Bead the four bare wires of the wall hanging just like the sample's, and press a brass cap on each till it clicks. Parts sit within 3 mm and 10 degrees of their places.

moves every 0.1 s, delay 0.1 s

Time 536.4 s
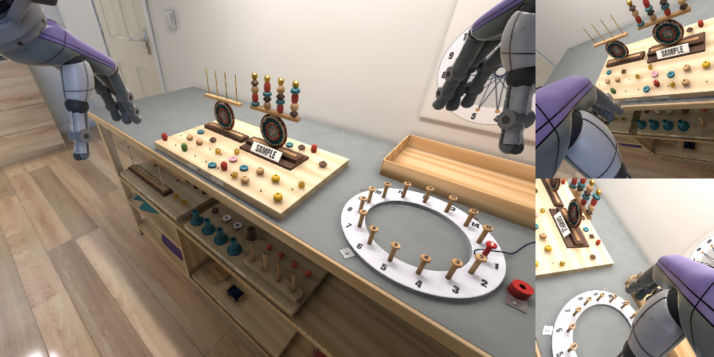C534 R555520319500600500508500600096t515488623i521606624m504606625r487607622e611506260 L446532337500600500492500400096t515512623i521394624m504394625r487393622e391522275 E505534

hold
R503496496
R509490490
R515478483
R518467478
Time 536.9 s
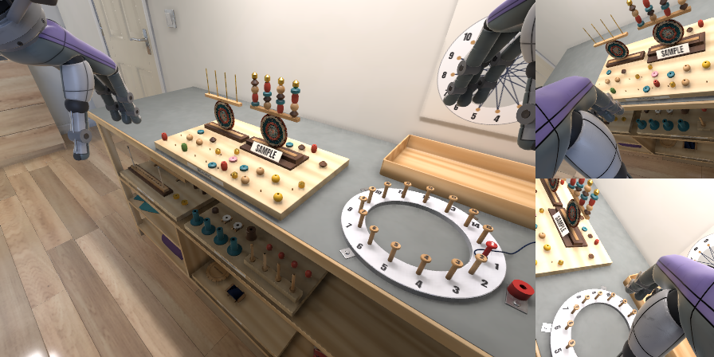C534 R558518317500600500508500600096t515488623i521606624m504606625r487607622e612506258 L446532337500600500492500400096t515512623i521394624m504394625r487393622e391522275 E505534

R515461482
R507461491
R498468502
R490478511
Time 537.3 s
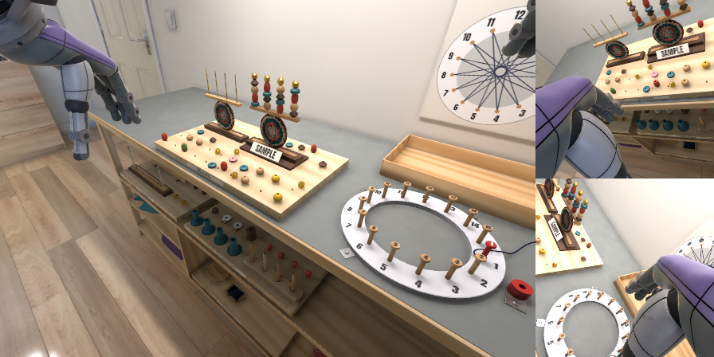C534 R562502311500600500508500600096t515488623i521606624m504606625r487607622e612501255 L446532337500600500492500400096t515512623i521394624m504394625r487393622e391522275 E505534

R486492517
R483505520
R486519517e495503509
R491531512e504511503
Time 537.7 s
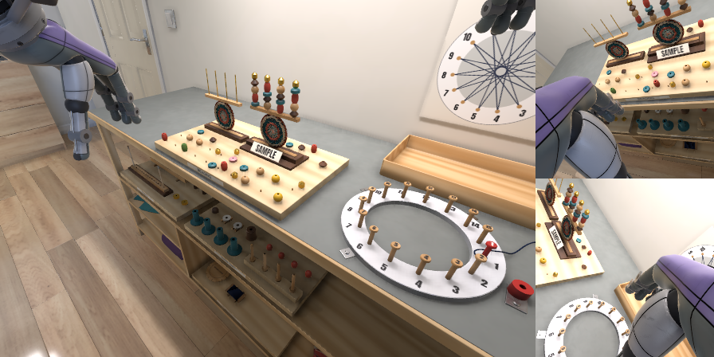C534 R556500318500600500508500600096t515488623i521606624m504606625r487607622e606497261 L446532337500600500492500400096t515512623i521394624m504394625r487393622e391522275 E505534

R496533505e509514498
R500528500
R501517498
R501507499
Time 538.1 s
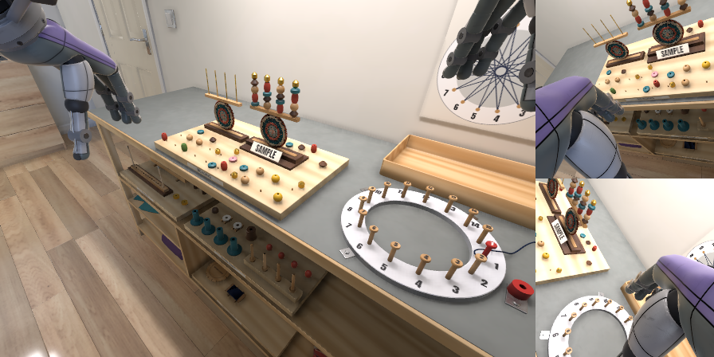C534 R555512319500600500508500600096t515488623i521606624m504606625r487607622e608501261 L446532337500600500492500400096t515512623i521394624m504394625r487393622e391522275 E505534

R500501500
hold
hold
R500497500 L500498500
R500492499e498499505 L500492499e503501504
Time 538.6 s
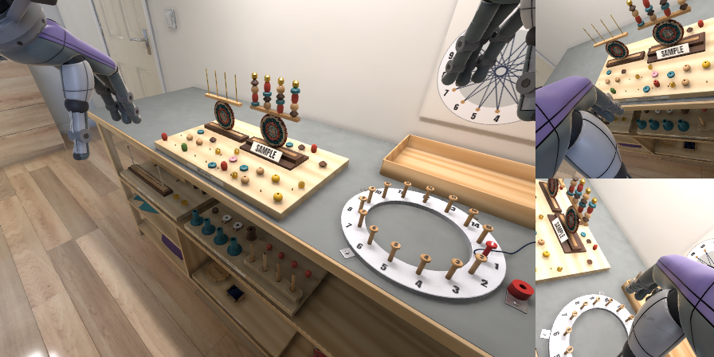C534 R555513319500600500508500600096t515488623i521606624m504606625r487607622e609503261 L446532337500600500492500400096t515512623i521394624m504394625r487393622e391522275 E505534

R500484499e497496508 L500484499e506498506
R500479499e496490508 L500478500e507492506
R500474500e495485506 L500474500500500500500e508487506
R499472500501500500500e494483505 L500472500e508486506
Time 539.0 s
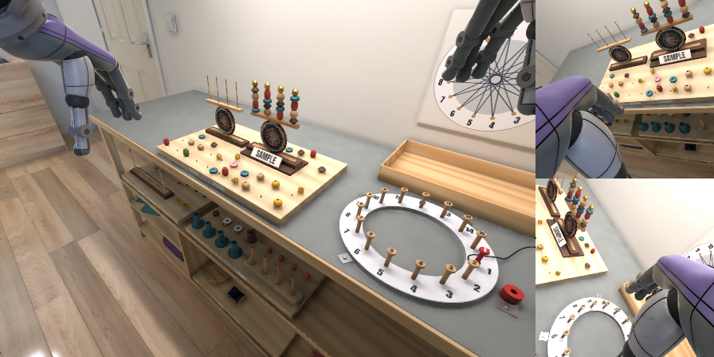C534 R555512320500600500508500600096t515488623i521606624m504606625r487607622e608507265 L446531338500600500492500400096t515512623i521394624m504394625r487393622e393527279 E505534

R500477500e496484503 L500477500e506487505
R500480500e497484502 L500480500e505487503
R500479500e497482501 L500480500e504485502
R500480500e497483501 L500480500e504485501
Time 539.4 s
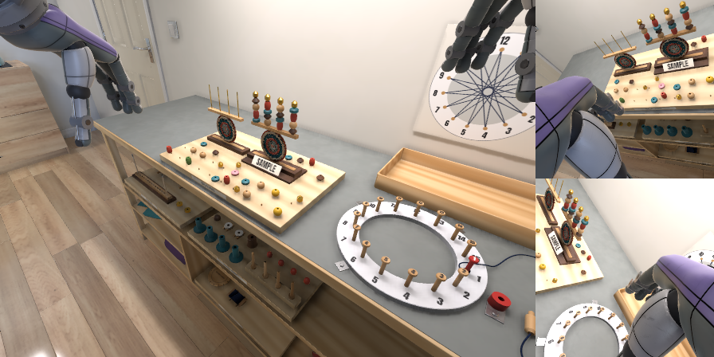C534 R555509322500600501508499600096t515488623i521606624m504606625r487607622e606508268 L446529340500600500492500400096t515512623i521394624m504394625r487393622e396529283 E505534

R500482500e498484501 L500481500501500500500e504485501
R500480500e498482500 L501480500e504484501
R500479500e498481500 L500479500e504484501
R500478500e497481500 L500479500e506483502
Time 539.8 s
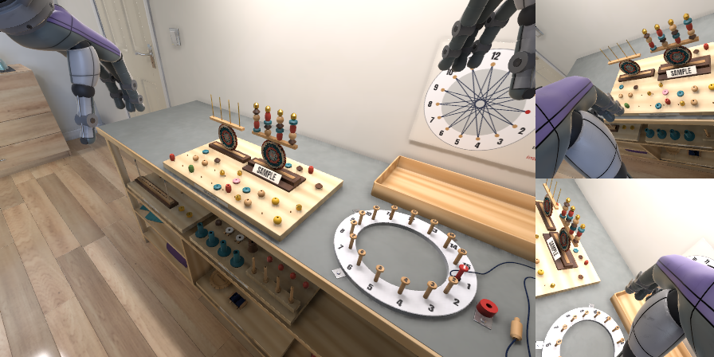C534 R555510324500600501508499600096t515488623i521606624m504606625r487607622e605509270 L447529342500600501492501400096t515512623i521394624m504394625r487393622e398531285 E505534

R500480501e497482500 L500480500e506485502
R500486501499500500500e498486500 L500486501499500500500e506489501
R500495501e500492500 Le504495500
R500499501 L500500501
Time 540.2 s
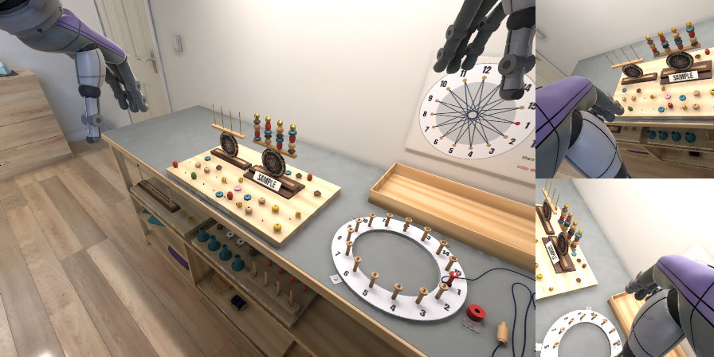C534 R556511327500600500508500600096t515488623i521606624m504606625r487607622e604511273 L447530344501600500492500400096t515512623i521394624m504394625r487393622e400534288 E505534

hold
hold
hold
R500499500
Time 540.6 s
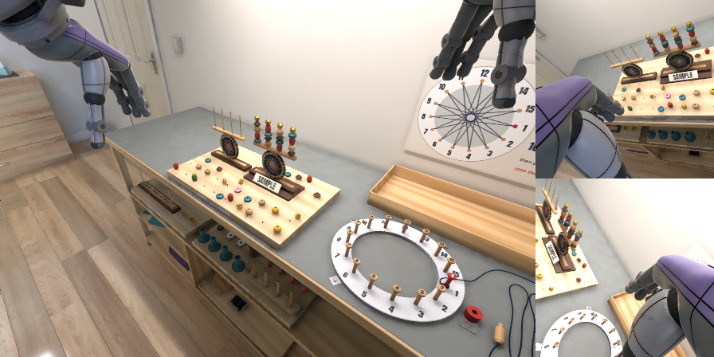C534 R556513327500600500508500600096t515488623i521606624m504606625r487607622e605511273 L447532345501600500492500400096t515512623i521394624m504394625r487393622e400535288 E505534

hold
B501502497
B502505494
B504508491
B505510489
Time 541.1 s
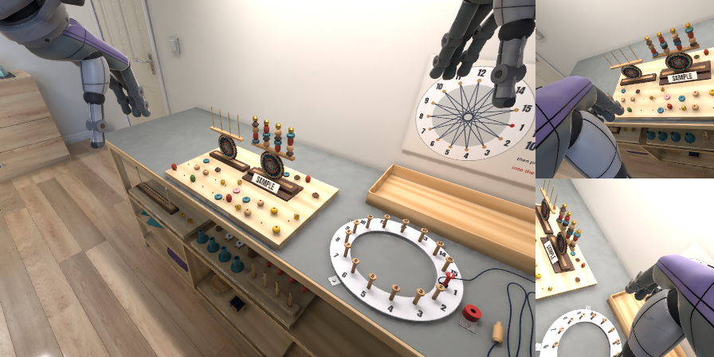C534 R556513327500600500508500600096t515488623i521606624m504606625r487607622e605511273 L447532345500600500492500400096t515512623i521394624m504394625r487393622e400535288 E505534

B506513486
B507515482
B509517480
B510519478
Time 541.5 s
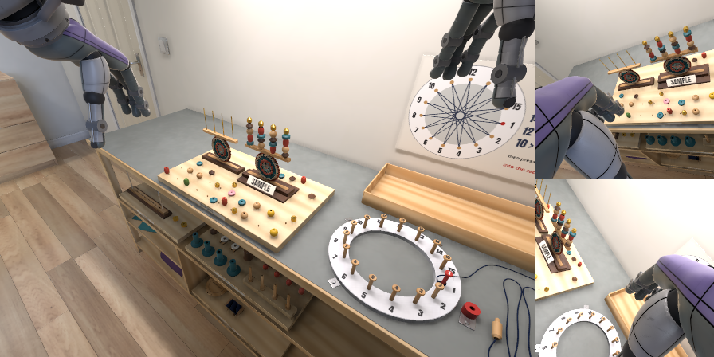C534 R556513327500600500508500600096t515488623i521606624m504606625r487607622e605511273 L447532345500600500492500400096t515512623i521394624m504394625r487393622e401535287 E505534

B511522475
B512524472
B513526470
B513527468
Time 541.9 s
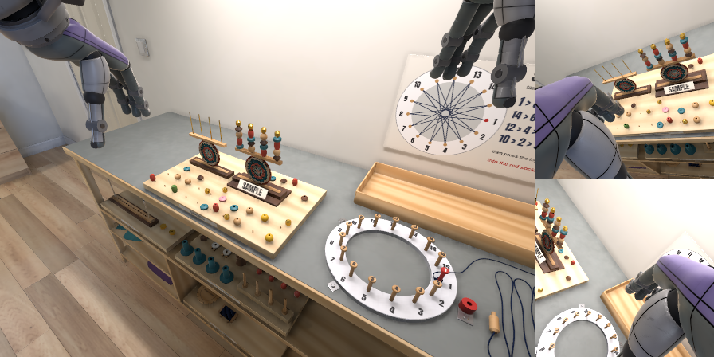C534 R556513327500600500508500600096t515488623i521606624m504606625r487607622e605511273 L447532345500600500492500400096t515512623i521394624m504394625r487393622e401535287 E505534

B515529465
B516531464
B517533462
B517534460
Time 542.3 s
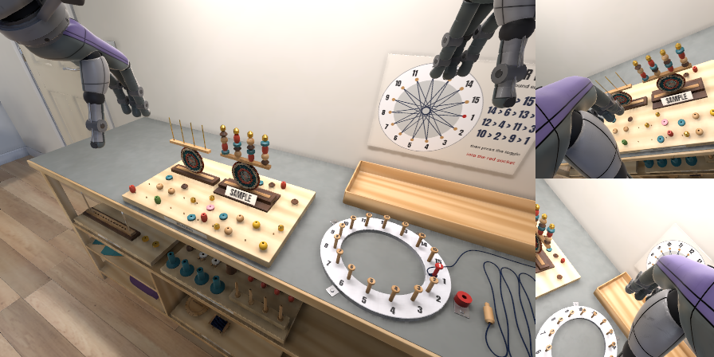C534 R556513327500600500508500600096t515488623i521606624m504606625r487607622e605511273 L447532345500600500492500400096t515512623i521394624m504394625r487393622e401535286 E505534

B518535458
B519537457
B520538456
B521539454
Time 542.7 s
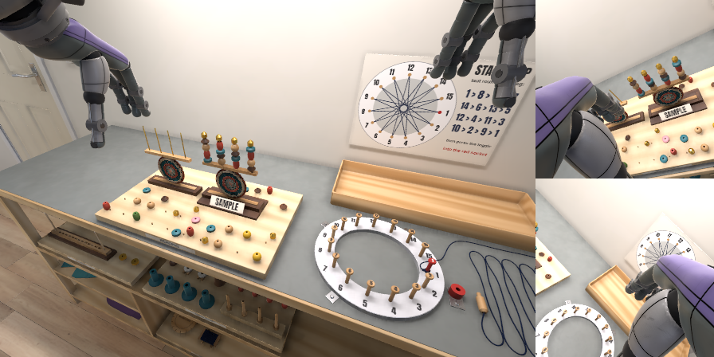C534 R556513327500600500508500600096t515488623i521606624m504606625r487607622e605511274 L447532345500600500492500400096t515512623i521394624m504394625r487393622e401535286 E505534

B521539453
B521540453
B521540453
B521542451
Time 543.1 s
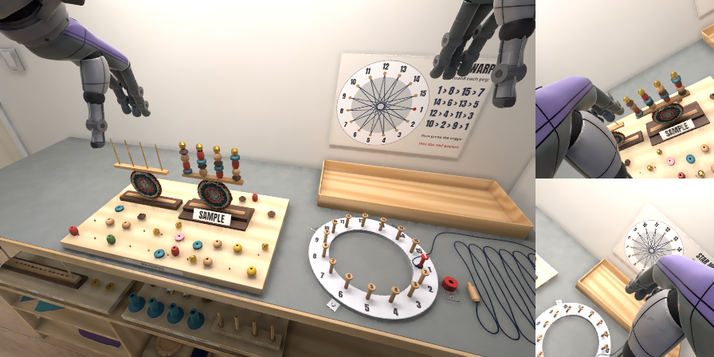C534 R556513327500600500508500600096t515488623i521606624m504606625r487607622e605511274 L447532345500600500492500400096t515512623i521394624m504394625r487393622e401535285 E505534

B521541451
B522541452
B522541452
B521541452
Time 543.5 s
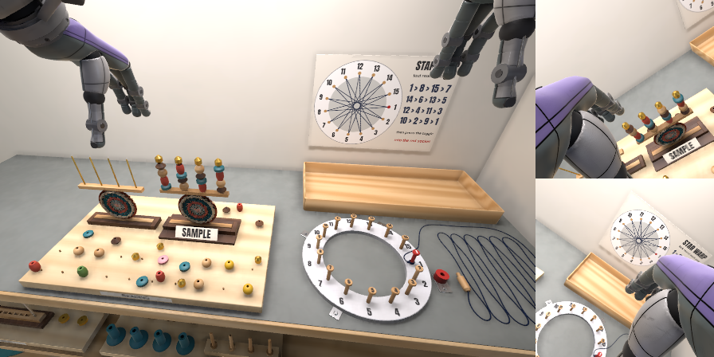C534 R556513327500600500508500600096t515488623i521606624m504606625r487607622e606511274 L447532345500600500492500400096t515512623i521394624m504394625r487393622e401535285 E505534

B521540453
B521539454
B520539454
B520539454
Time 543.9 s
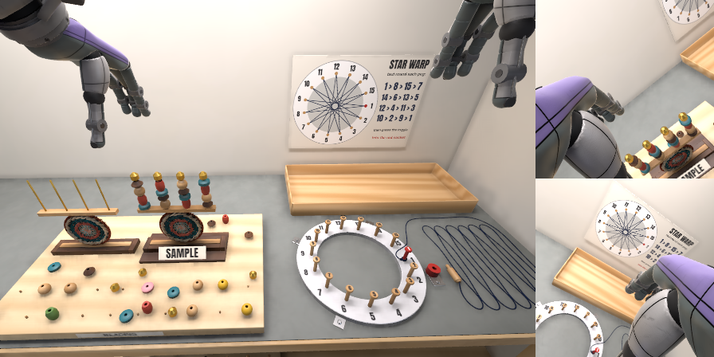C534 R556513327500600500508500600096t515488623i521606624m504606625r487607622e606511273 L447532345500600500492500400096t515512623i521394624m504394625r487393622e401535286 E505534

B520538455
B519536458
B518534459
B517534460
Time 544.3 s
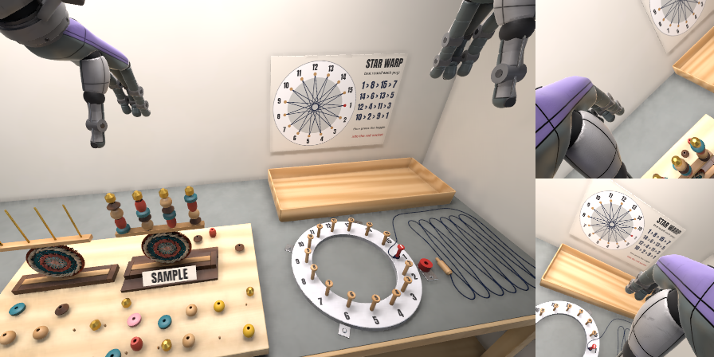C534 R556513327500600500508500600096t515488623i521606624m504606625r487607622e606511273 L447532345500600500492500400096t515512623i521394624m504394625r487393622e401535286 E505534

B516532463
B516531465
B515529465
B514527468
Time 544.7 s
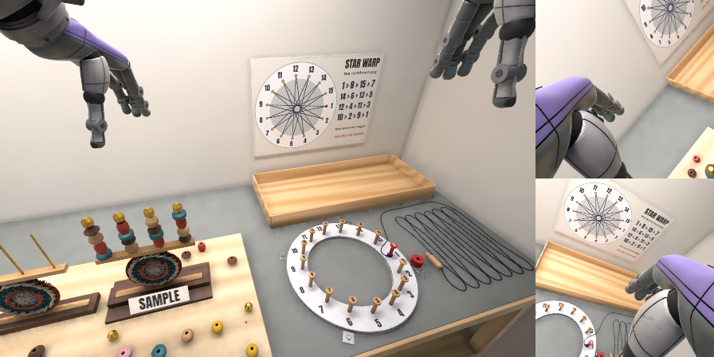C534 R556513327500600500508500600096t515488623i521606624m504606625r487607622e605511273 L447532345501600500492500400096t515512623i521394624m504394625r487393622e401535288 E505534

B512525471
B511523473
B510521475
B510519477
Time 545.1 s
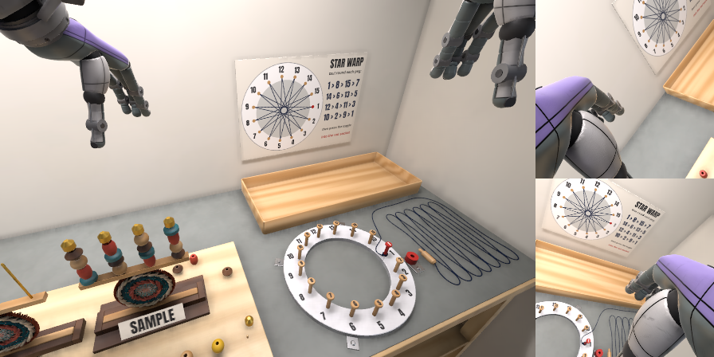C534 R556513327500600500508500600096t515488623i521606624m504606625r487607622e605511273 L447532345501600500492500400096t515512623i521394624m504394625r487393622e401535288 E505534

B509517480
B507514484
B506512486
B504510489
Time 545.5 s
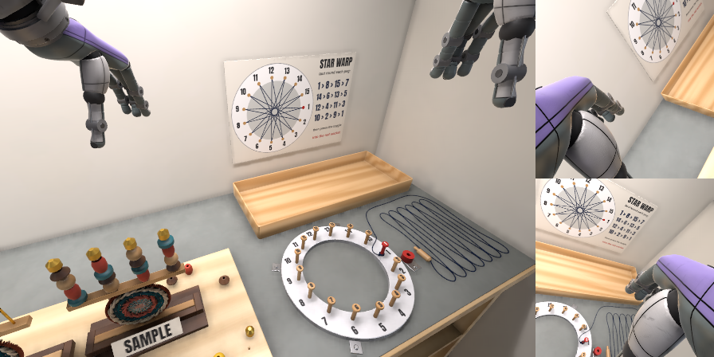C534 R556513327500600500508500600096t515488623i521606624m504606625r487607622e605511273 L447532345501600500492500400096t515512623i521394624m504394625r487393622e401535288 E505534

B503508492
B502504495
hold
hold
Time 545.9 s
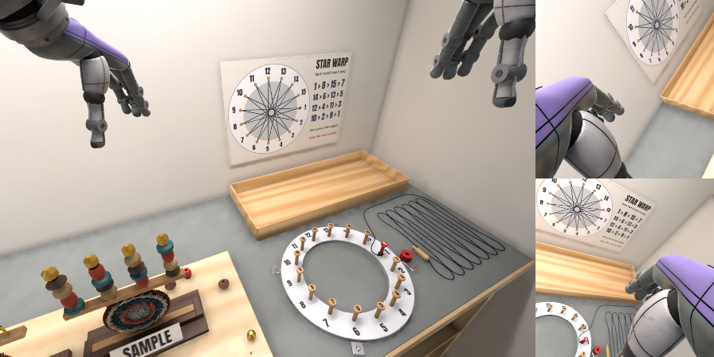C534 R556513327500600500508500600096t515488623i521606624m504606625r487607622e605511273 L447532345501600500492500400096t515512623i521394624m504394625r487393622e401535288 E505534

hold
hold
hold
hold
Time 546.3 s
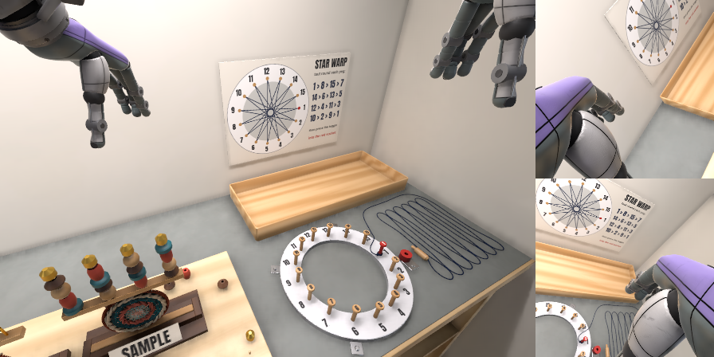C534 R556513327500600500508500600096t515488623i521606624m504606625r487607622e605511273 L447532345501600500492500400096t515512623i521394624m504394625r487393622e401535288 E505534

hold
E501501
E516514
E543538
E570562
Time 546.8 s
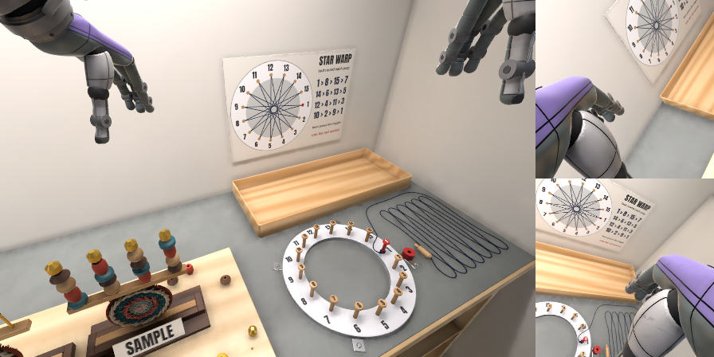C535 R558512326500600500511500599096t515488623i521606624m504606625r487607622e606511270 L450531347501600500489500401096t515512623i521394624m504394625r487393622e402535291 E506535

E583573
E573563
hold
hold
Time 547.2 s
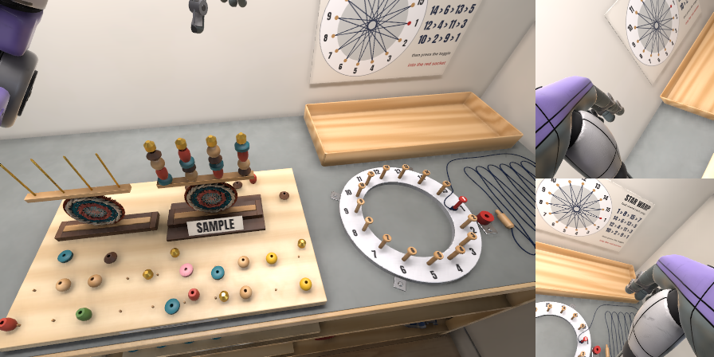C551 R585508307500600500541500591096t515488623i521606624m504606625r487607622e612506239 L488527360501600500459500409096t515512623i521394624m504394625r487393622e425530323 E524551

hold
hold
hold
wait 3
Li499500500m500513500r500505501
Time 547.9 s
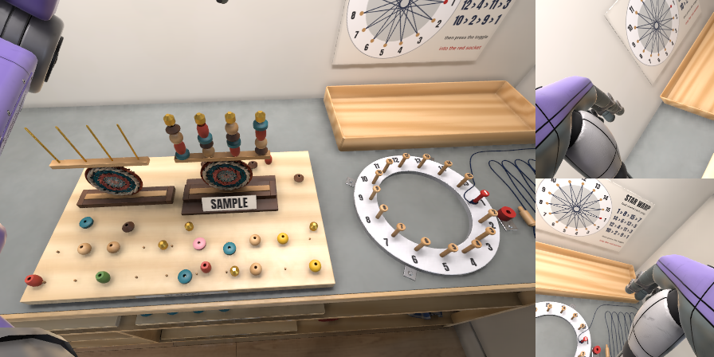C553 R588507304500600500545500589096t515488623i521606624m504606625r487607622e613506235 L494526362501600500455500411096t515512623i521394624m504394625r487393622e430530327 E527553

Li497500500m500539491r500528499
Li495500500m501556468r501560478
Li495500500m502545454r502558452
Lm502522461r504533448
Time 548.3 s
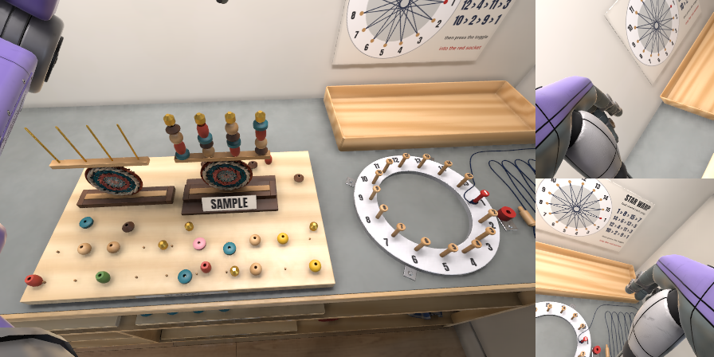C553 R588507304500600500545500589096t515488623i521606624m504606625r487607622e613506235 L494526362501600500455500411074t515512623i516395624m505451595r488453599e430530327 E527553

Lr502508471
Lr500501491
Lm500500498r500499496
hold
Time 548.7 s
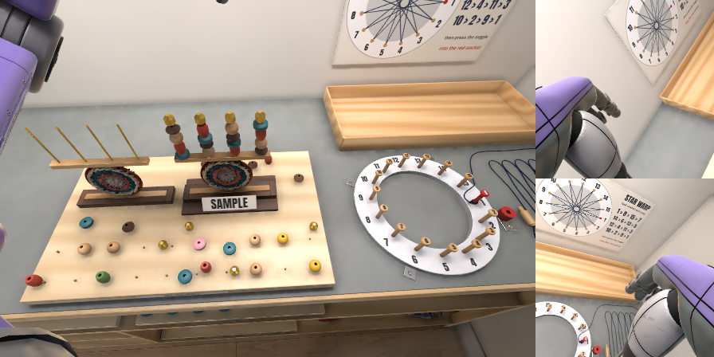C553 R588507304500600500545500589096t515488623i521606624m504606625r487607622e613506235 L494526362501600500455500411071t515512623i515395624m506457575r490461568e430530327 E527553

hold
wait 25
B499498503
B498494508
B497488515
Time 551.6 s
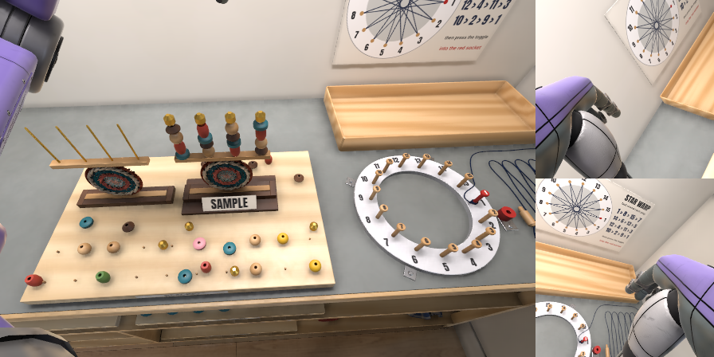C553 R588507304500600500545500589096t515488623i521606624m504606625r487607622e613506235 L494526361501600500455500411072t515512623i515395624m506456574r490459566e430530326 E527553

B496483522
B495478529
B495474534
B494470540
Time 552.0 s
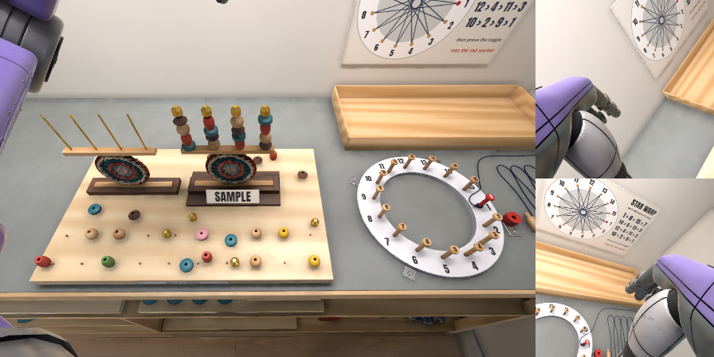C553 R588507304500600500545500589096t515488623i521606624m504606625r487607622e613505235 L494526362501600500455500411072t515512623i515395624m506456574r490459566e430530327 E527553

B493466544
B492464547
B492462549
B492462550
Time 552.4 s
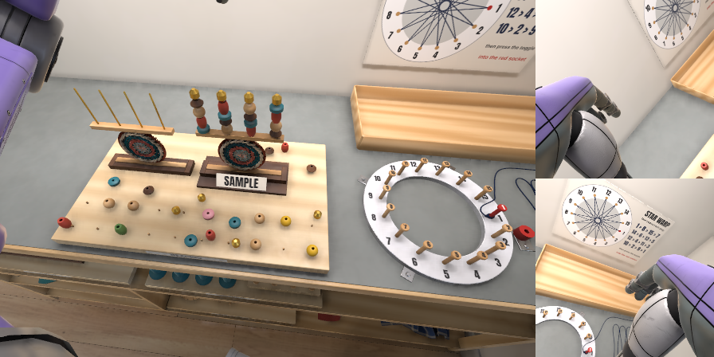C553 R588507304500600500545500589096t515488623i521606624m504606625r487607622e613506235 L494526362501600500455500411072t515512623i515395624m506456574r490459566e430530327 E527553

B492462551
B492462550
B493463549
B493465545
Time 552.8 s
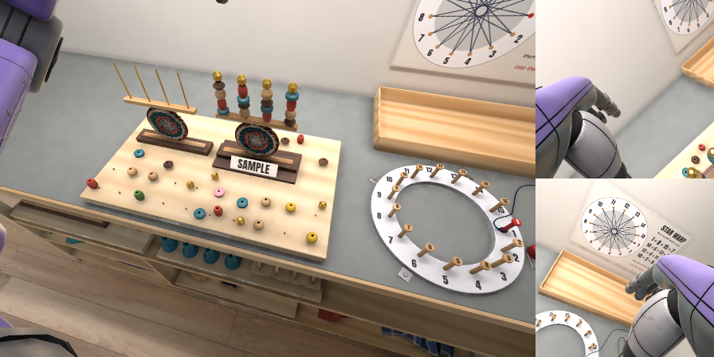C553 R588507304500600500545500589096t515488623i521606624m504606625r487607622e614506236 L494526362501600500455500411072t515512623i515395624m506456574r490459566e429530324 E527553

B493469541
B494472537
B495476533
B496480526
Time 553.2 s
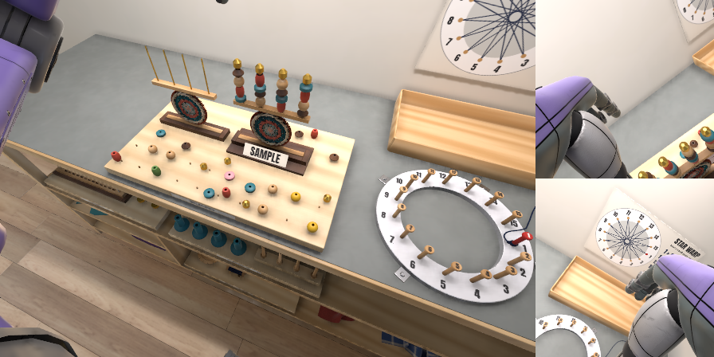C553 R588507304500600500545500589096t515488623i521606624m504606625r487607622e613506236 L494526362501600500455500411072t515512623i515395624m506456574r490459566e429530326 E527553

B496485519
B497490513
hold
hold
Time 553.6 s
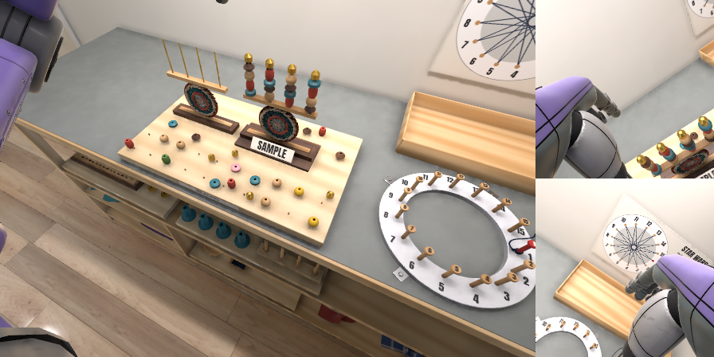C553 R588507304500600500545500589096t515488623i521606624m504606625r487607622e612506235 L494526362501600500455500411072t515512623i515395624m506456574r490459566e429530327 E527553

hold
hold
hold
hold
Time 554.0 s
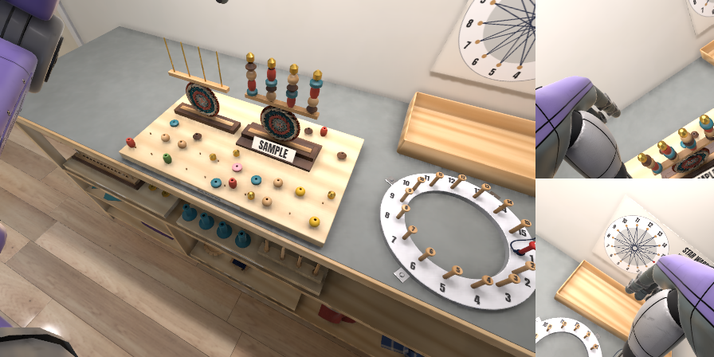C553 R588507304500600500545500589096t515488623i521606624m504606625r487607622e613506235 L494526362501600500455500411072t515512623i515395624m506456574r490459566e430530327 E527553

hold
hold
E504494
E515478
E525463
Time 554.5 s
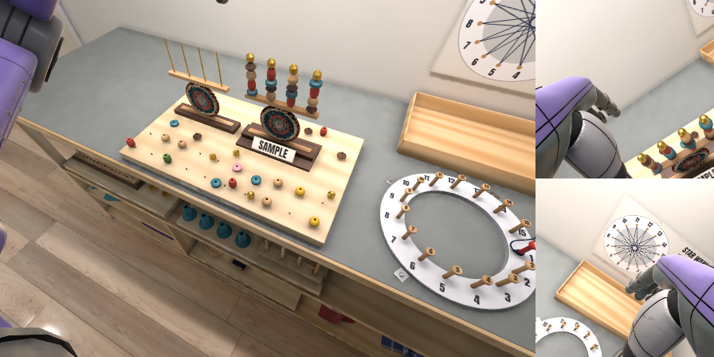C553 R588507304500600500546500589096t515488623i521606624m504606625r487607622e613506235 L494526361501600500454500411072t515512623i515395624m506456574r490459566e430530327 E527553

E526462
hold
hold
hold
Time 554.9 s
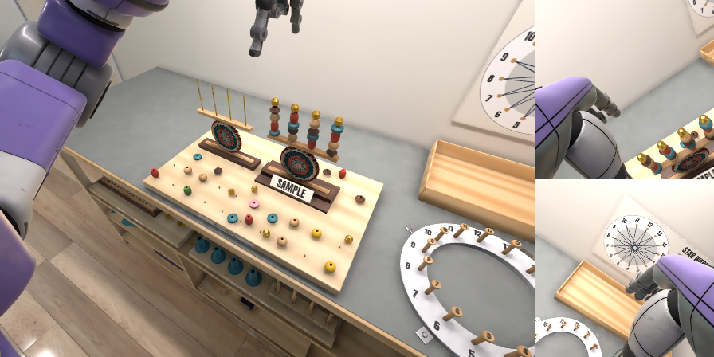C545 R594509293500600500554500584096t515488623i521606624m504606625r487607622e612508222 L506528359501600500446500416072t515512623i515395624m506456574r490459566e439532331 E532545

hold
hold
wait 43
L494508502t500498501i500506502e488501497
L488518504t500493502i500513502e475503493
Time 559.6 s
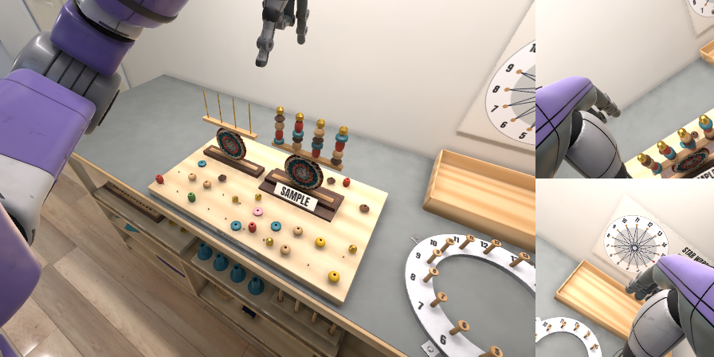C544 R595509292500600500554500584096t515488623i521606624m504606625r487607622e612508221 L506530359500600500445500416071t515512623i515396624m506456574r490459566e438532331 E533544

L478530507500501500500t500488501i500516498e465509488
L472538509500502500500t500487501i500512496e457514482
L469543511500504500500i500509489
L469544511500507500500i501511485
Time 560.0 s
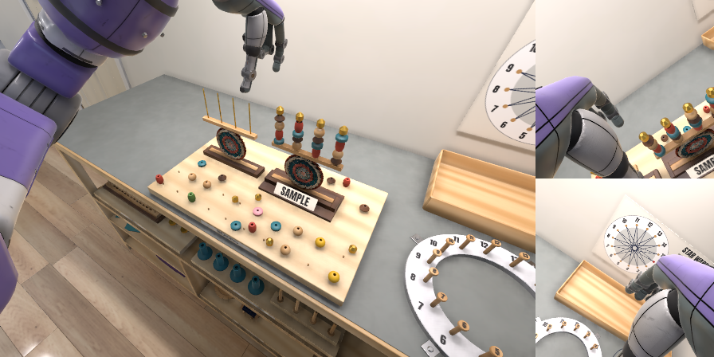C544 R595509292500600500554500584096t515488623i521606624m504606625r487607622e612508221 L497542362500600500444500417049t515499626i515413622m506456574r490459566e426535327 E533544

L469545511500508500500t500499497i501510487
L468546511500508500500t500495492i501509493
L468545511500507500500t500490485i500502498
L468544511500506500500t500489484i500503500
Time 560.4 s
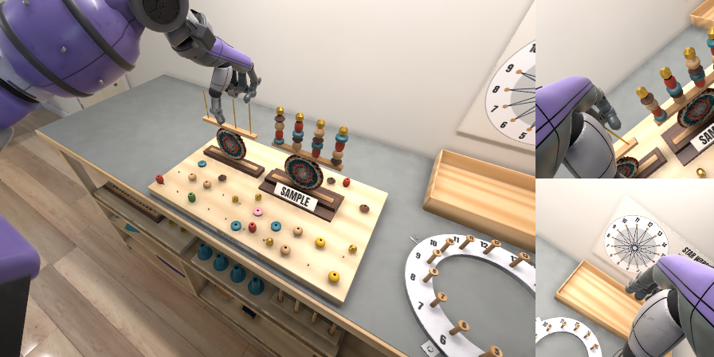C544 R595510292500600500554500584096t515488623i521606624m504606625r487607622e612508221 L484561367500600500435500424036t516493621i516426608m506456574r490459566e408538316 E533544

L468544511500504500500t501490489
L468545512500503500500t499500501i500502500
L468547512500503500500t500495501i501508498m500500498r500500498
L468545511500503499500t500498498i500501500m500500499r500501500
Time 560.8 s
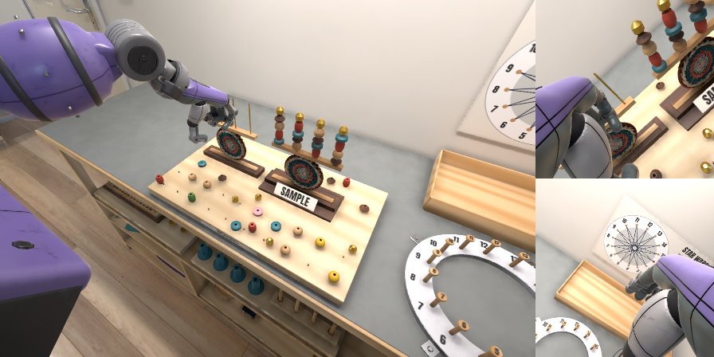C544 R595510292500600500554500584096t515488623i521606624m504606625r487607622e612508221 L470582372500600500430499429025t515483610i517430607m506456574r490459566e398531306 E533544

L468546511500503500500t501499496i500498500m500500501r500500501
L469545511501502500500m500500501r500500501
L471543510501502500500t500499499i500499500
L473537509500502500500t501494499i501506499m500500498r500500498
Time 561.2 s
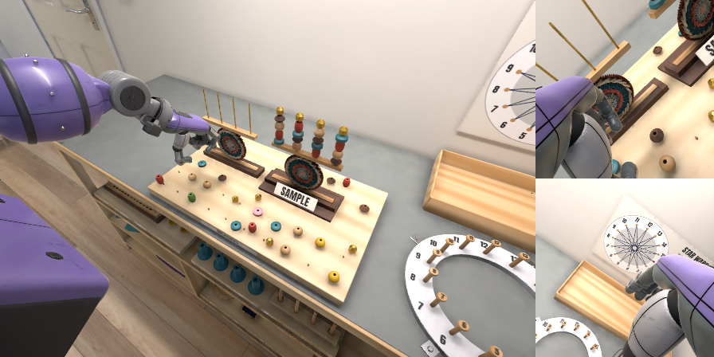C544 R595510292500600500554500584096t515488623i521606624m504606625r487607622e612508221 L458599376500600500427500431024t516482606i517428607m506456574r490460566e396531304 E533544

L479529507t500499500i500500501m500501500r500501500
L487520505t500499500i500501500m500500501r500500501
L494510502i499496501m500500501r500500501
hold
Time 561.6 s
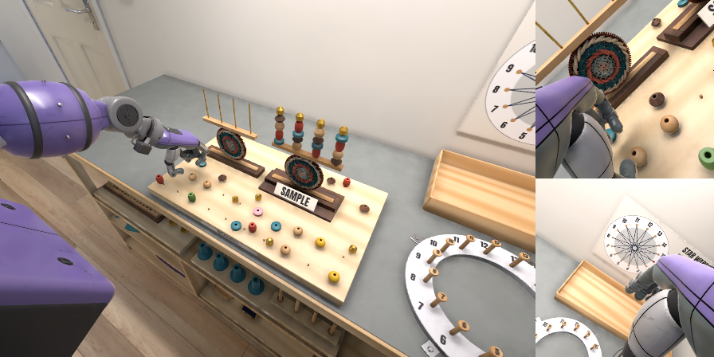C544 R595510292500600500554500584096t515488623i521606624m504606625r487607622e612508221 L450610379500600500426500432020t516479606i517430608m506457574r490460566e397535305 E533544

L500500500
hold
L500502500t501498500i501503499
L500510499t501495500i501505499
L501518499i501505500
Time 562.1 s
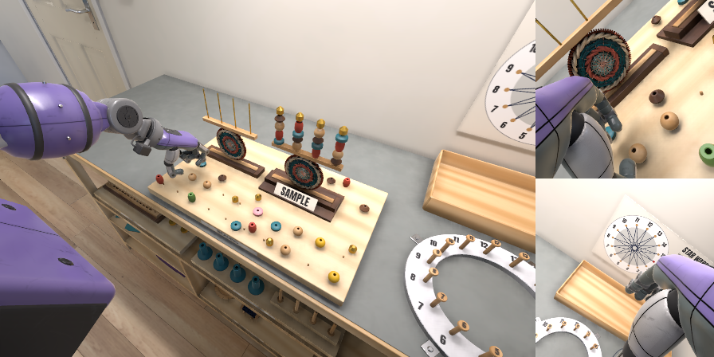C544 R595510292500600500555500584096t515488623i521606624m504606625r487607622e612508221 L450610379500600500426500432020t516478606i517428608m506457574r490460566e397535305 E533544

L501518499i500504500
L500512500t500498500i500504500
L500506500i500505500
Lt500498500
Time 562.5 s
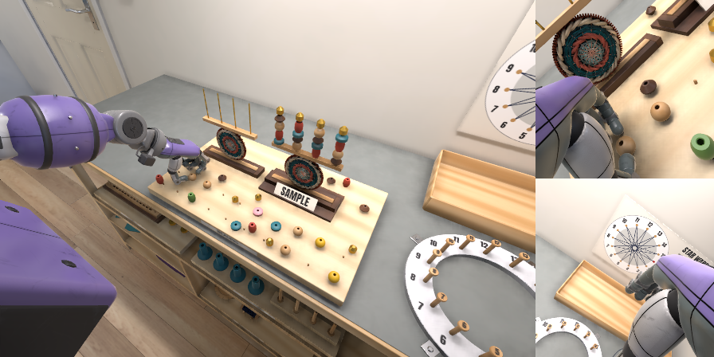C544 R595510292500600500554500584096t515488623i521606624m504606625r487607622e612508221 L450617379500600500426500432012t517473606i517434607m506457574r490460566e398538305 E533544

Lt500497500i500505500
Lt500496500i500505500
Lt500499500i500501500
Lt500499499i500502498m500500499r500500499
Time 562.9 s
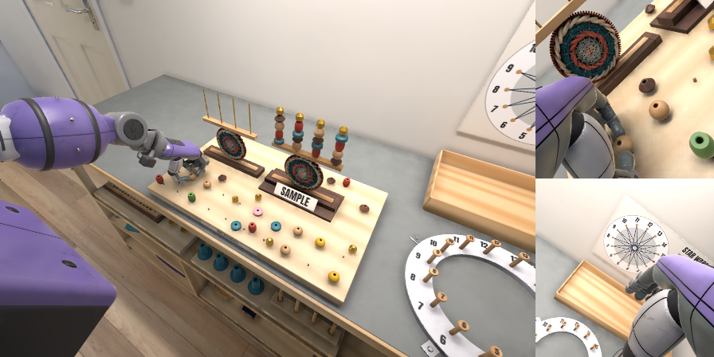C544 R595510292500600500554500584096t515488623i521606624m504606625r487607622e612508221 L450617379500600500426500432008t517471607i518439608m506457574r490460566e398539306 E533544

L500499500t501497498i501504497m500500497r500500497
L500491500500501500500
L501479501500502500500t500496499i501505498m500500497r500500497
L504464502500505500500i501506498m500500497r500500497
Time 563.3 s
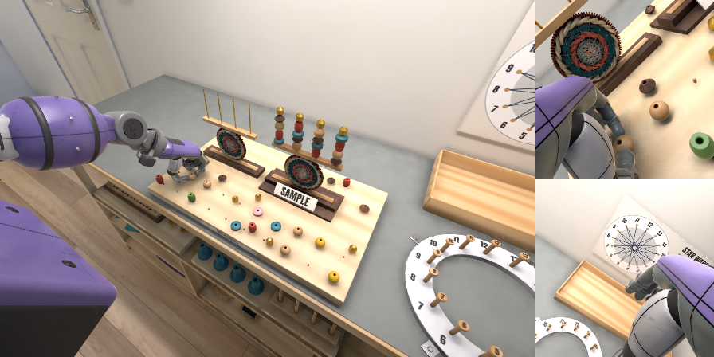C544 R595510292500600500554500584096t515488623i521606624m504606625r487607622e612508221 L450616379500600500426500433007t518470606i518438608m506457572r490460564e398538305 E533544

L507453503500507500500m500500497
L511446505500508500500m500500497r500500497
L514446506500508500500
L518445509500509500500m500500497r500499497
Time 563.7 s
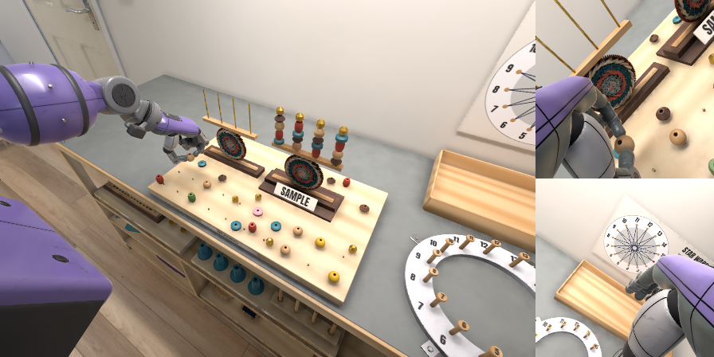C544 R595510292500600500555500584096t515488623i521606624m504606625r487607622e612508221 L453598380500600500421500439007t518469607i518438608m506457568r490460561e397533305 E533544

L520449511500508500500
L523450516499507500500m500500497r500499498
L524455522499506500500e536516530
L524463529500505500500
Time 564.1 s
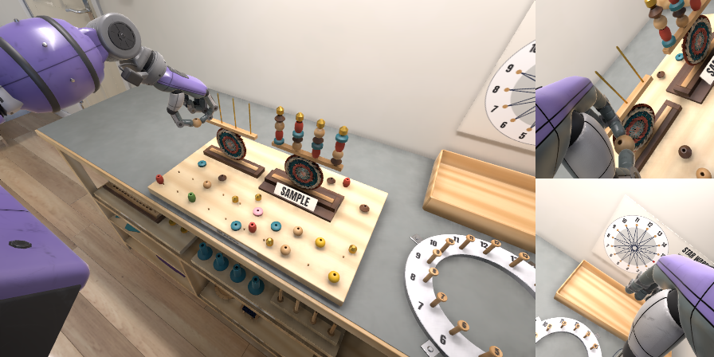C544 R595510292500600500555500584096t515488623i521606624m504606625r487607622e612508221 L462574386500600500414500450007t518469607i518438608m506457564r490459557e408539315 E533544

L522472533500504500500m500499499r500499499
L517485529
L511494522501501501500
L505499512501500501500
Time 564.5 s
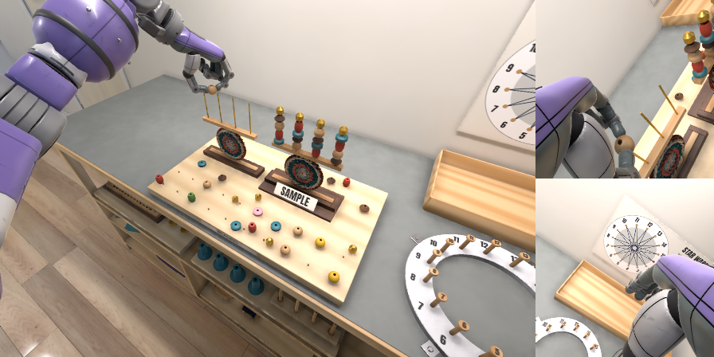C544 R595509292500600500555500584096t515488623i521606624m504606625r487607622e612508221 L470564397501600499411500454007t518469607i518438608m506456563r490458556e422540324 E533544

hold
hold
hold
L500503500499500500500
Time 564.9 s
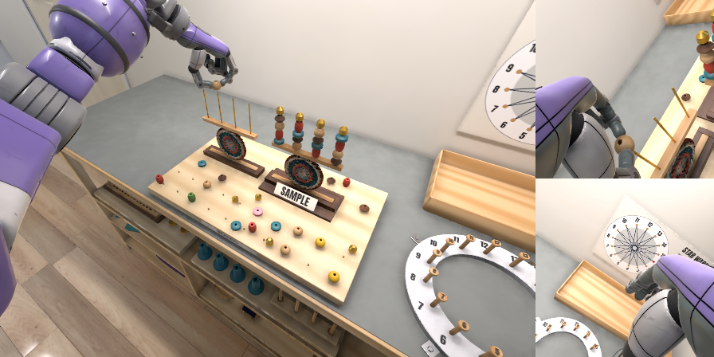C544 R595509292500600500554500584096t515488623i521606624m504606625r487607622e612508221 L471563400500600500411500454007t518469607i518438608m506456563r490458556e426539326 E533544

L500506500498500500500
L500508501498500500500
L500509500
L500510500
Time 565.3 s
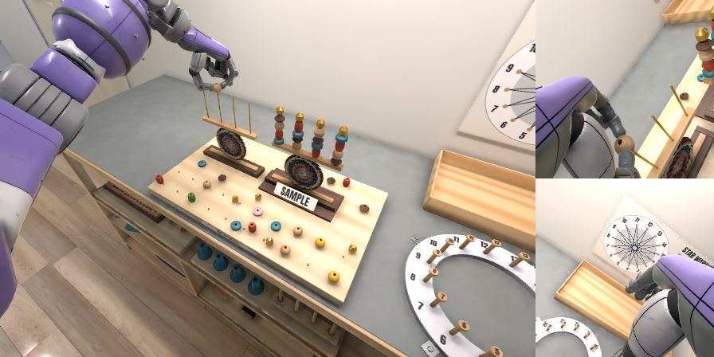C544 R595509292500600500554500584096t515488623i521606624m504606625r487607622e612508221 L471565400500600498411499454007t518469607i518438608m506456563r490458556e427539326 E533544

L499512500
L499519501
L500525500
L500528500
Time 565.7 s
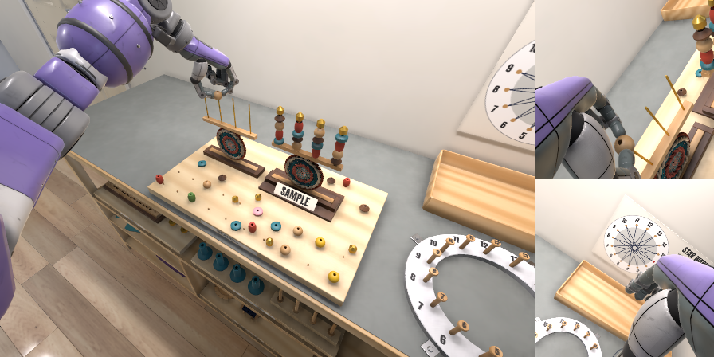C544 R595509292500600500554500584096t515488623i521606624m504606625r487607622e612508221 L471573400500600498411499454007t518469607i518438608m506456563r490458556e426543325 E533544

L500527500
L500524500
L500519500
L500511500
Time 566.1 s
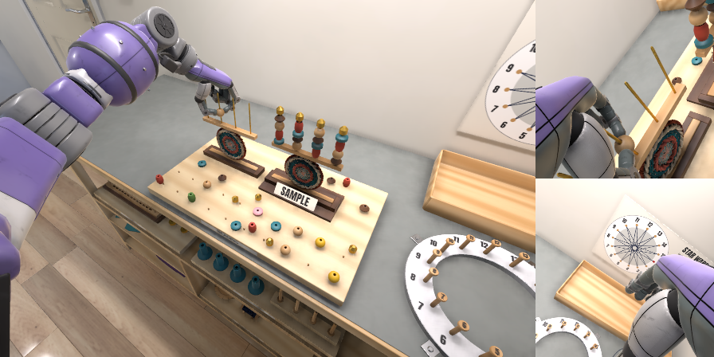C544 R595509292500600500554500584096t515488623i521606624m504606625r487607622e612508221 L471583400500600498411499454007t518469607i518438608m506456563r490458556e425547324 E533544

hold
hold
hold
L500502500t500498499i501503498
L500503500t499500500i500501500
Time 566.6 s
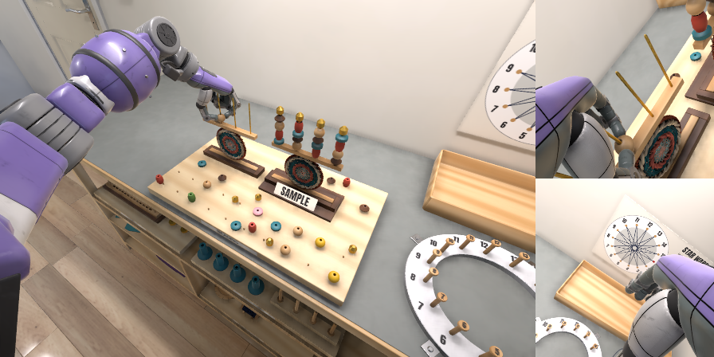C544 R595509292500600500554500584096t515488623i521606624m504606625r487607622e612508221 L471585400500600498411499454007t518469607i518438608m506456563r490458556e425547324 E533544

L500503500t500501500i500499500
L500499500t500502500i500498500
L500490500t500503501i500498500
L500479500t500504501i500497500
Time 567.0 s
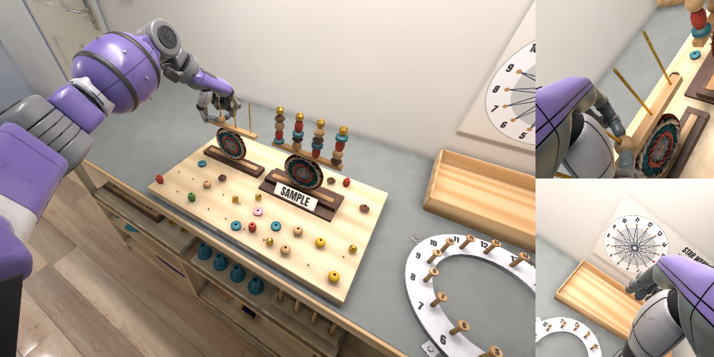C544 R595509292500600500554500584096t515488623i521606624m504606625r487607622e612508221 L471586400500600498411499454009t518470607i518437609m506456563r490458556e425548324 E533544

L500466500t499508499i499492499m500501504r500501504
L500457500t499506499i499492499m500500506r500502506
L500459500i499494499m500500506r500502506
L501469499m500500506r500501505e502484504
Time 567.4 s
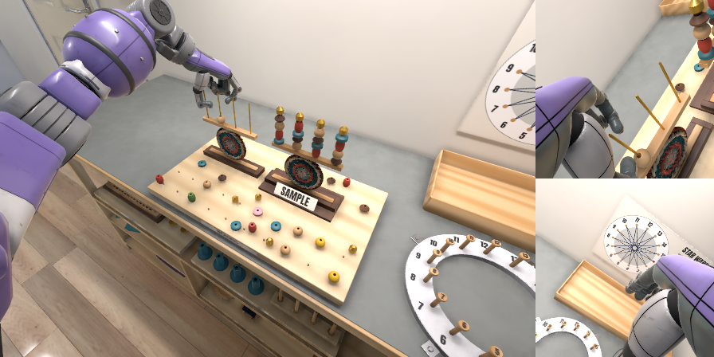C544 R595509292500600500554500584096t515488623i521606624m504606625r487607622e612508221 L471573400500600498411499454020t517478606i517430608m506456567r490459560e426543325 E533544

L507480496m500501505r500500504
L514485491500498500500
L527486483500496500500m500500502
L537484476500495500500
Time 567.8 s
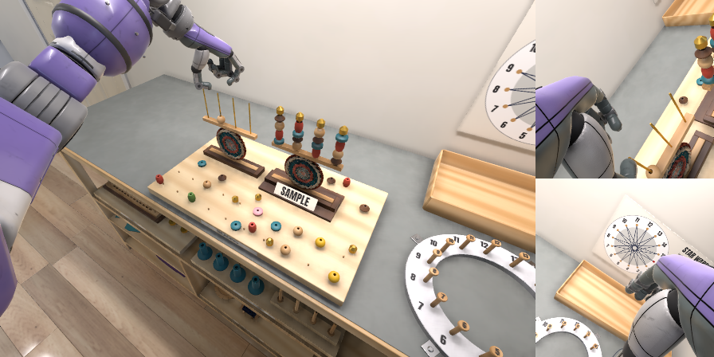C544 R595509292500600500554500584096t515488623i521606624m504606625r487607622e612508221 L474563398500600498412499453021t517479607i517427608m506457573r490460565e426539326 E533544

L545483471500494500500
L547485470500493500500
L549487469500493500500
L548489470500494499500
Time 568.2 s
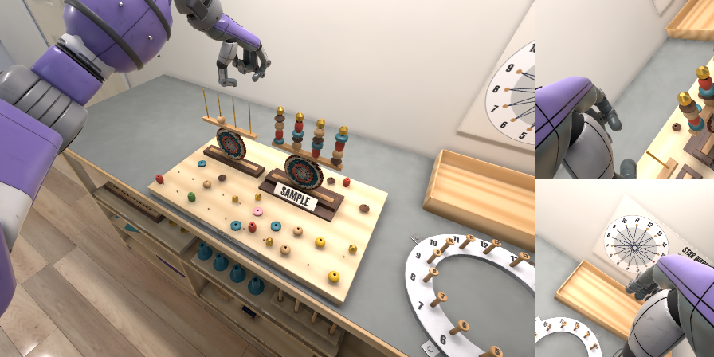C544 R595509292500600500554500584096t515488623i521606624m504606625r487607622e612508221 L491556387499600498416499445022t517479607i517427608m506457574r490460566e427540326 E533544

L549491470500493499500
L551493469500493500500
L551497470500492500500e530499509
L551502470500492500500
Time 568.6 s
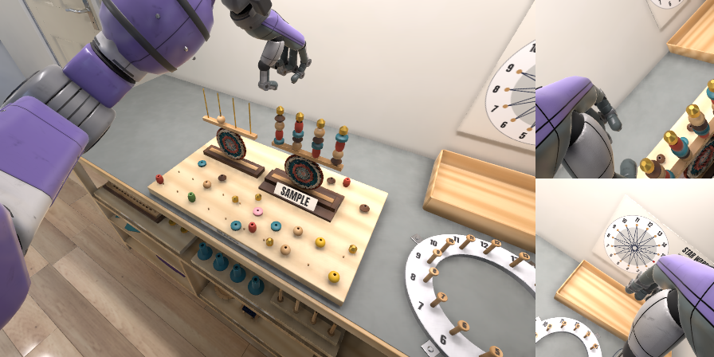C544 R595509292500600500555500584096t515488623i521606624m504606625r487607622e612508221 L511552374500600499422499437022t517479607i517427608m506457574r490460566e436540329 E533544

L549508472500492500500
L550513472500491500500
L546521475500491500500
L544529477501491500500
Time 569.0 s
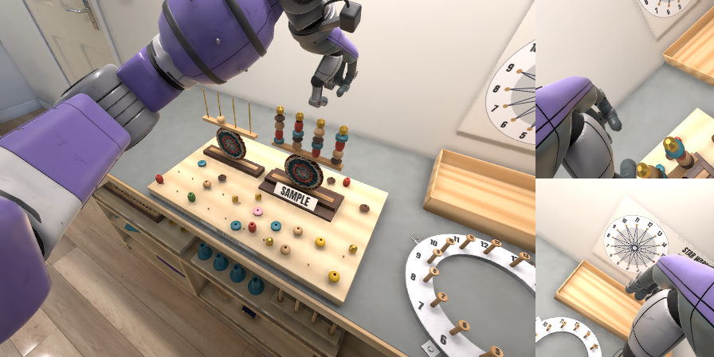C544 R594509292500600500555500584096t515488623i521606624m504606625r487607622e612508221 L532555362500600499430499428022t517479607i517427608m506457574r490460566e450542332 E533544

L539538481501492500500
L534545484501492500500
L526551490500493499500e517522492
L520553494500494499500e511522491
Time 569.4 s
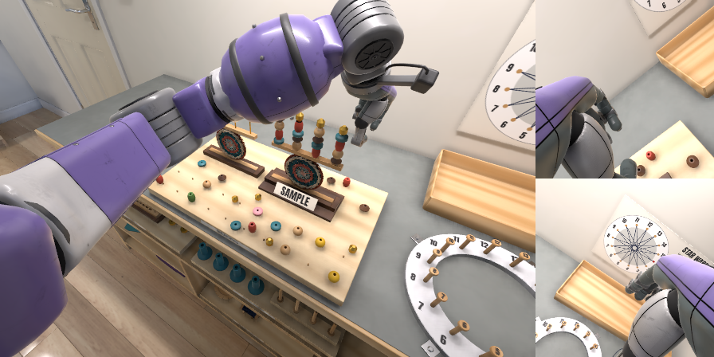C544 R594509292500600500555500584096t515488623i521606624m504606625r487607622e612508221 L549570354499600500440499420022t517479607i517427608m506457574r490460566e464549330 E533544

L515556496500496500500e508524490
L512557498501497500500e507525489
L508553500
L506547501
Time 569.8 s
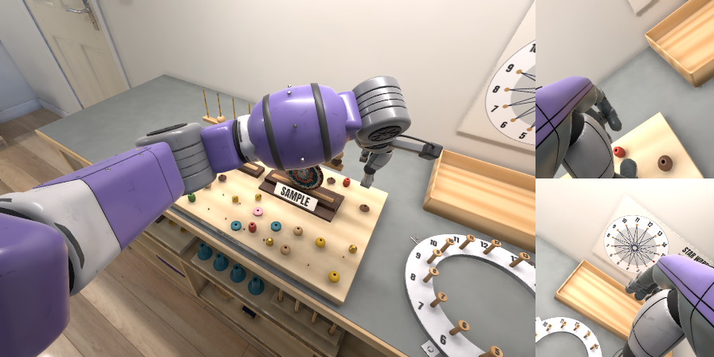C544 R595510292500600500555500584096t515488623i521606624m504606625r487607622e612508221 L556593352499600499445499416022t517479607i517427608m506457574r490460566e468559326 E533544

L504539501
L503526501
L501513501
hold
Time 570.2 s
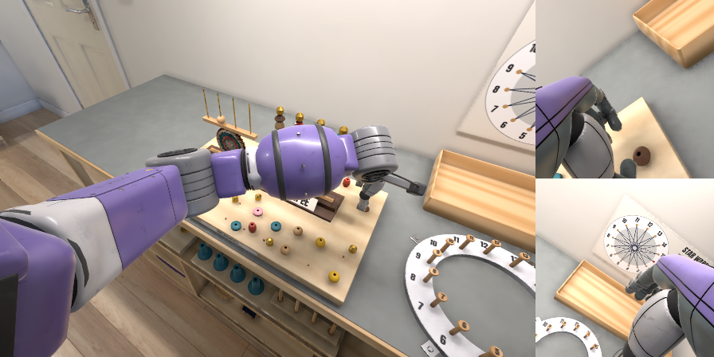C544 R595510292500600500555500584096t515488623i521606624m504606625r487607622e612508221 L558609353500600500446500416022t517479607i517427608m506457574r490460566e469566323 E533544

hold
hold
L500510499t500497500i500503500
L500519498t500495500i500505500
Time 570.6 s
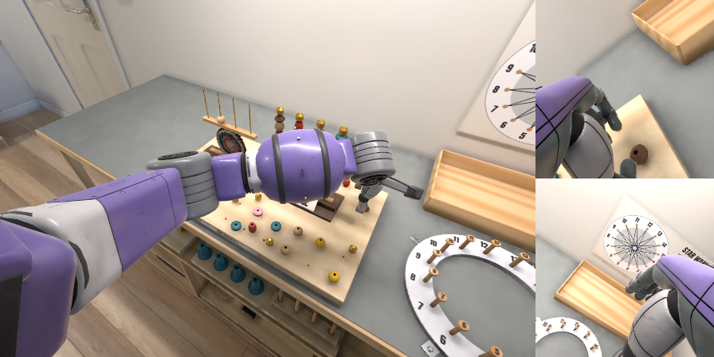C544 R595510292500600500554500584096t515488623i521606624m504606625r487607622e612508221 L558610353500600500446500416022t517479607i517427608m506457574r490460566e469566323 E533544

L500519498
L500511500i501505500
L500506500i501505500
Lt501498500i501505500
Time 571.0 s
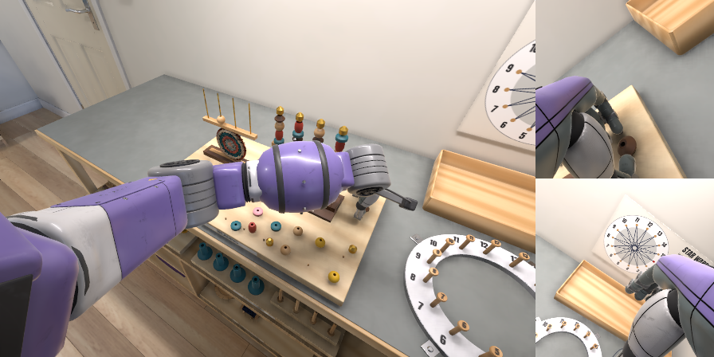C544 R595510292500600500555500584096t515488623i521606624m504606625r487607622e612508221 L558617352500600500446500416014t517474607i517432608m506457574r490460566e469569321 E533544

Lt501498500i500505500
Lt500497500i500505500
Lt500499500i499500500
Lt500499499i500502499m500500499
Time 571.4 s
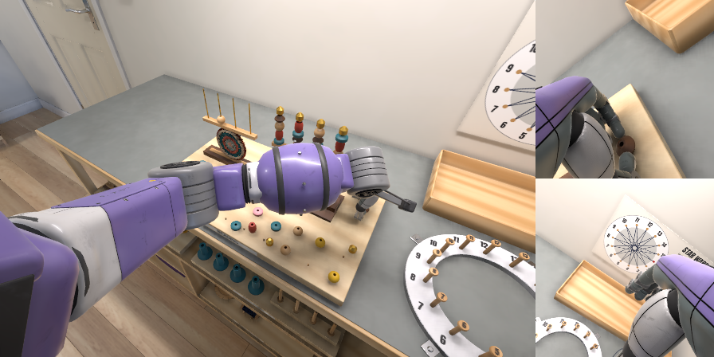C544 R595510292500600500554500584096t515488623i521606624m504606625r487607622e612508221 L558617352500600500446500416010t517472607i518438608m506457574r490460566e469569321 E533544

Lt501497498i501503498m500500497r500500497
hold
L500499500t500496498i501505498m500500497r500500497
L500491500t500496498i501506498m500500497r500500497e500494504
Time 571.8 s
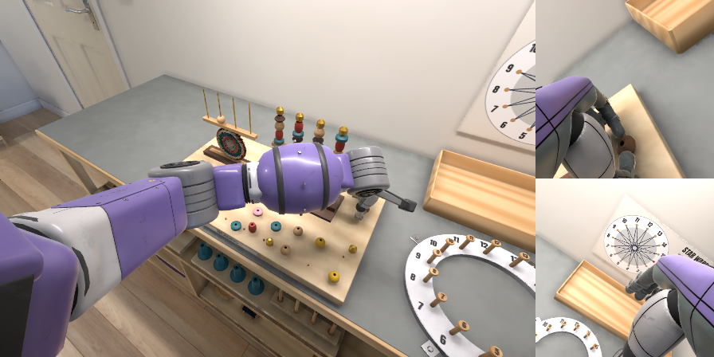C544 R595510292500600500554500584096t515488623i521606624m504606625r487607622e612508221 L558617352500600500446500416009t518471607i518437608m506457571r490460563e469569321 E533544

L500480500m500500497e500490507
L499465501m500500497r500500497e500485509
L498454501e501482510
L498447502m500500497r500499497e501478511
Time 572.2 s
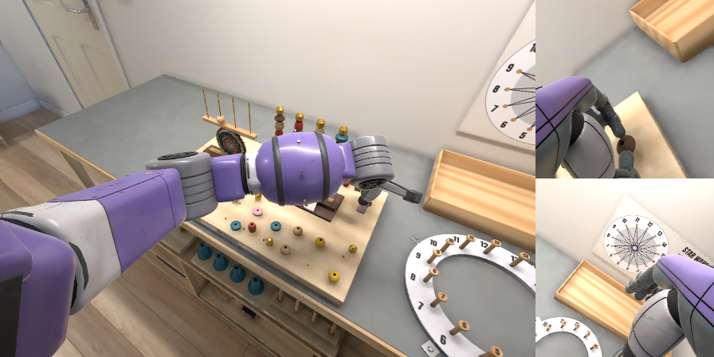C544 R595509292500600500554500584096t515488623i521606624m504606625r487607622e612508221 L558607352500600500446500416008t518471607i518437608m506456568r490460560e469563324 E533544

L496446502e501476511
L493443505499501500500m500500497r500499498
L489444506499502500500
L485448508499504501500t500497499i500504499m500499498r500499499
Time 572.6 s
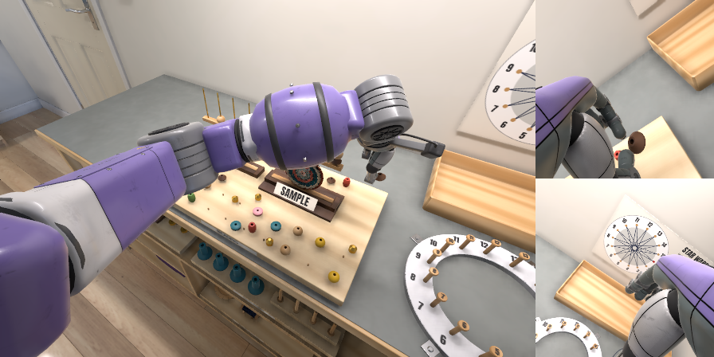C544 R594509292500600500554500584096t515488623i521606624m504606625r487607622e612508221 L556586354500600500445500416004t518468605i519442607m506456565r490459557e469556328 E533544

L480449510500506501500t500497500r500499499
L474453514500509500500t500498502i500502502m500500511r500502510
L467458517500511500500t500497502i500502502r500502510
L468472516500509500500t500496501i500503501
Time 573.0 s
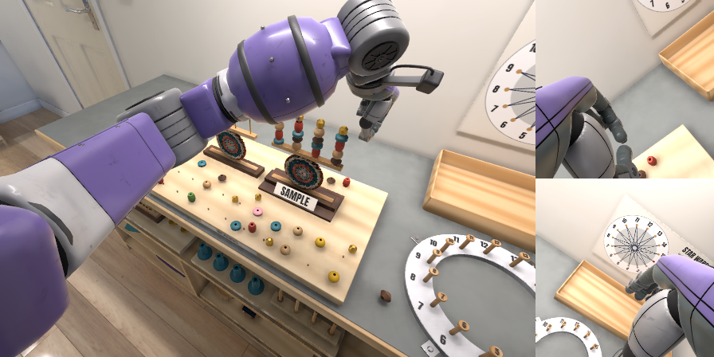C544 R595509292500600500554500584096t515488623i521606624m504606625r487607622e612508221 L546563359500600500437500423000t518465606i519445607m507457569r490460561e460545332 E533544

L483488509500505500500t500496500i501504500
Lt500496500e494496501
L501501500t500496500i500501500
Lt500496500
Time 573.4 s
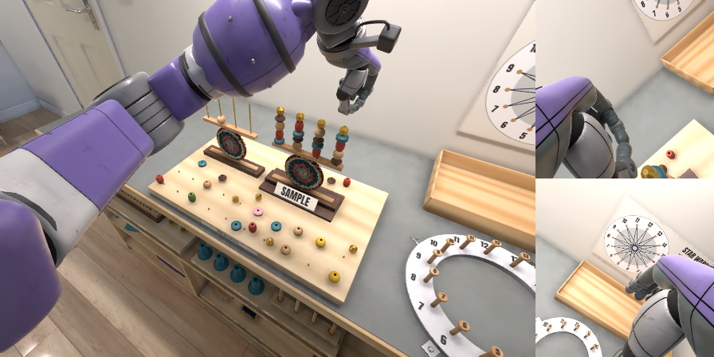C544 R595509292500600500555500584096t515488623i521606624m504606625r487607622e612508221 L540558362500600500431500427000t518461607i520448608m507456574r490460566e457543332 E533544

Lt500499499i500503499m500500499r500500499
Lt500499498m500500497r500500497
Lt500498498
Lm500500497r500500497
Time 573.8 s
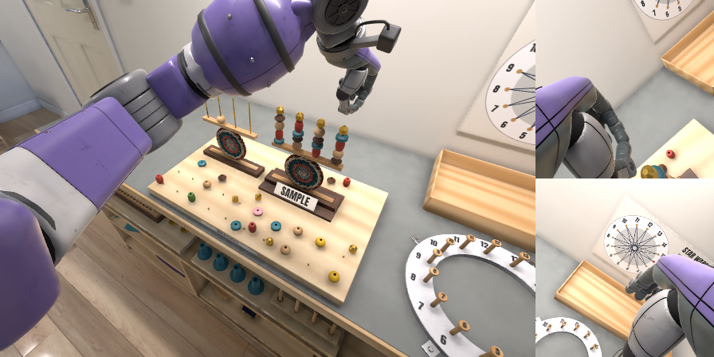C544 R594509292500600500554500584096t515488623i521606624m504606625r487607622e612508221 L540558362500600500432500427000t517460607i519449608m507456573r490460565e456543332 E533544

Lm500500497r500499498
Lm500500497r500499498
hold
L496499500500499500500t500499499i500501499
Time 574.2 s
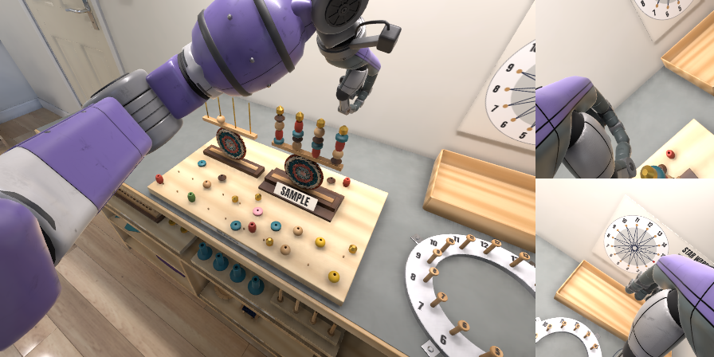C544 R594509292500600500554500584096t515488623i521606624m504606625r487607622e612508221 L540558362500600500432500427000t517460606i519449608m507456569r490459561e456543332 E533544

L487498501500496500500t500505502i499493500m500500502r500501501
L473497502500492500500t499514501i498485500m500501504r500501504
L459496503500487500500t499515499i498482500m499500505r500501505
L448498504500483500500t500511498i498485500m499500503
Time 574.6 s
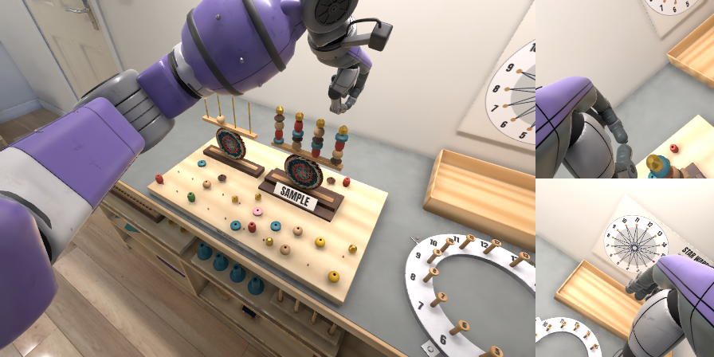C544 R594509292500600500554500584096t515488623i521606624m504606625r487607622e612508221 L532557362500600500438500422006t517469608i518439608m507457572r490460564e448543332 E533544

L443500505500481500500t500508501m500500502
L442505506499481500500t500504500
L443509508499481501500
L444514509500481501500e457495484
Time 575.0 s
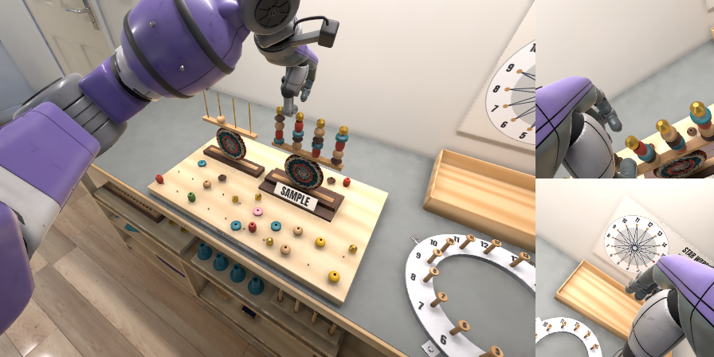C544 R594509292500600500554500584096t515488623i521606624m504606625r487607622e612508221 L512558364501600500458501409021t517479607i516428608m506457574r490460566e435543329 E533544

L446519511500481501500e457494481
L448523513500481500500
L451528515500481500500
L453532516500481500500
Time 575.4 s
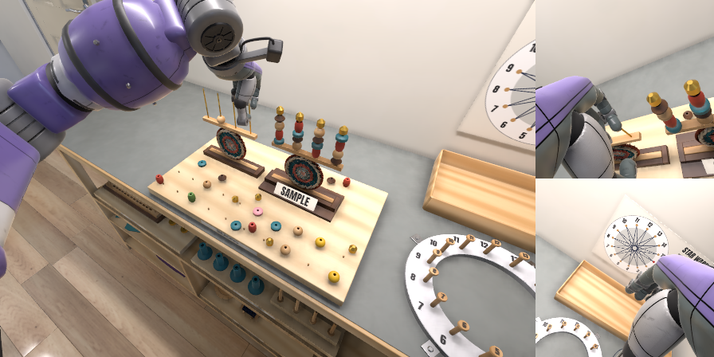C544 R595509292500600500554500584096t515488623i521606624m504606625r487607622e612508221 L490565369500600500484500401022t517479606i516427608m506457574r490460566e417541321 E533544

L458534517500482500500
L460538519500482501500
L465541521500482501500
L469543523500483500500
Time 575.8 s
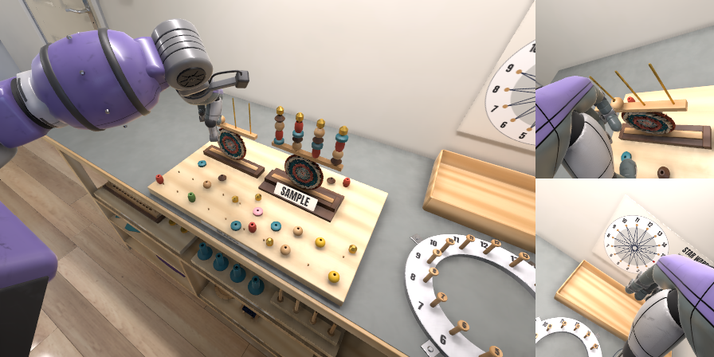C544 R595509292500600500554500584096t515488623i521606624m504606625r487607622e612508221 L471579376500600500510500401022t517479606i516427608m506457574r490460566e408541314 E533544

L472546524500484500500
L476546524500484500500
L480543523501486500500
L484537520501489500500e512513506
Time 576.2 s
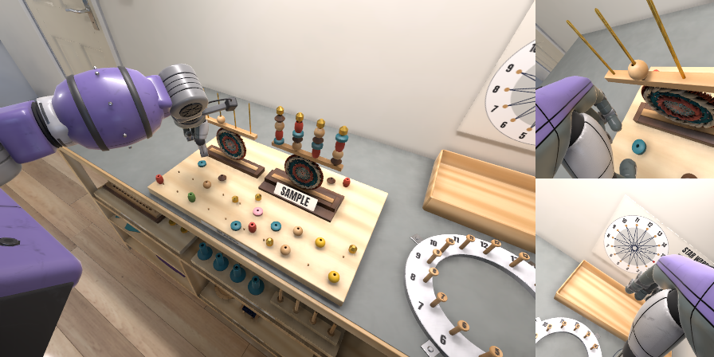C544 R595509292500600500554500584096t515488623i521606624m504606625r487607622e612508221 L459598386500600499534499406022t517479606i516427608m506457574r490460566e409546314 E533544

L488527516501492501500
L492516511501495500500
L496508505
hold
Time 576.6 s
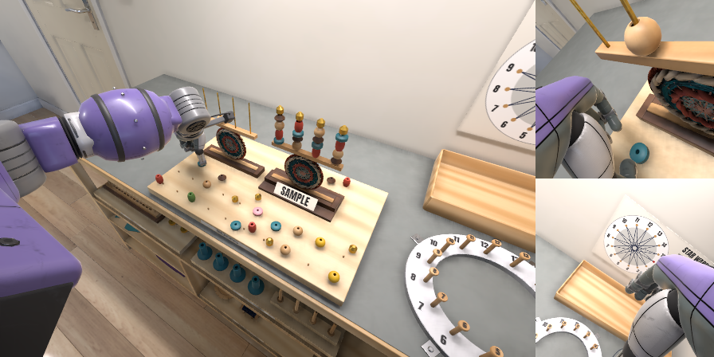C544 R594509292500600500554500584096t515488623i521606624m504606625r487607622e612508221 L453610393500600500546500411022t517479606i516427608m506457574r490460566e413550316 E533544

hold
hold
hold
L501509500499500501500t501496500i501505499
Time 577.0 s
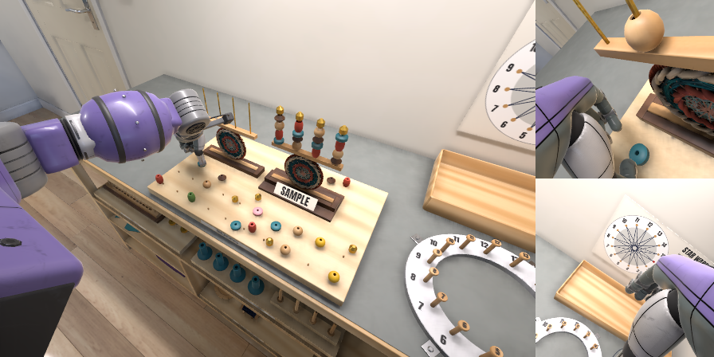C544 R594509292500600500554500584096t515488623i521606624m504606625r487607622e612508221 L453610393500600500546500411022t517479606i516427608m506457574r490460566e413550316 E533544

L502518500i501505500
L502518500t501496500i501505500
L501512500i500505500
L500506500t500498500i500505500
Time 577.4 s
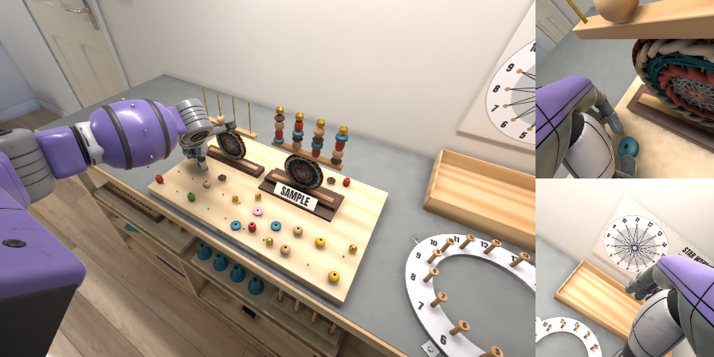C544 R594509292500600500554500584096t515488623i521606624m504606625r487607622e612508221 L454616393500600499546500411015t517475606i517433608m506457574r490460566e415553316 E533544

Lt500498500i501505500
Lt500497500i501505500
Lt500496500i501505500
Lt500499500i500502499
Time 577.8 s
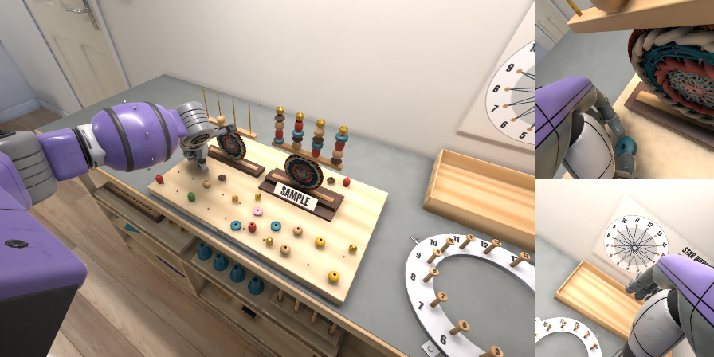C544 R594509292500600500554500584096t515488623i521606624m504606625r487607622e612508221 L454617393500600500546500411010t517473607i518438609m507457574r490460566e415553316 E533544

Lt500497498i500504497m500500497r500500497
L500499500t500496498
L500492500500501500500t500497498m500500497r500500497
L499481500500502500500t500499499i501503499m500500497r500500497
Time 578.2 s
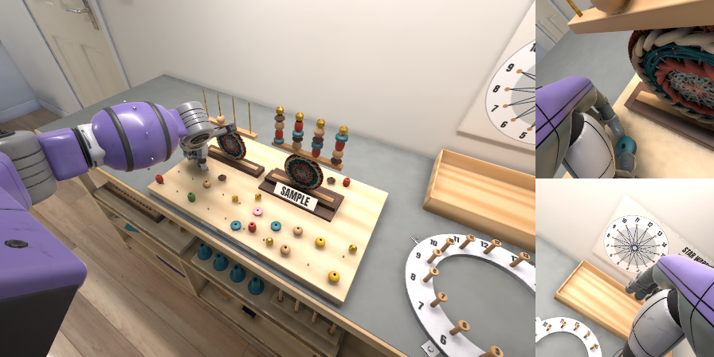C544 R594509292500600500554500584096t515488623i521606624m504606625r487607622e612508221 L454617393499600499546500411010t518472607i518437608m507457572r490460564e415553316 E533544

L497467500500506500500t500500499m500500497
L495456501500510500500m500500497r500499498
L493450502500512500500
L493446502500514500500
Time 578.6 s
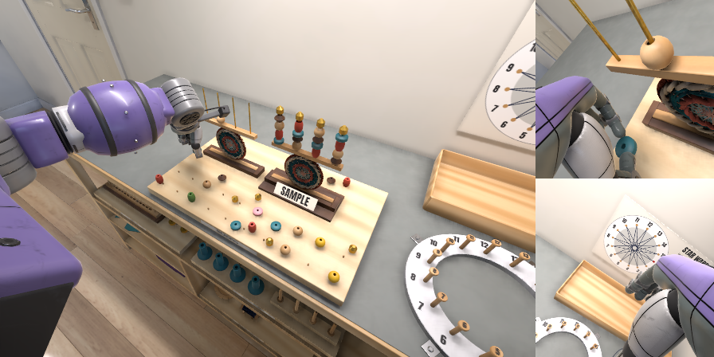C544 R594509292500600500554500584096t515488623i521606624m504606625r487607622e612508221 L452602393499600500537500407010t518472607i518437608m507457568r490459561e411548315 E533544

L494446504500516500500
L497447508500516500500
L503448513499516499500
L510451516499515499500
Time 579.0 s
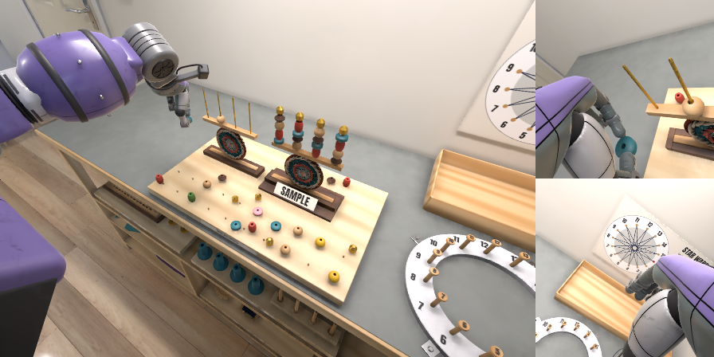C544 R594509292500600500554500584096t515488623i521606624m504606625r487607622e612508221 L451580395499600500515500401010t518473607i518437608m507457568r490459560e406539313 E533544

L518460519500513500500e521498517
L522469520500510500500
L520482517500507500500
L516493512
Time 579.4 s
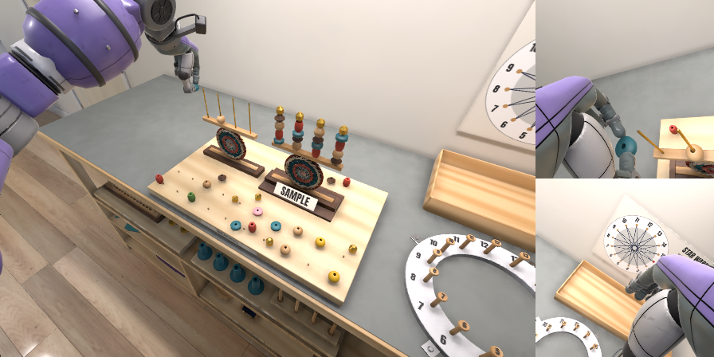C544 R594509292500600500555500584096t515488623i521606624m504606625r487607622e612508221 L458564403500600499498499400010t518473607i518437608m507457568r490459560e414538319 E533544

L509499506
L504500502501501500500
hold
hold
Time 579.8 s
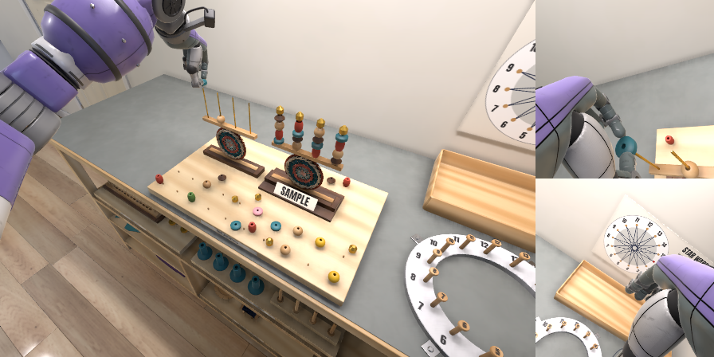C544 R594509292500600500554500584096t515488623i521606624m504606625r487607622e612508221 L461563405500600500495500400010t518473607i518437608m507457568r490459560e419539323 E533544

hold
L500502501
L499504502
L499507501
L500508500
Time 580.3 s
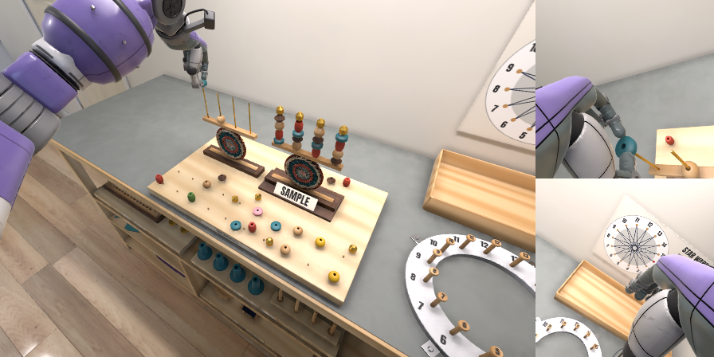C544 R594509292500600500554500584096t515488623i521606624m504606625r487607622e612508221 L461565406500600500495500400010t518473607i518437608m507457568r490459560e419539322 E533544

L500510500
L500513500
L500520500
L500525500
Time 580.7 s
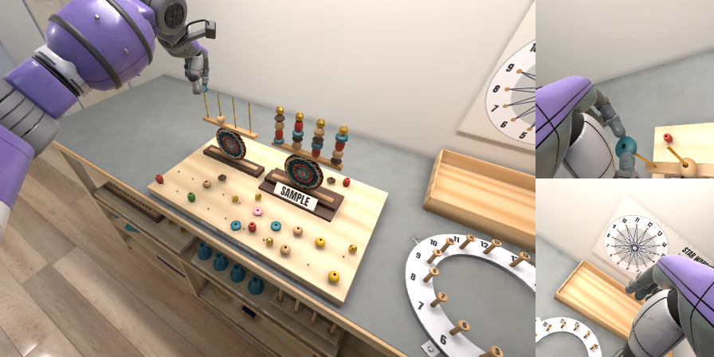C544 R594509292500600500554500584096t515488623i521606624m504606625r487607622e612508221 L461568406500600500495500400010t518473607i518437608m507457568r490459560e418540322 E533544

L500527500
L500526500
L501524500
L501519500
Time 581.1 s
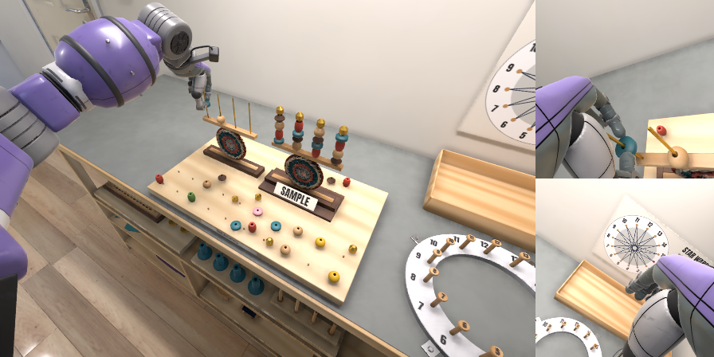C544 R594509292500600500554500584096t515488623i521606624m504606625r487607622e612508221 L461579406500600500495500400010t518473607i518437608m507457568r490459560e417543320 E533544

L500511500
hold
hold
L500500500
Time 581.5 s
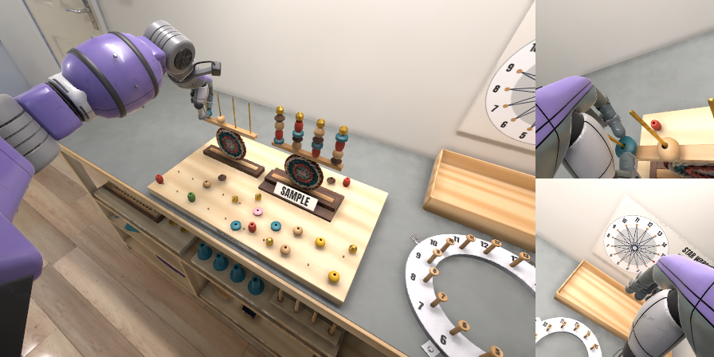C544 R594509292500600500554500584096t515488623i521606624m504606625r487607622e612508221 L461584406500600500495500400010t518473607i518437608m507457568r490459560e417545320 E533544

Li500502499
L500502500i500501500
L500503500t500501500i500499500
Lt500502500i500498500
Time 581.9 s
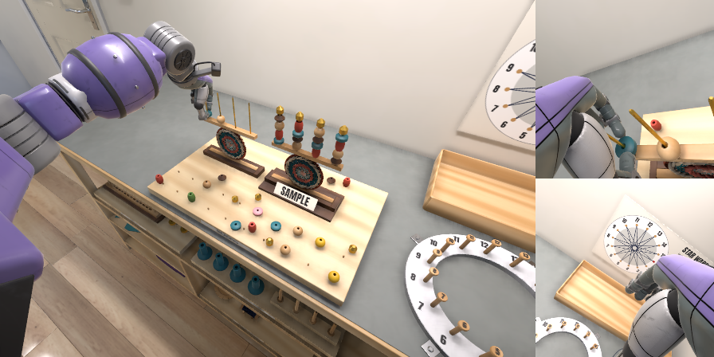C544 R594509292500600500554500584096t515488623i521606624m504606625r487607622e612508221 L461585406500600500495500400010t518472606i518437608m507457568r490459560e417545320 E533544

L500499500t500503501i500497500
L500491500t499505500i499493500m500500503r500501502
L500481500t499502500m500500505r500501504
L500469500m500500505r500501504
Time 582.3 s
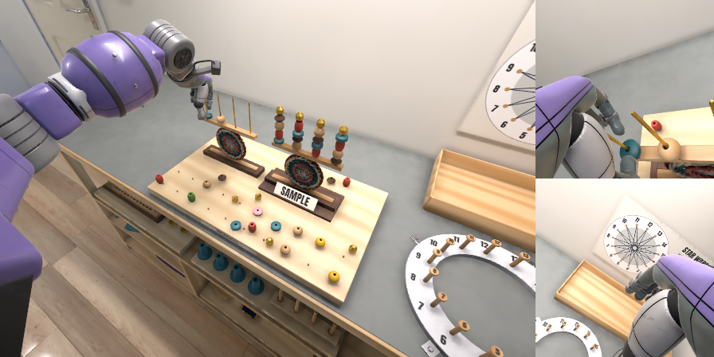C544 R594509292500600500554500584096t515488623i521606624m504606625r487607622e612508221 L461583406500600500495500400017t517477607i518432608m507457569r490459562e417545320 E533544

L500461500r500500503
L501462500m500500502r500500502
L501469499
L502480496499501501500
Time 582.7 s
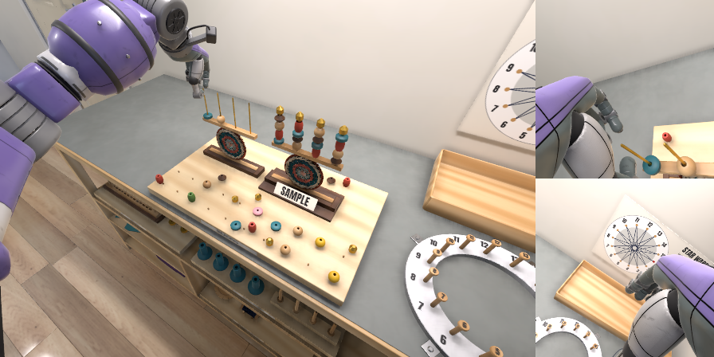C544 R594509292500600500555500584096t515488623i521606624m504606625r487607622e612508221 L461568406500600500495500400018t517477607i517430608m507457574r490460566e418541322 E533544

L504489490500502501500e495494498
L509495478500505500500e485493492
L513498466500507500500e480495488
L517502457499509500500
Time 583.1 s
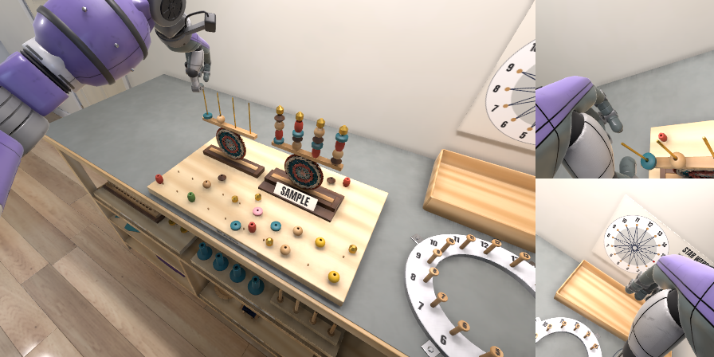C544 R594509292500600500554500584096t515488623i521606624m504606625r487607622e612508221 L465563397499600501489500401018t517476607i517429608m507457574r490460566e414538319 E533544

L520506453499511500500
L521511451499513499500
L520516453499513499500
L519523455499514500500
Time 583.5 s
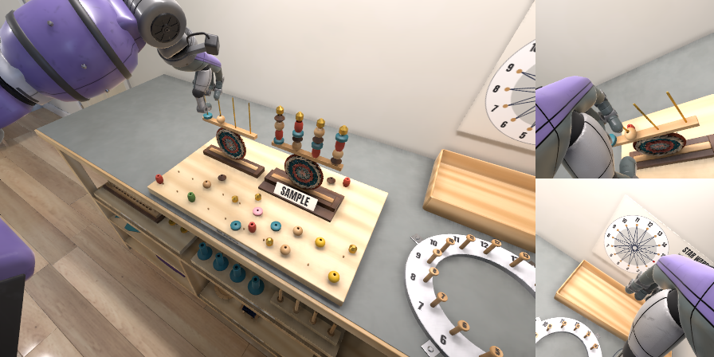C544 R594509292500600500554500584096t515488623i521606624m504606625r487607622e612508221 L472567380499600501475500403018t517476607i517429608m507457574r490460566e407536314 E533544

L519530457499515500500
L518536462499516499500
L517539466499516499500
L516541469499515500500
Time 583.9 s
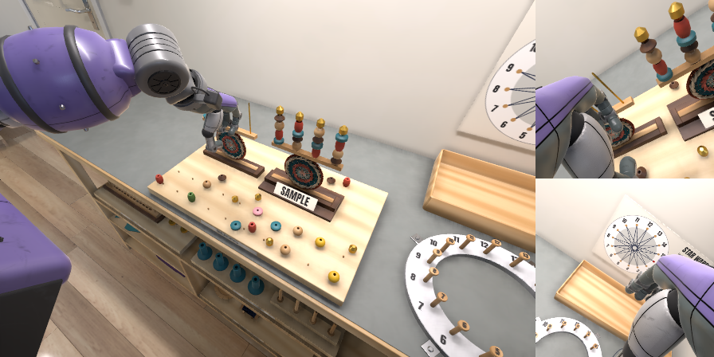C544 R594509292500600500554500584096t515488623i521606624m504606625r487607622e612508221 L480581362499600500452500412018t517476607i517429608m507457574r490460566e400534308 E533544

L515542469500515500500
L516543468500514499500
L516541467500513499500
L516536469499512500500
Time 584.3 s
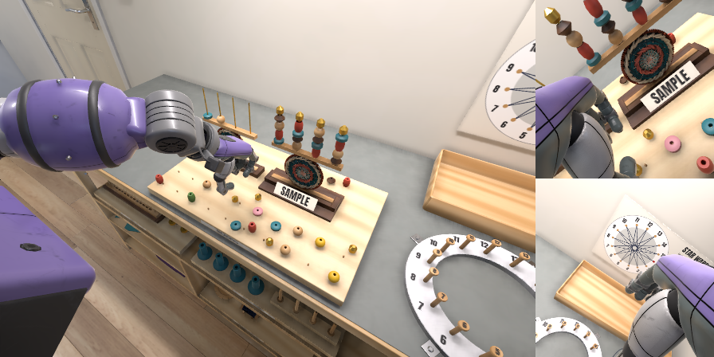C544 R594509292500600500555500584096t515488623i521606624m504606625r487607622e612508221 L486597350500600501437500422018t517476607i517429608m507457574r490460566e400536307 E533544

L515531471499510500500
L512523477500508500500
L508515485500505500500
L504508492500503500500
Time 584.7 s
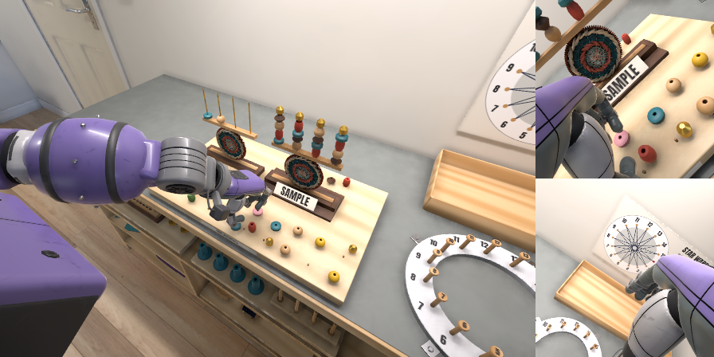C544 R594509292500600500554500584096t515488623i521606624m504606625r487607622e612508221 L491608339499600500427500431018t517476607i517429608m507457574r490460566e401542308 E533544

hold
hold
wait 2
L500510499t500495500i500506500
L500518499499500499500e502504501
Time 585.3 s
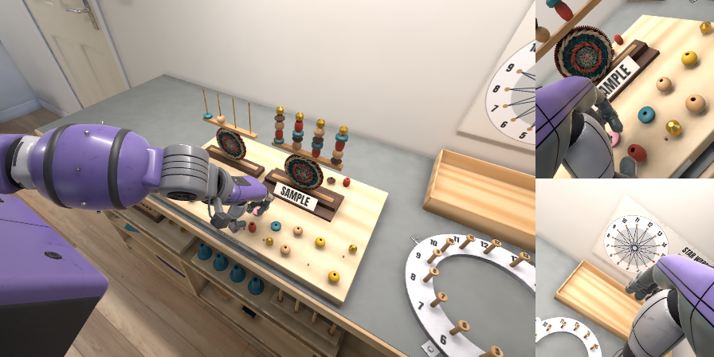C544 R594509292500600500554500584096t515488623i521606624m504606625r487607622e612508221 L492610338499600500426500433018t517476607i517429608m507457574r490460566e402544308 E533544

L500518499t501496500i501506500
L500511501i501506500
L500507499t501499500i501506500
Lt500498500i501506500
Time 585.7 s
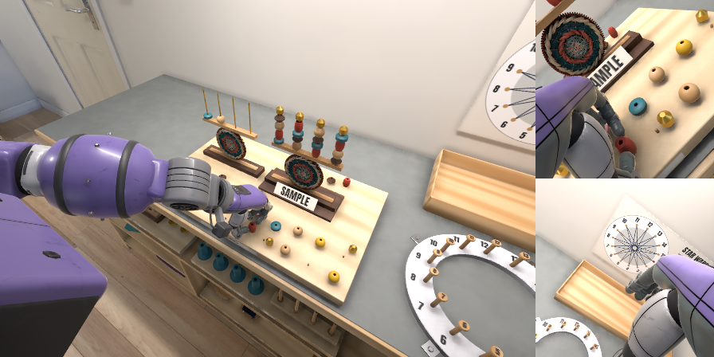C544 R594509292500600500554500584096t515488623i521606624m504606625r487607622e612508221 L492616338500600499426500433009t518472607i518437608m507457574r490460566e403546308 E533544

Lt500497500i501506500
Lt500500499i500501499
Lt500498498i500503497m500500499r500500499
Lt500496497i500504496m500500497r500500497
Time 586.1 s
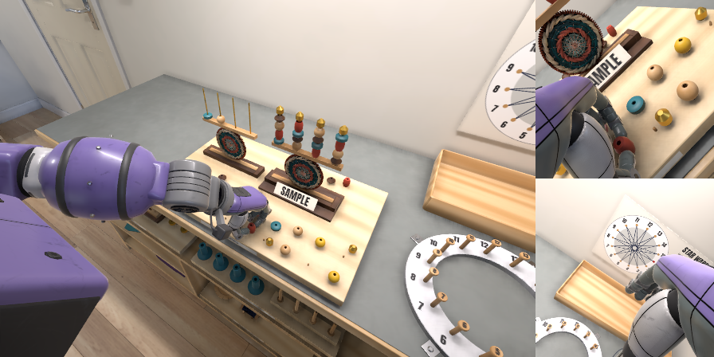C544 R594509292500600500554500584096t515488623i521606624m504606625r487607622e612508221 L492617337500600499426500433007t518471607i519441609m507457574r490460566e403546308 E533544

L500498501t500496498
L500490501t500496499i501506498m500500497r500500497
L500479502m500500497r500500497
L499464506500502500500m500500497
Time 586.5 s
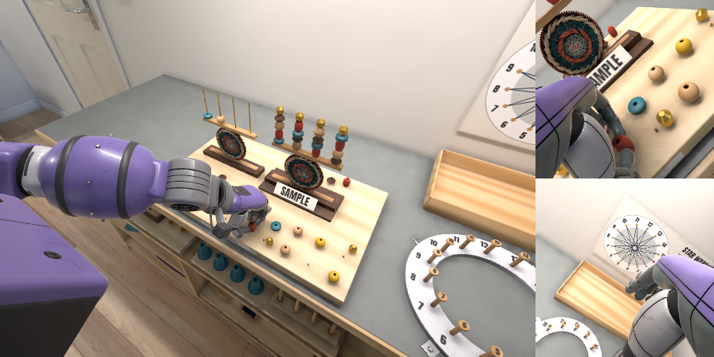C544 R594509292500600500554500584096t515488623i521606624m504606625r487607622e612508221 L492614338500600499426500433005t518469606i518440608m507457570r490460562e402544308 E533544

L497453511500503500500m500500497r500500497
L496448518500504500500
L494450524500504500500m500500497r500499497
L492451532500505500500
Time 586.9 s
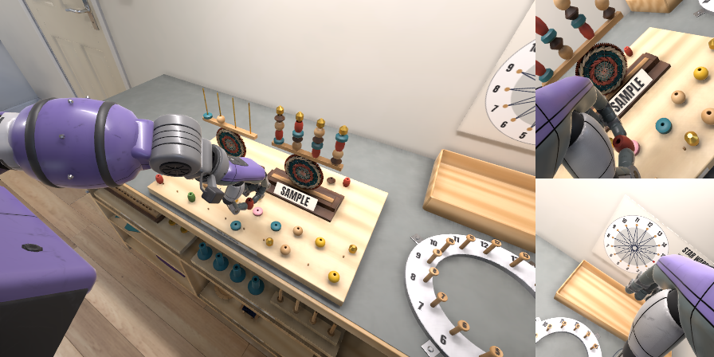C544 R594509292500600500554500584096t515488623i521606624m504606625r487607622e612508221 L491598342500600500424500435005t518468607i518441609m507457567r490460559e400537308 E533544

L491454537500505500500m500500497r500499498
L490458541500506500500
L489462543500506500500
L488465545500507500500m500499499r500498499
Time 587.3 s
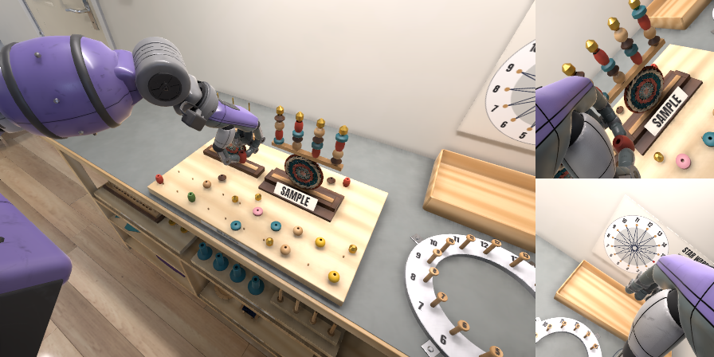C544 R594509292500600500554500584096t515488623i521606624m504606625r487607622e612508221 L487578357500600500419500441005t518468607i518441609m507457564r490459557e401534309 E533544

L488466547500507500500
L490470546500507500500
L491474544500507501500e531502523
L493483542501505501500
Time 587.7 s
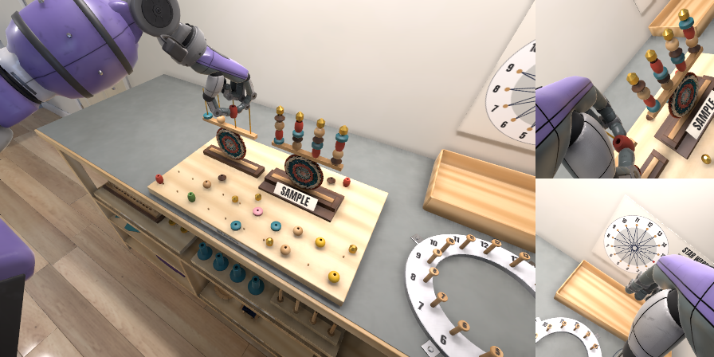C544 R594509292500600500555500584096t515488623i521606624m504606625r487607622e612508221 L482563378501600499413500451005t518468607i518440609m507456563r490457556e413538319 E533544

L496495536501503501500
L498506528
L499511520
L499509511
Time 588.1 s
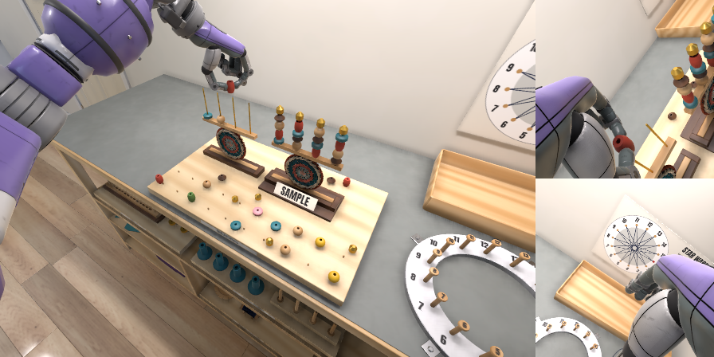C544 R594509292500600500555500584096t515488623i521606624m504606625r487607622e612508221 L481561391501600499411500455005t518468607i518440609m507456563r490457556e422538324 E533544

hold
hold
hold
hold
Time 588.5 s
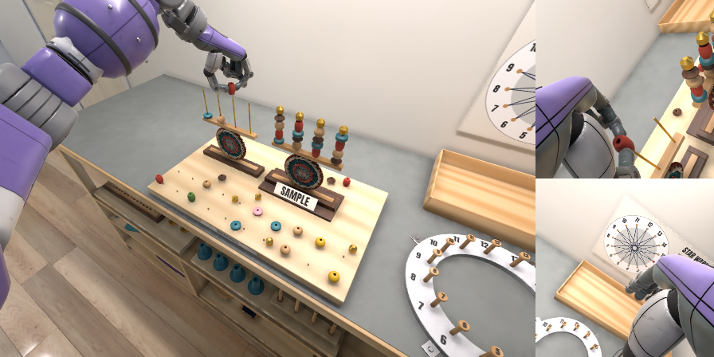C544 R594509292500600500554500584096t515488623i521606624m504606625r487607622e612508221 L481563393500600500411500454005t518468607i518440609m507456563r490457556e423538325 E533544

hold
L500503500
L500505501
L500507501
L500509500
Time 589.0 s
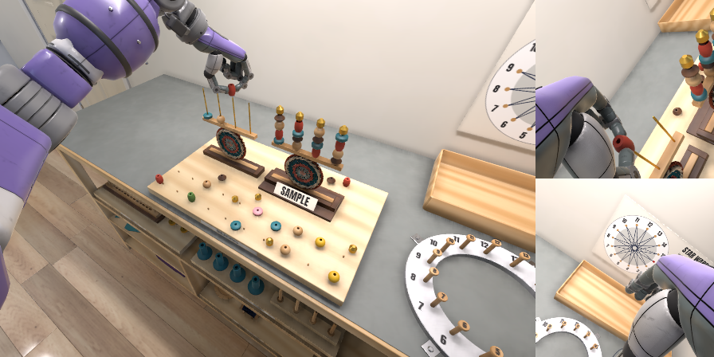C544 R594509292500600500554500584096t515488623i521606624m504606625r487607622e612508221 L481564394500600500411500454005t518468607i518440609m507456563r490457556e423539325 E533544

L500511500
L500513500
L500519500
L500525500
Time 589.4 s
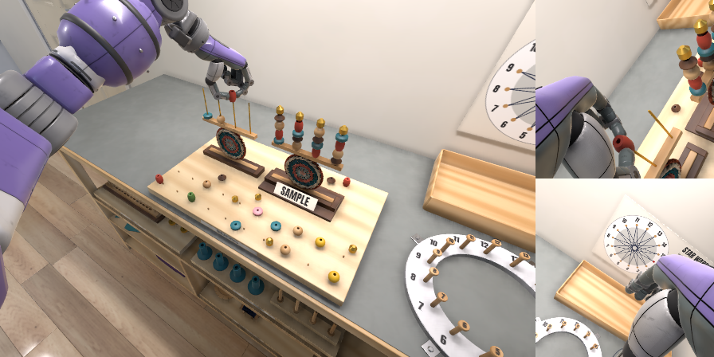C544 R594509292500600500554500584096t515488623i521606624m504606625r487607622e612508221 L481568394500600500411500454005t518468607i518440609m507456563r490457556e423540324 E533544

L500529500
L500528500
L500524500t499498499i501507496m500499500
L500518500
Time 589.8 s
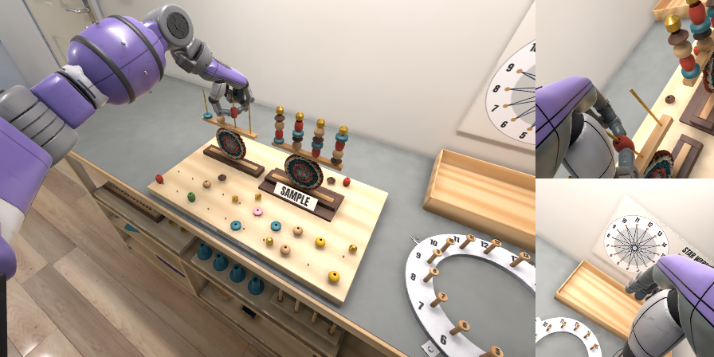C544 R594509292500600500554500584096t515488623i521606624m504606625r487607622e612508221 L481579394500600500411500454005t518468607i518440609m507456563r490457556e422544323 E533544

L500511500
hold
hold
hold
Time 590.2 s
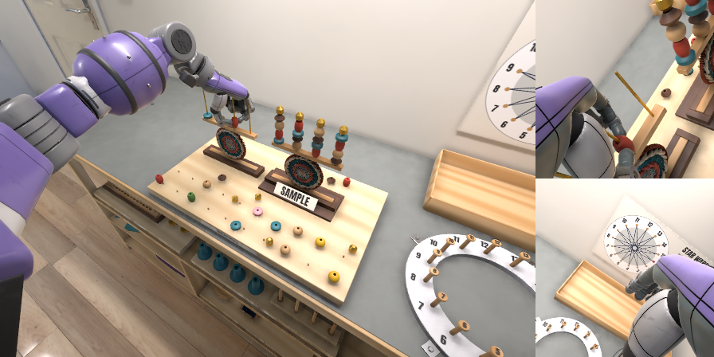C544 R594509292500600500554500584096t515488623i521606624m504606625r487607622e612508221 L481584394500600500411500454006t518468607i518441609m507455563r490457556e421546322 E533544

L500501500t500499499i501504498
L500503500t501500500i500501500
Lt500501500i500499500
L500500500t500502500i500498500
L500490500t500503501i500498500
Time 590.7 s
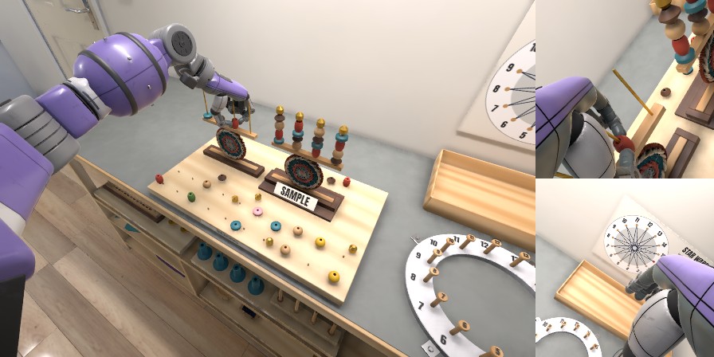C544 R594509292500600500554500584096t515488623i521606624m504606625r487607622e612508221 L481585394500600500411500454007t518469607i518440609m507455563r490457556e421547322 E533544

L500479500t500504501i500497499
L500465500t499508499i499491499m500501504r500502504
L500459500t499505499i499492499m500500506r500501505
L500461500t499502499m500500506r500501505e504484505
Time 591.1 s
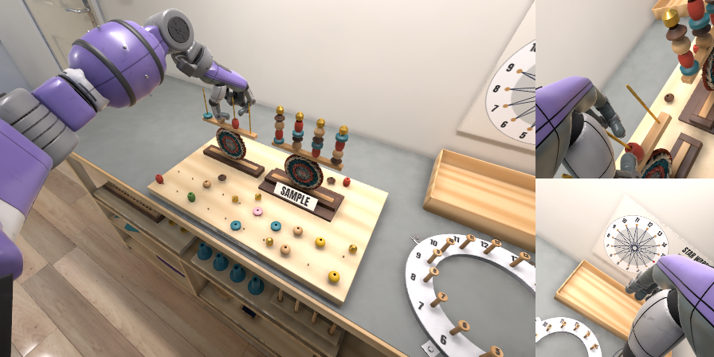C544 R594509292500600500554500584096t515488623i521606624m504606625r487607622e612508221 L481577394500600500411500454014t518474608i518435608m507455564r490457557e422544323 E533544

L499471500m500500506r500501505
L493481500m499501505r500501505
L484491499r500501504
L468497498m500501502
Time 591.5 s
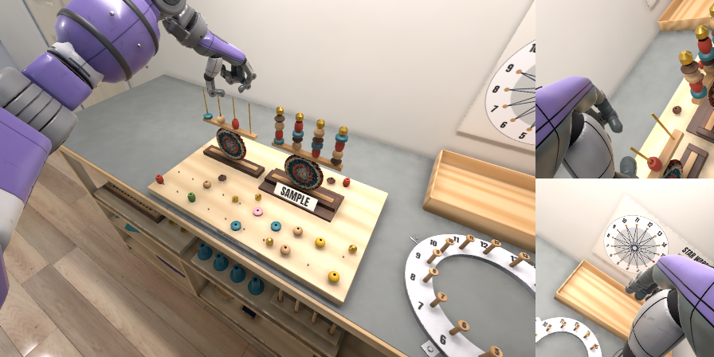C544 R595510292500600500555500584096t515488623i521606624m504606625r487607622e612508221 L480565394500600500411500454018t517476607i517430608m506456572r490459564e423539325 E533544

L455502495
L448510493
L448518490
L454528488
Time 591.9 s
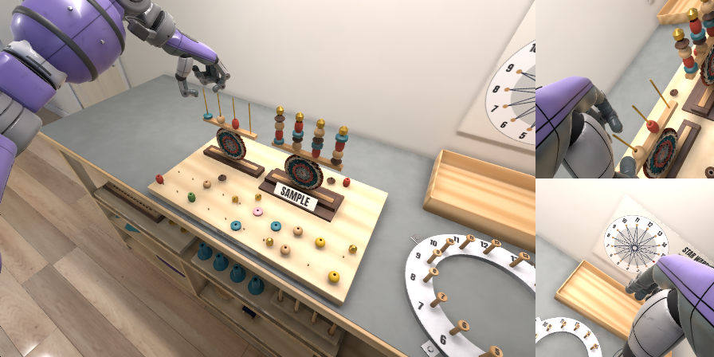C544 R595509292500600500554500584096t515488623i521606624m504606625r487607622e612508221 L463565392500600500411500454018t517476607i517430608m506457574r490460566e413538319 E533544

L460537485
L468545484
L474549483
L477551483
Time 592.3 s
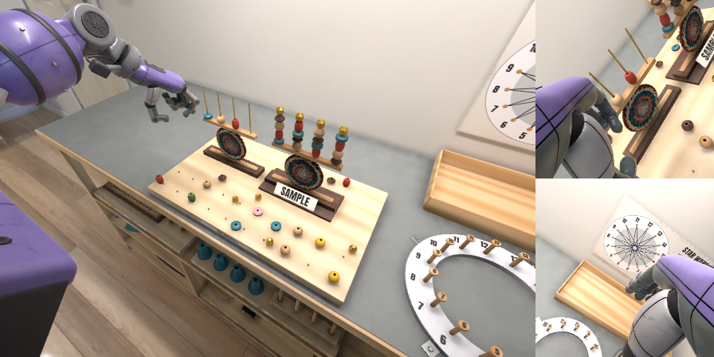C544 R595509292500600500554500584096t515488623i521606624m504606625r487607622e612508221 L445583385500600500411500454018t517476607i517430608m506457574r490460566e398533307 E533544

L477549484
L475545485
L474541486
L479530490
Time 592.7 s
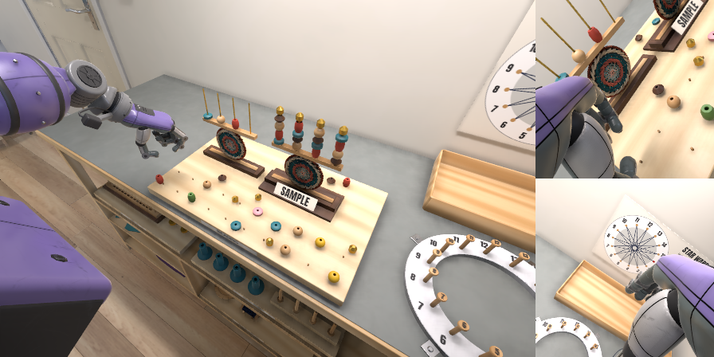C544 R595509292500600500554500584096t515488623i521606624m504606625r487607622e612508221 L435602379500600500411500454018t517476607i517430608m506457574r490460566e395530303 E533544

L485520494
L492510497
L498504498
hold
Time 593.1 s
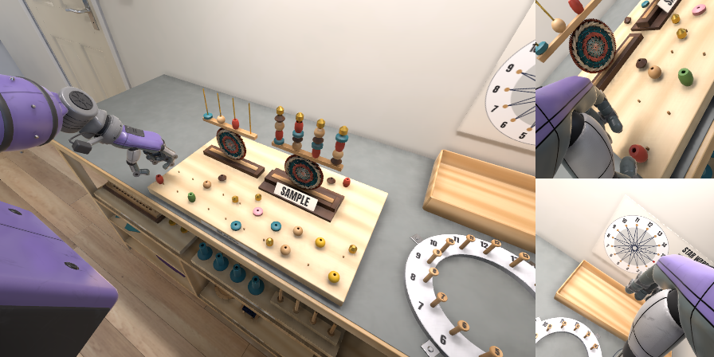C544 R595509292500600500554500584096t515488623i521606624m504606625r487607622e612508221 L429610376500600500411500454018t517476607i517430608m506457574r490460566e395530303 E533544

hold
L501509500t500497500i500503500
L501518500t501495500i501505500
L501519499i501505500
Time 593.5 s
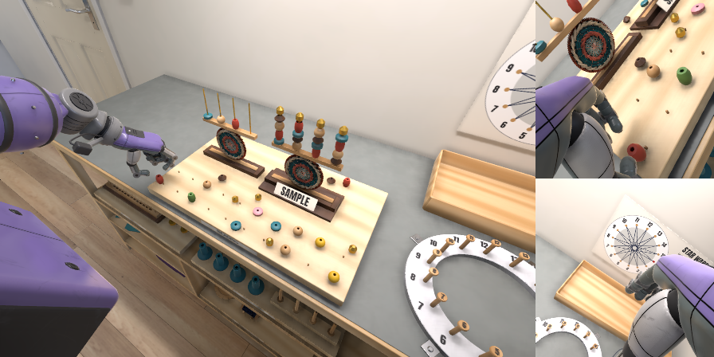C544 R595509292500600500555500584096t515488623i521606624m504606625r487607622e612508221 L430611376500600500411500454017t517476607i517430608m506457574r490460566e395531303 E533544

L500513500501500500500t500497500i501505500
Li501505500
L500502500t500499500i500505500
Lt500498500i500505500
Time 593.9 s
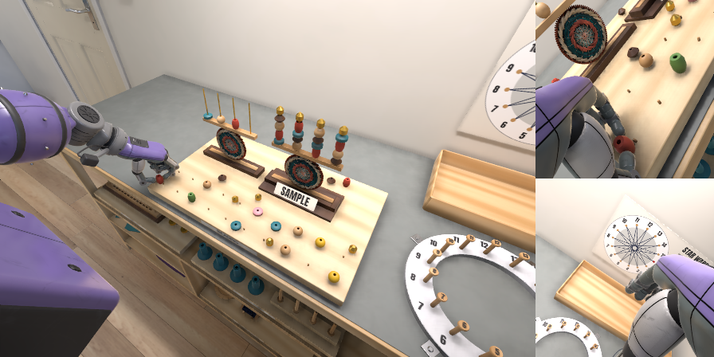C544 R595509292500600500554500584096t515488623i521606624m504606625r487607622e612508221 L430617376500600500411500454008t517471607i518438608m506457574r490460566e396534304 E533544

Lt500497500i500505500
Lt500499499i500501499
Lt500498498i500503498m500500499r500500499
L500499500t501496498i501504497m500500497r500500497
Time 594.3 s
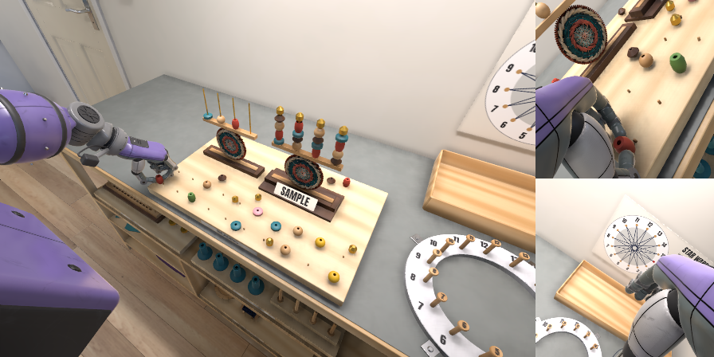C544 R595509292500600500554500584096t515488623i521606624m504606625r487607622e612508221 L430617376500600500411500454006t517470607i518440608m507457574r490460566e396534304 E533544

L500494500
L501487501t500496499i501506498m500500497r500500497
L506477505m500500497r500500497
L512469510m500500497
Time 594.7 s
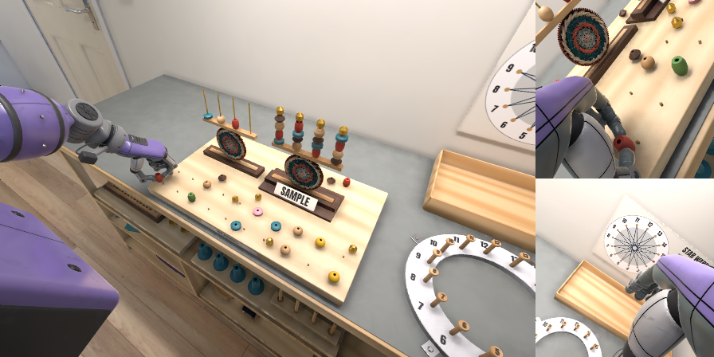C544 R595509292500600500554500584096t515488623i521606624m504606625r487607622e612508221 L430613376500600500411500454005t518468607i518440608m507457570r490460562e396532303 E533544

L517460514i501506497m500500497r500500497
L520455516
L522451519m500500497r500499497
L522451519
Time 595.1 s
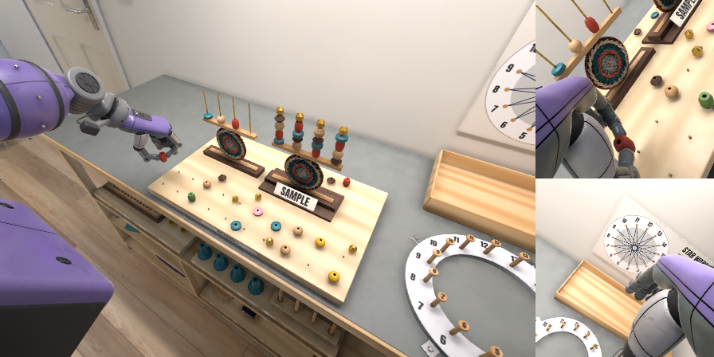C544 R595509292500600500555500584096t515488623i521606624m504606625r487607622e612508221 L437596382500600501411500454005t518468607i518440609m507457567r490459559e397532305 E533544

L523452520m500500497r500499498e516511517
L524453522e523510523
L526455524
L528459526m500499499r500499499
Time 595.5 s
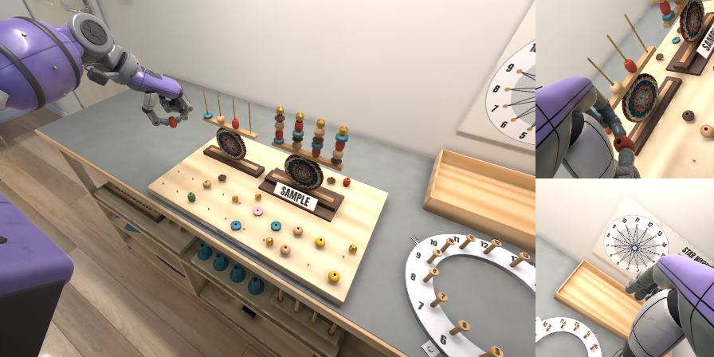C544 R594509292500600500555500584096t515488623i521606624m504606625r487607622e612508221 L446578390500600500411500454005t518468607i518440609m507457564r490458557e403535311 E533544

L529467529
L528476529
L523487524
L517494519
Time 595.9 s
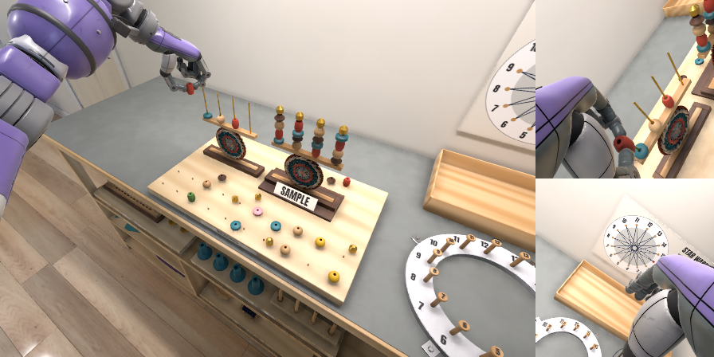C544 R594509292500600500555500584096t515488623i521606624m504606625r487607622e612508221 L457564401500600500411500454005t518468607i518440609m507456563r490457556e420536324 E533544

L507499510
L502500504
hold
hold
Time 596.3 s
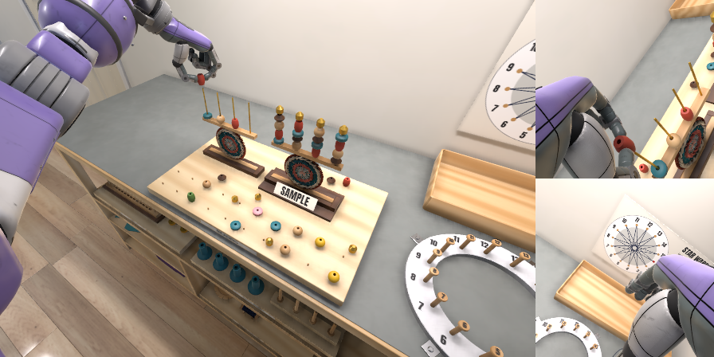C544 R594509292500600500554500584096t515488623i521606624m504606625r487607622e612508221 L461562406500600500411500454005t518468607i518440609m507456563r490457556e429533328 E533544

L501503500
L501506501
L501508501
L500509500
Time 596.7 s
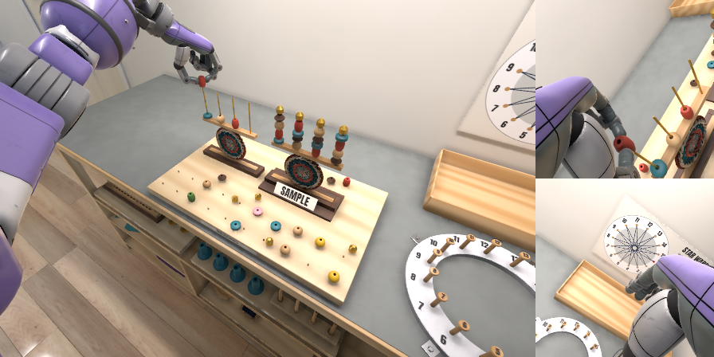C544 R594509292500600500554500584096t515488623i521606624m504606625r487607622e612508221 L461564406500600501411500454005t518468607i518440609m507456563r490457556e429534328 E533544

L500510500
L499513500
L500517500
L500520500
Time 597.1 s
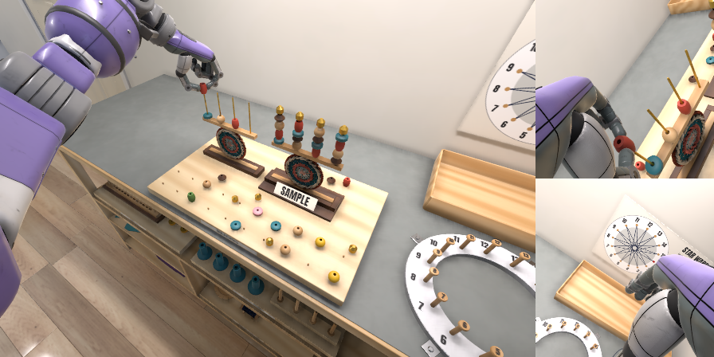C544 R594509292500600500554500584096t515488623i521606624m504606625r487607622e612508221 L461570406500600500411500454005t518468607i518440609m507456563r490457556e428537327 E533544

L500522500
L500521500
L499520500
L500518500
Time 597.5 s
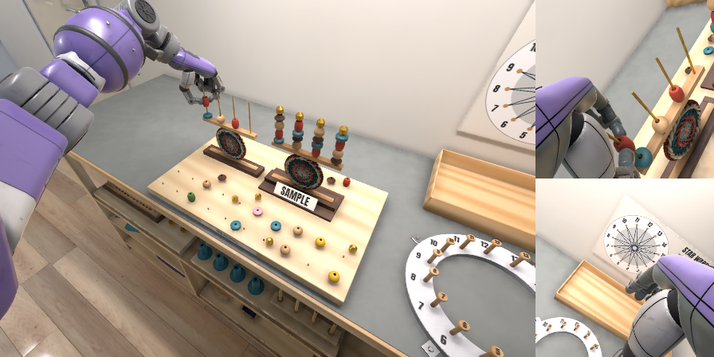C544 R594509292500600500554500584096t515488623i521606624m504606625r487607622e612508221 L462578406500600501411500454005t518468607i518440609m507456563r490457556e427540327 E533544

L500511500
L500504500
hold
hold
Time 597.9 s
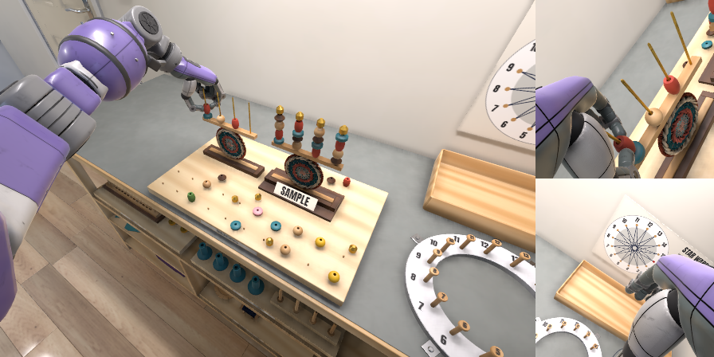C544 R594509292500600500554500584096t515488623i521606624m504606625r487607622e612508221 L461582406500600500411500454005t518468607i518440609m507456563r490457556e427542326 E533544

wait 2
E497501
E481510
E451526
E417544
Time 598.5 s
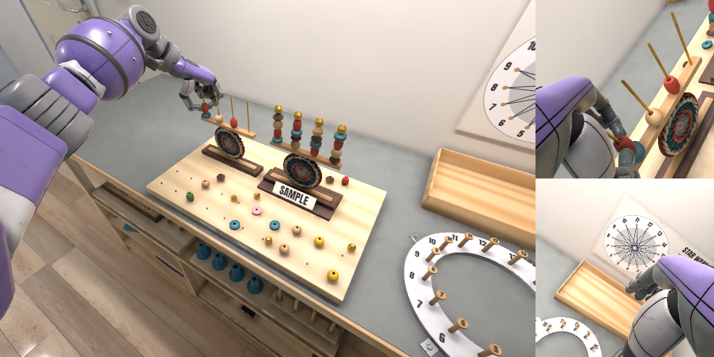C545 R592509295500600500552500586096t515488623i521606624m504606625r487607622e612507225 L455581405500600501413500451005t518468607i518440609m507456563r490457556e424542324 E531545

E391557
E382562
E395555
E425540
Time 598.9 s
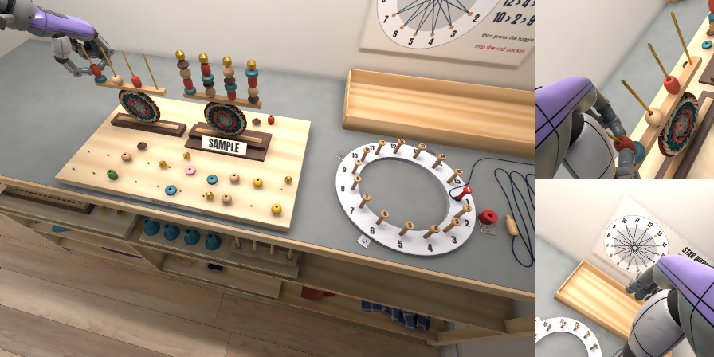C556 R564506327500600500517500598096t515488623i521606624m504606625r487607622e608505268 L397579380500600500436500423005t518468607i518440609m507456563r490457556e397539293 E510556

hold
hold
hold
hold
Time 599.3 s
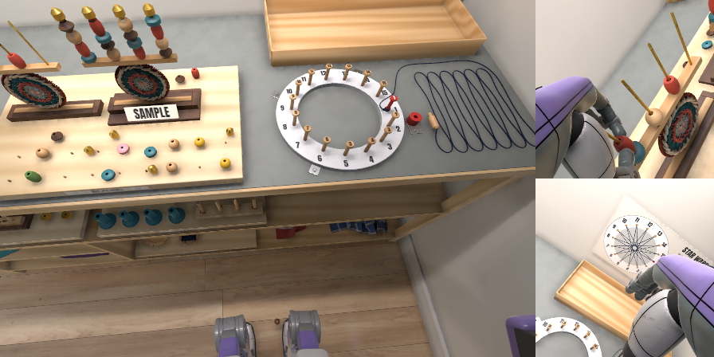C564 R540504343500600500492500600096t515488623i521606624m504606625r487607622e597503297 L364577352500600500458500409005t518468607i518440609m507456563r490457556e386538268 E495564

hold
hold
Li501506496m500499500
L500502500t500499499i501503498
L500503500t500501500i500500501m500501500
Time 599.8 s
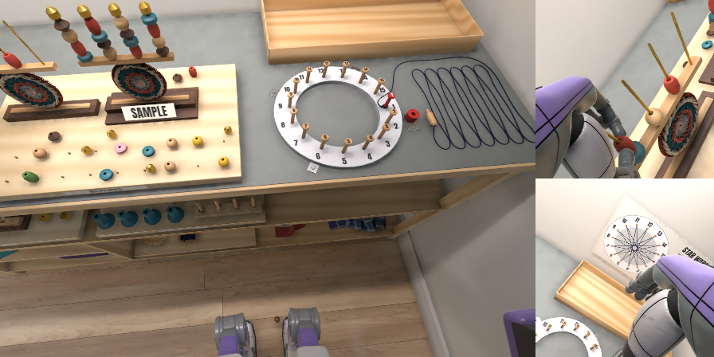C564 R539504343500600500491500600096t515488623i521606624m504606625r487607622e596503297 L364577351500600500458500409005t518468607i518440608m507455563r490457556e386538267 E495564

Li500499500m500501500
L500499500t500502500i500498500
L500491500t500502500i500498500
L500481500t500504500i500497500
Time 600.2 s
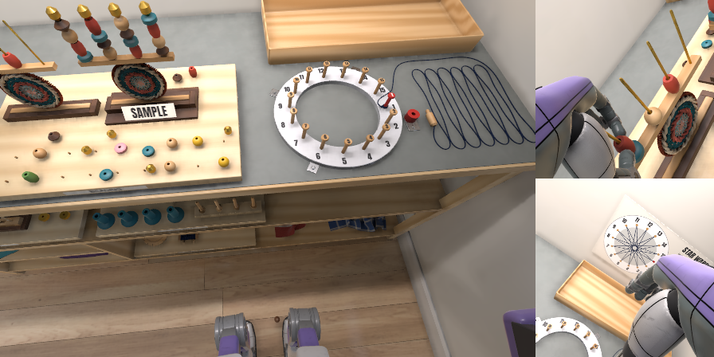C564 R539504343500600500491500600096t515488623i521606624m504606625r487607622e596503297 L364576351500600500458500409008t518471607i518438609m507456563r490457556e386537267 E495564

L500469500t499508501i499491499m500501505r500501504
L500462500t499508500i499490499m500501507r500501505e499480505
L500464500t499505499m500501507r500501505
L501475498m500500506r500501506
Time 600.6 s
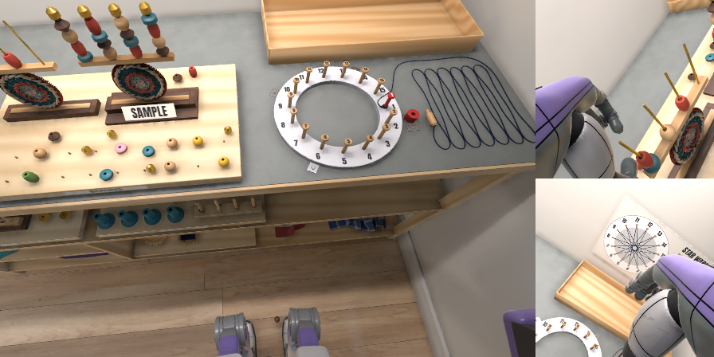C564 R539504343500600500491500600096t515488623i521606624m504606625r487607622e596503297 L364564351500600501458500409020t517478607i517429608m507457569r490458560e386533268 E495564

L508484494r500501505
L515489488m500499503r500501504
L526495479500501500500
L534500473500503499500
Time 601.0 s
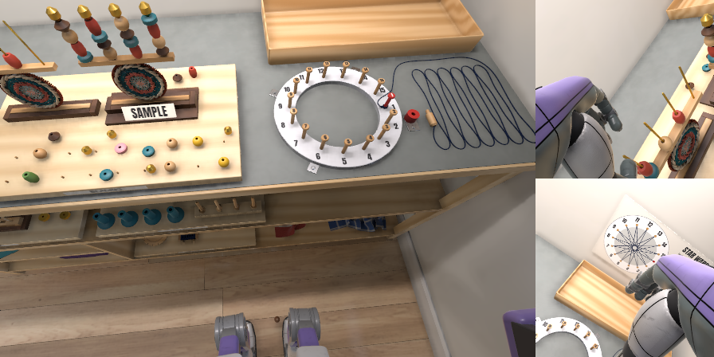C564 R539505343500600500491500600096t515488623i521606624m504606625r487607622e596503297 L368558348499600500458500409022t517479606i517427608m507457574r490460566e384531265 E495564

L534508474499509499500
L528515480499515499500
L521521487500519499500
L516524491500520499500
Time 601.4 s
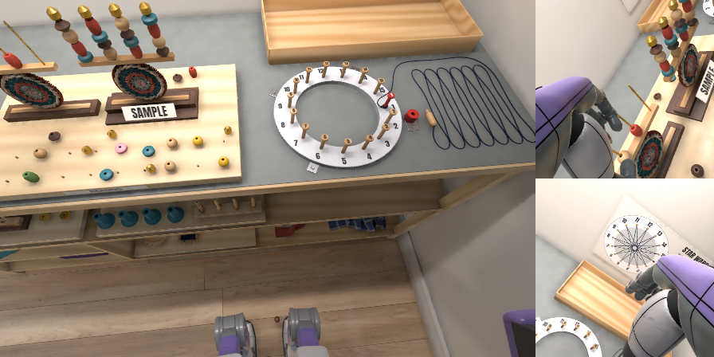C564 R539505343500600500491500600096t515488623i521606624m504606625r487607622e596503297 L381562338499600500445499416022t517479606i517427608m507456574r490460566e379533251 E495564

L514527493499520499500
L514530494499520499500
L513533494500520499500
L512537495500520500500e504511507
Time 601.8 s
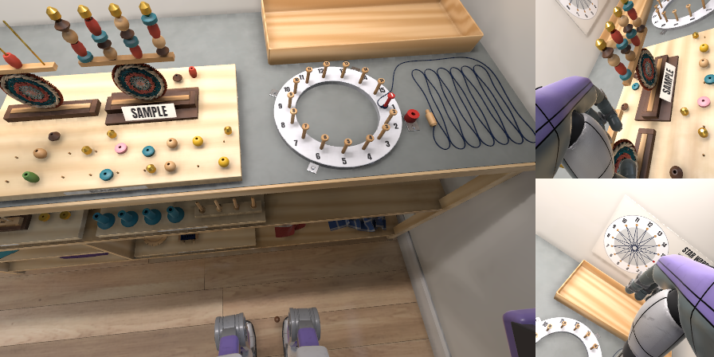C564 R539505343500600500491500600096t515488623i521606624m504606625r487607622e596503297 L387573335500600500424500435022t517479606i517427608m507456574r490460566e379537252 E495564

L509543496500519500500e506513510
L507548498499518500500e510518513
L502551500499514500500e511519516
L497547503500510500500
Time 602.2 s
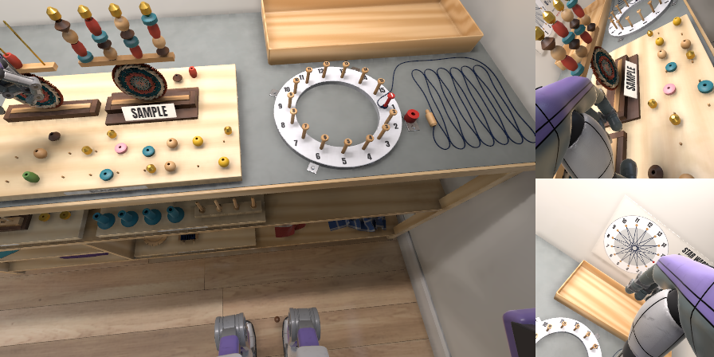C564 R539504343500600500491500600096t515488623i521606624m504606625r487607622e596503297 L390592334500600499409500458022t517479606i517427608m507456574r490460566e382543256 E495564

L495534504500506500500
L496524503500504500500
L497512502
L498504501500500501500
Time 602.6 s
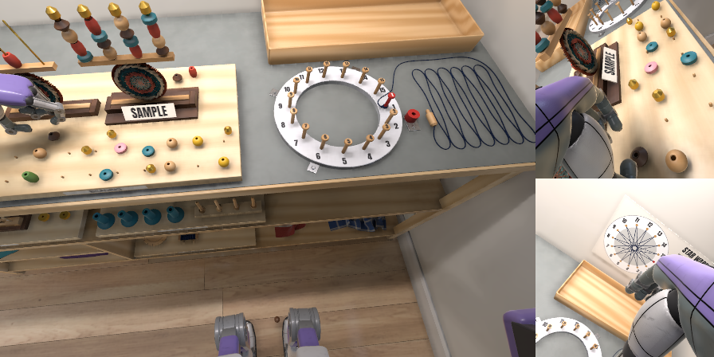C564 R539504343500600500491500600096t515488623i521606624m504606625r487607622e596503297 L389605335501600500406501466022t517479606i517427608m507456574r490460566e387549262 E495564

hold
hold
hold
L500510499t500497500i500503499
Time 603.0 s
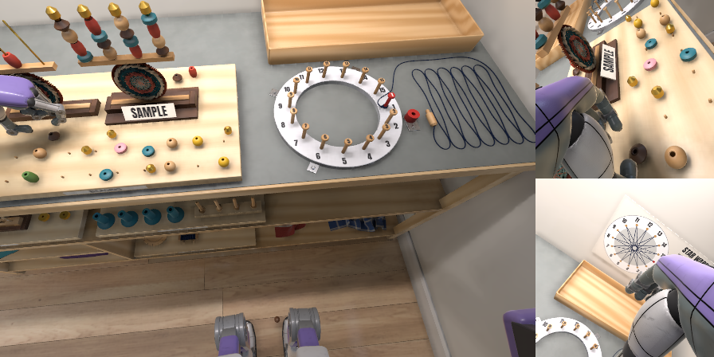C564 R539504343500600500491500600096t515488623i521606624m504606625r487607622e596503297 L388605335500600500406500466022t517479606i517427608m507456574r490460566e387549263 E495564

L500519499t500499500i500502499
L500519499t500496500i500504499m500500498r500500498
L500511500t500496500i500503500m499500500r500500501
L500505500t500499500i500501500r500499500
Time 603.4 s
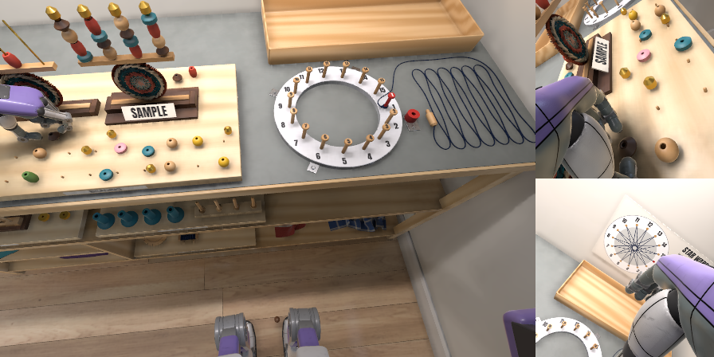C564 R539504343500600500491500600096t515488623i521606624m504606625r487607622e596503297 L388611335500600499406500466018t517476606i517431607m507456573r490460565e388551263 E495564

Li500501501m500500501r500500501
Li500501500
Lt500498499i500504499m500500499r500500499
Lt500499500i500501500m500500501r499500500
Lt500497500i500502500m500500499r500500499
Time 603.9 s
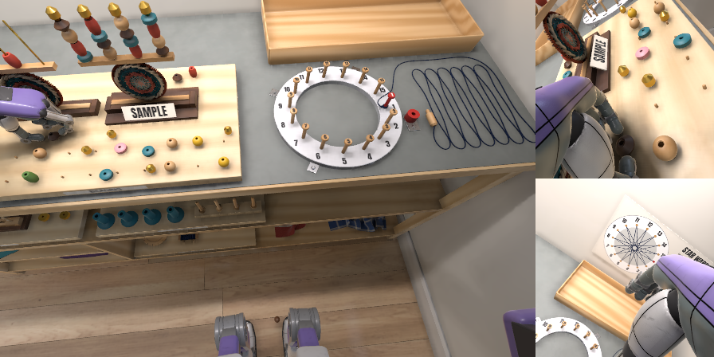C564 R539504343500600500491500600096t515488623i521606624m504606625r487607622e596503297 L388612335500600500406500466015t517475606i517434607m506456573r490460565e389552263 E495564

Lt501496501i501504501m500500501r500500501
Lt501496500
Lt501496500i501505500
Lt500498500i500503500
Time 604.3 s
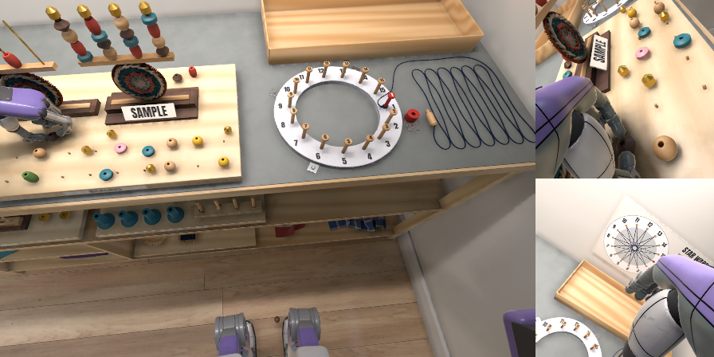C564 R539504343500600500491500600096t515488623i521606624m504606625r487607622e596503297 L388612335500600500406500466009t517471607i518437608m506457574r490460566e389552263 E495564

Lt500500499i500502499m500500499r500500499
L500501500t500497498i500504498m500500497r500500497
hold
Lt501495498i501505498m500500497r500500497
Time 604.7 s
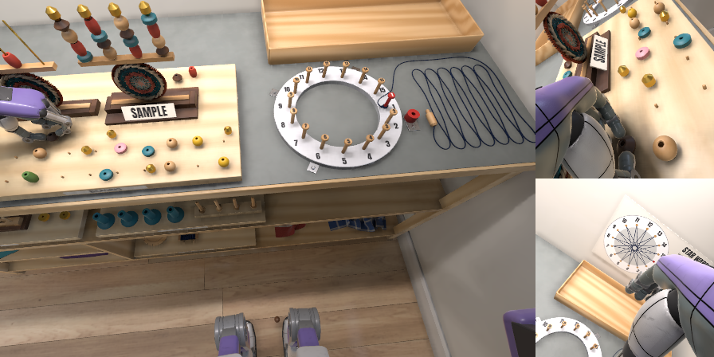C564 R539504343500600500491500600096t515488623i521606624m504606625r487607622e596503297 L388612335500600500406500466009t517471607i518437608m506456572r490460564e389552263 E495564

Li501506498m500500497r500500497
Lt500496498m500500497
Lm500500497r500500497
hold
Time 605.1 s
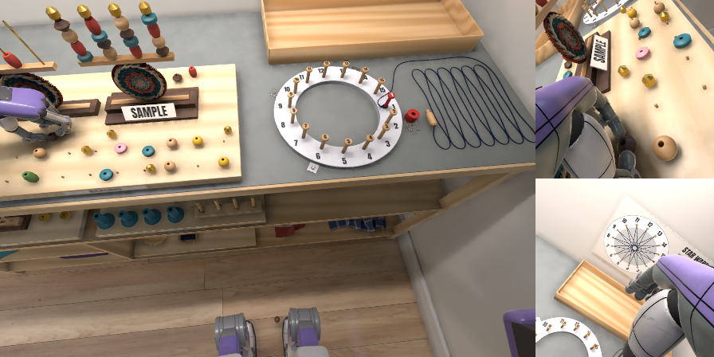C564 R539504343500600500491500600096t515488623i521606624m504606625r487607622e596503297 L388612335500600500406500466009t518471607i518437608m506456569r490460561e389552263 E495564

Lm500500497r500499497
hold
L500498500m500500497r500499498
L500496500
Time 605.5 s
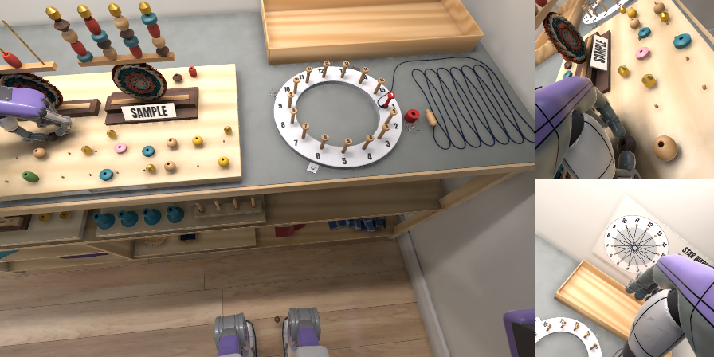C564 R539504343500600500491500600096t515488623i521606624m504606625r487607622e596503297 L388612335500600500406500466009t518471607i518437608m506456565r490459558e389552263 E495564

L500496500m500499498r500499498
hold
hold
hold
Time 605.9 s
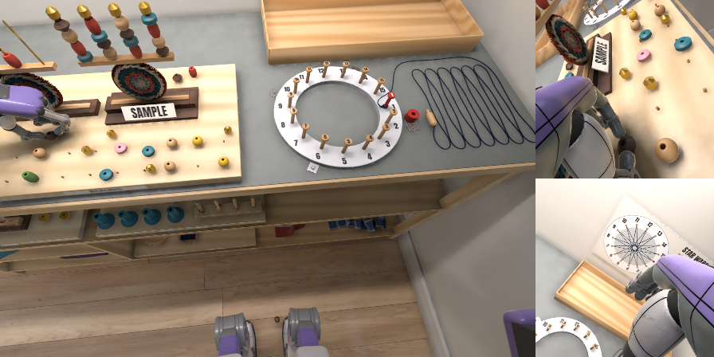C564 R539504343500600500491500600096t515488623i521606624m504606625r487607622e596503297 L388611335500600500406500466009t518471607i518437608m506455563r490458556e388551263 E495564

L500496500
L501490499500498500500
L502479497501495500500
L504468495500493500500
L505458494500490500500
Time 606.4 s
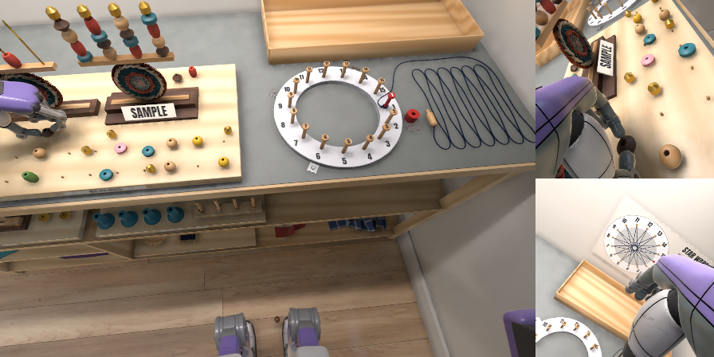C564 R539504343500600500491500600096t515488623i521606624m504606625r487607622e596503297 L389606335500600500407500463009t518471607i518437608m506455563r490458556e386550260 E495564

L506452496500487500500
L507449498500485500500e487476481
L508449503500485499500e491477488
L509451508500485499500
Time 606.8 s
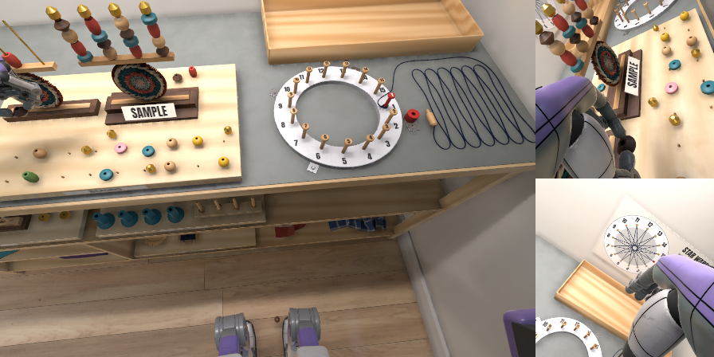C564 R539504343500600500491500600096t515488623i521606624m504606625r487607622e596503297 L391587333499600500415499447009t518471607i518437608m506455563r490458556e380541251 E495564

L510453514500485499500
L510455522500486499500
L510461528500489499500
L509471533500491500500
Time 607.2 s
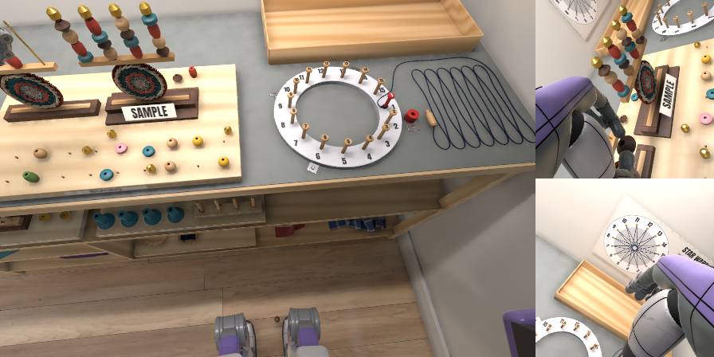C564 R539505343500600500492500600096t515488623i521606624m504606625r487607622e596503297 L396566340500600500430500429009t518471607i518437609m506455563r490458556e381536256 E495564

L507482534500494500500
L504492528500496500500
L502497520
L501499511
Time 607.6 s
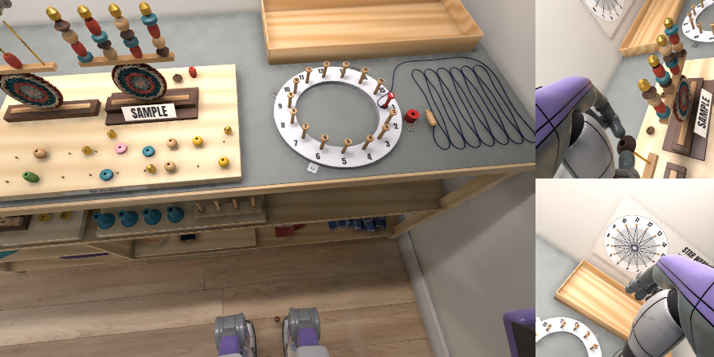C564 R539505343500600500492500600096t515488623i521606624m504606625r487607622e596503297 L398559351501600499435500424009t517471607i518437609m506455563r490458556e385535267 E495564

hold
hold
hold
hold
L499503501
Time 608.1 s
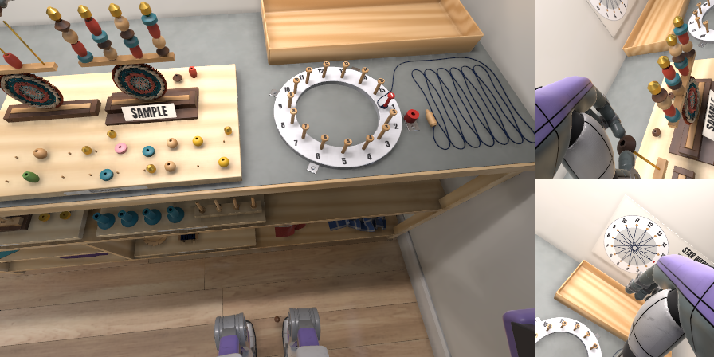C564 R539505343500600500491500600096t515488623i521606624m504606625r487607622e596503297 L398559354500600500436500423009t517471607i518437609m506455563r490458556e387535269 E495564

L499505501
L500507501
L500508500
L500510500500499501500
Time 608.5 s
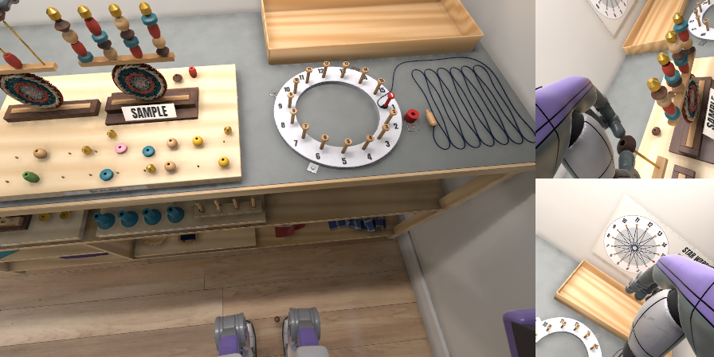C564 R539505343500600500491500600096t515488623i521606624m504606625r487607622e596503297 L398561355500600500436500423009t517471607i518437609m506455563r490458556e387536269 E495564

L499513500
L500519500500500500500
L500525500
L500528500
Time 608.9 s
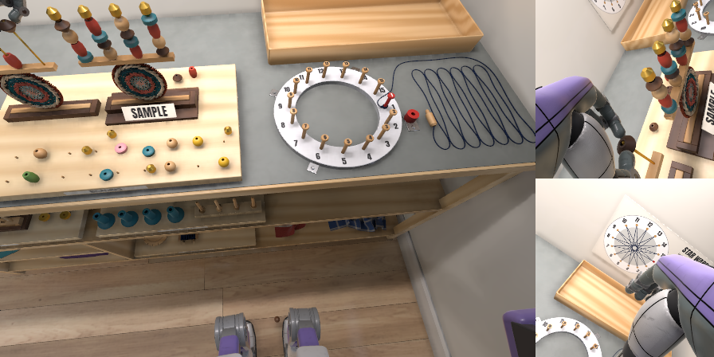C564 R539505343500600500491500600096t515488623i521606624m504606625r487607622e596503297 L398567355500600500436500423009t517471607i518437608m506455563r490458556e387539268 E495564

L500528500
L500524500
L500519500t499495498i501506497r500499500e499504496
L500510500
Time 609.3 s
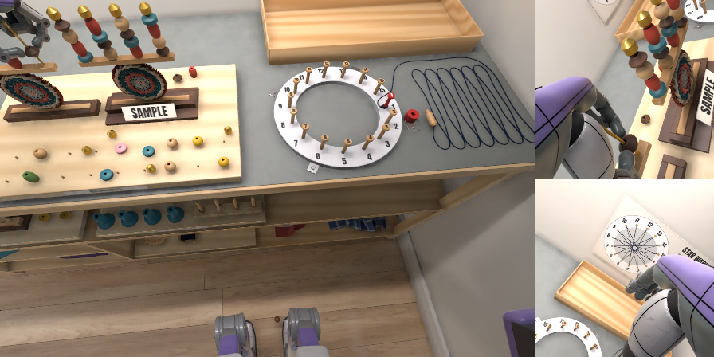C564 R539505343500600500491500600096t515488623i521606624m504606625r487607622e596503297 L398578355500600500436500423008t517470607i518438608m506455563r490457556e387543266 E495564

hold
hold
L500500500
Lt500496498i501505498
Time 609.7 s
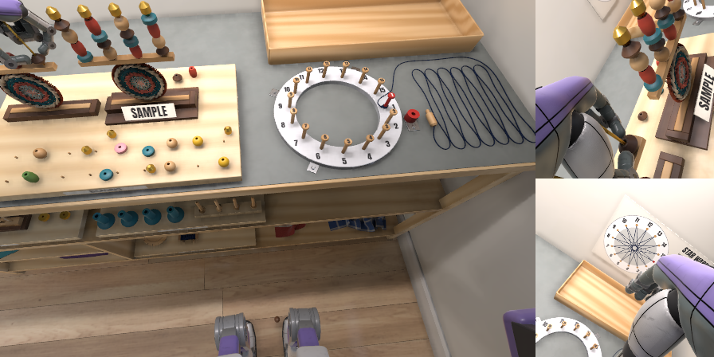C564 R539504343500600500491500600096t515488623i521606624m504606625r487607622e596503297 L398580354500600500436500423008t516470607i518438608m506455563r490457556e387542266 E495564

L500502500t500499499i500502499
L500503500t500501500i500499500
Lt500502500
L500500500t500503501i500498500
L500491500t500506501i499493500m500501504r500502503
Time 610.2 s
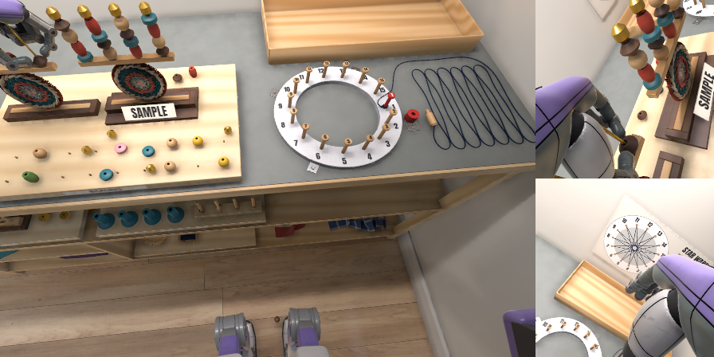C564 R539504343500600500491500600096t515488623i521606624m504606625r487607622e596503297 L398580354500600500436500423009t516471607i518438608m506455563r490457556e387543266 E495564

L500480500t500507500i499491499m500501507r500501505
L500467500m500501507r500501505
L500459500t500502499m500500506r500501506
L500461500t500500499i500499500m500500504r500501505
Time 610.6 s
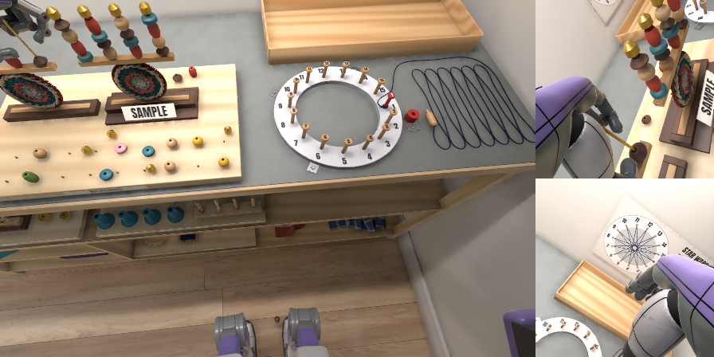C564 R539504343500600500491500600096t515488623i521606624m504606625r487607622e596503297 L398573354500600500436500423020t516478608i517429607m506457569r490458560e387540267 E495564

L502468499m500500503r500501504
L506480497
L512485493
L523488485500499500500
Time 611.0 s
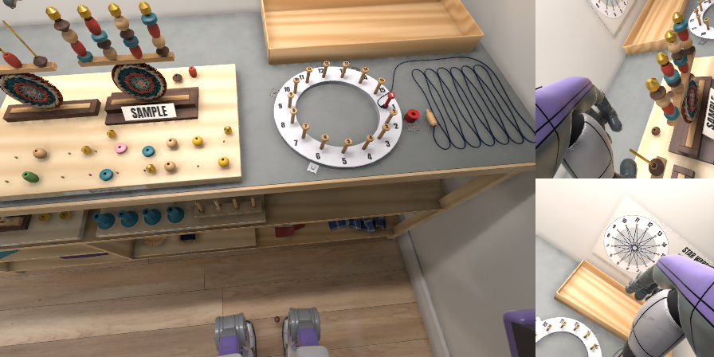C564 R539504343500600500491500600096t515488623i521606624m504606625r487607622e596503297 L399559354500600500436500423021t517478607i517428607m506457574r490459565e387536269 E495564

L535489478500497500500
L542495474500495500500e489498478
L544504474500495500500e490498478
L543517477500495499500
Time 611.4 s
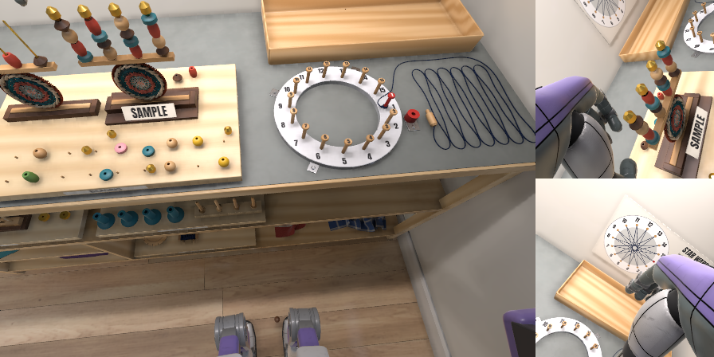C564 R539504343500600500491500600096t515488623i521606624m504606625r487607622e596503297 L412555346499600500439500420021t517478607i517428607m506457574r490459566e383535262 E495564

L539529481499494499500
L535539485499494499500
L530545488500495499500
L527549491500495499500
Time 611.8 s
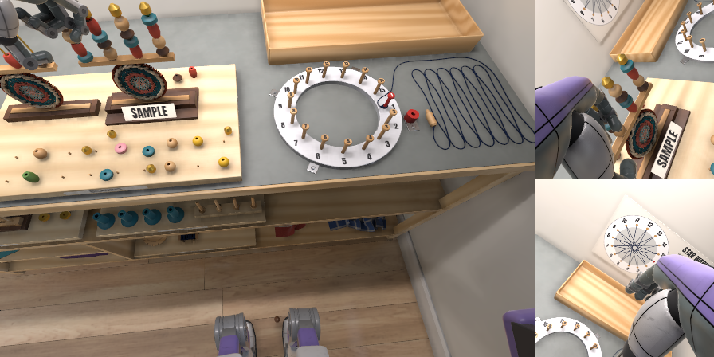C564 R539505343500600500491500600096t515488623i521606624m504606625r487607622e596503297 L430569337499600500447499415021t517478607i517428607m506457574r490459566e381539255 E495564

L525548492500495500500
L526550492500495500500
L526548493501496500500
L526547492500496500500
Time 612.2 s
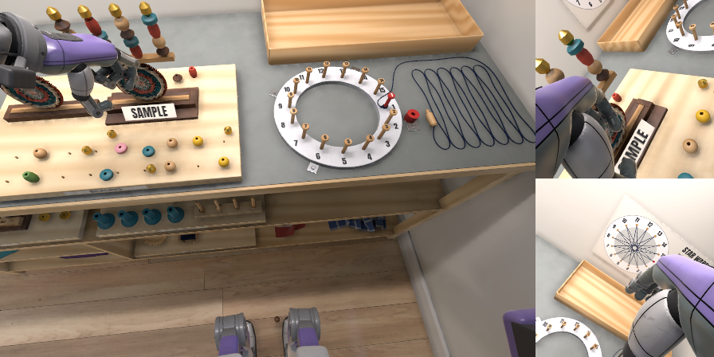C564 R539505343500600500491500600096t515488623i521606624m504606625r487607622e596503297 L439586334500600500453500412021t517478607i517428607m506457574r490459566e382545254 E495564

L525540492500497500500
L519529494501497500500
L514520496
L507509498500499500500
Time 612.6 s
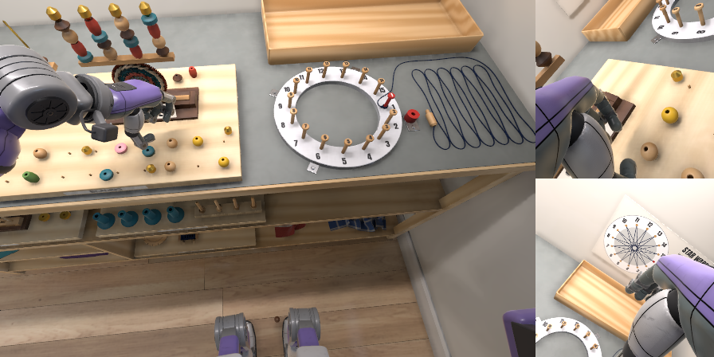C564 R539505343500600500491500600096t515488623i521606624m504606625r487607622e596503297 L450604331500600500458500409021t517478607i517428607m506457574r490459566e387556255 E495564

L502503499
hold
hold
L500510499t501495500i501505501e500500500
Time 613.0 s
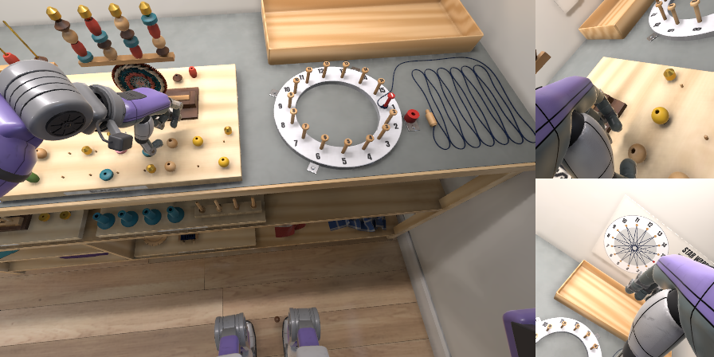C564 R539505343500600500491500600096t515488623i521606624m504606625r487607622e596503297 L451605330500600500458500409021t517478607i517428607m506457574r490459566e387557255 E495564

L500519499
L499519499i500505500
L500512500t500498500i500506500
L500505500i500506500
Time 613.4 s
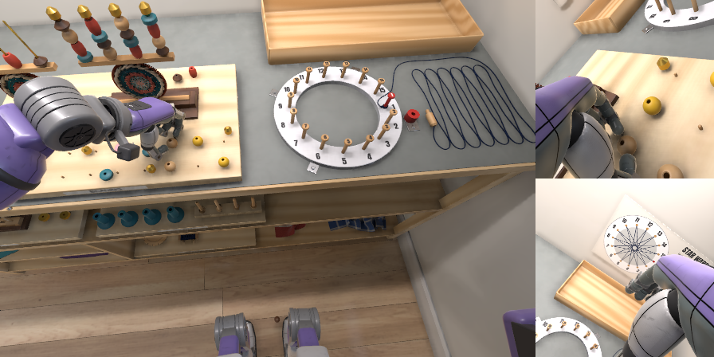C564 R539505343500600500491500600096t515488623i521606624m504606625r487607622e596503297 L451612330500600500458500409013t517474607i517434608m506457574r490459566e388558255 E495564

L500502500t500498500i501505500
Lt500497500i501506500
Lt500496500i500501500
Lt500499499i500502498
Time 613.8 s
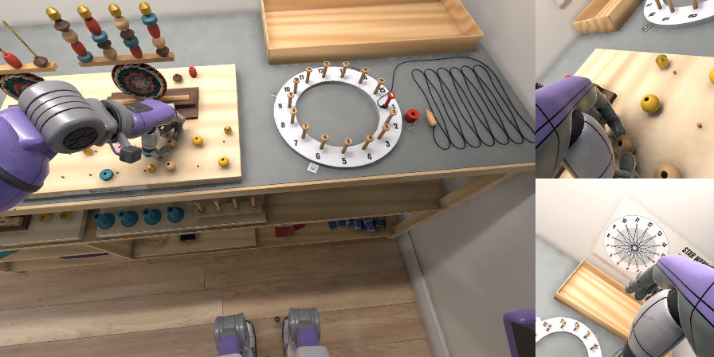C564 R539504343500600500491500600096t515488623i521606624m504606625r487607622e596503297 L451612330500600500458500409008t517471607i518439609m506457574r490459566e388558255 E495564

Lt501497498i501504497m500500498r500500498
L500499500i501506497m500500497r500500497
L499493500t501496498i501506498m500500497
L497486500m500500497r500500497
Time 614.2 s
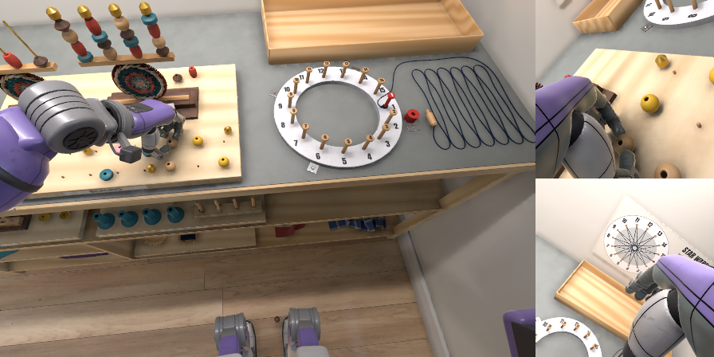C564 R539504343500600500491500600096t515488623i521606624m504606625r487607622e596503297 L451612330500600500458500409007t518470606i518439608m506457572r490459563e388558255 E495564

L490477500m500500497r500500497
L482470499t499497498m500500497
L473462499m500500497r500499497
L468457499
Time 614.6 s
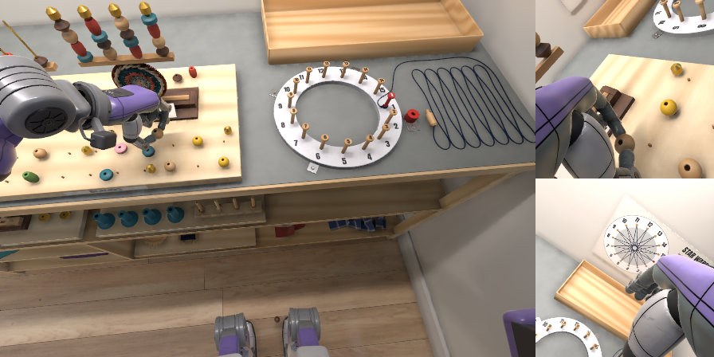C564 R539505343500600500491500600096t515488623i521606624m504606625r487607622e596503297 L444599330500600500458500409007t518469606i518439608m506457567r490459560e383550252 E495564

L465455501m500500497r500499497
L464455503
L463456505
L461457507m500499498r500499499
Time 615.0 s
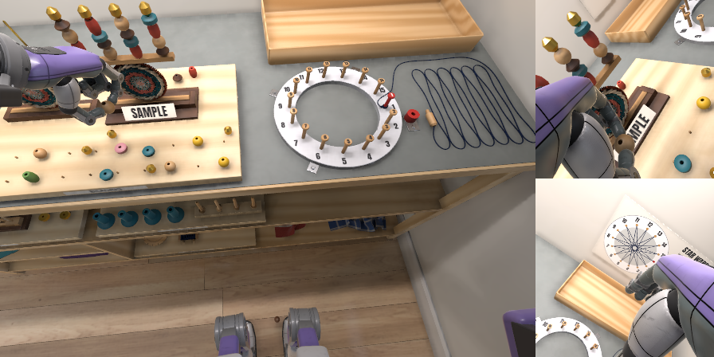C564 R539505343500600500491500600096t515488623i521606624m504606625r487607622e596503297 L429580331500600500458500409006t518469606i518439608m506457565r490458557e378538246 E495564

L461459510
L460461515
L461466523
L462472530
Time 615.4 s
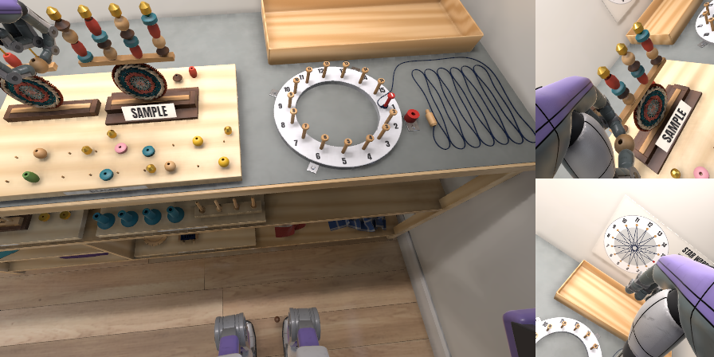C564 R539504343500600500491500600096t515488623i521606624m504606625r487607622e596503297 L412564337500600500458500409007t518469606i518438609m506456563r490457556e378534248 E495564

L465481536e510502533
L471490537
L479496530
L486499522
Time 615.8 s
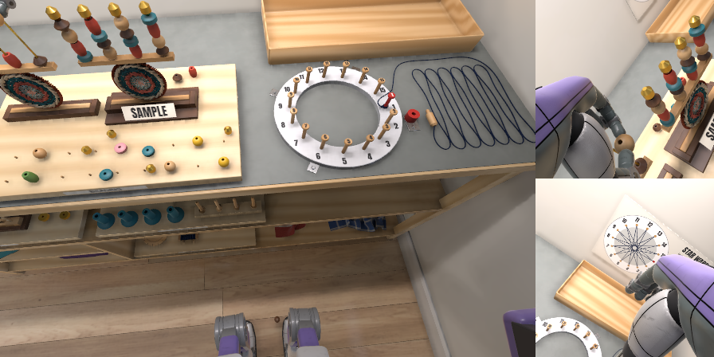C564 R539504343500600500492500600096t515488623i521606624m504606625r487607622e596503297 L400558351501600500457500410007t518469606i518438609m506456563r490457556e383535261 E495564

L492501511
L497501504
hold
hold
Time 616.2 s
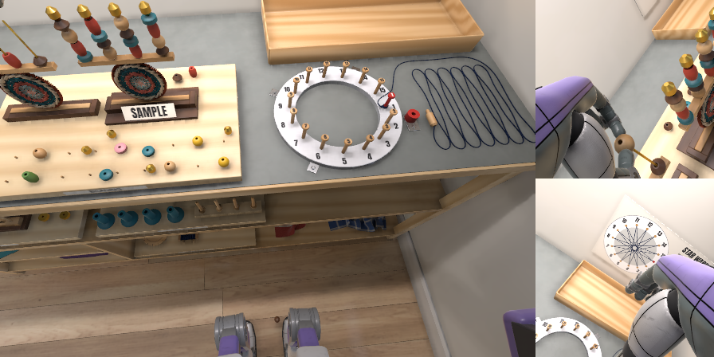C564 R539504343500600500491500600096t515488623i521606624m504606625r487607622e596503297 L398558354500600500458500409007t518469606i518438609m506456563r490457556e384535264 E495564

L501503501495499500500
L501506502491499499500
L501508502493500499500
L500509501
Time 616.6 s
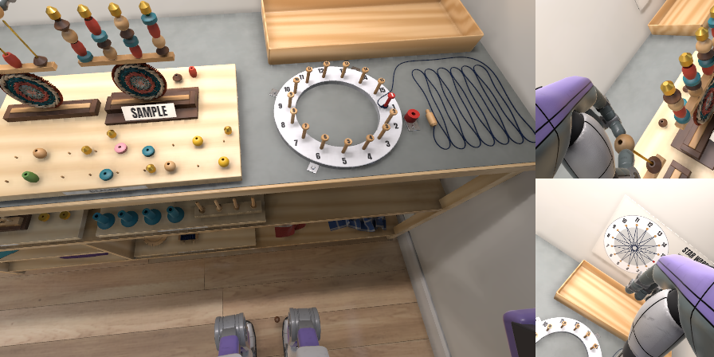C564 R539504343500600500492500600096t515488623i521606624m504606625r487607622e596503297 L398560354501600492458493409007t518469606i518438609m506456563r490457556e386535267 E495564

L499511500499500500500
L499512500
L500515500
L500518500
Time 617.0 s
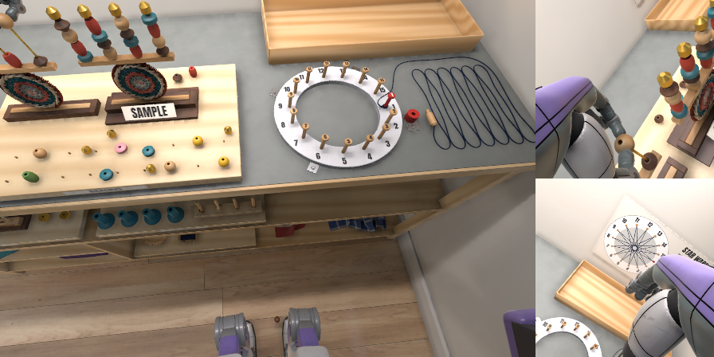C564 R539504343500600500491500600096t515488623i521606624m504606625r487607622e596503297 L398565354501600491458492409007t518469606i518438609m506456563r490457556e386536268 E495564

L500520500
L500519500
L500518500
L500517500
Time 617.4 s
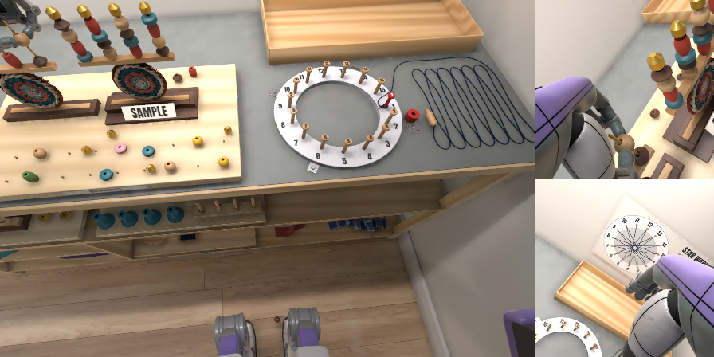C564 R539504343500600500491500600096t515488623i521606624m504606625r487607622e596503297 L398572354501600491458492410007t518469606i518438609m506456563r490457556e386539267 E495564

L500511500
hold
hold
hold
L500502500t500499499i501504498
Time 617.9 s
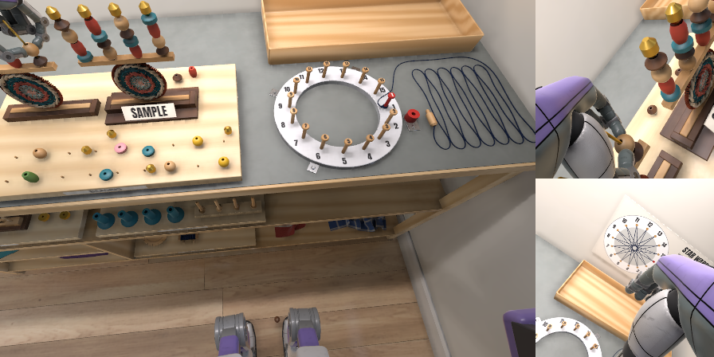C564 R539504343500600500491500600096t515488623i521606624m504606625r487607622e596503297 L398576354501600491458492410007t518469606i518438609m506456563r490457556e386541266 E495564

L500503500t500501500i500501500
Li500499500
L500500500t500502500i500498500
L500492500t500502500i500497499
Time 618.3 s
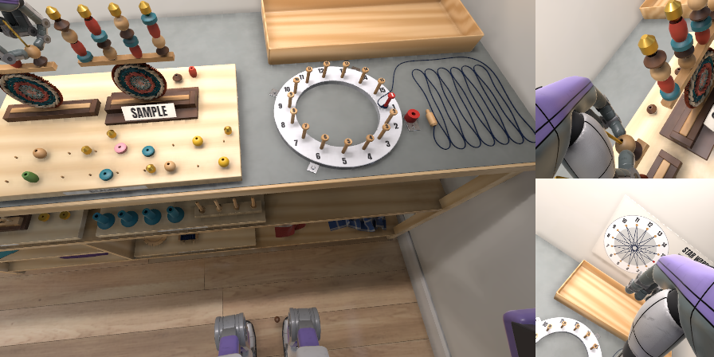C564 R539504343500600500491500600096t515488623i521606624m504606625r487607622e596503297 L398577354501600491458492409009t518470607i518437609m506456563r490457556e386541266 E495564

L500482500t500503501i500497500
L500470500t499508501i499491499m500501504r500501504
L500463500t499507500m500500506r500502506
L500466500m500500507r500502507
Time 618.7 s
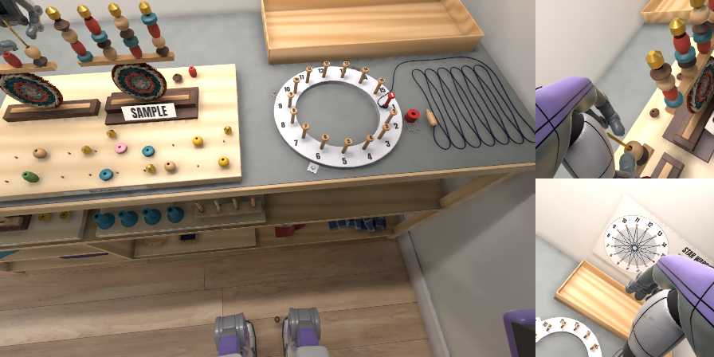C564 R539504343500600500491500600096t515488623i521606624m504606625r487607622e596503297 L398570354501600491458492410015t517474607i518433608m506456564r490458557e386539267 E495564

L500475499i499498500m500500506r500501505
L503487495m500500505r500501504e497492496
L506497488r500500502
L510506475501500500500
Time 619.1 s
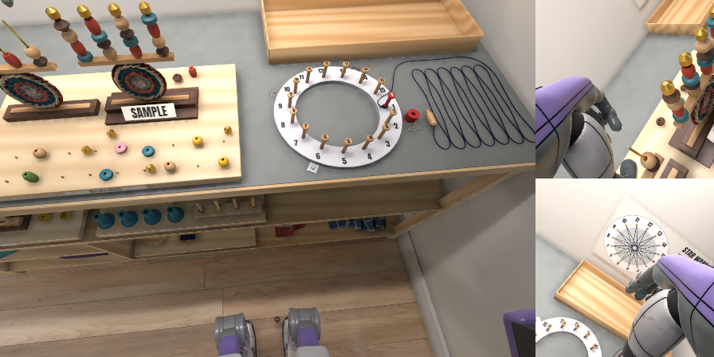C564 R539504343500600500491500600096t515488623i521606624m504606625r487607622e596503297 L399560353501600491458492410022t517479607i517427608m506456572r490460565e386535268 E495564

L515512464502500500500m500500501
L518516458502500500500
L521521456502500500500
L521528459502500499500
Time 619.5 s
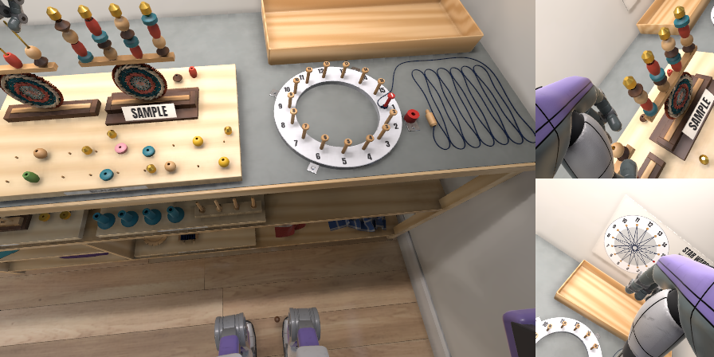C564 R539505343500600500491500600096t515488623i521606624m504606625r487607622e596503297 L404564341500600493458494409022t517479607i516427608m506456574r490460566e380535253 E495564

L519533465502500499500
L517541471502501499500
L515545477503501500500
L515548478
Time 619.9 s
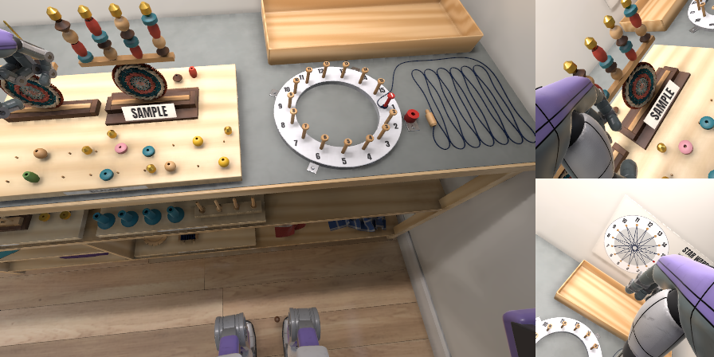C564 R539505343500600500491500600096t515488623i521606624m504606625r487607622e596503297 L413580325500600497458497409022t517479607i516427608m506456574r490460566e375528234 E495564

L515547477502500500500
L514544478
L513537481
L510529486
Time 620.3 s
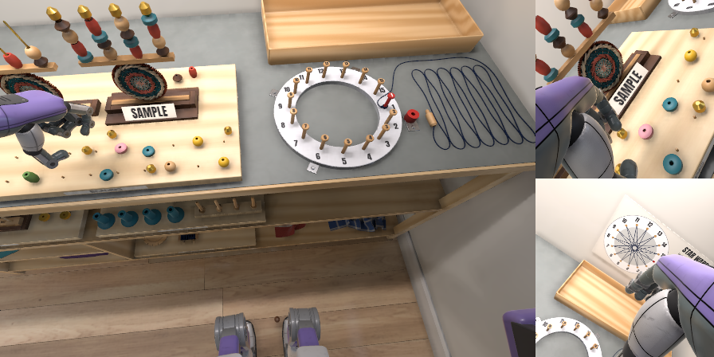C564 R539505343500600500491500600096t515488623i521606624m504606625r487607622e596503297 L418596317499600500458500409022t517479607i516427608m506456574r490460566e375528231 E495564

L507520491
L503511496
L501504499
hold
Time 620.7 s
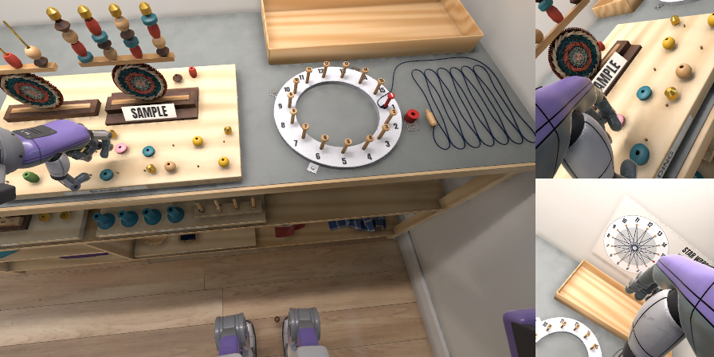C564 R539505343500600500491500600096t515488623i521606624m504606625r487607622e596503297 L421605312500600500458500409022t517479607i516427608m506456574r490460566e375529231 E495564

hold
L500510500t501495500i501505500
L500519499
L500519499i501505500
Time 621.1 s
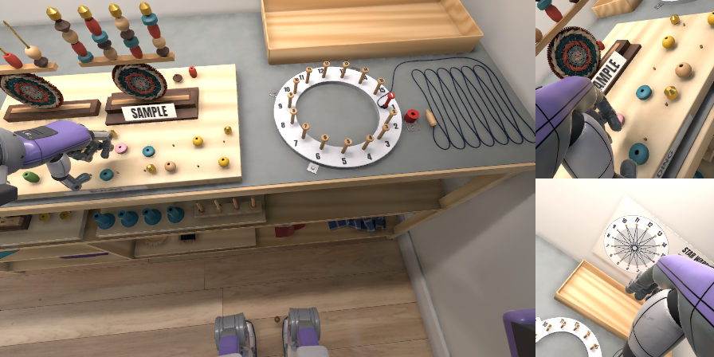C564 R539505343500600500491500600096t515488623i521606624m504606625r487607622e596503297 L421607313500600500458500409021t517478607i517428608m506456574r490460566e375530232 E495564

L500512500t500498500i500505500
L500506500i500505500
Lt500498500i501505500
Lt500497500i501505500
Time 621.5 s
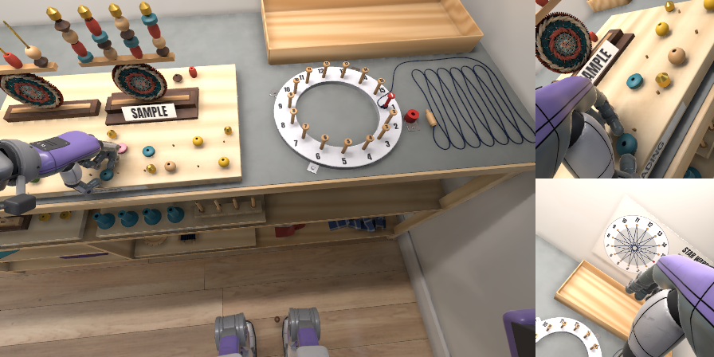C564 R539505343500600500491500600096t515488623i521606624m504606625r487607622e596503297 L421613312500600500458500409012t517474607i518436608m506456574r490460566e376533233 E495564

Lt500496500i500505500
Lt500500499i500501499
Lt500498498i500503498m500500499r500500499
Lt501497498i501504497m500500497r500500497
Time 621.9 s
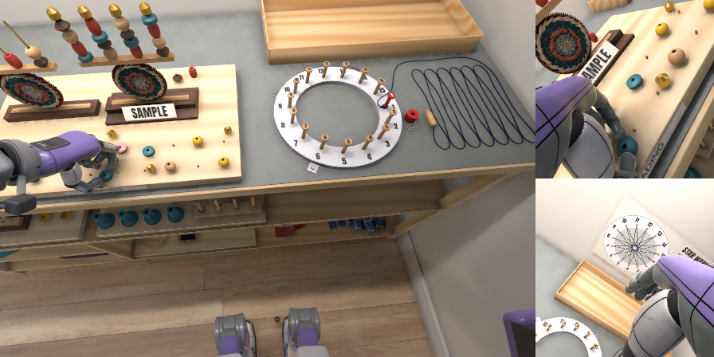C564 R539505343500600500491500600096t515488623i521606624m504606625r487607622e596503297 L421612312500600500458500409010t517472607i518438609m506456574r490460566e376533233 E495564

Lt501495498i501505498
Lm500500497r500500497
Lt500496498m500500497r500500497
L500500500m500500497
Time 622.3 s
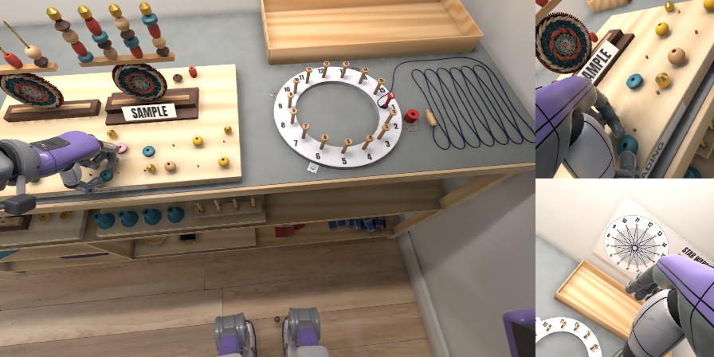C564 R539505343500600500491500600096t515488623i521606624m504606625r487607622e596503297 L421612312500600500458500409009t518471607i518438608m506456571r490460562e376533233 E495564

L500495501t499497498m500500497r500500497
L499488502
L494480505m500500497r500499497
L488474509
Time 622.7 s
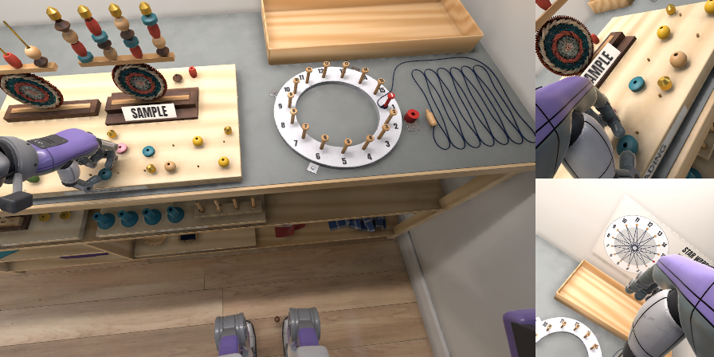C564 R539505343500600500491500600096t515488623i521606624m504606625r487607622e596503297 L421610313500600500458500409009t518471607i518437608m507456567r490459559e376532232 E495564

L482466515m500500497
L478459519r500499499
L476456521
L475456522m500499498r500499499
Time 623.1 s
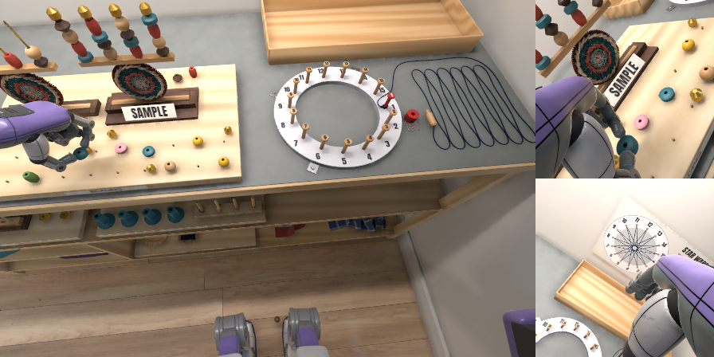C564 R539505343500600500491500600096t515488623i521606624m504606625r487607622e596503297 L415597318500600500458500409009t518471607i518437608m507456564r490458557e375528231 E495564

L475457522500500499500
L475457523
L475458524
L475460526e503510525
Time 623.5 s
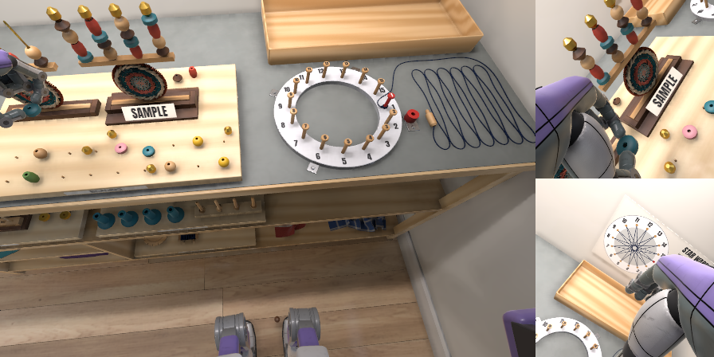C564 R539505343500600500491500600096t515488623i521606624m504606625r487607622e596503297 L404579327500600500458500409009t518471607i518437608m507455562r490457556e375528234 E495564

L475464531
L474468536
L477478537
L480485537
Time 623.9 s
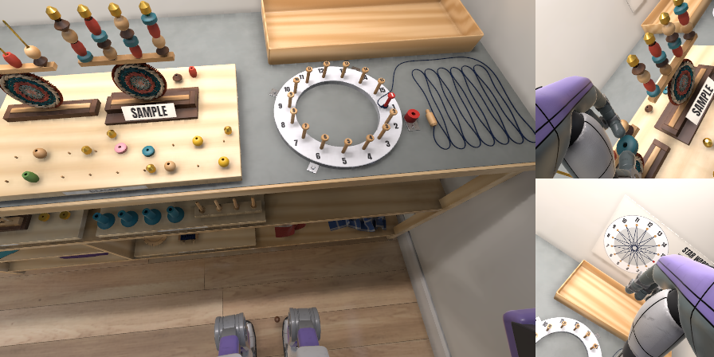C564 R539504343500600500491500600096t515488623i521606624m504606625r487607622e596503297 L394563340501600500458500409009t518471607i518437608m507455562r490457556e378533248 E495564

L486493529
L491498520
L495500511
hold
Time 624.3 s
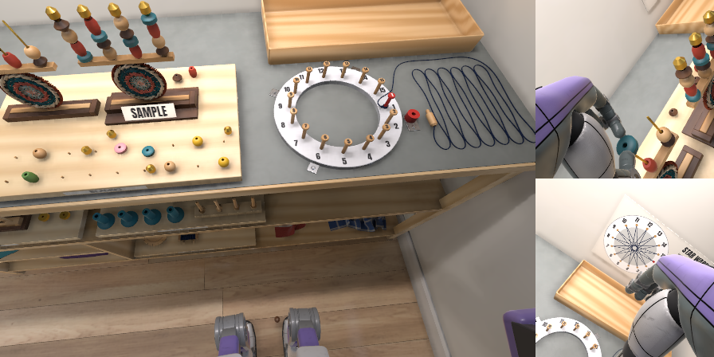C564 R539504343500600500492500600096t515488623i521606624m504606625r487607622e596503297 L387559352501600500458500409009t518471607i518437608m507455562r490457556e383534263 E495564

hold
hold
L499503500
L499505501499500499500
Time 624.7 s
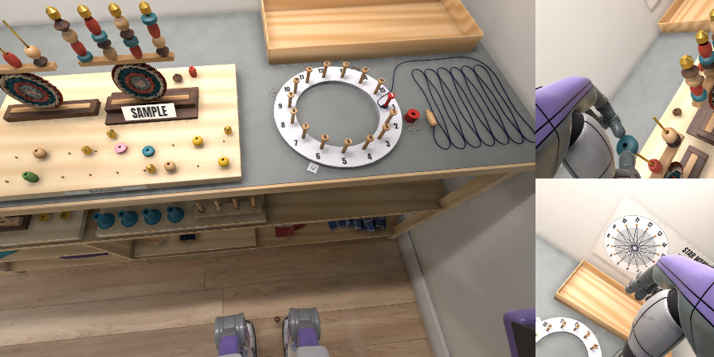C564 R539504343500600500491500600096t515488623i521606624m504606625r487607622e596503297 L387559353500600500458500409009t518471607i518437608m507455562r490457556e384534264 E495564

L499507501499500498500
L500507501
L500510500
L500513500
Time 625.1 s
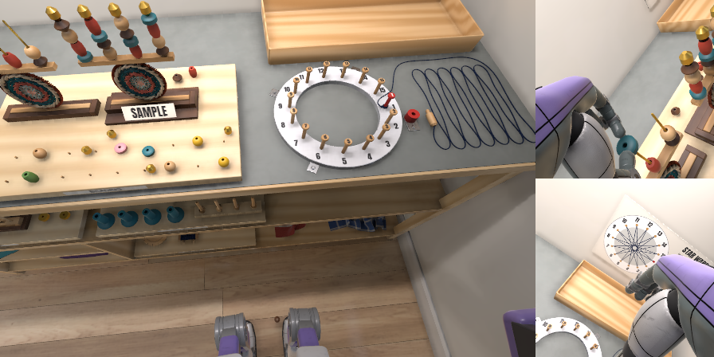C564 R539504343500600500491500600096t515488623i521606624m504606625r487607622e596503297 L387561353502600499458500409009t518471607i518437608m507455562r490457556e384535264 E495564

L500520500
L500525500
L500525499
L500519500
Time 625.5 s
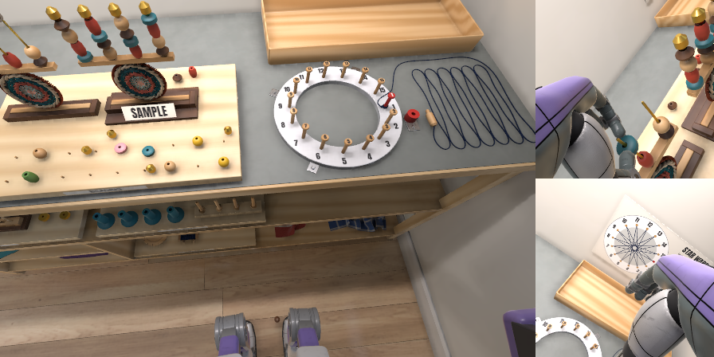C564 R539504343500600500491500600096t515488623i521606624m504606625r487607622e596503297 L387569353502600499458500409009t518471607i518437608m507455562r490457556e384538263 E495564

L500510500
L500504500
hold
hold
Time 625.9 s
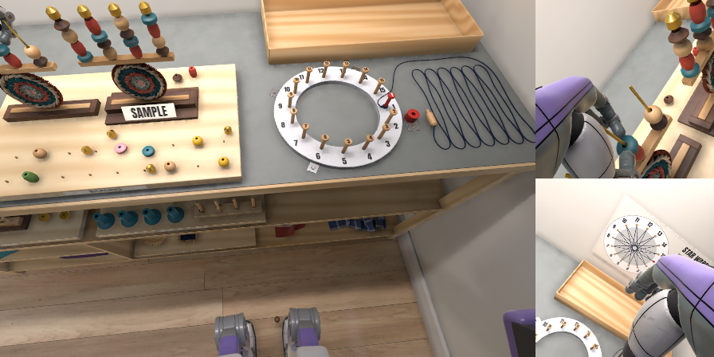C564 R539504343500600500491500600096t515488623i521606624m504606625r487607622e596503297 L387574353502600499458500409009t518471607i518437608m507455562r490457556e384540262 E495564

L500502500t499499499i500503498
L500503500t501500500i500501500
Lt500501500i500499500
L500499500t500502500i500498500
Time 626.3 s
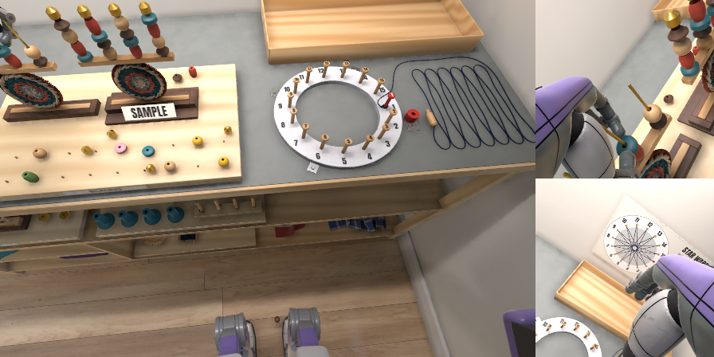C564 R539504343500600500491500600096t515488623i521606624m504606625r487607622e596503297 L386575353502600499458500409010t518471607i518437608m507455562r490457556e384540262 E495564

L500492500t500503500i500497500
L500482500t499507500i499492500m500501505r500502504
L500472500i499492499m500502507r500501505e499487504
L500466500m500502508r500501505
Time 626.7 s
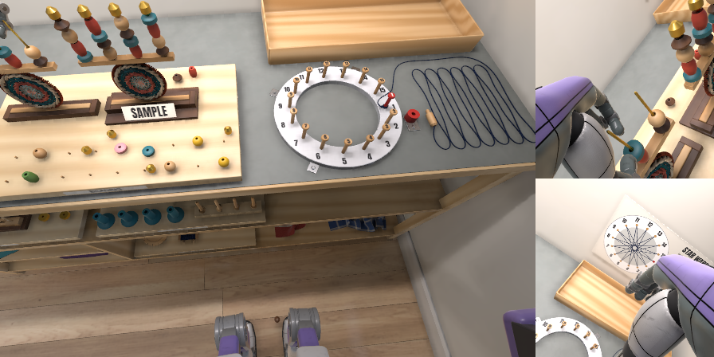C564 R539504343500600500491500600096t515488623i521606624m504606625r487607622e596503297 L387570353502600499458500409017t517476607i517431608m507456565r490459558e384539262 E495564

L500471499m500500506r500501506
L501481498m500499505r500501505
L502491490
L504500479
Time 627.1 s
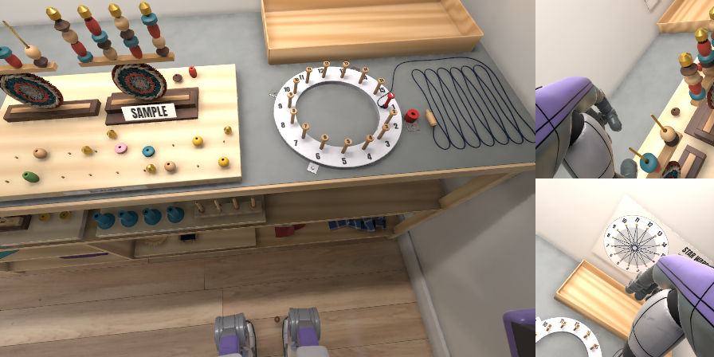C564 R539505343500600500491500600096t515488623i521606624m504606625r487607622e596503297 L387560352502600499458500409021t517479607i517428607m507456574r490460565e383535262 E495564

L506510466t500499499r500500501
L507518458500500500500
L506526456500500500500
L505534458500500500500
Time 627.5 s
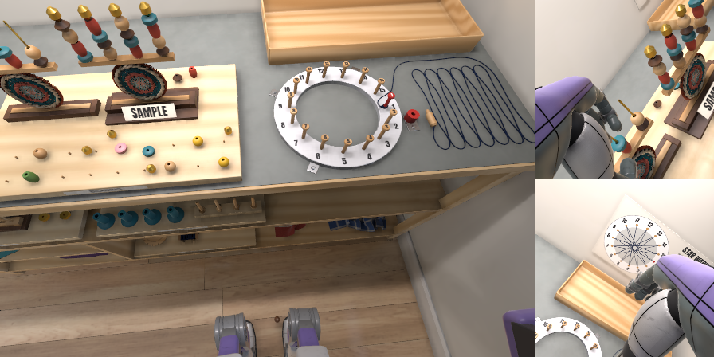C564 R539505343500600500491500600096t515488623i521606624m504606625r487607622e596503297 L389565338501600499458500409021t517478606i517428607m507456574r490460566e378534249 E495564

L502541465500500500500
L499546473
L495549481500500500500
L493552487
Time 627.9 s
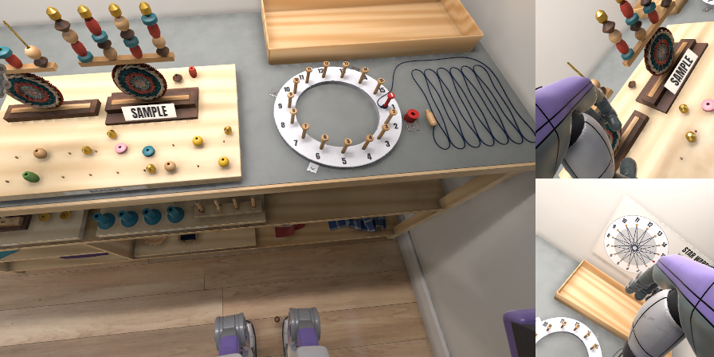C564 R539505343500600500491500600096t515488623i521606624m504606625r487607622e596503297 L390582325500600500458500409021t517478606i517428607m507456574r490460566e375525232 E495564

L490549495
L491543501
L492533504500500501500
L495522504
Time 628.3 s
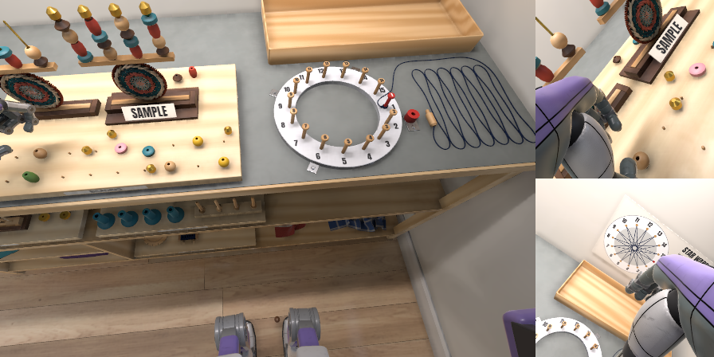C564 R539505343500600500491500600096t515488623i521606624m504606625r487607622e596503297 L386601323501600499458500409021t517478606i517428607m507456574r490460566e375529232 E495564

L497511503
hold
hold
hold
hold
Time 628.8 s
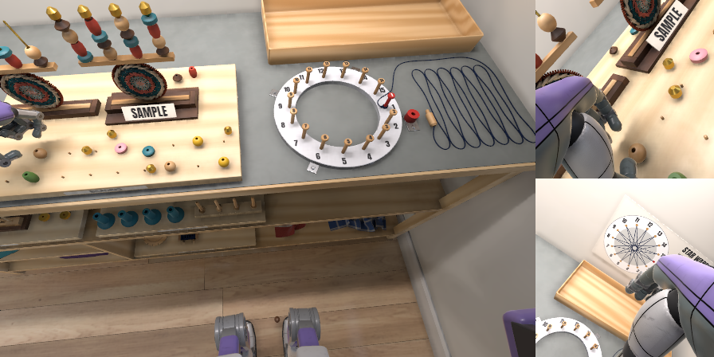C564 R539504343500600500491500600096t515488623i521606624m504606625r487607622e596503297 L385605324500600500458500409021t517478606i517428607m507456574r490460566e376533234 E495564

L500510500t500498500i500503500
L501519500t500496500i500505500
L501520500t500496500
L500512500501500500500t500497500i500505500
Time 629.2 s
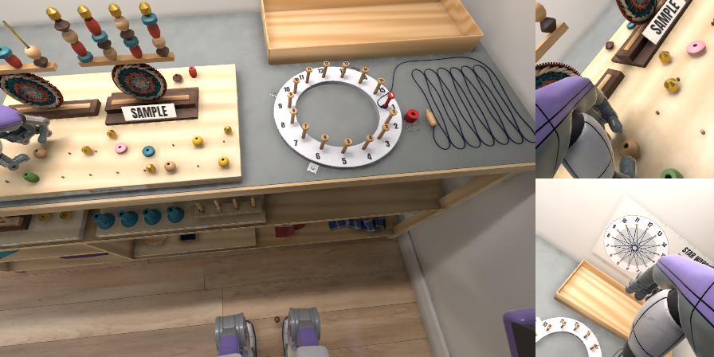C564 R539505343500600500491500600096t515488623i521606624m504606625r487607622e596503297 L385610324500600500458500409016t517475606i517431607m507456574r490460566e376535235 E495564

L500506499t500498500i500505500
Lt500498500
Lt501498500i501505500
Lt501497500i501505500
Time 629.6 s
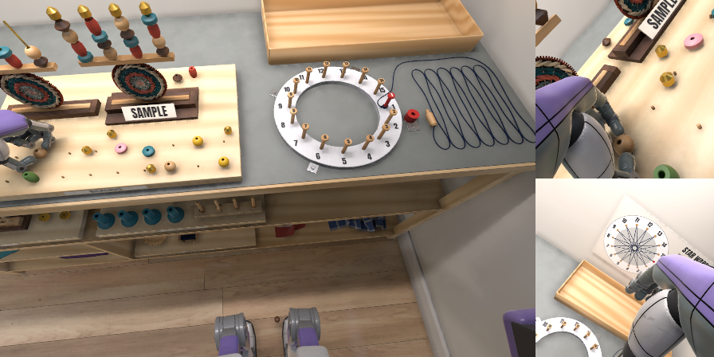C564 R539504343500600500491500600096t515488623i521606624m504606625r487607622e596503297 L385612324500600500458500409011t517472606i518436608m507456574r490460566e376536235 E495564

Lt500497500i500505500
Lt499500500i500501500
L500499500t500498499i500502498m500500499r500500498
L499493500t501496498i501504497m500500497r500500497
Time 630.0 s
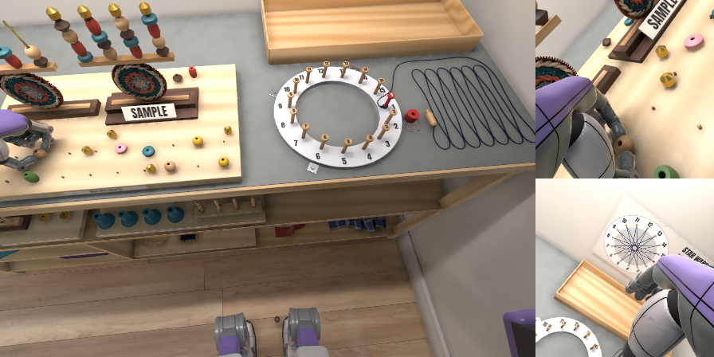C564 R539505343500600500491500600096t515488623i521606624m504606625r487607622e596503297 L385612324500600500458500409009t517471606i518439608m507456574r490460566e376536235 E495564

L498485501r500500497
L496473502t500496498i501506498m500500497r500500497
L494464504m500500497r500500497
L490456506i501506498m500500497r500500497
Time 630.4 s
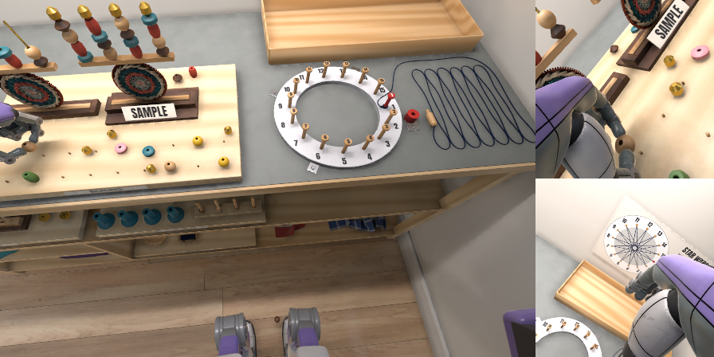C564 R539505343500600500491500600096t515488623i521606624m504606625r487607622e596503297 L384602325500600500458500409007t518470607i518438608m507456570r490460562e376532234 E495564

L487450508m500500497r500500497
L485450509
L484452511m500500497r500499497e500498510
L482453515e501503519
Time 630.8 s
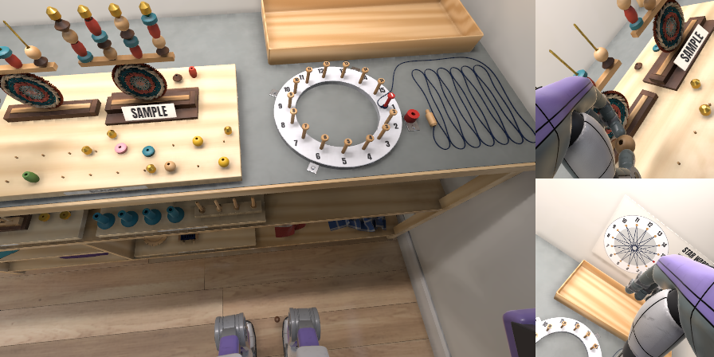C564 R539505343500600500491500600096t515488623i521606624m504606625r487607622e596503297 L378582329500600500458500409007t518470607i518438608m507456566r490459558e375529235 E495564

L482455520m500500497
L481458525m500499498r500499499
L480463530
L481473533
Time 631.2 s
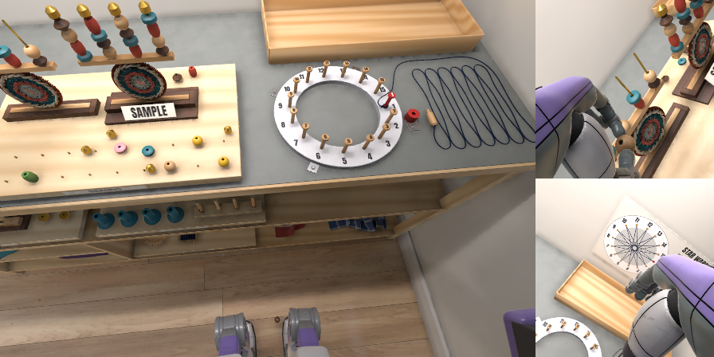C564 R539504343500600500491500600096t515488623i521606624m504606625r487607622e596503297 L371565337500600501458501409007t518470607i518438608m507455564r490458556e377531245 E495564

L484482534
L488491528
L492496520500500501500
L495500511
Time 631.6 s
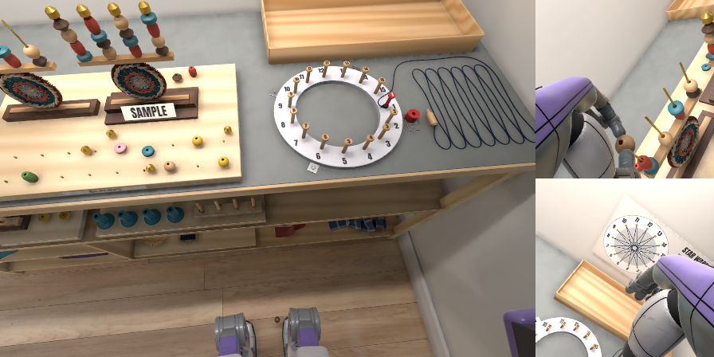C564 R539504343500600500492500600096t515488623i521606624m504606625r487607622e596503297 L364558349501600500458501409007t518469607i518438608m507455563r490458556e384530265 E495564

L498501504
hold
hold
L499503501497500500500
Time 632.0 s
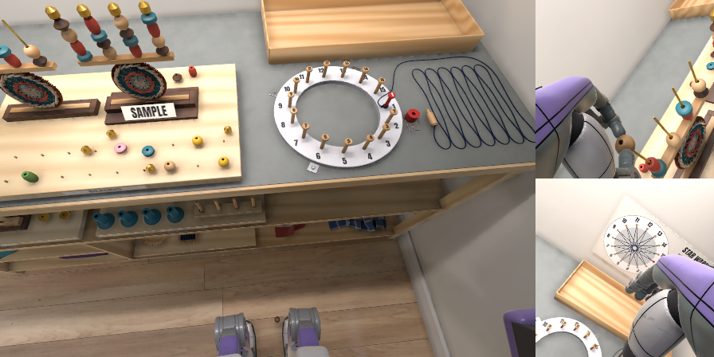C564 R539504343500600500491500600096t515488623i521606624m504606625r487607622e596503297 L364558351500600500458500409007t518469607i518438608m507455563r490458556e386529269 E495564

L500506501495500499500
L501507502496500499500
L500509500
L500510500
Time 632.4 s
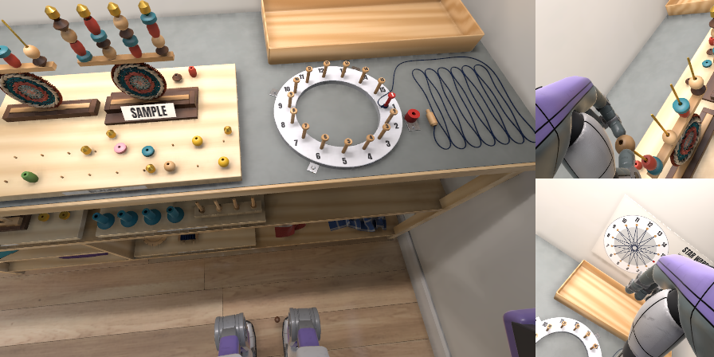C564 R539504343500600500491500600096t515488623i521606624m504606625r487607622e596503297 L364560351501600495458496409007t518469607i518438608m507455563r490458556e388528273 E495564

L499512500
L500514500
L500516500
L500517500
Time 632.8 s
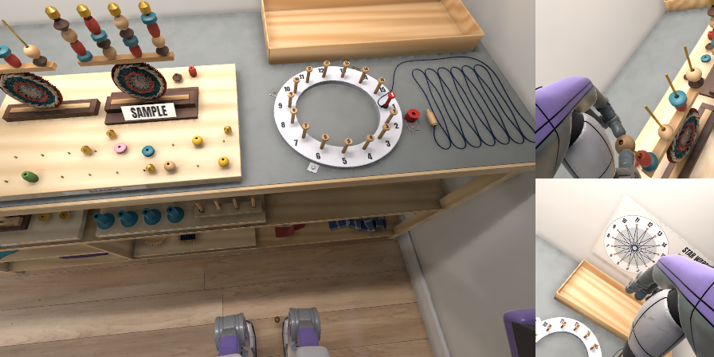C564 R539504343500600500491500600096t515488623i521606624m504606625r487607622e596503297 L364566351501600495458496409007t518469607i518438608m507455563r490458556e388530272 E495564

L500516500
L500510500
hold
L500500500
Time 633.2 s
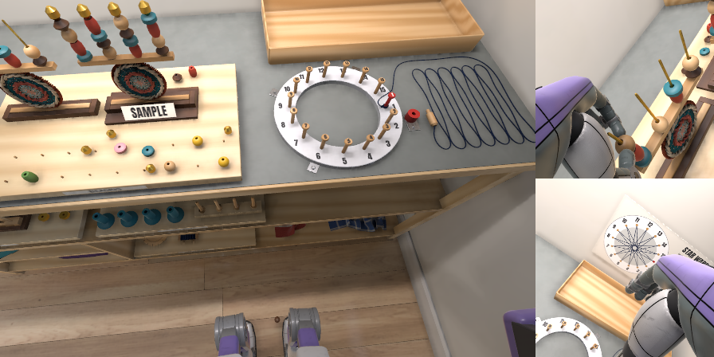C564 R539504343500600500491500600096t515488623i521606624m504606625r487607622e596503297 L364571351501600495458496409007t518469607i518438608m507455563r490458556e388533271 E495564

hold
Lt499498499i501505498r500499500
L500502500t500499499i500502499
L500503500t500501500i500499500r500501500
Lt500502500r500501500
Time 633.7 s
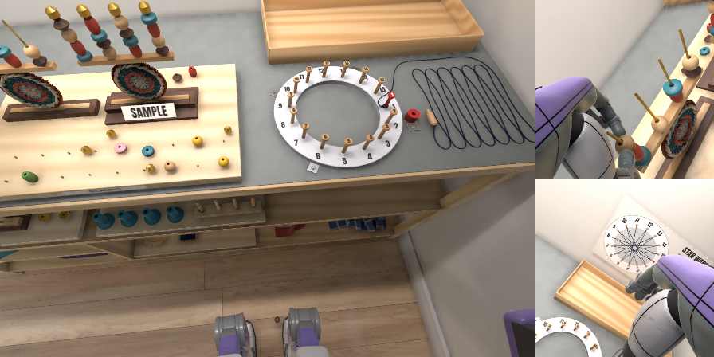C564 R539504343500600500491500600096t515488623i521606624m504606625r487607622e596503297 L364571351501600495458496409008t518470607i518438608m507455563r490457556e388533271 E495564

L500499500t500503501i500498500
L500492500t500503501i500497500
L500483500t500506501i499493500m500500502r500500502
L500475500t499508500i499491499m500501505r500501505
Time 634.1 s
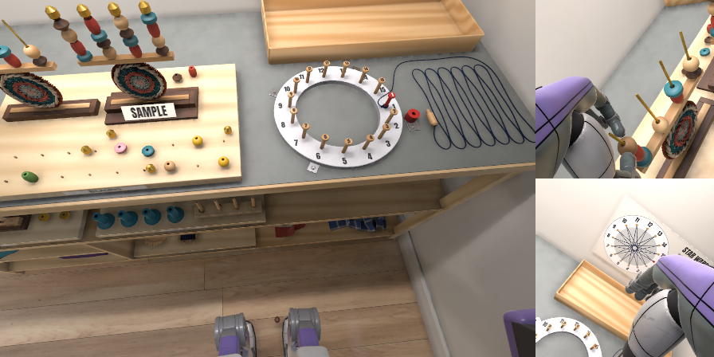C564 R539504343500600500491500600096t515488623i521606624m504606625r487607622e596503297 L364570351501600495458496409013t518473608i518435608m507455563r490458556e388533271 E495564

L501471500t499506500m500500506r500501505
L503476499t499502499m500500506r500501506
L506485498m500500505r500501505
L516489494m500501504e490502483
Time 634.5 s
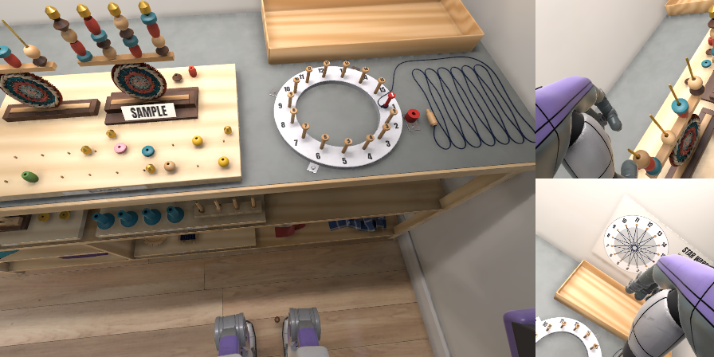C564 R539504343500600500491500600096t515488623i521606624m504606625r487607622e596503297 L365559351501600495458496409023t517479607i517427607m507456571r490460564e388528272 E495564

L529490490r500500502
L540489485
L547489483
L550488482501500499500m500500501
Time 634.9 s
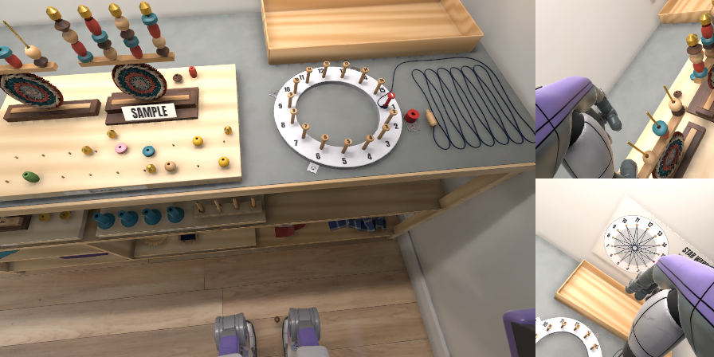C564 R539505343500600500491500600096t515488623i521606624m504606625r487607622e596503297 L377555346500600495458496409022t517479607i517427607m507457574r490460566e383531263 E495564

L551488482
L551488481
L550488482500500499500
L550489482501499499500
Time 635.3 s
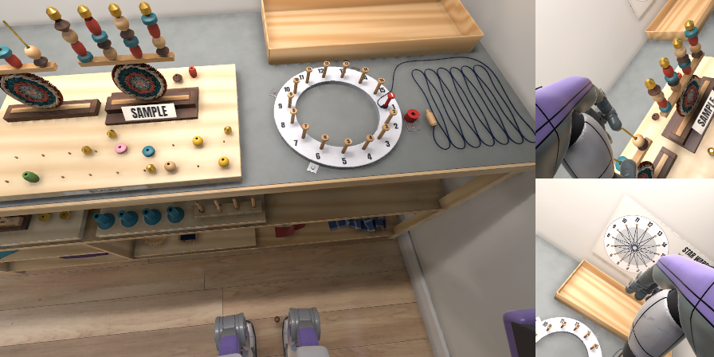C564 R539504343500600500491500600096t515488623i521606624m504606625r487607622e596503297 L398550339500600496458497409022t517479607i517427607m507457574r490460566e379531253 E495564

L550490482
L550491482502499500500e498495495
L550492482502499500500
L545495483
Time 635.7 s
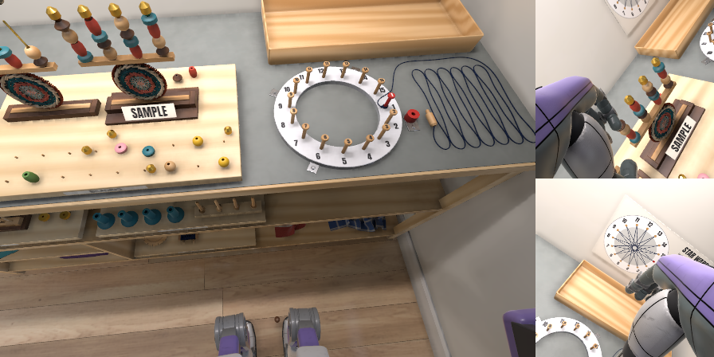C564 R539504343500600500491500600096t515488623i521606624m504606625r487607622e596503297 L419546331499600499460499408022t517479607i517427607m507457574r490460566e378530250 E495564

L542498484
L532499488
L521500492500500500500
L511500496
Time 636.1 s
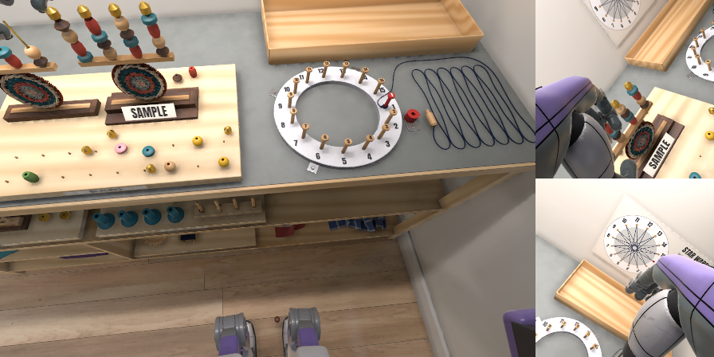C564 R539504343500600500491500600096t515488623i521606624m504606625r487607622e596503297 L434545325500600500460499408022t517479607i517427607m507457574r490460566e379530253 E495564

hold
hold
hold
E506499
E525498
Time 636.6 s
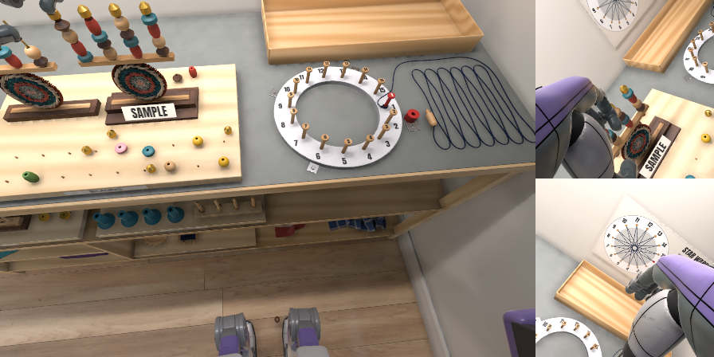C564 R539504343500600500492500600096t515488623i521606624m504606625r487607622e596503297 L436545325500600500460499408022t517479607i517427607m507457574r490460566e380530255 E495564

E553496
E586494
E616492
E641490
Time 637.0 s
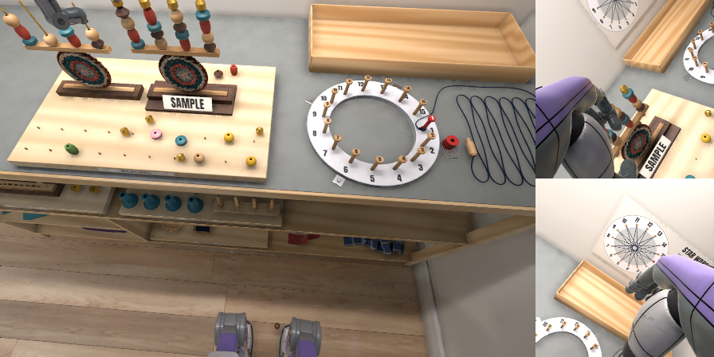C563 R561505331500600500514500599096t515488623i521606624m504606625r487607622e607503274 L457546337500600500441499420022t517479607i517427607m507457574r490460566e386530281 E508563

E656489
E664488
E661489
E648490
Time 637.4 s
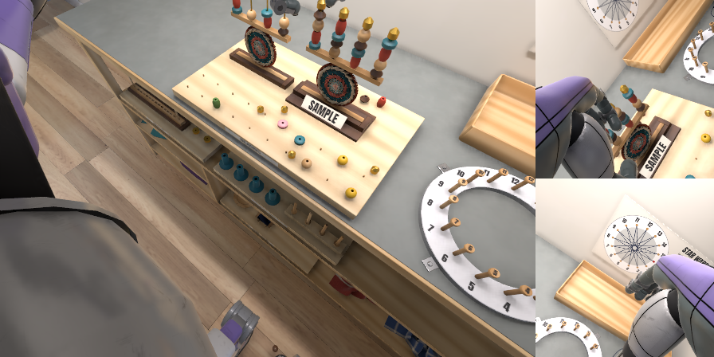C560 R607505266500600500577500564096t515488623i521606624m504606625r487607622e603504193 L533546340499600500402499480022t517479607i517427607m507457574r490460566e444531346 E550560

E627491
E599493
E565495
hold
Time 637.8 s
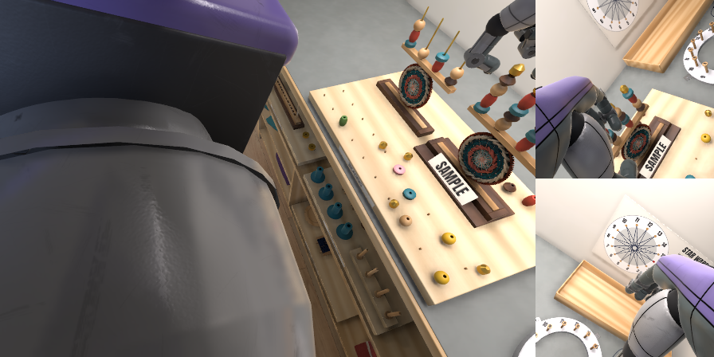C558 R609506218500600500597500525096t515488623i521606624m504606625r487607622e574504153 L574547316499600500403499524022t517479607i517427607m507457574r490460566e496531360 E575558

hold
hold
hold
hold
hold
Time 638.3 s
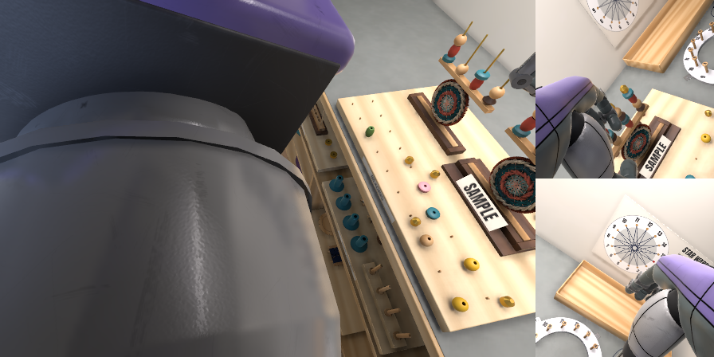C558 R607506209500600500598500517096t515488623i521606624m504606625r487607622e567504148 L580547310499600500405499531022t517479607i517427607m507457574r490460566e505531360 E580558

hold
hold
E492501
E470503
E438505
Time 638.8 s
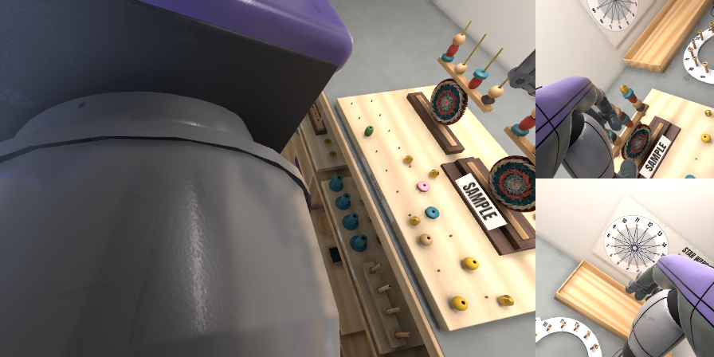C558 R608506213500600500598500521096t515488623i521606624m504606625r487607622e570504150 L578547313499600500404499528022t517479607i517427607m507457574r490460566e501531360 E578558

E404508
E376511
E356512
E347513
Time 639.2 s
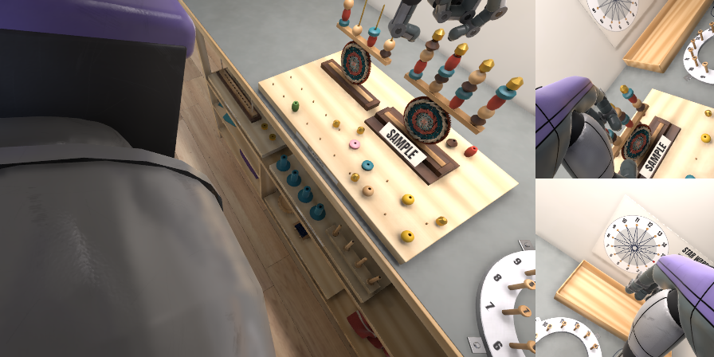C560 R610505254500600500583500555096t515488623i521606624m504606625r487607622e597504182 L544546336499600500400499491022t517479607i517427607m507457574r490460566e456531352 E556560

E350513
E365512
E391509
E425506
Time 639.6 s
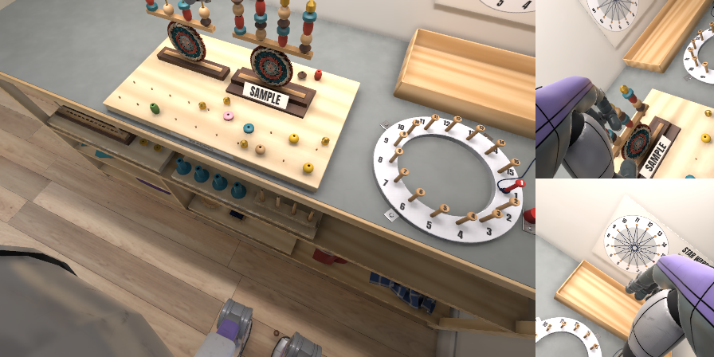C563 R576505320500600500531500595096t515488623i521606624m504606625r487607622e611503255 L474546343500600500428499431022t517479607i517427607m507457574r490460566e395530301 E518563

hold
hold
hold
hold
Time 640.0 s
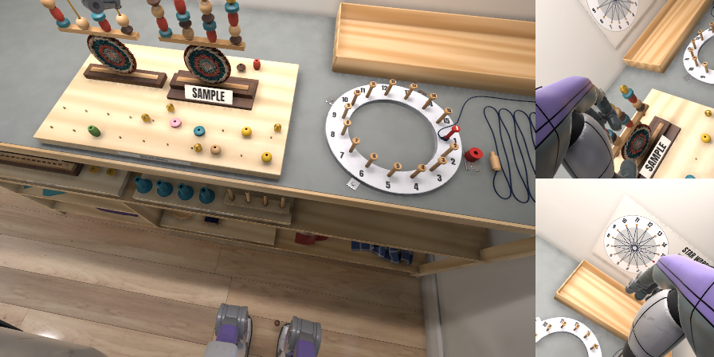C564 R564504329500600500518500598096t515488623i521606624m504606625r487607622e608503271 L460545339500600500438499422022t517479607i517427607m507457574r490460566e388530286 E510564

hold
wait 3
B499500498
B495498490
B490496479
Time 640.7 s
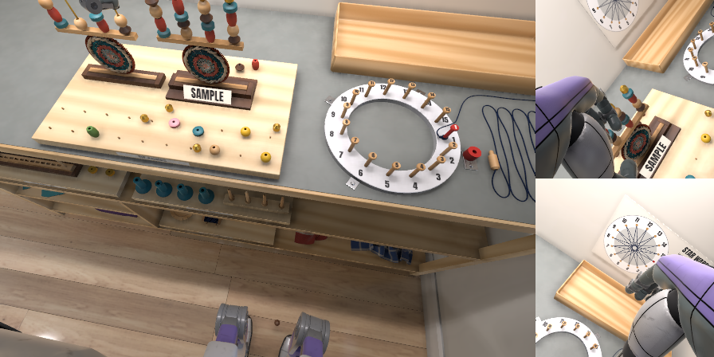C564 R564505330500600500517500598096t515488623i521606624m504606625r487607622e608503270 L460546338500600500438499421022t517479607i517427607m507457574r490460566e388530285 E510564

B484495468
B480494458
B475492448
B471491440
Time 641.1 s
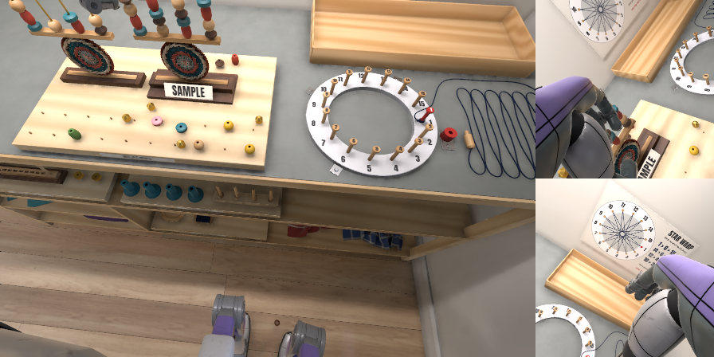C564 R564505330500600500517500598096t515488623i521606624m504606625r487607622e608503271 L460546338500600499438499421022t517479607i517427607m507457574r490460566e387530285 E510564

B467490432
B463490426
B462489422
B460489419
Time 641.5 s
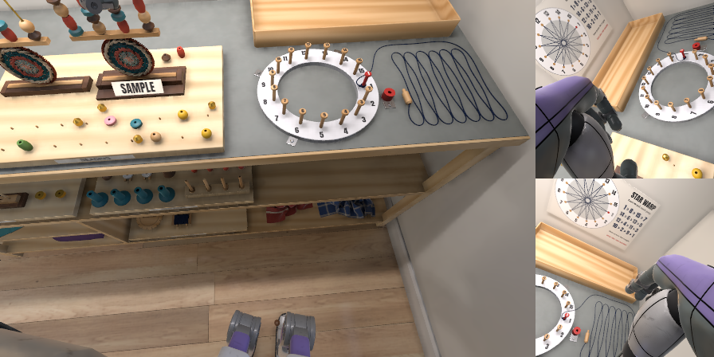C564 R564505330500600500517500598096t515488623i521606624m504606625r487607622e608503271 L460545338500600499438499421022t517479607i517427607m507457574r490460566e387530285 E510564

B459489416
B460489419
B461489420
B462490422
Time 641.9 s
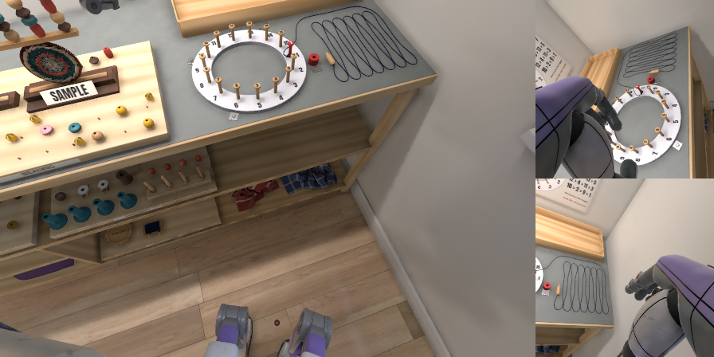C564 R564504330500600500517500598096t515488623i521606624m504606625r487607622e610503266 L460545338499600499438499421022t517479607i517427607m507457574r490460566e390530287 E510564

B465490427
B468491434
B471491441
B476492450
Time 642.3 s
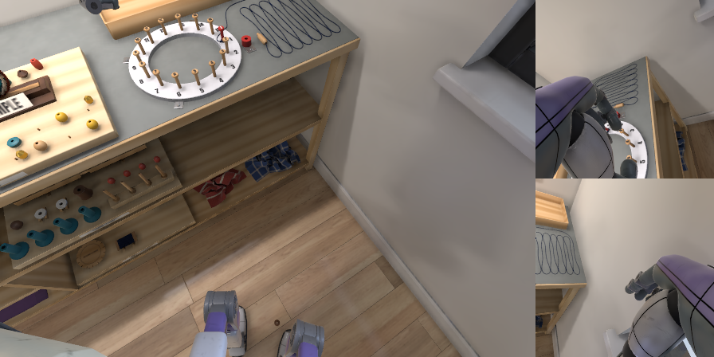C564 R564505330500600500517500598096t515488623i521606624m504606625r487607622e609503267 L460545338499600499438499421022t517479607i517427607m507457574r490460566e389530286 E510564

B481494461
B486496470
L499501502500500499500 B491497480
hold
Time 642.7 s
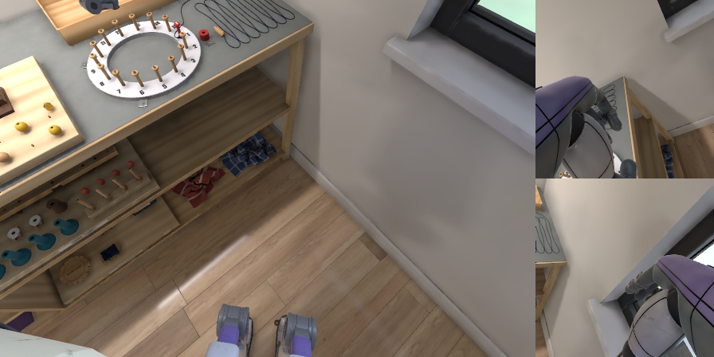C564 R564504330500600500517500598096t515488623i521606624m504606625r487607622e608503271 L460545338499600500438499421022t517479607i517427607m507457574r490460566e387530286 E510564

hold
hold
hold
hold
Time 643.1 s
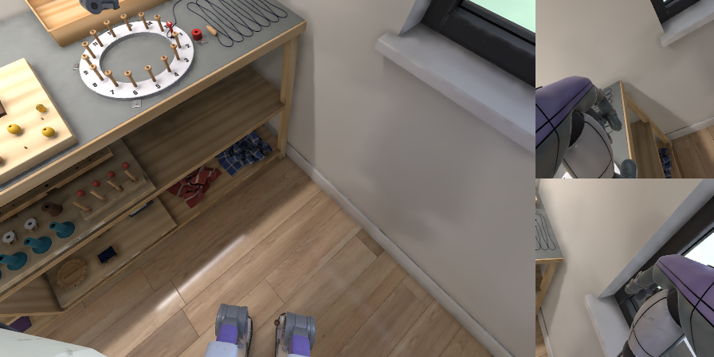C564 R564505330500600500517500598096t515488623i521606624m504606625r487607622e608503271 L460546339500600500438500421022t517479607i517427607m507457574r490460566e387530285 E510564

hold
hold
hold
hold
Ri499500500m500493500r500499500
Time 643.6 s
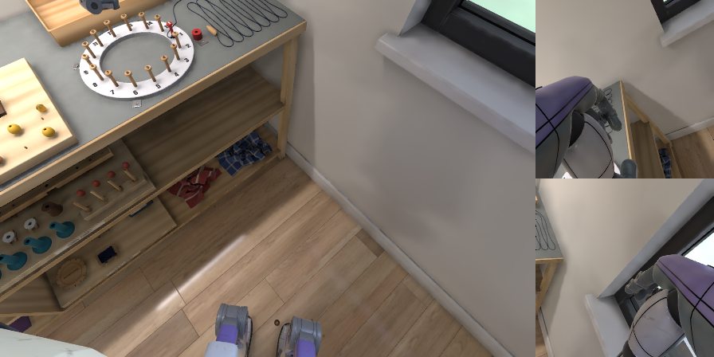C564 R564504330500600500517500598096t515488623i521606624m504606625r487607622e608503271 L460546339500600500438500421022t517479607i517427607m507457574r490460566e387530285 E510564

Ri497500500m500467494r500480501
Ri495500500m501445473r501448487
Ri495500500m502450457r502438457
Rm502473461r502459447
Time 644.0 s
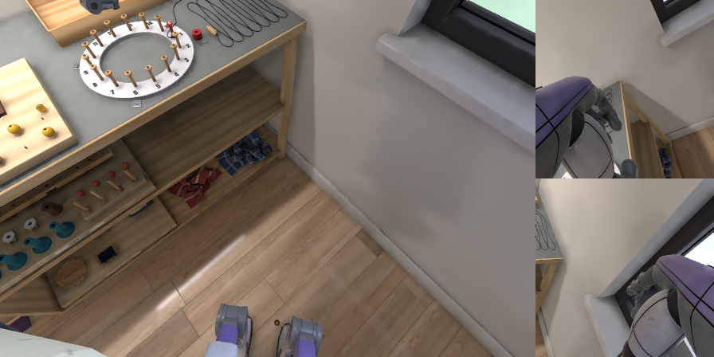C564 R564504330500600500517500598075t515488623i516605624m505551599r488553606e608503271 L460545339500600500438500421022t517479607i517427607m507457574r490460566e387530285 E510564

hold
Rm500497492r501498487
Rm500500495r501500495
Rm500500496
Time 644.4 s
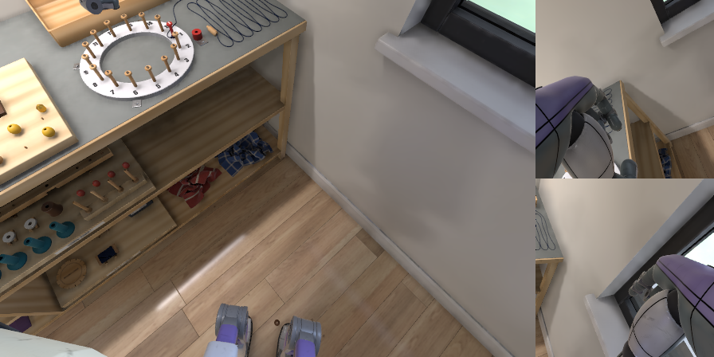C564 R564504330500600500517500598072t515488623i515605624m506543577r490539569e608503271 L460545339500600500438500421022t517479607i517427607m507457574r490460566e387530285 E510564

hold
hold
R500501500 L500501500
R500504500e500505501 L500504500e501506501
R500509501e500510503 L500509500e501512502
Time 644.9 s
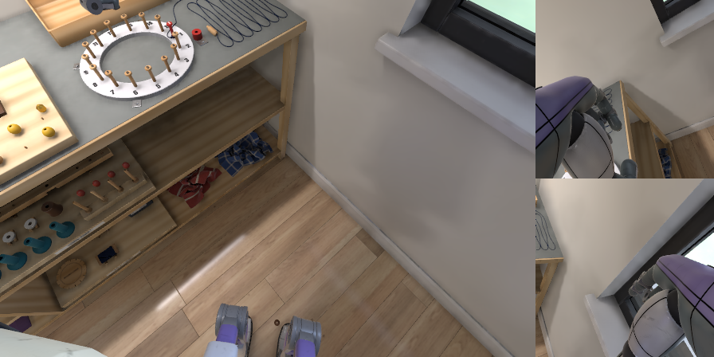C564 R564505330500600500517500598072t515488623i515605624m506543574r491540566e608503271 L460546338500600500438500421022t517479607i517427607m507457574r490460566e387531285 E510564

R500512501e500514504 L500512500e501516503
R500514501e500516504 L500515500e501519503
R500517500e500519504 L500517500e501521504
R500521500499500500500e500522505 L500520500499500500500e501524504
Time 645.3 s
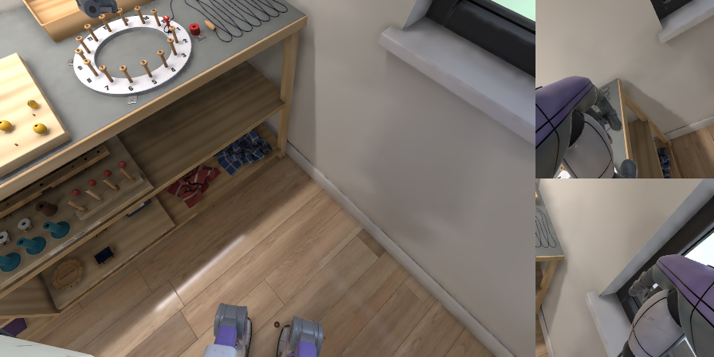C564 R564505328500600500517500598072t515488623i515605624m506543574r491540566e608503271 L460546337500600500438500421022t517479607i517427607m507457574r490460566e387531284 E510564

R500523500e501525505 L500523500e501526503
R500524500e502524503 L500525500e500524501
R500527500e503526502 L500527500e499524500
R500527500e502526502 L500526500e499525500
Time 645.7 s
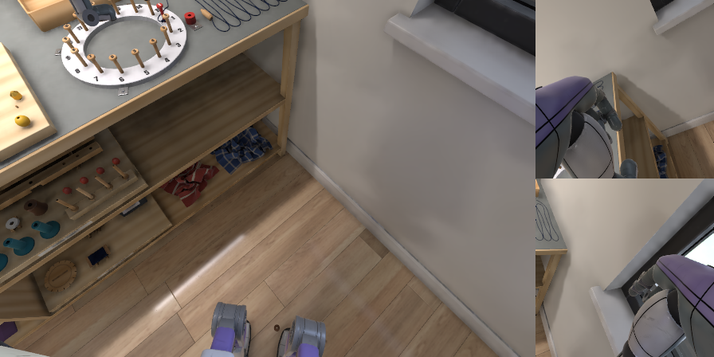C564 R564506326500600499517501598072t515488623i515605624m506543574r491540566e608504270 L459547335500600499438499421022t517479607i517427607m507457574r490460566e387532283 E510564

R500523500e501524503 L500523501e500524502
R500522500e501523504 L500522501e500524502
R500521500e501522503 L500521500e500522501
R500521500e501521503 L500521500e499521501
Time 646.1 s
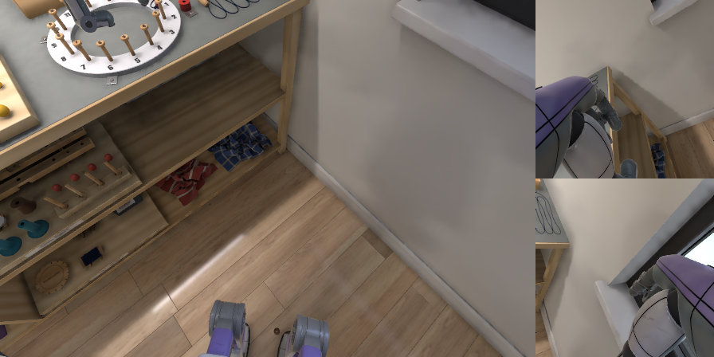C564 R563507324500600499517501598072t515488623i515605624m506543574r491540566e608505269 L459547333500600499438499421022t517479607i517427607m507457574r490460566e386533281 E510564

R500521500e501522503 L500521500e499521501
R500522500e501523504 L500522500e500522502
R500524501e501524504 L500524500e499524501
R500524501e502524504 L500524500e499523501
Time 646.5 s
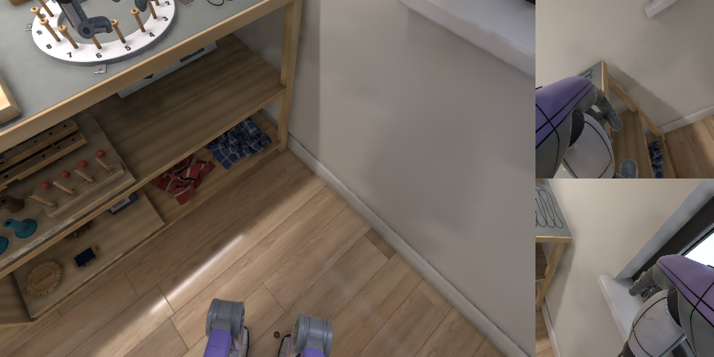C564 R563507322500600499517501598072t515488623i515605624m506543574r491540566e609506269 L459548331500600499438499421022t517479607i517427607m507457574r490460566e386534280 E510564

R500522500e501523504 L500522500e500522502
R500523500e502523503 L500523500e499522502
R500522500e502522504 L500522500e500523503
R500524501e502523503 L500524501e499523502
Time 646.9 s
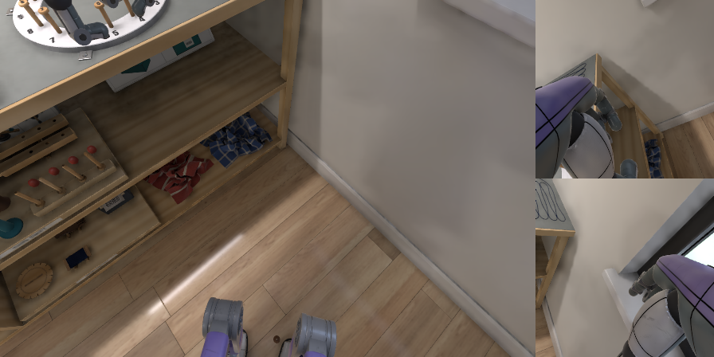C564 R563507320500600499517501598072t515488623i515605624m506543574r491540566e609505268 L458548329500600499438499421022t517479607i517427607m507457574r490460566e385533278 E510564

R500524501e503523503 L500524501e499523502
R500524500e503522503 L500524500e499524503
R500523500e503522503 L500523500e500524503
R500522500e503521503 L500522500e499522503
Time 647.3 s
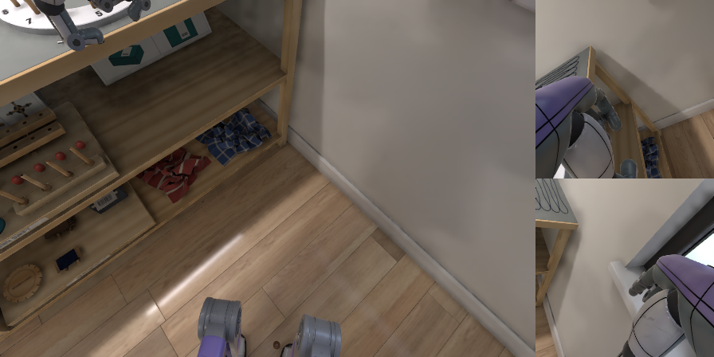C564 R562506317500600499517501598072t515488623i515605624m506543574r491540566e609504266 L458547326500600499438499421022t517479607i517427607m507457574r490460566e384532276 E510564

R500523500e503521503 L500524500e499523503
R500524500e503522503 L500524500e499524503
R500524501e503523503 L500524500e499524503
R500523501e503522503 L500523500e499523503
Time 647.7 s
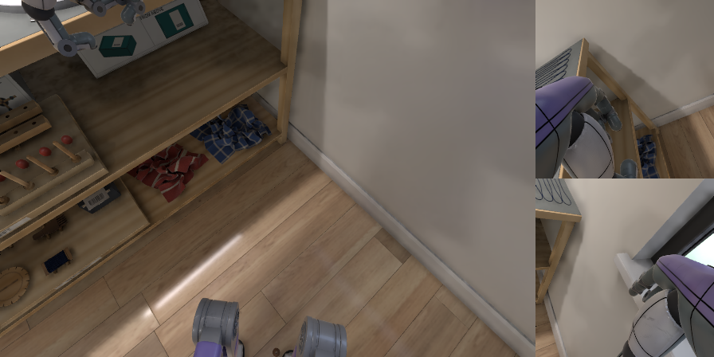C564 R561506314500600499517501598072t515488623i515605624m506543574r491540566e610503264 L457546322500600499438499421022t517479607i517427607m507457574r490460566e383531273 E510564

R500523500e503522503 L500524500e499524504
R500523500e503522503 L500523501e499524504
R500523500e503522503 L500522501e499523504
R500523499e503522503 L500523500e499523503
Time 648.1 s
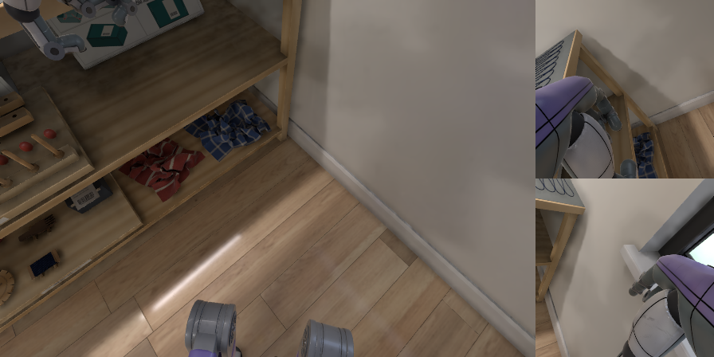C564 R561504310500600499517501598072t515488623i515605624m506543574r491540566e611500261 L457544319500600499438499421022t517479607i517427607m507457574r490460566e382530271 E510564

R500522499e503521503 L500523499e499523503
R500522500e503521503 L500523499e498522502
R500523500e503522503 L500523500e498521501
R500521500e503520503 L500521500e498519500
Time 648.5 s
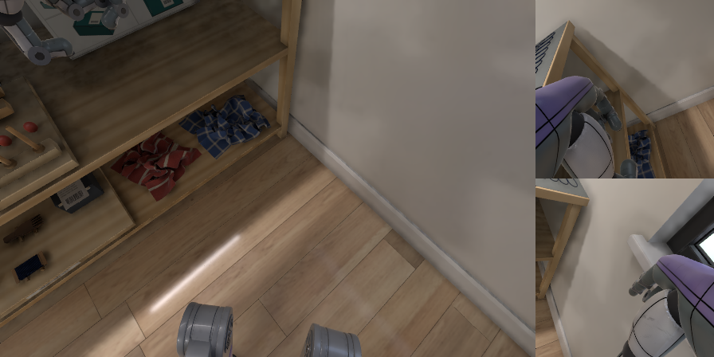C564 R560502307500600499517501598072t515488623i515605624m506543574r491540566e611498259 L456543315500600499438499421022t517479607i517427607m507457574r490460566e380528268 E510564

R500518499e502517502 L500518500e498516500
R500517499e502517502 L500518499e498514499
R500519499501500500500e502518502 L500519499e497513498
R500519499e502519503 L500519500501500500500e497513497
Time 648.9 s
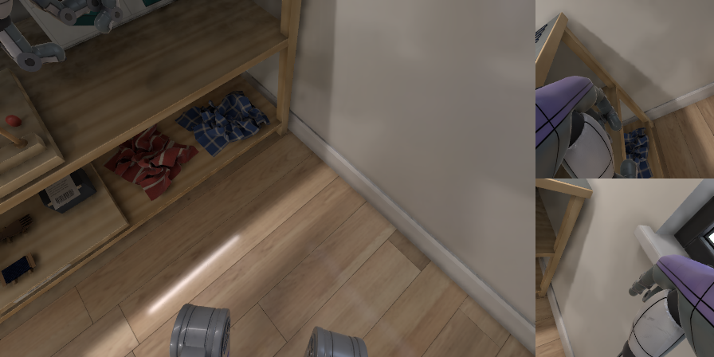C564 R560501304500600500517500598072t515488623i515605624m506543574r491540566e611497257 L456542312500600499438499421022t517479607i517427607m507457574r490460566e379526266 E510564

R500516499e501517503 L500516500e498513498
R499513499e500514503 L499514499e499512498
R500510500e501509501 L499510499
R500508500e501507501 L500508500
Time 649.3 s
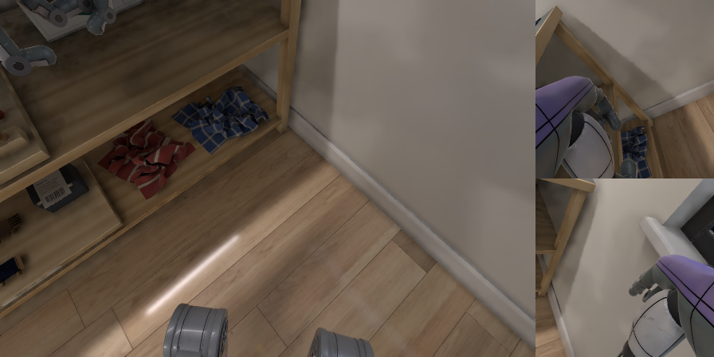C564 R559500301500600501517500598072t515488623i515605624m506543574r491540566e612497256 L455541310500600500438500421022t517479607i517427607m507457574r490460566e378524263 E510564

R500505499
L500503500
hold
hold
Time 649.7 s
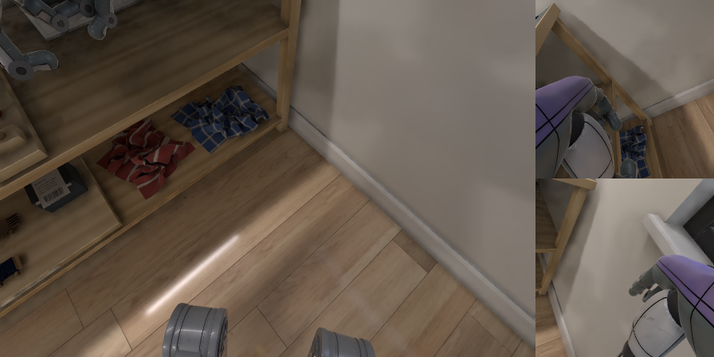C564 R559501301500600500517500598072t515488623i515605624m506543574r491540566e612498256 L455542310500600500438500421022t517479607i517427607m507457574r490460566e377523261 E510564

hold
hold
hold
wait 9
R499501501
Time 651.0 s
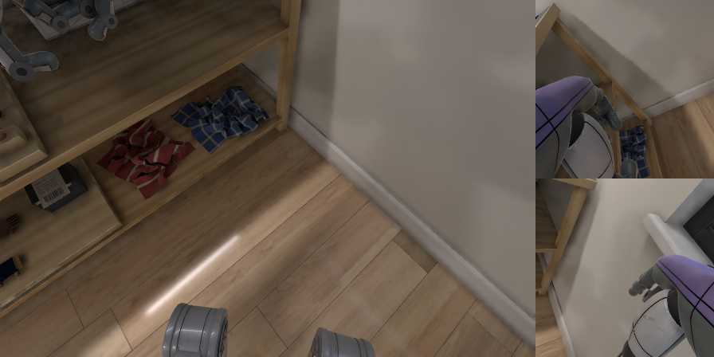C564 R559501301500600500517500598072t515488623i515605624m506543574r491540566e612498257 L455542310500600500438500421022t517479607i517427607m507457574r490460566e377523261 E510564

R497504502499501502500
R495507504497503505500
R492510507496505508500
R489514509495507511500
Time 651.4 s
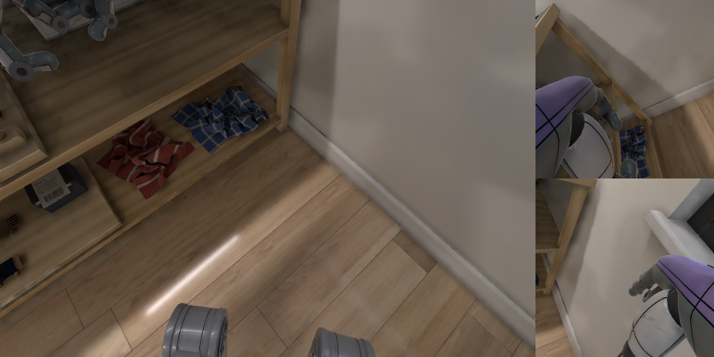C564 R558503302495600498520503598072t515488623i515605624m506543574r491540566e612499257 L455542310500600500438500421022t517479607i517427607m507457574r490460566e377523261 E510564

R486518510494509513500
R484521511492512515500e498507506
R481525512490514517500e498508506
R479528513488517519500e498512508
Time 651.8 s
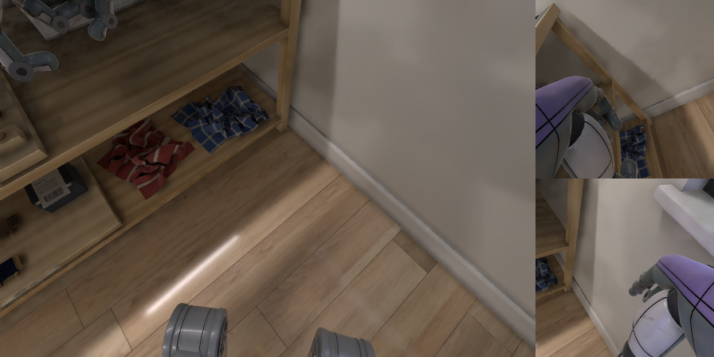C564 R550511306475596490532518593072t515488623i515605624m506543574r491540566e611502260 L455542310500600500438500421022t517479607i517427607m507457574r490460566e377523261 E510564

R477530513486519520500e497515510
R475534513483522521500e497518511
R474537513481525521500e497519510
R474540512479529521500e497521509
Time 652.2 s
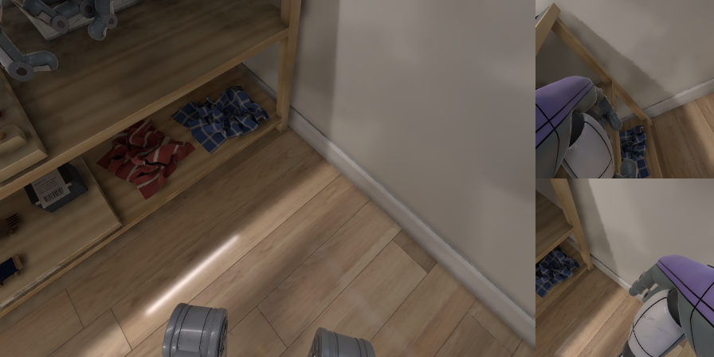C564 R538525312441579482549553570072t515488623i515605624m506543574r491540566e609509265 L455542310500600500438500421022t517479607i517427607m507457574r490460566e377523261 E510564

R473543511476532520500e496521509
R474545509472534519500
R475547507470535517500
R475551504467538515500
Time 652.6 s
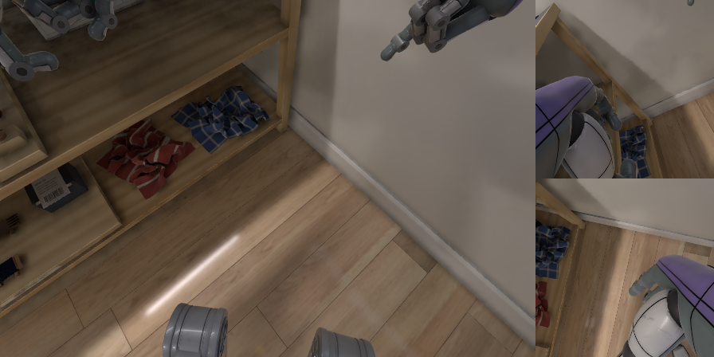C564 R527540316418556489552582525072t515488623i515605624m506543574r491540566e608516268 L455542310500600500438500421022t517479607i517427607m507457574r490460566e377523261 E510564

R476552501465539513500e495525505
R478553497463539510500
R479556494460540507500
R480557489458539505500
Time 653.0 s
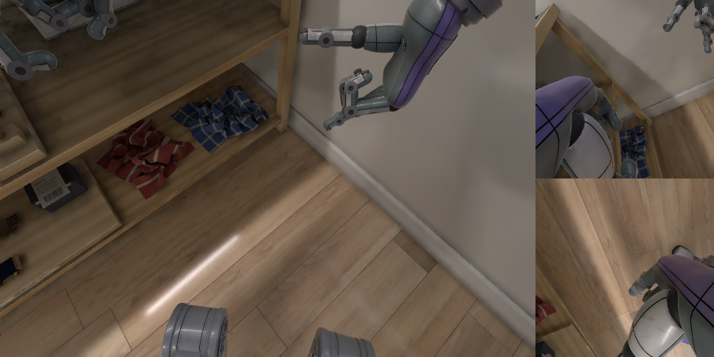C564 R517561317410541514532584455072t515488623i515605624m506543574r491540566e606528271 L455542310500600500438500421022t517479607i517427607m507457574r490460566e377523261 E510564

R481557485456539502500
R482561481454538499500
R486569478453537495500
R491585471450538491500
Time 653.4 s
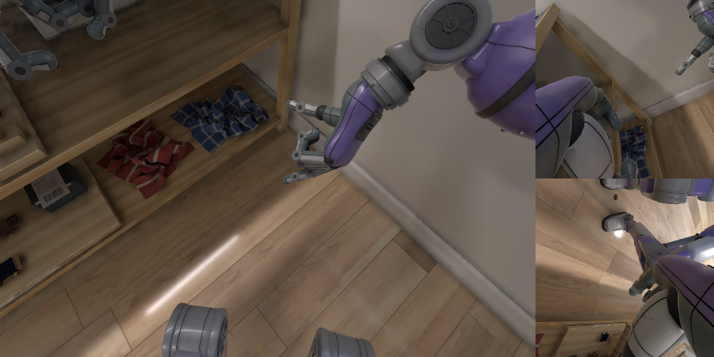C564 R510587311423556531490537408072t515488623i515605624m506543574r491540566e602541271 L455542310500600500438500421022t517479607i517427607m507457574r490460566e377523261 E510564

R496596463450537486500
R499599453451535482500
R500594443453532480500
R501585436457529480500
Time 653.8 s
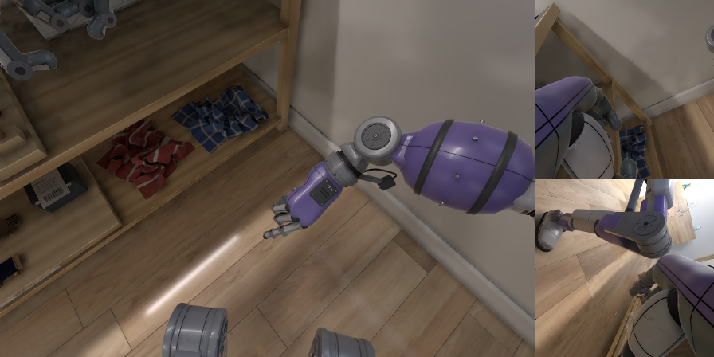C564 R509627294451586512443479420072t515488623i515605624m506543574r491540566e596558268 L455542310500600500438500421022t517479607i517427607m507457574r490460566e377523261 E510564

R502574433461525480500
R503561435466521480500
R503552436470519481500
R502544439474516482500
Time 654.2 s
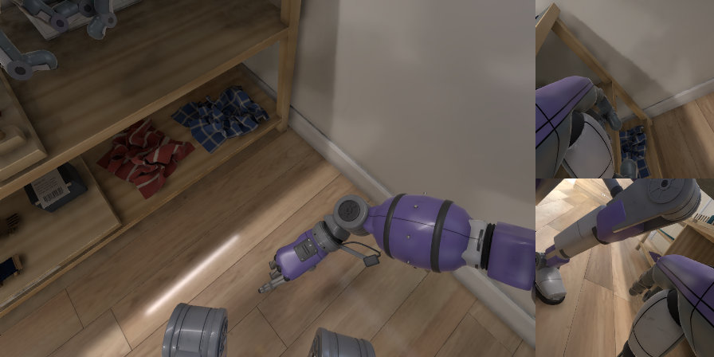C564 R510657264476593474413467462072t515488623i515605624m506543574r491540566e589572260 L455542310500600500438500421022t517479607i517427607m507457574r490460566e377523261 E510564

R502535446478513484500
R502528453482511486500
R503522460485509489500
R502515470489507492500
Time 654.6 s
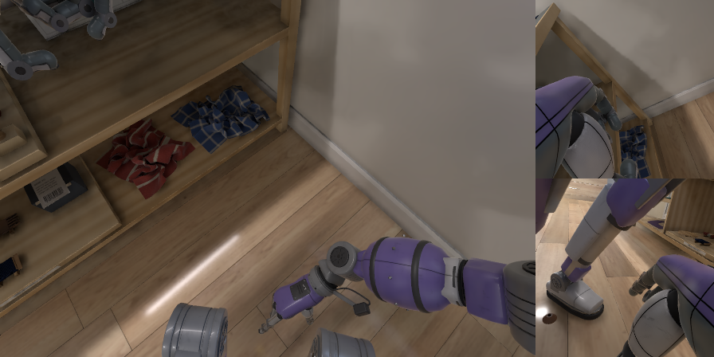C564 R512671242488586450403480488072t515488623i515605624m506543574r491540566e584580253 L455542310500600500438500421022t517479607i517427607m507457574r490460566e377523261 E510564

R501510479493504494500
R501505489496502496500
hold
R500500500500500500500
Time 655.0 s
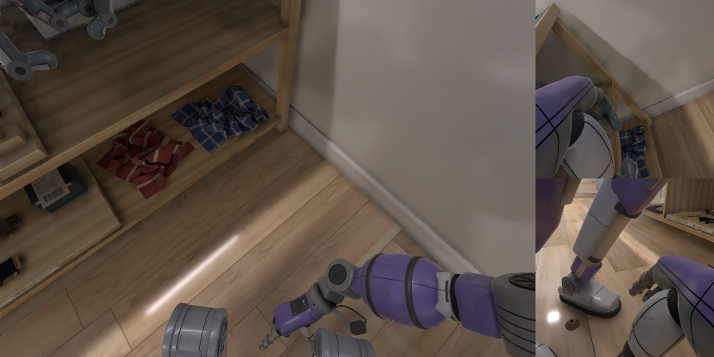C564 R513675234492581442401486495072t515488623i515605624m506543574r491540566e582583250 L455542310500600500438500421022t517479607i517427607m507457574r490460566e377523261 E510564

hold
hold
hold
hold
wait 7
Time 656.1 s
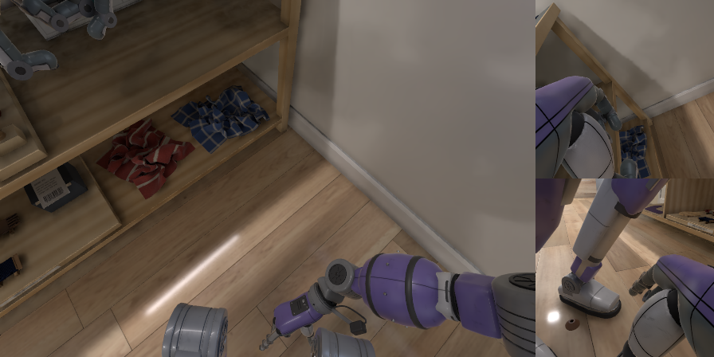C564 R512675234491581442401486495072t515488623i515605624m506543574r491540566e582583250 L455542310500600500438500421022t517479607i517427607m507457574r490460566e377523261 E510564

hold
hold
hold
hold
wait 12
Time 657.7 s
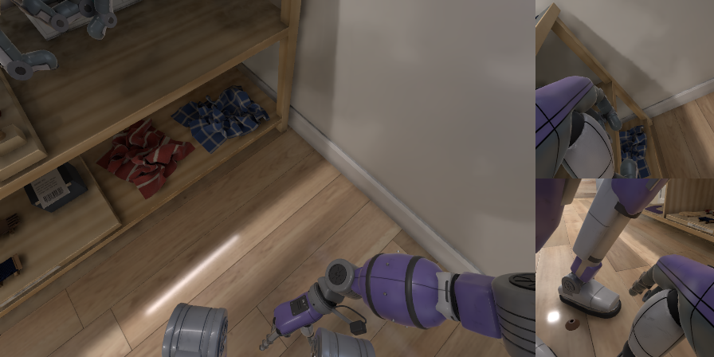C564 R512675234491581442401486495072t515488623i515605624m506543574r491540566e582583250 L455542310500600500438500421022t517479607i517427607m507457574r490460566e377523261 E510564

hold
hold
hold
hold
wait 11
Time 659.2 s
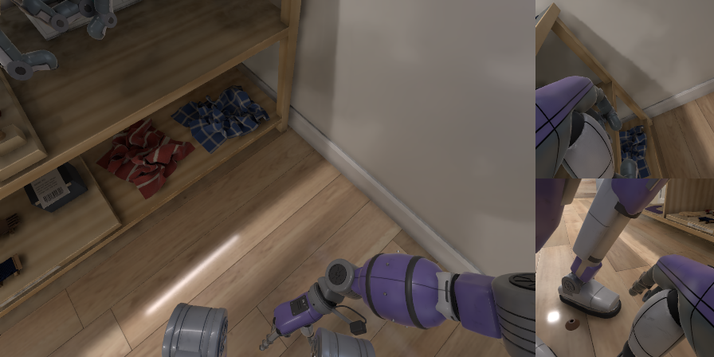C564 R512675234491581442401486495072t515488623i515605624m506543574r491540566e582583250 L455542310500600500438500421022t517479607i517427607m507457574r490460566e377523261 E510564

hold
hold
hold
hold
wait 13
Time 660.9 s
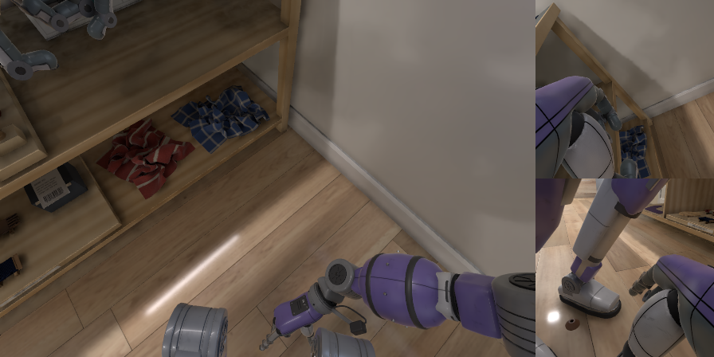C564 R512675234491581442401486495072t515488623i515605624m506543574r491540566e582583250 L455542310500600500438500421022t517479607i517427607m507457574r490460566e377523261 E510564

hold
hold
hold
hold
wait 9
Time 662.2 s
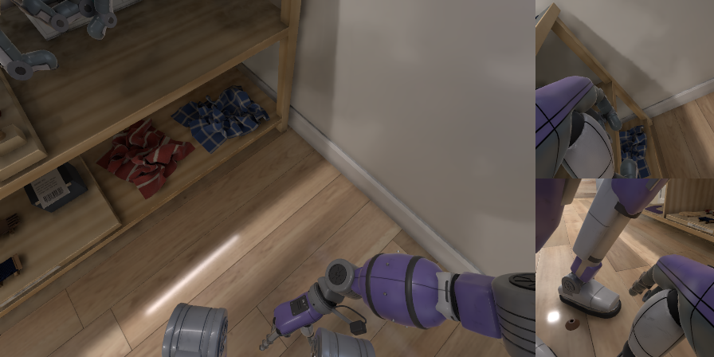C564 R512675234491581442401486495072t515488623i515605624m506543574r491540566e582583250 L455542310500600500438500421022t517479607i517427607m507457574r490460566e377523261 E510564

hold
hold
hold
hold
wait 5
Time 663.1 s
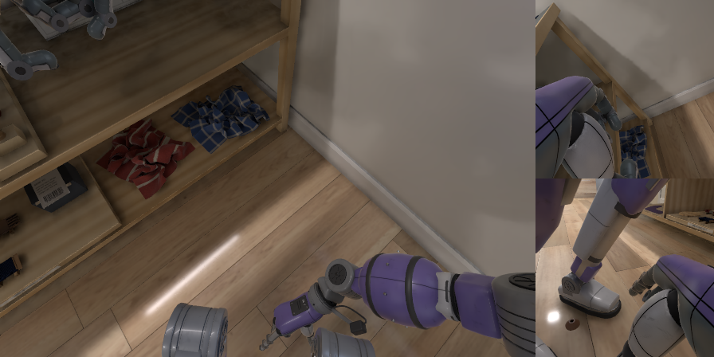C564 R512675234491581442401486495072t515488623i515605624m506543574r491540566e582583250 L455542310500600500438500421022t517479607i517427607m507457574r490460566e377523261 E510564

hold
hold
hold
hold
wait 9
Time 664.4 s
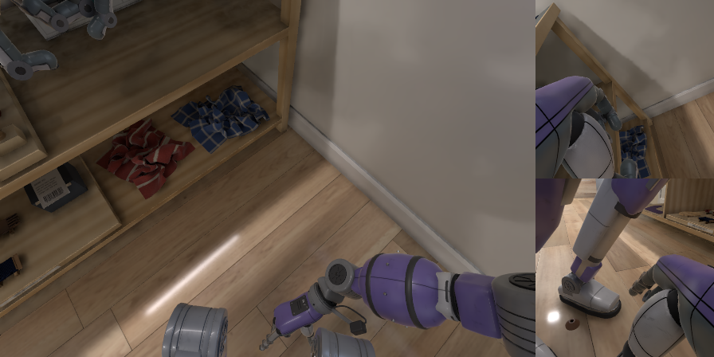C564 R512675234491581442401486495072t515488623i515605624m506543574r491540566e582583250 L455542310500600500438500421022t517479607i517427607m507457574r490460566e377523261 E510564

hold
hold
hold
hold
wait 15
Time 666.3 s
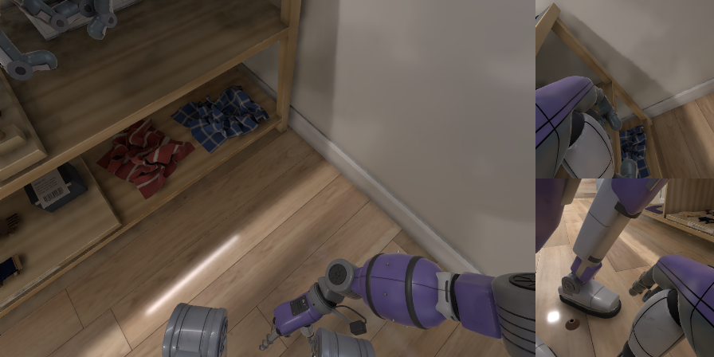C564 R512675234491581442401486495072t515488623i515605624m506543574r491540566e582583250 L455542310500600500438500421022t517479607i517427607m507457574r490460566e377523261 E510564

hold
hold
hold
hold
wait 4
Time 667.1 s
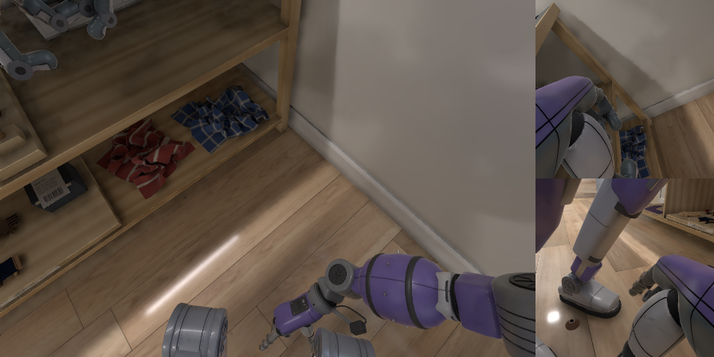C564 R512675234491581442401486495072t515488623i515605624m506543574r491540566e582583250 L455542310500600500438500421022t517479607i517427607m507457574r490460566e377523261 E510564

hold
hold
hold
hold
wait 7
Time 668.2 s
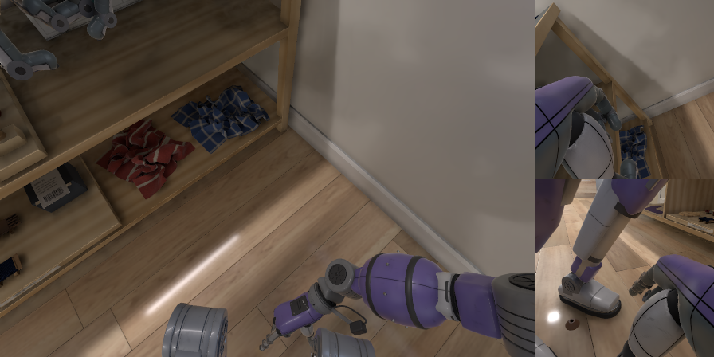C564 R512675234491581442401486495072t515488623i515605624m506543574r491540566e582583250 L455542310500600500438500421022t517479607i517427607m507457574r490460566e377523261 E510564

hold
hold
hold
hold
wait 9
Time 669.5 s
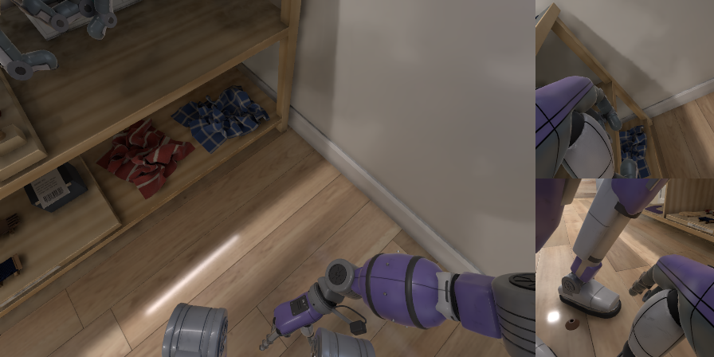C564 R512675234491581442401486495072t515488623i515605624m506543574r491540566e582583250 L455542310500600500438500421022t517479607i517427607m507457574r490460566e377523261 E510564

hold
hold
hold
hold
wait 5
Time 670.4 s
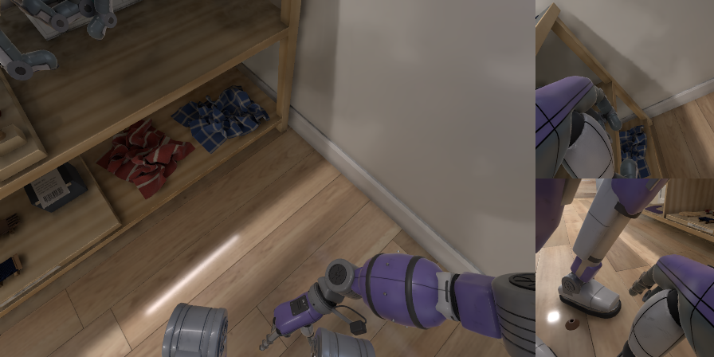C564 R512675234491581442401486495072t515488623i515605624m506543574r491540566e582583250 L455542310500600500438500421022t517479607i517427607m507457574r490460566e377523261 E510564

hold
hold
hold
hold
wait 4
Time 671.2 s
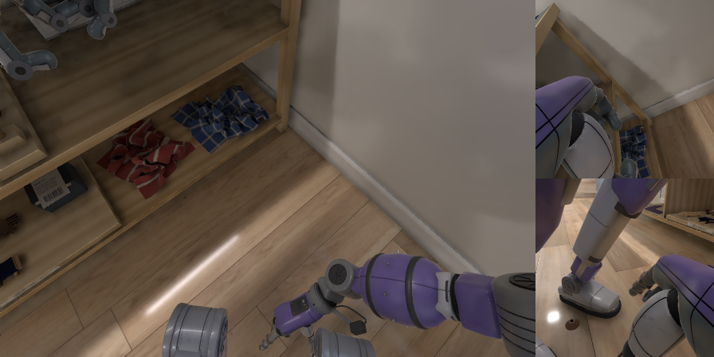C564 R512675234491581442401486495072t515488623i515605624m506543574r491540566e582583250 L455542310500600500438500421022t517479607i517427607m507457574r490460566e377523261 E510564

hold
hold
hold
hold
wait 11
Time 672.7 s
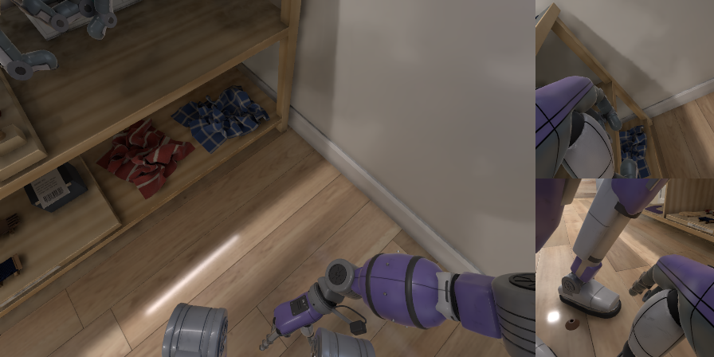C564 R512675234491581442401486495072t515488623i515605624m506543574r491540566e582583250 L455542310500600500438500421022t517479607i517427607m507457574r490460566e377523261 E510564

hold
hold
hold
hold
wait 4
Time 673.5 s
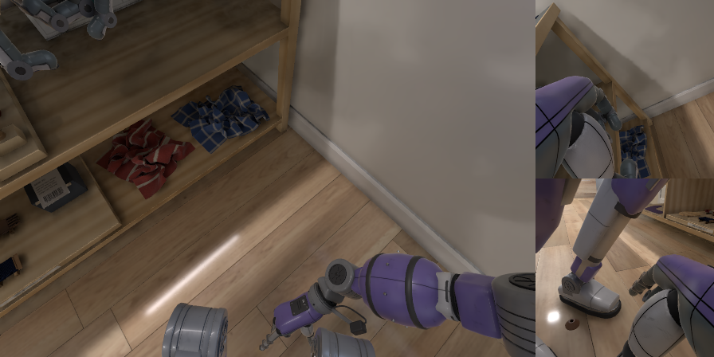C564 R512675234491581442401486495072t515488623i515605624m506543574r491540566e582583250 L455542310500600500438500421022t517479607i517427607m507457574r490460566e377523261 E510564

hold
hold
hold
hold
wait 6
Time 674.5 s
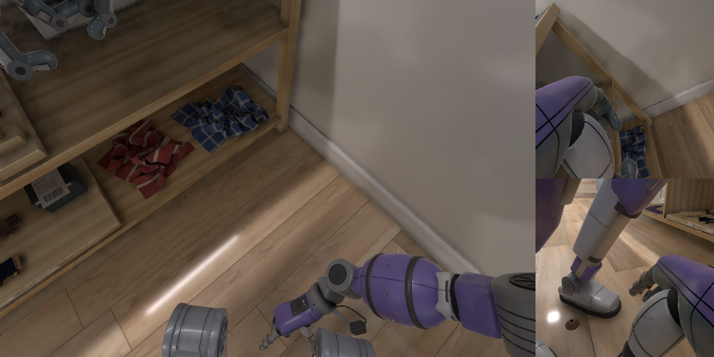C564 R512675234491581442401486495072t515488623i515605624m506543574r491540566e582583250 L455542310500600500438500421022t517479607i517427607m507457574r490460566e377523261 E510564

hold
hold
hold
hold
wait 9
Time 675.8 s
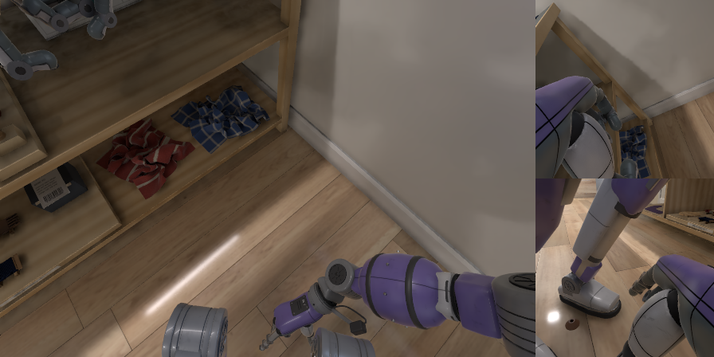C564 R512675234491581442401486495072t515488623i515605624m506543574r491540566e582583250 L455542310500600500438500421022t517479607i517427607m507457574r490460566e377523261 E510564

hold
hold
hold
hold
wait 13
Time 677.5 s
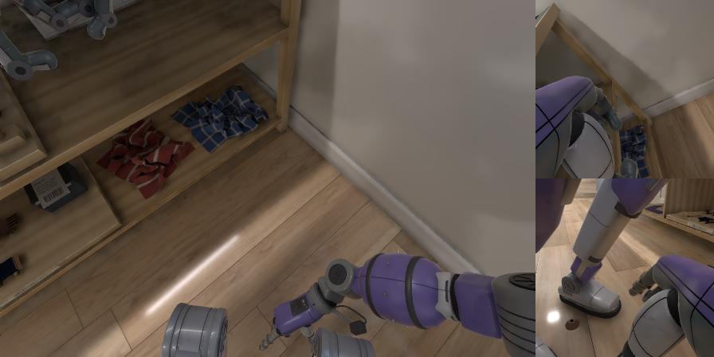C564 R512675234491581442401486495072t515488623i515605624m506543574r491540566e582583250 L455542310500600500438500421022t517479607i517427607m507457574r490460566e377523261 E510564

hold
hold
hold
hold
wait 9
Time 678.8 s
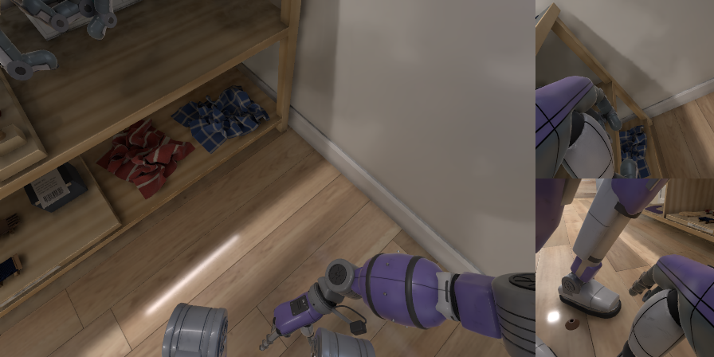C564 R512675234491581442401486495072t515488623i515605624m506543574r491540566e582583250 L455542310500600500438500421022t517479607i517427607m507457574r490460566e377523261 E510564

hold
hold
hold
hold
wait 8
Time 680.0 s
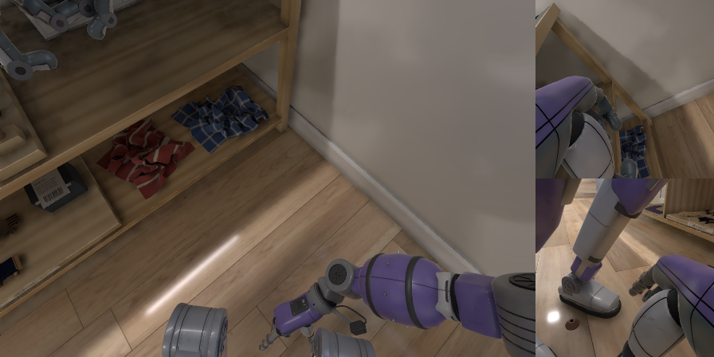C564 R512675234491581442401486495072t515488623i515605624m506543574r491540566e582583250 L455542310500600500438500421022t517479607i517427607m507457574r490460566e377523261 E510564

hold
hold
hold
hold
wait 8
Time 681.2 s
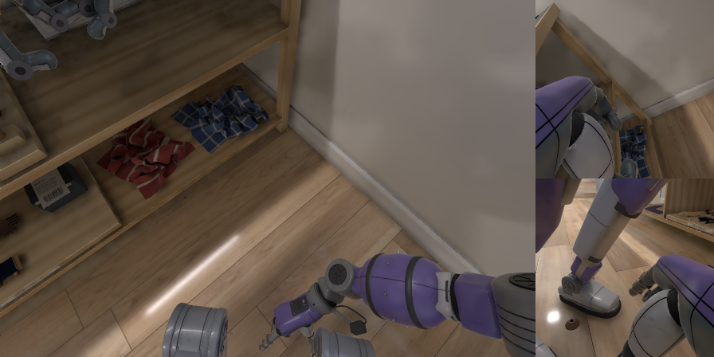C564 R512675234491581442401486495072t515488623i515605624m506543574r491540566e582583250 L455542310500600500438500421022t517479607i517427607m507457574r490460566e377523261 E510564

hold
hold
hold
hold
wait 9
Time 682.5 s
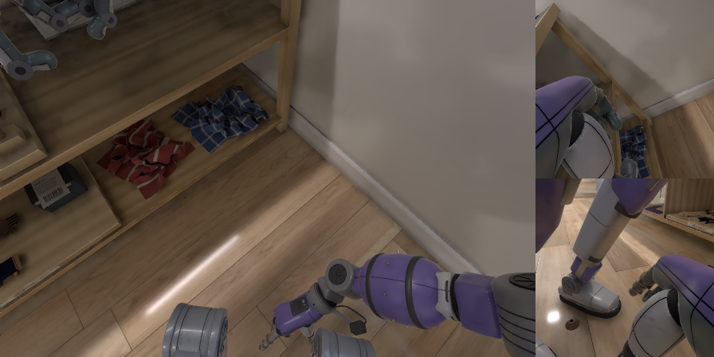C564 R512675234491581442401486495072t515488623i515605624m506543574r491540566e582583250 L455542310500600500438500421022t517479607i517427607m507457574r490460566e377523261 E510564

hold
hold
hold
hold
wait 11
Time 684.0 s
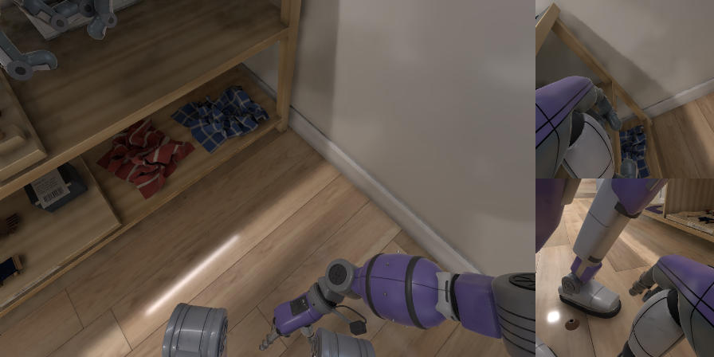C564 R512675234491581442401486495072t515488623i515605624m506543574r491540566e582583250 L455542310500600500438500421022t517479607i517427607m507457574r490460566e377523261 E510564

hold
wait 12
Ri500498501
R500500499t500506502i500488502
R499501498t500511501i500483499
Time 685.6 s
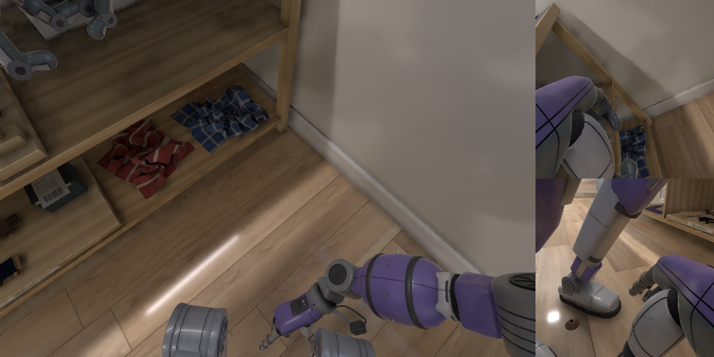C564 R512675234491581442401486495072t515488623i515605624m506543574r491540566e582583250 L455542310500600500438500421022t517479607i517427607m507457574r490460566e377523261 E510564

R498503496t500511501i500486497
R498504495500499499500t500510499i500490489
R497504493t500509495i501490484
R496505492500499499500t500511489i501490487
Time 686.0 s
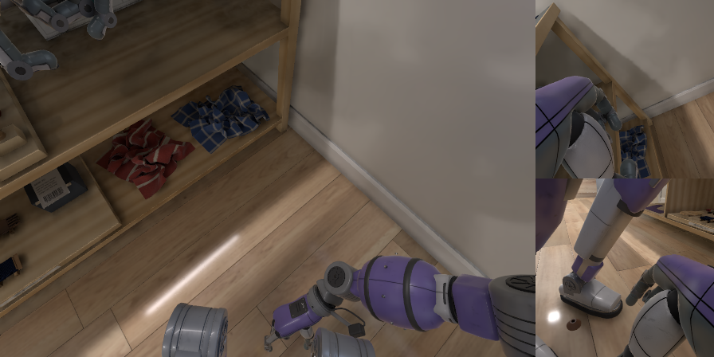C564 R512676232492581442401487495049t515500624i515585621m506543574r491540566e581584250 L455542310500600500438500421022t517479607i517427607m507457574r490460566e377523261 E510564

R496507490500498499500t500512483i501491493
R495508489t500510487i500497499
R495508488501498499500t500505497i500498500
R494507487t500503501i501494499m500500499r500500499
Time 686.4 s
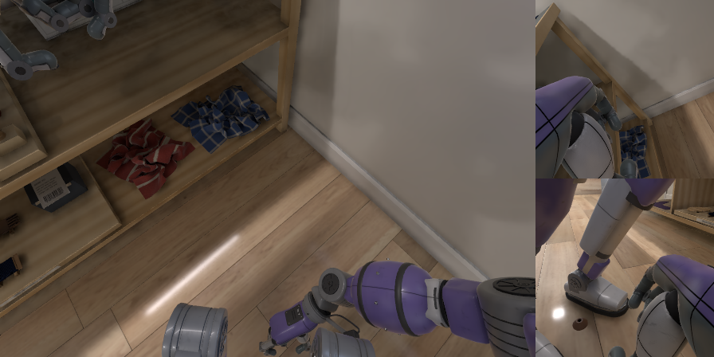C564 R510678228494581442401488493028t516515609i516574608m506543574r491540566e579585249 L455542310500600500438500421022t517479607i517427607m507457574r490460566e377523261 E510564

R495508487500498499500t500500499i500498500m501500500
R495509487500498499500t500501497m500500501
R494508488500498499500m500500501
R495507489t501503499i500501500r500500501
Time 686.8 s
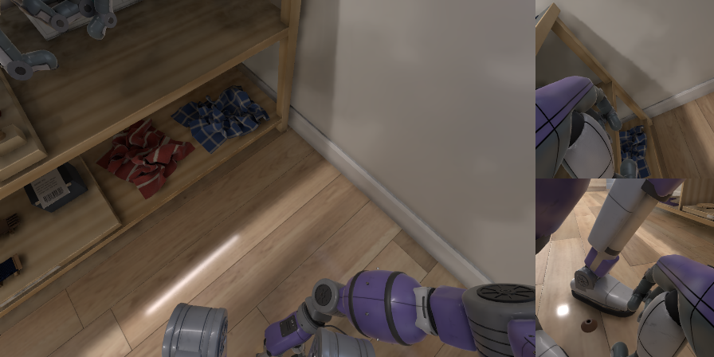C564 R508682223497581442401489490025t516518608i517571608m507543574r491540566e575588247 L455542310500600500438500421022t517479607i517427607m507457574r490460566e377523261 E510564

R496506489500499499500
R496506490500498499500
R497506492t500501500
R497504494
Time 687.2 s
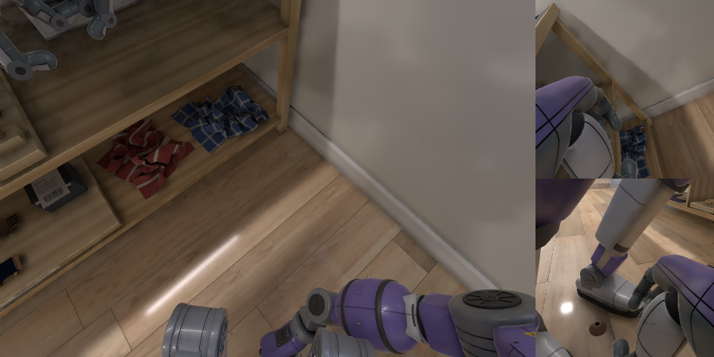C564 R506684218499581442401490488023t517520607i517572608m506543575r491540566e572590246 L455542310500600500438500421022t517479607i517427607m507457574r490460566e377523261 E510564

R498503496
R499502497
hold
R500500500501499499500
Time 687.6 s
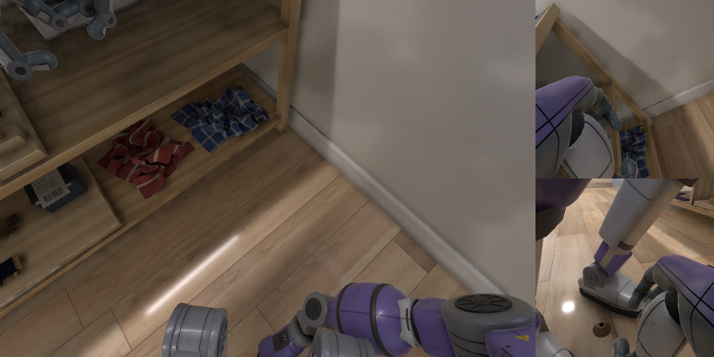C564 R505686216500581442401491487022t516521607i517572608m506543575r491540566e570591244 L455542310500600500438500421022t517479607i517427607m507457574r490460566e377523261 E510564

hold
R499500500500500500500
hold
R500500500
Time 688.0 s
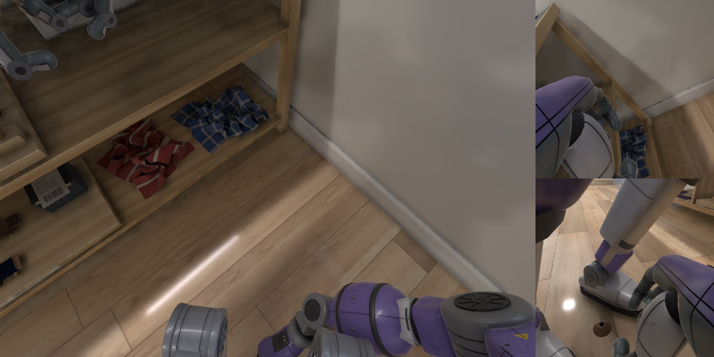C564 R505686216501582442401491487022t516521607i517572608m506543575r491540566e570591245 L455542310500600500438500421022t517479607i517427607m507457574r490460566e377523261 E510564

hold
Rt501499503i499504505
Rt502490513i498514514
Rt500478517i498525516
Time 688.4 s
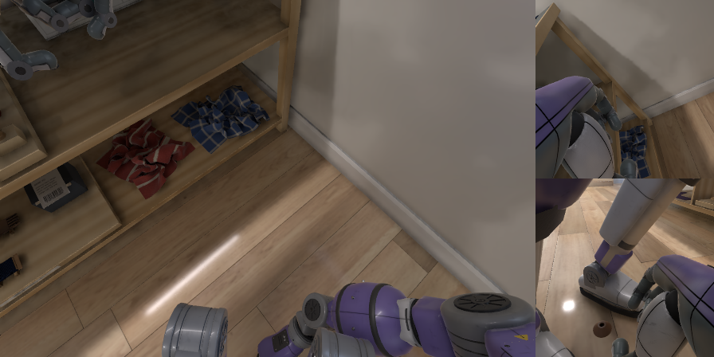C564 R505686216500582442401491487028t517518612i515578615m506543575r491540566e570591245 L455542310500600500438500421022t517479607i517427607m507457574r490460566e377523261 E510564

Rt499471512i500527509
Rt500478504
Rt498488499
hold
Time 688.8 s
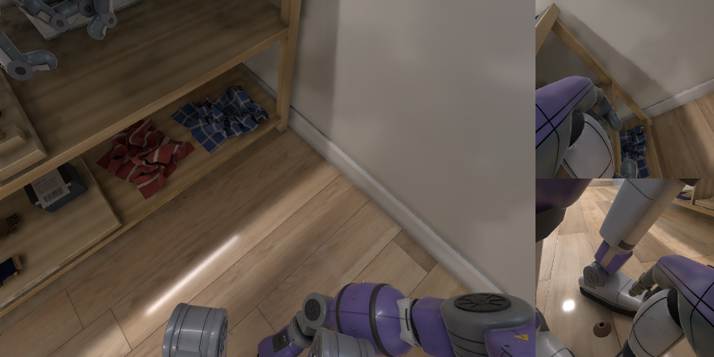C564 R505686216500582442401491487069t517490624i515605624m506543575r491540566e570591245 L455542310500600500438500421022t517479607i517427607m507457574r490460566e377523261 E510564

hold
hold
Rt500507501i500497501
Rt500512501i500492501
Rt500515501i500488501
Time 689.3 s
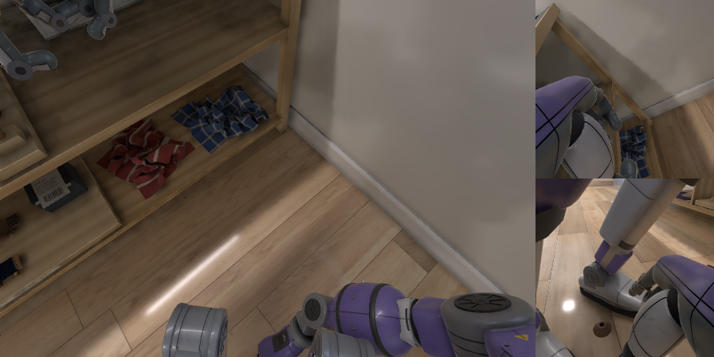C564 R505686216500582442401491487070t515490623i515605624m506543575r491540566e570591245 L455542310500600500438500421022t517479607i517427607m507457574r490460566e377523261 E510564

R500500499500501501500t500513500i500488500
Rt500513500i500488500
R501499499500501501500t500514500i500487500
R500499500500501501500t500514500i500487500
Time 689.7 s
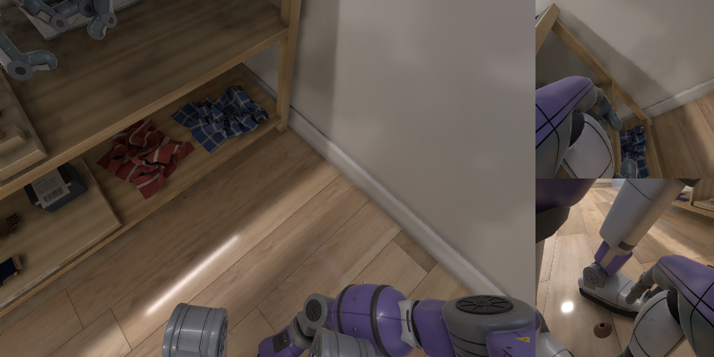C564 R505686216499582442401490488044t515507624i515589625m506543575r491540566e570591244 L455542310500600500438500421022t517479607i517427607m507457574r490460566e377523261 E510564

R500499500500501502500i500488500
R500500500500501502500t500505499i500494499m500500499r500500499
R500500499500501502500t500498500i500499500
R500500499500501502500t500498500i499500500
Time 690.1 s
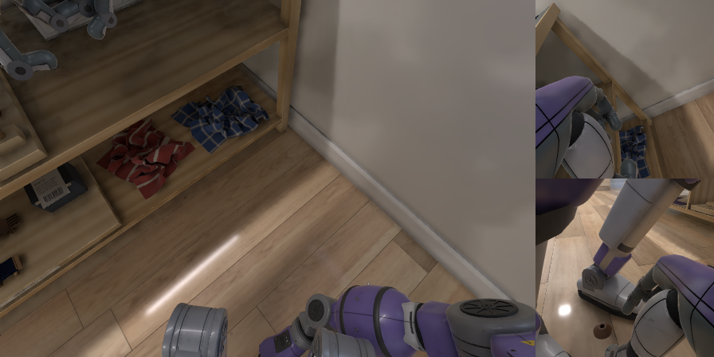C564 R505686216497582442401488489023t515521624i515574625m506543575r491540566e571591243 L455542310500600500438500421022t517479607i517427607m507457574r490460566e377523261 E510564

R501499499500502501500t501509499i501489499m500500499r500500499
R501499499501502501500t500501500i500499500m500500501r500500501
R500499499501502502500t500505500i500496500m500500501r499500500
Rt499497501i499504501r500500501
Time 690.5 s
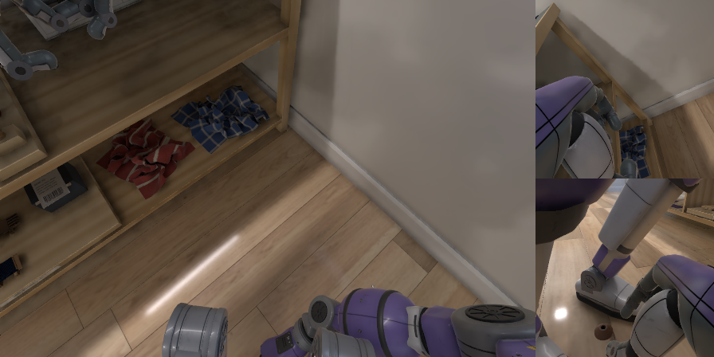C564 R506685216494582443401486491017t516524624i516569625m506543574r491540565e573591241 L455542310500600500438500421022t517479607i517427607m507457574r490460566e377523261 E510564

R500500499500501501500
R500500499500501501500
R501500499500501501500t500499500
R501500500500501501500
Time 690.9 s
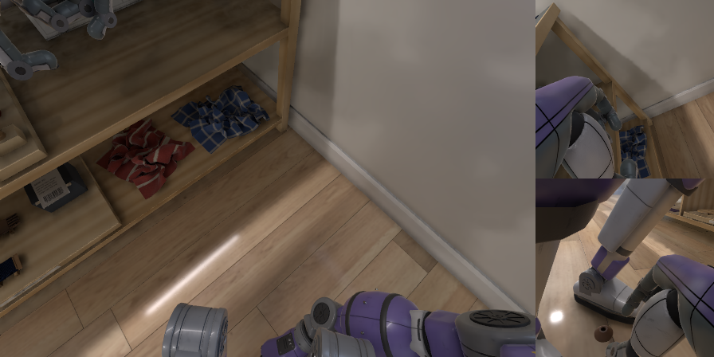C564 R505685215491582443402484493021t515522625i515572626m506543574r490540566e573591240 L455542310500600500438500421022t517479607i517427607m507457574r490460566e377523261 E510564

hold
R500499500500500501500
hold
hold
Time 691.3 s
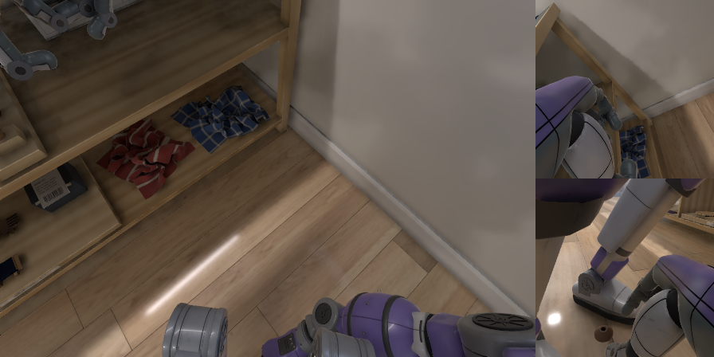C564 R505685215490582443402483493021t515522625i515572626m506543574r491540566e574591239 L455542310500600500438500421022t517479607i517427607m507457574r490460566e377523261 E510564

hold
hold
R500501502496502498500
R500502503492504495500
R500503504489506494500
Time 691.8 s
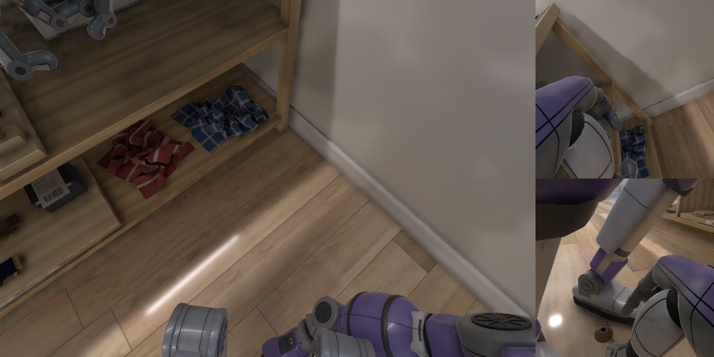C564 R505685216490579439401486497021t515522625i515572626m506543574r491540566e572591240 L455542310500600500438500421022t517479607i517427607m507457574r490460566e377523261 E510564

R500504503488506494500
R499505501487506494500
R499505499488506494500
R499505496490505495500
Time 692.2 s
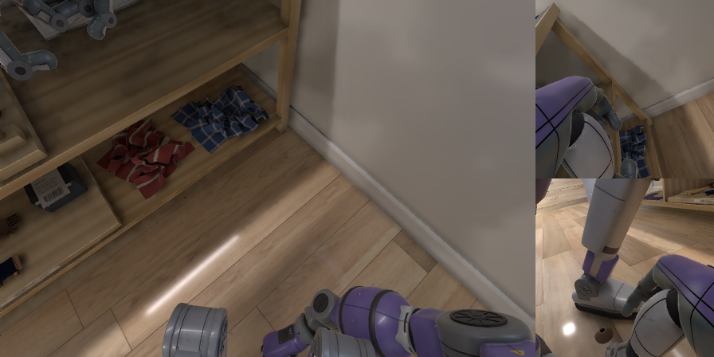C564 R505686216491569428400493506021t515522625i515572626m506543574r491540566e568593240 L455542310500600500438500421022t517479607i517427607m507457574r490460566e377523261 E510564

R499505494493503496500
R498504492496502498500
R499503491
R498502491
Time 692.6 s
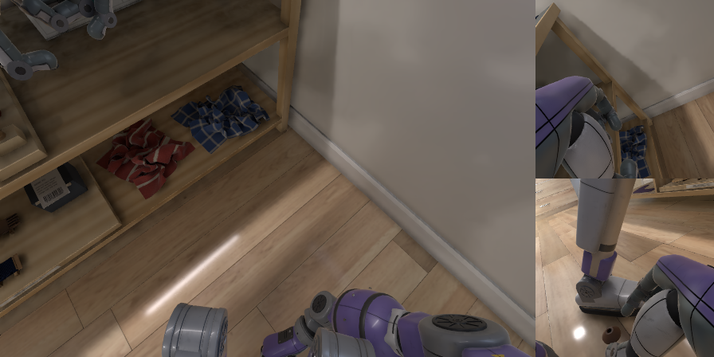C564 R505688213490562423401499511021t515522625i515572626m506543574r491540566e563594239 L455542310500600500438500421022t517479607i517427607m507457574r490460566e377523261 E510564

R499501492
R499501494
R500501496
hold
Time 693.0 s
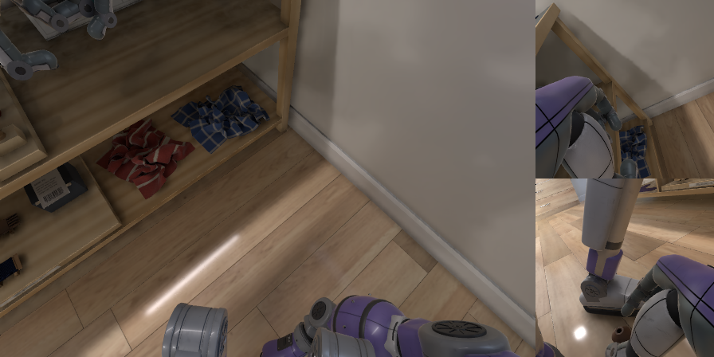C564 R504689210490563423401498511021t515522625i515572626m506543574r491540566e562595237 L455542310500600500438500421022t517479607i517427607m507457574r490460566e377523261 E510564

hold
hold
hold
R500501500 L500501500
R500502500
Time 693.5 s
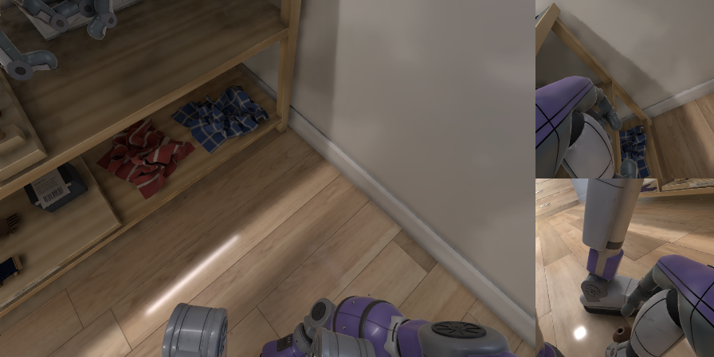C564 R504689210490563423401498511021t515522625i515572626m506543574r491540566e562595237 L455542310500600500438500421022t517479607i517427607m507457574r490460566e377523261 E510564

L500501500
hold
hold
hold
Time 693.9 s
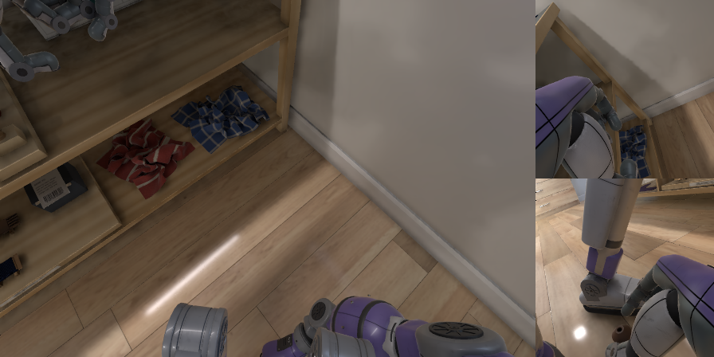C564 R504689210490563423401498511021t515522625i515572626m506543574r491540566e561595236 L455542310500600500438500421022t517479607i517427607m507457574r490460566e377523261 E510564

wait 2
Rt500497500i502502500
Rt497482500i504513501
Rt496481501i504513501
Rt496478499i504513500
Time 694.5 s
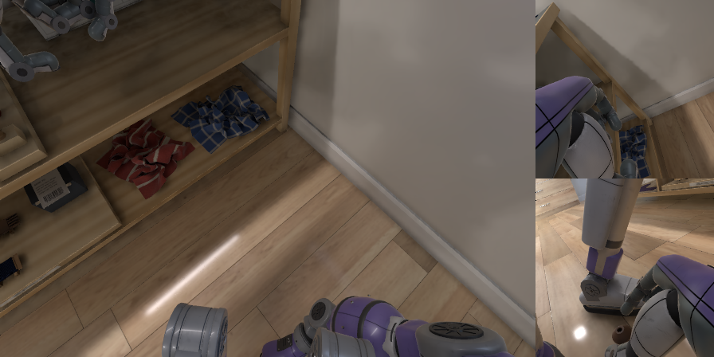C564 R504689210490563423401498511028t514517625i517576626m506543574r491540566e561595236 L455542310500600500438500421022t517479607i517427607m507457574r490460566e377523261 E510564

Rt497478496i504513499
Rt497479494i503513498
Rt497482494i501513498
Rt498485493i501513497
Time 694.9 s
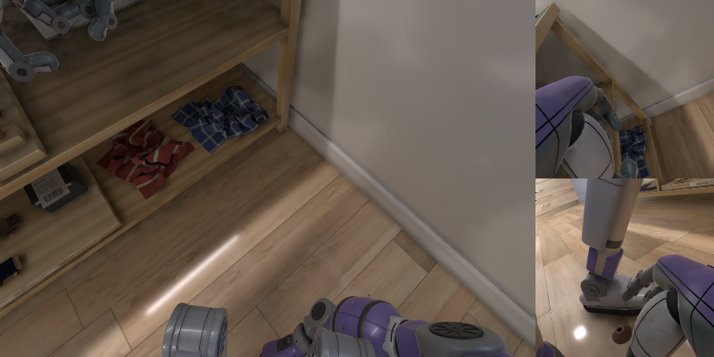C564 R504689210490563423401499511070t509485621i522597625m506543574r491540566e561595236 L455542310500600500438500421022t517479607i517427607m507457574r490460566e377523261 E510564

Rt499490495i501513496
Rt499494496i501513495
Ri501512495
Ri501512494
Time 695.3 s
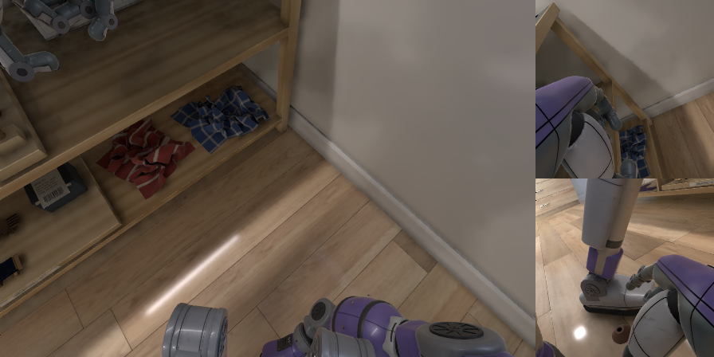C564 R504689210490563423401498511091t508472615i523614620m506543574r491540566e561595236 L455542310500600500438500421022t517479607i517427607m507457574r490460566e377523261 E510564

Ri501511493
Rt518498501i501509494
Rt518505505i501510493
Rt518515507
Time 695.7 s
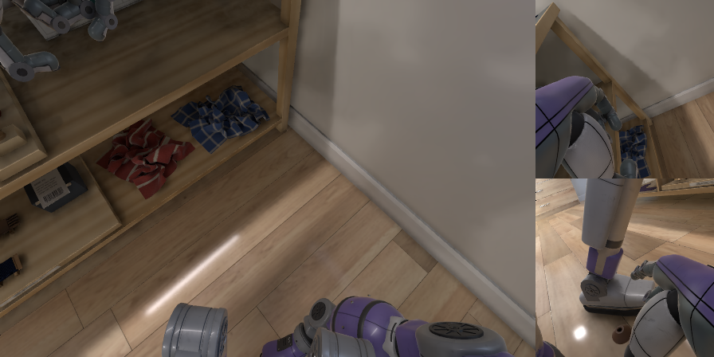C564 R504689210490563423401498511096t511472615i524626613m506543574r491540566e561595236 L455542310500600500438500421022t517479607i517427607m507457574r490460566e377523261 E510564

Rt516512504
Rt514509502
Rt510503500
Rt510502499
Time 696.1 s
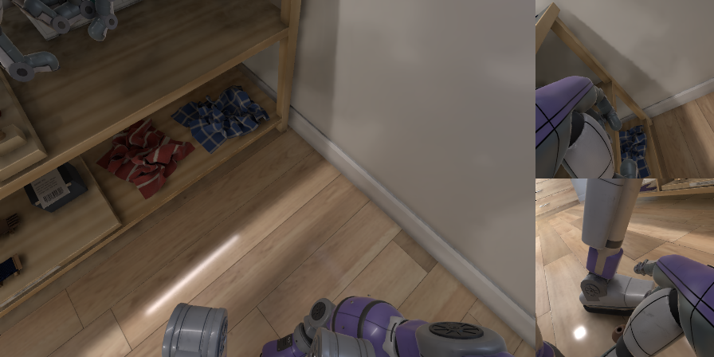C564 R504689210490563423401498511089t533484621i525633608m506543574r491540566e561595236 L455542310500600500438500421022t517479607i517427607m507457574r490460566e377523261 E510564

hold
Rt512502499
Rt511502499
hold
hold
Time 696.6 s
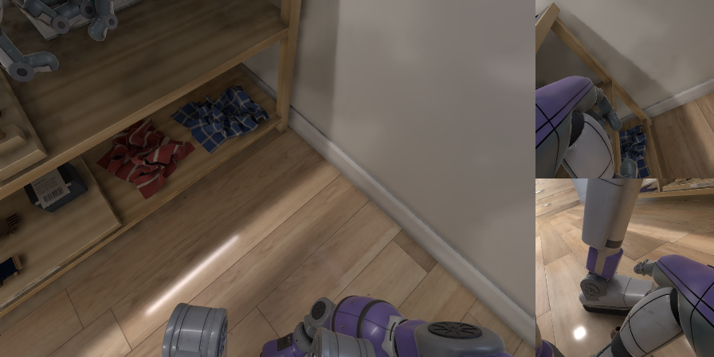C564 R505689210490563423401498511089t535484621i525633608m506543574r491540566e561595237 L455542310500600500438500421022t517479607i517427607m507457574r490460566e377523261 E510564

hold
Rt491510503i498491507
Rt490512504i497493506
Rt492512503i498493505
Rt498511501i499491505
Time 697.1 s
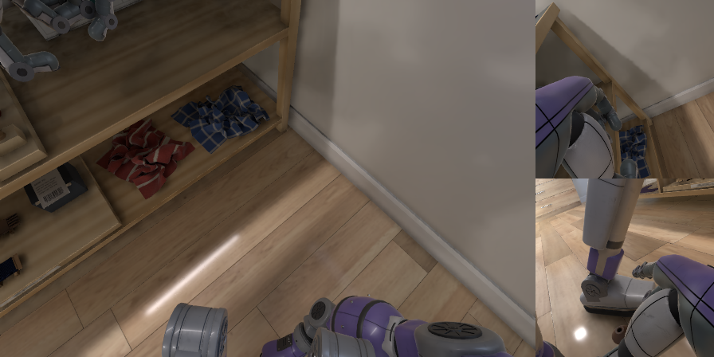C564 R504689210490563423401498511079t528491624i523626613m506543574r491540566e561595236 L455542310500600500438500421022t517479607i517427607m507457574r490460566e377523261 E510564

Rt500509500i499491505
Rt500510500i499490505
Rt501507499i499490504
hold
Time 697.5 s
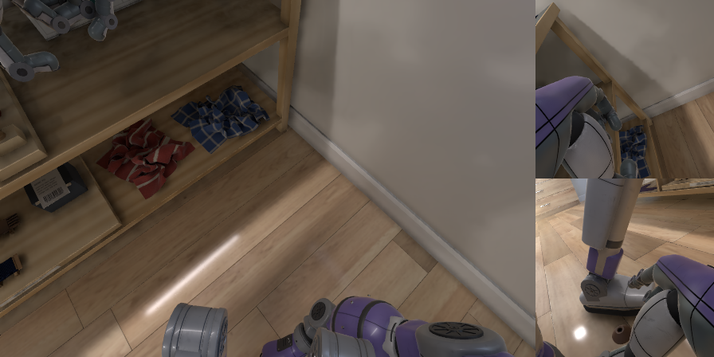C564 R504689210490563423401498511056t526506625i521610622m506543574r491540566e561595236 L455542310500600500438500421022t517479607i517427607m507457574r490460566e377523261 E510564

Rt500501500
hold
hold
hold
hold
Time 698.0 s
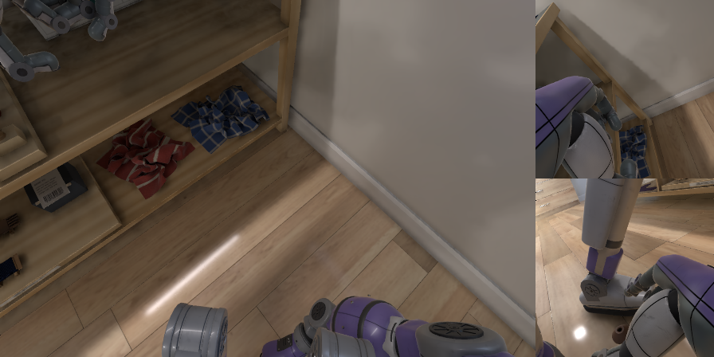C564 R504689210490563423401498511050t526508625i521601626m506543574r491540566e561595236 L455542310500600500438500421022t517479607i517427607m507457574r490460566e377523261 E510564

R500500502504497501500
R500500504507495502500
R500502502507495502500
R500503499504496502500
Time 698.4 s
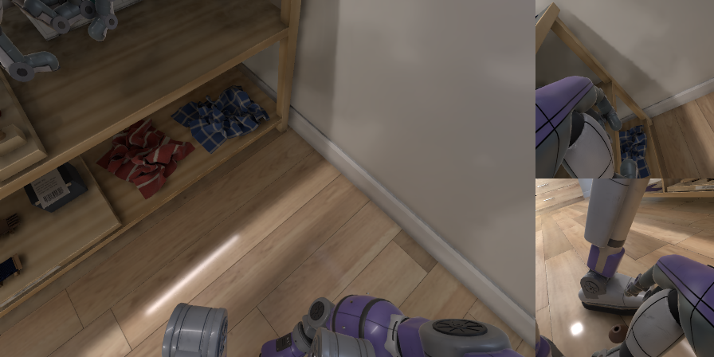C564 R505690211493568427400496506050t526508625i521601626m506543574r491540566e563595237 L455542310500600500438500421022t517479607i517427607m507457574r490460566e377523261 E510564

R500502498
hold
R500500500501500500500
hold
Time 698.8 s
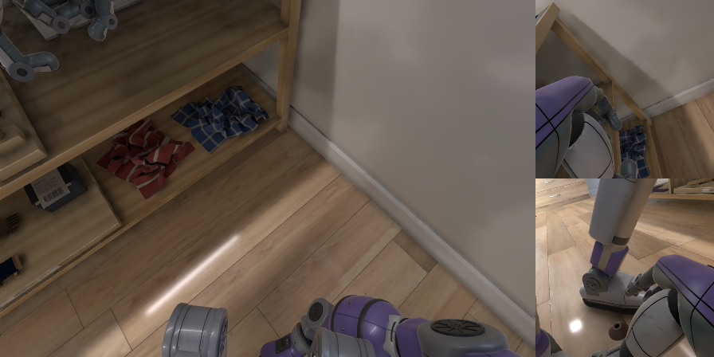C564 R505690210493569428400495504050t526508625i521601626m506543574r491540566e562595237 L455542310500600500438500421022t517479607i517427607m507457574r490460566e377523261 E510564

hold
Rt506505500i501507498m499497495r499499495
Rt505506499i501506498m499499493
Ri501506498m499499493r500499495
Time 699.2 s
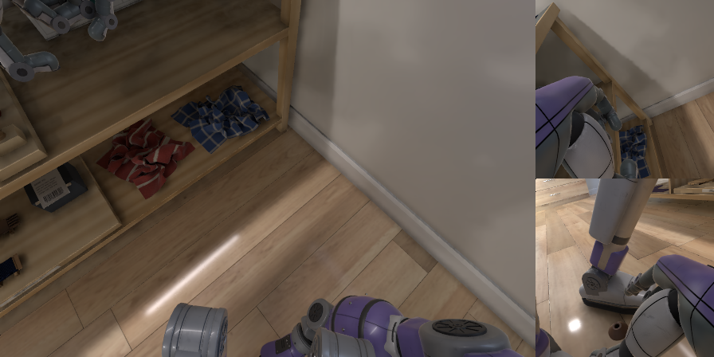C564 R505690211494569428400495504048t529510625i521604625m506542572r490540564e563595237 L455542310500600500438500421022t517479607i517427607m507457574r490460566e377523261 E510564

Ri500507497m500499494r500498496
Ri501507497
Ri501507497
hold
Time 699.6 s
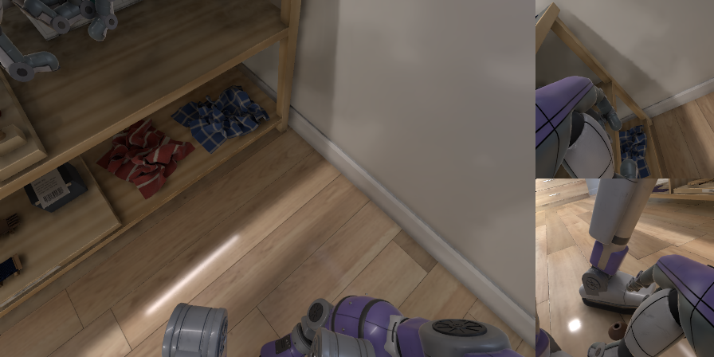C564 R505690211494569428400495504046t531514624i522610623m505541565r490538559e563595237 L455542310500600500438500421022t517479607i517427607m507457574r490460566e377523261 E510564

Ri500504498
hold
hold
R499500499502498500500
R499501499503497500500
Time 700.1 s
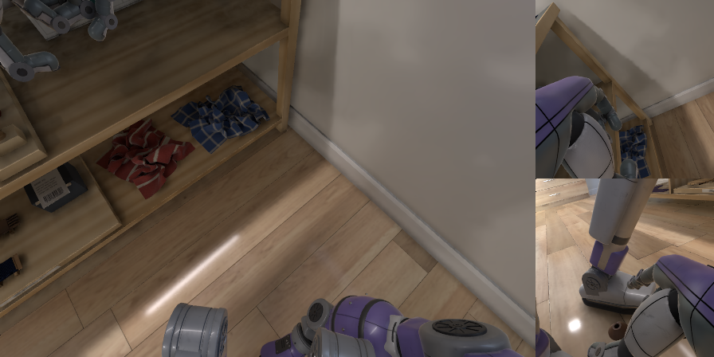C564 R505690211494569428400495504048t531514624i522612622m506541564r490537558e563595237 L455542310500600500438500421022t517479607i517427607m507457574r490460566e377523261 E510564

R500501499502497500500
R500501499501499500500
R500501499
hold
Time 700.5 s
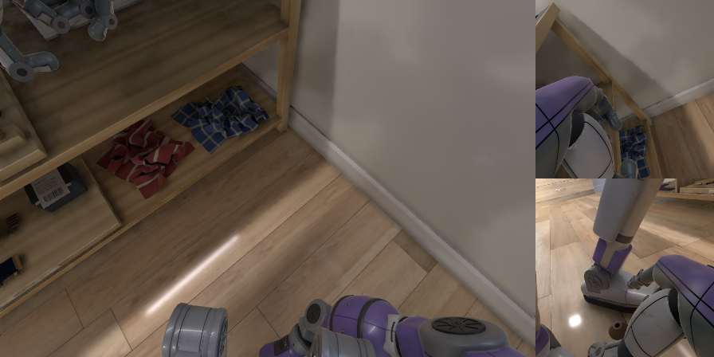C564 R504690210496572430400495500047t531514624i522612622m506541564r490537558e563595238 L455542310500600500438500421022t517479607i517427607m507457574r490460566e377523261 E510564

hold
hold
Rt484505501i493488504m501503510r500503508
Rt484509501i493483504
Rt488503500i495485503
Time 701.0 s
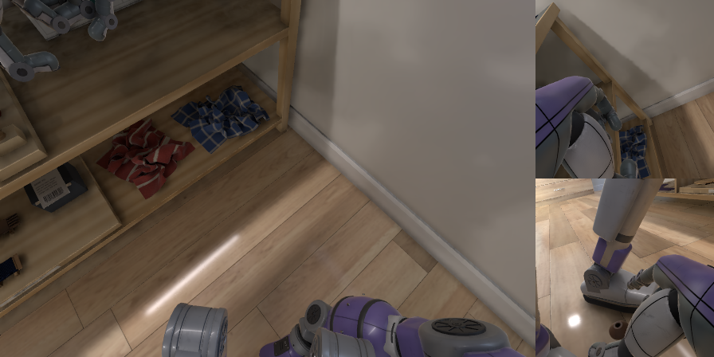C564 R504691210496572430400495501046t528515624i520610623m506541567r490538560e563595238 L455542310500600500438500421022t517479607i517427607m507457574r490460566e377523261 E510564

Rt493504499i499490500
Ri500490500
Rt494501500i500489500
Rt494501500i500488500
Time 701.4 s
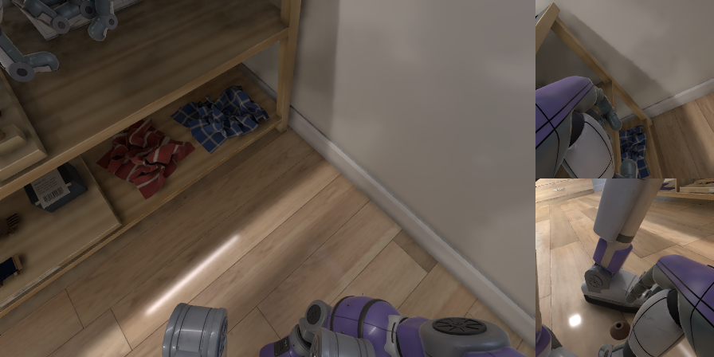C564 R505690210496571430400495501035t521517624i515591625m507544574r490540566e563595238 L455542310500600500438500421022t517479607i517427607m507457574r490460566e377523261 E510564

Ri500489500
Ri500489500
Rt494502500i499490500
Rt494503500i499495500
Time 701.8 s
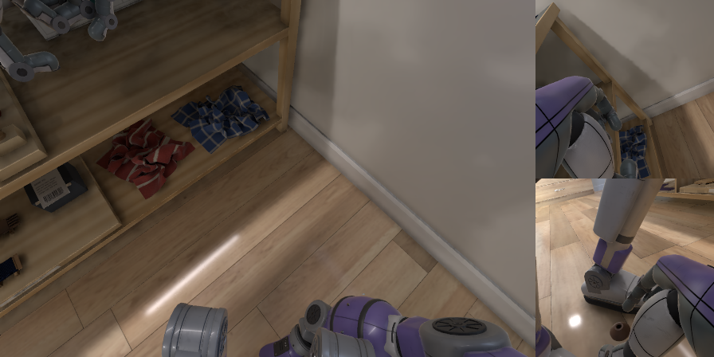C564 R504690210496571430400495501028t521517624i516577626m507544574r490540566e563595238 L455542310500600500438500421022t517479607i517427607m507457574r490460566e377523261 E510564

Ri499495500
Rt495504500
Rt495505499
Ri500496499
Rt495505500
Rt496503500i501492499r500500499
Rt495501500i500498500r501500500
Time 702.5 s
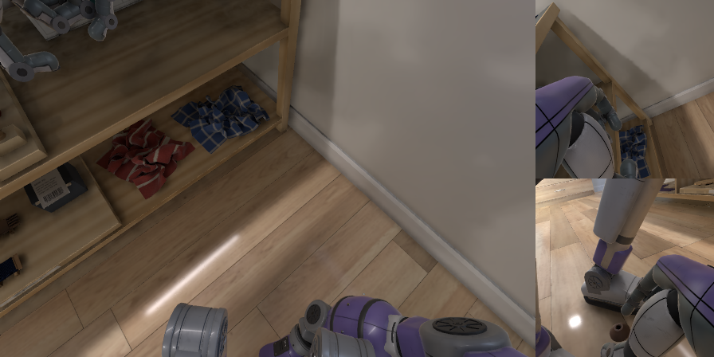C564 R504690210496571430400494501023t520520624i515572626m507544574r490540566e563595238 L455542310500600500438500421022t517479607i517427607m507457574r490460566e377523261 E510564

Rt495502500i500499500
Rt495507499i500495499m500500499r500500499
Rt495501500i499501500m499500500r499500500
Rt494503500i499502500
Rt493503500m500500501
Ri499504500
Rt491503499
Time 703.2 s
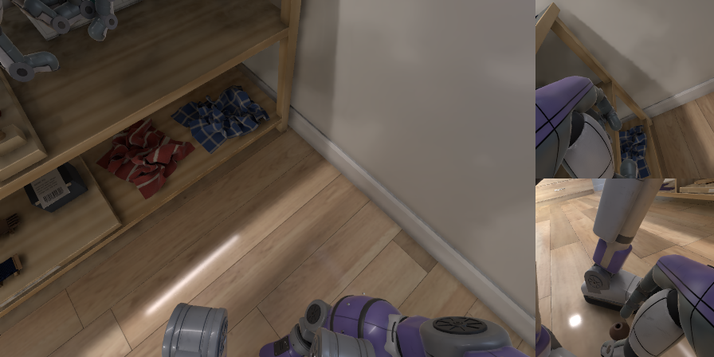C564 R504690210496571430400495500020t520522625i515570625m506544574r490540566e563595238 L455542310500600500438500421022t517479607i517427607m507457574r490460566e377523261 E510564

hold
Rt490504499i499502501
Rt489504499
Rt488505499
Rt488505498
Rt487505498
hold
Rt486505498
R499502501t486506498
R499500501t486506498
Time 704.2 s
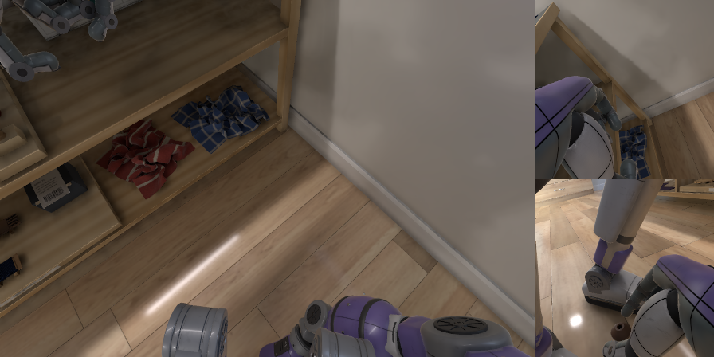C564 R505690210496571430400495501021t518522624i515571626m506543574r490540566e564594238 L455542310500600500438500421022t517479607i517427607m507457574r490460566e377523261 E510564

R500499501t485506498i500499500
R500499501t487505498
R500499502i500498499
hold
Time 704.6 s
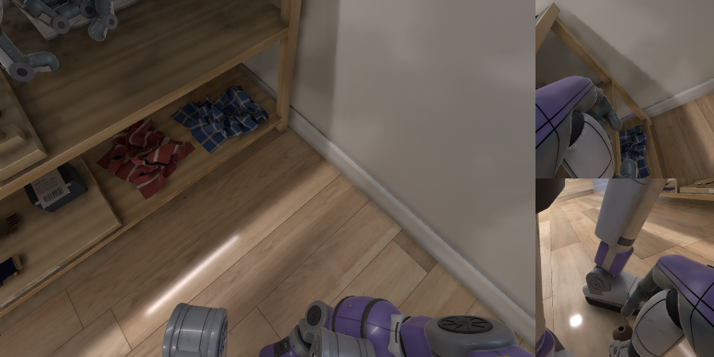C564 R504689210496571430400495501017t512526624i515571626m506543574r490540566e565594238 L455542310500600500438500421022t517479607i517427607m507457574r490460566e377523261 E510564

Rt493501499
Rt494500499
Rt494499499
R500501501t496494500i500503500
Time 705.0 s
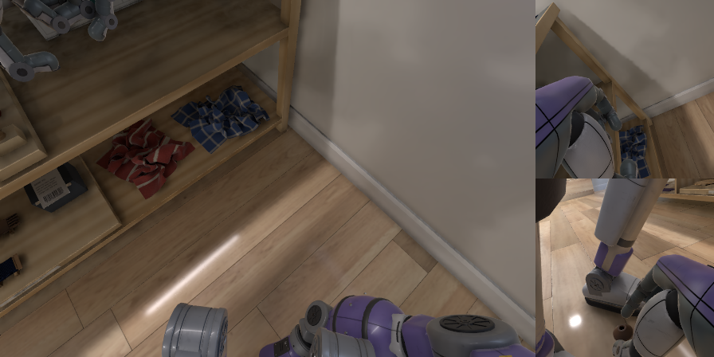C564 R504689210496571430400495501015t510527623i515570625m506543574r490540566e565594238 L455542310500600500438500421022t517479607i517427607m507457574r490460566e377523261 E510564

R500500500500500500500t497493500
Rt499492501
Rt500492501
Rt502493501
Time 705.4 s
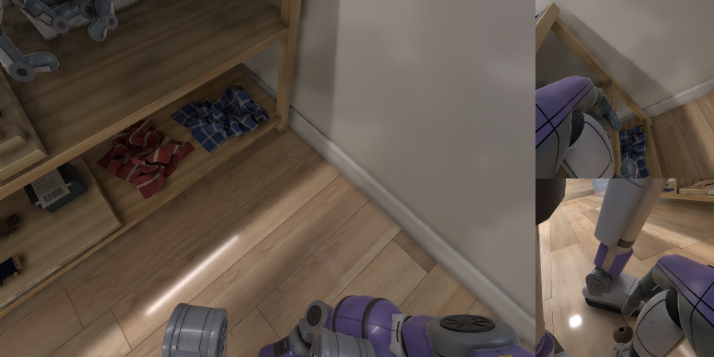C564 R504688210496571430400495501020t509524623i515573625m506544575r490540566e565594239 L455542310500600500438500421022t517479607i517427607m507457574r490460566e377523261 E510564

Rt502494501
Rt502496500
Rt502498500
Rt502501500
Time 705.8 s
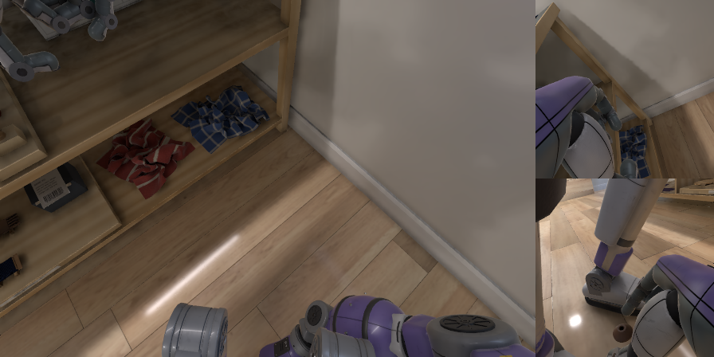C564 R504689210496571430400495501027t512517624i515573625m506544575r490540566e565594238 L455542310500600500438500421022t517479607i517427607m507457574r490460566e377523261 E510564

R500499501t502503500
R500499504t502504500
R501499506
R501499506
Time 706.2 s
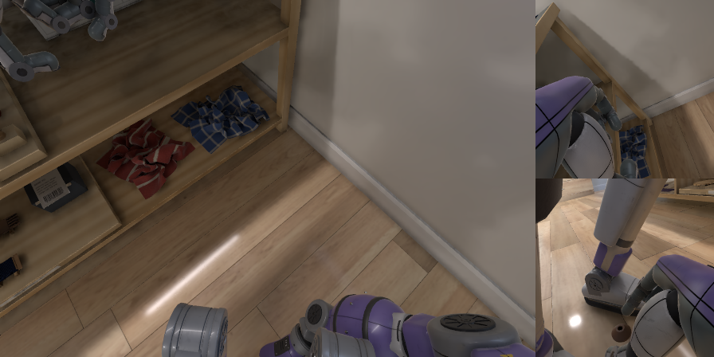C564 R505688211496571430400495501024t514519624i515573625m506544575r490540566e565594239 L455542310500600500438500421022t517479607i517427607m507457574r490460566e377523261 E510564

R501499504
hold
hold
R500500500499500500500
R500501501496503498500
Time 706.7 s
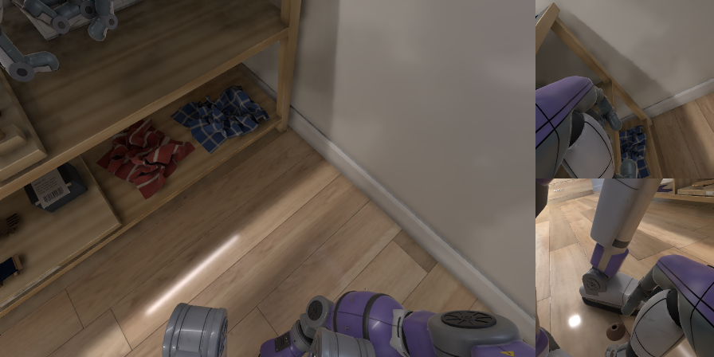C564 R505688212496571430400495501023t515520624i515573625m506544575r490540566e566593240 L455542310500600500438500421022t517479607i517427607m507457574r490460566e377523261 E510564

R500501501493505497500t501505500i501496500m500500499r500500499
R500502499492506497500t500502500i500499500m499500500r501500500
R500502497493505498500i500499500m499500500
R500502497496503498500t500505499i500495499m500500499r500500499
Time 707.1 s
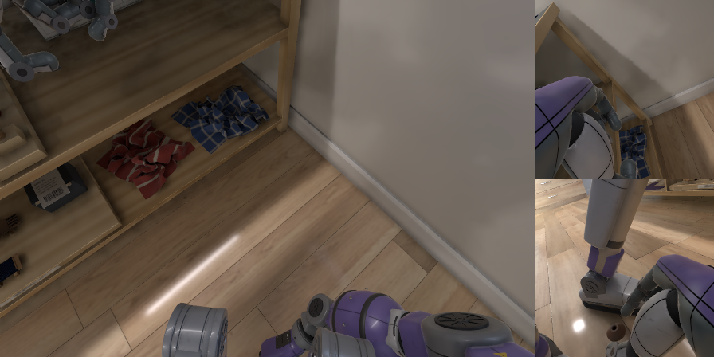C564 R505688212494566425400498507019t515523624i516571625m506543574r490540566e563594239 L455542310500600500438500421022t517479607i517427607m507457574r490460566e377523261 E510564

R500501498t500501500i499500500m501500500r499500500
Rt500504499i500496499m500500499r500500499
R500500499t500498501i500501501m500500501r500500501
Rt500502500i500498500m500501500
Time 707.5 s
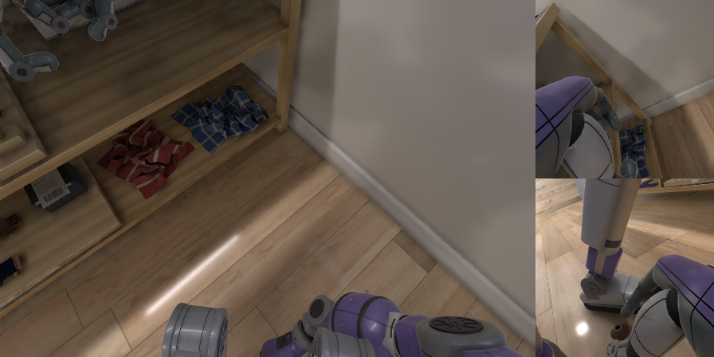C564 R505689211493563423400500509016t515525624i515569625m506543574r490540565e562595238 L455542310500600500438500421022t517479607i517427607m507457574r490460566e377523261 E510564

Rt500506499i500494499m500500498r500500498
Rt500499500i500501500m500500501r500500501
Rr500500501
Rm500500502
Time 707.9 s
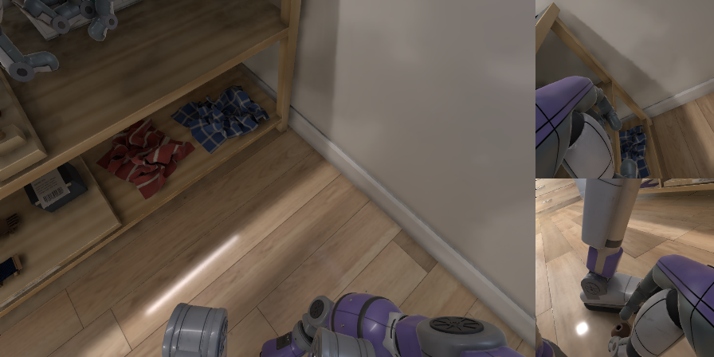C564 R505689211493563423400500509011t515529624i515566624m506543573r490540565e562595238 L455542310500600500438500421022t517479607i517427607m507457574r490460566e377523261 E510564

Rt500502500i500498500
Rt500505500i500496500
hold
Rt500504500i500496500
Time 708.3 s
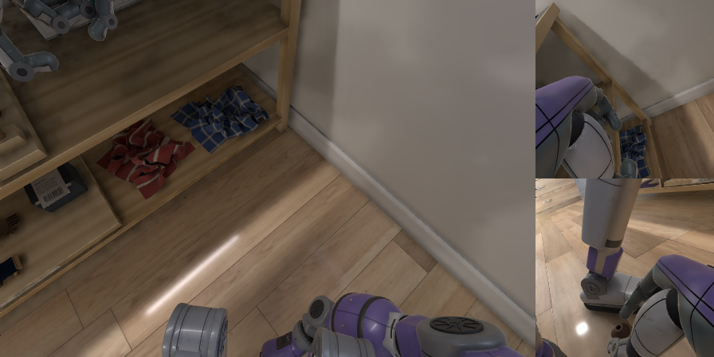C564 R505689211493563423400500509011t515529624i516567625m506543574r490540566e562595238 L455542310500600500438500421022t517479607i517427607m507457574r490460566e377523261 E510564

Rt500503500i500496500
Rt500503500i500496500
Rt500503500i500496500
Rt500503500i500496500
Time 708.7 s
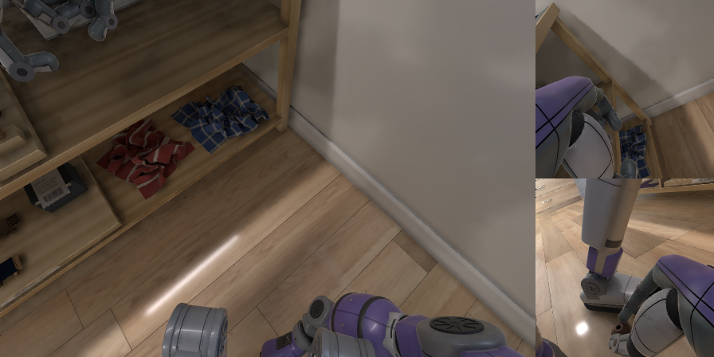C564 R505689211493563423400500509006t515532624i516562626m506543574r490540566e562595238 L455542310500600500438500421022t517479607i517427607m507457574r490460566e377523261 E510564

Rt499500500i500499500
Rt500502499i500498499m500500498r500500498
Rm500500497
Rt500504499i500497499r500500497
Rm500500498
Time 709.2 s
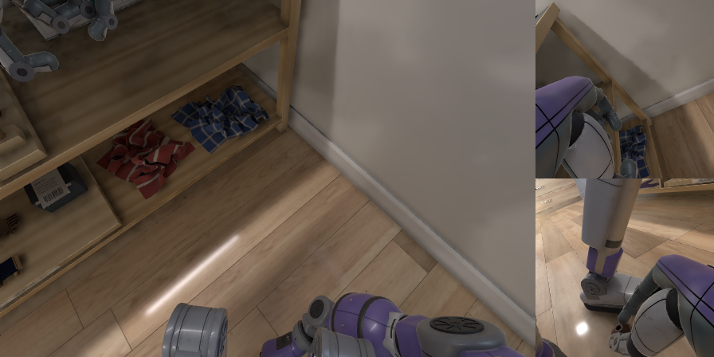C564 R505689211493563423400500509004t516533624i516561625m506544572r490540565e562595238 L455542310500600500438500421022t517479607i517427607m507457574r490460566e377523261 E510564

hold
Rm500500499
R500501500
hold
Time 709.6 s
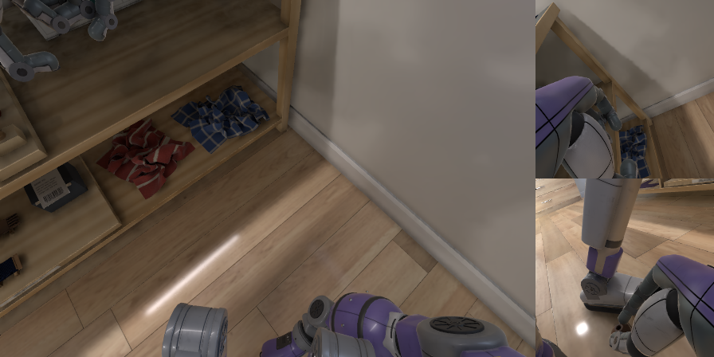C564 R505689211493563423400500509004t516534624i516561625m506544571r490540563e562595238 L455542310500600500438500421022t517479607i517427607m507457574r490460566e377523261 E510564

hold
hold
R500499501
R501498502
R501497504
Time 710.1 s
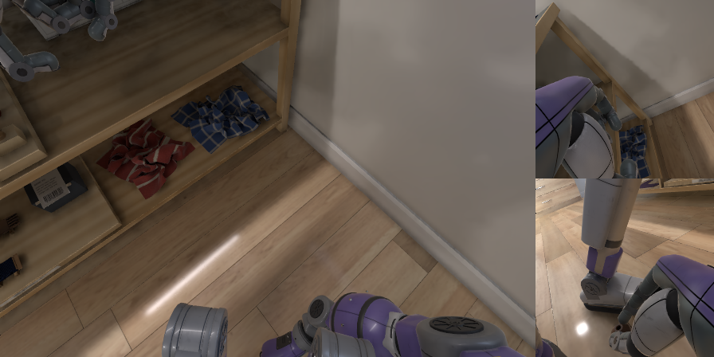C564 R505688211493563423400500509004t516534624i516560625m506544571r490540563e562595238 L455542310500600500438500421022t517479607i517427607m507457574r490460566e377523261 E510564

R501497505t499501500m500500499r500500499
R501497504
hold
Rt500500501i500501501m500500504r500500504
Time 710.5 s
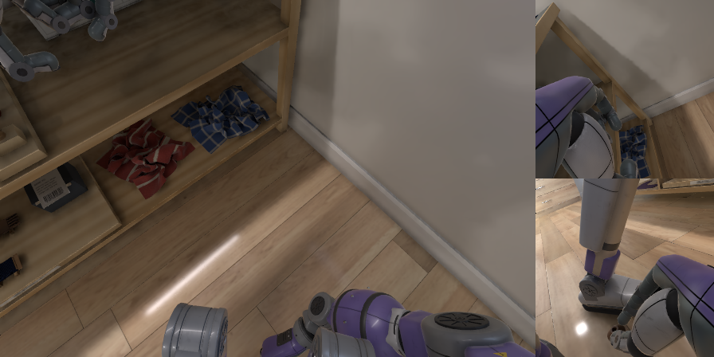C564 R505687213493563423400500509001t515535624i516559625m507544570r490540562e564594239 L455542310500600500438500421022t517479607i517427607m507457574r490460566e377523261 E510564

Rt500503501i500499501
Ri500498501
Rt500505500i500495500
Rt500497500i500502500
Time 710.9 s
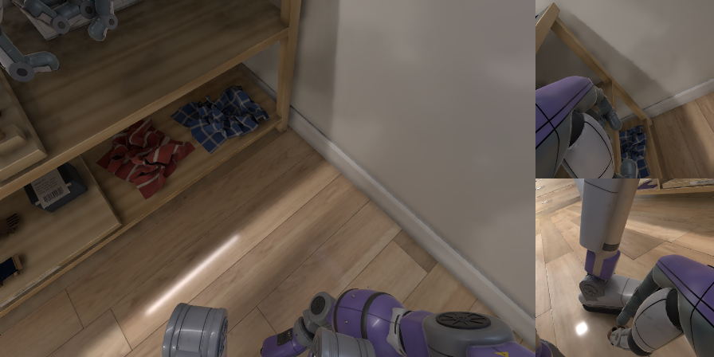C564 R505687213493563423400500509000t515537625i516558626m507544574r490540566e564594239 L455542310500600500438500421022t517479607i517427607m507457574r490460566e377523261 E510564

Rt500490500i499509500
Rt500488500i499510500
Ri499507500
hold
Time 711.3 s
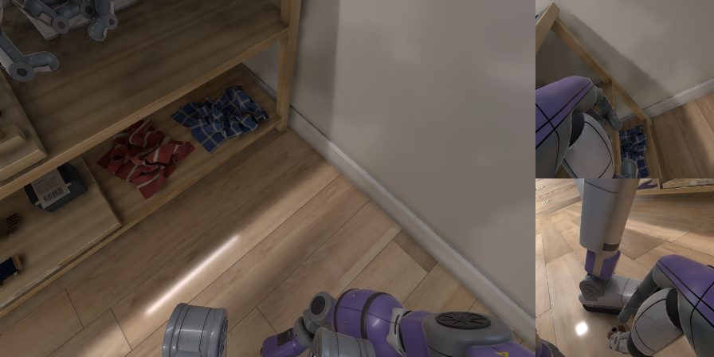C564 R505687213493563423400500509011t515529625i515565626m507544574r490540566e564594239 L455542310500600500438500421022t517479607i517427607m507457574r490460566e377523261 E510564

hold
hold
hold
hold
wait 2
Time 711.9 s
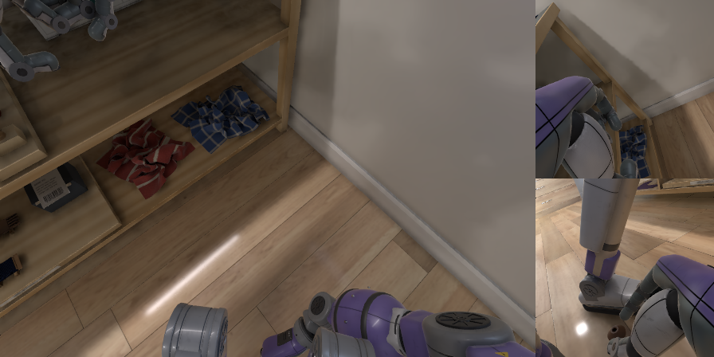C564 R505687213493563423400500509014t515527625i515566626m507544574r490540566e564594239 L455542310500600500438500421022t517479607i517427607m507457574r490460566e377523261 E510564

R501500500
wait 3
R499502496498503502500
R498503492497505503500
R497503488497504502500
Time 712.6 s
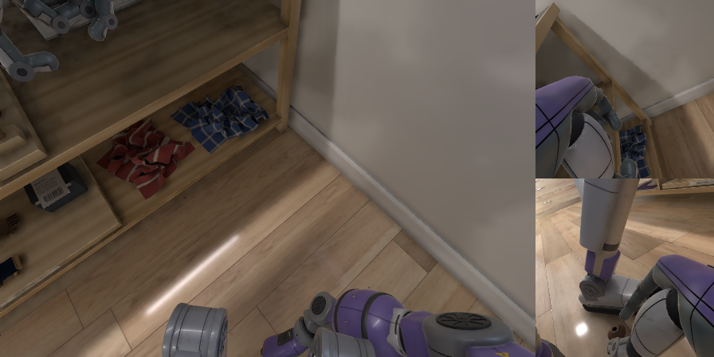C564 R505687212491562422401499511014t515527625i515566626m507544574r490540566e563594239 L455542310500600500438500421022t517479607i517427607m507457574r490460566e377523261 E510564

R497502488
R497502490
R499502494
hold
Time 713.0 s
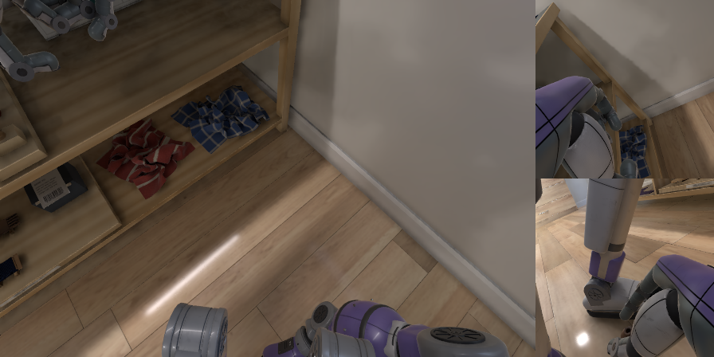C564 R504688208487560421401498514014t515527625i515566626m507544574r490540566e561596235 L455542310500600500438500421022t517479607i517427607m507457574r490460566e377523261 E510564

hold
hold
Rt500507500i501494500
hold
Rt500507500i501494500
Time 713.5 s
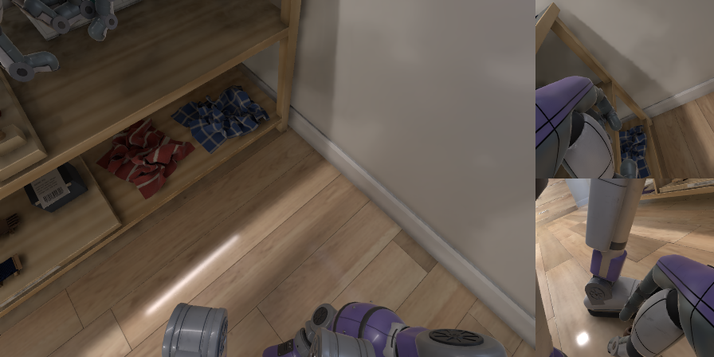C564 R504689207488560421401498514007t515531625i516562626m507544574r490540566e561596234 L455542310500600500438500421022t517479607i517427607m507457574r490460566e377523261 E510564

Rt500506500i500494500
Rt500504499i500496499r500500499
Rt500508497i501491497m500500498r500500498
Rt500501500i500499500m499500500r500499500
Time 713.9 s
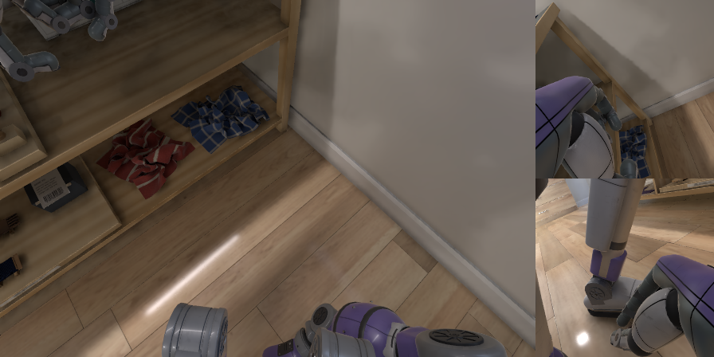C564 R504689207488560421401498514000t515537624i516556625m507544574r490540566e561596234 L455542310500600500438500421022t517479607i517427607m507457574r490460566e377523261 E510564

Rm500500501r500500501
R500500501m500500501
R501500503
R501500504
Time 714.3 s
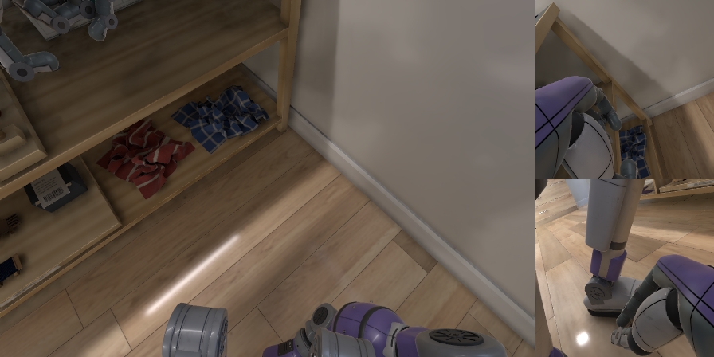C564 R504689207488560421401498514000t515537625i516556626m506544574r490540566e561596234 L455542310500600500438500421022t517479607i517427607m507457574r490460566e377523261 E510564

R501500505
R500500505
R501500505
R501500505
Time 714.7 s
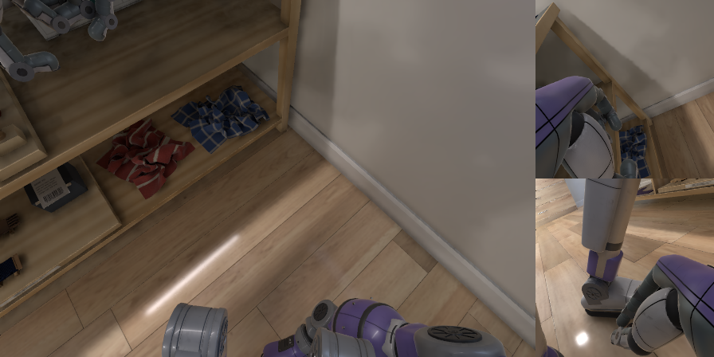C564 R504689210487560421401498514000t515537625i516556626m506544574r490540566e561596236 L455542310500600500438500421022t517479607i517427607m507457574r490460566e377523261 E510564

R501500505
R501500505
R501500504
hold
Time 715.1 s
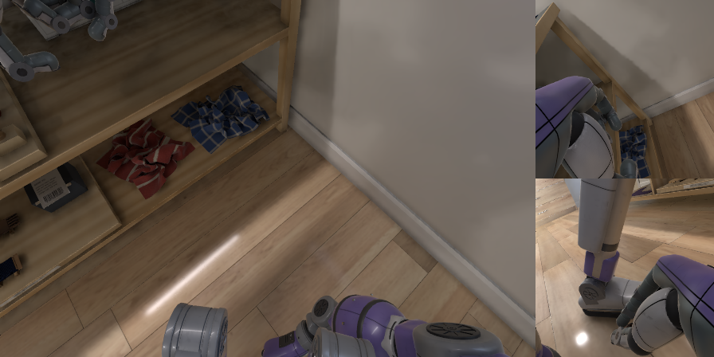C564 R505689212488560421401498514000t515537625i516556626m506544574r490540566e560595236 L455542310500600500438500421022t517479607i517427607m507457574r490460566e377523261 E510564

R500500501
hold
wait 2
R500500503
R500500506501501500500
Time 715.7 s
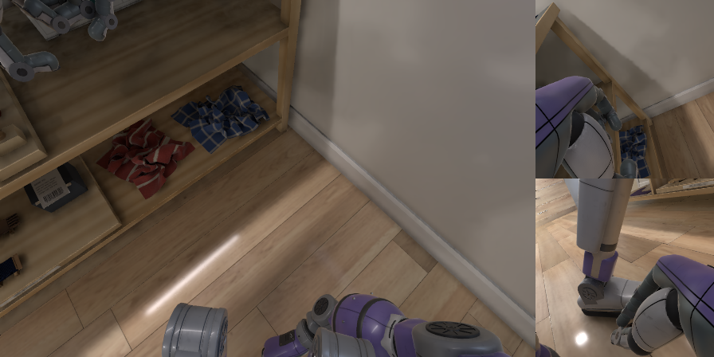C564 R505689212488560421401498514000t515537625i516556626m506544574r490540566e560595237 L455542310500600500438500421022t517479607i517427607m507457574r490460566e377523261 E510564

R501500509
R502500510
R502500511
R502500511
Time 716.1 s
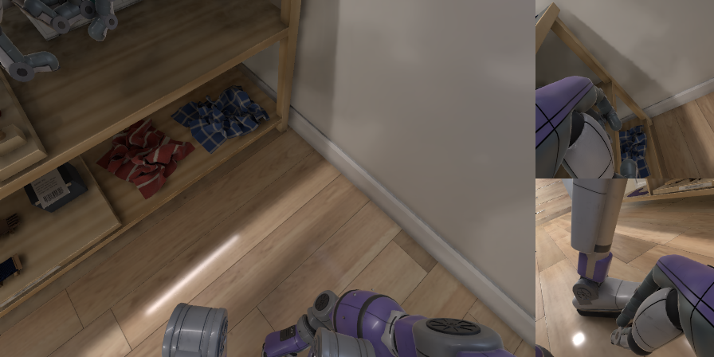C564 R505689216487561422401498515000t515537625i516556626m506544574r490540566e560595238 L455542310500600500438500421022t517479607i517427607m507457574r490460566e377523261 E510564

R502500513
R502499513
R503500513502500499500
R502499512504500499500
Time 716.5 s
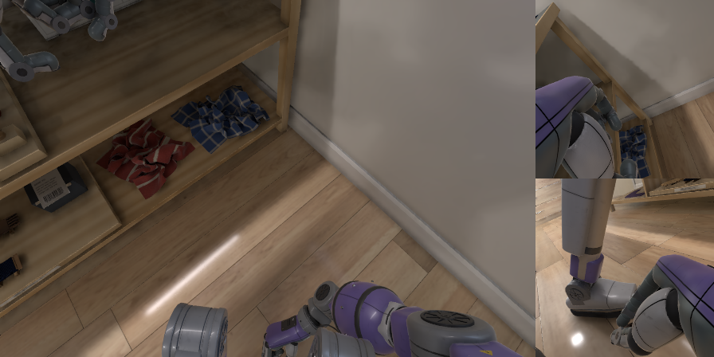C564 R506688220487561422401498515000t515537625i516556626m506544574r490540566e559595240 L455542310500600500438500421022t517479607i517427607m507457574r490460566e377523261 E510564

R502499512505500499500
R503499512505500499500
R503500512504500499500
R502500513505500500500
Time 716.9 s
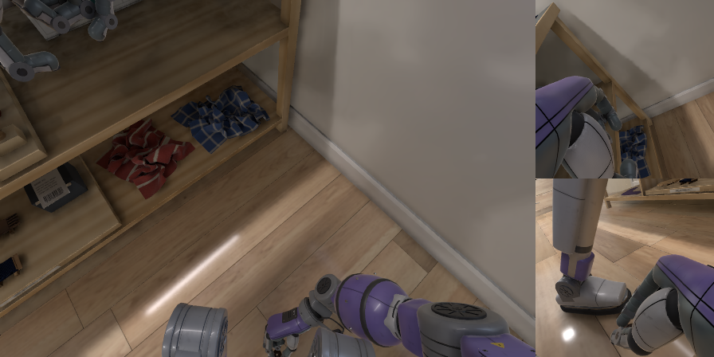C564 R507688225488566426401498515000t515537625i516556626m506544574r490540566e563593242 L455542310500600500438500421022t517479607i517427607m507457574r490460566e377523261 E510564

R501499512505500500500
R502499510504500499500
R502500509503500499500
R501500507503500500500
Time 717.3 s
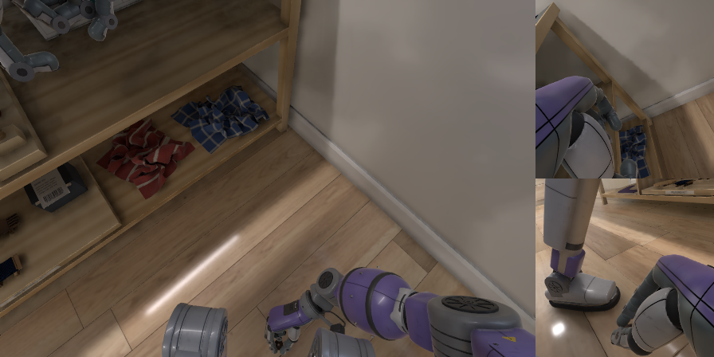C564 R508688230489570430401499515000t515537625i516556626m506544574r490540566e565592244 L455542310500600500438500421022t517479607i517427607m507457574r490460566e377523261 E510564

R501500506503500500500
R501500505
R501499503501500500500
hold
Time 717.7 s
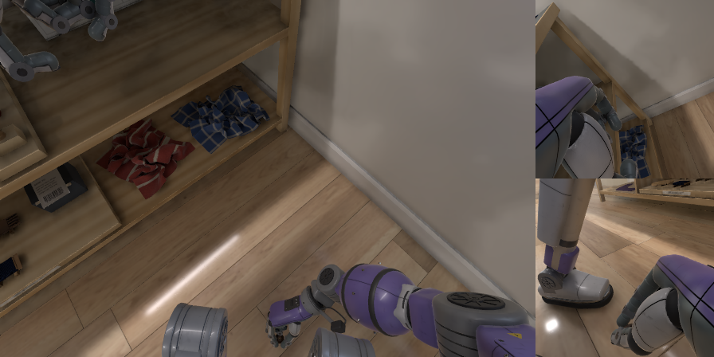C564 R509688233489573433401498514000t515537625i516556626m506544574r490540566e567591245 L455542310500600500438500421022t517479607i517427607m507457574r490460566e377523261 E510564

R500497500501500499500
R500493499503499498500
R500488499507497497500
R499484501511494498500
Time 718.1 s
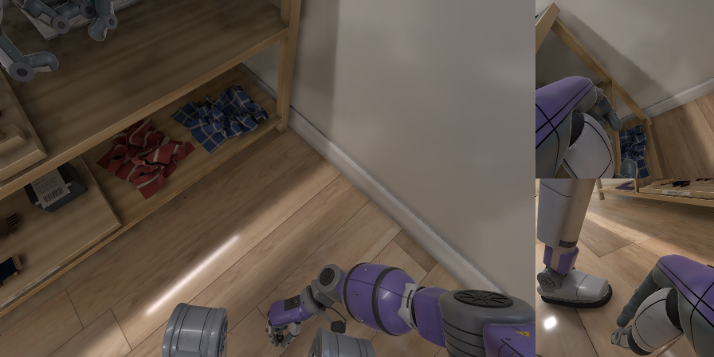C564 R509686233491576435401500513000t515537625i516556626m506544574r490540566e572589247 L455542310500600500438500421022t517479607i517427607m507457574r490460566e377523261 E510564

R499484504514491499500
R500486505515490500500
R500488506515489500500
R501491507515488501500
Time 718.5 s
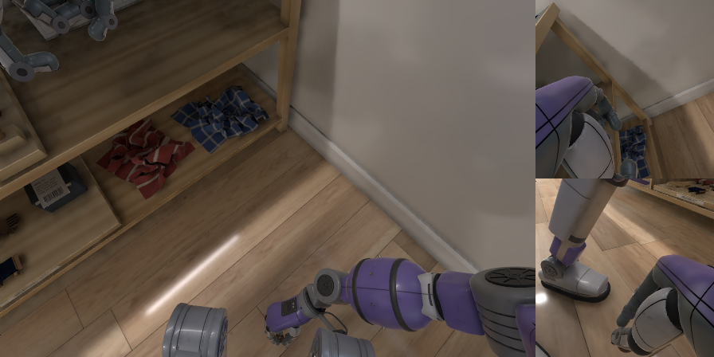C564 R509681235499586449400500503000t515537625i516556626m506544574r490540566e578584253 L455542310500600500438500421022t517479607i517427607m507457574r490460566e377523261 E510564

R501494506515488501500
R501497504515488502500
R500499503514488502500e498493511
R500500502514488503500e502498501
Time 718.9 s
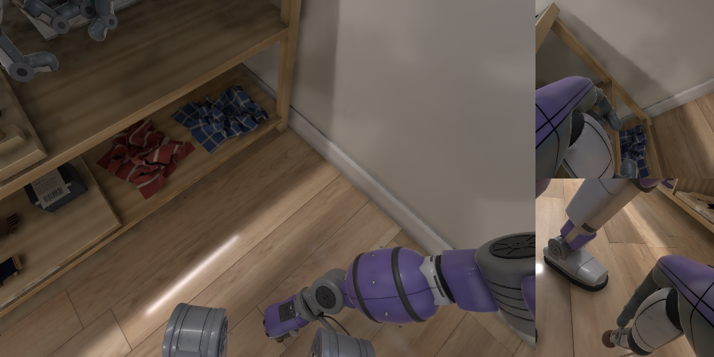C564 R509679238504595469401500486000t515537625i516556626m506544574r490540566e579578261 L455542310500600500438500421022t517479607i517427607m507457574r490460566e377523261 E510564

R501500501515489504500e508502491
R501501500515490504500e513505482
R501501499513493504500e515508474
R501501499511496503500
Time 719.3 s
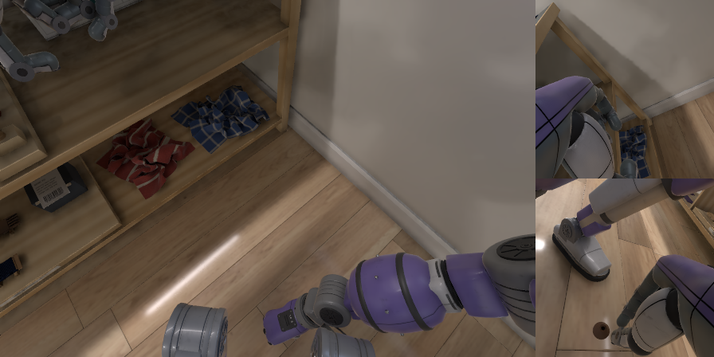C564 R510679240502600493405500469000t515537625i516556626m506544574r490540566e583579256 L455542310500600500438500421022t517479607i517427607m507457574r490460566e377523261 E510564

R502501500507498502500
hold
R500500500
hold
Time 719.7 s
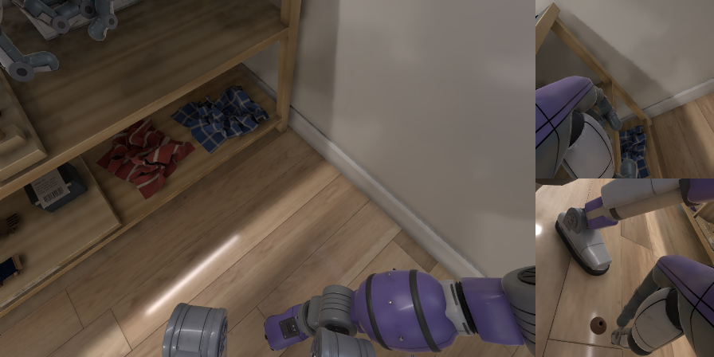C564 R510679240500600501406500466000t515537625i516556626m506544574r490540566e585580252 L455542310500600500438500421022t517479607i517427607m507457574r490460566e377523261 E510564

hold
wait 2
Rt499495501i499507502
Rt499480503i498521503
Rt500465502i498534501
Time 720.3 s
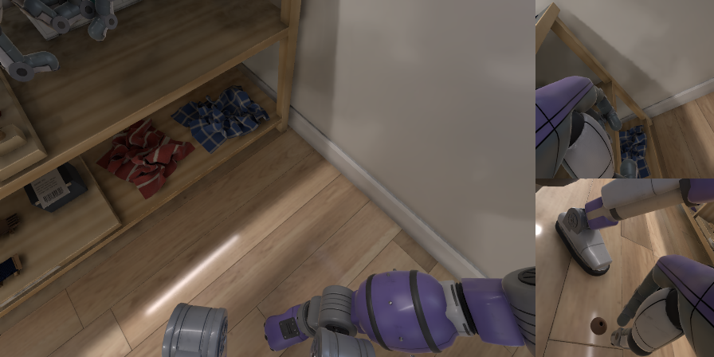C564 R510679240500600501406500466003t515534625i515561627m506544574r490540566e585580252 L455542310500600500438500421022t517479607i517427607m507457574r490460566e377523261 E510564

Rt501463499i499537497
Rt501471496i500527496
Rt500483496i501515496
hold
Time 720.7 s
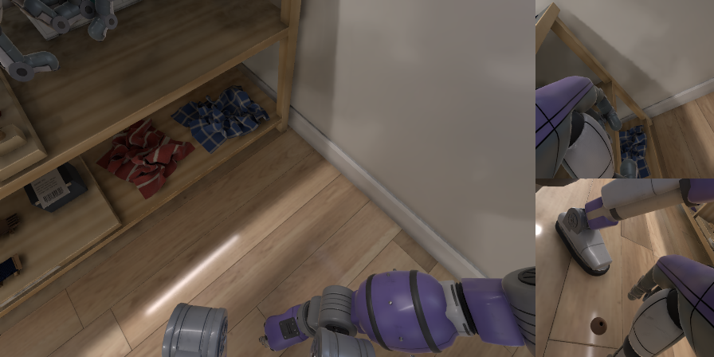C564 R510679240500600500406500466064t515494625i514601625m506544574r490540566e585580252 L455542310500600500438500421022t517479607i517427607m507457574r490460566e377523261 E510564

Rt500496499i501504499
hold
Rt500503501i500497501
R499501499t500509501i500490501
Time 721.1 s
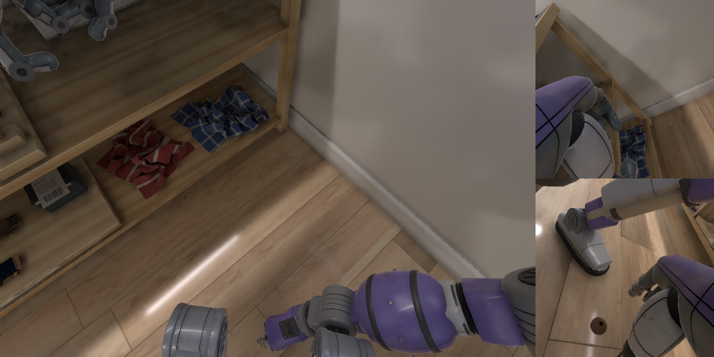C564 R510679240500600500406500466071t515488623i515604624m506544574r490540566e585580252 L455542310500600500438500421022t517479607i517427607m507457574r490460566e377523261 E510564

R499503499t500513501i500488501
R499503498499500500500t500512500i500489496
R499503498t500509496i500490489
R499503499t500510490i501488483
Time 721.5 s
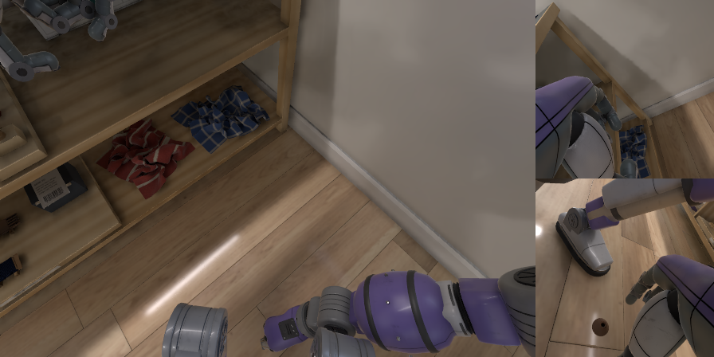C564 R509680239500600500406500466049t515502624i515588623m506544574r490540566e584581252 L455542310500600500438500421022t517479607i517427607m507457574r490460566e377523261 E510564

R499503498t501512483i501489486
R499502498t501509486i501491493
R499502498t500509491i500497498
R499503499t500503497i501497500
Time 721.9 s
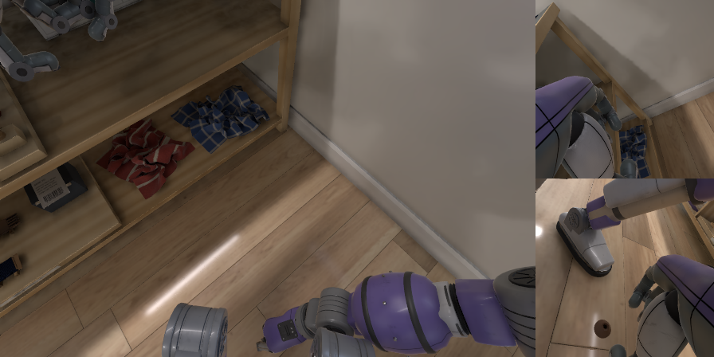C564 R509682238500600500406500466027t516517607i516574608m506544574r490540566e583582252 L455542310500600500438500421022t517479607i517427607m507457574r490460566e377523261 E510564

R499503499t500504499i500499500
R499503498t500501500i500498500r500500499
R500503498r500499500
R499503498i500498500r500499500
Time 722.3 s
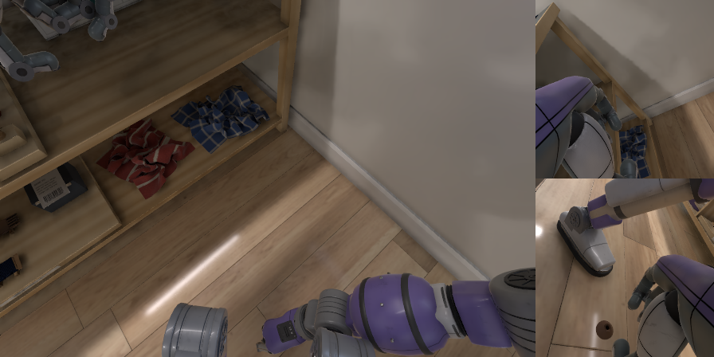C564 R509683238500600500406500466023t516520606i517572608m506544574r490540566e582582251 L455542310500600500438500421022t517479607i517427607m507457574r490460566e377523261 E510564

R499502498t500503500i500496499m500500498r500500499
R499502498t500499500i500500499m500499500r500501500
R499503498t501501500i500502500m500500501
R499503498m500500501
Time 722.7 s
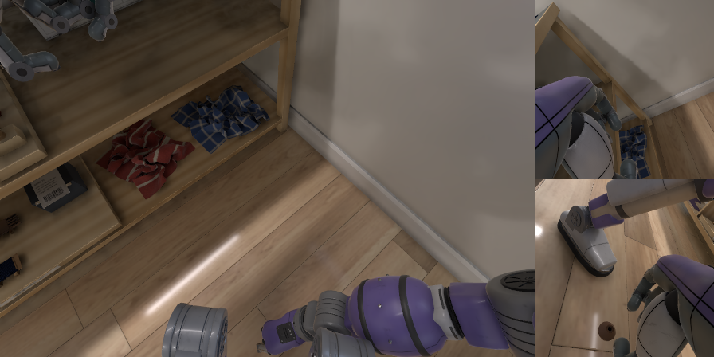C564 R508684237500600500406500466021t516521606i517570607m506543574r490540566e582583251 L455542310500600500438500421022t517479607i517427607m507457574r490460566e377523261 E510564

R499503499t500501500
R500503499
R499502499
R499501499
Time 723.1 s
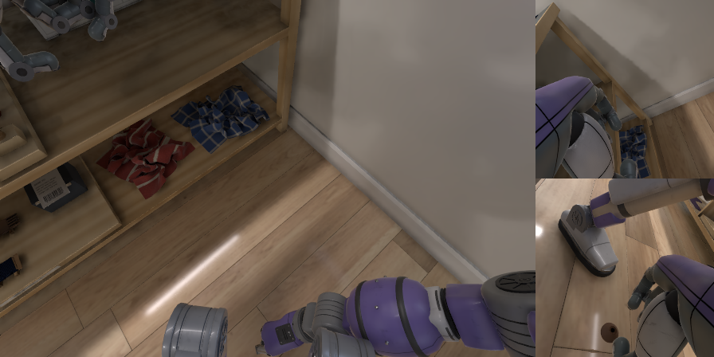C564 R508685236500600500406500466022t517521606i517572607m506544574r490541566e581583250 L455542310500600500438500421022t517479607i517427607m507457574r490460566e377523261 E510564

hold
hold
hold
R501508500
R502515499501500499500e487503507
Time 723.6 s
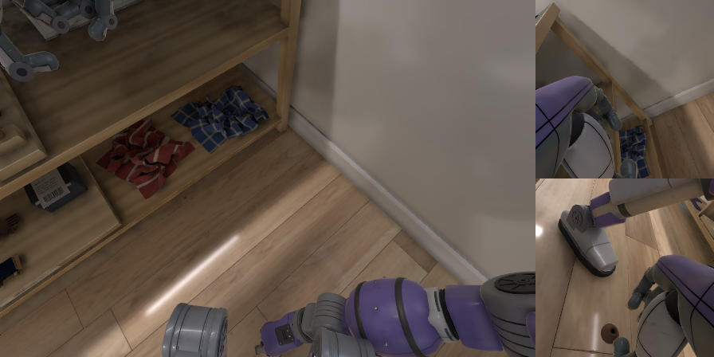C564 R508685236500600500406499466022t517521606i517572607m506544574r490541566e581584250 L455542310500600500438500421022t517479607i517427607m507457574r490460566e377523261 E510564

R501516500e486503507
R501513500e488503505
R500509501e492503502
R500506501e495502501
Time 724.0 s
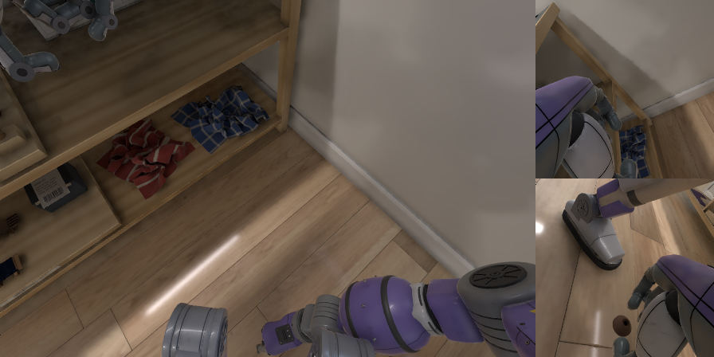C564 R508692236500600501406501466022t517521606i517572607m506544574r490541566e575585253 L455542310500600500438500421022t517479607i517427607m507457574r490460566e377523261 E510564

Re498501500
hold
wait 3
Rt500503500i500497500
Rt500505500i500495500
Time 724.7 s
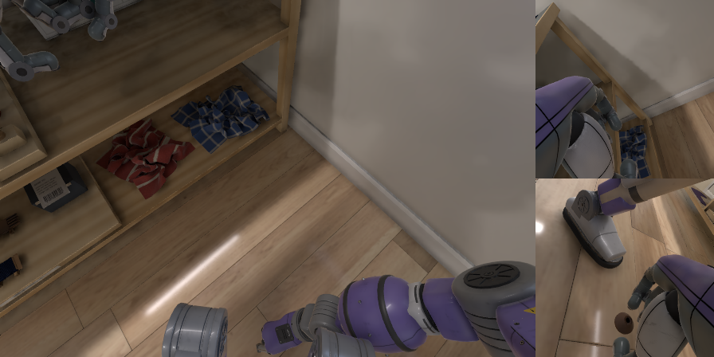C564 R508693236501600501406501466021t517522606i517572607m506544574r490541566e574586253 L455542310500600500438500421022t517479607i517427607m507457574r490460566e377523261 E510564

Rt501504500
Rt501503500i501495500
Ri501495500
Rt500502500
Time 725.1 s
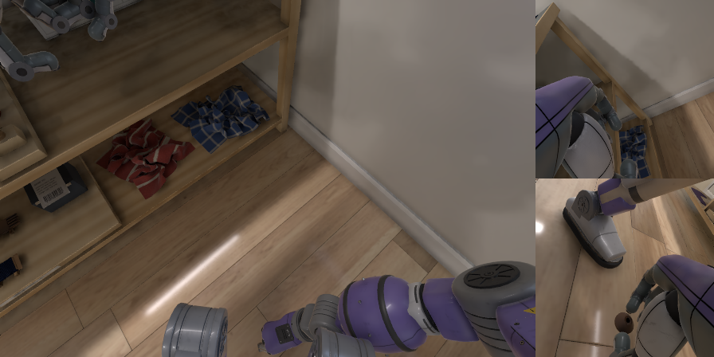C564 R508693236501600500406501466014t517526606i518566607m506544574r490541566e574586253 L455542310500600500438500421022t517479607i517427607m507457574r490460566e377523261 E510564

Rt500502500i500495500
Rt500503500i500495500
Ri500498500
Rt500501499i500499499r500500499
Rt500503498i501497498m500500497r500500497
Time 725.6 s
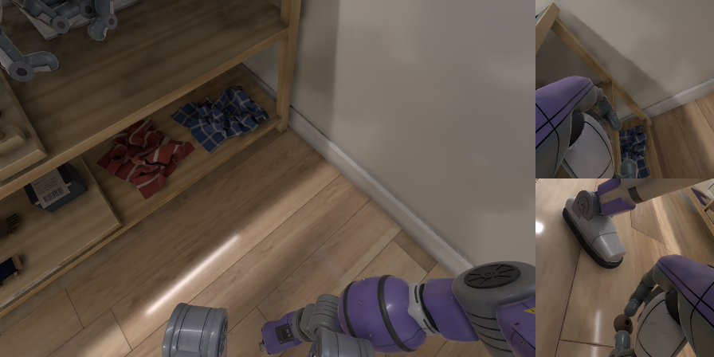C564 R508692236501600500406501466010t517528607i518562608m506543574r490541566e574585253 L455542310500600500438500421022t517479607i517427607m507457574r490460566e377523261 E510564

hold
Rt500504499i501495499m500500497r500500497
Rt500504498i501494498m500500497r500500497
Rm500500497
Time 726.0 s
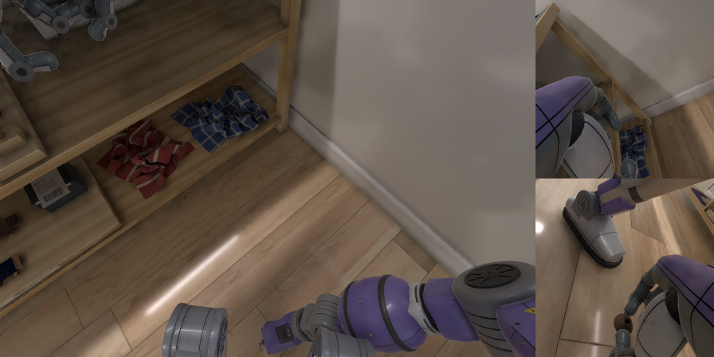C564 R508692236501600501406501466009t518529607i518563608m506544571r490541562e574585253 L455542310500600500438500421022t517479607i517427607m507457574r490460566e377523261 E510564

Rm500500497r500500497
hold
Rm500500497r500501497
hold
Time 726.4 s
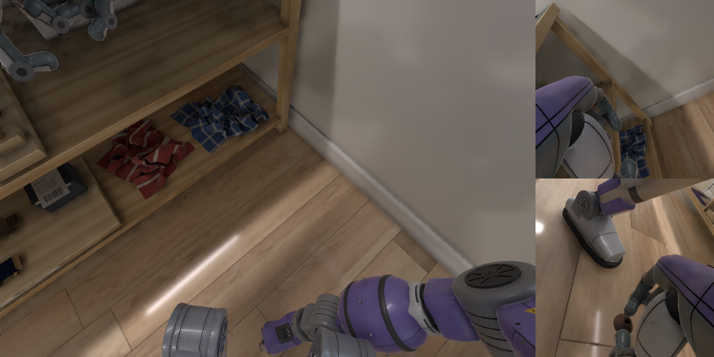C564 R508692236501600500406501466009t518529607i518563608m506544567r490541559e574585253 L455542310500600500438500421022t517479607i517427607m507457574r490460566e377523261 E510564

Rm500500497r500501498
hold
Rm500501498r500501498
hold
R500499499
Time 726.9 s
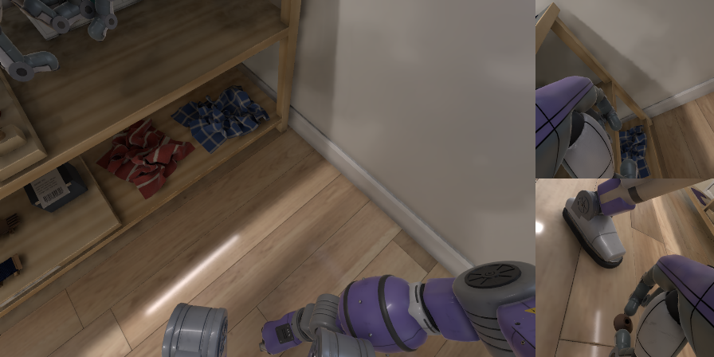C564 R508692236501600500406501466009t518529607i518563608m506544564r490542556e574585253 L455542310500600500438500421022t517479607i517427607m507457574r490460566e377523261 E510564

R500497499
R499493500
R500491502
R500489502
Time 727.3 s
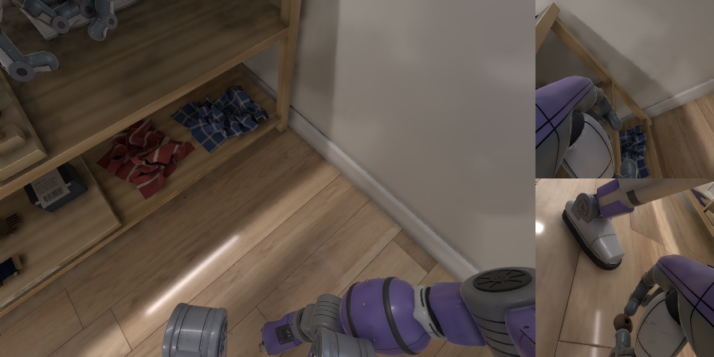C564 R508690236501600501406501466010t518529607i518563608m506545563r490543555e577585251 L455542310500600500438500421022t517479607i517427607m507457574r490460566e377523261 E510564

R501490503
R500493502
hold
hold
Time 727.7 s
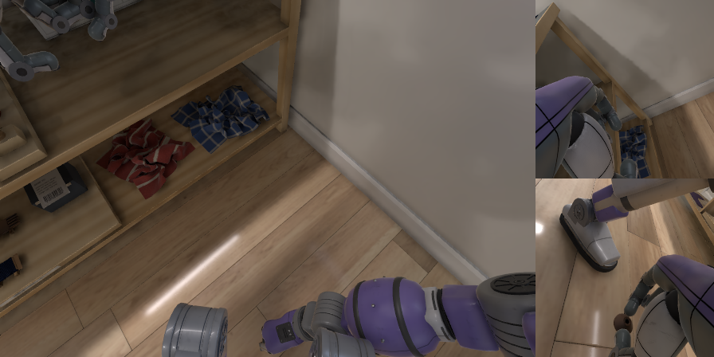C564 R508687237501600501406501466010t518529607i518563608m506545563r490543555e580584250 L455542310500600500438500421022t517479607i517427607m507457574r490460566e377523261 E510564

R500500500
R501498506
R502495513499500501500
R503492518499501501500
R504490521
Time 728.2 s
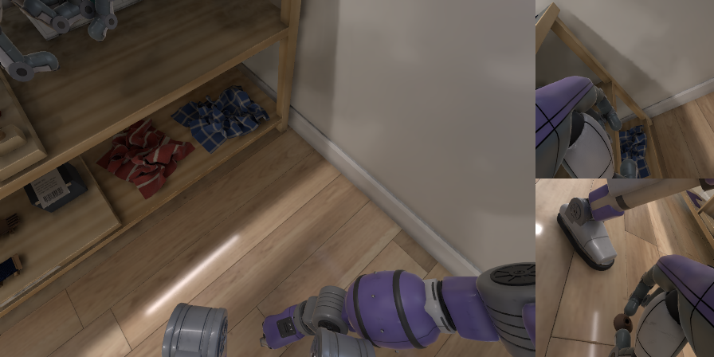C564 R509685242500600500406500467010t518529607i518563608m506545563r490543555e580582255 L455542310500600500438500421022t517479607i517427607m507457574r490460566e377523261 E510564

R504488522500501500500e508491507
R504487523500501500500
R504485525500502500500
R504483526500502500500
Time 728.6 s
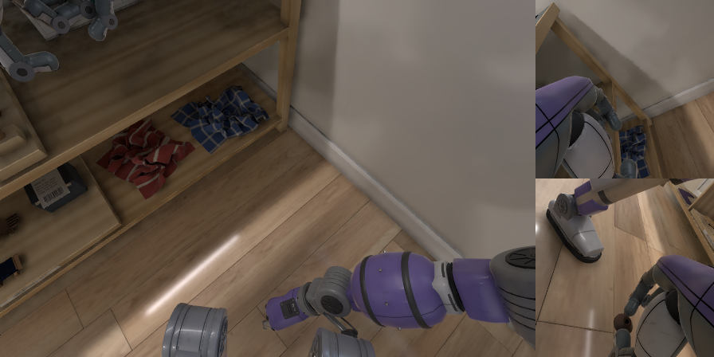C564 R511680251500600500405500469009t518529607i518563608m506545563r490543555e583578258 L455542310500600500438500421022t517479607i517427607m507457574r490460566e377523261 E510564

R505480526500502500500
R505478526500502500500
R505475527500502500500e510482513
R505473527500502500500e510480514
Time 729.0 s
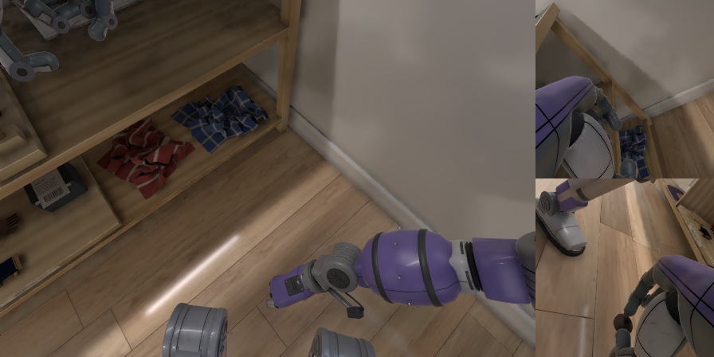C564 R513672261500600500404500471009t518529607i518563608m506545563r490543555e587573261 L455542310500600500438500421022t517479607i517427607m507457574r490460566e377523261 E510564

R505471525499502500500
R505468525499502500500
R504465525500502500500
R504463524500502500500
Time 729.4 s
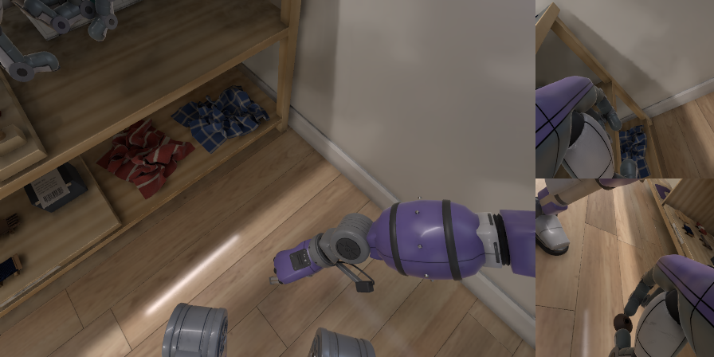C564 R515659272500600500403500474009t518529607i518563608m506545563r490543555e591565266 L455542310500600500438500421022t517479607i517427607m507457574r490460566e377523261 E510564

R505460524500502500500t500503498e513473509
R505458522500502500500r500500501
R505456520500502500500
R504454519499502500500
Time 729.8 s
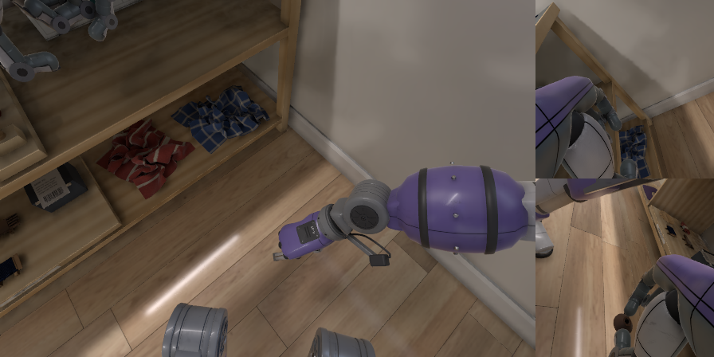C564 R517642281500600500403500477009t518529607i518563608m506545563r490543556e597554269 L455542310500600500438500421022t517479607i517427607m507457574r490460566e377523261 E510564

R504453518499502500500
R504452517500502500500e510472503
R503450515500502500500e510469503
R503449514500502500500
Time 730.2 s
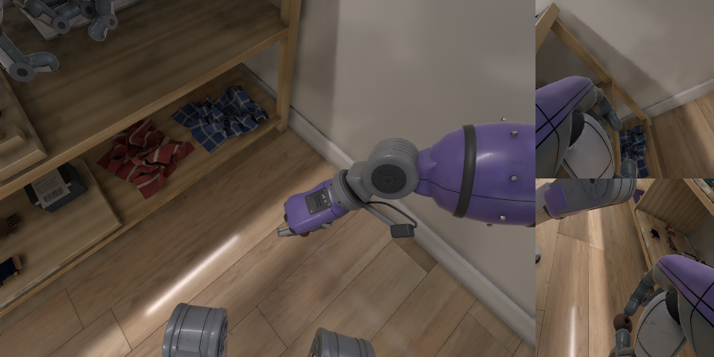C564 R519622289500600500402500480009t518529607i518563608m506545563r490543556e602543270 L455543310500600500438500421022t517479607i517427607m507457574r490460566e377523261 E510564

R503450512499502500500
R503450511499502500500
R503450510
R502450509500502500500
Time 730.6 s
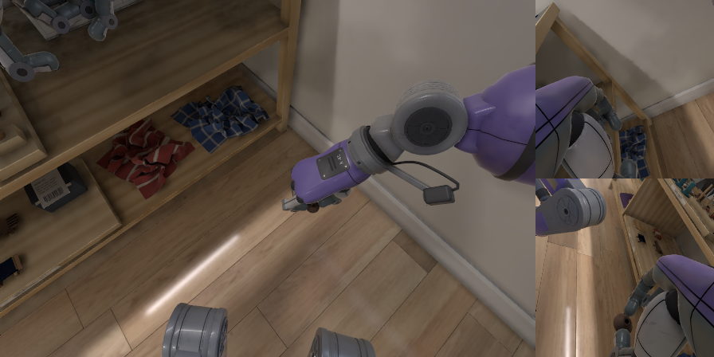C564 R520601294499600500402499483009t518529607i518563608m506545563r490543556e606532270 L455542310500600500438500421022t517479607i517427607m507457574r490460566e377523261 E510564

R502454507
R502456506500502500500e503476498
R502458505
R502461504499501500500
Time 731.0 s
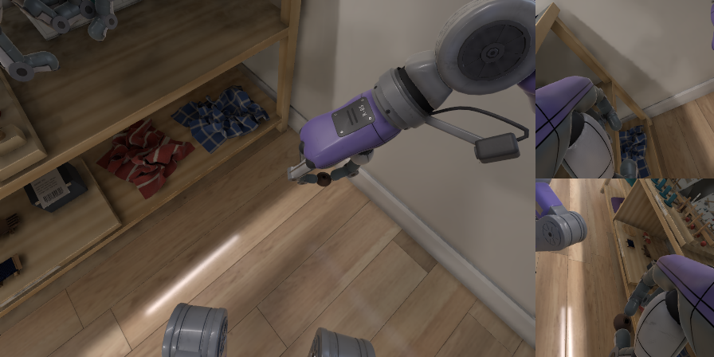C564 R521581296500600501401500485009t518529607i518563608m506545563r490543556e608522268 L455542310500600500438500421022t517479607i517427607m507457574r490460566e377523261 E510564

R501466503499501500500t500503499
R501470503t500502499
R501483502t499501499i500496498m500500502r500500501
R500493501m500500503r500499502
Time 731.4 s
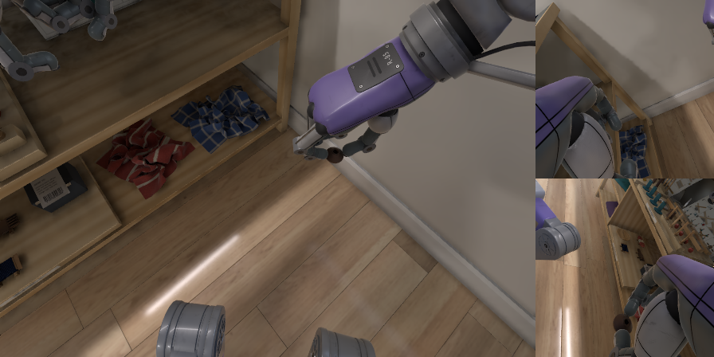C564 R522567298499600500401499486010t518529607i518562608m506545564r490543557e609515267 L455542310500600500438500421022t517479607i517427607m507457574r490460566e377523261 E510564

Rm500499503r500499503
Rt500501499m500499502
B499500501
B493504511
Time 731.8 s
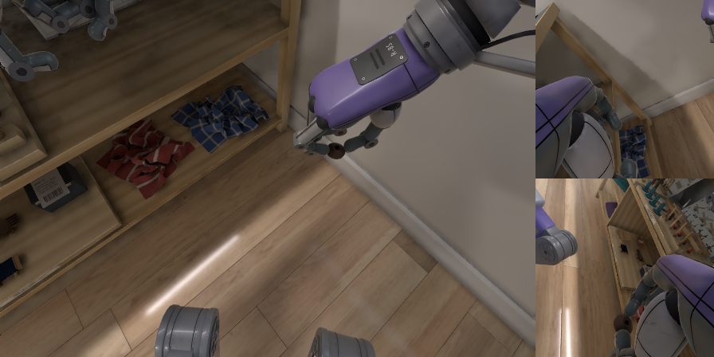C564 R521567298500600500401499486009t517529607i518562608m506544567r490542559e609515267 L455542310500600500438500421022t517479607i517427607m507457574r490460566e377523261 E510564

B483509529
R499499499 B472514546
B465517555
B467516552
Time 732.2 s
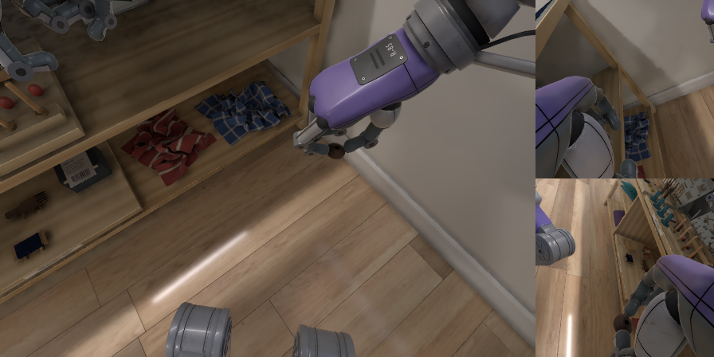C564 R521567298499600500401499486009t517529607i518562608m506544567r490542559e611515267 L455542310500600500438500421022t517479607i517427607m507457574r490460566e380523265 E510564

B475513541
B488506521
hold
hold
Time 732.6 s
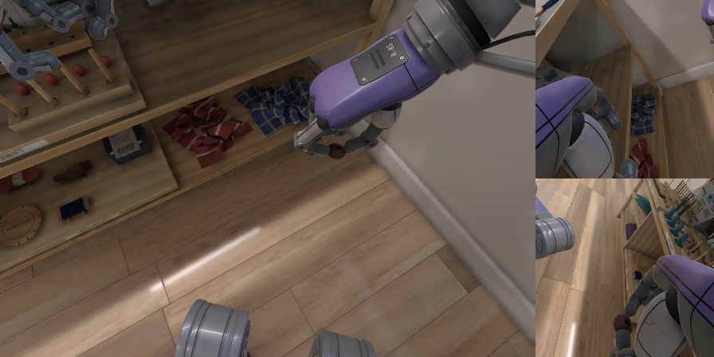C564 R522567298500600500401500486009t517529607i518562608m506544567r490542559e609515267 L455542310501600500438500422022t517479607i517427607m507457574r490460566e377523261 E510564

hold
hold
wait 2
R500499500 L500499500
R500497500e500501500 L500497500e501500502
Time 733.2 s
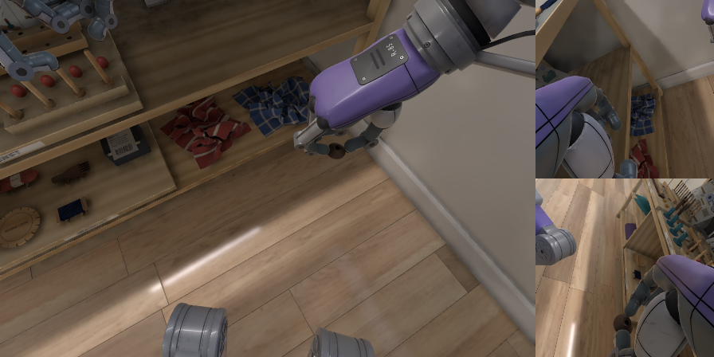C564 R521567298500600500401499486009t517529607i518562608m506544567r490542559e609515267 L455542310500600500438500421022t517479607i517427607m507457574r490460566e377523261 E510564

R500493500e500501499 L500493500e501499503
R500489500e500498499 L500489500e502498504
R500486500e499494498 L500486499e503496505
R500483500e499490498 L500483499e503494505
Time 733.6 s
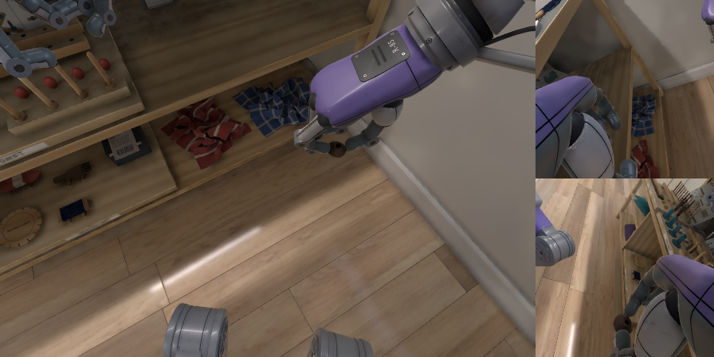C564 R522566298499600500401499486009t517529607i518562608m506544567r490542559e609517267 L455541310500600500438500421022t517479607i517427607m507457574r490460566e378524262 E510564

R500479500e498487497 L500479500e503490505
R500476499e498484497 L500476500e504488506
R500473499e498482496 L500472500e505486507
R499471499e497480496 L500471499e505484506
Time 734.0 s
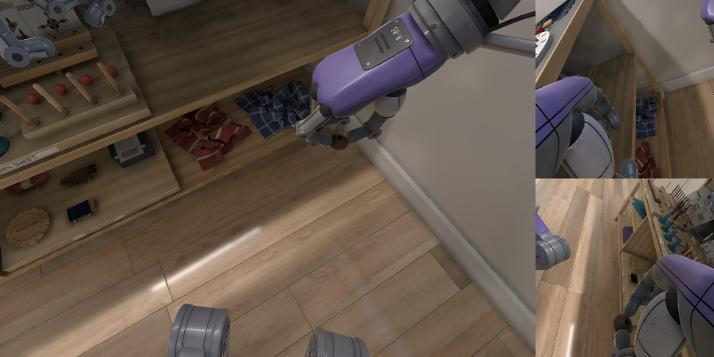C564 R522564300500600500401500486009t517529607i518562608m506544567r490542559e608518268 L455540312501600500438500421022t517479607i517427607m507457574r490460566e379527267 E510564

R500473500501500500500e497479496 L500473499501500500500e503481502
R500477500e497480496 L500477500e502482500
R500479500e497481496 L500479500e502483500
R500479501e496480496 L500480500e502481499
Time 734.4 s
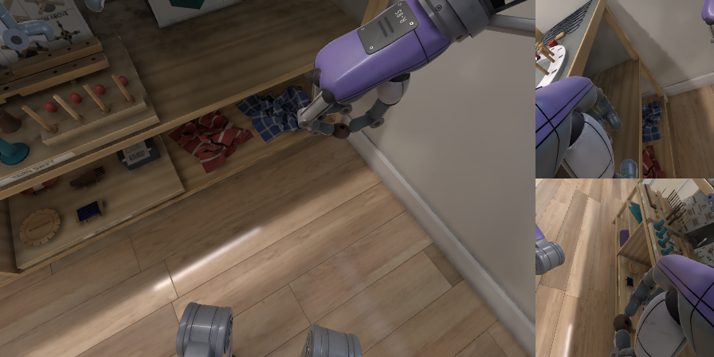C564 R522563303499600500401500486009t517529607i518562608m506544567r490542559e608519269 L456538315501600501438501421022t517479607i517427607m507457574r490460566e382530271 E510564

R500479500e496480496 L500479500e502480498
R500478500e496478496 L500477500e502479497
R500477500e496477495 L500477500e501478497
R500477500e497477496 L500477500e501478497
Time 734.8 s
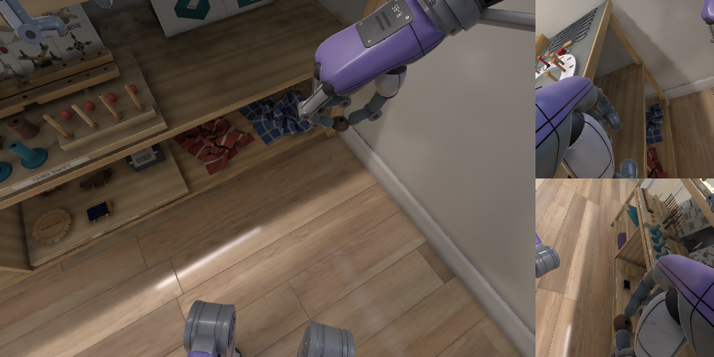C564 R523564306500600501401500486009t517529607i518562608m506544567r490542559e607521271 L456539318501600501438501421022t517479607i517427607m507457574r490460566e383532274 E510564

R500478500e497479496 L500478500e502479498
R500480500e497480496 L500480500e502480497
R500479500e496479496 L500480500e501479496
R500478500e497478496 L500478500e501478497
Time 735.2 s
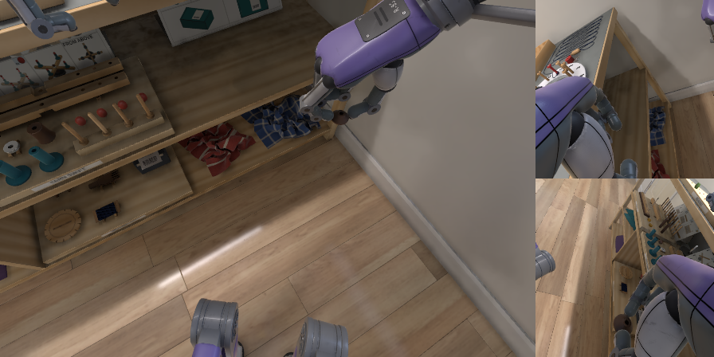C564 R524565310499600501401500486009t517529607i518562608m506544567r490542559e606522272 L457541322501600501438501421022t517479607i517427607m507457574r490460566e385533276 E510564

R500478500e497478496 L500477500e502479498
R500480500e497480496 L500479500e502480498
R500480501e497480497 L500480500e501480497
R500480500e497480497 L500481500e501480498
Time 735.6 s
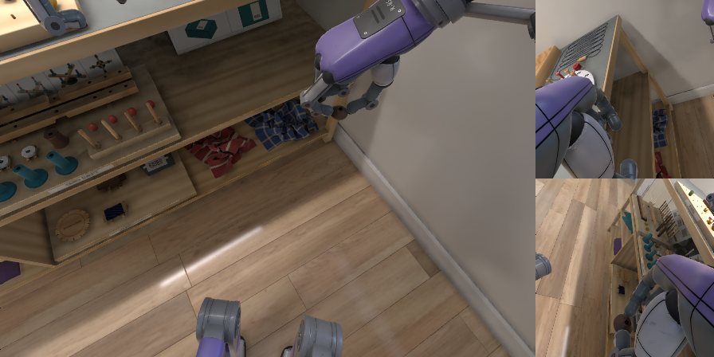C564 R524566313499600501401500486009t517529607i518562608m506544567r490542559e605524274 L457542325501600501438501421022t517479607i517427607m507457574r490460566e386535279 E510564

R500481500e497481497 L500481501e501481498
R500479500e497481497 L500479501e502481499
R500479500e497480497 L500480500e502481499
R500480500e497480497 L500480500e502481499
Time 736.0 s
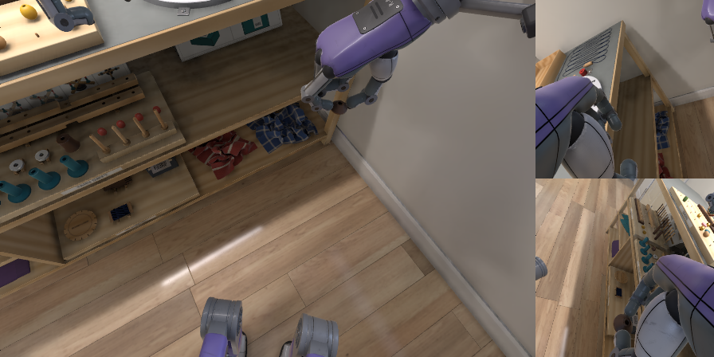C564 R525567315499600501401499486009t517529607i518562608m506544567r490542559e605525275 L458543327501600501438501421022t517479607i517427607m507457574r490460566e387536280 E510564

R500480500e497481498 L500480500e502481499
R500479500e497481498 L500479500e502480499
R500479500e497480498 L500479500e502480499
R500478501e497478498 L500478500e502478499
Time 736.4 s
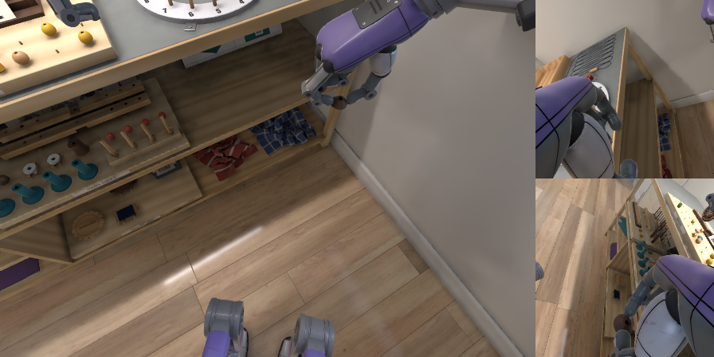C564 R525568318500600500401500486009t517529607i518562608m506544567r490542559e604526277 L458543330500600501438501421022t517479607i517427607m507457574r490460566e388537282 E510564

R500478500e497479498 L500478500e501478499
R500477500e498479498 L500477501e502479501
R500479500e498481499 L500479501e502481501
R500482500e498484499 L500482500e502483500
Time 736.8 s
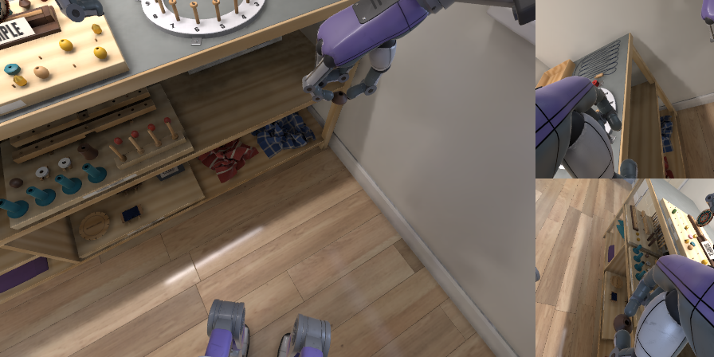C564 R525567320499600501401500486009t517529607i518562608m506544567r490542559e603525278 L459543332500600501438501421022t517479607i517427607m507457574r490460566e389536285 E510564

R500482500e498484499 L500482500e502483499
R500480500e498482498 L501480500e502481500
R500479500e498480499 L501479500e502480500
R500479500e498481499 L500479500e502480500
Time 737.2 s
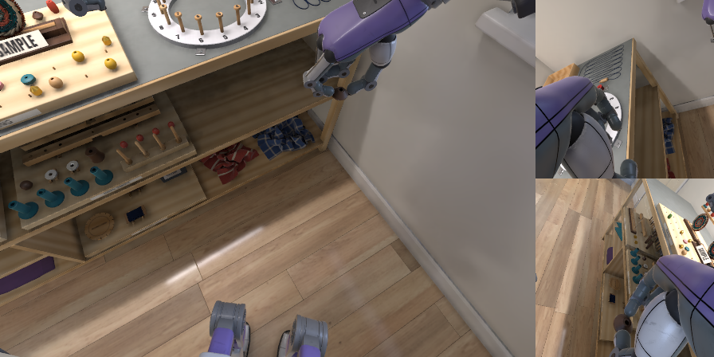C564 R526567322500600501401500486009t517529607i518562608m506544567r490542559e603527279 L459543334501600501438501421022t517479607i517427607m507457574r490460566e390538286 E510564

R500481500e498482499 L499480500e501481499
R500482500e498483499 L500482500e501482499
R500481500e498483498 L500481500e502482499
R500482500e497482498 L500482500e501481498
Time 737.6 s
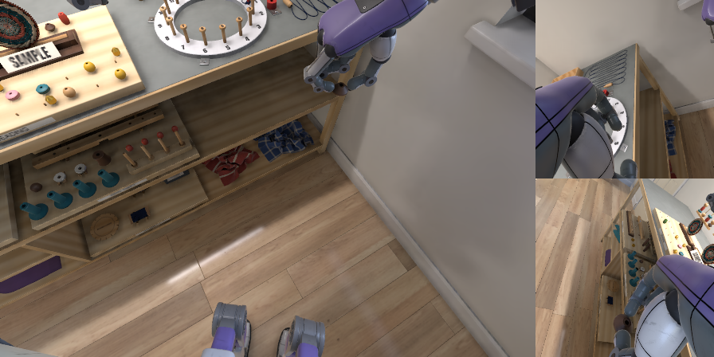C564 R526567323499600501401500486009t517529607i518562608m506544567r490542559e602527280 L459542336501600501438501421022t517479607i517427607m507457574r490460566e391538287 E510564

R500485500e497482498 L500485500e500481496
R500489500e497486498 L500489500e500484496
R500491500 L500491500499500500500e500490498
R500496500499500500500
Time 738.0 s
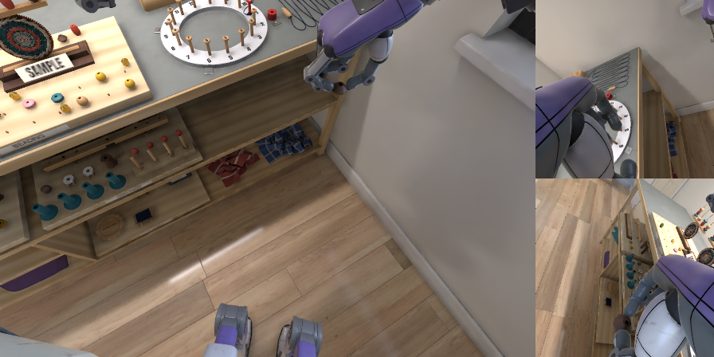C564 R526570326499600500401500486009t517529607i518562608m506544567r490542559e602529281 L460545338500600501438501421022t517479607i517427607m507457574r490460566e391539288 E510564

hold
R500499500
hold
L500499500
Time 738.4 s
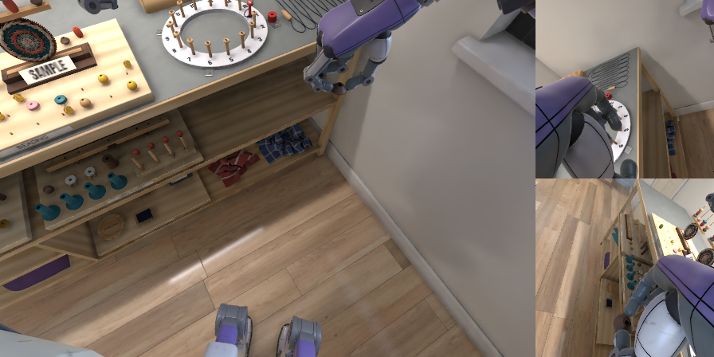C564 R526570326499600500401499486009t517529607i518562608m506544567r490542559e602529282 L460545338500600500438500421022t517479607i517427607m507457574r490460566e392539289 E510564

hold
E505499
E524492
E556481
E589470
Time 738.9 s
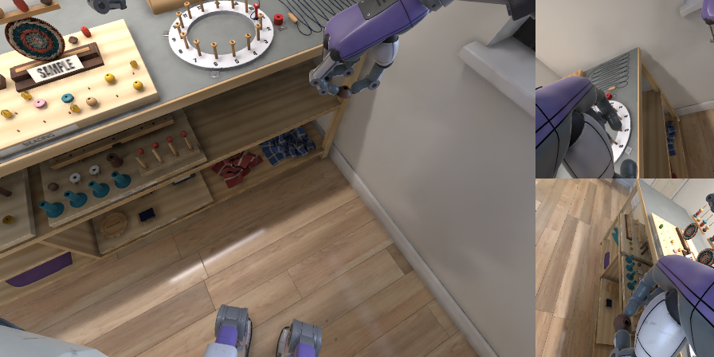C563 R530570324499600500400499490009t517529607i518562608m506544567r490542559e603529277 L464545340500600500435500424022t517479607i517427607m507457574r490460566e394540293 E512563

E612462
E617460
E601465
E568477
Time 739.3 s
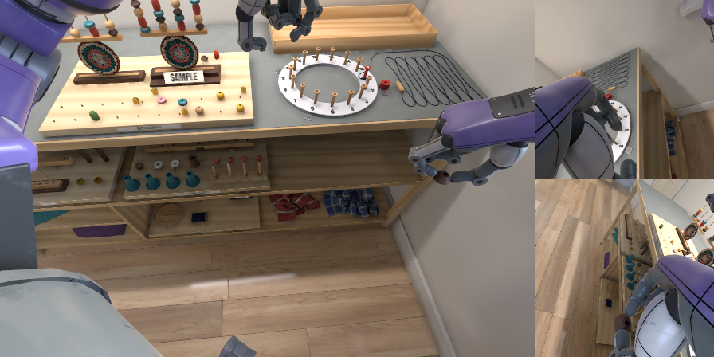C554 R567572297499600500408499539009t517529607i518562608m506544567r490542559e609531221 L516547342500600500407500464022t517479607i517427607m507457574r490460566e432542335 E541553

hold
hold
hold
hold
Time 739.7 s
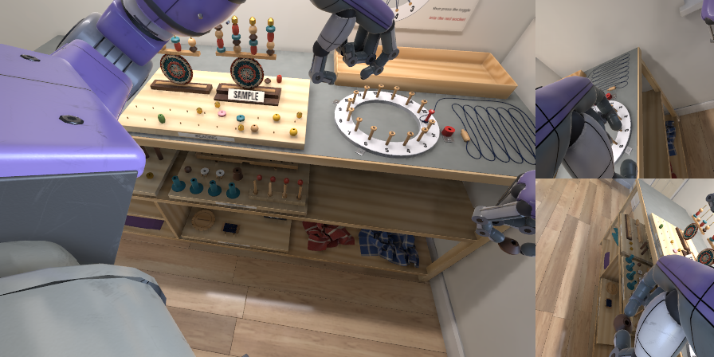C551 R574572288499600500413499550009t517529607i518562608m506544567r490542559e606532207 L529548339500600500403500476022t517479607i517427607m507457574r490460566e445542342 E548551

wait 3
B502502500
Rt500502498i501497499m500500501r500500501 B506506500
B512511501
B518516502
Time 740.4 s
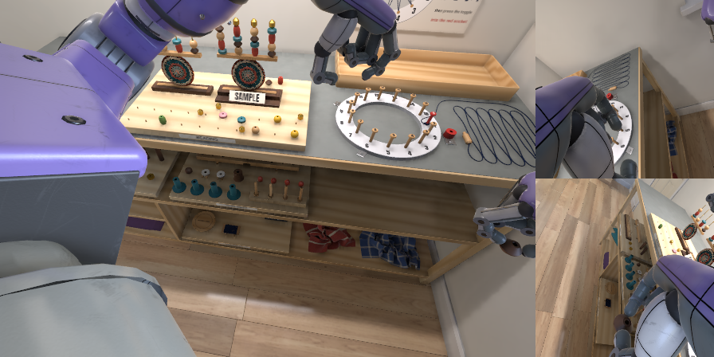C551 R574572288499600500413499550009t517529607i518563608m506544567r490542560e606532206 L529547339500600500403500476022t517479607i517427607m507457574r490460566e445542342 E548551

B523521503
B527525503
B530528503
B534532503
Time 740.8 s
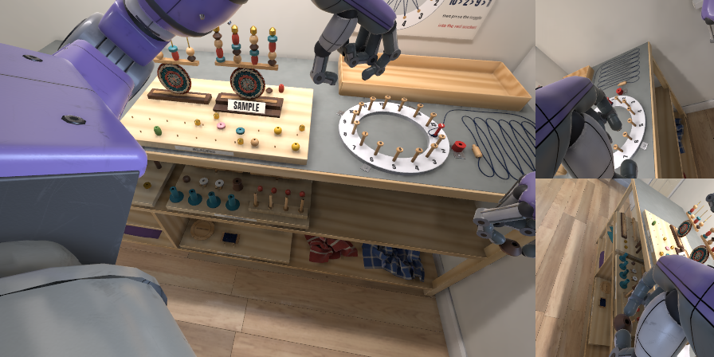C551 R574572288499600500413499550009t517529607i518563608m506544568r490542560e606532204 L529548339500600500403500476022t517479607i517427607m507457574r490460566e445542340 E548551

B537535503
B539536504
B541538504
B542540505
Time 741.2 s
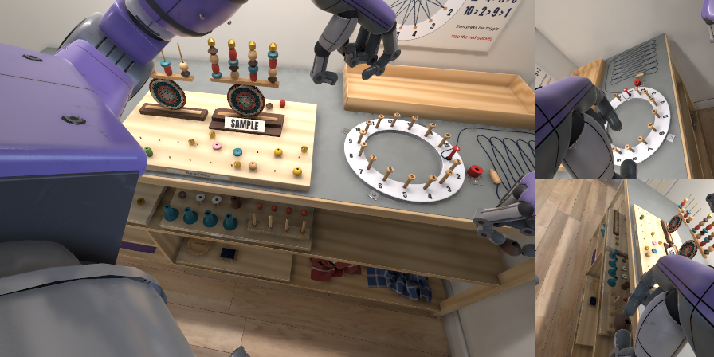C551 R574572288499600500413499550009t517529607i518563608m506544568r490542560e606532203 L529548339500600500403500476022t517479607i517427607m507457574r490460566e445542339 E548551

B541539504
B541538504
B540537504
R501500499 B538535504
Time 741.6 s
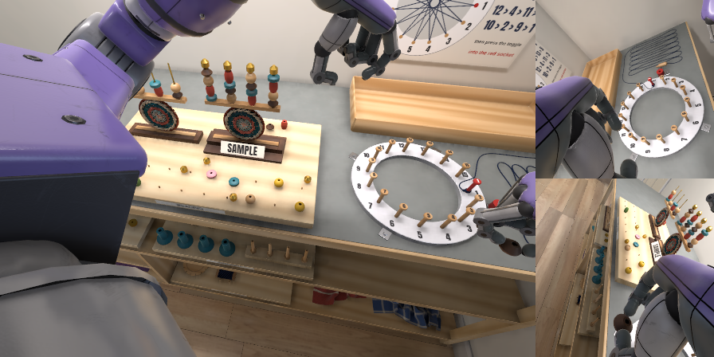C551 R574572288499600500413499550009t517529607i518563608m506544568r490542560e606532204 L529548339500600500403500476022t517479607i517427607m507457574r490460566e445542339 E548551

B534532503
B531529503
B527525503
B522521503
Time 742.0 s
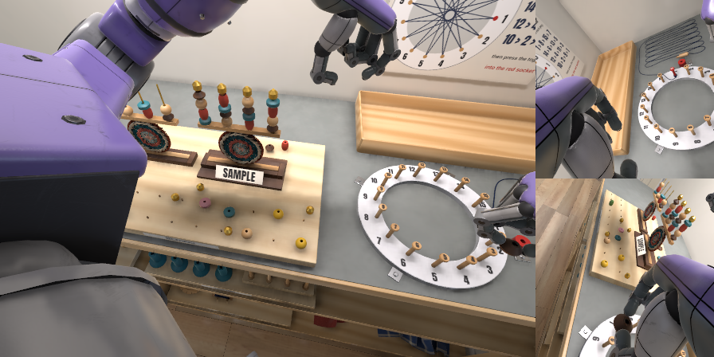C551 R574572288499600500413499550009t517529607i518563608m506544568r490542560e606532204 L529548339500600499403500476022t517479607i517427607m507457574r490460566e445542340 E548551

B517516502
B513512501
B507507500
hold
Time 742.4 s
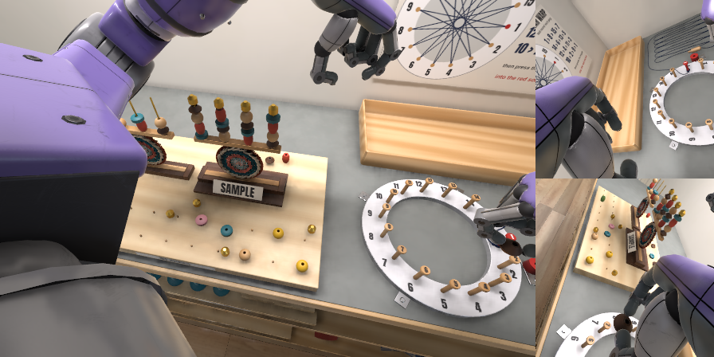C551 R574572288499600500413499550009t517529607i518563608m506544568r490542560e606532206 L529548339500600499403500476022t517479607i517427607m507457574r490460566e445542341 E548551

hold
hold
hold
hold
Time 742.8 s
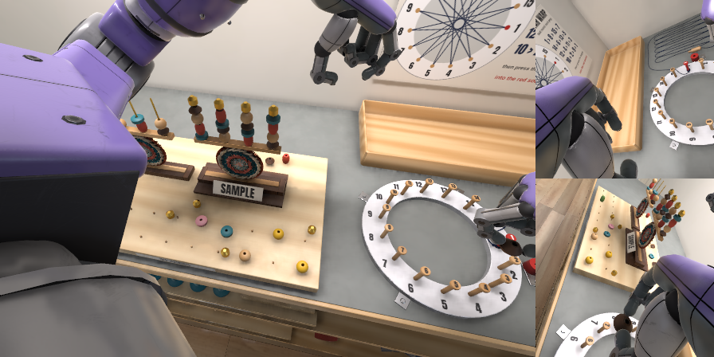C551 R574572288499600500413499550009t517529607i518563608m506544568r490542560e606532207 L529548339500600500403500476022t517479607i517427607m507457574r490460566e445542342 E548551

hold
hold
hold
Le493490500
Le487480500
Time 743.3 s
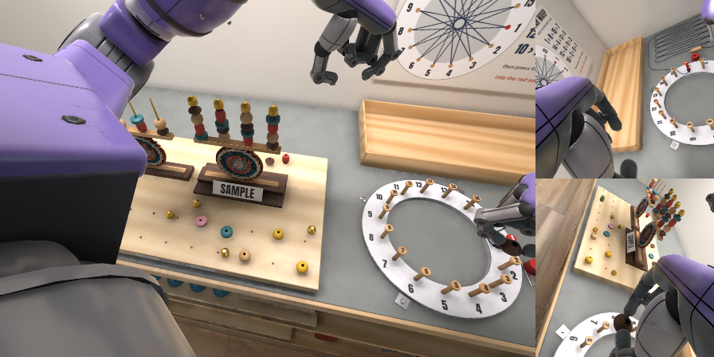C551 R574572288499600500413499550009t517529607i518563608m506544568r490542560e606532207 L530548339500600500403500476022t517479607i517427607m507457574r490460566e445542342 E548551

Le484476499
Le486476498
Le488479498
Le490482498
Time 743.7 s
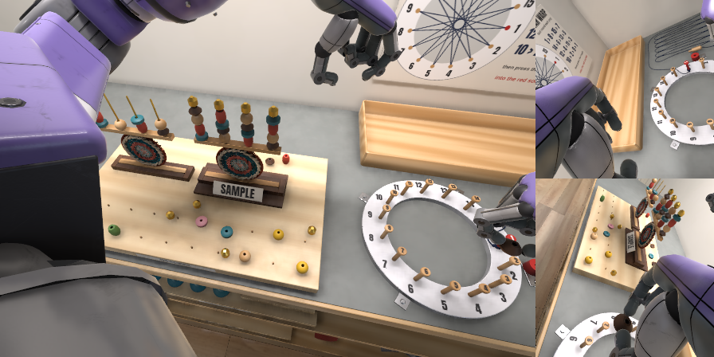C551 R574572288499600500413499550009t517529607i518563608m506544568r490542560e606532207 L530548339500600500403500476022t517479607i517427607m507457574r490460566e439531341 E548551

Le493484498
Le491482497
Le492484497
Le495487498
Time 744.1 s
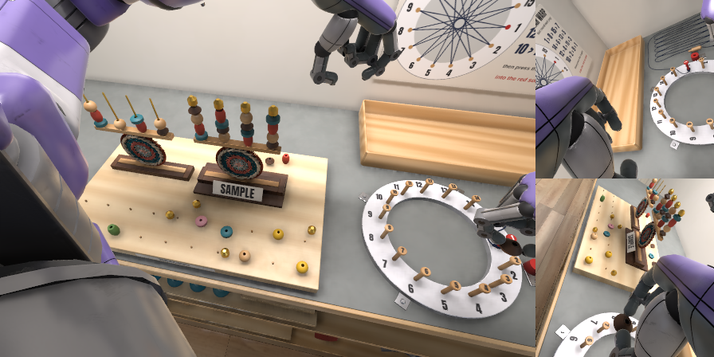C551 R574572288499600500413499550009t517529607i518563608m506544568r490542560e606532207 L530548339500600500403500476022t517479607i517427607m507457574r490460566e436526341 E548551

Re500502501 Le496489498
Re500501501 Le496488497
Re500499501 Le496487497
hold
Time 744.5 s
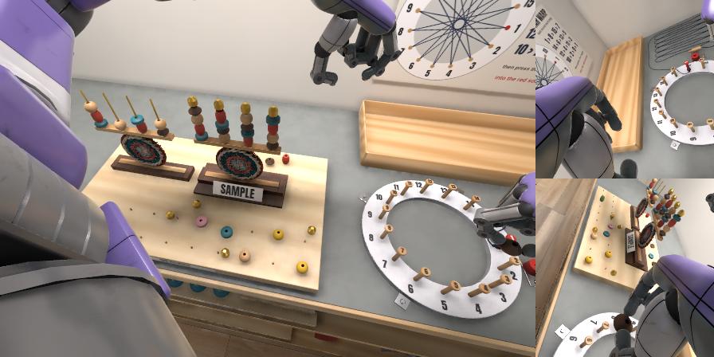C551 R574572288499600500413499550009t517529607i518563608m506544568r490542560e606532207 L530548339500600500403500476022t517479607i517427607m507457574r490460566e434521340 E548551

Le498495498
hold
hold
hold
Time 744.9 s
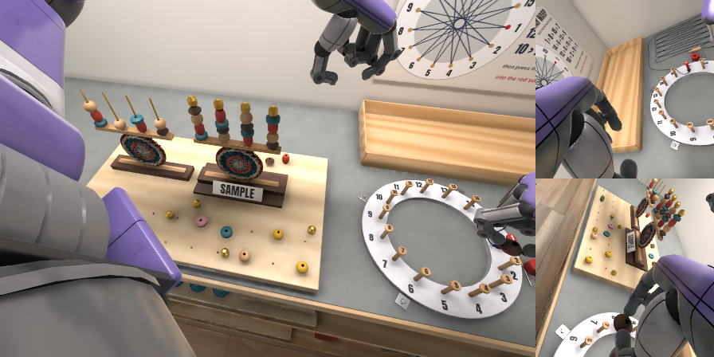C551 R574572288499600500413499550009t517529607i518563608m506544568r490542560e606532207 L529548339500600499403500476022t517479607i517427607m507457574r490460566e433518339 E548551

R495504506 L495506505500503500500
R488509513 L488514511499507500500
R479516523500501500500 L479524518498512500500
R472521530500503500500 L473530523497516499500
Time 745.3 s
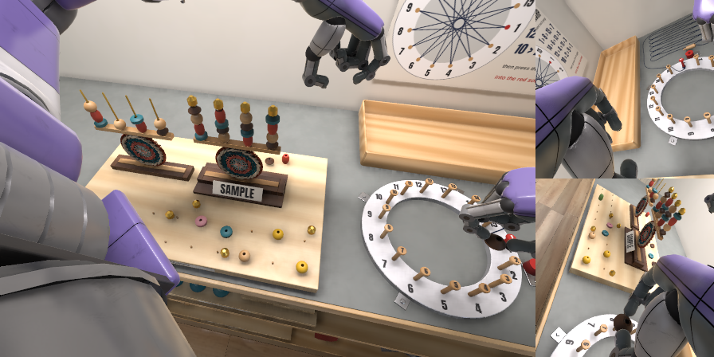C551 R571575292499600500413499550009t517529607i518563608m506544568r490542560e606533209 L526552342500600499401500483022t517479607i517427607m507457574r490460566e431520338 E548551

R470523534501505500500 L469534524497517499500
R469524535501506500500t500501499i500496497 L468536524497517500500
R468524536501507501500i500495497 L466539523497518501500
R467525536501507501500t501502499m500500499r500500499 L466539522497518501500
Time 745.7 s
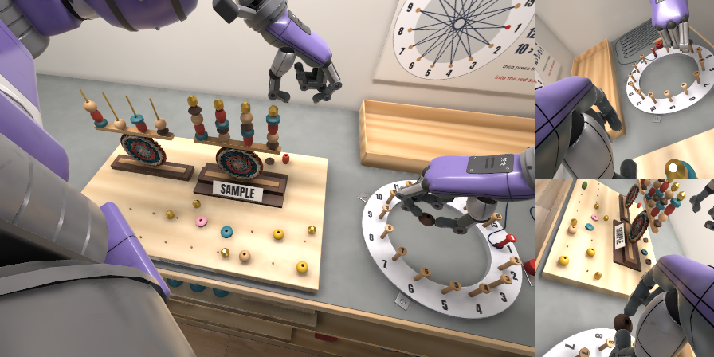C551 R557586307499600500418499557009t517529607i518563608m506544568r490542560e600538226 L512568352499600493401500510022t517479607i517427607m507457574r490460566e421525333 E548551

R467524536501506500500t500503499i501495498m500501498r500500498 L466539520497518501500
R467525536501506500500t500504498i501494498r500501497 L465538519497518501500
R468524536502506500500m500501497 L465538517497518501500
R468524537502506500500r500501498 L465539517498518501500
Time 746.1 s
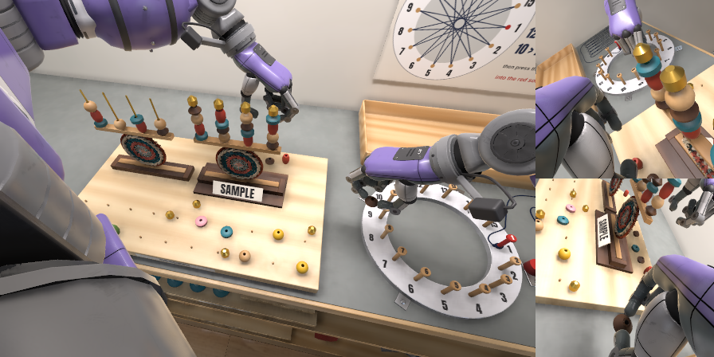C551 R543596322498600501423498564010t518529607i518562608m506545565r490543558e591543240 L497584360496599489406500535022t517479607i517427607m507457574r490460566e420527332 E548551

R468524536501505500500m500500498 L466539516498518501500
R468524536501505500500 L465538516498518502500
R469523534501504500500 L467536514498517502500
R474520530502503500500 L471532512498514502500e517505509
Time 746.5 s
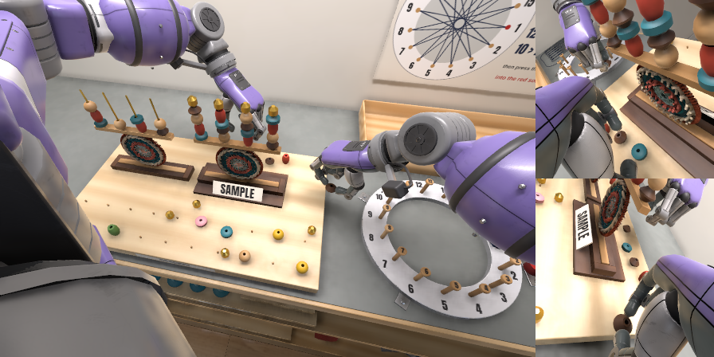C551 R532604335498600501427498568010t518529607i518562608m506545563r490543557e581547250 L484598366492599487416501555022t517479607i517427607m507457574r490460566e424529335 E548551

R481515522502503500500 L479524509499510502500
R487511515 L485516507500507501500
R494509508 L492508502500504501500
R498509503t500502498i501496497 L498503501
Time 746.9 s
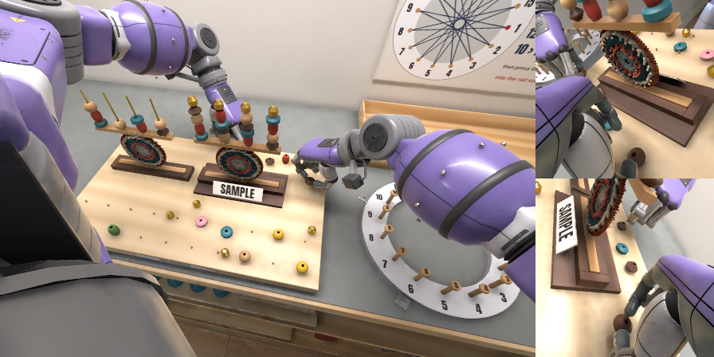C551 R524611344498600503429497570010t518529607i518562608m506545563r490543556e568551259 L476607369489598487425501566022t517479607i517427607m507457574r490460566e430532338 E548551

R500508500t500501499i501497498m500500502r500499501
R500506499m500500503r500499502
R500504500r500499503
R501503500m500499502
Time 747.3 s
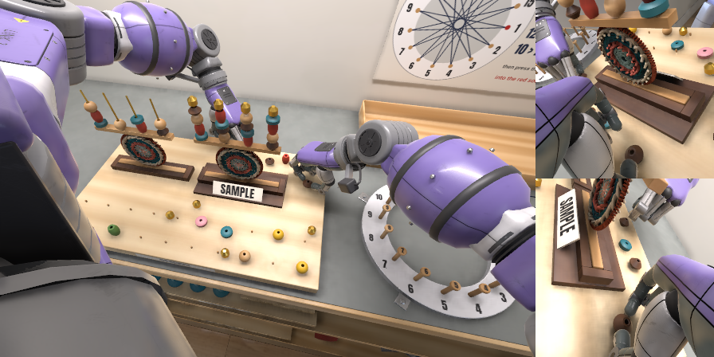C551 R524614344498600503429497570010t518529607i518563608m506545566r490542558e567553259 L476607369489598487425500566022t517479607i517427607m507457574r490460566e431532338 E548551

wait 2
R500500500
hold
Ri500497499m500500501r500500501
Ri500499500m500500501r500500501
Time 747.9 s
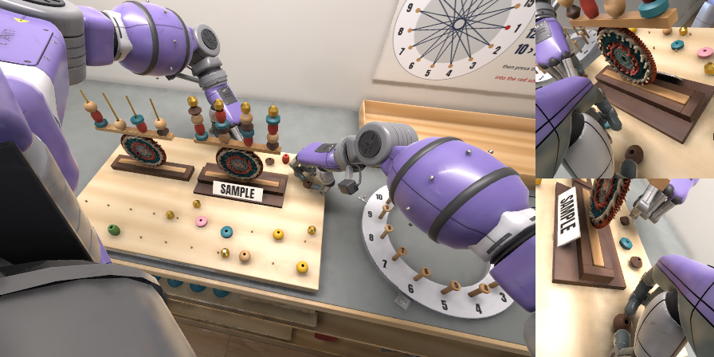C551 R524614344498600503429496571009t518529607i518563608m506544567r490542560e567553259 L476607369489598487425500566022t517479607i517427607m507457574r490460566e431532338 E548551

Rt500499500i500501500m500500499r500500499
Rt500498500i500502500m500500499r500500499
Rt500497501i500502500
Rt499494500i499507500m500500503r500499503
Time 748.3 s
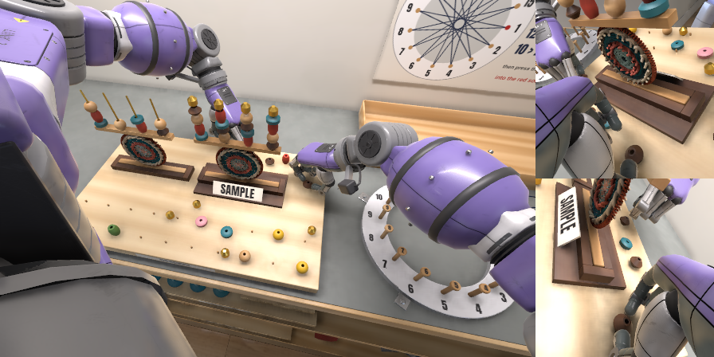C551 R524614344498600503429496571010t518528607i518563608m506544567r490542559e567553259 L476607369489598487425500566022t517479607i517427607m507457574r490460566e431532338 E548551

Rt499493501i499508500m500500505r500499505
Rt499495500m500500506r500499505
Rt499498499
Rt500500499r500500502
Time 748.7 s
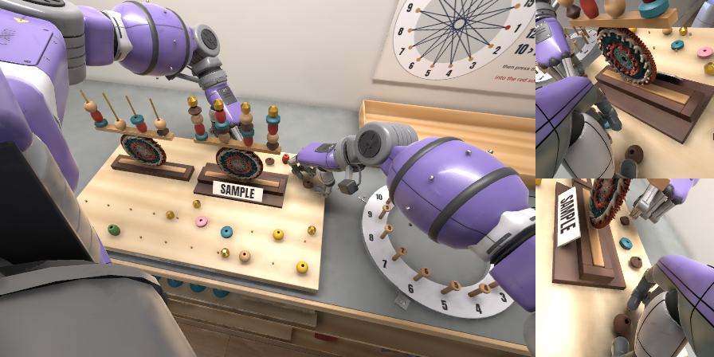C551 R524614344498600503429496571021t517521608i517572608m506543572r490541564e567553259 L476607369489598487425500566022t517479607i517427607m507457574r490460566e431532338 E548551

Rm500500501
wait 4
R500496500
R500492500
R500486500
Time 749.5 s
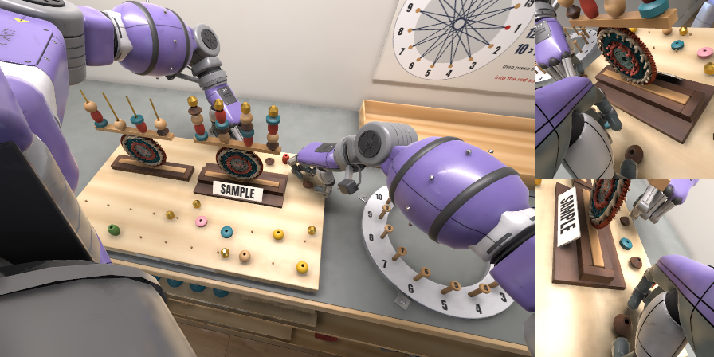C551 R524613344498600503429496570022t517521607i517572608m506543574r490541566e567552259 L476607369489598487425500566022t517479607i517427607m507457574r490460566e431532338 E548551

R501481499
R504475494499501500500
R508471488
R513469481499502500500
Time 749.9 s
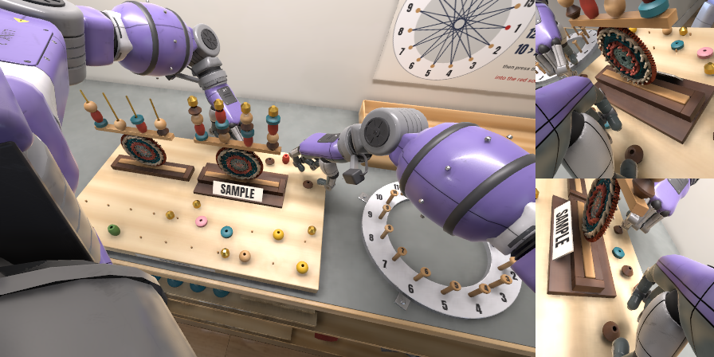C551 R525606343498600503430497571022t517521607i517572608m506543574r490541566e571548258 L476607369489598487425500566022t517479607i517427607m507457574r490460566e431532338 E548551

R517468475499502500500e533477479
R522469468499502500500
R525470463499502500500
R527475460499502500500
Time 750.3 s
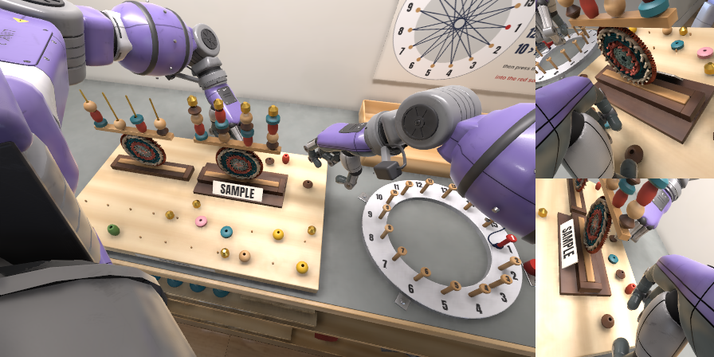C551 R533591331499600502432498573022t517521607i517572608m506543574r490541566e587537246 L476607369489598487425500566022t517479607i517427607m507457574r490460566e430532338 E548551

R529478457499502500500
R530482455499502500500
R531484454499502500500
R531488454
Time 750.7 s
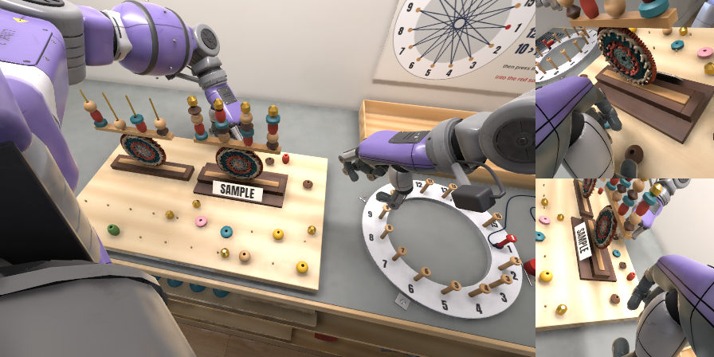C551 R543583316500600503434498575022t517521607i517572608m506543574r490541566e597534233 L476607369489598487425500566022t517479607i517427607m507457574r490460566e430532338 E548551

R531490454498501501500e518492450
R531493455498501500500
R532493454498502500500
R531495454
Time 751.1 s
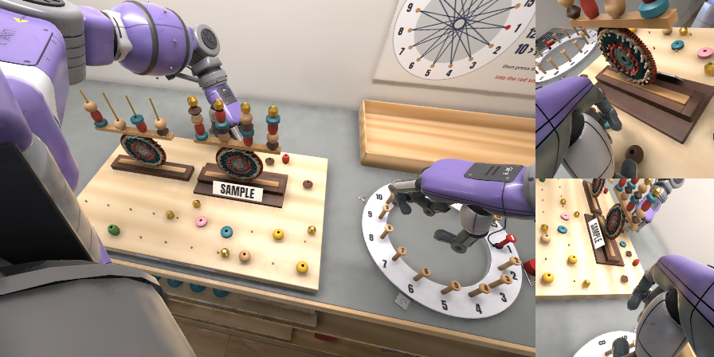C551 R556578296500600502436498577022t517521607i517572608m506543574r490541566e605531212 L476607369489598487425500566022t517479607i517427607m507457574r490460566e431532338 E548551

R532495453499501500500
R531497454499501500500
R532498453
R532500453499501500500
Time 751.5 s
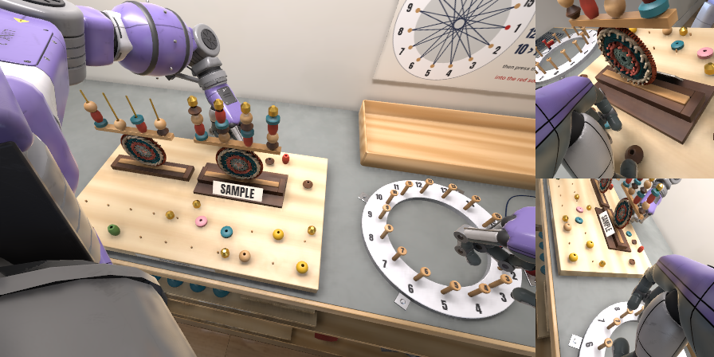C551 R571576275500600501438499578022t517521607i517572608m506543574r490541566e606530182 L476607369489598487425500566022t517479607i517427607m507457574r490460566e431532338 E548551

R532500454499501500500
R531501454
R531501455499501500500
R529501458
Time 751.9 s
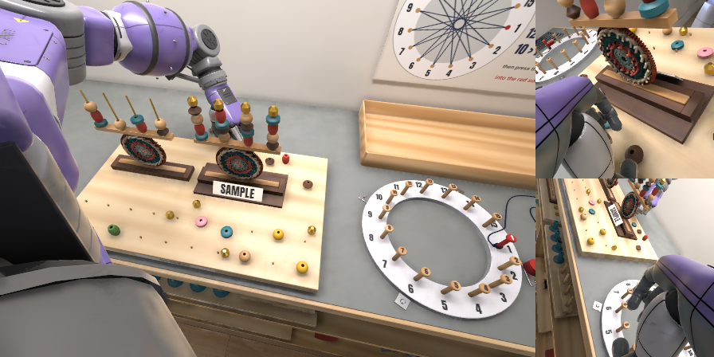C551 R582576258500600501439499579022t517521607i517572608m506543574r490541566e601530167 L476607369489598487425500566022t517479607i517427607m507457574r490460566e431532338 E548551

R526501462499501500500
R521501470
R515502479
R508501489
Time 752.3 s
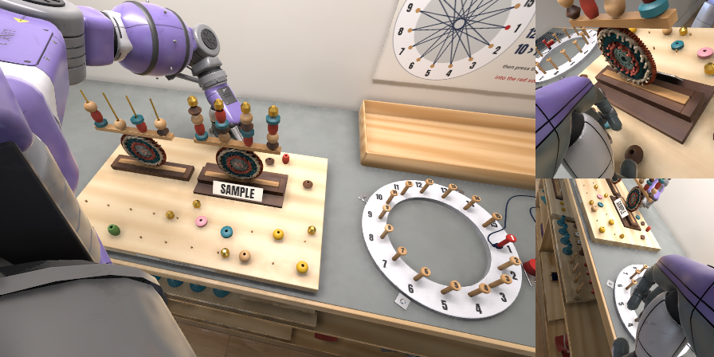C551 R594576241500600500440499580022t517521607i517572608m506543574r490541566e593528152 L476607369489598487425500566022t517479607i517427607m507457574r490460566e431532338 E548551

hold
hold
hold
L500509499t500495499i500505500
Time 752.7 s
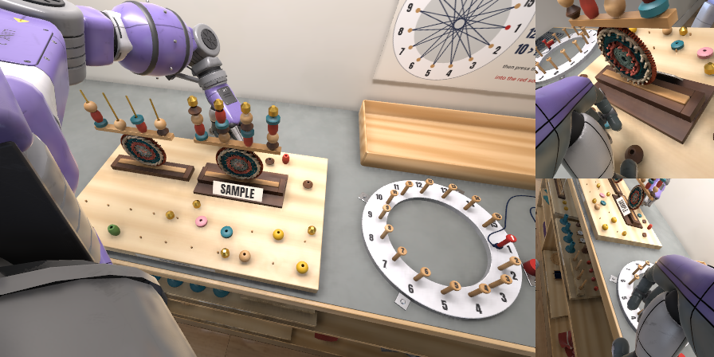C551 R595576239500600500440500580022t517521607i517572608m506543574r490541566e593528151 L476607369489598487425500566022t517479607i517427607m507457574r490460566e431532338 E548551

L500518499
L500519499i500505500
L500513500i501505500
L500506500501500500500t501499500i501505500
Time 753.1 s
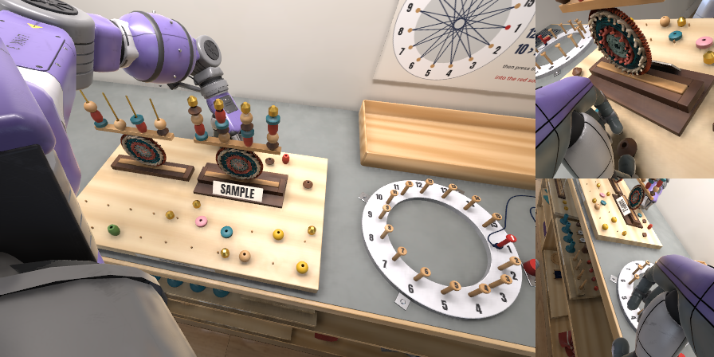C551 R595576239500600500440500580022t517521607i517572608m506543574r490541566e593528151 L476614369489598487425500566014t517474606i517433607m507457574r490460566e433534339 E548551

L500502500t501498500i501505500
Lt500497500i500505500
Lt500496500i500505500
Lt500496500i500505500
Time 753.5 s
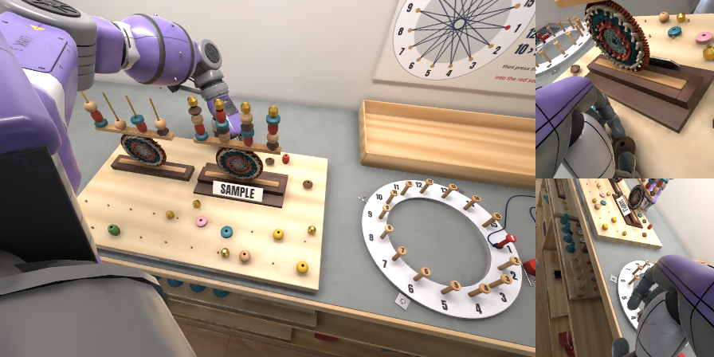C551 R595576239500600500440500580022t517521607i517572608m506543574r490541566e593528151 L476614369488599487425500566009t517472606i518438608m507457574r490460566e433534339 E548551

Lt500499499i500501499
Lt500497498i501503497m500500497r500500498
Lt500496498i501504497r500500497
Li501506498m500500497
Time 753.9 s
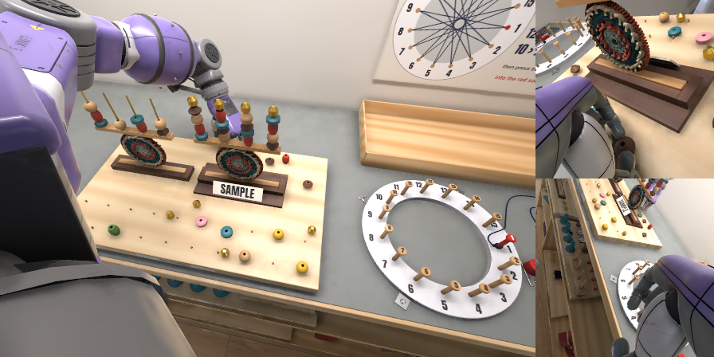C551 R595576239500600500440500580022t517521607i517572608m506543574r490541566e593528151 L476614369488599488425500566008t517471606i518438608m507456573r490460565e432534339 E548551

Lm500500497r500500497
Lm500500497r500500497
Lm500500497
L500500500m500500497r500500497
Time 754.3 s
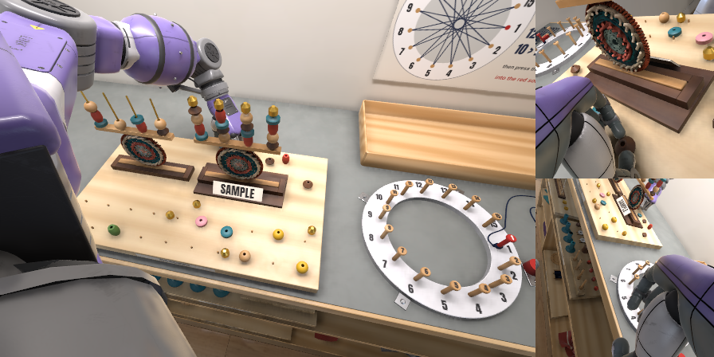C551 R595576239500600500440500580022t517521607i517572608m506543574r490541566e593528151 L476614369488599488425500566008t518470607i518438608m507456569r490460561e432534339 E548551

L499493500500499500500
L498485500500497500500m500500497r500499497
L494474499500491500500
L489466499500485499500m500500497
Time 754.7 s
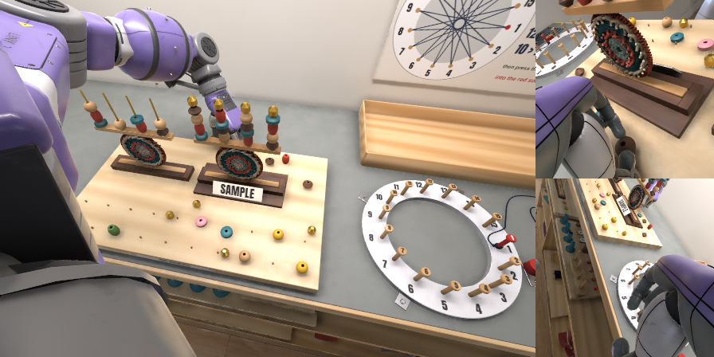C551 R595576239500600500440500580022t517521607i517572608m506543574r490541566e593528151 L475608369489599487421499562008t518470607i518438608m507456565r490459557e428532337 E548551

L484461499501482499500m500499498r500499499
L482459498501481499500
L480459497500480500500
L480462497500481500500r500499499e468495473
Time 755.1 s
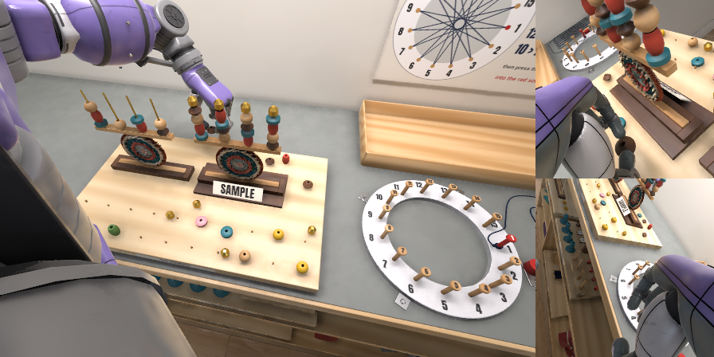C551 R595576239500600500440500580022t517521607i517572608m506543574r490541566e593528151 L469594368493599487409499542008t518470607i518438608m507455563r490458556e417528330 E548551

L479464497501481499500e471499473
L479467496501481499500e474501472
L479470496500481500500
L478472496500480500500
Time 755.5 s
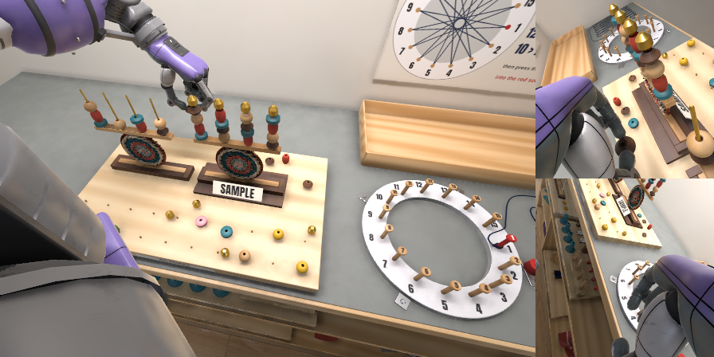C551 R595576239500600500440500580022t517521607i517572608m506543574r490541566e593528151 L460579367498599487401500515008t518470607i518438608m507455563r490457556e404527318 E548551

L477475495501481500500
L476476494501481500500
L475479493501481500500
L473481493501481500500
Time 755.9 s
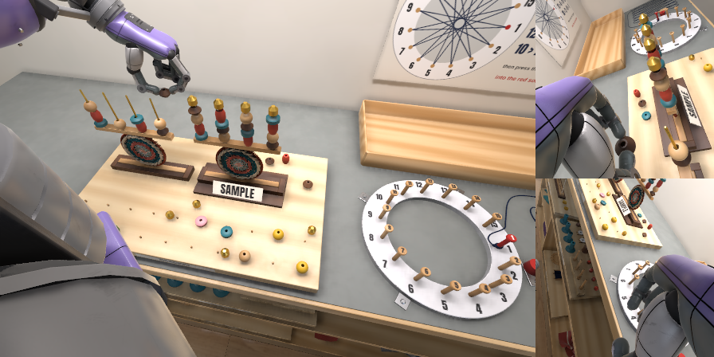C551 R595576239500600500440500580022t517521607i517572608m506543574r490541566e593528151 L449567364502599488401500483008t518470607i518438608m507455563r490457556e394525303 E548551

L470483492500481500500
L469485491500482500500
L466489489501482500500e489500466
L465493489501483501500e491501467
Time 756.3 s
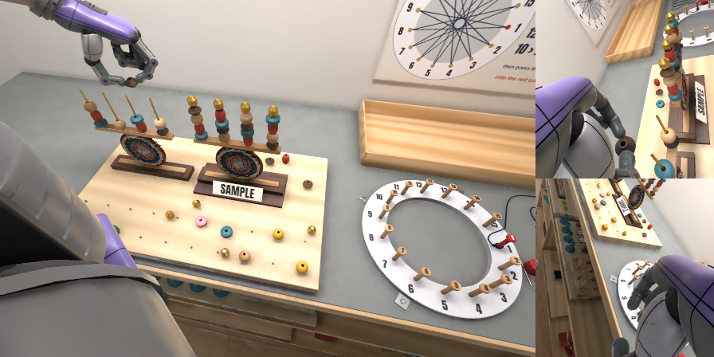C551 R595576239500600500440500580022t517521607i517572608m506543574r490541566e593528151 L436561360505599490410500457008t518470607i518438608m507455563r490457556e389524289 E548551

L469497491500487501500
L477500494500492500500
L488501497500496500500
hold
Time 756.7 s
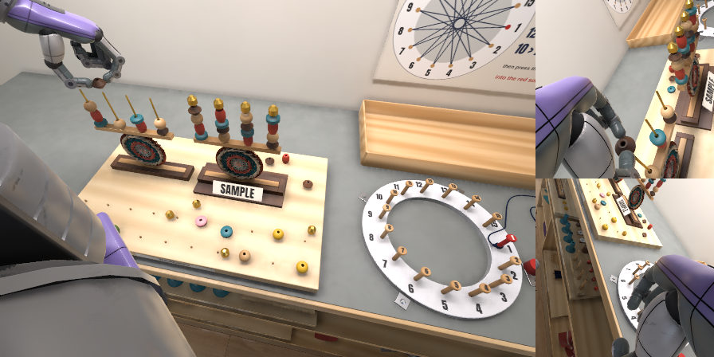C551 R595576239500600500440500580022t517521607i517572608m506543574r490541566e593528151 L427560358506599491416500445008t518470607i518438608m507455563r490457556e387525281 E548551

hold
hold
L501502500497500500500
L502504500495500499500
L502507501
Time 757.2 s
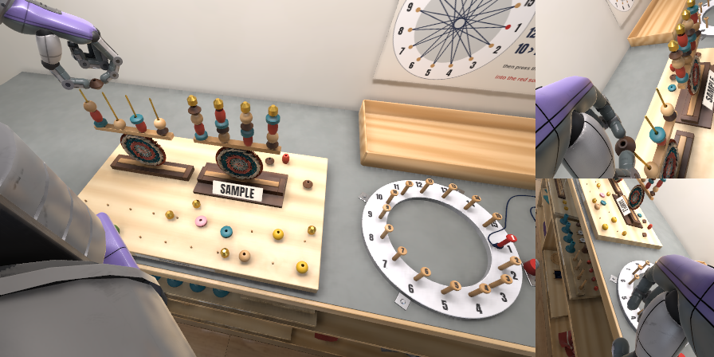C551 R595576239500600500440500580022t517521607i517572608m506543574r490541566e593528151 L427560357505599490417499445008t518470607i518438608m507455563r490457556e387524281 E548551

L501508501
L500510500
L499513500
L499521500
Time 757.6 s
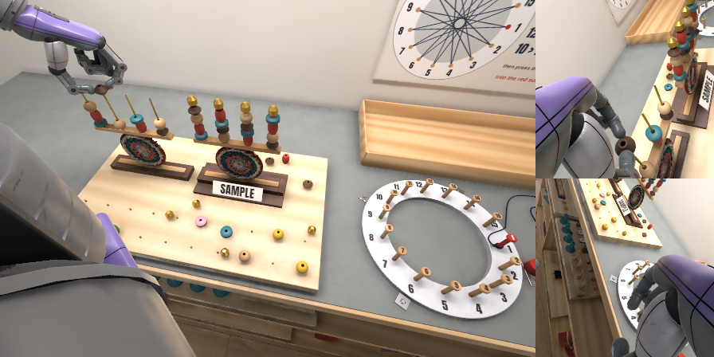C551 R595576239500600500440500580022t517521607i517572608m506543574r490541566e593528151 L427564357506599487417498445008t518470607i518438608m507455563r490457556e387525282 E548551

L500528500
L500527500
L500520500
L500511500
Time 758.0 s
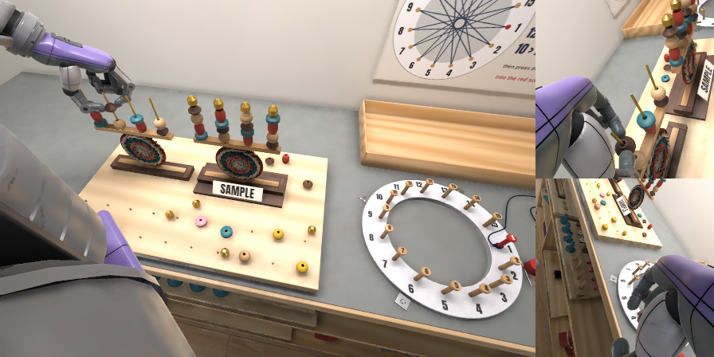C551 R595576239500600500440500580022t517521607i517572608m506543574r490541566e593528151 L427575358506599487417498445008t518470607i518438608m507455563r490457556e387528281 E548551

L500504500
hold
hold
L500501500t499497498i501505498
L500503500t500499499i500502499
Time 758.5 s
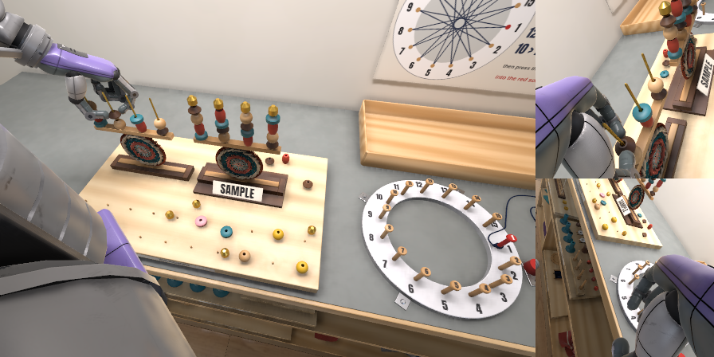C551 R595576239500600500440500580022t517521607i517572608m506543574r490541566e593528151 L427577358506599487417498445008t518470607i518438608m507455563r490457556e387528281 E548551

Lt500501500i500499500
L500499500t500502500
L500491500t500503500i500498500
L500482500t499505500i499494500m500501503r500501503
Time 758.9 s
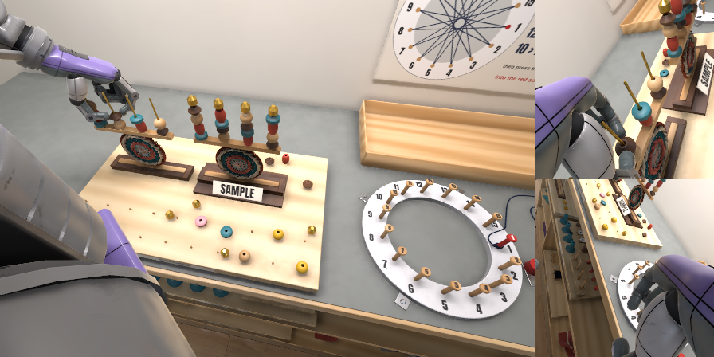C551 R595576239500600500440500580022t517521607i517572608m506543574r490541566e593528151 L427577358506599487417498445009t518471607i518438608m507455563r490457556e387528281 E548551

L500472500t499505500i499493499m500500506r500501505
L501466500t499503499m500500506r500501505
L501470500m500500506r500501506
L502478500500501499500m499501505r500501505
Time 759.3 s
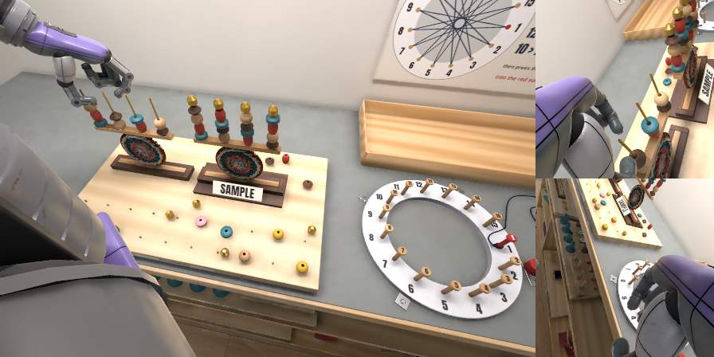C551 R595576239500600500440500580022t517521607i517572608m506543574r490541566e593528151 L427567358506599487417498445018t517477607i517431608m507456568r490458560e387525282 E548551

L510487501499504499500r500501504
L521494502499508500500m500500502e503502515
L536498503500512500500
L547500504500515500500
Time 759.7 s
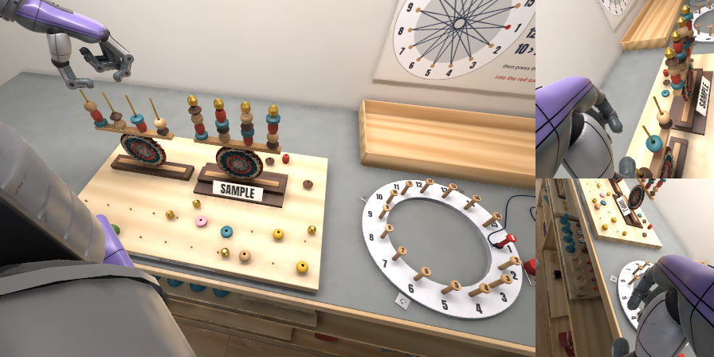C551 R595576239500600500440500580022t517521607i517572608m506543574r490541566e593528151 L431560358506599486413498450018t516477606i517430608m506457573r490460565e388524285 E548551

L553503504500517500500m500500501
L553507504500517499500
L553513503499518499500
L551516503499518499500
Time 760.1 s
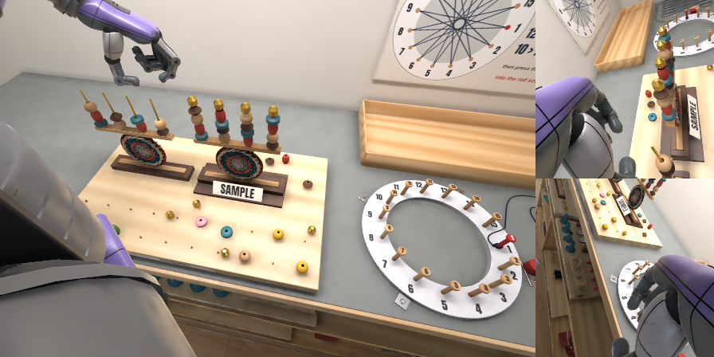C551 R595576239500600500440500580022t517521607i517572608m506543574r490541566e593528151 L452562359503599485404498471018t516477606i517430608m506457574r490460566e392524298 E548551

L546520503500518499500
L543523503500519499500
L540526502500519500500
L538528502500519500500
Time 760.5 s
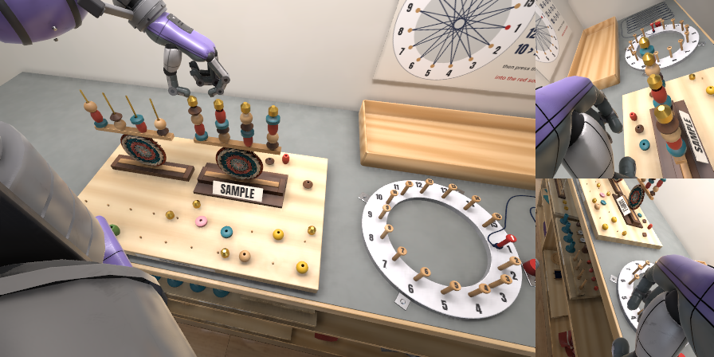C551 R595576239500600500440500580022t517521607i517572608m506543574r490541566e593528151 L473571361499599483400499501018t516477606i517430608m506457574r490460566e404525318 E548551

L536530502500519499500
L535532501500518499500
L533533501500518500500
L534534501500519500500
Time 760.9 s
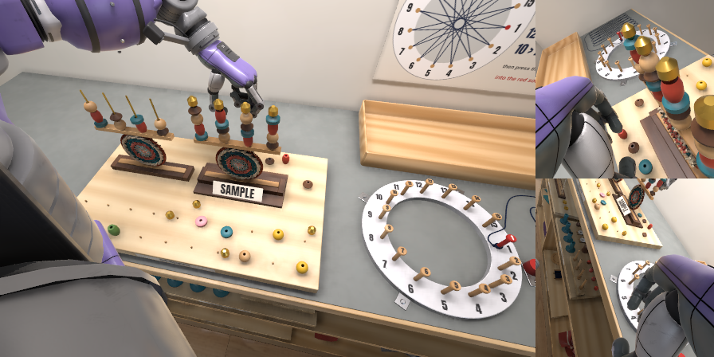C551 R595576239500600500440500580022t517521607i517572608m506543574r490541566e593528151 L488584361495599484404499528018t516477606i517430608m506457574r490460566e418527331 E548551

L535535501500519499500
L534534501500518499500
L534533500500517500500e548512521
L533529501500516500500
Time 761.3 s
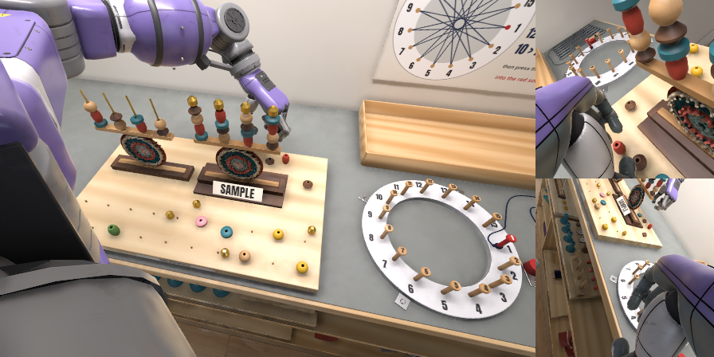C551 R595576239500600500440500580022t517521607i517572608m506543574r490541566e593528151 L502598362491598485415500553018t516477606i517430608m506457574r490460566e437533341 E548551

L527521501501513500500
L518514500501509500500
L509507500
L503502500500501500500
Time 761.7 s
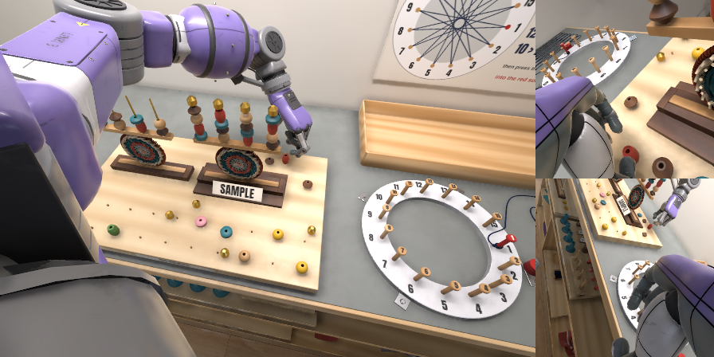C551 R595576239500600500440500580022t517521607i517572608m506543574r490541566e593528151 L512606362488598487425500566018t516477606i517430608m506457574r490460566e449536344 E548551

hold
hold
L499510500t501498500i501503500
L499519500501500500500t501495500i501505500
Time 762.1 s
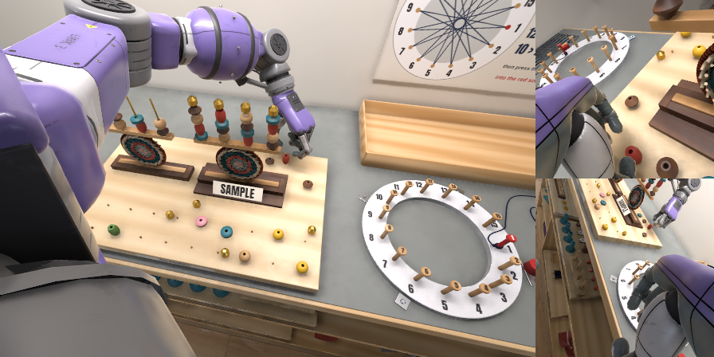C551 R595576239500600500440500580022t517521607i517572608m506543574r490541566e593528151 L513607362488598487425500566018t516477606i517430608m506457574r490460566e449536344 E548551

L499519500
L500513500i500505500
Lt500498500i500505500
Lt500498500i500505500
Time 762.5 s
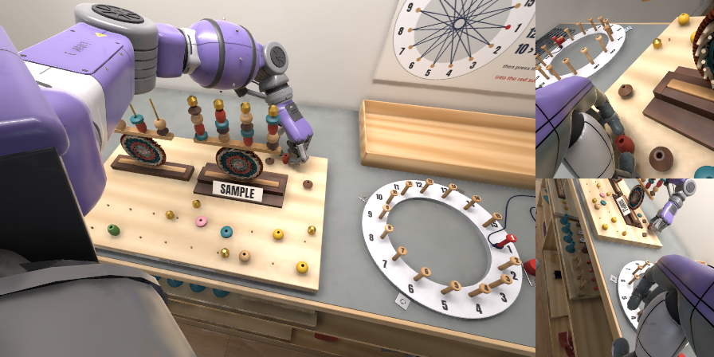C551 R595576239500600500440500580022t517521607i517572608m506543574r490541566e593528151 L512614362488598487425500566010t517472606i518436608m506457574r490460566e451539344 E548551

L500500500t500497500i500505500
Lt500497500i500505500
Lt500501500i500501500
Lt501499499i501502498m500500498r500500499
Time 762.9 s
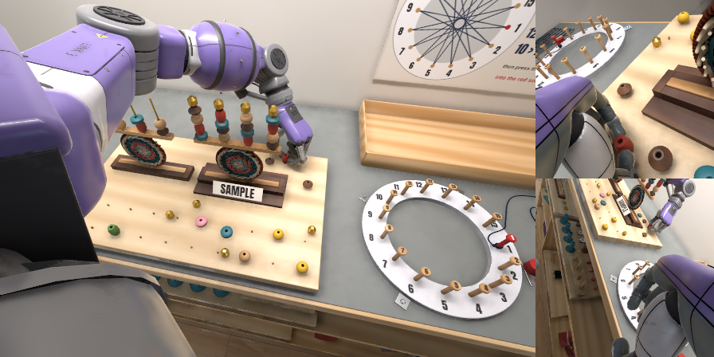C551 R595576239500600500440500580022t517521607i517572608m506543574r490541566e593528151 L512614362488599487425500566006t517470606i518440608m506457574r490460566e451539344 E548551

L499499500t501496498i501504497m500500497r500500497
L499494500m500500497
L498486500500498500500t500496499i501505498m500500497r500500497
L491478500500492500500m500500497r500500497
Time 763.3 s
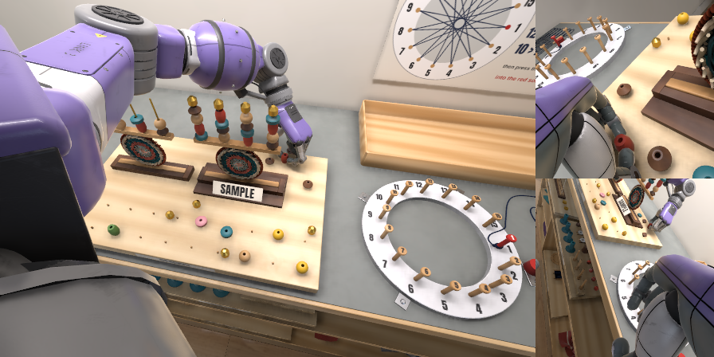C551 R595576239500600500440500580022t517521607i517572608m506543574r490541566e593528151 L512612362488599488425500566005t518468606i518440608m506457571r490460563e449538343 E548551

L483471500500487499500m500500497
L475465501501483499500m500500497r500500497
L471461500501481499500
L469459500500480499500m500500497r500499497
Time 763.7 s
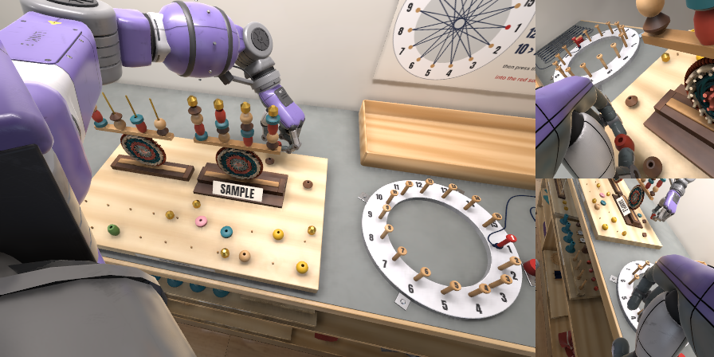C551 R595576239500600500440500580022t517521607i517572608m506543574r490541566e593528151 L506601362491599487415500553005t518468606i519440608m506456568r490459560e437533341 E548551

L469461499500481500500
L470465499500481500500m500500497
L470468498500481500500m500499498r500499499
L470470497501481500500
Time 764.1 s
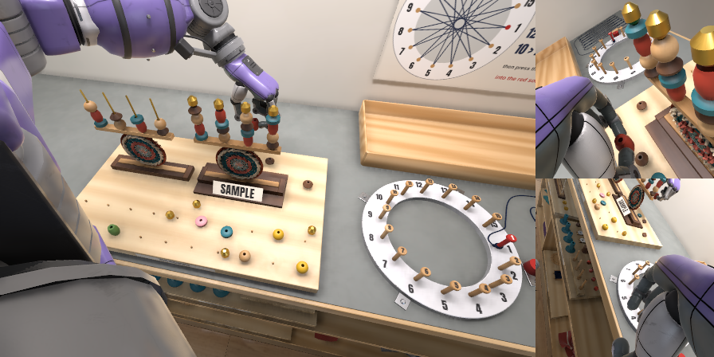C551 R595576239500600500440500580022t517521607i517572608m506543574r490541566e593528151 L492583362496599486403500524005t518468606i519440608m506456564r490458557e414526328 E548551

L469471497501480500500e467497469
L470474496500481500500e471501469
R500500500 L470477495500481500500
L468478495501480500500
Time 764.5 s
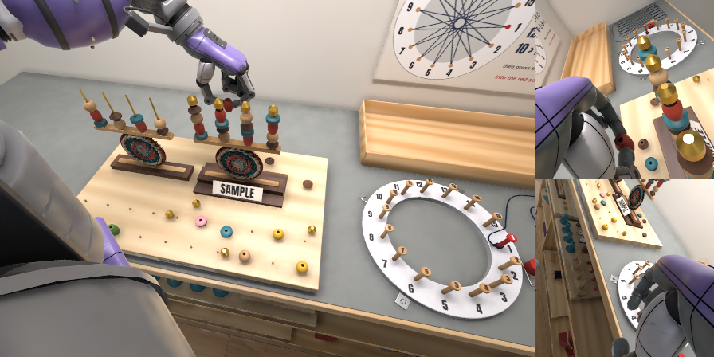C551 R595576239500600500440500580022t517521607i517572608m506543574r490541566e593528151 L481573360500599487400500499005t518468606i519440608m506455563r490458556e404525318 E548551

L467480494501481500500
L465482492501481500500
L464484491501481500500
L462487490500481501500
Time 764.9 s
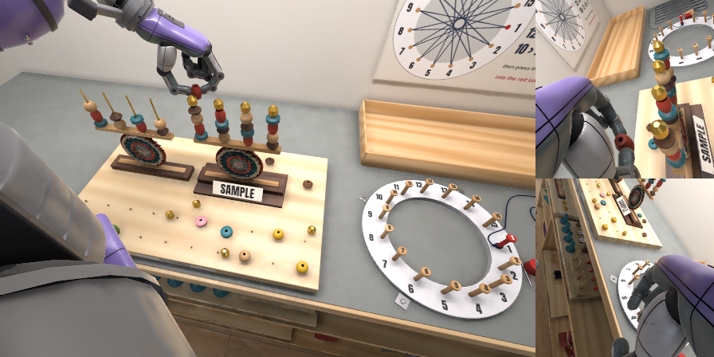C551 R595576239500600500440500580022t517521607i517572608m506543574r490541566e593528151 L465564357504599489405500467005t518468606i519440608m506455563r490458556e392524298 E548551

L462489489500483501500e486499460
L468494491500487500500e490502467
L477498494500491500500e494502477
L488500497e497501488
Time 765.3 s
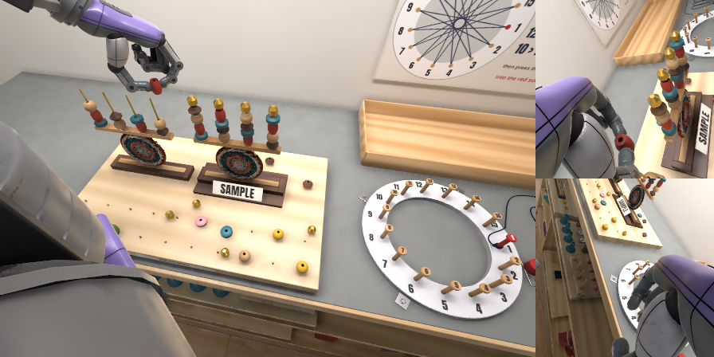C551 R595576239500600500440500580022t517521607i517572608m506543574r490541566e593528151 L452560354506599491414500449005t518468606i519440608m506455563r490458556e389524287 E548551

L496500499
hold
hold
L501503501499500499500
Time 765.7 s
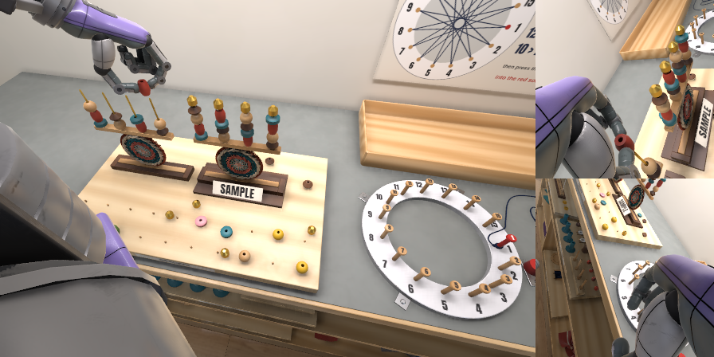C551 R595576239500600500440500580022t517521607i517572608m506543574r490541566e593528151 L449560353506599491416500445005t518468606i519440608m506455563r490458556e388524284 E548551

L502505501
L502507501499500499500
L501508501
L500510500
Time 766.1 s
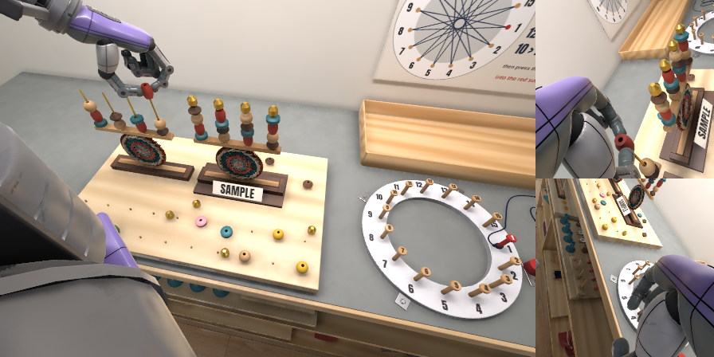C551 R595576239500600500440500580022t517521607i517572608m506543574r490541566e593528151 L449562353507599490416500445005t518468606i519440608m506455563r490458556e388525284 E548551

L499513500
L499514500
L500515500
L500515500
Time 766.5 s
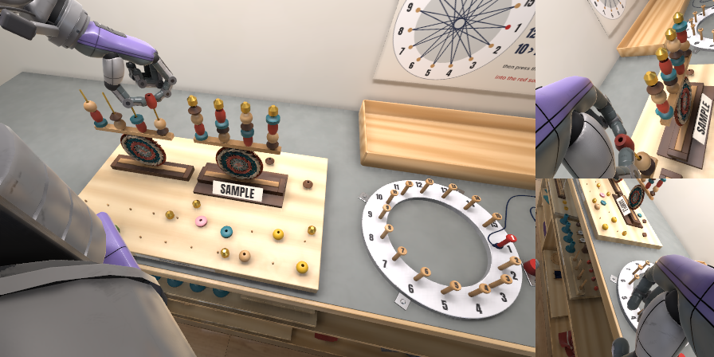C551 R595576239500600500440500580022t517521607i517572608m506543574r490541566e593528151 L449568353507599490416500445005t518468606i519440608m506455563r490458556e388525284 E548551

L500515500
L500511500
hold
hold
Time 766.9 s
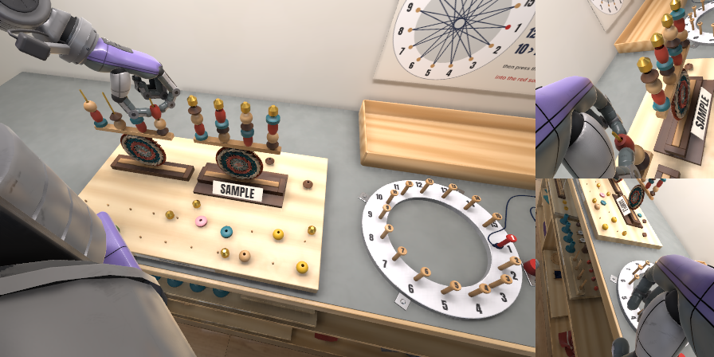C551 R595576239500600500440500580022t517521607i517572608m506543574r490541566e593528151 L449573353507599490416500445005t518468606i519440608m506455563r490458556e388526283 E548551

hold
L500501500t499499499i500503498
L500503500t499500500i500501500
Lt500501500i500499500
L500499500t500502500i500498500
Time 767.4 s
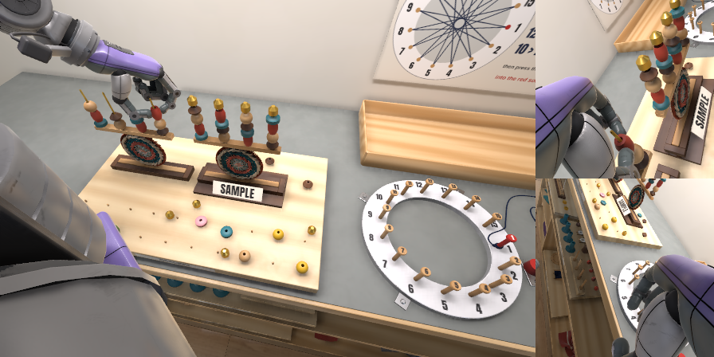C551 R595576239500600500440500580022t517521607i517572608m506543574r490541566e593528151 L449573353507599490416500445006t518468606i518439609m506455563r490458556e388526283 E548551

L500490500t500503500i500498500
L500481500t500503500i500497500
L500474500t499508500i499491499m500501504r500501504e500498501
L501472500t499508501i499490499m500501507r500501505e501499504
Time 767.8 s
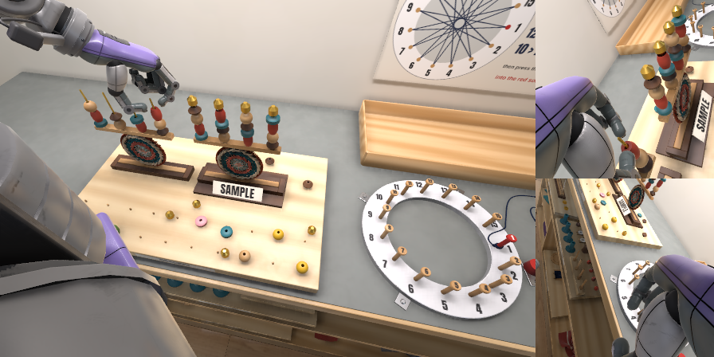C551 R595576239500600500440500580022t517521607i517572608m506543574r490541566e593528151 L449568353507599490416500445011t518472606i518436609m506455564r490458556e388525283 E548551

L506478501499502499500i499493499m500501507r500501505
L513488503498505499500t499502500m500500506r500501505
L528495506497510498500m500500504r500501505
L542498508496514498500t500500499
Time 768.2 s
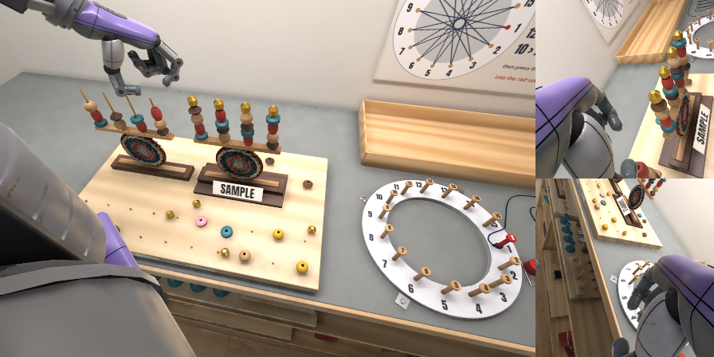C551 R595576239500600500440500580022t517521607i517572608m506543574r490541566e593528151 L453560354508599488414500449022t517479607i517427607m506457572r490460563e389525287 E548551

L552505509494517498500i499500500
L553512510494518498500
L549519509494518498500
L543525508494519498500
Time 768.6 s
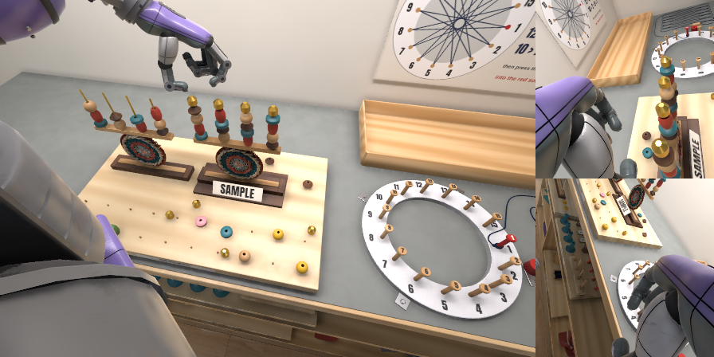C551 R595576239500600500440500580022t517521607i517572608m506543574r490541566e593528151 L474563357506597478404500472021t517479606i517427607m506457574r490460566e396524306 E548551

L535530507494519498500
L530534506494518499500
L526539505494518500500
L524542504494519500500
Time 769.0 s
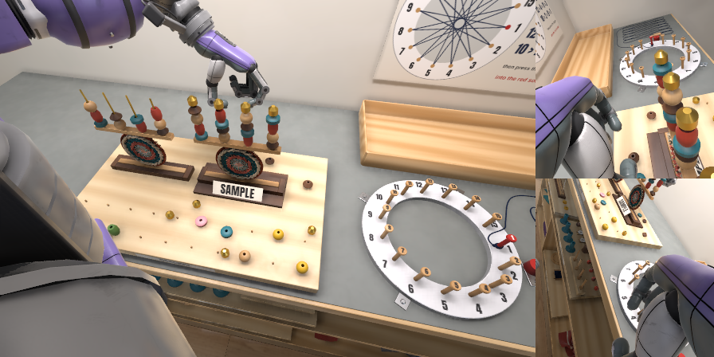C551 R595576239500600500440500580022t517521607i517572608m506543574r490541566e593528151 L489578360499594467400500502022t517479606i517427607m506457574r490460566e414526328 E548551

L522545503494519501500m500500501
L519544503494518501500
L519544502494518502500
L519542501494518502500e554518520
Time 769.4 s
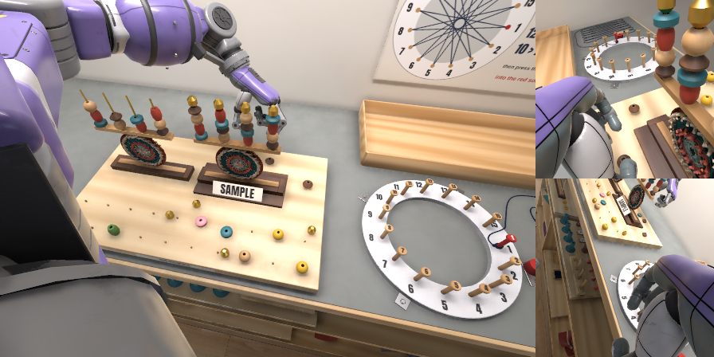C551 R595576239500600500440500580022t517521607i517572608m506543574r490541566e593528151 L496594361490591460403500526021t517479606i517427607m506457574r490460566e428531337 E548551

L517534500496515502500
L513523501498511501500
L506512500499506501500
hold
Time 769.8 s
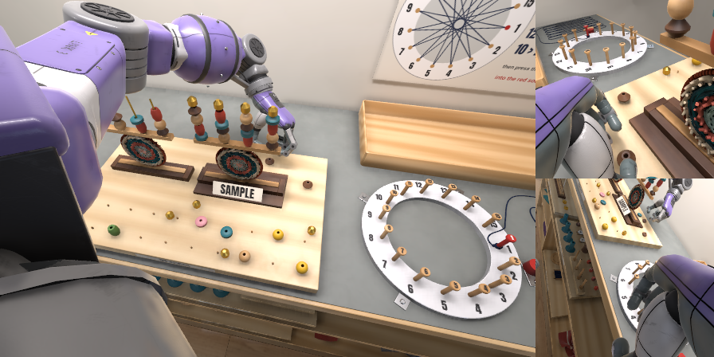C551 R595577239500600500440500580022t517521607i517572608m506543574r490541566e593528151 L502607361479588458411500545022t517479606i517427607m506457575r490460566e449539343 E548551

L500500500
hold
L500501500t500497500i500503500
L500510501t501495500i501505500
L500518501
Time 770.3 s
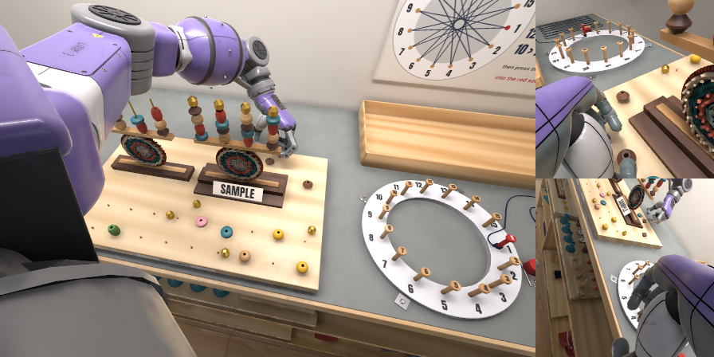C551 R595577239500600500440500580022t517521607i517572608m506543574r490541566e593528151 L502608361479588458411500545019t517477606i517429607m506457575r490460566e449539343 E548551

L501518500t500497500i500505500
L500513500i500505500
L500506500t500499500
Lt500498500i500505500
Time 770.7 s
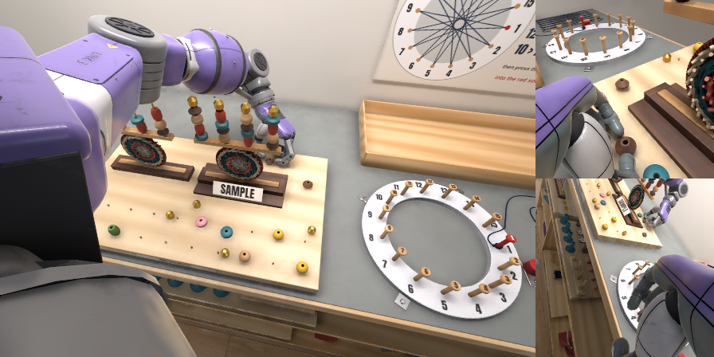C551 R595577239500600500440500580022t517521607i517572608m506543574r490541566e593528151 L502614361479588458411500545012t517473606i518435608m506457575r490460566e452542343 E548551

L500500500t500497500i500505500
Lt500496500i500505500
Lt500500499i500501500
Lt501498499i501503498m500500498r500500499
Lt501497498m500500497r500500497
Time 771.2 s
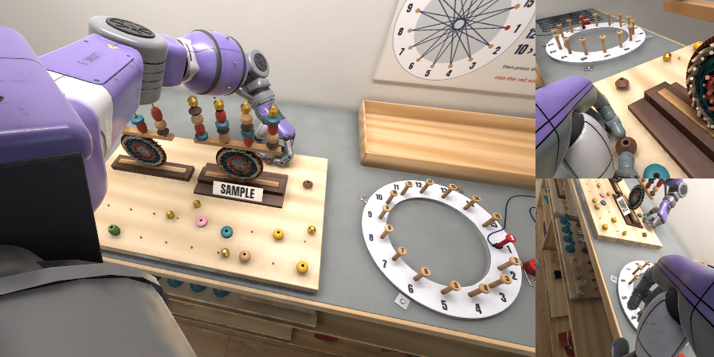C551 R595577239500600500440500580022t517521607i517572608m506543574r490541566e593528151 L502614361479588458410500545009t517472606i518438608m506457575r490460566e452542343 E548551

Lt501495499i501505498m500500497
Lt500496498m500500497r500500497
Lm500500497r500500497
L500499500i501506497m500500497
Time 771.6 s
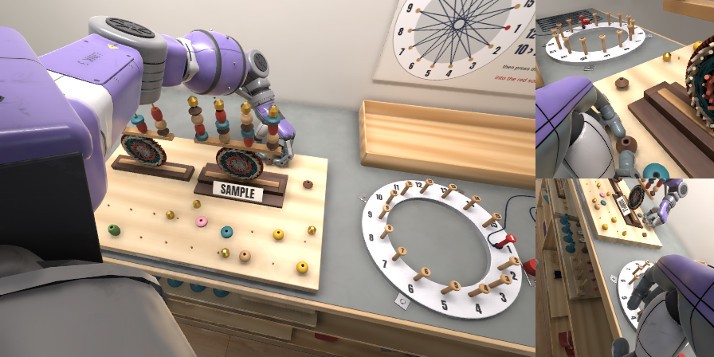C551 R595577239500600500440500580022t517521607i517572608m506543574r490541566e593528151 L502614361479588458410500545008t518470607i518438608m507457570r490460562e452542343 E548551

L500494500m500500497r500500497
L498488500500499500500
L490481501501495500500m500500497r500499497
L480476503501491500500
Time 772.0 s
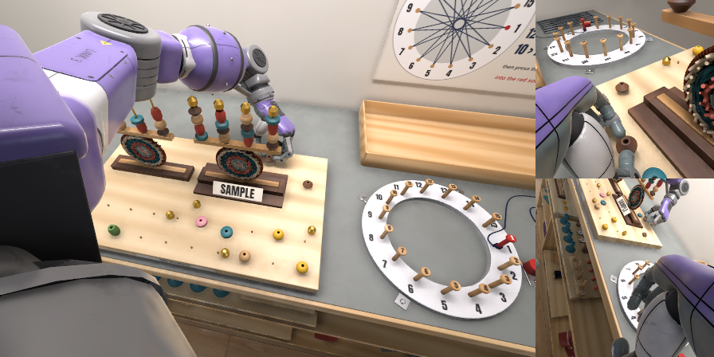C551 R595577239500600500440500580022t517521607i517572608m506543574r490541566e593528151 L502611361479588458410500544008t518470607i518437608m507457567r490460559e450541343 E548551

L469469504501489500500m500500497r500499498
L462464504500487499500
L457462505500486499500
L455462505500486500500t500497498m500499499r500499499
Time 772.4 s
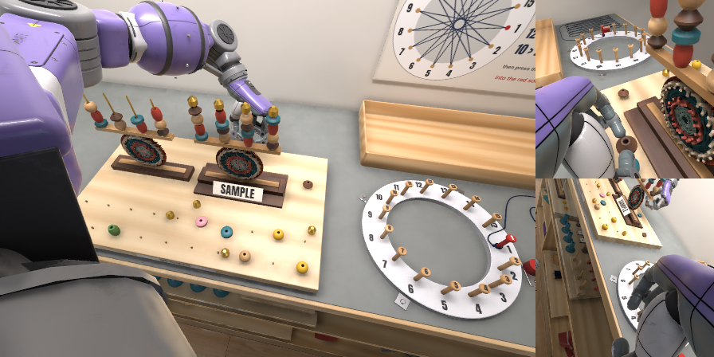C551 R595577239500600500440500580022t517521607i517572608m506543574r490541566e593528151 L489598362487589456404500528008t518470607i518437609m507457564r490459557e434534339 E548551

L455463504500486500500
L456465503500485500500
L454466503501484500500e463491471
Re500498500 L453467503501484500500t500499499i501505498e467495470
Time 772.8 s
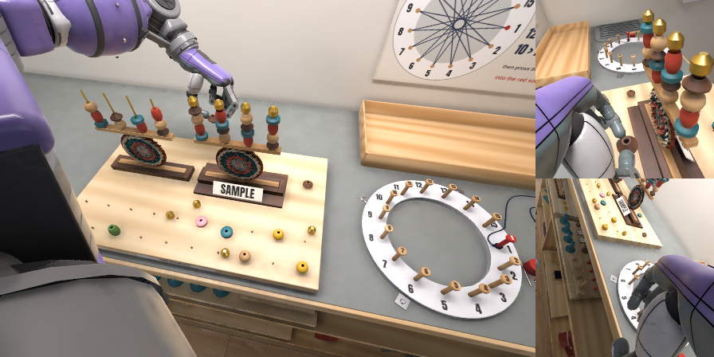C551 R595577239500600500440500580022t517521607i517572608m506543574r490541566e593528151 L470582364497590456400500506008t518470607i518438608m507456563r490458556e416527329 E548551

L452468502501483500500m500500501r500500501
L451469501500482500500t500498499i501506497
L450474498500482501500
L450476496501481500500t499498499i500505498
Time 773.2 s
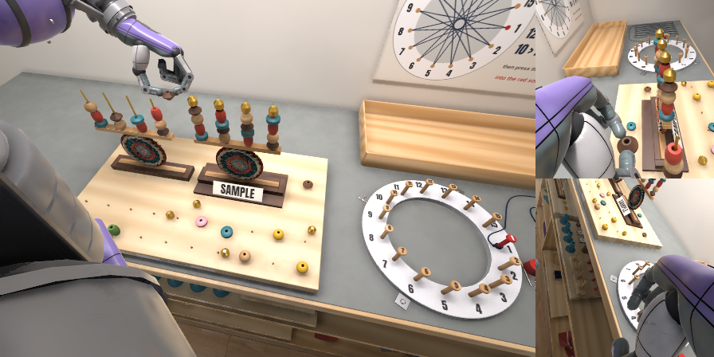C551 R595576239500600500440500580022t517521607i517572608m506543574r490541566e593528151 L450569365508590458402500481008t518470607i518438608m507456564r490458557e403525316 E548551

L448479494501481500500t499499499i500504498m500500502r500500502
L447483492501481501500m500500503r500501502
L450489491501484501500r500501502
L453494490501486501500r500501502
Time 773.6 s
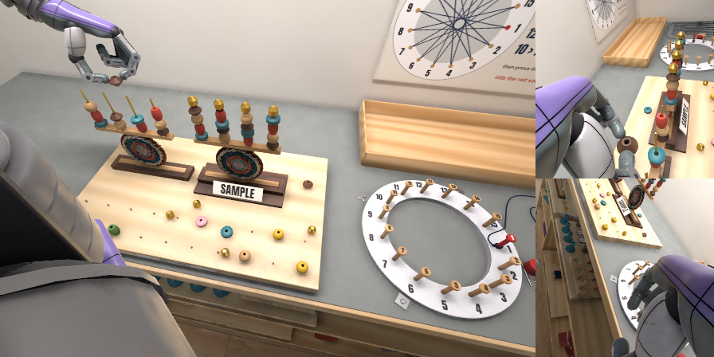C551 R595576239500600500440500580022t517521607i517572608m506543574r490541566e593528151 L427561362519591464412500453008t518471607i518438608m507456567r490458559e392522298 E548551

L464498492500491500500
L476501495500495500500
L488501498
hold
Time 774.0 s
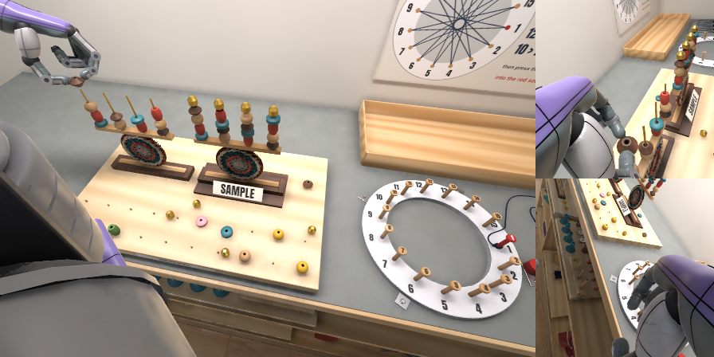C551 R595576239500600500440500580022t517521607i517572608m506543574r490541566e593528151 L416561360523591466417500445008t518471607i518438608m507456567r490459560e390522293 E548551

L500500500
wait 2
L500502501
L500504502
L500507502
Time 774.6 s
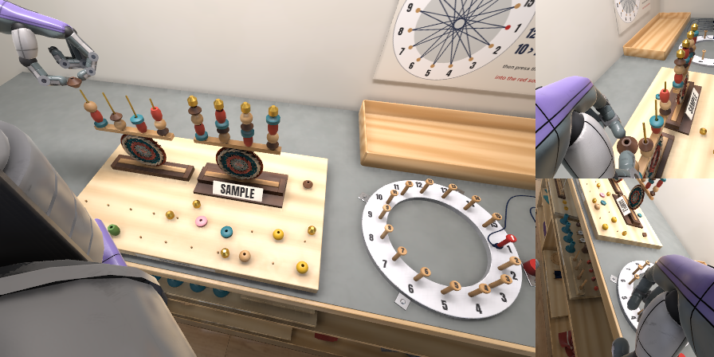C551 R595576239500600500440500580022t517521607i517572608m506543574r490541566e593528151 L416561360522591466417500445008t518471607i518438608m507456567r490459560e390522293 E548551

L500508501
L500509500
L500509500
L500511500
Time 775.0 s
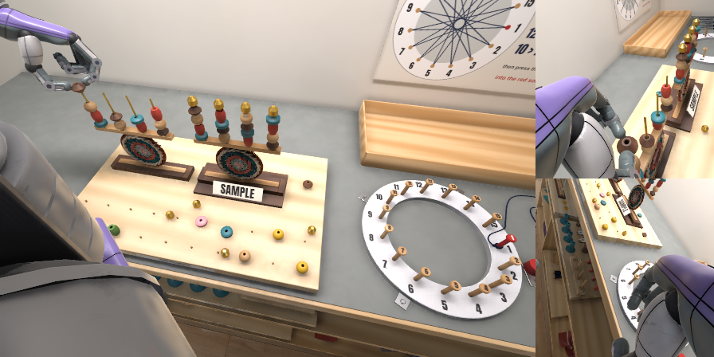C551 R595576239500600500440500580022t517521607i517572608m506543574r490541566e593528151 L416565360522591466416500445008t518471607i518438608m507456567r490459560e390523293 E548551

L500512500
hold
L500502500
L500500500
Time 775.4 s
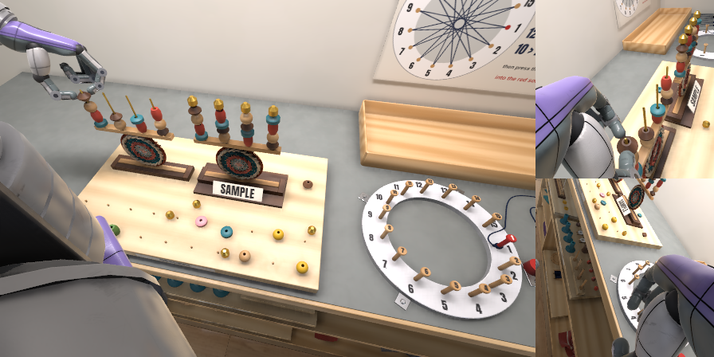C551 R595576239500600500440500580022t517521607i517572608m506543574r490541566e593528151 L416568360522591466417500445008t518471607i518438608m507456567r490459560e390524293 E548551

hold
Li500503499m500500501
L500502500t500500499i500501500
L500503500t500501500i500499500m500500499
Lt500502500m500500499
L500501500t500503501i500497500
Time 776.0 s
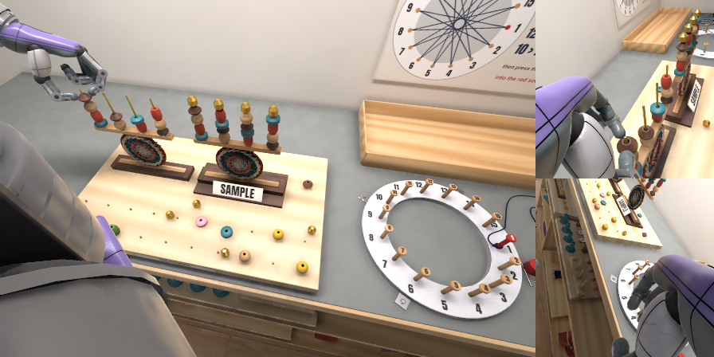C551 R595576239500600500440500580022t517521607i517572608m506543574r490541566e593528151 L415569360522591466416500445009t517471607i518438608m507456567r490459560e390524293 E548551

Lt499506500i499492500m500501503r500501502
L500499500t499508500i499490500m500501505r500501504
L500491500t499505499m500500506r500501504
L500483500r500500503
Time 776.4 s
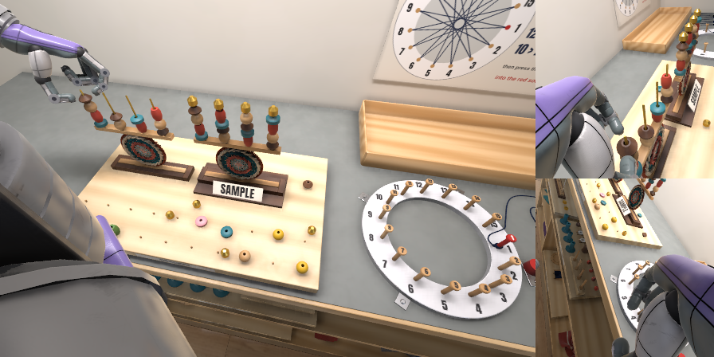C551 R595576239500600500440500580022t517521607i517572608m506543574r490541566e593528151 L416569360522591466416500445018t517477607i517431608m507457569r490460562e390524293 E548551

L502481500i500499499m500500503r500500502
L505484500
L517489502500502500500
L530493504500506500500
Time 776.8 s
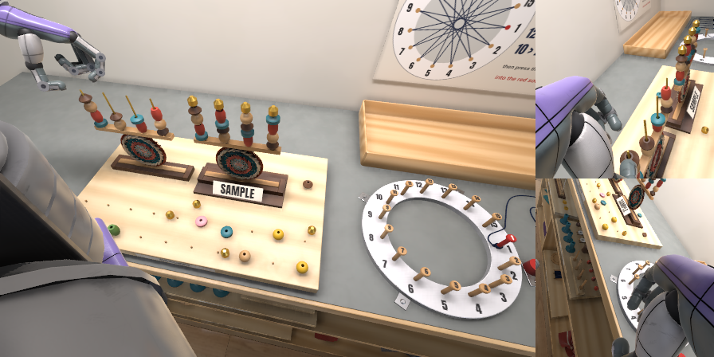C551 R595576239500600500440500580022t517521607i517572608m506543574r490541566e593528151 L416562360522592466417500445022t516479606i517427607m507457574r490460565e390522293 E548551

L544497506500510501500
L554502507501513501500
L559508506501515500500
L558513505501515500500
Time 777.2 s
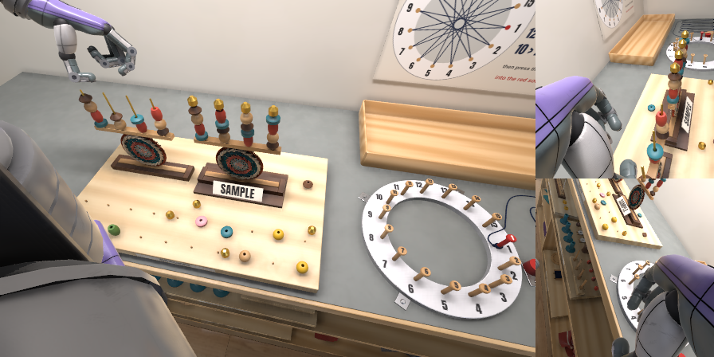C551 R595576239500600500440500580022t517521607i517572608m506543574r490541566e593528151 L433561362517592464410499456022t516479606i517427607m507457574r490460566e393522299 E548551

L556520503501516500500
L552525502502515500500
L551531500502516500500
L546534499502515500500
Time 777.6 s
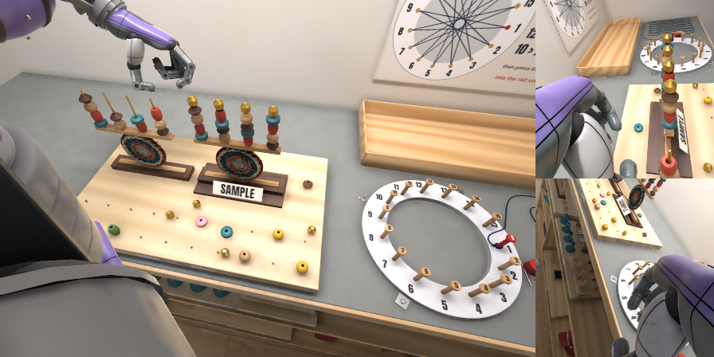C551 R595576239500600500440500580022t517521607i517572608m506543574r490541566e593528151 L456568364508593463403499478022t516479606i517427607m507457574r490460566e400523312 E548551

L544539498501515500500
L542541498501514499500
L538543497502513499500
L536544497502512500500
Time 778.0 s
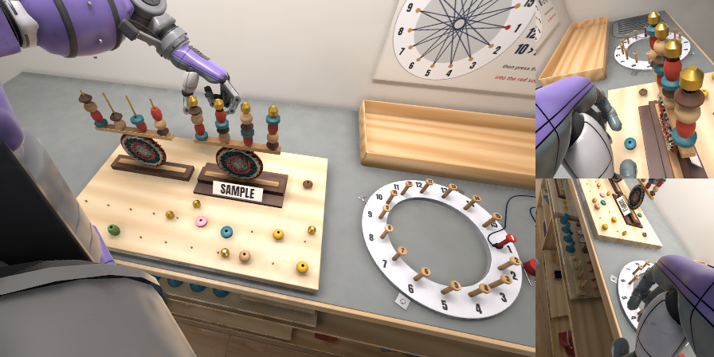C551 R595576239500600500440500580022t517521607i517572608m506543574r490541566e593528151 L474584363500593463400499499022t516479606i517427607m507457574r490460566e410526324 E548551

L533543497502510500500
L529538498501509500500
L521530498501507500500
L514522499501505499500
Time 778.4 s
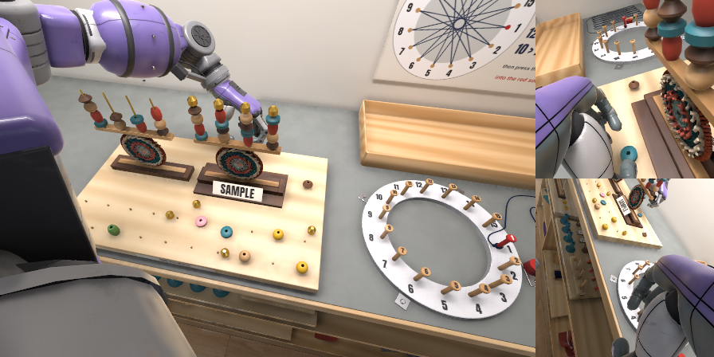C551 R595576239500600500440500580022t517521607i517572608m506543574r490541566e593528151 L489603362493594465401499517022t516479606i517427607m507457574r490460566e426532335 E548551

L507511500
hold
hold
hold
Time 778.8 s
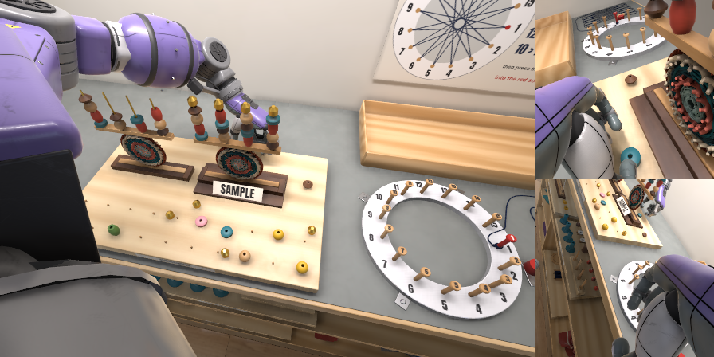C551 R595576239500600500440500580022t517521607i517572608m506543574r490541566e593528151 L492608361493594466402500520022t516479606i517427607m507457574r490460566e428533336 E548551

hold
L499509500t501497500i500502500
L499518500501500501500t501495500i500505500
L499519500
L500512500t500497500i500505500e505502503
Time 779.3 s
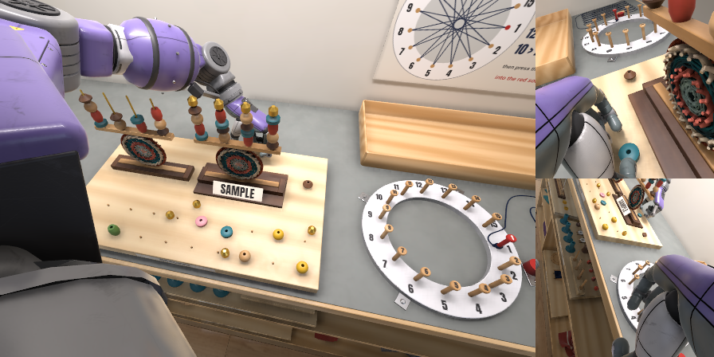C551 R595576239500600500440500580022t517521607i517572608m506543574r490541566e593528151 L492611362493594467402500520019t517477606i517429607m507457574r490460566e429534337 E548551

L500506499i501505500e503500502
Lt500499500e501500501
L500500500t500498500i500505500
Lt500497500i500504500
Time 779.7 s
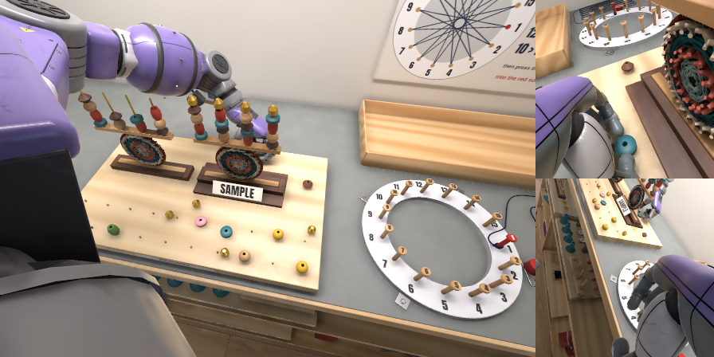C551 R595576239500600500440500580022t517521607i517572608m506543574r490541566e593528151 L492614361493594467402499520012t517474606i518435607m507457574r490460566e430534337 E548551

Lt500496500i500505500
Lt501500500i500500501
Lt500498499i500502499m500500499
Lt501496497i501504497m500500497r500500497
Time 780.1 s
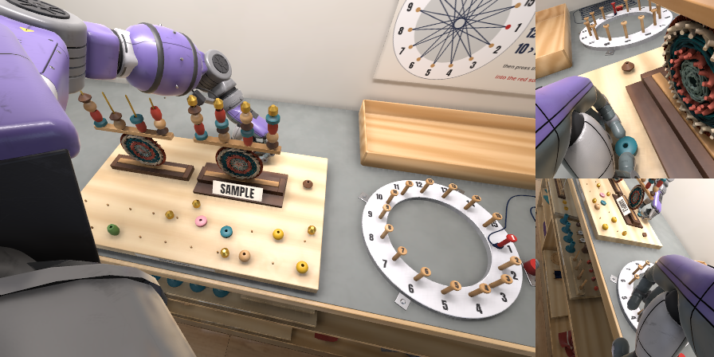C551 R595576239500600500440500580022t517521607i517572608m506543574r490541566e593528151 L492614361493594467402499520010t517472607i518438608m507457574r490460566e430534337 E548551

Lt500496498
Lt500495498i501506498m500500497r500500497
L500499500m500500497r500500497
L499491500500499500500m500500497
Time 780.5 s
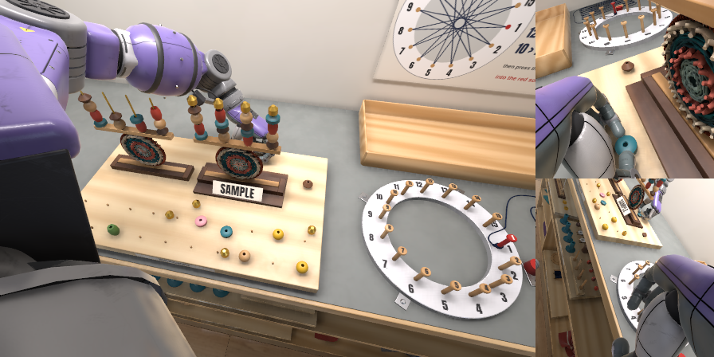C551 R595576239500600500440500580022t517521607i517572608m506543574r490541566e593528151 L492614361493594467402499520009t518471607i518437608m507457571r490460562e430534337 E548551

L498480500500497500500m500500497r500500497
L494465500500492500500
L489454501501488500500m500500497r500499497
L482448500501484499500
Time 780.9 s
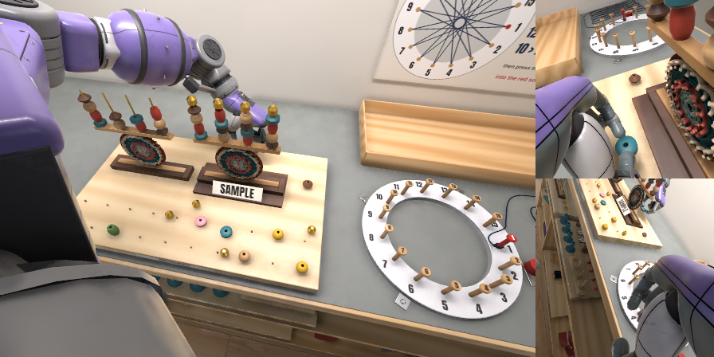C551 R595576239500600500440500580022t517521607i517572608m506543574r490541566e593528151 L490603362495594467401499512009t518471607i518437609m507456567r490460559e425531335 E548551

L478448499501482499500m500500497r500499498
L475449498501481500500
L474455496501481500500m500499498r500499499e465493464
L471459494501480500500e467495461
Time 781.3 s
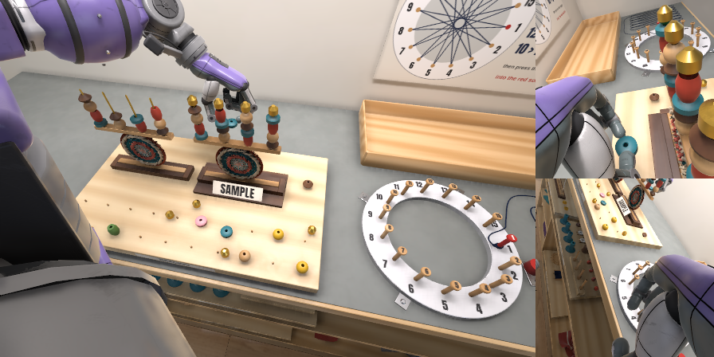C551 R595576239500600500440500580022t517521607i517572608m506543574r490541566e593528151 L481582361504595469401499486009t518471607i518437609m507456564r490459557e409525323 E548551

L468462492501480500500e471495461
L463463489501481501500i501507497m500499499r500499499e472494456
L459465488501482501500
L456474487501485501500
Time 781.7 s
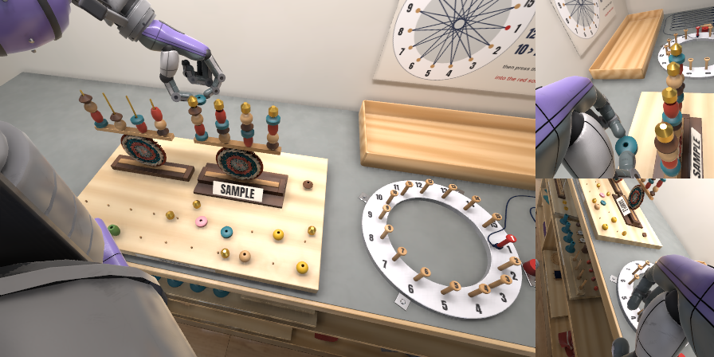C551 R595577239500600500440500580022t517521607i517572608m506543574r490541566e593527151 L467567358511596474409500458009t518471607i518437609m507455563r490457556e396523306 E548551

L457483488500489500500
L464493490500493500500
L475499494500496500500
L487501497
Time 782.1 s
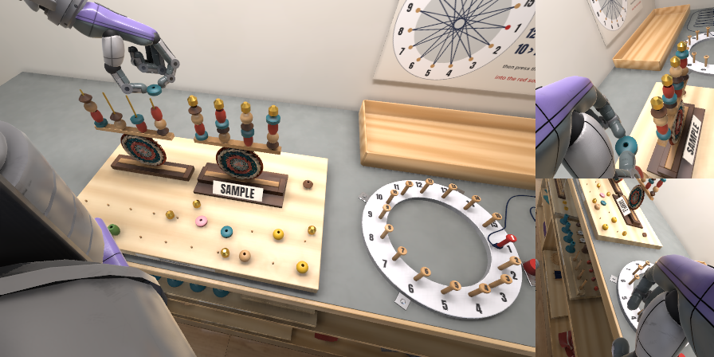C551 R595576239500600500440500580022t517521607i517572608m506543574r490541566e593528151 L451560353515596477416500445010t518471607i518438609m507455562r490457555e389522289 E548551

hold
hold
hold
L501503501497500500500
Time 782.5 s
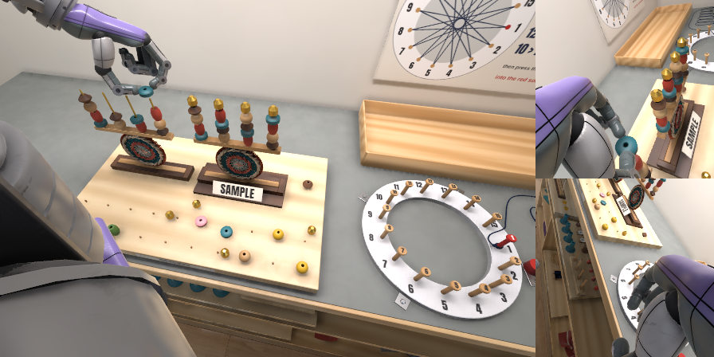C551 R595576239500600500440500580022t517521607i517572608m506543574r490541566e593528151 L449561353515596477417500445010t518471607i518437609m507455562r490457555e389522287 E548551

L502505501495500499500
L502507501496500499500
L500508501
L500508500
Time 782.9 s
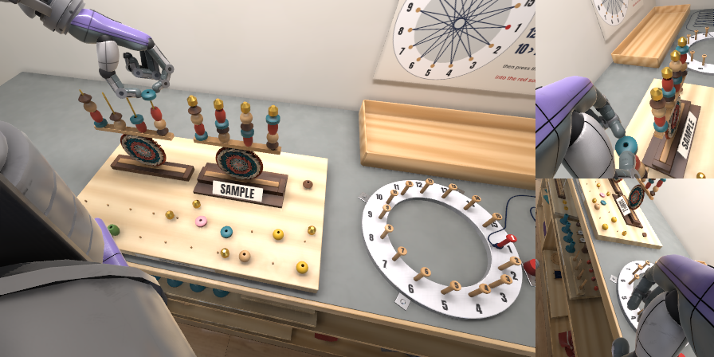C551 R595576239500600500440500580022t517521607i517572608m506543574r490541566e593528151 L450563353516595472417498445010t518471607i518438609m507455562r490457555e389522289 E548551

L500507500
L500508500
L500509500
L500506500
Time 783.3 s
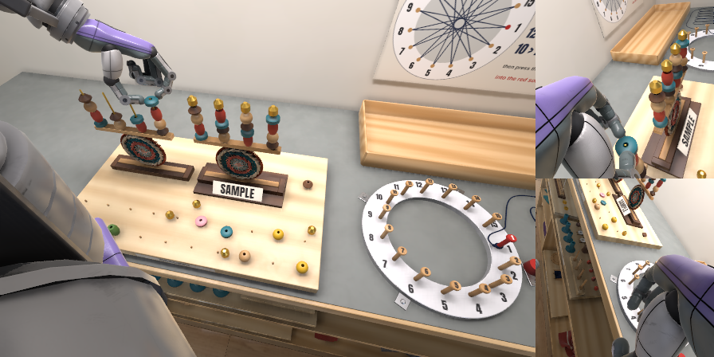C551 R595576239500600500440500580022t517521607i517572608m506543574r490541566e593528151 L450567353516595472417498445010t518471607i518438609m507455562r490457555e389522289 E548551

hold
hold
L500501500t499497498i501505497
L500503500t500499499i501502499
Lt500501500i500499500
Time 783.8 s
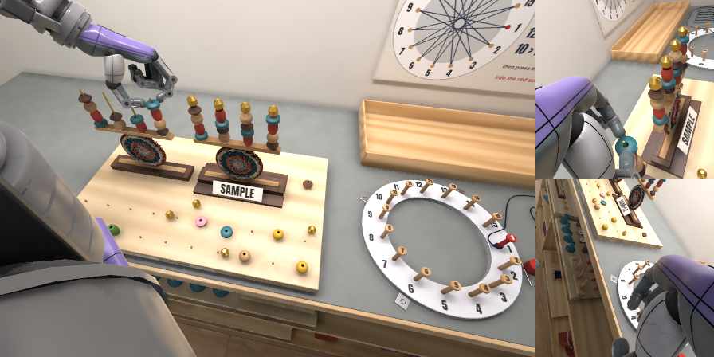C551 R595576239500600500440500580022t517521607i517572608m506543574r490541566e593528151 L450567353516595472417498445010t517471607i518437608m507455562r490457555e389522289 E548551

Lt500502500
Lt500503500i499498500
L500499500t500506501i499493500m500501504r500501503
L500491500t499508500i499490499m500501506r500503506
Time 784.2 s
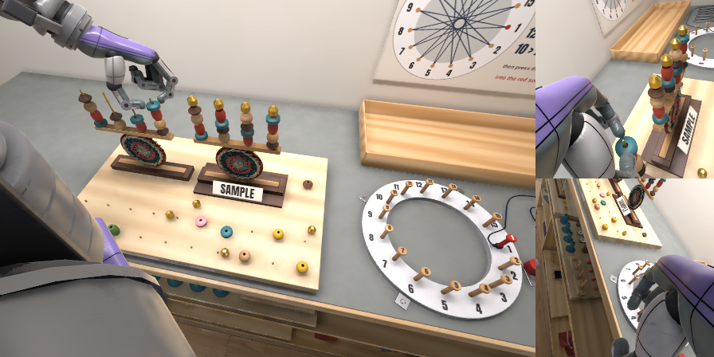C551 R595576239500600500440500580022t517521607i517572608m506543574r490541566e593528151 L450568353516595472417498445014t518474607i517434609m507455563r490457556e389522289 E548551

L500483500t499505500m500500506r500502508
L498481501t499502499m500500506e500500500
L495481502i500499500m500500505r500500504
L488475504m500501504r500500503
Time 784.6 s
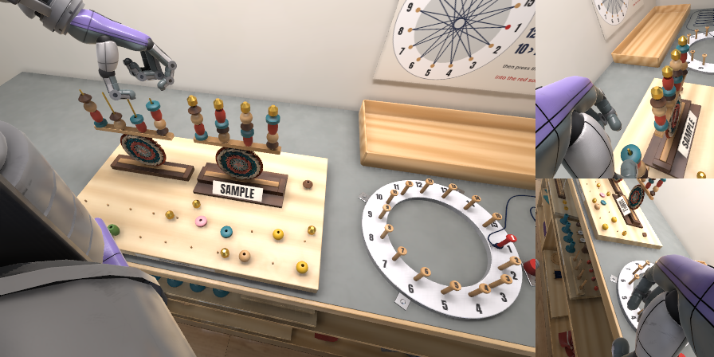C551 R595576239500600500440500580022t517521607i517572608m506543574r490541566e593528151 L449561353516595472417498445023t517480607i517427608m507456571r490459564e389522289 E548551

L482470506m500501503
L485467505
L493469502
L504477498
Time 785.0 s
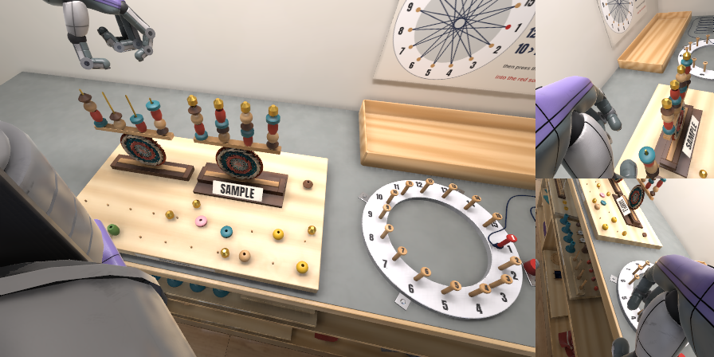C551 R595576239500600500440500580022t517521607i517572608m506543574r490541566e593528151 L443549355516595473417498445023t516480607i517427608m507457574r490460566e390520290 E548551

L513486496
L517494495
L515498495
L509500497
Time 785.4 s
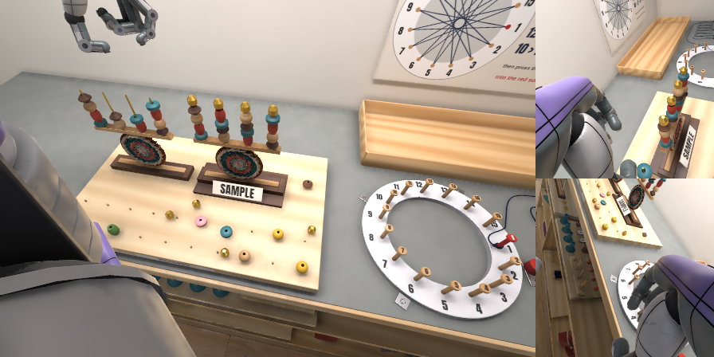C551 R595576239500600500440500580022t517521607i517572608m506543574r490541566e593528151 L448543353516595472417498445023t516480607i517427608m507457574r490460566e390518291 E548551

L503500499500500499500
hold
hold
B496499503
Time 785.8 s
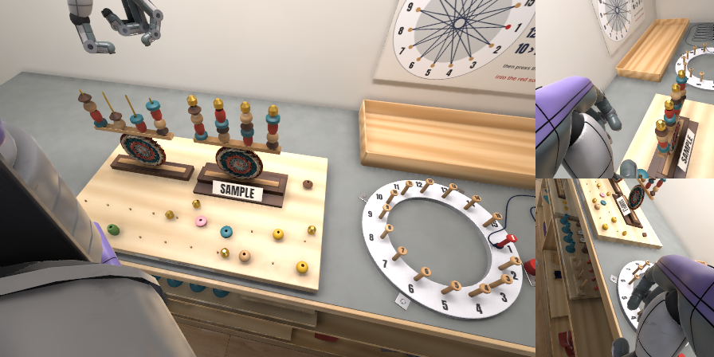C551 R595576239500600500440500580022t517521607i517572608m506543574r490541566e593528151 L449543353516595472417498445023t516480607i517427608m507457574r490460566e390518291 E548551

B485498512
B469496525
B455495537
B445493544
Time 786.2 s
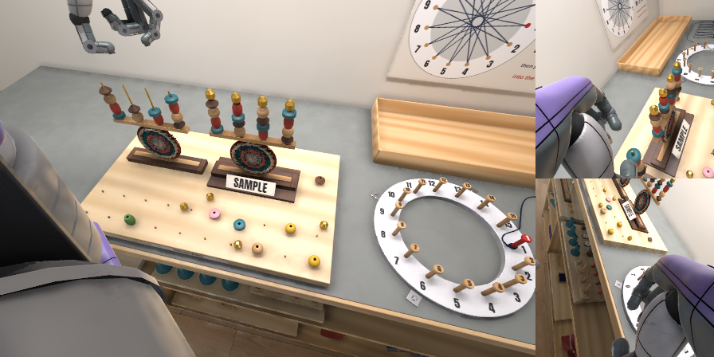C551 R594576239499600500440500580022t517521607i517572608m506543574r490541566e593527151 L449544353516595472417498445023t516479607i517427608m507457574r490460566e392518293 E548551

B444493545
B448493542
B459494534
L503501502 B472496523
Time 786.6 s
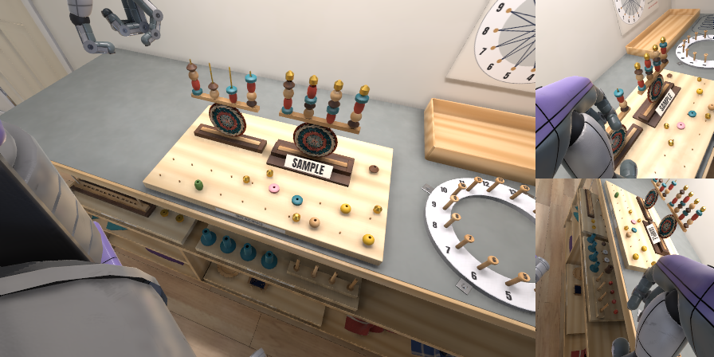C551 R595576239500600500440500580022t517521607i517572608m506543574r490541566e594528152 L450543353517595472417499445023t516479607i517427608m507457574r490460566e393518295 E548551

B489499510
hold
hold
hold
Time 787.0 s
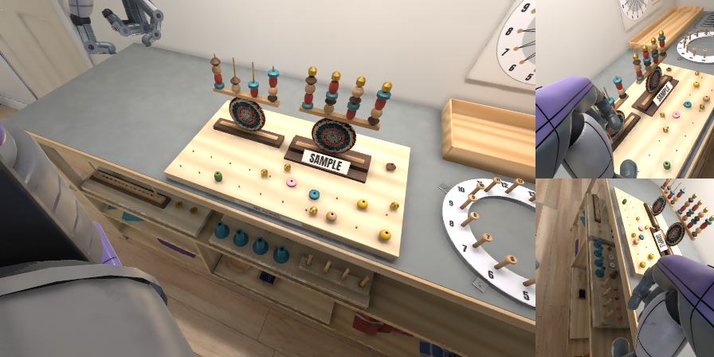C551 R595576239500600500440500580022t517521607i517572608m506543574r490541566e593528151 L450544353517595472417498445023t516479607i517427608m507457574r490460566e390518291 E548551

hold
hold
hold
hold
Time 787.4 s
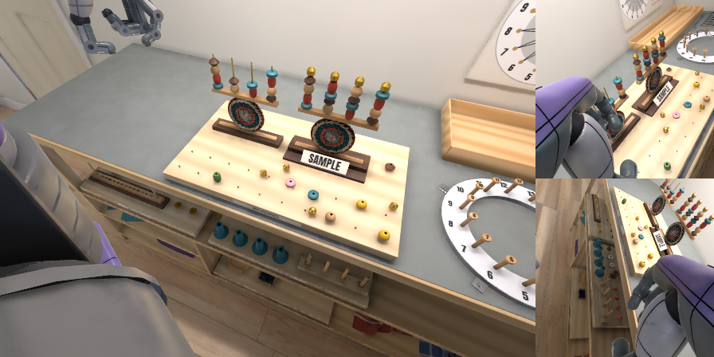C551 R595576239500600500440500580022t517521607i517572608m506543574r490541566e593528151 L450543353516595472417498445023t516479607i517427608m507457574r490460566e390518291 E548551

hold
L501500500t500499500i500501500
L510500501500499500500
L521501502501497501500
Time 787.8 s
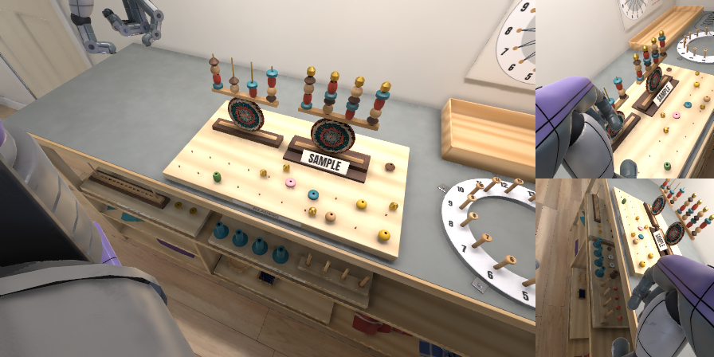C551 R595576239500600500440500580022t517521607i517572608m506543574r490541566e593528151 L451544353517595472417498444022t516479607i517427608m507457574r490460566e390518292 E548551

L535501504502495501500
L545501505502493501500
L553502507502492501500
L554502508503492502500
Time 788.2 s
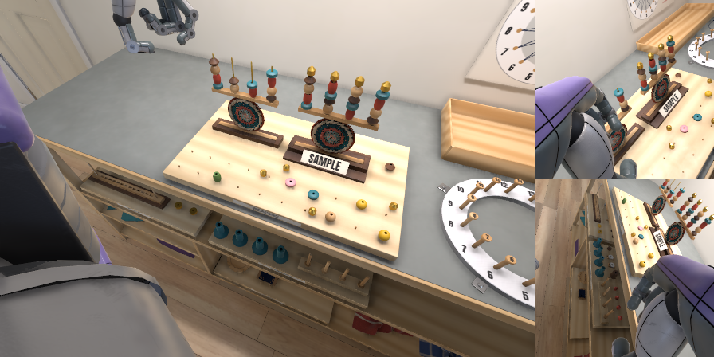C551 R595576239500600500440500580022t517521607i517572608m506543574r490541566e593528151 L465544355517596476421498438021t516479607i517428608m507457574r490460566e392516296 E548551

L556501508503492502500
L556500508503492501500e523504540
L555501508503492501500
L555500508503492502500
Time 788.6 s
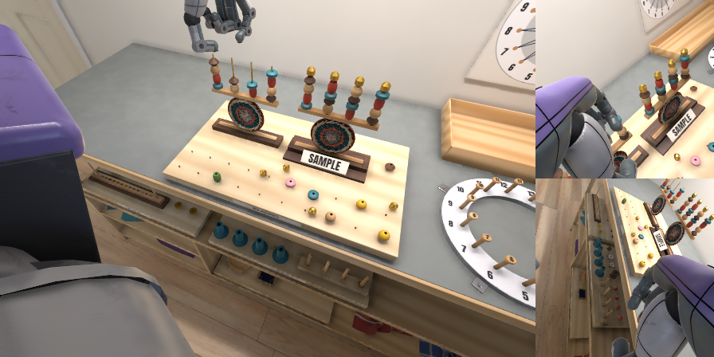C551 R595576239500600500440500580022t517521607i517572608m506543574r490541566e593528151 L488545359516597481429498430021t516479607i517428608m507457574r490460566e400515310 E548551

L556501508503491502500
L556501508503491502500
L556502508503491502500
L554503508503491502500
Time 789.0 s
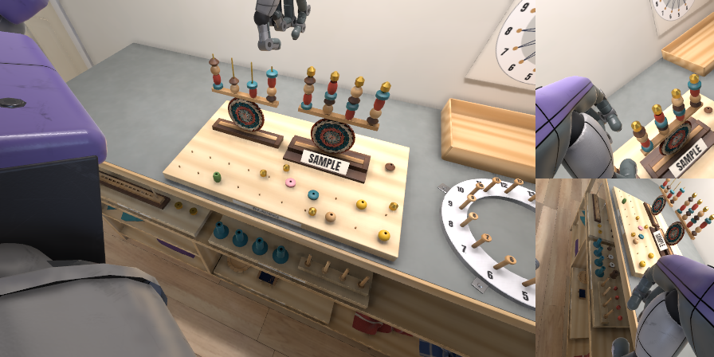C551 R595576239500600500440500580022t517521607i517572608m506543574r490541566e593528151 L514545362515598487439499421021t516479607i517428608m507457574r490460566e423526334 E548551

L556505507503491503500
L556506506503490503500e566514523
L555509505503490503500
L554511504503490504500
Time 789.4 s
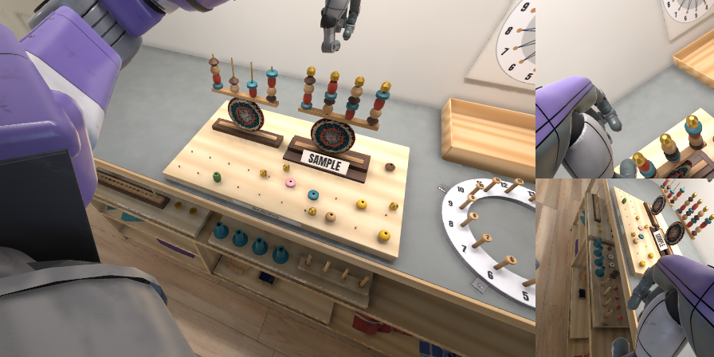C551 R595576239500600500440500580022t517521607i517572608m506543574r490541566e593528151 L537547365513599492451499413021t516479607i517428608m507457574r490460566e450533344 E548551

L553517503502490504500
L552522502502490504500
L547529500503489504500
L543534498503489504500
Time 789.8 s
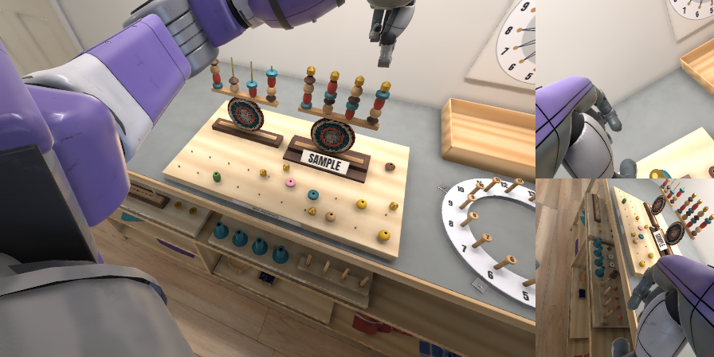C551 R595576239500600500440500580022t517521607i517572608m506543574r490541566e593528151 L556554366509600495462498407021t516479607i517428608m507457574r490460566e469535345 E548551

L536541496502490504500
L530547494502491504500e532515489
L521552492502492503500e523517489
L515552490502493502500e517520489
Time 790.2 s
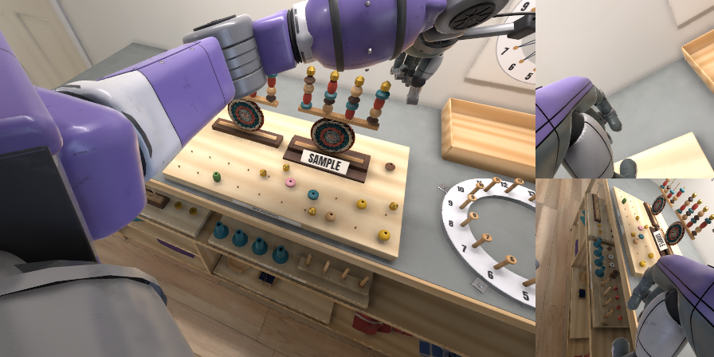C551 R595576239500600500440500580022t517521607i517572608m506543574r490541566e593527151 L570571364503600498476499403021t516479607i517428608m507457574r490460566e487540341 E548551

L509555488501494502500e512524489
L505554488501495502500e509524489
L502549489501496501500e505522490
L500543490500497501500
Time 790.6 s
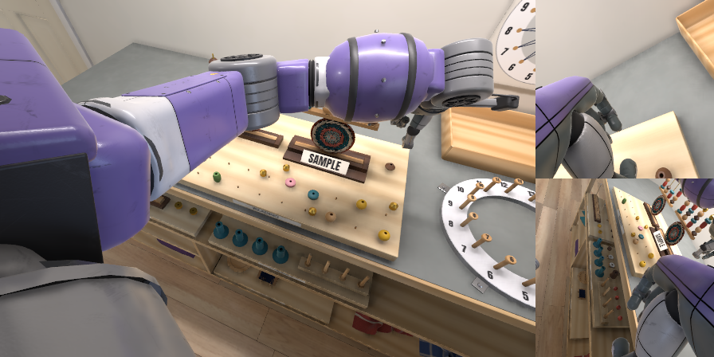C551 R595576239500600500440500580022t517521607i517572608m506543574r490541566e593528151 L574594360500600500484500401021t516479607i517428608m507457574r490460566e493550336 E548551

L499535491
L499522494
L499512497
L500504499
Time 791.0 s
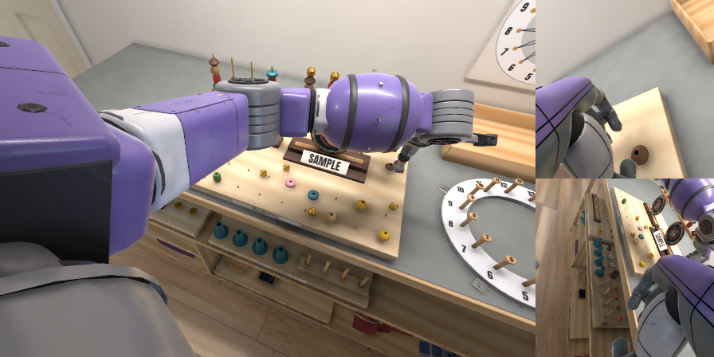C551 R595576239500600500440500580022t517521607i517572608m506543574r490541566e593528151 L573607356500600500486500401021t516479607i517428608m507457574r490460566e494557333 E548551

hold
hold
L500509500t500498500i500503500
L500518500t501495500i501505500
L500519500i501505500
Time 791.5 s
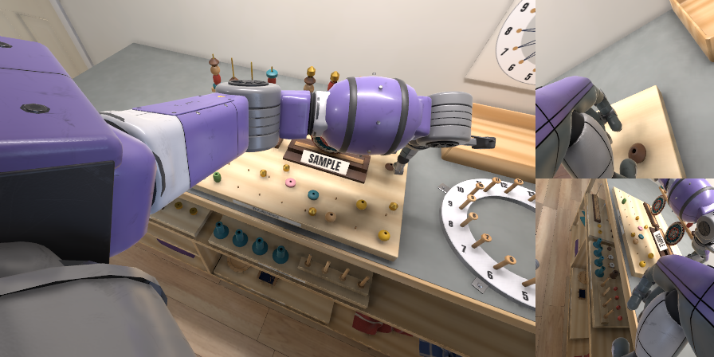C551 R595576239500600500440500580022t517521607i517572608m506543574r490541566e593528151 L573608356500600500486500401021t516478607i517428608m507457574r490460566e494558333 E548551

L500512501i501505500
L500506500t500498500i500505500
Li500505500
Lt500498500i500505500
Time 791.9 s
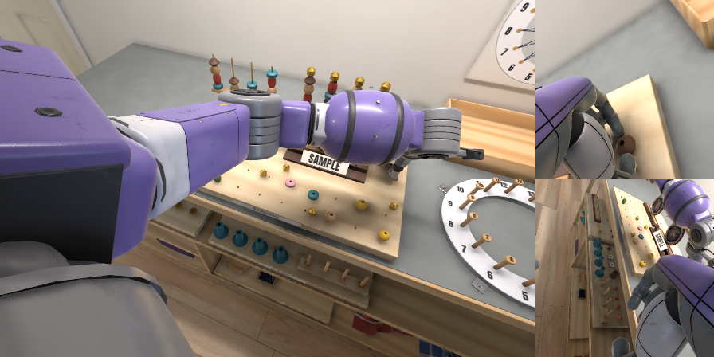C551 R595576239500600500440500580022t517521607i517572608m506543574r490541566e593528151 L573614356500600500486500401012t517473607i518435608m507457574r490460566e494560332 E548551

Lt500497500i500505500
Lt500498500i500501500
Lt500498498i500502498m500500499r500500499
Lt501497498i501503498m500500497r500500497
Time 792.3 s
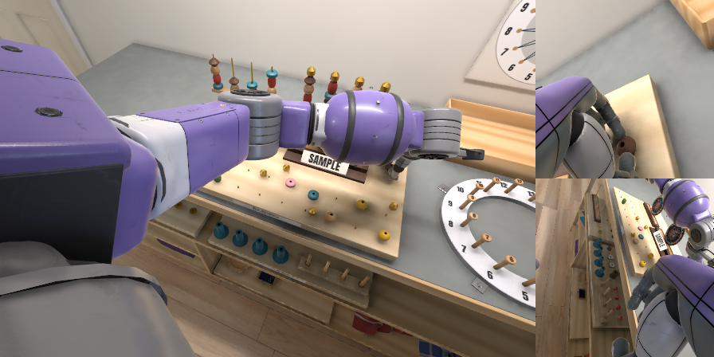C551 R595576239500600500440500580022t517521607i517572608m506543574r490541566e593528151 L574614356500600500486500401009t517472607i518438608m507457574r490460566e494560332 E548551

Li501504498
Lt501496498i501506498m500500497r500500497
Lt500496498m500500497r500500497
Lm500500497
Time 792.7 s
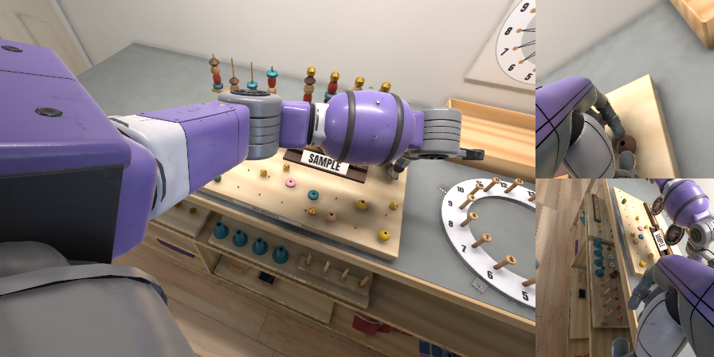C551 R595576239500600500440500580022t517521607i517572608m506543574r490541566e593528151 L573614356500600500486500401009t518471607i518438608m507457571r490460563e494560332 E548551

Lm500500497r500500497
L500496500
L500486501m500500497r500499497
L501471503e500486508
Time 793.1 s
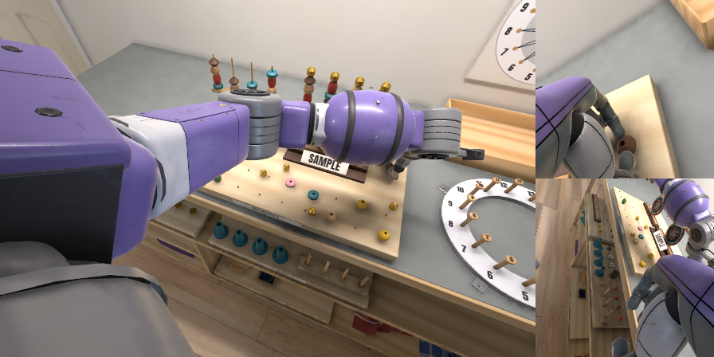C551 R595576239500600500440500580022t517521607i517572608m506543574r490541566e593528151 L573613356500600500486500401008t517471607i518438608m507457567r490459559e494559332 E548551

L501458506m500500497r500499498e500479510
L499450510500501500500e499476511
L498445515500502500500m500499498r500499499e497474511
L494448520500503500500e494475511
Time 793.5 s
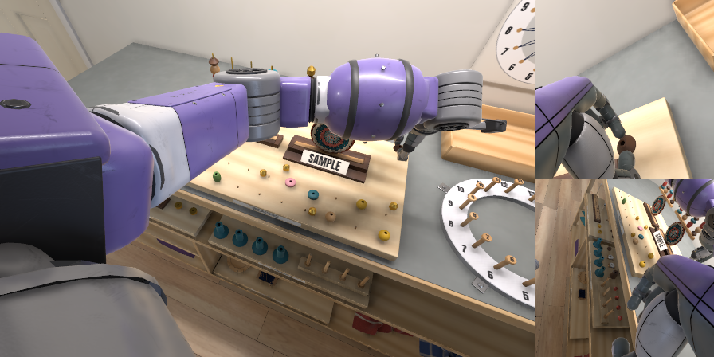C551 R595576239500600500440500580022t517521607i517572608m506543574r490541566e593528151 L574597359500600500486500401008t517471607i518438608m507457564r490458557e494552335 E548551

L490449524500504500500e490475511
L482452526500506500500
L475457526500506500500
L468461527500507500500
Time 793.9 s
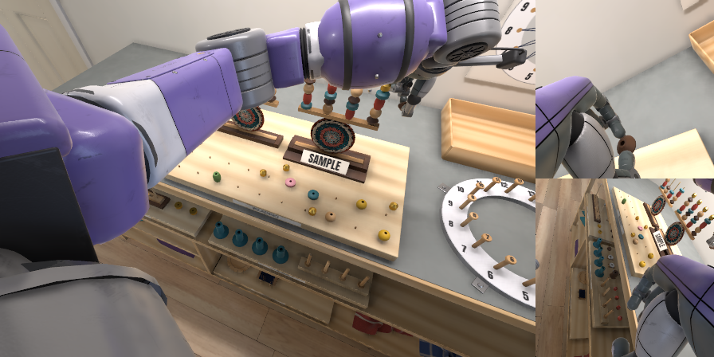C551 R595576239500600500440500580022t517521607i517572608m506543574r490541566e593528151 L569576368500600500480500402009t517471607i518438608m507456563r490457556e489542340 E548551

L461467525500507500500
L454474522500508500500
L449480518500508500500e448489507
L445485515499508501500
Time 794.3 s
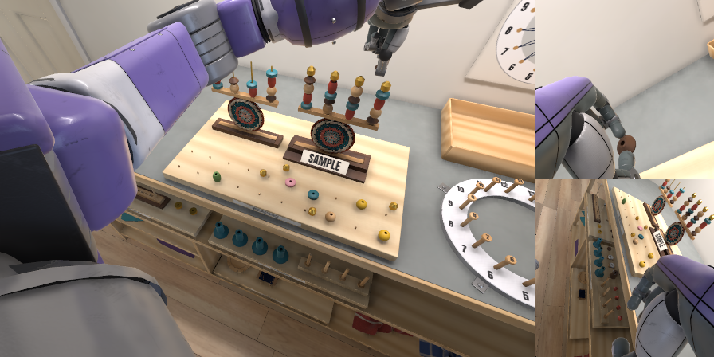C551 R595576239500600500440500580022t517521607i517572608m506543574r490541566e593528151 L551561379501600501468501405009t517471607i518438608m507456563r490457556e468536345 E548551

L444490511499508500500
L444494508500509500500
L442497506500509500500
L442500504499509500500
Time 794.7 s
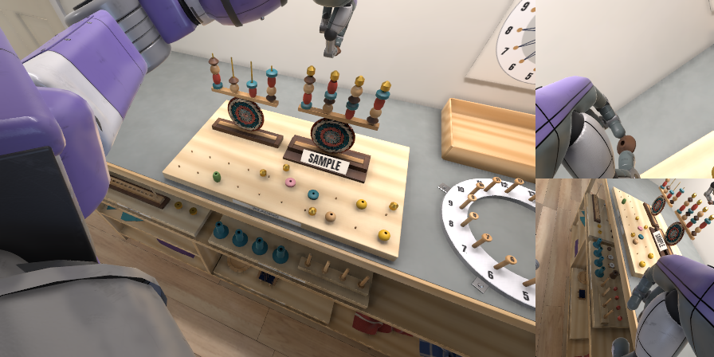C551 R595576239500600500440500580022t517521607i517572608m506543574r490541566e593528151 L531557383500600501458501409009t517471607i518438608m507456563r490457556e450534344 E548551

L443503503499510500500
L443505503499510501500
L449506503500510500500
L458505503500508500500
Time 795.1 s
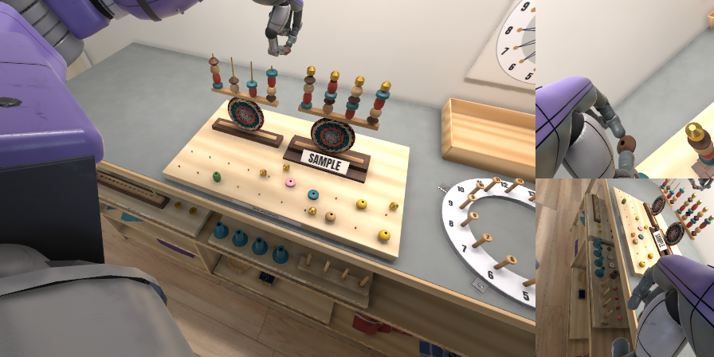C551 R595576239500600500440500580022t517521607i517572608m506543574r490541566e593528151 L506558384500600500446500416009t517471607i518437608m507456563r490457556e426528336 E548551

L469504502499506500500
L481503501499503500500
hold
L498500500
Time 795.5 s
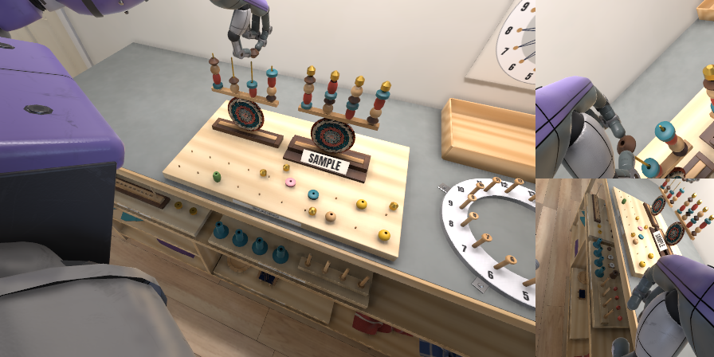C551 R595576239500600500440500580022t517521607i517572608m506543574r490541566e593528151 L492560385500600500438500421009t517471607i518438608m507456563r490457556e414522327 E548551

L500500500
hold
L500501500
L500503501
L499505501
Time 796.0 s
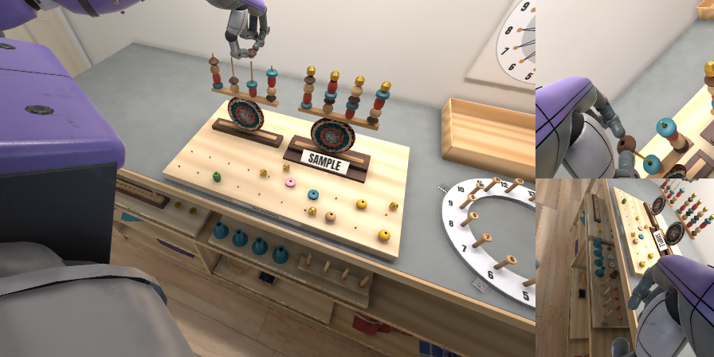C551 R595576239500600500440500580022t517521607i517572608m506543574r490541566e593528151 L492560385500600500438500421009t517471607i518438608m507456563r490457556e414522327 E548551

L500507500
L500509500
L500512500
L499514500
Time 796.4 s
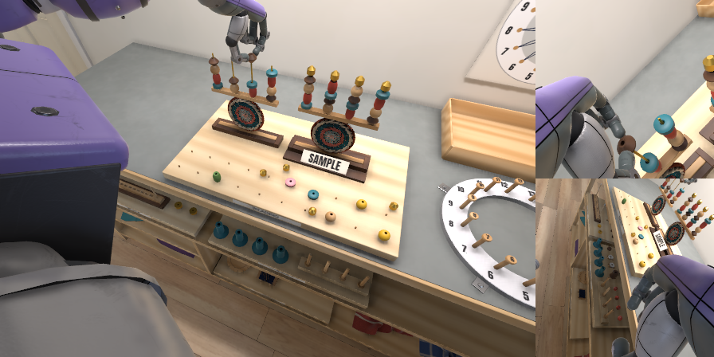C551 R595576239500600500440500580022t517521607i517572608m506543574r490541566e593528151 L492563385500600500438500421009t517471607i518438608m507456563r490457556e413522327 E548551

L500514500
L500515500
L500517500
L500514500
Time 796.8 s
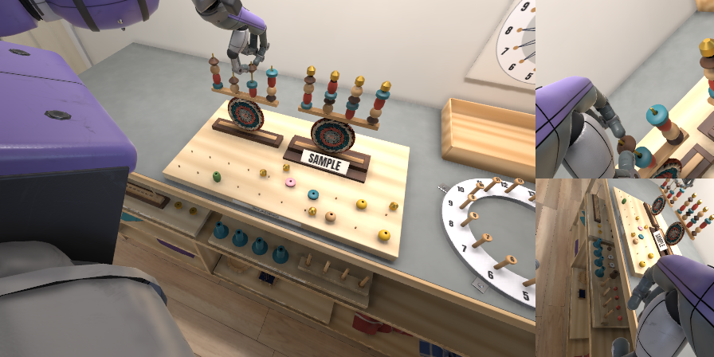C551 R595576239500600500440500580022t517521607i517572608m506543574r490541566e593528151 L492569385500600500438500421009t517471607i518438608m507456563r490457556e413522327 E548551

L500507500
hold
hold
L500502500t500498499i501505498
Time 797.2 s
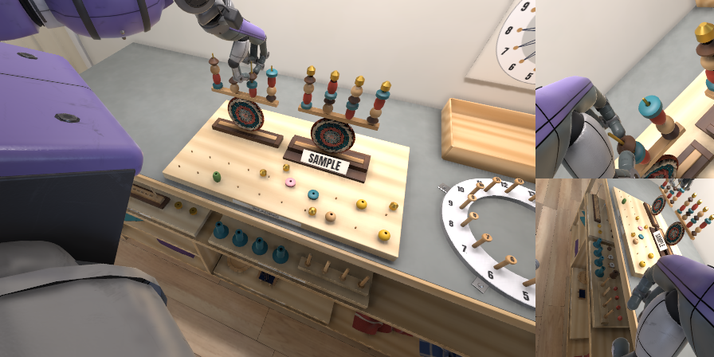C551 R595576239500600500440500580022t517521607i517572608m506543574r490541566e593528151 L492572385500600500438500421009t517471607i518438608m507456563r490457556e413522327 E548551

L500503500t500499499i500502499
L500503500t500501500i500499500
L500500500t500502500i500498500
L500491500t500503500i500497500
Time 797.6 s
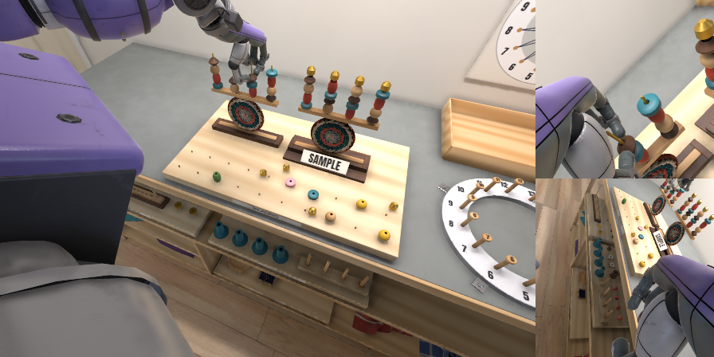C551 R595576239500600500440500580022t517521607i517572608m506543574r490541566e593528151 L492573385500600500438500421009t517471607i518437608m507456563r490457556e413522327 E548551

L500481500t499506500i499493500m500501504r500501503
L500474500t499508499i499491499m500501507r500502506
L500473499t499505499m500501507r500502506
L502479497500501500500t500502500m500500506r500501506
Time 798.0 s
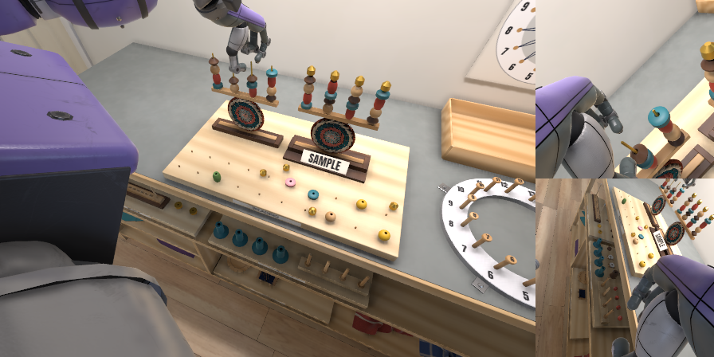C551 R595576239500600500440500580022t517521607i517572608m506543574r490541566e593528151 L492565385500600500438500421020t517478606i517429608m507457568r490459561e413522327 E548551

L504487492500502500500m499500504
L509495480500504500500
L514499467500505500500m500500502r500500501
L519503457500507500500
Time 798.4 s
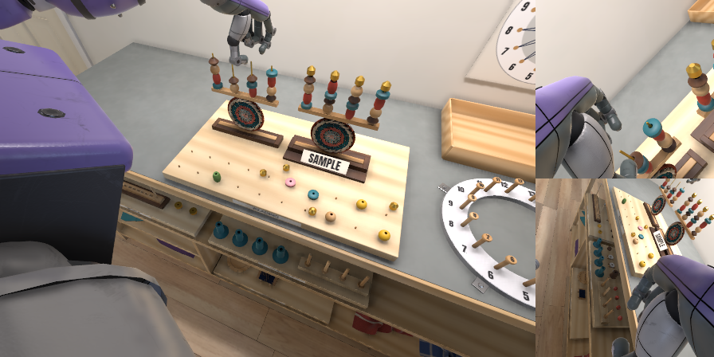C551 R595576239500600500440500580022t517521607i517572608m506543574r490541566e593528151 L495560380500600500435500424022t517479607i517427608m506457573r490460565e413521326 E548551

L522508454500508500500
L524516455500509500500
L524523458499510500500
L524531462499512500500
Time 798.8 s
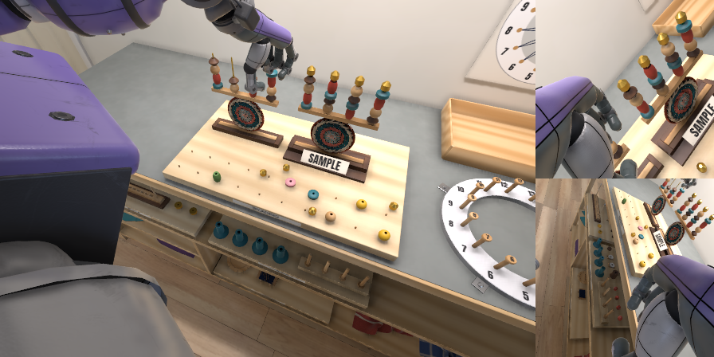C551 R595576239500600500440500580022t517521607i517572608m506543574r490541566e593528151 L504565361500600501427501432022t517479607i517427608m506457574r490460566e412521326 E548551

L524538468499513500500
L523544475500513500500
L522547479500513500500
L521547480500512500500
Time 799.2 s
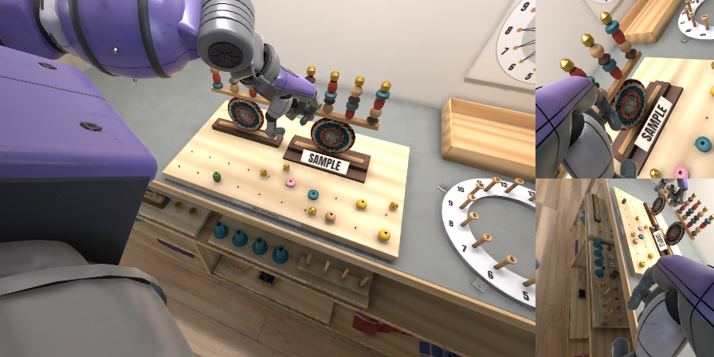C551 R595576239500600500440500580022t517521607i517572608m506543574r490541566e593528151 L514581348500600500416500446022t517479607i517427608m506457574r490460566e417526330 E548551

L521546479500511500500e520521512
L521542480500509500500e521521511
L519535482500507500500
L514529485500505500500
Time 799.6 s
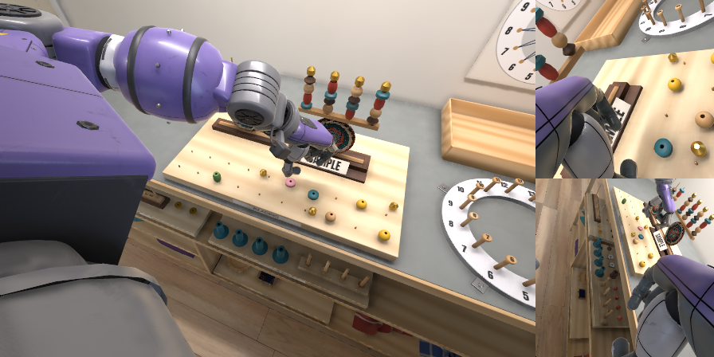C551 R595576239500600500440500580022t517521607i517572608m506543574r490541566e593528151 L522600340500600500409500459022t517479607i517427608m506457574r490460566e425535335 E548551

L510520491
L505510497500501499500
hold
hold
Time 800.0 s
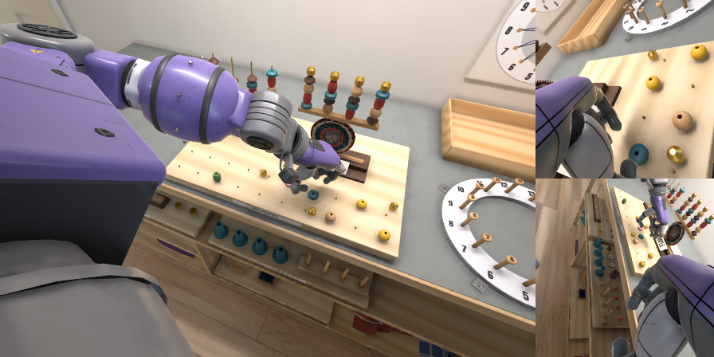C551 R595576239500600500440500580022t517521607i517572608m506543574r490541566e593528151 L526607337500600500407500463022t517479607i517427608m506457574r490460566e430541336 E548551

hold
L500509499t500495500i500505500
L499518498500500501500
L499518499i501505500
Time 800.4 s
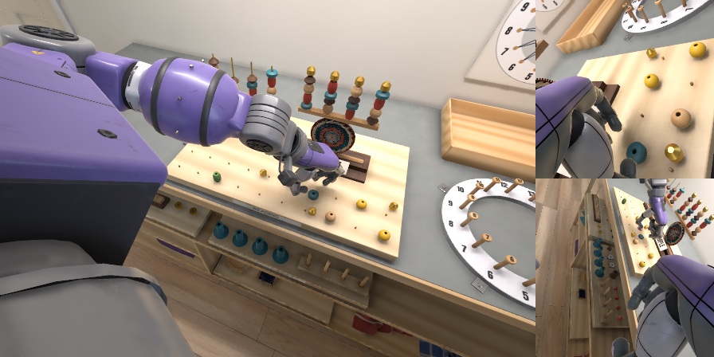C551 R595576239500600500440500580022t517521607i517572608m506543574r490541566e593528151 L526609336500600500407500463019t517477607i517429608m506457574r490460566e430542336 E548551

L500513500i501505500
Lt501499500i501505500
L500502500t500498500i500505500
Lt500497500i500505500
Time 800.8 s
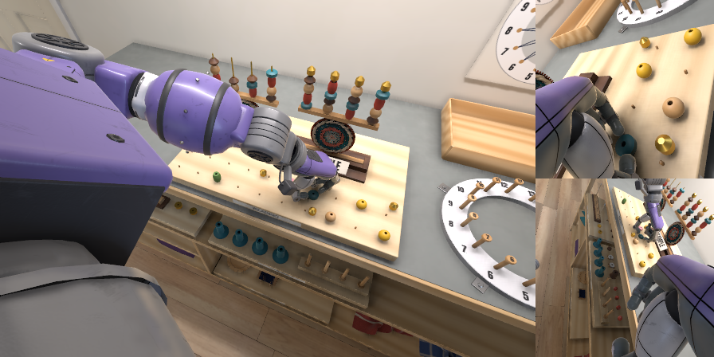C551 R595576239500600500440500580022t517521607i517572608m506543574r490541566e593528151 L526614336499600500407499463012t517474607i518436608m506457574r490460566e431544336 E548551

Lt500496499i500505500
Lt500500499i500501499
Lt501498498i501503498m500500498r500500499
Lt501497498m500500497r500500497
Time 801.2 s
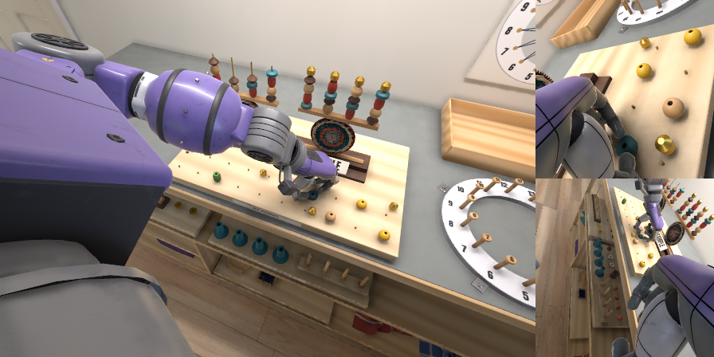C551 R595576239500600500440500580022t517521607i517572608m506543574r490541566e593528151 L526614336499600500407500463010t517473606i518438608m506457574r490460566e431544336 E548551

Lt501496499i501504499m500500497
Lt500496498i500505498m500500497r500500497
Lt500496498m500500497r500500497
Lm500500497
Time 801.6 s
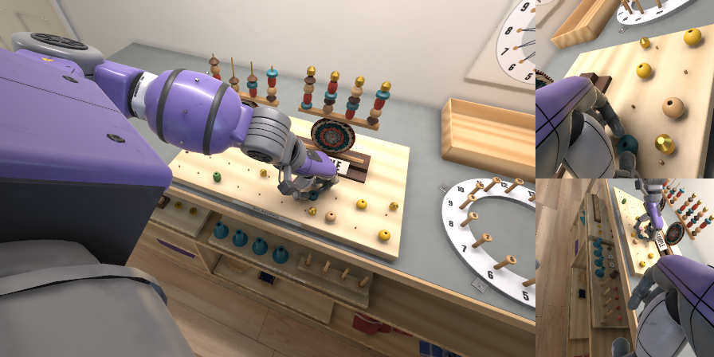C551 R595576239500600500440500580022t517521607i517572608m506543574r490541566e593528151 L526614336499600500407500463009t518471607i518437608m507457570r490460562e431544336 E548551

Lm500500497r500500497
L500500500
L500494500i501506498m500500497r500499497
L499488501
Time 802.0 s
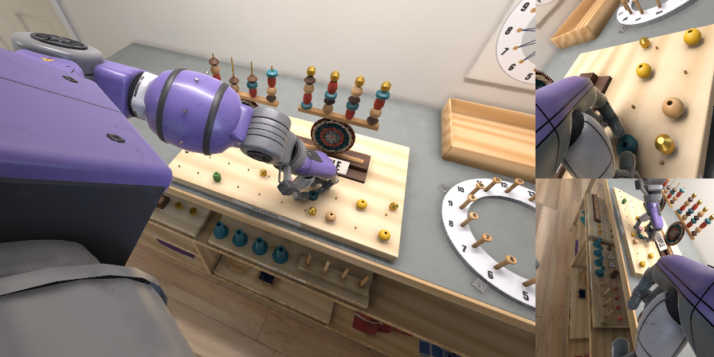C551 R595576239500600500440500580022t517521607i517572608m506543574r490541566e593528151 L526614336499600500407499463009t518471607i518437608m507457567r490460559e431544336 E548551

L494480506m500500497
L487475511m500499498r500499499
L481467516
L476460520
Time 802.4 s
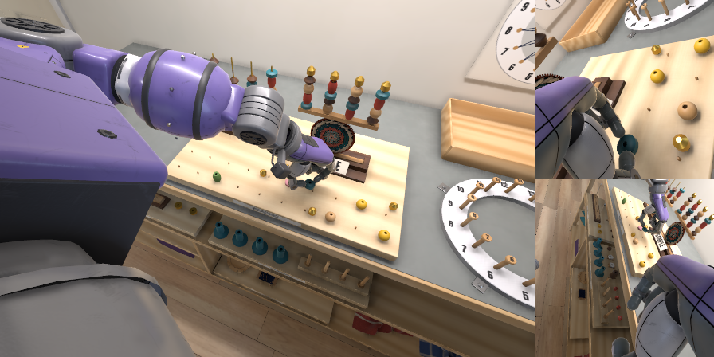C551 R595576239500600500440500580022t517521607i517572608m506543574r490541566e593528151 L521603341499600500407500463008t518470606i518438608m507456563r490458557e425536335 E548551

L474458521t500496498i501506498m500499499r499499499
L473458522t500497500i500503500
L472459524t500500502i500500502m500501511r500502510
L472460526t500497502i500503502
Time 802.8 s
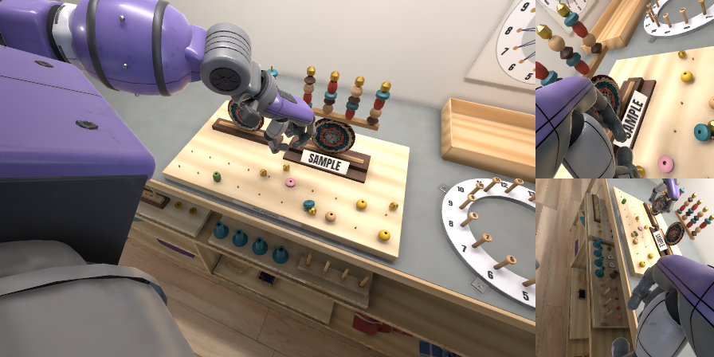C551 R595576239500600500440500580022t517521607i517572608m506543574r490541566e593528151 L511587348500600501407500463001t518466605i519444606m507455563r489457556e417527330 E548551

L475467524t500496501i500503501
L486482514i501505500
L496495505t500496500
Lt500497500i500502500
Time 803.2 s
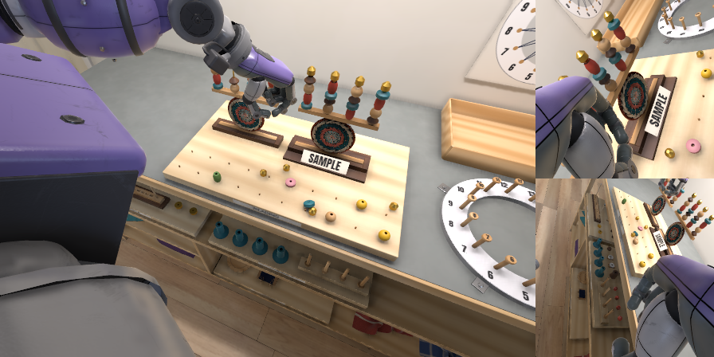C551 R595576239500600500440500580022t517521607i517572608m506543574r490541566e593528151 L503576356500600500407500463000t518462607i519448608m507457574r490460566e410520324 E548551

Lt500496500
Lt500496500
L502503497499500500500t500504500i499493500
L505508493498501499500t500511499i499487499
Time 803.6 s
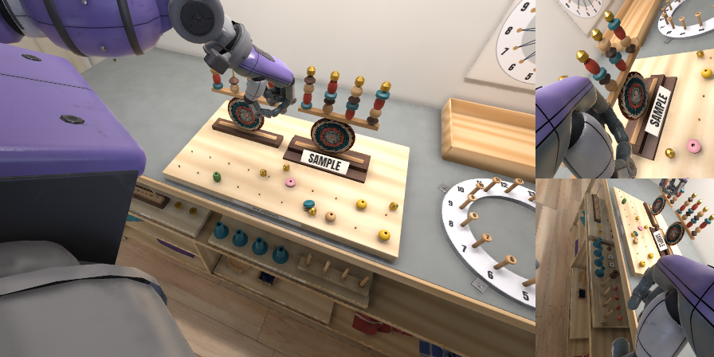C551 R595576239500600500440500580022t517521607i517572608m506543574r490541566e593528151 L503576356499600500407499463000t517460607i519446608m507457574r490460566e411520324 E548551

L510515487495501498500t499515499i498483499
L515522482491502496500t499515500i498485500
L519528477487503495500
L521531474485504494500
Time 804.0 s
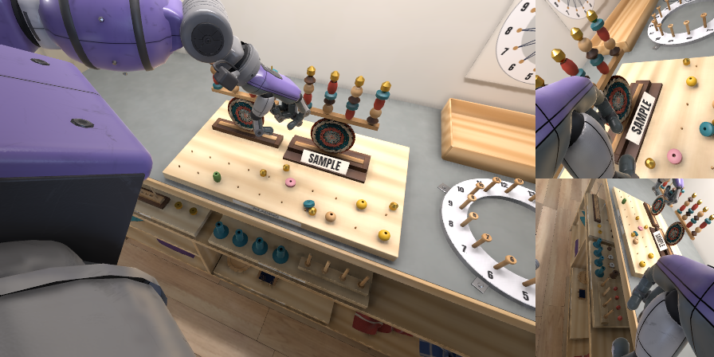C551 R595576239500600500440500580022t517521607i517572608m506543574r490541566e593528151 L508583350503600491406500465018t517476606i517429608m507457574r490460566e412522326 E548551

L522533473485504495500
L522534472485504495500
L520532474486503495500
L517529477487503496500
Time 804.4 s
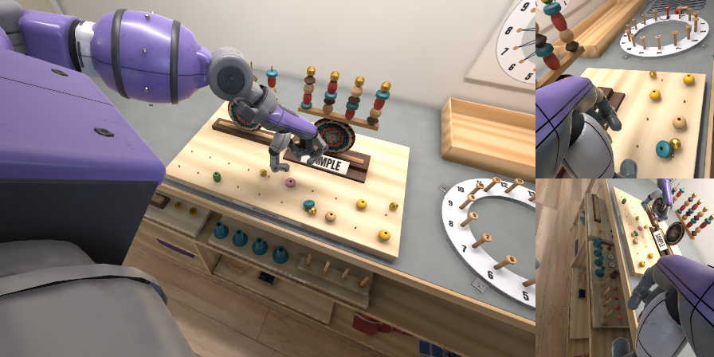C551 R595576239500600500440500580022t517521607i517572608m506543574r490541566e593528151 L518598336510594466404500471022t517479607i516427608m507457574r490460566e420532332 E548551

L514523481490503497500
L510517486493502497500
L506511491495501498500
hold
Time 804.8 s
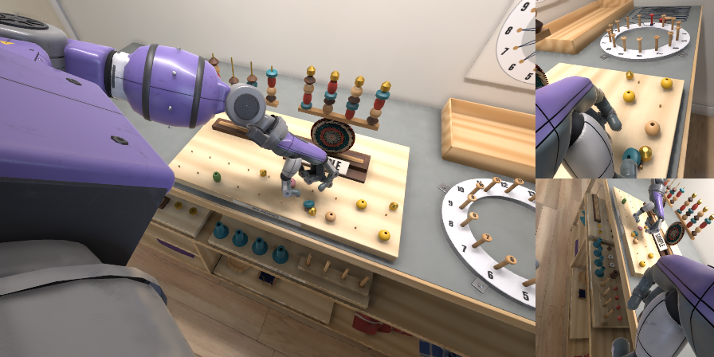C551 R595576239500600500440500580022t517521607i517572608m506543574r490541566e593528151 L523606330512589455403500474022t517479607i516427608m507457574r490460566e425538334 E548551

hold
hold
L499509500t501495500i501505500
L499518500
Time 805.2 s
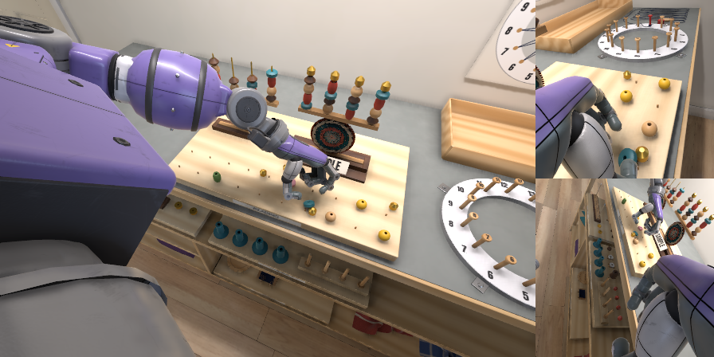C551 R595576239500600500440500580022t517521607i517572608m506543574r490541566e593528151 L523606329512588455403500474022t517479607i516427608m507457574r490460566e425538334 E548551

L500518500i500505500
L500512500i501505500
L500506500t500499500i501505500
L500502500t500498500i501505500
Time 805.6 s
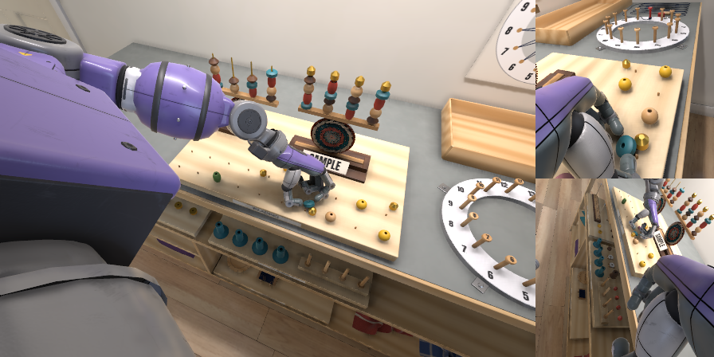C551 R595576239500600500440500580022t517521607i517572608m506543574r490541566e593528151 L523613329512588455403500474013t518474607i518434608m507457574r490460566e426541334 E548551

Lt500497500i500505500
Lt500496500i500505500
Li500503500
Lt500499498i501502498r500500499
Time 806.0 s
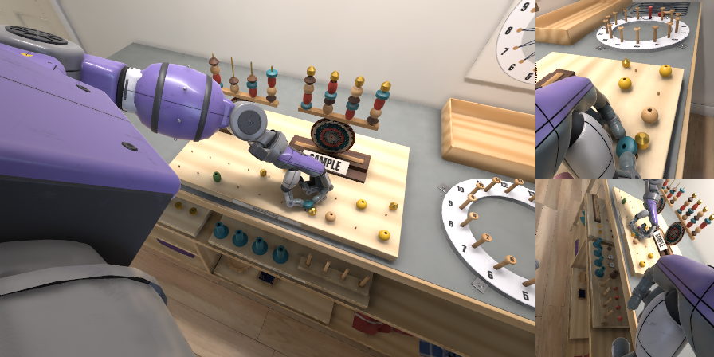C551 R595576239500600500440500580022t517521607i517572608m506543574r490541566e593528151 L523613329512588455403500474009t518472608i518438609m507457574r490460566e426541334 E548551

Lt500496497i501505497m500500497r500500497
hold
Lt500495498i501506497m500500497r500500497
Lm500500497r500500497
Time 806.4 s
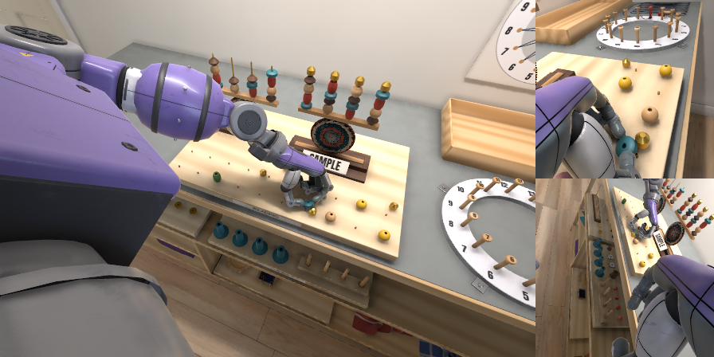C551 R595576239500600500440500580022t517521607i517572608m506543574r490541566e593528151 L523613329512588455403500474009t518471607i518438608m507456571r490460563e426541334 E548551

Lm500500497
Lm500500497r500500497
hold
Lm500500497r500499497
L500498500
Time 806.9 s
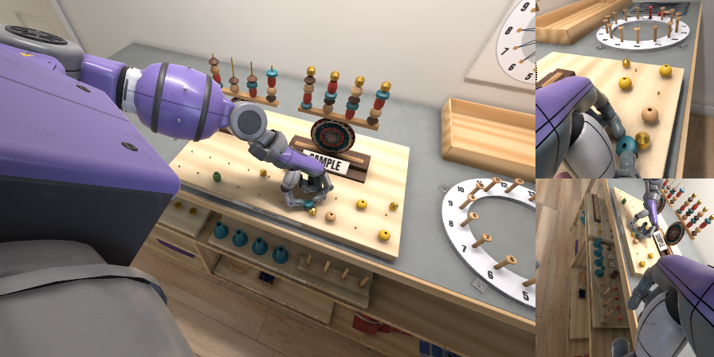C551 R595576239500600500440500580022t517521607i517572608m506543574r490541566e593528151 L523613329512588455403500474009t518471607i518438608m507456568r490460559e426541334 E548551

L500496501m500500497r500499498
L500493501503500501500
L500491501506500502500
L499489501509500503500m500499498r500499499
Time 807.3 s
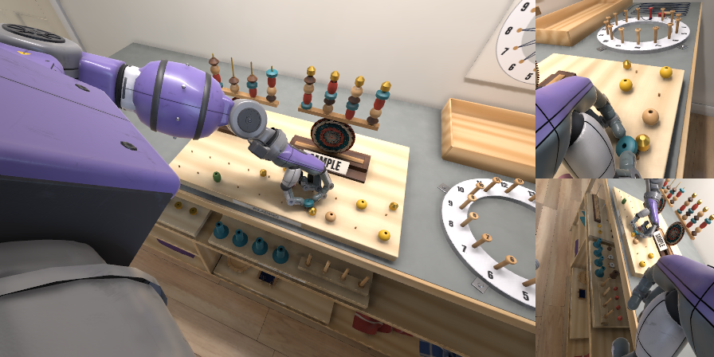C551 R595576239500600500440500580022t517521607i517572608m506543574r490541566e593528151 L523611330512589456403500474009t518471607i518438608m507456564r490458557e426540334 E548551

L499488501511500503500
L500492500508500502500
hold
hold
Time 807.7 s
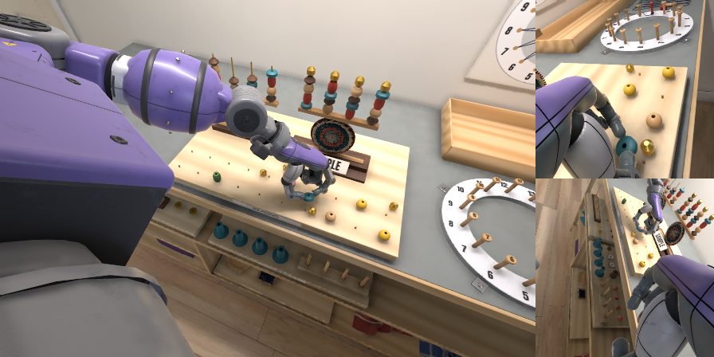C551 R595576239500600500440500580022t517521607i517572608m506543574r490541566e593528151 L522607330508594468403500474009t518471607i518438608m507455562r490457556e425538334 E548551

L500500501500500500500
hold
L500500500
L498496502
L493490507501500500500
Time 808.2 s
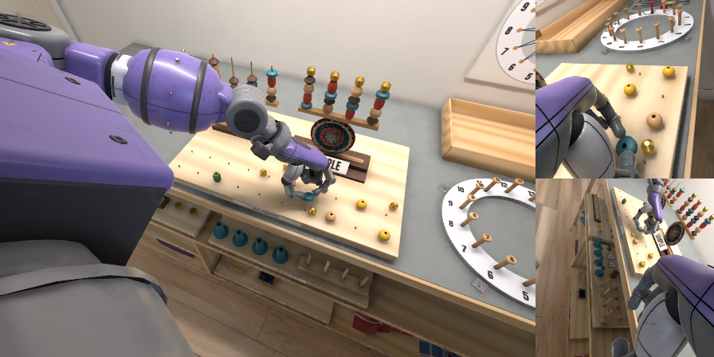C551 R595576239500600500440500580022t517521607i517572608m506543574r490541566e593528151 L522607330508595469403500474009t518471607i518438608m507455562r490457556e425537334 E548551

L485480515503499501500
L477472522504498501500
L472466526504498501500
L471463529505498501500
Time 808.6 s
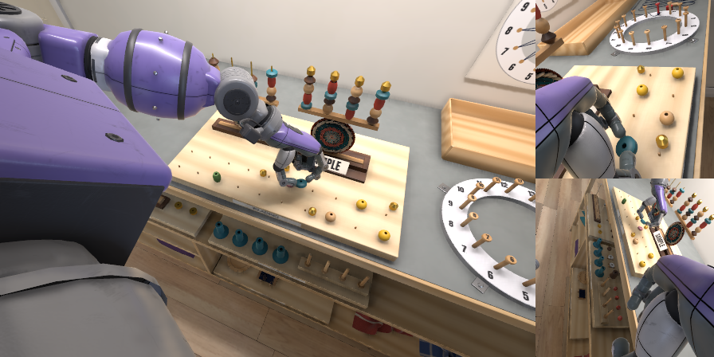C551 R595576239500600500440500580022t517521607i517572608m506543574r490541566e593528151 L517600336508596472404500473009t518471607i518438608m507455562r490457556e420531332 E548551

L471463530506498502500
L472464530506498502500e482484484
L473463531506498503500e485486485
L474463533507497503500e489489488
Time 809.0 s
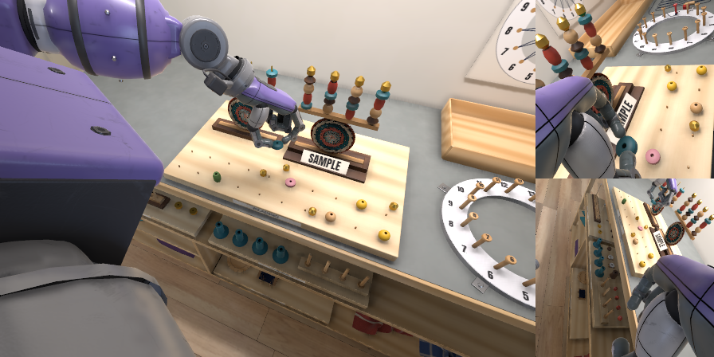C551 R595576239500600500440500580022t517521607i517572608m506543574r490541566e593528151 L504585349506598480405500470009t518471607i518438608m507455562r490457556e411521325 E548551

L475467534508497503500
L477467537509497503500
L477470540509497504500
L478473543507497503500
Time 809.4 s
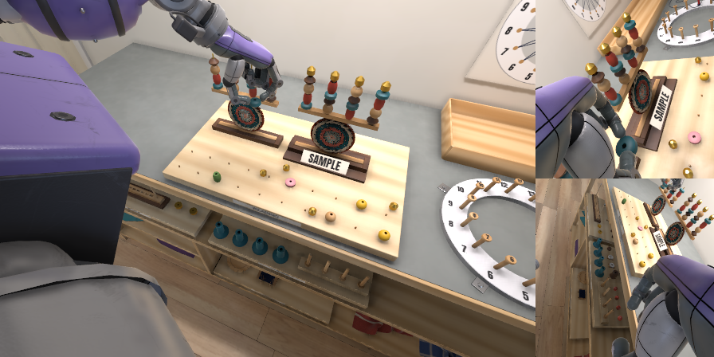C551 R595576239500600500440500580022t517521607i517572608m506543574r490541566e593528151 L494570364503600492406500466009t518471607i518438608m507455562r490457556e407517321 E548551

L479479545505498502500
L482487542503499501500
L485492537
L489497528
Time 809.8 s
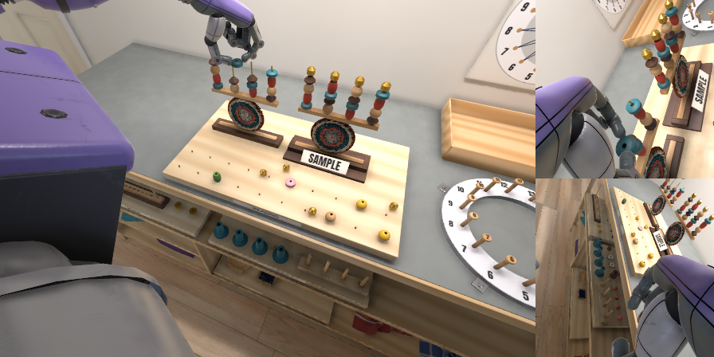C551 R595576239500600500440500580022t517521607i517572608m506543574r490541566e593528151 L485561382501600499407500463009t518471607i518438608m507455562r490457556e410519323 E548551

L493499517
hold
L500500501
hold
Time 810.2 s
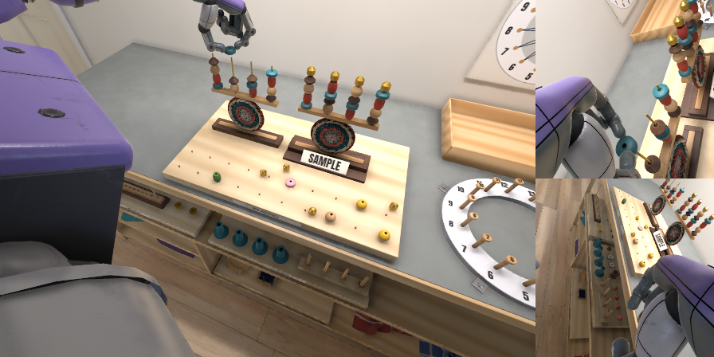C551 R595576239500600500440500580022t517521607i517572608m506543574r490541566e593528151 L482560390501600500407500463009t518471607i518438608m507455562r490457556e413521327 E548551

hold
L501502500
L501505499
L501507499499500500500
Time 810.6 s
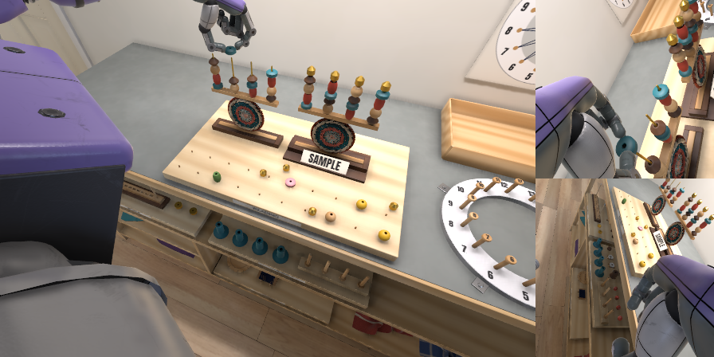C551 R595576239500600500440500580022t517521607i517572608m506543574r490541566e593528151 L482560390500600500407500463009t518471607i518438608m507455562r490457556e413521327 E548551

L500508500
L500510500
L500512500
L500514500
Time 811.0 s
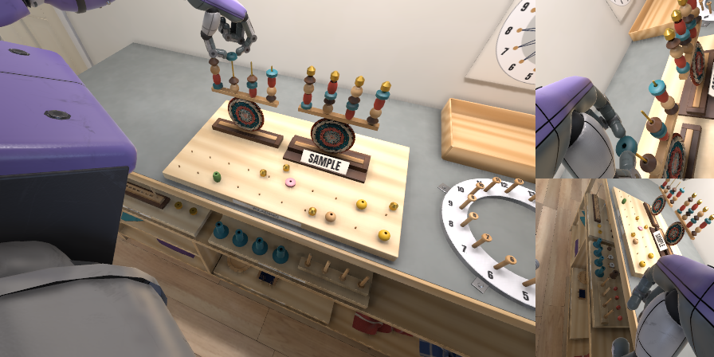C551 R595576239500600500440500580022t517521607i517572608m506543574r490541566e593528151 L482564390500600499407500463009t518471607i518438608m507455562r490457556e413522326 E548551

L500514500
L500516500
L500516500
L500511500
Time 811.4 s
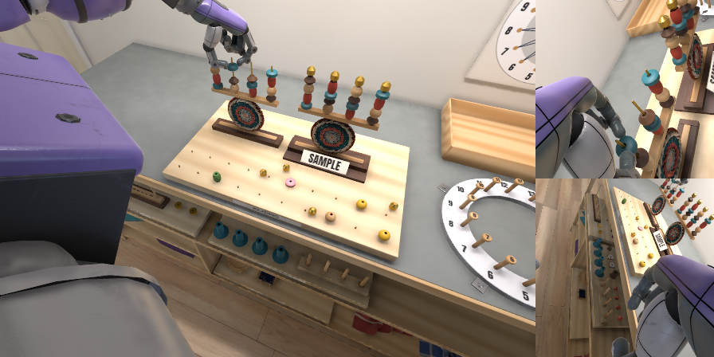C551 R595576239500600500440500580022t517521607i517572608m506543574r490541566e593528151 L482570390500600499407500463009t518471607i518438608m507455562r490457556e413522326 E548551

hold
hold
hold
L500501500t499498499i500503499
L500503500t499500500i500501500
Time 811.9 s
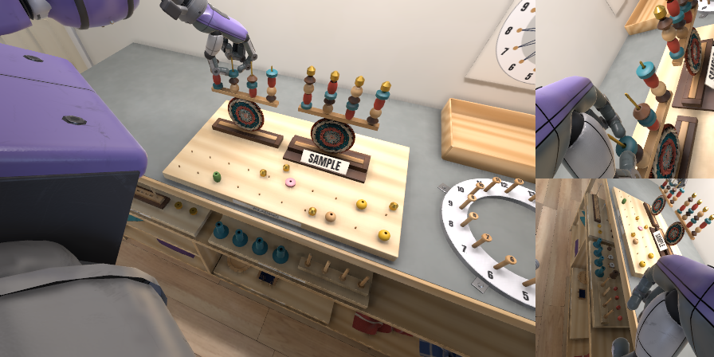C551 R595576239500600500440500580022t517521607i517572608m506543574r490541566e593528151 L482573390500600499407500463009t518471607i518438608m507455562r490457556e413522326 E548551

Lt500501500i500499500
L500500500t500502500i500498500
L500490500t500503500i500497500
L500480500t499506500i499493500m500501505r500501504
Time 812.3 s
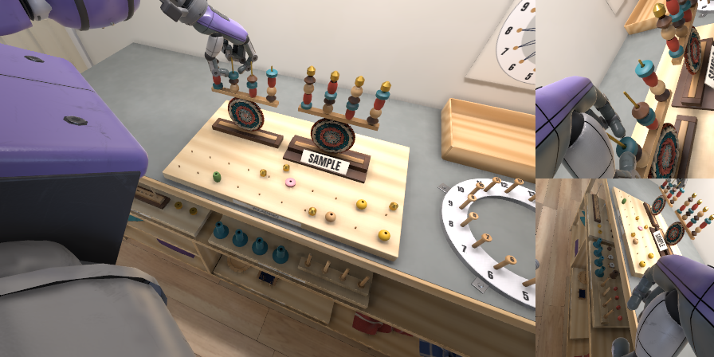C551 R595576239500600500440500580022t517521607i517572608m506543574r490541566e593528151 L482573390500600499407500463011t518472607i518436609m507455562r490457556e413522326 E548551

L500473500t499504499i499494499m500501506r500502506
L500471501m500499507r500502507
L499479505t500500499m500500506r500501505
L497488512m500500505r500500504
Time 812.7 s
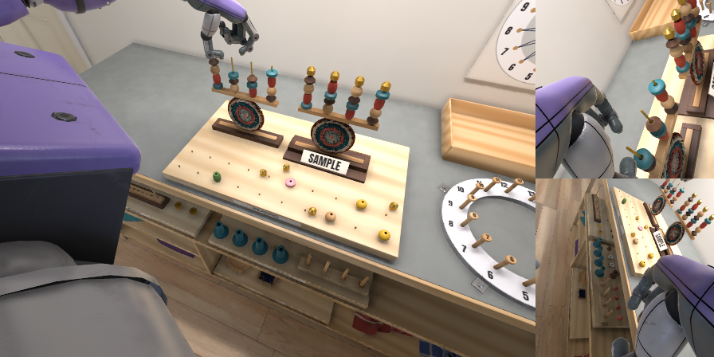C551 R595576239500600500440500580022t517521607i517572608m506543574r490541566e593528151 L482561391500600499407500463019t517477606i517430608m507456570r490460563e413522327 E548551

L494499526
L491506539m500500502
L489517545
L488528543
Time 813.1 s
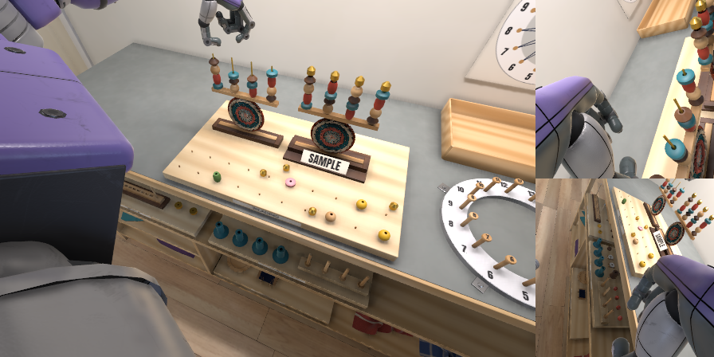C551 R595576239500600500440500580022t517521607i517572608m506543574r490541566e593528151 L478564405501600499407500463019t517477606i517430608m507456574r490459566e423528334 E548551

L490539533501499501500
L493549523e520513509
L495556513
L496557506
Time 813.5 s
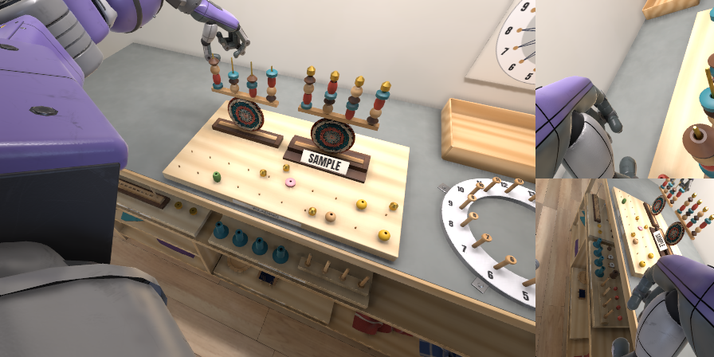C551 R595576239500600500440500580022t517521607i517572608m506543574r490541566e593528151 L476580415500600499407500462019t517477606i517430608m507456574r490459566e432533338 E548551

L497555502
L497549503
L499537502501500500500
L499526501
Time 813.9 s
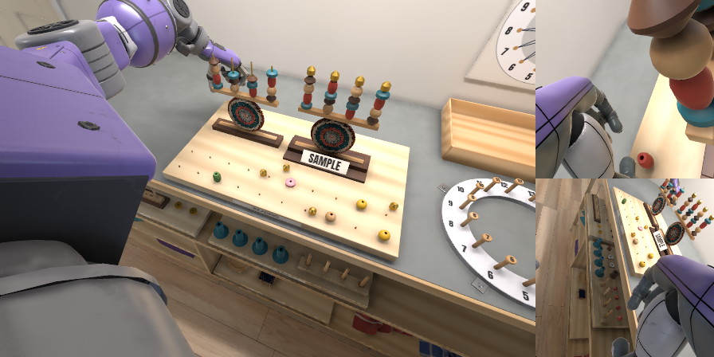C551 R595576239500600500440500580022t517521607i517572608m506543574r490541566e593528151 L474601416500600499407500462019t517477606i517430608m507456574r490459566e436541339 E548551

L499513500
hold
hold
hold
L501510501501500501500t500497500i500503500
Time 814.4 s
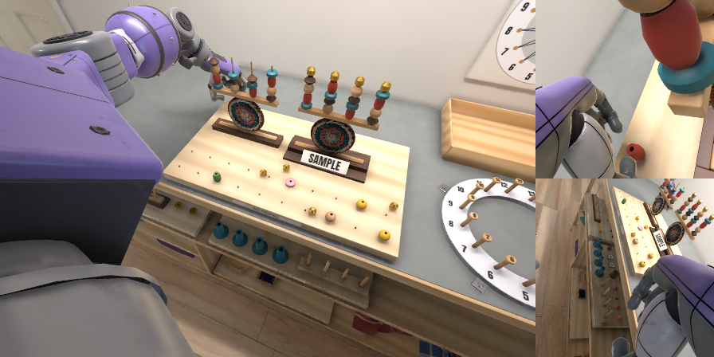C551 R595576239500600500440500580022t517521607i517572608m506543574r490541566e593528151 L474606416500600500407500462019t517477606i517430608m507456574r490459566e439544339 E548551

L502519500t501495500i501505500
L502519500
L500512500t500497500i500505500
L500506500i500505500
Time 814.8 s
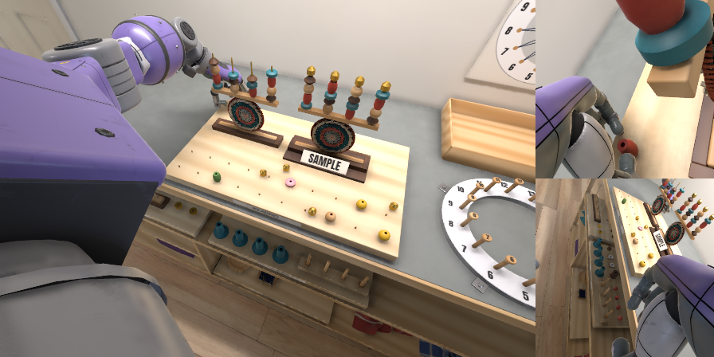C551 R595576239500600500440500580022t517521607i517572608m506543574r490541566e593528151 L475612416499600500407500462012t518473606i518434608m507456574r490459566e441547339 E548551

Lt500498500i501505500
Lt500497500i501505500
Lt500497500i500505500
Lt500501500i500501500
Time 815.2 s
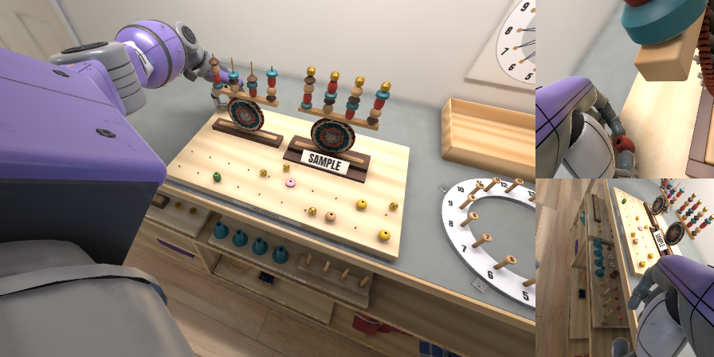C551 R595576239500600500440500580022t517521607i517572608m506543574r490541566e593528151 L475613416499600501407500462007t517470606i518440608m507456574r490459566e442548339 E548551

Lt500499499i500502498m500500499r500500499
L500498500t501496498i501504497m500500497r500500497
L500490500
L500479500t501495498i501505498m500500497r500500497
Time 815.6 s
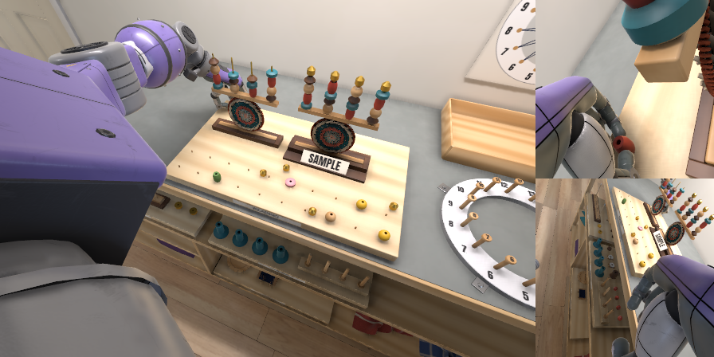C551 R595576239500600500440500580022t517521607i517572608m506543574r490541566e593528151 L475613416499600501407500462005t518469606i518441607m507456572r490459564e441547339 E548551

L500464498t500496498m500500497r500500497
L501452495m500500497
L501446492m500500497r500500497
L502444490e478473494
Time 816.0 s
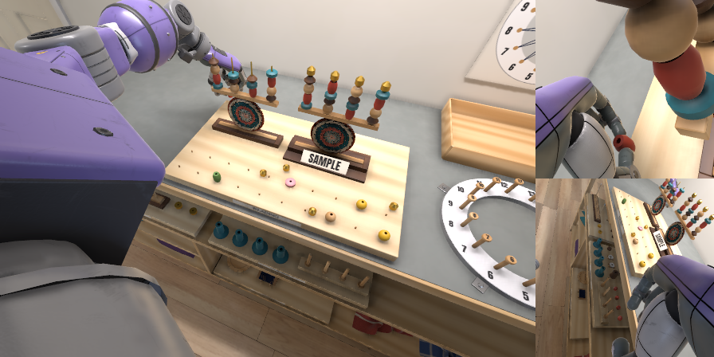C551 R595576239500600500440500580022t517521607i517572608m506543574r490541566e593528151 L475596415499600501407499462005t518468606i518440608m507456568r490459560e432539338 E548551

L502444487m500500497r500499497
L503445484
L506449478m500500497r500499498
L508454472
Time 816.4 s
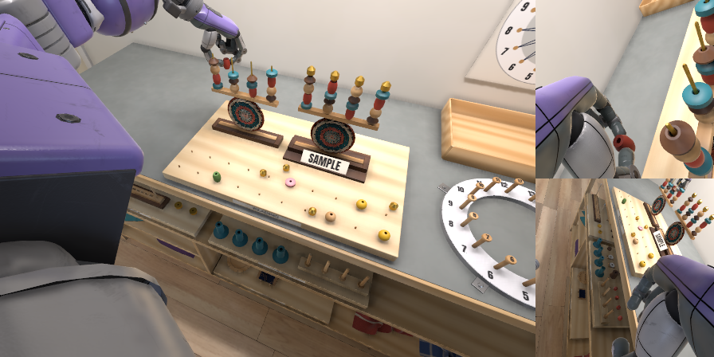C551 R595576239500600500440500580022t517521607i517572608m506543574r490541566e593528151 L476576410499600501407499462005t518468606i518440608m507456565r490459557e425531335 E548551

L511464465
L512475462t499497498m500499499r500499499
L511488467
L508496477
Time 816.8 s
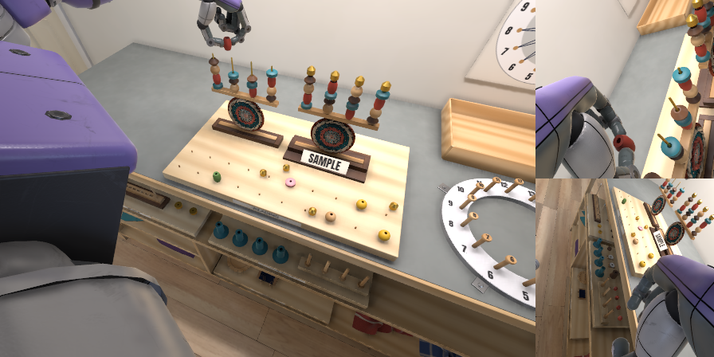C551 R595576239500600500440500580022t517521607i517572608m506543574r490541566e593528151 L480560395499600501407499462005t518468606i518440608m507456563r490458556e414522328 E548551

L505500488
hold
hold
hold
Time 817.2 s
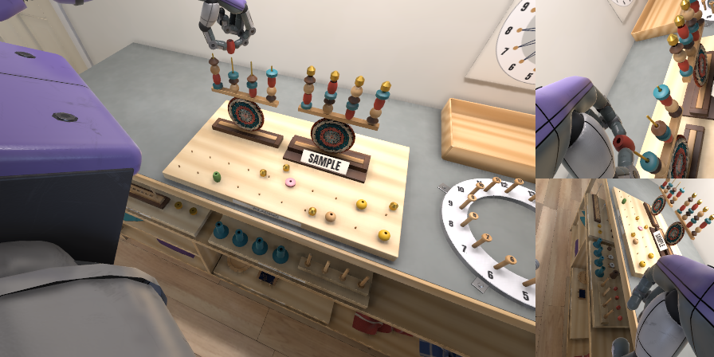C551 R595576239500600500440500580022t517521607i517572608m506543574r490541566e593528151 L482559390499600501407499462005t517468606i518440608m507455563r490457556e413521326 E548551

L500503500
L500506500
L499508501
L499509501
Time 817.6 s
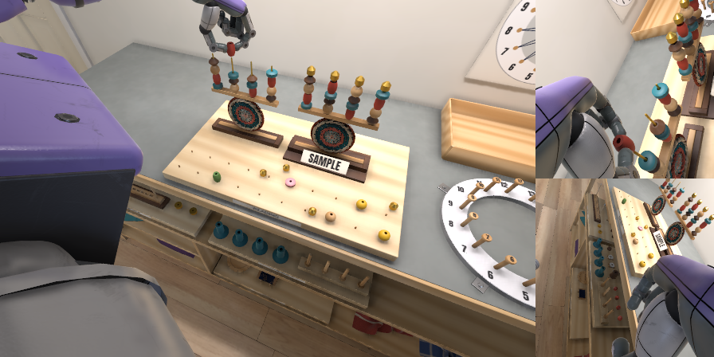C551 R595576239500600500440500580022t517521607i517572608m506543574r490541566e593528151 L482561390499600501407500462005t517468606i518440608m507455563r490457556e413521326 E548551

L500511500
L500513500
L500515500
L500516500
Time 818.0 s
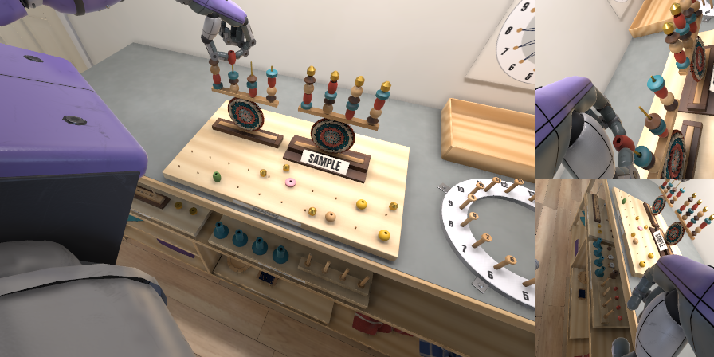C551 R595576239500600500440500580022t517521607i517572608m506543574r490541566e593528151 L482567390499600501407500462005t517468606i518440608m507455563r490457556e413521326 E548551

L500511500
hold
hold
hold
L500502500t500499499i501503499
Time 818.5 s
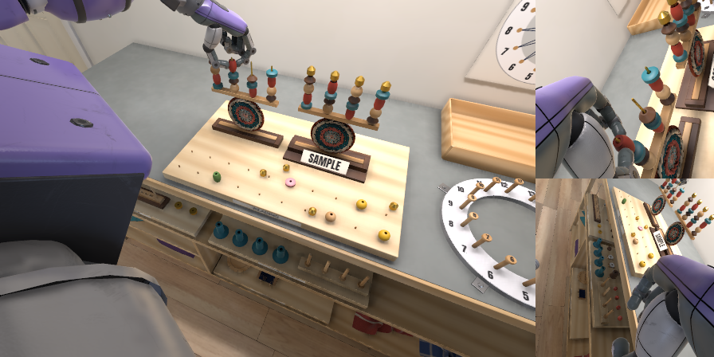C551 R595576239500600500440500580022t517521607i517572608m506543574r490541566e593528151 L482569390499600501407500462005t517468606i518440608m507455563r490457556e413521326 E548551

L500504500t501500500i500501500
Lt500501500i500499500
Lt500502500i500498499
Lt500503500i500498500
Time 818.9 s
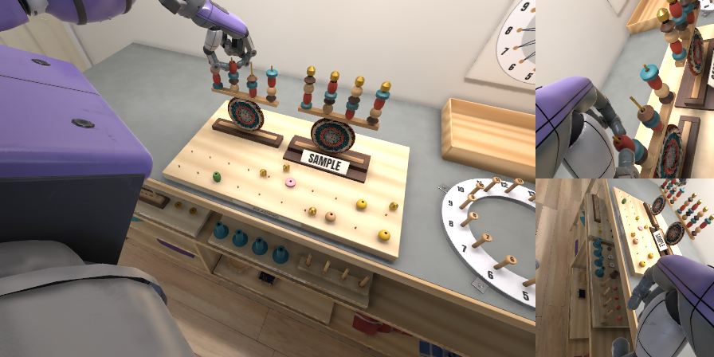C551 R595576239500600500440500580022t517521607i517572608m506543574r490541566e593528151 L482570390499600500407500462007t518469607i518439609m507455563r490457556e413521326 E548551

L500498500t500503500i500497500
L500491500t499508500i499491500m500501504r500501504
L500482500t499507501i499491499m500502507r500502506
L500478500t499505500i499494499m500502507r500503507
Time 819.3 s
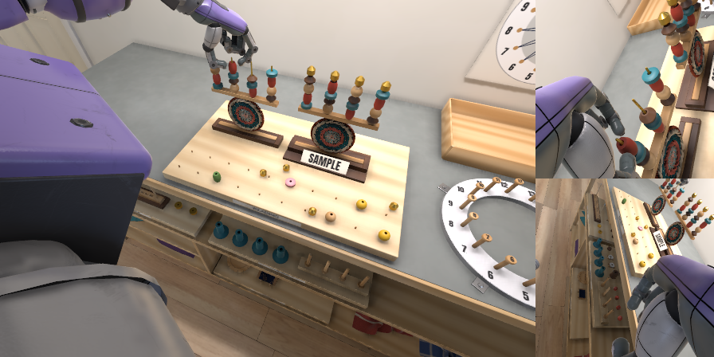C551 R595576239500600500440500580022t517521607i517572608m506543574r490541566e593528151 L482567390499600501407500462018t517477607i518430608m507456567r490458559e413521326 E548551

L501479499m499500506r500501505
L506485492m499499504r500500504
L511492483m500499503
L520496471r500500502
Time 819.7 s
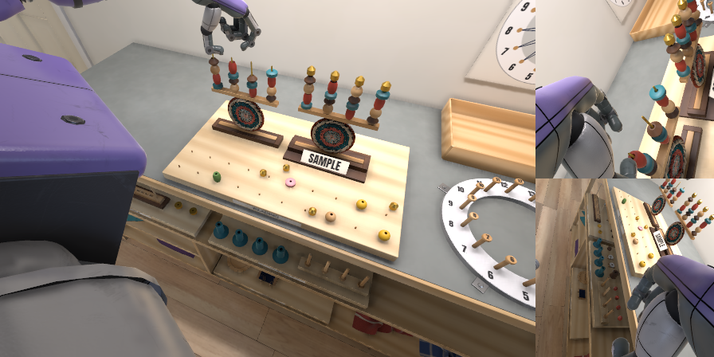C551 R595576239500600500440500580022t517521607i517572608m506543574r490541566e593528151 L483560388499600501407500462020t517478607i517428607m506457573r490460565e413521326 E548551

L526499461m500500501
L531503455e496498496
L532508455
L532514456
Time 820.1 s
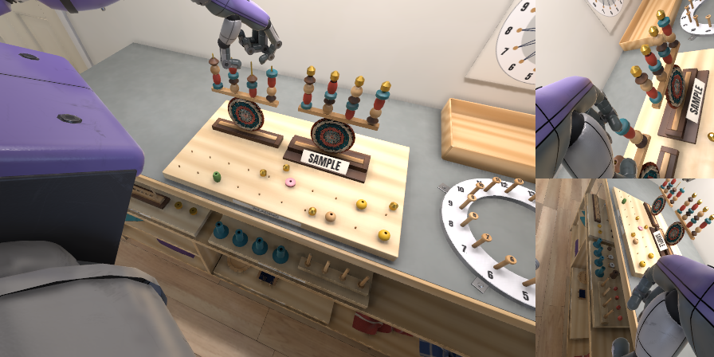C551 R595576239500600500440500580022t517521607i517572608m506543574r490541566e593528151 L494561372499600501407500462021t517478607i517428607m506456574r490460566e410518324 E548551

L531520458
L530527460
L529532463
L527537465499501499500
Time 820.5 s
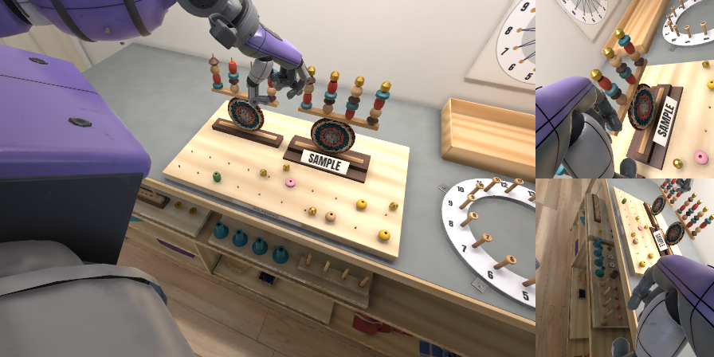C551 R595576239500600500440500580022t517521607i517572608m506543574r490541566e593528151 L507570355499600501407499462021t517478607i517428607m506456574r490460566e412520326 E548551

L526539468
L525540469
L525540469
L526539468
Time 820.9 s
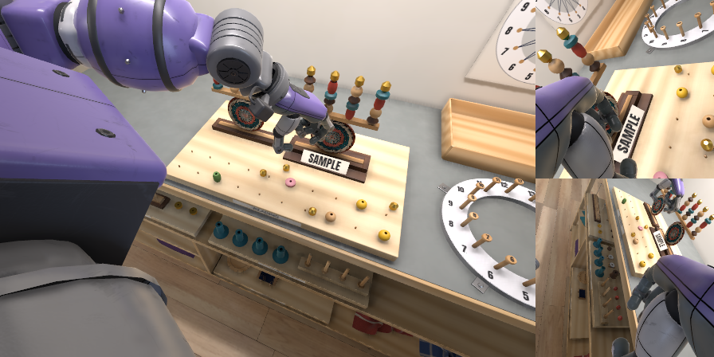C551 R595576239500600500440500580022t517521607i517572608m506543574r490541566e593528151 L519588339500600500407500463021t517478607i517428607m506456574r490460566e422532333 E548551

L526537467e530534512
L525534468
L523529470
L517523477
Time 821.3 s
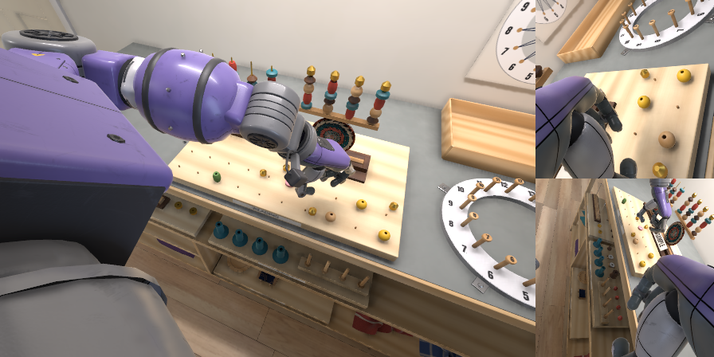C551 R595576239500600500440500580022t517521607i517572608m506543574r490541566e593528151 L529601328500600500407500463021t517478607i517428607m506456574r490460566e431543336 E548551

L512515485
L506509492
hold
hold
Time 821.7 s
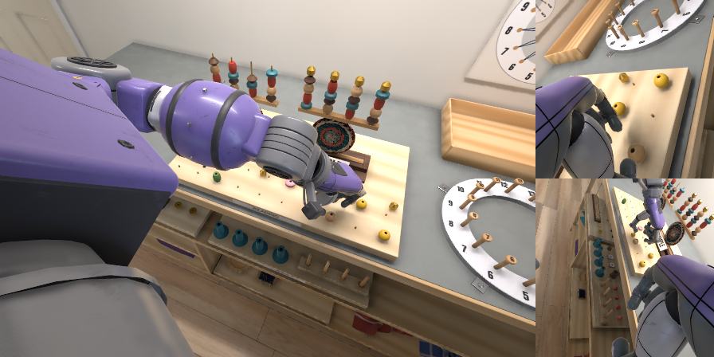C551 R595576239500600500440500580022t517521607i517572608m506543574r490541566e593528151 L533607322500600500407500463021t517478607i517428607m506456574r490460566e438552337 E548551

hold
L500509500t501495500i500505500
L500518500
L500519500
L500513500t500498500i501505501
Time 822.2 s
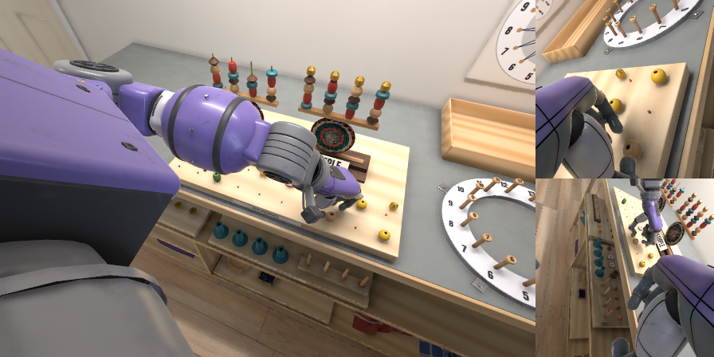C551 R595576239500600500440500580022t517521607i517572608m506543574r490541566e593528151 L533611322500600500407500463014t517474607i517432607m506456574r490460566e438554336 E548551

hold
L500502500t500498500i501505500
Lt500497500i500506500
Lt500497500i500506500
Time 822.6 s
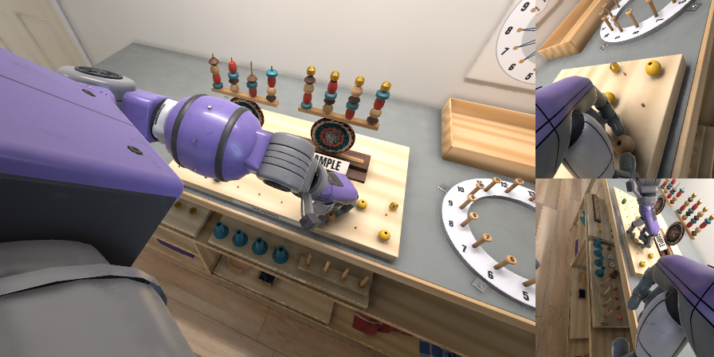C551 R595576239500600500440500580022t517521607i517572608m506543574r490541566e593528151 L533614322500600500407500463010t517472607i518437608m506456574r490460566e438555336 E548551

Lt500500499i500502498
Lt500497498i501504497m500500497r500500497
L499499500i501504497
L499492500t500495498i501506498m500500497r500500497
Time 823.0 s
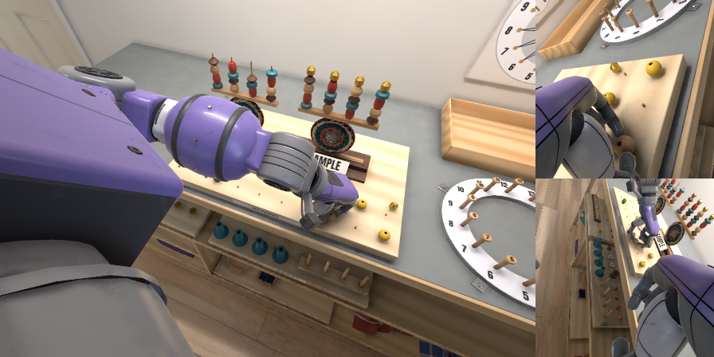C551 R595576239500600500440500580022t517521607i517572608m506543574r490541566e593528151 L533614322500600500407500463008t517471606i518438608m506456572r490460564e438554336 E548551

L498484502m500500497r500500497
L495474509m500500497
L490466517t500498499i501505498m500500497r500500497
L484462524t500500499i501504498m500500497r500499498
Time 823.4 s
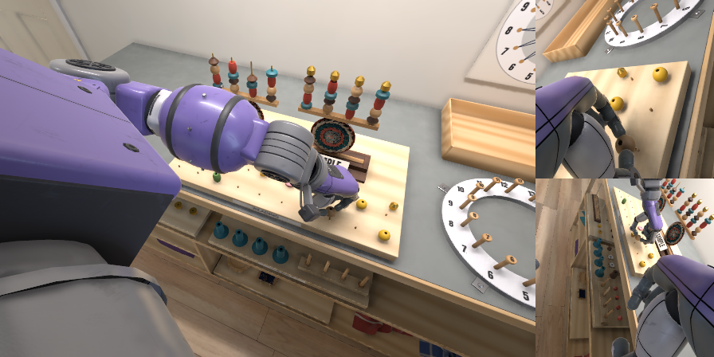C551 R595576239500600500440500580022t517521607i517572608m506543574r490541566e593528151 L531606325500600500407500463007t518470606i518438609m506456569r490460561e435548337 E548551

L480459528t499500499
L477458531m500499500
L476460531t499498499m500500501
L474462533
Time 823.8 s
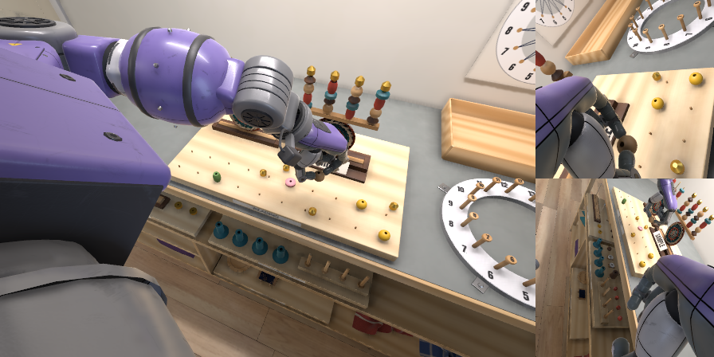C551 R595576239500600500440500580022t517521607i517572608m506543574r490541566e593528151 L524591334500600500407500463008t518470606i518439608m506456566r490459559e427537335 E548551

L473464534
L470466535
L470468536
L470472538
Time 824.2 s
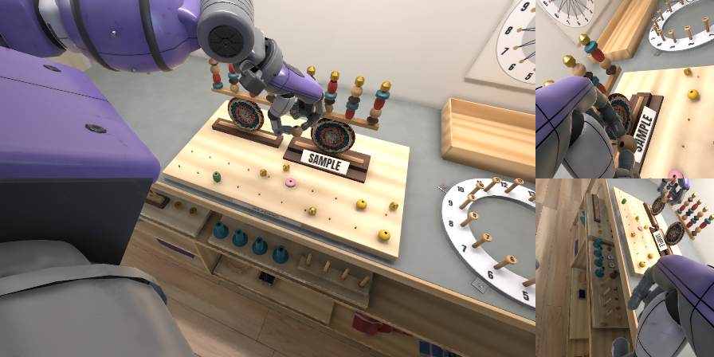C551 R595576239500600500440500580022t517521607i517572608m506543574r490541566e593528151 L513576349500600500407500463007t517470606i518439608m506456567r490459559e416524329 E548551

L471474540
L473478543i501505498
L476481546t500498499m500500499
L481486545i501506497m500499498r500499499
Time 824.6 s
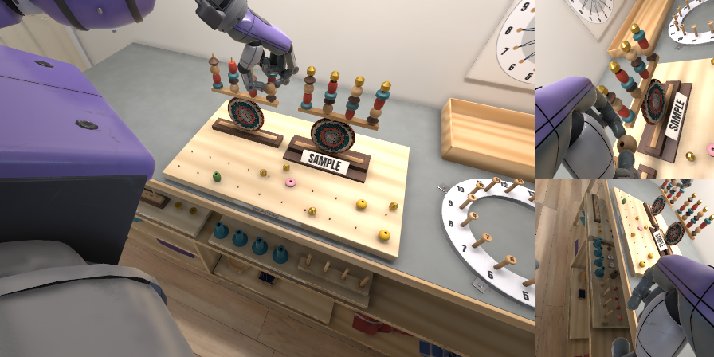C551 R595576239500600500440500580022t517521607i517572608m506543574r490541566e593528151 L499564368500600500407500463007t518470607i518439608m506456567r490459559e412519325 E548551

L485490542t500497498m500499497r500499498
L488495533r500499498
L491498523m500500498r500499498
L495500511
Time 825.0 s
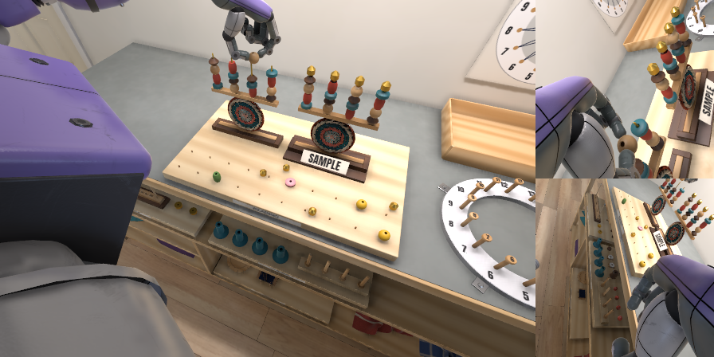C551 R595576239500600500440500580022t517521607i517572608m506543574r490541566e593528151 L493560383500600500407500463007t518470607i518439608m506455564r490458557e416523329 E548551

L498501504
Lt499499499i500504498m500500501r500500501
Lt499500499m500500502r500501502
L500500500500499501500m500501503r500501503
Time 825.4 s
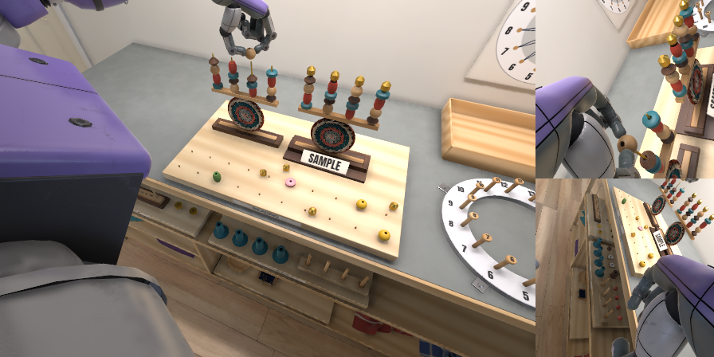C551 R595576239500600500440500580022t517521607i517572608m506543574r490541566e593528151 L492560386500600500407500463007t518470607i518439608m506455564r490457556e416523329 E548551

L501500500500499504500m500501503
L502500500500500508500
L502501501500500510500
L501502501500500510500
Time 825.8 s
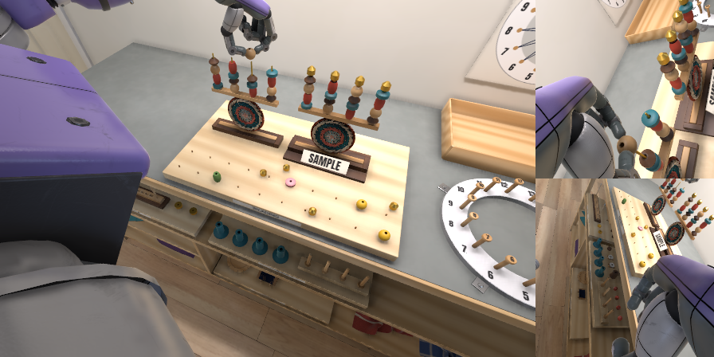C551 R595576239500600500440500580022t517521607i517572608m506543574r490541566e593528151 L492560386494600500407495463007t517470607i518439608m506456567r490458559e418525331 E548551

L500505501
L500507500
L500510500501500501500
L500511500
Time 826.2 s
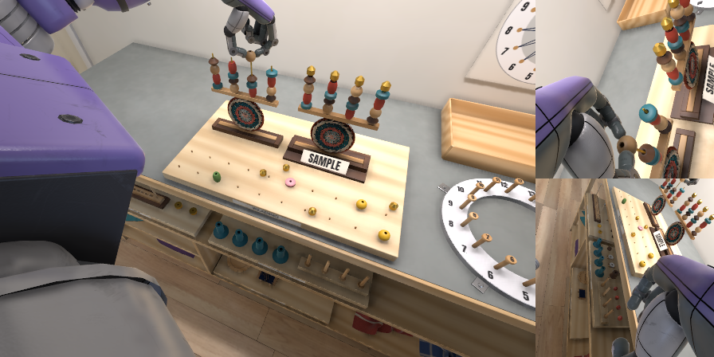C551 R595576239500600500440500580022t517521607i517572608m506543574r490541566e593528151 L492562386486599500408487462007t517470607i518439608m506456567r490458559e421527333 E548551

L500513500500500500500
L500514500
L500510500
hold
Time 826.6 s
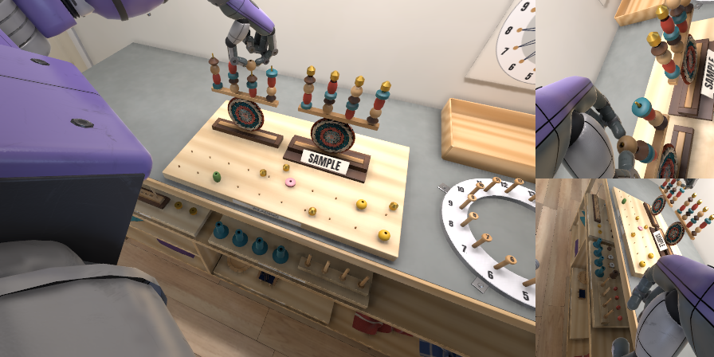C551 R595576239500600500440500580022t517521607i517572608m506543574r490541566e593528151 L492567386485599500408486462007t517470607i518439608m506456567r490458559e420527332 E548551

hold
L500502500i501502499r500501501
L500503500i500501500r500500501
Lt500501500i500499500r500499500
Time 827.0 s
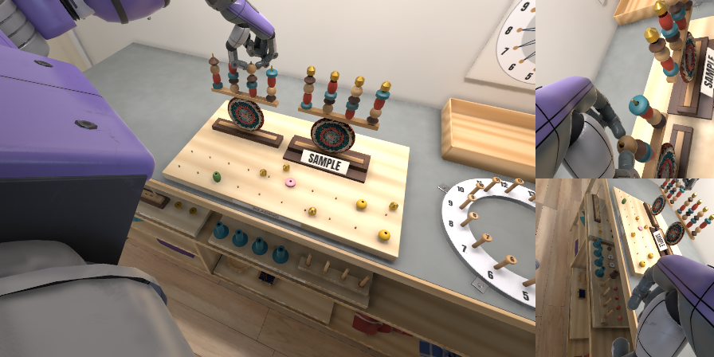C551 R595576239500600500440500580022t517521607i517572608m506543574r490541566e593528151 L492569386485599500408486462007t517470607i518439608m506456567r490458560e420527332 E548551

L500501500t500502500r500499499
Lt500503501i500498500
L500499500t500505500i499493500m500500502r500501502
L500491500i499493500m500500504r500502504
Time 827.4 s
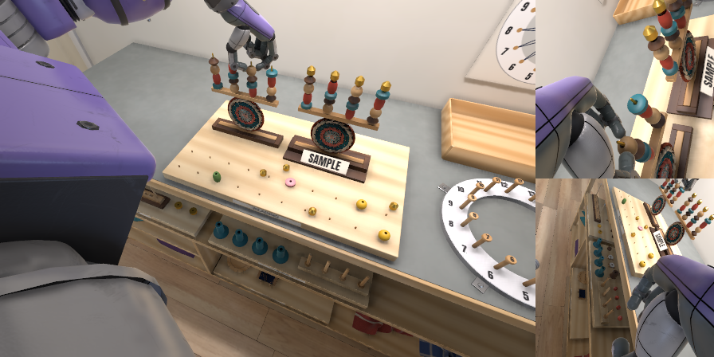C551 R595576239500600500440500580022t517521607i517572608m506543574r490541566e593528151 L492569386485599500408486462010t517472607i518438608m506456567r490457559e420527332 E548551

L500482500t500502499i499495499m500500505r500501505
L500478500m500500504r500501504
L501481498m500500503
L505486491500501499500
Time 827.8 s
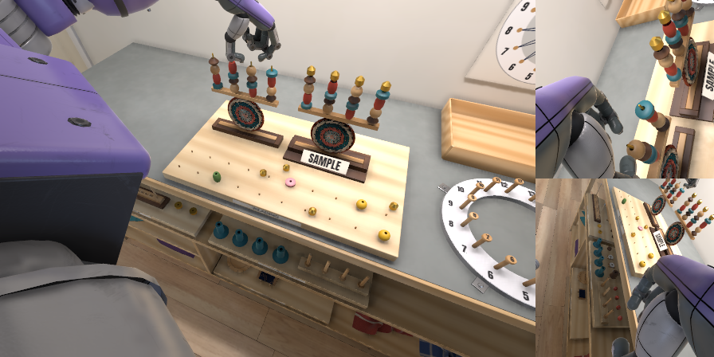C551 R595576239500600500440500580022t517521607i517572608m506543574r490541566e593528151 L492563386485599501408487462017t517476606i517431608m506457572r490459564e421527333 E548551

L509492481500502499500r500500501
L516497469500503499500
L523500459500504498500
L527503455499505497500
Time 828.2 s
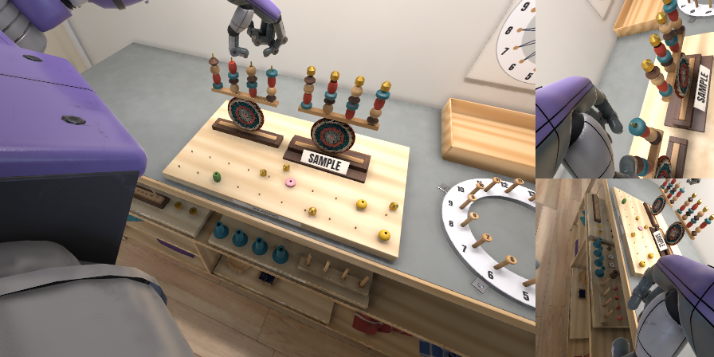C551 R595576239500600500440500580022t517521607i517572608m506543574r490541566e593528151 L497559376487599501407488465017t517476606i517431607m506457574r490460566e419526332 E548551

L530507453499505497500
L532513457499505497500
L536519461499506497500e511508509
L537524468499506496500
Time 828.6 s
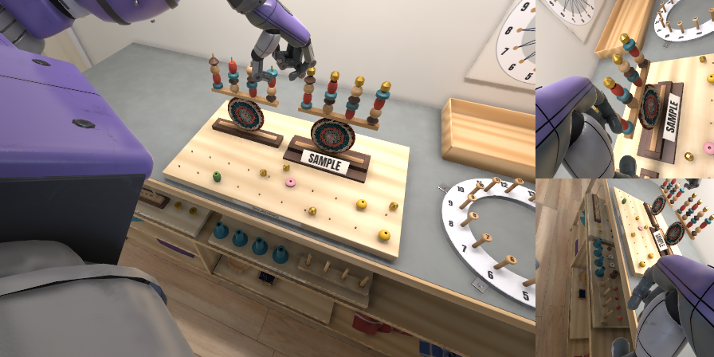C551 R595576239500600500440500580022t517521607i517572608m506543574r490541566e593527151 L510563358491600502404491472017t517476606i517431607m506457574r490460566e422528333 E548551

L539528473499506496500
L539534477499506497500
L540535481499505497500
L541535482499505497500
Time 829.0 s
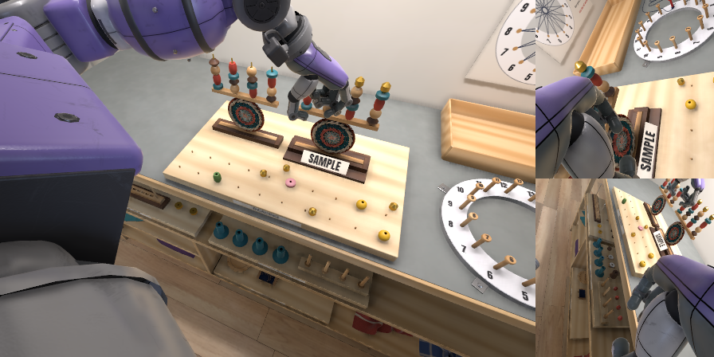C551 R595576239500600500440500580022t517521607i517572608m506543574r490541566e593528151 L524574348495600501402495480017t517476606i517431607m506457574r490460566e430534337 E548551

L541534482499504497500
L541533482500503498500
L542532481500503498500e538525504
L543531480
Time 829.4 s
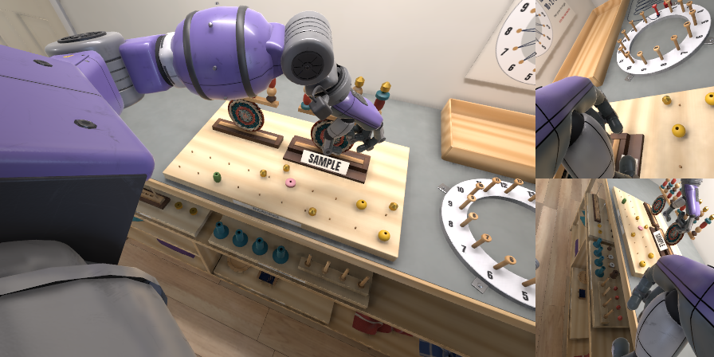C551 R595576239500600500440500580022t517521607i517572608m506543574r490541566e593528151 L544590339498600500401498486017t517476606i517431607m506457574r490460566e448549341 E548551

L542530480500501498500
L539528482
L535526485
L527520489501500500500
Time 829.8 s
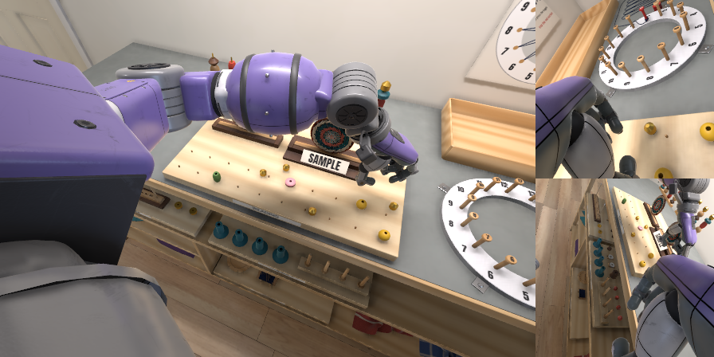C551 R595576239500600500440500580022t517521607i517572608m506543574r490541566e593527151 L559600332500600499401500488017t517476606i517431607m506457574r490460566e461556340 E548551

L519515493
L509507497
L503503499
hold
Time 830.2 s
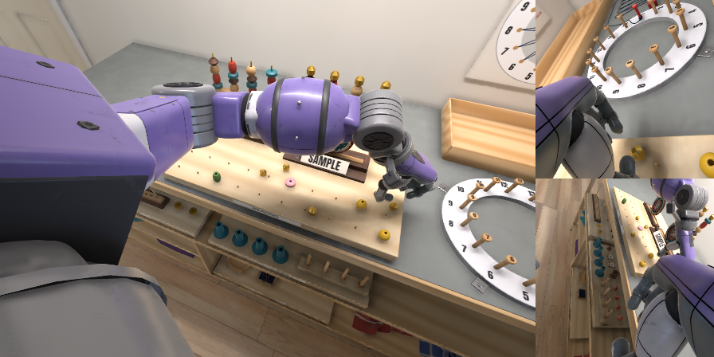C551 R595576239500600500440500580022t517521607i517572608m506543574r490541566e593528151 L567607329500600500401500488017t517476606i517431607m506457574r490460566e469561338 E548551

hold
L499510500t500495500i500505500
L499519500
L499519500
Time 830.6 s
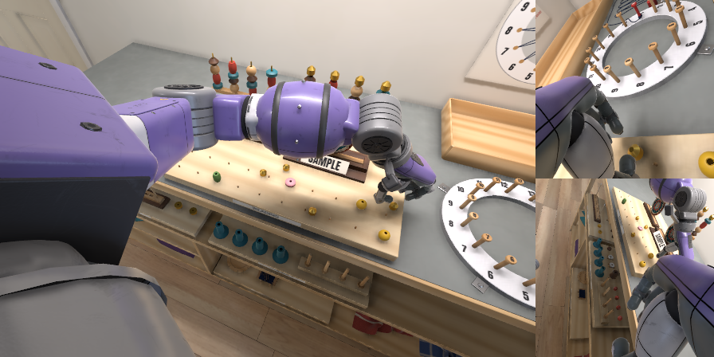C551 R595576239500600500440500580022t517521607i517572608m506543574r490541566e593528151 L567609329500600500401500488013t517474606i517433608m506457574r490460566e469561337 E548551

L500512501t500498500i500505500
L500506500
Lt500498500i500505500
Lt500497500i500505500
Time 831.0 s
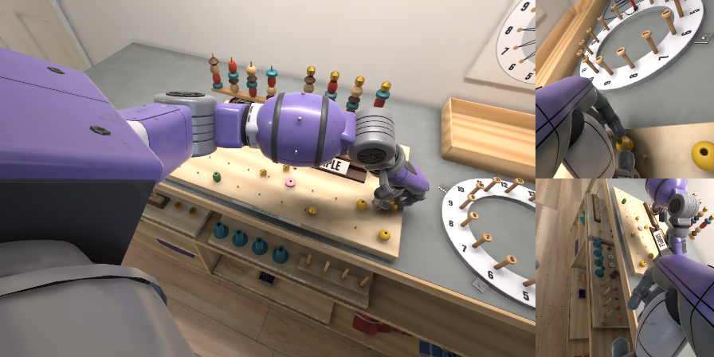C551 R595576239500600500440500580022t517521607i517572608m506543574r490541566e593528151 L567614329500600500401500488007t517470606i518438608m506457574r490460566e469564336 E548551

Lt500497500i500505500
Lt501500500i500501499
Lt501498498i501503497m500500499r500500499
L500499500t501494497i502507496m500500497r500500497
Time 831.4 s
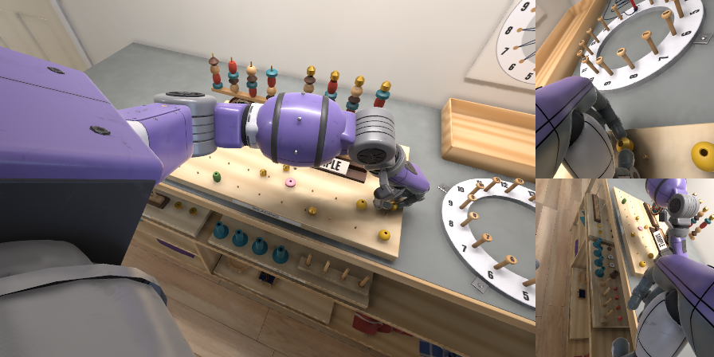C551 R595576239500600500440500580022t517521607i517572608m506543574r490541566e593528151 L567614329500600500401500488005t518469607i518441608m506457574r490460566e469564336 E548551

L499494500t501491496i502508496
L498487501t500493497m500500497r500500497
L491481504t500492497i501510495m500500497r500500497
L482476507i501511495m500500497
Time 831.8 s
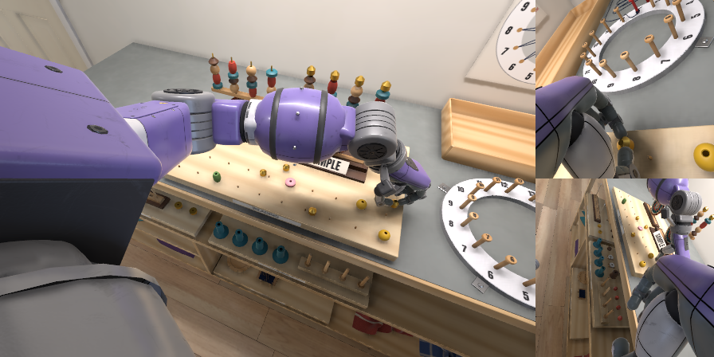C551 R595576239500600500440500580022t517521607i517572608m506543574r490541566e593528151 L567610329500600500401500488003t518467606i519441608m506457570r490459563e468563337 E548551

L472469512500499500500m500500497r500500497e472478510
L466463515500498500500t501492496i502511494m500500497
L462460516500497500500m500500497r500499497
L460462516499497500500
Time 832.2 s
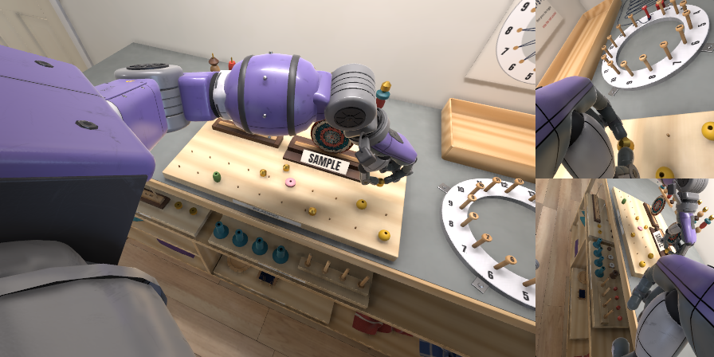C551 R595576239500600500440500580022t517521607i517572608m506543574r490541566e593528151 L553595335500600501401500485003t518467606i519441609m506456566r490459559e454552341 E548551

L460461517499497500500m500499497r500499498
L461463518500497501500
L460463519500496501500r500499498
L459464520499496501500
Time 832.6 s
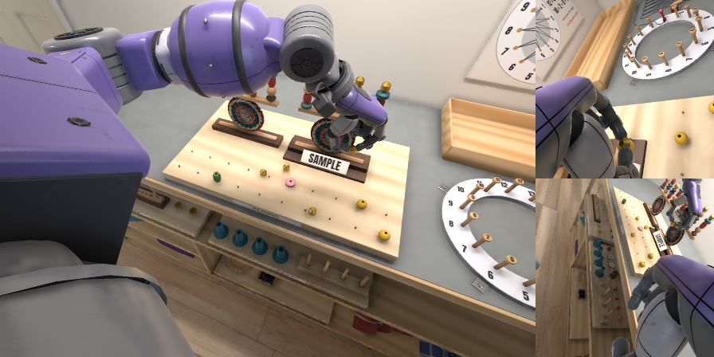C551 R595576239500600500440500580022t517521607i517572608m506543574r490541566e593528151 L536579342500600501402500480003t518467606i519441609m506456563r490458557e437540340 E548551

L459466521499495500500
L458468524500494500500
L459471528500494500500
L462475533500493501500
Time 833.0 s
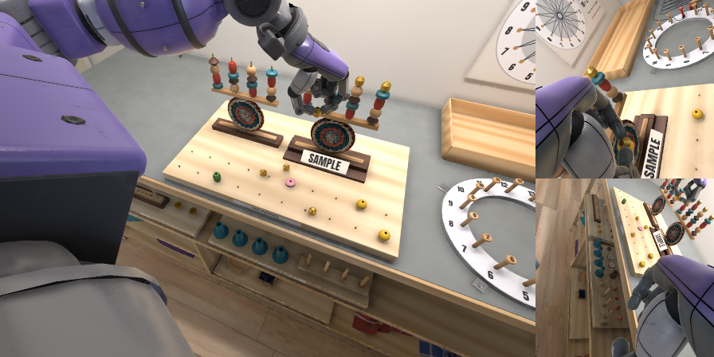C551 R595576239500600500440500580022t517521607i517572608m506543574r490541566e593528151 L521567350501600500404501474003t518467606i519441609m506456563r490457555e426531335 E548551

L467481540499493501500
L471487546499494500500
L477493547500496500500
L482498545
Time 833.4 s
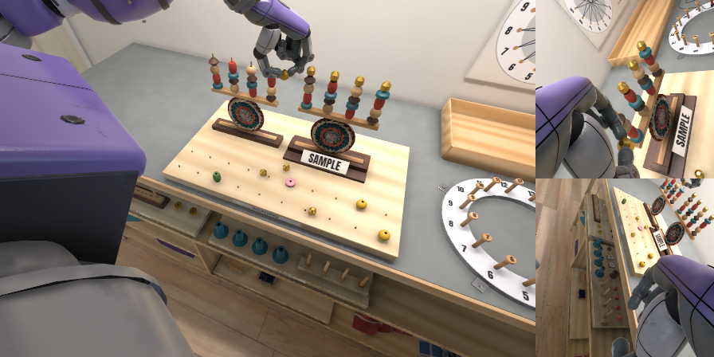C551 R595576239500600500440500580022t517521607i517572608m506543574r490541566e593528151 L507560368501600500406500465003t518467606i519441609m506456563r490457555e418525330 E548551

L489501535500498501500
L493501524
L497501512
L499500504501500500500
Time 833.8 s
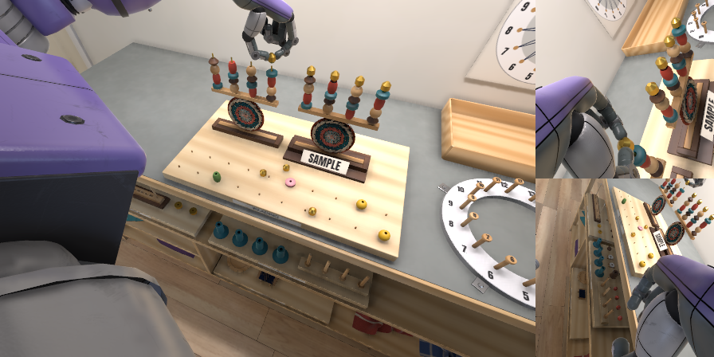C551 R595576239500600500440500580022t517521607i517572608m506543574r490541566e593528151 L503560380500600499407500463003t518467606i519441609m506456563r490457555e420527332 E548551

hold
hold
L501503500
L502505500
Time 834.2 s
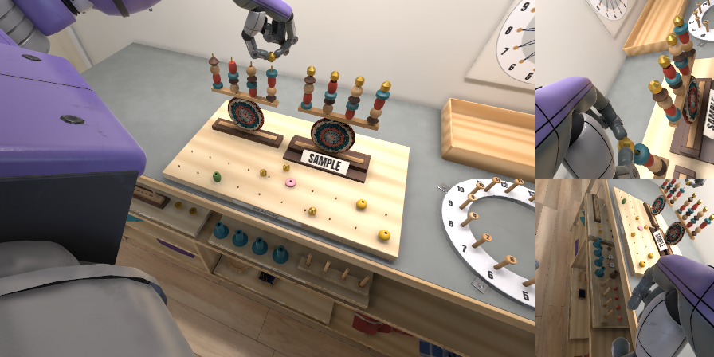C551 R595576239500600500440500580022t517521607i517572608m506543574r490541566e593528151 L503560381500600500407500463003t518467606i519441609m506456563r490457555e421527333 E548551

L502507500
L501507500
L500508500
L500509500
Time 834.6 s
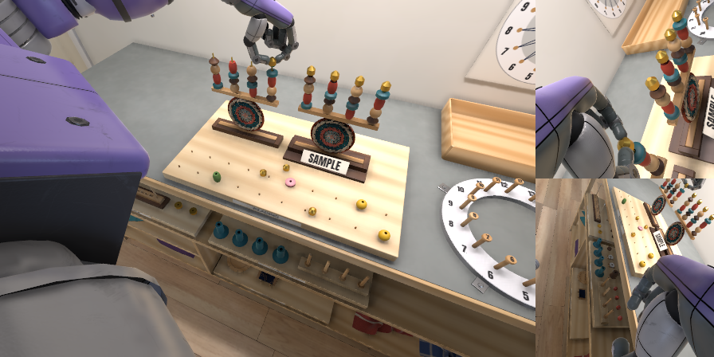C551 R595576239500600500440500580022t517521607i517572608m506543574r490541566e593528151 L503563381500600500407500463003t518467606i519441609m506456563r490457555e421527333 E548551

L500511500
L500511499
L500511499
L500508500
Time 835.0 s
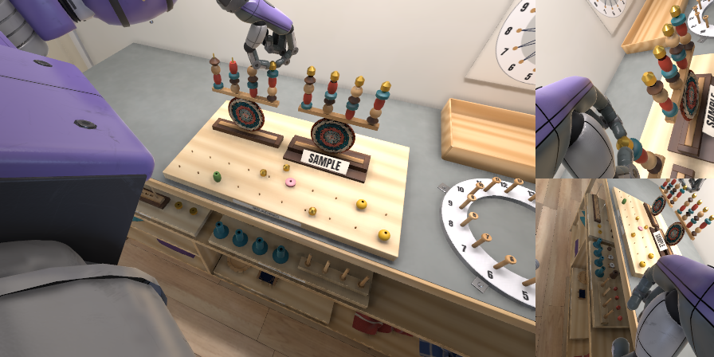C551 R595576239500600500440500580022t517521607i517572608m506543574r490541566e593528152 L503565381501600500407501463003t518467606i519441608m506456563r490457555e420527332 E548551

L500503500
L500497500
L500494500
L500493500
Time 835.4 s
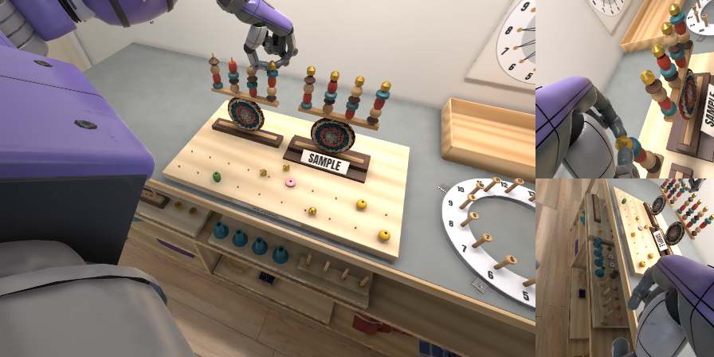C551 R595576239500600500440500580022t517521607i517572608m506543574r490541566e593528151 L503565381500600500407500463003t518467606i519442608m506456563r490457555e420527332 E548551

hold
L500497500
hold
hold
hold
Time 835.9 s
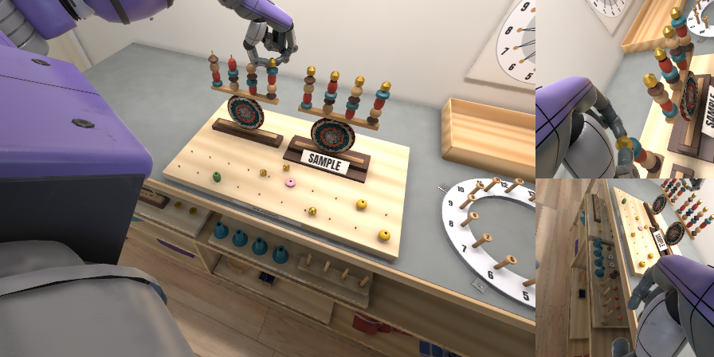C551 R595576239500600500440500580022t517521607i517572608m506543574r490541566e593528151 L503564381500600500407500463003t518467606i519442608m506456563r490457555e420527332 E548551

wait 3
L500502500t500493497i501510494r500499500
L500504500t500497499i500505498
L500504500t501500500i501500500r500501500
L500500500t500501500i500499500r500501500
L500492500t500502500i500498499
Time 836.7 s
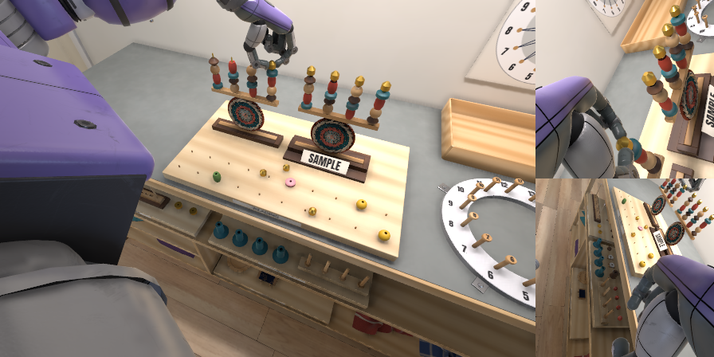C551 R595576239500600500440500580022t517521607i517572608m506543574r490541566e593528151 L503565381500600500407500463004t518467607i518441609m506456563r490457555e420527332 E548551

L500485499t500503501i500498499
L500484498t500504500i500496499m500500501r500500501
L500489494t499507499i499491500m500501505r500501505
L500497483t500505499i499493500m500502507
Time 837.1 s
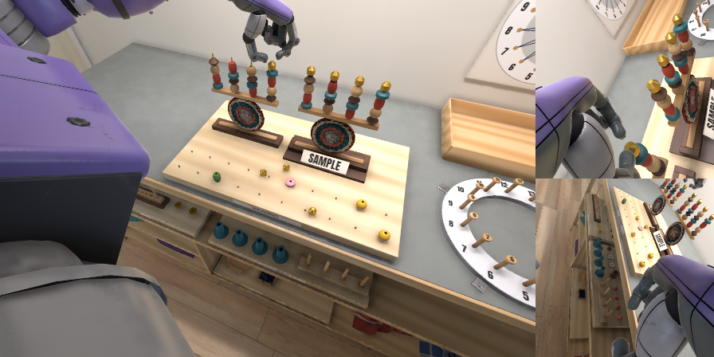C551 R595576239500600500440500580022t517521607i517572608m506543574r490541566e593528151 L503560381500600500407500463010t518471607i518437608m506456564r490458556e420527332 E548551

L500504471m500501507r500501505
L501512459m500500506r500501505
L503517452m500499504r500501505e480486484
L506523451
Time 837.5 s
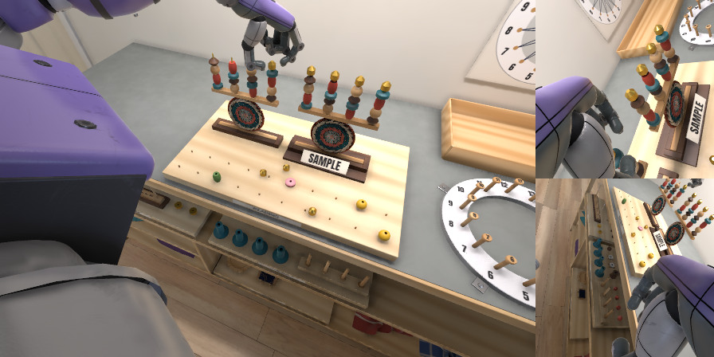C551 R595576239500600500440500580022t517521607i517572608m506543574r490541566e593528151 L503561370500600500407500463016t518476606i517431608m506457572r490459562e415522328 E548551

L510527454t499500500r500500502
L515534460
L520538466
L523542470500500500500
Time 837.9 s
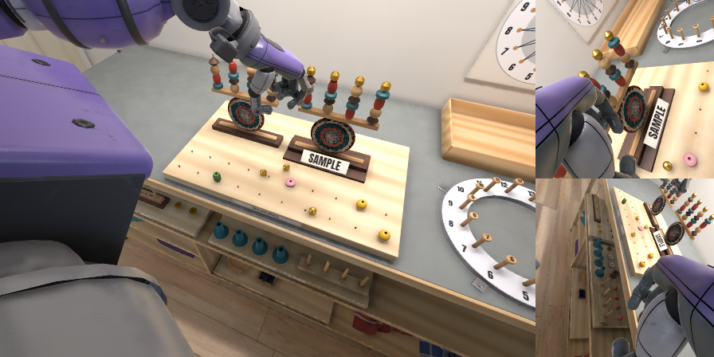C551 R595576239500600500440500580022t517521607i517572608m506543574r490541566e593528151 L507572351500600500407500463017t517475606i517431608m506456574r490460566e412520326 E548551

L524544473
L523543474
L522542473
L519540472
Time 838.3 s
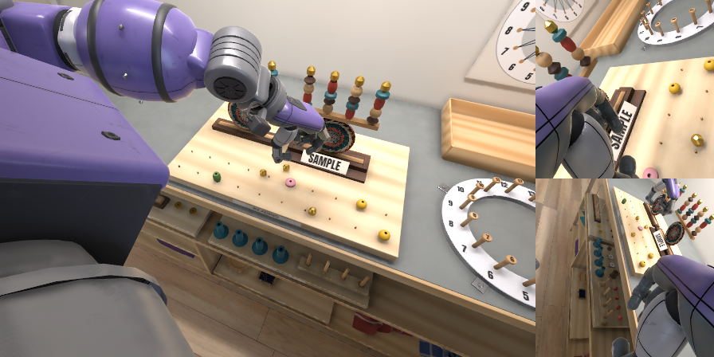C551 R595576239500600500440500580022t517521607i517572608m506543574r490541566e593528151 L517590339500600500407500463017t517475606i517431608m506456574r490460566e420530332 E548551

L515533473
L510524477
L506516483
L503508491
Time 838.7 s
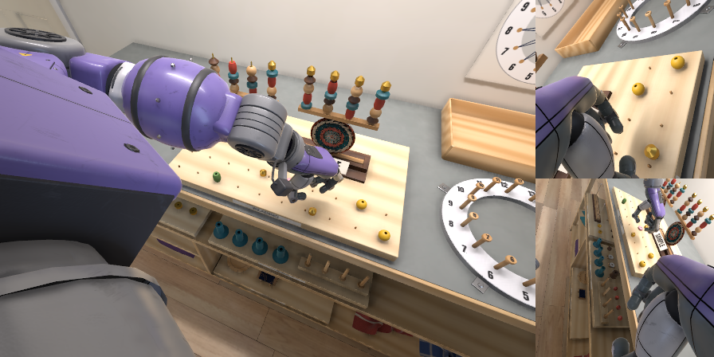C551 R595576239500600500440500580022t517521607i517572608m506543574r490541566e593528151 L523604328500600500407500463017t517475606i517431608m506456574r490460566e428543335 E548551

hold
hold
hold
L499511500t501495500i501505500e502501500
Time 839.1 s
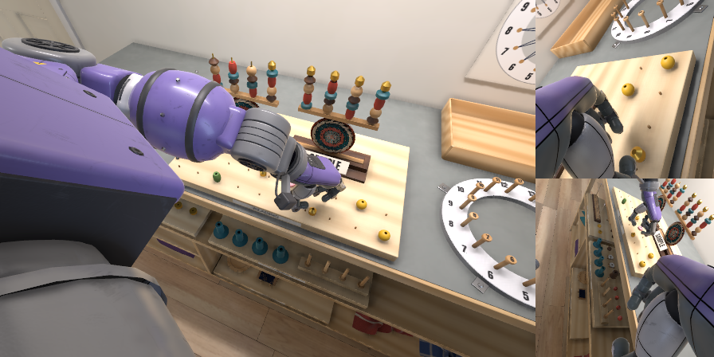C551 R595576239500600500440500580022t517521607i517572608m506543574r490541566e593528151 L524606325500600500407500463017t517475606i517431608m506456574r490460566e429545335 E548551

L499520500
L500519500i500505500
L500513500t500498500i500505500
L500506500i500505500
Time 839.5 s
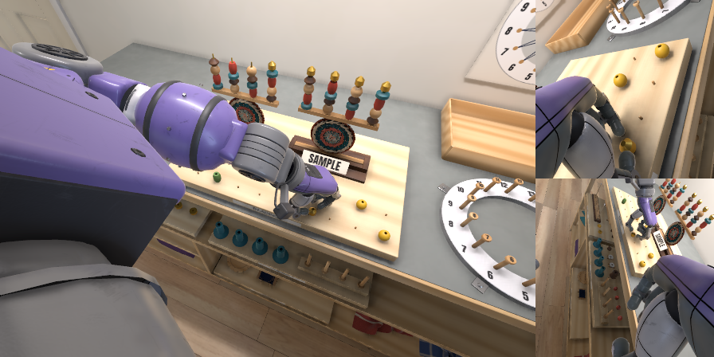C551 R595576239500600500440500580022t517521607i517572608m506543574r490541566e593528151 L524613325500600500407500463009t518471606i518436608m506456574r490460566e430547335 E548551

Lt500498500i501505500
Lt500497500i501505500
Lt500496500i500501500
Lt500499499i500502498
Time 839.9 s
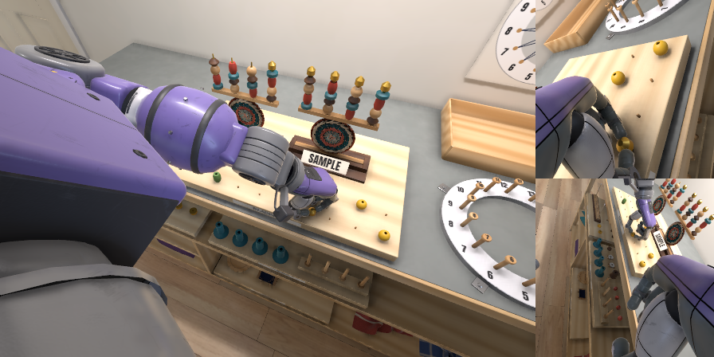C551 R595576239500600500440500580022t517521607i517572608m506543574r490541566e593528151 L524614325500600500407500463005t517469607i519441609m506456574r490460566e430547335 E548551

Lt501496497i501506496m500500498r500500498
L500499500t501493496i502510495m500500497r500500497
L500494500t501492496m500500497
L499488502t500492497i501511495m500500497r500500497
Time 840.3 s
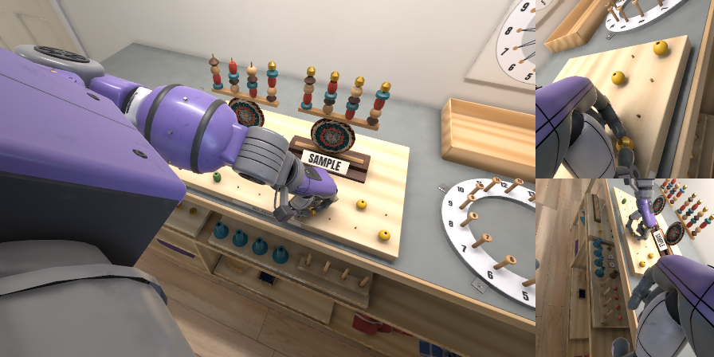C551 R595576239500600500440500580022t517521607i517572608m506543574r490541566e593528151 L524614325500600500407500463003t518467606i519441608m506456571r490460564e430547335 E548551

L496481507i501511494m500500497r500500497
L492475515m500500497
L488467523m500500497r500500497
L485461529
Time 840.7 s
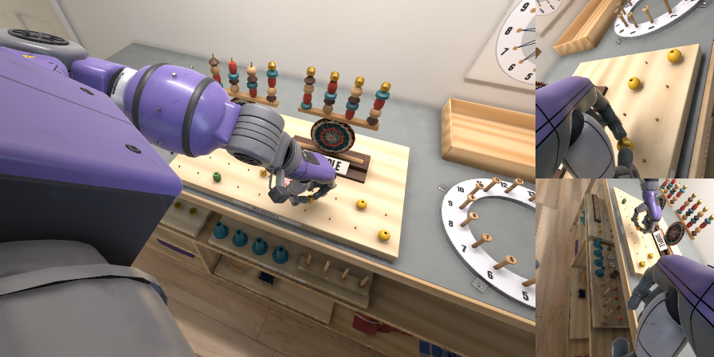C551 R595576239500600500440500580022t517521607i517572608m506543574r490541566e593528151 L521603331500600500407500463003t518467606i518442609m506456567r490460560e425539334 E548551

L484459531m500500497r500499497
L483457533
L483459532
L482459532m500499498r500499499
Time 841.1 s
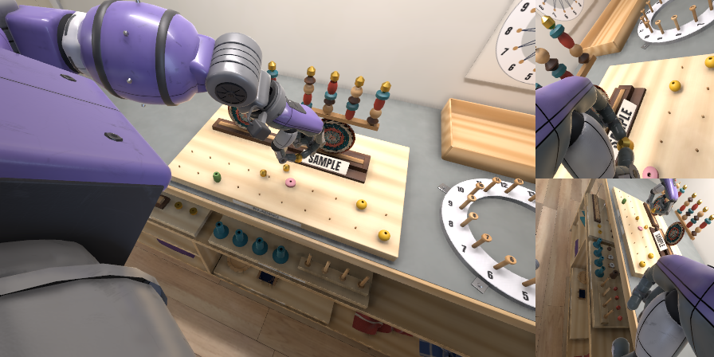C551 R595576239500600500440500580022t517521607i517572608m506543574r490541566e593528151 L515588343500600500407500463003t518467606i518442609m506456565r490459557e419529331 E548551

L482461532
L482461534
L481462536r500499499
L479464537
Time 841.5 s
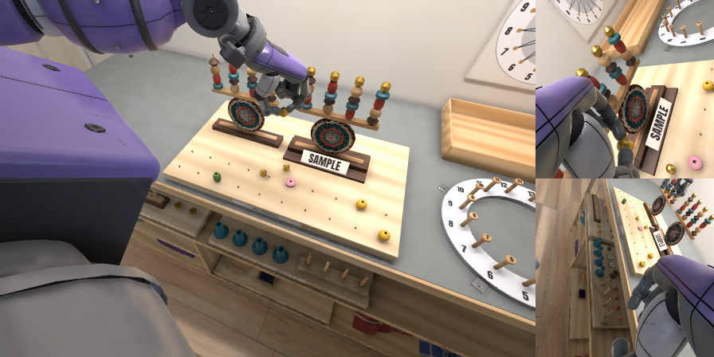C551 R595576239500600500440500580022t517521607i517572608m506543574r490541566e593528151 L507571357500600500407500463004t518467607i518442609m506455563r490458556e414522327 E548551

L478471538
L476477542
L477486543
L481496539
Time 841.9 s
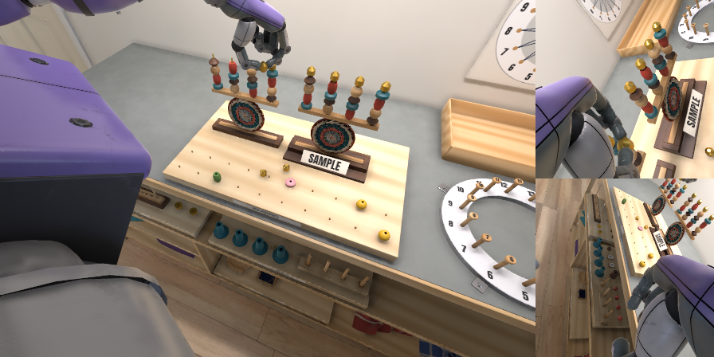C551 R595576239500600500440500580022t517521607i517572608m506543574r490541566e593528151 L498559374500600500407500463004t518467607i518442609m506455563r490457556e413520326 E548551

L486503531
L491505521500499501500
L495504510
hold
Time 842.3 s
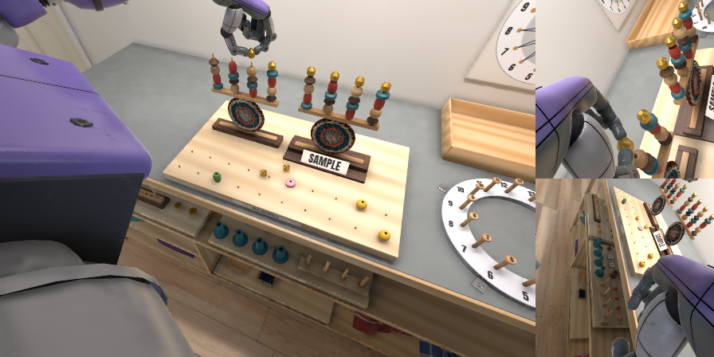C551 R595576239500600500440500580022t517521607i517572608m506543574r490541566e593528151 L493560385500600500407500462004t518467607i518442609m506455563r490457556e416523329 E548551

L500500500
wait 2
L501502500
L501504501
L501506500
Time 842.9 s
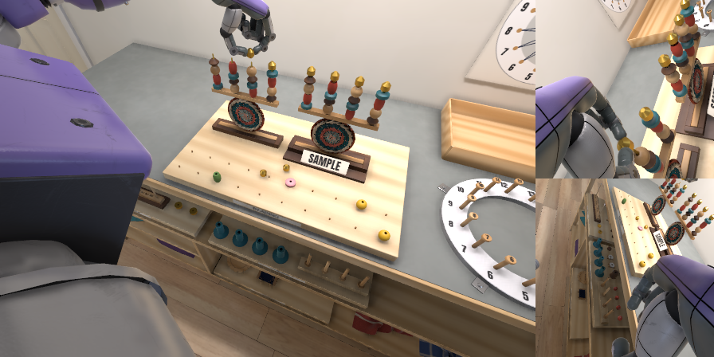C551 R595576239500600500440500580022t517521607i517572608m506543574r490541566e593528151 L492560385499600500407500462004t518467607i518442609m506455563r490457556e416523329 E548551

L501508500
L500509500
L500509500
L500510500
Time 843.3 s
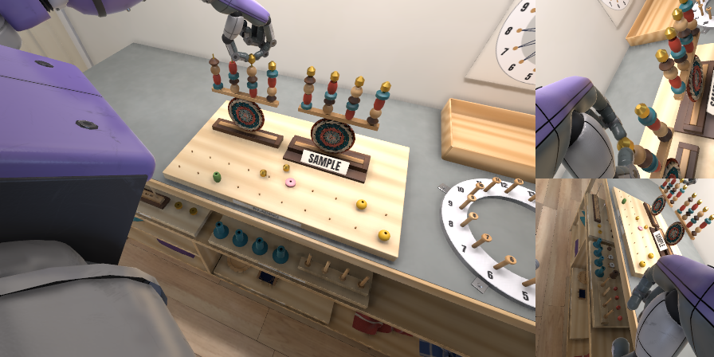C551 R595576239500600500440500580022t517521607i517572608m506543574r490541566e593528151 L493564386499600500407499462004t518467607i518442609m506455563r490457556e416523329 E548551

L500510500
L499510500
L500508500
L500503500
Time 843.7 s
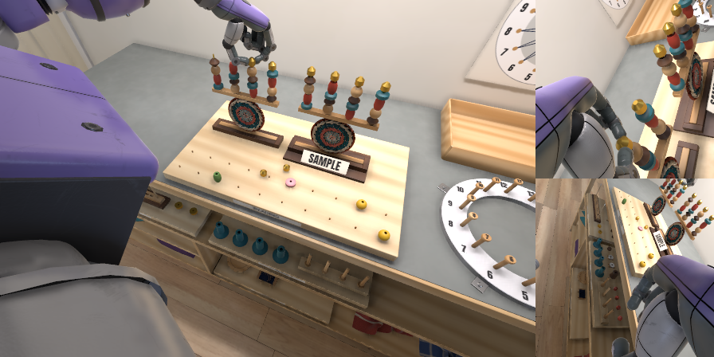C551 R595576239500600500440500580022t517521607i517572608m506543574r490541566e593528152 L493565386500600500407500462004t518467606i518441608m506455563r490457556e416523329 E548551

L500499500
L500496500
L500494500
hold
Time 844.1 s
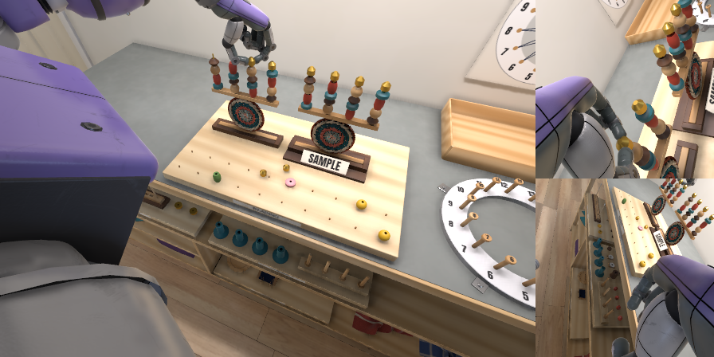C551 R595576239500600500440500580022t517521607i517572608m506543574r490541566e593528151 L493565386499600500407499462004t518467606i518441608m506455563r490457556e416523329 E548551

hold
hold
L500501500t500494497i502508495
L500502500t500498499i501503499
L500502500t500501500i500499500
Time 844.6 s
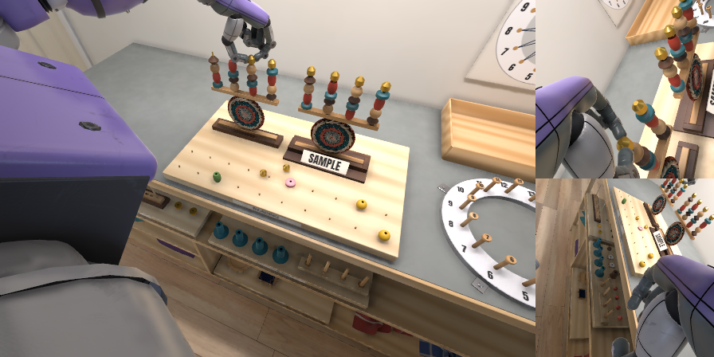C551 R595576239500600500440500580022t517521607i517572608m506543574r490541566e593528151 L493564386499600500407499462004t518467607i518441608m506455563r490457556e416523329 E548551

L500499500t500502500
L500491500t500503500i499498499
L501483499t500503501
L502479496500498499500t500505500i499493500m500501502r500501502
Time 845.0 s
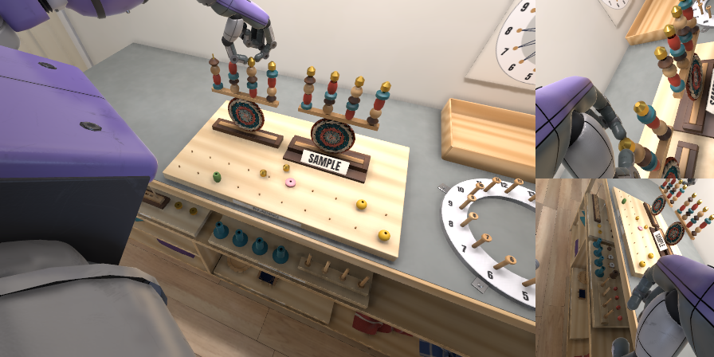C551 R595576239500600500440500580022t517521607i517572608m506543574r490541566e593528151 L493563386499600500407500462007t518469607i518440608m506455563r490457556e416523329 E548551

L504478491500495499500t499506501i499492500m500501506r500501505
L508478480501492499500t499504500m500502507r500501505
L513480469501489498500t500501499m500501507r500501506e489494492
L514492464501487498500t500500499m500500505r500501505
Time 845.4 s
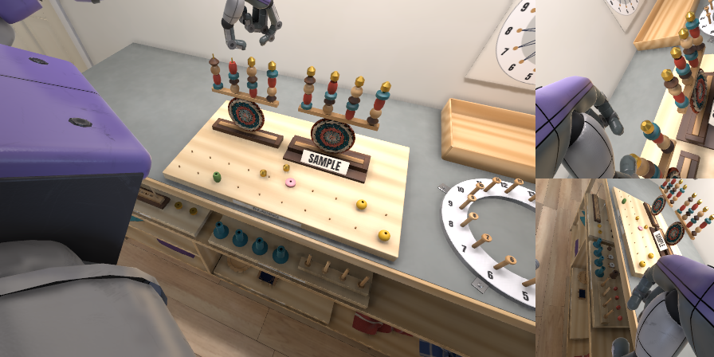C551 R595576239500600500440500580022t517521607i517572608m506543574r490541566e593528151 L495554381501600501410501456016t517476608i517432608m506457568r490458560e415522328 E548551

L514504464501486497500m500499504r500501504
L513522467501486497500
L513534470501485497500
L511543475501486498500r500500501
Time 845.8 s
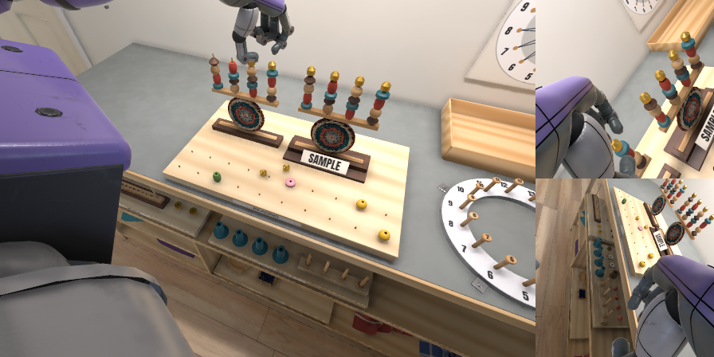C551 R595576239500600500440500580022t517521607i517572608m506543574r490541566e593528151 L501557366504600504422506438017t517476607i517431608m506456574r490460565e410518323 E548551

L511549479501487498500
L510552484501488498500
L510553487502489498500
L509553491502490499500
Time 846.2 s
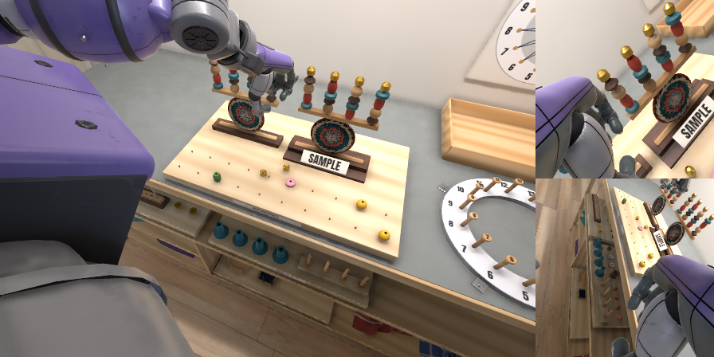C551 R595576239500600500440500580022t517521607i517572608m506543574r490541566e593528151 L505578357506600506435509424017t517476607i517431608m506456574r490459566e413522326 E548551

L510552494502491499500
L511549497502492499500
L510543499501493499500
L508533501501494499500
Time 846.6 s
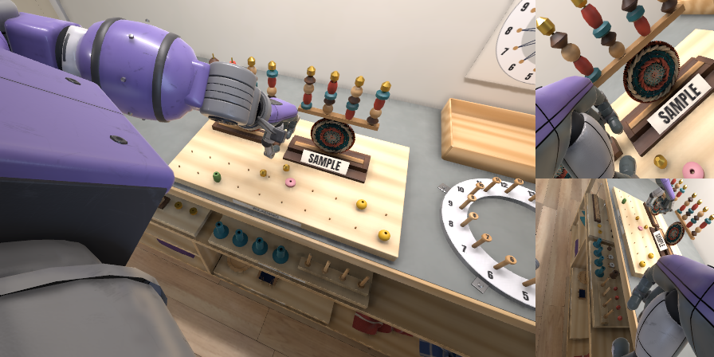C551 R595576239500600500440500580022t517521607i517572608m506543574r490541566e593528151 L509596355506599509444511418017t517476607i517431608m506456574r490459566e419531331 E548551

L506523502501496499500
L503510502501498500500
hold
L500500500
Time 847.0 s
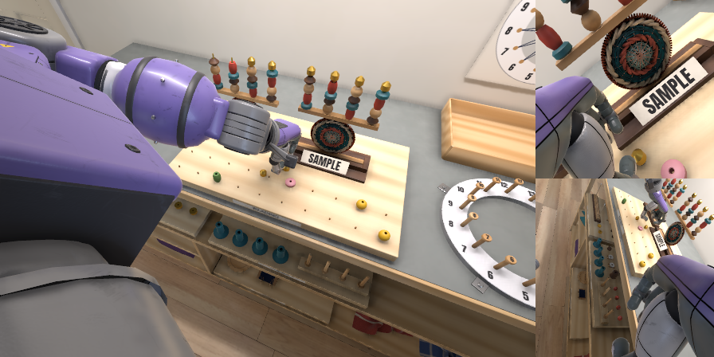C551 R595576239500600500440500580022t517521607i517572608m506543574r490541566e593528151 L512607356507599510449512415017t517476607i517431608m506456574r490459566e424538333 E548551

L500500500
L500502500t500497500i500503500
L500510500t501495500i501506500
L500519499
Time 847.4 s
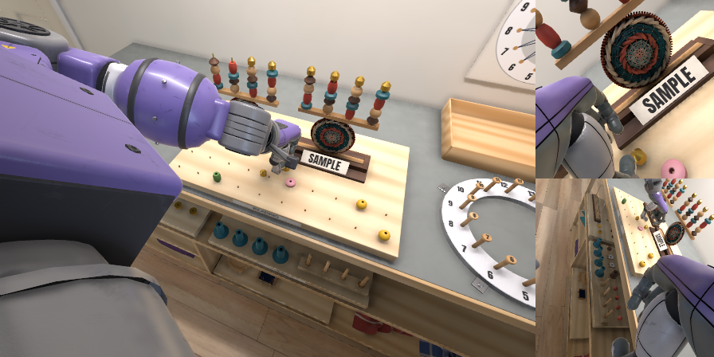C551 R595576239500600500440500580022t517521607i517572608m506543574r490541566e593528151 L512607356506599511449512415014t517474607i517433608m506456574r490459566e424538333 E548551

L500519499i501506500
L500512499t500498500i501506500
L500506500t500498500i501506500
Lt500497500i500501500
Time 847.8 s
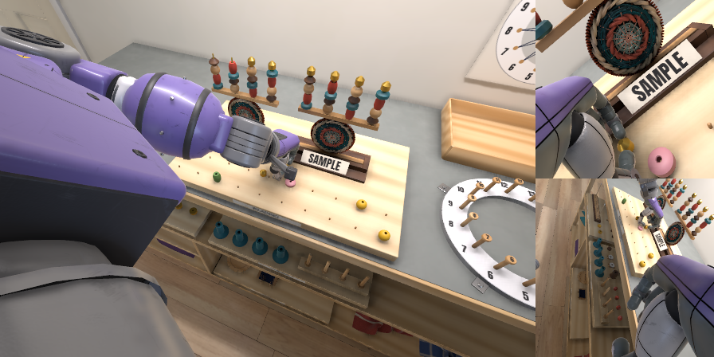C551 R595576239500600500440500580022t517521607i517572608m506543574r490541566e593528151 L512614355506599511449512415006t518470607i518440608m506456574r490459566e425541333 E548551

Lt500501499i500501499
Lt500498498i500504497m500500499r500500499
Lt500494497i501508496m500500497r500500497
Lt501491497i502509496
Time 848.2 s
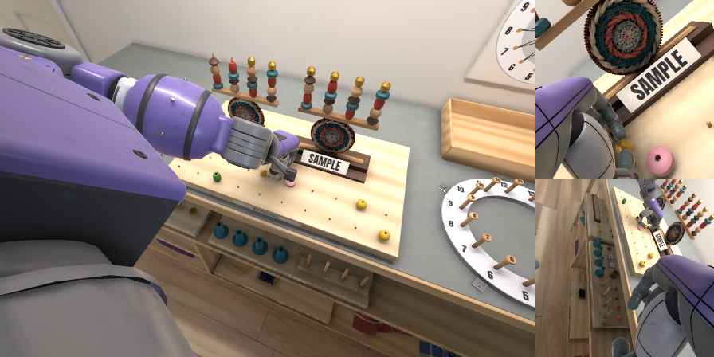C551 R595576239500600500440500580022t517521607i517572608m506543574r490541566e593528151 L512614355506599511449512415005t518469606i518442607m507456573r490459566e425542334 E548551

Lm500500497r500500497
Li502509495m500500497r500500497
L500499500t500493496m500500497
L500492500m500500497r500500497
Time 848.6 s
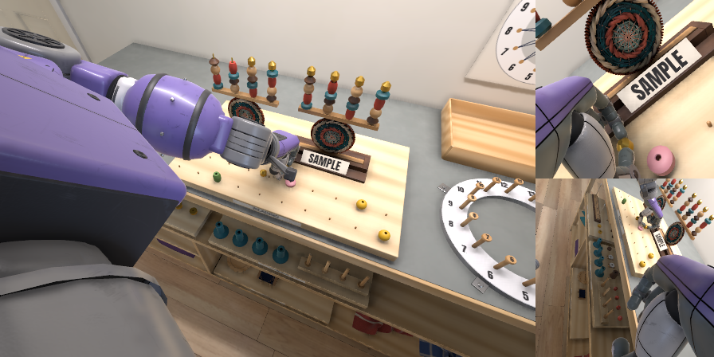C551 R595576239500600500440500580022t517521607i517572608m506543574r490541566e593528151 L512614355506599510449512415004t518468607i519441608m507456569r490459561e425542334 E548551

L500482500
L497468502i501510494m500500497r500499497
L492458503499501500500t500497497i500507496m500500497r500499497
L487453505499501501500t500499498i500505497m500500497
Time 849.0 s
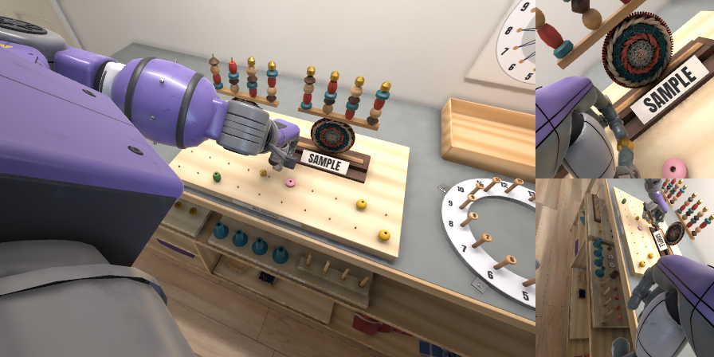C551 R595576239500600500440500580022t517521607i517572608m506543574r490541566e593528151 L511604356506599511449512415004t518468607i519441608m507456566r490459558e423538333 E548551

L485451507499501501500m500499498r500499499
L482450509499502501500
L480452511t499497498i501506497m500499499r500499499e477471481
L478453514499502500500t499498499i501505498e477476478
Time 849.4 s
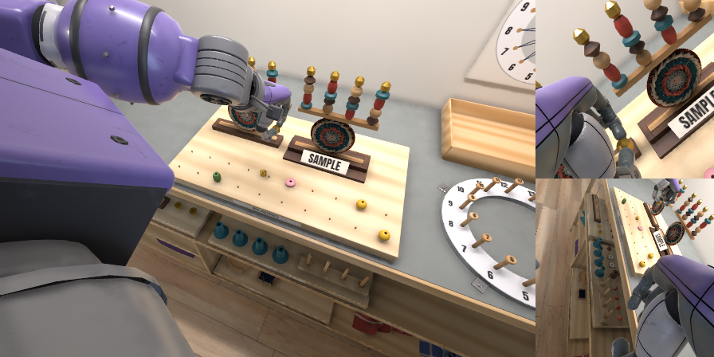C551 R595576239500600500440500580022t517521607i517572608m506543574r490541566e593528151 L504584359505599509447511416005t519468606i518441608m507455563r490458556e415525328 E548551

L477454517498503500500t499499499e481478478
L476459522498503501500e485481481
L475464527498504501500r500500501e490486485
L475472533498504501500t499498498i501505497e494492491
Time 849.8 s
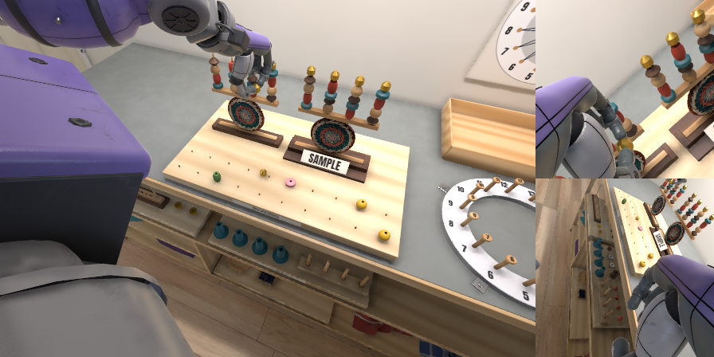C551 R595576239500600500440500580022t517521607i517572608m506543574r490541566e593528151 L494566367505600507444509418005t518468606i518442608m507455563r490457556e407515320 E548551

L476481538498504501500e498500498
L479491541499504501500t500497498i501506497e504503505
L483500538499503501500t500496498r500500499e506506508
L487503530t500495497i502508496
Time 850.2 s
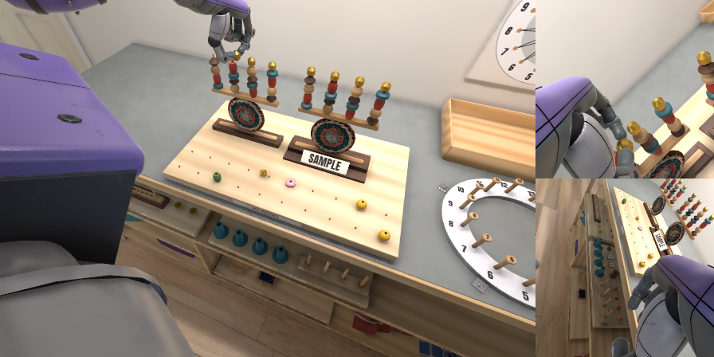C551 R595576239500600500440500580022t517521607i517572608m506543574r490541566e593527151 L485559382504600504439506421005t518468606i518441608m507455563r490457557e406514318 E548551

L491503520t500494497i502509495
L496502511501500501500t500494496i502510494
Li501509495
Lt499498498i500506496
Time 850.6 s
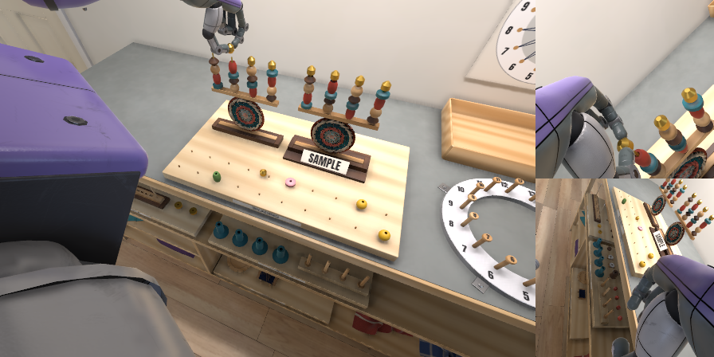C551 R595576239500600500440500580022t517521607i517572608m506543574r490541566e593528151 L482560390503600504438505421004t518468606i519441608m507455563r490457556e408516321 E548551

Lt499499498i500505497
hold
L499502500502500502500t499499499r500500501
L499504500505500504500
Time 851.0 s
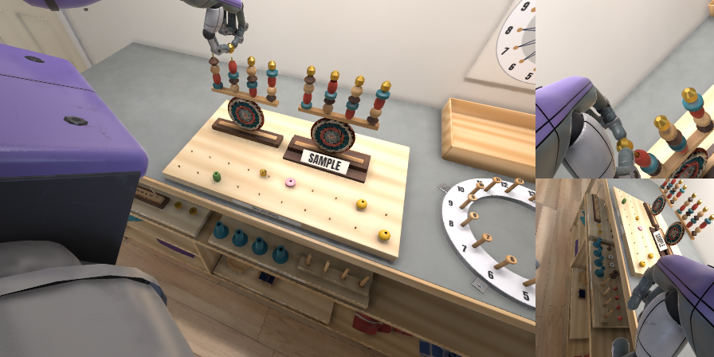C551 R595576239500600500440500580022t517521607i517572608m506543574r490541566e593528151 L482560390503600504438505421005t518468606i518441608m507455563r490457556e408516321 E548551

L500506500
L500507499
L500509500
L500510500
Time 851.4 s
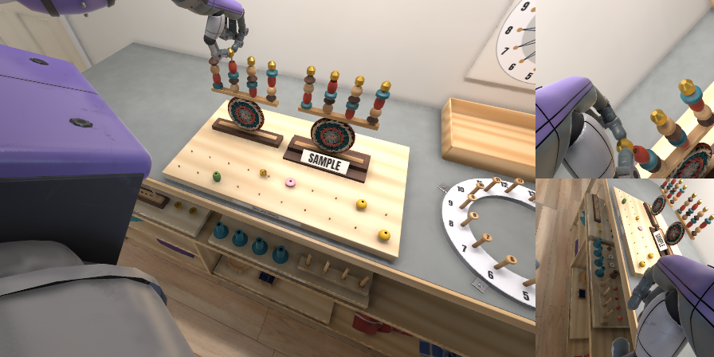C551 R595576239500600500440500580022t517521607i517572608m506543574r490541566e593528151 L481563390500600509438507422005t518468606i518441608m507455563r490457557e408515320 E548551

L500511500
L500510500
L500510499t499498499i501506498
L500508500t499497499i501507498
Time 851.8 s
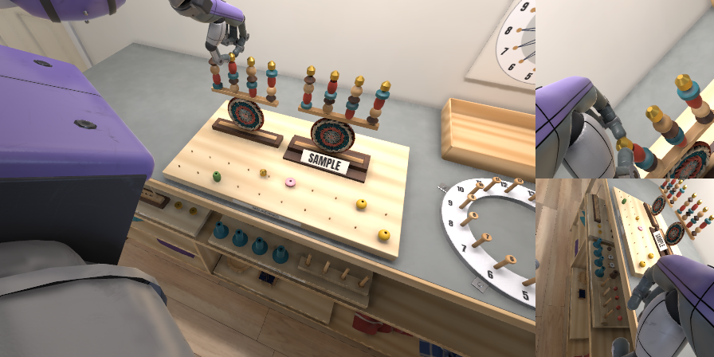C551 R595576239500600500440500580022t517521607i517572608m506543574r490541566e593528152 L482565390500600509438508422005t518468605i518441607m507455563r490457557e408515321 E548551

L500504500t500497499i502508497r500500499
L500499500t500496498i502509496
L500497500t500495498i502510495
L500496500i501510495
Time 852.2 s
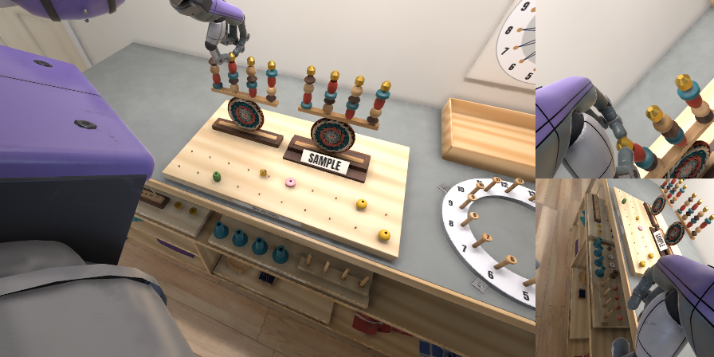C551 R595576239500600500440500580022t517521607i517572608m506543574r490541566e593528151 L482564390500600509438506422004t518467606i519441608m507455563r490457556e408515320 E548551

L500496500t500497498i501508496
Lt499500498i500505497
Li501505497
Lt499498498i501506496
Lt500498499i501505497
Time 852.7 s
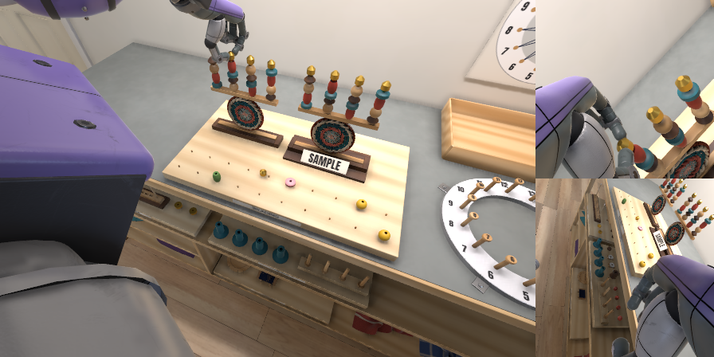C551 R595576239500600500440500580022t517521607i517572608m506543574r490541566e593527151 L482564390500600508438506422005t517469606i518442608m507455563r490457556e408515320 E548551

Li501504498
L500501500t500500499i500502499
L500502500t500501500i500499500
L500502500t500502500
L500500500t500503501i500498500
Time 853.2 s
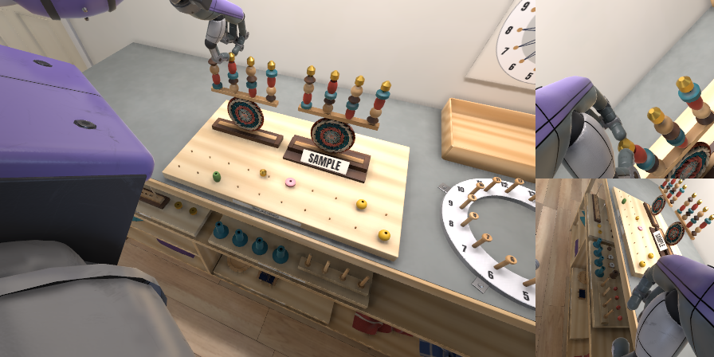C551 R595576239500600500440500580022t517521607i517572608m506543574r490541566e593527151 L482564390500600509438507422006t518469606i518441608m507455563r490457556e408515320 E548551

L500493500t500504501i500497500
L500485500t499506501i499493500m500501502r500501502
L500484498t499505500i499492500m500501505r500501505
L501488495t500502499m500502507r500501505
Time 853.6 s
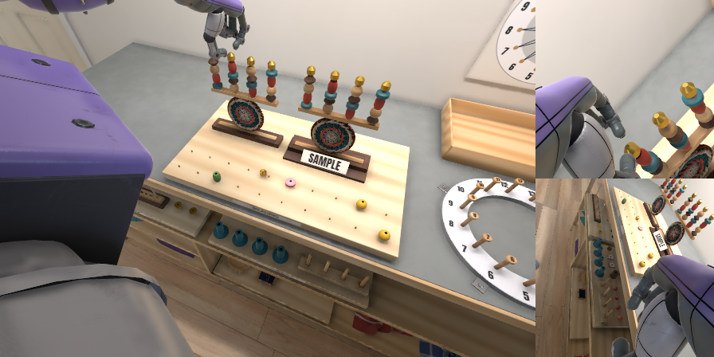C551 R595576239500600500440500580022t517521607i517572608m506543574r490541566e593528151 L481560390500600509438507422014t517475607i518436608m507456564r490458557e408515320 E548551

L503493485500501500500t500500499m500501507r500501506
L506497474499502500500m500500506r500501505
L509502461499504500500r500501504
L511506454498505500500e490493486
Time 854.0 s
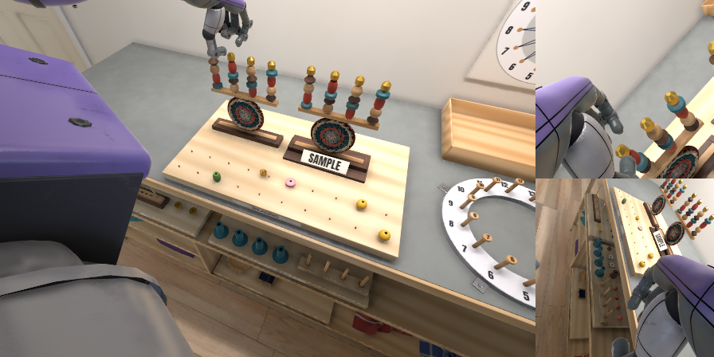C551 R595576239500600500440500580022t517521607i517572608m506543574r490541566e593528151 L483558382500600508437506423016t517476606i517431608m507457573r490459564e406513318 E548551

L512512452498506500500r500500501
L512519458497507500500m500500501r500500501
L511530468497508500500
L511539477497508500500
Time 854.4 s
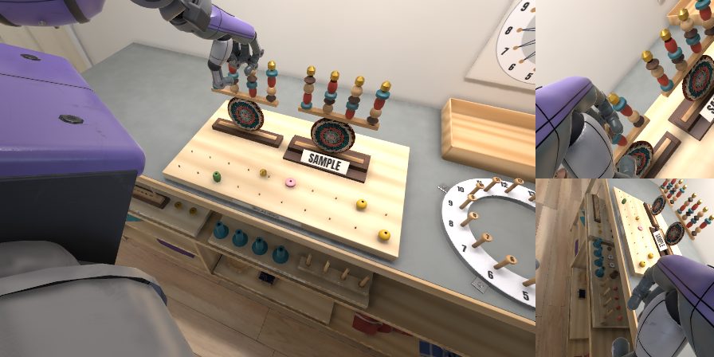C551 R595576239500600500440500580022t517521607i517572608m506543574r490541566e593528151 L488564363500600506430504429016t517476606i517431608m507457574r490460566e403510313 E548551

L511546484497507500500
L511550489497506500500
L511552491498505500500
L511551492499504500500
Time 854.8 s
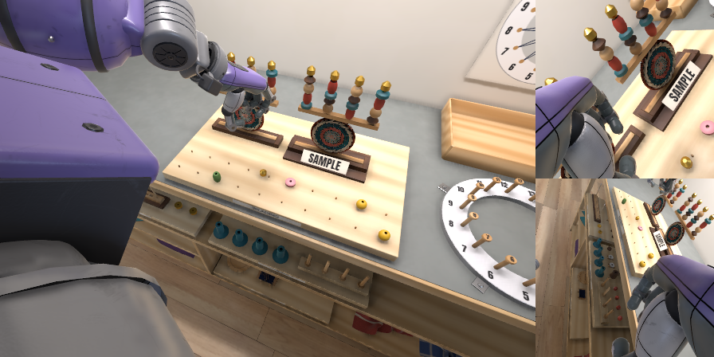C551 R595576239500600500440500580022t517521607i517572608m506543574r490541566e593528151 L493583357501600502423501436016t517476606i517431608m507457574r490460566e405513317 E548551

L511548491499504500500
L510542490499503500500
L508532491
L505522493
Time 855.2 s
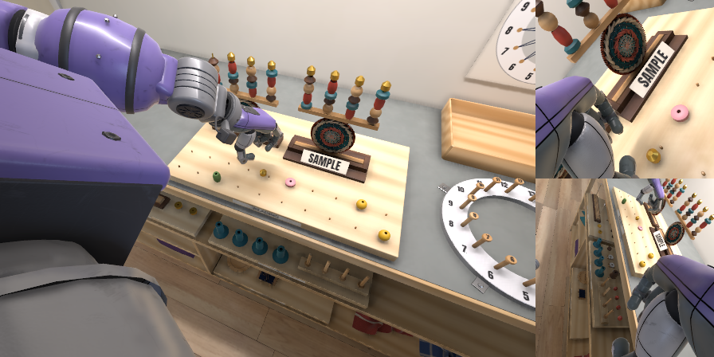C551 R595576239500600500440500580022t517521607i517572608m506543574r490541566e593528151 L497603353500600500420500440016t517476606i517431608m507457574r490460566e411522325 E548551

L502511496
L501504498
L500500500
hold
L500501500500501501500t500497500i500503500
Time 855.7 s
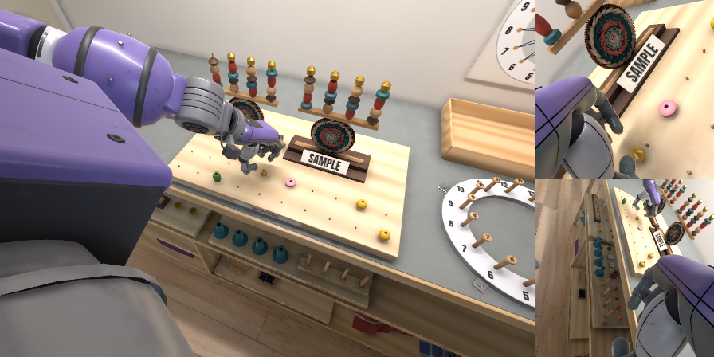C551 R595576239500600500440500580022t517521607i517572608m506543574r490541566e593528151 L498606352501600500420501440016t517476606i517431608m507457574r490460566e412524326 E548551

L500510500t501495500i501505500
L500519499i501505500
L500519499t500497500i500505500
L500513500t500498500i500505500
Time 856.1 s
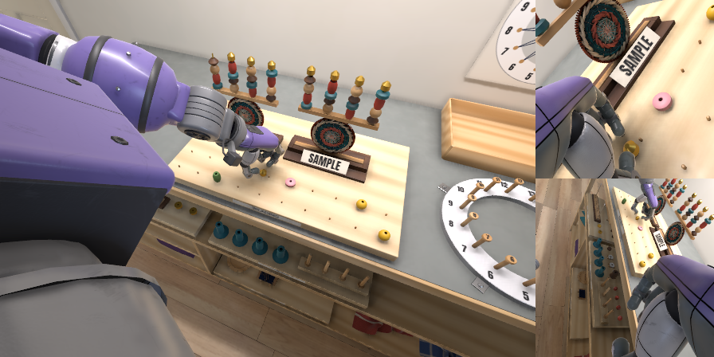C551 R595576239500600500440500580022t517521607i517572608m506543574r490541566e593527151 L498611351500600500420500440010t518471606i518436608m507457574r490460566e413525327 E548551

Lt500498500i500505500
L500502500t500497500i501505500
Lt500497500
Lt500499499i500502498
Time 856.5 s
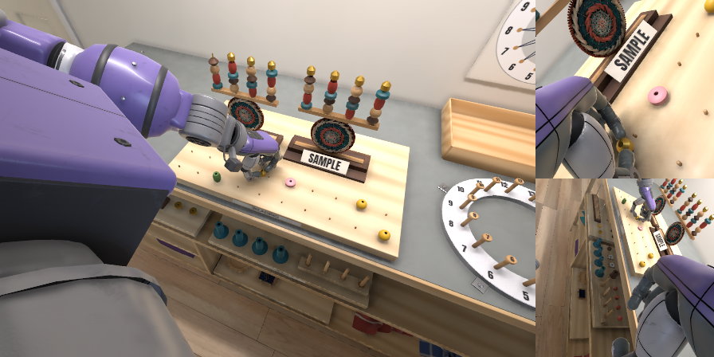C551 R595576239500600500440500580022t517521607i517572608m506543574r490541566e593528151 L498614351500600500420500440005t517469607i518441609m507457574r490460566e414527328 E548551

L500500500t501496497i501506496m500500497r500500498
Lt501493496i502509495r500500497
L500498500t501492496i502509495m500500497r500500497
L500491500t500492497i502511495m500500497r500500497
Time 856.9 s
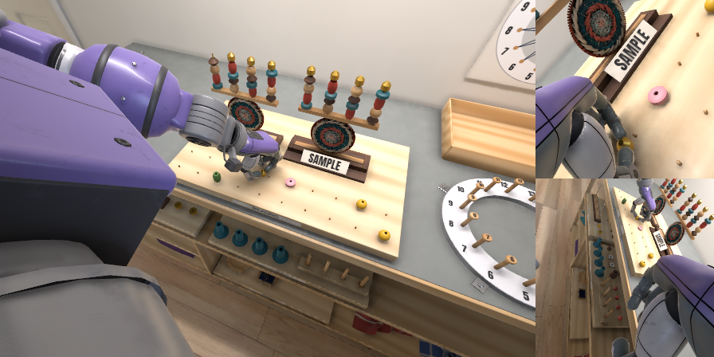C551 R595576239500600500440500580022t517521607i517572608m506543574r490541566e593528151 L498614351500600500420500440003t518467606i519441608m507456572r490460564e414527328 E548551

L500481501i501511494m500500497r500500497
L497469504m500500497r500500497
L494458507m500500497r500500497
L490452512e486479484
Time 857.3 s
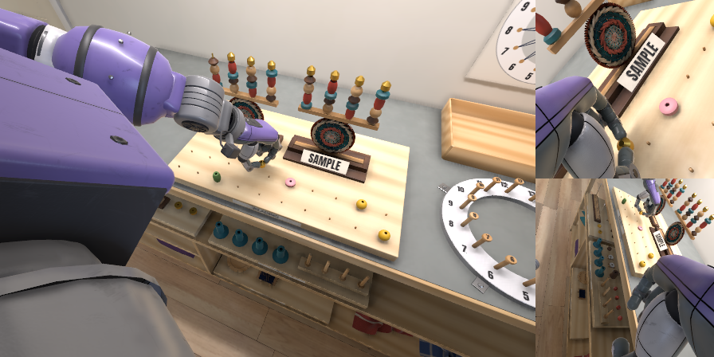C551 R595576239500600500440500580022t517521607i517572608m506543574r490541566e593528151 L497601353500600501420500440003t518467606i518441609m507456568r490460560e411521324 E548551

L488451515499500500500m500500497r500499497e484482482
L485450519
L483453521m500500497
L482456523m500499498r500499499
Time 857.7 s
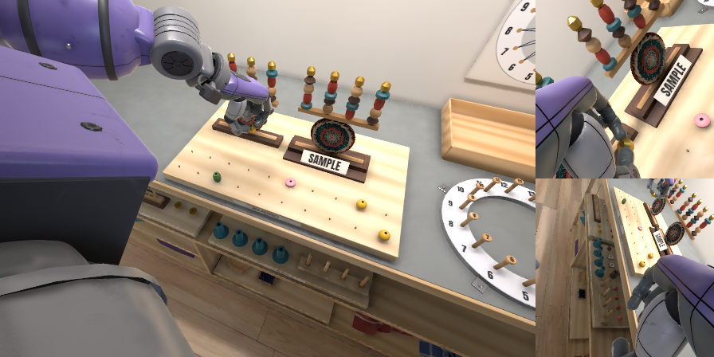C551 R595576239500600500440500580022t517521607i517572608m506543574r490541566e593528151 L491581360500600500420500440003t518467606i518441609m507456564r490459557e405513317 E548551

L481458526
L479460529
L477463532
L476470537e502509505
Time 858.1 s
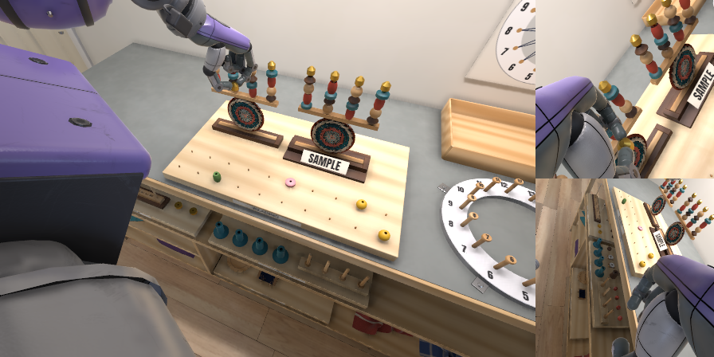C551 R595576239500600500440500580022t517521607i517572608m506543574r490541566e593528151 L482565372500600500420500440004t518467606i518441609m507455563r490458556e403511314 E548551

L477478541e506512511
L479489542
L482498539
L487503530
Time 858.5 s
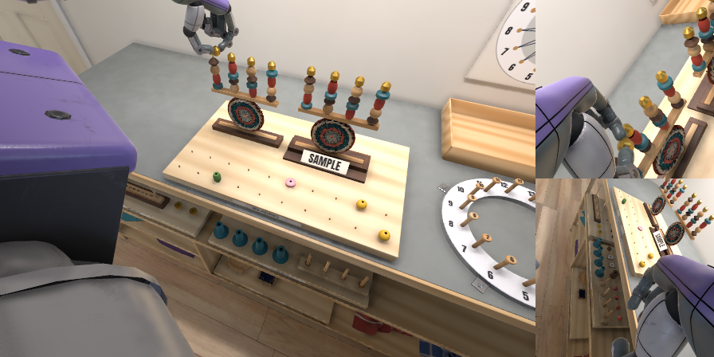C551 R595576239500600500440500580022t517521607i517572608m506543574r490541566e593528151 L473559389500600499420499440004t518467606i518441609m507455563r490458556e406516319 E548551

L491504521
L495503510
hold
hold
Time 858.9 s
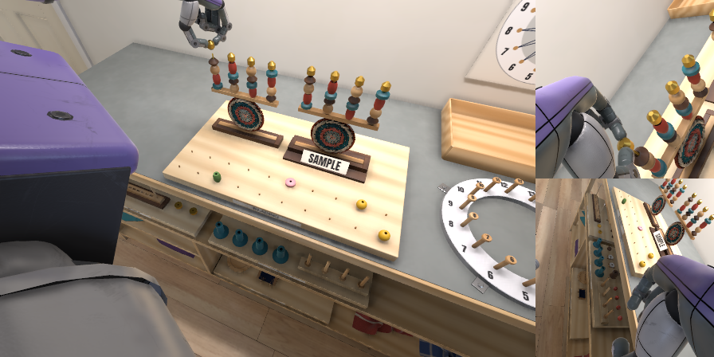C551 R595576239500600500440500580022t517521607i517572608m506543574r490541566e593528151 L471560394500600500420499440004t518467606i518441609m507455563r490458556e408517322 E548551

hold
L501502501
L501505501
L501507500
L501508500
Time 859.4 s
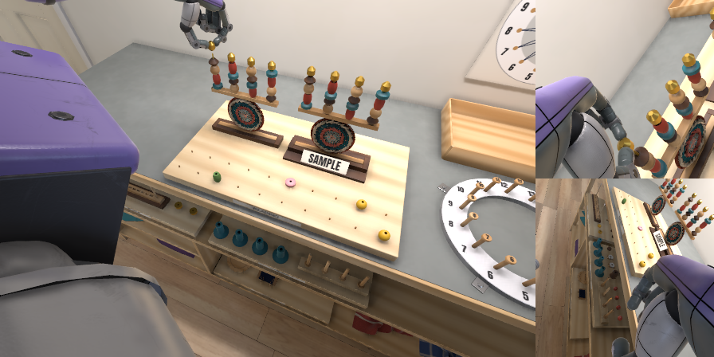C551 R595576239500600500440500580022t517521607i517572608m506543574r490541566e593528151 L471561395500600500420500440004t518467606i518441609m507455563r490458556e409518322 E548551

L500508500
L500509500
L500510500
L500511500
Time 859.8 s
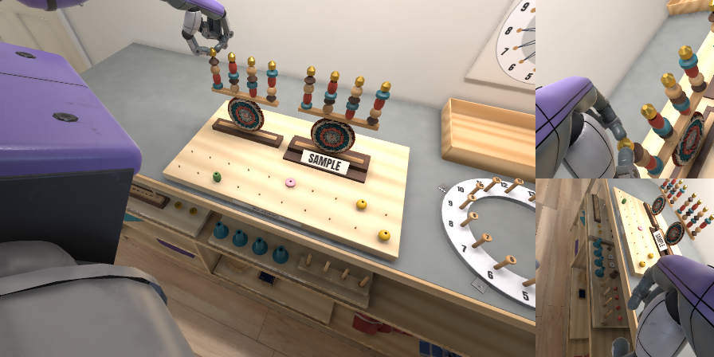C551 R595576239500600500440500580022t517521607i517572608m506543574r490541566e593528151 L471564395500600500420500440004t518467606i518441609m507455563r490458556e408518322 E548551

L500511500499501500500
L500509500
L501503500499500500500
L501498500
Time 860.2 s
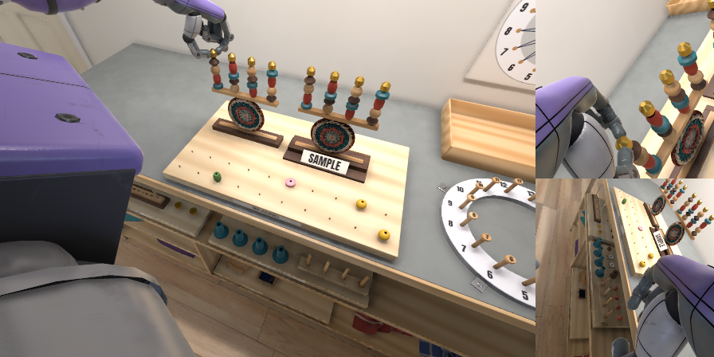C551 R595576239500600500440500580022t517521607i517572608m506543574r490541566e593528151 L471565395500600500420500441004t518467606i518441608m507455563r490458556e408518322 E548551

L501496500
L500494500
hold
L500497500
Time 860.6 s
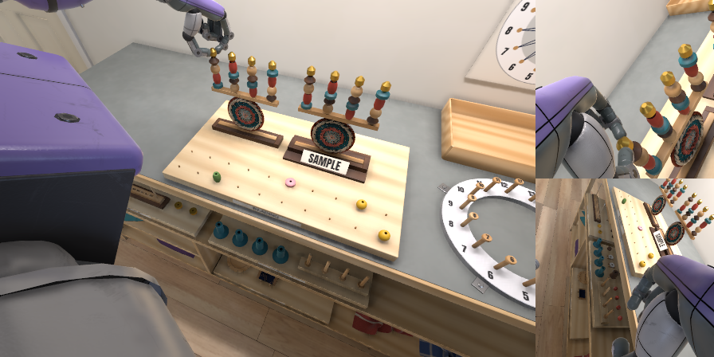C551 R595576239500600500440500580022t517521607i517572608m506543574r490541566e593528151 L471564394500600499420500440004t518467607i518441608m507455563r490458556e408518322 E548551

hold
hold
hold
L500501500t500496498i501506497
L500502500t499500500i500501500
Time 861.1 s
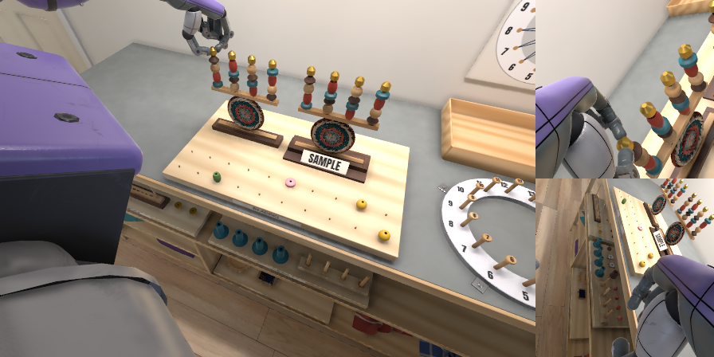C551 R595576239500600500440500580022t517521607i517572608m506543574r490541566e593528151 L471564395500600499420500440004t518467607i518441608m507455563r490458556e408518322 E548551

Lt500501500i500499500
L499499500t500502500i500498499
L500493499t501503501i500498499
L500486500t500504501i499497500
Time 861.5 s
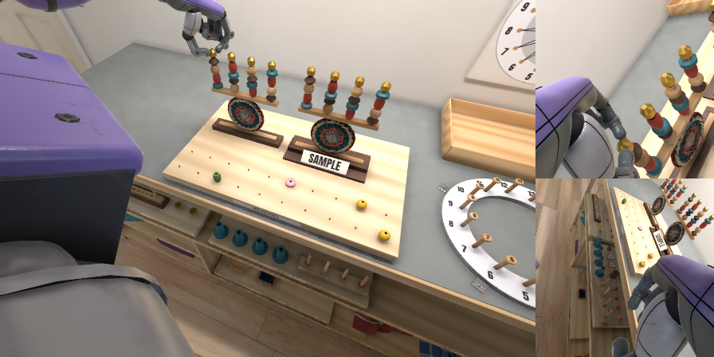C551 R595576239500600500440500580022t517521607i517572608m506543574r490541566e593528151 L471564395500600499420500440006t517469607i518439608m507455563r490458556e409518322 E548551

L498484500t500507500i499491500m500501504r500501504
L495483501t499508499i499489499m500500506r500501505
L487481502t499507500i499491499m500500506r500501505
L478478503t499503499m500500506r500501506
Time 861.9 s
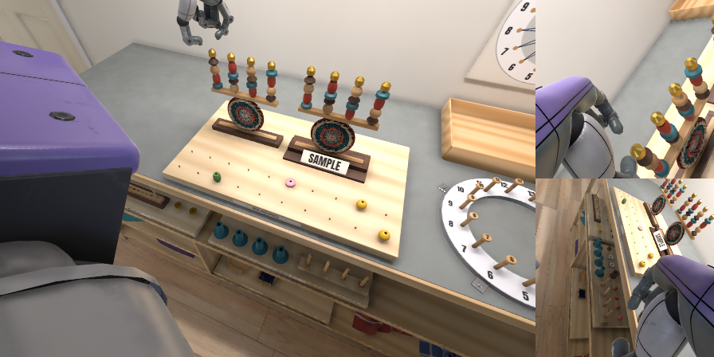C551 R595576239500600500440500580022t517521607i517572608m506543574r490541566e593528151 L470557395500600500420500440019t517477607i517430608m507456568r490459560e408517322 E548551

L470476505m500501505
L467478506
L466484506
L466490507m499500501r500500501
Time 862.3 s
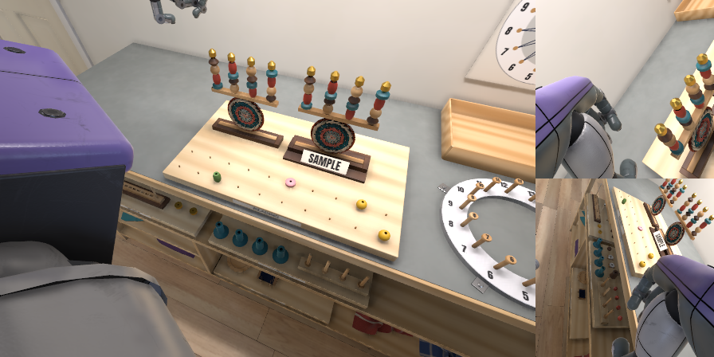C551 R595576239500600500440500580022t517521607i517572608m506543574r490541566e593528151 L458548397500600500420500440022t517479606i516427607m507457573r490460565e407516320 E548551

L473496507
L480499505
L489500503
hold
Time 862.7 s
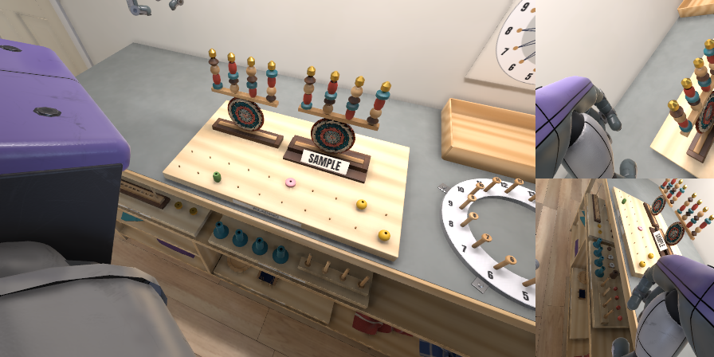C551 R595576239500600500440500580022t517521607i517572608m506543574r490541566e593528151 L447546399500600499420500440022t517479606i516427607m506457574r490460566e406515319 E548551

L500500500
hold
hold
hold
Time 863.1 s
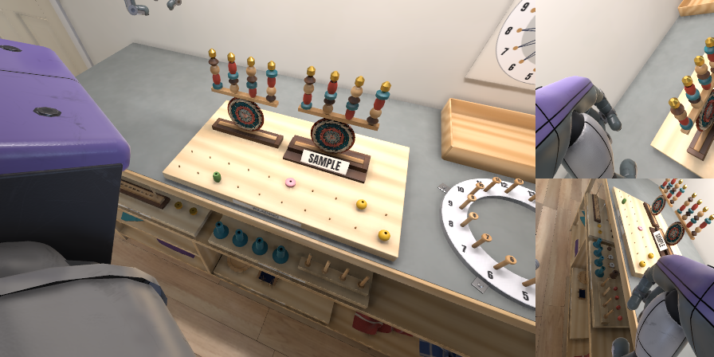C551 R595576239500600500440500580022t517521607i517572608m506543574r490541566e593528151 L447546399500600499420500440022t517479606i516427607m506457574r490460566e406515319 E548551

hold
hold
hold
hold
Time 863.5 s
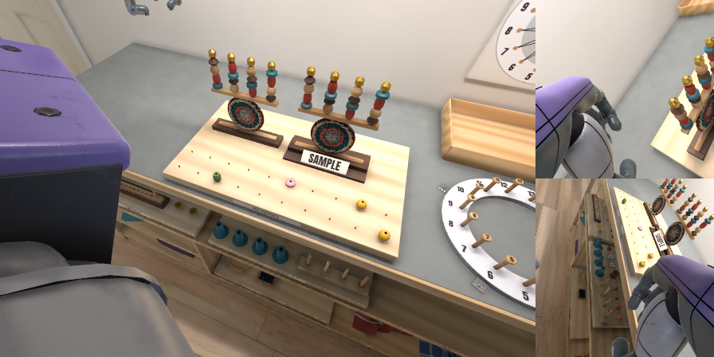C551 R595576239500600500440500580022t517521607i517572608m506543574r490541566e593528151 L447546399500600499420500440022t517479606i516427607m506457574r490460566e406515319 E548551

hold
hold
hold
hold
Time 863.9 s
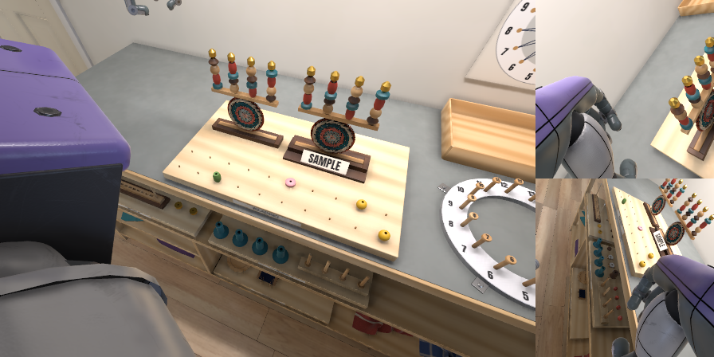C551 R595576239500600500440500580022t517521607i517572608m506543574r490541566e593528151 L447546399500600499420500440022t517479606i516427607m506457574r490460566e406515319 E548551

done
